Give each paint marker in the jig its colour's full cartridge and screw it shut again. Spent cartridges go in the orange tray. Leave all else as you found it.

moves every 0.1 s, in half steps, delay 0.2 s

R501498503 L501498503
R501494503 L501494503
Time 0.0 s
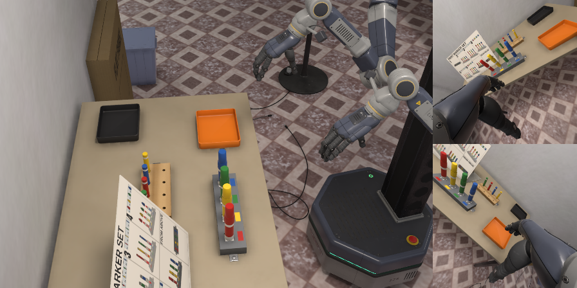C545 R543722550500600500403500475096t515488623i521606624m504606625r487607622l472604602e624723552 L584734480500600500597500525096t515512623i521394624m504394625r487393622l472396602e662731456

R502484504e500486500 L501484503e500486500
R503470502e502470501 L503470502e503470502
R503458502e500458500 L503456502e500458500
R502450504e495452497 L502448504e493452496
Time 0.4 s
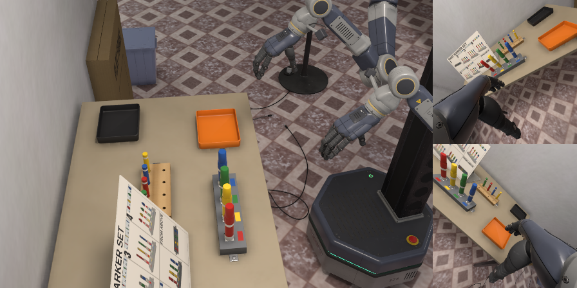C545 R543719550500600500403500475096t515488623i521606624m504606625r487607622l472604602e623721552 L583731480500600500597500525096t515512623i521394624m504394625r487393622l472396602e662729456

R501450503e495452497 L501448503e493454496
R499454502e497456498 L501454503e497456498
R501458503e498458499 L501458503e500458500
R502456504e500458500 L501456503e500458500
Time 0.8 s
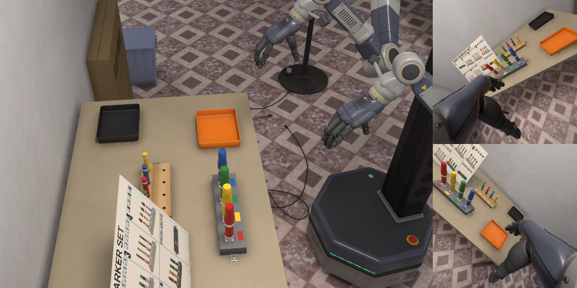C545 R543709550500600500403500475096t515488623i521606624m504606625r487607622l472604602e623711552 L584721480500600500597500525096t515512623i521394624m504394625r487393622l472396602e661719455

R503456502e500458500 L502456501e500458500
R502460501e500460500 L502458504e502460501
R501460503e500460500 L502460504e502460501
R501460503e499462502 L501462503e502462501
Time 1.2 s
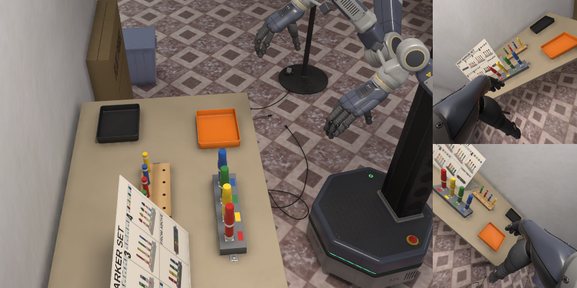C545 R543699550500600500403500475096t515488623i521606624m504606625r487607622l472604602e623702551 L584711480500600500597500525096t515512623i521394624m504394625r487393622l472396602e661710455

R502468504e502466504 L501468503e506466506
R502484504e504480505 L502482501e508480507
L503494502
hold
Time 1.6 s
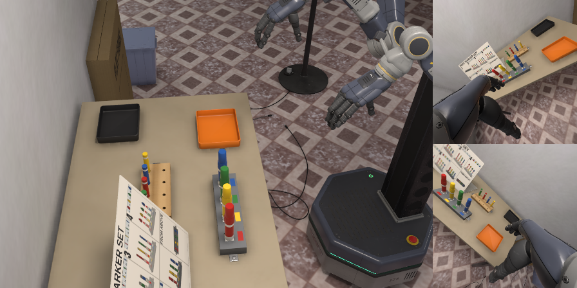C545 R543692550500600500403500475096t515488623i521606624m504606625r487607622l472604602e623693552 L583704480500600500597500525096t515512623i521394624m504394625r487393622l472396602e662701456

L501498503
hold
hold
B502501500
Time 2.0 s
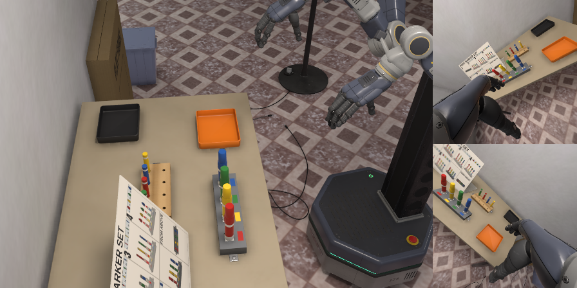C545 R543692550500600500403500475096t515488623i521606624m504606625r487607622l472604602e623693552 L583704480500600500597500525096t515512623i521394624m504394625r487393622l472396602e662701456

B509503500
B518506501
B526510501
B534513501
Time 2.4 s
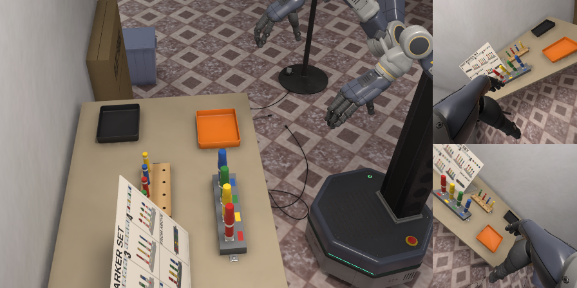C545 R542692549500600500403500475096t515488623i521606624m504606625r487607622l472604602e622693551 L582704479500600500597500525096t515512623i521394624m504394625r487393622l472396602e661701455

B541515501
B547517501
B551519501
B554520501
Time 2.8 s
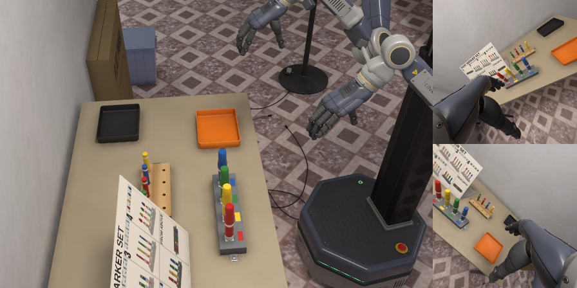C545 R527692538500600500403500475096t515488623i521606624m504606625r487607622l472604602e609693542 L568704469500600500597500525096t515512623i521394624m504394625r487393622l472396602e649701447

B555520502
B555520502
B554520501
B552519501
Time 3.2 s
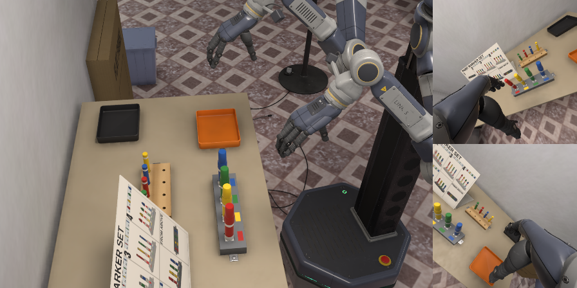C545 R506692523500600500403500475096t515488623i521606624m504606625r487607622l472604602e589693528 L547704454500600500597500526096t515512623i521394624m504394625r487393622l472396602e629701432

B547517501
B542515501
B536513501
B528511501
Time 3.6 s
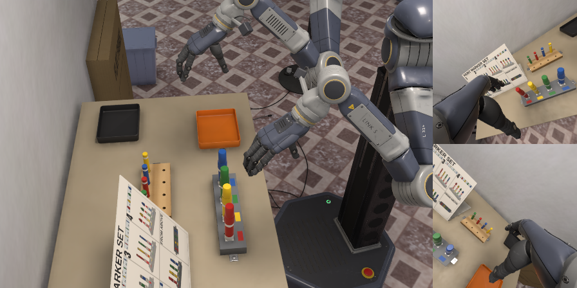C545 R487692509500600500403501474096t515488623i521606624m504606625r487607622l472604602e569693514 L528704440500600500597500526096t515512623i521394624m504394625r487393622l472396602e609701418

B520508501
B512504500
hold
hold
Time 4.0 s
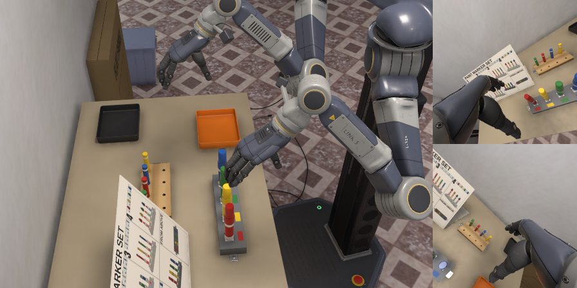C545 R477692502500600500403500474096t515488623i521606624m504606625r487607622l472604602e558693506 L518704433500600500597500526096t515512623i521394624m504394625r487393622l472396602e598701410

hold
hold
hold
hold
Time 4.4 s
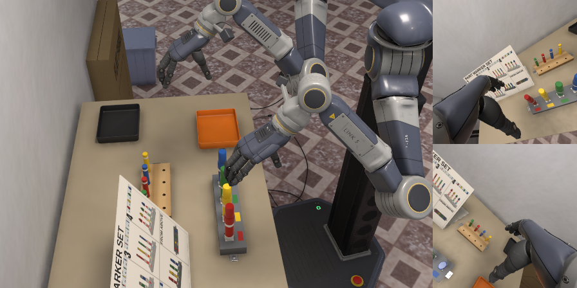C545 R478692503500600500403500474096t515488623i521606624m504606625r487607622l472604602e557693505 L519704433500600500597500526096t515512623i521394624m504394625r487393622l472396602e597701410

hold
hold
hold
hold
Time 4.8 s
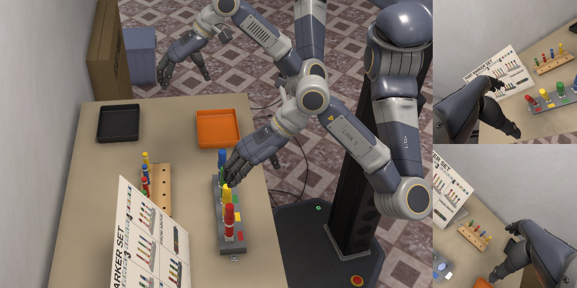C545 R477692502500600500403500474096t515488623i521606624m504606625r487607622l472604602e557693505 L518704433500600500597500526096t515512623i521394624m504394625r487393622l472396602e597701410

E496504
E483518
E468534
E465537
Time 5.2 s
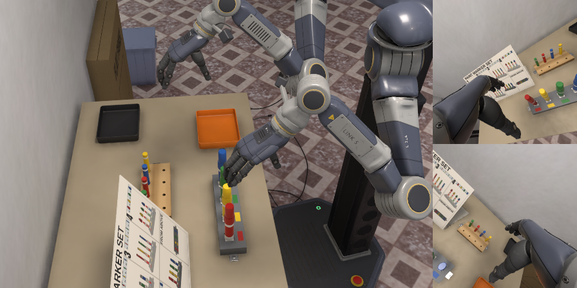C545 R477692502500600500403500474096t515488623i521606624m504606625r487607622l472604602e557693505 L518704433500600500597500526096t515512623i521394624m504394625r487393622l472396602e597701410

hold
hold
hold
hold
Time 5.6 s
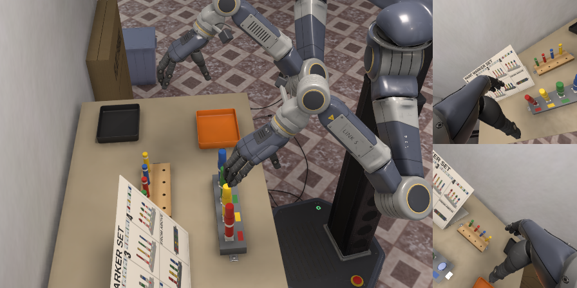C545 R477692502500600500403500474096t515488623i521606624m504606625r487607622l472604602e557693505 L518704433500600500597500526096t515512623i521394624m504394625r487393622l472396602e597701410

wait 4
Li501500500r500505501
Lm501500500r500528499l501515506
Li502500500m502500500r501560478l505546502
Lr502559452l507563478
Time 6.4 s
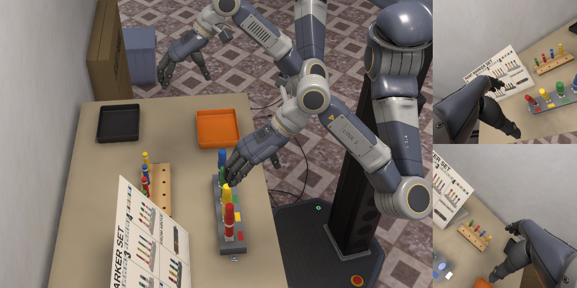C545 R477692502500600500403500474096t515488623i521606624m504606625r487607622l472604602e557693505 L518704433500600500597500526096t515512623i522394624m504394625r487396622l472396602e597701410

Lr504535447l506548454
Ll503520458
Ll501502479
Lr500500498l500499493
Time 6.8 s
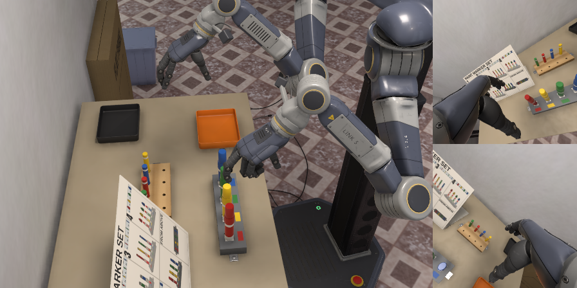C545 R477692502500600500403500474096t515488623i521606624m504606625r487607622l472604602e557693505 L518704433500600500597500526096t515512623i523394624m506394625r490460573l479463574e597701410

Lr500500499l500499497
Ri498500500m500487500r500495501 Ll500499497
Ri496500500m500461491r500472499l501485506
Ri495500500m501443468r501440477l505454502
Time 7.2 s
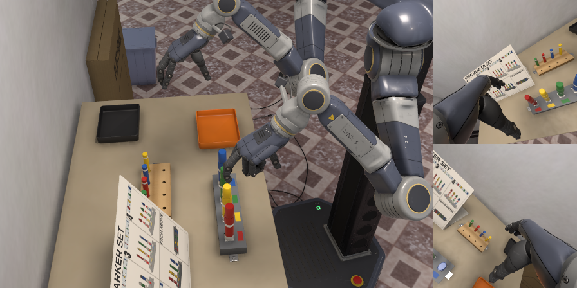C545 R477692502500600500403500474096t515488623i521606624m504606625r487607622l472604602e557693505 L518704433500600500597500526096t515512623i523394624m506394625r490460567l478461561e597701410

Rm502453453r502441452l507437478 Ll501500500
Ri498500500m502476459r505465447l506452454
Rr503492467l504480457
Rr500499491
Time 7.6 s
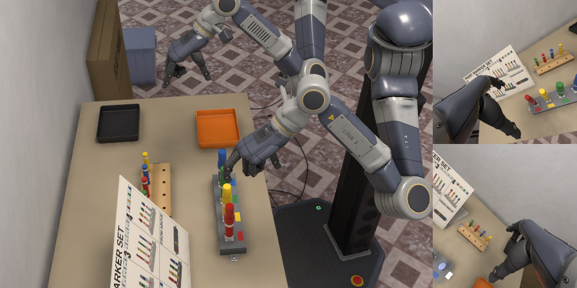C545 R477692502500600500403500474072t515488623i516604624m505546587r490542588l476547595e557693505 L518704433500600500597500526096t515512623i523394624m506394625r490460566l479461560e597701410

Rr500500498l501500496
Rr499500498l501501497
R497496503499500502500
R489490506499498506500l500501498e485508509
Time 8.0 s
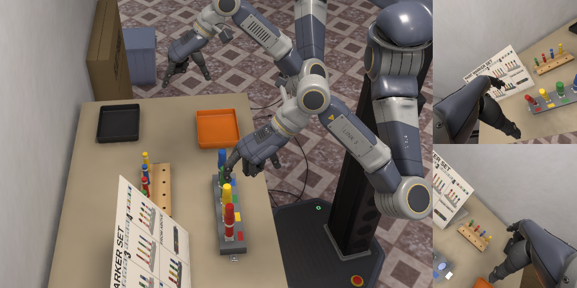C545 R477692502500600500403500474072t515488623i516605624m506543575r490540568l479538562e557693505 L518704433500600500597500526096t515512623i523394624m506394625r490460566l479461560e597701410

R482484507500494511500e472518518
R474480510500492515500e465524526
R469478510500490520500e459530534
R469478510502486521500e454536545
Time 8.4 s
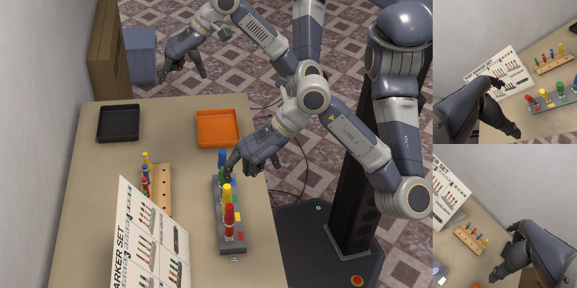C545 R473690503494600500404495471072t515488623i516605624m506543574r490540566l479539560e554695507 L518704433500600500597500526096t515512623i523394624m506394625r490460566l479461560e597701410

R473484508505482519500e452538555
R478494506507478518500e454542565
R488506503510474517500e458544575
R498522499510470511500e466544581
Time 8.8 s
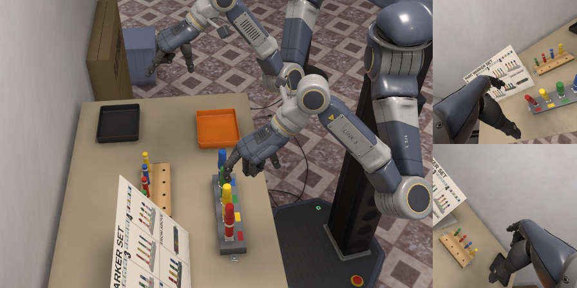C545 R466686504479598502410482460072t515488623i516605624m506543574r490540566l479539560e544702517 L518704433500600500597500526096t515512623i523394624m506394625r490460566l479461560e597701410

R508538497511468505500e476540585
R521552496511466500500e485538588
R535566496510464493500e495536585
R545574496508464486500e505530579
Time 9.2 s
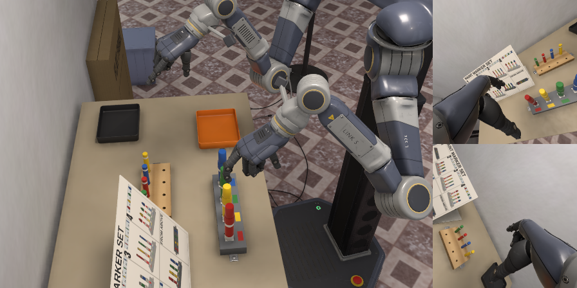C545 R466692503472596505423481439072t515488623i516605624m506543574r490540566l479539560e536711534 L518704433500600500597500526096t515512623i523394624m506394625r490460566l479461560e597701410

R554576497505468483500e514526572
R562572499503470479500e520522563
R564566498501472478500e522518554
R563556497498476479500e523514543
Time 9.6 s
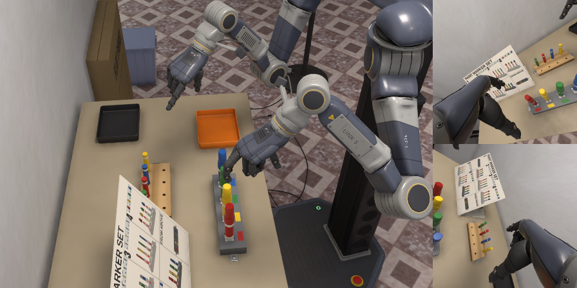C545 R477709502481598504440492420072t515488623i516605624m506543574r490540566l479539560e538718552 L518704433500600500597500526096t515512623i523394624m506394625r490460566l479461560e597701410

R558544497498480479500e522510534
R549532498496484483500e517506525
R536522498497490488500e514506517
R522512501499494493500e507504510
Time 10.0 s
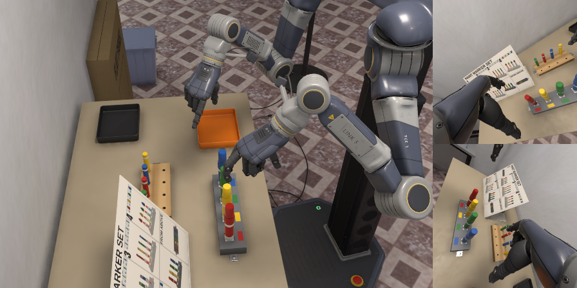C545 R490720501495600501454499411072t515488623i516605624m506543574r490540566l479539560e543721562 L518704433500600500597500526096t515512623i523394624m506394625r490460566l479461560e597701410

R510504502
R504500502
hold
hold
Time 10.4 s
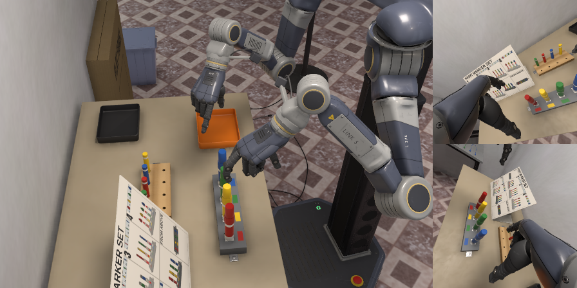C545 R494723501500600500458500409072t515488623i516605624m506543574r490540566l479539560e545722564 L518704433500600500597500526096t515512623i523394624m506394625r490460566l479461560e597701410

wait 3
R503498503
hold
hold
Rt500503501i500497501 L498506504500528500500t500497501i501506501m500503500
Rt500511501i500489501 L494514504500558500500t500489501i501515501m500512500
Rt500511501i500489501 L490522502500580500500t500488501i500514501m500512500
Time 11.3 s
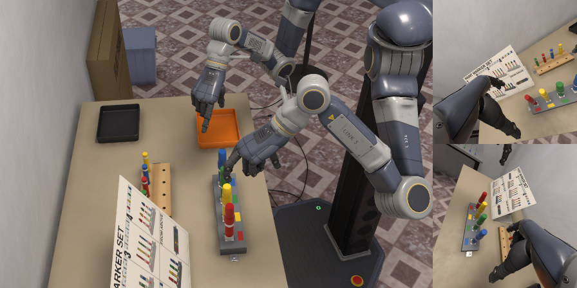C545 R494723501500600500458500409072t515488623i516605624m506543574r490540566l479539560e545722564 L518704433500600500597500523096t515512623i523395624m506394625r490460566l479461560e597701410

Rt500512500i500487500 L489526504500594500500t500488500i500512500m500512500
Rt500511500i500487500 L487526505502602501500t500489500i500511500m500512500
Rt500513500i500487500 L487526505502604501500t500487500i500511500m500512500
Rt500514500i500487500 L487526505499604502500t500486500i500511500m500512500
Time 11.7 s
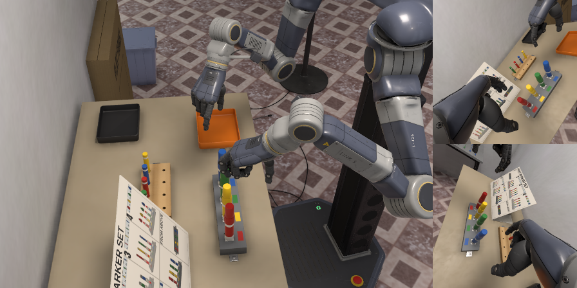C545 R495723501500600500458500409051t515501624i516591625m506543574r490540566l479539560e545722564 L516709434501600500592499461074t515498624i524412626m506408625r490460566l479461560e602700410

Rt500512500i500488500 L487526505499604502500t500488500i500511500m500512500e434462471
Rt500510500i500488500 L488526508501602503500t500490500i500505500m500511500e422458474
Rt500509500i500496500 L488526508502602501500t500498500i500505500m500505500e411458483
Rt500507500i500496500 L488526508500604500500t500498500i500502500m500503500e404440484
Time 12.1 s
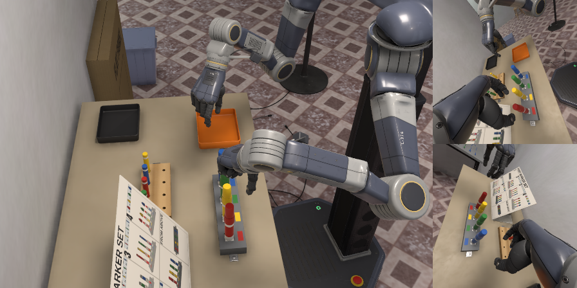C545 R494723501500600500458500409027t515517624i516574625m506543574r490540566l479539560e545722564 L512716434501600500537500407044t515483624i524426626m506423625r490460566l479461560e591693404

Rt500506499i500491499m500500499r500500499l500500499 L486526507499604502500t500501500e405414482
Rt500501500i499498500m500501500r500501500l501500500 L487526505499602502500t500493499i500504499m500504499r500500499l500500499e404400490
R503502503498498499500t501509498i501492498m500500499r500500499l500500499 L489528504500602500500t500497500i500500499m500501500r499500500l500501500e400404508
R503512503498484499500t500500501i500503500m500500501r500500501l500500501 L489532506500602500500t500494499i500502499m500503499r500500499l500500499e400416528
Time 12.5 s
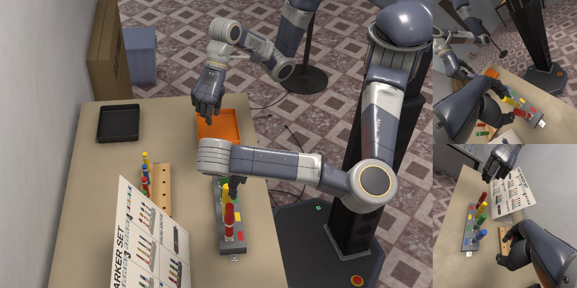C545 R494723501500600500458500409014t515525624i516566625m506543574r490540566l479539559e545722564 L509722435500600500460500408038t515481624i524428626m506428625r490460566l479461560e571680400

R500524504500470500500t500499500 L487538505499600502500t500501500i500498500m500499500r500500501l500500501e412450542
R500528504500466500500t499496501 L489554506501588503500e432488545
R501524503498470499500i499502501 L493570506500570500500
R502512501500482500500l501500499 L497570501500540500500
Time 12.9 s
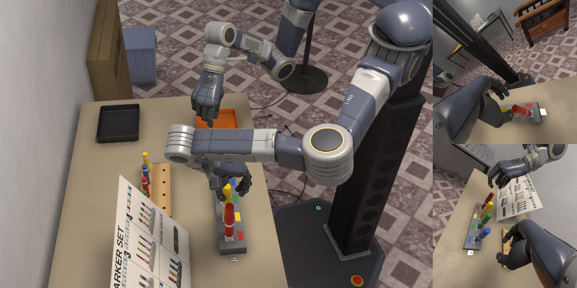C545 R494726501500600500472500404014t515526624i516567625m506543575r490540566l478539560e546722565 L506730436500600500408500461032t515476624i524430625m506430625r490460566l479461560e551663405

Rr500500499 L500560500500514500500
R504500500 L504536502
hold
hold
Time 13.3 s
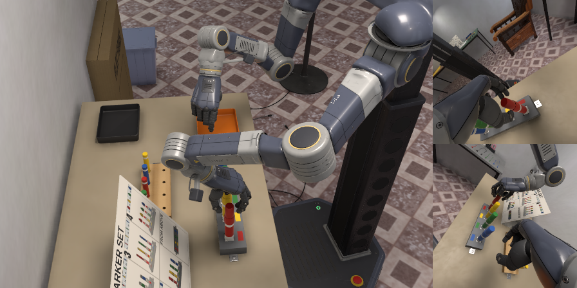C545 R494729501500600500483500401016t515525625i515569626m506543575r490540566l479539559e545722565 L505745436501600500401501486034t515478624i524429625m506429625r490460567l478461560e544668411

hold
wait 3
L501496503
hold
hold
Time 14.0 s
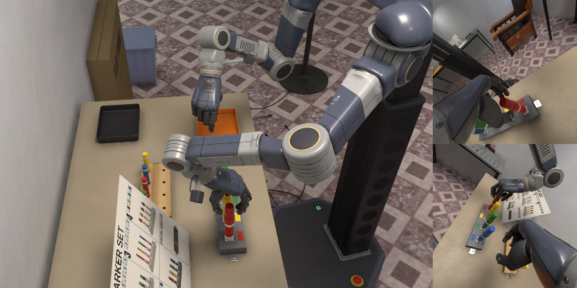C545 R495729501500600500483500401016t515525625i515569626m506543575r490540566l479539559e545722565 L505745436500600500401500486034t515478624i524429625m506429625r490460567l478461560e544669412

hold
Lt500493500i500507500m500507500
L504498502t500489500i500510500m500511500
Lt500489500i500510500m500511500
Lt500498500i499500500m500501500r500500499l500500499
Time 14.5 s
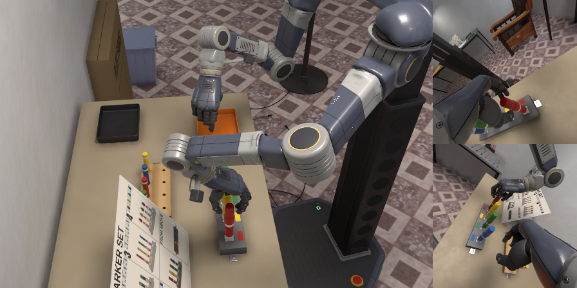C545 R495729501500600500483500401016t515525625i515569626m506543575r490540566l479539559e545722565 L505745436500600500401500486032t515477624i524430625m506430625r490460567l478461560e544669412

Lt501488496i499504498m500504497r500500498l501500498
Lt503476491i498509497m500509495r500500497l501500497
Lt503471488i498514495m500514494r500500497
Lt503474489i498514495r500500497l501500497
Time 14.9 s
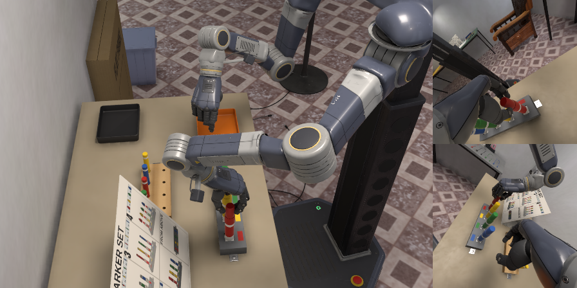C545 R495729501500600500483500401016t515525625i515569626m506543575r490540566l479539559e545722565 L505744436500600500401500486018t515470624i523436625m506437625r490460566l478461559e544669411

L501498503500492500500t503473489i498516495m499515494r500500497
L501498503500476500500r500500497l501500498
L504498502500464500500i498515495r500500497l500500498e513504490
L504498502499458502500t503472488l500500498
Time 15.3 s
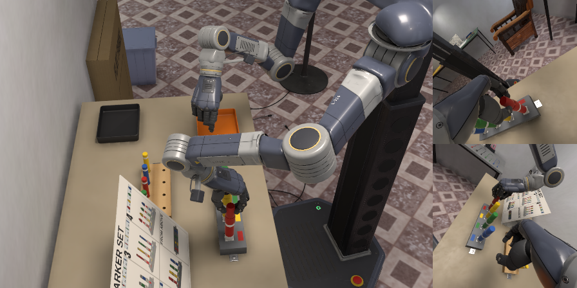C545 R495729501500600500483500401016t515525625i515569626m506543575r490540566l479539559e545722565 L505744437500600500401500483015t515467623i524437625m507437625r490460562l479461556e544669411

L502498501499454502500t504472488r500499497l500500498
L501498503500448500500
L501498503500442500500t508472488i497512496l500499498e535512480
L502498501502436501500
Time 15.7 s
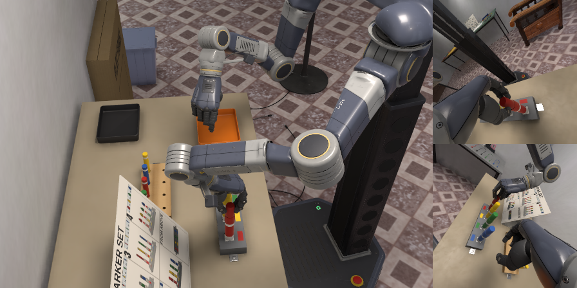C545 R495729501500600500483500401016t515525625i515569626m506543575r490540566l479539559e545722565 L505744436500600500411500454014t512467623i524439624m506437625r490460559l479461553e549671408

L502498501501428503500t513472488i497510496m499516492r500499499e557514470
L501498503499418502500
L503498503500404500500t516473488i498509496l500499499e586522468
L504498502500392500500t515472488m500515493r499499499
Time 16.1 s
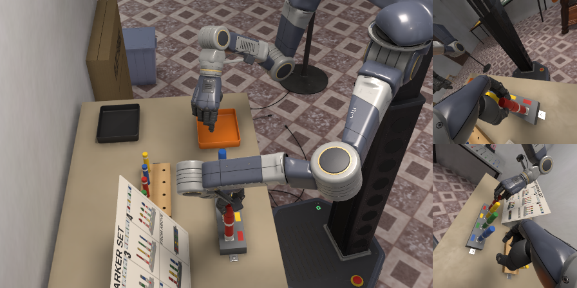C545 R495729501500600500483500401016t515525625i515569626m506543575r490540566l479539559e545722565 L505744436500600500443500418012t506466623i524442624m506437625r490459557l479460552e558674403

L504498500500388500500t510473488i498513495e613522477
L502498501499386502500t505474488i497516494r499499499l500499500
L501498503499392502500e593506493
L503498503500406500500
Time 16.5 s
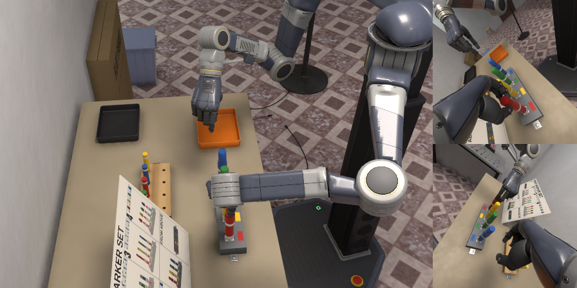C545 R495729501500600500483500401016t515525625i515569626m506543575r490540566l479539559e545722565 L505744436500600500518500402014t518466623i525437625m505439624r490458556l478459551e580679397

L503500503500416500500e555508504
L503500503500420500500t502474489m501512494r500499500e547530516
L503500503500422500500
L503500503498424499500
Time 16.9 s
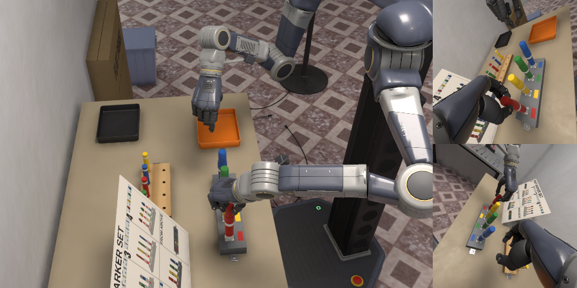C545 R495729501500600500483500401016t515525625i515569626m506543575r490540566l479539559e545722565 L505744436500600500579500439013t518466623i525437625m505440624r490458556l478458551e597680396

L502500505498418499500e516586557
L501500503498410499500t501473488
L501500503498402499500
L501498503498392499500
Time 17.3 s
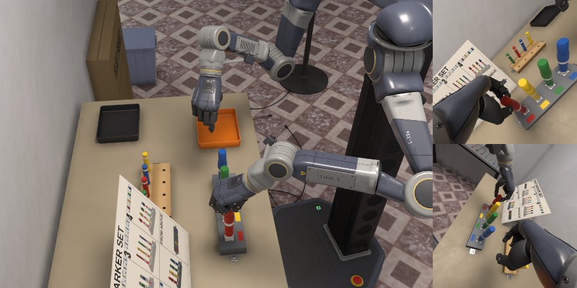C545 R495729501500600500483500401016t515525625i515569626m506543575r490540566l479539559e545722565 L505744437500600501600500494014t518467623i525437625m506439624r490457556l478458551e604693405

L501498503499388497500e427576590
L503502503499392497500
L505502504499404497500e415528554
L507502505499442497500
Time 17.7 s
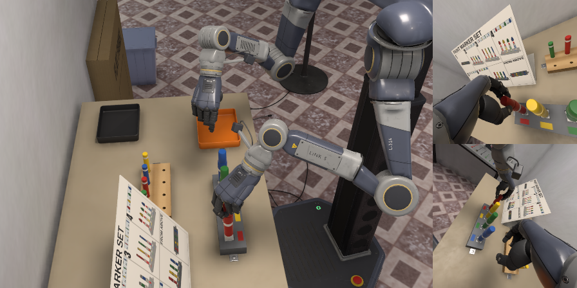C545 R495729501500600500483500401016t515525625i515569626m506543575r490540566l479539559e545722565 L505744436499600501574500567014t516466623i525437625m506438624r490457556l478458551e596713424

L505502504499480497500
L505502502
hold
Lt503474489
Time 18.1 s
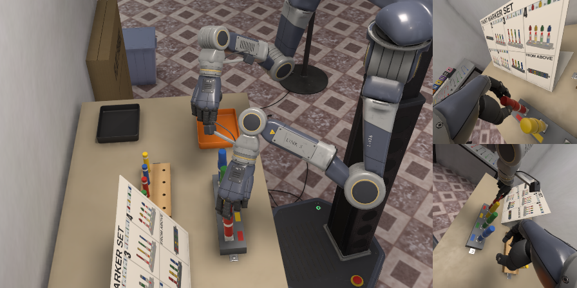C545 R494729501500600500483500401016t515525625i515569626m506543575r490540566l479539559e545722565 L505744437500600500537500593014t516466623i525437625m506438624r490457556l478458551e584717432

L503500503500500500500
Lt501486495i498508497m500507497
L502498501t500499500i500500501m500501500
L502498501500516500500t500501500i500498500m500498500
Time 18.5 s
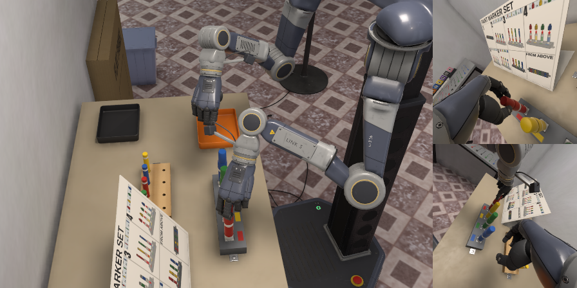C545 R495729501500600500483500401016t515525625i515569626m506543575r490540566l479539559e545722565 L505744437500600500537500593014t516466623i525437625m506438624r490457556l478458551e584717432

L502498501500546500500t500502500i500497500m500497500e540496483
L502500501500576500500t500503499i500496499m500496499e564484463
L503500499500598500500t500507500i499495500m500494500r500501502l500501501
L503498499500610500500t500507500i499495500r500500504l501502505e572436416
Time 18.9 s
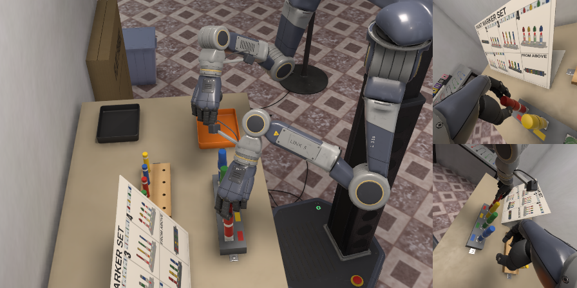C545 R494729501500600500483500401016t515525625i515569626m506543575r490540566l479539559e545722565 L505744437500600500551500586018t516469624i525435625m506436625r490457556l478458551e588716430

L504498502503612499500t499505501i499498501r500501504l500501503
L504500502503604499500l501501506
L502498501502594501500r500503504l501501504
L502498501502588501500r500502504
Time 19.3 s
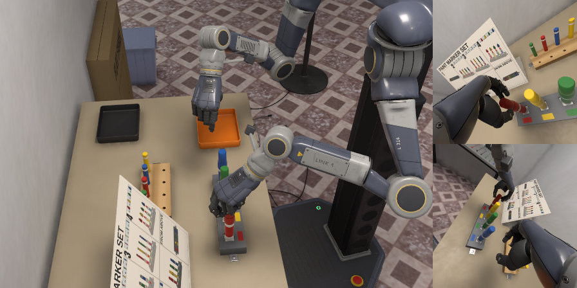C545 R495729501500600500483500401016t515525625i515569626m506543575r490540566l479539559e545722565 L505744437501600499597499524031t516475624i524429625m506431625r490457560l478460554e603704413

L500496500502582501500m501500501r500501504l500500502
L498496499502580501500l500500501
L497496501502580501500r500500502l500500501
L497496503502588501500
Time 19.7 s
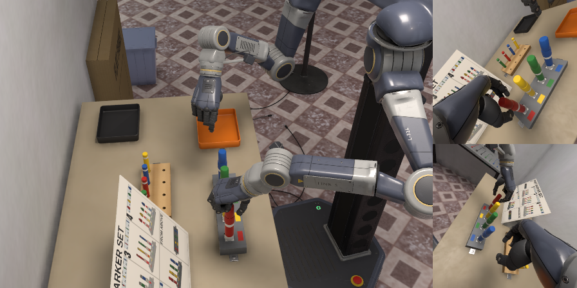C545 R495729501500600500483500401016t515525625i515569626m506543575r490540566l479539559e545722565 L506745436501600499591499458031t515476624i524430626m506430625r490460564l479461559e601683398

L498496504502598501500
L500496504502606501500
L501498503500612500500e390482513
L501498503500614500500
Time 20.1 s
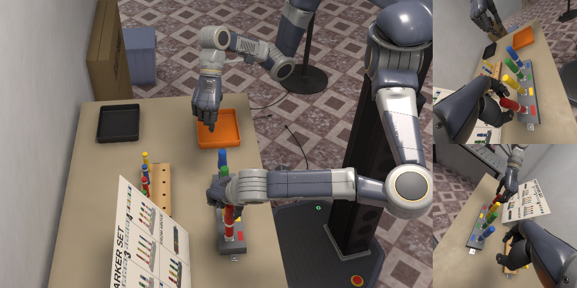C545 R495729501500600500483500401016t515525625i515569626m506543575r490540566l479539559e545722565 L505744436501600500545499411031t515476624i524430626m507430626r490460566l478461560e588680396

L500498504500614500500e383470532
L501498503500614500500
L501498503497616501500e399470545
L501498503497616501500
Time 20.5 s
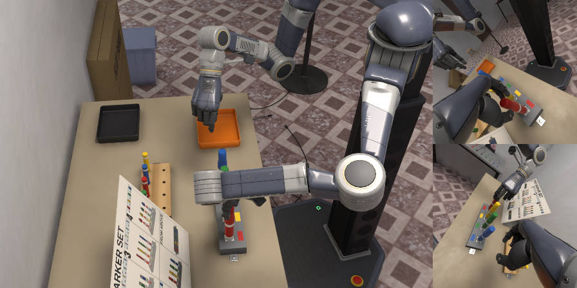C545 R494729501500600500483500401016t515525625i515569626m506543575r490540566l479539559e545722565 L505744437500600501462501407031t515476624i524430626m507430626r490460566l478461560e564676401

L502498501498614499500e428470545
L502498501498584499500
L502498501498538499500
hold
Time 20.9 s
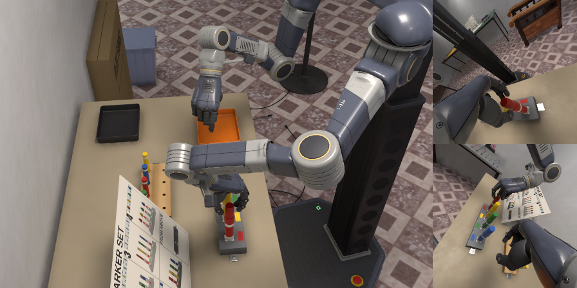C545 R494729501500600500483500401016t515525625i515569626m506543575r490540566l479539559e545722565 L505744437500600501405500469031t515476624i524430626m507430626r490460566l478461560e546670410

hold
hold
hold
Lt500496501i499507500m500506500
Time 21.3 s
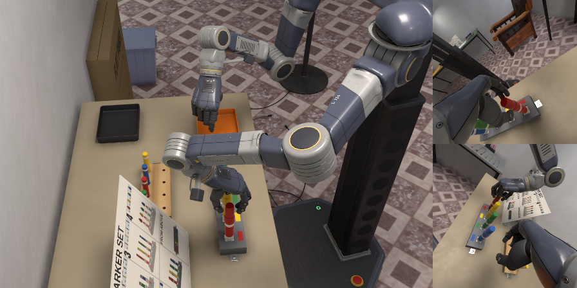C545 R495729501500600500483500401016t515525625i515569626m506543575r490540566l479539559e545722565 L505744437500600500401500486031t515476624i524430626m507430626r490460566l478461560e544668412

Lt500490501
Lt500493500i500507499m500506499
L502498501500498500500t500494500i500506500m500506500
Lt501494498i500504499m499503499
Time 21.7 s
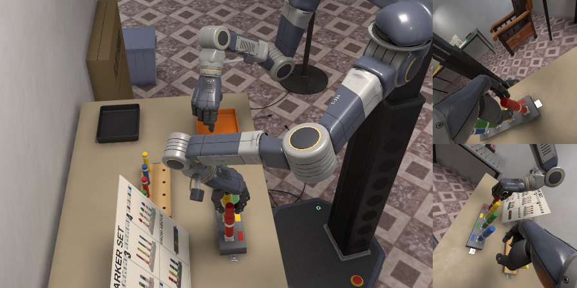C545 R495729501500600500483500401016t515525625i515569626m506543575r490540566l479539559e545722565 L505744437500600500401500486020t515471625i523436626m507436626r490460566l478461560e544668412

L502498501500496500500t502485495i499508497m499506497r500499498l501500498
L502500501499470502500t503476491i498511496m499509495r500500497
L502500501499438502500t502479492i498510496m500508496l501500497e528516482
L502498501500412500500t502481493m500507497r500500497
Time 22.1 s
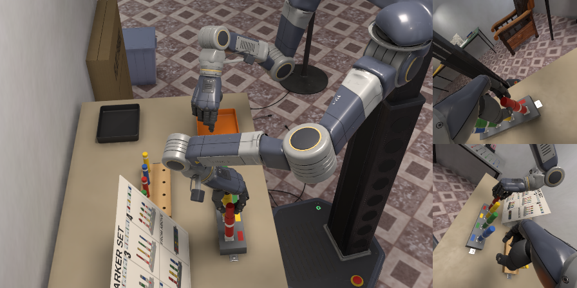C545 R494729501500600500483500401016t515525625i515569626m506543575r490540566l479539559e545722565 L505744437500600500402500481016t515469624i524437625m506438625r490460565l479461559e544669411

L504498502502394501500t502484495i498510497r500500497l501500497e565524461
L504498502501388503500
L504498502500386500500t503481494i498511497m499508497r500500497l500500498e597526459
L502498501500386500500t504478492i498512496m499509496l500500498
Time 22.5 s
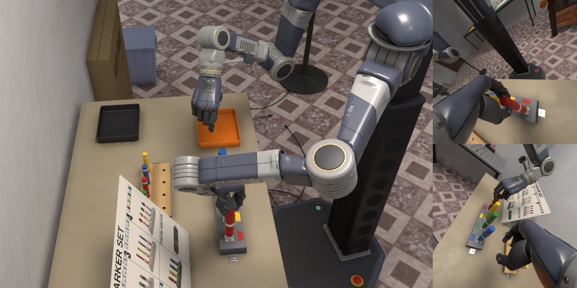C545 R494729501500600500483500401016t515525625i515569626m506543575r490540566l479539559e545722565 L505744436500600500437500422015t514468624i524437625m506438624r490460561l479461555e554673405

L501500503499386502500t504477491i498513495r500499497l500500498e612526475
L501500503499386502500l500499498
L503498503500388500500r500499498e603512491
L503498503499398502500
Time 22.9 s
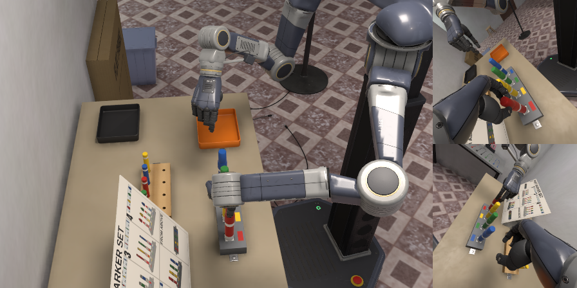C545 R495729501500600500483500401016t515525625i515569626m506543575r490540566l479539559e545722565 L505744436500600499519499402015t514468624i524438625m506439624r490460558l479461553e577679398

L503498503499410502500
L502500505499418502500t504478492r500499499l500499499e553526514
L502500505500420500500
L502498505500420500500e530558535
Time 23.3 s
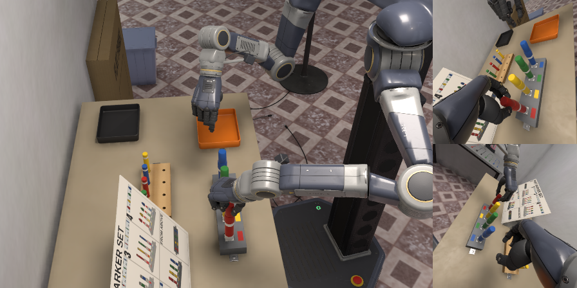C545 R495729501500600500483500401016t515525625i515569626m506543575r490540566l479539559e545722565 L505744436501600500581499441014t514467624i524437625m506439624r490459557l478460552e596680396

L503500503500418500500r499498499
L501500503500408500500
L499498502498400499500
L500498500496394498500
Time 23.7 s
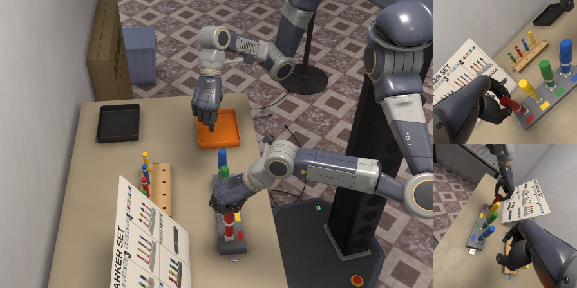C545 R495729501500600500483500401016t515525625i515569626m506543575r490540566l479539559e545722565 L505744437500600501600500499014t514467624i524438625m506439624r490457556l478459551e604693404

L502498501498390499500
L503500503498392499500e419554580
L505502504499398497500
L505502504497432497500
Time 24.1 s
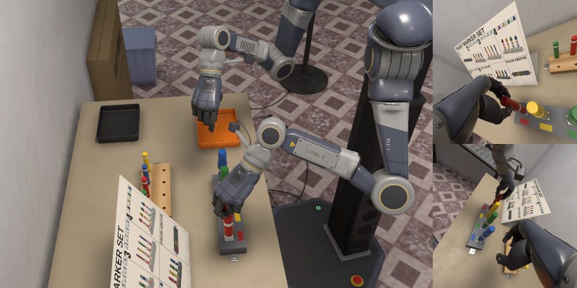C545 R495729501500600500483500401016t515525625i515569626m506543575r490540566l479539559e545722565 L505744436499600501570500571014t514467624i524437625m506439624r490457556l478459551e597713424

L505502504497474497500
Lt504480493m500508497
Lt503485495i498511497m501505498
L504500502
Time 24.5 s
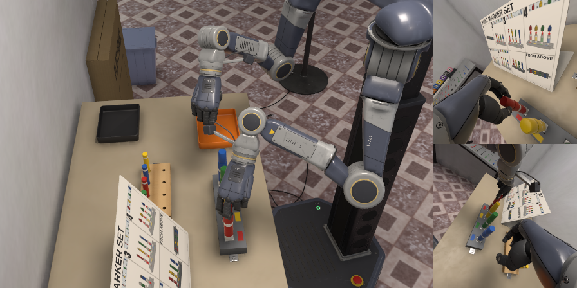C545 R494729501500600500483500401016t515525625i515569626m506543575r490540566l479539559e545722565 L505744437500600500537500593014t514467624i524437625m506439624r490457556l478459551e584717433

L504500502500500500500
Lt502490498i498506498m500503499
L501498503t500498500i500501500m499501500
L501498503500512500500t500501500i500499500m499499500
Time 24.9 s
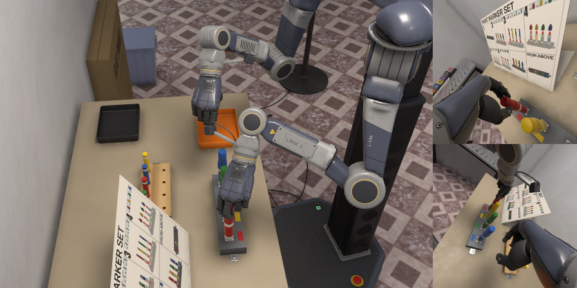C545 R495729501500600500483500401016t515525625i515569626m506543575r490540566l479539559e545722565 L505744436500600500537500593015t515468624i524437625m507438624r490457556l478459551e584717433

L502500501500540500500t500502500i500497500m500497500e534496482
L503500499500568500500t500503500i500496500m500496500
L503498499500592500500t500506499i500494499m500494500r500501501l500501501e574470445
L502498501500604500500t500505500i500496500r500501502l501502503
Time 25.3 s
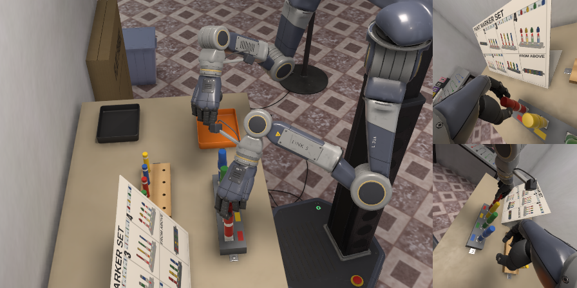C545 R494729501500600500483500401016t515525625i515569626m506543575r490540566l479539559e545722565 L505744437500600500555500583020t514471624i524435626m506437624r490457556l478459551e588717431

L504500502500608500500m500496501r500502506l501502505
L504500502503608499500r500501504l500500504e535402400
L502498501503598499500r500501507l500500503
L500496500502588501500t501500500r500501505
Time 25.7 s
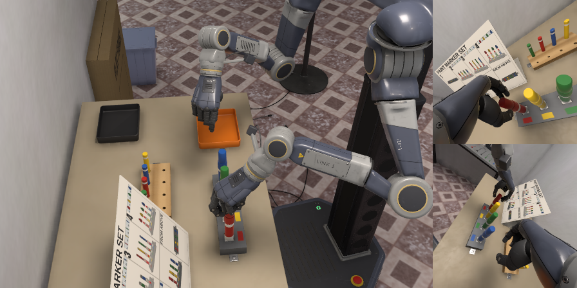C545 R495729501500600500483500401016t515525625i515569626m506543575r490540566l479539559e545722565 L505744437501600499598499520031t514476624i524430625m506431625r490459560l478461555e603707416

L500496500502584501500r500501503l501500502
L498496499502580501500r500500502
L497494501501578503500r500500501l500500502
L498496504502584501500
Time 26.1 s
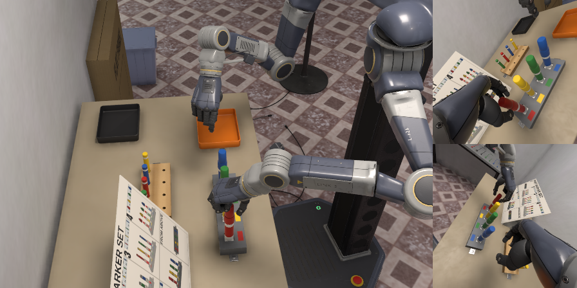C545 R495729501500600500483500401016t515525625i515569626m506543575r490540566l479539559e545722565 L506744436501600499589498455031t515476624i524430626m506430626r490460565l478460557e601685399

L501498503502596501500l500500501
L498496504502604501500
L498496504500610500500
L500498504500614500500l501501501e381474517
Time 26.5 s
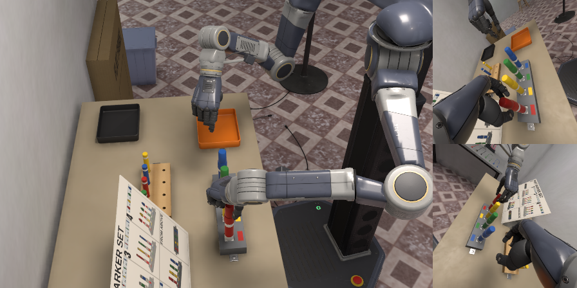C545 R495729501500600500483500401016t515525625i515569626m506543575r490540566l479539559e545722565 L506744436500600500542500409031t515476624i524430626m506430626r490460566l478460559e590681397

L500498504500616500500
L501498503500616500500e385468537
L501498503498614499500
L502498501497614501500e410470546
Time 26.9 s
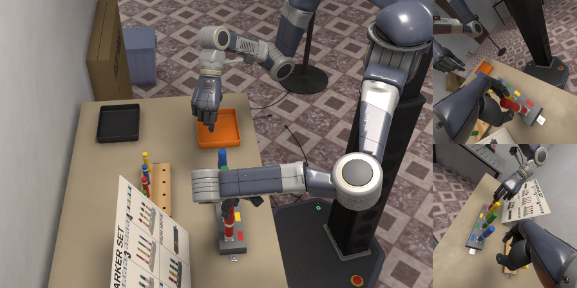C545 R494729501500600500483500401016t515525625i515569626m506543575r490540566l479539559e545722565 L505744436500600501458500409031t515476624i524430626m506430626r490460566l479461560e566677400

L502498501497614501500
L502498501498596499500e444476537
L501498503498552499500
L502498501498516499500
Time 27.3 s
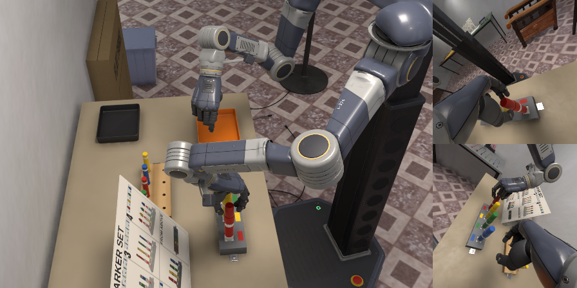C545 R494729501500600500483500401016t515525625i515569626m506543575r490540566l479539559e545722565 L505744437500600501404500472031t515476624i524430626m506430626r490460566l479461560e548670409

hold
L503500499
hold
hold
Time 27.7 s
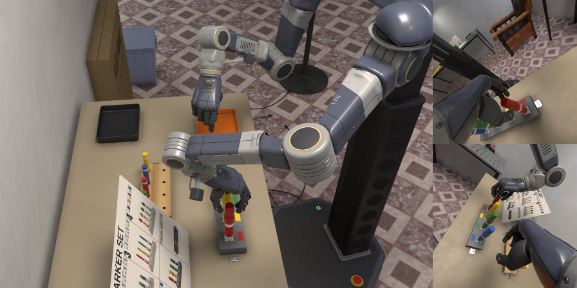C545 R495729501500600500483500401016t515525625i515569626m506543575r490540566l479539559e545722565 L505744436500600500401500486031t515476624i524430626m506430626r490460566l479461560e544669412

hold
L504500502
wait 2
Lt500497500i500503500m500503500
Lt500495500i500506500m500506500
Lt500495500
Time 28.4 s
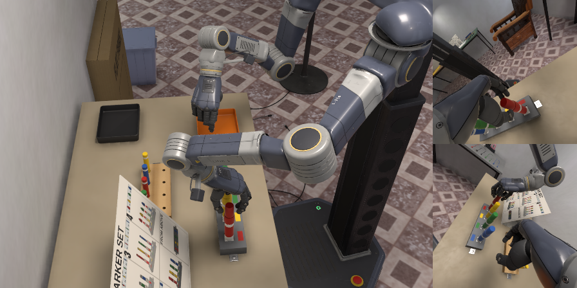C545 R495729501500600500483500401016t515525625i515569626m506543575r490540566l479539559e545722565 L505744436500600500401500486031t515476624i524430626m506430626r490460566l479461560e544669411

L501498503500498500500t500495500i500506500m500506500
Lt500496500i500505500m500505500
L502500501500496500500t500498500i500502500
L502500501500470500500t501492497i499504498m500503498r500500499l500500499
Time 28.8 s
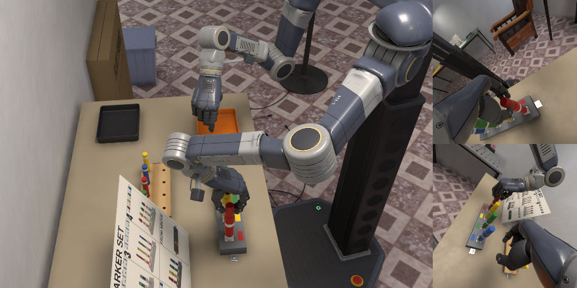C545 R495729501500600500483500401016t515525625i515569626m506543575r490540566l479539559e545722565 L505744437500600500401500485019t515471625i524437626m506437626r490460566l479461560e544669411

L502498501499438502500t502482494i498508497m500506496r500500497l500500497
L504500502501412503500t502481494i498509497m500507496l501500497e547518468
L502498501502396501500t502485495i499508497m500506497r500500497
L502498501500388500500t503484495i499510497m499507497r500500497l501499497e581526459
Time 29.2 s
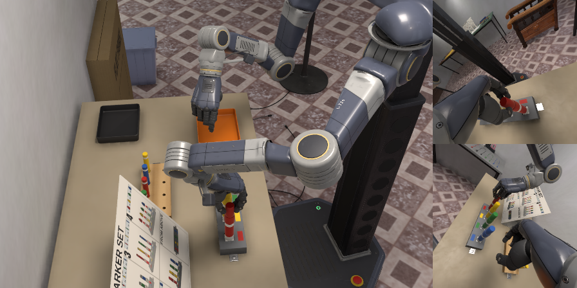C545 R494729501500600500483500401016t515525625i515569626m506543575r490540566l479539559e545722565 L505744437500600499411500454016t515469624i524438625m506439625r490460564l479461558e548671409

L504498502500386500500t503481494i498511497m499509497
L504498502500386500500t504479492i498512496m499510496r500500497e609530467
L502498501499386502500t504478492r500500497l500500498
L502500501499386502500i498512496l500500498e614522485
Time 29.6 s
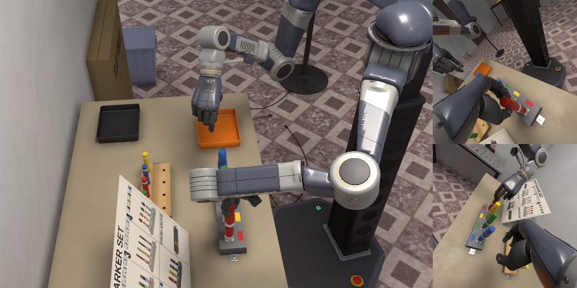C545 R495729501500600500483500401016t515525625i515569626m506543575r490540566l479539559e545722565 L505744436501600500476500403015t514469624i524438625m506440625r490460561l479460555e565677401

L503500503499388502500r500499497l500500498
L503498503499398502500e585504496
L502500505499410502500e569516506
L503500503499416502500t505478492r500499499l500499499e556532518
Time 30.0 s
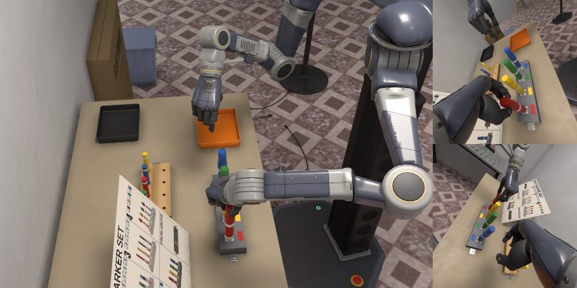C545 R495729501500600500483500401016t515525625i515569626m506543575r490540566l479539559e545722565 L505744436501600500557499418014t514468624i524438625m505440625r490460558l479460552e589681397

L503500503500418500500
L502500505500418500500e530554537
L500500504500414500500r499499499l500499499
L501500503498406499500
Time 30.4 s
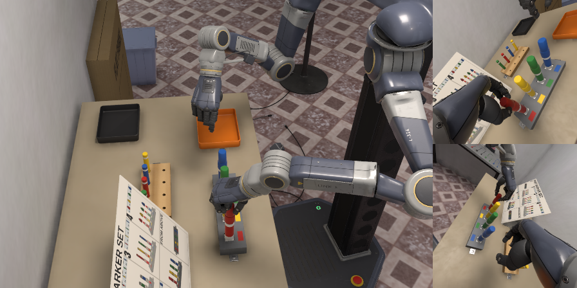C545 R495729501500600500483500401016t515525625i515569626m506543575r490540566l479539559e545722565 L506744436501600500595499468014t515468624i524438625m505440625r490459557l478459551e602686400

L502500501498400499500
L499500502498394499500
L501498503498390499500t504479493m500508497r500499500
L503500503498392499500e415552578
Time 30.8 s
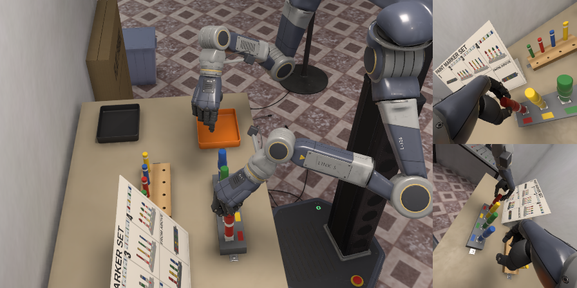C545 R495729501500600500483500401016t515525625i515569626m506543575r490540566l479539559e545722565 L505744436500600501592500539014t515468624i524438625m505440625r490458556l478458551e603705415

L505502504497402497500
L505502504497438497500
L505500504499476497500
Lt504483494i498511496m500506497
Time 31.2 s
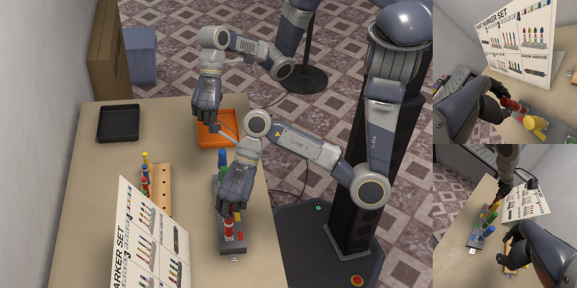C545 R494729501500600500483500401016t515525625i515569626m506543575r490540566l479539559e545722565 L505744436499600500541500591015t515468624i524438625m506440625r490457556l478458551e588717432

L504500502t504487496i498509497m500504498
hold
hold
Lt503488497i498507498
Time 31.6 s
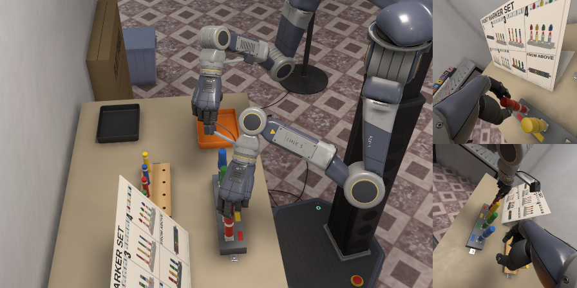C545 R495729501500600500483500401016t515525625i515569626m506543575r490540566l479539559e545722565 L505744436500600500537500593015t515469624i524438625m506440625r490457556l478458551e584718434

L502500501500504500500t501495499i499503499m500502499
L502500501500530500500t500501500i500499500m500499500e529498489
L502500501500562500500t500502500i501498500m500498500
L503500499500586500500t500503500i501497500m500496500e575480459
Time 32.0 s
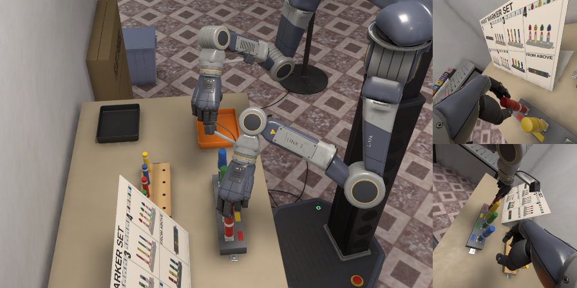C545 R494729501500600500483500401016t515525625i515569626m506543575r490540566l479539559e545722565 L505744437500600500541500591016t515470624i524438625m506440625r490457556l478458551e585718433

L502498501500602500500t500504500i500496500m500495500e575456428
L504498502502608501500t500505500i500494500m500493501r500500503l500501501
L503500503502608501500i499496500r500501504l501502505
L504500502502602501500r500502507l500501504
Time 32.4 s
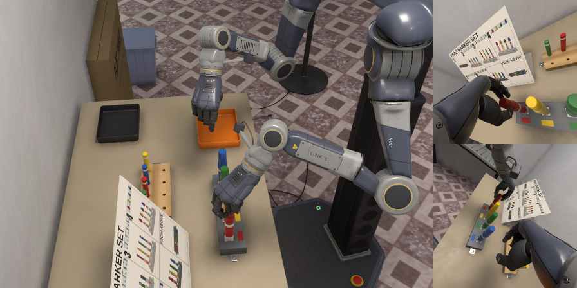C545 R495729501500600500483500401016t515525625i515569626m506543575r490540566l479539559e545722565 L505744436501600499589500545025t515473624i524434626m506435625r490457556l478458551e599713424

L502498501502594501500l501501506
L500496500502588501500m500499500r500500503
L498494499502584501500r500500502l501501504
L497494501502582501500r500500502l500500502
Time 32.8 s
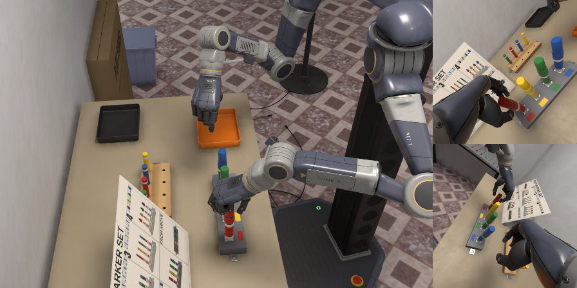C545 R495729501500600500483500401016t515525625i515569626m506543575r490540566l479539559e545722565 L506744436501600499596499472031t515476624i524430626m506431626r490459563l478460556e604693405

L497496503502586501500
L498496504502596501500
L500496504502604501500r500501501
L500498504500610500500e395482506
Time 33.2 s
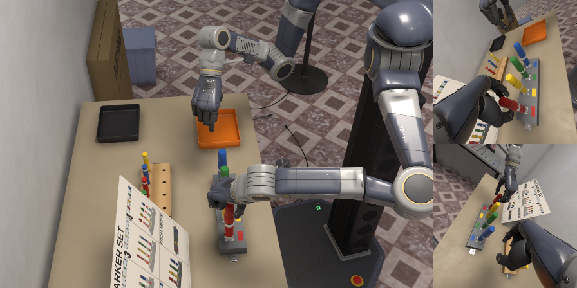C545 R495729501500600500483500401016t515525625i515569626m506543575r490540566l479539559e545722565 L506744436501600499560499420032t515477624i524430626m506430626r490459565l478461559e595683397

L500498504500614500500
L499496502500614500500e382468525
L501498503500614500500
L501498503500614500500e396468542
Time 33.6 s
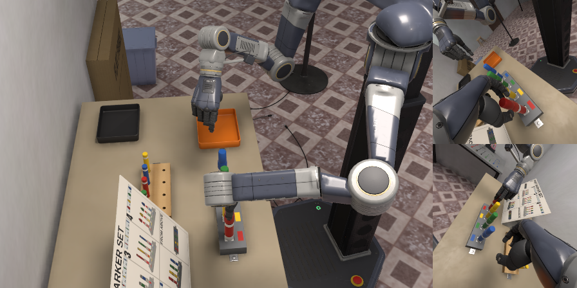C545 R494729501500600500483500401016t515525625i515569626m506543575r490540566l479539559e545722565 L505744436500600500481500402032t515477624i524430626m506430626r490460566l478461559e573680399

L501498503498614499500
L501498503497616501500e423468545
L502498501497602501500
L502498501498556499500
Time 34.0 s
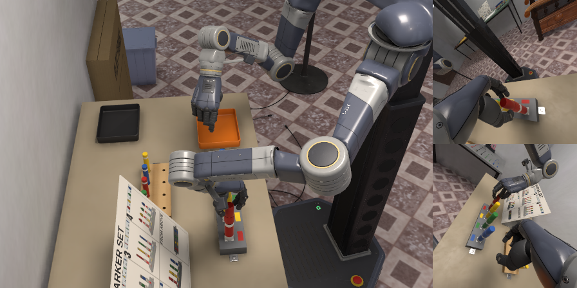C545 R495729501500600500483500401016t515525625i515569626m506543575r490540566l479539559e545722565 L505744436500600501413500451032t515477624i524430626m506430626r490460566l478461559e552673407

L502500501500516500500
L502500501500502500500
hold
Lt500494500i500506500m500506500
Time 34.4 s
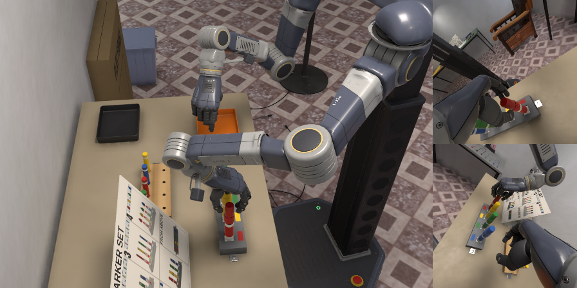C545 R495729501500600500483500401016t515525625i515569626m506543575r490540566l479539559e545722565 L505744436500600501401500486032t515477624i524430626m506430626r490460566l478461559e545669411

Lt500489500
Li500506500m500506500
Lt500496500i500506500m500506500
L502498501500498500500t500497499i500504499m500503499
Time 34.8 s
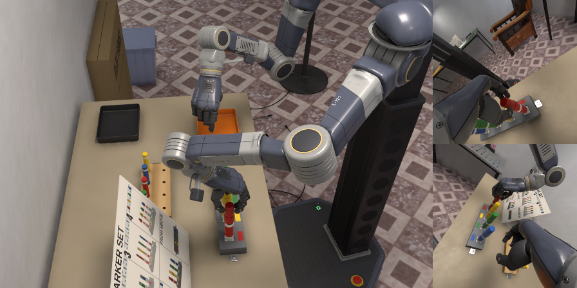C545 R495729501500600500483500401016t515525625i515569626m506543575r490540566l479539559e545722565 L505744436500600500401500486020t515470624i524435626m506435626r490460566l478461559e545670411

Lt501488496i499509497m500506497r500500497l501500498
L502500501500492500500t502478492i498511496m500508496
L504500502499464502500t502482494i498509497m500506497r500500497l501499497
L504498502499432502500i498510497m500506498r500500497e527512479
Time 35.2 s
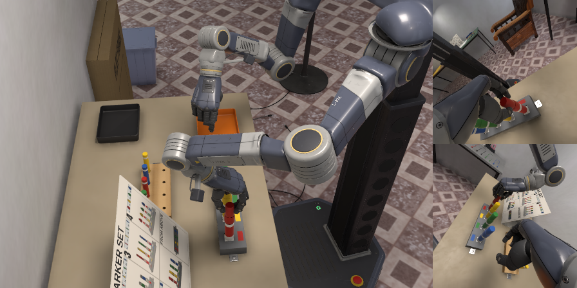C545 R495729501500600500483500401016t515525625i515569626m506543575r490540566l479539559e545722565 L505744436500600500401500484016t515469624i524437625m506439625r490460565l479461558e545670411

L502498501500408500500t503484495l501500498
L503498499500392500500t503482494i498511497m500508497r500500497l500500498e569528463
L504498500500388500500t504480493i498512496m500509496r500500497l500500498
L504500502500386500500t504477492i498513496m499510496l500500498e598528462
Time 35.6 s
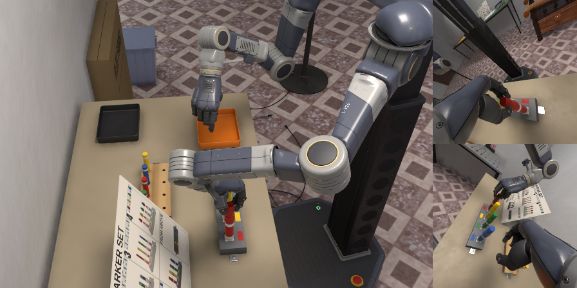C545 R494729501500600500483500401016t515525625i515569626m506543575r490540566l479539559e545722565 L505744436500600500425500434015t514468624i524437625m506439625r490460561l479460555e551673407

L501500503499386502500r500499497l500499498
L502500501499386502500l500499498e614528478
L504500502499386502500t505479492m500508497l500499498
L503500503499390502500e603516495
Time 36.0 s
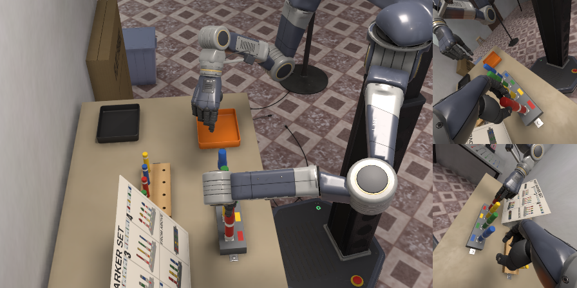C545 R495729501500600500483500401016t515525625i515569626m506543575r490540566l479539559e545722565 L505744436500600499502499400014t514467624i524438626m505439625r490460558l478459553e573679399

L501500503501400503500t504480493i497512496r500499499l500499499
L503500503500408500500t504481493e568518510
L503500503500414500500m500507497r500499499e553538523
L502500505500416500500i498512496r499498499
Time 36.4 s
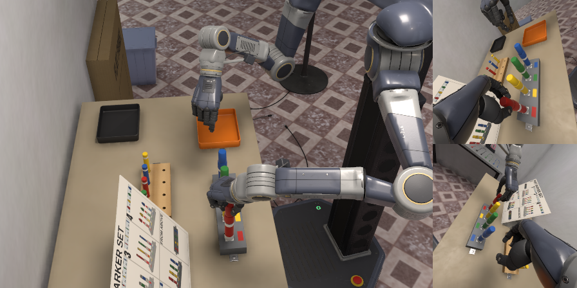C545 R495729501500600500483500401016t515525625i515569626m506543575r490540566l479539559e545722565 L505744436500600500573500432014t515467624i524437626m506439625r490459557l478458551e595683397

L502500505498414499500e527566547
L503500503498410499500
L501500503498404499500
L499500502498396499500
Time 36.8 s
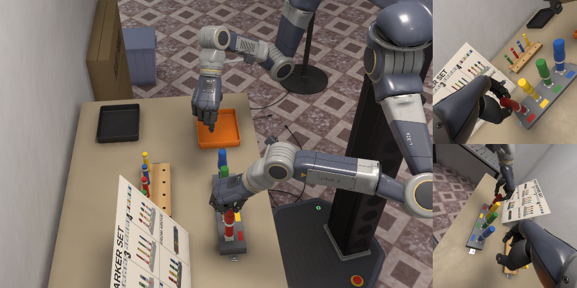C545 R495729501500600500483500401016t515525625i515569626m506543575r490540566l479539559e545722565 L506744436500600501599500490015t515468624i524437626m506439625r490457556l478458551e604693405

L499500502498390499500
L502500501498390499500e426562588
L505500502496398498500
L505500504497414497500e418514536
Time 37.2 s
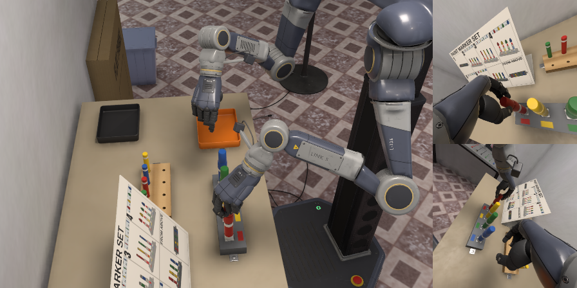C545 R495729501500600500483500401016t515525625i515569626m506543575r490540566l479539559e545722565 L505743436499600501577500564015t515468624i524437626m506439625r489457556l478458551e599713424

L505500504499452497500
hold
Lt502485495i498510496m500504498
L504500502t502487496i498509497m500503499
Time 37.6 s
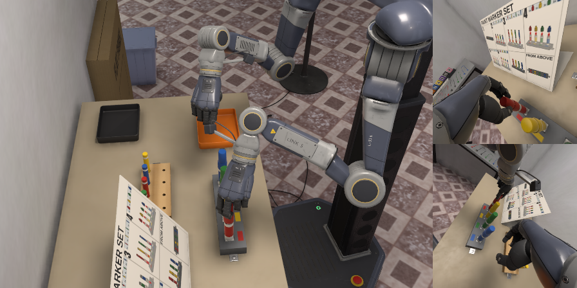C545 R494729501500600500483500401016t515525625i515569626m506543575r490540566l479539559e545722565 L505743436500600500537500593014t516468624i524437626m506439625r489457556l478458551e585718434

L501500503500500500500
L501500503t502485495i498510497m500505498
Lt502490497i499507498m500503499
Lt500498500i500502500m500501500
L502500501500508500500t500501500i500499500m500499500
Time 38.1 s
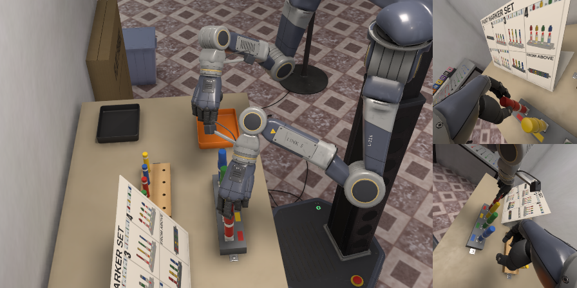C545 R495729501500600500483500401016t515525625i515569626m506543575r490540566l479539559e545722565 L505743436500600500537500593015t515468624i524437626m506439625r489457556l478458551e585718434

L502500501500536500500t500502500i500498500m500497500
L502500501500566500500t500503500i500496500m500496500e559496480
L502498501500588500500t500505500i500495500m500494500r500501501l500500501e570478454
L503498499500600500500t500506500i500495500m500494500r500502504l501502503
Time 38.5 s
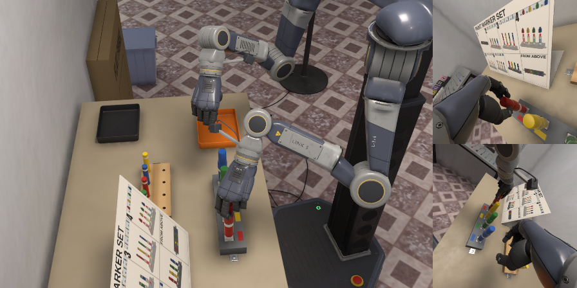C545 R494729501500600500483500401016t515525625i515569626m506543575r490540566l479539559e545722565 L505744437500600500554500584019t516470624i524435626m505437625r489457556l478458551e588718434

L504500502500606500500r500501503l501503504e561434411
L504500502502606501500i500499500m501498500r500501506l500501503
L502498501502600501500l500500502
L502496501502594501500r500500504l500500502
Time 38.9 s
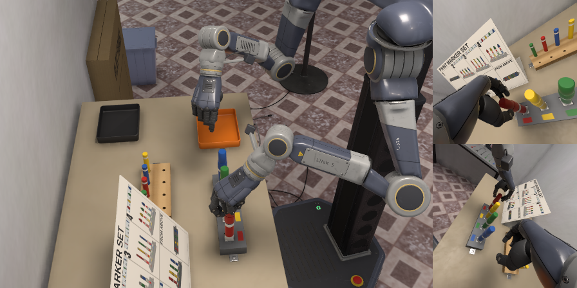C545 R495729501500600500483500401016t515525625i515569626m506543575r490540566l479539559e545722565 L505744437501600499597499524031t515476624i524430626m506431625r490458559l478460554e603709420

L502496501502588501500r500500502
L500496500502584501500r500500502l500500502e462440457
L497496501502584501500r500500502l501500502
L497496503502592501500
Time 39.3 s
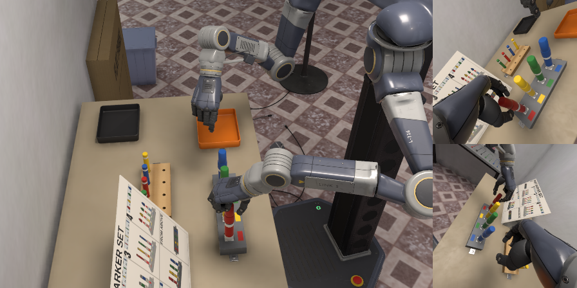C545 R495729501500600500483500401016t515525625i515569626m506543575r490540566l479539559e545722565 L506744436501600499590499456031t515476624i524430626m506430625r490459564l478460556e603689401

L499496502500602500500r500501501l501500501
L500496504500610500500l500500501
L500496504502614501500r500501501e386474506
L500498504502614501500
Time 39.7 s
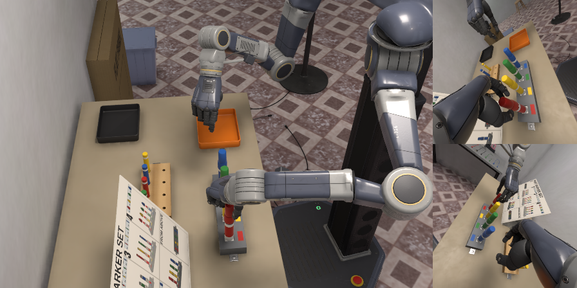C545 R495729501500600500483500401016t515525625i515569626m506543575r490540566l479539559e545722565 L506744436501600499538499408031t515476624i524430626m506430625r490459566l479460558e590684398

L499498502500614500500l501501501e383466527
L501498503500614500500
L501498503498614499500e401466542
L501498503497616501500
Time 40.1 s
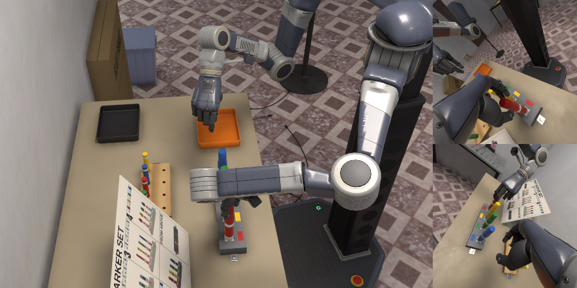C545 R494729501500600500483500401016t515525625i515569626m506543575r490540566l479539559e545722565 L505743436500600501454500411031t515476624i524430626m506430625r490460566l479461559e566678401

L502498501497616501500e429468541
L502498501498588499500
L502498501498542499500
hold
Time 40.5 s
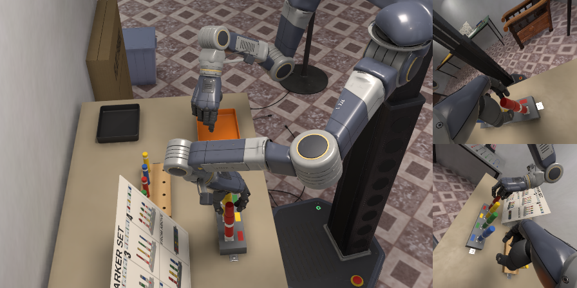C545 R494729501500600500483500401016t515525625i515569626m506543575r490540566l479539559e545722565 L505743436500600500403500476031t515476624i524430626m506430625r490460566l479461560e547671409

hold
hold
Lt500492500i499506500m500508500
Lt500490500m500510500
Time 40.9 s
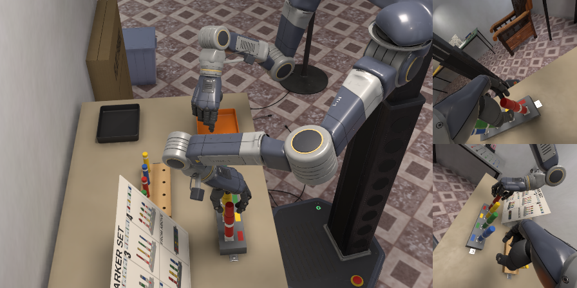C545 R495729501500600500483500401016t515525625i515569626m506543575r490540566l479539559e545722565 L505743436500600500401500486031t515476624i524430626m506430625r490460566l479461560e545670411

Lt499495500i500507499m500505500
Li500506500m500501500
Lt500492497i500504498m500504498r500500499l500500499
L502500501500494500500t502483494i499507497m499508496r500500497l500500497
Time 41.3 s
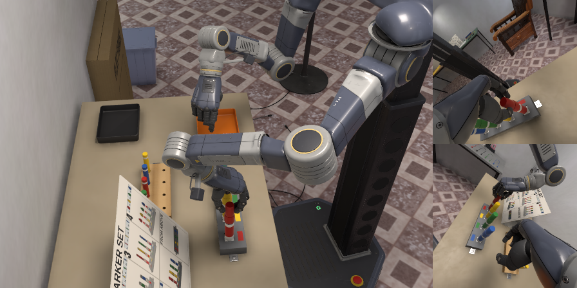C545 R495729501500600500483500401016t515525625i515569626m506543575r490540566l479539559e545722565 L505743436500600500401500485019t515471625i524437625m507437626r490460566l479461560e545670411

L502500501500468500500l501500497
L502498501500438500500i499507498m499508497r500500497e527514483
L502498501500412500500t501486496r500500497l501499497
L504498502501396503500t502485495i498508498m500508497e567526462
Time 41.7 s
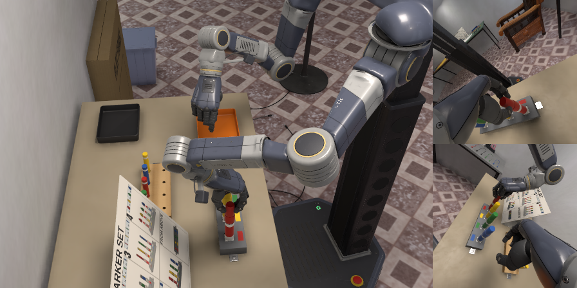C545 R494729501500600500483500401016t515525625i515569626m506543575r490540566l479539559e545722565 L505744436500600500405500469016t515468623i524438624m506438625r490460564l479461557e546671411

L504498502501388503500r500500497
L504498502500386500500t503482494i498509497m500509496r500500497l500500498e598530462
L502498501500386500500t503480493i498510497m500510496l500500498
L502498501500386500500t503479493m500511496r500499497l500500498e612530479
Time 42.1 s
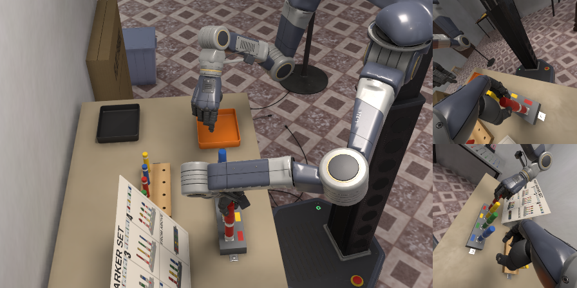C545 R495729501500600500483500401016t515525625i515569626m506543575r490540566l479539559e545722565 L505743436500600500456500410015t514468623i524438625m506438625r490460561l479460554e560676403

L501498503499386502500l500499498
L503498503499388502500e607520495
L503498503499398502500
L503500503500408500500t504479492i498511496r500499499l500499499
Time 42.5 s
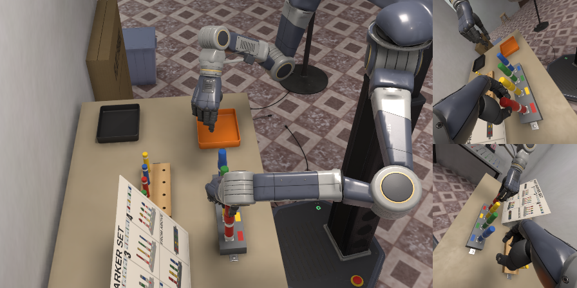C545 R495729501500600500483500401016t515525625i515569626m506543575r490540566l479539559e545722565 L505743436501600500540499408015t514468624i524438625m506438625r490460558l479460552e584683398

L503500503500412500500e557536525
L503500503500412500500e546558540
L502500505500412500500r500498499
L501500503498408499500
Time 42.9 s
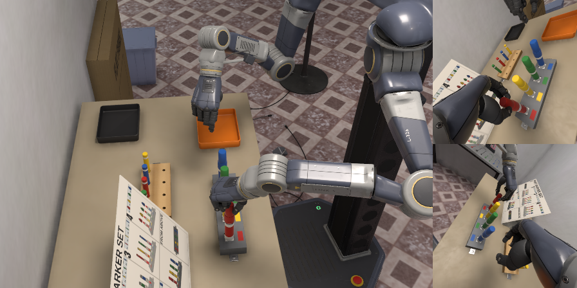C545 R495729501500600500483500401016t515525625i515569626m506543575r490540566l479539559e545722565 L506743436501600500590500456015t515468624i524439625m506438625r490459557l478458551e601687400

L501498503498404499500
L501498503498398499500
L500498500498390499500
L502500501498390499500
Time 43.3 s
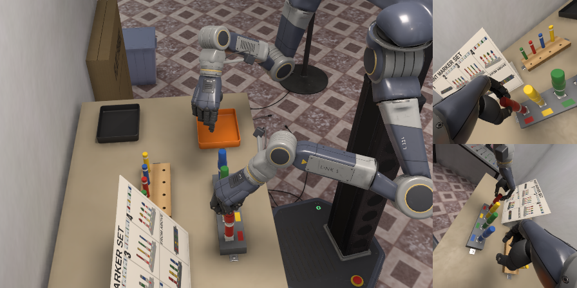C545 R495729501500600500483500401016t515525625i515569626m506543575r490540566l479539559e545722565 L505743436500600501597500525015t515468624i524438625m506438625r490457556l478458551e605704414

L505502504499396497500e416536566
L507500505497412497500
L505488502497448497500
L504478502
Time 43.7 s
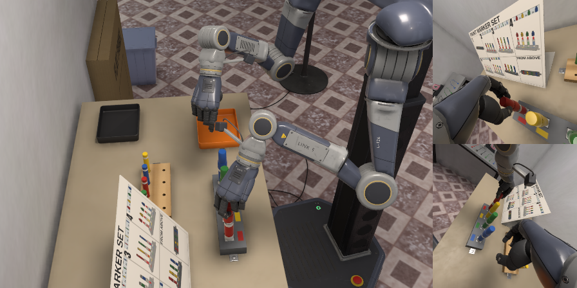C545 R494729501500600500483500401016t515525625i515569626m506543575r490540566l479539559e545722565 L505742436499600501550500587014t515468624i524438625m506438625r490457556l478458551e591718432

L504482502
Lt502487496i499508498m500507497
hold
Lr499500500
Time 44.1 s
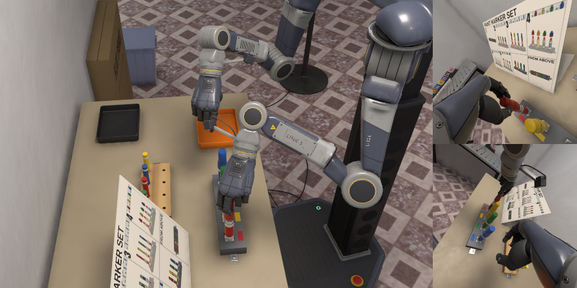C545 R495729501500600500483500401016t515525625i515569626m506543575r490540566l479539559e545722565 L505739436500600500537500593015t515468624i524438625m506438625r490457556l478458551e583717433

Li498508497
hold
L502498501
L502488501
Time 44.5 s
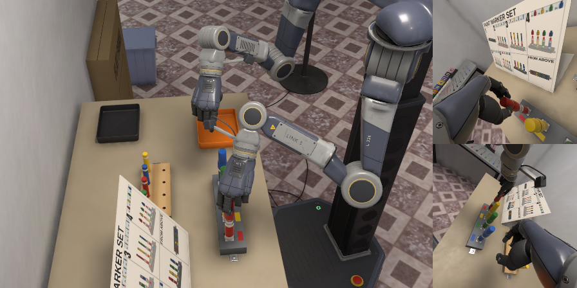C545 R494729501500600500483500401016t515525625i515569626m506543575r490540566l479539559e545722565 L505739436500600500537500593015t516468624i524438625m506438625r490457556l478458551e583717433

R502498496500502500500 L502474501500508500500
R507498475500508500500 L502454501500544500500e517488472
R512500448500516500500 L505436493500578500500e542482455
R516498424500524500500 L510432476500596500500t502485495e559474445
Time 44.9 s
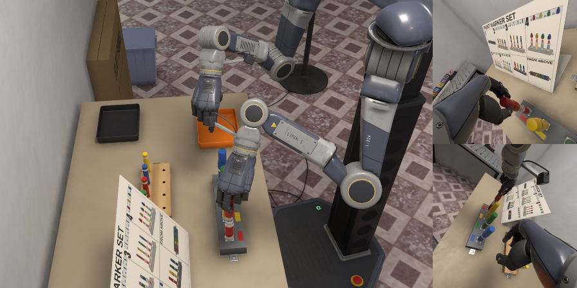C545 R494729500501600500481500402016t515525625i515569626m506543575r490540566l479539559e545722565 L505736437500600500543500590015t516468624i524438625m506438625r490457556l478458551e582717432

R518496410499528502500 L514438454502598501500t502482494i498509497m500509496e570464441
R519498403499530502500 L520458424502586501500t502480493i498511496m500510495e578460447
R519498403497530501500 L526476402500572500500t502479493
R518498405498530499500 L527488394502562501500
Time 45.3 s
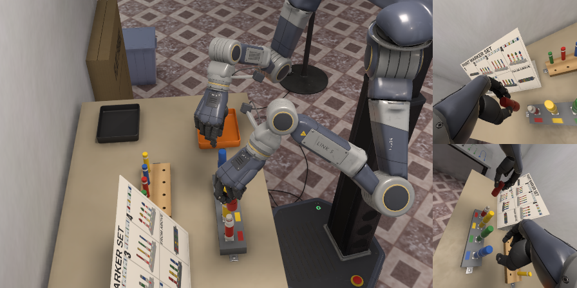C545 R498729483500600500464500407016t515525625i515569626m506543575r490540566l479539559e542721561 L507722429501600500591499541015t516468624i524438625m506438625r490457556l478458551e594711421

R518498405500530500500 L528490392502556501500
R518498405499530502500 L530492393501554503500
R520498406497530501500 L527492398501554503500
R520500406497530501500 L524492416499544502500
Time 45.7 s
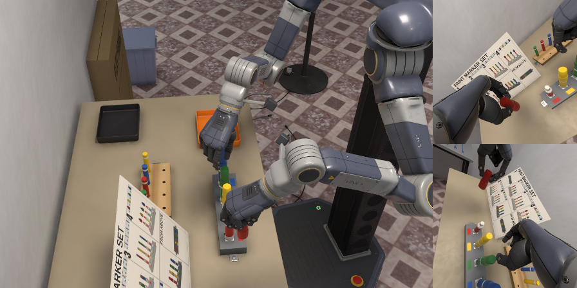C545 R501729461501600501443501418016t515525625i515569626m506543575r490540566l479539559e535717549 L513720405501600500600499496015t515468624i524439625m506438625r490457556l478458551e607702412

R517510411499530502500 L517492442499532502500e491464472
R514538434500524500500 L508494473500518500500
R510564458498514499500
R505578485497506501500 L502498505t502483494i498509497m499509496
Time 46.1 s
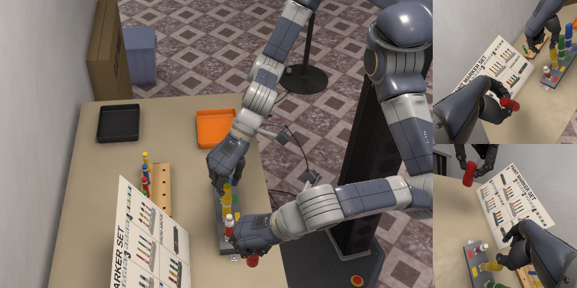C545 R505731440500600501427500432016t515525625i515569626m506543575r490540566l479539559e533709533 L517719388500600500594500467015t515468624i524439625m506438625r490457556l478458551e608693405

R502578501 Lt502487496i498508498m499507497
R500568504
R501548503 Lm500507497
R501526503 Li498508497
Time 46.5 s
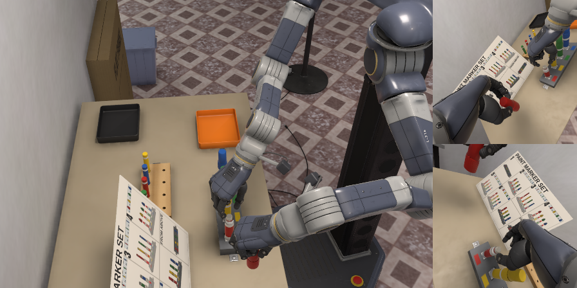C545 R505747436500600500424500435016t515525625i515569626m506543575r490540566l479539559e536709531 L517719388500600500594500466015t516468624i524438625m506438625r490457556l478458551e607692405

hold
hold
hold
hold
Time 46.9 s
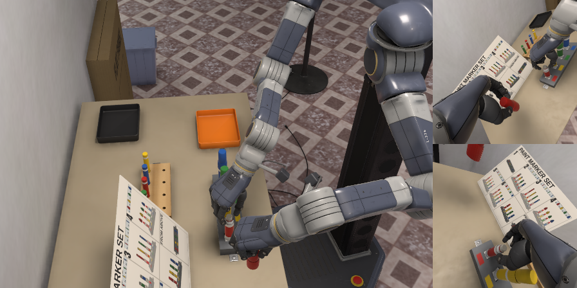C545 R505752436500600500424500435016t515525625i515569626m506543575r490540566l479539559e537710532 L517719388500600500594500466015t516468624i523438625m506439625r490457556l478458551e607692405

hold
L500498504
Lt500486495
hold
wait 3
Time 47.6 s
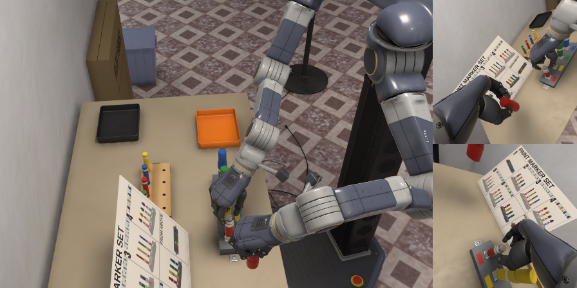C545 R505752436500600500424500435016t515525625i515569626m506543575r490540566l479539559e537710532 L517719389500600500594500466015t515468624i523438625m506439625r490457556l478458551e607692405

Rt500506500i500494500
hold
Ri500494500
Rt500505500i501494500
Rt500505500i501494500
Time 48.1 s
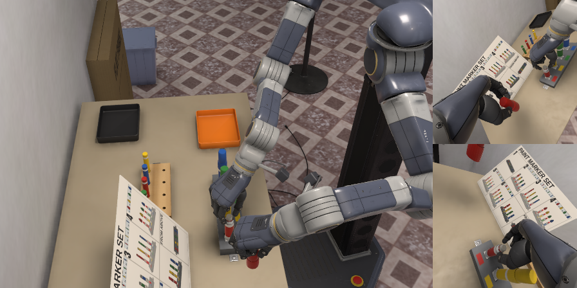C545 R505752436500600500424500435010t515529625i515565626m506543575r490540566l479539559e537710532 L517719389500600500594500466015t515468624i523438625m506439625r490457556l478458551e607692405

Ri501494500
Rt500502499i500496499
Rt501507498i501492497m500500498r500501499l500500499
R500498504t501512496i502488495m500500497r500500497l500500497
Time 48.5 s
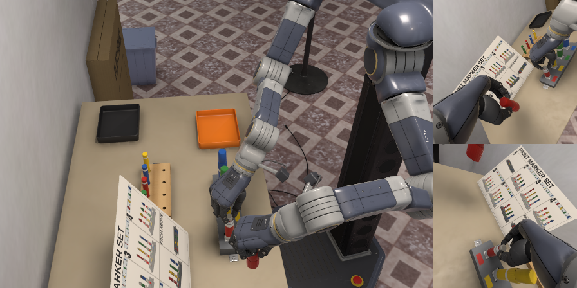C545 R505752436500600500424500435004t515533625i516560626m506543575r490540566l479539559e537710532 L517719389500600500594500466015t515468624i523438625m506439625r490457556l478458551e607692405

Rt501514495i502487495
R501494503t501515496m500500497r500500497
R503476503t501514496m500500497r500500497l501501498
R503454503m500500497l501501498
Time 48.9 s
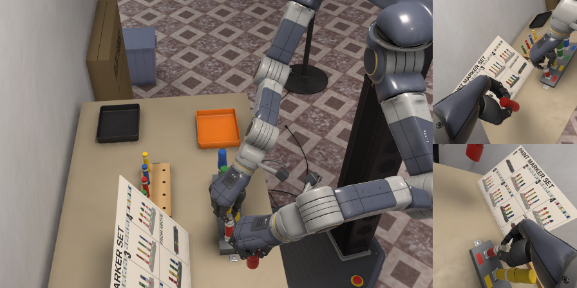C545 R505752436500600500424500435003t515533624i516558625m506543572r490540563l479539557e537710532 L517719389500600500594500466015t515468624i523438625m506439625r490457556l478458551e607692405

R501434503m500500497r500500497l501501498
R502422501m500500497l500500498
R502412501m500500497r500501497l500500498
R500406504
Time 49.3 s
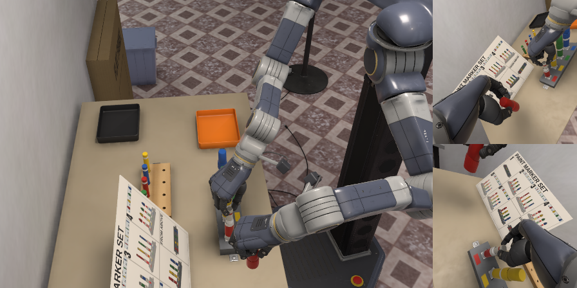C545 R505743437500600499424499435003t515533624i516558625m507544569r490540560l479540555e536709531 L517719389500600500594500466015t515468624i523438625m506439625r490457556l478458551e607692405

R501402513501502498500m500500497r500501498l500501498
R499408526499504497500e477478488
R497430557493508495500
R492458588491512492500m500501498r500501499l500501499
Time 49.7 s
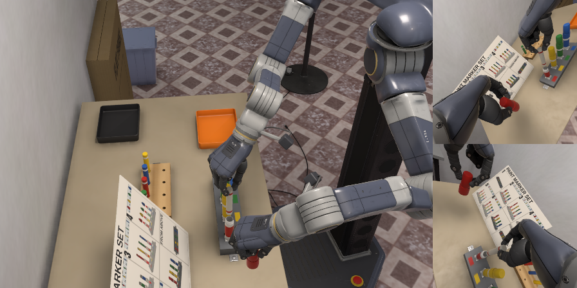C545 R505723437500600499423500436003t515533624i516558625m507544566r490541558l479540552e533704527 L517719388500600500594500466015t515468624i523438625m506439625r490457556l478458551e607692405

R490482603489512491500
R489496609489512491500
R491502610491514492500t502514496r499501499
R491502610491514492500
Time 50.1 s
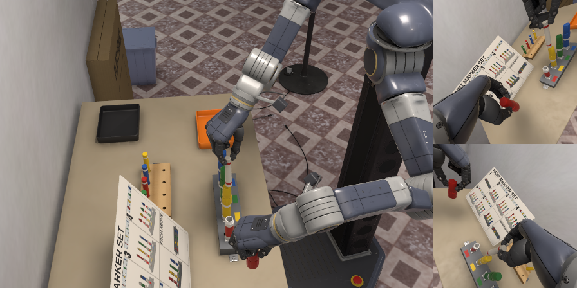C545 R504713453505600492419499442003t515533624i516558625m507545563r490542556l478542551e532709535 L517719389500600500594500466015t515468624i523438625m506439625r490457556l478458551e607693405

R491502610488514493500
R491502610488516493500
R491506610488514493500
R494510609488514493500
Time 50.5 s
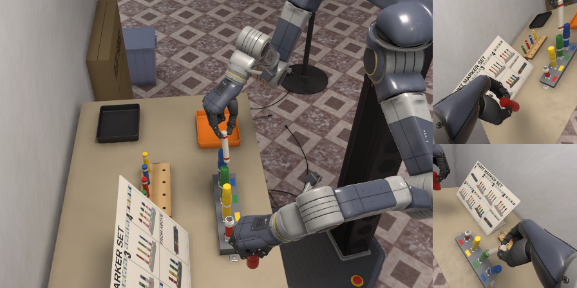C545 R502712476509598482413499450003t515533624i516558625m507545563r490542556l478542551e539718550 L517719389500600500594500466015t515468624i523438625m506439625r490457556l478458551e607693405

R498518608488514493500
R502528604487514494500
R506538601487514494500
R509546598487514494500
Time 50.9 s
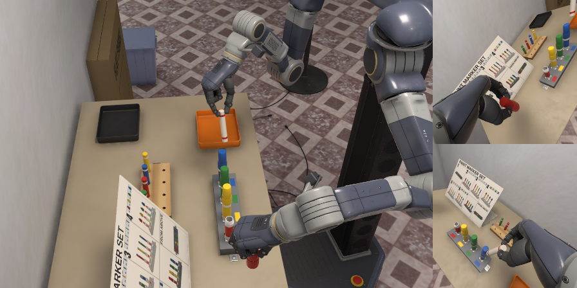C545 R500715499512595471408500460003t515533625i516558625m507545563r490542556l478542551e554724563 L517719389500600500594500466015t515468624i523438625m506439625r490457556l478458551e607693405

R512548597486514496500
R512550597486514496500
R513550595488514497500
R513550595488514497500
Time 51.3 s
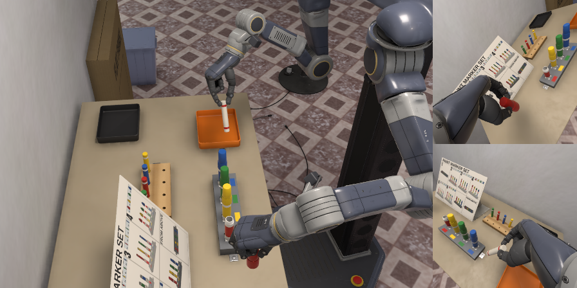C545 R502724520512591460405500470003t515533625i516558625m507545563r490542556l478542551e580724570 L517719389500600500594500466015t515468624i523438625m506439625r490457556l478458551e607693405

R512550597486514496500
R512554593486514496500 Lt502487496i499508497
R511566579486514498500
R509574563486514498500
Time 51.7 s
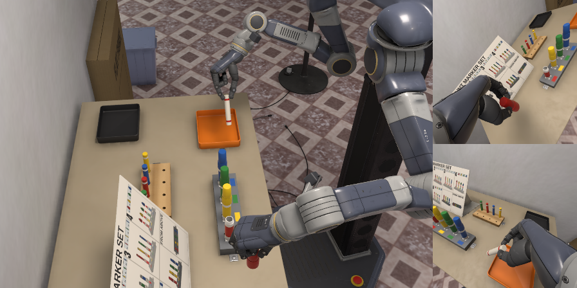C545 R505735540510586450402500481003t515533625i516558625m507545563r490542556l478542551e597719566 L517719389500600500594500466015t515468624i523438625m506439625r490457556l478458551e607693405

R505568537488512497500
R504554517492510499500
R502530505
hold
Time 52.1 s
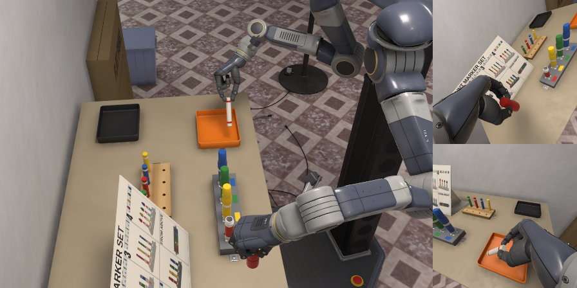C545 R506749553506580440400500491003t515533625i516558625m507545563r490542556l478542551e600717561 L517719389500600500594500466015t515469624i524439625m506439625r490457556l478458551e607693405

hold
R501502503
R501520503500498500500
R503540503500496500500
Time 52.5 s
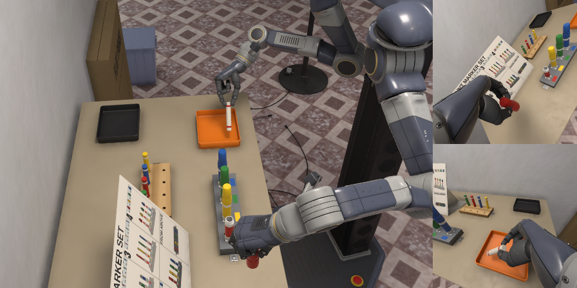C545 R506753554504579439400500493003t515533625i516558625m507545563r490542556l478542551e601716561 L517719389500600500594500466015t515469624i524439625m506439625r490457556l478458551e607693405

R502548510
R501550518498498499500
R499546526
R500540530
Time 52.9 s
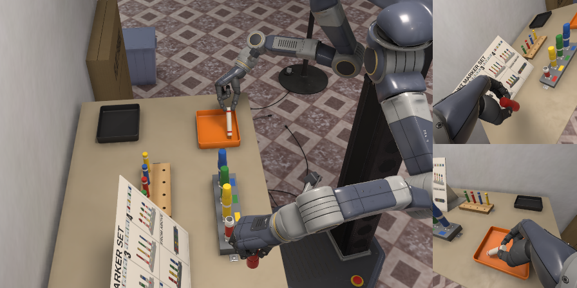C545 R506760554505579439400500491003t515533625i516558625m507545563r490542556l478542551e600717561 L517719389500600500594500466015t515469624i524439625m506439625r490457556l478458551e607693405

R499538526502500501500
R501534518
R500518509
R500504504t500506498i501494498r500501500
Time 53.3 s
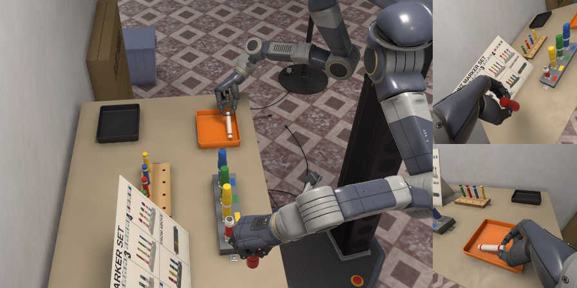C545 R506770560506579438400500491003t516534625i516558625m507545563r490542556l478542551e596719561 L517719389500600500594500466015t515469624i524439625m506439625r490457556l478458551e607693405

R501500503500500500500t500506498i501494498
Rt499498501i499504502m499499512r500498510l501497509
Rt499500501i499502502
Ri500501502
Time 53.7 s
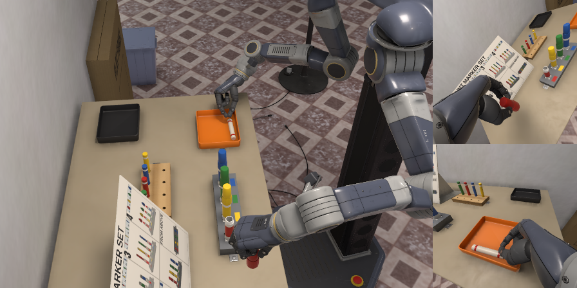C545 R506772561506579439400500491000t516541623i517552623m507545563r490543556l478542551e595719561 L517719389500600500594500466015t515469624i524439625m506439625r490457556l478458551e607693405

Rt499502501i500497501
Rt500503501i501496500
Rt500501500i500497499
Rt501507498i502491497m500500499r500500499l500500499
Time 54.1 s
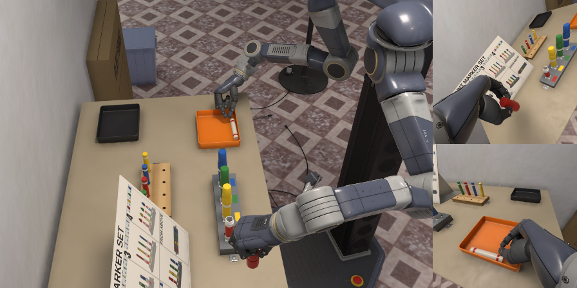C545 R506772561506579439400500491000t515540624i516554626m506544574r490541566l479539560e595719561 L517719389500600500594500466015t515469624i524439625m506439625r490457556l478458551e607693405

Rt501509497i502490497m500500497r500500497l501500497
Rt500504499i500499500
Ri499501500r500500499l500501499
Rt500506498i500498499r500500501
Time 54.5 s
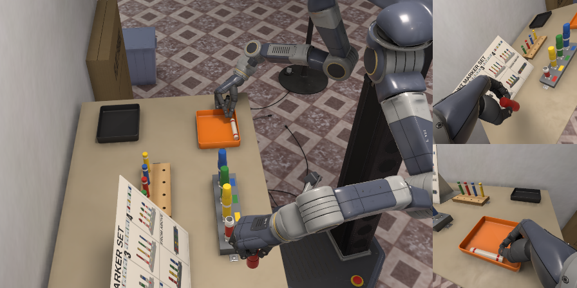C545 R506772561506579439400500491000t515539625i518549625m506544573r490541565l479539559e595719561 L517719389500600500594500466015t515469624i524439625m506439625r490457556l478458551e607693405

Rt501507498i501495498m500500499r501500500l500501500
Rm501500498r500500498l500500499
R501502503t501505499i501495499
R501504503t501498499i500502500m501500500r499500500
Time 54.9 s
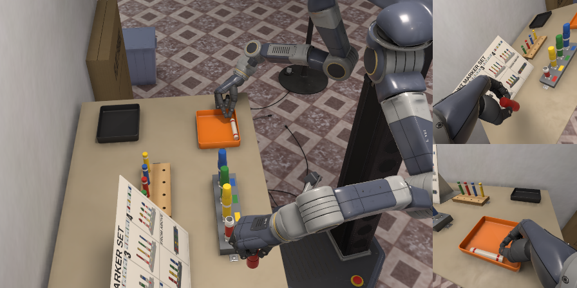C545 R506772561506579439400500491000t515541624i517552626m506544571r490541564l479540557e595719561 L517719389500600500594500466015t515469624i524439625m506439625r490457556l478458551e607693405

R501498503t500488500i498511501m500500503r500500502l500500502
R501474503t500484500i498519501m499500504r500499503
R500446500502498501500t500486500i498515500r500500502
R496422494508490501500r500500502l501500501
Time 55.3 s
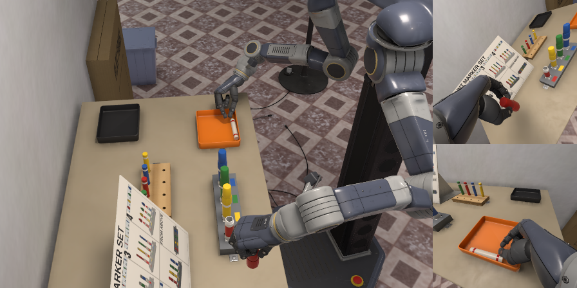C545 R506772561506579439400500491000t515536624i516558626m507544572r490540563l478540558e595719562 L517719389500600500594500466015t515469624i524439625m506439625r490457556l478458551e607693405

R489410484514484502500
R475414463518480504500
R460432441520478504500
R449458427518480504500
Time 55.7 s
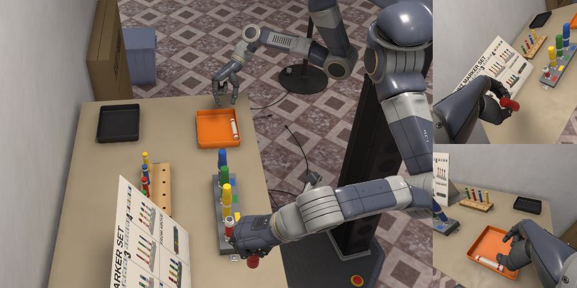C545 R504755558509584446402500482017t515525624i515569626m506544574r490540566l479540559e595719562 L517719389500600500594500466015t515469624i524439625m506439625r490457556l478458551e607693405

R444478419515482505500
R443490416515482506500
R443494416515484506500
R441496415513484506500
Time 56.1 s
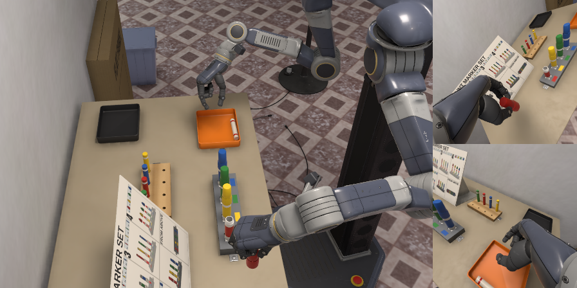C545 R492747542514591460405500467017t515525624i515569626m506544574r490540566l479540559e584723567 L517719389500600500594500466015t515469624i524439625m506439625r490457556l478458551e607693405

R441496415512484507500
R443496416514484508500
R444494414514484508500t500501500
R443494416513484510500
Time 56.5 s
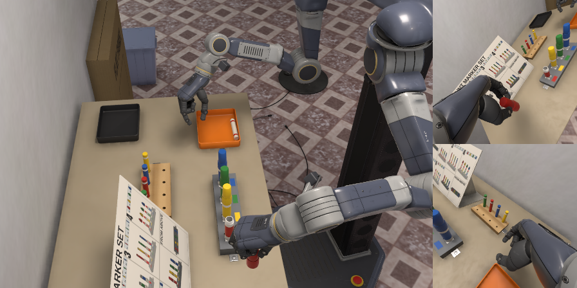C545 R479746523514595472410500456017t515525624i515569626m506544574r490540566l479540559e567725566 L517719389500600500594500466015t515469624i524439625m506439625r490457556l478458551e607693405

R445496417513484510500
R445496417511484509500
R443494416511484509500
R443496416510484511500 Li498509497m501507497
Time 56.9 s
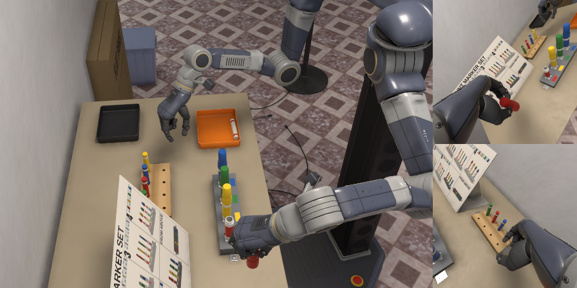C545 R466746504511598484417501445016t515525624i515569626m506544574r490540566l479540559e549723560 L517719389500600500594500466015t515469624i524439625m506439625r490457556l478458551e607693405

R443496416510484511500
R445496417510484511500
R449504423510486511500
R462528442507488510500
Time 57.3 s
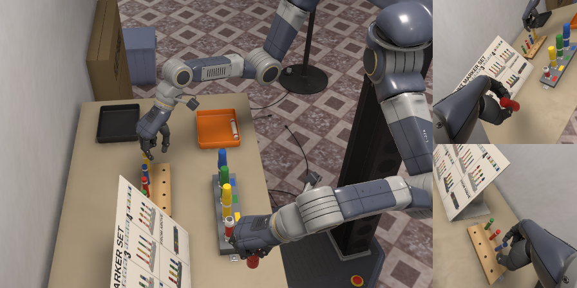C545 R453745486506600494424501435016t515526624i515569626m506544574r490540566l479540559e533715551 L517719389500600500594500466015t515469624i524439625m507439625r490457556l478458551e607693405

R477550464503492508500
R491558485
R497548501
R502528505
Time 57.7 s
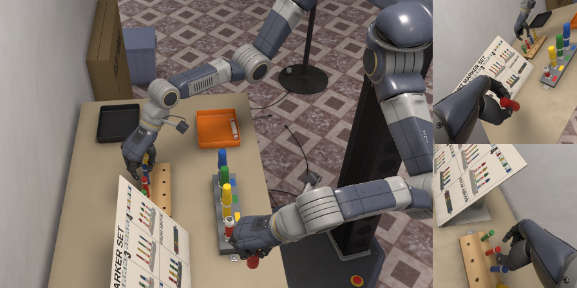C545 R445753474500600501430501429016t515526624i515569626m506544574r490540566l479540559e523707542 L517719388500600500594500466016t515469624i524439624m507439625r490457556l478458551e607693405

hold
hold
R503500503500500500500
hold
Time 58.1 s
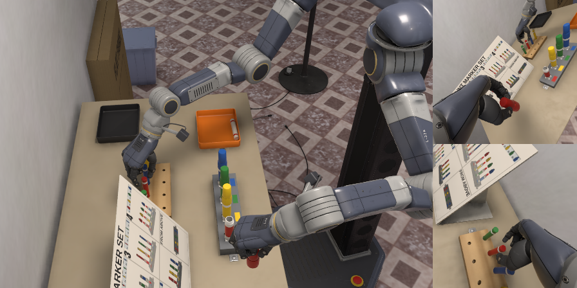C545 R445758474500600500429500429016t515526624i515569626m506544574r490540566l479540559e523707542 L517719389500600500594500466016t515469624i524439624m507439625r490457556l478458551e607693405

Ri500497499
Rt500504500i500494499
Ri500495500
hold
R501496503t500503500i500497500
Rt500503500i501495500
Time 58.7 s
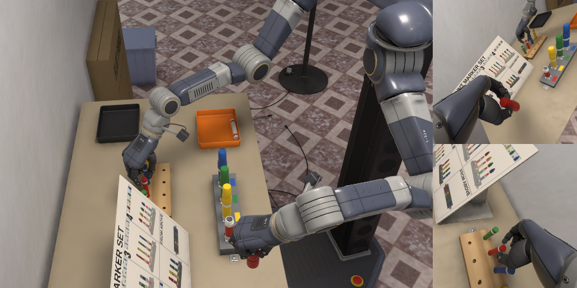C545 R445758474500600500429500429010t515529624i515565626m506544574r490540566l479540559e523707542 L517719389500600500594500466016t515469624i524439624m507439625r490457556l478458551e607693405

R501498503t500503500
Rt500503500i500496500
Rt500501500i500497500
Rt500503499i500495498
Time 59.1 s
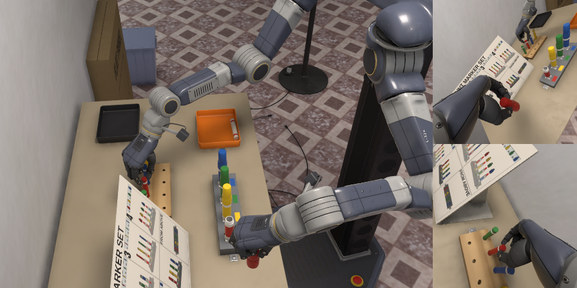C545 R445758474500600500429500429006t515532624i516560626m506544574r490540566l479540559e523707542 L517719389500600500594500466016t515469624i524439624m507439625r490457556l478458551e607693405

Rt500508498i501490497m500500497r500500498l500500498
Rt501513496i502488495r500500497
Ri502489496m500500497l501500497
R503488503t502514496i502488496m500500497r500500497
R503472503m500500497r500500497l501501498
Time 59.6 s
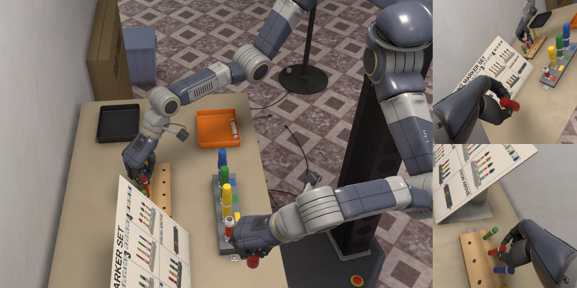C545 R445758474500600500429500429004t515532624i516558625m506544572r490540564l479540558e523707542 L517719389500600500594500466016t515469624i524439624m507439625r490457556l478458551e607693405

R501460503m500500497l500500498
R501454503t501513496m500500497r500500497l500500498
R515442505
R539430506m500500497r500501497l500501498
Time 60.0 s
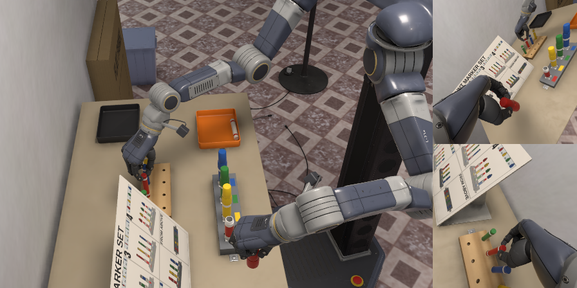C545 R445753474500600500430500429003t515533624i516558625m506544569r490540561l479540555e523707542 L517719389500600500594500466016t515469624i524439624m507439625r490457556l478458551e607693405

R564436509 Lt502485496i498508498
R586448509m500500497l500501498
R598456510
R601460509t502513496m500501498r500501499l500501499
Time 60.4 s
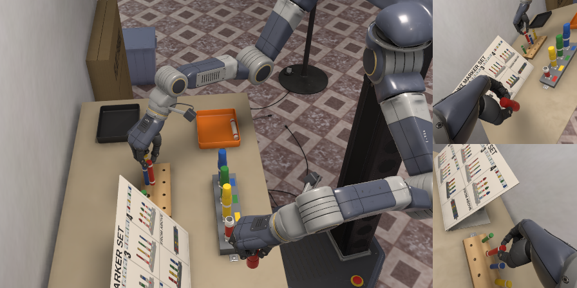C545 R452740475500600500429499429004t515533624i516558625m506544565r490541558l479541553e527710544 L517719389500600500594500466016t515469624i523439625m507439625r490457556l478458551e607693405

R595464494
R588468469
R570478441r499501499
R546488415
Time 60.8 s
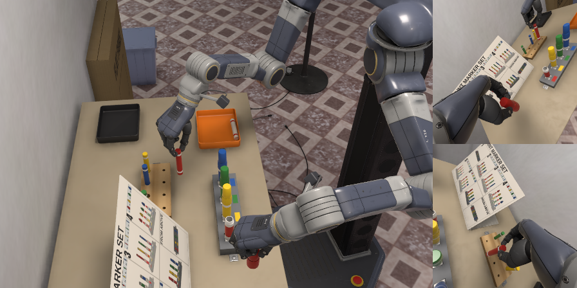C545 R473731475499600499429499429004t515533624i516558625m506545563r490541557l478542551e536716547 L517719389500600500594500466016t516469624i523439625m507439625r490457556l478458551e607693405

R532496403
R527498398
R528498401
R533498405
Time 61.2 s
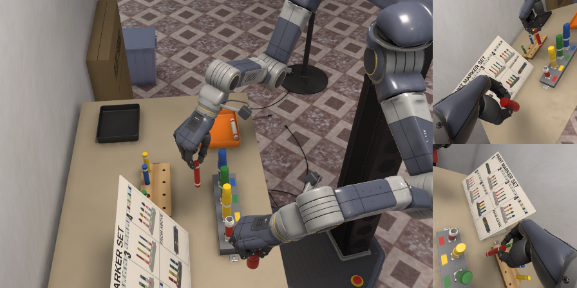C545 R484728458500600500429500429004t515533624i516558625m506545563r490542556l478542551e535712538 L517719388500600500594500466016t516469624i523439625m507439625r490457556l478458551e607693405

R550498430
R570498461
R574500487
R563502501
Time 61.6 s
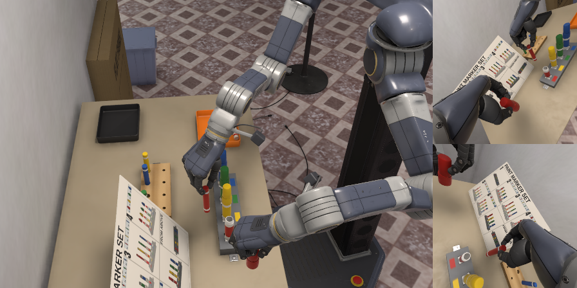C545 R492728438500600501429501429004t515533624i516558625m506545563r490542556l478542551e534705526 L517719388500600500594500466016t516469624i523439625m507439625r490457556l478458551e607693405

R541504507
R515510505
R504508502
hold
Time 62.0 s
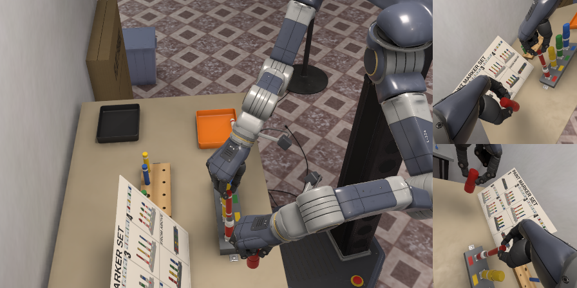C545 R505728437500600500429500429004t515533624i516558625m506545563r490542556l478542551e539708526 L517719389500600500594500466016t516469624i523439625m507439625r490457556l478458551e607693405

hold
hold
R501498503
hold
hold
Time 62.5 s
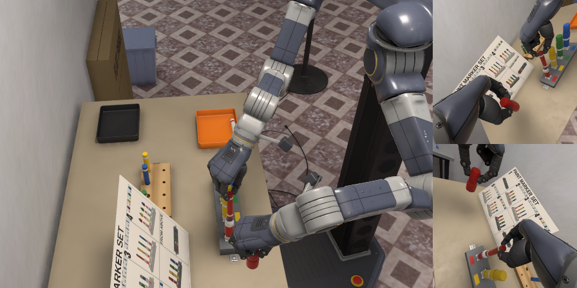C545 R505730436500600500429500429004t515533624i516558625m506545563r490542556l478542551e539708527 L517719389500600500594500466016t516469624i523439625m507439625r490457556l478458551e607693405

R500500500
R501504498t503513496i502488496r500501500 Lm499506498
R501506498
R502508501
R501510503
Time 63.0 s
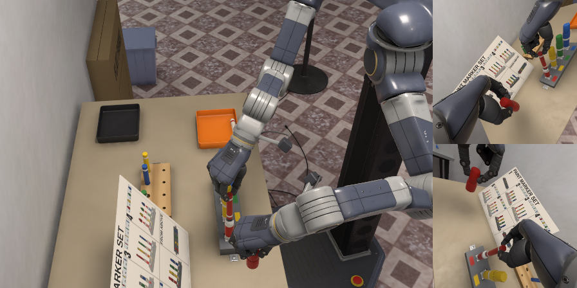C545 R505730436500600500429500429004t515533624i516558625m506545563r490542556l478542551e539708526 L517719389500600500594500466016t516469624i523439625m507439625r490457556l478458551e607693405

R501510503
R501506503
hold
hold
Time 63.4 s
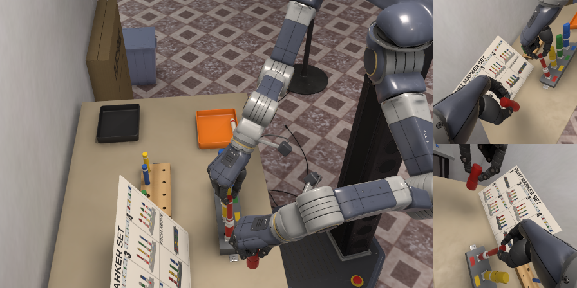C545 R505733435500600500429500429004t515533624i516558626m506545563r490543556l478542551e540708527 L517719389500600500594500466015t516469624i523438625m506439625r490457556l478458551e607693405

R502524505
R502552505
R502568505
R503568503
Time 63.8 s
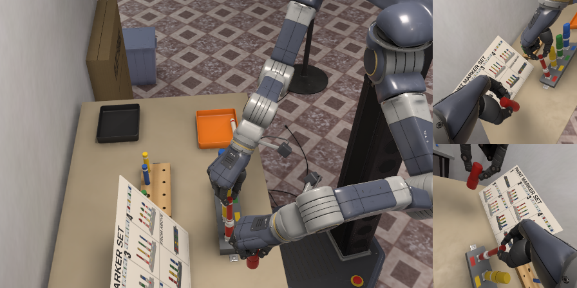C545 R505735436500600500429500429004t515533624i516558626m506545563r490543556l478542551e540709528 L517719389500600500594500466015t516469624i523438625m506439625r490457556l478458551e607693405

R503556503
R503538503
R501518503 Lt500486496
hold
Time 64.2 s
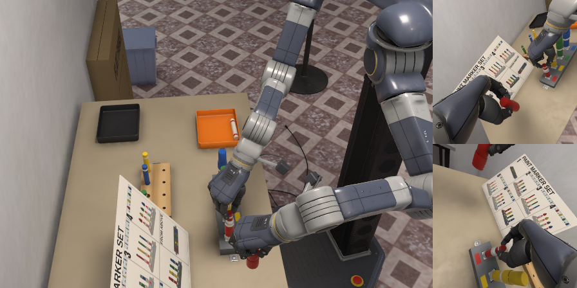C545 R505749436500600500429500429004t515533624i516558626m506545563r490543556l478542551e542712531 L517719389500600500594500466015t516469624i523438625m506439625r490457556l478458551e607693405

hold
hold
hold
Rt501506498i501494498
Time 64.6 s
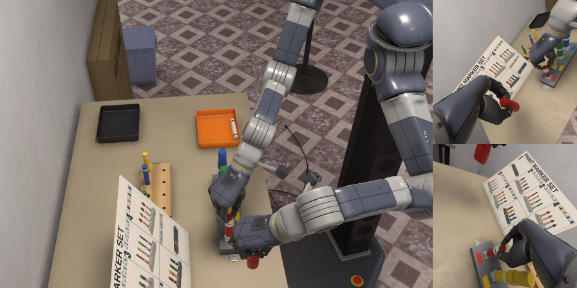C545 R505752436500600500429500429004t515533624i516558626m506545563r490543556l478542551e542712531 L517719389500600500594500466015t514469624i523439625m506438625r490457556l478458551e607693405

R502496501t500499500i500499500
R503476503t500498500i500502500
R503454503t500498500i499503500
R501436503t500497500i499504500
R500426504500498500500t500494500i499508500m500500502r500499502l500499501
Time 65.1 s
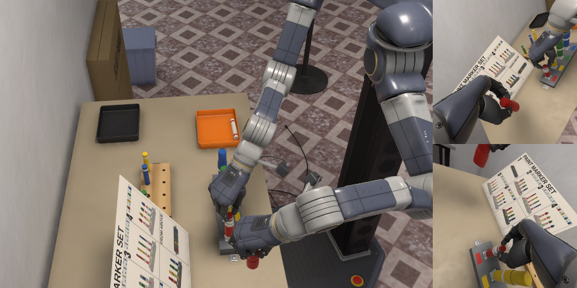C545 R505749436500600500429500429007t515531624i516560626m506545563r490543556l478542551e542712531 L517719389500600500594500466015t514469624i523439625m506438625r490457556l478458551e607693405

R498420523500490500500t500496500m500498507r500500504l501498505
R494424548500482500500m500499504r500499504l500499503
R488452578501478498500t500499500m500499507r501497504l501498504
R485482598501478498500m500500505r500498504l501498503 L500498509500498500500
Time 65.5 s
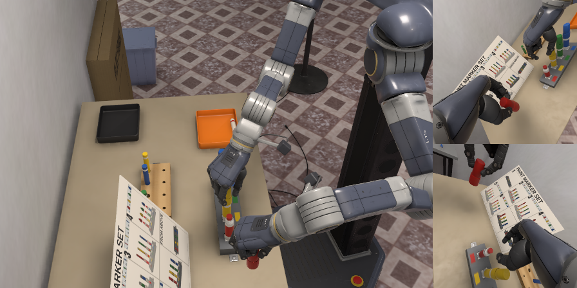C545 R505733439500600500433499426015t515526624i515567626m506544567r490542559l478540554e540710530 L517719388500600500594500466015t514469624i523439625m506438625r490457556l478458551e607693405

R485498609500480500500m500500505r500499505 L494498533500490500500
R487500610500480500500l500500502 L488500558500478500500
R487500610503480499500m500500502r500500502 L483500582498468499500
R485502609503480499500r500500501l500500501 L478500600498462499500t503485495i499509497m500507497
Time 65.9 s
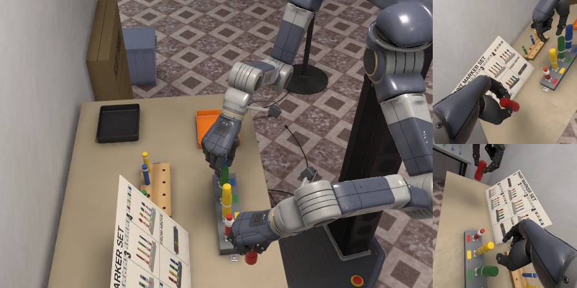C545 R502728460500600499446499416016t515525624i515569626m506544573r490540564l479538558e541716542 L516719393500600501596500471015t514469624i523439625m506438625r490457556l478458551e608694406

R483502608500482500500l500500501 L475500607499458502500t503482494i499510496m500508496e487530525
R483502608500482500500 L474502609500458500500t503480493i498511496m500509496
R485502609503480499500 L475502607500456500500t503479493i498512496m500510496
R485500609503480499500 L476506603500452500500
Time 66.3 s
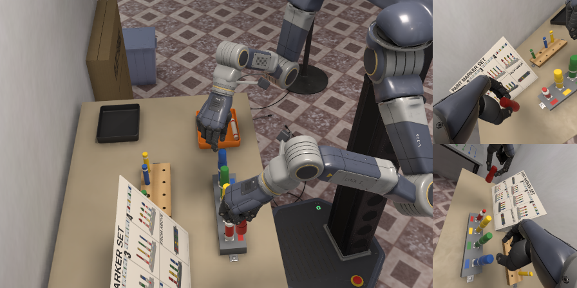C545 R498728483500600499458499409016t515525624i515569626m506543574r490540566l478538559e547722554 L511719414500600500600500500015t515469624i524439625m506439625r490457556l478458551e607701411

R486500607501480498500 L482522581500432500500
R485500603500482500500 L486540557500412500500
R488502587502486501500 L493550532499406502500e438536551
R491500564503488499500 L500552511499410502500e448526545
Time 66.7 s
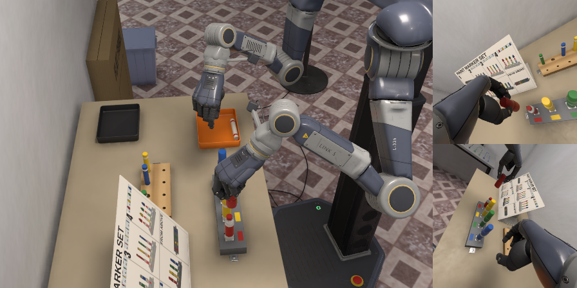C545 R495728506500600499473499404016t515525624i515569626m506543574r490540566l478539559e551723561 L506723434501600500590499544015t515468624i524439625m506439625r490457556l478458551e595708418

R496500533 L502552501500424500500e458518541
R500500511 L503550499498440499500e470514533
L503532497498466499500
R502500501500500500500 L503510499500488500500t502486496i498508497m500506497
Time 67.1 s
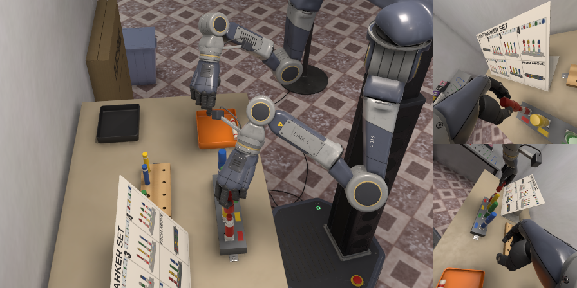C545 R493728517500600500479500402016t515525624i515569626m506543574r490540566l478539559e552724563 L505735437500600501548500588015t515468624i524439625m506439625r490457556l478458551e584715428

R503498499
hold
hold
hold
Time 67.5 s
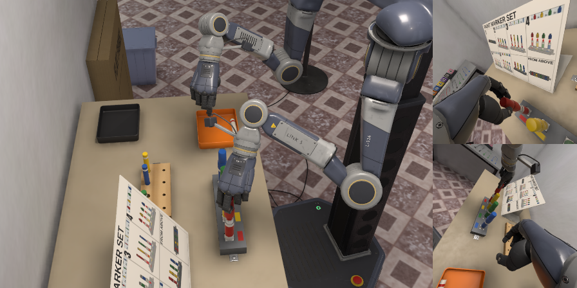C545 R493728517500600500479500402016t515525624i515569626m506543574r490540566l478539559e552724563 L505737436500600500538500592015t515469624i524439625m506439625r490457556l478458551e582716431

hold
L501498498
hold
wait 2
L502506501
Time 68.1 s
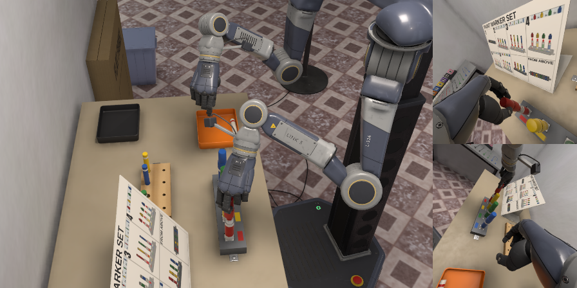C545 R493728517500600500479500402016t515525624i515569626m506543574r490540566l478539559e552724563 L505737436500600500539500592015t515469624i524439625m506439624r490457556l478458551e582716431

L504512502
L504516502
L502518501
L503516499
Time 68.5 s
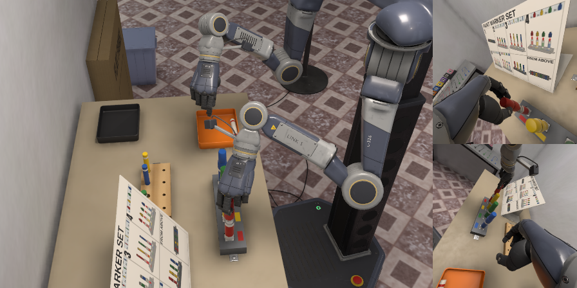C545 R493728517500600500479500402016t515525624i515569626m506543574r490540566l478539559e552724563 L505739436500600500539500592015t515469624i524439625m506439624r490457556l478458551e583716431

L502512501
L502510501
L502508501
L503506503500508500500t503483495i498509497m500507498
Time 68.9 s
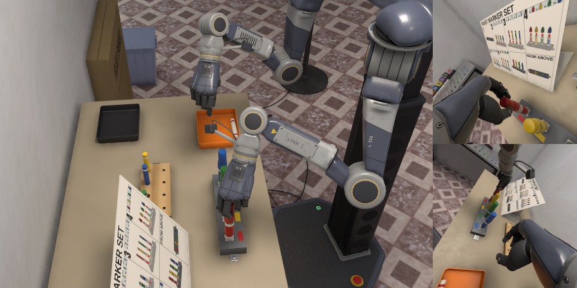C545 R493728517500600500479500402016t515525624i515569626m506543574r490540566l478539559e552724563 L505742436500600500539500592015t515469624i524439625m506439624r490457556l478458551e585717433

L501506503500518500500t503481493i498511496m500508497
L501506503500538500500t503479492i498512495m500509496e534496487
L501506503501560498500
L502506501501584498500t502480493e568476454
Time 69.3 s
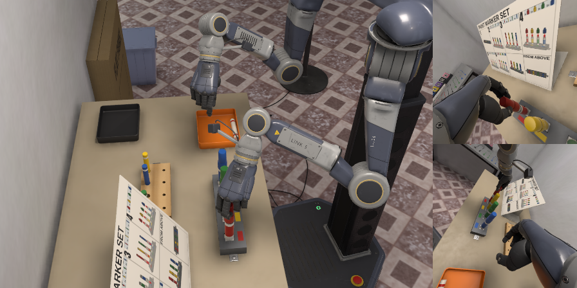C545 R493728517500600500479500402016t515525624i515569626m506543574r490540566l478539559e552724563 L505743436499600500547500588015t516468624i524438625m506439625r490457556l478458551e587718433

L502504501500604500500t501481493i497513495
R502498501 L504502502500610500500e563426407
L504502502502608501500
L504502502502600501500
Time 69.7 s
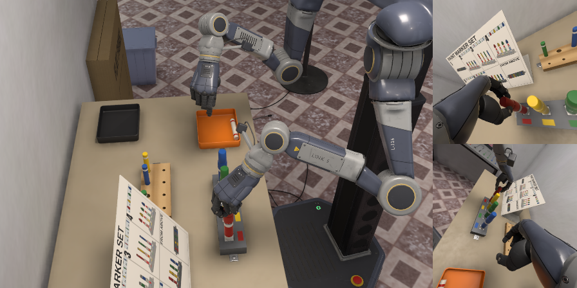C545 R493728517500600500479500402016t515525624i515569626m506543574r490540566l478539559e552724563 L505743436500600500592500540015t516468624i524438625m506439624r490457556l478458551e600712423

L502502501502592501500
L502502501502588501500e471420441
L500500500500586500500
L500500500502584501500
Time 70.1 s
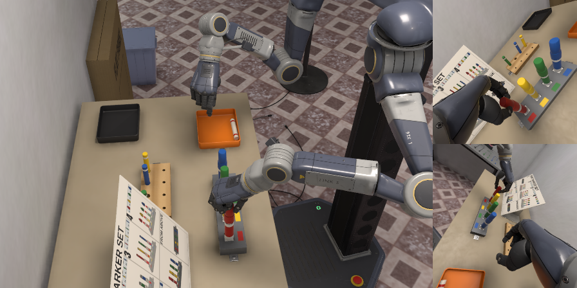C545 R493728517500600500479500402016t515525624i515569626m506543574r490540566l478539559e552724563 L505744436501600500595499468015t516468624i523439624m506439624r490457556l478458551e603692403

L501500503502590501500
L501500503500602500500
L501500503500610500500
L501500503501612498500e389478510
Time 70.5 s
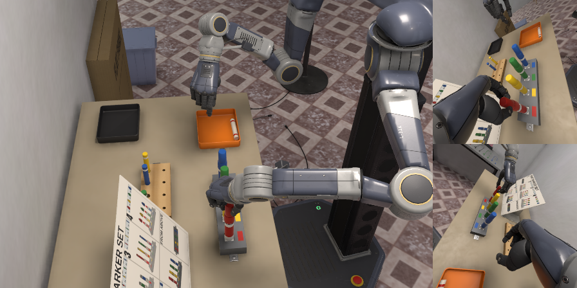C545 R493728517500600500479500402016t515525624i515569626m506543574r490540566l478539559e552724563 L505744436500600499555499416015t516468624i523439624m506439624r490457556l478458551e593683398

L501500503501614498500
L503500503500614500500e380468528
L503500503500614500500
L503500503500614500500e398466543
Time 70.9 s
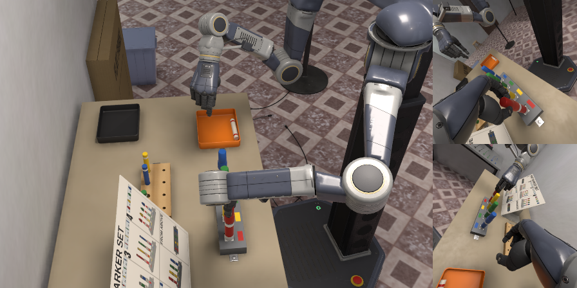C545 R493728517500600500479500402016t515525624i515569626m506543574r490540566l478539559e552724563 L505744436500600500474500404015t516468624i523439624m506439624r490457556l478458551e571680400

L503500503498614499500t500479493i498512496
L502500501498616499500
L502500501499590497500e451478533
L501500503501542498500
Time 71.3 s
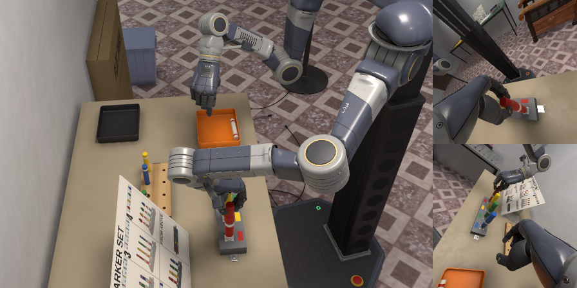C545 R493728517500600500479500402016t515525624i515569626m506543574r490540566l478539559e552724563 L505744436499600500410499457015t516468624i523439624m506439624r490457556l478458551e551672407

L502500501500510500500
Lt500486496i499508498m500505499
Lt500484495i499509497m500506498
Lt501481493i498510496m500508497
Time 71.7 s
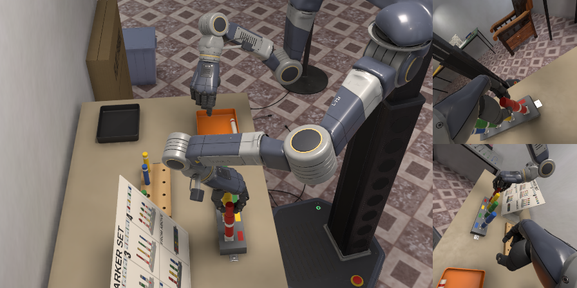C545 R493728517500600500479500402016t515525624i515569626m506543574r490540566l478539559e552724563 L505744436500600500401500485015t515468624i523439624m506439624r490457556l478458551e545670411

Lt501479492i498512495m500509496
Li498511496
Lt501489497i499506498m500505498
Lt500501500i500500501m499500500
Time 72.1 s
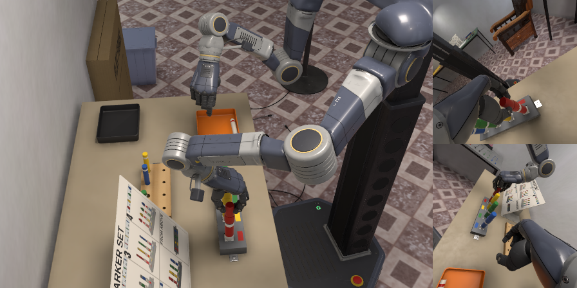C545 R493728517500600500479500402016t515525624i515569626m506543574r490540566l478539559e552724563 L505744436500600500401500485015t515468624i524439624m506438625r490457556l478458551e545670411

L502500501500484500500t500502500i500498500m500498500
L502500501500454500500t500503500i500497500m500497500
L502500501500424500500t500503500i500496500m500496500e536518479
L502498501500402500500t500505500i500494500m500494500r500501502l500501501
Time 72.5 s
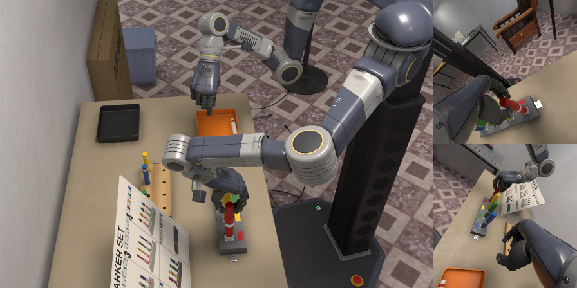C545 R493728517500600500479500402016t515525624i515569626m506543574r490540566l478539559e552724563 L505744436500600500403500476019t514471624i524438625m506437625r490457556l478458551e545670411

L503498499499390502500r501503503l501502505e577528460
L504498500499386502500t501503500i500497500r500502506l500501504
L504496502500386500500i500498501r500501504l501502504e603530465
L501498503502386501500m500499501r500500503l501501504
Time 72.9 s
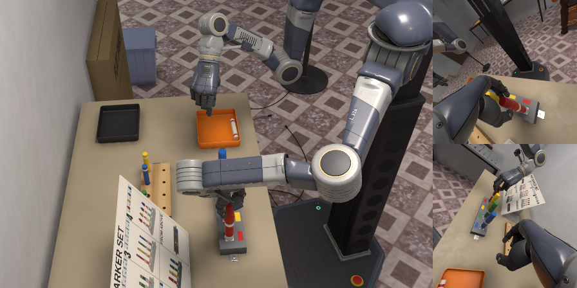C545 R493729517500600500479500402016t515525624i515569626m506543574r490540566l478539559e552724563 L505744436500600499446500416029t514475624i524432625m506431625r490459558l478460553e557675404

L501498503499386502500r500500502l501501504e613526482
L502498501499386502500r500500502l500499503
L504498502499394502500r500500502l500500502e597514497
L503498503499404502500r500500502l500500501
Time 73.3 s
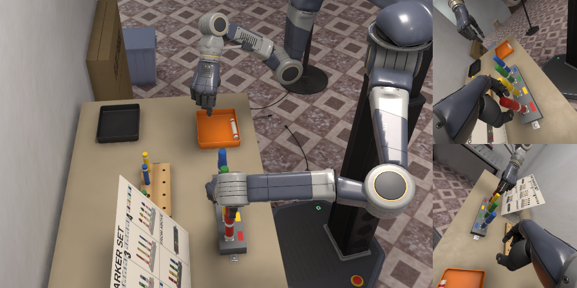C545 R493728517500600500479500402016t515525624i515569626m506543574r490540566l478539559e552724563 L505744436501600499530499405031t515476624i524430626m506430626r490460563l479461558e581682398

L502498505500410500500r500500502e563526517
L502498505502414501500r500500502e552546531
L500498504500416500500
L501498503500414500500e523568552
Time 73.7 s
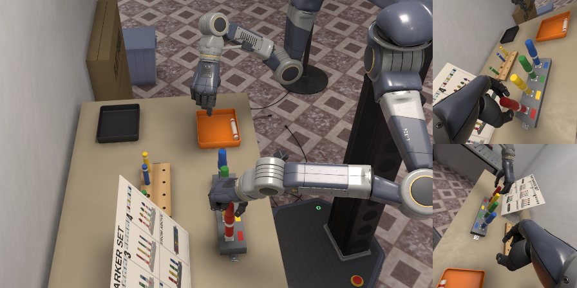C545 R493728517500600500479500402016t515525624i515569626m506543574r490540566l478539559e552724563 L505744436501600500586499449031t515476624i524430626m506430626r490460565l478461559e599686399

L501498503499408502500
L502498501497402501500
L500498500498394499500
L500500500499388497500e433574593
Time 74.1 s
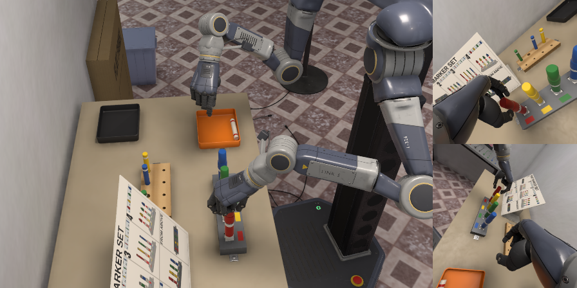C545 R493728517500600500479500402016t515525624i515569626m506543574r490540566l478539559e552724563 L505743436499600501599501513031t515476624i524430626m506430626r490460566l479461559e606701411

L503502503499392497500
L505502502499400497500e412526551
L507502503497426497500
L505502502497464497500
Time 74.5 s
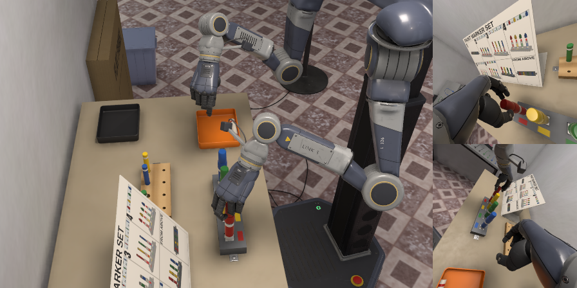C545 R493728517500600500479500402016t515525624i515569626m506543574r490540566l478539559e552724563 L505743436499600501559500581031t515476624i524430626m506430626r490460566l479461559e594717431

hold
hold
hold
hold
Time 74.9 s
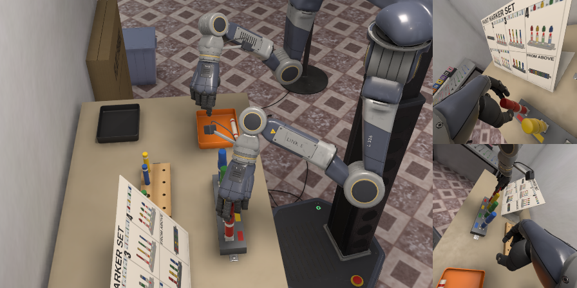C545 R493728517500600500479500402016t515525624i515569626m506543574r490540566l478539559e552724563 L505743436500600500536500593031t515476624i524430626m506430626r490460566l479461559e585718434

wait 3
Lt500497501i500505500m500505500
Lt500490501i500506500m500506500
Li500506500m500506500
Lt500495500i500506500m500506500
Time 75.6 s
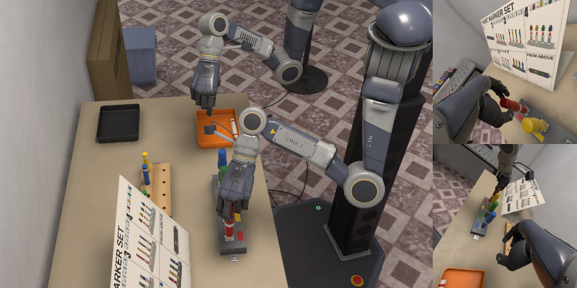C545 R493728517500600500479500402016t515525624i515569626m506543574r490540566l478539559e552724563 L505743436500600500537500593030t515476624i524431626m506431626r490460566l479461559e585718434

Lt500496499i499503499m500502499
Lt501487495i498507497m500506497r500500498l500500498
L502500501500506500500t502478492i498509497m500508496r500500497l501500497
L502500501500534500500t502478492i498511497m500509496
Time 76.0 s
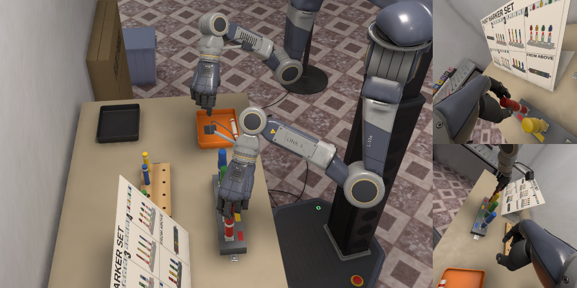C545 R493728517500600500479500402016t515525624i515569626m506543574r490540566l478539559e552724563 L505743436500600500537500593018t515470625i524437626m506437626r490460566l479461559e585718434

L501498503502568501500t502478492i498512496m499510496r500500497l501499497e563496486
L502498501502588501500i498513496r500500497e576480461
L502498501499598502500l501500498
L504500502500604500500r500500497l500500498e560438413
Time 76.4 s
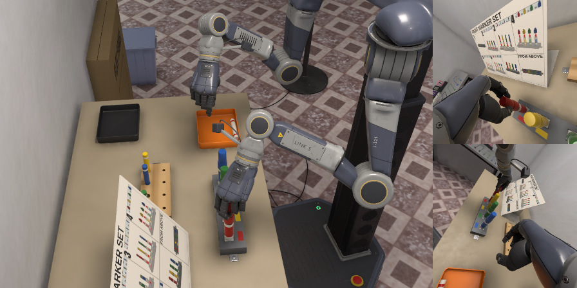C545 R493728517500600500479500402016t515525624i515569626m506543574r490540566l478539559e552724563 L505744436500600500560500580015t515467624i524437626m506437625r490460563l479461556e592718433

L504500502502608501500
L502500501502604501500t501478491r500499497l500500498
L502500501502596501500
L502500501503592499500r500499498l500499498e473416431
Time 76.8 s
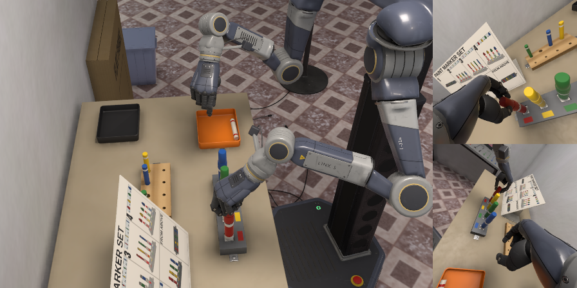C545 R493728517500600500479500402016t515525624i515569626m506543574r490540566l478539559e552724563 L505744437500600500599500515014t516467624i524437625m505438625r490460560l479460554e605705415

L500500500501588498500
L499498502502588501500
L499498502502594501500r499499499l500499499
L499500502500602500500
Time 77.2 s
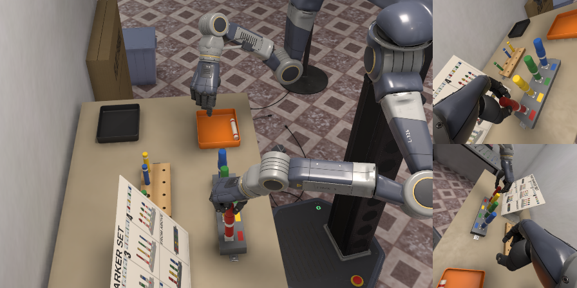C545 R493728517500600500479500402016t515525624i515569626m506543574r490540566l478539559e552724563 L506744436501600499585499448014t516467624i524437625m505438625r490459557l479460552e601687400

L500500504500608500500
L501500503500612500500t500479492r500498499e384472506
L501500503501614498500
L501500503500614500500e381466526
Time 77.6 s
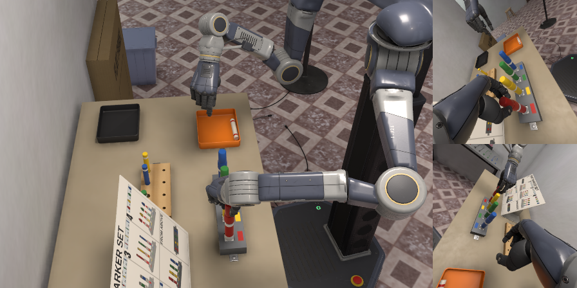C545 R493728517500600500479500402016t515525624i515569626m506543574r490540566l478539559e552724563 L506744436500600500527500404014t516467624i524437625m505438625r490458556l478459551e584684399

L500500504500614500500
L501500503498614499500
L501500503498614499500e413468545
L501500503497614501500
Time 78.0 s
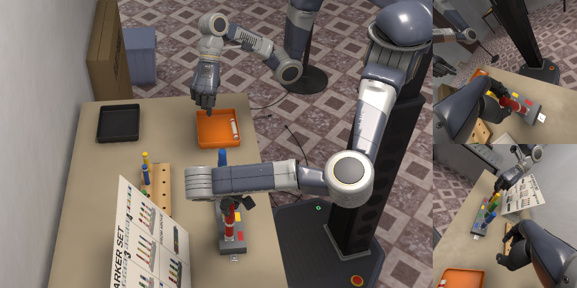C545 R493728517500600500479500402016t515525624i515569626m506543574r490540566l478539559e552724563 L505744436500600501444501417014t515467624i524437625m505438625r490457556l478459551e560677403

L501498503497588501500
L501498503498542499500
hold
L503500499
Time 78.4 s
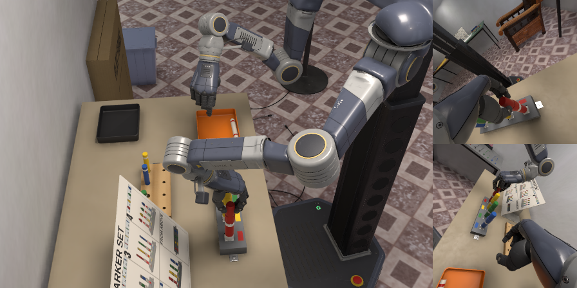C545 R493729517500600500479500402016t515525624i515569626m506543574r490540566l478539559e552724563 L505744437500600500402500481014t515467624i524437625m505438625r490457556l478459551e546671411

hold
hold
Lt500484495i499509497m501507497
L501498503500496500500t500495498i500503499m500502499
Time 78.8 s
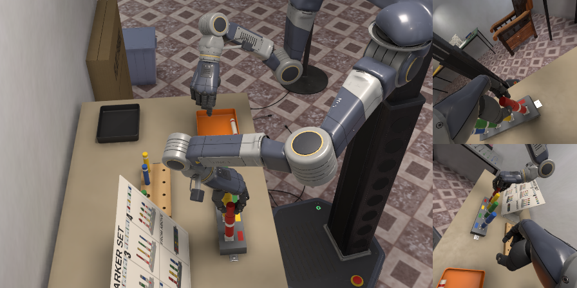C545 R493728517500600500479500402016t515525624i515569626m506543574r490540566l478539559e552724563 L505744436500600500401500485014t515467624i524437625m505438625r490457556l478459551e545671412

L501498503500470500500t500501500i500499500m500499500e507502494
L502500501500438500500t500502500i499498500m499498500
L503500499499412502500t500502500i499496500m500497500e545520472
L504500500499394502500t501503500i500496500m500496500
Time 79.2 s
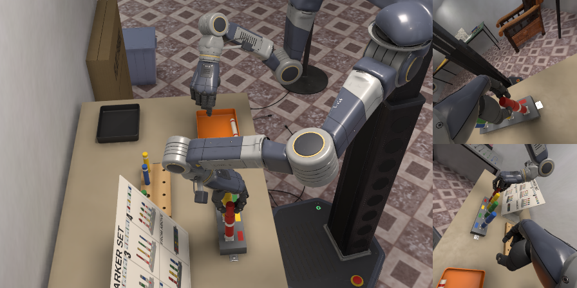C545 R493729518500600500479500402016t515525624i515569626m506543574r490540566l478539559e552724563 L505744437501600500405500469018t515469624i524436625m505437625r490457556l478459551e546671411

L504498502500388500500t501507500i500494500m501495500r500502504l500501503e583530460
L504498502502386501500i500497500r500501503
L502498501501386503500t500504500r500502507l501502506e608532469
L501498503499386502500r500501504l501501503
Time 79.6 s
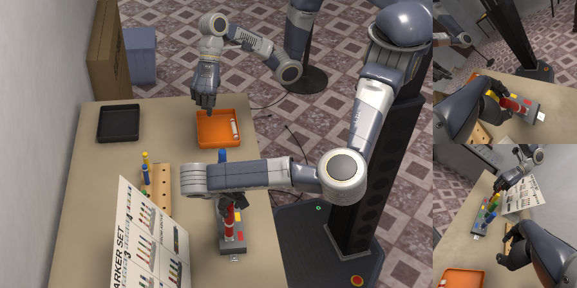C545 R493729517500600500479500402016t515525624i515569626m506543574r490540566l478539559e552724563 L505744436501600499455500411028t515474624i524431626m506432625r490458558l478459552e560677403

L503498503500386500500m500499500r500500504e612528488
L503498503500388500500r500500502l500500502
L501498503499398502500r500500502e589514502
L500498504501408503500r500500502e571518512
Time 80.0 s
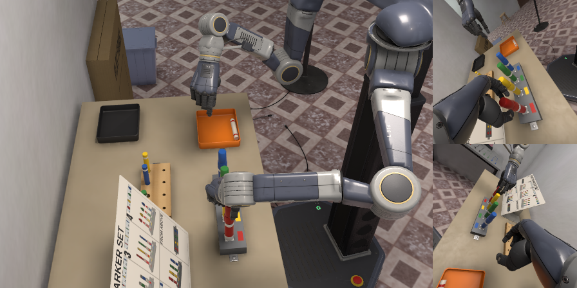C545 R493728517500600500479500402016t515525624i515569626m506543574r490540566l478539559e552724563 L505744436501600500540499408031t515476624i524430625m506430625r490459563l479461556e584683398

L503498503500412500500r500500502l500500502e560542528
L503500503500412500500r500501501
L500498504499412502500r500501501e532564551
L500498504499408502500
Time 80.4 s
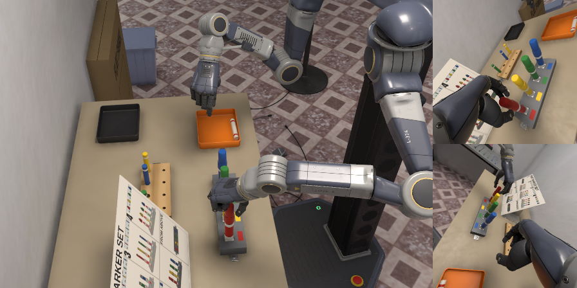C545 R493728517500600500479500402016t515525624i515569626m506543574r490540566l478539559e552724563 L506744436501600500590499456032t515476624i524430625m506430625r490459565l478461559e601689401

L502498501498404499500
L500498500498398499500
L499498502498390499500
L504500502499390497500e426558588
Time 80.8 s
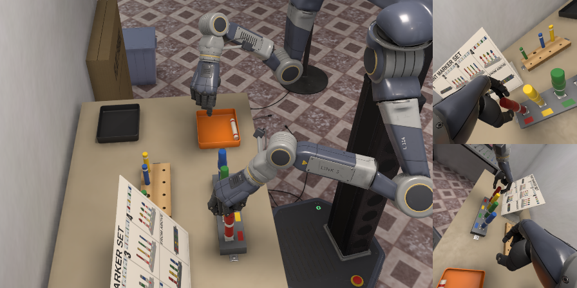C545 R493728517500600500479500402016t515525624i515569626m506543574r490540566l478539559e552724563 L505744436499600501597500525032t515476624i524430625m506430625r490460566l478461559e605706416

L505504502499398497500
L505504502499412497500e418510527
L505502502499448497500
L504500502499482497500
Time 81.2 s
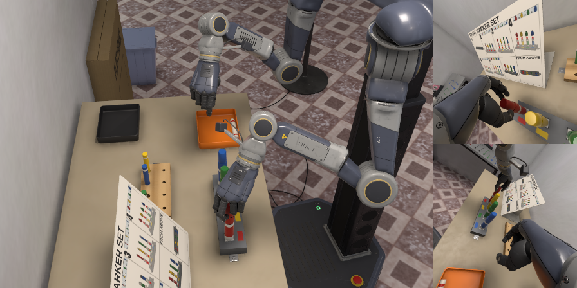C545 R493728517500600500479500402016t515525624i515569626m506543574r490540566l478539559e552724563 L505743436499600501551500586032t515476624i524430625m506430625r490460566l478461559e592719435

hold
hold
Lt500497500i500505500m500504500
Lt500490500i500510500m500511500
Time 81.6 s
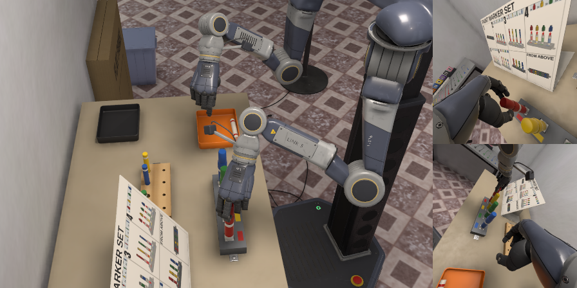C545 R493728517500600500479500402016t515525624i515569626m506543574r490540566l478539559e552724563 L505744436500600500537500593032t515476624i524430625m506430625r490460566l478461559e585718435

Lt500495499i500503499m500502499l501500500
Lt500499500i500503500m500502500
Lt500499500i500503500m500501500
Lt501490498i499508499m500507499r500500498l500500499
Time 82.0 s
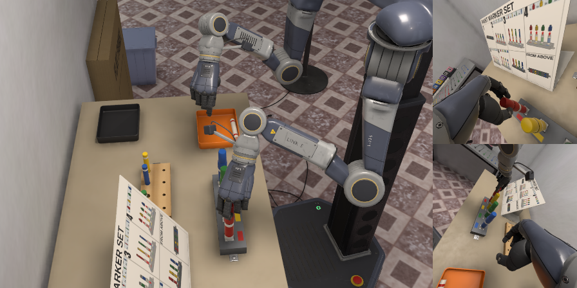C545 R493728517500600500479500402016t515525624i515569626m506543574r490540566l478539559e552724563 L505744436500600500537500593020t515471624i524436625m506436625r490460566l479461559e585718435

Lt502480494i498511496m500511496r500500497l500500497
Lt502477492i498512496m500511496
L502500501500506500500i498512496m500509496r500500497
L502500501500534500500t502478492i498513496m499510496r500500497l501499498
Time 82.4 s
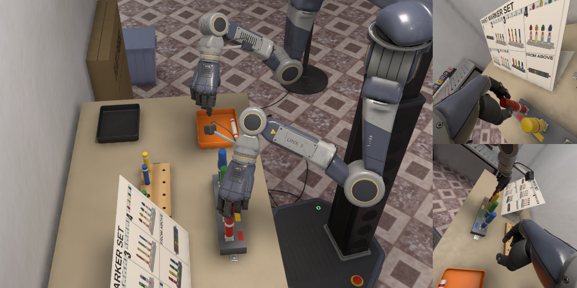C545 R493728517500600500479500402016t515525624i515569626m506543574r490540566l478539559e552724563 L505744436500600500537500593016t515469624i524438625m506439624r490460564l479461557e585718435

L502498501500566500500l501499498e562500492
L502498501500586500500r500500497l501499498e575488469
L502500501499596502500l500500498e571468442
L504500502500600500500r500499497l500500498
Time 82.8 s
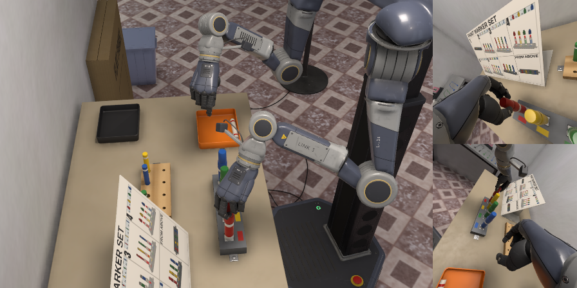C545 R493728517500600500479500402016t515525624i515569626m506543574r490540566l478539559e552724563 L505744437500600500566499575015t516468624i524439626m505439625r490460561l479460555e592719435

L504500502502602501500
L502500501502600501500r500499498l500499498
L503502499503596499500
L502502501503592499500
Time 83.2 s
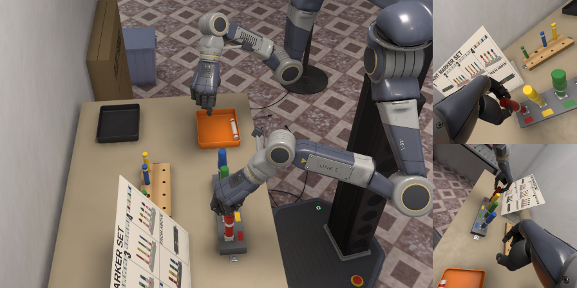C545 R493728517500600500479500402016t515525624i515569626m506543574r490540566l478539559e552724563 L505744437500600500600500509014t516468624i524439625m505440624r490459558l479460553e605708419

L500500500500590500500t500479492r499499499l500499499
L500500500500590500500
L500500500503596499500
L501500503503606499500
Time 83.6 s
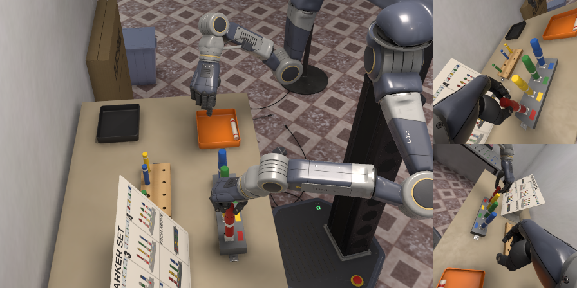C545 R493728517500600500479500402016t515525624i515569626m506543574r490540566l478539559e552724563 L506744436500600499582499443014t516468624i524439625m505440624r490458556l478458551e602690402

L500500504500612500500
L498500504500614500500
L501500503501616498500e374464514
L500500504499616497500
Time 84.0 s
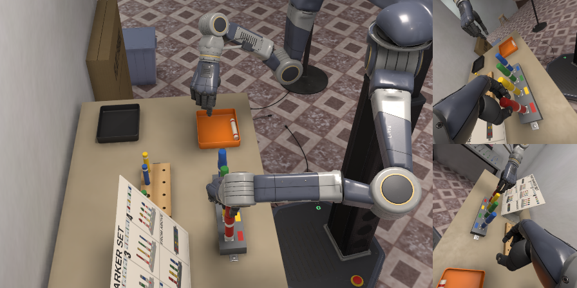C545 R493728517500600500479500402016t515525624i515569626m506543574r490540566l478539559e552724563 L506744436499600500517500401014t516468624i524439625m505440624r490458556l478458551e585685399

L500500504498614499500
L500500504498614499500e396466542
L501500503498616499500t499479492m501509496r500499499
L501500503498616499500e424468543
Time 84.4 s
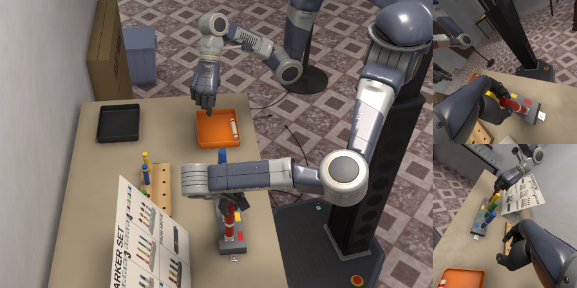C545 R493728517500600500479500402016t515525624i515569626m506543574r490540566l478539559e552724563 L505744436499600500436500423014t516468623i524439625m505440624r490458556l478458551e561678404

L500500504499588497500
L500500504497544497500
hold
hold
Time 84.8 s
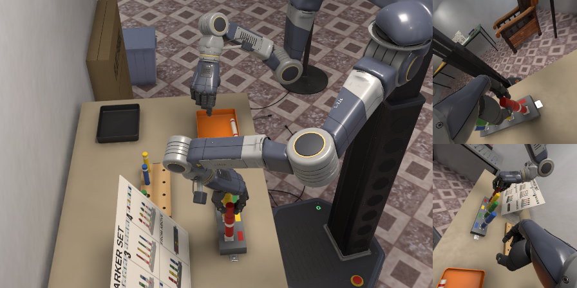C545 R493728518500600500479500402016t515525624i515569626m506543574r490540566l478539559e552724563 L505744436500600501401500483015t516468623i524439625m506439625r490457556l478458551e546671411

Lt499484495i498510497m500507497
L501498503499494502500t500495499i499503499m500503499
L501498503499468502500t500501500i500499500m500499500
L501500503498438499500t500502500i500498500m500498500
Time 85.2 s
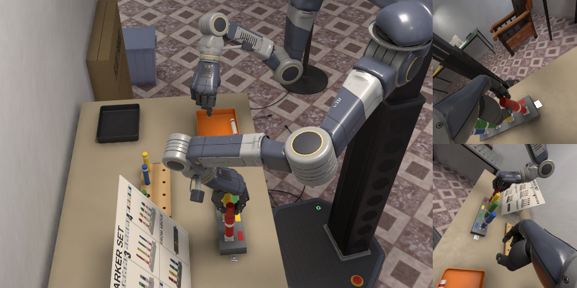C545 R493728517500600500479500402016t515525624i515569626m506543574r490540566l478539559e552724563 L505744436500600500401500485015t515469624i524439626m506439625r490457556l478458551e545671412

L501500503500412500500t501502500i500497500m500497500e539520476
L501500503500394500500t501503500i500496500m500496500
L502498501500388500500t501506500i500493500m500494500r500501504l500502504e582530462
L504498502500386500500t500504500l500501503
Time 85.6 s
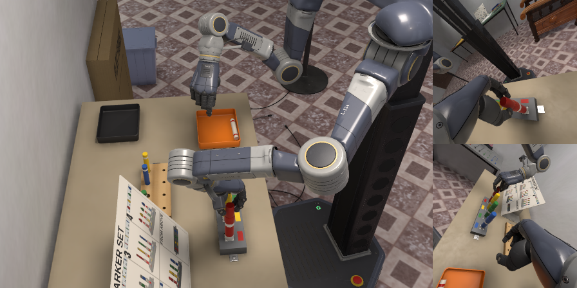C545 R493729517500600500479500402016t515525624i515569626m506543574r490540566l478539559e552724563 L505744436500600500422500437021t515472624i524436626m506436625r490457556l478458551e551674408

L504496502500386500500r500502507l501502506e609534471
L502496501499386502500i500499500r500501503l500500503
L502498501499386502500l500500503e613530491
L501498503499388502500m500499501r500500502l500500502
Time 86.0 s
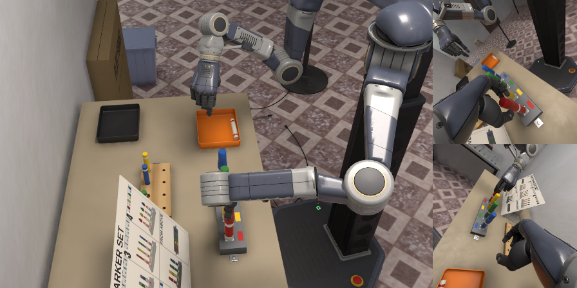C545 R493728517500600500479500402016t515525624i515569626m506543574r490540566l478539559e552724563 L505744436501600500498500400031t515476624i524430626m506431625r490459561l478460555e572682400

L500498504501398503500e588518504
L502498505501408503500
L503498503500414500500r500500502l501500501
L503498503500416500500r500500502e539532526
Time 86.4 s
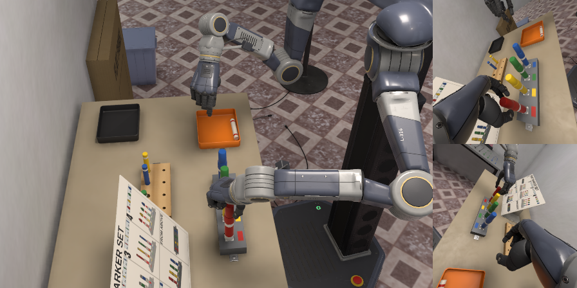C545 R493729517500600500479500402016t515525624i515569626m506543574r490540566l478539559e552724563 L505744436500600500571500429032t515476624i524430626m506430626r490459564l478460558e595687400

L502498505500416500500l500501501
L500498504500410500500r500500501l500501501
L500500500498404499500
L500498500498398499500
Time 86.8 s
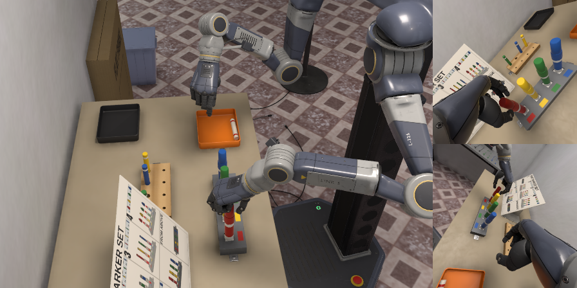C545 R493728517500600500479500402016t515525624i515569626m506543574r490540566l478539559e552724563 L506744437500600501599500486032t515476624i524430626m506430626r490460565l478461559e605694405

L500498500498390499500
L502500501498390499500
L505504502499396497500e419536560
L505504502499408497500
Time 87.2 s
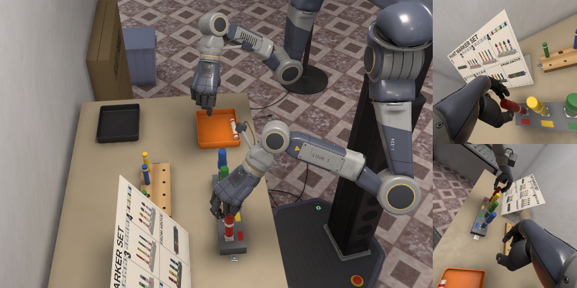C545 R493728517500600500479500402016t515525624i515569626m506543574r490540566l478539559e552724563 L505743436499600501580500561032t515476624i524430626m506430626r490460566l478461560e600713425

L504502502499444497500
L505502502499480497500
hold
hold
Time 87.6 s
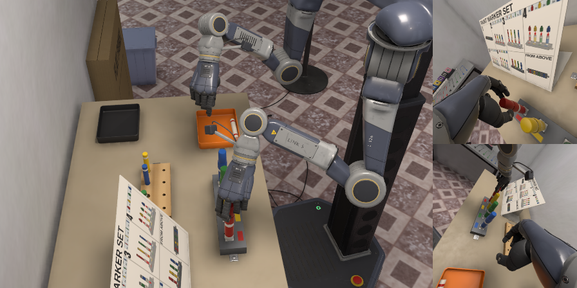C545 R493729517500600500479500402016t515525624i515569626m506543574r490540566l478539559e552724563 L505744436499600501537500593032t515476624i524430626m506430626r490460566l478461560e586718435

hold
hold
Lt500493501i499506500m500506500
Lt500490501
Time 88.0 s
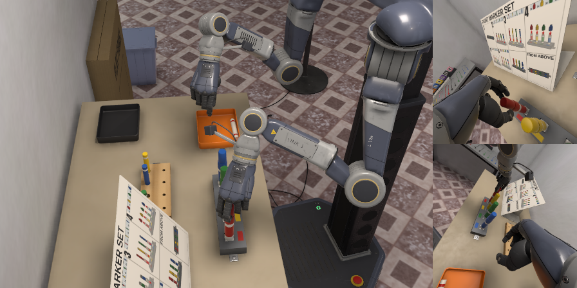C545 R493728517500600500479500402016t515525624i515569626m506543574r490540566l478539559e552724563 L505744436500600500537500593032t515476624i524430626m506430626r490460566l478461560e585718435

Li500506499m500506499
Li500506500m500506500
Lt500495498i500504499m500503499
Lt501486495i499507498m500507497r500500498l501500498
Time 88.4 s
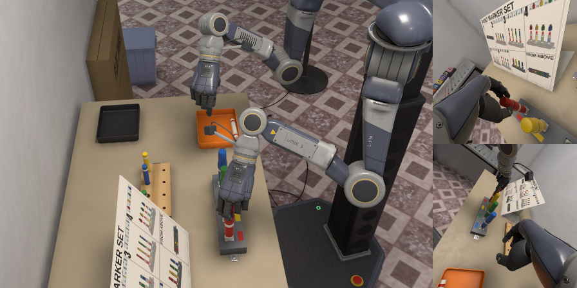C545 R493728517500600500479500402016t515525624i515569626m506543574r490540566l478539559e552724563 L505744436500600500537500593019t515469625i524435625m506435626r490460566l478461560e585718435

Lt502478491i498509496m500509495r500500497
Lt502480492l501500497
L502498501500518500500t502482493r500500497l501500497e514496489
L502498501500552500500t502485495i499508498m499507497r500500497
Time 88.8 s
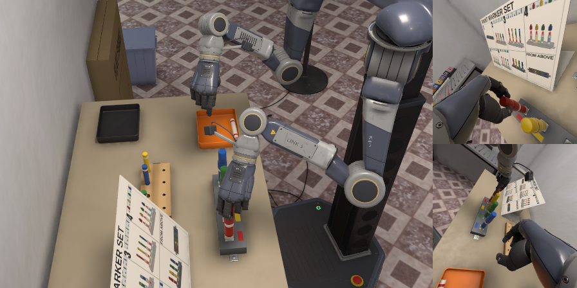C545 R493728517500600500479500402016t515525624i515569626m506543574r490540566l478539559e552724563 L505744436500600500537500593016t515467624i524436625m506437625r490460564l479461558e585718435

L503498499500580500500l500500498e571486468
L502498501500598500500t501484495i499509498r500500497l500500498e575464439
L502500501500606500500i499510497l500500498
L504500502502608501500t500482494i498511497m500507497r500499497l500499498
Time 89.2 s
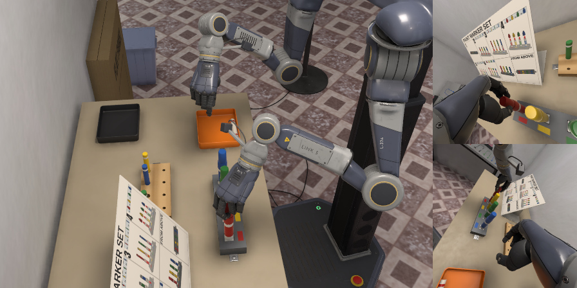C545 R493728517500600500479500402016t515525624i515569626m506543574r490540566l478539559e552724563 L505744436500600500573500568016t516467624i524436625m505438625r490460561l479461555e594717431

L504500502502606501500t501478492i498513496m500509496l500499498
L502500501502598501500r500499498
L500500500502590501500r500499498l500499499
L500498500500586500500l500499499
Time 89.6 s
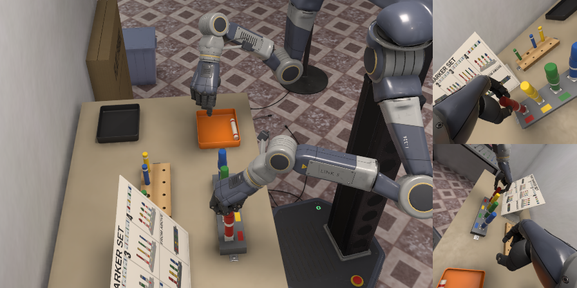C545 R493728517500600500479500402016t515525624i515569626m506543574r490540566l478539559e552724563 L506744437501600500600499494015t516467624i523436625m505438624r490459558l479460552e605701411

L500498500500584500500
L497498501502586501500t500479492r499498499l500499499
L499498502503594499500
L499498502500604500500
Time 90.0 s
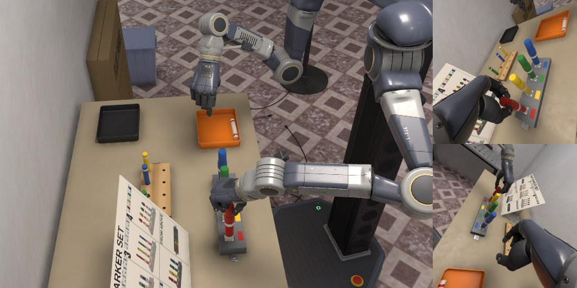C545 R493728517500600500479500402016t515525624i515569626m506543574r490540566l478539559e552724563 L506745436500600499576499435015t516467624i524436625m505438624r490458556l478459551e599684398

L498500504500610500500
L500498504500612500500e383476512
L501498503500614500500
L501500503500614500500e385468532
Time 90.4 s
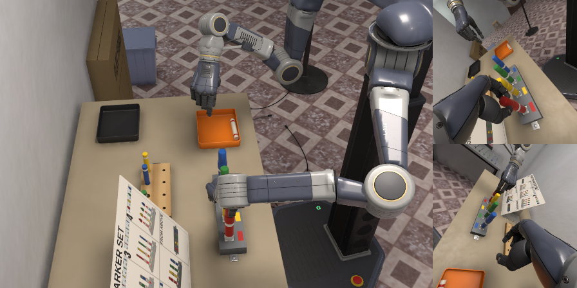C545 R493728517500600500479500402016t515525624i515569626m506543574r490540566l478539559e552724563 L505745436500600500508500400015t516467624i524436625m505438624r490457556l478458551e581682398

L501498503500614500500
L501498503497614501500e406468544
L501500503497614501500
L502500501498608499500e434472541
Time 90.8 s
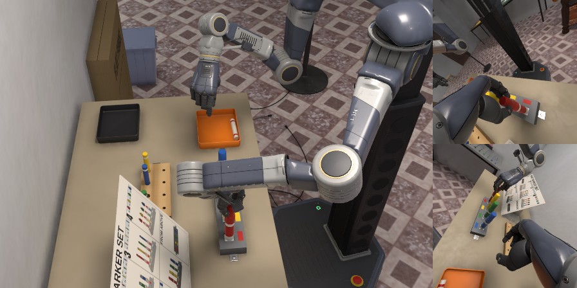C545 R493728517500600500479500402016t515525624i515569626m506543574r490540566l478539559e552724563 L505745436500600501429501429015t516467624i524436625m505438624r490457556l478458551e557676404

L502498501498570499500
L502498501500526500500
L502500501500506500500t500481493i498512496m501507498
Lt499486495i499510497m501505499
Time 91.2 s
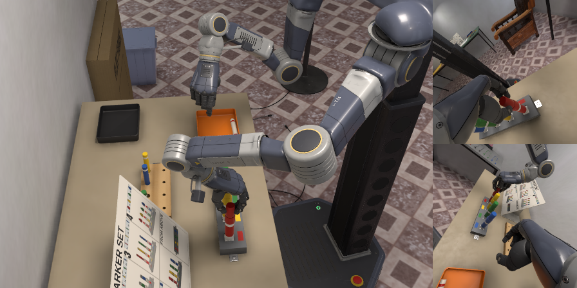C545 R493729518500600500479500402016t515525624i515569626m506543574r490540566l478539559e552724563 L505744436500600500401500485015t516467624i524436625m505438624r490457556l478458551e545670411

hold
Lm500506498
Li498509497
hold
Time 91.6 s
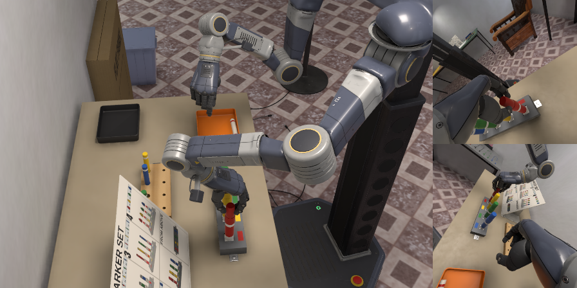C545 R493728517500600500479500402016t515525624i515569626m506543574r490540566l478539559e552724563 L505745436500600500401500486016t515467624i524437625m507437625r490457556l478458551e544670412

Lt501488497i498507498m500505498
Lt500495499i500503499m500502499
L502498501500496500500t500501500i501499500m500499500
L502498501500470500500t500501500i501498500m500498500
L504498502499440502500t500503500i500497500m500497500
L503500499499414502500t500503500i500496500m500496500e543518471
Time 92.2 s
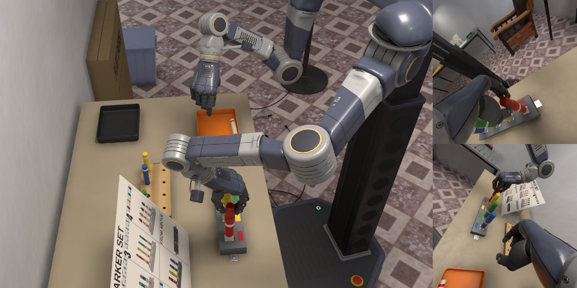C545 R493728517500600500479500402016t515525624i515569626m506543574r490540566l478539559e552724563 L505745436501600500402501482019t514469624i525436625m507436625r490457556l478458551e544670412

L503500499500396500500t501506500i500495500m500495500r500501502l500501501
L502498501500388500500i499497500r500502506l501502505e580528461
L504498502500386500500r500502505l500502504
L504498502500386500500r500501507l501501506e607530466
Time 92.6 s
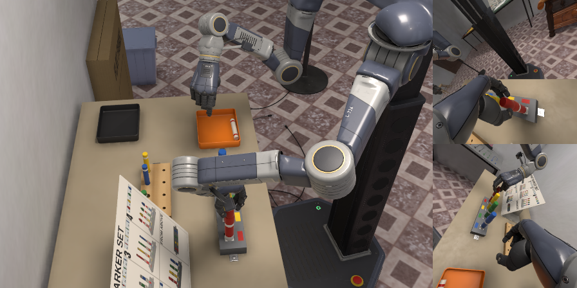C545 R493728517500600500479500402016t515525624i515569626m506543574r490540566l478539559e552724563 L505745436500600499436500423028t515474624i525431625m507431625r490458557l478459551e554675406

L504498502499386502500r500501505
L501498503499386502500r500501504l501501504e614526485
L501498503501388503500r500500502l500500502
L501498503501398503500r500500501l500500501e590512500
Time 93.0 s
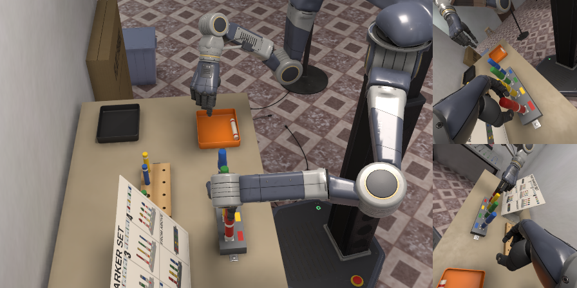C545 R493728517500600500479500402016t515525624i515569626m506543574r490540566l478539559e552724563 L505745436501600499517499402031t515476624i523430625m507430625r490460564l479460558e577681399

L503498503499408502500e569510506
L503500503500412500500e558534523
L502498505500414500500e546552535
L500498504500416500500
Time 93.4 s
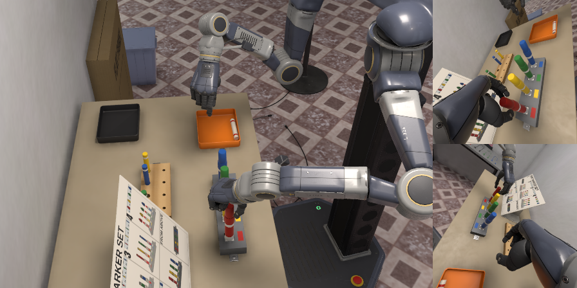C545 R493728517500600500479500402016t515525624i515569626m506543574r490540566l478539559e552724563 L506745436501600500580499440031t515476624i523430625m507430625r490460566l478461559e597684398

L501498503500412500500
L501498503498404499500
L501498503498398499500
L500500500498392499500
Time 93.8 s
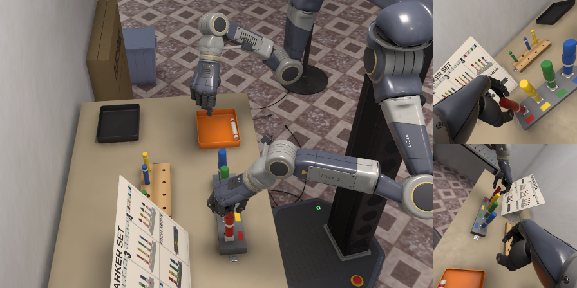C545 R493728517500600500479500402016t515525624i515569626m506543574r490540566l478539559e552724563 L505744436500600501600500502031t515476624i523430625m507430625r490460566l478461559e605698408

L502500501498390499500
L505502502499398497500e421544575
L505504504497408497500
L505502504497438497500
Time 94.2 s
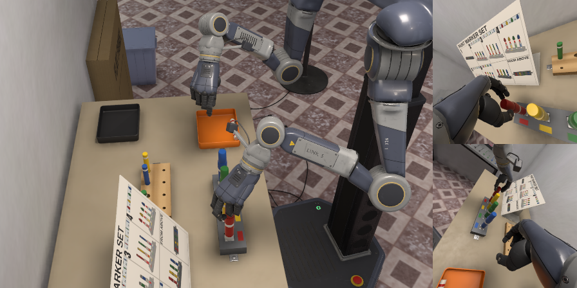C545 R493728517500600500479500402016t515525624i515569626m506543574r490540566l478539559e552724563 L505744436498600501568500574031t515476624i523430625m507430625r490460566l478461559e597716429

hold
hold
L504500500500500500500
hold
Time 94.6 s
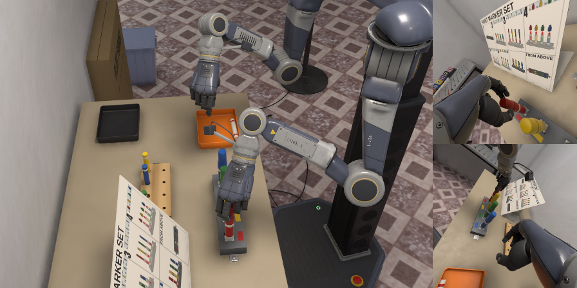C545 R493729517500600500479500402016t515525624i515569626m506543574r490540566l478539559e552724563 L505744436500600500537500593031t515476624i523430625m507430625r490460566l478461559e585719436

Lt500498500i500502500m500503500
Lt500490500i500510500m500511500
Lt500494499i500502500m500503499
Lt500499500i500501500m500502500
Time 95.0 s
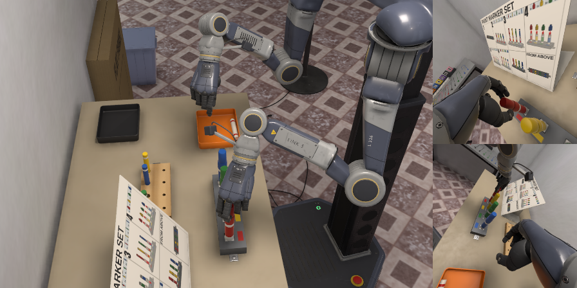C545 R493728517500600500479500402016t515525624i515569626m506543574r490540566l478539559e552724563 L505744436499600500537500593029t515475624i523431625m507432625r490460566l478461559e585719436

Li500505500m500501500
Lt501489497i499508498m499508498r500500499l501500499
Lt502476492i498513496m499513495r500500497l501500497
L502500501t503468487i498514494m499515493
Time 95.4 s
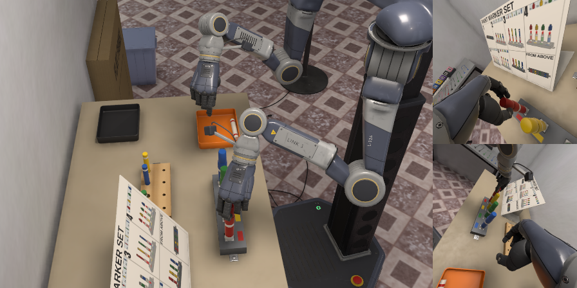C545 R493728517500600500479500402016t515525624i515569626m506543574r490540566l478539559e552724563 L505744436499600500537500593020t515472624i524437626m507436625r490460566l478461559e585719436

L502500501500502500500r500500497
L502498501500528500500t503471488m499516493r500500497l501500498e524498491
L502498501500562500500l501499498
L502498501500584500500r500500497l500499498e571486468
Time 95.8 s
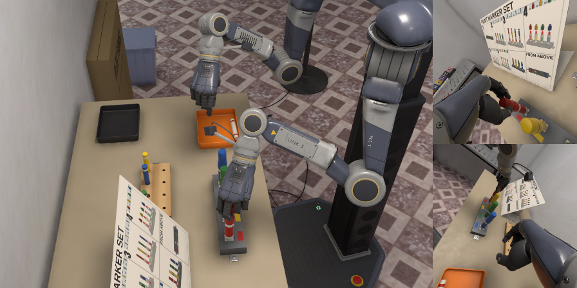C545 R493728517500600500479500402016t515525624i515569626m506543574r490540566l478539559e552724563 L505744436500600500540500592014t516468623i524440625m506438625r490460563l479461556e586719436

L504500502500594500500r500499497l500500498
L504500502500598500500e560446417
L502500501502598501500t501471488m500515493r500499497l500499498
L502500501502598501500
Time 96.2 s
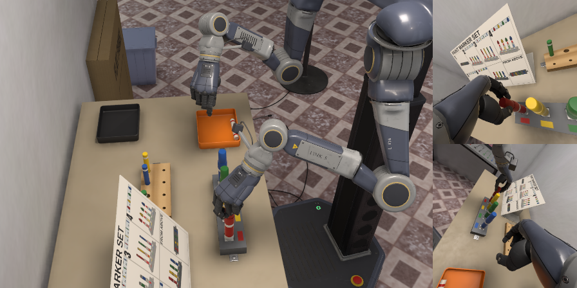C545 R493728517500600500479500402016t515525624i515569626m506543574r490540566l478539559e552724563 L505744436500600500587500549014t516468624i524440625m506438625r490459559l479460554e599716429

L502500501503596499500
L502500501503590499500r500499499l500499499
L500500500502586501500
L500500500502588501500
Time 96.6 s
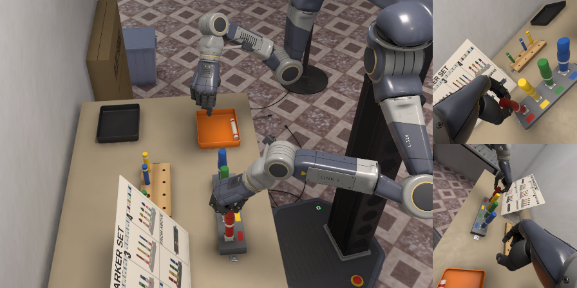C545 R493728517500600500479500402016t515525624i515569626m506543574r490540566l478539559e552724563 L506745436501600500598499479014t516468624i524440624m507438625r490459557l478459552e605698408

L500500500500592500500r499499499
L499500502502592501500
L498500504502588501500
L498500504500582500500
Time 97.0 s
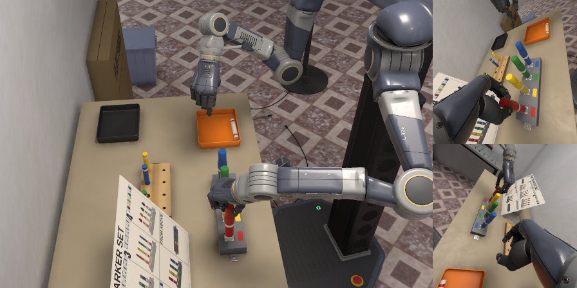C545 R493728517500600500479500402016t515525624i515569626m506543574r490540566l478539559e552724563 L506745436500600499563499423014t516468624i524440624m507438625r490458556l478458551e596685399

L501500503501572498500
L500500504501560498500e432482505
L500500504501550498500
L501500503500544500500
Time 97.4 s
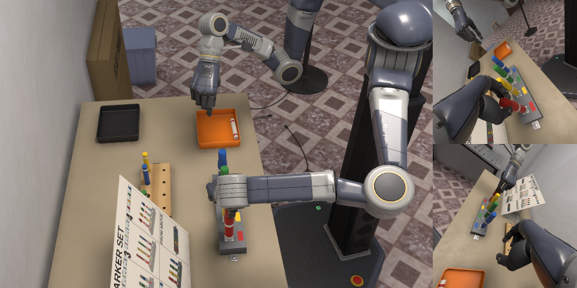C545 R493728517500600500479500402016t515525624i515569626m506543574r490540566l478539559e552724563 L505745436500600500511500401014t516468624i524440624m507438625r489457556l478458551e581683399

L500500504500538500500
L500500504499530497500
L501500503499516497500t498471487
hold
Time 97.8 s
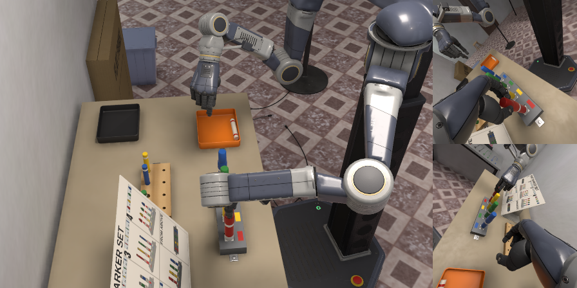C545 R493728517500600500479500402016t515525624i515569626m506543574r490540566l478539559e552724563 L505745436500600501481500402014t519468624i524439625m507439625r489457556l478458551e572681400

hold
L501500503500514500500t496472487
L501500503500526500500
L500500504498526499500e468486508
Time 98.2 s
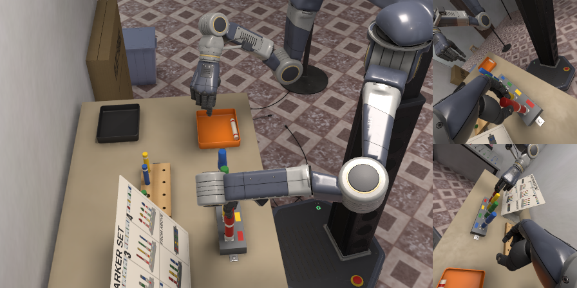C545 R493728517500600500479500402016t515525624i515569626m506543574r490540566l478539559e552724563 L505745436500600501476500403014t519468624i524439625m507439625r489457556l478458551e569680401

L500500504498522499500
L503500503500516500500t495472488
hold
hold
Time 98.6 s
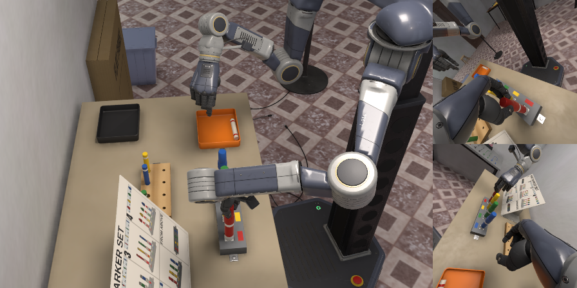C545 R493728517500600500479500402016t515525624i515569626m506543574r490540566l478539559e552723563 L505745436500600500460500408014t519468623i524439625m506439625r489457556l478458551e564678402

L501498503t494472488
L501498503498502499500
L501500503498512499500
L501500503500524500500
L501500503500526500500t493472488m499514494
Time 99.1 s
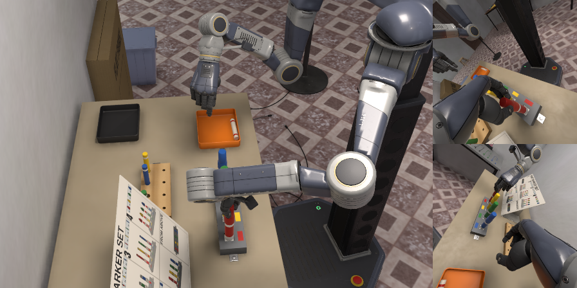C545 R493728517500600500479500402016t515525624i515569626m506543574r490540566l478539559e552724563 L505745436500600500457500409014t519468623i524439625m506439625r489457556l478458551e564678402

L501500503498524499500
hold
L501500503500506500500t491472487i498513495m500513493
hold
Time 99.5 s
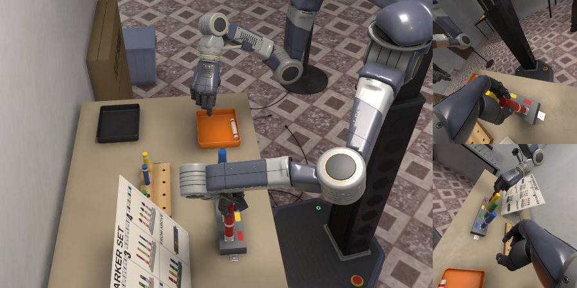C545 R493728517500600500479500402016t515525624i515569626m506543574r490540566l478539559e552723563 L505745436500600500443500418013t519467623i524439625m505439625r489457556l478458551e559677404

hold
L503498503500486500500t496480493i498509497m501511495
L503498503500472500500t497493498i499503499m501504498
L502500501500468500500t500501500i500499500m500499500e523504488
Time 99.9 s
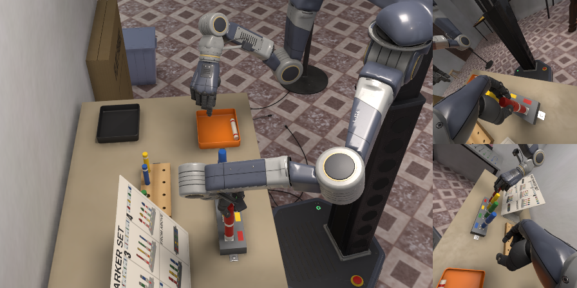C545 R493728517500600500479500402016t515525624i515569626m506543574r490540566l478539559e552723563 L505745436500600500443500418013t519466623i525440624m505439625r489457556l478458551e559677404

L502498501500474500500t500502500i500498500m499498500
L502484501498484499500t501503500i500497500m499497500
L501470503t501504500i500496500m500497500
L501460503t498507500i499492500m501493500r500500503l501502502
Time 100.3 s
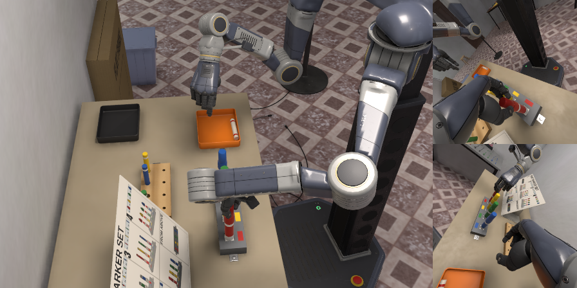C545 R493728517500600500479500402016t515525624i515569626m506543574r490540566l478539559e552724563 L505744436500600500462500407018t519469624i525437625m505436625r489457556l478458551e564678402

L503456503500506500500t497506501i499494501r500501504l500501503
L502460510500536500500i499496501r501502507l501502506e464472506
L500470520500568500500t498502500m501499500r500501504e436468522
L496484533500582500500t499501500i500499500r500499504l500500503e423472536
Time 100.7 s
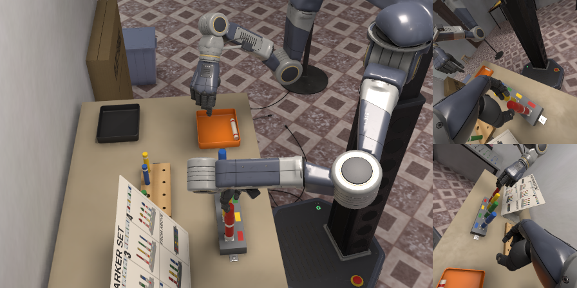C545 R493728517500600500479500402016t515525624i515569626m506543574r490540566l478539559e552724563 L505736436500600500459500409031t517476624i524430625m505430625r490458559l478460553e565675400

L496494544500586500500t499501500r500500502l500500502e424476543
L497498547500586500500r500500502l500500502e427472547
L499500548500584500500e430466550
L499510543500576500500r500501501e441476550
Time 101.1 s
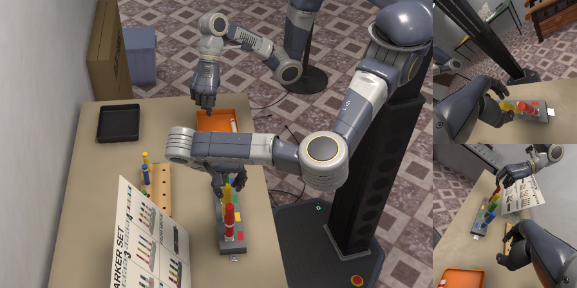C545 R493729517500600500479500402016t515525624i515569626m506543574r490540566l478539559e552724563 L504733444500600500413500450034t516478624i524429625m506429625r490459564l478460558e550669407

L499522537500564500500r500501501e453494547
L502532521498536499500e476508531
L501538507500512500500r500500501e490516517
L502538501
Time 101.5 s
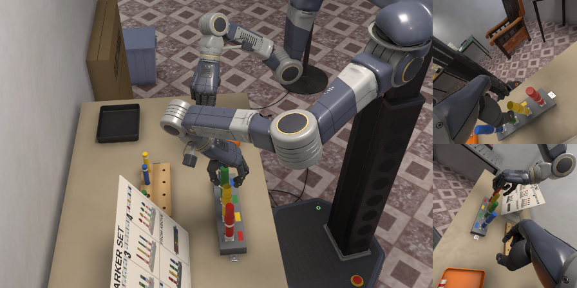C545 R493729518500600500479500402016t515525624i515569626m506543574r490540566l478539559e552724563 L504736453500600500400500501034t515478624i524429625m506429625r490460565l478460559e538664417

L503534499
L503518499
hold
hold
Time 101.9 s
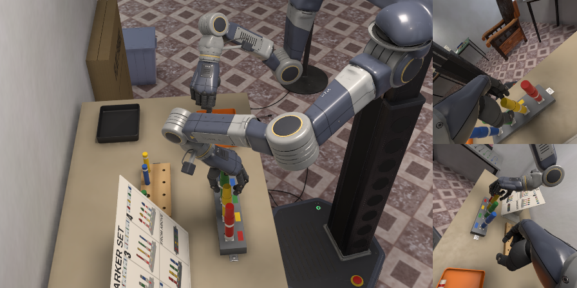C545 R493728517500600500479500402016t515525624i515569626m506543574r490540566l478539559e552724563 L504744452500600500400500503034t515478624i524429625m506429625r490460566l478460559e537668419

hold
L502500501
Lt500492500i500509500m500508500
Lt500488500i500512500m500511500
Lt500488500i500511500m500511500
Lt500493498i499504499m500503499r500500499
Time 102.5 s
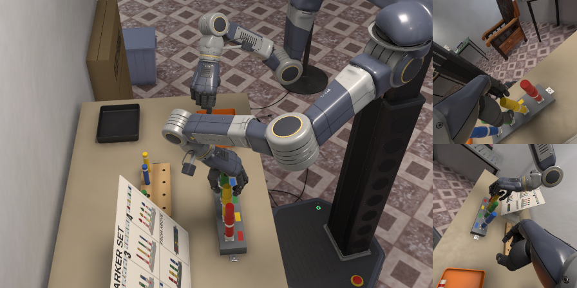C545 R493728517500600500479500402016t515525624i515569626m506543574r490540566l478539559e552724563 L504745452500600500400500503026t515474624i524433626m506433625r490460566l478460559e537669420

Lt502482493i498508496m500506496r500500497l501500498
Lt503471487i497513494m499511493
L502498501500492500500i497514494m499512494r500500497l501500497
L502498501500476500500t503472488i497517494m499513494r500500497
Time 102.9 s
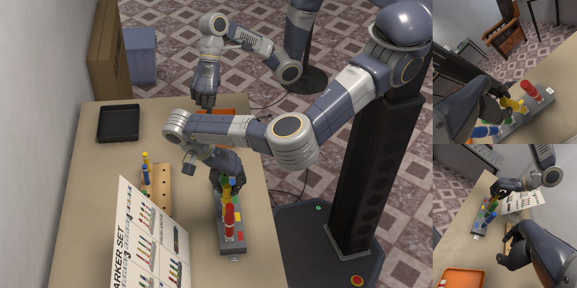C545 R493728517500600500479500402016t515525624i515569626m506543574r490540566l478539559e552724563 L504745453500600500400500503016t515468624i524437625m506438624r490460564l479460558e537669420

L502498501500464500500l501500498
L502498501500458500500m500514494r500500497l500500498
L504498502500452500500t507472488l500500498e519508482
L504498502500448500500
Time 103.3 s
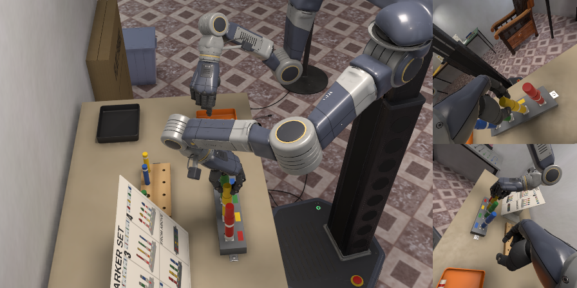C545 R493728517500600500479500402016t515525624i515569626m506543574r490540566l478539559e552724563 L504745453500600500401500483014t512467623i524439625m506438624r490460561l479460555e538670418

L502498501499442502500t511471488i498513495r500499497l500499498
L501498503499436502500e540514469
L501498503500428500500t514471488i498510496m498517492l500499498
L502498501500416500500e563520460
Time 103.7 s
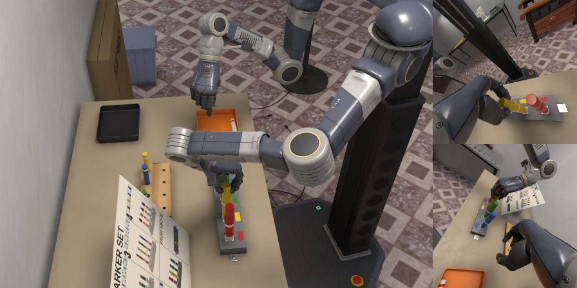C545 R493728517500600500479500402016t515525624i515569626m506543574r490540566l478539559e552724563 L504745452500600500416500445014t508467623i524442624m507436625r490459558l479460553e544673413

L502500501500404500500t517472489m498518492r500499499l500499499
L502500501499394502500e598524456
L504500502499388502500t510471487i497513495m499515493l500499499
L504498500500386500500t504471487i497515494m499513494r499499499e608516469
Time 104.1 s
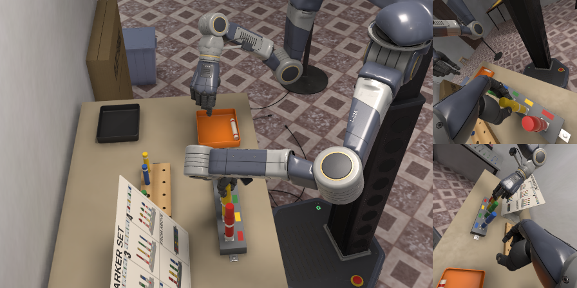C545 R493729517500600500479500402016t515525624i515569626m506543574r490540566l478539559e552724563 L503745453501600500468500405015t516468624i524439625m506438624r490459557l478459551e558677404

L504498502502392501500
L502498501499404502500t500472487m500512494
L503500503500412500500e559514500
L503500503500418500500e552534512
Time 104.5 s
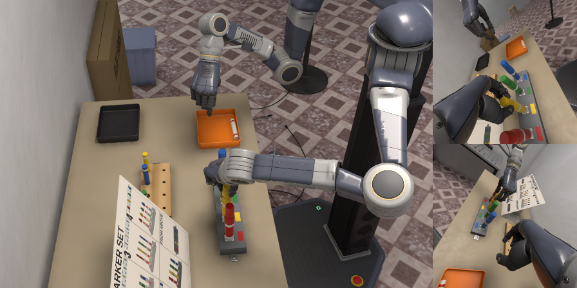C545 R493728517500600500479500402016t515525624i515569626m506543574r490540566l478539559e552724563 L504745452500600500549500413014t520467624i524438625m505440624r490458556l478458551e581681398

L503500503500420500500t500472488r500499500
L501500503500420500500e537568540
L501500503500414500500
L502498501498406499500
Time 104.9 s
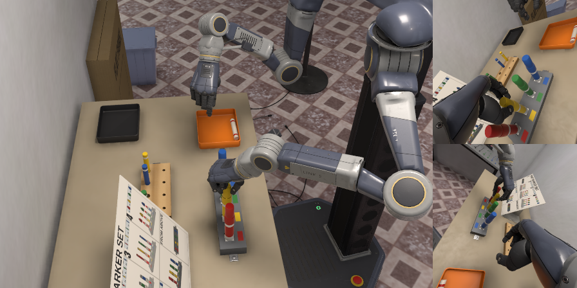C545 R493728517500600500479500402016t515525624i515569626m506543574r490540566l478539559e552724563 L504745453500600501590500457014t519468624i524438625m505439624r490457556l478458551e593687399

L500498500498400499500
L500498500498392499500t500472488
L502500501498392499500e445572609
L504502502496400498500
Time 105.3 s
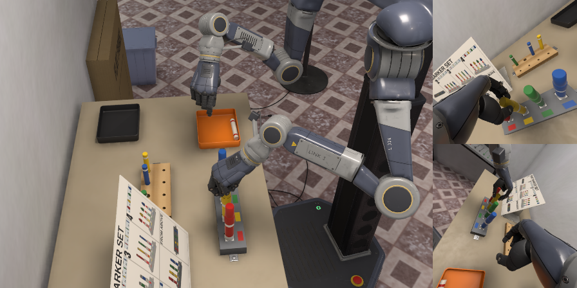C545 R493728517500600500479500402016t515525624i515569626m506543574r490540566l478539559e552724563 L503744452499600502596500528014t518467623i524438625m505439624r490457556l478458551e597707417

L505502502497412497500e429524563
L507502503499444497500
hold
L504502500499496497500t502479492i498511496m500512494
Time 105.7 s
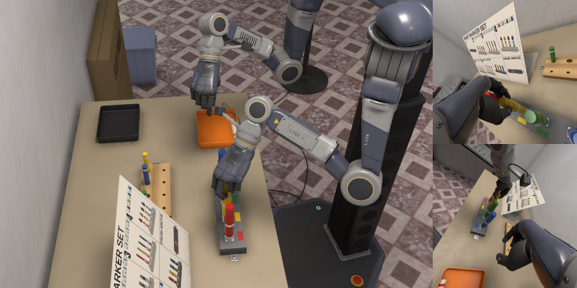C545 R493728518500600500479500402016t515525624i515569626m506543574r490540566l478539559e552724563 L503744453499600501556500583014t515467623i524439625m505438625r490457556l478458551e584719436

Lt501482493i499509497m500511495
hold
hold
hold
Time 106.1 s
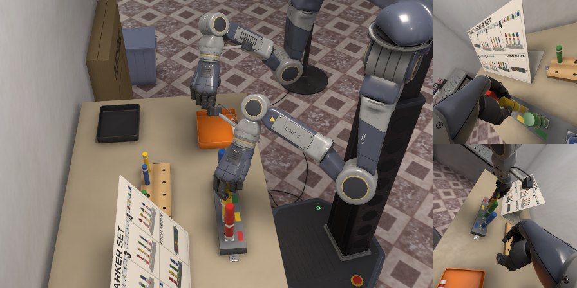C545 R493728517500600500479500402016t515525624i515569626m506543574r490540566l478539559e552724563 L504744453500600500552500585015t515468623i524439625m506437625r490457556l478458551e582719437

Lt501484496i498507498m500509497
L502500501500506500500t500494499i499503500m500503499
L502500501500530500500t500501500i500499500m500499500
L503498499500560500500t500502500i500498500m500498500e553494473
L503498499500582500500t500502499i500497499m500497499e562478444
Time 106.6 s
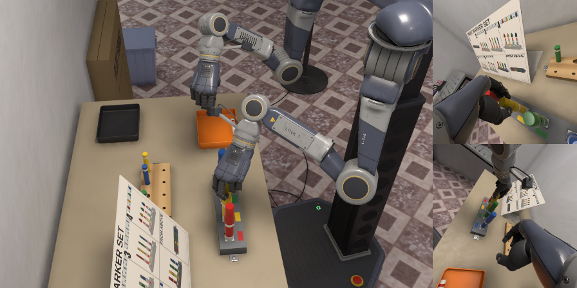C545 R493728517500600500479500402016t515525624i515569626m506543574r490540566l478539559e552724563 L503744453500600500556500583016t515469624i524439625m506437625r490457556l478458551e582719437

L503500499500594500500t500503499i500496500m500496500
L504500502502602501500t500505500i500495500m500495500r500500503l500501501e545434397
L504500502502606501500i500495501r500500504l501502505
L504498502502604501500t500503501r500501504l500502504
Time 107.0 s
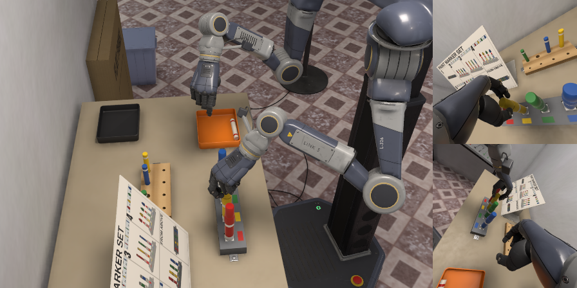C545 R493728517500600500479500402016t515525624i515569626m506543574r490540566l478539559e552724563 L504745453500600500594500533023t515472623i524435625m506433624r490457556l478458551e594714426

L502498501502596501500r500502506l501502506
L500496500502590501500m501500501r500503504
L500496500502584501500r500502503l501501504e455422454
L498496499500582500500r500500502
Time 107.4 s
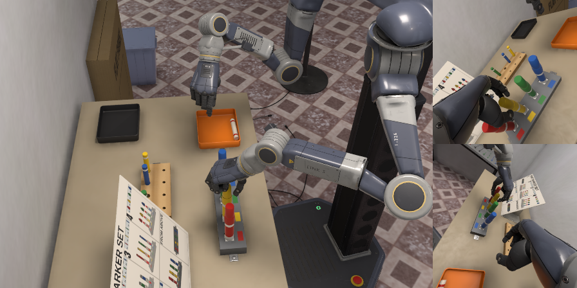C545 R493728517500600500479500402016t515525624i515569626m506543574r490540566l478539559e552724563 L504745453501600500591499459031t515476624i524431626m506430625r490459562l478461556e596694404

L497496501502584501500r500500502
L498496504502594501500
L500496504502602501500
L501496503500608500500
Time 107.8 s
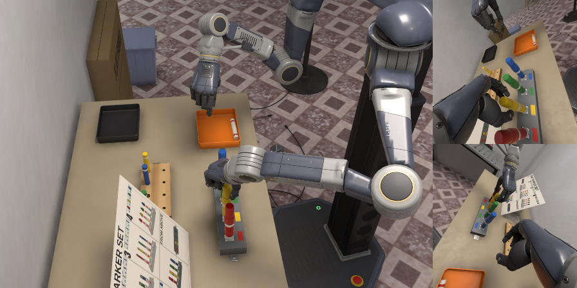C545 R493728517500600500479500402016t515525624i515569626m506543574r490540566l478539559e552724563 L504745452501600500549499413031t515476624i524431626m507430626r490460565l479461559e585682397

L501498503500612500500e388476531
L500498504500614500500
L501498503500616500500e391468550
L501500503498616499500
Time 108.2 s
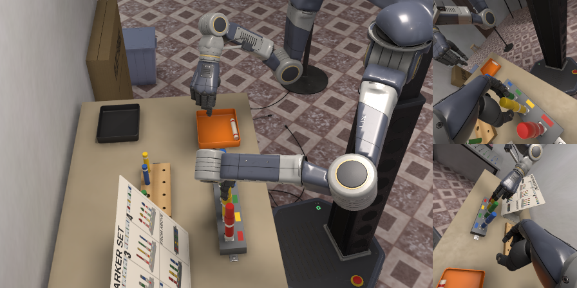C545 R493728517500600500479500402016t515525624i515569626m506543574r490540566l478539559e552724563 L504744452500600500468500405031t515476624i524431626m507430626r490460566l479461559e565679402

L502498501497614501500e413468558
L502498501497614501500
L502498501498606499500e443472549
L502500501498566499500
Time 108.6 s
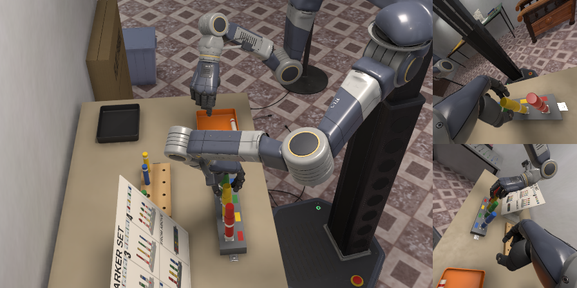C545 R493728517500600500479500402016t515525624i515569626m506543574r490540566l478539559e552724563 L504744452500600500407500463031t515476624i524431626m507430626r490460566l479461559e544673413

L500500500500524500500
L503500499500504500500
hold
Lt500496500i500505500m500505500
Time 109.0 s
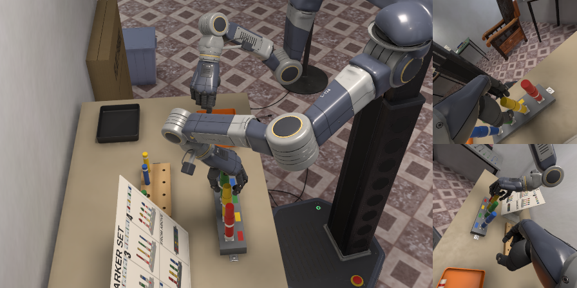C545 R493728518500600500479500402016t515525624i515569626m506543574r490540566l478539559e552724563 L504744453500600500400500503031t515476624i524431626m507430626r490460566l479461559e537669420

Lt500490500i500506500m500506500
Li500506500m500506500
Lt500496500i500506500m500506500
L502498501500498500500t500498499i499503499m500503499
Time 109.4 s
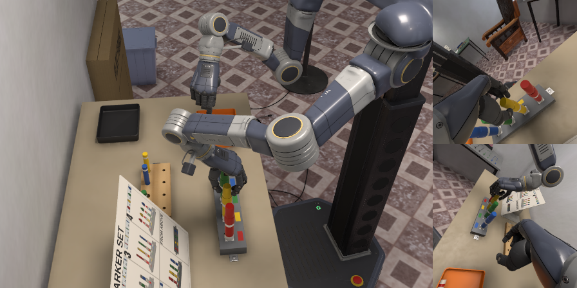C545 R493728517500600500479500402016t515525624i515569626m506543574r490540566l478539559e552724563 L504744452500600500400500503021t515470624i524435626m507435626r490460566l479461559e537669420

Lt501489496i498507498m499506497r500500498l500499498
L502500501500496500500t503478492i498509496m499509495r500500497l501500497
L502500501499470502500t503476491i498511496m499510495l501500497
L502498501499438502500i498512496r500500497l501499497
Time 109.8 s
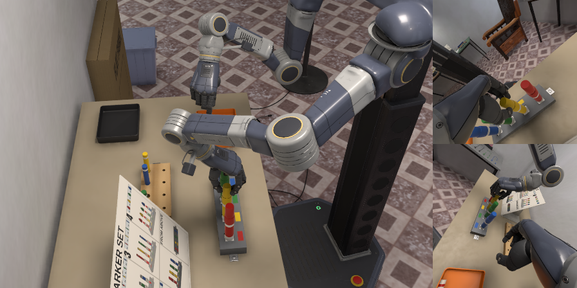C545 R493728517500600500479500402016t515525624i515569626m506543574r490540566l478539559e552724563 L504744452500600500400500502017t515469624i523438625m506438625r490460565l479461558e537669419

L504498500500412500500r500500497l501499497e542520464
L503498499500394500500m500510496
L502498501502388501500r500499497l500500498e576526446
L504498502502386501500
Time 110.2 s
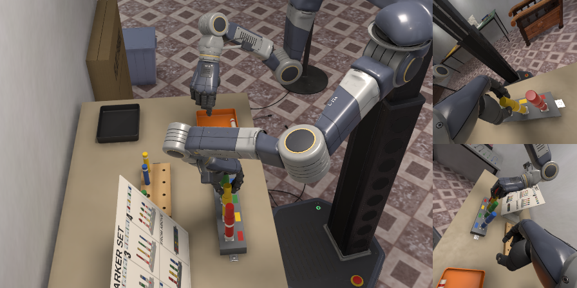C545 R493728517500600500479500402016t515525624i515569626m506543574r490540566l478539559e552724563 L504744452500600499412500452015t515468624i523437625m506438625r490460561l479460555e542672415

L504498502500386500500r500499497l500500498e602528451
L502500501499386502500
L502500501499386502500e610522468
L504498502499388502500r500499499l500499499
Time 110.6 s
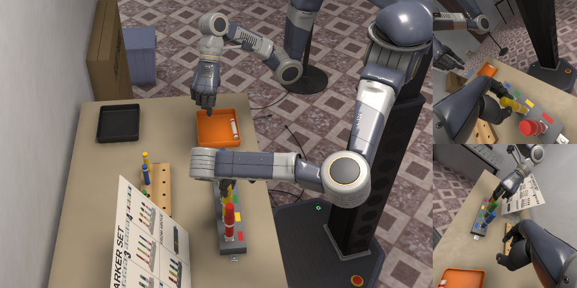C545 R493728517500600500479500402016t515525624i515569626m506543574r490540566l478539559e552724563 L504744452501600500480500402015t515468624i523437625m506438625r490459558l479460553e562679403

L503498503500398500500e583506484
L503500503500410500500e569518498
L501500503499416502500t502478492r499499499l500499499e561534511
L503500503499418502500
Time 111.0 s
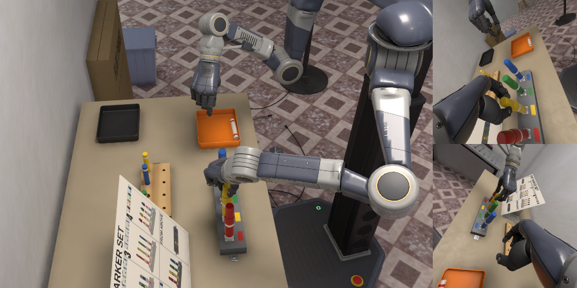C545 R493728517500600500479500402016t515525624i515569626m506543574r490540566l478539559e552724563 L504744452501600500557499418015t515468624i523437625m506438625r490458557l479459551e584682398

L503500503500420500500e539558535
L501500503500416500500
L499500502498406499500
L500500500498398499500
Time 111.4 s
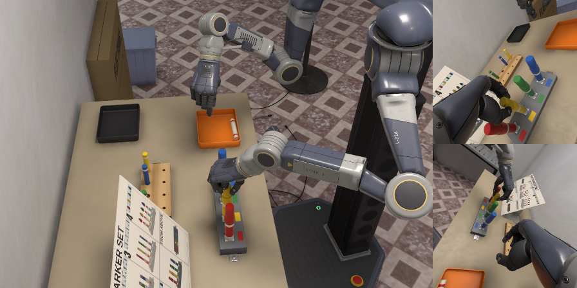C545 R493728517500600500479500402016t515525624i515569626m506543574r490540566l478539559e552724563 L504744453500600501594500466015t514468624i523438625m507438625r490457556l478458551e595691402

L500498500498392499500
L501498503498390499500
L504500502498400499500e441552594
L505502502499410497500
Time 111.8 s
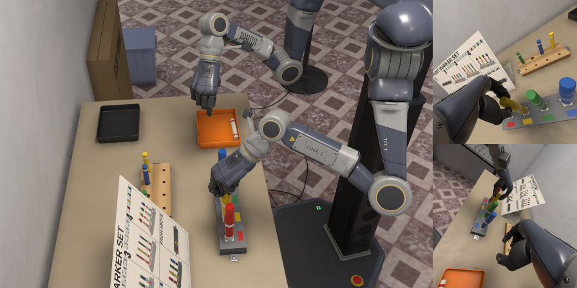C545 R493728517500600500479500402016t515525624i515569626m506543574r490540566l478539559e552724563 L503744452499600501591500542015t514468624i523438625m507438625r490457556l478458551e596712423

L505502502497434497500
L505502502496468498500
L504500500498492499500
hold
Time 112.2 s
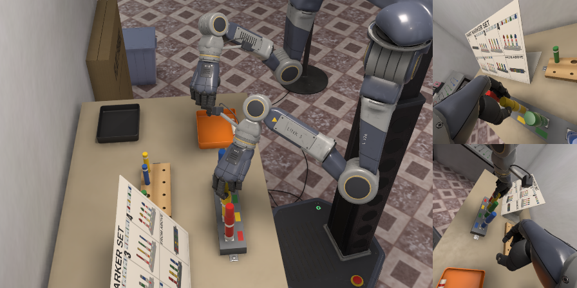C545 R493728518500600500479500402016t515525624i515569626m506543574r490540566l478539559e552724563 L503744453499600500553500585015t514468624i523438625m507438625r490457556l478458551e583720438

hold
Lt504478493
L501500503t503483495i499510497m499508497
Lt501494498i500503499m500503499
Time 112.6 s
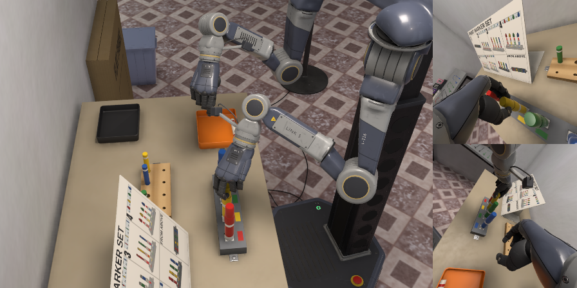C545 R493728517500600500479500402016t515525624i515569626m506543574r490540566l478539559e552724563 L504744452500600500552500585015t514468624i523438625m507438625r490457556l478458551e583720439

L502500501500504500500t500501500i500499500m500499500
L503500499500530500500t500502500i499498500m500498500e527498488
L502500501500560500500t500503500i499497500m500496500
L502498501500580500500t500504500i500496500m500496500e560482452
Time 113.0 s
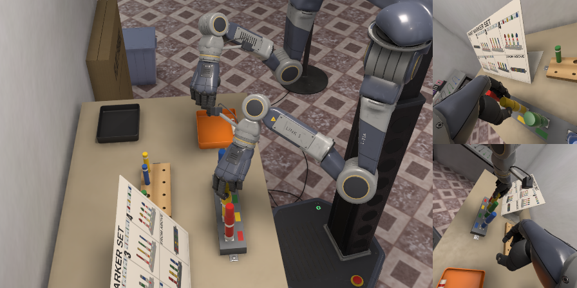C545 R493728518500600500479500402016t515525624i515569626m506543574r490540566l478539559e552724563 L504744453500600500556500583018t514470624i524436625m506437625r490457556l478458551e583720439

L502498501500590500500t500506500i500495500m500494500r500500503l500501504
L503500499500598500500t501504500m500496500r500501504l500501503e544440399
L504500502503606499500i500498500r500502507l501502506
L504500502503604499500t501501500r500501504l500500503
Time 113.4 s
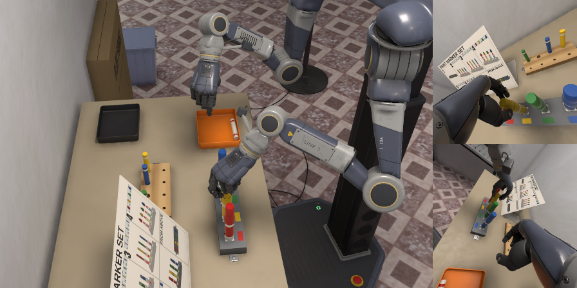C545 R493728517500600500479500402016t515525624i515569626m506543574r490540566l478539559e552724563 L504744453500600499594500535028t514475624i523431625m506432625r490458557l478459552e594716428

L502498501502598501500r500499504l500499503
L502496501502592501500r500500502l500500502
L500494500502588501500r500500502e455422449
L497496501502586501500
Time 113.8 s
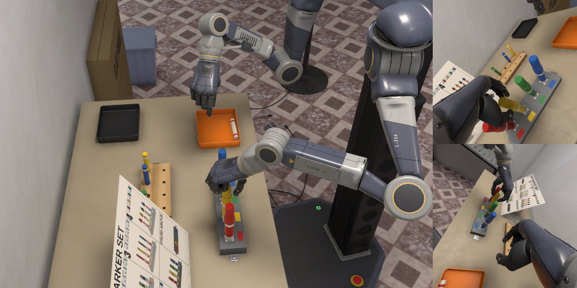C545 R493728517500600500479500402016t515525624i515569626m506543574r490540566l478539559e552724563 L504745452501600499591499460031t515476624i523430626m506430625r490458563l478459557e596696406

L497496503502588501500r500500501l501500501
L498496504502598501500r500501501l501500501
L498496504502608501500
L500496504500612500500r500501501l500501501e390480521
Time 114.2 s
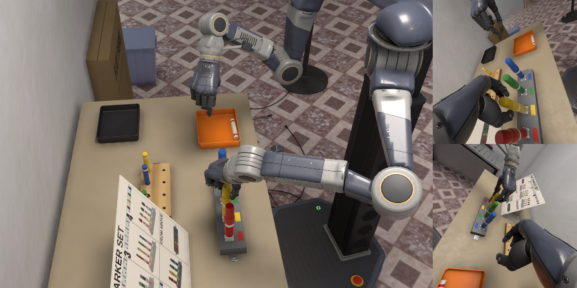C545 R493728517500600500479500402016t515525624i515569626m506543574r490540566l478539559e552724563 L504744452500600499547499412031t515476624i523430626m506430625r490459565l478460558e586684398

L501498503500614500500
L501498503500616500500e386468541
L501498503500616500500
L501498503498614499500e403466558
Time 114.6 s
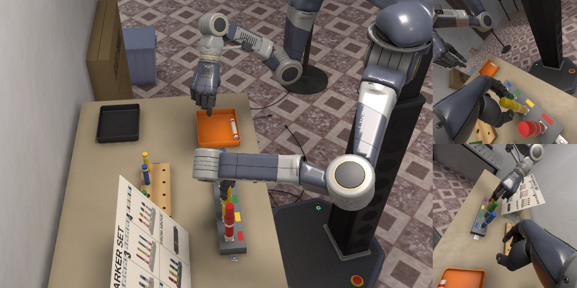C545 R493729517500600500479500402016t515525624i515569626m506543574r490540566l478539559e552724563 L504744452500600500464500407031t515476624i523430626m506430625r490460566l478461560e564680403

L501498503498614499500
L502498501497614501500e430468554
L502498501498600499500
L502498501498558499500
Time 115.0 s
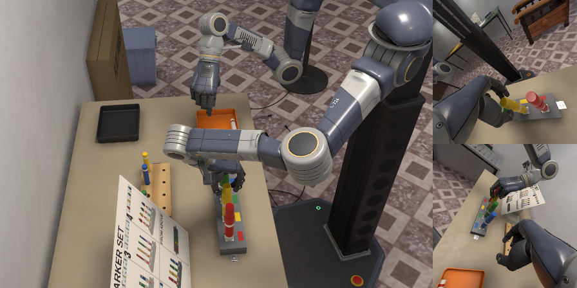C545 R493728517500600500479500402016t515525624i515569626m506543574r490540566l478539559e552723563 L504744453500600501406500467031t515476624i523430626m506430625r490460566l478461560e544674414

hold
hold
hold
hold
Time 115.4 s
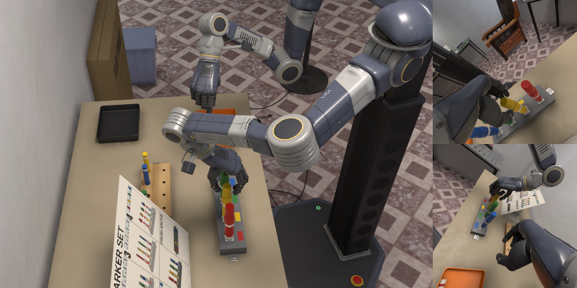C545 R493728518500600500479500402016t515525624i515569626m506543574r490540566l478539559e552724563 L504744453500600500400500503031t515476624i523430626m506430625r490460566l478461560e537670420

Lt500495500i501505500m500506500
Lt500490500m500510500
Li500505500m500505500
Lt500497500i500506500m500505500
Lt500501500i500501500m500502500
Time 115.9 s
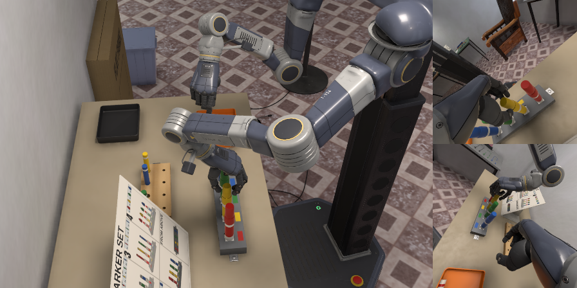C545 R493728517500600500479500402016t515525624i515569626m506543574r490540566l478539559e552724563 L504744452500600499400500503023t515472624i524434626m506435625r490460566l478461560e537670420

L502500501500494500500t501492497i499505498m500506497r500500499l501500499
L502500501500468500500t502482494i498507497m500508496r500500497l501500497
L502498501502438501500t502479493i498509497m499509496e523512477
L503498499502412501500r500500497
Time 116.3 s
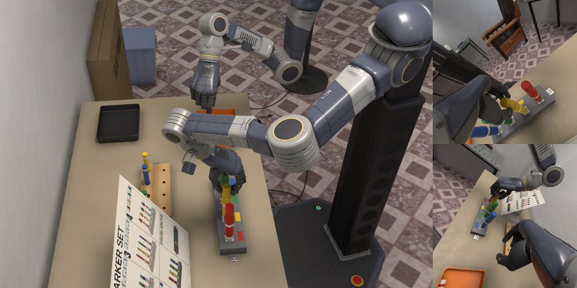C545 R493728517500600500479500402016t515525624i515569626m506543574r490540566l478539559e552724563 L504744452500600499400500501018t515470624i524437625m506438625r490460566l478461560e537670419

L503498499499396502500t503480493i499510497m499510496r500500497l501499497e560526452
L504498502500388500500t503479493i499511497
L504498502500386500500t503479492m500511495r500500497e591530448
L502498501500386500500t503478492r500499497l500500498
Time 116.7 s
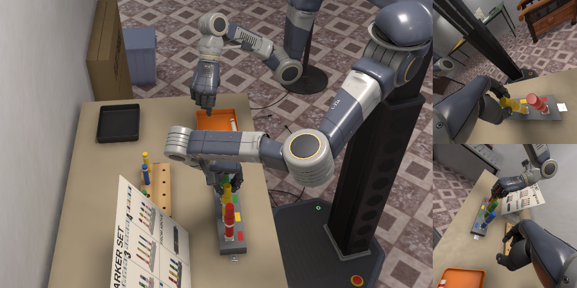C545 R493729517500600500479500402016t515525624i515569626m506543574r490540566l478539559e552724563 L504744452500600499418500443015t514468624i523437625m506439625r490460562l479461556e547675412

L502500501499386502500l500500498e609528461
L502500501499386502500
L504500502499388502500r500499498l500499498e606518479
L504500502501398503500
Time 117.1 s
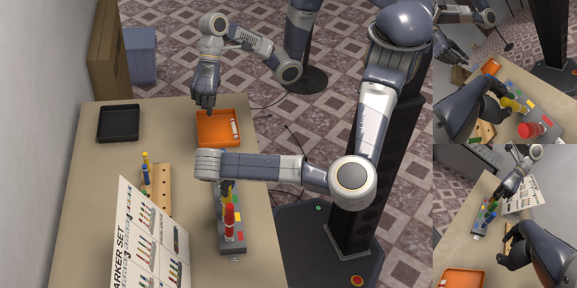C545 R493728517500600500479500402016t515525624i515569626m506543574r490540566l478539559e552724563 L504744452501600499491499400015t514468624i524438625m506439625r490460559l479460553e568681402

L504500502500410500500
L501500503500416500500r500499499l500499499
L503500503500418500500
L503500503500420500500
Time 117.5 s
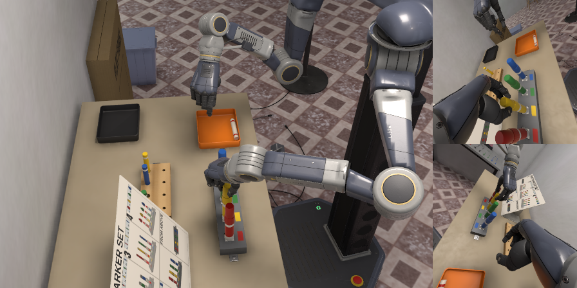C545 R493728517500600500479500402016t515525624i515569626m506543574r490540566l478539559e552724563 L504744452501600500563500423015t514468624i524438625m506439625r490459557l479459551e588684399

L503502503500416500500t504478492m500510496r499499499
L501500503498406499500
L499500502498398499500
L499500502498392499500
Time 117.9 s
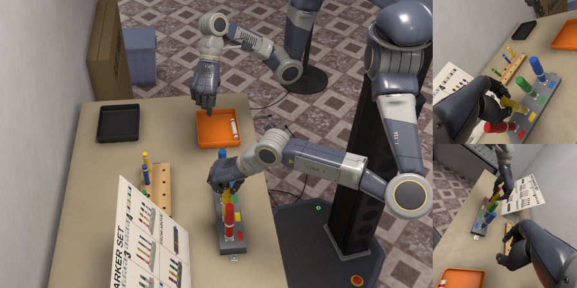C545 R493728517500600500479500402016t515525624i515569626m506543574r490540566l478539559e552724563 L504744452500600501597500474015t514468624i524438625m506439625r490458556l478458551e596694405

L502500501498390499500
L504500502498396499500e438556597
L505502502499404497500e421524559
L505502502497434497500
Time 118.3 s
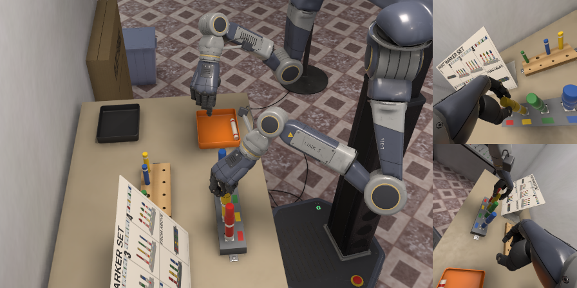C545 R493728517500600500479500402016t515525624i515569626m506543574r490540566l478539559e552724563 L503743452499600501586500551015t515468624i524437625m507439625r490457556l478458551e592715427

hold
L504502500498494499500
hold
L504500502
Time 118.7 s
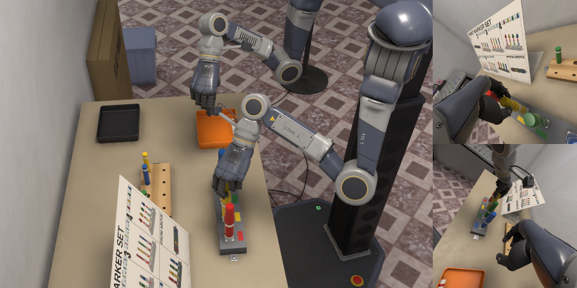C545 R493729517500600500479500402016t515525624i515569626m506543574r490540566l478539559e552724563 L503744453499600500553500585015t515468624i524437625m507439625r490457556l478458551e581718436

hold
Lt504481493i498510496m499510496
Lt502491498i499504499m500504499
Lt500501500i500499500m500499500
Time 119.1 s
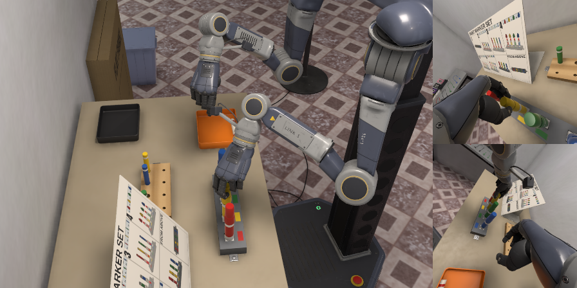C545 R493728517500600500479500402016t515525624i515569626m506543574r490540566l478539559e552724563 L504744452499600500552501585015t515468624i524437625m507439625r490457556l478458551e581718436

L502500501500522500500t500502500i500498500m500498500e518498488
L502500501501554498500t500503500i500497500m500497500
L503500499500580500500t500503500i500496500m500496500e561480446
L502498501502598501500t500506500i500494500m500493500r500502502l500501501
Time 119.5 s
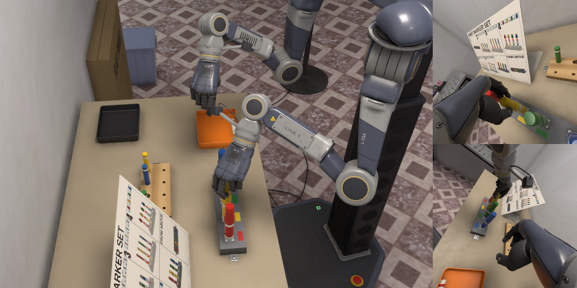C545 R493728518500600500479500402016t515525624i515569626m506543574r490540566l478539559e552724563 L504744453500600500558501582018t515470624i525436625m507438625r490457556l478458551e583718435

L504500500500606500500t500505500i500496500r500502506l501502506e552430396
L504500502500608500500i499498500r500500505l500501504
L502498501503604499500r500500504l500501503
L500496500503594499500r500500502l501502503
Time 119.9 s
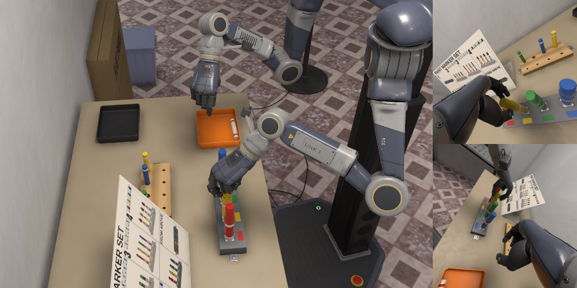C545 R493728517500600500479500402016t515525624i515569626m506543574r490540566l478539559e552724563 L504744453500600499597500525030t515475624i525430625m507431625r490459558l478459552e595709418

L500496500502586501500r500500502l501502503
L499496502502582501500r500500502
L497496501502580501500r500500502
L497496501502580501500r500500502l500499501
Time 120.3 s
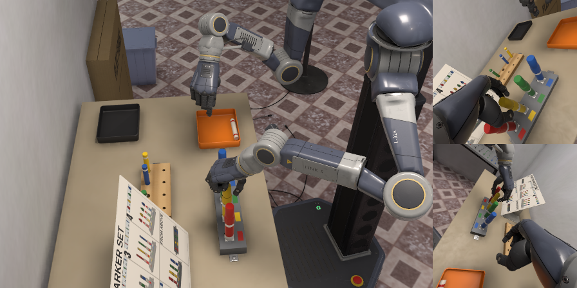C545 R493728517500600500479500402016t515525624i515569626m506543574r490540566l478539559e552724563 L504744452501600499589498455031t515476624i524430625m506430625r490459563l479462557e593687400

L498496504502590501500r500500502
L500496504502600501500l500499501
L500496504502606501500r500501501
L499498502500612500500e392484531
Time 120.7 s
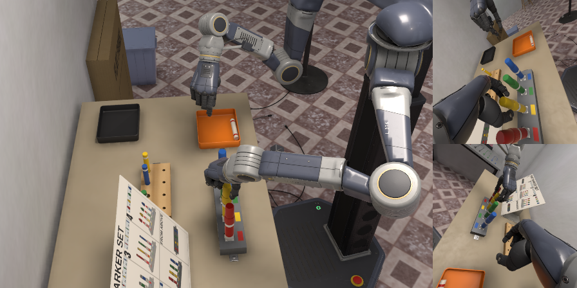C545 R493728517500600500479500402016t515525624i515569626m506543574r490540566l478539559e552724563 L504744452501600499545499411032t515476624i524430625m506430625r490459565l478461559e582679397

L501498503500614500500
L500498504500614500500e389470549
L501498503500616500500
L501498503498616499500e407470562
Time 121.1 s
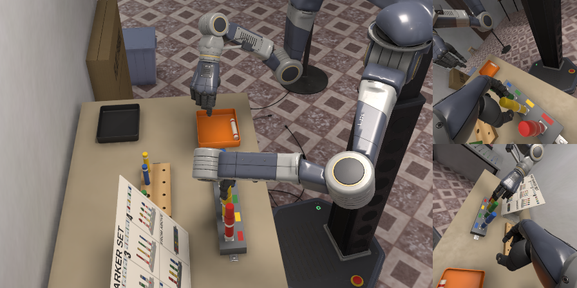C545 R493728517500600500479500402016t515525624i515569626m506543574r490540566l478539559e552724563 L504744452500600500464500407032t515476624i524430625m507430625r490460566l478461559e561677403

L501498503497614501500
L502498501497612501500e437470553
L502498501498580499500
L502498501498534499500
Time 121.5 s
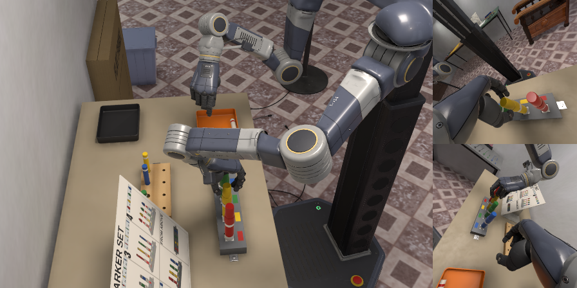C545 R493729517500600500479500402016t515525624i515569626m506543574r490540566l478539559e552724563 L504744453500600500406500467032t515476624i524430625m507430625r490460566l478461559e542671415

hold
hold
L501500498t500499500i500502500m500502500
Lt500491500i500510500m500510500
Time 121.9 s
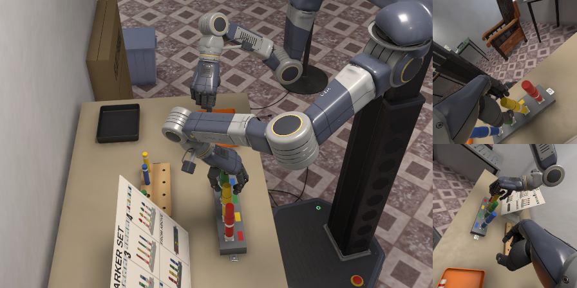C545 R493728518500600500479500402016t515525624i515569626m506543574r490540566l478539559e552724563 L504743453500600500400500503032t515476624i524430625m507430625r490460566l478461559e537668420

Lt500497500i500502500m500502500
Lt501489498i499505499m500505498r500499498l501500499
Lt500497500i500505500m500505500r500499500l501500500
L502498501500494500500i500505500m500504500r500500501
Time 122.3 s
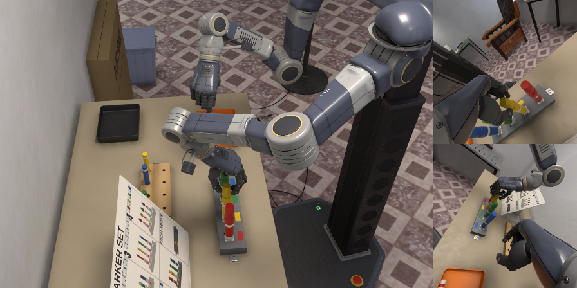C545 R493728517500600500479500402016t515525624i515569626m506543574r490540566l478539559e552724563 L504744452500600499400500503020t515471624i524436626m507436626r490460566l478461559e537668420

L502498501500470500500t500498500i500501500m500501500r500500501
L502500501500438500500t501486496i499502498m499503498r500500498l500500498e526512476
L503500499501412503500t503477492i499506497m499507496r500500497
L504500500501394503500t503478492i499509497m499509496r500500497l501500497e562526449
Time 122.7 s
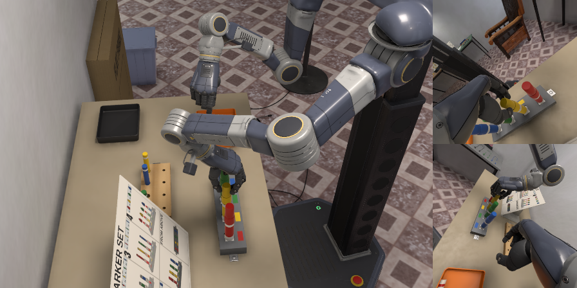C545 R493728518500600500479500402016t515525624i515569626m506543574r490540566l478539559e552724563 L504743453501600499400501493019t515471625i524438626m507437626r490460566l479461559e538669419

L504500502500388500500t504479492i498512496m500512495r500500497l501499497
L502498501500386500500r500500497e589530447
L502498501500386500500i498512496r500500497l500500498
L502500501502386501500r500500497l500500498e608526458
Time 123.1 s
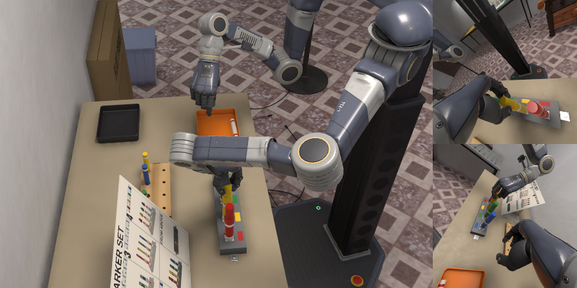C545 R493728517500600500479500402016t515525624i515569626m506543574r490540566l478539559e552724563 L504744452500600499432500426015t515466623i524437625m506437625r490460563l479461556e551674408

L504500502501386503500
L504500502499388502500r500499497l500499498e601510474
L503500503500398500500
L502500501500410500500
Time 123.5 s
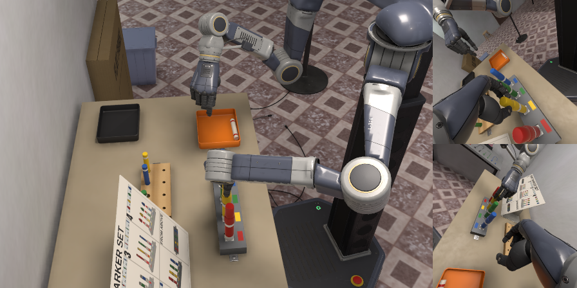C545 R493728517500600500479500402016t515525624i515569626m506543574r490540566l478539559e552724563 L504744452500600500513500401015t515467623i524437625m506437625r490460559l479460553e574680399

L503500503500416500500r500499499l500499499e556526507
L503500503500420500500e549550522
L503500503500422500500
L501502503498418499500r499499499
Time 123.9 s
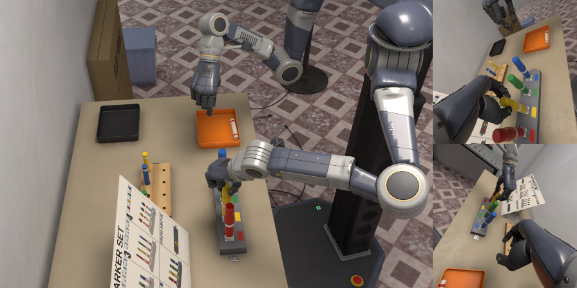C545 R493728517500600500479500402016t515525624i515569626m506543574r490540566l478539559e552724563 L504744452501600500575500433015t515467623i524437625m506437625r490459557l478459552e589682397

L501500503498408499500
L502500501498400499500
L500500500498392499500
L499500502498390499500
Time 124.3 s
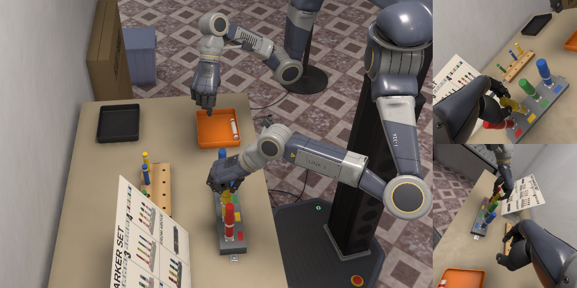C545 R493728517500600500479500402016t515525624i515569626m506543574r490540566l478539559e552724563 L504743453500600501600500491015t515467623i524437625m506437625r490458556l478458551e596698408

L504500502498396499500
L505502502499404497500e429534576
L507502503499430497500
L505502502496468498500
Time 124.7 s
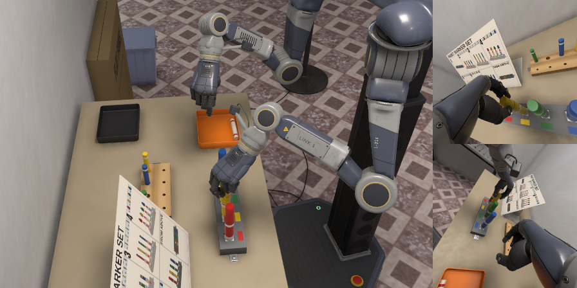C545 R493728517500600500479500402016t515525624i515569626m506543574r490540566l478539559e552724563 L503743452499600501576500565015t515466623i524437625m506437625r489458556l478458551e589717431

hold
hold
hold
hold
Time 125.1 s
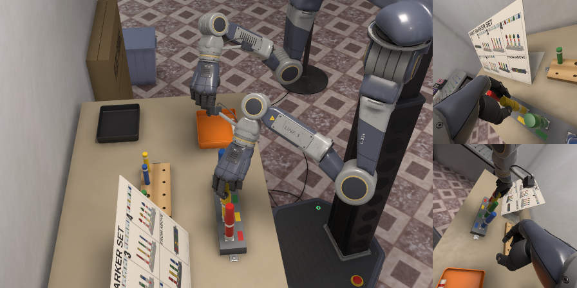C545 R493728517500600500479500402016t515525624i515569626m506543574r490540566l478539559e552724563 L503743452499600500552501585015t515467623i524437625m506437625r489458556l478458551e581718436

Lt503485495i498509498m500508497
L502500501501506498500t501496499i499502499m500502499
L502500501501530498500t500501500i500499500m500499500
L502500501500560500500t500502500i500498500m500498500e552494471
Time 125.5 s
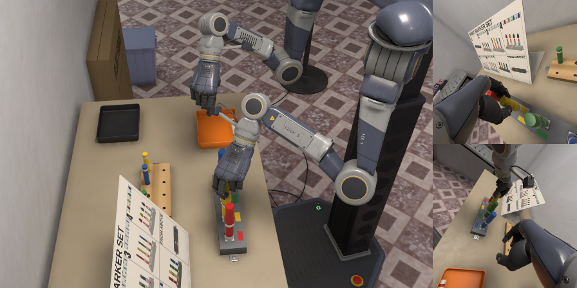C545 R493728517500600500479500402016t515525624i515569626m506543574r490540566l478539559e552724563 L504743452500600500553501585015t515467623i524437625m507437625r489458556l478458551e581718436

L502500501502584501500t499503500i500497500m500496500e565476441
L503500499502598501500t499505500i500496500m500495500r500500501
L504500500500604500500t499507500i500496500m500495500r500502503l500500503e548430396
L504498502500608500500t500505500i500497500m500497500r500502506l501502505
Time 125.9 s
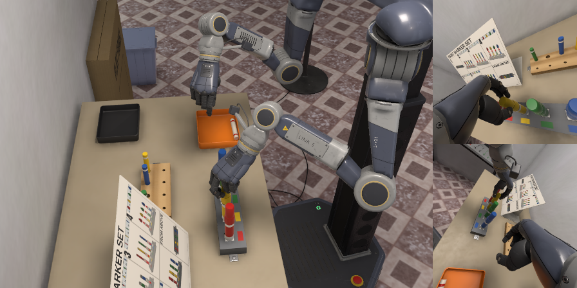C545 R493728518500600500479500402016t515525624i515569626m506543574r490540566l478539559e552724563 L503743453500600500587500549021t515470624i524434625m506434625r489458556l478458551e590716429

L503498503502604501500r500501504l500501503
L501498503502594501500l501503504
L500496500502588501500r500500502l500501504
L498496499502584501500l501501503e456424456
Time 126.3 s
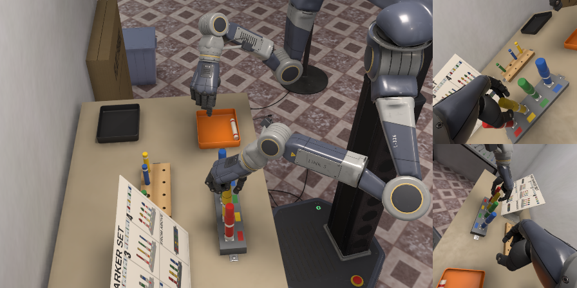C545 R493728517500600500479500402016t515525624i515569626m506543574r490540566l478539559e552724563 L504744453501600499596499473031t515476624i524431625m506430625r490460561l478460555e596698407

L497496501502582501500r500500502
L498494504502586501500r500500502l501500501
L499496502502594501500r500500502
L500498504502602501500r500500502l500500501
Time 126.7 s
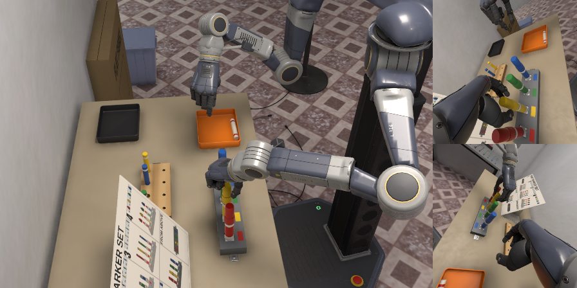C545 R493728517500600500479500402016t515525624i515569626m506543574r490540566l478539559e552724563 L504744452501600499562499421031t515476624i524431625m506430625r490460564l479461559e588682397

L500498504500610500500e396486524
L501498503500614500500
L501498503500614500500e385472543
L500498504500614500500
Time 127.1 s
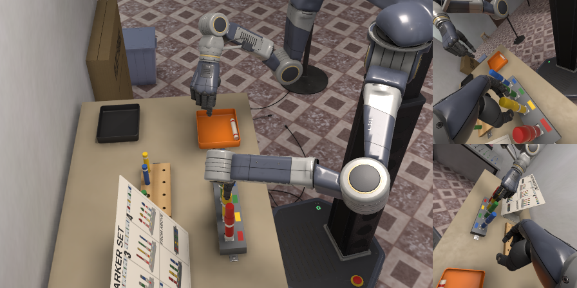C545 R493728517500600500479500402016t515525624i515569626m506543574r490540566l478539559e552724563 L504744452500600500487500401031t515476624i524431625m506430625r490460566l478461560e570680400

L501496503498614499500e400468559
L502498501498616499500
L502500501497616501500e429470556
L502500501497604501500
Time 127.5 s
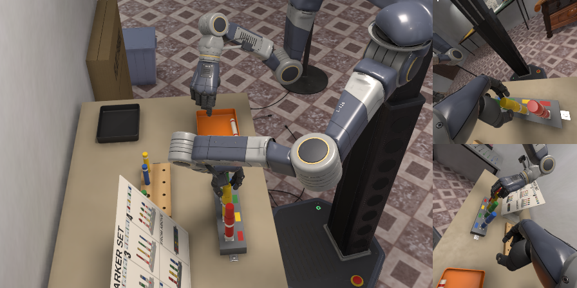C545 R493728517500600500479500402016t515525624i515569626m506543574r490540566l478539559e552724563 L504743452500600500416500446031t515476624i524431625m506430625r490460566l478461560e548674410

L502498501498560499500
L502498501500520500500
hold
hold
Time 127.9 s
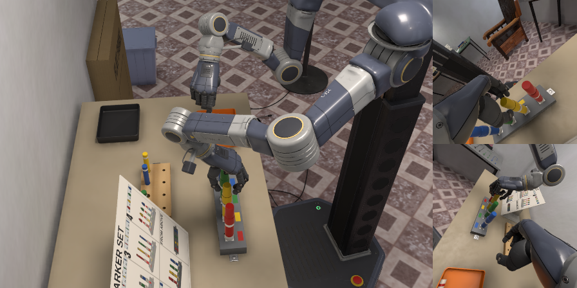C545 R493728518500600500479500402016t515525624i515569626m506543574r490540566l478539559e552724563 L504743453501600500400501503031t515476624i524431625m506430625r490460566l478461560e537669419

hold
L502500501t500501500
Lt500492500i500509500m500509500
Lt500499500i499501500m500501500
L502498501500498500500t501491499i499504499m500504499r500500499l500500498
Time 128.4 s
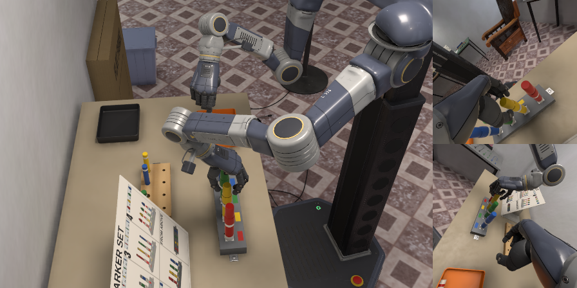C545 R493728517500600500479500402016t515525624i515569626m506543574r490540566l478539559e552724563 L504743452500600500400500503031t515476624i524431625m506430625r490460566l478461560e537669419

Lt500498500i500505500m500505500r500500501l501500500
Lt500498501i500504501m500504501
L504500502500496500500t499504501i500503501m500501501r500500501
L504500502500470500500t500496499i499501499m500501499e508500491
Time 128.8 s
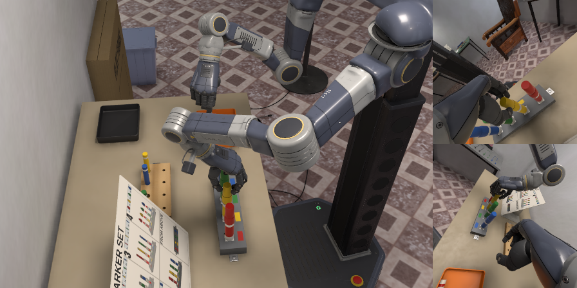C545 R493728517500600500479500402016t515525624i515569626m506543574r490540566l478539559e552724563 L504743452500600500400500502019t516470623i524436625m506435625r490460565l478461559e537669419

L502500501500438500500t501485496i499505498m499505497r500500497l500500498
L501500498500412500500t502477492i498509496m499510495
L503500499500396500500t503482494i499509497r500500497l501500497e560528452
L504498500499388502500t503483494i499510497r500500497l501499497
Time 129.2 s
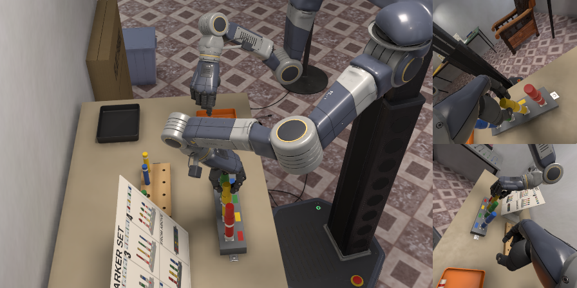C545 R493728518500600500479500402016t515525624i515569626m506543574r490540566l478539559e552724563 L504743453500600500402500479017t514470624i523439625m506437625r490460566l479461559e540670417

L504498502500386500500t503481493i498511496m500511496r500500497e591528446
L502498501500386500500r500500497l500500498
L502498501500386500500t503480493i498511496m500512496r500500497l500500498e608524458
L502498501499386502500t503479493l500500498
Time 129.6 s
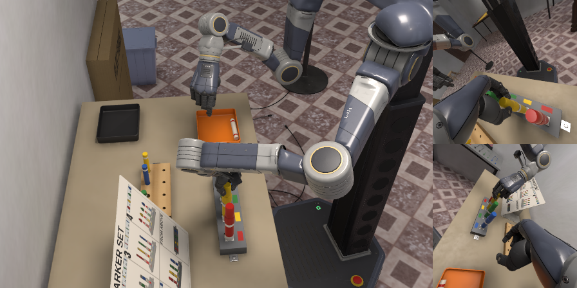C545 R493728517500600500479500402016t515525624i515569626m506543574r490540566l478539559e552724563 L504743452500600500450500414015t514468623i524439625m506438624r490460562l479460556e556676405

L504498502499388502500r500499497l500499498e603512475
L503498503501398503500
L503500503502410501500e571518498
L503500503500416500500r500499498l500499498e556534512
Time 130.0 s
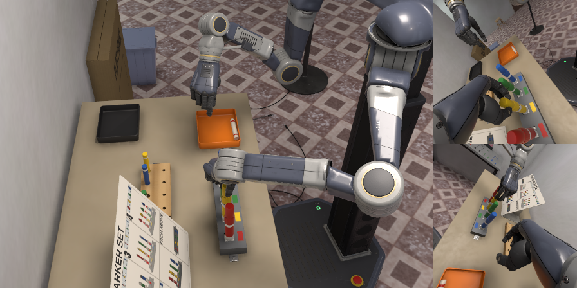C545 R493728517500600500479500402016t515525624i515569626m506543574r490540566l478539559e552724563 L504743452501600499533499406014t514468624i524440625m506438625r490460559l479460553e579681398

L503500503498418499500
L501498503500418500500e536558533
L501500503500414500500r500498499l500499500
L500500500498406499500
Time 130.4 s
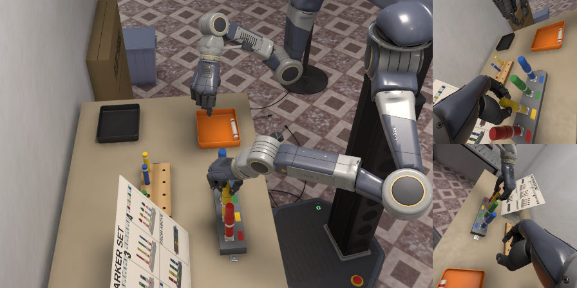C545 R493728517500600500479500402016t515525624i515569626m506543574r490540566l478539559e552724563 L504743452501600500584500446014t514468624i524440625m506438625r490458556l478459551e592687399

L500498500498400499500
L500498500498392499500
L501500503498390499500
L504502502498396499500e438552595
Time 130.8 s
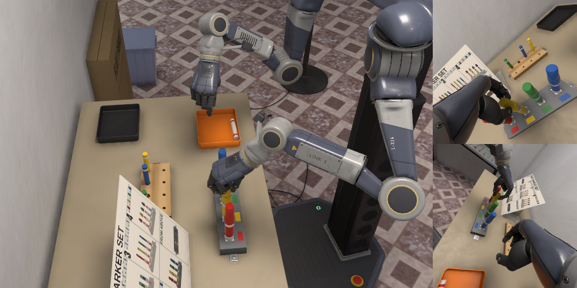C545 R493728517500600500479500402016t515525624i515569626m506543574r490540566l478539559e552724563 L504743452500600501599500512014t515468624i524440625m506438625r490457556l478458551e596706415

L505502502497406497500
L505492502497436497500
L505480502499474497500
L504480500498494499500
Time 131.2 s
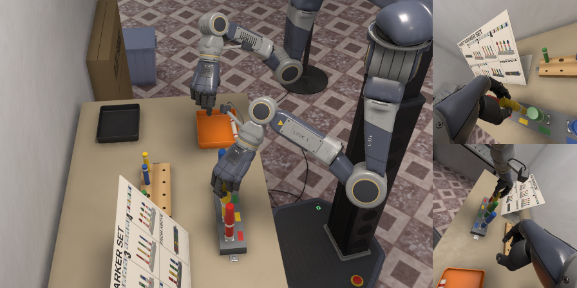C545 R493728518500600500479500402016t515525624i515569626m506543574r490540566l478539559e552724563 L503742452499600501562500578014t515468624i524440625m506438625r490457556l478458551e584718435

hold
hold
hold
L502490501
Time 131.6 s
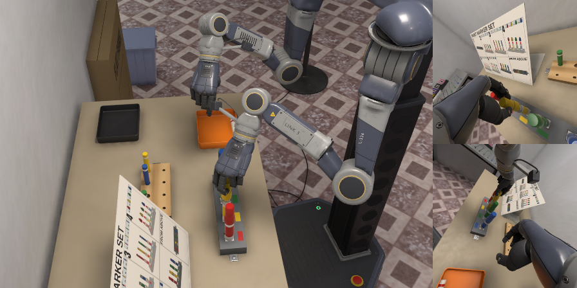C545 R493728517500600500479500402016t515525624i515569626m506543574r490540566l478539559e552724563 L504739452499600500552500585014t515468624i524440625m506438625r490457556l478458551e579718436

R502500496 L502476501500508500500
R506498476500508500500 L503454499500540500500e506486467
R511498450500516500500 L502436495500574500500e526478446
R518498425500522500500 L509432475501594498500e549472434
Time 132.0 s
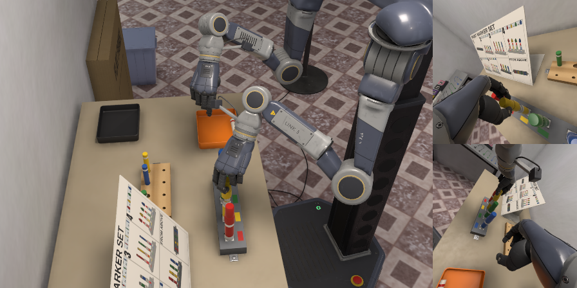C545 R493729517500600500479500402016t515525624i515569626m506543574r490540566l478539559e552724563 L504737453500600500554500584014t515468624i524440625m506438625r490457556l478458551e579717435

R518498410500526500500 L516436454500596500500e566464431
R519498403499528502500 L521456426502582501500
R519498403499528502500 L525476404502562501500t504479492
R519500403499528502500 L527488394502550501500
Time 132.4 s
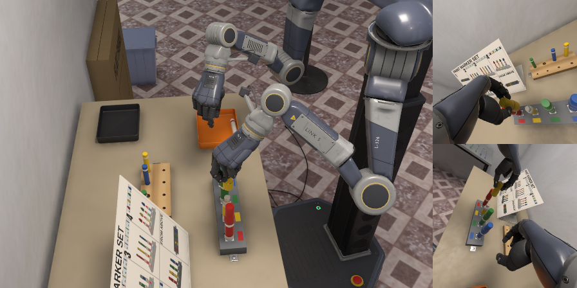C545 R495728502501600500464501407016t515525624i515569626m506543574r490540566l478539559e552724561 L505723447500600500594500535014t515468624i524440625m506438625r490457556l478458551e588711422

R518500405497530501500 L528492392500546500500
R518498405498530499500 L528492392500544500500
R518498405498528499500 L527492398502542501500
R518502405499528502500 L522492416501534503500e517466472
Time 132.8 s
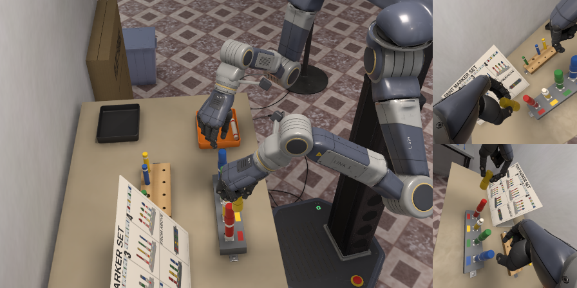C545 R499729480500600500445500417016t515525624i515569626m506543574r490540566l478539559e548722555 L511720425501600500600499494014t516468624i524440625m506438625r490457556l478458551e605704414

R518508410499528502500 L518494440499526502500
R515534430497522501500 L511496470
R511562455497514501500 L504498495500504500500
R506578481498508499500
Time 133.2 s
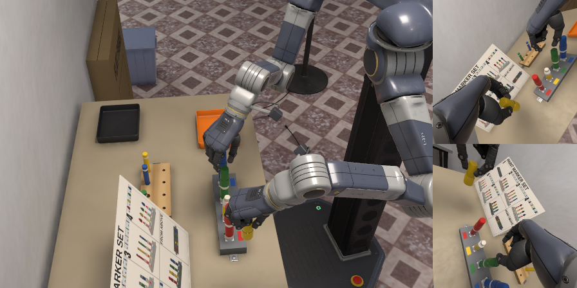C545 R503730459500600501428501430016t515525624i515569626m506543574r490540566l478539559e542717542 L515719405500600501595501468014t516468624i524440625m506439625r490457556l478458551e609697408

R503578499
R500568504 L501498503498500499500
R500550504
R500528504 Lt501479493i497511496m500511495
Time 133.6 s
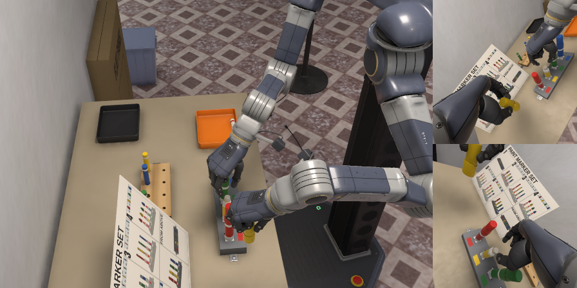C545 R504745452501600500423501436016t515525624i515569626m506543574r490540566l478539559e545718541 L516719405500600501594501466014t516468624i524440625m506439625r490457556l478458551e609697408

hold
hold
hold
hold
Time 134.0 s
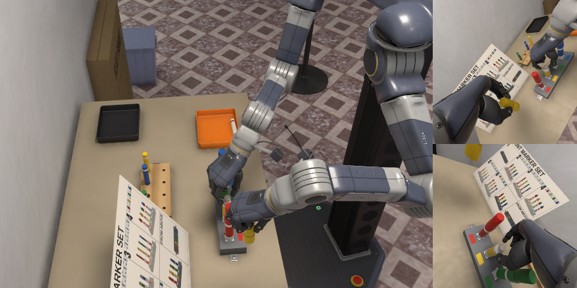C545 R504752452501600500423500436016t515525624i515569626m506543574r490540566l478539559e546719543 L516719404500600500594500466015t515469624i523440625m506439625r490457556l478458551e609696408

hold
L500498504
hold
hold
L503498503
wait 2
Rt500504500i500495500
Ri500494500
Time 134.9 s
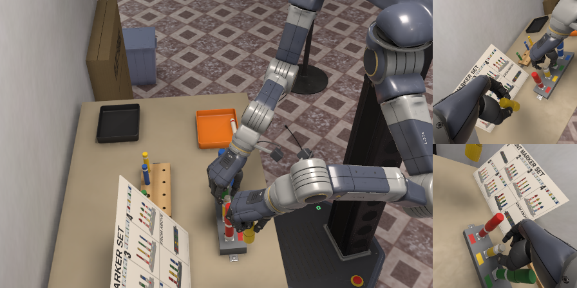C545 R504752453500600500423500436016t515525624i515569626m506543574r490540566l478539559e546719543 L516719405500600500594500466015t515469624i523440625m506439625r490457556l478458551e609696408

Rt500504500i500494499
Rt500504500i501493499
Ri501494500
Rt500503500i500496500
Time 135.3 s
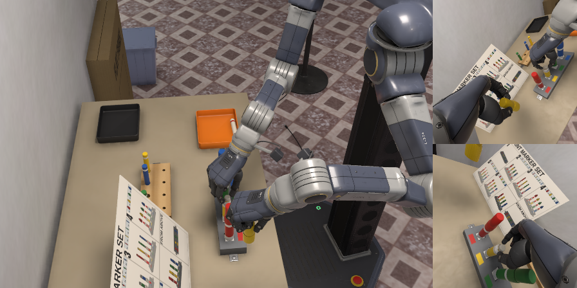C545 R504752453500600500423500436009t515529624i515563625m506543574r490540566l478539559e546719543 L516719405500600500594500466015t515469624i523440625m506439625r490457556l478458551e609696408

Rt499500500i499500500
Rt500505498i500496498m500500499r500500499
Rt501510497i502491497m500500497r500500497l501501498
Rt502513496i502488496l501501497
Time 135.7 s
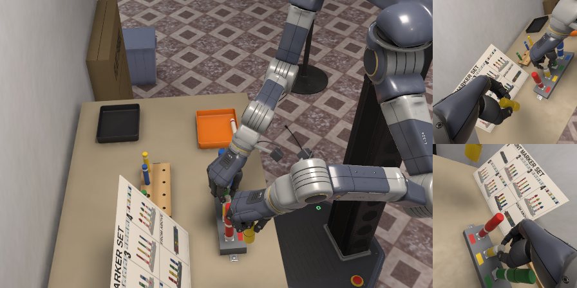C545 R504752453500600500423500436006t515530624i516560626m506544574r490540566l478539559e546719543 L516719405500600500594500466015t515469624i523440625m506439625r490457556l478458551e609696408

R502496501i502489496m500500497r500500497
R502478501m500500497r500500497l501501498
R503456503m500500497r500500497l501501498
R501436503m500500497r500500497l500500498
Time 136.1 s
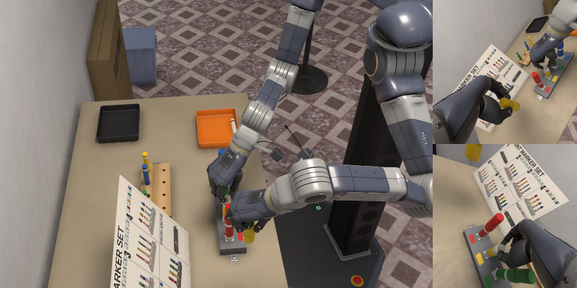C545 R504751452501600500423500436004t515532624i516558625m506544571r490540563l479540556e546719543 L516719405500600500594500466015t515469624i523440625m506439625r490457556l478458551e609696408

R501424503m500500497r500500497l500500498
R501414503
R503408503m500500497r500501497l500501498 Lt501478492i499510497
R501400512
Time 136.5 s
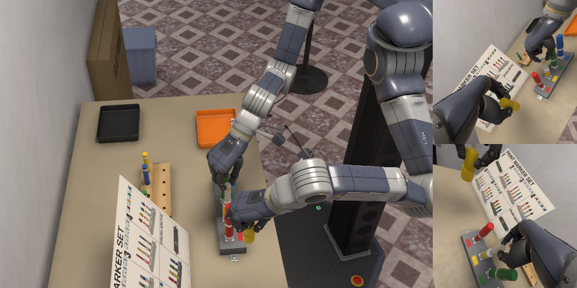C545 R504737452500600500423500436004t515532624i516558625m506544567r490540559l479540554e544717540 L516719405500600500594500466015t515469624i523440625m506439625r490457556l478458551e609696408

R499402526498504499500m500500497l500501498
R496426559493508495500
R490458592489512491500m500501498r499501499l500501499
R488482611487516490500
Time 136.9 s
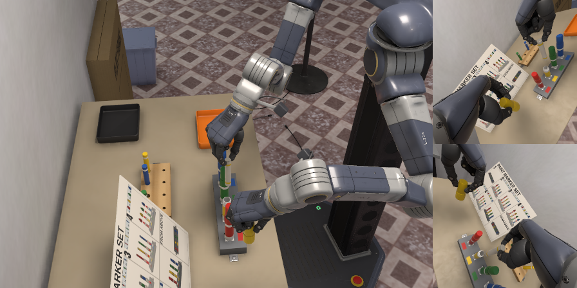C545 R504716456501600498422499437004t515532624i516558625m507544564r490541557l478541552e539713534 L516719404500600500594500466014t514468624i524440625m507438625r490457556l478458551e609696408

R489496615485516489500 Lt502480493
R490502616485516489500r500502500
R491504614487516490500 L502498501
R494512613487516490500
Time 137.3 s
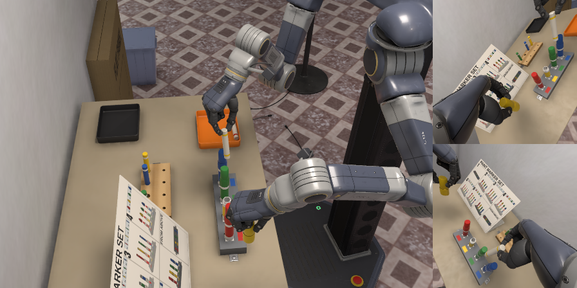C545 R501712479508599486416499446004t515532624i516558625m507545563r490542556l478542551e543719545 L516719405500600500594500466015t514469624i524440625m507438625r490457556l478458551e609696408

R498522613486516492500
R504534611484516491500
R508542606484516493500
R509548603485516494500
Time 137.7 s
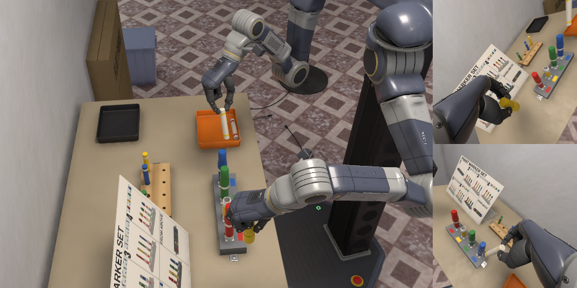C545 R500716503512596474410500457004t515532624i516558625m507545563r490543556l478542551e555724559 L516719405500600500594500466015t514469624i524440625m507438625r490457556l478458551e609696408

R510552601485516494500
R510552601485516495500
R512552601485516495500
R512552601485516495500
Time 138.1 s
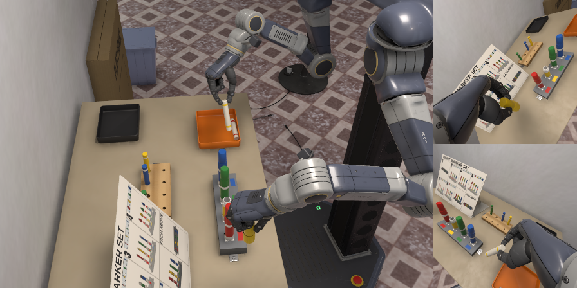C545 R502726525513591461405500468004t515532624i516558625m507545563r490543556l478542551e579724571 L516719405500600500594500466015t514469624i524440625m507438625r490457556l478458551e609696408

R511556599483516495500
R510566587482518496500
R510576572482518496500
R508572545486514498500
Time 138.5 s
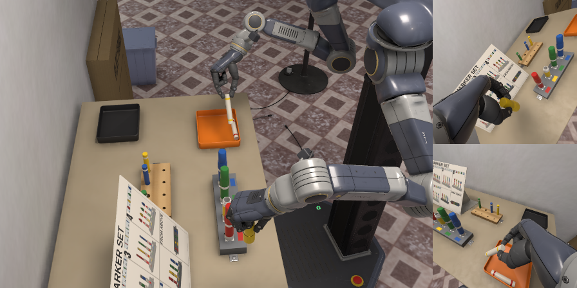C545 R505738546510585448402500481004t515532624i516558625m507545563r490543556l478542551e597719570 L516719405500600500594500466015t514469624i524440625m507438625r490457556l478458551e609696408

R504560521490510498500 Lt503480493i498509497m499510495
R501534507
R502510501
hold
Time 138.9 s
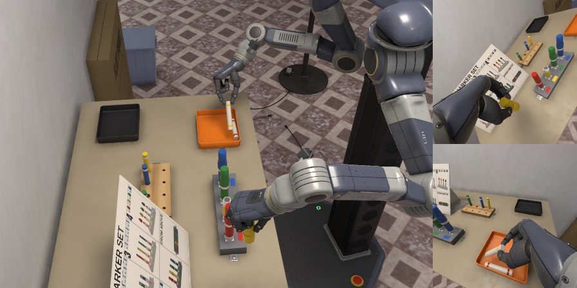C545 R505753554506579439400501490004t515532624i516558625m507545563r490543556l478542551e602716568 L516719405500600500594500466015t515469624i524440625m506439625r490457556l478458551e609696408

R502500501499500502500
Lt503479492i497510496m500511495
hold
R502502501
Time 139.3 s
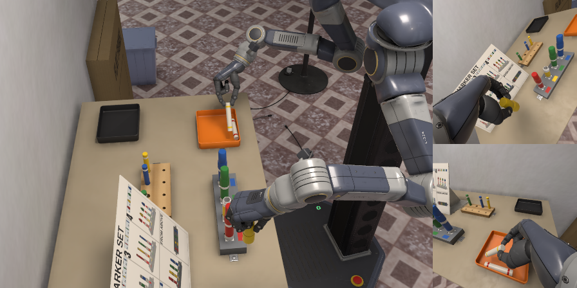C545 R505753553506579439400500490004t515532624i516558625m507545563r490543556l478542551e602716568 L516719405500600500594500466014t515468624i524440625m506439625r490457556l478458551e609696408

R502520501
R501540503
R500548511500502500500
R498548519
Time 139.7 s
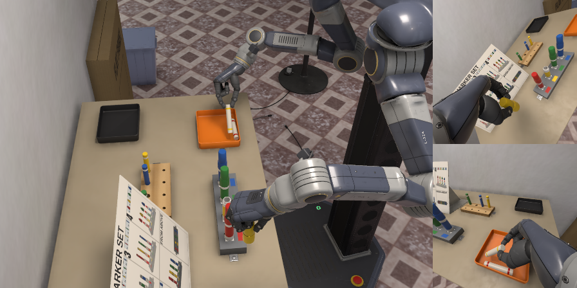C545 R505756553506579439400500490004t515532624i516558625m507545563r490543556l478542551e602716568 L516719405500600500594500466015t516468624i523439625m506439625r490457556l478458551e609696408

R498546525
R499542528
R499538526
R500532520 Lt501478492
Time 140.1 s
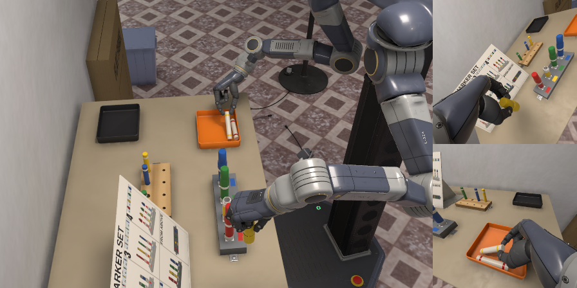C545 R505767557505579439400500491004t516532624i516558625m507545563r490543556l478542551e600717567 L516719405500600500594500466015t516468624i523439625m506439625r490457556l478458551e609696408

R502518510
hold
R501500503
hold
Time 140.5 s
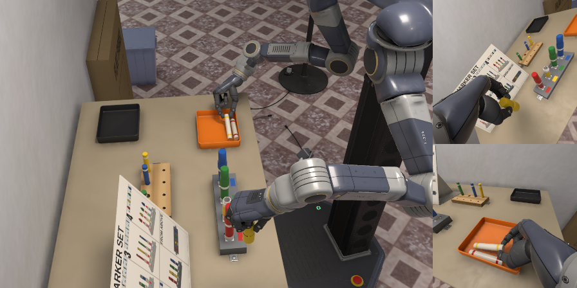C545 R504772560505579439400500491004t516532624i516558625m507545563r490543556l478542551e597719567 L516719405500600500594500466015t515468624i523439625m506438625r490457556l478458551e609696408

Rt501509498i501492498
R501502503t500503499i500497499
Rt500499500i500501500
R501480503t500498500i500502500
R500452500500498500500t500497500i500503500
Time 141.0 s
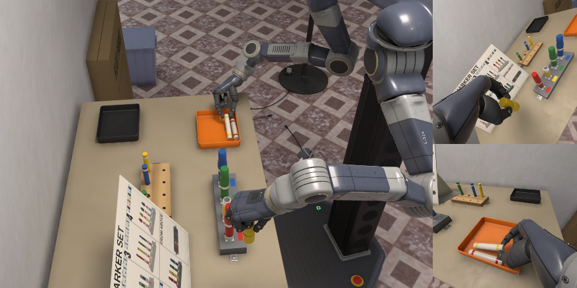C545 R504772560505579439400500491005t516532624i516559625m507545563r490543556l478542551e597719567 L516719405500600500594500466015t515468624i523439625m506438625r490457556l478458551e609696408

R497424497508490501500t500496500i500504500
R489406486516482503500t500495500i500506500m500498503r500498503l501498502
R469410467523476503500t500497500i499506500m500499504r500499503l500499503
R450428450524474504500m500499508r500498506l501498506
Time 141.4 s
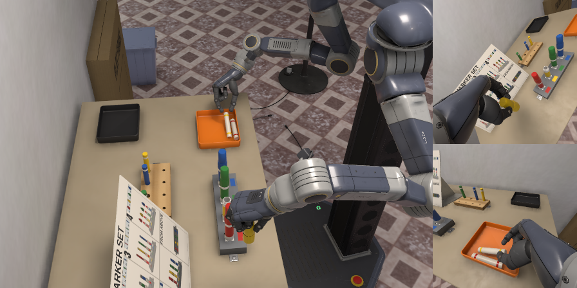C545 R504763560507581441401500488010t515529624i516562625m507545563r490543556l478542551e597719567 L516719405500600500594500466015t515468624i523439625m506438625r490457556l478458551e609696408

R437454435522476505500m500499507r500499503l500499503
R427476427519478506500i500501500m500500505r500500502l501498503
R426488424518478508500r500500502l501499503
R426492424518480508500m500500502
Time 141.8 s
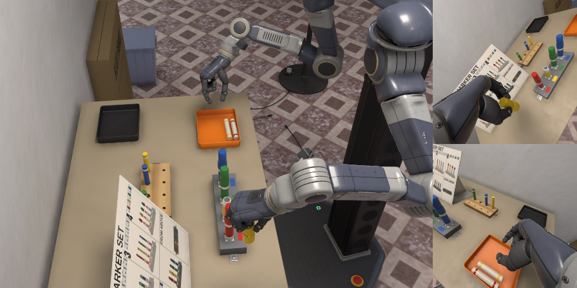C545 R494748550513590458405500470015t515526624i515568625m507543570r490541562l478540556e584723568 L516719405500600500594500466015t515468624i523439625m506438625r490457556l478458551e609696408

R426494424517480510500m500500502r500500502l500500502
R427494422516480509500r500500502
R427494422515480511500
R426496424517480512500
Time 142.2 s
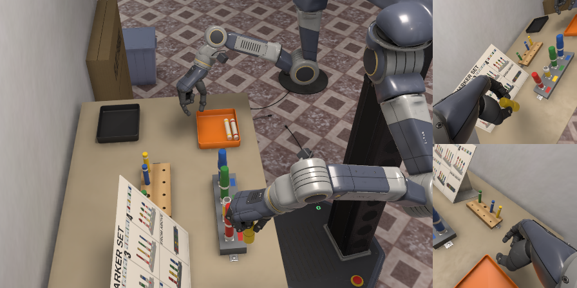C545 R477746534514595473411500455015t515526624i515568625m507543573r490541564l479539559e564725564 L516719405500600500594500466015t515468624i523439625m506438625r490457556l478458551e609696408

R426496424517480512500r500499501
R426494424514480513500
R428494425513480515500
R431500428513482515500
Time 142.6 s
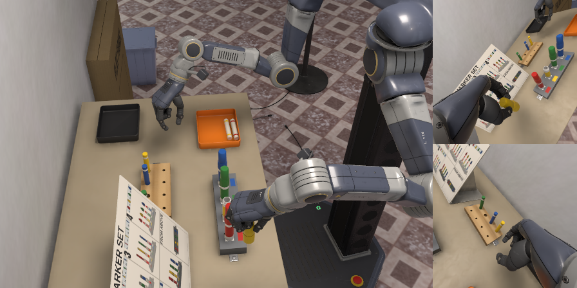C545 R460746517510599488419501441015t515526624i515568625m507543574r490541565l478539559e546722555 L516719405500600500594500466015t515468624i523439625m506438625r490457556l478458551e609696408

R446524444510486511500
R464546462505490509500
R481556483502494505500
R496554498
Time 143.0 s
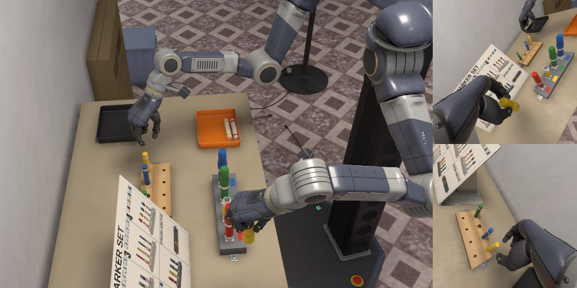C545 R445747501503600499428501431015t515526624i515568625m507543574r490540566l479539559e531714548 L516719404500600500594500466015t515468624i523439625m506438625r490457556l478458551e609696408

R502534505
hold
hold
hold
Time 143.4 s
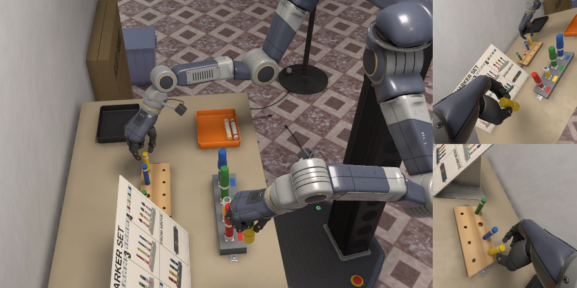C545 R443757499501600500430501429015t515526624i515568625m507543574r490540566l479539559e530714547 L516719405500600500594500466015t515468624i523439625m506438625r490457556l478458551e609696408

Rt500503500i500496500 Lt501479492
hold
R504498502t500503500
Rt500503500i500496500
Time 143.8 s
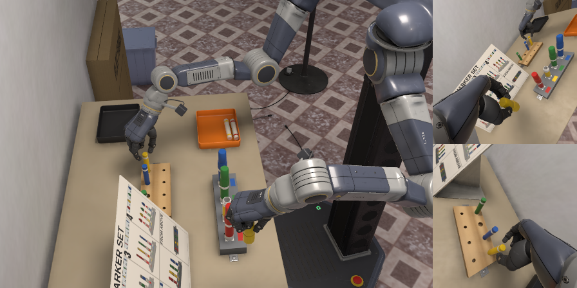C545 R443758499500600500430500429013t515527624i515567625m507543574r490540566l479539559e531714547 L516719405500600500594500466015t515468624i523439625m506438625r490457556l478458551e609696408

Ri500496500
Rt499503500i500496500
Rt499503500i500496500
Ri500496500
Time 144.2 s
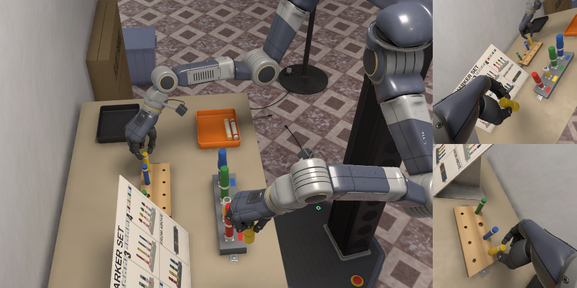C545 R443757499500600500430500429007t516530624i516562625m507543574r490540566l479539559e531714547 L516719405500600500594500466015t514468624i523440625m506438625r490457556l478458551e609696408

Rt500503500i500497500
Ri501496499
Rt501508498i501492497m500500498r500500498l500501498
R501500503t501512496i502488495m500500497r500500497l501501497
R501482503i502489496m500500497
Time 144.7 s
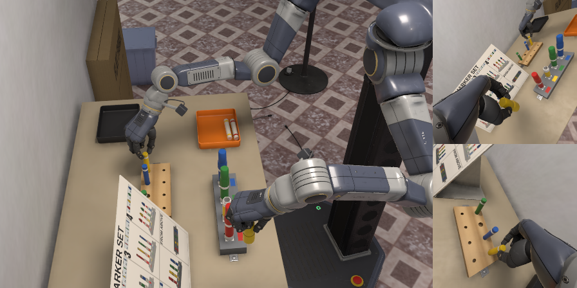C545 R443757499500600500430500429005t515532624i516559626m507543574r490540566l479539559e531714547 L516719405500600500594500466015t514468624i523440625m506438625r490457556l478458551e609696408

R501446503t501513496i502488496m500500497r500500497l501501498
R512422503m500500497r500500497l500500498e500494489
R533420506m500500497l500500498
R558432508m500500497r500500497l500500498
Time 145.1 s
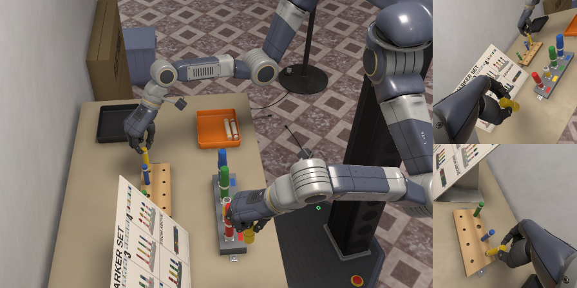C545 R443750499500600500429500429003t515533624i516558625m507543570r490540562l479540556e530713547 L516719405500600500594500466015t514468624i523440625m506438625r490457556l478458551e609696408

R579448509
R592458510t502512496m500500497r500501497l500501498
R595460511
R594462500m500500497r500501498l500501498
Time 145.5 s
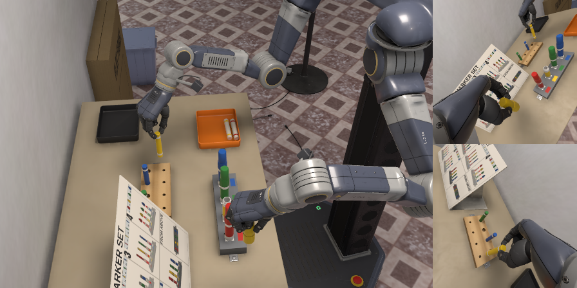C545 R457736500500600500429500429003t514533624i516558625m507544567r490540559l479540553e536716548 L516719405500600500594500466015t514468624i523440625m506438625r490457556l478458551e609696408

R589466480
R575476454
R553486425m500501499r499501499l500501499
R534494408
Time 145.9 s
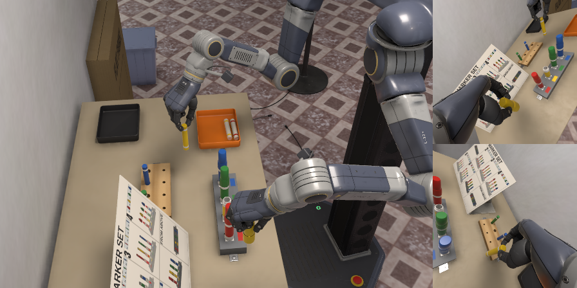C545 R476728498500600500429499429003t515533624i516558625m507544564r490541557l478541551e546721551 L516719405500600500594500466015t514468624i523440625m506438625r490457556l478458551e609696408

R524498401
R522498400
R523498403
R526498406
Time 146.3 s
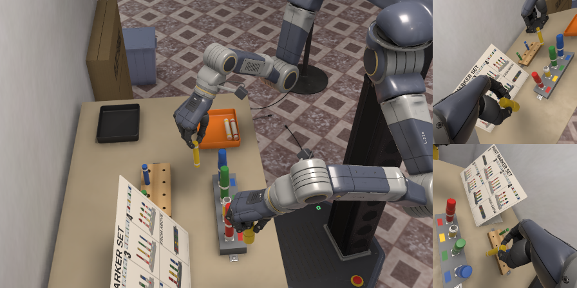C545 R483728477500600500429501429004t515533624i516558625m507545563r490542556l478542551e545719545 L516719404500600500594500466015t514468624i523440625m506438625r490457556l478458551e609696408

R530498406
R544498425
R564500458
R572500486
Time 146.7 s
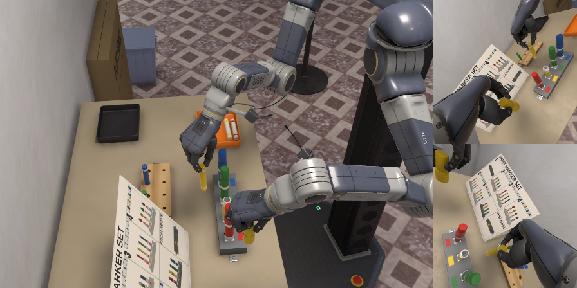C545 R489728456500600501430501429004t515533624i516558625m507545563r490542556l478542551e542714535 L516719405500600500594500466015t514468624i523440625m506438625r490457556l478458551e609696408

R565500502
R545504507
R520508504t503512497r500501500
R504510502
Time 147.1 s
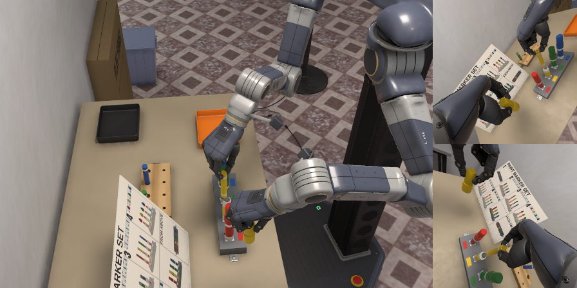C545 R503728452500600500429500429004t515533624i516558625m507545563r490542556l478542551e546715534 L516719405500600500594500466015t514468624i523440625m506438625r490457556l478458551e609696408

hold
hold
hold
hold
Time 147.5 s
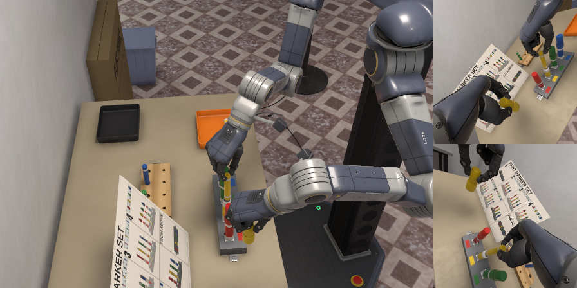C545 R504730452500600500429500429004t516533624i516558625m507545563r490543556l478542551e548716535 L515719404500600500594500466015t514468624i523440625m506438625r490457556l478458551e609696408

hold
R501502503
R498506504
R500510504
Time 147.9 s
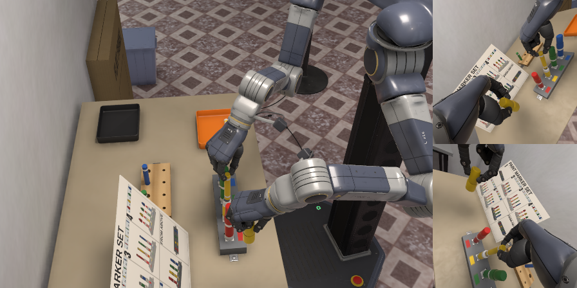C545 R504730452500600500429500429004t516533624i516558625m507545563r490543556l478542551e548716535 L516719405500600500594500466015t514468624i523440625m506438625r490457556l478458551e609696408

R501510503
R502510501
R501506503
R503502503
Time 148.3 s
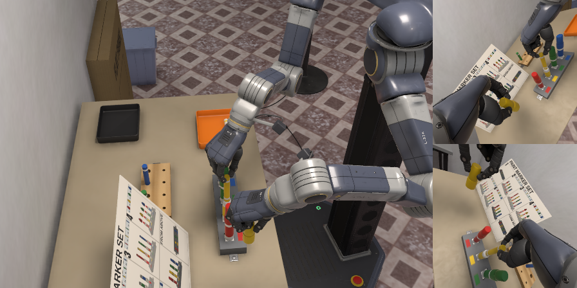C545 R504732452500600500429500429004t516533624i516558625m507545563r490543556l478542551e548716536 L516719405500600500594500466015t514468624i523440625m506438625r490457556l478458551e609696408

hold
hold
hold
R501524503
R502552501
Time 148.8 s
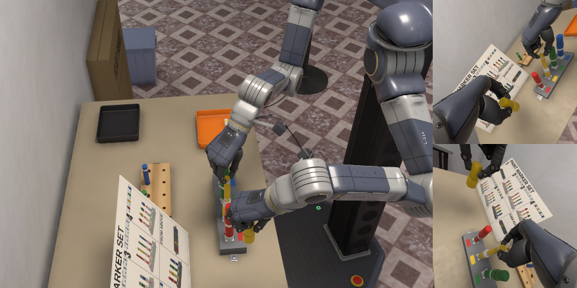C545 R504733453500600500430500429004t516533624i516558625m507545563r490543556l478542551e548716536 L516719405500600500594500466015t514468624i523440625m506438625r490457556l478458551e609696408

R501568503
R501570503
R503556503
R504538502
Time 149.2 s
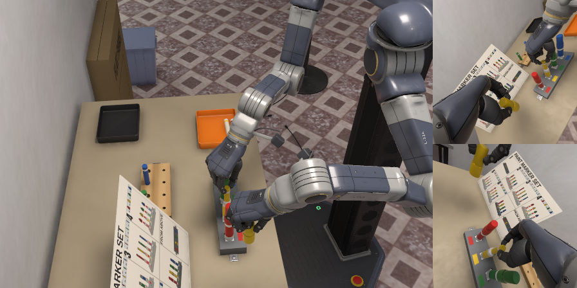C545 R504744452500600500429501429004t516533624i516558625m507545563r490543556l478542551e550718539 L516719405500600500594500466015t514468624i523440625m506438625r490457556l478458551e609696408

R502518501
R501504503
hold
hold
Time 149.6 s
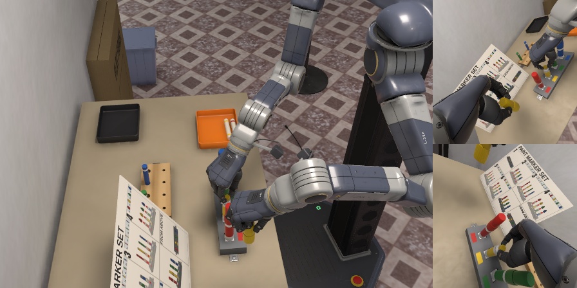C545 R504752452500600500429500429004t516533624i516558625m507545563r490543556l478542551e551719542 L516719405500600500594500466015t514468624i523440625m506438625r490457556l478458551e609696408

Rt501510497i501491497
R501496503t500503499i500497499
R501478503t500499500i500501500
R502454501t500498500i500502500
R502436501t500497500i500503500
R501428507500498500500t501496500i500504500
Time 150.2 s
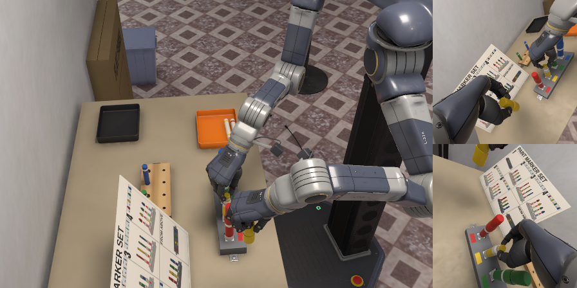C545 R504749452500600500429500429006t515531624i516560625m507545563r490543556l478542551e551719541 L516719405500600500594500466015t514468624i523440625m506438625r490457556l478458551e609696408

R498420525500492500500t500495500i499507500m500501503r500499502l501498503e495494487
R494424548500488500500m500499504r500498506l500499503
R491452575500486500500m499499508r500499504l501498506
R485482598500486500500r500499503l500499503 L500498509
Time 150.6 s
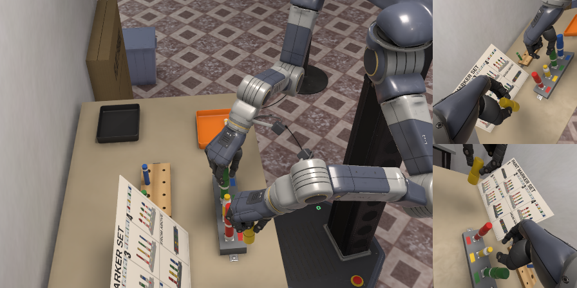C545 R503732456500600500432500426013t516527624i515566625m507545564r490542557l478541552e549718538 L516719404500600500594500466015t514468624i523440625m506438625r490457556l478458551e609696408

R485498609501486498500r500500502l501498503 L494498533500492500500
R485500609501486498500m500500502l501499503 L488498558500484500500
R486500607500486500500m500500502r500500502 L483500584500478500500
R486500607502486501500m500500502r500500502 L478502600500472500500e479524517
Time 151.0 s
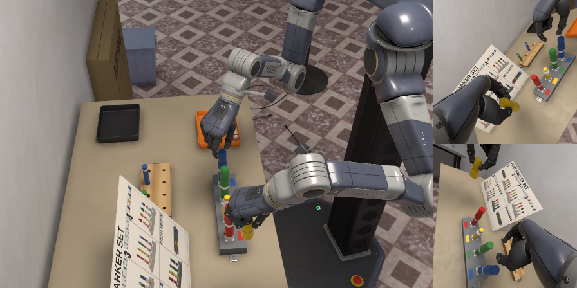C545 R500728476500600499441500420015t515526624i515568625m506543571r490541562l478539557e551721548 L515719409500600500595500470015t514468624i523440625m506438625r490457556l478458551e609697409

R486500607502486501500m500500502r500500502l500500501 L477502606500470500500e469522515
R484500606501488498500r500500502l500500501 L477500608500470500500e454524515
R484502606501488498500 L477502608500468500500e438524516
R486502607503486499500 L476506603500462500500e427524522
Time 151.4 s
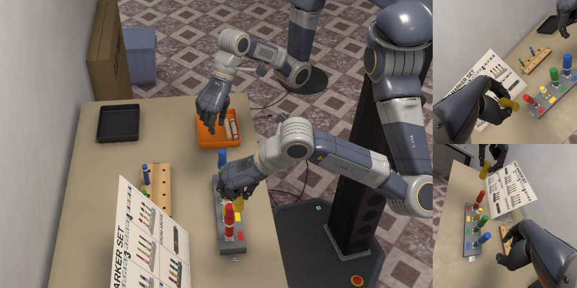C545 R497728500500600499449499414015t515525624i515568625m506543573r490541564l479539559e557724558 L510719430500600500600500490015t514468624i523440625m506438625r490457556l478458551e604702412

R486500605502486501500 L481524583500440500500e427534542
R486498601500488500500 L487542560500418500500e432542560
R489500585501490498500 L494550533499408502500e443538565
R492500562501492498500 L499554513497412501500t503478492e455530559
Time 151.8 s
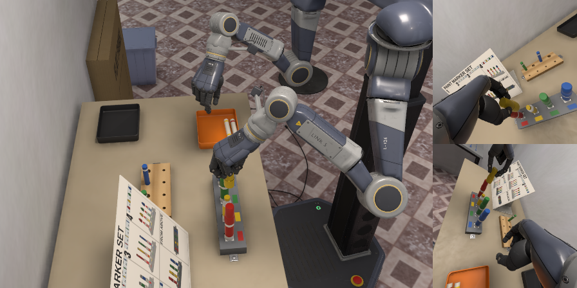C545 R493728522500600499458499409015t515525624i515568625m506543573r490541565l479539560e559725561 L505723450501600501596499528015t514468624i523440625m506438625r490457556l478458551e590709418

R496500533 L502554501497424501500e467522549
R500498509502498501500 L503550497500440500500e479516539
R502498501 L503530497500466500500
L503510499
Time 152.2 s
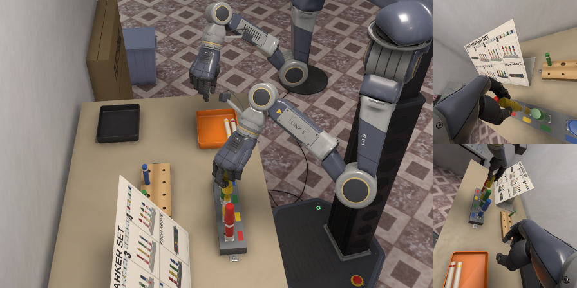C545 R492729534500600499463499407015t515525624i515568625m506543574r490541565l479539560e557724561 L504735453500600500562500578015t515468624i523439625m506438625r490457556l478458551e580716431

hold
L502498501500500500500
hold
hold
hold
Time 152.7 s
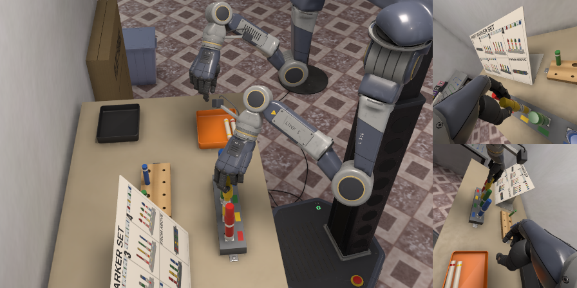C545 R492728534500600500463500407015t515525624i515568625m506543574r490541565l479539560e557724561 L504738453500600500554500584015t515468624i523439625m506438625r490457556l478458551e578717434

R503500499 L501500498
hold
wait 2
L500504500
L500510500
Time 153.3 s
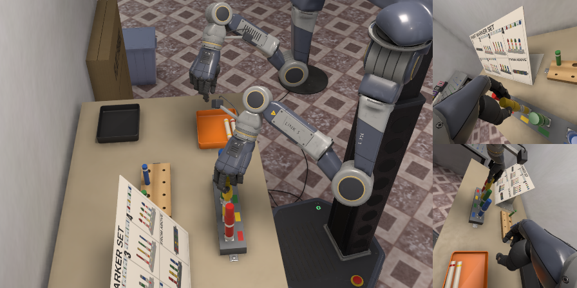C545 R492728533500600500463500407015t515525624i515568625m506543574r490541565l479539560e557725561 L504738453500600500554500584015t515468624i523439625m506438625r490457556l478458551e578717434

L502516501
L502518501
L502516501
L502512501
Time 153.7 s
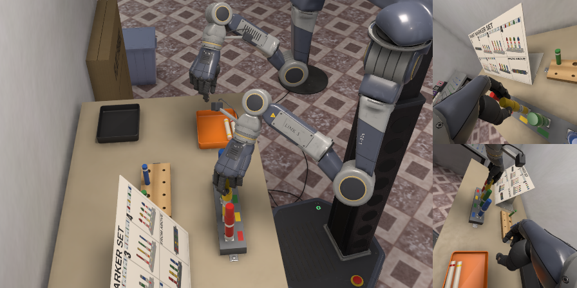C545 R492729534500600500463500407015t515525624i515568625m506543574r490541565l479539560e557725561 L504741452500600500554500584015t515468624i523439625m506438625r490457556l478458551e580717435

L503510499
L503508499
L502504501500508500500
L501502503500518500500
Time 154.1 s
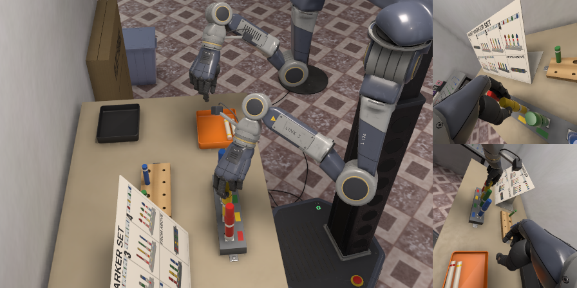C545 R492729534500600500463500407015t515525624i515568625m506543574r490541565l479539560e557725561 L504743452500600500554500584015t515468624i523440625m506438625r490457556l478458551e581718436

L502502501500536500500e533494480
L502502501500558500500
L503502499500584500500e557468431
L503502499500604500500
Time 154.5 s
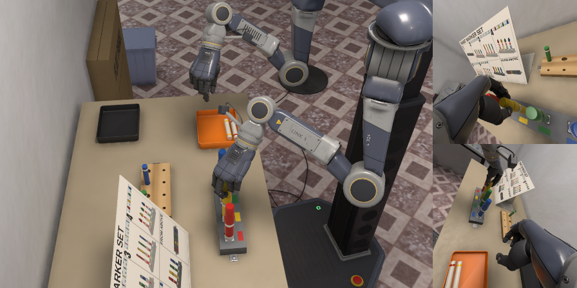C545 R492728534500600500463500407015t515525624i515568625m506543574r490541565l479539560e557724561 L504743452500600500570500571015t515468624i523439625m506439625r490457556l478458551e585718434

R501498498 L504504500501612498500
L504504502503610499500e520398391
L504504500503600499500
L504504500502590501500
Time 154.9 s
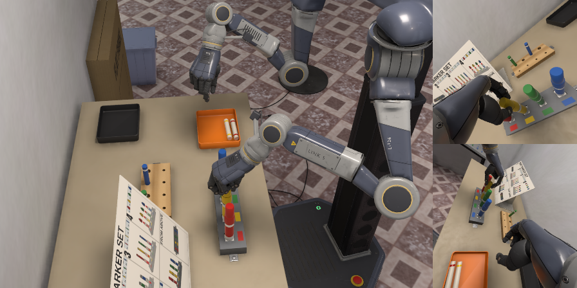C545 R492728533500600500463500407015t515525624i515568625m506543574r490541565l479539560e557725561 L504743453500600499600500503015t515468624i523440625m506439624r490457556l478458551e596707415

L503504499502584501500
L501504498500582500500e455438469
L501502498500580500500
L502502501500586500500t500478492i499510497
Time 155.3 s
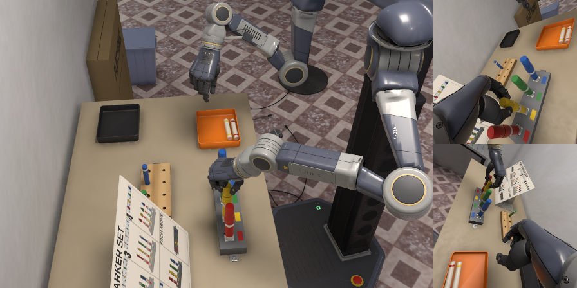C545 R492728533500600500463500407015t515525624i515568625m506543574r490541565l479539560e557724561 L504744452500600500580500440015t515468624i523439625m506439624r490457556l478458551e592684398

L502504501501598498500
L502502501501608498500
L501502503502612501500e394486528
L499502502500614500500
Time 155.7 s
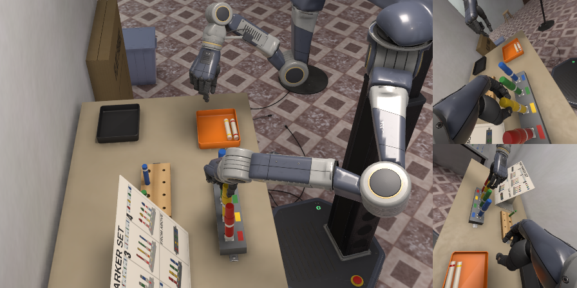C545 R492728533500600500463500407015t515525624i515568625m506543574r490541565l479539560e557724561 L504744452500600499524499403014t515468624i524440625m506438625r490457556l478458551e579680398

L501502503500614500500e386472546
L501502503500614500500
L501502503498616499500e404472560
L501502503498616499500
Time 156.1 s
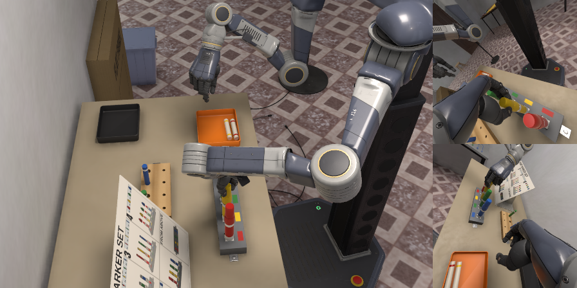C545 R492729533500600500463500407015t515525624i515568625m506543574r490541565l479539560e557724561 L504744452499600500443500418014t514468624i524440625m506438625r490457556l478458551e557676405

L502502501498614499500e431472557
L502502501498596499500
L501502503498554499500
hold
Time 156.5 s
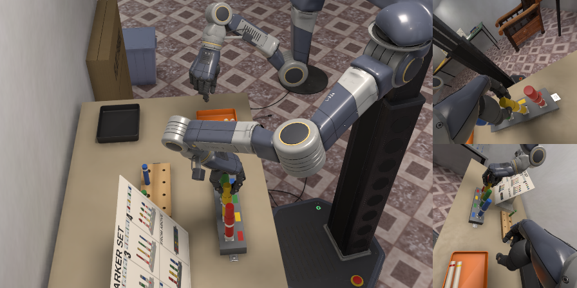C545 R492728533500600500463500407015t515525624i515568625m506543574r490541565l479539560e557725561 L504744452500600500401500488014t514468624i524440625m506438625r490457556l478458551e540670416

hold
L503500499
hold
hold
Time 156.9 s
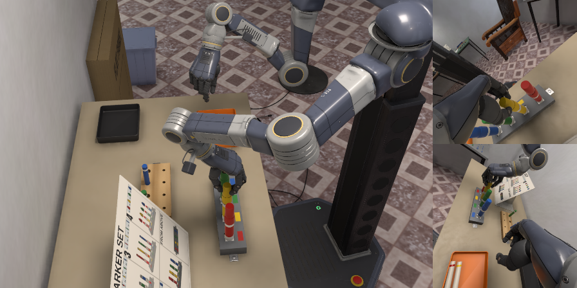C545 R492728533500600500463500407015t515525624i515568625m506543574r490541565l479539560e557725561 L504744452500600499400500503014t514468624i524440625m506438625r490457556l478458551e537669419

Lt503478492
L502498501
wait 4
L502500501t501488496i499506498m500506497
L504502502500494500500t500499500i500501500m500501500
L504502502500468500500t500501500i500499500m500499500
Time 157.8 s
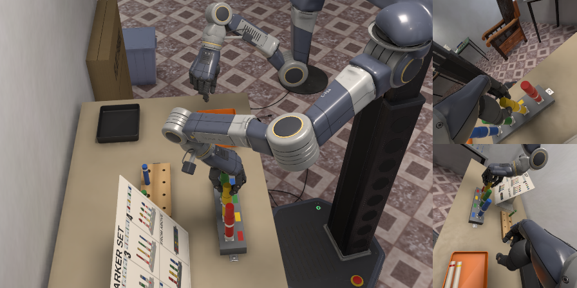C545 R492728533500600500463500407015t515525624i515568625m506543574r490541565l479539560e557725561 L504744452500600499400500503014t515468624i524440625m506438625r490457556l478458551e537669419

L502502501502438501500t500502500i500497500m500497500
L502502501502412501500t501503500i500496500m500496500e542522464
L502500501500394500500t501506500i500492500m500494500r500501502l500501501
L502498501500388500500i499493500r500502504l501502503e576526446
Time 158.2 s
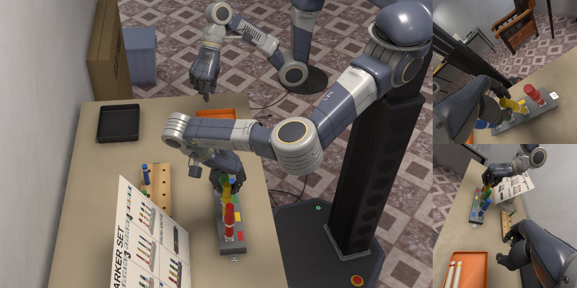C545 R492728534500600500463500407015t515525624i515568625m506543574r490541565l479539560e557725561 L504744452500600500402500479019t514471624i525438625m506436625r490457556l478458551e540671417

L504498502502386501500r500504505l501502506
L504496502502386501500r500502506l500501504e603528449
L503496499499386502500l500500502
L502498501499386502500r500499503l500500502e610520468
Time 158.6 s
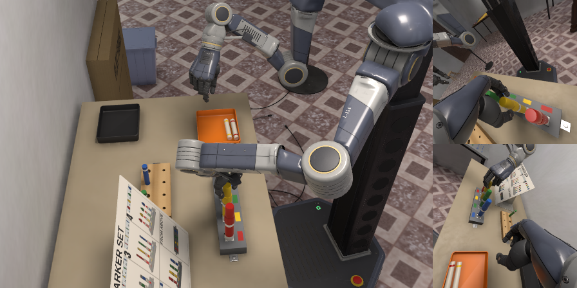C545 R492729533500600500463500407015t515525624i515568625m506543574r490541565l479539560e557725561 L504744452501600500450500414031t515476624i524430625m506431625r490459559l478460554e556677406

L503498503502388501500r500500502
L501498503502398501500r500500502e585508485
L503498503499410502500r500500502l500500501e569516498
L504498502499416502500l500500501e559532511
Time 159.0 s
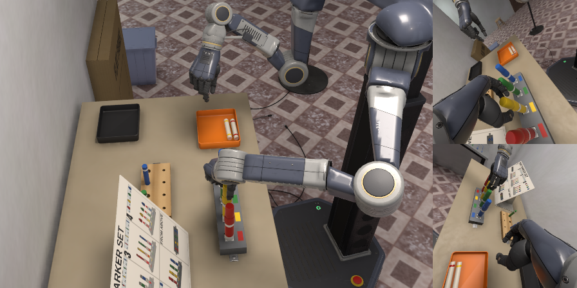C545 R492728533500600500463500407015t515525624i515568625m506543574r490541565l479539560e557724561 L504744452501600500533500406032t515477624i524430625m506430625r490460564l478460557e579681398

L503498503500418500500
L501498503500418500500l501501501e536558533
L501498503500414500500
L499498502500406500500
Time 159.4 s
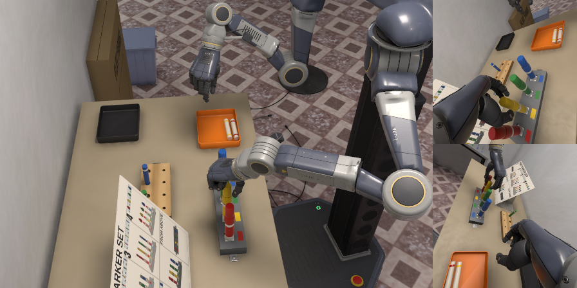C545 R492729533500600500463500407015t515525624i515568625m506543574r490541565l479539560e557725561 L504744452501600500584500445032t515477624i524430625m506430625r490460566l478460559e593687399

L500498500497400501500
L500498500498392499500
L500498500498390499500
L504502502497398497500e437550594
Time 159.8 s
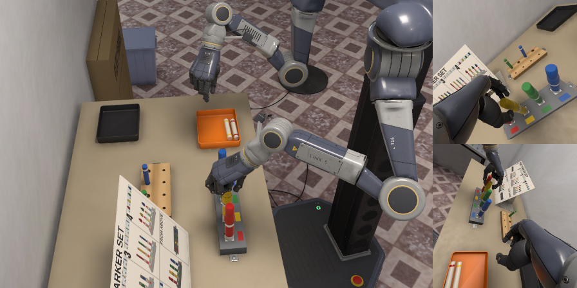C545 R492728533500600500463500407015t515525624i515568625m506543573r490541565l479539560e557725561 L504743453500600501599500512032t515477624i524430625m506430625r490460566l479461559e597706415

L506504501497408497500
L506502501498434499500
L505502502498470499500
hold
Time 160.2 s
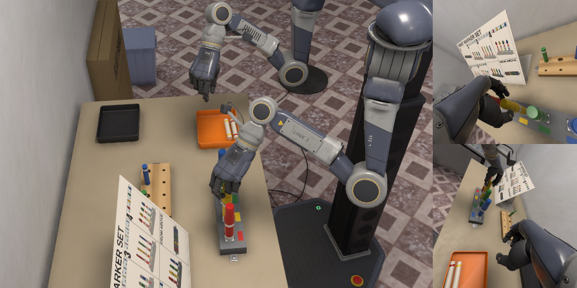C545 R491728533500600500463500407015t515525624i515568625m506543574r490541565l479539560e557724561 L503743452499600501563500578032t515477624i524430625m506430625r490460566l479461559e585718435

hold
hold
hold
hold
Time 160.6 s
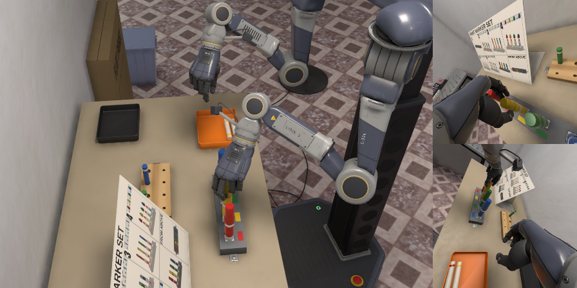C545 R492728533500600500463500407015t515525624i515568625m506543573r490541565l479539560e557724561 L504743452499600500552501585032t515477624i524430625m506430625r490460566l479461559e582719437

hold
L504500502
hold
L502500501
hold
Lt500496500i500505500m500504500
Lt500492500i500508500m500507500
Lt501494499i500503499m500502499r500500499
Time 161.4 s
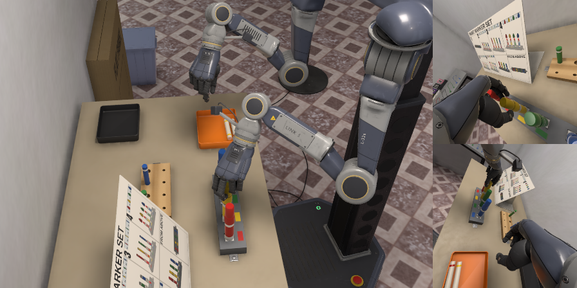C545 R492728533500600500463500407015t515525624i515568625m506543574r490541565l479539560e557724561 L504743453500600500552500585032t515477624i524430625m506430625r490460566l479461559e582719438

Lt500499500i500503500m500502500r499500500
Lt500498500i500504500m500504500
Lt500499501i500503501m500503501
Lt500497500i500504500m500504500
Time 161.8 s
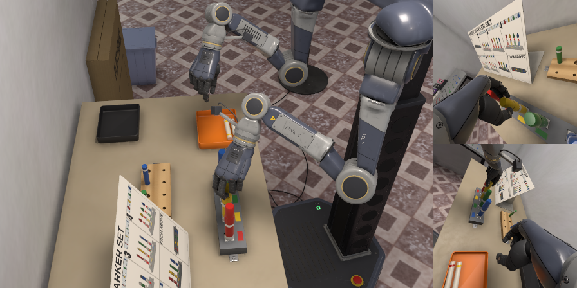C545 R492728533500600500463500407015t515525624i515568625m506543574r490541565l479539560e557724561 L504743453500600500552500585021t515471623i524435625m506435624r490460565l479461559e582719438

Lt500494499i499503499m500502499
Lt501485495i499507497m500506497r500500497l500499498
Lt502477492i498511496m499509496l501500497
L502500501500508500500m499509496l501500497
L503500499500538500500t502478492i498512496m499511496r500500497l501499498e532498481
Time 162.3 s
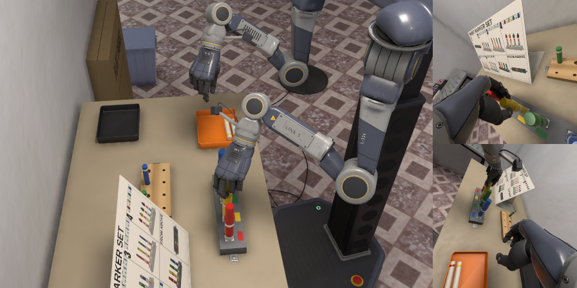C545 R492728533500600500463500407015t515525624i515568625m506543574r490541565l479539560e557724561 L504743453500600500552500585017t515470624i524438625m506438625r490460565l479461559e582719437

L503498499500570500500l501500498e557490460
L503498499500592500500i498512496r500500497l500500498e565472432
L502500501500604500500r500499497l500500498
L502500501501608498500
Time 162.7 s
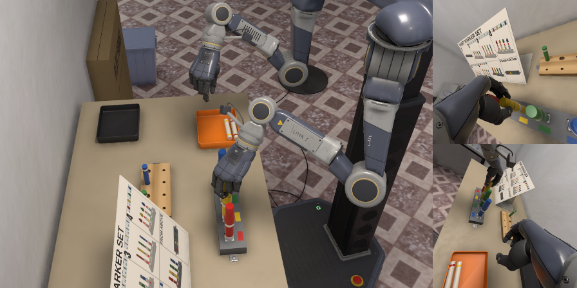C545 R492729534500600500463500407015t515525624i515568625m506543574r490541565l479539560e557725561 L504743453500600500574500567015t516468624i524439625m505439625r490460562l479460556e588718433

L502500501503608499500r500499497l500499498e521404389
L502502501503600499500
L503502499502592501500
L502500501502588501500t500479492r500499499l500499498
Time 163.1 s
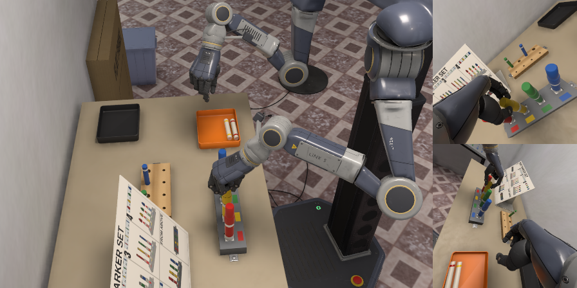C545 R492728533500600500463500407015t515525624i515568625m506543574r490541565l479539560e557725561 L504743453501600499600499494014t516468624i524439625m505439625r490459559l478460553e597703412

L500500500503584499500e454440465
L497500501500584500500
L499500502500592500500r500499499
L501500503501602498500
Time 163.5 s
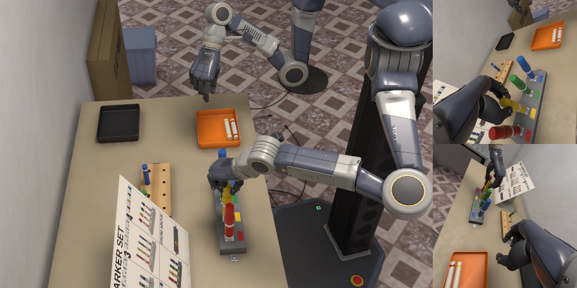C545 R492729533500600500463500407015t515525624i515568625m506543574r490541565l479539560e557725561 L504744452501600500574499433014t516468624i524439625m505439625r490458557l478459551e590685398

L501500503501608498500
L501500503501612498500e388478525
L500500504501614498500
L500500504500616500500e385470548
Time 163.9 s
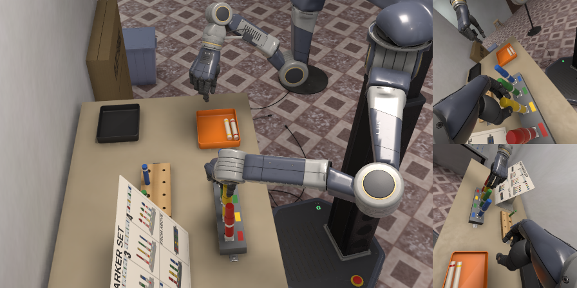C545 R492728533500600500463500407015t515525624i515568625m506543574r490541565l479539560e557725561 L504744452500600500510500400014t516468624i524439625m505439625r490457556l478459551e574682400

L500500504500616500500
L501500503498614499500e404468558
L500500504498614499500
L500500504498614499500t499479492e431470557
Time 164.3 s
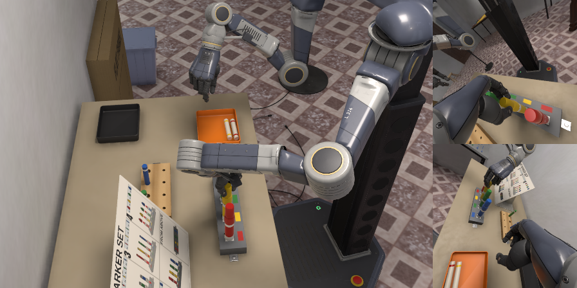C545 R491728533500600500463500407015t515525624i515568625m506543573r490541565l479539560e557724561 L504744452499600501431500428014t516468624i524439625m505439625r490457556l478459551e552676408

L501500503496590498500
L501500503498544499500
hold
hold
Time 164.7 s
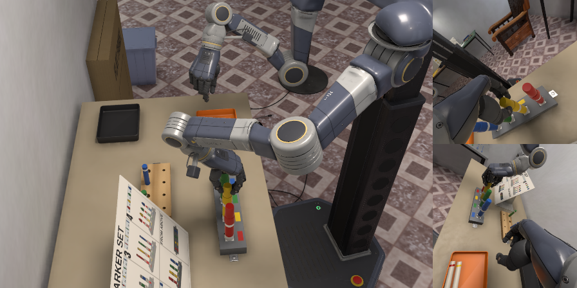C545 R491728533500600500463500407015t515525624i515568625m506543574r490541565l479539560e557724561 L504744452500600500400500498014t515468624i524439625m505439625r490457556l478459551e538670418

Lt499484495i498509497m500508496
L501500503497494501500t500495499i499503499m500503499
L501500503497468501500t500501500i500499500m500499500
L503500503500438500500t500502500i500498500m500498500e521516481
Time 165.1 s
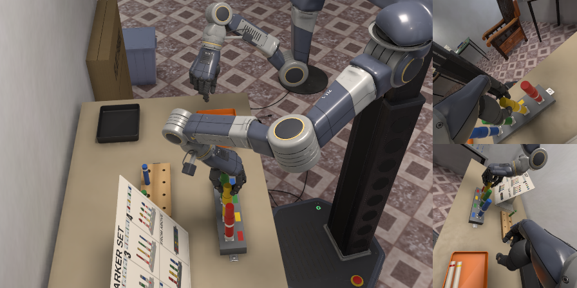C545 R492728533500600500463500407015t515525624i515568625m506543574r490541565l479539560e557724561 L504744452500600501400500503014t515468624i524439625m505439625r490457556l478459551e537669419

L503500503500412500500t501502500i500497500m500496500
L502500501500394500500t501503500i500496500m500496500e560528454
L502498501500386500500t501506500i500494500m500494500r500500503l500501503
L502496501500386500500t500504500m501495500r500501504e591528446
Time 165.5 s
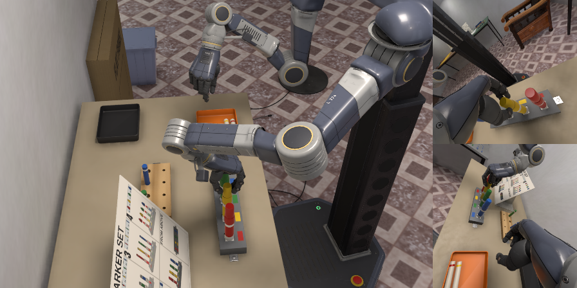C545 R491728533500600500463500407015t515525624i515568625m506543574r490541565l479539560e557724561 L504744453500600499408500462020t515471624i524436625m505437625r490457556l478459551e543673414

L504498502502386501500r500502507l501502506
L503498503501386503500r500501504l501501503e609530461
L501498503499386502500r500500504
L502498501500388500500r500500502l500500502e601516479
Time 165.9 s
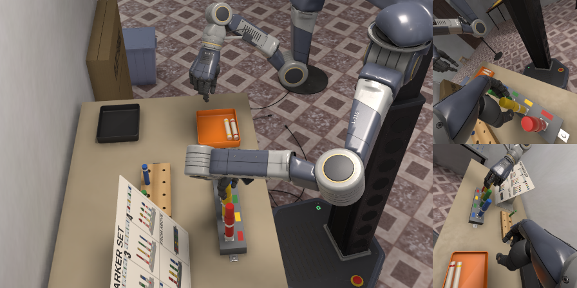C545 R492728533500600500463500407015t515525624i515568625m506543574r490541565l479539560e557725561 L504744452501600500470500405030t515476624i524431625m506430625r490459560l478460554e562679403

L501498503502398501500r500500502
L501498503499408502500r500500502
L503498503500412500500r500500502l500500502e559536515
L502498505500414500500r500501501
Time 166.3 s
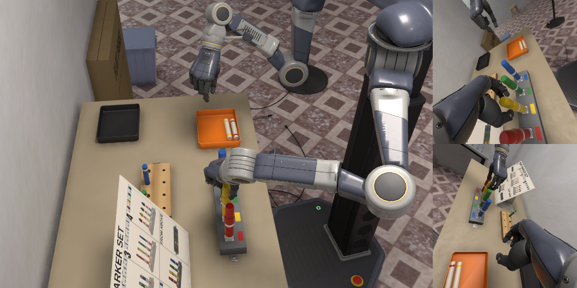C545 R492728533500600500463500407015t515525624i515568625m506543574r490541565l479539560e557725561 L504744452501600500550500413031t515476624i524430625m506430625r490459564l478461557e584683398

L500498504500416500500e540568544
L501500503499412502500l501500501
L502500501497404501500
L502498501498398499500
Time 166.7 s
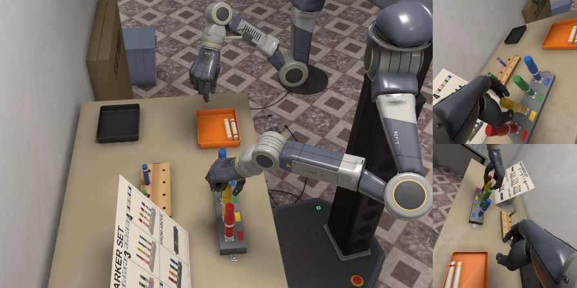C545 R492728533500600500463500407015t515525624i515568625m506543574r490541565l479539560e557724561 L504744453501600501592500461031t515476624i524430625m506430625r490460566l478461559e596693404

L500498500498390499500
L500500500498392499500e446568607
L504504502499402497500
L506504501499412497500e428520555
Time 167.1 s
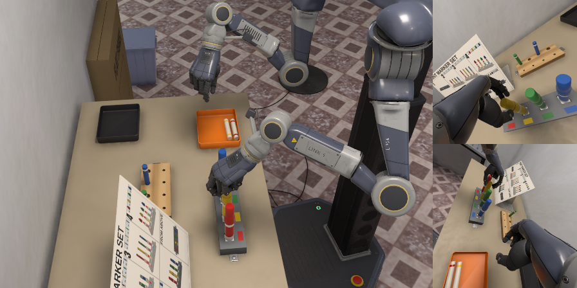C545 R492728533500600500463500407015t515525624i515568625m506543574r490541565l479539560e557724561 L503743452499600501593501536031t515476624i524430625m506430625r490460566l479461560e595714425

L507504503497440497500
hold
L504500500499496497500
hold
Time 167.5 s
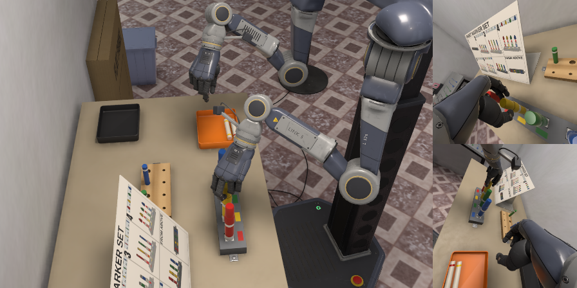C545 R491729533500600500463500407015t515525624i515568625m506543573r490541565l479539560e557725561 L504743453499600500554500584031t515476624i524430625m506430625r490460566l479461560e583720438

L504500502500500500500i500501500m500501500
Lt500491500i500510500m500509500
Lt500497500i500502500m500501500
Lt500501500i500501500m500501500
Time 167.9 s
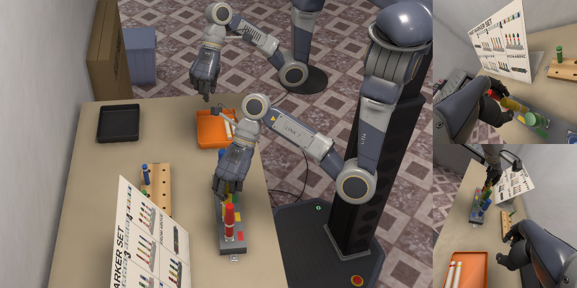C545 R492728533500600500463500407015t515525624i515568625m506543573r490541565l479539560e557725561 L504743452500600500552500585031t515476624i524430625m506430625r490460566l479461560e582719438

Lt500497500i500505500m500505500
Lt500497500i500505500m500504500
Li500505500m500505500
Lt500497499m500501499
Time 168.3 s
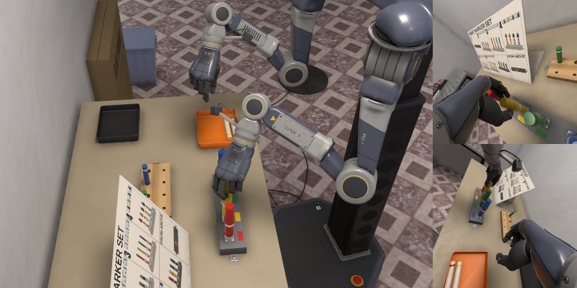C545 R492728533500600500463500407015t515525624i515568625m506543574r490541565l479539560e557725561 L504744453500600500552500585024t515473624i524435626m506434625r490460566l479461560e582719438

Lt501488497i499507498m500505498r500500498l500500498
Lt502479493i498511496m500509496r500500497
Lt502477492i498512496m499510496l501500497
L503500499500526500500t503477492i497513496m499511496r500500497l501500497
L503500499500560500500i497513495r500500497e556498483
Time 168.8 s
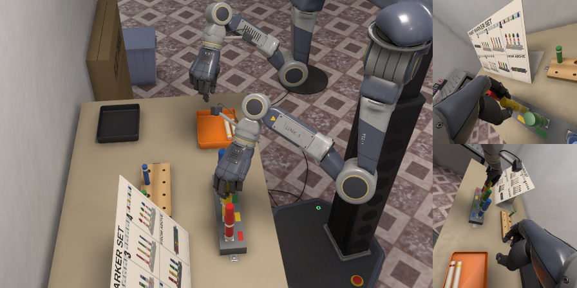C545 R492728533500600500463500407015t515525624i515568625m506543573r490541565l479539560e557725561 L504744453500600500552500585016t515469624i524439626m506439625r490460564l479461558e582719438

L502498501500582500500r500500497l500500498e563484456
L502500501500592500500t501478492m500509496r500500497l500500498
L502500501500600500500e547444403
L504500502502604501500r500499497l500499498
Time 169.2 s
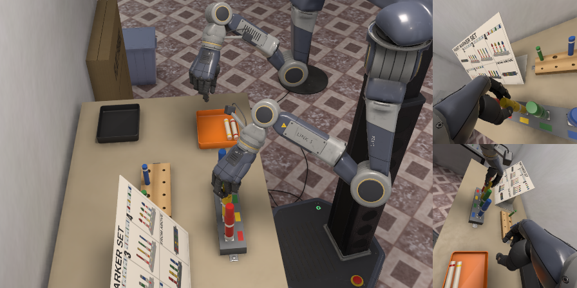C545 R492728534500600500463500407015t515525624i515568625m506543573r490541565l479539560e557725561 L504744453500600500581500559015t517469624i523439625m505440625r491460561l479461555e591718433

L504502502503604499500
L502502501501598498500
L502502501503592499500t499478492r499499499l500499498
L500502500503590499500
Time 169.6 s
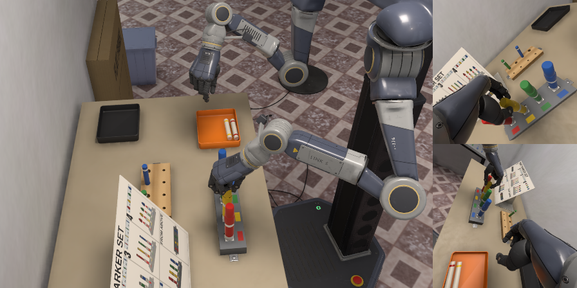C545 R492728533500600500463500407015t515525624i515568625m506543574r490541565l479539560e557725561 L504744453500600500599500486015t517469624i523439625m505440625r491460558l479460553e598703411

L498500499500588500500e449452473
L500500500500590500500r500499499l500499499
L501500503503598499500
L501500503503606499500
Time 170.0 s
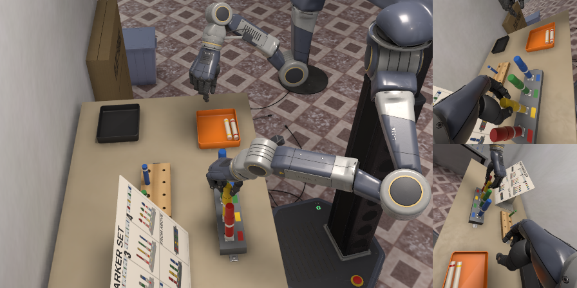C545 R492728533500600500463500407015t515525624i515568625m506543574r490541565l479539560e557724561 L504744452500600499568499427015t516469624i523439625m505440625r490459557l478459551e589686399

L498500504501612498500e389478519
L498500504498614499500
L500500504500616500500e384468541
L502500505501616498500
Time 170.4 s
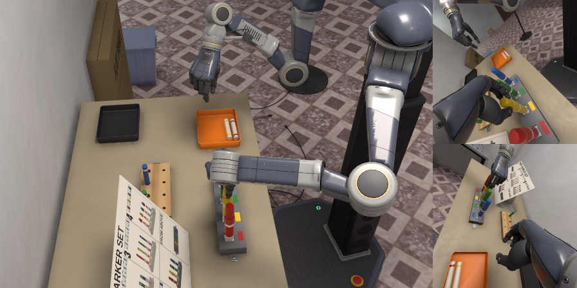C545 R492729533500600500463500407015t515525624i515568625m506543574r490541565l479539560e557725561 L504744452500600500497500400015t516469624i523439625m505440625r490458556l478458551e571682401

L501500503498614499500e398468558
L501500503498614499500
L500500504496616498500t499478492r500499500e423472560
L500500504496604498500
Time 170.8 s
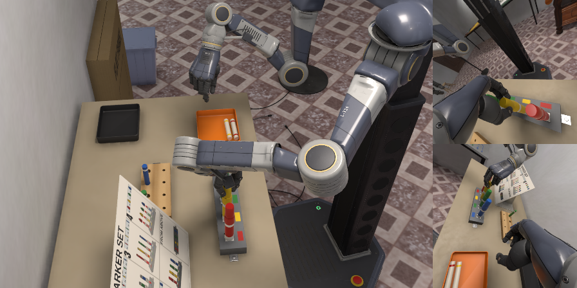C545 R492728533500600500463500407015t515525624i515568625m506543573r490541565l479539560e557724561 L504744452499600501422500437015t516469624i523439625m505440625r490458556l478458551e549676410

L501500503498562499500
L501500503498522499500
hold
hold
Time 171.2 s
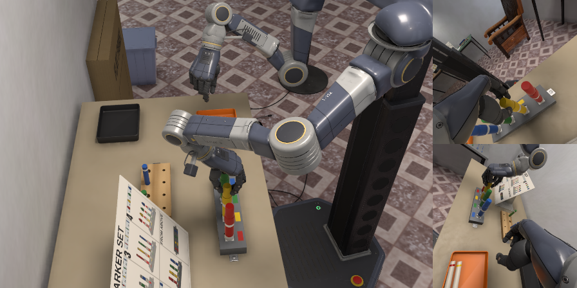C545 R491729534500600500463500407015t515525624i515568625m506543574r490541565l479539560e557725561 L504744452500600500400500501015t515469624i523439625m505440625r490457556l478458551e538671419

hold
Lt499484495i499509497m500506497
L502500505500494500500t500495499i500503499m500502499e497496503
L503500503500468500500t500501500i500499500m500499500e505502493
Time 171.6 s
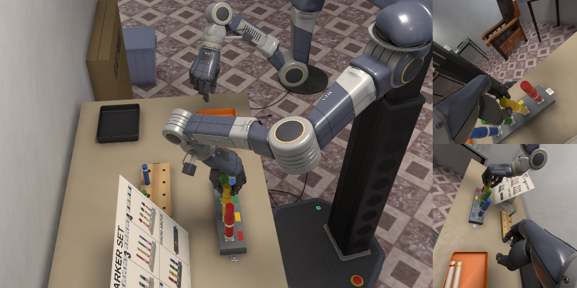C545 R492728533500600500463500407015t515525624i515568625m506543574r490541565l479539560e557725561 L504744452500600500400500503015t515469624i523439625m505440625r490457556l478458551e538671419

L501500503500438500500t500502500i499498500m500498500
L501500503500412500500t501503500i499496500m500497500
L501500503498394499500t501504500i500495500m500495500e561530457
L502498501500388500500t501506500i500494500m500494500r500502503l500501501
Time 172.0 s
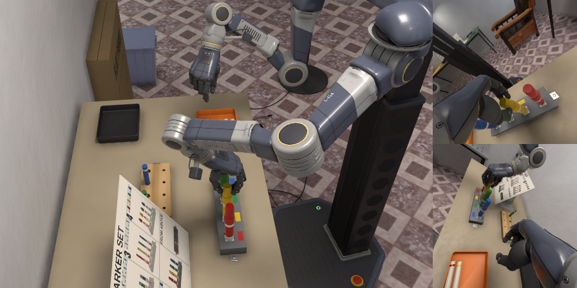C545 R492729534500600500463500407015t515525624i515568625m506543574r490541565l479539560e557725561 L504744452500600500402500479019t514471624i524437625m505438625r490457556l478458551e540672417

L504498502500386500500t500504500m501495500r500502506l501502505e591530448
L503498503500386500500t500502500r500501504l501503505
L501498503499386502500r500500503l501502506e608530462
L501496503499386502500r500500502
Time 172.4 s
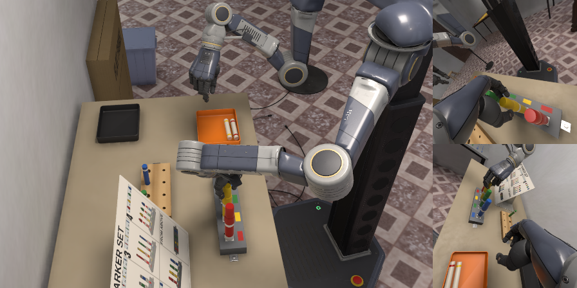C545 R492728533500600500463500407015t515525624i515568625m506543574r490541565l479539560e557725561 L504745452501600500450500413030t515476624i523431625m505432625r490459559l478459552e557679406

L504498502500388500500l500500503e605520481
L501498503501400503500r500500502
L501498503501410503500r500500502l500500502
L503498503500416500500
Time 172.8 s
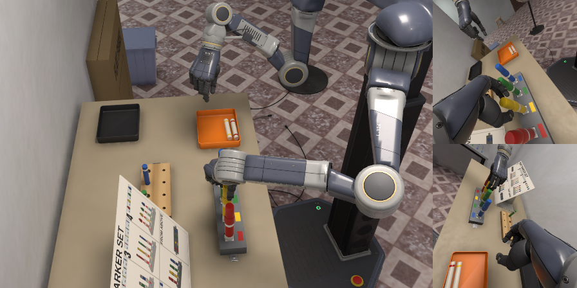C545 R492728533500600500463500407015t515525624i515568625m506543574r490541565l479539560e557725561 L504744452501600499533499406032t515477624i523430625m506431625r490459563l479461558e580684399

L503498503500418500500r500500502
L503498503500418500500
L501500503500414500500r500501501
L499500502498408499500
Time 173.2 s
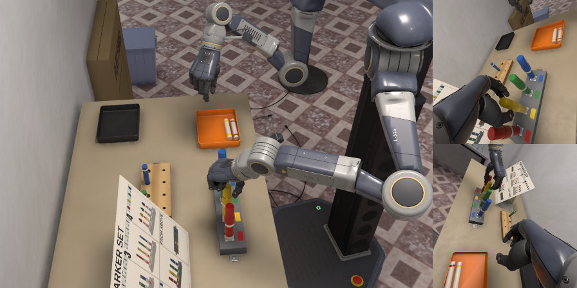C545 R492728533500600500463500407015t515525624i515568625m506543573r490541565l479539560e557725561 L504744452500600500584500446032t515477624i523430625m506431625r490459565l479461560e593688400

L499498502498400499500
L500498500497392501500
L500500500498390499500
L503500499499398497500e439554598
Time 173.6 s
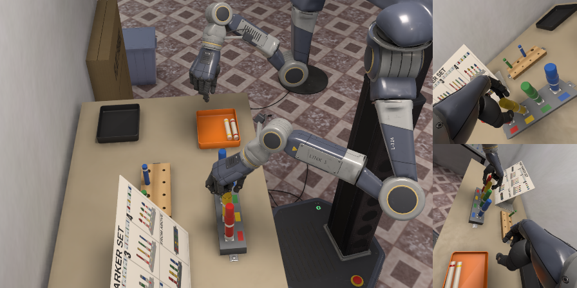C545 R492728533500600500463500407015t515525624i515568625m506543574r490541565l479539560e557725561 L504744453500600501599500512032t515477624i523430625m506431625r490460566l479461560e597707416

L508504501497408497500e427522557
L508504501496434498500e439504524
L504502502498470499500
hold
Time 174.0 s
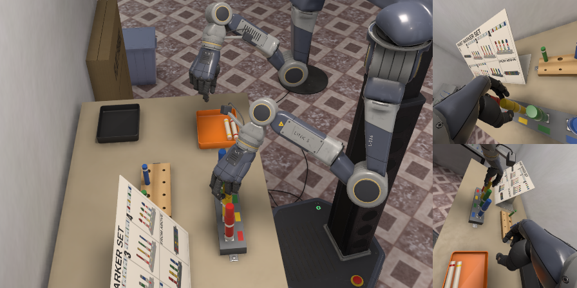C545 R491728533500600500463500407015t515525624i515568625m506543574r490541565l479539560e557725561 L504744453499600501563500577032t515477624i523430625m506431625r490460566l479461560e585719435

hold
hold
hold
Lt500496500i501505500m500504500
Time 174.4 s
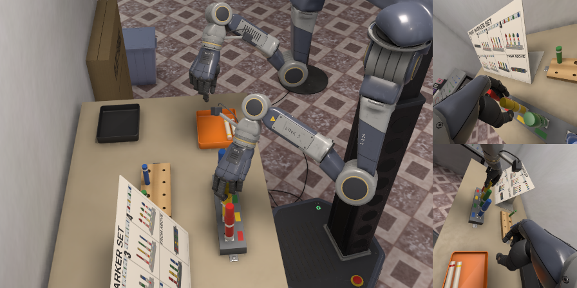C545 R492728533500600500463500407015t515525624i515568625m506543574r490541565l479539560e557725561 L504744453499600500552500585032t515477624i523430625m506431625r490460566l479461560e582719436

Lt500492500i501508500m500507500
Lt501494499i500503499m500502499l500500499
Lt500498500i500503500m500502500l501500500
Lt500497500i500504500m500504500
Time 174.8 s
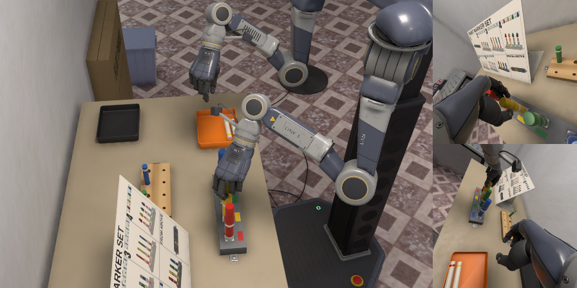C545 R492729533500600500463500407015t515525624i515568625m506543574r490541565l479539560e557725561 L504744453500600500553500585022t515472624i524436626m506435625r490460566l479461560e581719436

Lt500503501i500504501m500503501
Li500504500m500504501
Lt501493498i499503499m500502499l500500499
Lt502481495i499506497m500506497r500500498l500500498
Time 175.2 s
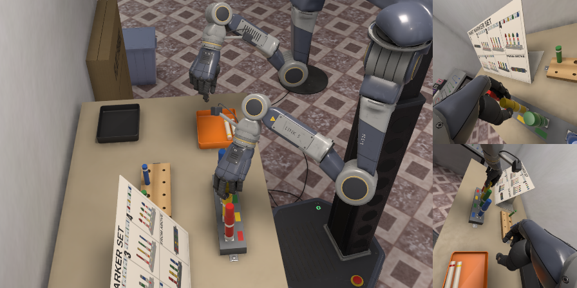C545 R492728533500600500463500407015t515525624i515568625m506543574r490541565l479539560e557725561 L504744453500600500553500585020t515472625i524438626m506437625r490460566l479461560e581719436

L503500499t502473491i498509496m499508495r500500497l500500497
L503500499500508500500t502476492i498510496m499509495
L502498501500538500500i498512496m499511495r500500497l501500497
L502498501500570500500t501482494i498511497m500510496r500500497e556488461
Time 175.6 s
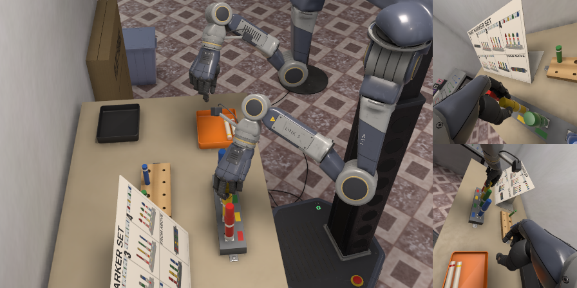C545 R492729533500600500463500407015t515525624i515568625m506543574r490541565l479539560e557725561 L504744453500600500553500585015t515468624i524439625m506438625r490460563l479461557e582719436

L502498501500594500500t501484495i498509497m500509497l501499498e564464423
L503500499500608500500r500500497l500500498
L503500499500612500500t501481493i498510496l500500498
L504500502502608501500t502478492i498512496m500511495r500499497l500500498
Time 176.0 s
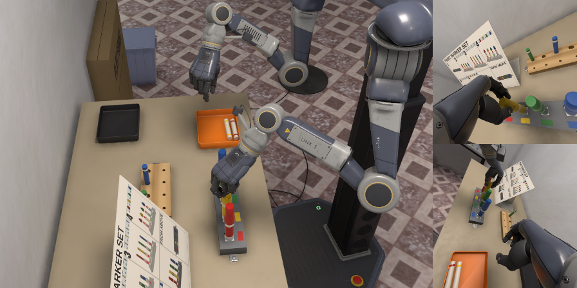C545 R492728533500600500463500407015t515525624i515568625m506543573r490541565l479539560e557725561 L504744453500600500590500543016t515469624i523439625m506438625r491460560l480461555e592715428

L504500502503598499500l500499498
L503500499503588499500t501478492
L500500500502584501500r499499499l500499499
L498500499502582501500
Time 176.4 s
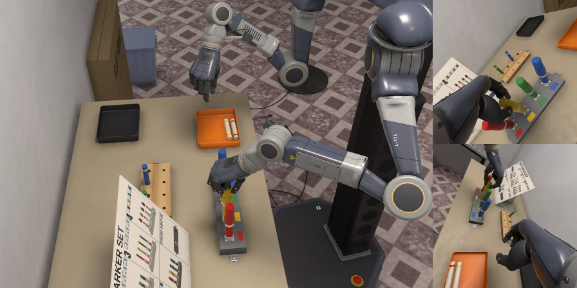C545 R492728533500600500463500407015t515525624i515568625m506543574r490541565l479539560e557724561 L504744453501600500594499467015t516469624i523439625m506438625r491460557l479460552e596696405

L498500499500582500500
L500500500500588500500r500498499l500499499
L499500502502598501500
L499500502503608499500
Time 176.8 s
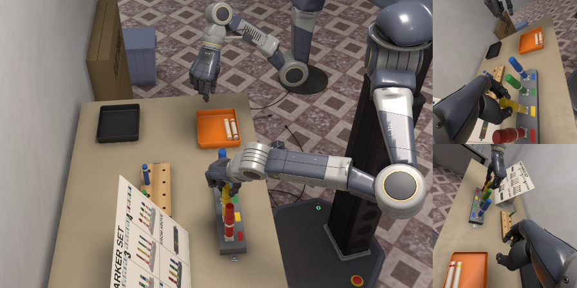C545 R492728533500600500463500407015t515525624i515568625m506543574r490541565l479539560e557724561 L504744452500600499557499418015t515469624i523439625m506438625r490459557l479459552e587681397

L500500504501612498500e389486528
L500500504500614500500
L500500504500616500500e385472548
L500500504498616499500
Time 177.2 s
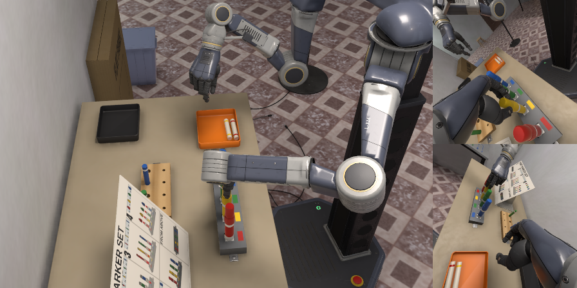C545 R492729533500600500463500407015t515525624i515568625m506543574r490541565l479539560e557725561 L504744452500600500480500402015t515469624i523439625m506438625r490457556l478459551e568680401

L500500504498614499500e404468560
L500500504498614499500
L501500503498616499500e430472559
L503500503499594497500
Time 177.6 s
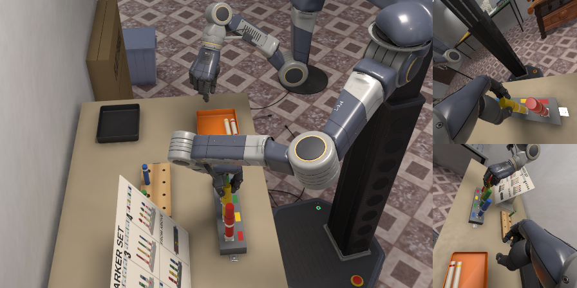C545 R492728533500600500463500407015t515525624i515568625m506543574r490541565l479539560e557725561 L504745452499600500413499451015t515469624i523439625m506438625r490457556l478459551e547673411

L500500504499548497500
hold
Lt500478492i499511496m500510496
hold
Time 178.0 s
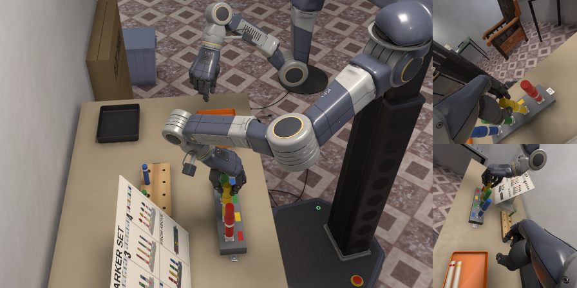C545 R492729534500600500463500407015t515525624i515568625m506543574r490541565l479539560e557724561 L504745453500600500400500502015t515469624i523439625m506438625r490457556l478459551e537669419

Lt500487496i499506498m500506498
L503500503t501499500i499500500m500501500
L503500503499486502500t501502500i499498500m500499500
L501500503499458502500t501502500i499497500m500498500
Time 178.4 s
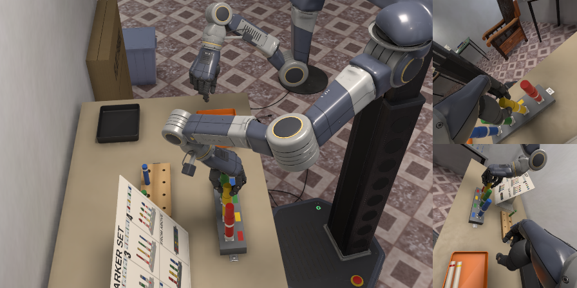C545 R492728533500600500463500407015t515525624i515568625m506543574r490541565l479539560e557724561 L504745452500600500400500502016t514469624i524439625m506438625r490457556l478459551e537669420

L502500501500426500500t501503500i500496500m500497500e529516473
L503498499500402500500t501505500i500493500m500494500r500501502l500501501
L502498501500390500500t500505500r500501504l500501503e566526448
L504498502500388500500t500503500r500501503l501502507
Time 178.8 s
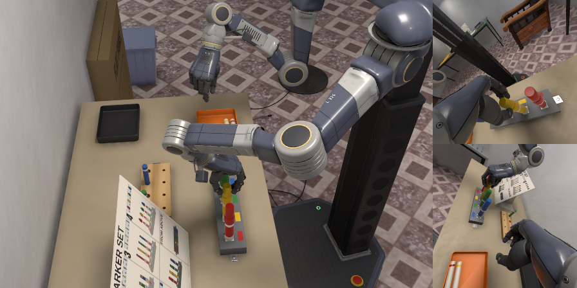C545 R491729533500600500463500407015t515525624i515568625m506543574r490541565l479539560e557724561 L504745452500600500407500463022t515472624i523436625m506435625r490457556l478459551e541671416

L502498501500388500500r500501506e595528448
L502498501502386501500i501499500r500500504l500500503
L504498502502386501500r500500504l500500502e611524461
L502498501499386502500l500500502
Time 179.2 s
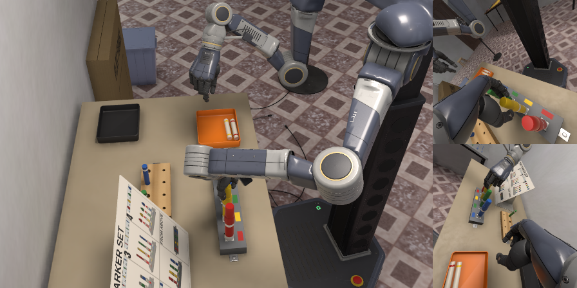C545 R492728533500600500463500407015t515525624i515568625m506543574r490541565l479539560e557725561 L504745452501600499467500405031t515476624i523431625m506430625r490459562l479461557e558677404

L501498503499392502500r500500502e594508480
L503498503499404502500
L503500503500414500500r500501501e562516499
L503500503500416500500e554540515
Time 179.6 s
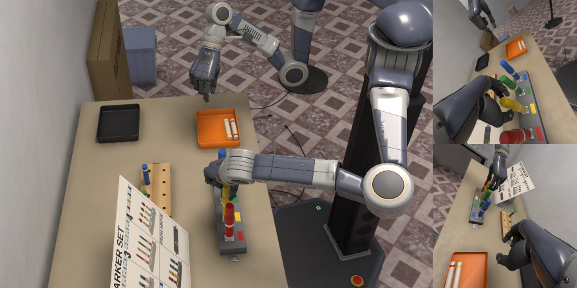C545 R492728533500600500463500407015t515525624i515568625m506543574r490541565l479539560e557724561 L504745452500600500548500412031t515476624i524430625m506430625r490459565l479461559e581681398

L503498503500418500500r500501501
L501498503500418500500e538570543
L501500503500412500500
L499498502497404501500
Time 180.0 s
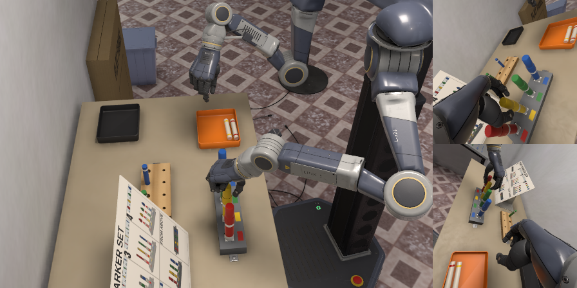C545 R492728533500600500463500407015t515525624i515568625m506543573r490541565l479539560e557725561 L504745452501600500591500458031t515476624i524430625m506430625r490460566l479461559e593688400

L500498500497396501500
L500498500498390499500
L502500501498394499500e444568607
L505504502499402497500
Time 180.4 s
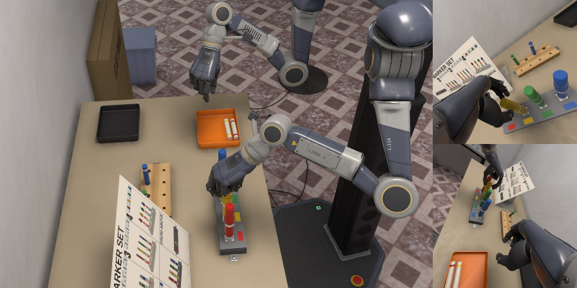C545 R492728533500600500463500407015t515525624i515568625m506543574r490541565l479539560e557725561 L504744452499600501595501530031t515476624i524430625m506430625r490460566l479461559e597709418

L505504502499414497500e430520554
L507502503497448497500
hold
hold
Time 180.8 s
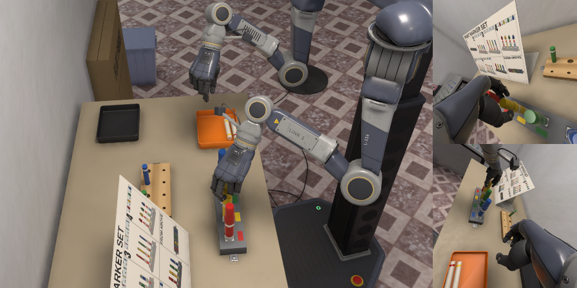C545 R491729533500600500463500407015t515525624i515568625m506543574r490541565l479539560e557725561 L504744453499600501555500584031t515476624i524430625m506430625r490460566l479461559e585719437

hold
Lt500496500i500503500m500504500
Lt500489500i500511500m500511500
Lt500496500i500504500m500503500
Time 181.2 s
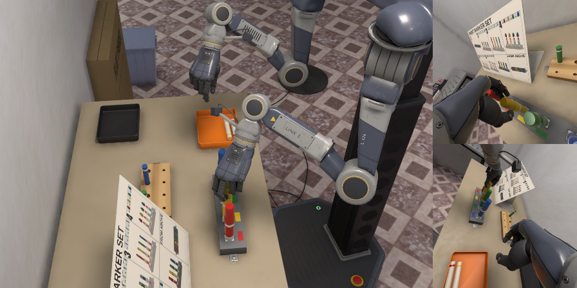C545 R492728533500600500463500407015t515525624i515568625m506543573r490541565l479539560e557725561 L504744453500600500552500585031t515476624i524430625m506430625r490460566l479461559e582719437

Lt501491498i499504499m500504498r500500499l500500499
L503500499t502482494i498507498m500508496r500500497l500500497
Lt503471488i498513495m499515493l501500497
L502500501500506500500t502476490m499514494r500500497
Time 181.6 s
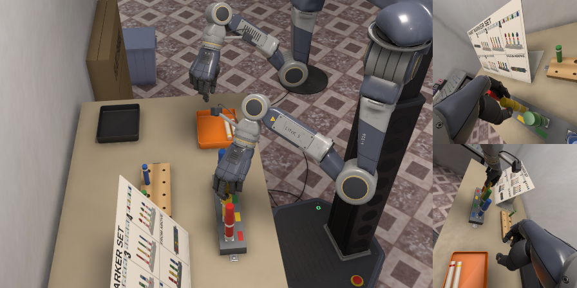C545 R492729533500600500463500407015t515525624i515568625m506543574r490541565l479539560e557725561 L504744453500600500553500585018t515469624i524436625m506436625r490460565l479461559e582719437

L502500501500534500500t501482494i499510497m500511496r500500497l501499498
L502498501500566500500l500500498e558494473
L502498501500586500500t501480493i498510497m500511496r500500497l500500498e563476440
L502500501502596501500r500500497l500500498
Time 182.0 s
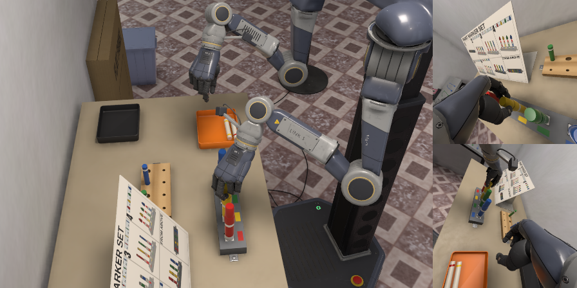C545 R491729533500600500463500407015t515525624i515568625m506543574r490541565l479539560e557725561 L504744453500600500567500574015t516467623i524438625m506437625r491460562l479460556e585719437

L503500499502598501500t501476491i498511496m499513495l500499498
L502500501500598500500t502474489i498513495m500514494r499499498l500499498e523418394
L502502501501596498500t502472488i498514495r499499498l500499498
L502502501503592499500
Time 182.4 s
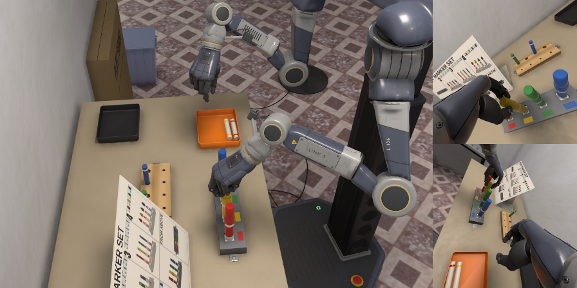C545 R492728533500600500463500407015t515525624i515568625m506543574r490541565l479539560e557725561 L504744453500600500599500512014t516467624i524438625m505437625r491460559l479460553e597711421

L502500501502586501500r500499499l500499499
L502500501502582501500
L500502500501584498500e450452474
L497500501501586498500t501473488i497513495r500498499
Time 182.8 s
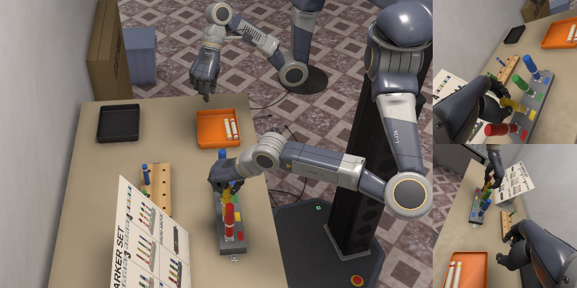C545 R492728533500600500463500407015t515525624i515568625m506543574r490541565l479539560e557725561 L504745452500600499585499447014t516467624i524438625m506437625r490459557l478459551e594690401

L498500504502588501500
L500500504502588501500
L501500503501584498500e422488514
L500500504501574498500
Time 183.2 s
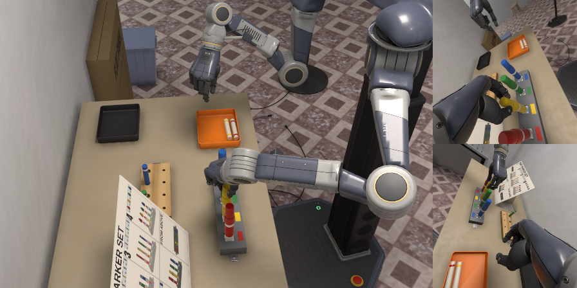C545 R492728533500600500463500407015t515525624i515568625m506543574r490541565l479539560e557725561 L504745452500600500536500407014t516467623i523438625m506437625r490457556l478458551e583683398

L500500504501562498500
L502500505500552500500
L503500503498544499500t495473488i498515494e450486515
L503500503498540499500
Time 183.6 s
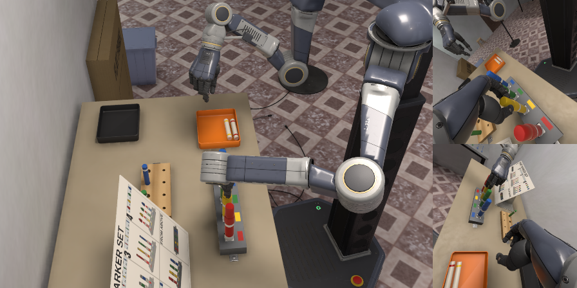C545 R491729533500600500463500407015t515525624i515568625m506543574r490541565l479539560e557724561 L504745452500600501486501401014t520467623i523437625m506439624r490457556l478458551e568681401

L503500503498532499500
L503500503501518498500t492473488m500511495
hold
hold
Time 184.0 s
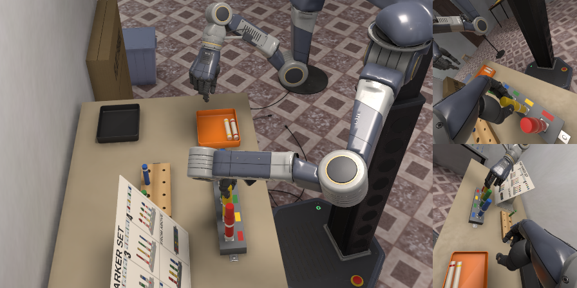C545 R492728533500600500463500407015t515525624i515568625m506543574r490541565l479539560e557725561 L504745452500600500461500408014t521467623i522437625m506439624r490457556l478458551e561679404

L503500503498510499500t491473488
L503500503498520499500
L501500503498522499500t489473488
L501500503498518499500
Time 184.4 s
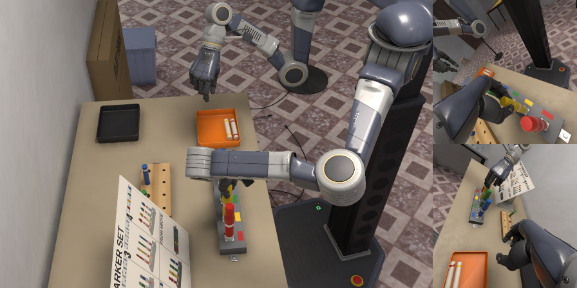C545 R492728533500600500463500407015t515525624i515568625m506543574r490541565l479539560e557725561 L504745452500600501457500410014t521467623i522437625m505439624r490457556l478458551e559679404

L503500503498512499500
Lt487473488
hold
hold
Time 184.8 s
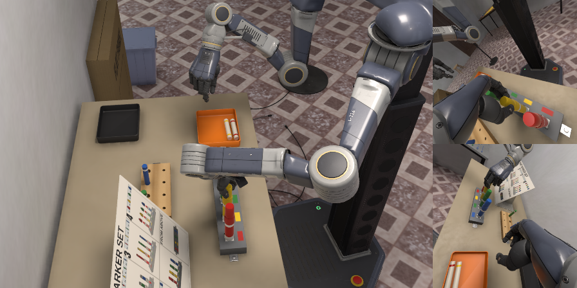C545 R491729533500600500463500407015t515525624i515568625m506543574r490541565l479539560e557725561 L504745452500600500449500414014t521467623i522436625m505440624r490457556l478458551e557678406

L503500503500488500500t495486496i500509498m500505498e506498496
L503500503500472500500t501500500i500501500m500501500
L503500503498470499500t501501500i500498500m500498500
L501498503499474497500t500502500i499497500m500497500
L501486503501484498500t499503500i500495500m500496500
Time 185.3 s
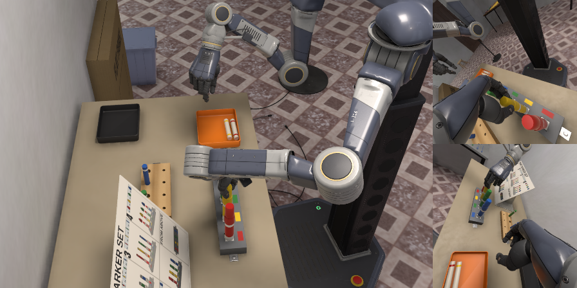C545 R491728533500600500463500407015t515525624i515568625m506543574r490541565l479539560e557724561 L504745452500600500458500409015t521468624i523436625m505439624r490457556l478458551e559678404

L501470503t497507500i500493500m500492500r500501502l500501501
L501458503t496507500i501495500m501493500r500500504l500500503e498478490
L503456503500508500500t495505500i501499500r500501504l500501503
L502462510500544500500r500502506l501502506
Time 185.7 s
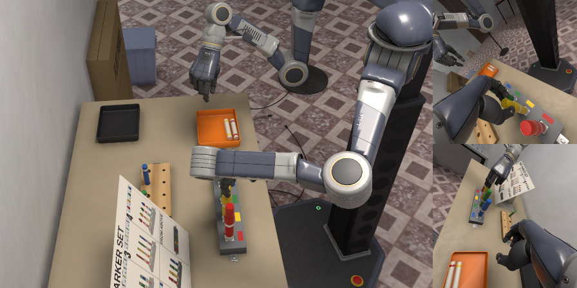C545 R492728533500600500463500407015t515525624i515568625m506543574r490541565l479539560e557724561 L504742452500600500470500405024t521472624i522431625m505435625r490457556l478458551e563678403

L498472519499580502500i501501500r500502505e418468538
L496484533500598500500m500499501r500501504l500500503e403466556
L496494544498602499500t499501501l500500502e404474569
L499498548498602499500t499501500r500500502e415478574
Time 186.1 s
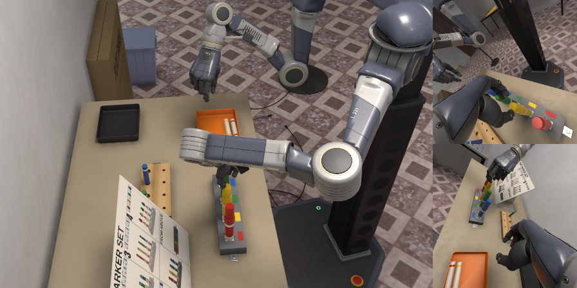C545 R492728533500600500463500407015t515525624i515568625m506543574r490541565l479539560e557725561 L504734454500600500442500419032t516477624i523430625m506430625r490459563l479461557e554672405

L499500548500600500500e425476576
L499510543500594500500e434468576
L499520537500582500500e448472569
L499530522500548500500
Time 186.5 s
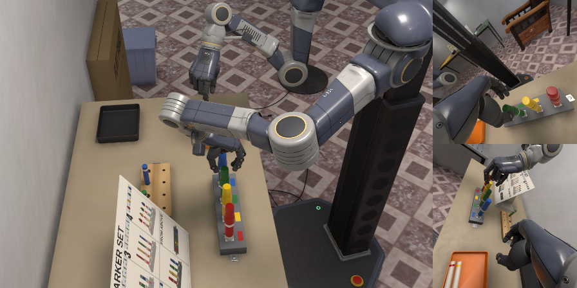C545 R491729533500600500463500407015t515525624i515568625m506543574r490541565l479539560e557725561 L503733464500600500401500483034t515477624i524430625m506429626r490460566l478461559e535667420

L501538507
L503540499
L503534497499500502500
L503518499
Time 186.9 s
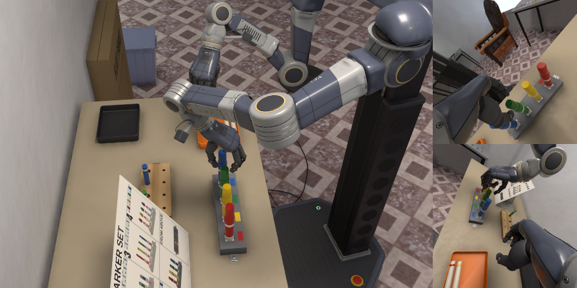C545 R491728534500600500463500407015t515525624i515568625m506543574r490541565l479539560e557725561 L502740469501600500402501522034t515478624i524430625m506429626r490460566l478461559e529665430

L502506501
hold
hold
hold
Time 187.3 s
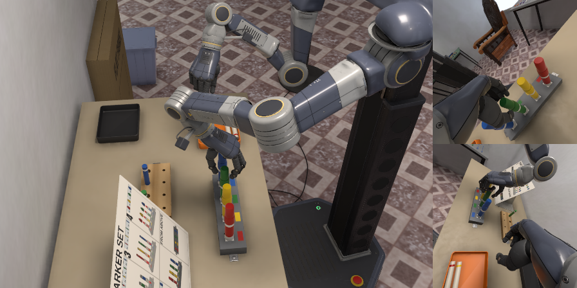C545 R492728533500600500463500407015t515525624i515568625m506543574r490541565l479539560e557725561 L502745469500600500402500522034t515478624i524430625m506429626r490459566l478461559e529668431

hold
L503496499
hold
hold
hold
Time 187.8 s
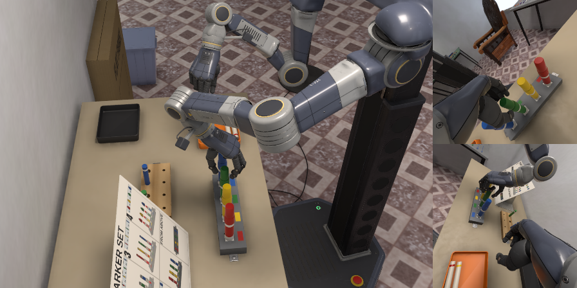C545 R492728533500600500463500407015t515525624i515568625m506543574r490541565l479539560e557725561 L502744469500600500402500522034t515478624i524430625m506429626r490459566l478461559e529668431

Lt500492501i500507501m500509500
Lt500489501i500511501m500512500
Lt500488500i500511500m500511500
Lt500491497i499505498m500505498
Lt501482494i498507497m500508496r500500497l501500498
Lt503475490i498510496m499511494
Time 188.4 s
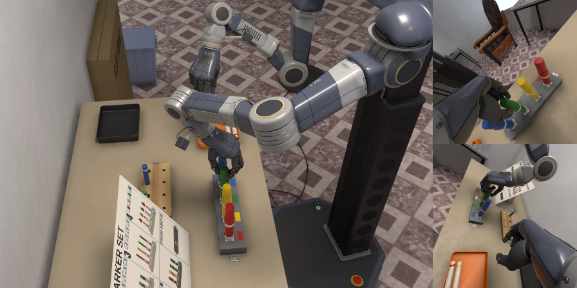C545 R492728533500600500463500407015t515525624i515568625m506543574r490541565l479539560e557725561 L502744469500600500402500522018t515470625i524438626m506438626r490459566l478461559e529668431

L502500501500492500500t503474490i498513496m499512494l501500497
L502498501500478500500t503473489i498514495m499514494r500500497
L503498499500464500500t503472488i497515494m500515493l500500498e508504486
L503498499500458500500t504470487i497515494m500516493r500500497l500500498
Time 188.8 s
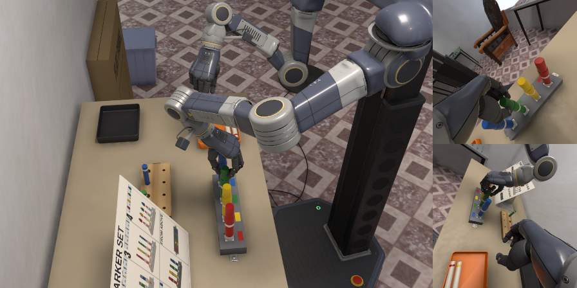C545 R492728533500600500463500407015t515525624i515568625m506543574r490541565l479539560e557725561 L502744469500600499402500519014t515467624i524438625m505438625r490460563l479461557e529668431

L502498501500452500500t506470487r500500497l500500498
L502498501502448501500t508471487i498513495l500499498
L504498502502442501500t511472488r500499497l500499498e525512467
L504498502499436502500t513473489i498511496m499516492l500499498
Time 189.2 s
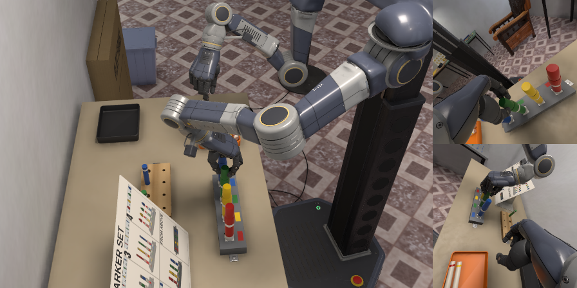C545 R492729533500600500463500407015t515525624i515568625m506543574r490541565l479539560e557725561 L502744468501600499401500489014t510467624i524440625m506438625r490460560l479461554e532670427

L502498501499428502500t514474490i498509497l500499498
L502498501502416501500t515475491m499515493r499499499e555516445
L503500499502404501500t511475491m499514494r499499499l500499499
L503500499500394500500t504476491i497512496m500512495e586522438
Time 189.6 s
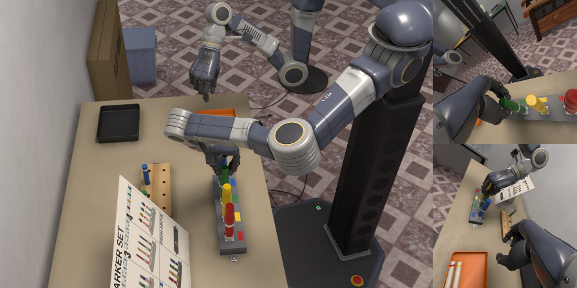C545 R492728533500600500463500407015t515525624i515568625m506543574r490541565l479539560e557725561 L502744469500600499417500444014t511468624i524440625m506438625r491459557l479459552e539673418

L503500499500388500500t500477491m500510495r500499499
L503500499500386500500t499478492e598510447
L504500502499394502500
L504500502499408502500t499478492
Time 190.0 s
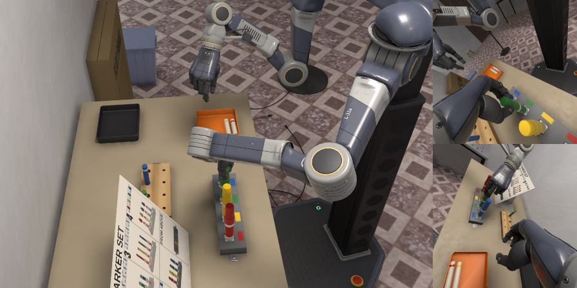C545 R492728533500600500463500407015t515525624i515568625m506543574r490541565l479539560e557725561 L502744468501600500481500402014t520467624i524438625m506440625r490458556l478458551e557677405

L504500502500418500500r500499500
L504500502500422500500e543514493
L504500502500426500500e543542506
L504500502500428500500
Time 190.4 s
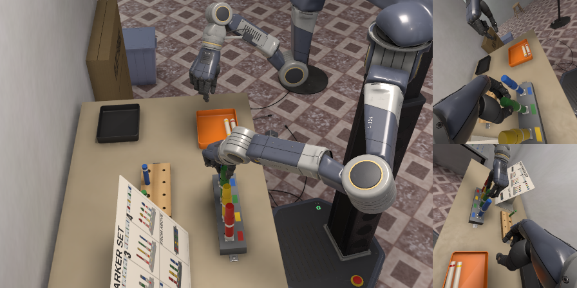C545 R492728533500600500463500407015t515525624i515568625m506543574r490541565l479539560e557725561 L502744468500600500551500414014t518468624i524438625m505440625r490457556l478458551e572676398

L503500503498424499500t501477491m500511495
L501500503498414499500
L500500500500404500500
L500500500498396499500
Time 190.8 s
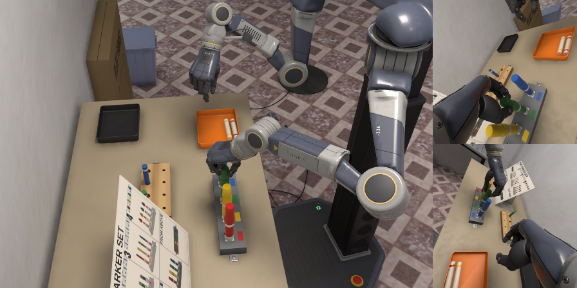C545 R492728533500600500463500407015t515525624i515568625m506543574r490541565l479539560e557725561 L503744469500600500589500455014t517468624i524438625m505439625r490457556l478458551e582689401

L501500503498390499500t500476491
L503500503498390499500
L504500500498396499500e443544600
L508502501496428498500
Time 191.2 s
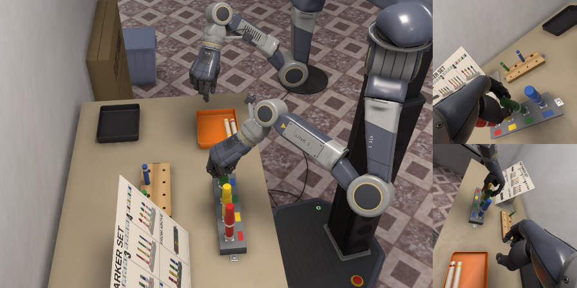C545 R492728533500600500463500407015t515525624i515568625m506543573r490541565l479539560e557725561 L502744469499600501596500529014t516467624i524438625m505439625r490457556l478458551e583711422

L507502503497470497500
L504502500499494497500
hold
hold
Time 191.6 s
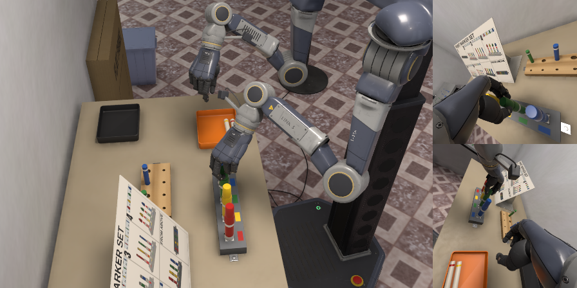C545 R491729534500600500463500407015t515525624i515568625m506543574r490541565l479539560e557725561 L502744469499600500568500574014t515467624i524439625m505439625r490457556l478458551e575717436

Lt502478491
Lt502480493i498511496m500511495
Lt501491497i499505498m500505498
Lt500501500i500499500m500499500
L502500501500522500500t500502500i500498500m500498500
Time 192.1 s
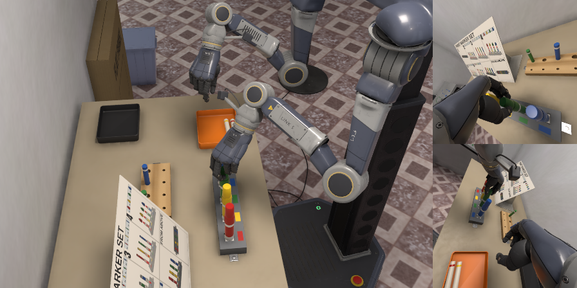C545 R492729533500600500463500407015t515525624i515568625m506543574r490541565l479539560e557725561 L502744469500600500568500574014t515468624i524439625m505439625r490457556l478458551e574717436

L502500501500552500500t500502500i500497500m500497500e538490462
L503500499500580500500t500503500i500496500m500496500e548472430
L503498499500602500500t500507500i499493500m500492500r500501502l500501501
L504498500500610500500t500506500m501494500r500502506l501502505e533424390
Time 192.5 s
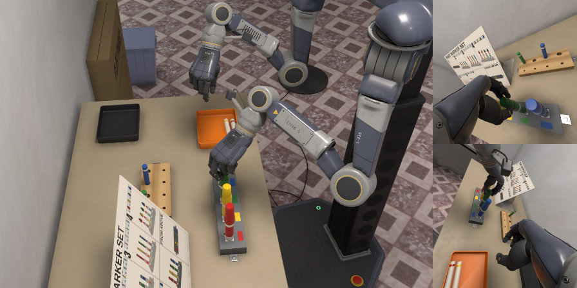C545 R491728534500600500463500407015t515525624i515568625m506543574r490541565l479539560e557725561 L502744469500600500585500553020t515470624i524436625m505436625r490457556l478458551e578716432

L504500500503608499500t500504500i500497500m501497500r500501504l500501504
L502500501503600499500t500501500r500503504l500501503
L502496501502588501500r500502504l500500502
L501496503502580501500
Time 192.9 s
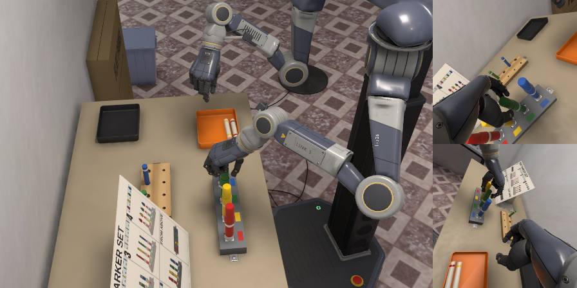C545 R492728533500600500463500407015t515525624i515568625m506543574r490541565l479539560e557725561 L503745468501600499597499475032t515476624i524430625m506430625r490458561l478460555e585701410

L499496502502576501500
L497496501502574501500r500500502l500500502
L497496501502574501500
L498496504503580499500r500499501
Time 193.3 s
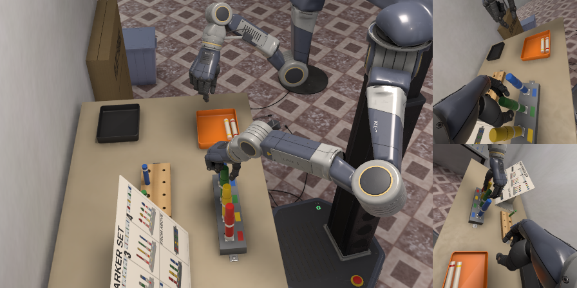C545 R492728533500600500463500407015t515525624i515568625m506543574r490541565l479539560e557725561 L503745468500600499566499425032t515476624i524430625m506430625r490461564l478460557e577680398

L500496504501592498500l501500501
L500498504500600500500l501501501
L501498503502608501500e410494546
L501498503500612500500
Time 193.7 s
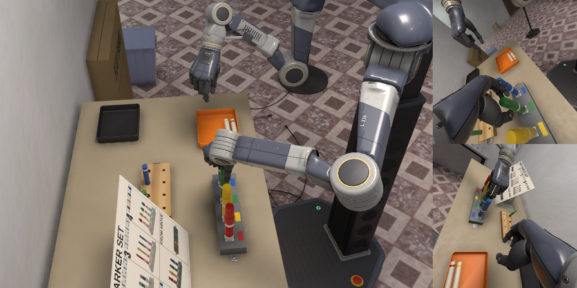C545 R492728533500600500463500407015t515525624i515568625m506543574r490541565l479539560e557725561 L503744468501600499507499400032t515476624i524430625m506430625r490460566l479460558e566678401

L499498502500614500500e398476569
L501498503500616500500
L502498501499616502500e416470577
L502498501497614501500
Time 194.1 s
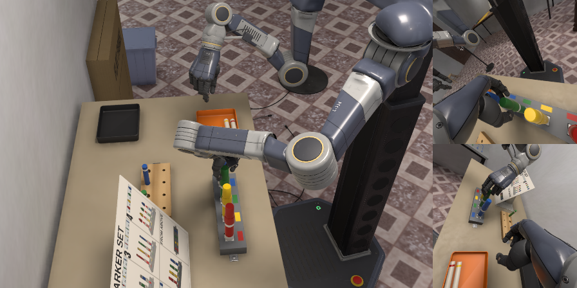C545 R491728533500600500463500407015t515525624i515568625m506543574r490541565l479539560e557725561 L502744468500600501430501429032t515476624i524430625m506430625r490460566l479461559e546675412

L502498501497614501500e443472569
L502500501497600501500
L502500501498556499500
L501498498498518499500
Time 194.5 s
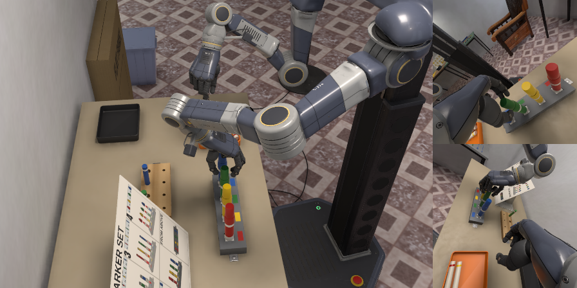C545 R492729533500600500463500407015t515525624i515568625m506543574r490541565l479539560e557725561 L503744469500600500400500506032t515476624i524430625m506430625r490460566l479461559e531669427

hold
L503500499
Lt500494500i499506500m500506500
Lt500496500i499504500m500503500
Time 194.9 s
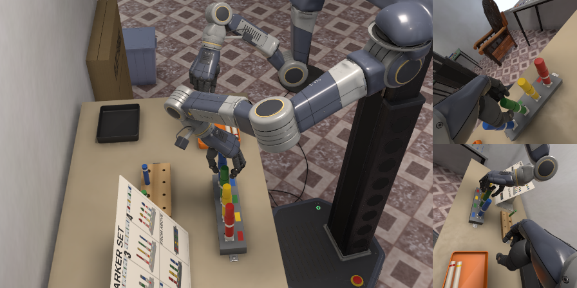C545 R492728533500600500463500407015t515525624i515568625m506543574r490541565l479539560e557725561 L502744468500600500403501522032t515476624i524430625m506430625r490460566l479461559e529668431

L502500501t501492499i499504499m500504499r500500499
L502500501502498501500t500497500i500504500m500504500r500500501
Lt500497500i500504500m500505500
Lt500502500r500500501
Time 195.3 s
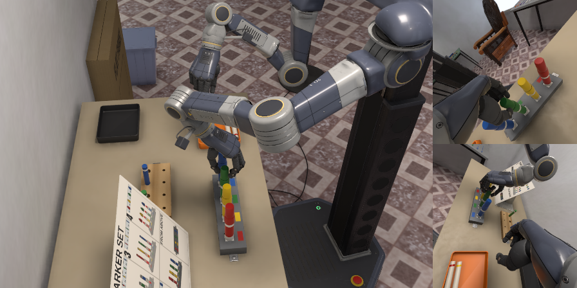C545 R492728533500600500463500407015t515525624i515568625m506543574r490541565l479539560e557725561 L502744469500600500402500522021t515471624i523435625m506434625r490460565l479461559e529668431

L503498499500492500500t500497499i500501499m500501499
L502500501500464500500t501487497i500504499m500504498r500500498l500499499e507506490
L502500501500432500500t502478493i499508497m499507496r500500497l500500497
L503498499499408502500t502477492i498510497m499510496l501500497e534520454
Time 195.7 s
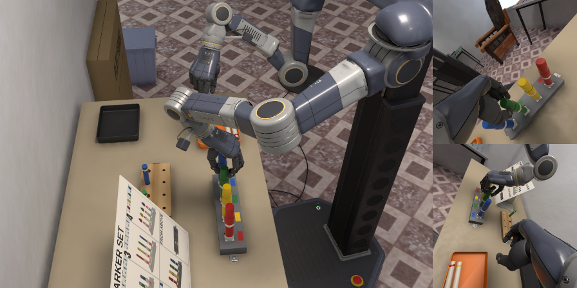C545 R492728533500600500463500407015t515525624i515568625m506543574r490541565l479539560e557725561 L503744469500600500401500515019t515471624i523438625m506437625r490460566l479461559e529668430

L503500499499392502500t503478492i498512496m499512495r500500497l501500497
L503498499500386500500r500500497e568526429
L503498499502386501500l500500498
L503500499502388501500m500511496r500500497l500500498e590522430
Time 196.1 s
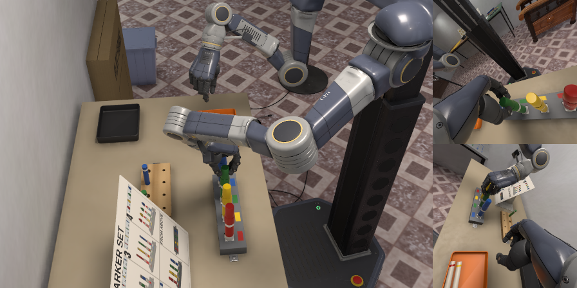C545 R491729533500600500463500407015t515525624i515568625m506543574r490541565l479539560e557725561 L502744469500600499416500446015t514467624i524438625m506438625r490460563l479461556e537672421

L503500499500386500500
L502500501500386500500t504479492r500500497l500499498e598516447
L504500502499390502500
L504500502499402502500
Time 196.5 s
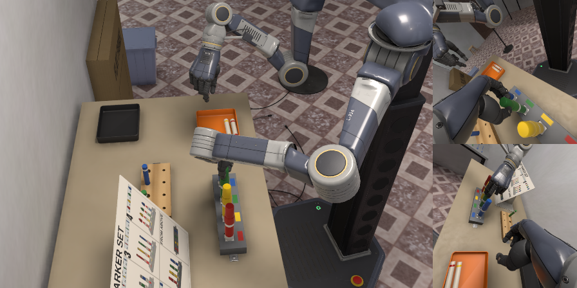C545 R492728533500600500463500407015t515525624i515568625m506543574r490541565l479539560e557725561 L502744468501600500487500401014t514468624i524439625m506438625r491460560l479461554e556677406

L504500502500414500500r499499498l500499499
L504500502500420500500e555532498
L504500502500422500500e562570518
L503500503500420500500t504479492r500498499l500499499
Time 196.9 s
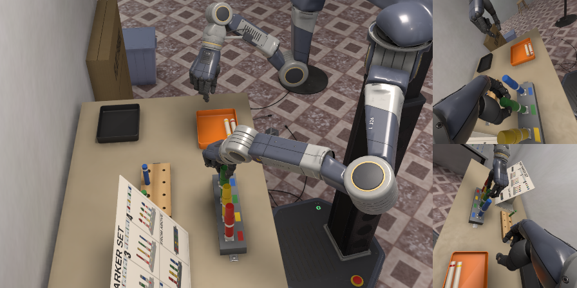C545 R492728533500600500463500407015t515525624i515568625m506543573r490541565l479539560e557725561 L503744468501600500555499417014t515467624i524439625m506438625r490460557l479459552e572677398

L501502503498418499500
L502500501497410501500
L502500501497404501500
L499500502498396499500
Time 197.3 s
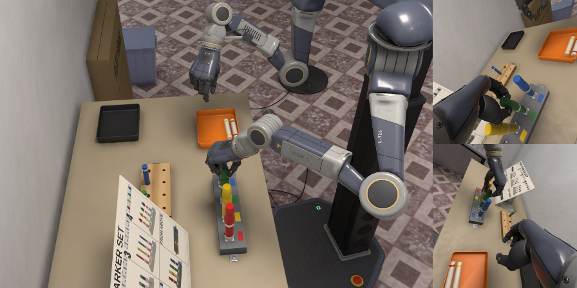C545 R492728533500600500463500407015t515525624i515568625m506543574r490541565l479539560e557724561 L503744469500600501593500464014t515467624i524439625m506438625r490458556l478458551e584693404

L500500500498390499500
L504500502498394499500e459562609
L505502502498404499500
L505502502498432499500
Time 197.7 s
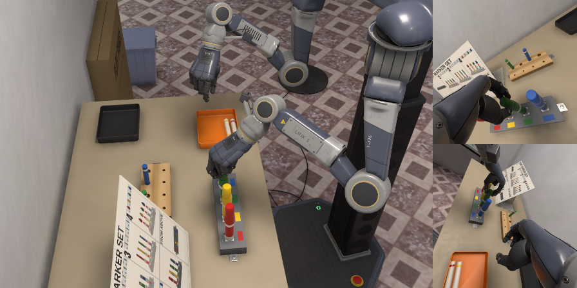C545 R492728533500600500463500407015t515525624i515568625m506543574r490541565l479539560e557724561 L502744468499600501591500541014t515467624i524439625m506438625r490458556l478458551e585714426

L507502503499468497500
L506502501499492497500
hold
hold
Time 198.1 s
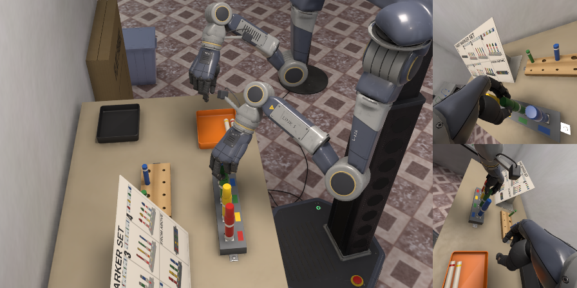C545 R491729533500600500463500407015t515525624i515568625m506543574r490541565l479539560e557725561 L502744469499600500567500574014t515467624i524439625m506438625r490458556l478458551e577719439

L502500501
hold
L502502501t504479492i497512495
L502502501
hold
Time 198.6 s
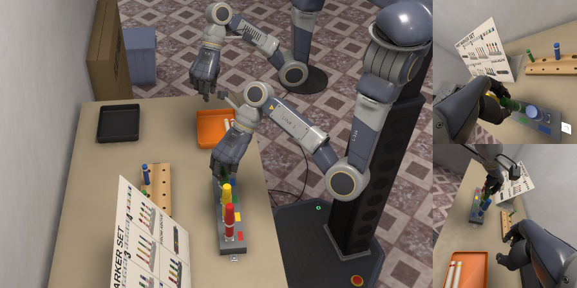C545 R492729533500600500463500407015t515525624i515568625m506543574r490541565l479539560e557725561 L502744469500600500568500574014t515467624i524439625m506438625r490458556l478458551e576719439

hold
Lt503485495i499509497m500507497
L502502501500504500500t501496499i500503499m500502499
L502500501500530500500t500501500i500499500m500499500e522496479
L502500501500562500500t500502500i500497500m500497500
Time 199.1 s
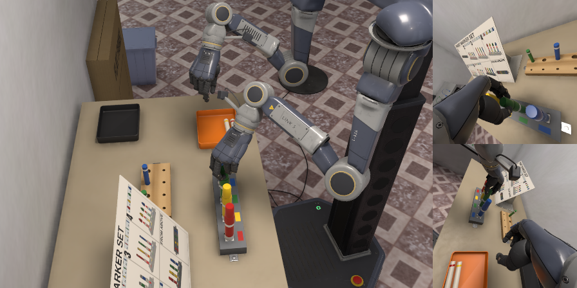C545 R492728533500600500463500407015t515525624i515568625m506543573r490541565l479539560e557725561 L502744469500600500568500574015t515468624i523438625m506438625r490458556l478458551e576719439

L501500498500586500500t500503500i499496500m500496500e551476429
L502500501500602500500t499504500i500496500m500495500
L504500500500608500500t499506500i500496500m500495500r500502503l500501501e526426387
L504500500503608499500i500497500m501496500r500502506l501502505
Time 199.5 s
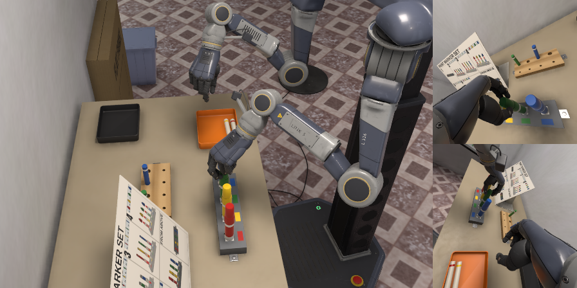C545 R492729534500600500463500407015t515525624i515568625m506543574r490541565l479539560e557725561 L502744469500600500592500540020t516471624i524436625m505435625r490458556l478458551e584716430

L503498499503602499500r500502505l500502504
L502496501502592501500i500498501l501502506
L499496502502586501500r500500502
L499496502502582501500r500500502l501500504e449430471
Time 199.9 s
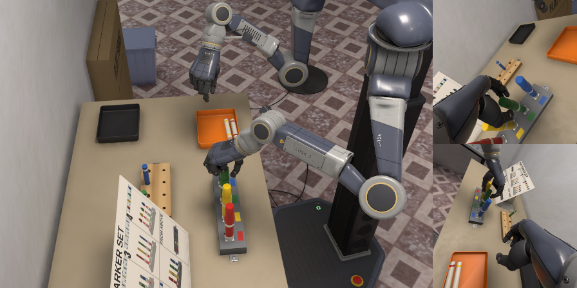C545 R492728533500600500463500407015t515525624i515568625m506543574r490541565l479539560e557725561 L503745469501600499592499462030t515476624i523431625m506430625r490460561l479460555e585697407

L497496501502580501500r500500502l500500502
L499496502502586501500r500500502
L501496503500596500500r500500502
L500498504500602500500r500500502
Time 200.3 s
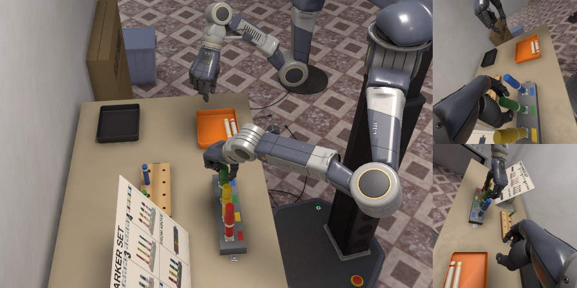C545 R492728533500600500463500407015t515525624i515568625m506543574r490541565l479539560e557724561 L503745468500600499553499415032t515477624i524430626m506430625r490460563l479461559e575682399

L500498504501608498500e403486542
L501498503501614498500
L501496503500616500500e397472564
L501498503500614500500
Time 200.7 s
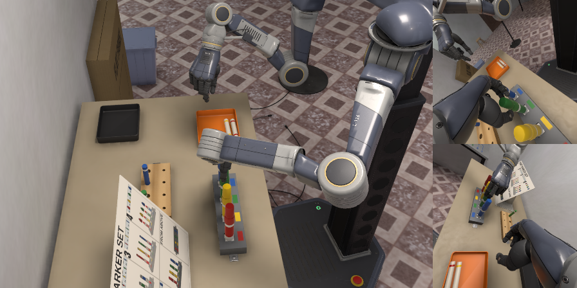C545 R492729533500600500463500407015t515525624i515568625m506543574r490541565l479539560e557725561 L503744468500600500479500402032t515477624i524430626m506430625r490460566l479461559e558680406

L502498501500614500500e415468574
L502500501499614502500
L502500501497614501500e442468568
L502500501497604501500
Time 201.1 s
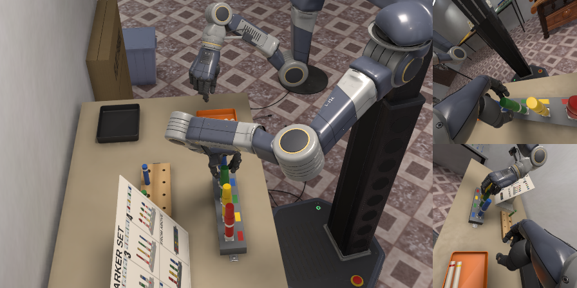C545 R492729533500600500463500407015t515525624i515568625m506543574r490541565l479539560e557725561 L502744469500600501412501453032t515477624i524430626m506430625r490460566l479461559e538674420

L500498500498562499500
L503498499500520500500
hold
hold
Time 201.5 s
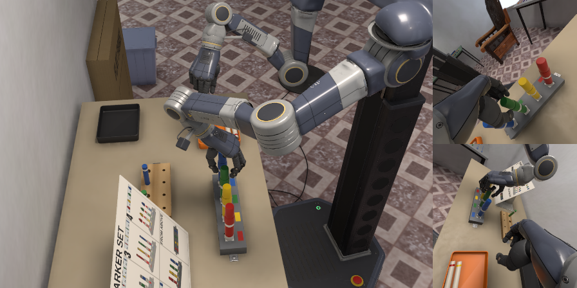C545 R492728534500600500463500407015t515525624i515568625m506543574r490541565l479539560e557724561 L502744469500600500402500521032t515477624i524430626m506430625r490460566l479461559e529669431

L502500501
Li500502500
Lt500492501i500506500m500508501
Lt500489501m500510501
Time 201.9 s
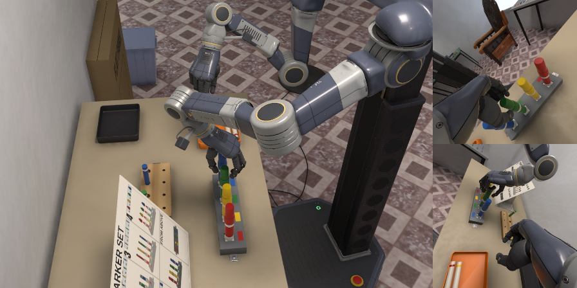C545 R492728533500600500463500407015t515525624i515568625m506543574r490541565l479539560e557724561 L502744469500600500402500522032t515477624i524430626m506430625r490460566l479461559e529669431

Li500506500m500505500
Lt500498500i500506500m500504500
Lt501491496i499505498m500506497r500500499l500500499
Lt502484494i499508497m499510496r500500497l501500497
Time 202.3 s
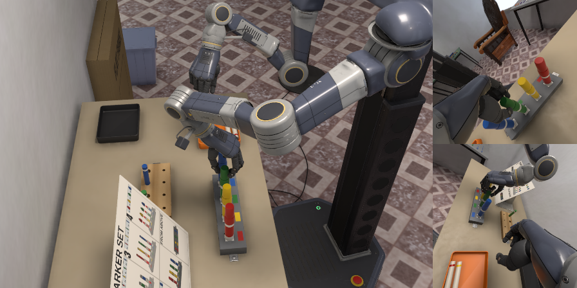C545 R492728533500600500463500407015t515525624i515568625m506543574r490541565l479539560e557724561 L502744469500600500402500522019t515470625i524436626m507437626r490460566l479461559e529669431

L502500501500480500500t502485495i499504498m499507497
L502498501500450500500t501485495i499505498r500500497e513510481
L503498499500422500500t501484495i499506498m500508497r500500497l501499497
L503498499500400500500t502484495i499508498e543522447
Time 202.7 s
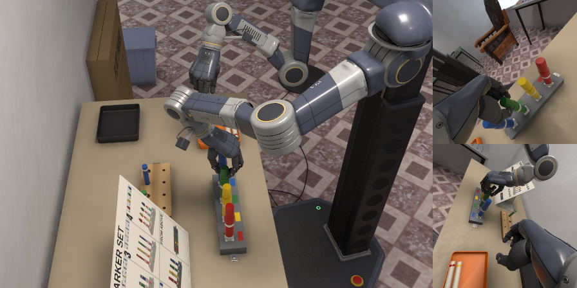C545 R492729533500600500463500407015t515525624i515568625m506543574r490541565l479539560e557724561 L502744469500600500401500516016t515469624i524438625m506438625r490460563l479461557e530670430

L503498499500390500500r500500497
L503500499500388500500t503482494i498509497m500510496r500500497l500500498e574528430
L503500499499386502500t504480493i498510497m500511495l500500498
L503498499499386502500t504477492i498511497m499512495r500499498e597526433
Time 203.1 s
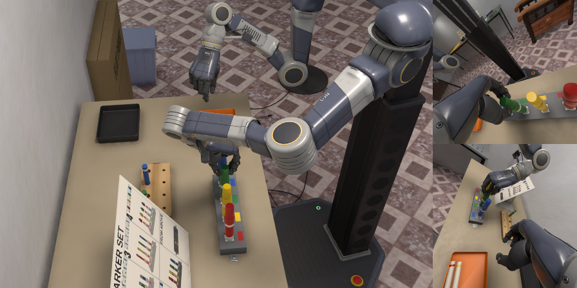C545 R491728533500600500463500407015t515525624i515568625m506543574r490541565l479539560e557725561 L502744469501600500415500448015t514468624i524438625m506438625r490460560l479460554e539675419

L502498501502386501500l500499499
L502500501502386501500r499499499l500499499e602518453
L504500502499394502500t504478492i497511496m500511495r499499499
L504500502499406502500t504480492i497510496l500499499
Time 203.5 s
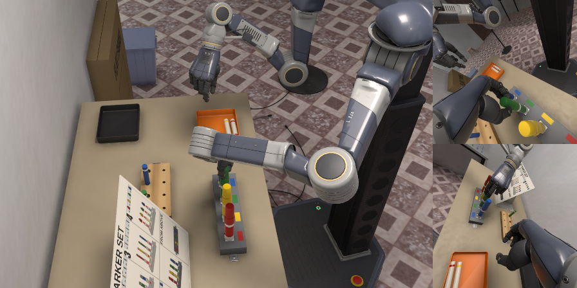C545 R492728533500600500463500407015t515525624i515568625m506543574r490541565l479539560e557725561 L502744469501600500484500401014t514468624i524438625m506439625r491460558l479460552e559681405

L503500503500414500500t504481494m500509496r500499499e562526492
L503500503500416500500t504482494r500499499l500499499e554540506
L503500503500418500500t504480493m500510496
L503500503500418500500t504479493r500498499e541568536
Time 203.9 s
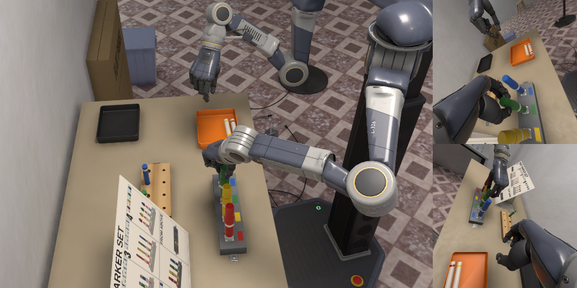C545 R492728533500600500463500407015t515525624i515568625m506543574r490541565l479539560e557725561 L502744468501600500555500417014t514468624i524438625m505439625r490459557l478459551e576684400

L504500502498410499500
L502500501498402499500t504479492i498511496
L499500502497394501500
L499500502498390499500
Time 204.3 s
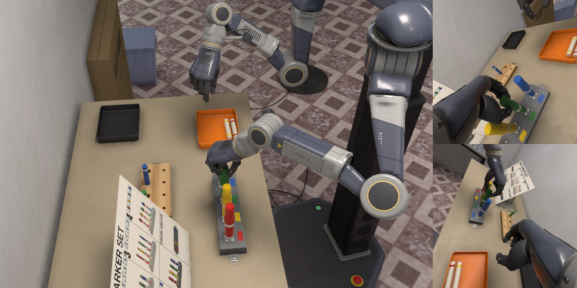C545 R492728533500600500463500407015t515525624i515568625m506543574r490541565l479539560e557725561 L503744469500600501594500466015t514468624i523438625m505439625r490457556l478458551e586698408

L502498501498394499500e461562609
L506500501498402499500
L505502502498420499500
L505502502499458497500t504478492i498512496m500511495
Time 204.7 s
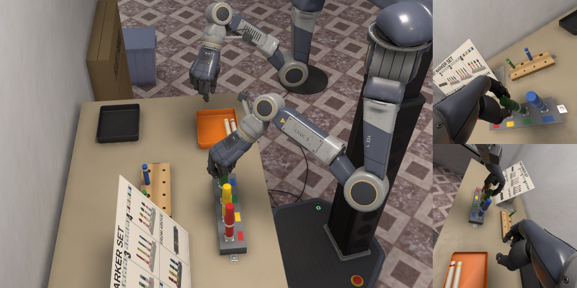C545 R492728533500600500463500407015t515525624i515568625m506543574r490541565l479539560e557725561 L502744469499600501590500544014t514467624i523437625m505439625r490457556l478458551e584716431

L505502502499488497500t504480493
Lt503485495i499509497m501508496
hold
hold
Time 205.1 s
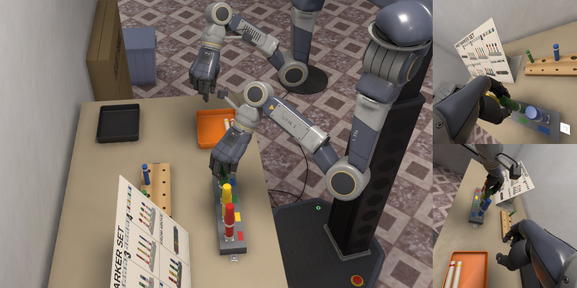C545 R491729533500600500463500407015t515525624i515568625m506543574r490541565l479539560e557725561 L502744469499600501568500574014t514467624i524438625m505439625r490457556l478458551e577719440

Lm500507497
Lt502487496i498508497m500506497
Lt501495499i499503499m500503499
L503500499500502500500t500501500i500499500m500499500
L501498498500524500500t500502500i500498500m500498500e517496481
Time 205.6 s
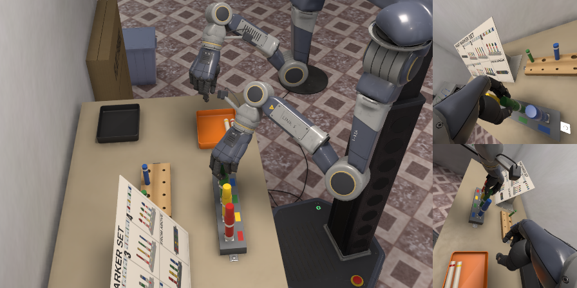C545 R492728533500600500463500407015t515525624i515568625m506543574r490541565l479539560e557725561 L502744469500600500568500574015t515468624i524438625m506439625r490457556l478458551e577719440

L502498501500554500500t500503500i500497500m500497500
L503500499500580500500t500503500i500496500m500496500e551482439
L503500499500596500500t500506500i500494500m500493500r500502504l500501503
L503500499500604500500i499496500e530436393
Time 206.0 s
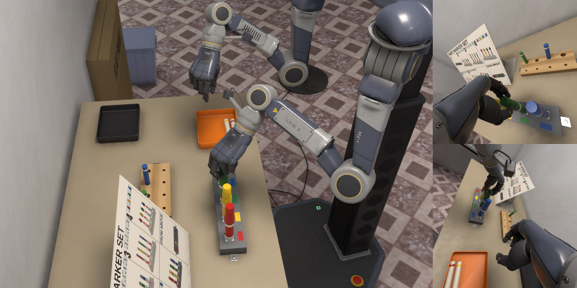C545 R491728533500600500463500407015t515525624i515568625m506543574r490541565l479539560e557724561 L502744469500600500581500559020t515471624i525435625m506437625r490457556l478458551e581718436

L502498501502608501500t500503500r500502507l501502506
L504498502503604499500m500499500r500500504l500501504
L502498501503596499500r500500504l500500503
L500498500502590501500l500500502
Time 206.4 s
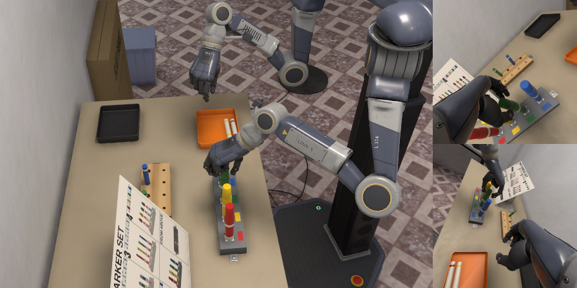C545 R492728533500600500463500407015t515525624i515568625m506543574r490541565l479539560e557724561 L502744469500600499599499485031t515476624i524430625m506430625r490459560l478459554e587706415

L500496500502586501500r500500502
L499494502502584501500r500500502e447454486
L497494503502588501500l500500501
L498496504502598501500r500501501
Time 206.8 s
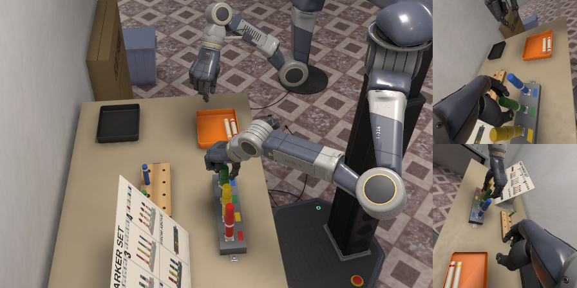C545 R492728533500600500463500407015t515525624i515568625m506543574r490541565l479539560e557724561 L503744468501600499567499425031t515476624i524430625m506430625r490459564l478460558e579685400

L501498503502606501500r500501501
L501498503500612500500l501501501e399480541
L501498503500614500500
L500498504500614500500e396468561
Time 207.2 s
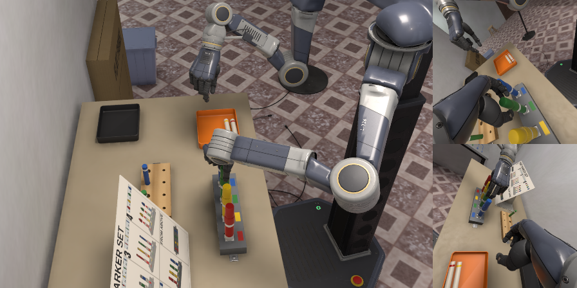C545 R492728533500600500463500407015t515525624i515568625m506543574r490541565l479539560e557725561 L503744468500600500500500400031t515476624i524430625m506430625r490459566l478460559e564683404

L501498503500614500500
L502498501498616499500e412468577
L502498501497616501500
L502498501497614501500e442468566
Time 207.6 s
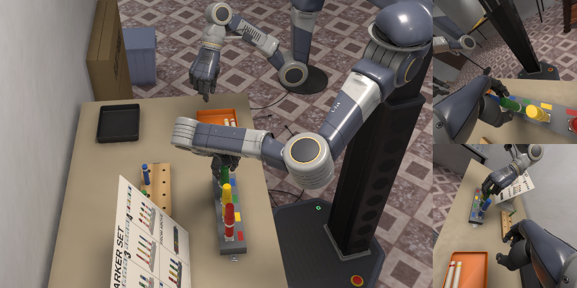C545 R491728533500600500463500407015t515525624i515568625m506543574r490541565l479539560e557725561 L502744469500600501424500435031t515476624i524430625m506430625r490460566l479461559e543676416

L500498500498602499500
L500498500498562499500
hold
hold
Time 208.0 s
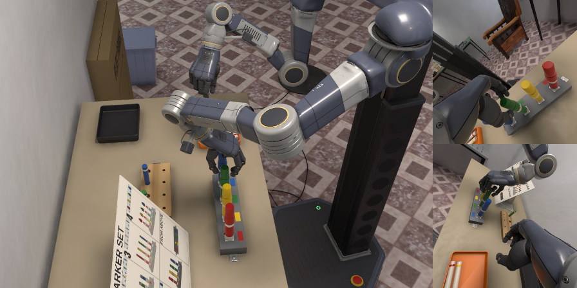C545 R492728533500600500463500407015t515525624i515568625m506543573r490541565l479539560e557724561 L502744469500600500401500513031t515476624i524430625m506430625r490460566l479461559e530670430

hold
hold
Lt500496500i500504500m500505500
Lt500492500i500508500m500508500
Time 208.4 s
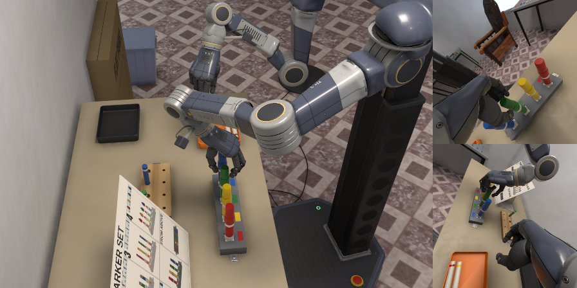C545 R492728533500600500463500407015t515525624i515568625m506543574r490541565l479539560e557724561 L502743469501600500402501522031t515476624i524430625m506430625r490460566l479461559e529670431

Lt500494499i500502500m500502499r500500499
Lt500499500i500502500m500502500r499500500
Li500504500m500505500
L503500499502496501500t500503500i500504500m500504500
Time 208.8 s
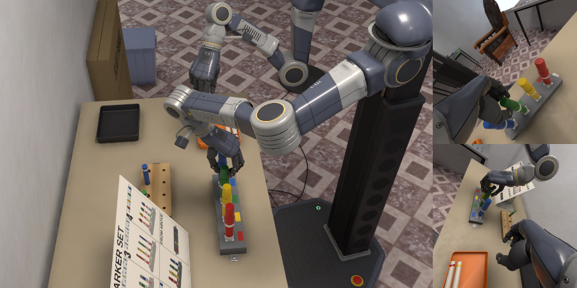C545 R492728533500600500463500407015t515525624i515568625m506543574r490541565l479539560e557724561 L502744469500600499402501522020t515471624i524436625m506436625r490460566l479461559e529670431

L503500499502470501500t500502500i500505500m500505500
L504500502500438500500t501492498i500502499m500501499r501500499e518512475
L502500501500412500500t502482496i499505498m500505498r501500497l500500498
L501498498499394502500t503474492i498508497m499508496l501500497e550524441
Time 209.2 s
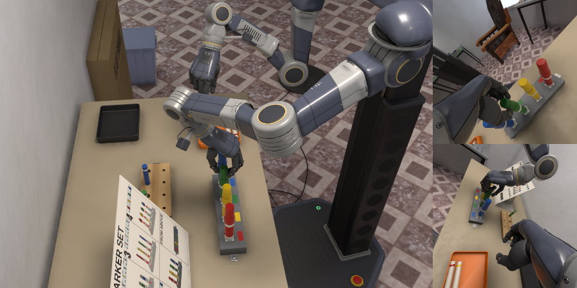C545 R492728534500600500463500407015t515525624i515568625m506543574r490541565l479539560e557724561 L502744469500600500401500512020t515473624i524439625m506438625r489460566l479461559e531671429

L503498499500386500500t503478492i498510496m499510495r500500497
L504498500500386500500t503479493i498512496m499512495r500500497l501499497e578530432
L504498500500386500500
L502498501501386503500r500500497l500500498e599528439
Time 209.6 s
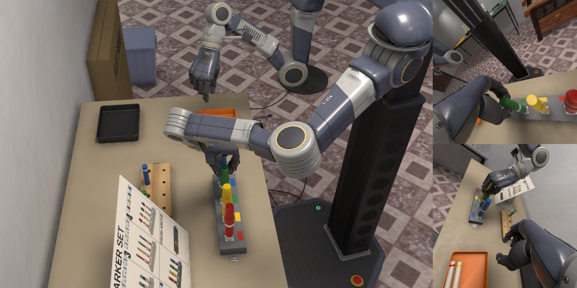C545 R491728533500600500463500407015t515525624i515568625m506543574r490541565l479539560e557725561 L502744469500600499420500440015t514468623i524438625m506438625r490460563l479461557e541676418

L502498501501386503500r500500497l500500498
L502498501500388500500e598518460
L504500502500398500500r500499497l500499498
L504500502499408502500
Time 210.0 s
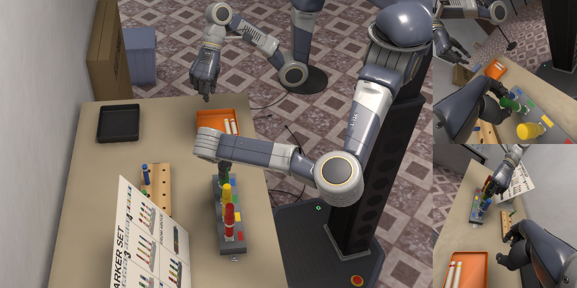C545 R492728533500600500463500407015t515525624i515568625m506543574r490541565l479539560e557725561 L502744468500600500494500400014t514468624i524439625m505439625r491460560l479460554e562682404

L503500503500412500500e564534500
L503500503500414500500r499499499l500499499
L503500503500416500500e547564532
L502500501500412500500
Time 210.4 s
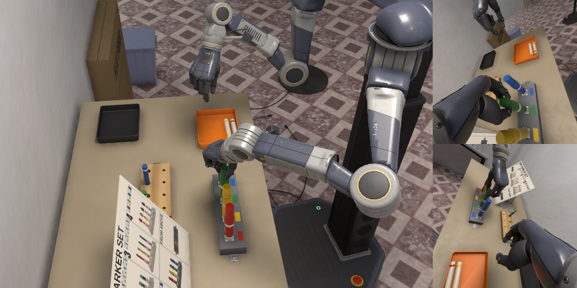C545 R492728533500600500463500407015t515525624i515568625m506543574r490541565l479539560e557724561 L502744468501600500562500421014t514468624i524439625m505439625r491459557l479460552e578686401

L500500500500404500500r500498499l500499499
L500500500497398501500
L499498502498390499500
L502498501498390499500e465570614
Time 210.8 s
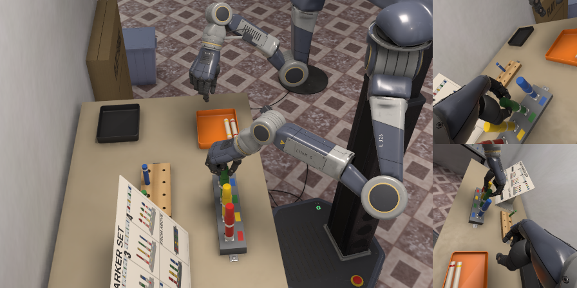C545 R492728533500600500463500407015t515525624i515568625m506543574r490541565l479539560e557724561 L502744469500600501597500477014t514468624i524439625m505439625r490458556l478458551e588703412

L504502500496398498500
L506502501496410498500e437520568
L507502503499442497500
hold
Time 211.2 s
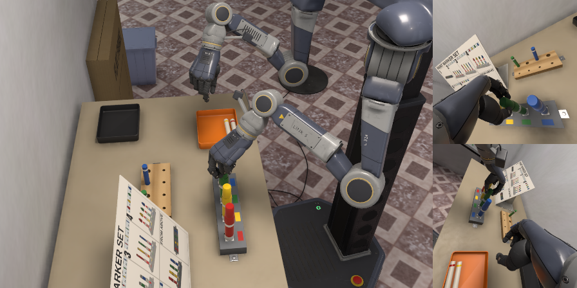C545 R492729533500600500463500407015t515525624i515568625m506543574r490541565l479539560e557725561 L502743469499600501584500554014t514468624i524439625m505439625r490457556l478458551e583718435

L503502499498496499500
hold
hold
Lt504483495i498510497m500509497
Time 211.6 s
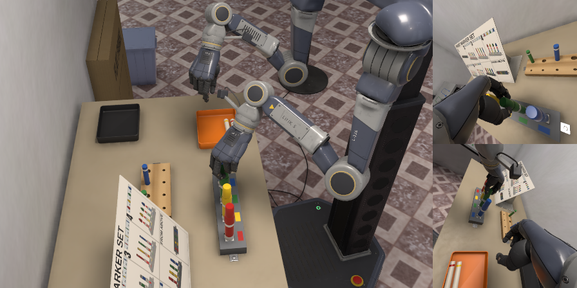C545 R491728533500600500463500407015t515525624i515568625m506543574r490541565l479539560e557725561 L502743469499600500567500574014t514468624i524439625m505439625r490457556l478458551e577719440

L502500501500506500500t501493498i499504499m500503499
L503500499500530500500t500501500i500499500m500499500
L503500499501560498500t500502500i500498500m500498500e549496469
L504498500500582500500t500503500i500497500m500497500e551482439
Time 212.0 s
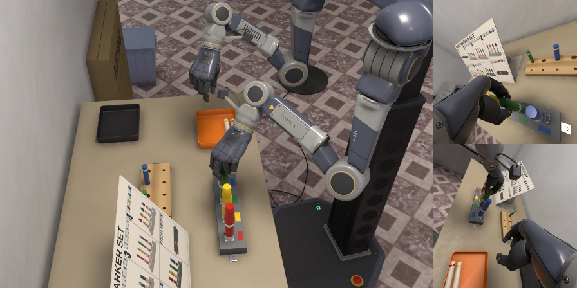C545 R492729533500600500463500407015t515525624i515568625m506543574r490541565l479539560e557725561 L502743469499600500569500573015t514469624i524439625m505439625r490457556l478458551e577719440

L502498501500594500500t499503500i500496500m500496500
L502500501500602500500t500506500i500494500m500493500r500501502l500501501e528440397
L502500501502606501500t500504500m501495500r500502506l501502505
L504500500503604499500r500502504l500502503
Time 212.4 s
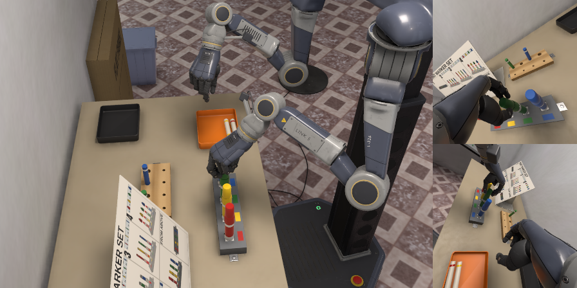C545 R492729533500600500463500407015t515525624i515568625m506543574r490541565l479539560e557725561 L502743469500600500597500524022t514472624i524436625m505435625r490457556l478458551e587715428

L504498500503598499500m501499500r500503504l501502506
L502496501502592501500i500499500r500502504
L497496501502590501500l501501504e448432464
L497496501502588501500
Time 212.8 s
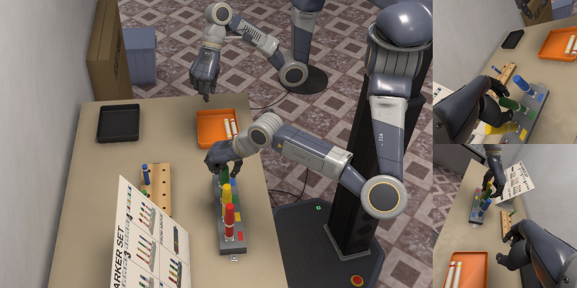C545 R492728533500600500463500407015t515525624i515568625m506543574r490541565l479539560e557725561 L503744469501600500586499449031t514476624i524431625m506430625r490459561l478460555e585696406

L498494504502592501500r500499502l500500501
L498496504500602500500l500500501
L500498504500610500500
L501498503502612501500e396474542
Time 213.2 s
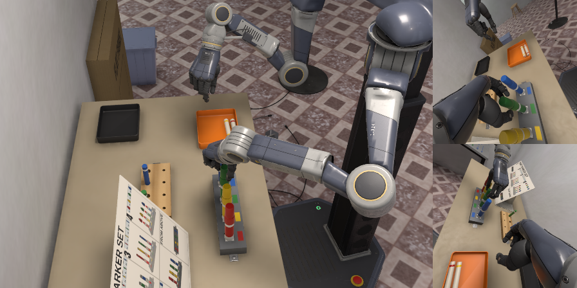C545 R492728533500600500463500407015t515525624i515568625m506543574r490541565l479539560e557725561 L503744468500600499534499406031t514476624i524430625m506430625r490461564l479461559e573685402

L501496503501614498500
L501496503500614500500
L501498503500614500500e407466568
L502500501498616499500
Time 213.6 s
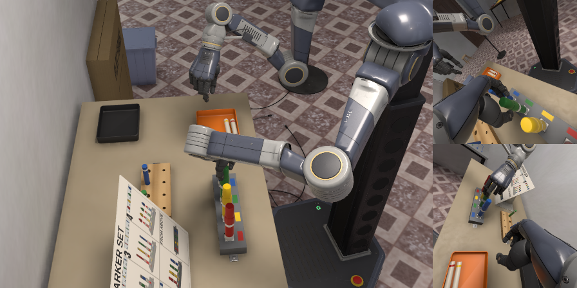C545 R491728533500600500463500407015t515525624i515568625m506543574r490541565l479539560e557724561 L502743468500600500453500412031t514476624i524430625m506430625r490460566l479461560e552680410

L502498501497616501500e432466570
L502498501499614502500
L502498501500592500500
L502500501498546499500e480486526
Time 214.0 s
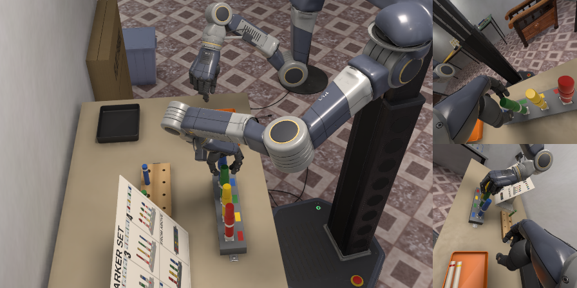C545 R491728533500600500463500407015t515525624i515568625m506543574r490541565l479539560e557725561 L502743469500600500402500480031t514476624i524430625m506430625r490460566l479461560e534673425

hold
L501500498500502500500
hold
hold
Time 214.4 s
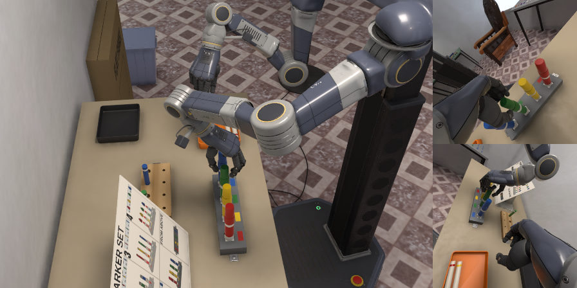C545 R492729534500600500463500407015t515525624i515568625m506543574r490541565l479539560e557725561 L502743469500600499402500522031t514476624i524430625m506430625r490460566l479461560e530670431

L504500502t501494500i500507500m500508500
L504498502499498502500t501499500i500501500m500501500
Lt501491498i499504499m500504498r500500499l500500499
Lt500497500i500505500m500505500r500500501l500499500
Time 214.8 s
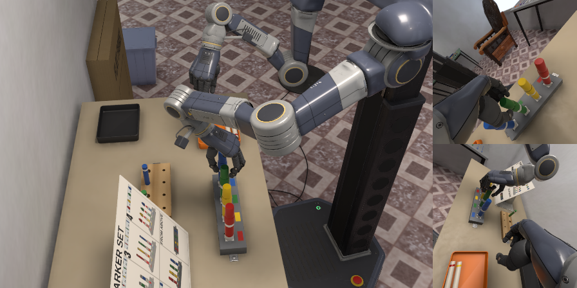C545 R492728533500600500463500407015t515525624i515568625m506543574r490541565l479539560e557725561 L502743469500600500402500522026t515474624i524433625m506434625r490460566l479461560e530670431

Li500504500m500504500
L502500501500496500500t500505502i500503501m500498501
L502500501500470500500t500499500i500501500m500501500
L503500499500438500500t501489497i499505498m500506498r500500498l500500498
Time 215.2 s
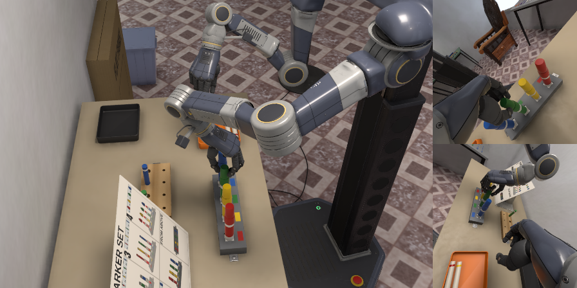C545 R492728533500600500463500407015t515525624i515568625m506543574r490541565l479539560e557725561 L502743469500600499402500521019t515471624i524437625m506437625r490460566l479460560e530670430

L503500499502410501500t502479494i498510497m499512496r500500497e535522456
L503500499502394501500l501500497
L503498499500388500500t502482494r500500497e566528435
L503498499500386500500t502480493i499510496m500511495r500500497l501499498
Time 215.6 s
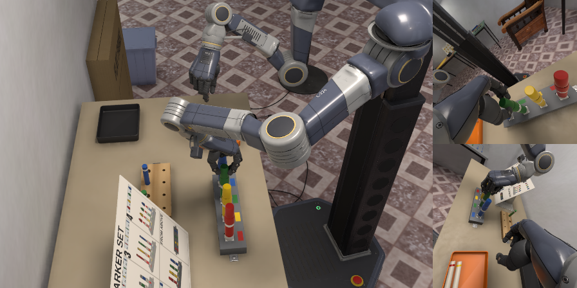C545 R491729533500600500463500407015t515525624i515568625m506543574r490541565l479539560e557725561 L502743469500600500405500469016t515469624i523439625m506438625r490460564l478460558e534673425

L502498501500386500500t503479492r500500497l500500498e590530435
L504498502500386500500r500500497l500500498
L504498502499386502500r500500497l500500498e605528450
L502498501501388503500m500512495l500499498
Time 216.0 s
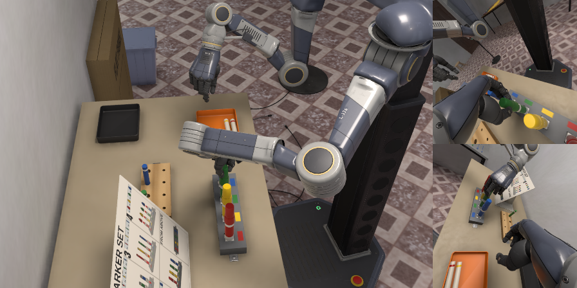C545 R492729533500600500463500407015t515525624i515568625m506543574r490541565l479539560e557725561 L502743469501600499462500408015t515468624i524440625m506438625r490460561l479460555e551680411

L502498501502400501500t502480493r500499498l500499498e585512472
L504498502500410500500
L504500502500416500500r499499498l500499498
L503500503500418500500
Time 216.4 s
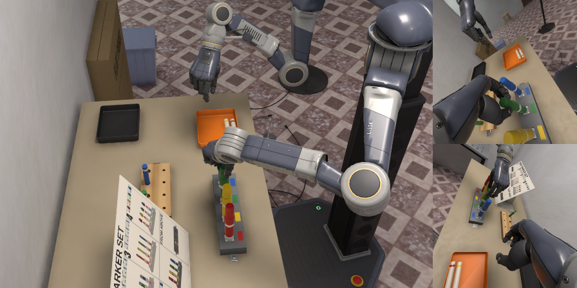C545 R492728533500600500463500407015t515525624i515568625m506543574r490541565l479539560e557724561 L502743468501600500540500408015t515468624i524440625m507438625r491460558l479459553e572685402

L503500503500418500500
L501500503500414500500r500498499e537578545
L502498501498406499500
L500498500498400499500
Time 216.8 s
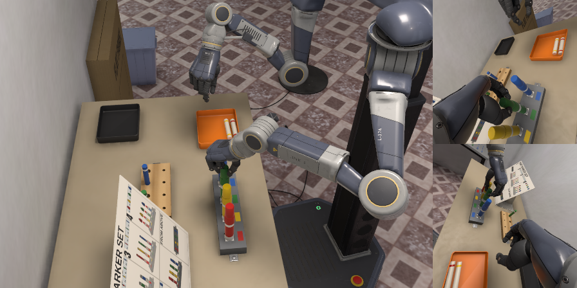C545 R492728533500600500463500407015t515525624i515568625m506543573r490541565l479539560e557724561 L503743469500600501586500449015t515468624i524440625m507438625r490459557l478458551e583690402

L500498500497392501500
L500498500498388499500
L502500501498394499500e452552604
L506504501497404497500e433520569
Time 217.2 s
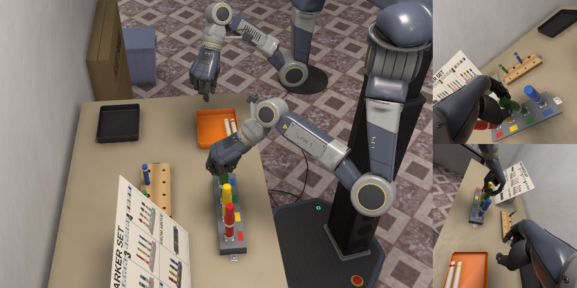C545 R492728533500600500463500407015t515525624i515568625m506543574r490541565l479539560e557725561 L502742469499600501597500524015t515468624i524440625m507438625r490457556l478458551e586711421

L506494501497436497500t503479493
L504478500498474499500
L504480500
hold
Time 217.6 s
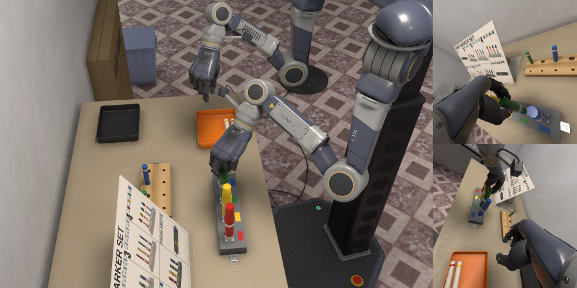C545 R491729534500600500463500407015t515525624i515568625m506543574r490541565l479539560e557725561 L502741469499600501568500573015t515469624i524440625m507438625r490457556l478458551e575717437

hold
hold
L502490501
R502500496 L503476499498506499500
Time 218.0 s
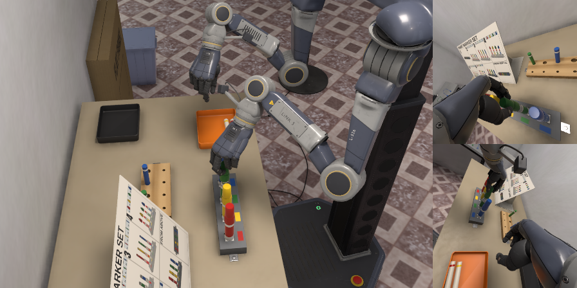C545 R492728533500600500463500407015t515525624i515568625m506543574r490541565l479539560e557725561 L503739469499600500568500574015t516469624i524440625m507438625r490457556l478458551e573717437

R506498476500506500500 L501456498500540500500e499484467
R511498450500512500500 L502438495501574498500e518476440
R516498424500516500500 L509430474500592500500e543468423
R519498408500518500500 L517434451500594500500e563464416
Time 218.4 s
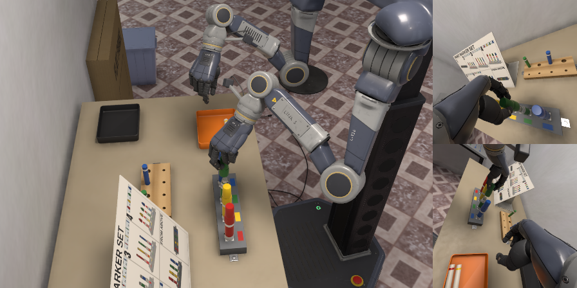C545 R492729530500600500460500408015t515525624i515568625m506543574r490541565l479539560e558725561 L502732469500600500581500558015t516469624i524440625m507438625r490457556l478458551e572715434

R519498403499520502500 L522454425502574501500e585466430
R519498403499522502500 L525476404502550501500e596472451
R519500403499522502500 L527488394502538501500
R519500403498522499500 L527492394500532500500
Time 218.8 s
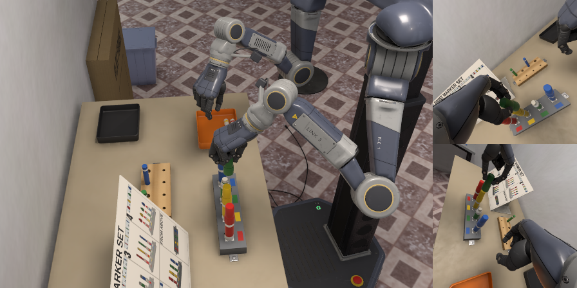C545 R495728510500600500447500415015t515525624i515568625m506543574r490541565l479539560e560725561 L506721456500600500600500502015t516469624i524440625m507438625r490457556l478458551e585708418

R518498405498522499500 L529492395500530500500
R518498405499520502500 L527494398500530500500
R518502405499520502500 L522494416500526500500
R518508410498520499500 L516496439500518500500e518478484
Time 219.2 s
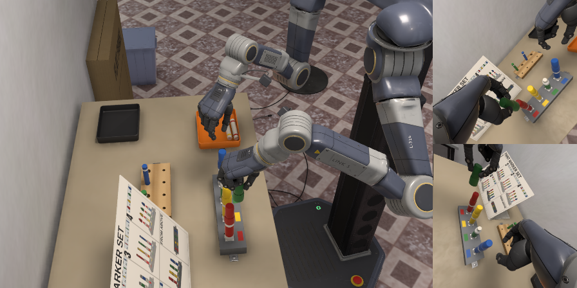C545 R499729488501600501434501425015t515525624i515568625m506543574r490541565l479539560e556724556 L511719432500600500597500477015t516469624i524440625m507438625r490457556l478458551e603702412

R515534430498516499500 L511496470500510500500
R509562454497512501500 L505498493
R506578481
R503580499
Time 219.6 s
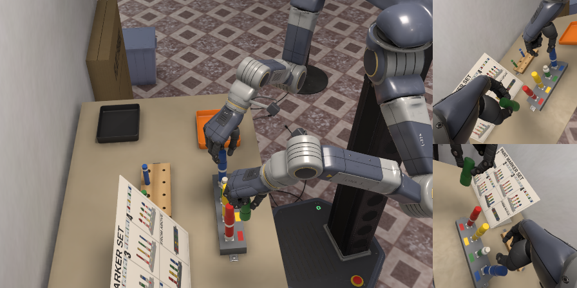C545 R502734470500600501425501434015t515525624i515568625m506543574r490541565l479539560e552722547 L514719420500600501594501466015t516469624i524440625m507438625r490457556l478458551e609698409

R502568505
R500550504
R501526503
R501508503
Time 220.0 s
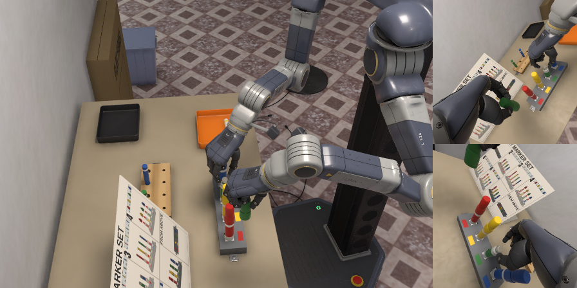C545 R503750468500600500424500435015t515525624i515568625m506543574r490541565l479539560e556723552 L514719421500600501594500466015t516469624i524440625m507438625r490457556l478458551e609698409

hold
hold
hold
hold
R500498504
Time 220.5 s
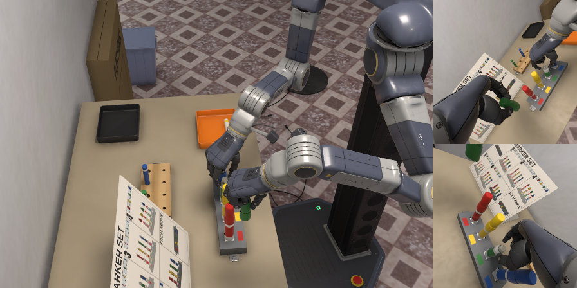C545 R502752468500600500424500436015t515525624i515568625m506543574r490541565l479539560e556724553 L514719421500600501594500466015t516469624i524440625m507438625r490457556l478458551e609698409

L502496505
hold
L501498503
hold
hold
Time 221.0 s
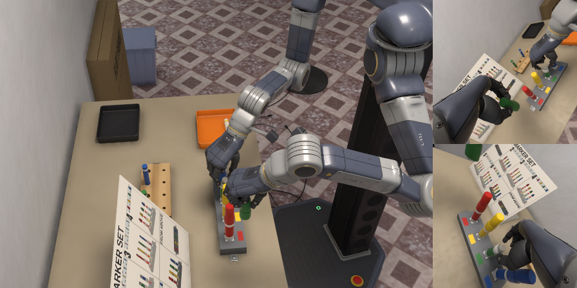C545 R502752469500600500424500436015t515525624i515568625m506543574r490541565l479539560e557724553 L514719421500600501594500466015t516469624i524440625m507438625r490457556l478458551e608698409

hold
Rt499504500i500495500
R503498503
Rt500504500i501495500
Rt500504500i500495500
Rt500504500i500495500
Ri500495500
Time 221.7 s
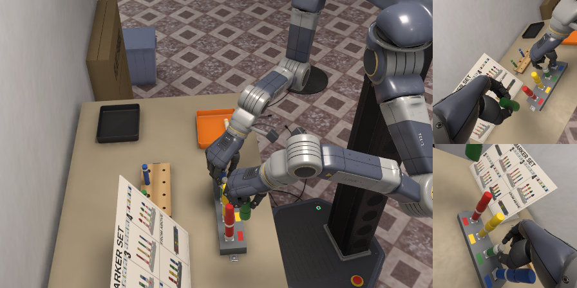C545 R502752469500600500424500436010t515529624i515564625m506543574r490541565l479539560e557724553 L514719421500600501594500466015t516469624i524440625m507438625r490457556l478458551e608698409

Rt500504500i501494500
Rt501502499i501496499
Rt501507498i501492497m500500498r500500499l500501498
Rt501512496i502488495m500500497r500500497l501500497
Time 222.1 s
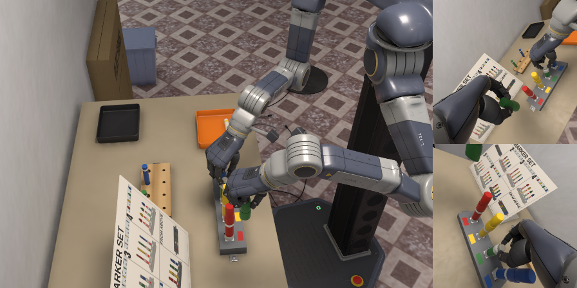C545 R502752469500600500424500436005t515532625i515560626m506543574r490541565l479539560e557724553 L514719421500600501594500466015t516469624i524440625m507438625r490457556l478458551e608698409

R501488503t501513496m500500497l501500497 Lt502478492i498508498
R501468503t501514496i502489496m500500497r500500497l501501497
R502446501m500500497r500500497l501500497
R502430501m500500497l500500498 Lt501479492i498510496
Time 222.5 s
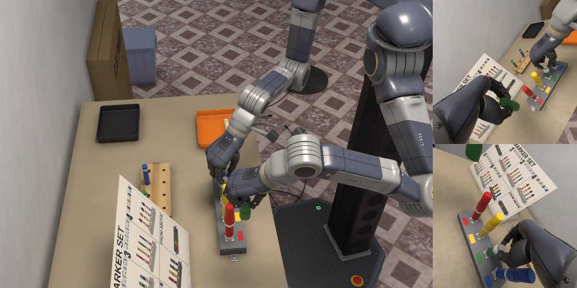C545 R502751469500600500424500435004t515532624i516558625m506543571r490541563l479539557e556724553 L514719421500600501594500466015t516469624i524440625m507438625r490457556l478458551e608698409

R501418503i502488496m500500497r500500497l500500498
R501410503
R501404507m500500497r500501497l500501498
R501400513499502497500
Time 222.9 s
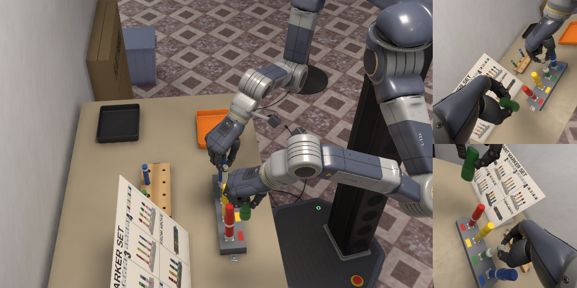C545 R502737469500600499424500436003t515533624i516558625m506544568r490541560l479539554e553722548 L514719421500600501594500466015t516468624i524440625m507438625r490457556l478458551e608698409

R496414538495506496500t502512496m500500497r500501498l500501498
R492442573491512492500
R491472599487516490500
R492492608485518489500m500501499r500501499l500501499
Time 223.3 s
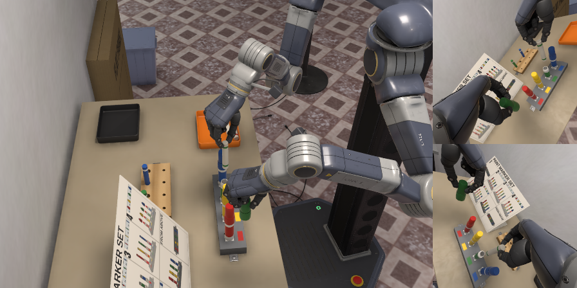C545 R502716472501600498422499437003t515533624i516559625m507544565r490541557l478540552e548718541 L514719421500600501594500466015t516468624i524440625m507438625r490457556l478458551e608698409

R492506608483518488500
R494518609483518488500
R495530605485518489500
R498540600484518491500
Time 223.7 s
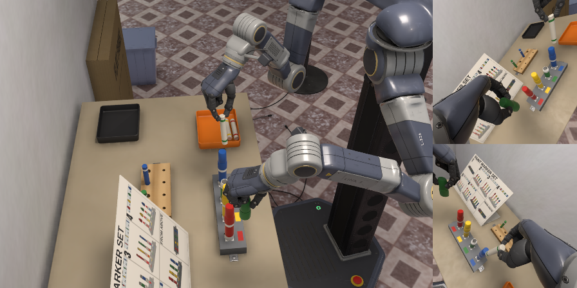C545 R500713494508599485415499448004t515533624i516559625m507544563r490542556l478542551e552723551 L514719421500600501594500466015t516468624i524440625m507438625r490457556l478458551e608698409

R500546598482518492500
R500550598484518493500
R500550598484518493500
R501550597483518495500
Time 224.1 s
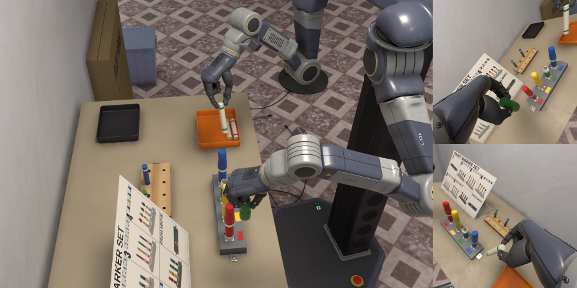C545 R500721515513595471408500460004t515533624i516559625m507545563r490542556l478542550e568725567 L514719421500600501594500466015t516468624i524440625m507438625r490457556l478458551e608698409

R501552597481518494500e578478526
R501552597481518494500e564480513
R503558589482520496500e552482501
R502572575479520497500e545484496
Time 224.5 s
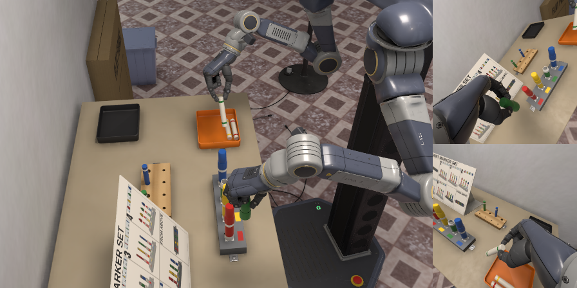C545 R500733536512589456404500473004t515533624i516559625m507545563r490542556l478542550e587722575 L514718421500600501594500466015t516468624i524440625m507438625r490457556l478458551e608698409

R503574554481518498500
R502566529486514498500
R504546511492508499500
R503520503 Li498509497m499512494
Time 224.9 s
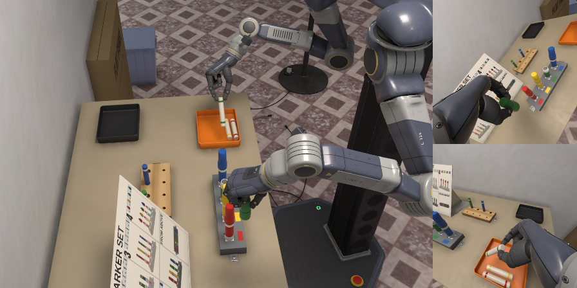C545 R499747552507581442401500487004t515533624i516559625m507545563r490542556l478542550e597718574 L514719421500600501594500466015t516468624i524440625m507438625r490457556l478458551e608698409

R502504501500502500500t503512497r499501500
hold
hold
hold
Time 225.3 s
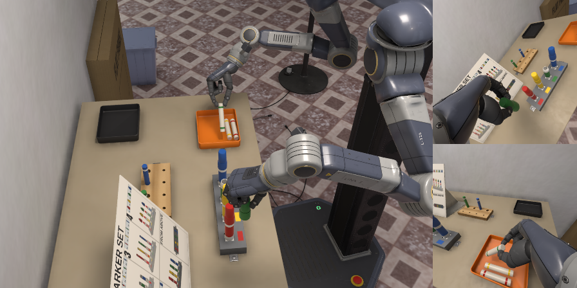C545 R500753553505579439400500491004t515533624i516559625m507545563r490543556l478542550e599717574 L514719421500600501594500466015t516468624i524440625m507438625r490457556l478458551e608698409

hold
R500498500
hold
hold
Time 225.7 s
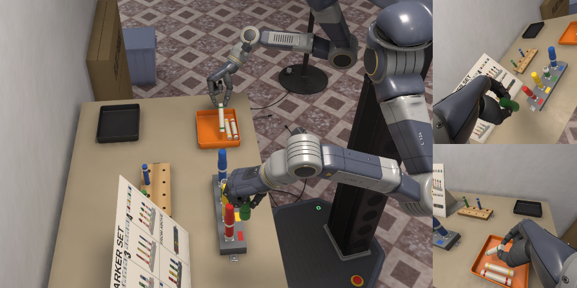C545 R500753553505579439400500492004t516533624i516559625m507545563r490543556l478542550e599717574 L514719421500600501594500466015t516468624i524440625m507438625r490457556l478458551e608698409

hold
R504520502
R505542504
R503552512
R502550521
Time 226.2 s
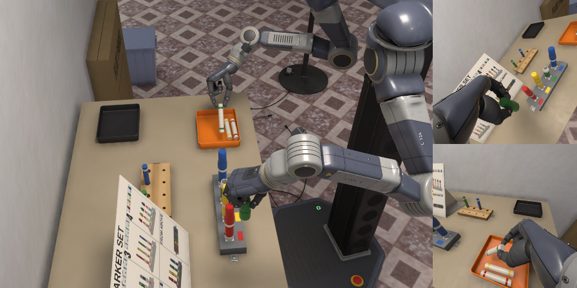C545 R500754552505579439400500491004t516533624i516559625m507545563r490543556l478542550e599717574 L514719421500600501594500466015t516468624i524440625m507438625r490457556l478458551e608698409

R501546527
R500540530
R499538526
R501532518
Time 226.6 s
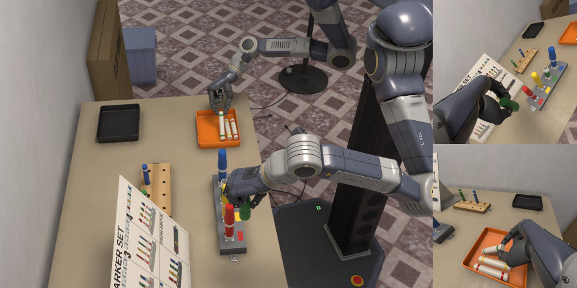C545 R500765556505579439400500491004t516533624i516559625m507545563r490543556l478542550e597718574 L514719421500600501594500466015t516468624i524440625m507438625r490457556l478458551e608698409

R500518509
R500506504500502500500t500512496
hold
hold
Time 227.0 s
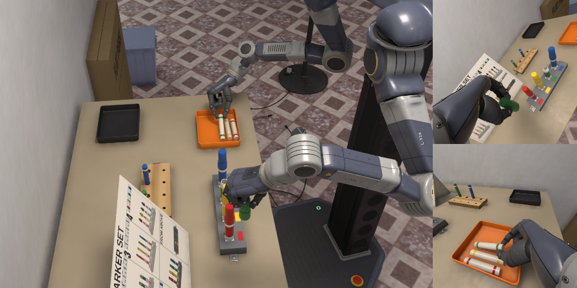C545 R499772560505579439400500491004t517533624i516559625m507545563r490543556l478542550e595719572 L514719421500600501594500466015t516468624i524440625m507438625r490457556l478458551e608698409

R503502503t500509497i501491497
Rt500503499i500497499
R501480503t500499500i500501500
R500452500502498501500t500498500i500502500
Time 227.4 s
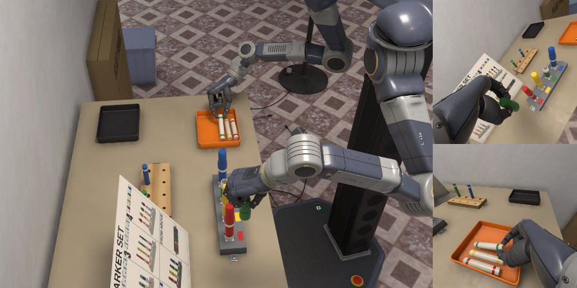C545 R499772560505579439400500492004t517533624i516559625m507545563r490543556l478542550e595719572 L514719421500600501594500466015t516468624i524440625m507438625r490457556l478458551e608698409

R498422495506492501500t500497500i500503500
R492404483513484501500t501496500i500504500
R479410458518480504500t499494500i499507500m500501503r500498503l500498504
R467428435520478504500t499496500m500499504r500499503l500499503
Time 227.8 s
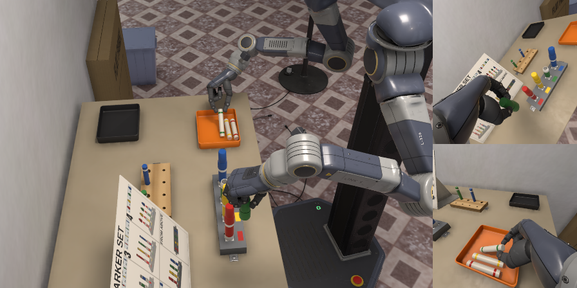C545 R499763560506580440401500490007t517531624i516561626m507545563r490543556l478542550e595719573 L514719421500600501594500466015t516468624i524440625m507438625r490457556l478458551e608698409

R457454418518480504500m500499508r500498506l501498506
R451478408516482503500t499499500l501499503
R448490405515482505500m500501504
R451494404515482506500m500500502r500500502l500500502
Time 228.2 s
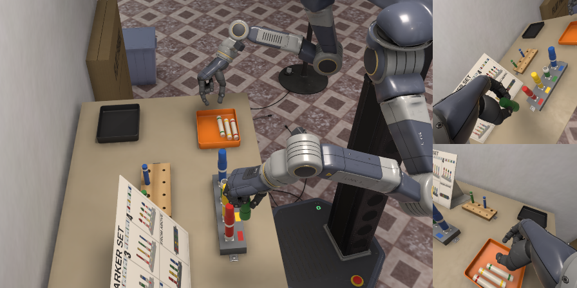C545 R492748547512588454403500474015t516526624i515568626m507544567r490542560l478540554e585723572 L514719421500600501594500466015t516468624i524440625m507438625r490457556l478458551e608698409

R451496404515484506500m500500502r500500502
R451496404514484508500
R451494404514484508500m499500502r500500502l501500502
R452494405514484508500
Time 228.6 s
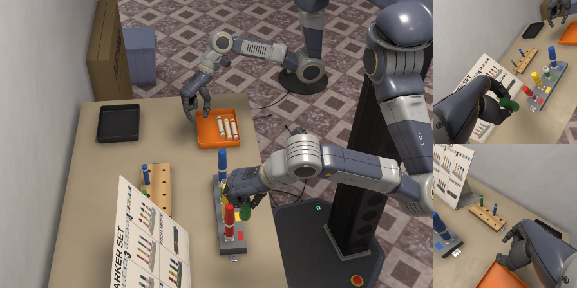C545 R481747526515593467408501462016t515525624i515568626m507544572r490541563l478539557e569725565 L514719421500600501594500466015t516468624i524440625m507438625r490457556l478458551e608698409

R452496405512484507500
R451496404511484509500m500500501r500499501
R451494404513484510500e439472436
R452494405513484510500
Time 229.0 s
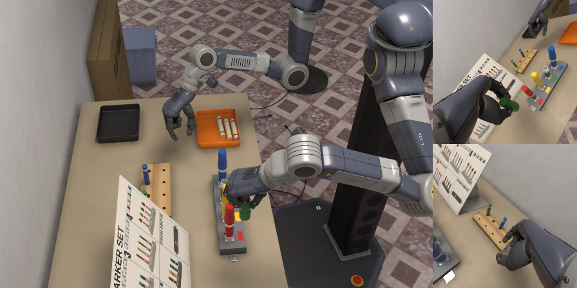C545 R470746505513597479413501450016t515525624i515568626m506544574r490541565l479539559e553723554 L514719421500600501594500466015t516468624i524440625m507438625r490457556l478458551e609698409

R454496406511482509500
R452496407510482511500
R452496407510484513500
R454500410510486511500
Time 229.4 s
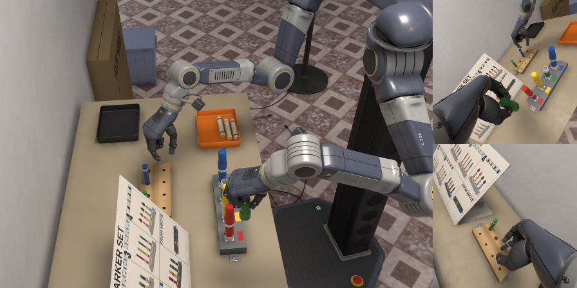C545 R458745484509599490421501439016t515525624i515568626m506543574r490540566l479539559e540716541 L514719421500600501594500466015t516468624i524440625m507438625r490457556l478458551e609698409

R464524427509488510500
R475546452505492509500
R488558477500496504500
R497552497
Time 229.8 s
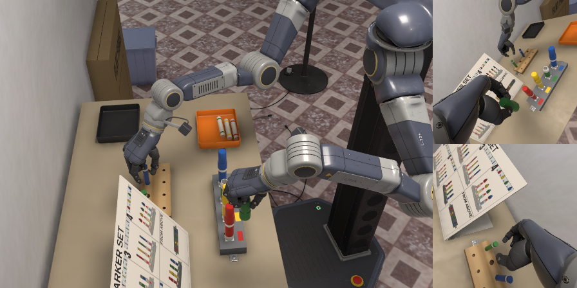C545 R448747465502600499428501431016t515525624i515568626m506543574r490540566l479539559e527703530 L514719421500600501594500466015t516468624i524440625m507438625r490457556l478458551e609698409

R502532505
R504512506
hold
hold
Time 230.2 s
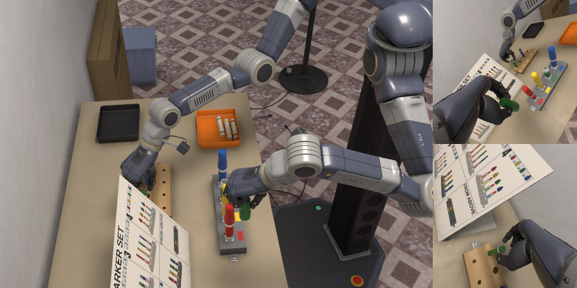C545 R446757461500600500429500429016t515525624i515568626m506543574r490540566l479539559e525700528 L514719421500600501594500466015t516468624i524440625m507438625r490457556l478458551e609698409

Rt500504500i500495500
Ri500494500
Rt499504500i500494500
Rt499504500i500494500
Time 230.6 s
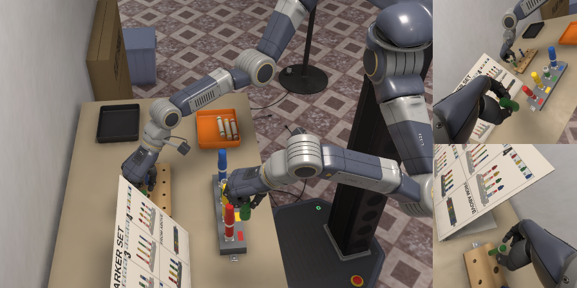C545 R446758462500600500429500429015t515526624i515568626m506543574r490540566l479539559e525701529 L514719421500600501594500466015t516468624i524440625m507438625r490457556l478458551e609698409

Rt500504500i501494500
Rt500504500i501494500
Rt500502500i500495500
Rt501504499i501494498m500500499 Lt500479492
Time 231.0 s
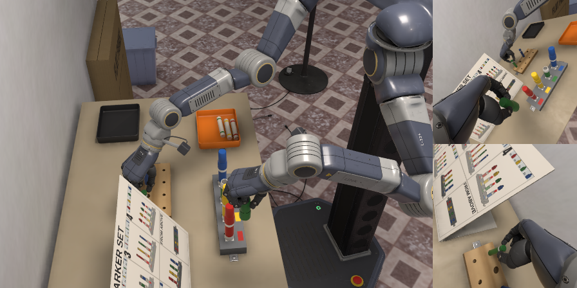C545 R446758462500600500429500429006t515531624i515560626m506543574r490540566l479539559e525701529 L514719421500600501594500466015t516468624i524440625m507438625r490457556l478458551e609698409

Rt501509497i502490496m500500497r500500497l500500498
Rt501514496i502487495
R501492503m500500497r500500497l501500497
R501462503t502514496m500500497r500500497
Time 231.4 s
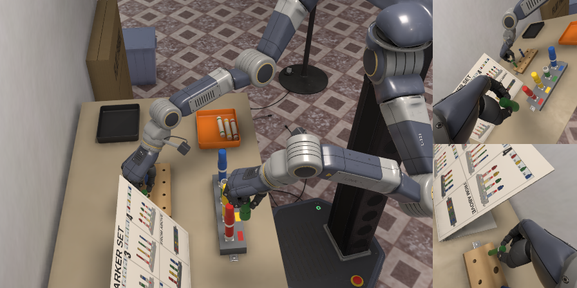C545 R446758462500600500429500429005t515531624i516557626m506544573r490540566l479539559e525701529 L514719421500600501594500466015t515468624i524440625m507438625r490457556l478458551e609698409

R507432505m500500497l501501498
R525420507i502487495m500500497r500500497l500500498
R551424509
R578440512m500500497r500501497l500500498
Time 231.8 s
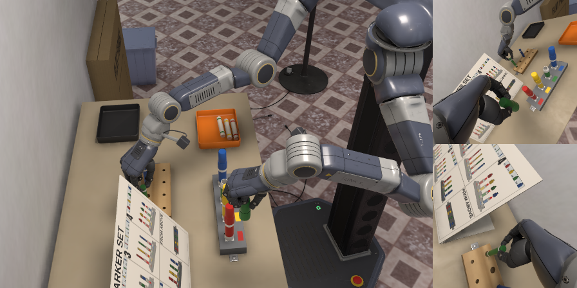C545 R446750462500600499429500429004t515532624i516557626m506544570r490540562l479539556e526701529 L514719421500600501594500466015t515468624i524440625m507438625r490457556l478458551e609698409

R596456516
R604462517t502513496m500500497r500501497l500501498
R605462515
R603466515m500500497r500501498l500501498
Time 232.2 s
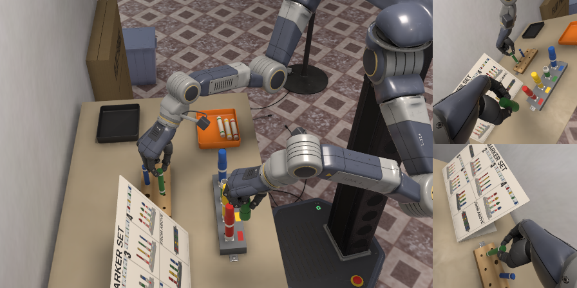C545 R462737464499600499429499429004t515532624i516557625m506544566r490540559l479540554e536709532 L514719421500600501594500466015t515468624i524440625m507438625r490457556l478458551e609698409

R603470515
R599480513e545520518
R593490512m500501499r500502499l500501499
R578498510
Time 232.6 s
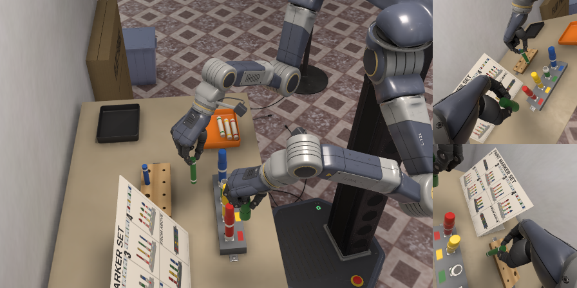C545 R484729467499600499429499429004t515532624i516557625m506544564r490541557l478541551e546717537 L514719421500600501594500466015t515468624i524440625m507438625r490457556l478458551e608698409

R562502508 Lt502479492
R537506505
R512510503
hold
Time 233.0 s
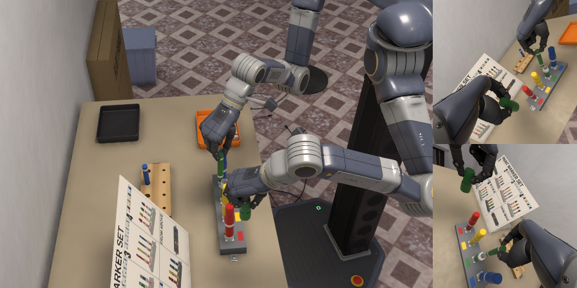C545 R501728468499600499429499429004t515532624i516557625m506545563r490543556l478542551e554720542 L514719421500600501594500466015t515468624i524440625m507438625r490457556l478458551e608698409

R501502503
hold
hold
hold
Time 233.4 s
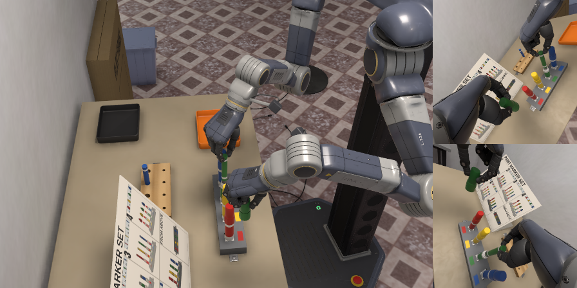C545 R502729468500600500429500429004t515532624i516557625m506545563r490543556l478542550e555721543 L514719421500600501594500466015t515468624i524440625m507438625r490457556l478458551e608698409

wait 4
R501502503
R501506503
R500508500
R502510501
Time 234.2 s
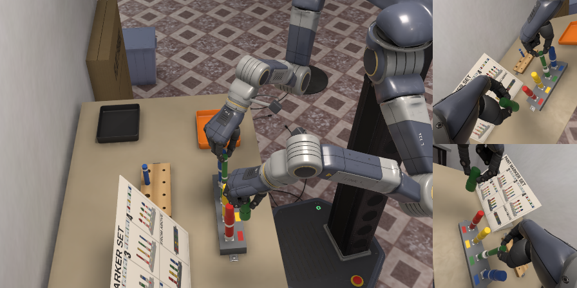C545 R502730468500600500429500429004t515532624i516557625m506545563r490543556l478542550e555721543 L514719421500600501594500466015t515468624i524440625m507438625r490457556l478458551e608698409

R501510503
R501510503
R501506503
Lt503480492m499513494
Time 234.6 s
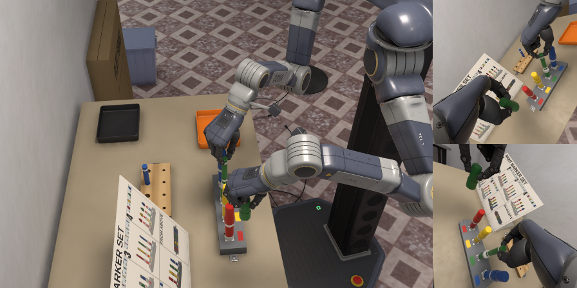C545 R502732468500600500429500429004t515532624i516557625m506545563r490543556l478542550e555721544 L514719421500600501594500466015t515468624i524440625m507438625r490457556l478458551e608698409

R501500503
hold
hold
hold
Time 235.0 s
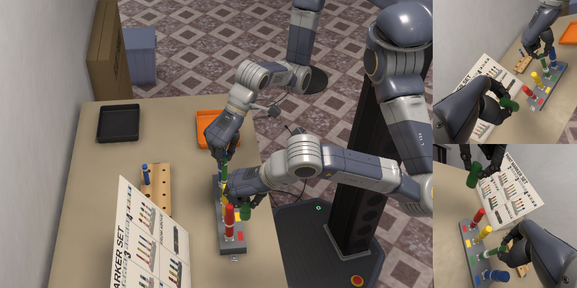C545 R502733468500600500429500429004t515532624i516557625m506545563r490543556l478542550e556721545 L514719421500600501594500466015t516468623i524440625m506438625r490457556l478458551e608698409

R502524501
R502552501
R503568503
R503568503
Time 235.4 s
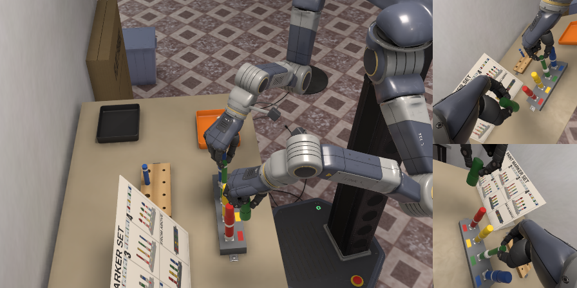C545 R502737468500600500429500429004t515532624i516557625m506545563r490543556l478542550e556722545 L514719421500600501594500466015t516468623i524439625m506438625r490457556l478458551e608698409

R501556503
R501538503 Lt501480493
R502518501
R502504501
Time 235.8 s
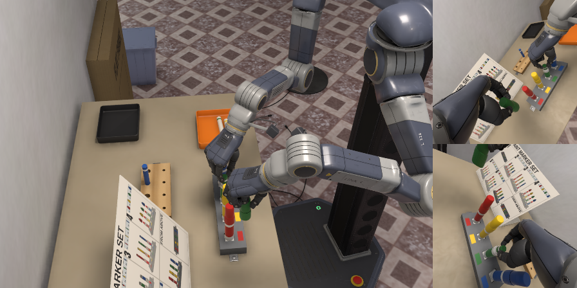C545 R502750468500600500429500429004t515532624i516557625m506545563r490543556l478542550e559723551 L514719421500600501594500466015t516468623i524439625m506438625r490457556l478458551e608698409

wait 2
Rt501507498i501494498
R501496503t500501500i500499500
R501476503t500498500i500501500
R501454503t500497500i500502500 Lt500480493
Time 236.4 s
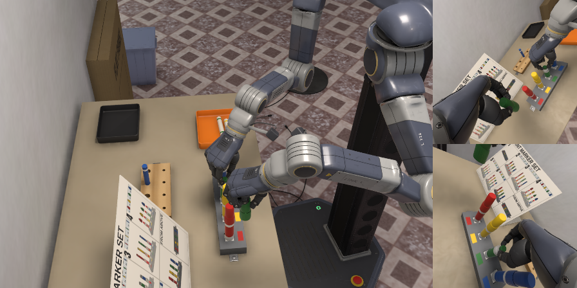C545 R502752468500600500429500429005t515532624i516558626m506545563r490543556l478542550e559723551 L514719421500600501594500466015t516468623i524440625m506438625r490457556l478458551e608698409

R501436503t500496500i499503500
R502426505500498500500t500493500i499510500m500500502r500499502l500499501
R498420523500496500500t500495500m500497504r500497503l501498505
R494424548500494500500t501498500m500500505r500498506l501499504
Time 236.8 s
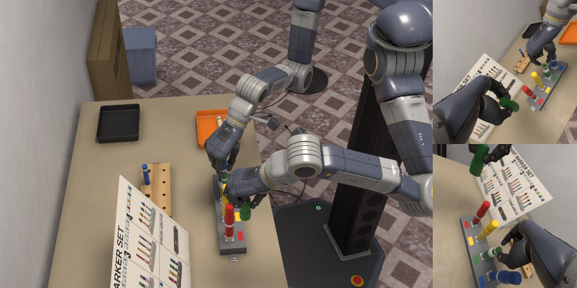C545 R502741468500600500429500429010t515528624i515560626m506545563r490543556l478542550e558723549 L514719421500600501594500466015t515468623i524440625m506438625r490457556l478458551e608698409

R490452577501492498500i500502500m500498505r500499504l501498504
R487482599501492498500t500501500m500500507r500500503l500499504 L500498509
R485498609500492500500m500500505r500500502l500499504 L495498531498496499500
R485500609502492501500m500501504r500500502l500500503 L489498559498490499500
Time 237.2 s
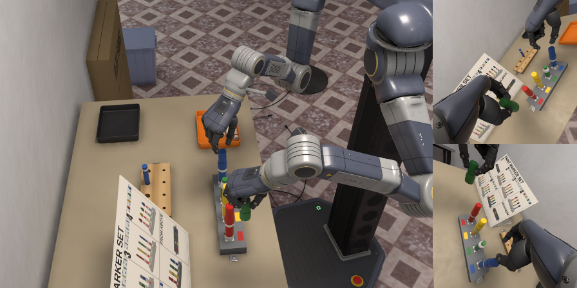C545 R501728480500600499433500426016t515525624i515569626m506543568r490541561l479539555e556722548 L514719421500600501594500466015t515469623i524440625m506438625r490457556l478458551e608698409

R486500607502494501500r500500502 L483500584500484500500
R484500606500494500500m500500502r500500502l501500501 L478502600500482500500
R486500607501494498500r500500502 L476502605500482500500e444516508
R486500607501494498500r500500502 L475502607499482502500e432514510
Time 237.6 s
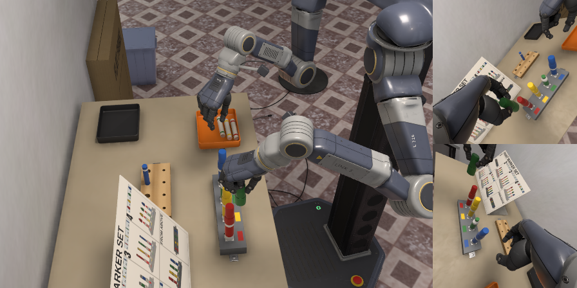C545 R497728504499600500437499422016t515525624i515569626m507544573r490541564l478539559e561725559 L511719435500600500597500474015t515469623i524440625m506438625r490457556l478458551e605700410

R486500607500492500500 L477502608499480502500e419516515
R486500607502492501500 L479506602500474500500
R484500606503494499500 L483524584500448500500
R486500601501494498500 L486542562502422501500
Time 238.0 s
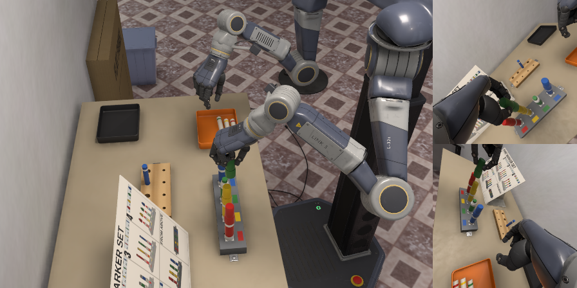C545 R494728527500600499442499419016t515525624i515569626m507543574r490540566l479539559e564725563 L505720458500600500599500489015t515469623i524440625m506438625r490457556l478458551e590704413

R489500585500494500500 L494550534501410503500e448538573
R492498562 L499552513499412502500e462530566
R499498532503498499500 L502554501499424502500e475522557
L503550499500440500500
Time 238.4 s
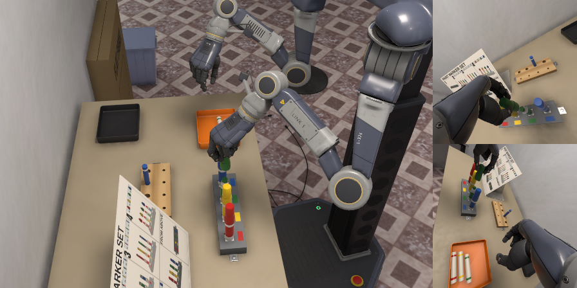C545 R490729547500600499445499416016t515525624i515569626m507543574r490540566l479539559e561725561 L503729469500600501590500545015t515469623i524440625m506438625r490457556l478458551e575712426

L503530497500466500500
R501500498500500500500 L501510498
L501500498
R502498501
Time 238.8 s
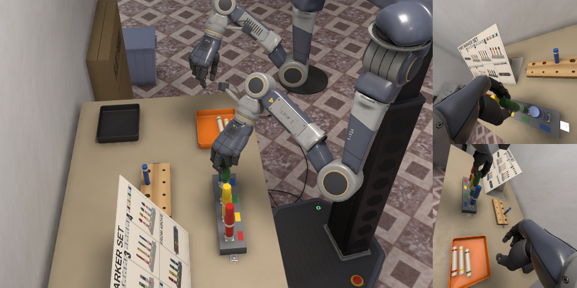C545 R490728550500600500446500416016t515525624i515569626m507543574r490540566l479539559e559725561 L503738469500600500568500574015t515469623i524440625m506438625r490457556l478458551e571716436

hold
L500504500
L498512499
L498516499
L500518500
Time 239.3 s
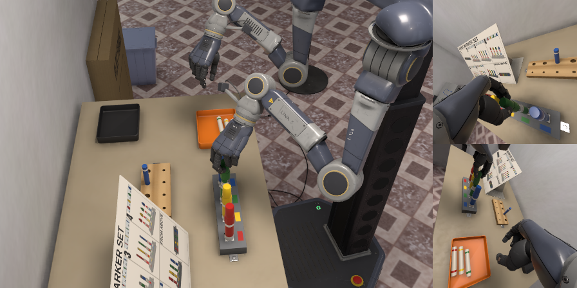C545 R490728550500600500446500416016t515525624i515569626m507543574r490540566l479539559e558725561 L503738469500600500568500573015t515469623i524440625m506438625r490457556l478458551e571716436

L502516501
L504514502
L502510501
L503506499
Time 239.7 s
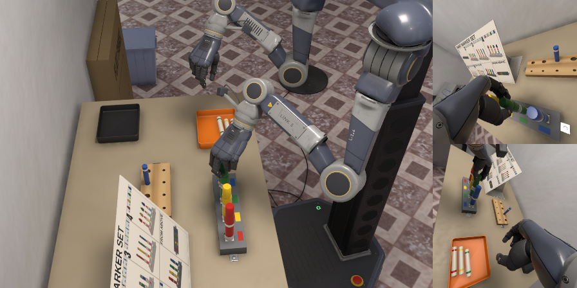C545 R490728550500600500446500416016t515525624i515569626m507543574r490540566l479539559e558725561 L502742469500600500568500573015t515469623i524440625m506438625r490457556l478458551e573717436

L503502499500508500500
L502502501500518500500
L502502501500538500500e524494471
L504502502500560500500
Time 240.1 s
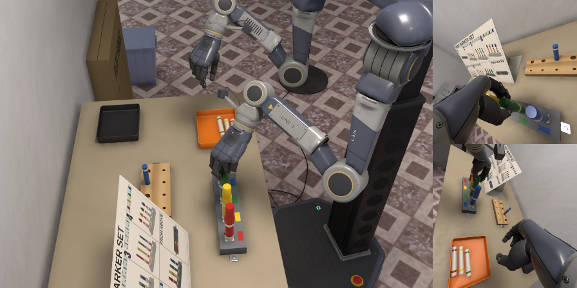C545 R490728550500600500446500416016t515525624i515569626m507543574r490540566l479539559e558725561 L502743469500600500569500572015t515469623i524440625m506439625r490457556l478458551e575717436

L502502501500584500500e545466423
L504502502500604500500
L506504501501610498500
L506504501501610498500e501396393
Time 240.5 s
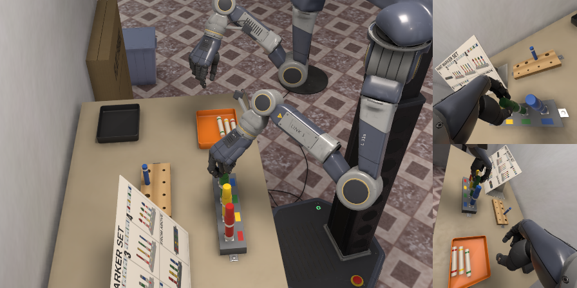C545 R490728550500600500446500416016t515525624i515569626m507543574r490540566l479539559e558725560 L502743469499600500593500536015t515469623i524440625m506439624r490457556l478458551e582713426

L504504500500600500500
L503504499502588501500
L503502499503582499500
L503502499501578498500t500480493m500511495e455434478
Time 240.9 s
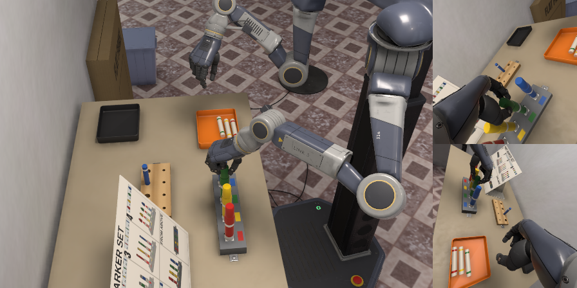C545 R490728550500600500446500416016t515525624i515569626m507543574r490540566l479539559e558725561 L503744469500600499591500459015t515469623i524440625m506439624r490457556l478458551e583693404

L501502498500576500500
L502502501502580501500
L504502502502590501500
L504502502500600500500
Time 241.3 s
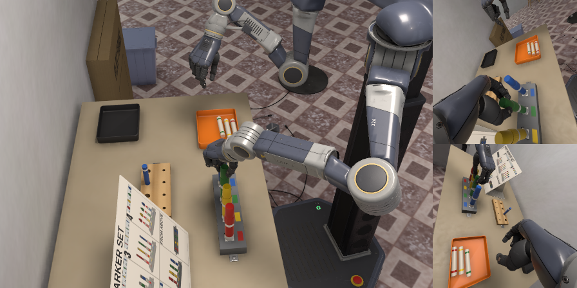C545 R490728550500600500446500416016t515525624i515569626m507543574r490540566l479539559e559724561 L503744469500600499552499415015t515469623i524440625m506439624r490457556l478458551e573678398

L502502501501608498500e405492543
L502502501501614498500
L501502503500616500500e397476564
L502502501500614500500
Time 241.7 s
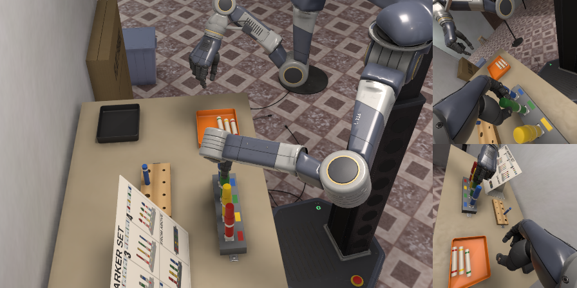C545 R490728550500600500446500416016t515525624i515569626m507543574r490540566l479539559e559725561 L503744469500600500482500402015t515469623i524440625m506438624r490457556l478458551e559678405

L502502501498614499500e414472576
L502502501498616499500
L500502500500616500500e437472573
L500502500500610500500
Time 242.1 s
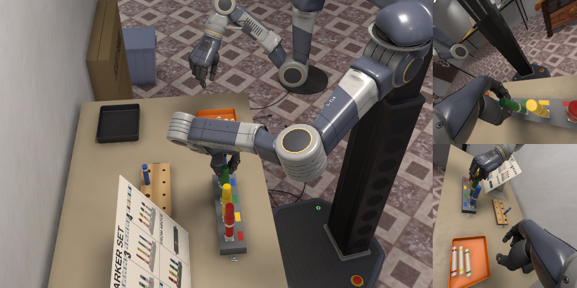C545 R490728550500600500446500416016t515525624i515569626m507543574r490540566l479539559e559725561 L503744468500600500414500449015t515469623i524440625m506439624r490457556l478458551e539673419

L502502501498572499500
L502500501498528499500
hold
L502502501
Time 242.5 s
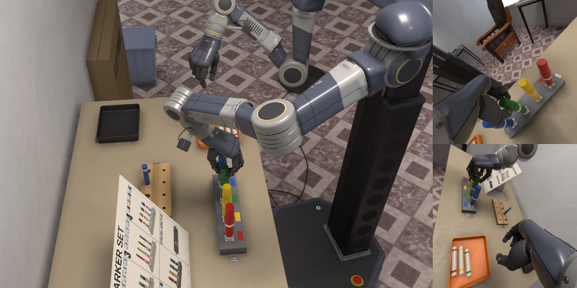C545 R490728550500600500446500416016t515525624i515569626m507543574r490540566l479539559e559725561 L502744468500600500402500519015t515469623i524440625m506438624r490457556l478458551e529668430

Lt500484495i499507498m500509496
Lt500494498i499503499m500504498
L502502501500496500500t500501500i500499500m500499500
L504502502500472500500t500502500i500498500m500498500e506504492
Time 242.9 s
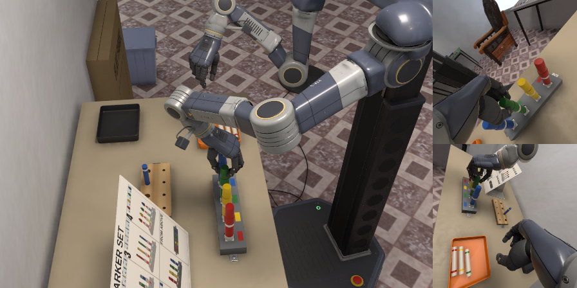C545 R490728550500600500446500416016t515525624i515569626m507543574r490540566l479539559e559725561 L502744468500600500402500522015t515469623i524440625m506438624r490457556l478458551e529668431

L503500503500442500500t500503500i500497500m500497500
L501500503502414501500t500503500i500496500m500496500e531520459
L502500501502396501500t500505500i500493500m500494500r500502503l500500502
L504498500500388500500r500502506l500501503e563526432
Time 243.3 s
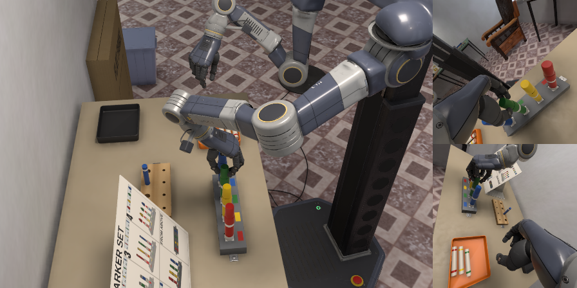C545 R490728550500600500446500416016t515525624i515569626m507543574r490540566l479539559e559725561 L502744469500600499400500500020t515472624i524438625m507436624r490457556l478458551e531669428

L504498500500386500500t500502501m500497501r500502506
L503496499502386501500r500500503l501502505e591528428
L503496499501386503500r500500502l500501503e597522433
L502498501499386502500r500500502l500500503
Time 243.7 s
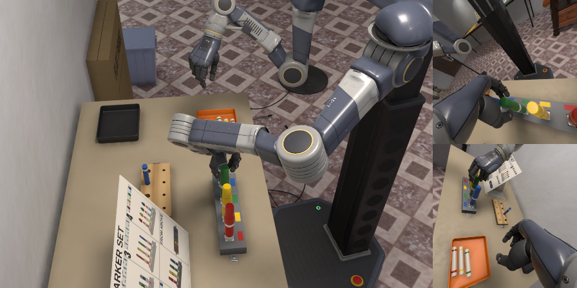C545 R490728550500600500446500416016t515525624i515569626m507543574r490540566l479539559e559725561 L502744469501600499433500426031t515476624i524431625m507430625r490460561l478459554e544675414

L504498502500388500500r500501503l500500502e594510454
L502498501502398501500r500500502
L502498501501412503500r500500502
L503498503499418502500l500500501e552516490
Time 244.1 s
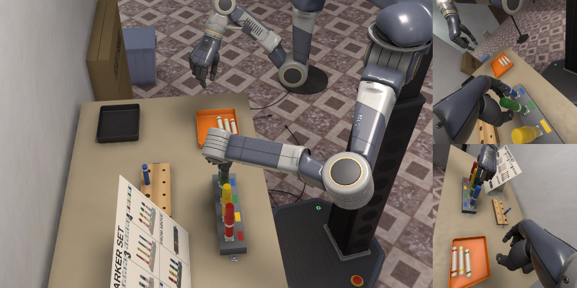C545 R490728550500600500446500416016t515525624i515569626m507543574r490540566l479539559e558725561 L502744469501600499512499401031t515476624i524431625m507430625r490460564l478460558e565679402

L503498503500422500500
L503498503500424500500l501501501e541550516
L503498503500422500500
L501498503499414502500
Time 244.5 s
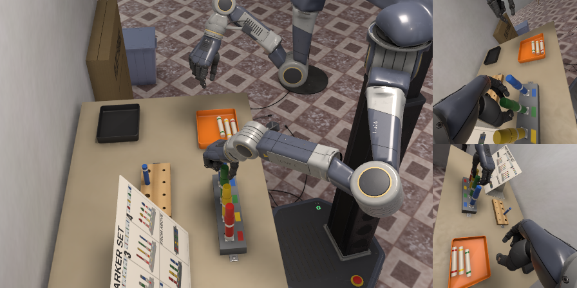C545 R490728550500600500446500416016t515525624i515569626m507543574r490540566l479539559e558725561 L502744469501600500569500428031t515476625i524431625m507430625r490460566l478460559e577682399

L500498500499408502500
L500498500498398499500
L500500500498390499500e475590607
L502500501498390499500
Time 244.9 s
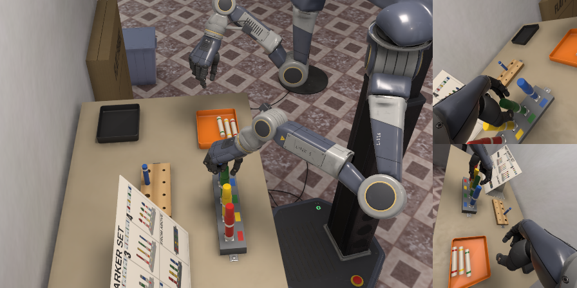C545 R490728550500600500446500416016t515525624i515569626m507543574r490540566l479539559e559725561 L502743469500600501599501483031t515476625i524431625m507430625r490460566l479461560e586701410

L504500500498396499500e443546600
L506502501497418497500t500501500
L506504501497458497500
hold
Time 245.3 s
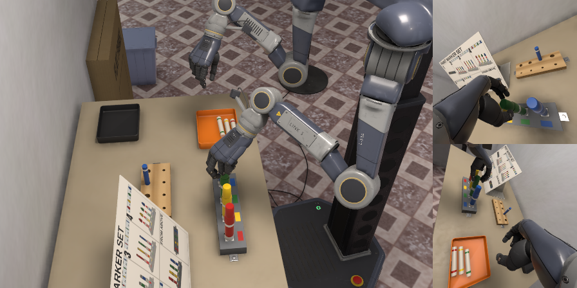C545 R490728550500600500446500416016t515525624i515569626m507543574r490540566l479539559e558725561 L502743469499600501580500560031t515476625i524431625m507430625r490460566l479461560e578716432

hold
hold
L504500502500500500500
Lt501496500i500502501m500504500
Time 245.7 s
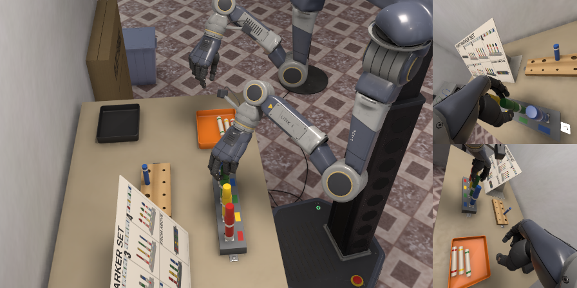C545 R490728550500600500446500416016t515525624i515569626m507543574r490540566l479539559e558725561 L502743469500600500568500574032t514477625i524431625m507430625r490460566l479461560e574717437

Lt501494500i500510501m500511500
Lm500505500
L501498498t500495500m500506500
Lt500499499m500502499
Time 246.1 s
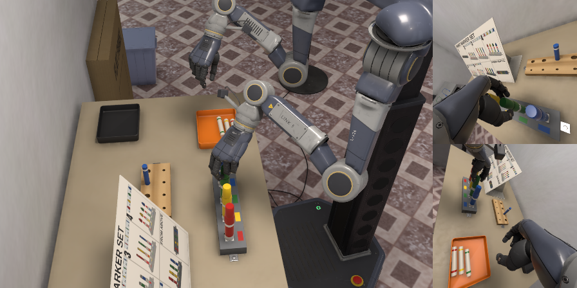C545 R490728550500600500446500416016t515525624i515569626m507543574r490540566l479539559e558725561 L503743469500600500568500574025t515474625i524433626m507434626r490460566l479461560e574717437

Lt501491497i499506498m499506498r500500499l500500499
Lt502482494i498509496m499508496r500500497l500500497
hold
L502500501500504500500i498509497m500507497r500500497
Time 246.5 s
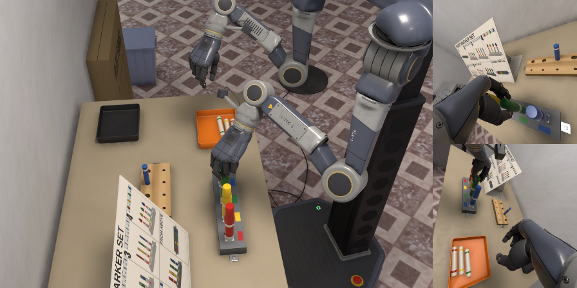C545 R490728550500600500446500416016t515525624i515569626m507543574r490540566l479539559e558725561 L502743469500600500568500574018t515472624i524439626m506439625r490460566l479461559e574717437

L502500501500532500500r500500497l501499497
L502498501500566500500e546486450
L503498499500590500500t501483495i498510497m500507497r500500497e552466418
L503498499500606500500r500500497l500500498
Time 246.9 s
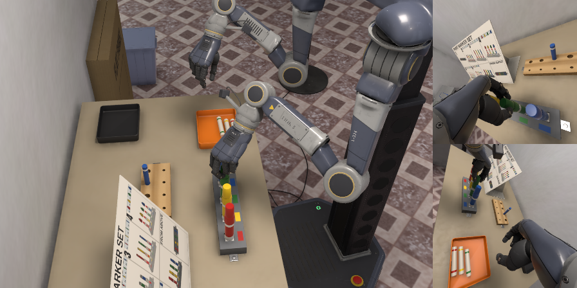C545 R490728550500600500446500416016t515525624i515569626m507543574r490540566l479539559e558725561 L502743469500600500575500566016t516470624i524440626m506440625r490460562l479461556e577717435

L504500500502608501500t500481494i498511496m500508497l500500498e529422390
L504500500502606501500t500478492i498513495m500510496r500499498l500500498
L504500502501598498500l500499498
L502500501503588499500t500478492r499499499
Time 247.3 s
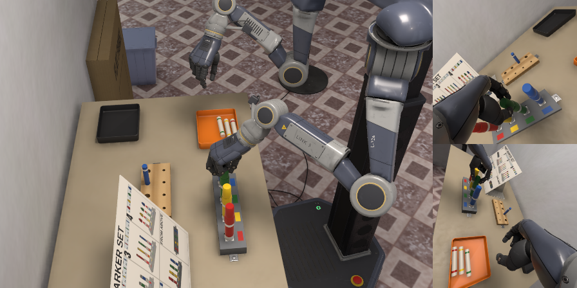C545 R490728550500600500446500416016t515525624i515569626m507543574r490540566l479539559e558725561 L502743469500600500600500498015t516470624i524440626m506440625r491460559l479460553e585706415

L502500501503582499500r499499499
L500500500500578500500e454432475
L500500500500578500500
L500500500503580499500r500499499l500499500
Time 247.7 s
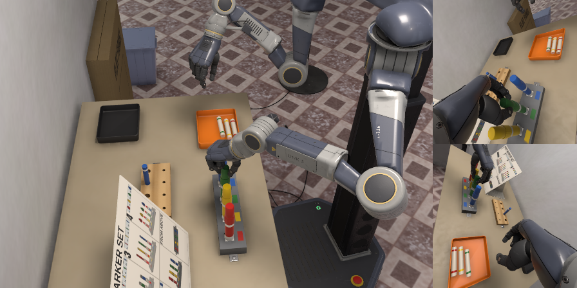C545 R490728550500600500446500416016t515525624i515569626m507543574r490540566l479539559e558725561 L503744469501600500576499435015t516470624i525441625m506439625r490459557l479459551e579684399

L499500502503592499500
L501500503500604500500t500479493i497511496r500498499
L501500503500610500500e402490544
L501500503499614497500
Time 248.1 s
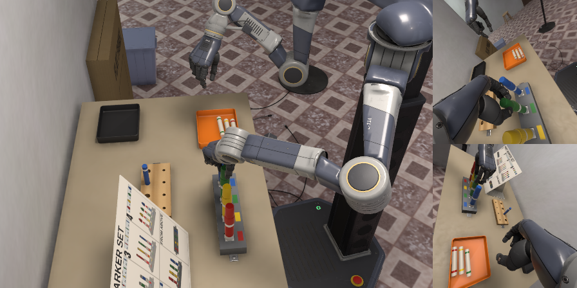C545 R490728550500600500446500416016t515525624i515569626m507543574r490540566l479539559e559725561 L503744468500600500523500403015t516469624i525441625m506439625r490458556l478458551e569680401

L501500503499614497500e395476565
L501500503500614500500
L501500503500614500500t500480493m499509496e412470577
L501498503498614499500
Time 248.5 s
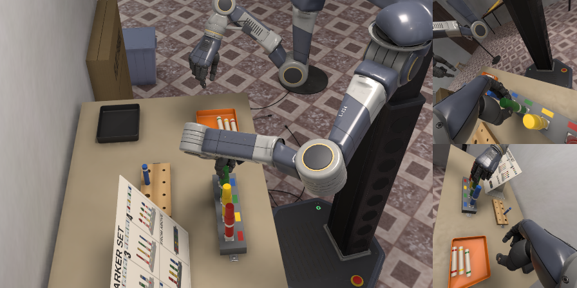C545 R490728550500600500446500416016t515525624i515569626m507543574r490540566l479539559e559725561 L503744468500600500443500418015t516469624i524440625m506439625r490457556l478458551e548676411

L501498503497614501500e437472573
L503500503497610501500
L501498503498572499500
L502498501498526499500t500479493m500510496
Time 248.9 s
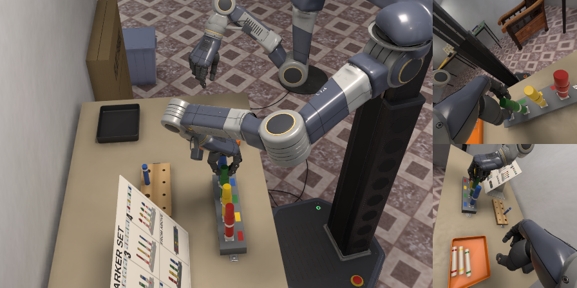C545 R490728550500600500446500416016t515525624i515569626m507543574r490540566l479539559e559725561 L502744469500600501401500490015t516469624i524440625m506440625r490457556l478458551e532670426

Lt499481494i498511496m500509497
Lt498486496i498509497m501506498
hold
Lt499486496i498508497
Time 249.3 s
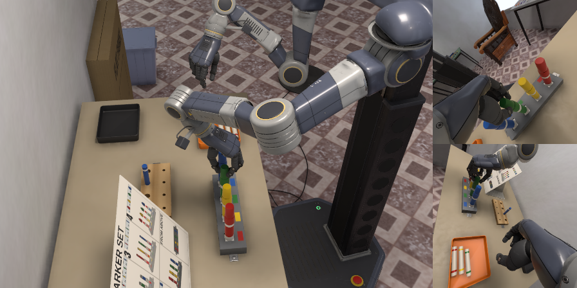C545 R490728550500600500446500416016t515525624i515569626m507543574r490540566l479539559e559725561 L502744469500600500402500521015t516469624i524440625m505440625r490457556l478458551e529669431

hold
L502500501500502500500
hold
L503500499
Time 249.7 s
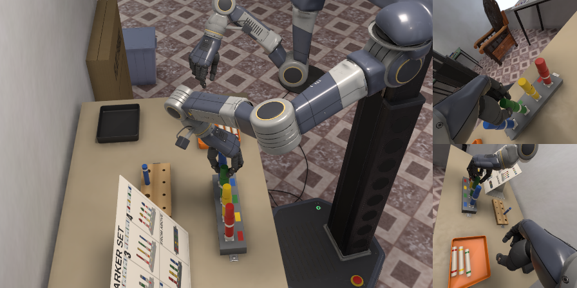C545 R490728550500600500446500416016t515525624i515569626m507543574r490540566l479539559e559725561 L502744469500600500402500521016t515470624i524441625m507440625r490457556l478458551e529669431

hold
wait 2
Lt500492498i499504499m500504499
L502500501500494500500t500499500i500501500m500501500
L502500501500468500500t500501500i500499500m500499500e507502490
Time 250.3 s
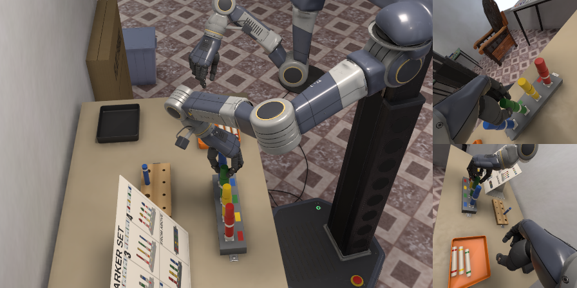C545 R490728550500600500446500416016t515525624i515569626m507543574r490540566l479539559e559724561 L502744469500600500402500522016t515470624i524441625m507440625r490457556l478458551e529669431

L503500499500438500500t500503500i500498500m500497500
L503500499499412502500t500503500i500496500m500496500
L503500499500394500500t501506500i500491500m500492500r500501502l500501501e551524439
L503498499502388501500t500504500r500502503l501502503
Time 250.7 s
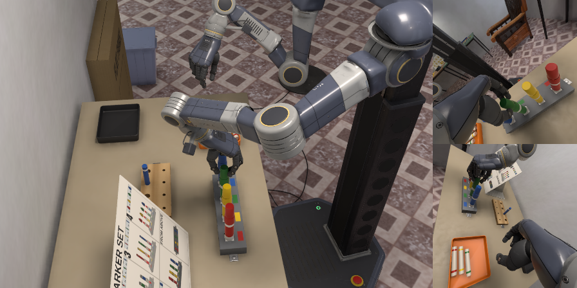C545 R490728550500600500446500416016t515525624i515569626m507543574r490540566l479539559e559724561 L502744469500600499401500489021t514473624i524438626m507437626r490457556l478458551e531670428

L503498499502386501500t500501500i499495500r500502507l501503504e578526427
L504498500500386500500r500500504l501501505
L504498500500386500500r500501503e597524438
L502498501499386502500r500500502l500500503
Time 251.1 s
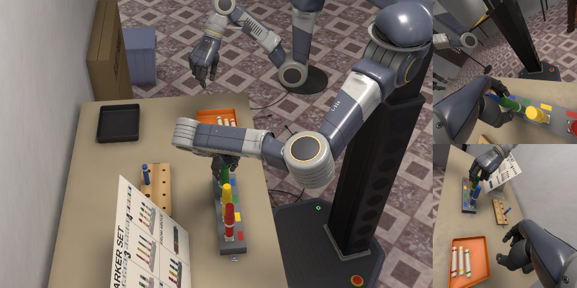C545 R490728550500600500446500416016t515525624i515569626m507543574r490540566l479539559e558725561 L502744468500600500443500418032t515477624i524430626m507430626r490459561l479461555e545676413

L502498501499388502500e595512457
L503498503502400501500r500500502l500500502
L504500502502414501500r500500502e565510481
L502500501499420502500e555524494
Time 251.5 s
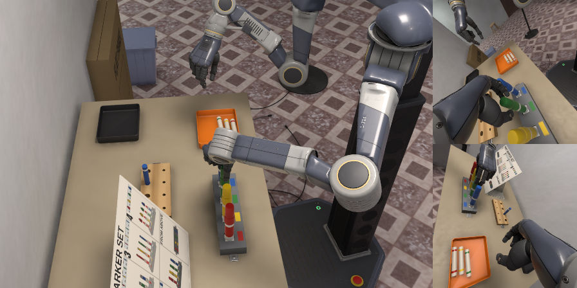C545 R490728550500600500446500416016t515525624i515569626m507543574r490540566l479539559e559725561 L503744468501600499524499403031t515476624i524430626m507430626r490459564l478461558e566680401

L501498503499420502500
L503498503500420500500r500501501e540550518
L503500503500420500500
L501500503500412500500
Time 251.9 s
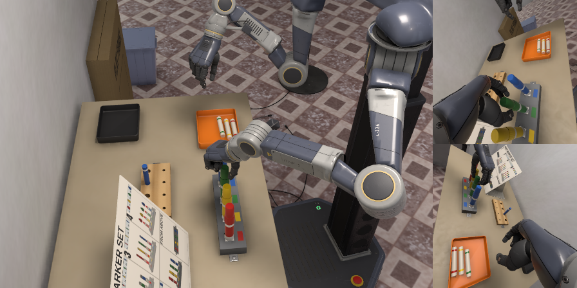C545 R490728550500600500446500416016t515525624i515569626m507543574r490540566l479539559e558725561 L503744468500600500576500435031t515476624i524430626m507430626r490459565l478461559e579684399

L500498500498404499500
L500498500498396499500
L500500500497390501500
L502502501498394499500e461564609
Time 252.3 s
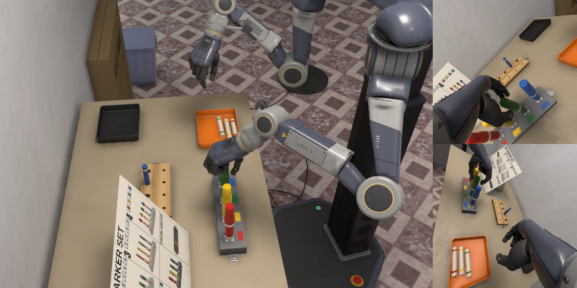C545 R490728550500600500446500416016t515525624i515569626m507543574r490540566l479539559e558725561 L502743469500600501600500497031t515476624i524430626m507430626r490460566l478461559e586703412

L504502500499400497500
L506502501496424498500
L508504501496464498500
hold
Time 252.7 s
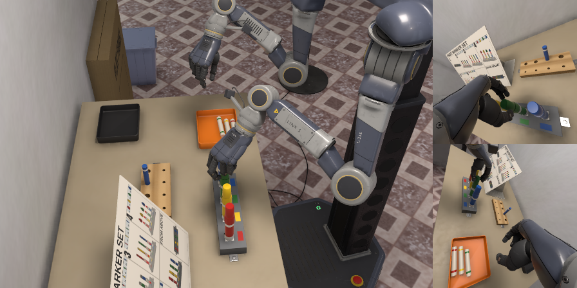C545 R490728550500600500446500416016t515525624i515569626m507543574r490540566l479539559e558725561 L502743469499600502574500567031t515476624i524430626m507430626r490460566l478461559e579717434

hold
hold
hold
Lt500496500i500505500m500505500
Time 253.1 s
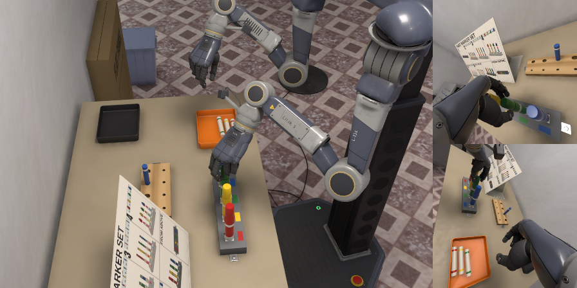C545 R490728550500600500446500416016t515525624i515569626m507543574r490540566l479539559e558725561 L503743469499600500568500574031t515476624i524430626m507430626r490460566l478461559e576718438

Lt500490500i500506500m500506500
Lt500495500i500506500m500506500
Lt500496500i500506500m500506500
Lt501497499i500503499m500502499
Lt502487496i499506498m499505497r500499498l501500499
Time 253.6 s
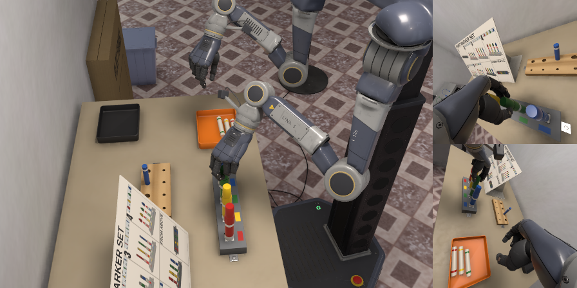C545 R490728550500600500446500416016t515525624i515569626m507543574r490540566l479539559e558725561 L503744469500600500568500573020t515470625i524435626m507435626r490460566l478461559e576718438

Lt503478492i499509496m499508495r500500497l501500497
Lt502476491i498511496m499510496
L502498501500506500500i498512496r500500497
L502498501500534500500r500500497l500500498e522494475
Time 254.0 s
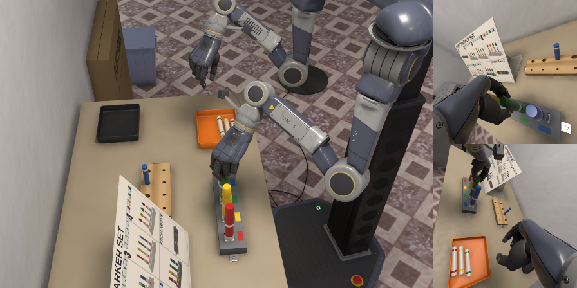C545 R490728550500600500446500416016t515525624i515569626m507543574r490540566l479539559e558725561 L503744469500600500568500573016t515468624i524437625m506437625r490460564l479460558e576718438

L500500500500568500500t503479492m500510496l500500498
L501500498500592500500t502481494i498511497m500508497r500500497l500499498e551468420
L503498499500606500500t502484495i499510497l500499498
L504500500501610498500t501481493i498512496r500499497l500499498
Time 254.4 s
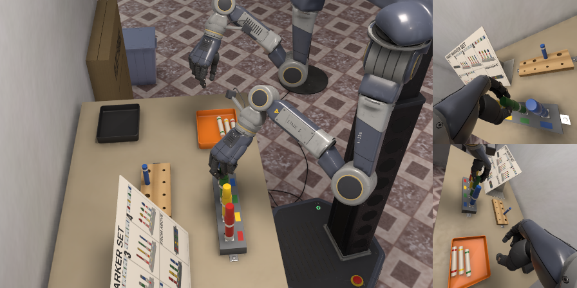C545 R490728550500600500446500416016t515525624i515569626m507543574r490540566l479539559e558725561 L502744469500600500585500553015t515467623i524437625m506438625r490460561l479460555e581717433

L504500500503610499500t501479492i498513495m500509496l500499498e501398389
L503500499503600499500i498513496r500499498l500499498
L502500501502590501500
L501500503502584501500r499499499
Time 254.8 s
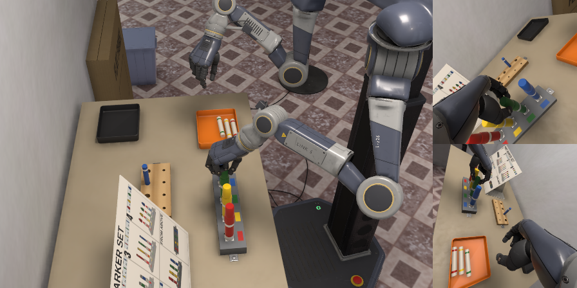C545 R490728550500600500446500416016t515525624i515569626m507543574r490540566l479539559e558725561 L503744469501600500597499475015t516468624i523437625m506438625r490459558l478459553e586701410

L500500500500582500500e451440478
L498500499500582500500
L499500502503586499500r500499499
L501500503501598498500
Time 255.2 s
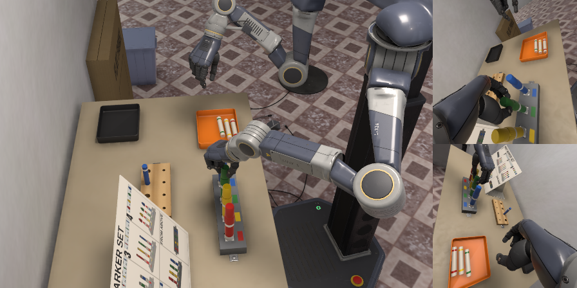C545 R490728550500600500446500416016t515525624i515569626m507543574r490540566l479539559e558725561 L503744468500600499562499421015t515468624i524437625m506438624r490458557l478458551e577682399

L501500503501608498500e410492537
L500500504501612498500
L500500504500614500500e394476558
L503500503500616500500
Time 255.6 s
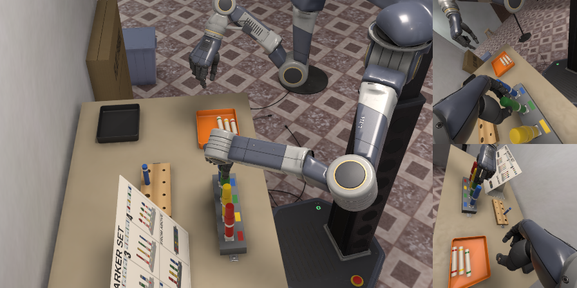C545 R490728550500600500446500416016t515525624i515569626m507543574r490540566l479539559e559725561 L503744468500600500495500400015t515468624i524437625m506438624r490458556l478458551e562680404

L503500503498616499500e403472575
L503500503498614499500
L501500503498614499500e430470574
L501500503498616499500t500479492m500508497r500499500
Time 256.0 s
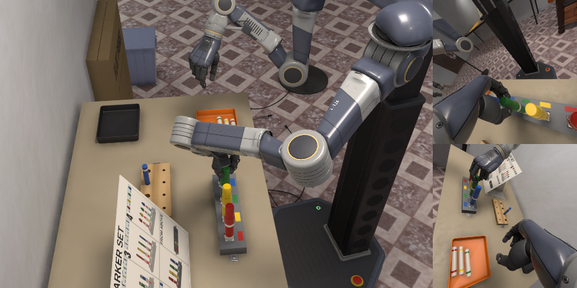C545 R490728550500600500446500416016t515525624i515569626m507543574r490540566l479539559e559725561 L503744468500600500421500439015t515468624i524437625m506438624r490458556l478458551e542675417

L501498503498598499500
L501498503498552499500e477486532
Lt500480493i498512496m499507497
L502500501500502500500t499486495i499509497m499505498r500500499
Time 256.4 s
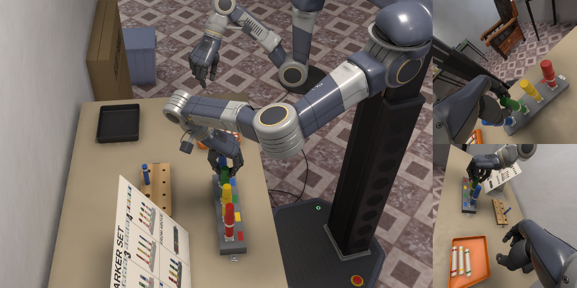C545 R490728550500600500446500416016t515525624i515569626m507543574r490540566l479539559e559725561 L502744469500600500401500515015t515467624i524437625m507438625r490457556l478458551e530670430

hold
Lt500486495
hold
hold
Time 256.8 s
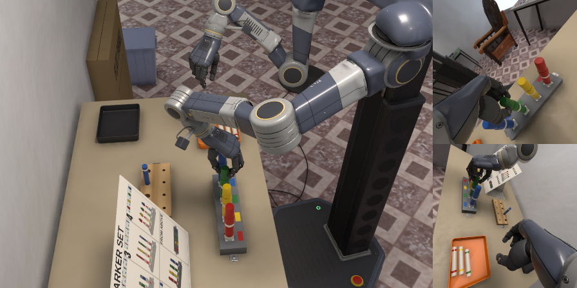C545 R490728550500600500446500416016t515525624i515569626m507543574r490540566l479539559e559725561 L502744469500600500402500522015t514468624i524438625m506438625r490457556l478458551e529669431

Lt501491498i499505499m500503499
L503498499500494500500t500498500i500501500m500501500
L503498499500468500500t500501500i500499500m500499500
L503500499500440500500t500502500i500497500m500497500
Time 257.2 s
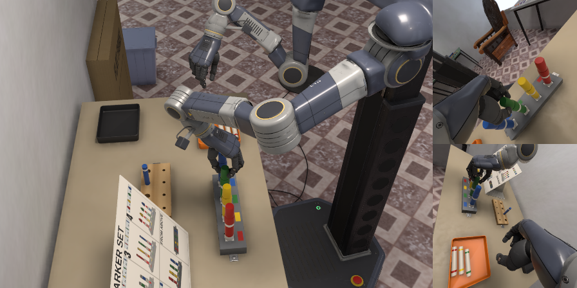C545 R490728550500600500446500416016t515525624i515569626m507543574r490540566l479539559e559725561 L502744469500600500402500521016t514468624i524437625m506438625r490457556l478458551e529669431

L503500499500412500500t500503500i500496500m500496500e535520456
L504500500500394500500t501505500i500494500m500495500r500501501l500501501
L503498499500388500500t501505500m500496500r500501502l500501504e565526432
L503498499501386503500m500497500r500501505l500501503
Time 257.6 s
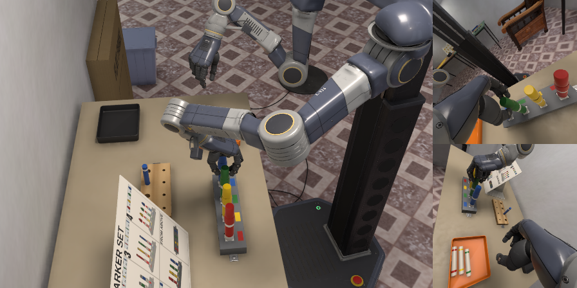C545 R490729550500600500446500416016t515525624i515569626m507543574r490540566l479539559e559725561 L502744469500600499405500469023t513472624i524434625m506434625r490457556l478458551e534672425

L503498499501386503500t501502500i499499500r500501504l501502506e590526430
L504498502500386500500r500501507l500500503
L504500502500386500500r500501505l500500503e600522448
L502498501501388503500r500501504l500500502
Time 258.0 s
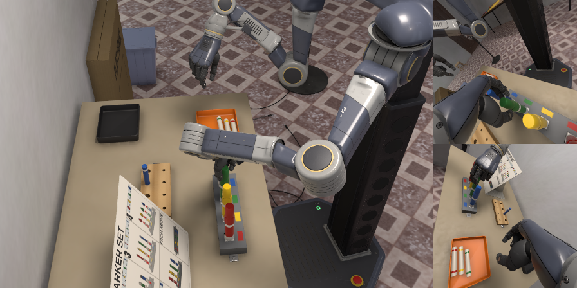C545 R490728550500600500446500416016t515525624i515569626m507543574r490540566l479539559e559725561 L502744468500600499462499408031t514476624i524430625m506430625r490459561l478461556e551678410

L502498501501400503500r500500502l501501502e580504467
L503498503502410501500l501500501e566512483
L504500502500416500500l501500501e560530498
L503500503500418500500
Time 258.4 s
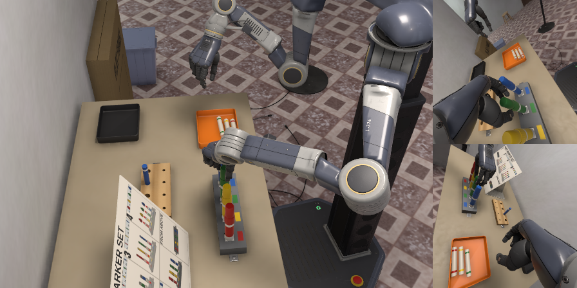C545 R490728550500600500446500416016t515525624i515569626m507543574r490540566l479539559e558725561 L503744468500600500540499408031t515476624i523430625m506430625r490460566l478461559e571681400

L503498503500418500500e544556524
L503498503500414500500
L500498500499406502500
L498498499497400501500
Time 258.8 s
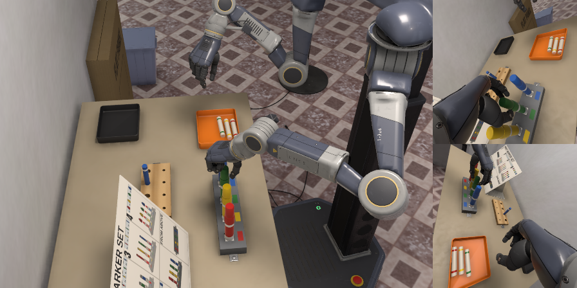C545 R490728550500600500446500416016t515525624i515569626m507543574r490540566l479539559e558725561 L503744469501600501586500449031t515476624i523430625m506430625r490460566l479461559e582690402

L500498500498392499500
L502500501498390499500e472578614
L502502501496396498500
L504502500496406498500e440530581
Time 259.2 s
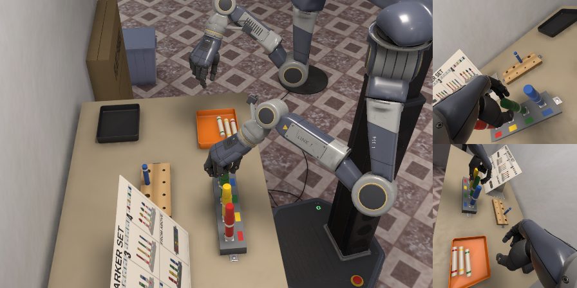C545 R490728550500600500446500416016t515525624i515569626m507543574r490540566l479539559e558725561 L502743469499600502597500524031t515476624i523430625m506430625r490460566l479461559e587711421

L508502501499436497500
L505502502498474499500
L504502500498494499500
hold
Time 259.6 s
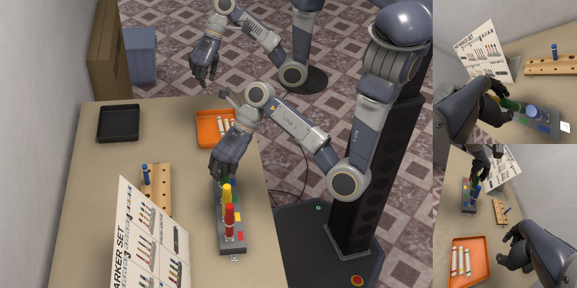C545 R490729550500600500446500416016t515525624i515569626m507543574r490540566l479539559e558725561 L502744469499600501568500573031t515476624i523430625m506430625r490460566l479461559e577719438

Lt500499500i500502500m500501500
Lt500491500i500510500m500510500
Lt501496500i500502500m500502500
Lt500501500i500502500m500501500
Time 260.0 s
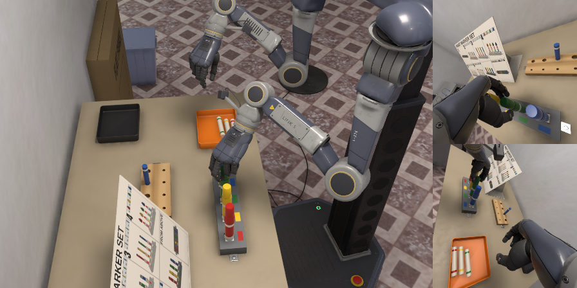C545 R490728550500600500446500416016t515525624i515569626m507543574r490540566l479539559e558725561 L503744469500600500568500574030t515476624i523431625m506431625r490460566l479461559e576719439

Lt500501500i500504500m500504500
Lt501492498i500507498m500506498r500500499l500500499
Lt500500501i500502500m500501500l500500499
Lt500499500i500501500m500501500r499500500l500501500
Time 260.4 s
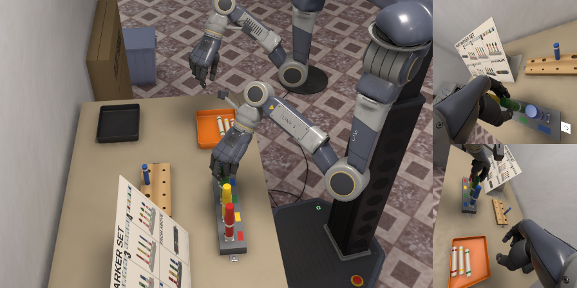C545 R490728550500600500446500416016t515525624i515569626m507543574r490540566l479539559e558725561 L503744469500600500568500574022t515473624i524437626m506436626r490460566l479461559e576719439

Lt500491498i499505499m500505499r500500499l500500499
Lt502481494i498510497m500510496r500500497l500500498
Lt502477492i498512496m500511495l501500497
L501498498500526500500r500500497l501499497
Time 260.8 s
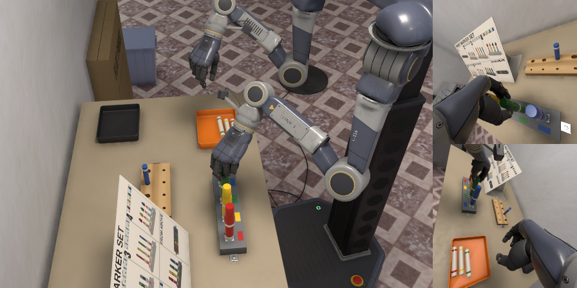C545 R490728550500600500446500416016t515525624i515569626m507543574r490540566l479539559e558725561 L503744469500600500568500574017t515471624i524439625m506438625r490460565l479461559e576719439

L501498498500560500500t502478492i498512496m499512495r500500497e547494464
L503498499500586500500l500499498e552476431
L503500499500604500500r500500497l500500498
L504500500500608500500l500500498e529430388
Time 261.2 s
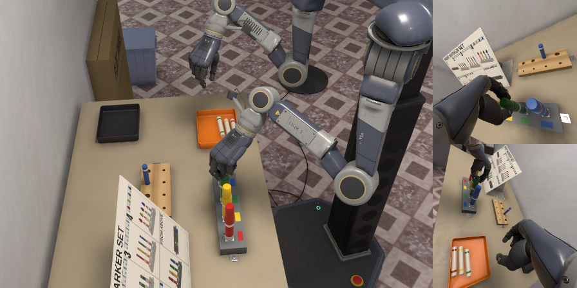C545 R490728550500600500446500416016t515525624i515569626m507543574r490540566l479539559e558725561 L502744469500600500586500550015t516469624i523440625m506439625r490460561l479460555e581718435

L504500502500606500500r500499497l500499498
L504500502503600499500
L503500499503592499500
L503500499503586499500t501478492r499499499l500499499
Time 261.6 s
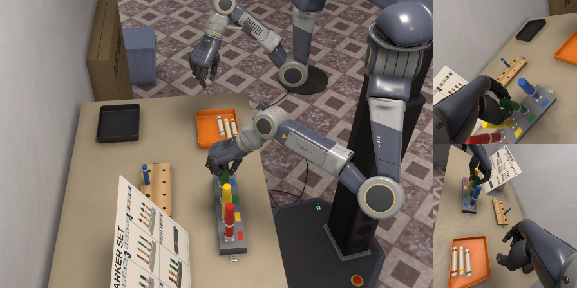C545 R490728550500600500446500416016t515525624i515569626m507543574r490540566l479539559e558725561 L503744469500600499596500473015t516469624i523440625m506439625r490459558l479459553e587704413

L500500500500582500500
L498500499500580500500e449460491
L497500501502584501500r500499499l500500499
L499500502503594499500
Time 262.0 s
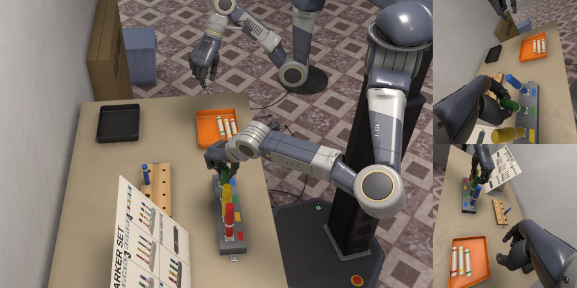C545 R490728550500600500446500416016t515525624i515569626m507543574r490540566l479539559e558725561 L503744468500600499561499421015t516469624i523440625m506439625r490458557l478458552e579684400

L501500503501604498500
L501500503500610500500e399484541
L501500503500614500500t500479493
L501500503498616499500e392470562
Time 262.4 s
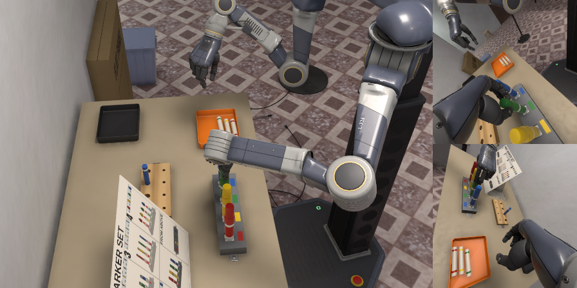C545 R490728550500600500446500416016t515525624i515569626m507543574r490540566l479539559e559725561 L503744468500600500493500400015t516469624i523440625m506439625r490457556l478458551e565682403

L500500504498614499500
L500500504498614499500e412470577
L503500503498616499500
L502500501498616499500e435470572
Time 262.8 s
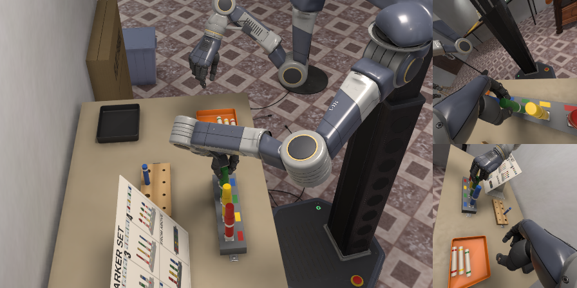C545 R490728550500600500446500416016t515525624i515569626m507543574r490540566l479539559e558725561 L502744468499600500420500440015t515470624i523441625m506440625r490457556l478458551e544677415

L501500503498608499500t500479493i499510497m500510496
L501498503498570499500
L501500503498528499500
L502500501
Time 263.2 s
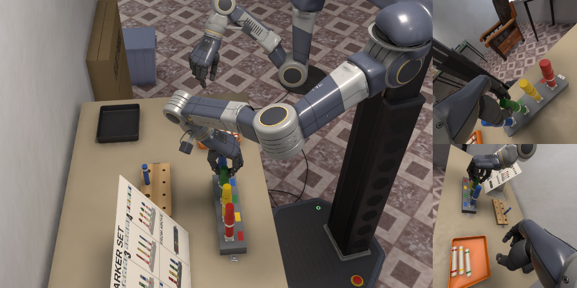C545 R490728550500600500446500416016t515525624i515569626m507543574r490540566l479539559e558725561 L503744469500600501401500516015t515470624i523441625m506439625r490457556l478458551e531670429

Lt500481494i499509497
Lt500482494m499510496
Lt500486496i499507498m499508497
Lt500494499i499502499m500503499
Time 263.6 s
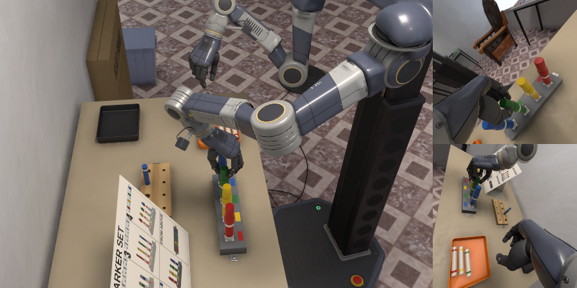C545 R490728550500600500446500416016t515525624i515569626m507543574r490540566l479539559e558725561 L502744469500600500402500522015t515470624i524441625m507439625r490457556l478458551e530670431

L502500501500496500500t500501500i499499500m500499500
L502500501500472500500t500502500i499498500m500498500e506502492
L503500499500442500500t500503500i500497500m500497500
L503500499500414500500t500503500i500496500m500496500
L503500499500396500500t500505500i500491500m500493500r500502503l500501501e549524443
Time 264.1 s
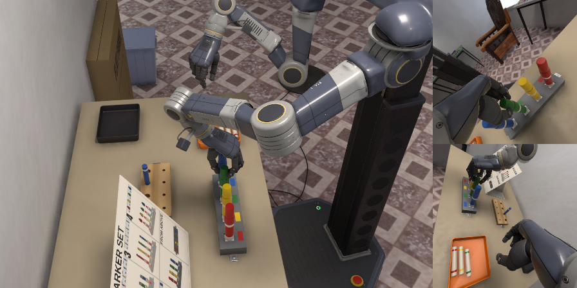C545 R490728550500600500446500416016t515525624i515569626m507543574r490540566l479539559e558725561 L502744469500600500401500513019t515472624i524440626m506438625r490457556l478458551e530670430

L503498499499388502500t500503500r500502506l501502505
L503498499499386502500r500502506l501502504e580528428
L504498500502386501500m500499500r500500503l501502504
L503498499502386501500r500500502l500501505e599528439
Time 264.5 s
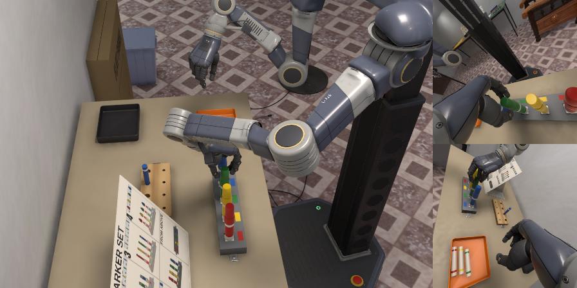C545 R490728550501600500446500416016t515525624i515569626m507543574r490540566l479539559e559725561 L502745469500600499418500443030t515476624i524432625m506431625r490459559l478459552e540676418

L502498501499386502500r500500502
L502498501499388502500e598516456
L504498502502396501500r500500502
L504498502502406501500r500500502
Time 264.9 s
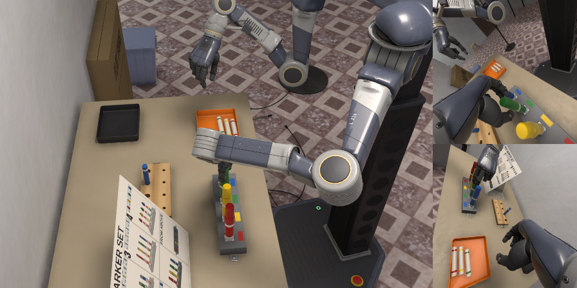C545 R490728550500600500446500416016t515525624i515569626m507543574r490540566l479539559e559724561 L502745468501600499491499400032t515477624i524430625m506430625r490460563l478461558e561682405

L503500503500412500500r500500502l501500500e562530499
L503500503500416500500
L503498503499416502500e548562530
L501498503499412502500
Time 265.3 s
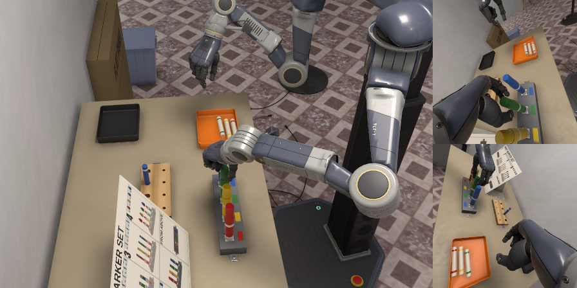C545 R490728550500600500446500416016t515525624i515569626m507543574r490540566l479539559e558725561 L503745468501600500561499420032t515477624i524430625m506430625r490460565l478461559e578685400

L500498500500404500500
L500500500498398499500
L500500500498392499500
L502500501498392499500e471574616
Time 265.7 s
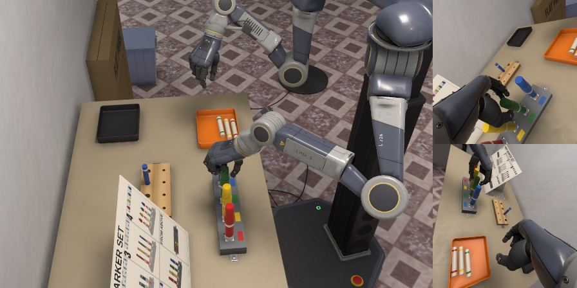C545 R490728550500600500446500416016t515525624i515569626m507543574r490540566l479539559e558725561 L503744469500600501597500476032t515477624i524430625m506430625r490460566l479461559e588702411

L504502500496400498500
L506504501497408497500e441524575
L508504501499436497500
L505502502498474499500
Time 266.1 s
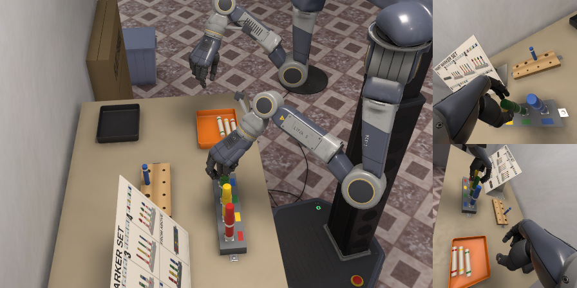C545 R490728550500600500446500416016t515525624i515569626m507543574r490540566l479539559e558725561 L502744469499600501586500552032t515477624i524430625m506430625r490460566l479461559e583718435

hold
hold
hold
hold
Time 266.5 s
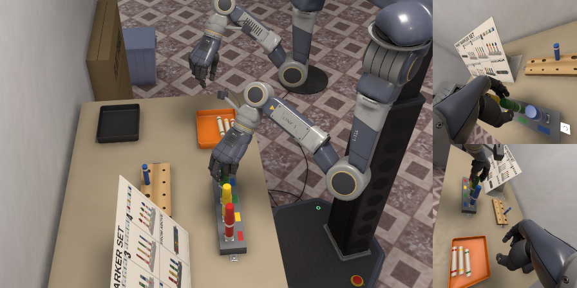C545 R490728550500600500446500416016t515525624i515569626m507543574r490540566l479539559e558725561 L502744469499600501567500574032t515477624i524430625m506430625r490460566l479461559e577719440

Lt500494500i500506500m500506500
Lt501492500i500507500
Lt501490498i500505499m500505498r500500499l500500499
Lt500497500i500504500m500504500r500500501l500499500
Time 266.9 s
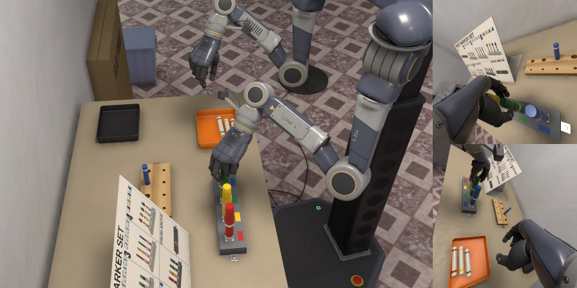C545 R490728550500600500446500416016t515525624i515569626m507543574r490540566l479539559e558725561 L502744469500600500568500574027t515474624i524433626m506433626r490460566l479461559e577719440

Lt500502500i500505500m500502500
Lt500495499i499504499m500503499r500500499
Lt502481493i499507497m500507496r500500497l500500498
Lt503471489i498510496m499511495
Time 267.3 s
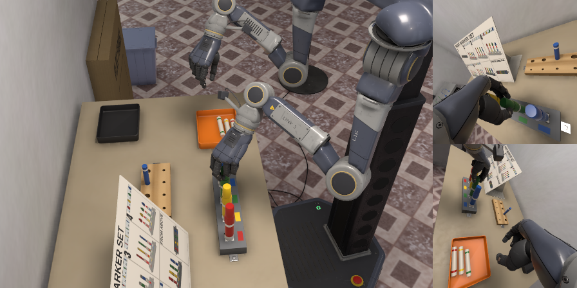C545 R490728550500600500446500416016t515525624i515569626m507543574r490540566l479539559e558725561 L503744469500600500568500573019t515471624i524438626m506437625r490460566l479460559e577719440

L501498498500510500500t503475490r500500497l501500497
L501498498500542500500t502476491i498513496m499512495r500500497
L503500499500572500500t502476491i498514495m500513495l501499498e553492458
L504498502500588500500t502474489i498515494m500514494r500500497l500500498e548472425
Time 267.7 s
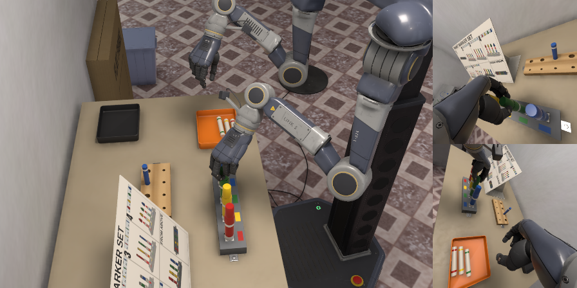C545 R490728550500600500446500416016t515525624i515569626m507543574r490540566l479539559e558725561 L502744469500600500573500568014t516466623i523437625m505437624r490460563l479460557e578719440

L503500499500596500500t502473488l500500498
L503500499500598500500r500499497l500500498
L504500502503598499500r500499497l500499498
L504500502503596499500
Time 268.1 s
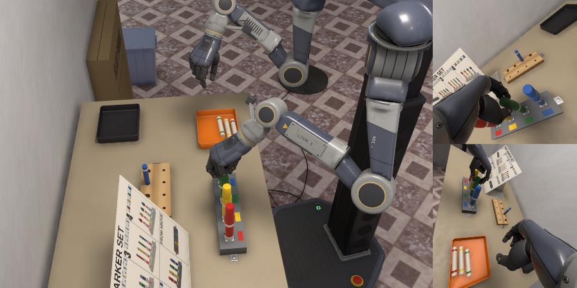C545 R490728550500600500446500416016t515525624i515569626m507543574r490540566l479539559e558725561 L502745469500600499600500507014t516467623i524438625m505438625r490460560l479460554e588714426

L503500499503594499500
L500500500500590500500r500499499l500499498
L498500499500586500500
L500500500503586499500
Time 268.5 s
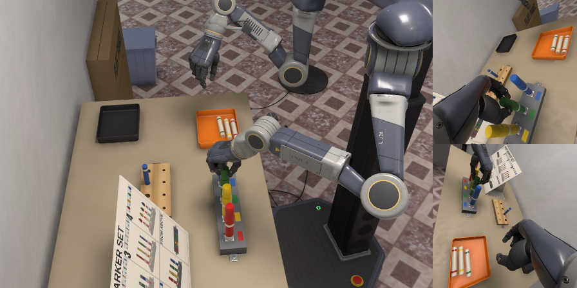C545 R490728550500600500446500416016t515525624i515569626m507543574r490540566l479539559e558725561 L503745469501600499580499440014t516467623i524439625m505437625r490459557l478459552e585695405

L499498502503588499500r499499499
L499498502501588498500
L501498503500586500500
L501498503500580500500
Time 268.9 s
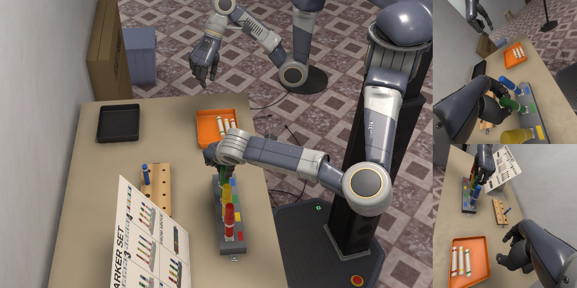C545 R490728550500600500446500416016t515525624i515569626m507543574r490540566l479539559e559725561 L503745468500600500527500404014t516467623i524438625m505438625r490458556l478458551e573684401

L501498503500568500500e431484528
L503498503500556500500t497473488i497516494r500499500
L504498502500548500500
L504498502500542500500
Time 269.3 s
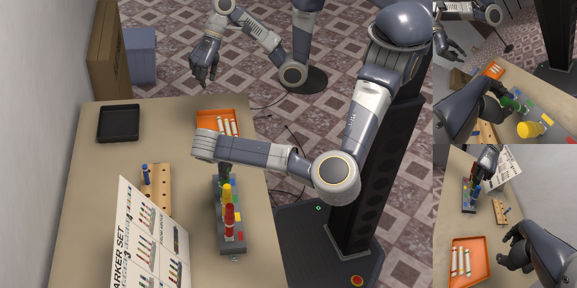C545 R490728550500600500446500416016t515525624i515569626m507543574r490540566l479539559e559725561 L502745468500600500472500404013t521466623i524438625m505440624r490458556l478458551e558682407

L502498501500536500500t493473488m501510495
L502498501500524500500e471488516
L502498501498512499500t491473488
hold
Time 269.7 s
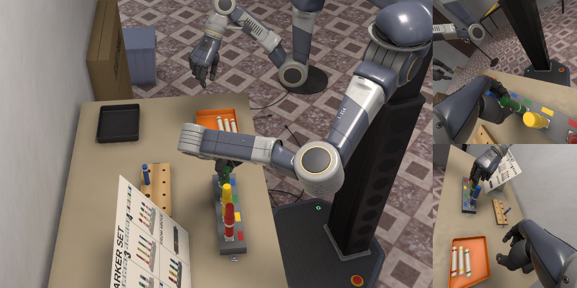C545 R490728550500600500446500416016t515525624i515569626m507543574r490540566l479539559e559725561 L502745469500600501446501416013t522467623i523438625m506440624r490457556l478458551e550680411

Lt490473488i499516495
L502500501500500500500
Lt488473488
L502500501500504500500
L504500500500510500500
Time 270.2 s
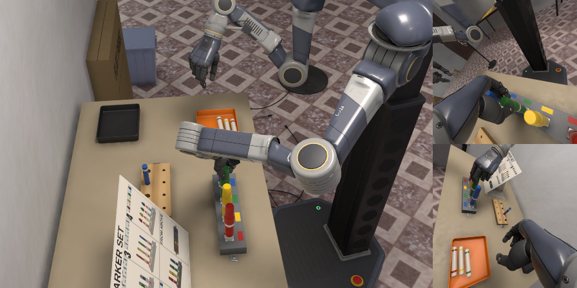C545 R490728550500600500446500416016t515525624i515569626m507543574r490540566l479539559e559725561 L502745469500600500444500417013t522467623i524438625m506440624r490457556l478458551e549679412

L504500500500518500500
L502500501500520500500t486473487i497515494
L502498501499518502500
hold
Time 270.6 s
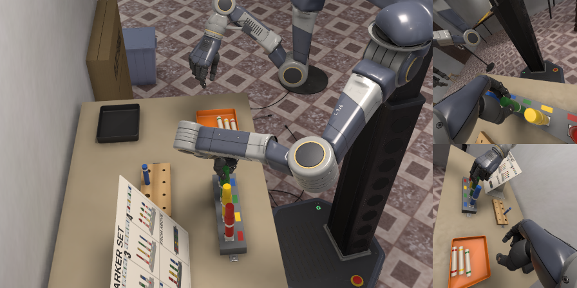C545 R490728550500600500446500416016t515525624i515569626m507543574r490540566l479539559e559725561 L503745469501600501437501422013t522467623i524438625m506440624r490457556l478458551e547679413

L502498501498506499500
hold
hold
L502500501500486500500t489481493i499510497m500507497
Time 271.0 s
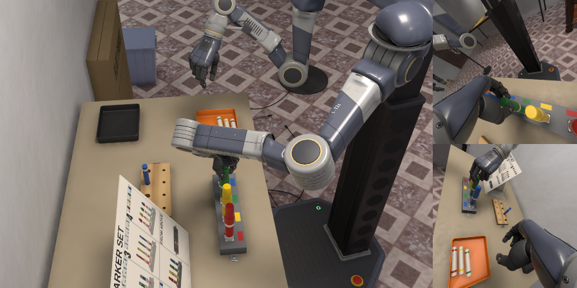C545 R490728550500600500446500416016t515525624i515569626m507543574r490540566l479539559e559725561 L502745469500600500433500426013t521467623i524438625m506439624r490457556l478458551e546678414

L502500501500472500500t496494498i500503499m500502499
L504500500500470500500t501501500i500499500m500499500e523504482
L504496502500474500500t502502500i499497500m500498500
L502484501500484500500t501503500i499496500m500497500
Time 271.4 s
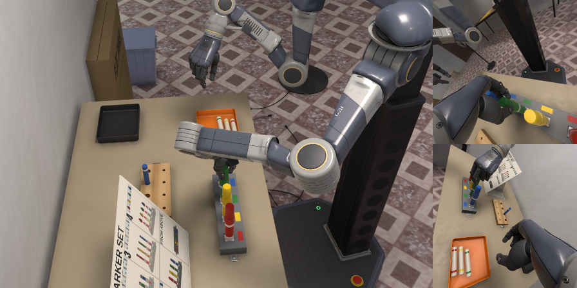C545 R490728550500600500446500416016t515525624i515569626m507543574r490540566l479539559e559725561 L502745469500600500444501417014t520467623i525438625m505438624r490457556l478458551e548680413

L502470501t500504500i500495500m500496500
L502460501t497508500i500494500m501493500r500500503l500501501
L501458503499508502500t496507501r500502506l501502505
L500462509499542502500t495505501m501496501r500501504l500502504e456468520
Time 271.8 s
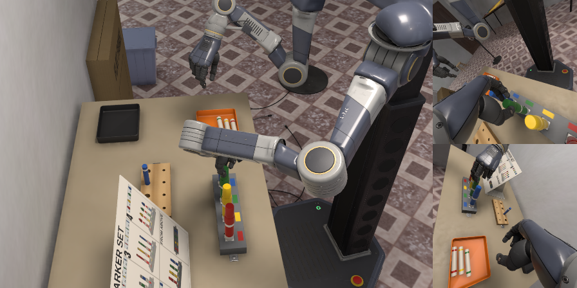C545 R490728550500600500446500416016t515525624i515569626m507543574r490540566l479539559e558725561 L503740469501600500452501412023t521471623i524433625m505434624r490457556l478458551e551679410

L501472518498580499500r500502506l501501506e425462550
L497484531498596499500i500499500e415468574
L497494542500600500500t499500500r500502503l501500504e417474588
L499498548500600500500r500500502l500500502e429476591
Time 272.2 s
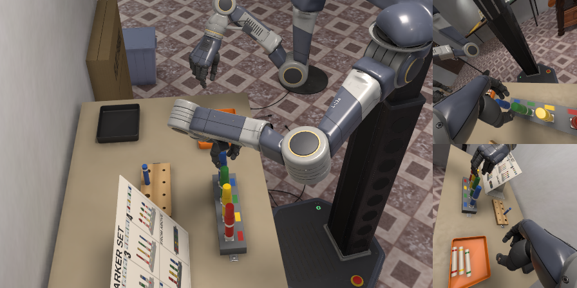C545 R490728550500600500446500416016t515525624i515569626m507543574r490540566l479539559e558725561 L502733471500600500421500438033t516478624i524430625m507429625r490459563l478461557e543673414

L500500546498598499500e438478595
L499510541498592499500r500500501e452482590
L499522537500578500500e464476576
L501532522500546500500e480486550
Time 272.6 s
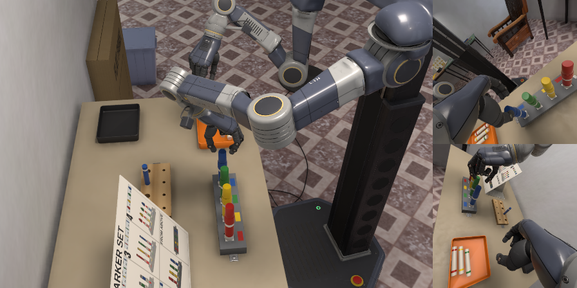C545 R490728550500600500446500416016t515525624i515569626m507543574r490540566l479539559e559725561 L501733481500600500400500509034t516477624i524429625m507429625r490460566l478461559e528667433

L501538507500516500500e497506523
L501538498e501520512
L503534497e500516509
L503518499e504508502
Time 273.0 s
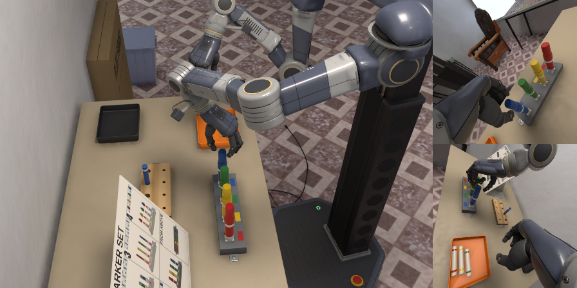C545 R490728550500600500446500416016t515525624i515569626m507543574r490540566l479539559e559725561 L501741485501600499407501537034t516477624i524429625m507429625r490460566l478461559e523665445

hold
hold
hold
L503500499t499496500i500503500m500505500
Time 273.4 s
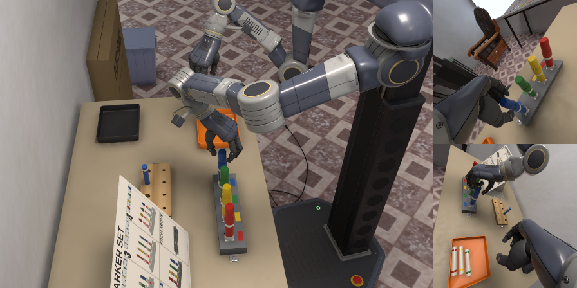C545 R490728550500600500446500416016t515525624i515569626m507543574r490540566l479539559e559725561 L501744485500600500407501537034t516477624i524429625m507429625r490460566l478461559e523668446

Lt499488500i500511500m500512500
Lt500488500m500512500
Lt500495500i500507500m500506500
hold
Lt501487496i499504499m499507497r500500499l501500499
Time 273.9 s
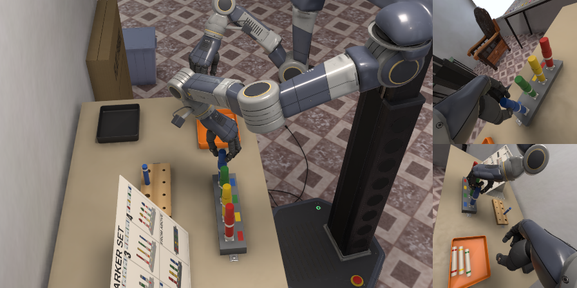C545 R490728550500600500446500416016t515525624i515569626m507543574r490540566l479539559e559725561 L501744485500600500407501537018t515470625i524437625m507437626r490460566l478461559e523668446

Lt503475491i498509497m499512494r500500497l501500497
Lt503470487i498512495m499515492
L502498501500498500500t503472489i498513495r500500497
L502498501500484500500t503472489i497514495m499515493r500500497l501500498
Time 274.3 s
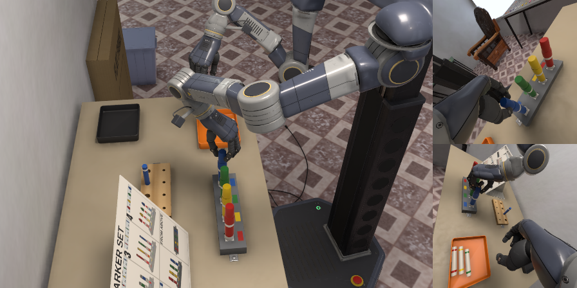C545 R490728550500600500446500416016t515525624i515569626m507543574r490540566l479539559e559725561 L501744485500600500407501537016t515469624i524438625m506438626r490460565l479461558e523668446

L503498499499470502500t503471488i497515495m499517493l501500498
L503500499501460503500t502477492i498511497m500513495r500500497l500500498
L503500499502456501500t503479493i498509497m500512495r500500497l500500498e508506477
L503500499500450500500t505478492m500513494l500500498
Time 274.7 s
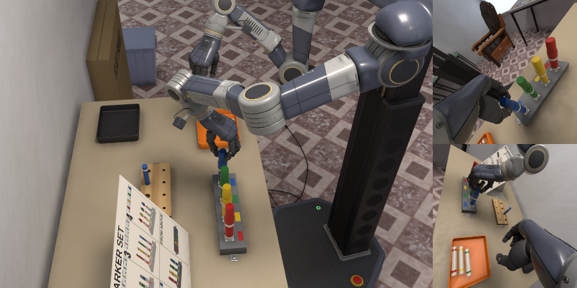C545 R490728550500600500446500416016t515525624i515569626m507543574r490540566l479539559e559725561 L501744485500600499403501526014t514468624i524439625m505438626r490460561l479460555e524669444

L503500499500446500500t507477492r500499498l500499498
L502498501502440501500t510478492r500499498l500499498
L502498501502432501500t512479493e529514449
L502500501500422500500t514480493i499507497m499513494r500499499l500499499
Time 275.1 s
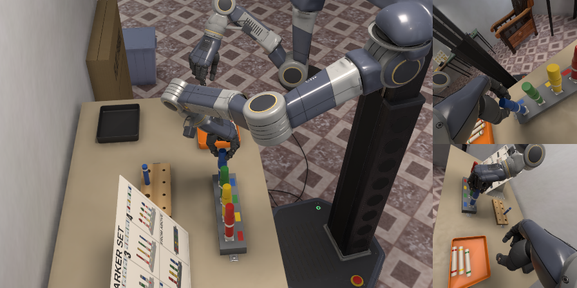C545 R490728550500600500446500416016t515525624i515569626m507543574r490540566l479539559e559725561 L501744485500600499401500489014t508468624i524441625m507438626r490460558l479460553e527671438

L503500499500410500500e550520430
L503500499499398502500
L503500499499390502500t504477492i497512496m499513494r499498499e580522417
L503500497502386501500t502474490i497514495m499514494
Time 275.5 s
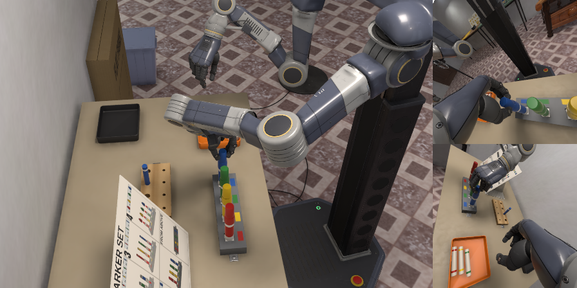C545 R490728550500600500446500416016t515525624i515569626m507543574r490540566l479539559e559725561 L501744485501600500424500436015t516468624i525438625m507438626r490459557l478459551e535675425

L505500498502388501500t501473489e584508434
L504500500500402500500
L502500501499416502500m499515493
L504500502499424502500e538500478
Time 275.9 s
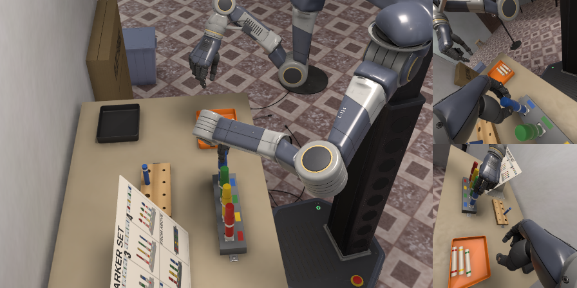C545 R490728550500600500446500416016t515525624i515569626m507543574r490540566l479539559e559725561 L501744485501600500498500400014t517468624i525438625m507439626r490457556l478459551e553678408

L504500502500428500500e537522490
L504500502500428500500t502474490m499514493
L504500502498428499500
L504502502498420499500t502475491i497512496m499514494e540588537
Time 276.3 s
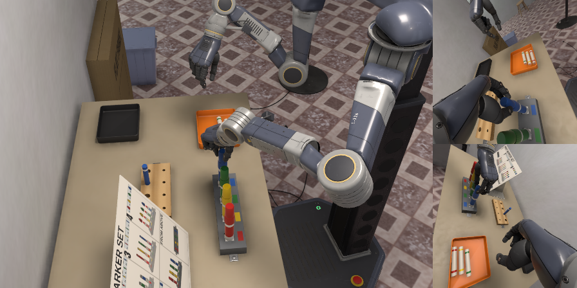C545 R490728550500600500446500416016t515525624i515569626m507543574r490540566l479539559e559725561 L501744485500600500555500416014t516468624i525439625m507439626r490457556l478459551e562679403

L502500501500410500500
L502500501498400499500
L500500500498390499500t503476491e498592600
L500500500498386499500t503477492m499513494
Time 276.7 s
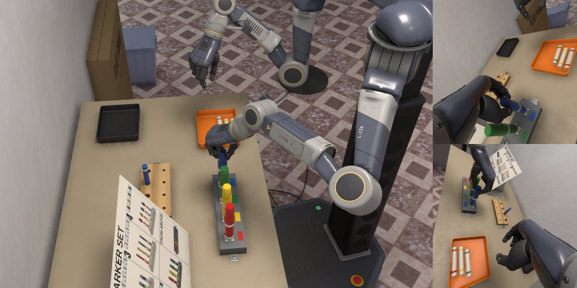C545 R490728550500600500446500416016t515525624i515569626m507543574r490540566l479539559e559725561 L501744485500600501593500462014t515468624i524439625m506439626r490457556l478459551e571697410

L502502501498388499500t503478492i498511496e458552610
L506502501496406498500t503479492m500512494
L506502501496450498500
L506502501
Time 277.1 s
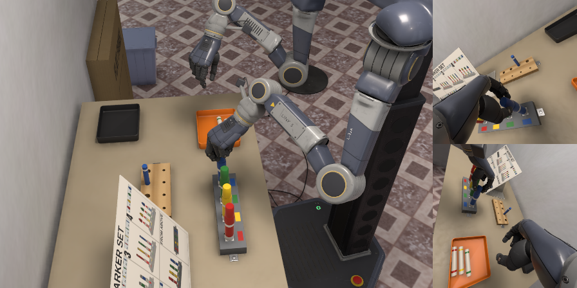C545 R490728550500600500446500416016t515525624i515569626m507543574r490540566l479539559e558725561 L500744485499600502590500543014t515468624i524439625m505439626r490457556l478459551e568713433

L505500498498498499500t503477491i497512496m499513494
Lt503476491
hold
L502500501t502476491
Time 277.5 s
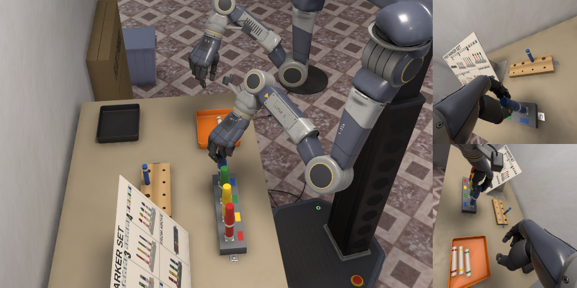C545 R490728550500600500446500416016t515525624i515569626m507543574r490540566l479539559e558725561 L501744485500600500578500562014t515468624i524439625m506439626r490457556l478459551e565715439

Lt502482494i499510497m501510496
Lt501490497i499506498m501506498
Lt500498500i500501500m500501500
L503500499500510500500t500501500i499499500m499499500
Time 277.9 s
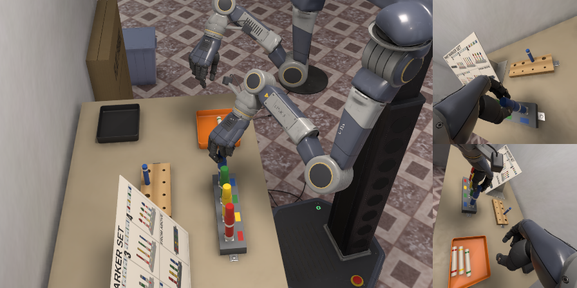C545 R490728550500600500446500416016t515525624i515569626m507543574r490540566l479539559e558725561 L501744485500600500578500562014t515468624i524438625m505439626r490457556l478459551e565714439

L502500501500540500500t500502500i499497500m499497500
L500500500500570500500t500503500i500496500m500496500e535484437
L501500498500594500500t500505500i500494500m500493500r500501501l500501501e534462408
L503500499501608498500t500506499m500493499r500503503l500501504
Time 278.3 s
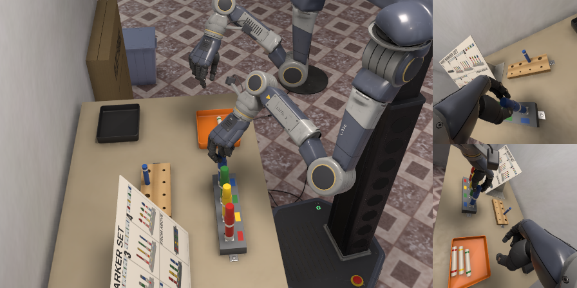C545 R490728550500600500446500416016t515525624i515569626m507543574r490540566l479539559e558725561 L501744485500600500586500551018t516470625i523437625m505438626r490457556l478459551e567714436

L504500500503612499500t500504500m501496500r500502506l500501503e510416393
L504498500502606501500m501498500r500501504l501501506
L503498499502594501500i500499500m501500500r500500503
L502496501503584499500r500500502l501501504
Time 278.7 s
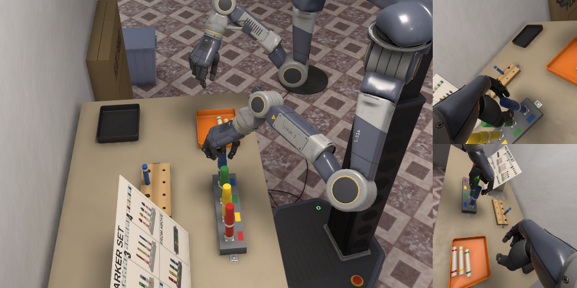C545 R490728550500600500446500416016t515525624i515569626m507543574r490540566l479539559e558725561 L501745485501600500597499476031t515476624i524431625m505430625r490460559l478460554e572702415

L500496500503578499500r500500502
L497496501502576501500r500500502
L497496501502574501500r500500502
L499496502502576501500r500500502
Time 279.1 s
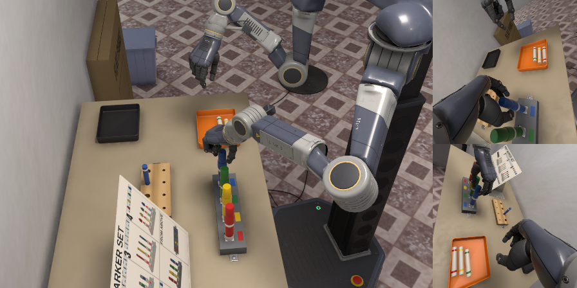C545 R490728550500600500446500416016t515525624i515569626m507543574r490540566l479539559e558725561 L502745484501600499562499422032t515477625i524430625m506430625r490460563l479461559e563681403

L501496503500588500500r500500502
L503498503500598500500
L501498503501606498500e422496562
L501498503500610500500
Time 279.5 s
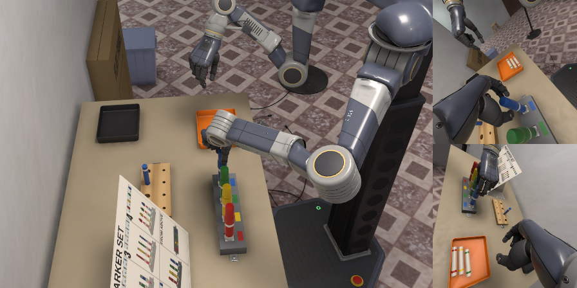C545 R490728550500600500446500416016t515525624i515569626m507543574r490540566l479539559e558725561 L501744484500600499507499400032t515477625i524430625m506430625r490460565l479461559e555678407

L501498503500614500500e413476584
L501500503500616500500
L501498503500614500500e430470594
L502498501499614502500
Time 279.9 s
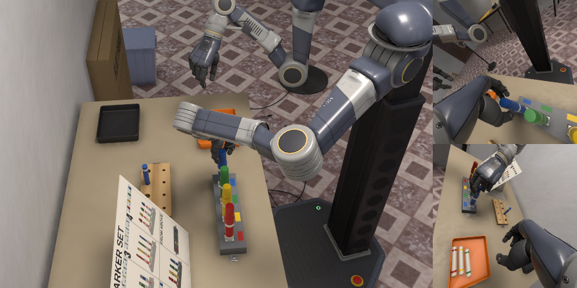C545 R490729550500600500446500416016t515525624i515569626m507543574r490540566l479539559e558725561 L501744485500600500431500427032t515477625i524430625m506430625r490460566l479461559e537676422

L501498498497614501500e457470582
L503500499497610501500
L501500498497572501500
hold
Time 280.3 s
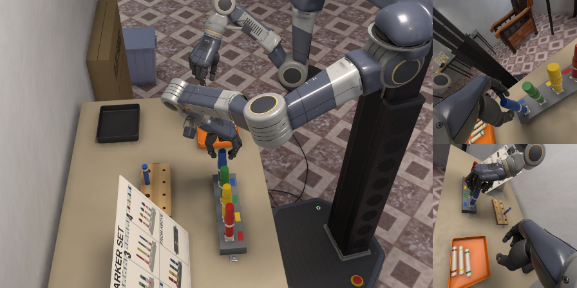C545 R490728550500600500446500416016t515525624i515569626m507543574r490540566l479539559e559725561 L501744485501600501400500506032t515477625i524430625m506430625r490460566l479461559e525670440

L501498498499504502500
hold
L503500499500500500500
hold
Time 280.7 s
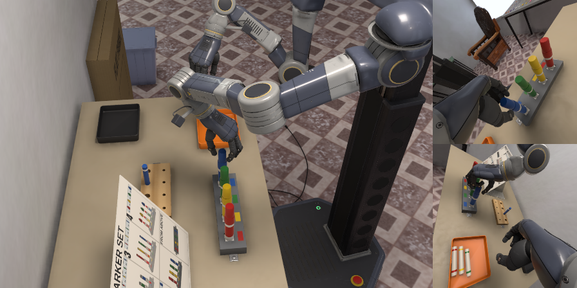C545 R490728550500600500446500416016t515525624i515569626m507543574r490540566l479539559e559725561 L501744485500600500407500537032t515477625i524430625m506430625r490460566l479461559e523668445

Lt500495500i500504500m500504500
Lt500494500i500510500m500510500
Lt500494500i500505500m500505500
Lt500494500i500506500m500506500
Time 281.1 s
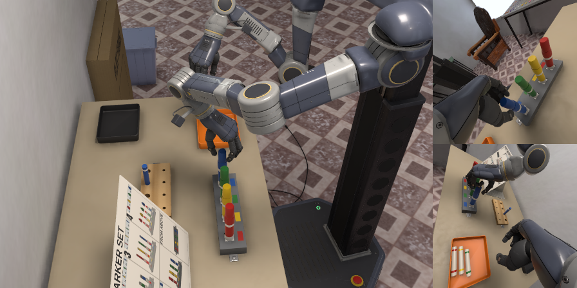C545 R490728550500600500446500416016t515525624i515569626m507543574r490540566l479539559e559725561 L501744485500600500407500537030t515476625i524431625m506431625r490460566l479461559e523668445

L503498499500498500500t500499500i500501500m500501500
Lt500492497i499506498m500506498r500500499
L503500499500498500500t501482494i499509497m499509496r500500497l500500498
L503500499500474500500t502477491i498511496m499511494l501500497e505502489
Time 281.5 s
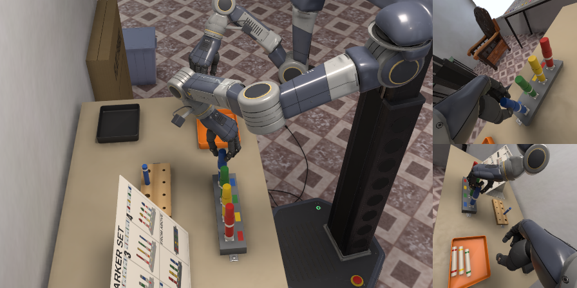C545 R490728550500600500446500416016t515525624i515569626m507543574r490540566l479539559e559725561 L501744485500600500407500536019t515471625i524437626m506437626r490460566l479461559e523668445

L503498499500442500500t502477492m499511495r500500497
L501498498499414502500t502477492i498511496m500512495r500500497l501499497e524518450
L503500499501396503500e535520430
L503500499502388501500r500500497l500500498
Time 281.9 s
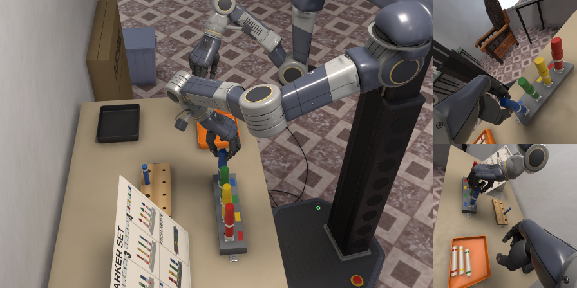C545 R490728550500600500446500416016t515525624i515569626m507543574r490540566l479539559e559725561 L501744485501600499401501515015t515469624i523439625m506438625r490460563l479461557e524670442

L503498499502386501500t504477492r500499497l500500498e561528411
L503498499500386500500
L503498499500386500500r500499497l500499498e581524415
L503500499501386503500
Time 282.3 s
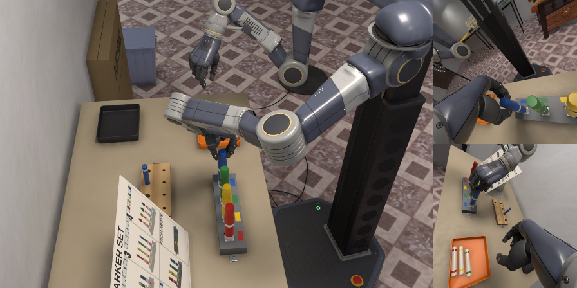C545 R490729550500600500446500416016t515525624i515569626m507543574r490540566l479539559e559725561 L501744485500600499422500438015t514469624i524440625m507438625r490460560l479460554e535675425

L504500500501386503500e584508432
L504498502502398501500r500499499l500499499
L502500501500414500500
L502500501500422500500e540502478
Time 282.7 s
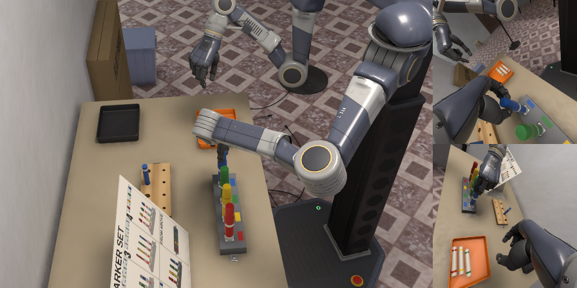C545 R490728550500600500446500416016t515525624i515569626m507543574r490540566l479539559e558725561 L501744485500600499497499400015t514469624i524440625m507438625r490459557l478459552e553679409

L504500502499424502500r499499499e542524490
L504500502500426500500
L504500502500426500500
L502500501500418500500
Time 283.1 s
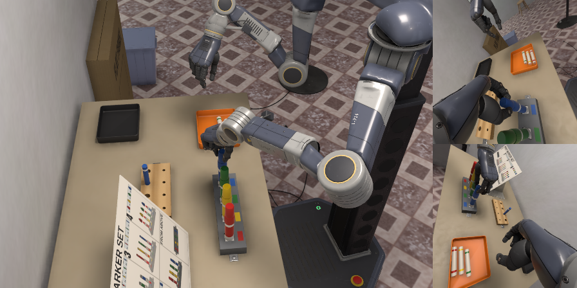C545 R490728550500600500446500416016t515525624i515569626m507543574r490540566l479539559e558725561 L501744485500600500556500417015t515469624i524440625m507438625r490458556l478459551e563680403

L500500500499408502500
L500500500497400501500
L501498503498392499500
L501498503498386499500e476574614
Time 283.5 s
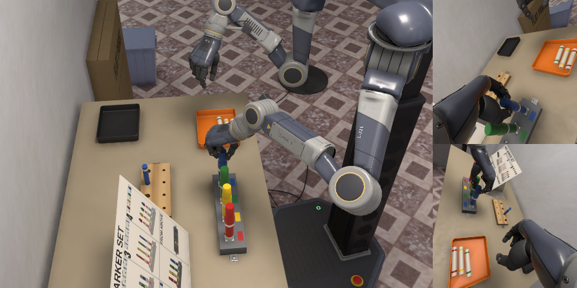C545 R490728550500600500446500416016t515525624i515569626m507543574r490540566l479539559e558725561 L501744485500600501593500464015t515469624i524440625m507438625r490458556l478459551e571697411

L503500499498384499500e453548611
L504502500498410499500t505478492r500499500
L506502501496456498500
hold
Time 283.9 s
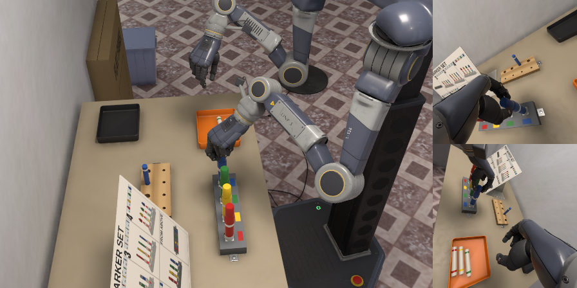C545 R490728550500600500446500416016t515525624i515569626m507543574r490540566l479539559e558725561 L501744485500600501589500546015t515469624i524440625m507438625r490458556l478459551e568713433

hold
hold
hold
L502500501500500500500
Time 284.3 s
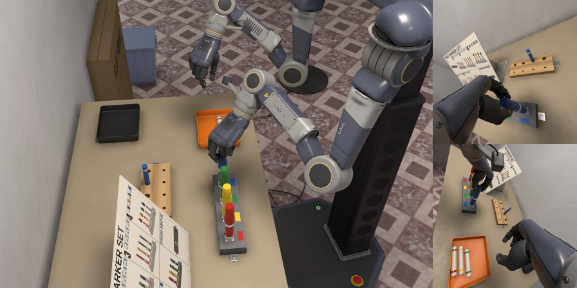C545 R490728550500600500446500416016t515525624i515569626m507543574r490540566l479539559e558725561 L501744485500600500578500562015t516469624i524440625m507439625r490457556l478459551e565714439

Lt502488497i499505499m499506498
Lt499500500i500501500m500501500
L502500501500516500500t500502500i500499500m500499500
L502500501500546500500t500502500i500497500m501497500
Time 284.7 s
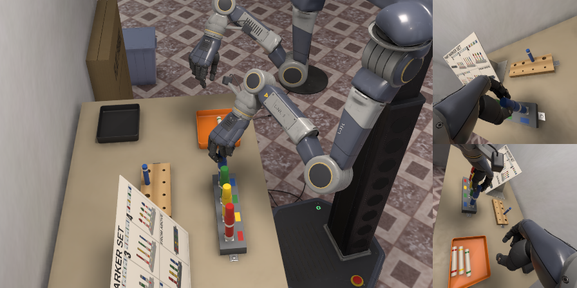C545 R490728550500600500446500416016t515525624i515569626m507543574r490540566l479539559e558725561 L501744485500600500578500562016t516469624i524439625m506439625r490457556l478459551e564714439

L502500501500576500500t500503500i500496500m500496500e539480432
L503498499500598500500t500505500i500493500m500492500r500501502l500501501e536456404
L503498499502610501500m500494500r500500504l500501504
L503500499503612499500t500503500i500496500m500496500r500501504l500501503e505414395
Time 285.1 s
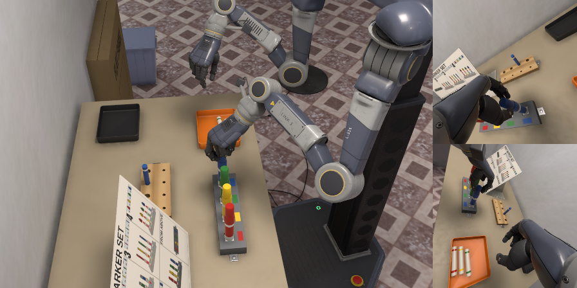C545 R490728550500600500446500416016t515525624i515569626m507543574r490540566l479539559e558725561 L501744485500600499597500525023t516473624i524436625m507435625r490457556l478459551e569713431

L504498500501604498500t499501500i500498500r501503504l501501505
L502498501502590501500t499500500r500502504l501501504
L499496502502582501500r500502504l501501504
L500496500503578499500r500500502
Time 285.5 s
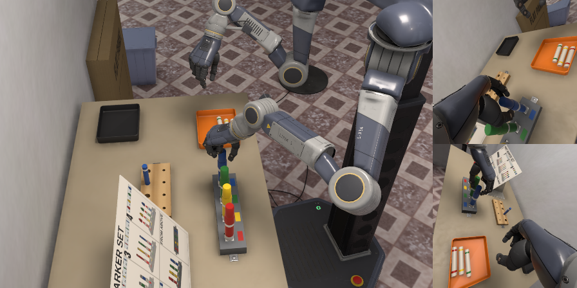C545 R490728550500600500446500416016t515525624i515569626m507543574r490540566l479539559e558725561 L501744485501600499585499447032t515477624i524431625m507430625r490460561l478460556e570695410

L500496500503576499500r500500502
L497496501502574501500r500500502l500500501
L498496504502580501500r500500502
L501498503502592501500
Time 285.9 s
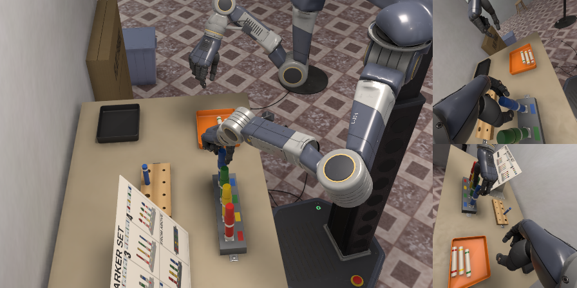C545 R490728550500600500446500416016t515525624i515569626m507543574r490540566l479539559e558725561 L501744484501600499542499409032t515477624i524430625m507430625r490460565l479461559e561678403

L503498503500602500500
L501498503500610500500e415488565
L501498503500614500500
L501498503500614500500e414474587
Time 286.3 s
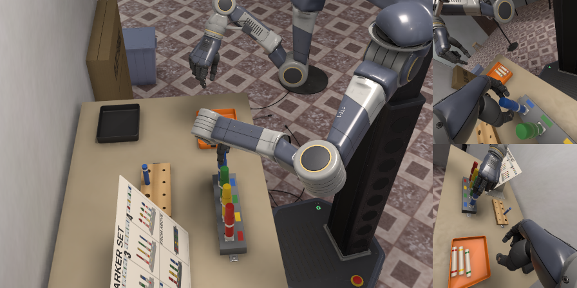C545 R490728550500600500446500416016t515525624i515569626m507543574r490540566l479539559e559725561 L501744484500600500472500404032t515477624i524430625m507430625r490460566l478461560e550679411

L501498503498614499500
L502498501498614499500e435470594
L502500501499616502500
L502498501499616502500e459472578
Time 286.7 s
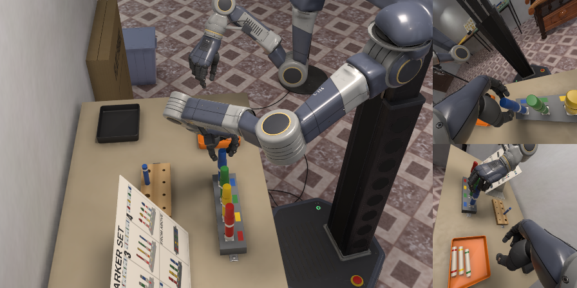C545 R490728550500600500446500416016t515525624i515569626m507543574r490540566l479539559e559725561 L501744485500600500409501459032t515477624i524430625m507430625r490460566l478461560e532674428

L503498499497600501500
L501498498497556501500
hold
L502500496500502500500
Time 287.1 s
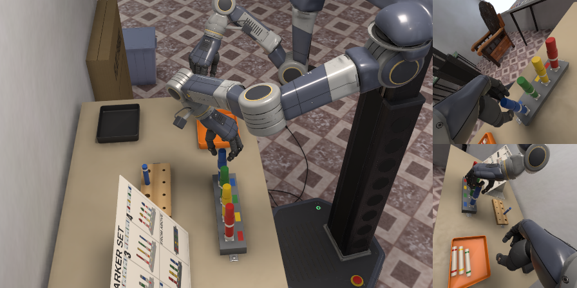C545 R490728550500600500446500416016t515525624i515569626m507543574r490540566l479539559e558725561 L501744485500600500406500534032t515477624i524430625m507430625r490460566l478461560e524668444

hold
hold
L504500502
hold
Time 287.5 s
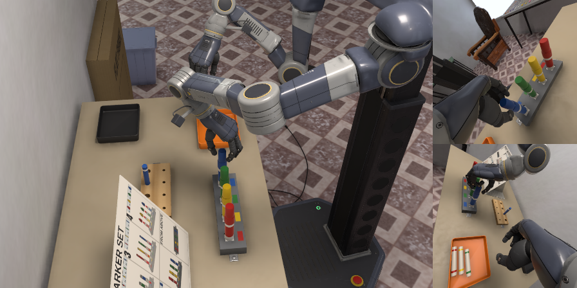C545 R490728550500600500446500416016t515525624i515569626m507543574r490540566l479539559e558725561 L501744485500600500407500537032t515477624i524430625m507430625r490460566l478461560e523668445

hold
hold
L503500499t500494500i500505500m500506500
Lt500496500i500503500m500503500
Lt501492499i499503500m500504499r500499499l500500499
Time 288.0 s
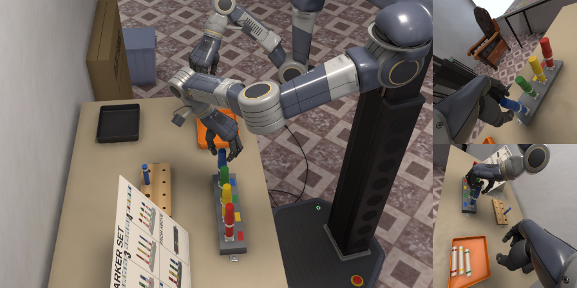C545 R490728550500600500446500416016t515525624i515569626m507543574r490540566l479539559e558725561 L501744485500600500407500537031t515476624i524430625m507430625r490460566l478461560e523668445

L503498499500498500500t500497500i500503500m500504500r500499500l501500500
Lt500496500i500505500m500505500
L503500499500496500500
L503500499500470500500t500501500i500505500m500501500
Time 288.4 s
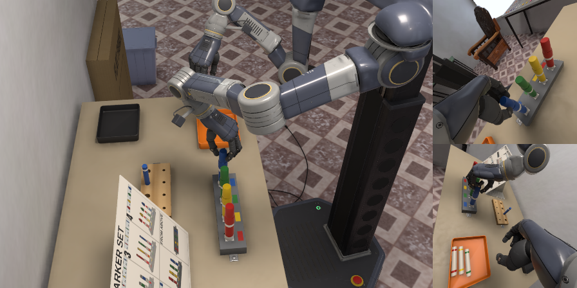C545 R490728550500600500446500416016t515525624i515569626m507543574r490540566l479539559e558725561 L501744485500600500407500536020t515470624i524435625m507436625r490459566l479461559e523668445

L503500499500440500500t501491497i499503499m500504498r500500499l500500499e512510473
L503500499499412502500t502481494i499507498m499508497r500500497l500500497
L503500499499394502500t503477492i498507497m499509496e538522429
L503498499502388501500t502482495i499506498r500500497
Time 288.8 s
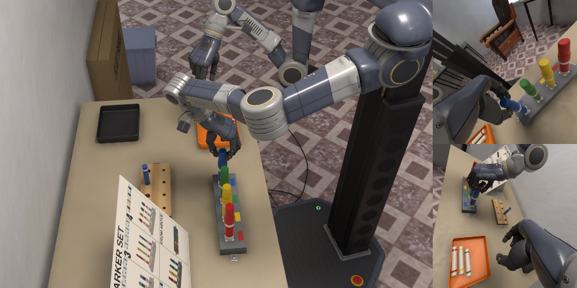C545 R490728550500600500446500416016t515525624i515569626m507543574r490540566l479539559e558725561 L501744485500600499400500505017t515470624i524438625m507438625r490459566l479461559e525670442

L503498499502386501500t503481494i499507498m500510496r500500497l501500498e563526412
L503500499502386501500t503479493i499509497m500511495l501499498
L503500499500386500500t503478492m500512495r500500497l501499498e583524416
L503500499500386500500r500500497l500500498
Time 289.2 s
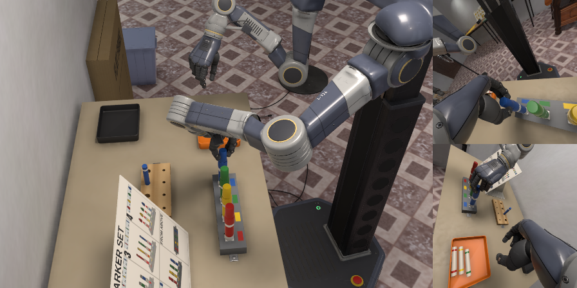C545 R490728550500600500446500416016t515525624i515569626m507543574r490540566l479539559e559725561 L501744485500600499431500428015t515468624i524438625m506437625r490459562l479461556e535675425

L503500499499388502500l500500498e584508434
L504500502501400503500r500499497l500500498
L504500502501412503500
L504500502500418500500e551524483
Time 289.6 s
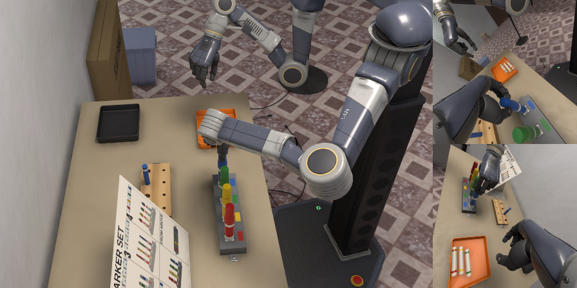C545 R490728550500600500446500416016t515525624i515569626m507543574r490540566l479539559e558725561 L501744485501600499508499400015t515468624i524439625m507438625r491460559l479460553e553679408

L504500502500422500500r499499499l500499499e557562503
L504500502500422500500
L504500502498418499500e546578534
L502500501498410499500r500499499l500499499
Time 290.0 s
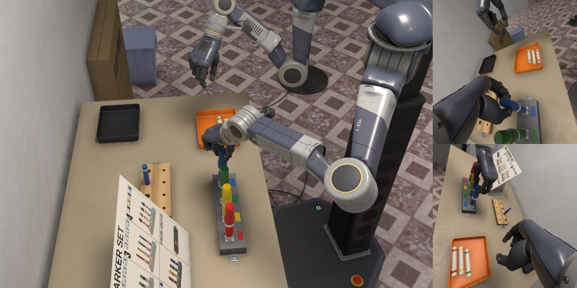C545 R490728550500600500446500416016t515525624i515569626m507543574r490540566l479539559e558725561 L501744485500600500564500423015t515468624i524439625m507438625r490458557l479459552e566685404

L500500500497400501500
L501500503497394501500
L501500503497388501500e486576607
L502500501498390499500
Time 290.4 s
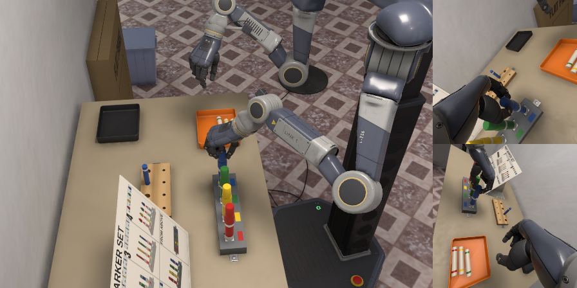C545 R490728550500600500446500416016t515525624i515569626m507543574r490540566l479539559e559725561 L501744485500600501599500483015t515468624i524439625m507438625r490457556l478458551e575704416

L504500500498396499500e450528594
L506500501498430499500
L506500501496472498500
Lt504480492i498508497m499511495
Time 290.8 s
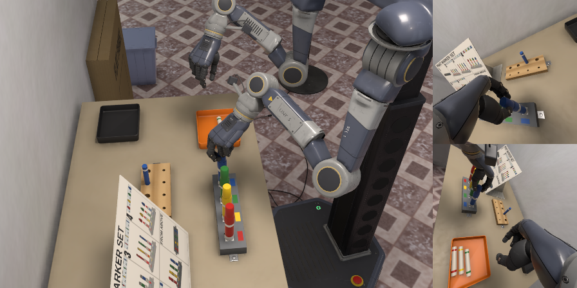C545 R490728550500600500446500416016t515525624i515569626m507543574r490540566l479539559e558725561 L501744485499600501582500557015t515468624i524439625m507437625r490457556l478458551e569716438

Lt503485495i498505498m499509496
L503500499500500500500
hold
hold
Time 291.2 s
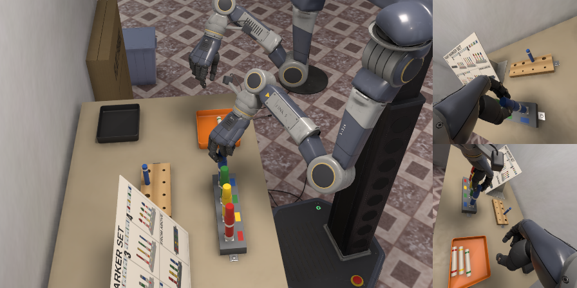C545 R490728550500600500446500416016t515525624i515569626m507543574r490540566l479539559e559725561 L501744485500600500578500562016t516468624i524438625m506438625r490457556l478458551e567716441

hold
Lt501491497i500504499m500505498
L502500501500504500500t500498500i500501500m500501500
L502500501500530500500t500501500i500499500m500499500
L503500499500562500500t500502500i500497500m500497500e539494452
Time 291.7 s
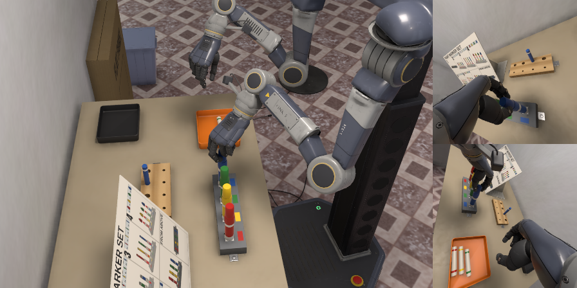C545 R490728550500600500446500416016t515525624i515569626m507543574r490540566l479539559e559725561 L501744485500600500578500562016t516468624i523438625m506438625r490457556l478458551e567716441

L503500499500588500500t500503500i500496500m500496500e543478423
L501498498500606500500t499505500i500494500m500494500r500501501l500501501
L503498499500612500500t499505500i500496500r500503503e514432393
L503500499502610501500i500497500r500502506l501502505
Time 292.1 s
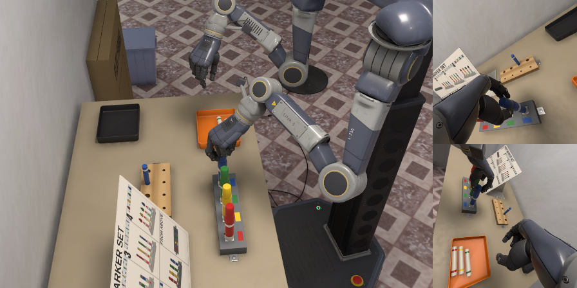C545 R490728550500600500446500416016t515525624i515569626m507543574r490540566l479539559e559725561 L501744485500600500597500525022t516471624i524435625m506435625r490457556l478458551e573714431

L503500499503600499500r500501504l501501504
L502496501503590499500r500500503l500501503
L501496503503586499500r500500502l501502503
L498496499502582501500r500500502l501501503
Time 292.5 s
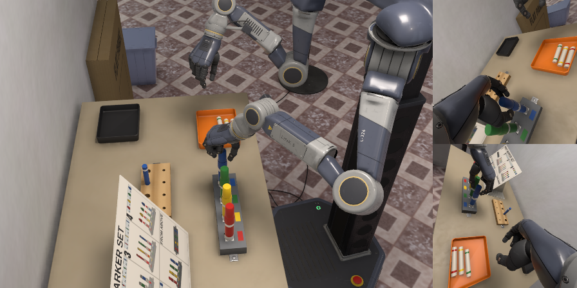C545 R490728550500600500446500416016t515525624i515569626m507543574r490540566l479539559e558725561 L501744485500600499585499447031t515476624i524431625m506430625r490460561l479460555e572697410

L497496501502580501500r500500502
L499496502502586501500r500500502
L501496503500596500500r500500502l500500501
L501496503500604500500r500500502l500500501
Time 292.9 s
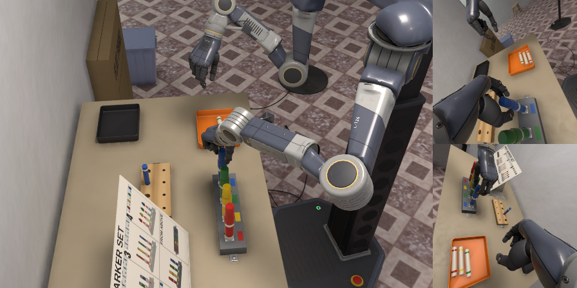C545 R490728550500600500446500416016t515525624i515569626m507543574r490540566l479539559e558725561 L501744484501600499537499407031t515476624i524430625m506430625r490460563l479462558e562682405

L501498503500610500500
L501500503500614500500e408474575
L501498503500614500500
L501498503500614500500e421468590
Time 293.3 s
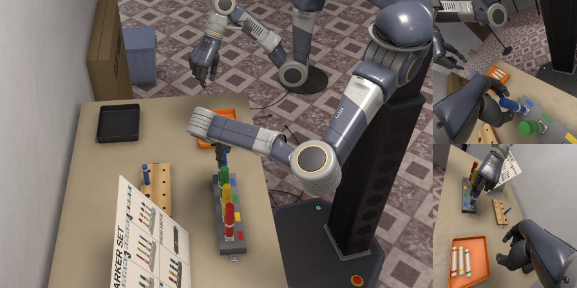C545 R490728550500600500446500416016t515525624i515569626m507543574r490540566l479539559e559725561 L501744484500600499462500408031t515476624i524430625m506430625r490460566l479461559e547681415

L502498501500614500500
L503498499497616501500e444468587
L503500499497616501500
L500500500497600501500e472476560
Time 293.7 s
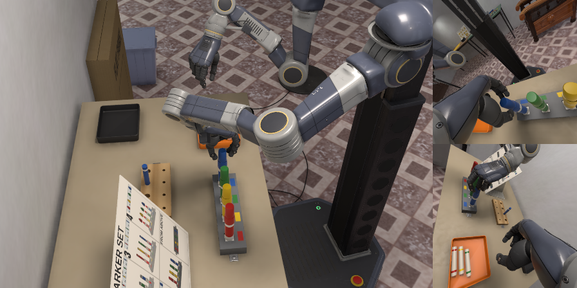C545 R490728550500600500446500416016t515525624i515569626m507543574r490540566l479539559e559725561 L501744485500600501405500469031t515476624i524430625m506430625r490460566l479461559e530674433

L500498500498556499500
L503498499500518500500
hold
hold
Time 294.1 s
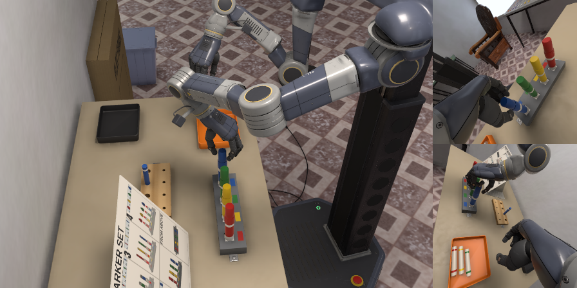C545 R490728550500600500446500416016t515525624i515569626m507543574r490540566l479539559e559725561 L501743485501600500407501536031t515476624i524430625m506430625r490460566l479461559e524669445

hold
hold
L501500498
hold
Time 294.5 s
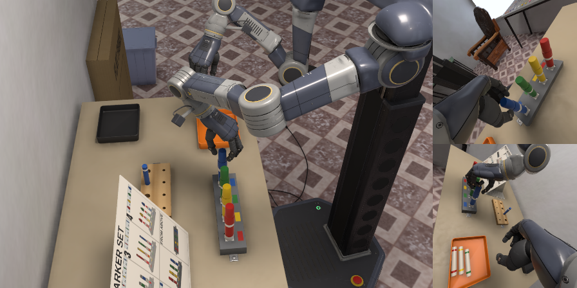C545 R490728550500600500446500416016t515525624i515569626m507543574r490540566l479539559e559725561 L501744485500600500407500537031t515476624i524430625m506430625r490460566l479461559e524669445

hold
L503498499
hold
Lt500499500i500501500m500502500
Lt500491500i500509500m500510500
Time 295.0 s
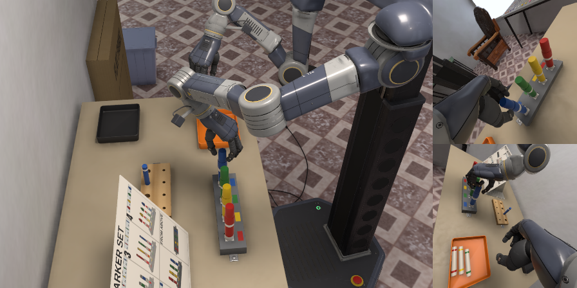C545 R490728550500600500446500416016t515525624i515569626m507543574r490540566l479539559e559725561 L501744485500600500407500537031t515476624i524430625m506430625r490460566l479461559e524669445

Lt500496500i500501500m500502500
Lt499500500i500501500m500501500
L503498499500498500500t500501500i500505500m500504500
Lt500492498i499506499m500506498r500500499
Lt500500501i500501500m500501500r499500500
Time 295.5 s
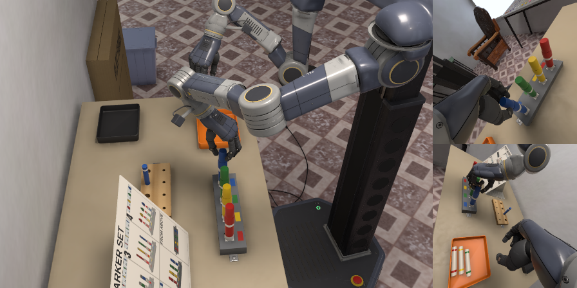C545 R490728550500600500446500416016t515525624i515569626m507543574r490540566l479539559e559725561 L501744485500600500407500537023t515472624i524434625m506434625r490460566l479461559e524669445

L502500501499480502500t500498500i500501500m500501500
L502500501499448502500t501490497i499506498m500506498r500500499l500499499e509510480
L503500499500418500500t502480494i499511497m499511496r500500497l500500498
L503500497500398500500t502477492i498511496m499512495l501500497e532524438
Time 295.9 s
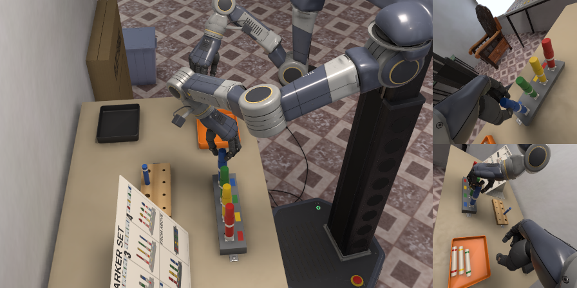C545 R490728550500600500446500416016t515525624i515569626m507543574r490540566l479539559e559725561 L501743485500600500405500530020t515472625i524437625m506437625r490460565l479461559e524670444

L503498497500390500500m499512495r500500497l501499497
L503498499502388501500t503480493i498509497r500500497e561532416
L503500499502386501500t503478492i499510497m500513495l500500498e573528414
L503500499500386500500r500500497l500500498
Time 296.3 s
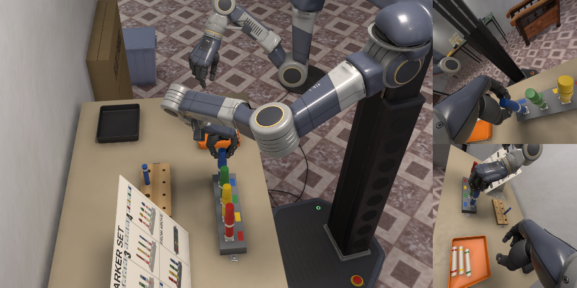C545 R490729550500600500446500416016t515525624i515569626m507543574r490540566l479539559e558725561 L501744485500600499408500460015t514469624i523440625m506438625r490460562l479461556e531675431

L503500499500386500500l500500498e588526425
L502500501499386502500r500499497l500499498
L503500499499394502500e581510446
L504500500501404503500
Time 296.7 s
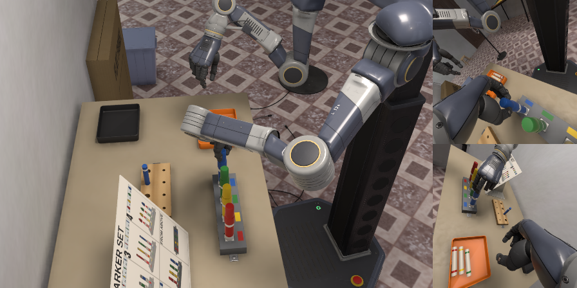C545 R490728550500600500446500416016t515525624i515569626m507543574r490540566l479539559e559725561 L501744485501600500471500404015t514469624i524440625m507438625r490460559l479460554e548681413

L504500502499412502500t504479492m498513494r500499499l500499499e561526481
L504502502500416500500
L504502502500418500500e545552511
L504500502500416500500r500499499l500499499
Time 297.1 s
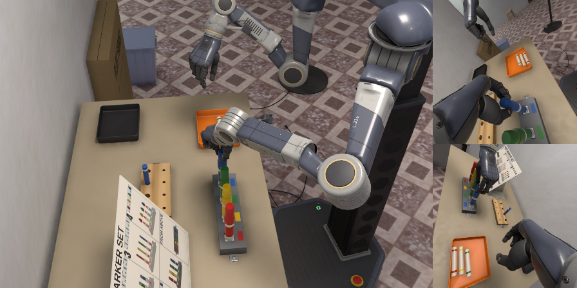C545 R490728550500600500446500416016t515525624i515569626m507543574r490540566l479539559e559725561 L501743484500600500544500410015t514469624i524440625m507438625r490459557l478459552e564684405

L501500503500408500500
L500500500497402501500
L500500500497394501500
L500500500498388499500e487574610
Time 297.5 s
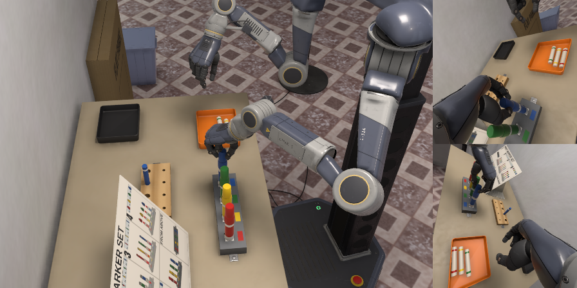C545 R490728550500600500446500416016t515525624i515569626m507543574r490540566l479539559e558725561 L501743485500600501590500455015t515469624i524440625m506439625r490458556l478458551e574699411

L502500501498388499500
L504500502498396499500e446526592
L508502501498430499500
L506500501496472498500
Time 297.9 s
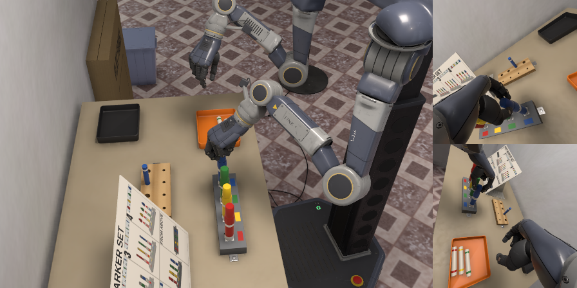C545 R490728550500600500446500416016t515525624i515569626m507543574r490540566l479539559e558725561 L500743485499600501594500535015t515469624i524440625m506439625r490458556l478458551e572715434

Lt502484495i498508498m500510496r500499499
L503500499t502486496i498507498m500509496
hold
hold
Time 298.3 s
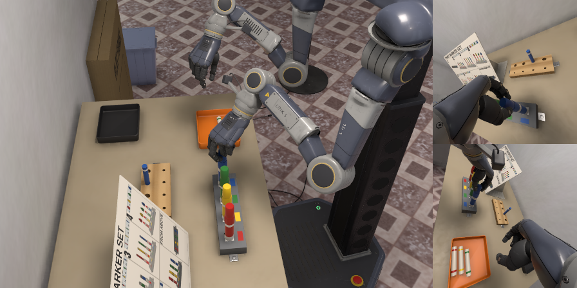C545 R490728550500600500446500416016t515525624i515569626m507543574r490540566l479539559e558725561 L501743485500600500578500562015t515469624i524440625m506439625r490458556l478458551e567716441

Lt502487496i499506498m500508497
L502500501500504500500t501494499i500502499m500503499
L503500499500530500500t500501500i500499500m500499500
L503500499500562500500t500502500i500498500m500498500e541496452
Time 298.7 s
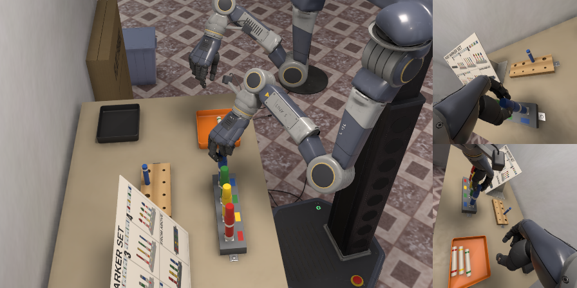C545 R490728550500600500446500416016t515525624i515569626m507543574r490540566l479539559e558725561 L501743485500600500579500562016t515470624i524440625m506439625r490457555l478458551e566716441

L503500499500590500500t500503500i500497500m500497500e546480424
L503500499500606500500t499503500i500496500m500496500e536456402
L503500499502610501500t499505500i500492500m500493500r500502504l501502503
L503498499503610499500t500503500i500494500r500501503l500501503
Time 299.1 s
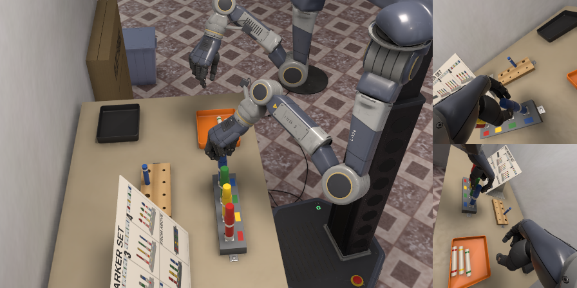C545 R490728550500600500446500416016t515525624i515569626m507543574r490540566l479539559e558725561 L501744485500600499599500514022t516473624i524437625m506436625r490457555l478458551e573714431

L503498499501600498500i500496500r500502507l500501504
L502498501502590501500r500501504l501503504
L501496503502586501500l501502504
L500496500502582501500r500500502l501501503
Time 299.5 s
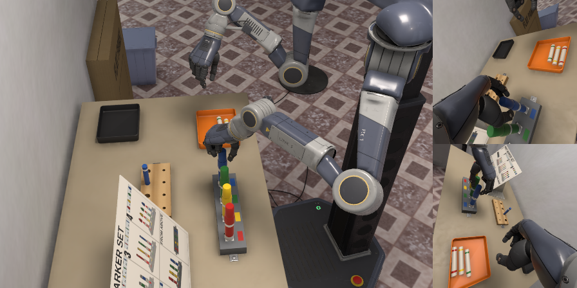C545 R490728550500600500446500416016t515525624i515569626m507543574r490540566l479539559e558725561 L501744484501600499580499440031t515476624i524431625m506430625r490459561l478459554e573698411

L497496501503582499500r500500502l500500502
L497496501503586499500l500500502
L499496502502596501500r500500502
L501498503500604500500
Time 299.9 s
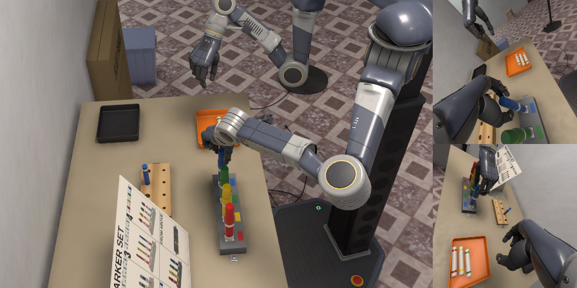C545 R490728550500600500446500416016t515525624i515569626m507543574r490540566l479539559e559725561 L501744484501600499529499404032t515477624i524430625m506430625r490459564l479461558e562684405

L503498503500610500500r500500502e410480561
L501498503500612500500
L501498503500614500500e411468583
L501498503500614500500
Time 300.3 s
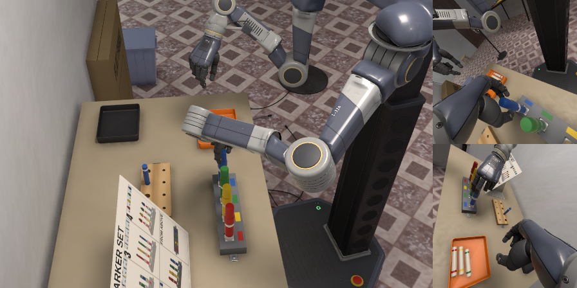C545 R490728550500600500446500416016t515525624i515569626m507543574r490540566l479539559e559725561 L501744484500600500452500412032t515477624i524430625m506430625r490460566l479461559e547681415

L502498501500614500500e435466587
L502498501499614502500
L502498501497616501500e460470576
L503500499497602501500
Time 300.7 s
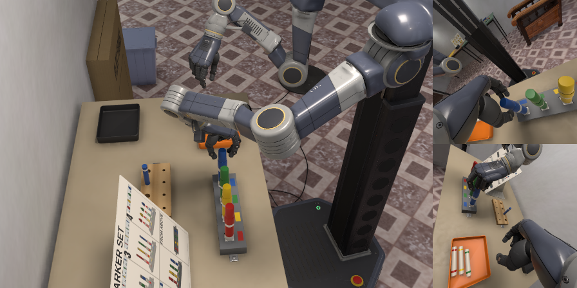C545 R490728550500600500446500416016t515525624i515569626m507543574r490540566l479539559e559725561 L501743485500600501402501480032t515477624i524430625m506430625r490460566l479461559e530674433

L501500498497556501500
L501500498500516500500
L502500496500502500500
hold
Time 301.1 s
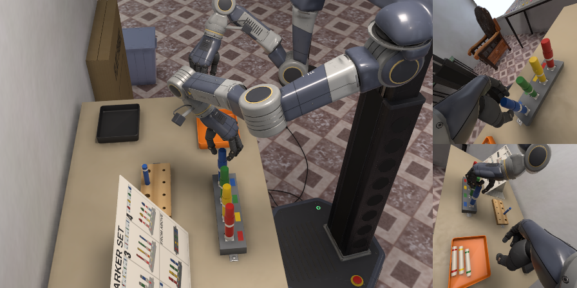C545 R490728550500600500446500416016t515525624i515569626m507543574r490540566l479539559e559725561 L501743485500600500407500537032t515477624i524430625m506430625r490460566l479461559e524670444

Lt500495500i500505500m500506500
Lt500494500m500505500
Lt500493499i500503499m500503499r500500499
Lt500497500i500504500m500504500r499500500
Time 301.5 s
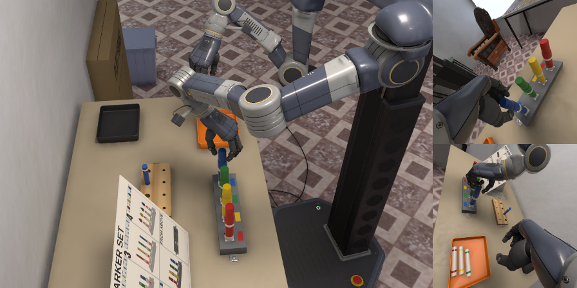C545 R490728550500600500446500416016t515525624i515569626m507543574r490540566l479539559e559725561 L501743485500600500407500537027t515474624i524433625m506433625r490460566l479461559e524670445

L503498499500498500500t500497500i500504500m500504500
Li500503501
L502500501500492500500t500499500i499500500m500501500
L502500501500464500500t501490497i499504498m500504498r500500498l500499499e506504487
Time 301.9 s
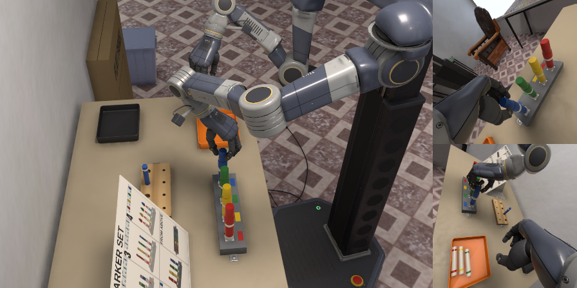C545 R490728550500600500446500416016t515525624i515569626m507543574r490540566l479539559e559725561 L501743485500600500407500536019t515471624i524437625m506437625r490460566l478461559e524670445

L503500499500432500500t502481494i499508497m500508496r500500497l501500497
L503500497501408503500t502477491i499511496m499511495l501499497e523520447
L503498497501392503500t502479492i499509497r500500497
L503498499502386501500t503480493r500500497l501499498e553530419
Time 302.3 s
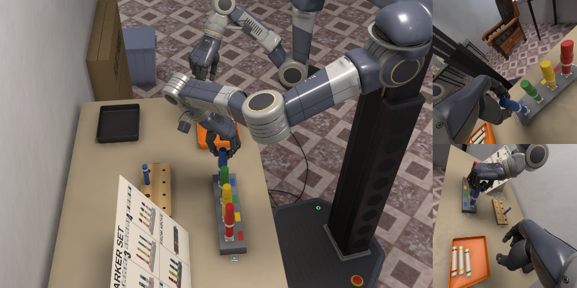C545 R490729550500600500446500416016t515525624i515569626m507543574r490540566l479539559e559725561 L501743485500600499400500501016t515468624i524439625m506437625r490460564l479461558e526672441

L503498499500386500500t503479493i498510497m500512495l500500498
L503498499500386500500r500500497l500500498e577532418
L502498501502386501500i498509497l500500498
L502500501501386503500r500499497l500499498e590524430
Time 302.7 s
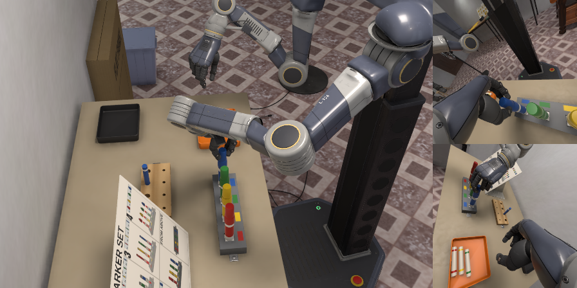C545 R490728550500600500446500416016t515525624i515569626m507543574r490540566l479539559e559725561 L501743485500600499434500425015t515468624i524439625m506437625r490460561l479460555e537678424

L502498501499390502500
L503498499500402500500t503479492r500499498l500499498
L504500502502412501500
L504500502500416500500e557534490
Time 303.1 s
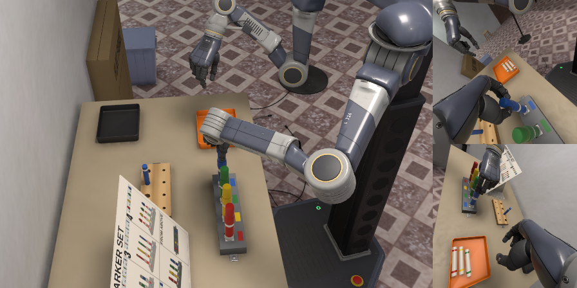C545 R490728550500600500446500416016t515525624i515569626m507543574r490540566l479539559e559725561 L501743484500600499512499401015t515468624i523439625m506437625r490459558l478459553e556683409

L504500502500416500500r500499499l500499499
L502500501500414500500
L502500501500410500500e542578545
L500498500497404501500
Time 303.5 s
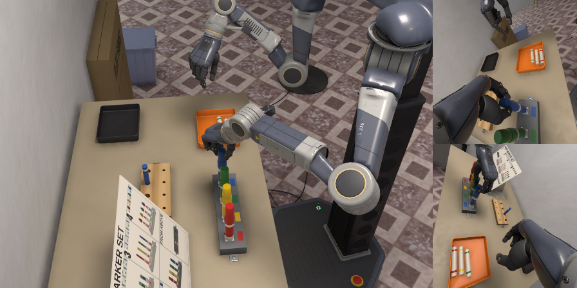C545 R490728550500600500446500416016t515525624i515569626m507543574r490540566l479539559e558725561 L501743485501600500569500428015t515468624i523439625m506437625r490458557l478458551e568689406

L500498500497396501500
L500500500498390499500
L500500500498388499500e472558608
L503502499498392499500
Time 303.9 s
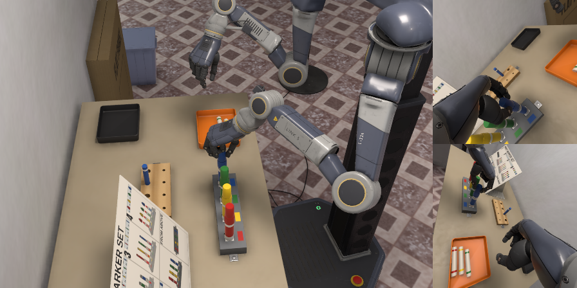C545 R490728550500600500446500416016t515525624i515569626m507543574r490540566l479539559e558725561 L501743485500600501600500494015t515468624i523439625m506437625r490458556l478458551e576708420

L504498500496410498500e444512574
L506484501496452498500
L504476500
L504486500498498499500t503481493m499511495r500499499
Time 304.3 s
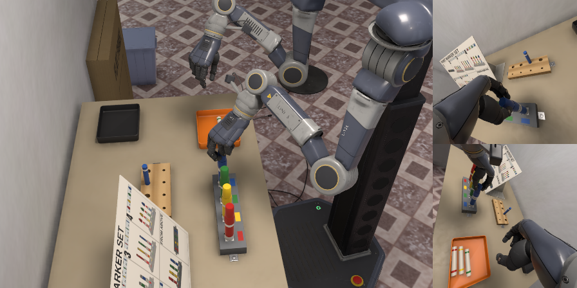C545 R490728550500600500446500416016t515525624i515569626m507543574r490540566l479539559e558725561 L501742485500600501580500560015t515468624i523439625m506437625r490458556l478458551e568716440

Lt502486496i499506499m500508497
hold
Li499506498
hold
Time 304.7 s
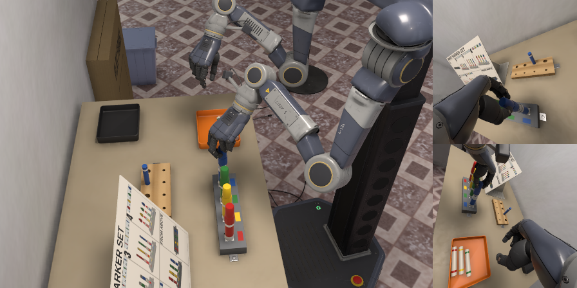C545 R490728550500600500446500416016t515525624i515569626m507543574r490540566l479539559e559725561 L501739485500600500578500562015t516468624i523438625m506437625r490457556l478458551e565715441

hold
hold
hold
L503490499
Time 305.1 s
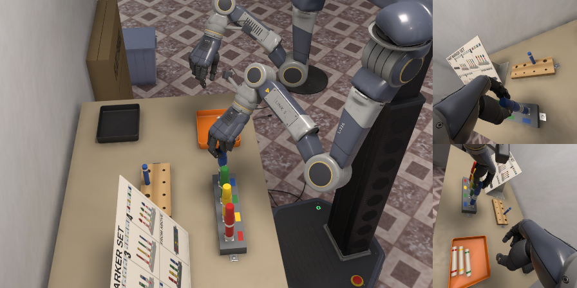C545 R490728550500600500446500416016t515525624i515569626m507543574r490540566l479539559e559725561 L501739485500600500578500562016t516468624i523439625m507437625r490457556l478458551e565715441

R504500495 L503476499500506500500
R507500475500502500500 L503456499500538500500
R509498449500506500500 L502438495500574500500e515482441
R515498426500510500500 L508430473500592500500t501484495i499507498m499509497e532474418
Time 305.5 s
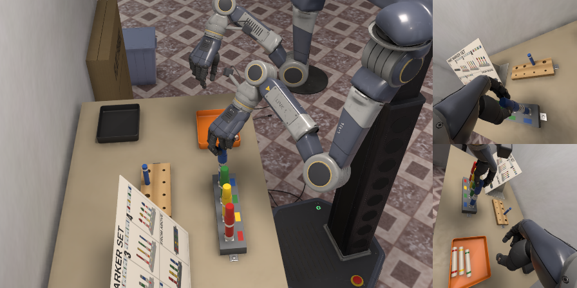C545 R490729549501600500445500416016t515525624i515569626m507543574r490540566l479539559e559725561 L501736485500600500582500558016t516468624i523439625m507437625r490457556l478458551e564715441

R519498408499512502500 L516434448501590498500t501482494i499508498m499510496e550470411
R519498401499514502500 L523454423502566501500t502480492i499509497m499511495e575476424
R519498401499514502500 L526476402502542501500t502479492m500512495
R519498403500512500500 L529488395500528500500t502477492i499511497m500513495
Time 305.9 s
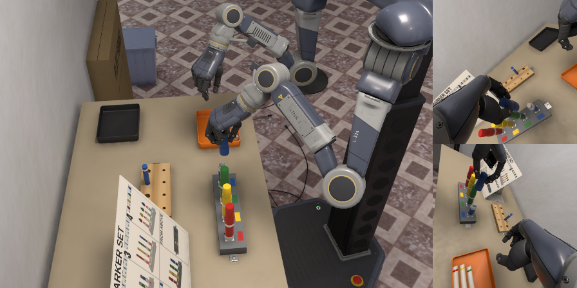C545 R493729532500600500439500421016t515525624i515569626m507543574r490540566l479539559e564725563 L503722477500600500600500498015t515468624i523439625m506437625r490457556l478458551e570710425

R518500405500512500500 L529492395500522500500t502478492
R518500405497512501500 L526494396500520500500
R519500403497512501500 L525494398500518500500
R518500405500514500500 L522494416500516500500e550476481
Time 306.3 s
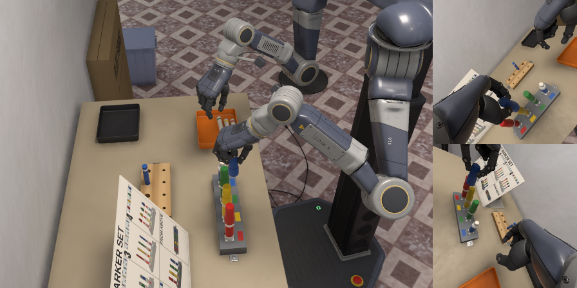C545 R497729510500600501432501427016t515525624i515569626m507543574r490540566l479539559e564725562 L509720454500600500597500477015t515468624i525440625m507437625r490457556l478458551e591707416

R518508410500514500500e486494461 L517494437500512500500t502480493i498508497m499512495
R514534429497510501500 L510498467
R509562454497506501500 L505498493498502499500t501487496i498505498m499509496
R504578480
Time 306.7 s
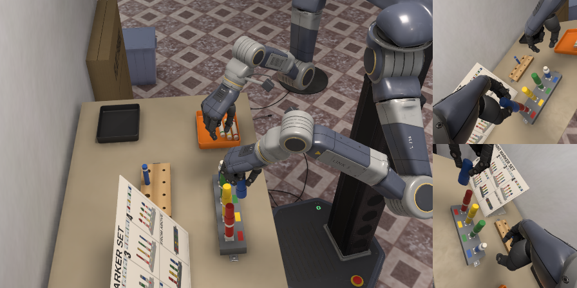C545 R500730489500600500425500434016t515525624i515569626m507543574r490540566l479539559e560724556 L513719437499600501594501467015t515468624i524440625m507437625r490457556l478458551e603703412

R503580499 L500498504
R502568505 Lt501485495i499506498
R500550504 Lt502484495i499507498
R501526503 Lm500510496
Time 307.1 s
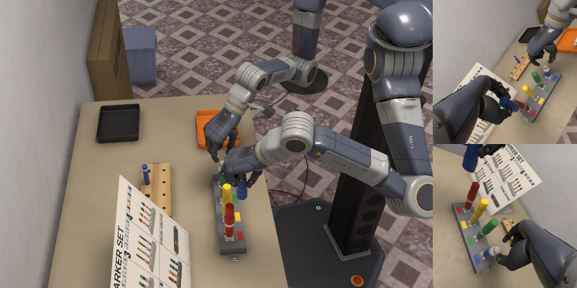C545 R501747485500600500424500436016t515525624i515569626m507543574r490540566l479539559e563725560 L513719437500600500594500466015t515468624i524439625m506438625r490457556l478458551e604702412

R501508503
Lt501484495
hold
hold
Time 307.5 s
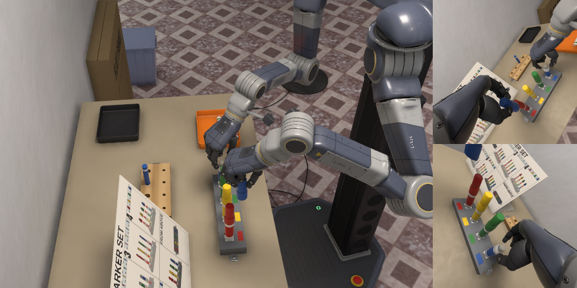C545 R501752485500600500424500435016t515525624i515569626m507543574r490540566l479539559e564725562 L513719436500600500594500466015t516468624i524439625m507438625r490457556l478458551e604702412

hold
L500498504
hold
L502498505
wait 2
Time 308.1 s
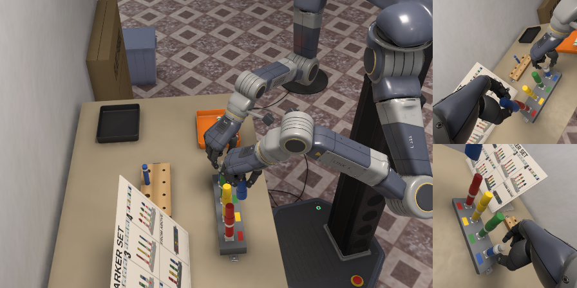C545 R501752485500600500424500436016t515525624i515569626m507543574r490540566l479539559e564725562 L513719437500600500594500466015t516468624i524439625m507438625r490457556l478458551e604702412

hold
Rt500505500i500493500
R502498501
Rt500505500i500493500
Rt500504500i501493500
Rt500504500i501493500
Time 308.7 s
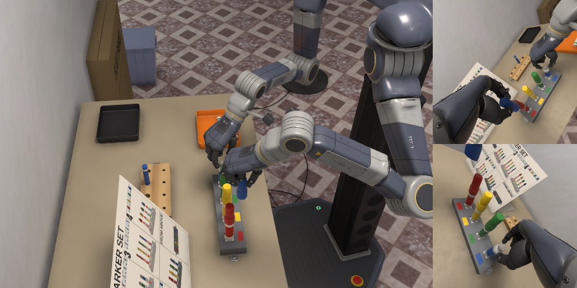C545 R501752485500600500424500436010t515528624i515564626m507543574r490540566l479539559e564725562 L513719437500600500594500466015t516468624i524439625m507438625r490457556l478458551e604703412

Rt500504500i501492500
Ri501495498
Rt501508497i502491496m500500498r500500498l500500499
Rt501514495i502487494m500500497r500500497l500500497
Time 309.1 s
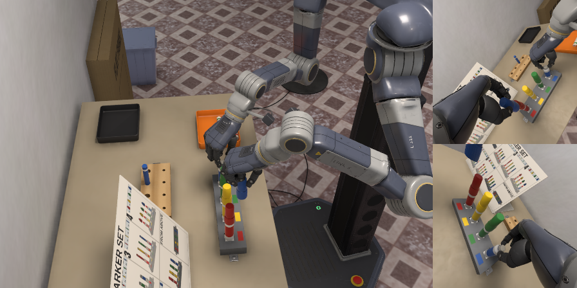C545 R501752485500600500424500436005t515531625i516559627m507543574r490540566l479539559e564725562 L513719437500600500594500466015t516468624i524439625m507438625r490457556l478458551e604703412

Rm500500497l501500497
R501488503t502514496i502487495m500500497r500500497
R503468503m500500497r500500497l501501497
R501446503m500500497
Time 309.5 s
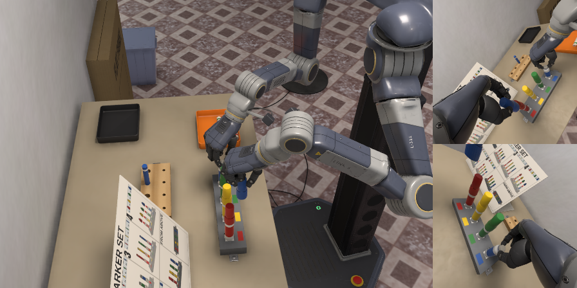C545 R501752485500600500424500436004t515532624i516557626m507543572r490540563l479539557e564725562 L513719437500600500594500466015t516468624i524439625m507438625r490457556l478458551e604703412

R501430503m500500497r500500497
R502418501m500500497r499500497l500500498
R502410501
R499420517499504497500m500500497r500501498l500500498
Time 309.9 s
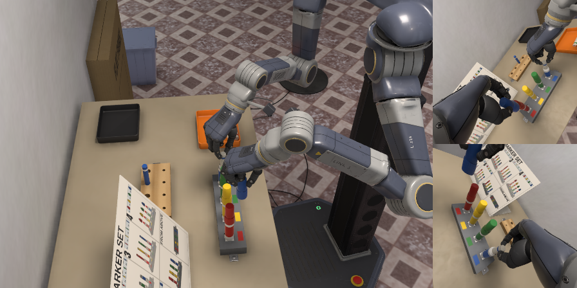C545 R501741485500600499424500436004t515532624i516557625m507544568r491540560l479540554e562725559 L513719437500600500594500466015t516468624i524439625m507438625r490457556l478458551e604703412

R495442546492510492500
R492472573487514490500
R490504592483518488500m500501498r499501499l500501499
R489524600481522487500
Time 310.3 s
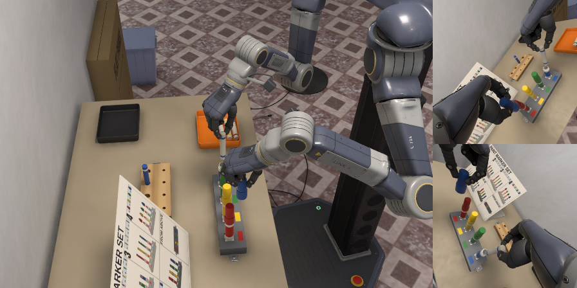C545 R501725489502600497421500438004t515532624i516557625m507544565r490541557l479540552e558724553 L513719437500600500594500466015t516468624i524439625m507438625r490457556l478458551e604703412

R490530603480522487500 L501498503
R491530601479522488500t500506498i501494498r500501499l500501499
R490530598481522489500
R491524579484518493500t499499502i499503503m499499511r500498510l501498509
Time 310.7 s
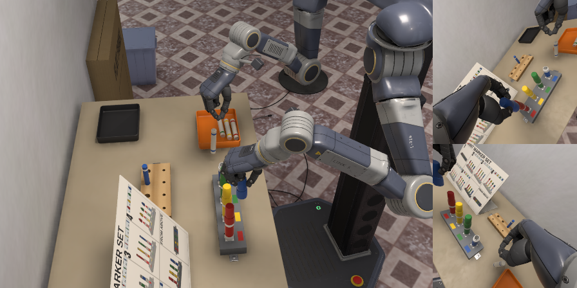C545 R498728509510598482413500451000t516539622i517550623m507545563r490542557l478541551e567725565 L513719437500600500594500466015t516468624i524439625m507438625r490457556l478458551e604703412

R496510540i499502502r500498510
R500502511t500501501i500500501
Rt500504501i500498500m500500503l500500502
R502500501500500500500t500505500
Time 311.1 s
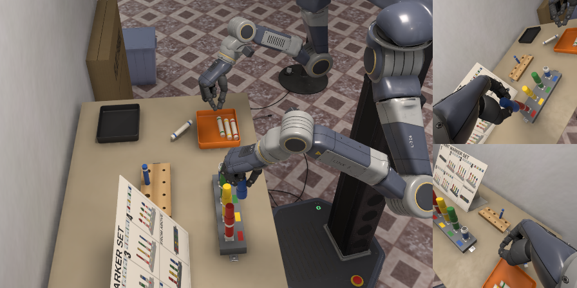C545 R497733524512594469407500462000t515538624i517552626m506543571r490540564l479539558e577724573 L513718437500600500594500466015t516468624i524439625m507438625r490457556l478458551e604703412

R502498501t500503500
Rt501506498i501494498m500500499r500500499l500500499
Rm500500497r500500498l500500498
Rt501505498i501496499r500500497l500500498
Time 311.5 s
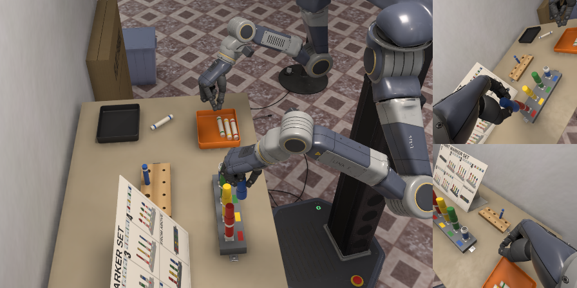C545 R497733524512594469407500462000t515540625i517552626m506543574r490540566l479539560e577724573 L513719437500600500594500466015t516468624i524439625m507438625r490457556l478458551e603702412

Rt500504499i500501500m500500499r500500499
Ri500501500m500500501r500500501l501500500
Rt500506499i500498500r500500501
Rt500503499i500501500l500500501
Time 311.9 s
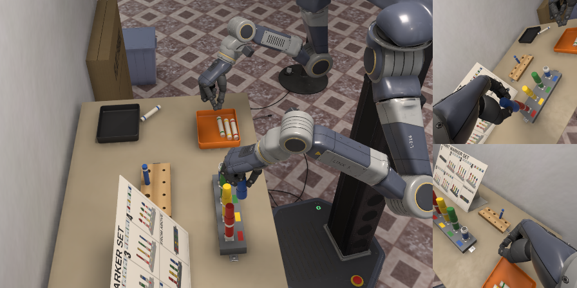C545 R496733524512594469407500462000t515539625i517550625m506543572r490540563l478539558e577724573 L513719437500600500594500466015t516468624i524439625m507438625r490457556l478458551e603702412

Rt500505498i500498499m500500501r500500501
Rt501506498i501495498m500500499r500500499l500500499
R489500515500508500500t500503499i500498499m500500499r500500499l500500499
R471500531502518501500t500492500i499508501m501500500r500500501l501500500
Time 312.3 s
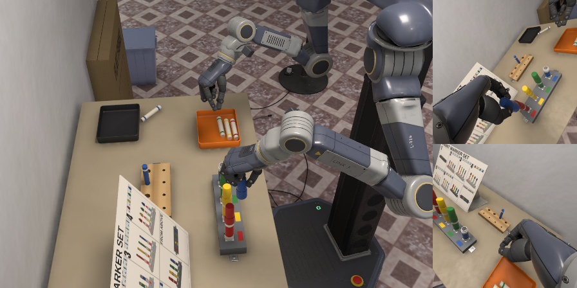C545 R496733524512594469407500462000t515540625i517552626m506543573r490540565l479539558e577724573 L513719437500600500594500466015t516468624i524439625m507438625r490457556l478458551e603702412

R452500549502526501500t500483500i498517500m500500502l500500502
R438502562502534501500t501482500i499518500r500500502
R432502566502538501500t500488500l500500501
R429502567504540502500t500495500
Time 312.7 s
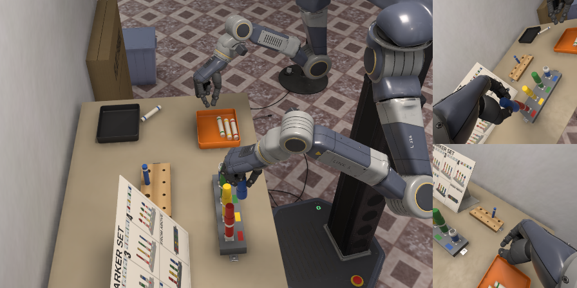C545 R490733530508595469404500473001t515535624i516559626m507543573r490540565l479539558e575725570 L513719437500600500594500466015t516468624i524439625m507438625r490457556l478458551e603702412

R429502567504540502500
R430500570502540501500
R431500568503540499500
R429502567504540500500
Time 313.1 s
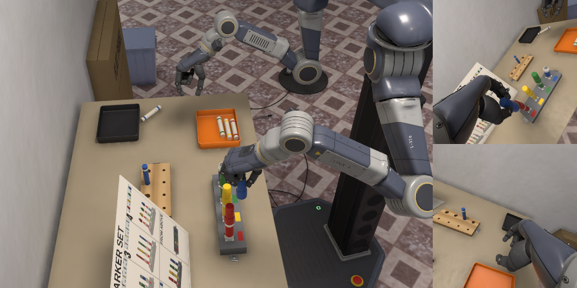C545 R474734545499595470400500503020t515523624i516571626m506543574r490540566l479539560e567725564 L513719437500600500594500466015t516468624i524439625m507438625r490457556l478458551e604703412

R429502567504538500500
R429502567504538500500
R430500565504540502500
R432500564502540501500
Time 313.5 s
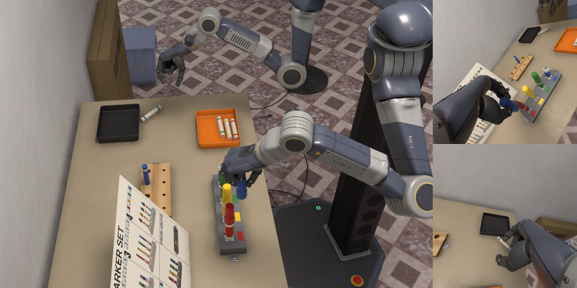C545 R458734560492596473405501532020t515522625i515571626m506543574r490540566l479539560e554724557 L513719437500600500594500466015t516468624i524439625m507438625r490457556l478458551e604703412

R443500556503532499500
R455500543503524499500
R473500525502516501500
hold
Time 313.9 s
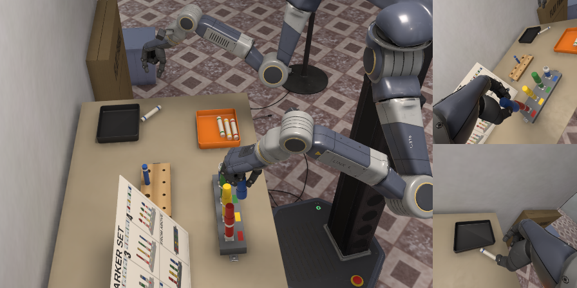C545 R442735573486596478418501557020t515522625i515571626m506543574r490540566l479539560e540719553 L513719437500600500594500466015t516468624i524439625m507438625r490457556l478458551e604703412

hold
R502498501502500501500
hold
R502500501
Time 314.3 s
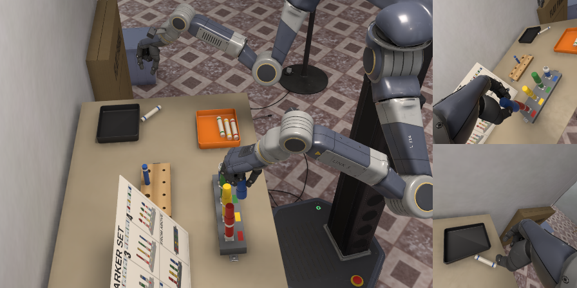C545 R439735576484597479422500562020t515522625i515571626m506543574r490540566l479539560e537718552 L513719437500600500594500466015t516468624i524439625m507438625r490457556l478458551e604703412

R502520501
R503548499
R505578498
R505596498
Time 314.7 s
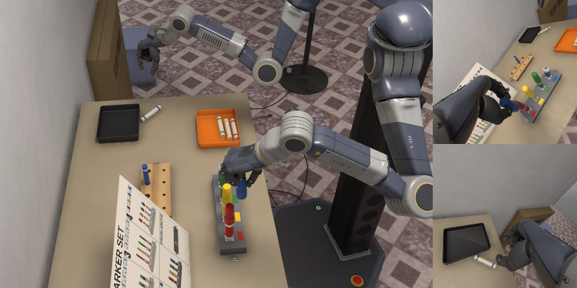C545 R439736577484597480422500562020t515522625i515571626m506543574r490540566l479539560e538718552 L513719437500600500594500466015t516468624i524439625m507438625r490457556l478458551e604703412

R503604499499498502500
R503606497
R503598497
R503586499
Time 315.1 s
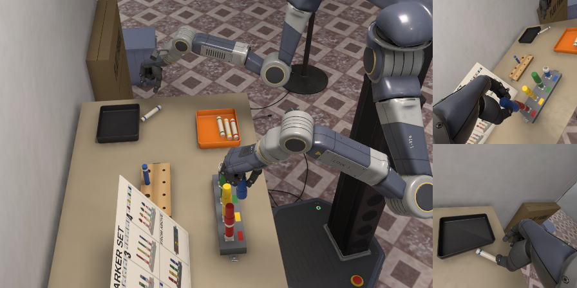C545 R439756576484597480421500562020t515522625i515571626m506543574r490540566l479539560e544721554 L513718437500600500594500466015t516468624i524439625m507438625r490457556l478458551e604703412

R503566499e498498495
R504548502
R502528501
R502510501
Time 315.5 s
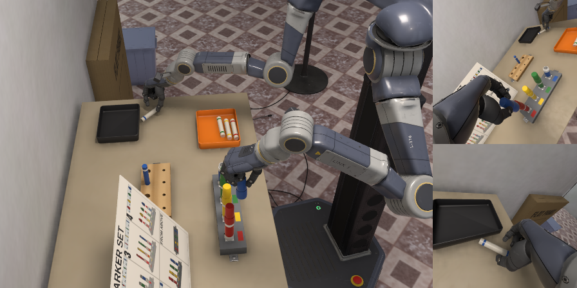C545 R440776575484597479421500562020t515522625i515571626m506543574r490540566l479539560e546722555 L513719437500600500594500466015t516468624i524439625m507438625r490457556l478458551e604702412

hold
hold
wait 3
R500500500t501500500
hold
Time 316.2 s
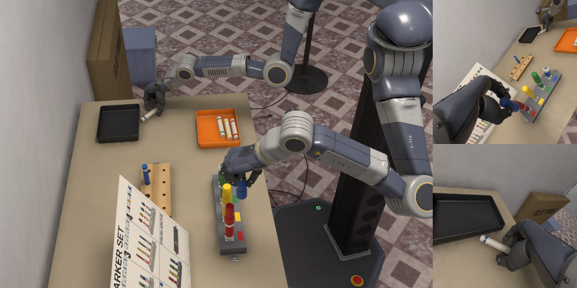C545 R439779575484597480421500562020t515523624i515571626m506543574r490540566l479539560e546722555 L513719437500600500594500466015t516468624i524439625m507438625r490457556l478458551e604702412

hold
R502500501t500502500i499498500
Rt500505500i499495500
Ri500495500
Rt500505500i500494500
Rt500505500i501494500
Rt499505500i500494500
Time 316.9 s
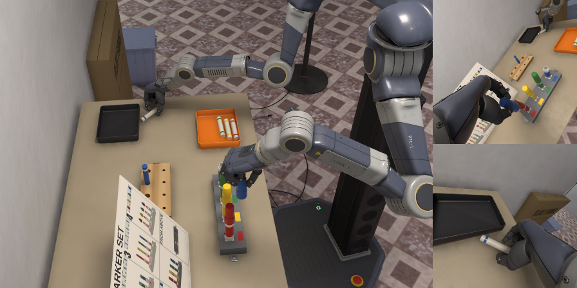C545 R439779575484597480421500562015t515526625i515568626m506543574r490540566l479539560e546722555 L513719437500600500594500466015t516468624i524439625m507438625r490457556l478458551e604702412

Rt499505500i500494500
Rt499505500i500494500
Rt500506500i501494500
Rt500503499i501497499
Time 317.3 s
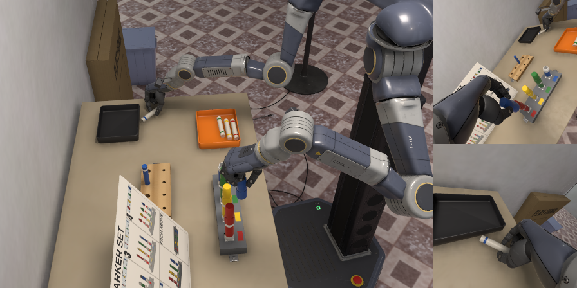C545 R439779575484597480421500562007t515530625i515561626m506543574r490540566l479539560e546722555 L513719437500600500594500466015t516468624i524439625m507438625r490457556l478458551e604702412

Rt500508497i501492497m500500499r500500499l500500499 Lt500484495i499506498m499510496
Rt501513496i502487495m500500497r500500497l501500497
Rt501516495i502485495
R502498501m500500497r500500497l501501497
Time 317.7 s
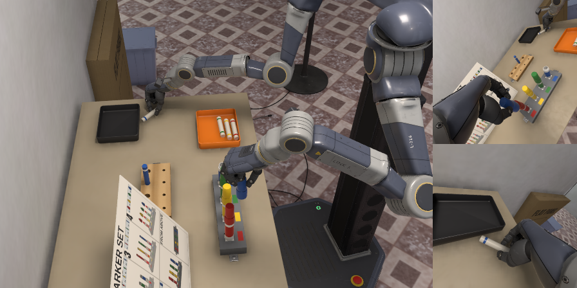C545 R439779575484597480421500562005t515531625i516559626m506544574r490540566l479539559e546722555 L513719437500600500594500466015t516468624i524439625m507438625r490457556l478458551e604702412

R502494501m500500497r500500497l501501497
R502488501t501511497i502491497m500500497
R502482501t501508498i501493498m500500497r500500497l500500498
R502476501m500500497r500501497l500500498
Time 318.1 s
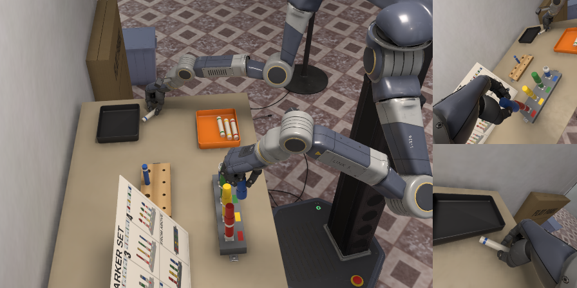C545 R440779575484597480421500562003t515532625i516558626m506544570r490540562l479540556e546722555 L513719437500600500594500466015t515468624i524439625m506438625r490457556l478458551e604702412

R502474501m500500497l500501498
R502472501l500501499
R499472502
R499480502
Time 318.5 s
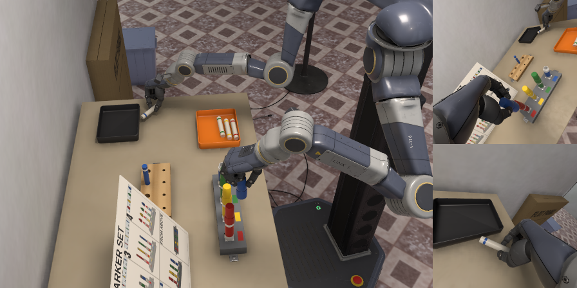C545 R440774575484597480421500562004t515532625i516558626m506544567r490541559l479540553e547722555 L513719437500600500594500466015t515468624i524439625m506438625r490457556l478458551e604702412

R502490501
hold
hold
R520486494500490500500
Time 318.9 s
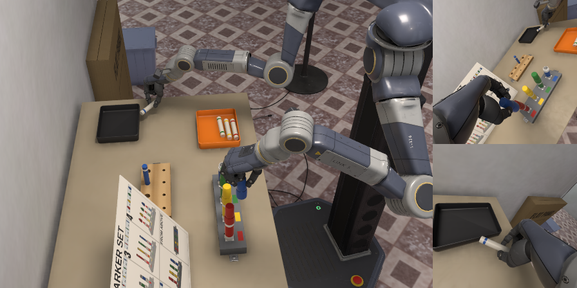C545 R439770575484597480421500562004t515532625i516558626m506544566r490541558l479541553e546722555 L513719437500600500594500466015t515468624i524439625m506438625r490457556l478458551e604702412

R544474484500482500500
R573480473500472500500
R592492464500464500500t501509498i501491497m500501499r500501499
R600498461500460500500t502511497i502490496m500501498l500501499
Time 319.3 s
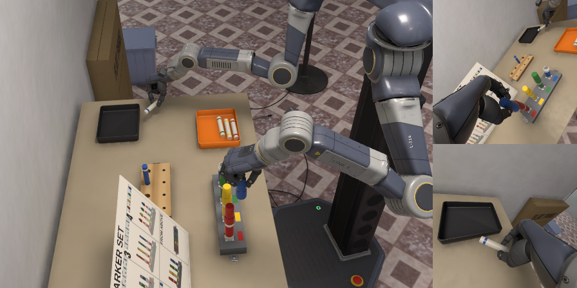C545 R444768573485597479417500556004t515532625i516558626m506544566r490541558l479541553e551723556 L512719437500600500594500466015t515468624i524439625m506438625r490457556l478458551e604702412

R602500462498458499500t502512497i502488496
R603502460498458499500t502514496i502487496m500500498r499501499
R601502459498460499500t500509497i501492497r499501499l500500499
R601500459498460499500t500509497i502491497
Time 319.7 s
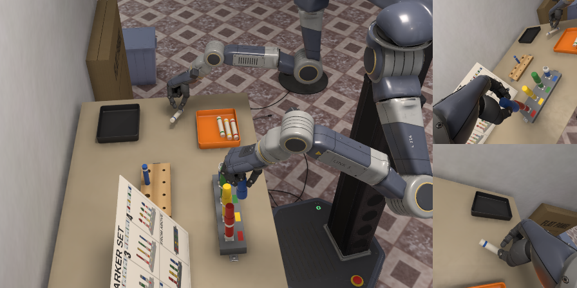C545 R465767565491597476405499530000t516539623i517551623m506545564r490542557l478542552e573725567 L513718437500600500594500466015t515468624i524439625m506438625r490457556l478458551e604702412

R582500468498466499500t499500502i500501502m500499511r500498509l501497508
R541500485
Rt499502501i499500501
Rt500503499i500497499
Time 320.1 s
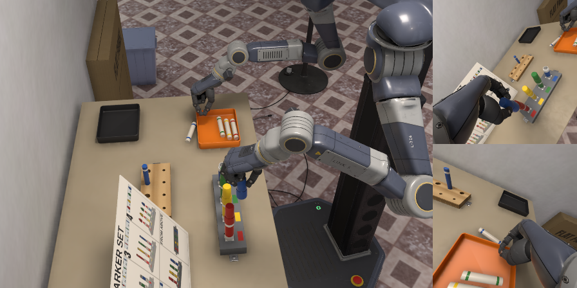C545 R486767556499597474400499503000t516539623i517551625m506544565r490542558l478541553e590720578 L513718437500600500594500466015t515468624i524439625m506438625r490457556l478458551e604702412

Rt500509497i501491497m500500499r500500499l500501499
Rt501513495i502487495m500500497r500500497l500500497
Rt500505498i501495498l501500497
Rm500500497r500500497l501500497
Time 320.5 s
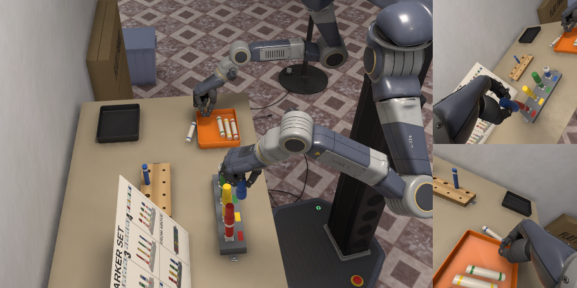C545 R487767556499596474400500501000t515540625i517551626m506544574r490540566l479539559e591720579 L512719437500600500594500466015t515468624i524439625m506438625r490457556l478458551e603702412

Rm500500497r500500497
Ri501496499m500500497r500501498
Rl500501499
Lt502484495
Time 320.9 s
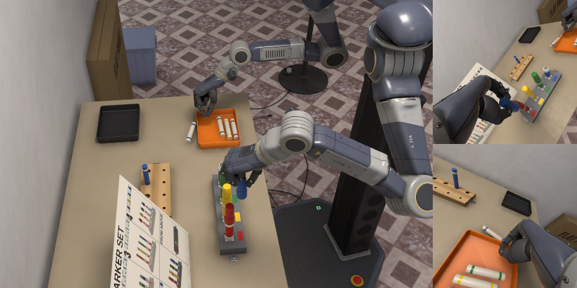C545 R487767556499596474400500501000t515540624i517551625m506544569r490540561l479539555e591720579 L513719437500600500594500466015t515468624i524439625m506438625r490457556l478458551e604702412

Rt500502499i500498499m500500501l500501500
R502498501500498500500t500494500i499507501m500500503r500500502l500500502
Rt500487500i498518501m500500505r500499505l500500503
Rt500485500i498519501m500500505
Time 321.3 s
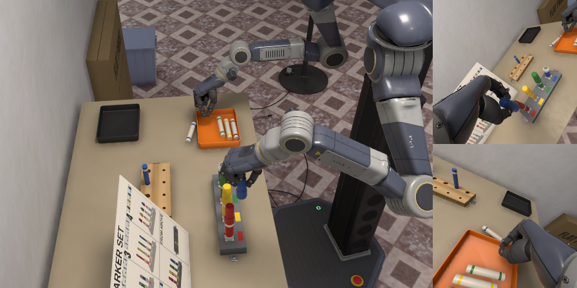C545 R487767556500596474400500501000t515539624i517551626m506544569r490541561l479540555e591720579 L513719437500600500594500466015t516468624i524439625m506438625r490457556l478458551e603702412

R502486501t500489500i499512499m500500502l500500502
R502462501500502500500t500495500m500500502
R501436503m500500501r500500501
R502416501l500499501
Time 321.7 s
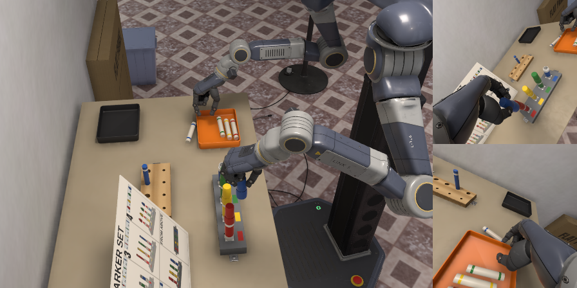C545 R487764556500596474400500500016t515525624i515569626m506544573r490540565l478540558e591720579 L513719437500600500594500466015t516468624i524439625m506438625r490457556l478458551e603702412

R502408501
R500406500
R500406500t500501500l501500501
R502406501
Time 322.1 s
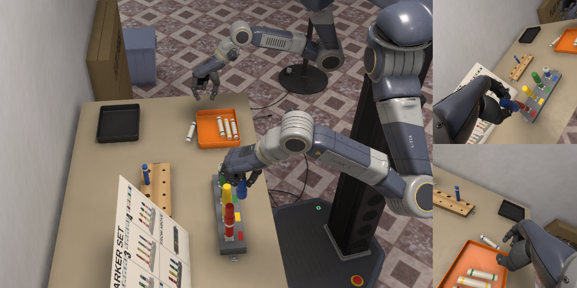C545 R487746556499597474400500501017t515524624i515569625m506544574r490540566l478539559e588721576 L513719437500600500594500466015t516468624i524439625m506438625r490457556l478458551e604702412

R503420503
R502438501
R502462501
hold
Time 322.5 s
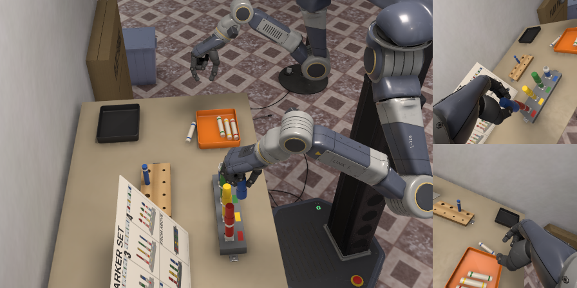C545 R487727556499597474400499501016t515525624i515569625m506544574r490540566l479539560e577724569 L513719437500600500594500466015t516468624i524439625m506438625r490457556l478458551e603702412

R501498503
hold
R502498501
Rt500498500i499502500
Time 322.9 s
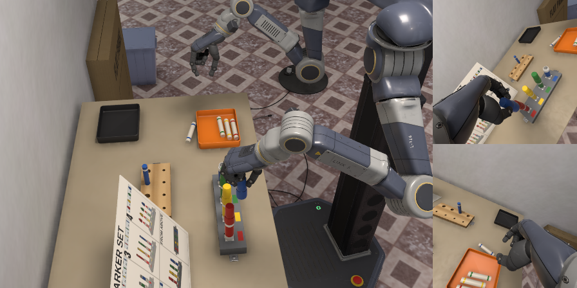C545 R487724556500597474400500501016t515525624i515569625m506544575r490540566l479539560e572725566 L513719437500600500594500466015t516468624i524439625m506438625r490457556l478458551e604702412

R496504498497486501500t500489500i499510500
R487510494496464500500t500481500i500518500
R478518490493442497500t500475500i500524500
R470522484491424496500t500474500i500525499
R466522483491414496500t500480499i500519498
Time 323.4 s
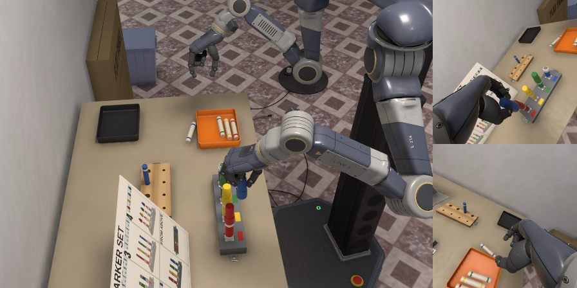C545 R486725555503596472401500488030t515516624i515578626m506544574r490540566l479539560e568725564 L513718437500600500594500466015t516468624i524439625m506438625r490457556l478458551e604702412

R465522480491410496500
R471516481493422495500e404472515
R480510487495442496500e443482551
R486510492497456497500e463488564
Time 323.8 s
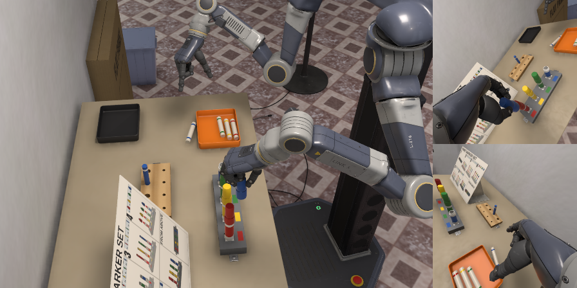C545 R479730551524594474427500432070t515489623i515605624m506544575r490540566l479539560e544721557 L512719437500600500594500466015t516468624i524439625m506438625r490457556l478458551e604702412

R488512493497460497500e465486559
R487512490497460497500e460478550
R486512487498458495500e455472543
R487510490500464496500e459472534
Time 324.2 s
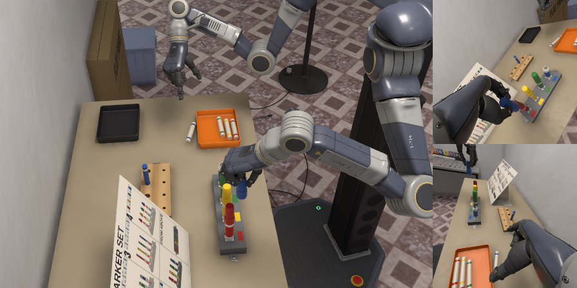C545 R476733548536592483458500409071t515488623i515605624m506544575r490540566l479539560e533718569 L513718437500600500594500466015t516468624i524439625m506438625r490457556l478458551e604703412

R495504496498480499500e477484518
hold
hold
hold
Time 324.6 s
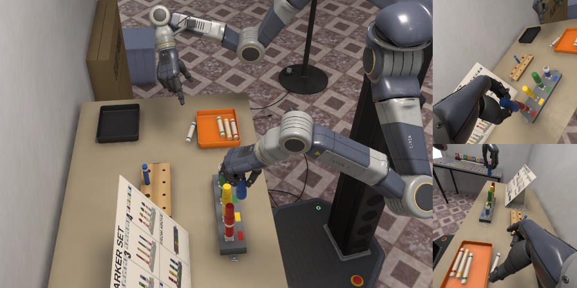C545 R473735547542590492482500402071t515488623i515605624m506544574r490540566l479539560e525712576 L512719437500600500594500466015t516468624i524439625m506438625r490457556l478458551e604703412

hold
R501530498
R501562494
R501586492500498500500
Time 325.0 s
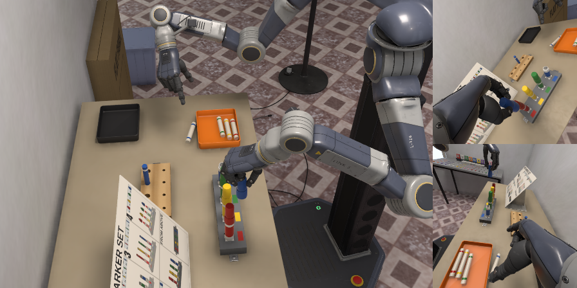C545 R473735547542591492482499402071t515488623i515605624m506544574r490540566l479539560e525713576 L513718437500600500594500466015t516468624i524439625m506438625r490457556l478458551e604703412

R500600491502496501500
R500608489
R500606489499498502500
R501594492499498502500
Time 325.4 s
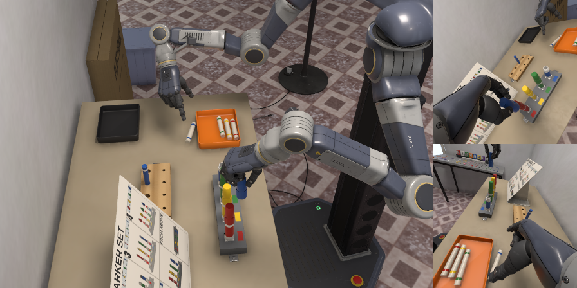C545 R473753545542590493484500401071t515488623i515605624m506544575r490540566l479539560e528714575 L513719437500600500594500466015t516468624i524439625m506438625r490457556l478458551e604703412

R501580494
R502562496
R502542501
R502522501
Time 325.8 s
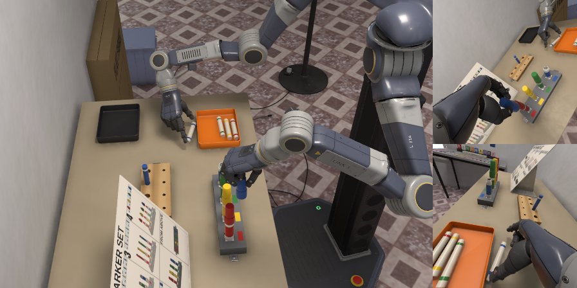C545 R473774543543590493485500401071t515488623i515605624m506544575r490540566l479539560e526713574 L513719437500600500594500466015t516468624i524439625m506438625r490457556l478458551e604703412

hold
hold
Rt496504501
R511510505t495505501
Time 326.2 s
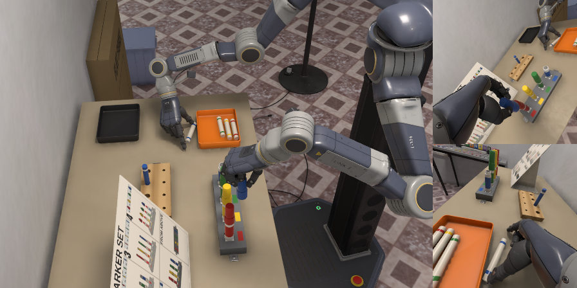C545 R472778542542591495485502401075t518485622i515605624m506544575r490540566l479539560e523712573 L513719437500600500594500466015t516468624i524439625m506438625r490457556l478458551e604703412

R511502505
R512494507t495506502
R516494522491506500500t496505501
R520498535491512500500t497504501
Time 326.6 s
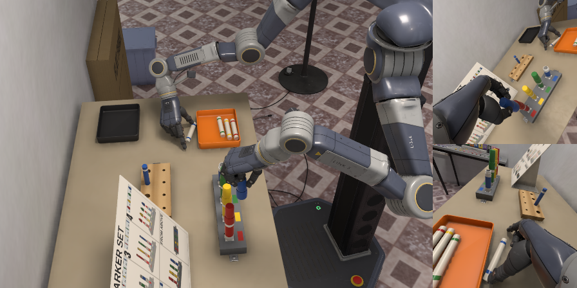C545 R472778543542591496485502401074t516486622i515605624m506544575r490540566l479539560e524712573 L513719437500600500594500466015t516468624i524439625m506438625r490457556l478458551e604703412

R516504529494510499500
R508508512t501500500
R502512501t502499500
R501514498t502498499
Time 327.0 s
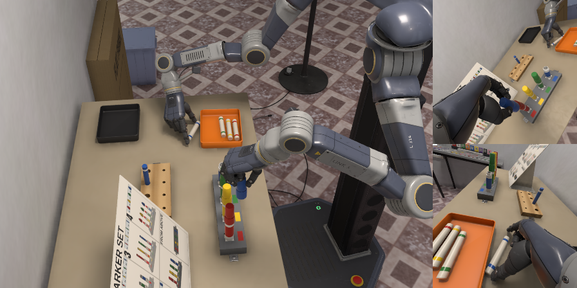C545 R475778548541591490480499402068t512491624i515605624m506544575r490540566l479539560e529715575 L513718437500600500594500466015t516468624i524439625m506438625r490457556l478458551e604703412

R503514499t502498499
R504514502t501499499
R507514503
Rt499502500 Lt500485495
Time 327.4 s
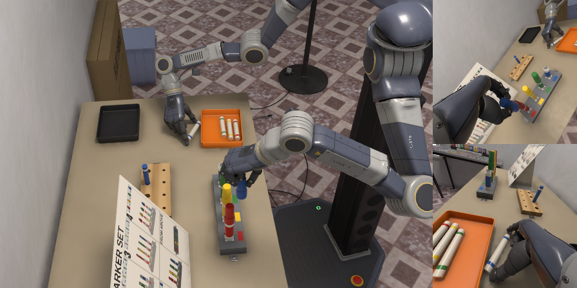C545 R474780547541590490480498402072t515488623i515605624m506544575r490540566l479539560e527714575 L513719437500600500594500466015t516468624i524439625m506438625r490457556l478458551e604702412

Rt499504501
Rt498506502
hold
Rt497506501
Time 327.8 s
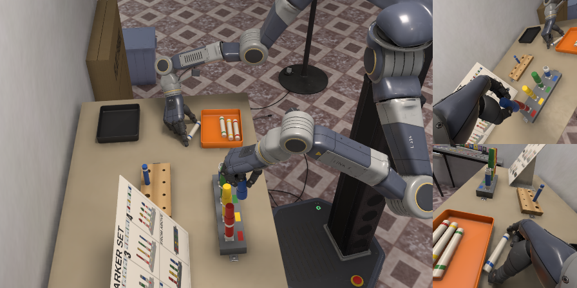C545 R474780547541591491480500402073t517487622i515606624m506544575r490540566l479539560e527714575 L513719437500600500594500466015t515469624i524439625m506438625r490457556l478458551e604703412

Rt497505501i501500500
Rt496505500
Rt496505501
hold
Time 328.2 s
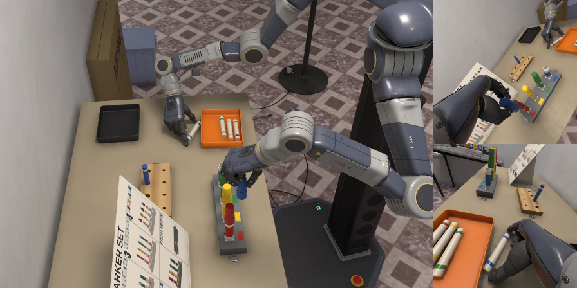C545 R474780547541591492480500402072t517488622i515606624m506544575r490540566l479539560e527714575 L513719437500600500594500466015t515469624i524439625m506438625r490457556l478458551e604703412

hold
Rt495506501i499501499
Ri499502499
hold
Rt494505501
hold
Ri499503499
hold
Ri500504498
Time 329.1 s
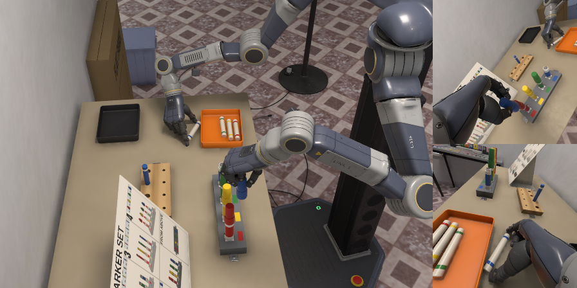C545 R474780547541591492480500402071t516488622i515604624m506544575r490540566l479539560e527714575 L513719437500600500594500466015t515469624i524439625m506438625r490457556l478458551e604703412

Rt494505500 Lt502484495
hold
hold
Rt491505500
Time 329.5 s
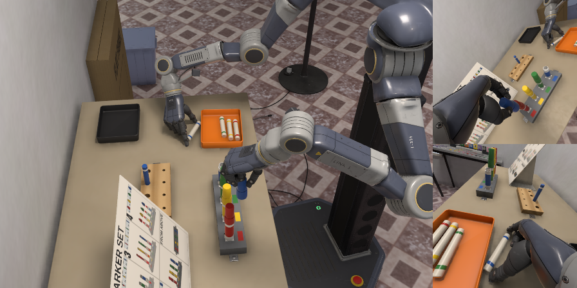C545 R474780547542591492480500402071t516488623i515605624m506544575r490540566l479539560e527714575 L513719437500600500594500466015t515469624i524439625m506438625r490457556l478458551e604703412

hold
Rt493505501
Rt493506501
Rt493506501
Rt493506500
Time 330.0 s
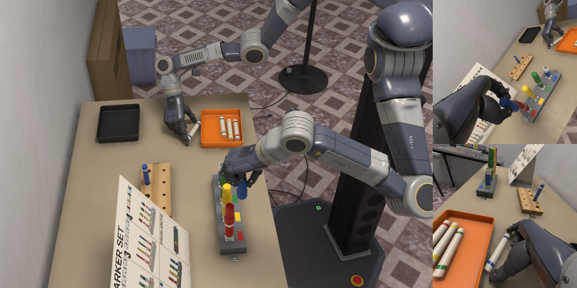C545 R474780547542591492480500402071t516488622i515605624m506544575r490540566l479539560e527714575 L513719437500600500594500466015t516469624i524439625m506438625r490457556l478458551e604702412

Rt493505500i500504498
hold
Rt493505501
Rt493506501i500504498
hold
Rt493506501
Rt493505500
Ri500505497
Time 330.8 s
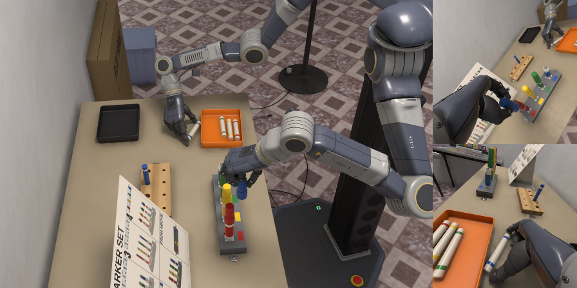C545 R474780547542591492480500402071t516488622i515605624m506544575r490540566l479539560e527714575 L513719437500600500594500466015t516469624i524439625m506438625r490457556l478458551e604702412

Ri500506497
Rt494505500i500506497
Ri500506497
Rt495505501
Rt495505501
Ri500502499
R507508503i500499500
R505500504496500500500t496506501
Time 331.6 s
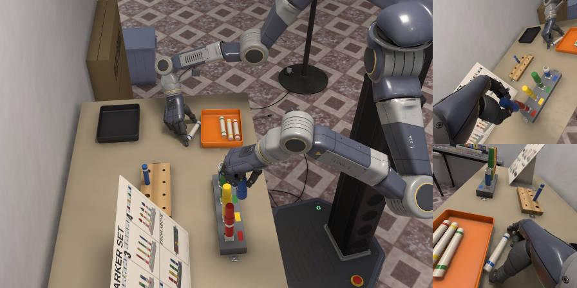C545 R474780547542591492480500402073t516488622i515607623m506544575r490540566l479539560e527714575 L513719437500600500594500466015t516469624i524439625m506438625r490457556l478458551e604703412

R503492508497500501500
R504492511
R506496511498502499500t500499500
R508498508500510500500t502496500
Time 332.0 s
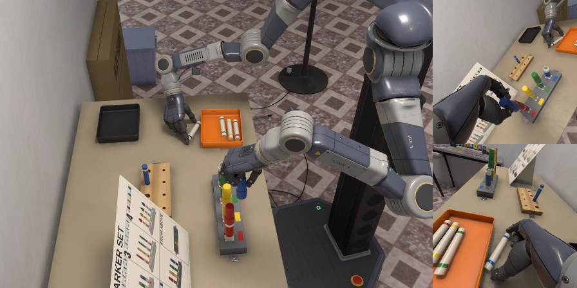C545 R474780548541591492480500402065t513493623i515602625m506544575r490540566l479539560e528714575 L513719437500600500594500466015t516469624i524439625m506438625r490457556l478458551e604703412

R507498503500516500500t503495500i500503499
R508500501500520500500
R505500502500518500500
R504500502500510500500i500503499
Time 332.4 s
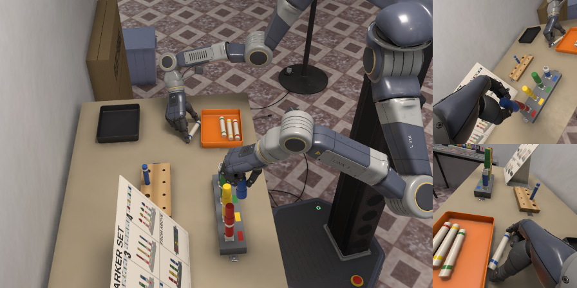C545 R475779549541591488472500404070t515489623i515602625m506544574r490540566l479539560e531716576 L513718437500600500594500466015t516469624i524439625m506438625r490457556l478458551e604702412

hold
hold
hold
R502500501t500510501i500495501
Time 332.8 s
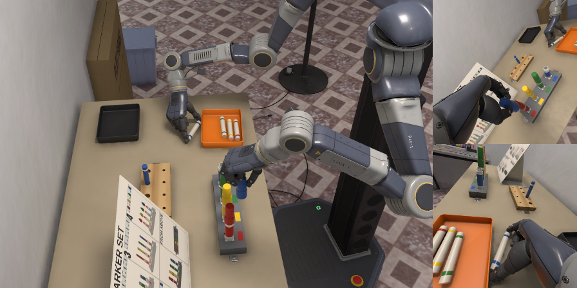C545 R476780549540590485465500406072t515488623i515605624m506544575r490540566l479539560e535718575 L513718437500600500594500466015t516469624i524439625m506438625r490457556l478458551e604702412

hold
Ri500495501
Rt500506502i500497501m500500499r500500499
Rt500511502i500491502m500500497r500500497l500500498
Rt500518503i500486503
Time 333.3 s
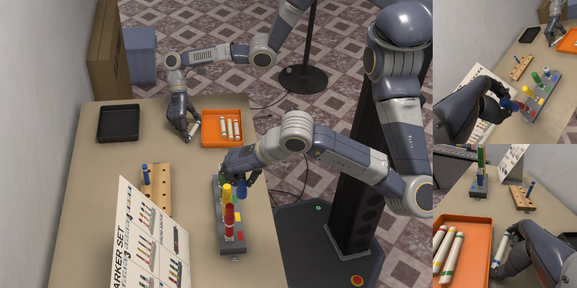C545 R476780549540590485465500406065t515493624i515602625m506544575r490540566l479539560e535718575 L513718437500600500594500466015t516469624i524439625m506438625r490457556l478458551e604703412

Ri500486503m500500497r500500497l501500497
R502496501m500500497r500500497l501500497
R502494501m500500497r500500497
R502486501m500500497r500500497l500500498
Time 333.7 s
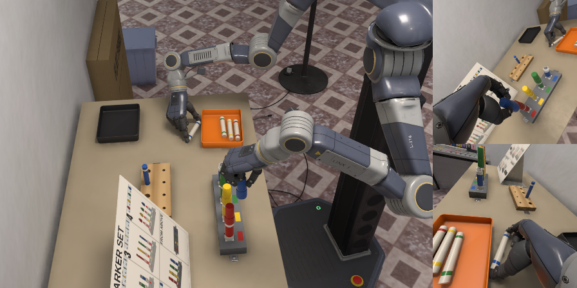C545 R476779549540590485465500406065t515492624i516600625m506544571r490540564l479539558e535718575 L513718437500600500594500466015t516469624i524439625m506438625r490457556l478458551e604703412

R502480501m500500497r500500497l500500498
R502476501
R502474501m500500497r500501497l500501498
R502472501
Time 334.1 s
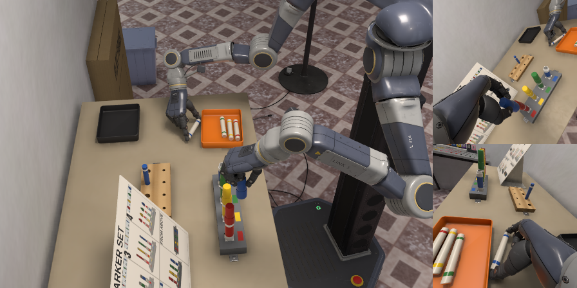C545 R475777549540591486465500406065t515492624i515600626m506544568r490540560l479539555e535718575 L513719437500600500594500466015t516469624i524439625m506438625r490457556l478458551e604703412

R504474502m500500497l500501498
R502484501
Rt501519503i499488502m500501498r499501499l500501499
hold
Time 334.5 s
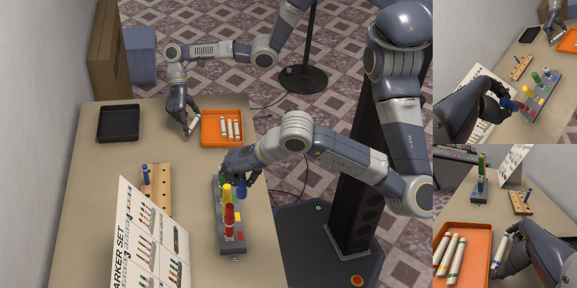C545 R476771549540591486465500406065t515492624i515600626m506544565r490541557l479540552e536719575 L513719437500600500594500466015t516469624i524439625m506438625r490457556l478458551e604703412

R502500501
R506496501499498502500r500502499l500501499
R522484499502488510500
R545474498505476518500 Lt500485495m499511495
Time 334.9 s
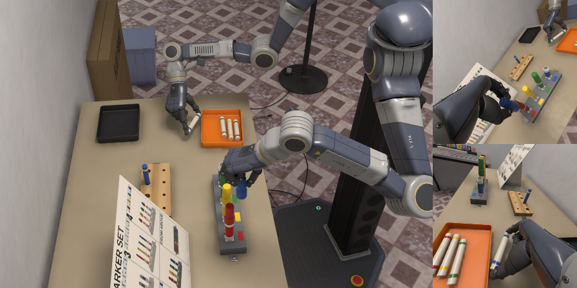C545 R476771549540590485465500406066t515491624i514599626m506545563r490541557l478541552e536719575 L513719437500600500594500466015t516469624i524439625m506438625r490457556l478458551e604703412

R575482498506458531500
R590498498505450537500
R571524497503460528500
R542544499502474516500i501490502
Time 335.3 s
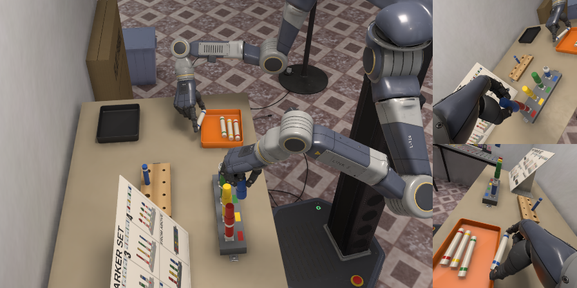C545 R484767549528596495483500401066t515491624i514599626m506545563r490543556l478542551e546722573 L513719437500600500594500466015t515469624i524439625m506438625r490457556l478458551e604703412

R517542501499488506500
R505530502
R501522503
R501518503
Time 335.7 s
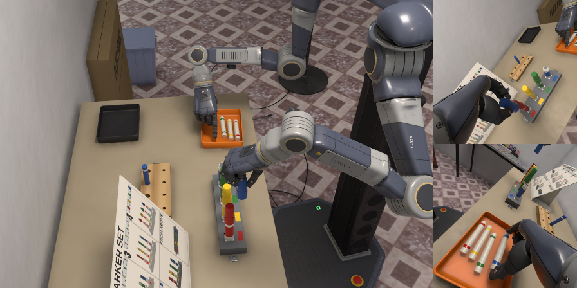C545 R495774549514599501505500400066t515492624i515599626m506545563r490543556l478542551e557725571 L513719437500600500594500466015t515469624i524439625m505438625r490457556l478458551e604702412

R502510501
hold
hold
Rt500519503
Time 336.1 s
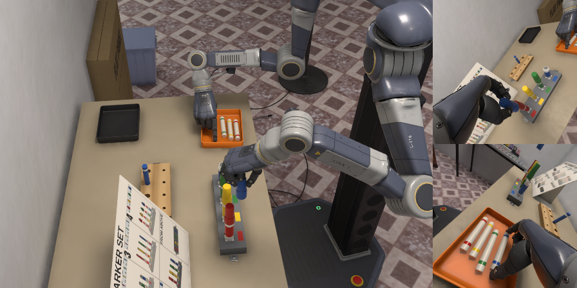C545 R494778549514599500505500400066t515491624i515599626m506545563r490543556l478542551e557725571 L513718437500600500594500466015t515469624i524439625m505438625r490457556l478458551e604702412

Rt500509502i500496501
R502500501500498500500t500499500i500501500
Rt500499500i500502500
R502496501t500498500i500503499
R502476501499502502500t500498499i500503499
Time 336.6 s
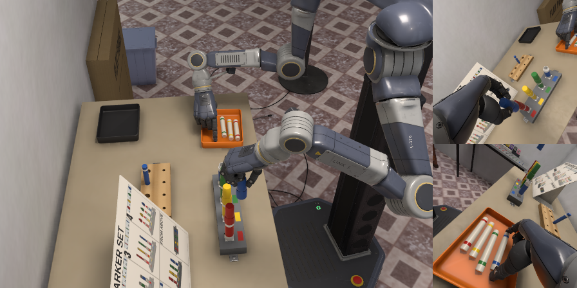C545 R495778549515599500505500400068t515489623i515600626m506545563r490543556l478542551e557725571 L513719437500600500594500466015t515469624i524439625m505438625r490457556l478458551e604703412

R501452503
R501428503
R502412501i500504499m500499505r500499502l500499501
R502406501m500498507r500498506l501497503
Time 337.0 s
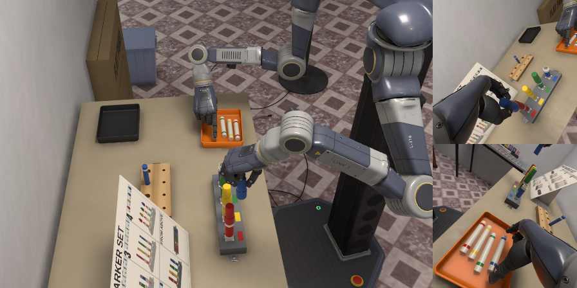C545 R494771549514599500504500400071t515487622i515601625m506545563r490543556l478542551e558725570 L513719437500600500594500466015t515469624i524439625m505438625r490457556l478458551e604703412

R500406500t500501501m500499508r500498504l500499504
R500414500501500498500i500502500m500500506r500497504l501499503
R500420500m500500504r500498504l500500502e470490533
R502430501m500500503l501499505e473488556
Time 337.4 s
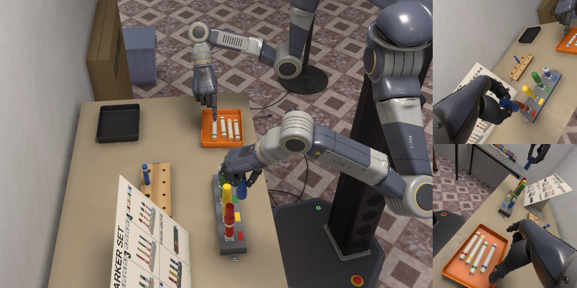C545 R494751549513599500504500400071t515488623i515604624m506543570r490541560l478540554e555724571 L513719437500600500594500466015t515469624i524439625m505438625r490457556l478458551e604703412

R503444503e477486558
R504464502r500501502e483488538
R502484501e492494518 Lm500510496
hold
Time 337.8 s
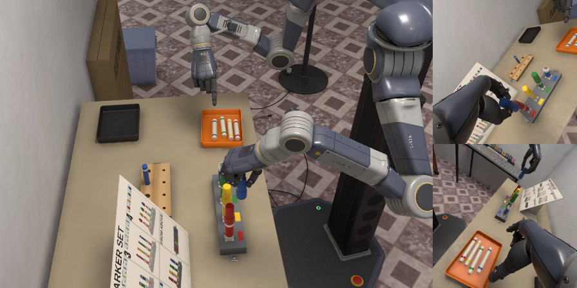C545 R494737549514599501504500400071t515488623i515604624m506543574r490539564l479539559e549722580 L513719437500600500594500466015t515469624i524439625m505438625r490457556l478458551e604703412

hold
Rr500500501
R493500490499504502500t500508501i500492501
R476504470499512502500t500511501i500488501
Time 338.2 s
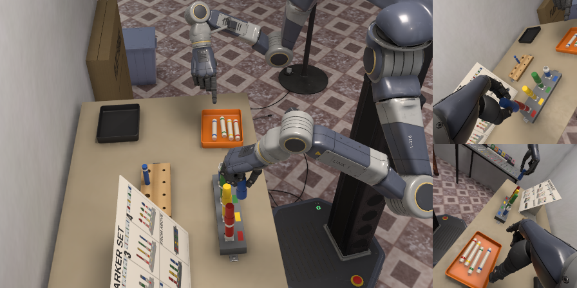C545 R494736549514599501504500400071t515488623i515604624m506543574r490540565l479539559e548721583 L513719437500600500594500466015t515469624i524439625m506438625r490457556l478458551e604702412

R459506449501520503500t500512501i500488501
R447508433500526504500t500512500i500494499
R440510423499530506500t500512500i500493499
R437512420499532506500t500513500i500491499
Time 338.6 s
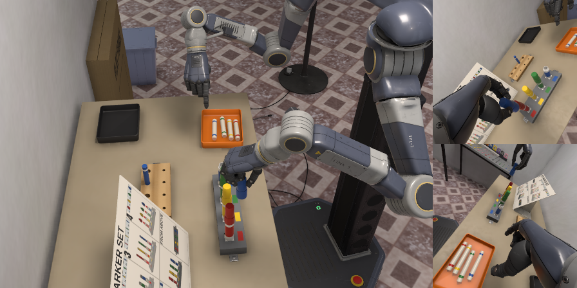C545 R488737541513599500493501400052t515500624i515591626m506543574r490540566l479539559e546721582 L513718437500600500594500466015t515469624i524439625m506438625r490457556l478458551e604702412

R437510420500532509500t500512500i500489500
R439510421500532509500t500511500i500488500
R437510420501530507500t500510500i500488500
R438510418501530507500t500509500i500493500
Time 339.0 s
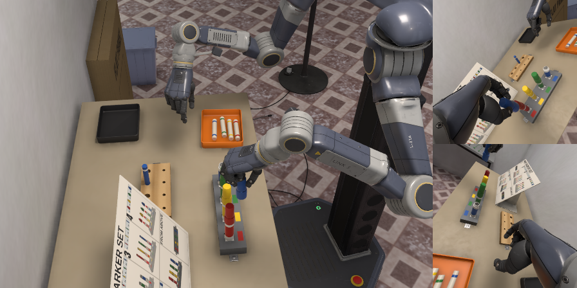C545 R473740523508600498470501404032t515515624i515580625m506543574r490540566l479539559e539719579 L513719437500600500594500466015t515469624i524439625m506438625r490457556l478458551e604702412

R438510418501532507500t500503500i500495500
R437510420501532507500t500502500i500497500
R437510420501532507500
R437510420501532507500t500507499i500493499m500500499r500501498l500500499
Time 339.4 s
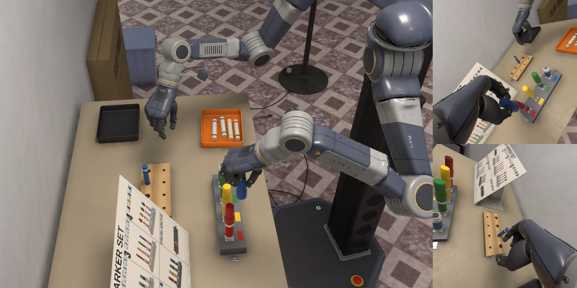C545 R459742505505600499449501414019t515523624i515571626m506543574r490540566l479539559e529715573 L513719437500600500594500466015t515469624i524439625m506438625r490457556l478458551e604702412

R446522430501528507500t500502500i500498500m499500500r500501500l500499500
R461542450500520504500t500507499i500493499m500500499r500500499l500500499
R477556472501512503500t500498500i500503500m500500501r500500501l500500501
R491558490
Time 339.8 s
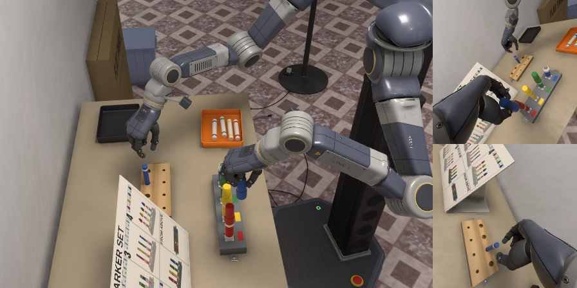C545 R446747489501600500432501426013t515527624i516566625m506543573r490541565l479539559e519708563 L513719437500600500594500466015t515469624i524439625m506438625r490457556l478458551e604702412

R500542500
R502518505
R503504503
Ri499500500
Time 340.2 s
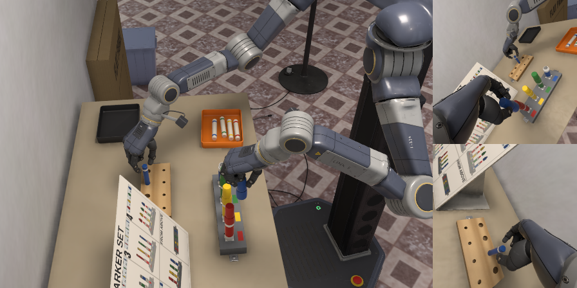C545 R444757486501600500430501429015t515525624i516568625m506543574r490540566l478539560e518708558 L513719437500600500594500466015t515469624i524439625m506438625r490457556l478458551e604703412

hold
Rt500504500i500497500
R501498503i500496500
hold
Rt500503500i500496500
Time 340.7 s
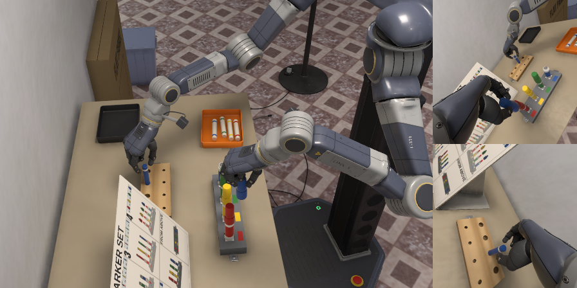C545 R444758486500600500430500429013t515527624i515567625m506543574r490540566l478539560e519708558 L513719437500600500594500466015t515469624i524439625m506438625r490457556l478458551e604703412

Rt500503500i500496500
Ri500496500
Rt499503500i500496500
Rt500503500i501496500
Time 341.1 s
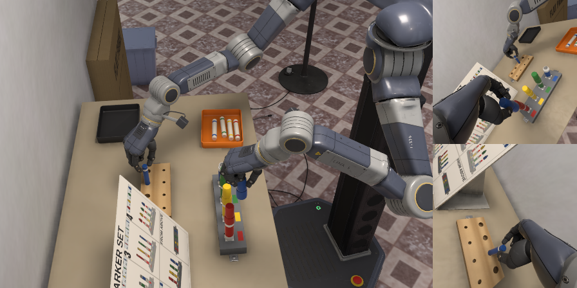C545 R444758487500600500430500429007t515531624i515563625m506543574r490540566l478539560e519708558 L513719437500600500594500466015t515469624i524439625m506438625r490457556l478458551e604703412

Rt500503500i501495500
Rt500502499i500497499
Rt501506498i501494498m500500498r500500498l501500498
Rt501511496i501490496m500500497r500500497
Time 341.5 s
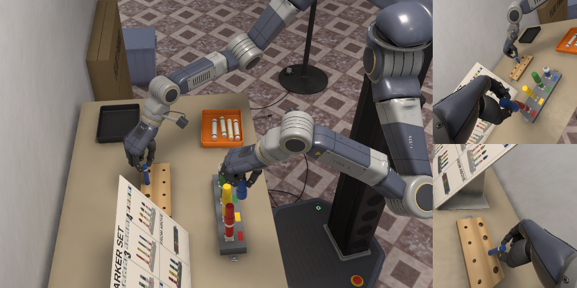C545 R444758487500600500430500429005t515532624i516560626m506543574r490540566l478539560e519708558 L513719437500600500594500466015t515469624i524439625m506438625r490457556l478458551e604703412

R503480503l501500497e493496506
R503446503t501511497i501490497m500500497r500500497l501500497e489492510
R514424502t501511497m500500497r500500497e492494509
R538420499i502489496m500500497r500500497l500500498
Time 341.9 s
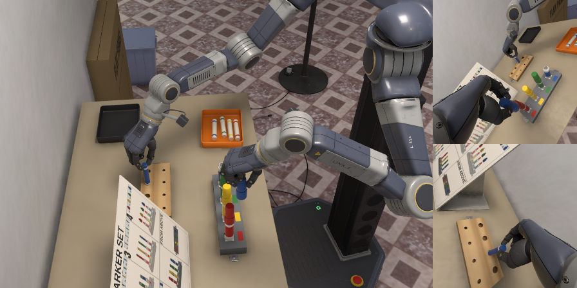C545 R444755487500600500430500429003t515533624i516559625m506543572r490540563l479539557e518708559 L513719437500600500594500466015t515469624i524439625m506438625r490457556l478458551e604703412

R564432498t501512497m500500497r500500497l500500498
R589448496m500500497l500500498
R604460493m500500497r500501497l500501498
R605462494t502512496m500500497l500501498
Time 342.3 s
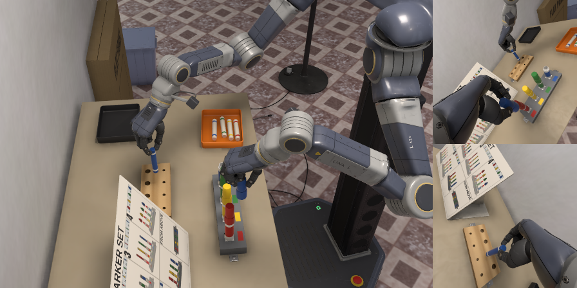C545 R454739486500600500430500429003t515533624i516558625m507544568r490540560l479539554e519709562 L513719437500600500594500466015t515469624i524439625m506438625r490457556l478458551e604703412

R605464494500500500500
R605468494m500501497r499501498l500501499
R604474498
R600484502
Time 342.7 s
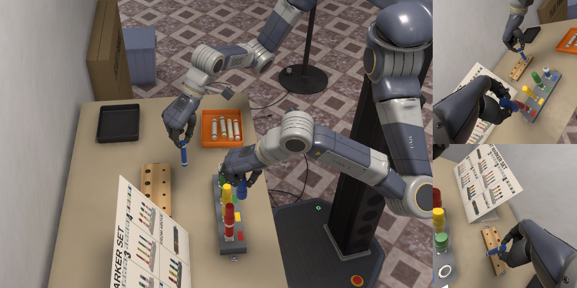C545 R477731484499600500429499429003t515534624i516559625m507544565r490541557l479540552e529715563 L513719437500600500594500466015t515469624i524439625m506438625r490457556l478458551e604703412

R590494505
R574500506501500498500r500502499l500501499
R550504507
R522510505
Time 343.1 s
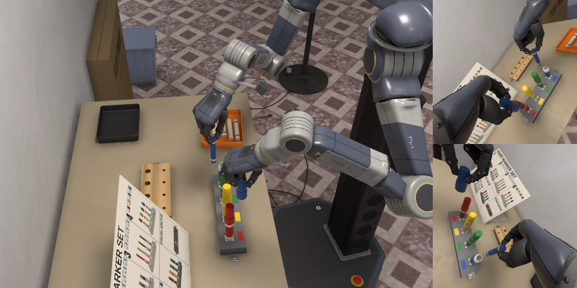C545 R497728484499600500429499429003t515534624i516559625m507545563r490542556l478541552e538720563 L513719437500600500594500466015t515469624i524439625m506438625r490457556l478458551e604703412

R505510502
hold
hold
hold
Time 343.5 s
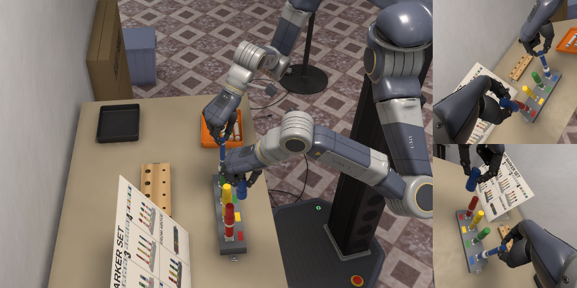C545 R501730485500600500429500429003t515534624i516559625m507545563r490543556l478542551e542722564 L513719437500600500594500466015t515469624i524439625m506438625r490457556l478458551e604703412

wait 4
R500498504
hold
hold
hold
R502502501
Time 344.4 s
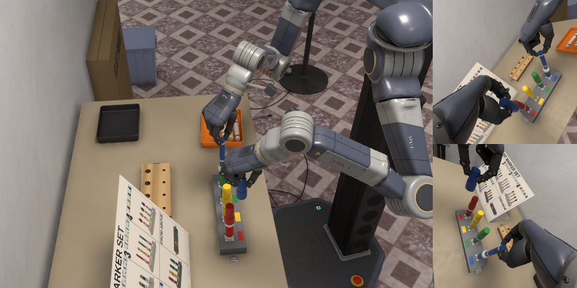C545 R501729485500600500429500429003t515534624i516559625m507545563r490543556l478542551e542721564 L513719437500600500594500466015t515469624i524439625m506438625r490457556l478458551e604703412

R503506499
R502508501
R501510503
R501510503
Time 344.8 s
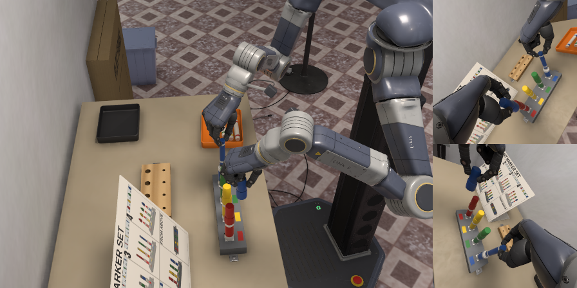C545 R501730484500600500429500429003t515534624i516559625m507545563r490543556l478542551e543722564 L513719437500600500594500466015t515469624i524439625m506438625r490457556l478458551e604703412

R502510501
R501508503
Rt503511497
hold
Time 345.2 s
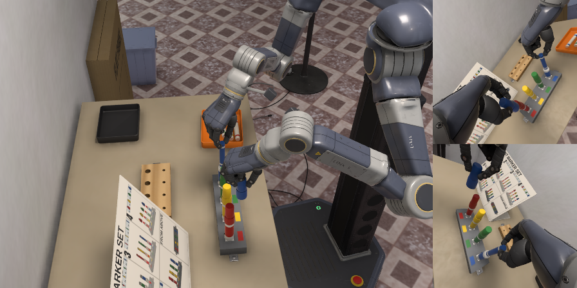C545 R501733484500600500429500429003t515534624i516559625m507545563r490543556l478542551e544722565 L513719437500600500594500466015t515469624i524439625m506438625r490457556l478458551e604703412

hold
R504526502
R504554502
R503568503
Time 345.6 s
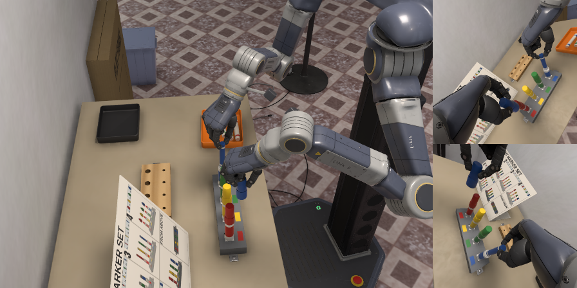C545 R501734485500600500429500429004t516533624i516559625m507545563r490543556l478542551e545722565 L513719437500600500594500466015t515469624i524439625m506438625r490457556l478458551e604703412

R500568504
R501556503 Li499507498
R501538503
R501520503
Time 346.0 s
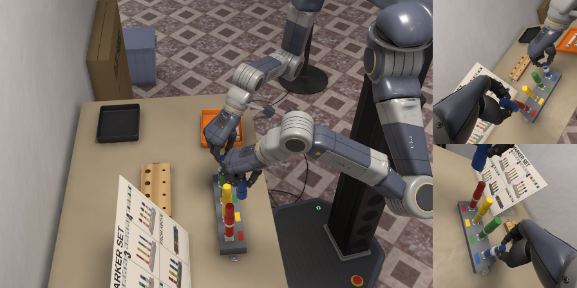C545 R501748485500600500430500429004t516533624i516559625m507545563r490543556l478542551e553724568 L513719437500600500594500466015t515469624i524439625m506438625r490457556l478458551e604703412

hold
hold
Rt501509497i501492497
R501494503t500503499i500497499
R501476503t500499500i500501500
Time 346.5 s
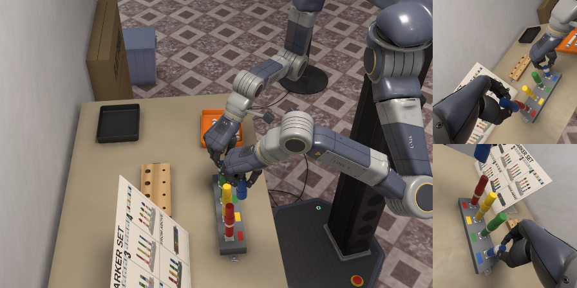C545 R501752485500600500429500429004t516533624i516559625m507545563r490543556l478542551e556725568 L513719437500600500594500466015t515469624i524440625m506438625r490457556l478458551e604703412

R501454503t500498500i500502500e470494498
R501436503t500497500i500503500
R502426505t500496500i500504500
R500422520500494500500t500495500i500506500m500499505r500498504l501498503
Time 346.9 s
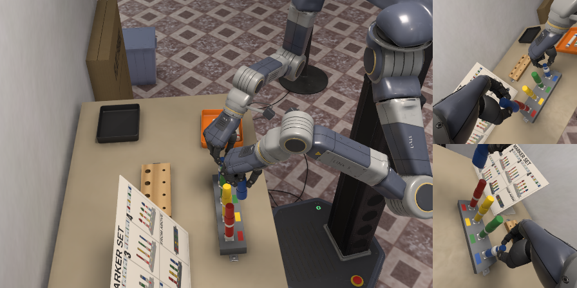C545 R501747485500600500429500429006t516532624i516561625m507545563r490543556l478542551e554724568 L513719437500600500594500466015t515469624i524440625m506438625r490457556l478458551e604702412

R495426541500490500500t499496500i499505500m500499504l500499503 Lt502484496
R491452570501490498500i499504500m500499509r500498507l501498506
R486480592501492498500r500500504l500499503 L501498507
R484496600500492500500r500500502 L495498531500498500500
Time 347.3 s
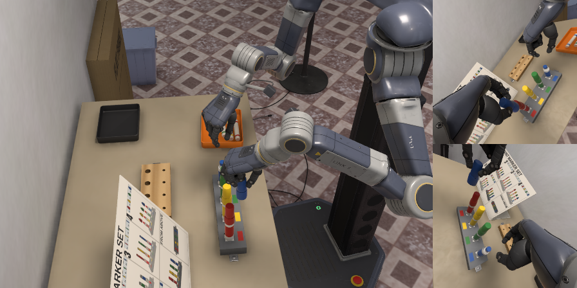C545 R500731489499600500432499427013t516527624i516566625m507544566r490542558l478541553e546723567 L513719437500600500594500466015t515469624i524440625m506438625r490457556l478458551e604702412

R485500603500492500500m499500502r500500502l500500502 L488500558500496500500t501485495i498506498m500508496
R485500603500492500500m499500502 L481502583500494500500
R484500602502492501500r500500502 L478502600500492500500t501486496i499505498m500508497
R482500599503492499500r500500502l501500502 L476500605499492502500
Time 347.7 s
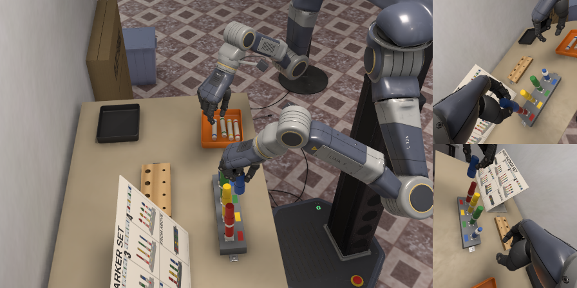C545 R497728510500600499437499423015t515526624i515569625m507543572r490541562l478540556e558725570 L511719443500600500595500468015t515469625i524440625m506438625r490457556l478458551e600703413

R484500600503492499500 L475500607499492502500t501485496i499506498e416504513
R484500600500492500500 L477502608500492500500t501485495
R487500595500492500500r500499501 L477506601500486500500m500509496
R490500578l500499500 L483524584500458500500
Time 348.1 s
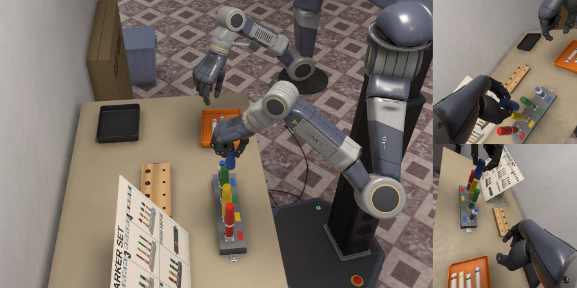C545 R493728532500600500442500419015t515526624i515569625m506543574r490541565l479540559e563725570 L506719465500600500596500473015t515469624i524440625m506438625r490457556l478458551e584706415

R492500558503496499500 L487542564500428500500
R497498531 L495552537499414502500t501482494i499508497m499510495e458528575
L499552513499414502500t501479493i499509497m499511495e474524565
R503500499500500500500 L502552501499426502500t502477491i498510496m499513494e487520555
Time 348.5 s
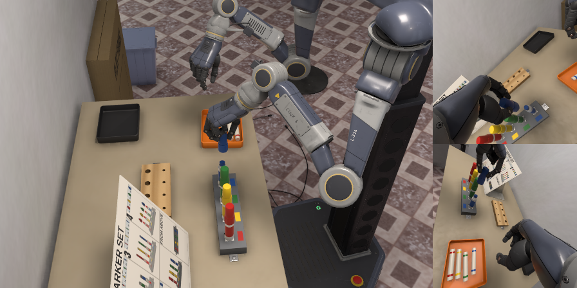C545 R490729549500600500445500416015t515526624i515569625m506543574r490540566l479539559e561725571 L501725484501600500600499504015t516469624i523439625m506438625r490457556l478458551e567710427

L503550497499440502500t502477492m500512495e491516544
L503530497499466502500t501480493i498508497m500511495
L502510501t501483495i499507498m500510496
L502500501500498500500t501484495i499506498m500509496
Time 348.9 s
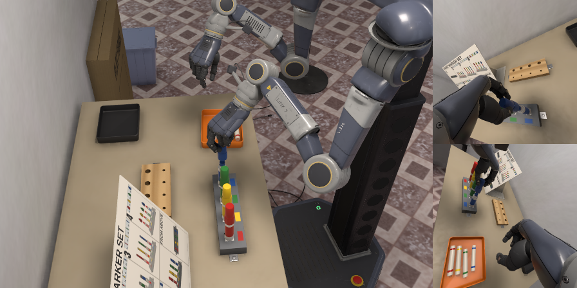C545 R490729550500600500446500416015t515526624i515569625m506543574r490540566l479539559e561725571 L501736485500600499582500557015t515468624i523440625m506438625r490457556l478458551e563714440

L503498499
hold
hold
hold
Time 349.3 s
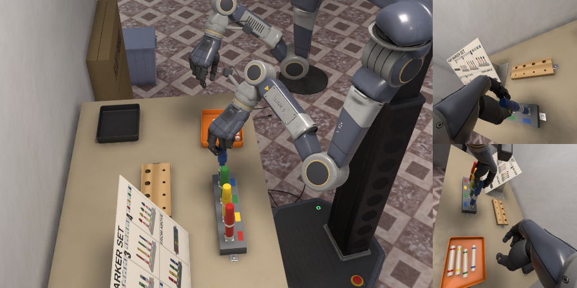C545 R490728550500600500446500416015t515526624i515569625m506543574r490540566l479539559e561725571 L501738485500600499579500561015t515469624i523440625m507438625r490457556l478458551e563714441

L501498498
R503500497 L502498496
hold
hold
hold
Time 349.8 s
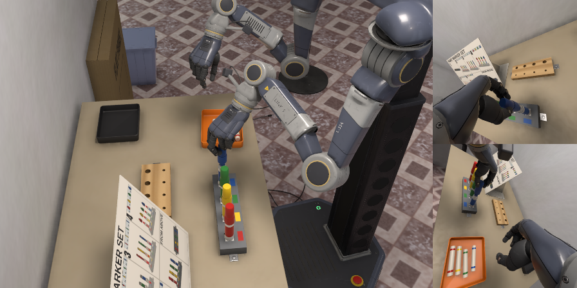C545 R490729550500600500446500416015t515526624i515569625m506543574r490540566l479539559e561725571 L501737485500600499579500561015t515469624i523440625m507438625r490457556l478458551e563714441

L502506501
L502512501
L502516501
L502518501
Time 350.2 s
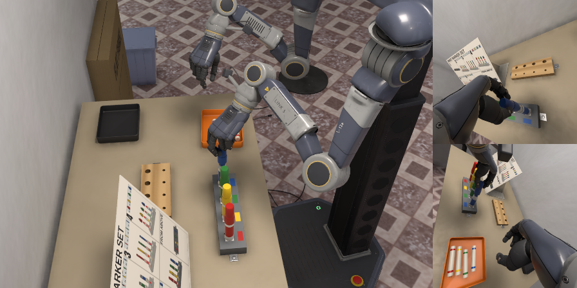C545 R490729550500600500446500416015t515526624i515569625m506543574r490540566l479539559e561725571 L501738485500600499579500561015t515469624i523440625m507438625r490457556l478458551e563715441

L503518499
L503514499
L501508498
L503506499500502500500
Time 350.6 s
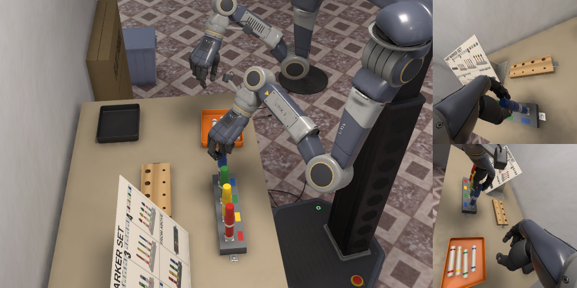C545 R490729550500600500446500416015t515526624i515569625m506543574r490540566l479539559e561725571 L501742485500600499579500561015t515469624i523440625m507438625r490457556l478458551e566716441

L502504501500508500500
L502502501500518500500t501482494m499510496
L503502499500538500500t501480493i499508498m499511496e524498469
L503502499500560500500t501478492i499509497m499512495
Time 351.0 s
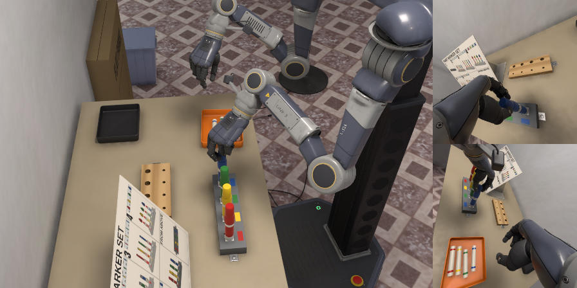C545 R490729550500600500446500416015t515526624i515569625m506543574r490540566l479539559e561725571 L501743485500600499582500558015t516469624i523440625m507438625r490457556l478458551e567716441

R501498498 L503502499501584498500t501477492e539476426
L503504499501602498500
L504504500500610500500e514430393
L504504500500610500500
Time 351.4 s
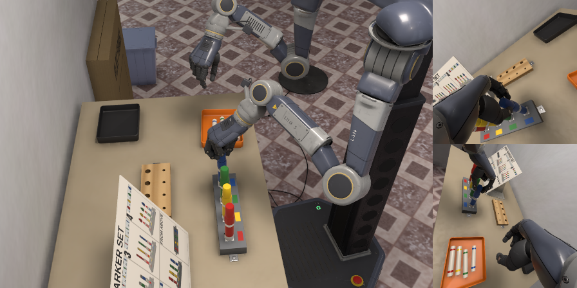C545 R490729550500600500446500416015t515526624i515569625m506543574r490540566l479539559e561725571 L501743485500600499600500510014t516468624i524440625m506438625r490457556l478458551e573714430

L503504497501600498500
L503504497503590499500
L503504499503584499500
L501504498500582500500
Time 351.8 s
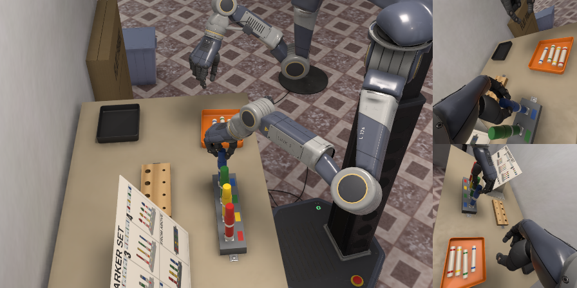C545 R490729549500600500446500416015t515526624i515569625m506543574r490540566l479539559e561725571 L501743485500600499578499437014t516468624i524440625m506438625r490457556l478458551e571696410

L501504498502582501500
L501504498503586499500
L502504501501598498500
L502504501500608500500
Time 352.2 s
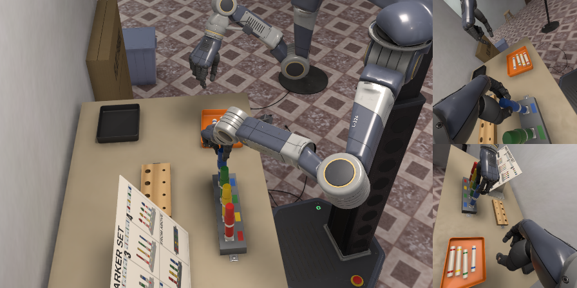C545 R490729550500600500446500416015t515526624i515569625m506543574r490540566l479539559e561725571 L501743485500600500527500404014t516468624i524440625m506438625r490457556l478458551e562683405

L502504501500612500500
L502502501500614500500e409472573
L502502501500614500500
L502504501500614500500e421468590
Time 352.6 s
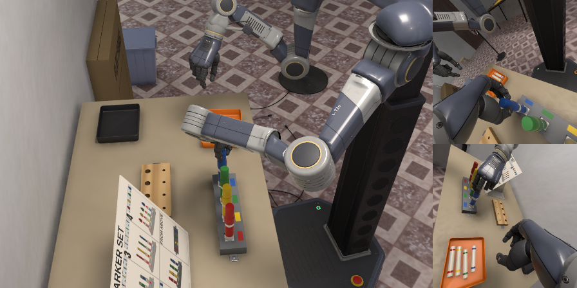C545 R490729549500600500446500416015t515526624i515569625m506543574r490540566l479539559e561725571 L501744485499600500449500414014t516468624i524440625m506438625r490457556l478458551e546681416

L502502501498614499500
L502502501498616499500
L501502503498616499500e458472580
L502502501498596499500
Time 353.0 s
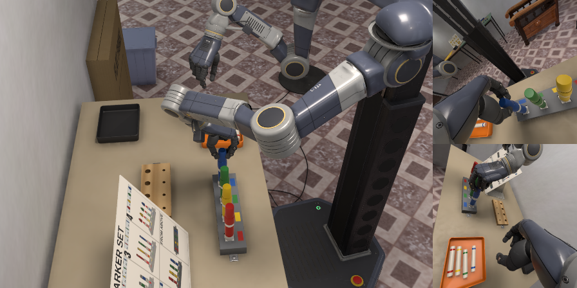C545 R490729550500600500446500416015t515526624i515569625m506543574r490540566l479539559e561725571 L501744484499600501402500482014t516468624i524440625m506438625r490457556l478458551e530674433

L502502501498552499500
hold
L503502499500504500500
hold
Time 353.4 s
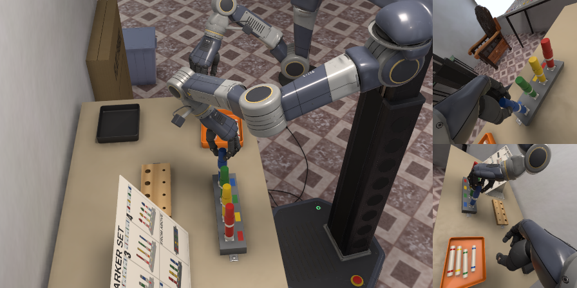C545 R490729550500600500446500416015t515526624i515569625m506543574r490540566l479539559e561725571 L501744485500600500407500536014t516468624i524440625m506438625r490457556l478458551e524670444

hold
L502498501
hold
L503500499
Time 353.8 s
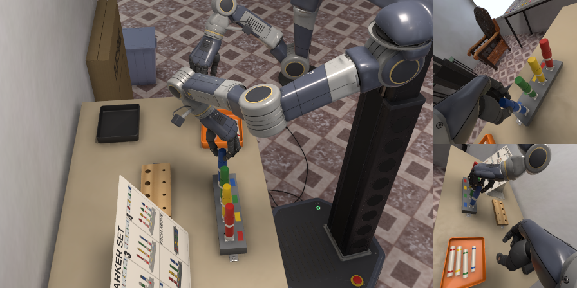C545 R490729550500600500446500416015t515526624i515569625m506543574r490540566l479539559e561725571 L501744485500600500407500537014t516468624i524440625m506438625r490457556l478458551e524670445

hold
Lt500483494i499506498m500509496
L504502502t500495499i500502500m500503499
L504502502500492500500t500501500i500499500m500499500
L502502501500466500500t500502500i500498500m500498500
L503502499502436501500t500503500i500496500m500497500
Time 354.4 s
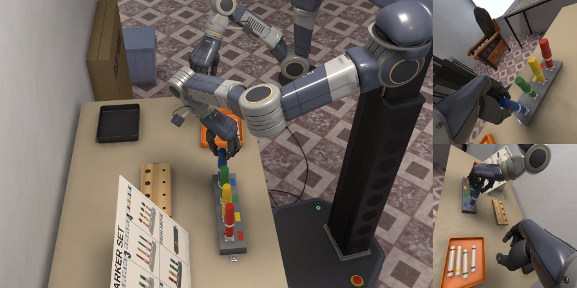C545 R490729550500600500446500416015t515526624i515569625m506543574r490540566l479539559e561725571 L501744485500600500407500537015t515469624i524440625m506438625r490457556l478458551e524670445

L503502499502408501500t500504500i500495500m500496500r500500501e525522448
L503500499500392500500t500505500i500493500m500494500r500501502l500501501
L503498497500388500500r500502506l500502503e553528420
L503496497502386501500r500501504l501501505
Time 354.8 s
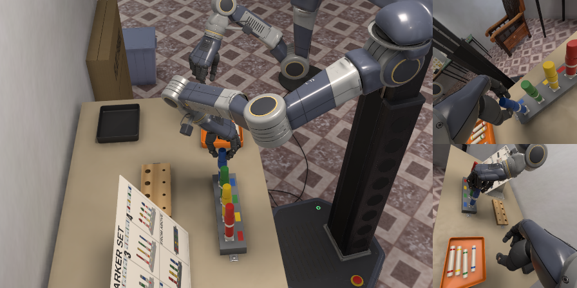C545 R490729550500600500446500416015t515526624i515569625m506543574r490540566l479539559e561725571 L501744485500600500400500493022t515472624i524436625m506435625r490457556l478458551e527673438

L503496499502386501500r500503505l501501503e578532416
L502498501500386500500r500502504l501502504
L502500501499386502500l501502503e592526431
L504500502501388503500r500500502
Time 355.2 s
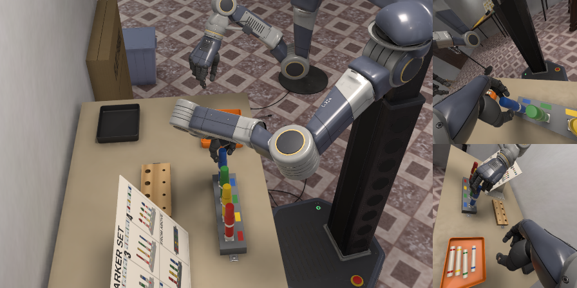C545 R490729549500600500446500416015t515526624i515569625m506543574r490540566l479539559e561725571 L501744485500600500441500419031t515476624i524431625m506430625r490459561l478460555e541680420

L504496502502398501500r500499501l500500502e577512455
L504496502502408501500r500499501e562516473
L502500501500414500500r500499501e560538493
L504500502500416500500l500500501
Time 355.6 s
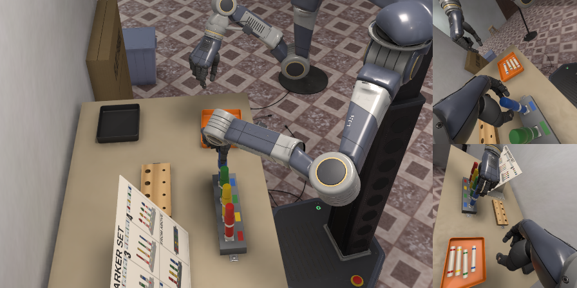C545 R490729549500600500446500416015t515526624i515569625m506543574r490540566l479539559e561725571 L501744485500600500520500402031t515476624i524431625m506430625r490461565l479462558e560685408

L504498502499414502500r500500501e548562525
L501498503499410502500
L499498502500404500500
L500498500498398499500
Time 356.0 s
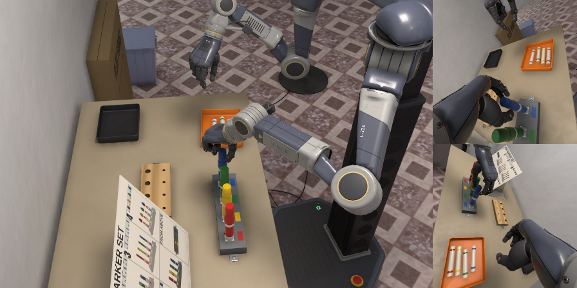C545 R490729549500600500446500416015t515526624i515569625m506543574r490540566l479539559e561725571 L501744485500600500575500434031t515476624i524431625m506430625r490460566l478461559e572695409

L502500501498390499500
L503500499498388499500e475554607
L504502500496392498500
R502500501 L504502500496410498500e443510569
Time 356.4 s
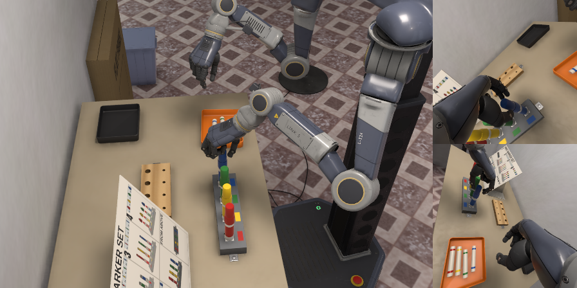C545 R490728549500600500446500416015t515526624i515569625m506543574r490540566l479539559e561725571 L500743485500600501600500505031t515476624i524431625m506430625r490460566l478461560e577713428

L506502501498452499500
L504500500498486499500
hold
hold
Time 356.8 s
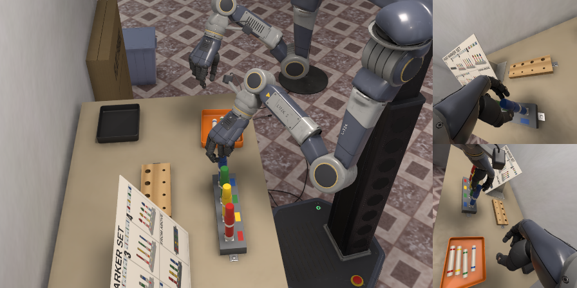C545 R490729550500600500446500416015t515526624i515569625m506543574r490540566l479539559e561725571 L501743485500600500579500562031t515476624i524431625m506430625r490460566l478461560e568717442

hold
hold
L503502499
L503502499
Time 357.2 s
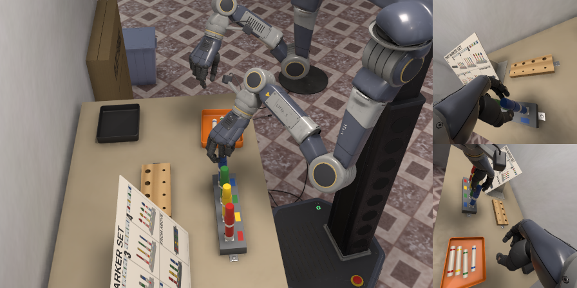C545 R490729550500600500446500416015t515526624i515569625m506543574r490540566l479539559e561725571 L501743485500600500578500562031t515476624i524431625m506430625r490460566l478461560e568717443

hold
hold
Lt500493500i500506500m500507500
Lt500498500i500501500m500501500
Lt501491498i499503499m500504498r500500499l501499499
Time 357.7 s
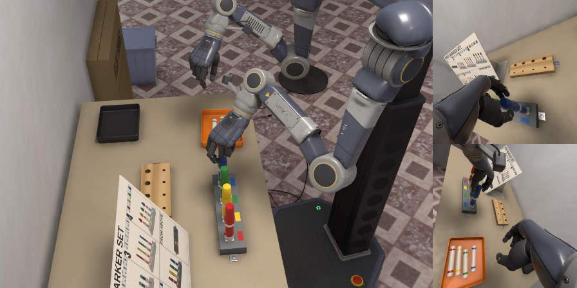C545 R490729550500600500446500416015t515526624i515569625m506543574r490540566l479539559e561725571 L501743485500600500578500562031t515476624i524431625m506430625r490460566l478461560e568717443

Lt500496500i500504500m500505500r499500500l501500500
Li500503500m500504500
Lt499504501i500502501m500503501
Li500504500m500498500
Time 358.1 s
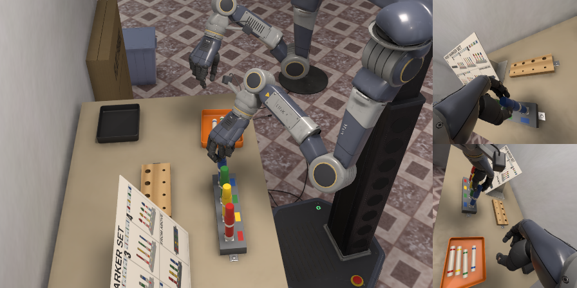C545 R490729550500600500446500416015t515526624i515569625m506543574r490540566l479539559e561725571 L501743485500600500578500562019t516469624i524435625m506436625r490460566l479461559e568717443

Lr501500500
Lt501491498i499502499m500503499r501500499
Lt502482495i499504498m500509497r500500497l500500498
Li499504498r500500497l501500497
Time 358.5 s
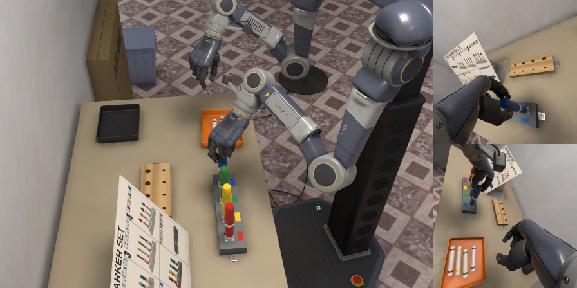C545 R490729550500600500446500416015t515526624i515569625m506543574r490540566l479539559e561725571 L501743485500600500578500562021t515473624i524439625m506435625r490460566l479461560e568717443

Lt500490497m500505498r500500497
L502498501500512500500t500489497i499507498m500506498r500500497l501499497
L502498501500546500500t501486496i499508498m500508497r500500497e531500470
L501498498500576500500r500500497l500500498
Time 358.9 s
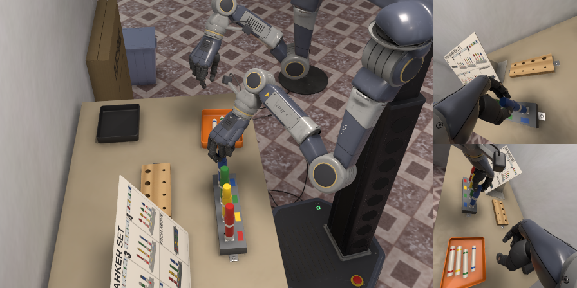C545 R490729550500600500446500416015t515526624i515569625m506543574r490540566l479539559e561725571 L501744485500600500579500561016t515468624i524438625m506437625r490460563l479461557e568717443

L503498499500594500500i499507498r500500497l500500498e547480422
L503500499502604501500t501482494i498508497m499508497l500500498
L503500499502608501500t501480493i498509497m499510496r500499498l500499498e508432392
L503500499500608500500t501478492i498510496r500499498
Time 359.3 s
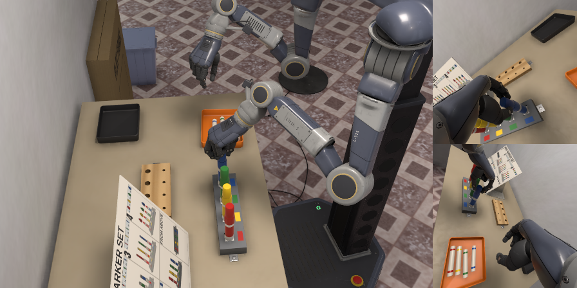C545 R490729550500600500446500416015t515526624i515569625m506543574r490540566l479539559e561725571 L501744485500600499600500506016t516469624i524439625m507438625r490460559l479461554e576715432

L503500499501600498500l500499499
L503500499503594499500r499499499l500499499
L500500500503590499500e448428464
L500500500502588501500
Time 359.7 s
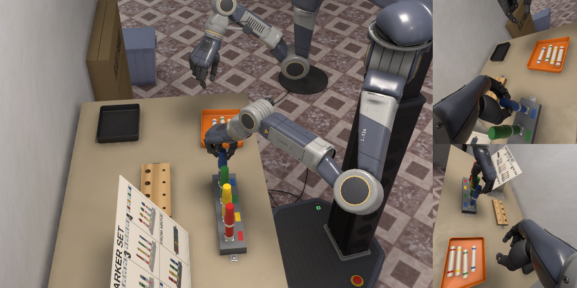C545 R490729549500600500446500416015t515526624i515569625m506543574r490540566l479539559e561725571 L501744485500600499575499434015t516468624i524439624m506438625r491459557l479460552e573698411

L499498502502588501500t500479493r500499499l500499499
L499500502501596498500
L501500503501606498500
L501500503500610500500e408474556
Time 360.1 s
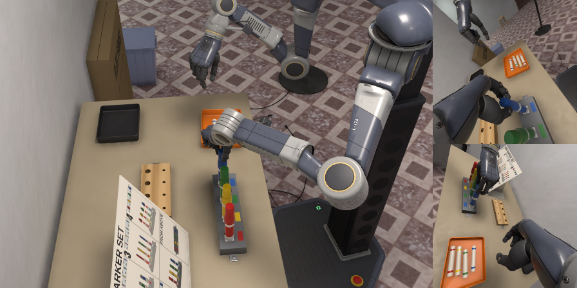C545 R490729550500600500446500416015t515526624i515569625m506543574r490540566l479539559e561725571 L501744484499600500518500402015t516468624i524439624m506438625r490458556l478458551e562687407

L501500503500612500500
L501500503500614500500
L502500501498616499500e416464587
L502500501498616499500
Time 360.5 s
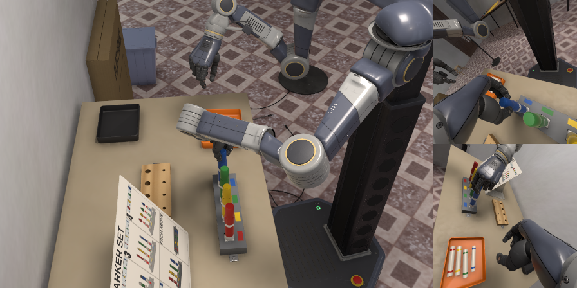C545 R490729550500600500446500416015t515526624i515569625m506543574r490540566l479539559e561725571 L501744485499600501439500421015t515468624i524439624m506438625r490458556l478458551e544682418

L501500503498614499500e442466586
L504500502498614499500
L502500501498608499500e467470566
L502498501497570501500
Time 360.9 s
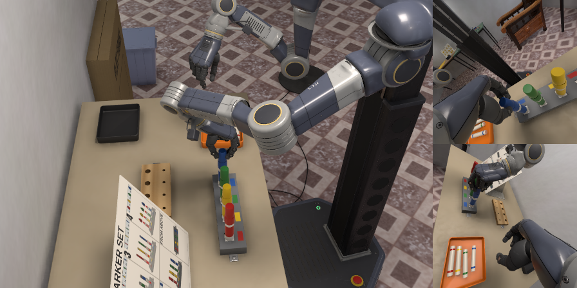C545 R490729550500600500446500416015t515526624i515569625m506543574r490540566l479539559e561725571 L501744485500600501400500495015t515468624i524439624m506438625r490458556l478458551e529675436

L502498501499528502500
L503500499500506500500t499485495i499506498m500508497r500498499
Lt499486495m500507497
hold
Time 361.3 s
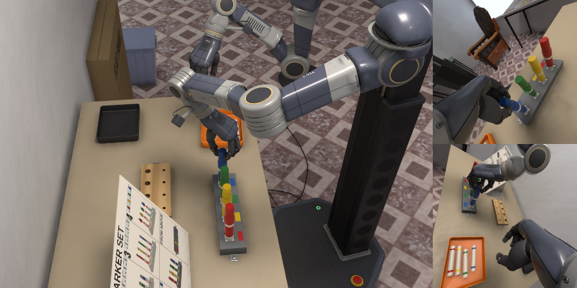C545 R490729550500600500446500416015t515526624i515569625m506543574r490540566l479539559e561725571 L501744485500600501407500537015t515468624i524439624m506438625r490458556l478458551e524670445

Lt499489497i499505499m500506498
Lt500496499i500502499m500502499
L503498499500496500500t500501500i500499500m500499500r500501500
L503500499500472500500t500502500i500498500m500498500
L503500499500440500500t500503500i500497500m500497500
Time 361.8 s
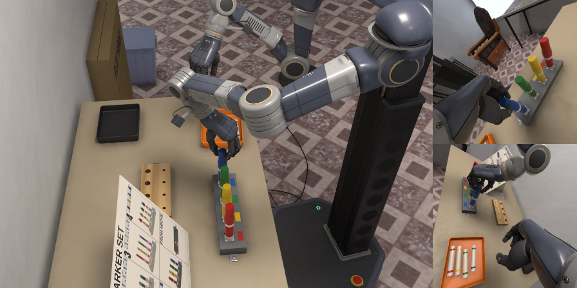C545 R490729550500600500446500416015t515526624i515569625m506543574r490540566l479539559e561725571 L501744485500600500407500537016t515469624i524439625m506437625r490456555l478458551e524670445

L503500497499414502500t500504500i500496500m500496500e523520453
L503500497499396502500t500505500i500494500m500495500r500501504l500501501
L503498499502388501500r500501503l501502505e550528421
L503498499502386501500r500502507l500502504
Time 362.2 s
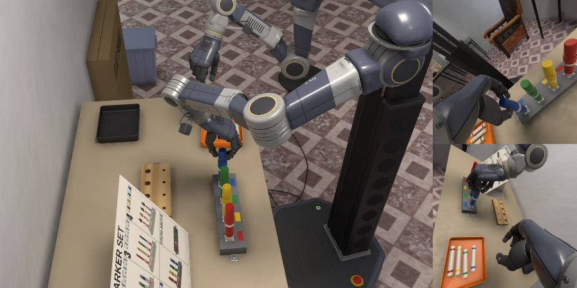C545 R490729550500600500446500416015t515526624i515569625m506543574r490540566l479539559e561725571 L501744485500600500400500497023t514472624i524435625m506434625r490457555l478458551e527674439

L503498499500386500500t501501500r500501504l501502506e576532417
L503498499502386501500
L503498499502386501500r500500502l501500504e592532429
L502498501499388502500r500500502l500500502
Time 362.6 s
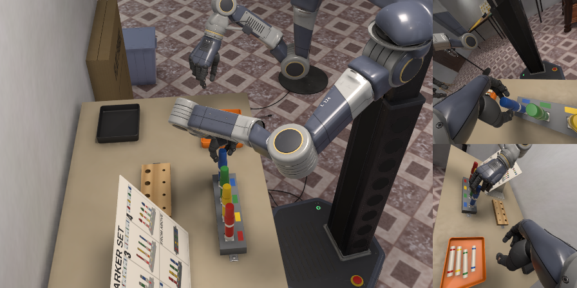C545 R490729550500600500446500416015t515526624i515569625m506543574r490540566l479539559e561725571 L501744485500600499437500422031t514476624i524431625m506430625r490460562l478460555e541680421

L504498502499396502500
L504498502502406501500r500500502
L504500502502412501500e564538493
L503500503500414500500r500500502
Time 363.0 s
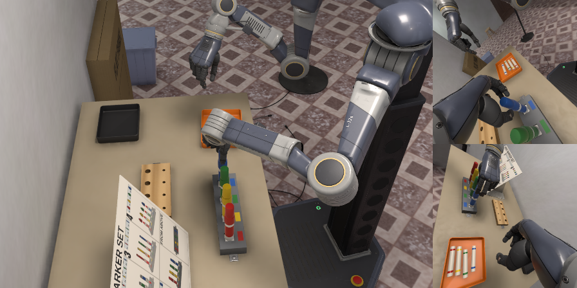C545 R490729550500600500446500416015t515526624i515569625m506543574r490540566l479539559e561725571 L501744484500600499516499401031t515476624i524431625m506430625r490459564l479461559e560686408

L503498503500412500500e551560527
L501498503499408502500
L502500501499404502500
L502500501498398499500
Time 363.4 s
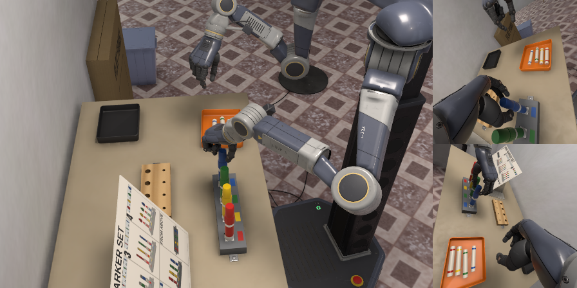C545 R490729550500600500446500416015t515526624i515569625m506543574r490540566l479539559e561725571 L501744485500600500573500432031t515476624i524431625m506430625r490460566l479461559e573696410

L500500500498390499500e499574607
L503500499498390499500
L503502499496394498500e453530591
L504504500496408498500
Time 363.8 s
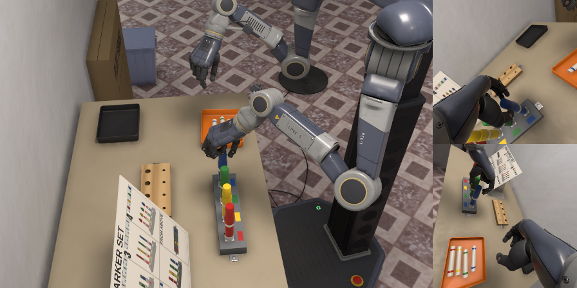C545 R490729550500600500446500416015t515526624i515569625m506543574r490540566l479539559e561725571 L501743485500600501600500503031t515476624i524431625m506430625r490460566l479461559e578714429

L506502501498446499500
L506502501498482499500
hold
hold
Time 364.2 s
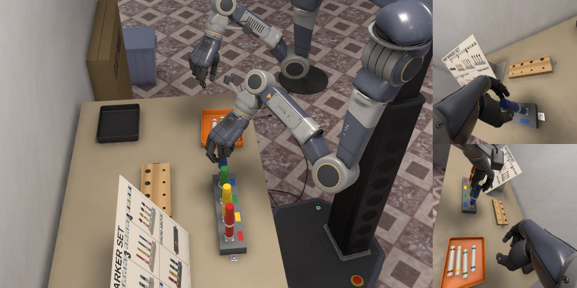C545 R490729550500600500446500416015t515526624i515569625m506543574r490540566l479539559e561725571 L501744485499600500579500561031t515476624i524431625m506430625r490460566l479461559e570718444

hold
Li500499500
Lt500492500i500507500m500509500
Lt500498500i500499501m500501500
Lt500490498i499503500m500504499r500500498l500500499
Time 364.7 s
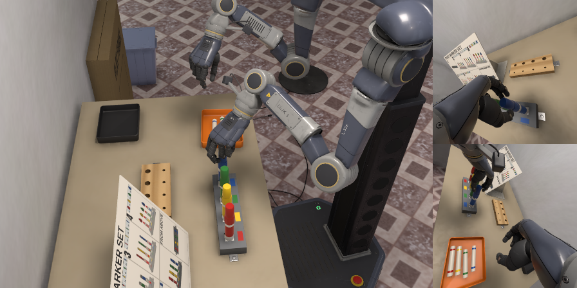C545 R490729550500600500446500416015t515526624i515569625m506543574r490540566l479539559e561725571 L501744485500600500578500562031t515476624i524431625m506430625r490460566l479461559e569718444

Lt500497500i500504500m500505500r499500500l500500501
Li500505500m500504500
Lt500504501i500504500m500499500r500500501
Li500504500
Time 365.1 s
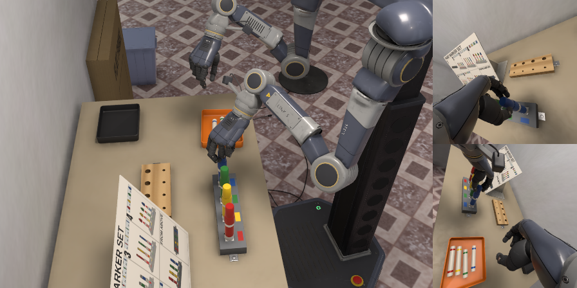C545 R490729550500600500446500416015t515526624i515569625m506543574r490540566l479539559e561725571 L501744485500600500578500562019t515469623i524434625m506435625r490460565l478461559e569718444

Lt501491498i499503499m500505499r500500499l501500499
Lt501483496i499506498m500509498r500500497l501500497
Lt501489497i499503498m500507498
L503498499500522500500t500490497i499506498r500500497l501500497
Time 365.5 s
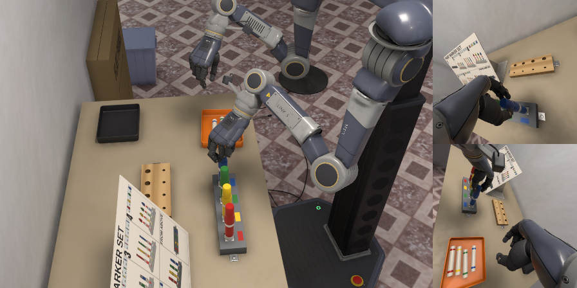C545 R490729550500600500446500416015t515526624i515569625m506543574r490540566l479539559e561725571 L501744485500600500578500562020t515471624i524438625m506436625r490460566l479461560e569718444

L503500499500556500500t500489497i499507498m500507498r500500497l501500497e538500464
L503500499500580500500t501486496i499508498m500507498
L503498499500594500500t501483495m500508497r500500497l500500498e542478425
L502500501500604500500t501479493i498509497m500509496r500500497l500500498
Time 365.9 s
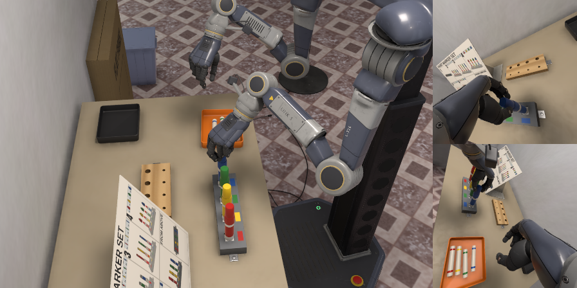C545 R490729550500600500446500416015t515526624i515569625m506543574r490540566l479539559e561725571 L501744485500600499589500545016t516469624i524438625m506438625r490460562l479461556e573718440

L503500499501608498500t501479492i498510496m500510495l500500498
L503500499503604499500t500479492r500499497l500499498e477416398
L503502499503598499500
L503500499501592498500
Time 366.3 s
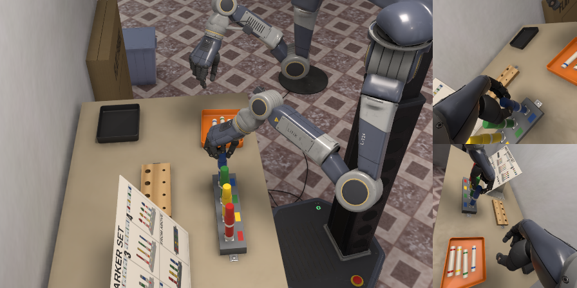C545 R490729550500600500446500416015t515526624i515569625m506543574r490540566l479539559e561725571 L501744485500600499596499471015t516468624i524439625m506439625r490460559l479461553e578709422

L502500501501590498500
L499500502503590499500i498510497r499499499l500499499
L499500502503596499500
L502500501501604498500
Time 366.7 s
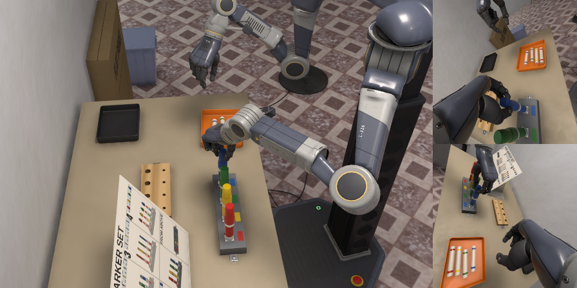C545 R490729550500600500446500416015t515526624i515569625m506543574r490540566l479539559e561725571 L501744485500600499554499416015t516468624i524439624m506438624r490459557l479460552e568691407

L501500503500612500500r500498499l500499499
L501500503500614500500
L503500503499614497500e402466573
L501500503499616497500
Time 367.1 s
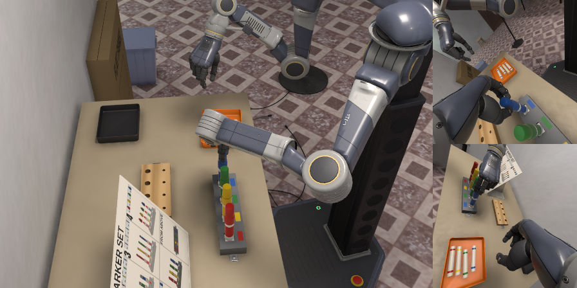C545 R490729550500600500446500416015t515526624i515569625m506543574r490540566l479539559e561725571 L501744484499600500480500402015t516468624i524438625m506438625r490458556l478459551e553685413

L501500503498616499500e419464589
L504500502498614499500
L504500502498614499500e446464583
L502500501498614499500
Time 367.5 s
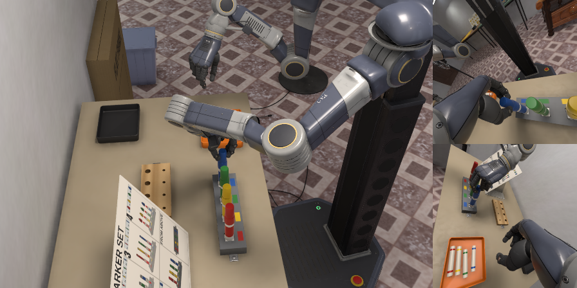C545 R490729550500600500446500416015t515526624i515569625m506543574r490540566l479539559e561725571 L501744485500600501412500452015t516468624i524438625m506438625r490457556l478458550e534678429

L502500501497596501500t499480493m499511495
L502498501500552500500
L502498501500516500500
L503500499t499486495i499507497m500509496
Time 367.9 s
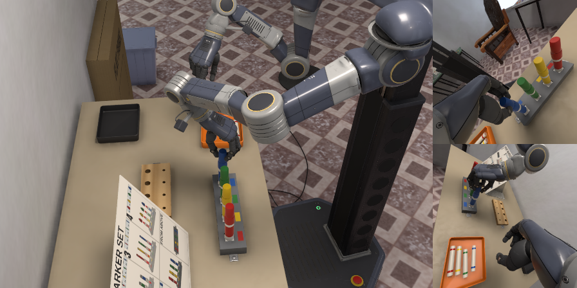C545 R490729550500600500446500416015t515526624i515569625m506543574r490540566l479539559e561725571 L501744485500600500405500530015t516468624i524438625m506438625r490457556l478458550e525672444

Lt499487496i499506498m500508497
Lt499492498i499504499m500505498
Lt500498500i500501500m500501500
L502500501500488500500t500501500i500499500m500499500e498494499
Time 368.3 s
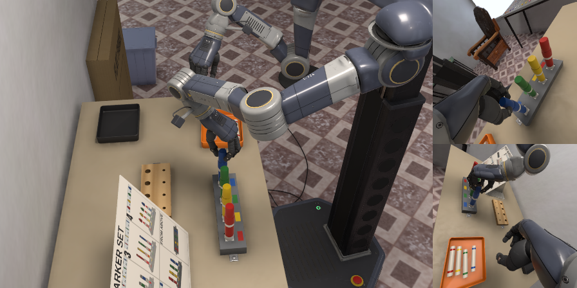C545 R490729550500600500446500416015t515526624i515569625m506543574r490540566l479539559e561725571 L501744485500600500407500537015t515468624i524439624m506438624r490457556l478458550e525672445

L503500499500460500500t500502500i500497500m500497500
L503500499500430500500t500503500i500496500m500496500
L503500499500404500500t500505500i500494500m500494500r500501501l500501501
L503498497500392500500t500505500r500501502l501503503e542528429
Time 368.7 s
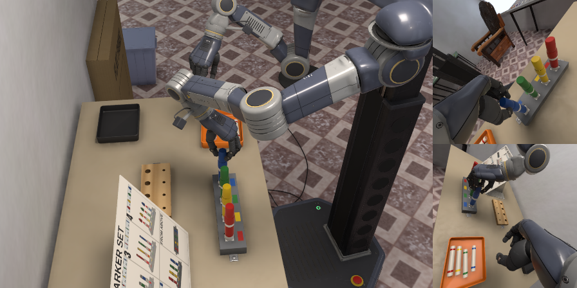C545 R490729550500600500446500416015t515526624i515569625m506543574r490540566l479539559e561725571 L501744485500600500403500524019t515471624i524437625m506437625r490457556l478458550e525672443

L503498497502388501500r500502506l500501504
L503498499501386503500r500501504l501502504e570532415
L503498499500386500500r500501506l501500505
L504498500500386500500i500499500r500501505e589534428
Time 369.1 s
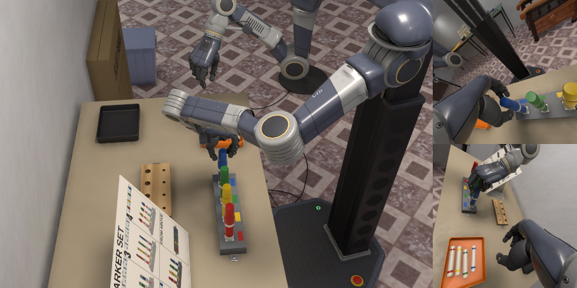C545 R490729550500600500446500416015t515526624i515569625m506543574r490540566l479539559e561725571 L501744485500600500414500448030t515476624i524431625m506431625r490458558l478460553e534679429

L504500502500386500500l500500503
L502498501502390501500r500500502l500500502e591524448
L502498501501400503500r500500501
L504498502499410502500
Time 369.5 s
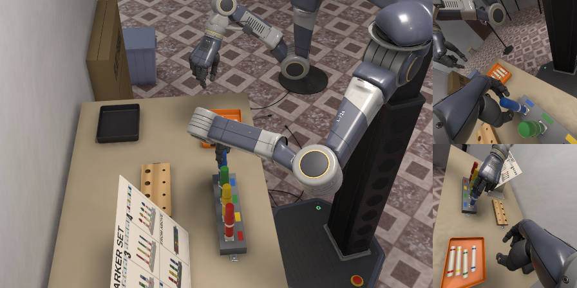C545 R490729550500600500446500416015t515526624i515569625m506543574r490540566l479539559e561725571 L501744485500600499484499401031t515476624i524430625m506431625r490460565l479461558e553686413

L504500502500414500500
L504500502500416500500
L503500503500414500500
L502498501500408500500
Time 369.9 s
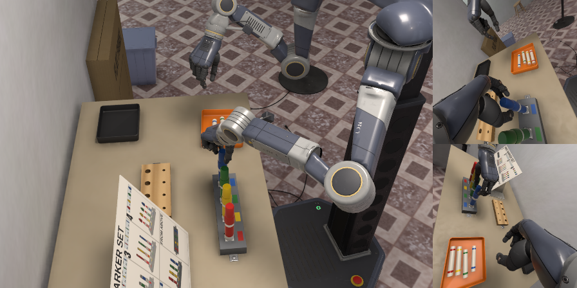C545 R490729550500600500446500416015t515526624i515569625m506543574r490540566l479539559e561725571 L501744485500600499553500415031t515476624i524430625m506431625r490460566l479461559e568690407

L500498500500404500500
L500498500497396501500
L502500501498390499500
L503502499498390499500e474552609
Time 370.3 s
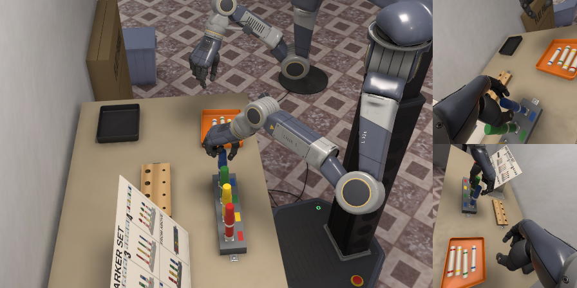C545 R490729550500600500446500416015t515526624i515569625m506543574r490540566l479539559e561725571 L501744485500600501595500468031t515476624i524430625m506431625r490460566l479461559e577705417

L503504499496394498500
L504502500496418498500e444508563
L506502501498458499500
L505500498498488499500
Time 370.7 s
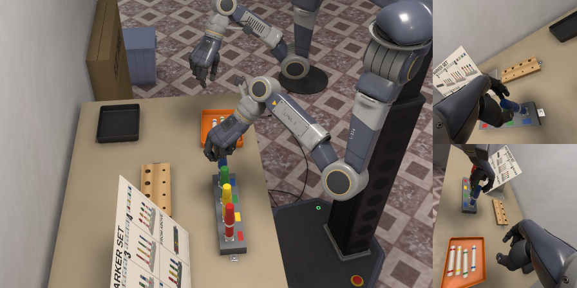C545 R490729550500600500446500416015t515526624i515569625m506543574r490540566l479539559e561725571 L500744485499600501588500547031t515476624i524430625m506431625r490460566l479461559e573717440

hold
hold
hold
Lt500497500i500502500m501502500
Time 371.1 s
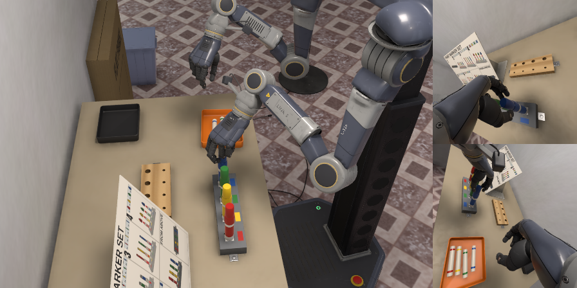C545 R490729550500600500446500416015t515526624i515569625m506543574r490540566l479539559e561725571 L501744485500600500578500563031t515476624i524430625m506431625r490460566l479461559e569717443

Lt500490500i500510500m501510500
Lt500496499i499501500m500501500
Lt500499500i499500500m500501500
L502500501i500504500m499500500
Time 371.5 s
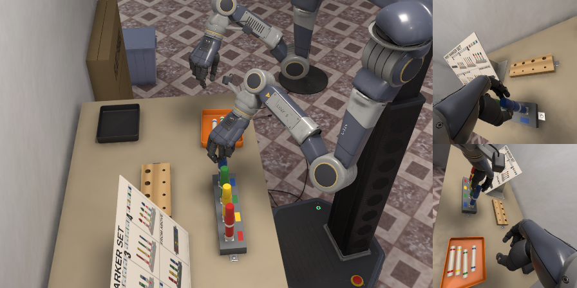C545 R490729550500600500446500416015t515526624i515569625m506543574r490540566l479539559e561725571 L501744485500600500578500562021t515471624i524435625m507436625r490460566l479461559e569717443

Lt500502501i500503501m500499501
Li500504500m500499500
Lt501496499m500502499
Lt501486497i499506498m500507498r500500498l500500499
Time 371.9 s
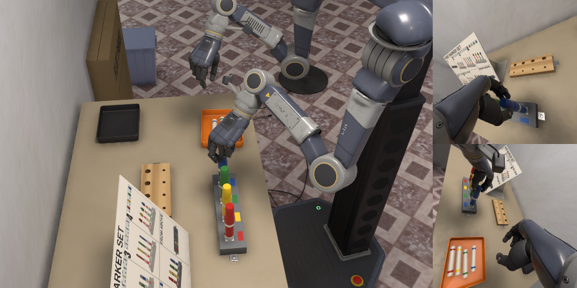C545 R490729550500600500446500416015t515526624i515569625m506543574r490540566l479539559e561725571 L501744485500600500578500562022t515473624i524437626m506434625r490460566l479461559e568717443

Lt502478493i499510497m500511496r500500497l501500497
L503500499500504500500
L503500499500532500500t502484495m500508497r500500497
L503500499500564500500t501486496m499507498r500500497l501500498e545498457
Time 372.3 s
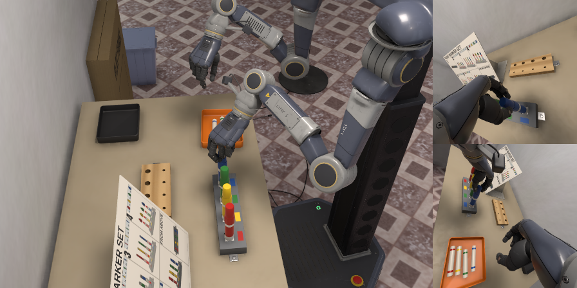C545 R490729550500600500446500416015t515526624i515569625m506543574r490540566l479539559e561725571 L501744485500600500578500562016t515468624i524438625m506437624r490460564l479461557e568717443

L503498499500588500500t501485496l500500498
L501500498500602500500t501481493i497511496m500508497r500500497l500500498e537466411
L501500498502608501500t501478492i497512496m500509496l500500498
L503500499501608498500t501479492r500499497l500499498
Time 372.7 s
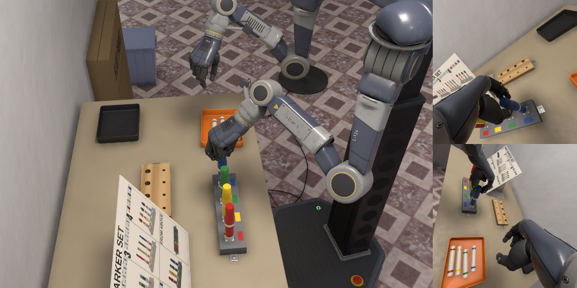C545 R490729550500600500446500416015t515526624i515569625m506543574r490540566l479539559e561725571 L501744485500600499599500514015t516468624i524439625m505438624r490460561l479461555e576717435

L504502500501602498500l500499498
L503502499503596499500t500479492
L501500498503592499500r500499498l500499499
L500500500500588500500
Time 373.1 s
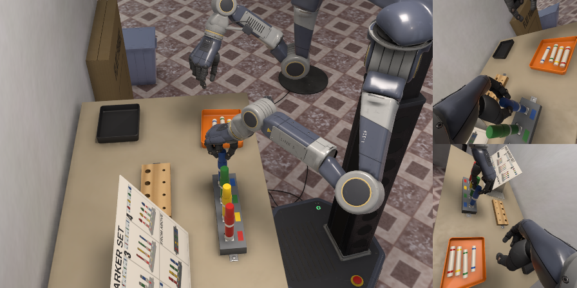C545 R490729550500600500446500416015t515526624i515569625m506543574r490540566l479539559e561725571 L501744485500600499580499440015t516468624i524439625m505438624r490459558l479460552e575702414

L499500502500586500500
L500500500501592498500m500510496r499498499l500499499
L500500500501602498500
L501500503501610498500t499480492
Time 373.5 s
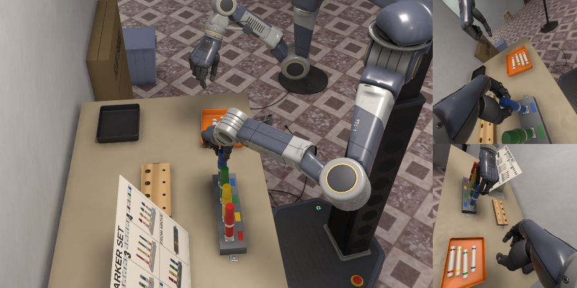C545 R490729550500600500446500416015t515526624i515569625m506543574r490540566l479539559e561725571 L501744484499600499525499403014t516468624i524439625m505438624r490458556l478459551e564687407

L501500503501614498500e402472564
L501500503501614498500
L501500503498614499500e410464585
L503500503498614499500
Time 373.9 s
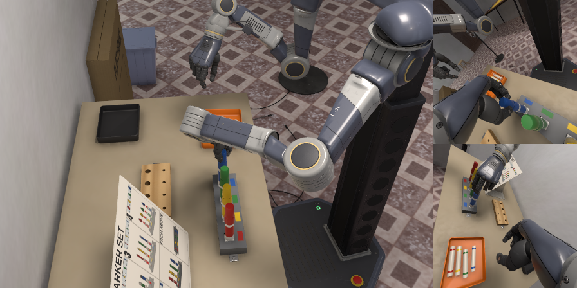C545 R490729550500600500446500416015t515526624i515569625m506543574r490540566l479539559e561725571 L501744484499600501446500416014t516468624i524439625m505438624r490457556l478458551e546683417

L503500503498616499500e433466593
L503500503498616499500
L501500503497614501500e461470574
L501500503497588501500
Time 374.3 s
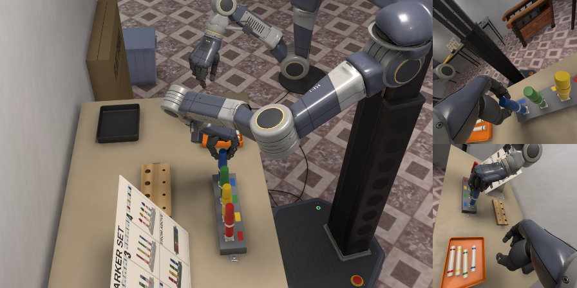C545 R490729550500600500446500416015t515526624i515569625m506543574r490540566l479539559e561725571 L501745485500600501401500486014t516468623i523439625m505438624r490457556l478458551e530675434

L504500502498544499500t499480493
hold
hold
L502500501
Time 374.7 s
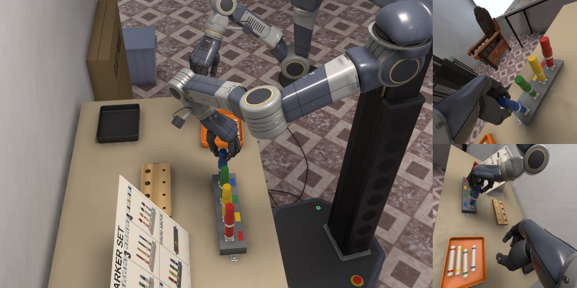C545 R490729550500600500446500416015t515526624i515569625m506543574r490540566l479539559e561725571 L501745485501600500407500537014t515468623i523439625m505438624r490457556l478458551e524671445

hold
Lt499490497i499506498m500505498
Lt501500500i500500501m500501500
L502500501499482502500t500501500i500498500m500498500
L502500501499452502500t500502500i500497500m500497500
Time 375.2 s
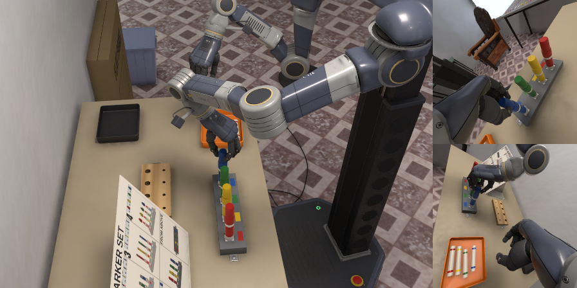C545 R490729550500600500446500416015t515526624i515569625m506543574r490540566l479539559e561725571 L501745485501600500407500537015t515469624i524439625m505438624r490457556l478458551e524671445

L504500502500424500500t500503500i500496500m500496500e518516464
L504500502500402500500t500505500i500493500m500494500r500501502l500501501
L503498499500388500500t500505500m501495501r501504504l501503503e546530426
L503498499502386501500r500501505l500501504
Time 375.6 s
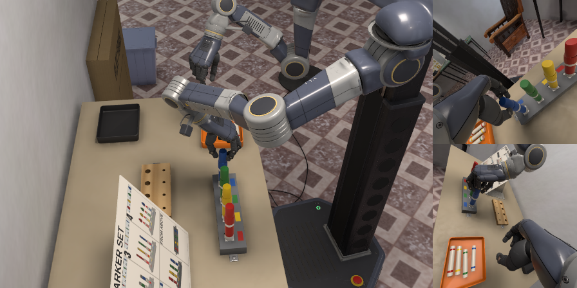C545 R490729550500600500446500416015t515526624i515569625m506543574r490540566l479539559e561725571 L501745485500600500400500495022t515472624i524435626m505435624r490457556l478458551e526673440

L503496499502386501500r500501503l501501503e572532416
L503498499500386500500r500500506l501501506
L504498500500386500500e589530426
L504498502501386503500r500500505
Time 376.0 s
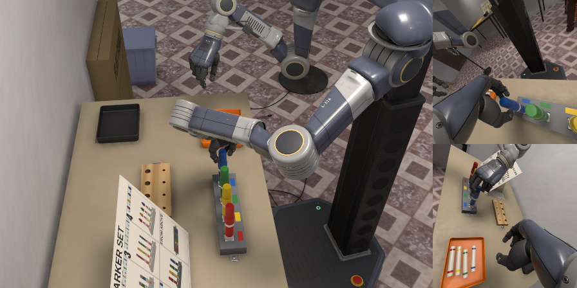C545 R490728550500600500446500416015t515526624i515569625m506543574r490540566l479539559e561725571 L501745485500600500439500421031t515476624i524430625m506430625r490459560l478460555e539680423

L502498501501392503500r500500502e586520448
L501496503502402501500
L504498502500410500500e567534488
L504500502500414500500e563552506
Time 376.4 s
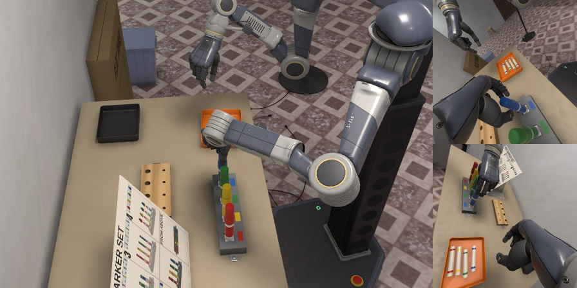C545 R490729550500600500446500416015t515526624i515569625m506543574r490540566l479539559e561725571 L501745484500600499518499402031t515476624i524430625m506430625r490460566l479461559e558686409

L503500503500412500500
L503500503500410500500
L502498501499406502500
L500498500497400501500
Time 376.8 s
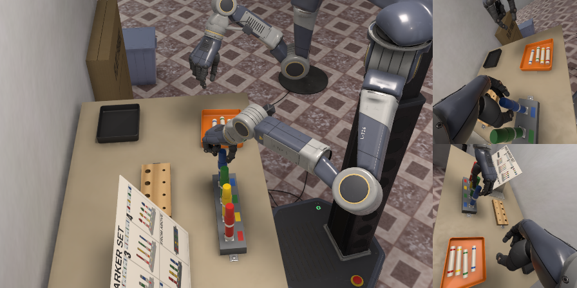C545 R490729550500600500446500416015t515526624i515569625m506543574r490540566l479539559e561725571 L501745485500600500575500434031t515476624i524430625m506430625r490460566l479461559e572695409

L500498500498394499500
L502500501498390499500
L504502500498394499500e467540599
L504504500496400498500
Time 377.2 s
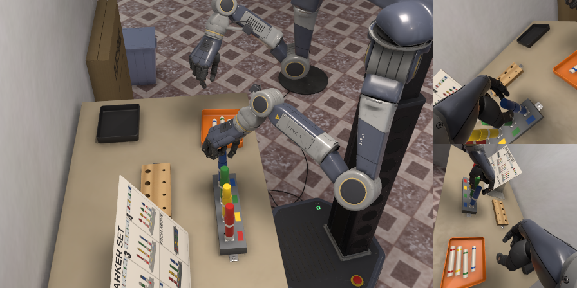C545 R490729550500600500446500416015t515526624i515569625m506543574r490540566l479539559e561725571 L501744485500600501600500504031t515476624i524430625m506430625r490460566l479461559e579713427

L504504500496428498500
L506502501498468499500
hold
hold
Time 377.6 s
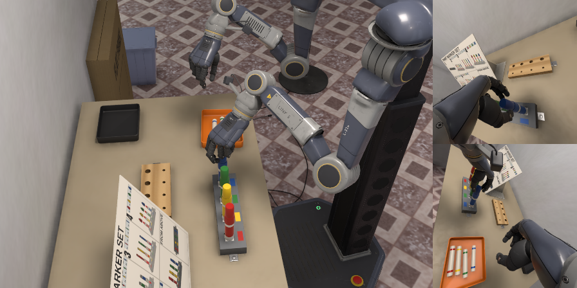C545 R490729550500600500446500416015t515526624i515569625m506543574r490540566l479539559e561725571 L501744485499600500579500562031t515476624i524430625m506430625r490460566l479461559e571718444

hold
hold
Lt500496501i500505500m500505500
Lt500489501i500512500m500511500
Li500511500
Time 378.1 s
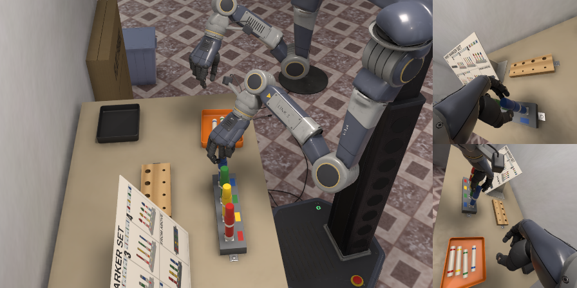C545 R490729550500600500446500416015t515526624i515569625m506543574r490540566l479539559e561725571 L501744485500600500578500562031t515476624i524430625m506430625r490460566l479461559e570718444

L503500499t501491498i499505499m500505499r500500499
Lt502480493i498508497m500508496r500500497l500499498
Lt503473489i498511495m500511494l501500497
L502500501500508500500t503476490r500500497l501500497
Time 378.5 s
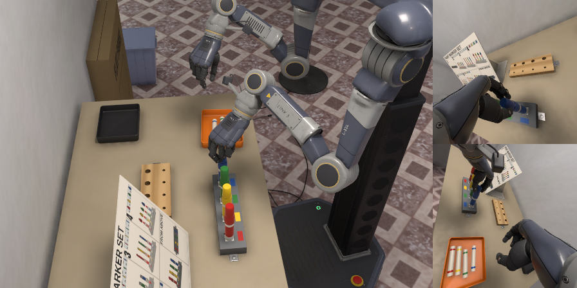C545 R490729550500600500446500416015t515526624i515569625m506543574r490540566l479539559e561725571 L501744485500600500578500562018t515471626i524438626m506438626r490460566l479461559e570718444

L502500501500538500500t503474489i498514495m499513494r500500497l501500497e524500476
L503500499500568500500t503473488i497515494m499513493r500500497
L503498499500588500500t503472488m499513493r500500497l500500498e551488439
L503498499500596500500t503472488i497516494r500500497l500500498
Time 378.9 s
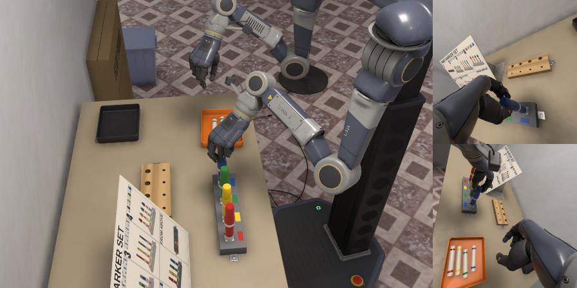C545 R490729550500600500446500416015t515526624i515569625m506543574r490540566l479539559e561725571 L501744485500600500586500552015t515468624i524438625m507439625r490460562l479461556e572718442

L503500499500598500500m499513494l500500498e510450404
L502500501501598498500
L503500499501596498500r499499498l500499499
L503500499503594499500
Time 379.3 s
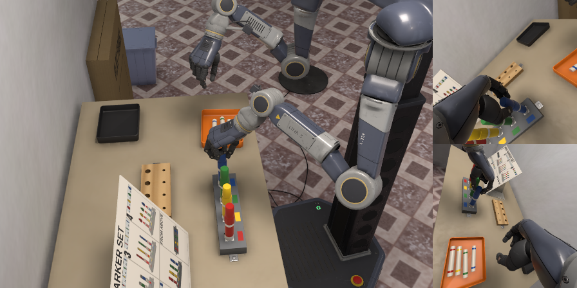C545 R490729550500600500446500416015t515526624i515569625m506543574r490540566l479539559e561725571 L501745485500600499599500484015t516468624i523438625m506439624r491460559l479461553e580713426

L503500499503592499500
L500500500500590500500t502472488r500499499l500499499
L498500499500590500500
L499500502501592498500
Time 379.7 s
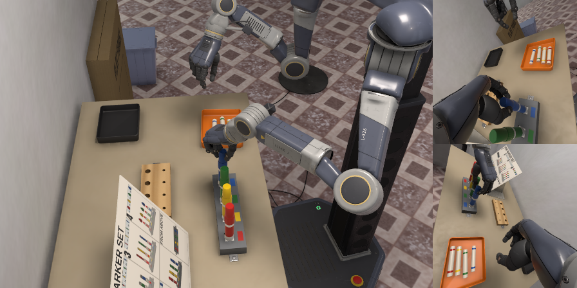C545 R490729550500600500446500416015t515526624i515569625m506543574r490540566l479539559e561725571 L502745485500600499564500423014t516468624i523438625m505439624r490459557l479460552e571695409

L501500503501592498500t501472488r500498499l500499499
L501500503501588498500
L501500503501578498500
L501500503500568500500e439478539
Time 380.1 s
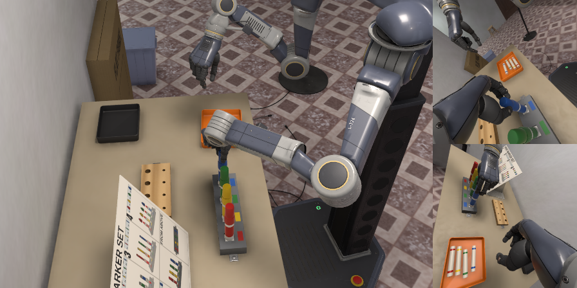C545 R490729550500600500446500416015t515526624i515569625m506543574r490540566l479539559e561725571 L501745485499600500502500400014t516468624i523438625m505439624r490458556l478459551e558687410

L503498503500556500500
L504498502498548499500
L504498502498542499500t496473488m501511495
L502498501500536500500
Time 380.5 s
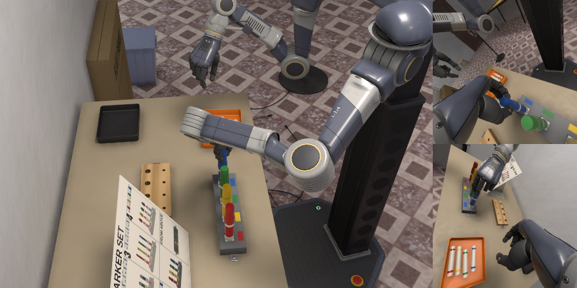C545 R490729550500600500446500416015t515526624i515569625m506543574r490540566l479539559e561724571 L501745485499600501453500412013t519467624i523437625m505441624r490457556l478458551e546683418

L502498501500524500500
Lt493473488m500510495
hold
Lt491473488
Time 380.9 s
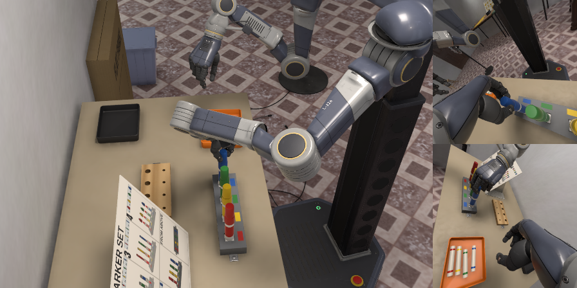C545 R490729550500600500446500416015t515526624i515569625m506543574r490540566l479539559e561725571 L501745485500600501432500427013t521467623i524437625m505441624r490457556l478458551e540682423

hold
hold
Lt490473488
hold
L504498500
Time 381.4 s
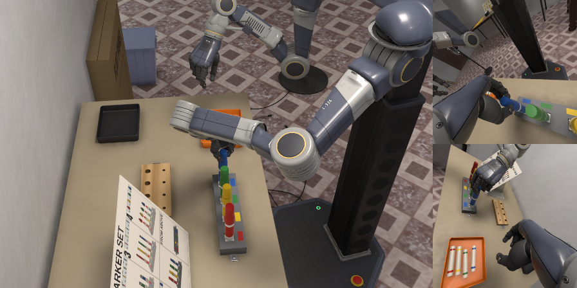C545 R490729550500600500446500416015t515526624i515569625m506543574r490540566l479539559e561725571 L501745485500600501432500427013t520467623i523437625m505441624r490457556l478458551e540682423

Lt490474488
hold
hold
Lt490474488
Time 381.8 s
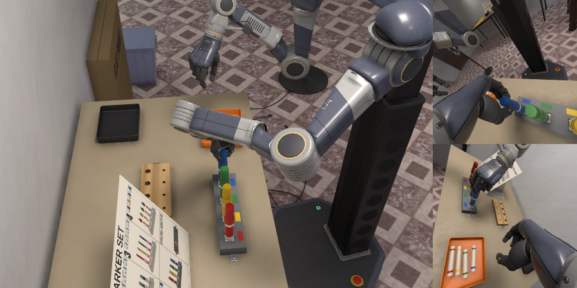C545 R490729550500600500446500416015t515526624i515569625m506543574r490540566l479539559e561725571 L501745485500600501432500427013t518467623i523437625m505441624r490457556l478458551e540682423

hold
L502498501498504499500
L502498501498512499500
L502498501500518500500
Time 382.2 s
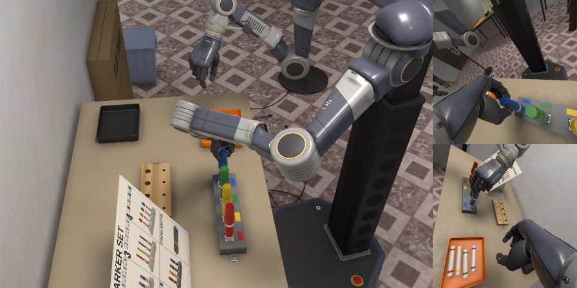C545 R490729550500600500446500416015t515526624i515569625m506543574r490540566l479539559e561725571 L501745485500600501432500427013t517467623i523437625m504440624r490457556l478458551e540682423

L503498499500520500500t490474488e484488512
L503498499500516500500
L504498500499510502500
L504498500
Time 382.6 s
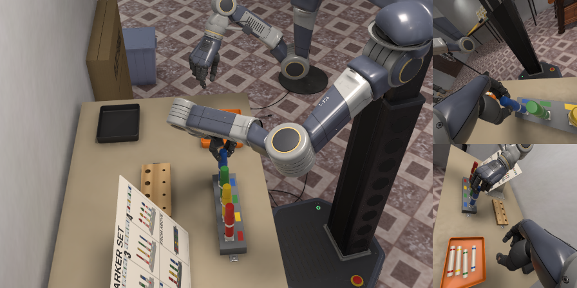C545 R490729550500600500446500416015t515526624i515569625m506543574r490540566l479539559e561725571 L501745485500600501424501435013t517467623i523437625m504440624r490457556l478458551e538681425

hold
hold
L503498499498488499500t495484494i499512496m501507497
L503498499498472499500t498496499i500503499m500502499
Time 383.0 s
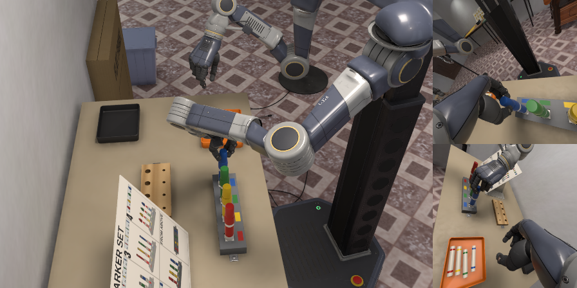C545 R490729550500600500446500416015t515526624i515569625m506543574r490540566l479539559e561725571 L501745485500600501423500437013t517467623i523437625m504441624r490457556l478458551e537680425

L503498499500470500500t500501500i500499500m500499500
L503494499500474500500t500502500i499497500m500497500
L502466501500484500500t500502500i499496500m500496500e508486482
L502436501500488500500t500505500i499495500m500494500r500501501l500500501e503472479
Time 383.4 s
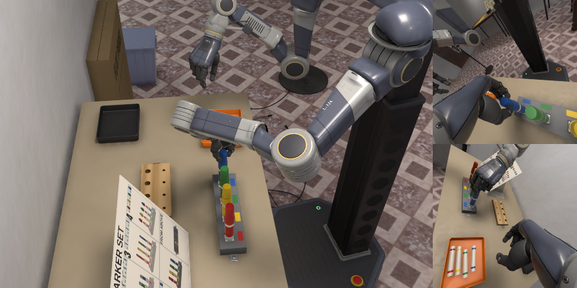C545 R490729550500600500446500416015t515526624i515569625m506543574r490540566l479539559e561725571 L501745485500600500436500423017t516469624i524436626m504439625r490457556l478458551e540682422

L506422496500464500500t499514500i500487500m500486500r500502504l500502504e527478457
L515422491500432500500t499521501i500481500m501479501r500501503l501503504e559488436
L532430477500414500500i501485500r500502506l500501504e591494422
L548438464500408500500r500501504l501500502e613496423
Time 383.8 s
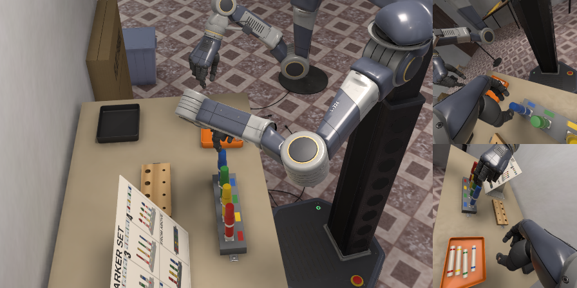C545 R490729550500600500446500416015t515526624i515569625m506543574r490540566l479539559e561725571 L502731484500600500455500410036t516478624i523426626m504429625r490458558l478459553e544678416

L561446457502406501500m501497500r500500504l501500502e629492430
L562454458502410501500m501499500r500500503l501500502
L555464465501428498500
L539472476501448498500r500500502l500500502
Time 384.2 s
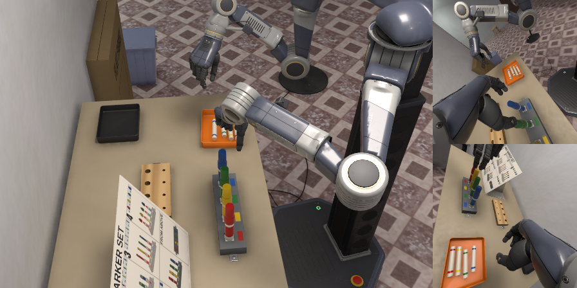C545 R490729549500600500446500416015t515526624i515569625m506543574r490540566l479539559e561725571 L512718476499600500523500403062t515492625i524414626m506415626r490459563l479460556e568676400

L521486487501472498500r500500502
Ll500500502
Ll500500501
L501500503500500500500
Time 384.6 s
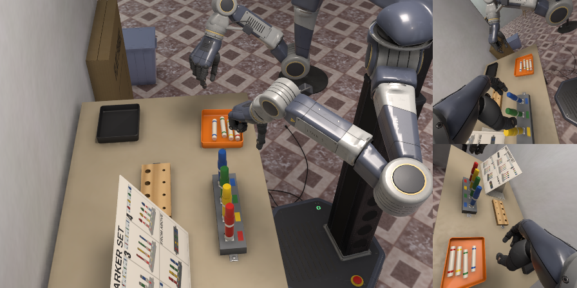C545 R490729550500600500446500416015t515526624i515569625m506543574r490540566l479539559e561725571 L519713471499600500554501416063t515492625i524414626m506415626r490459566l479460558e585675395

hold
L504498502
hold
hold
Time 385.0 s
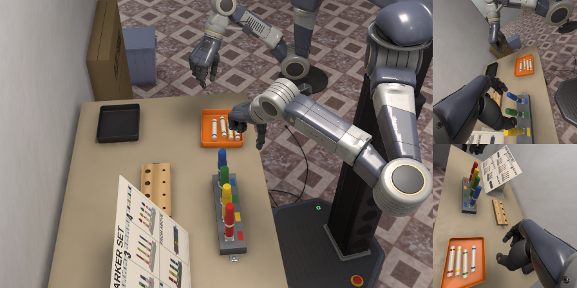C545 R490729549500600500446500416015t515526624i515569625m506543574r490540566l479539559e561725571 L519714471500600501554501416063t515492625i524414626m506415626r490459566l478460559e586675395

hold
hold
hold
hold
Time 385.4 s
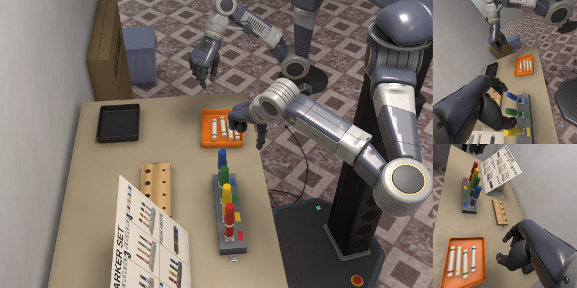C545 R490729549500600500446500416015t515526624i515569625m506543574r490540566l479539559e561725571 L519713471500600500554501416063t515492625i524414626m506415626r490459566l478460559e586675395

hold
hold
hold
hold
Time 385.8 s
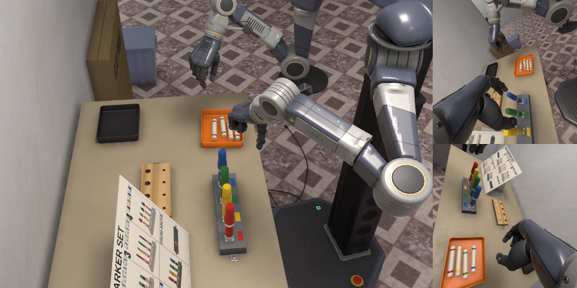C545 R490729550500600500446500416015t515526624i515569625m506543574r490540566l479539559e561725571 L519713471500600500554501416063t515492625i524414626m506415626r490459566l478460559e586675395

done
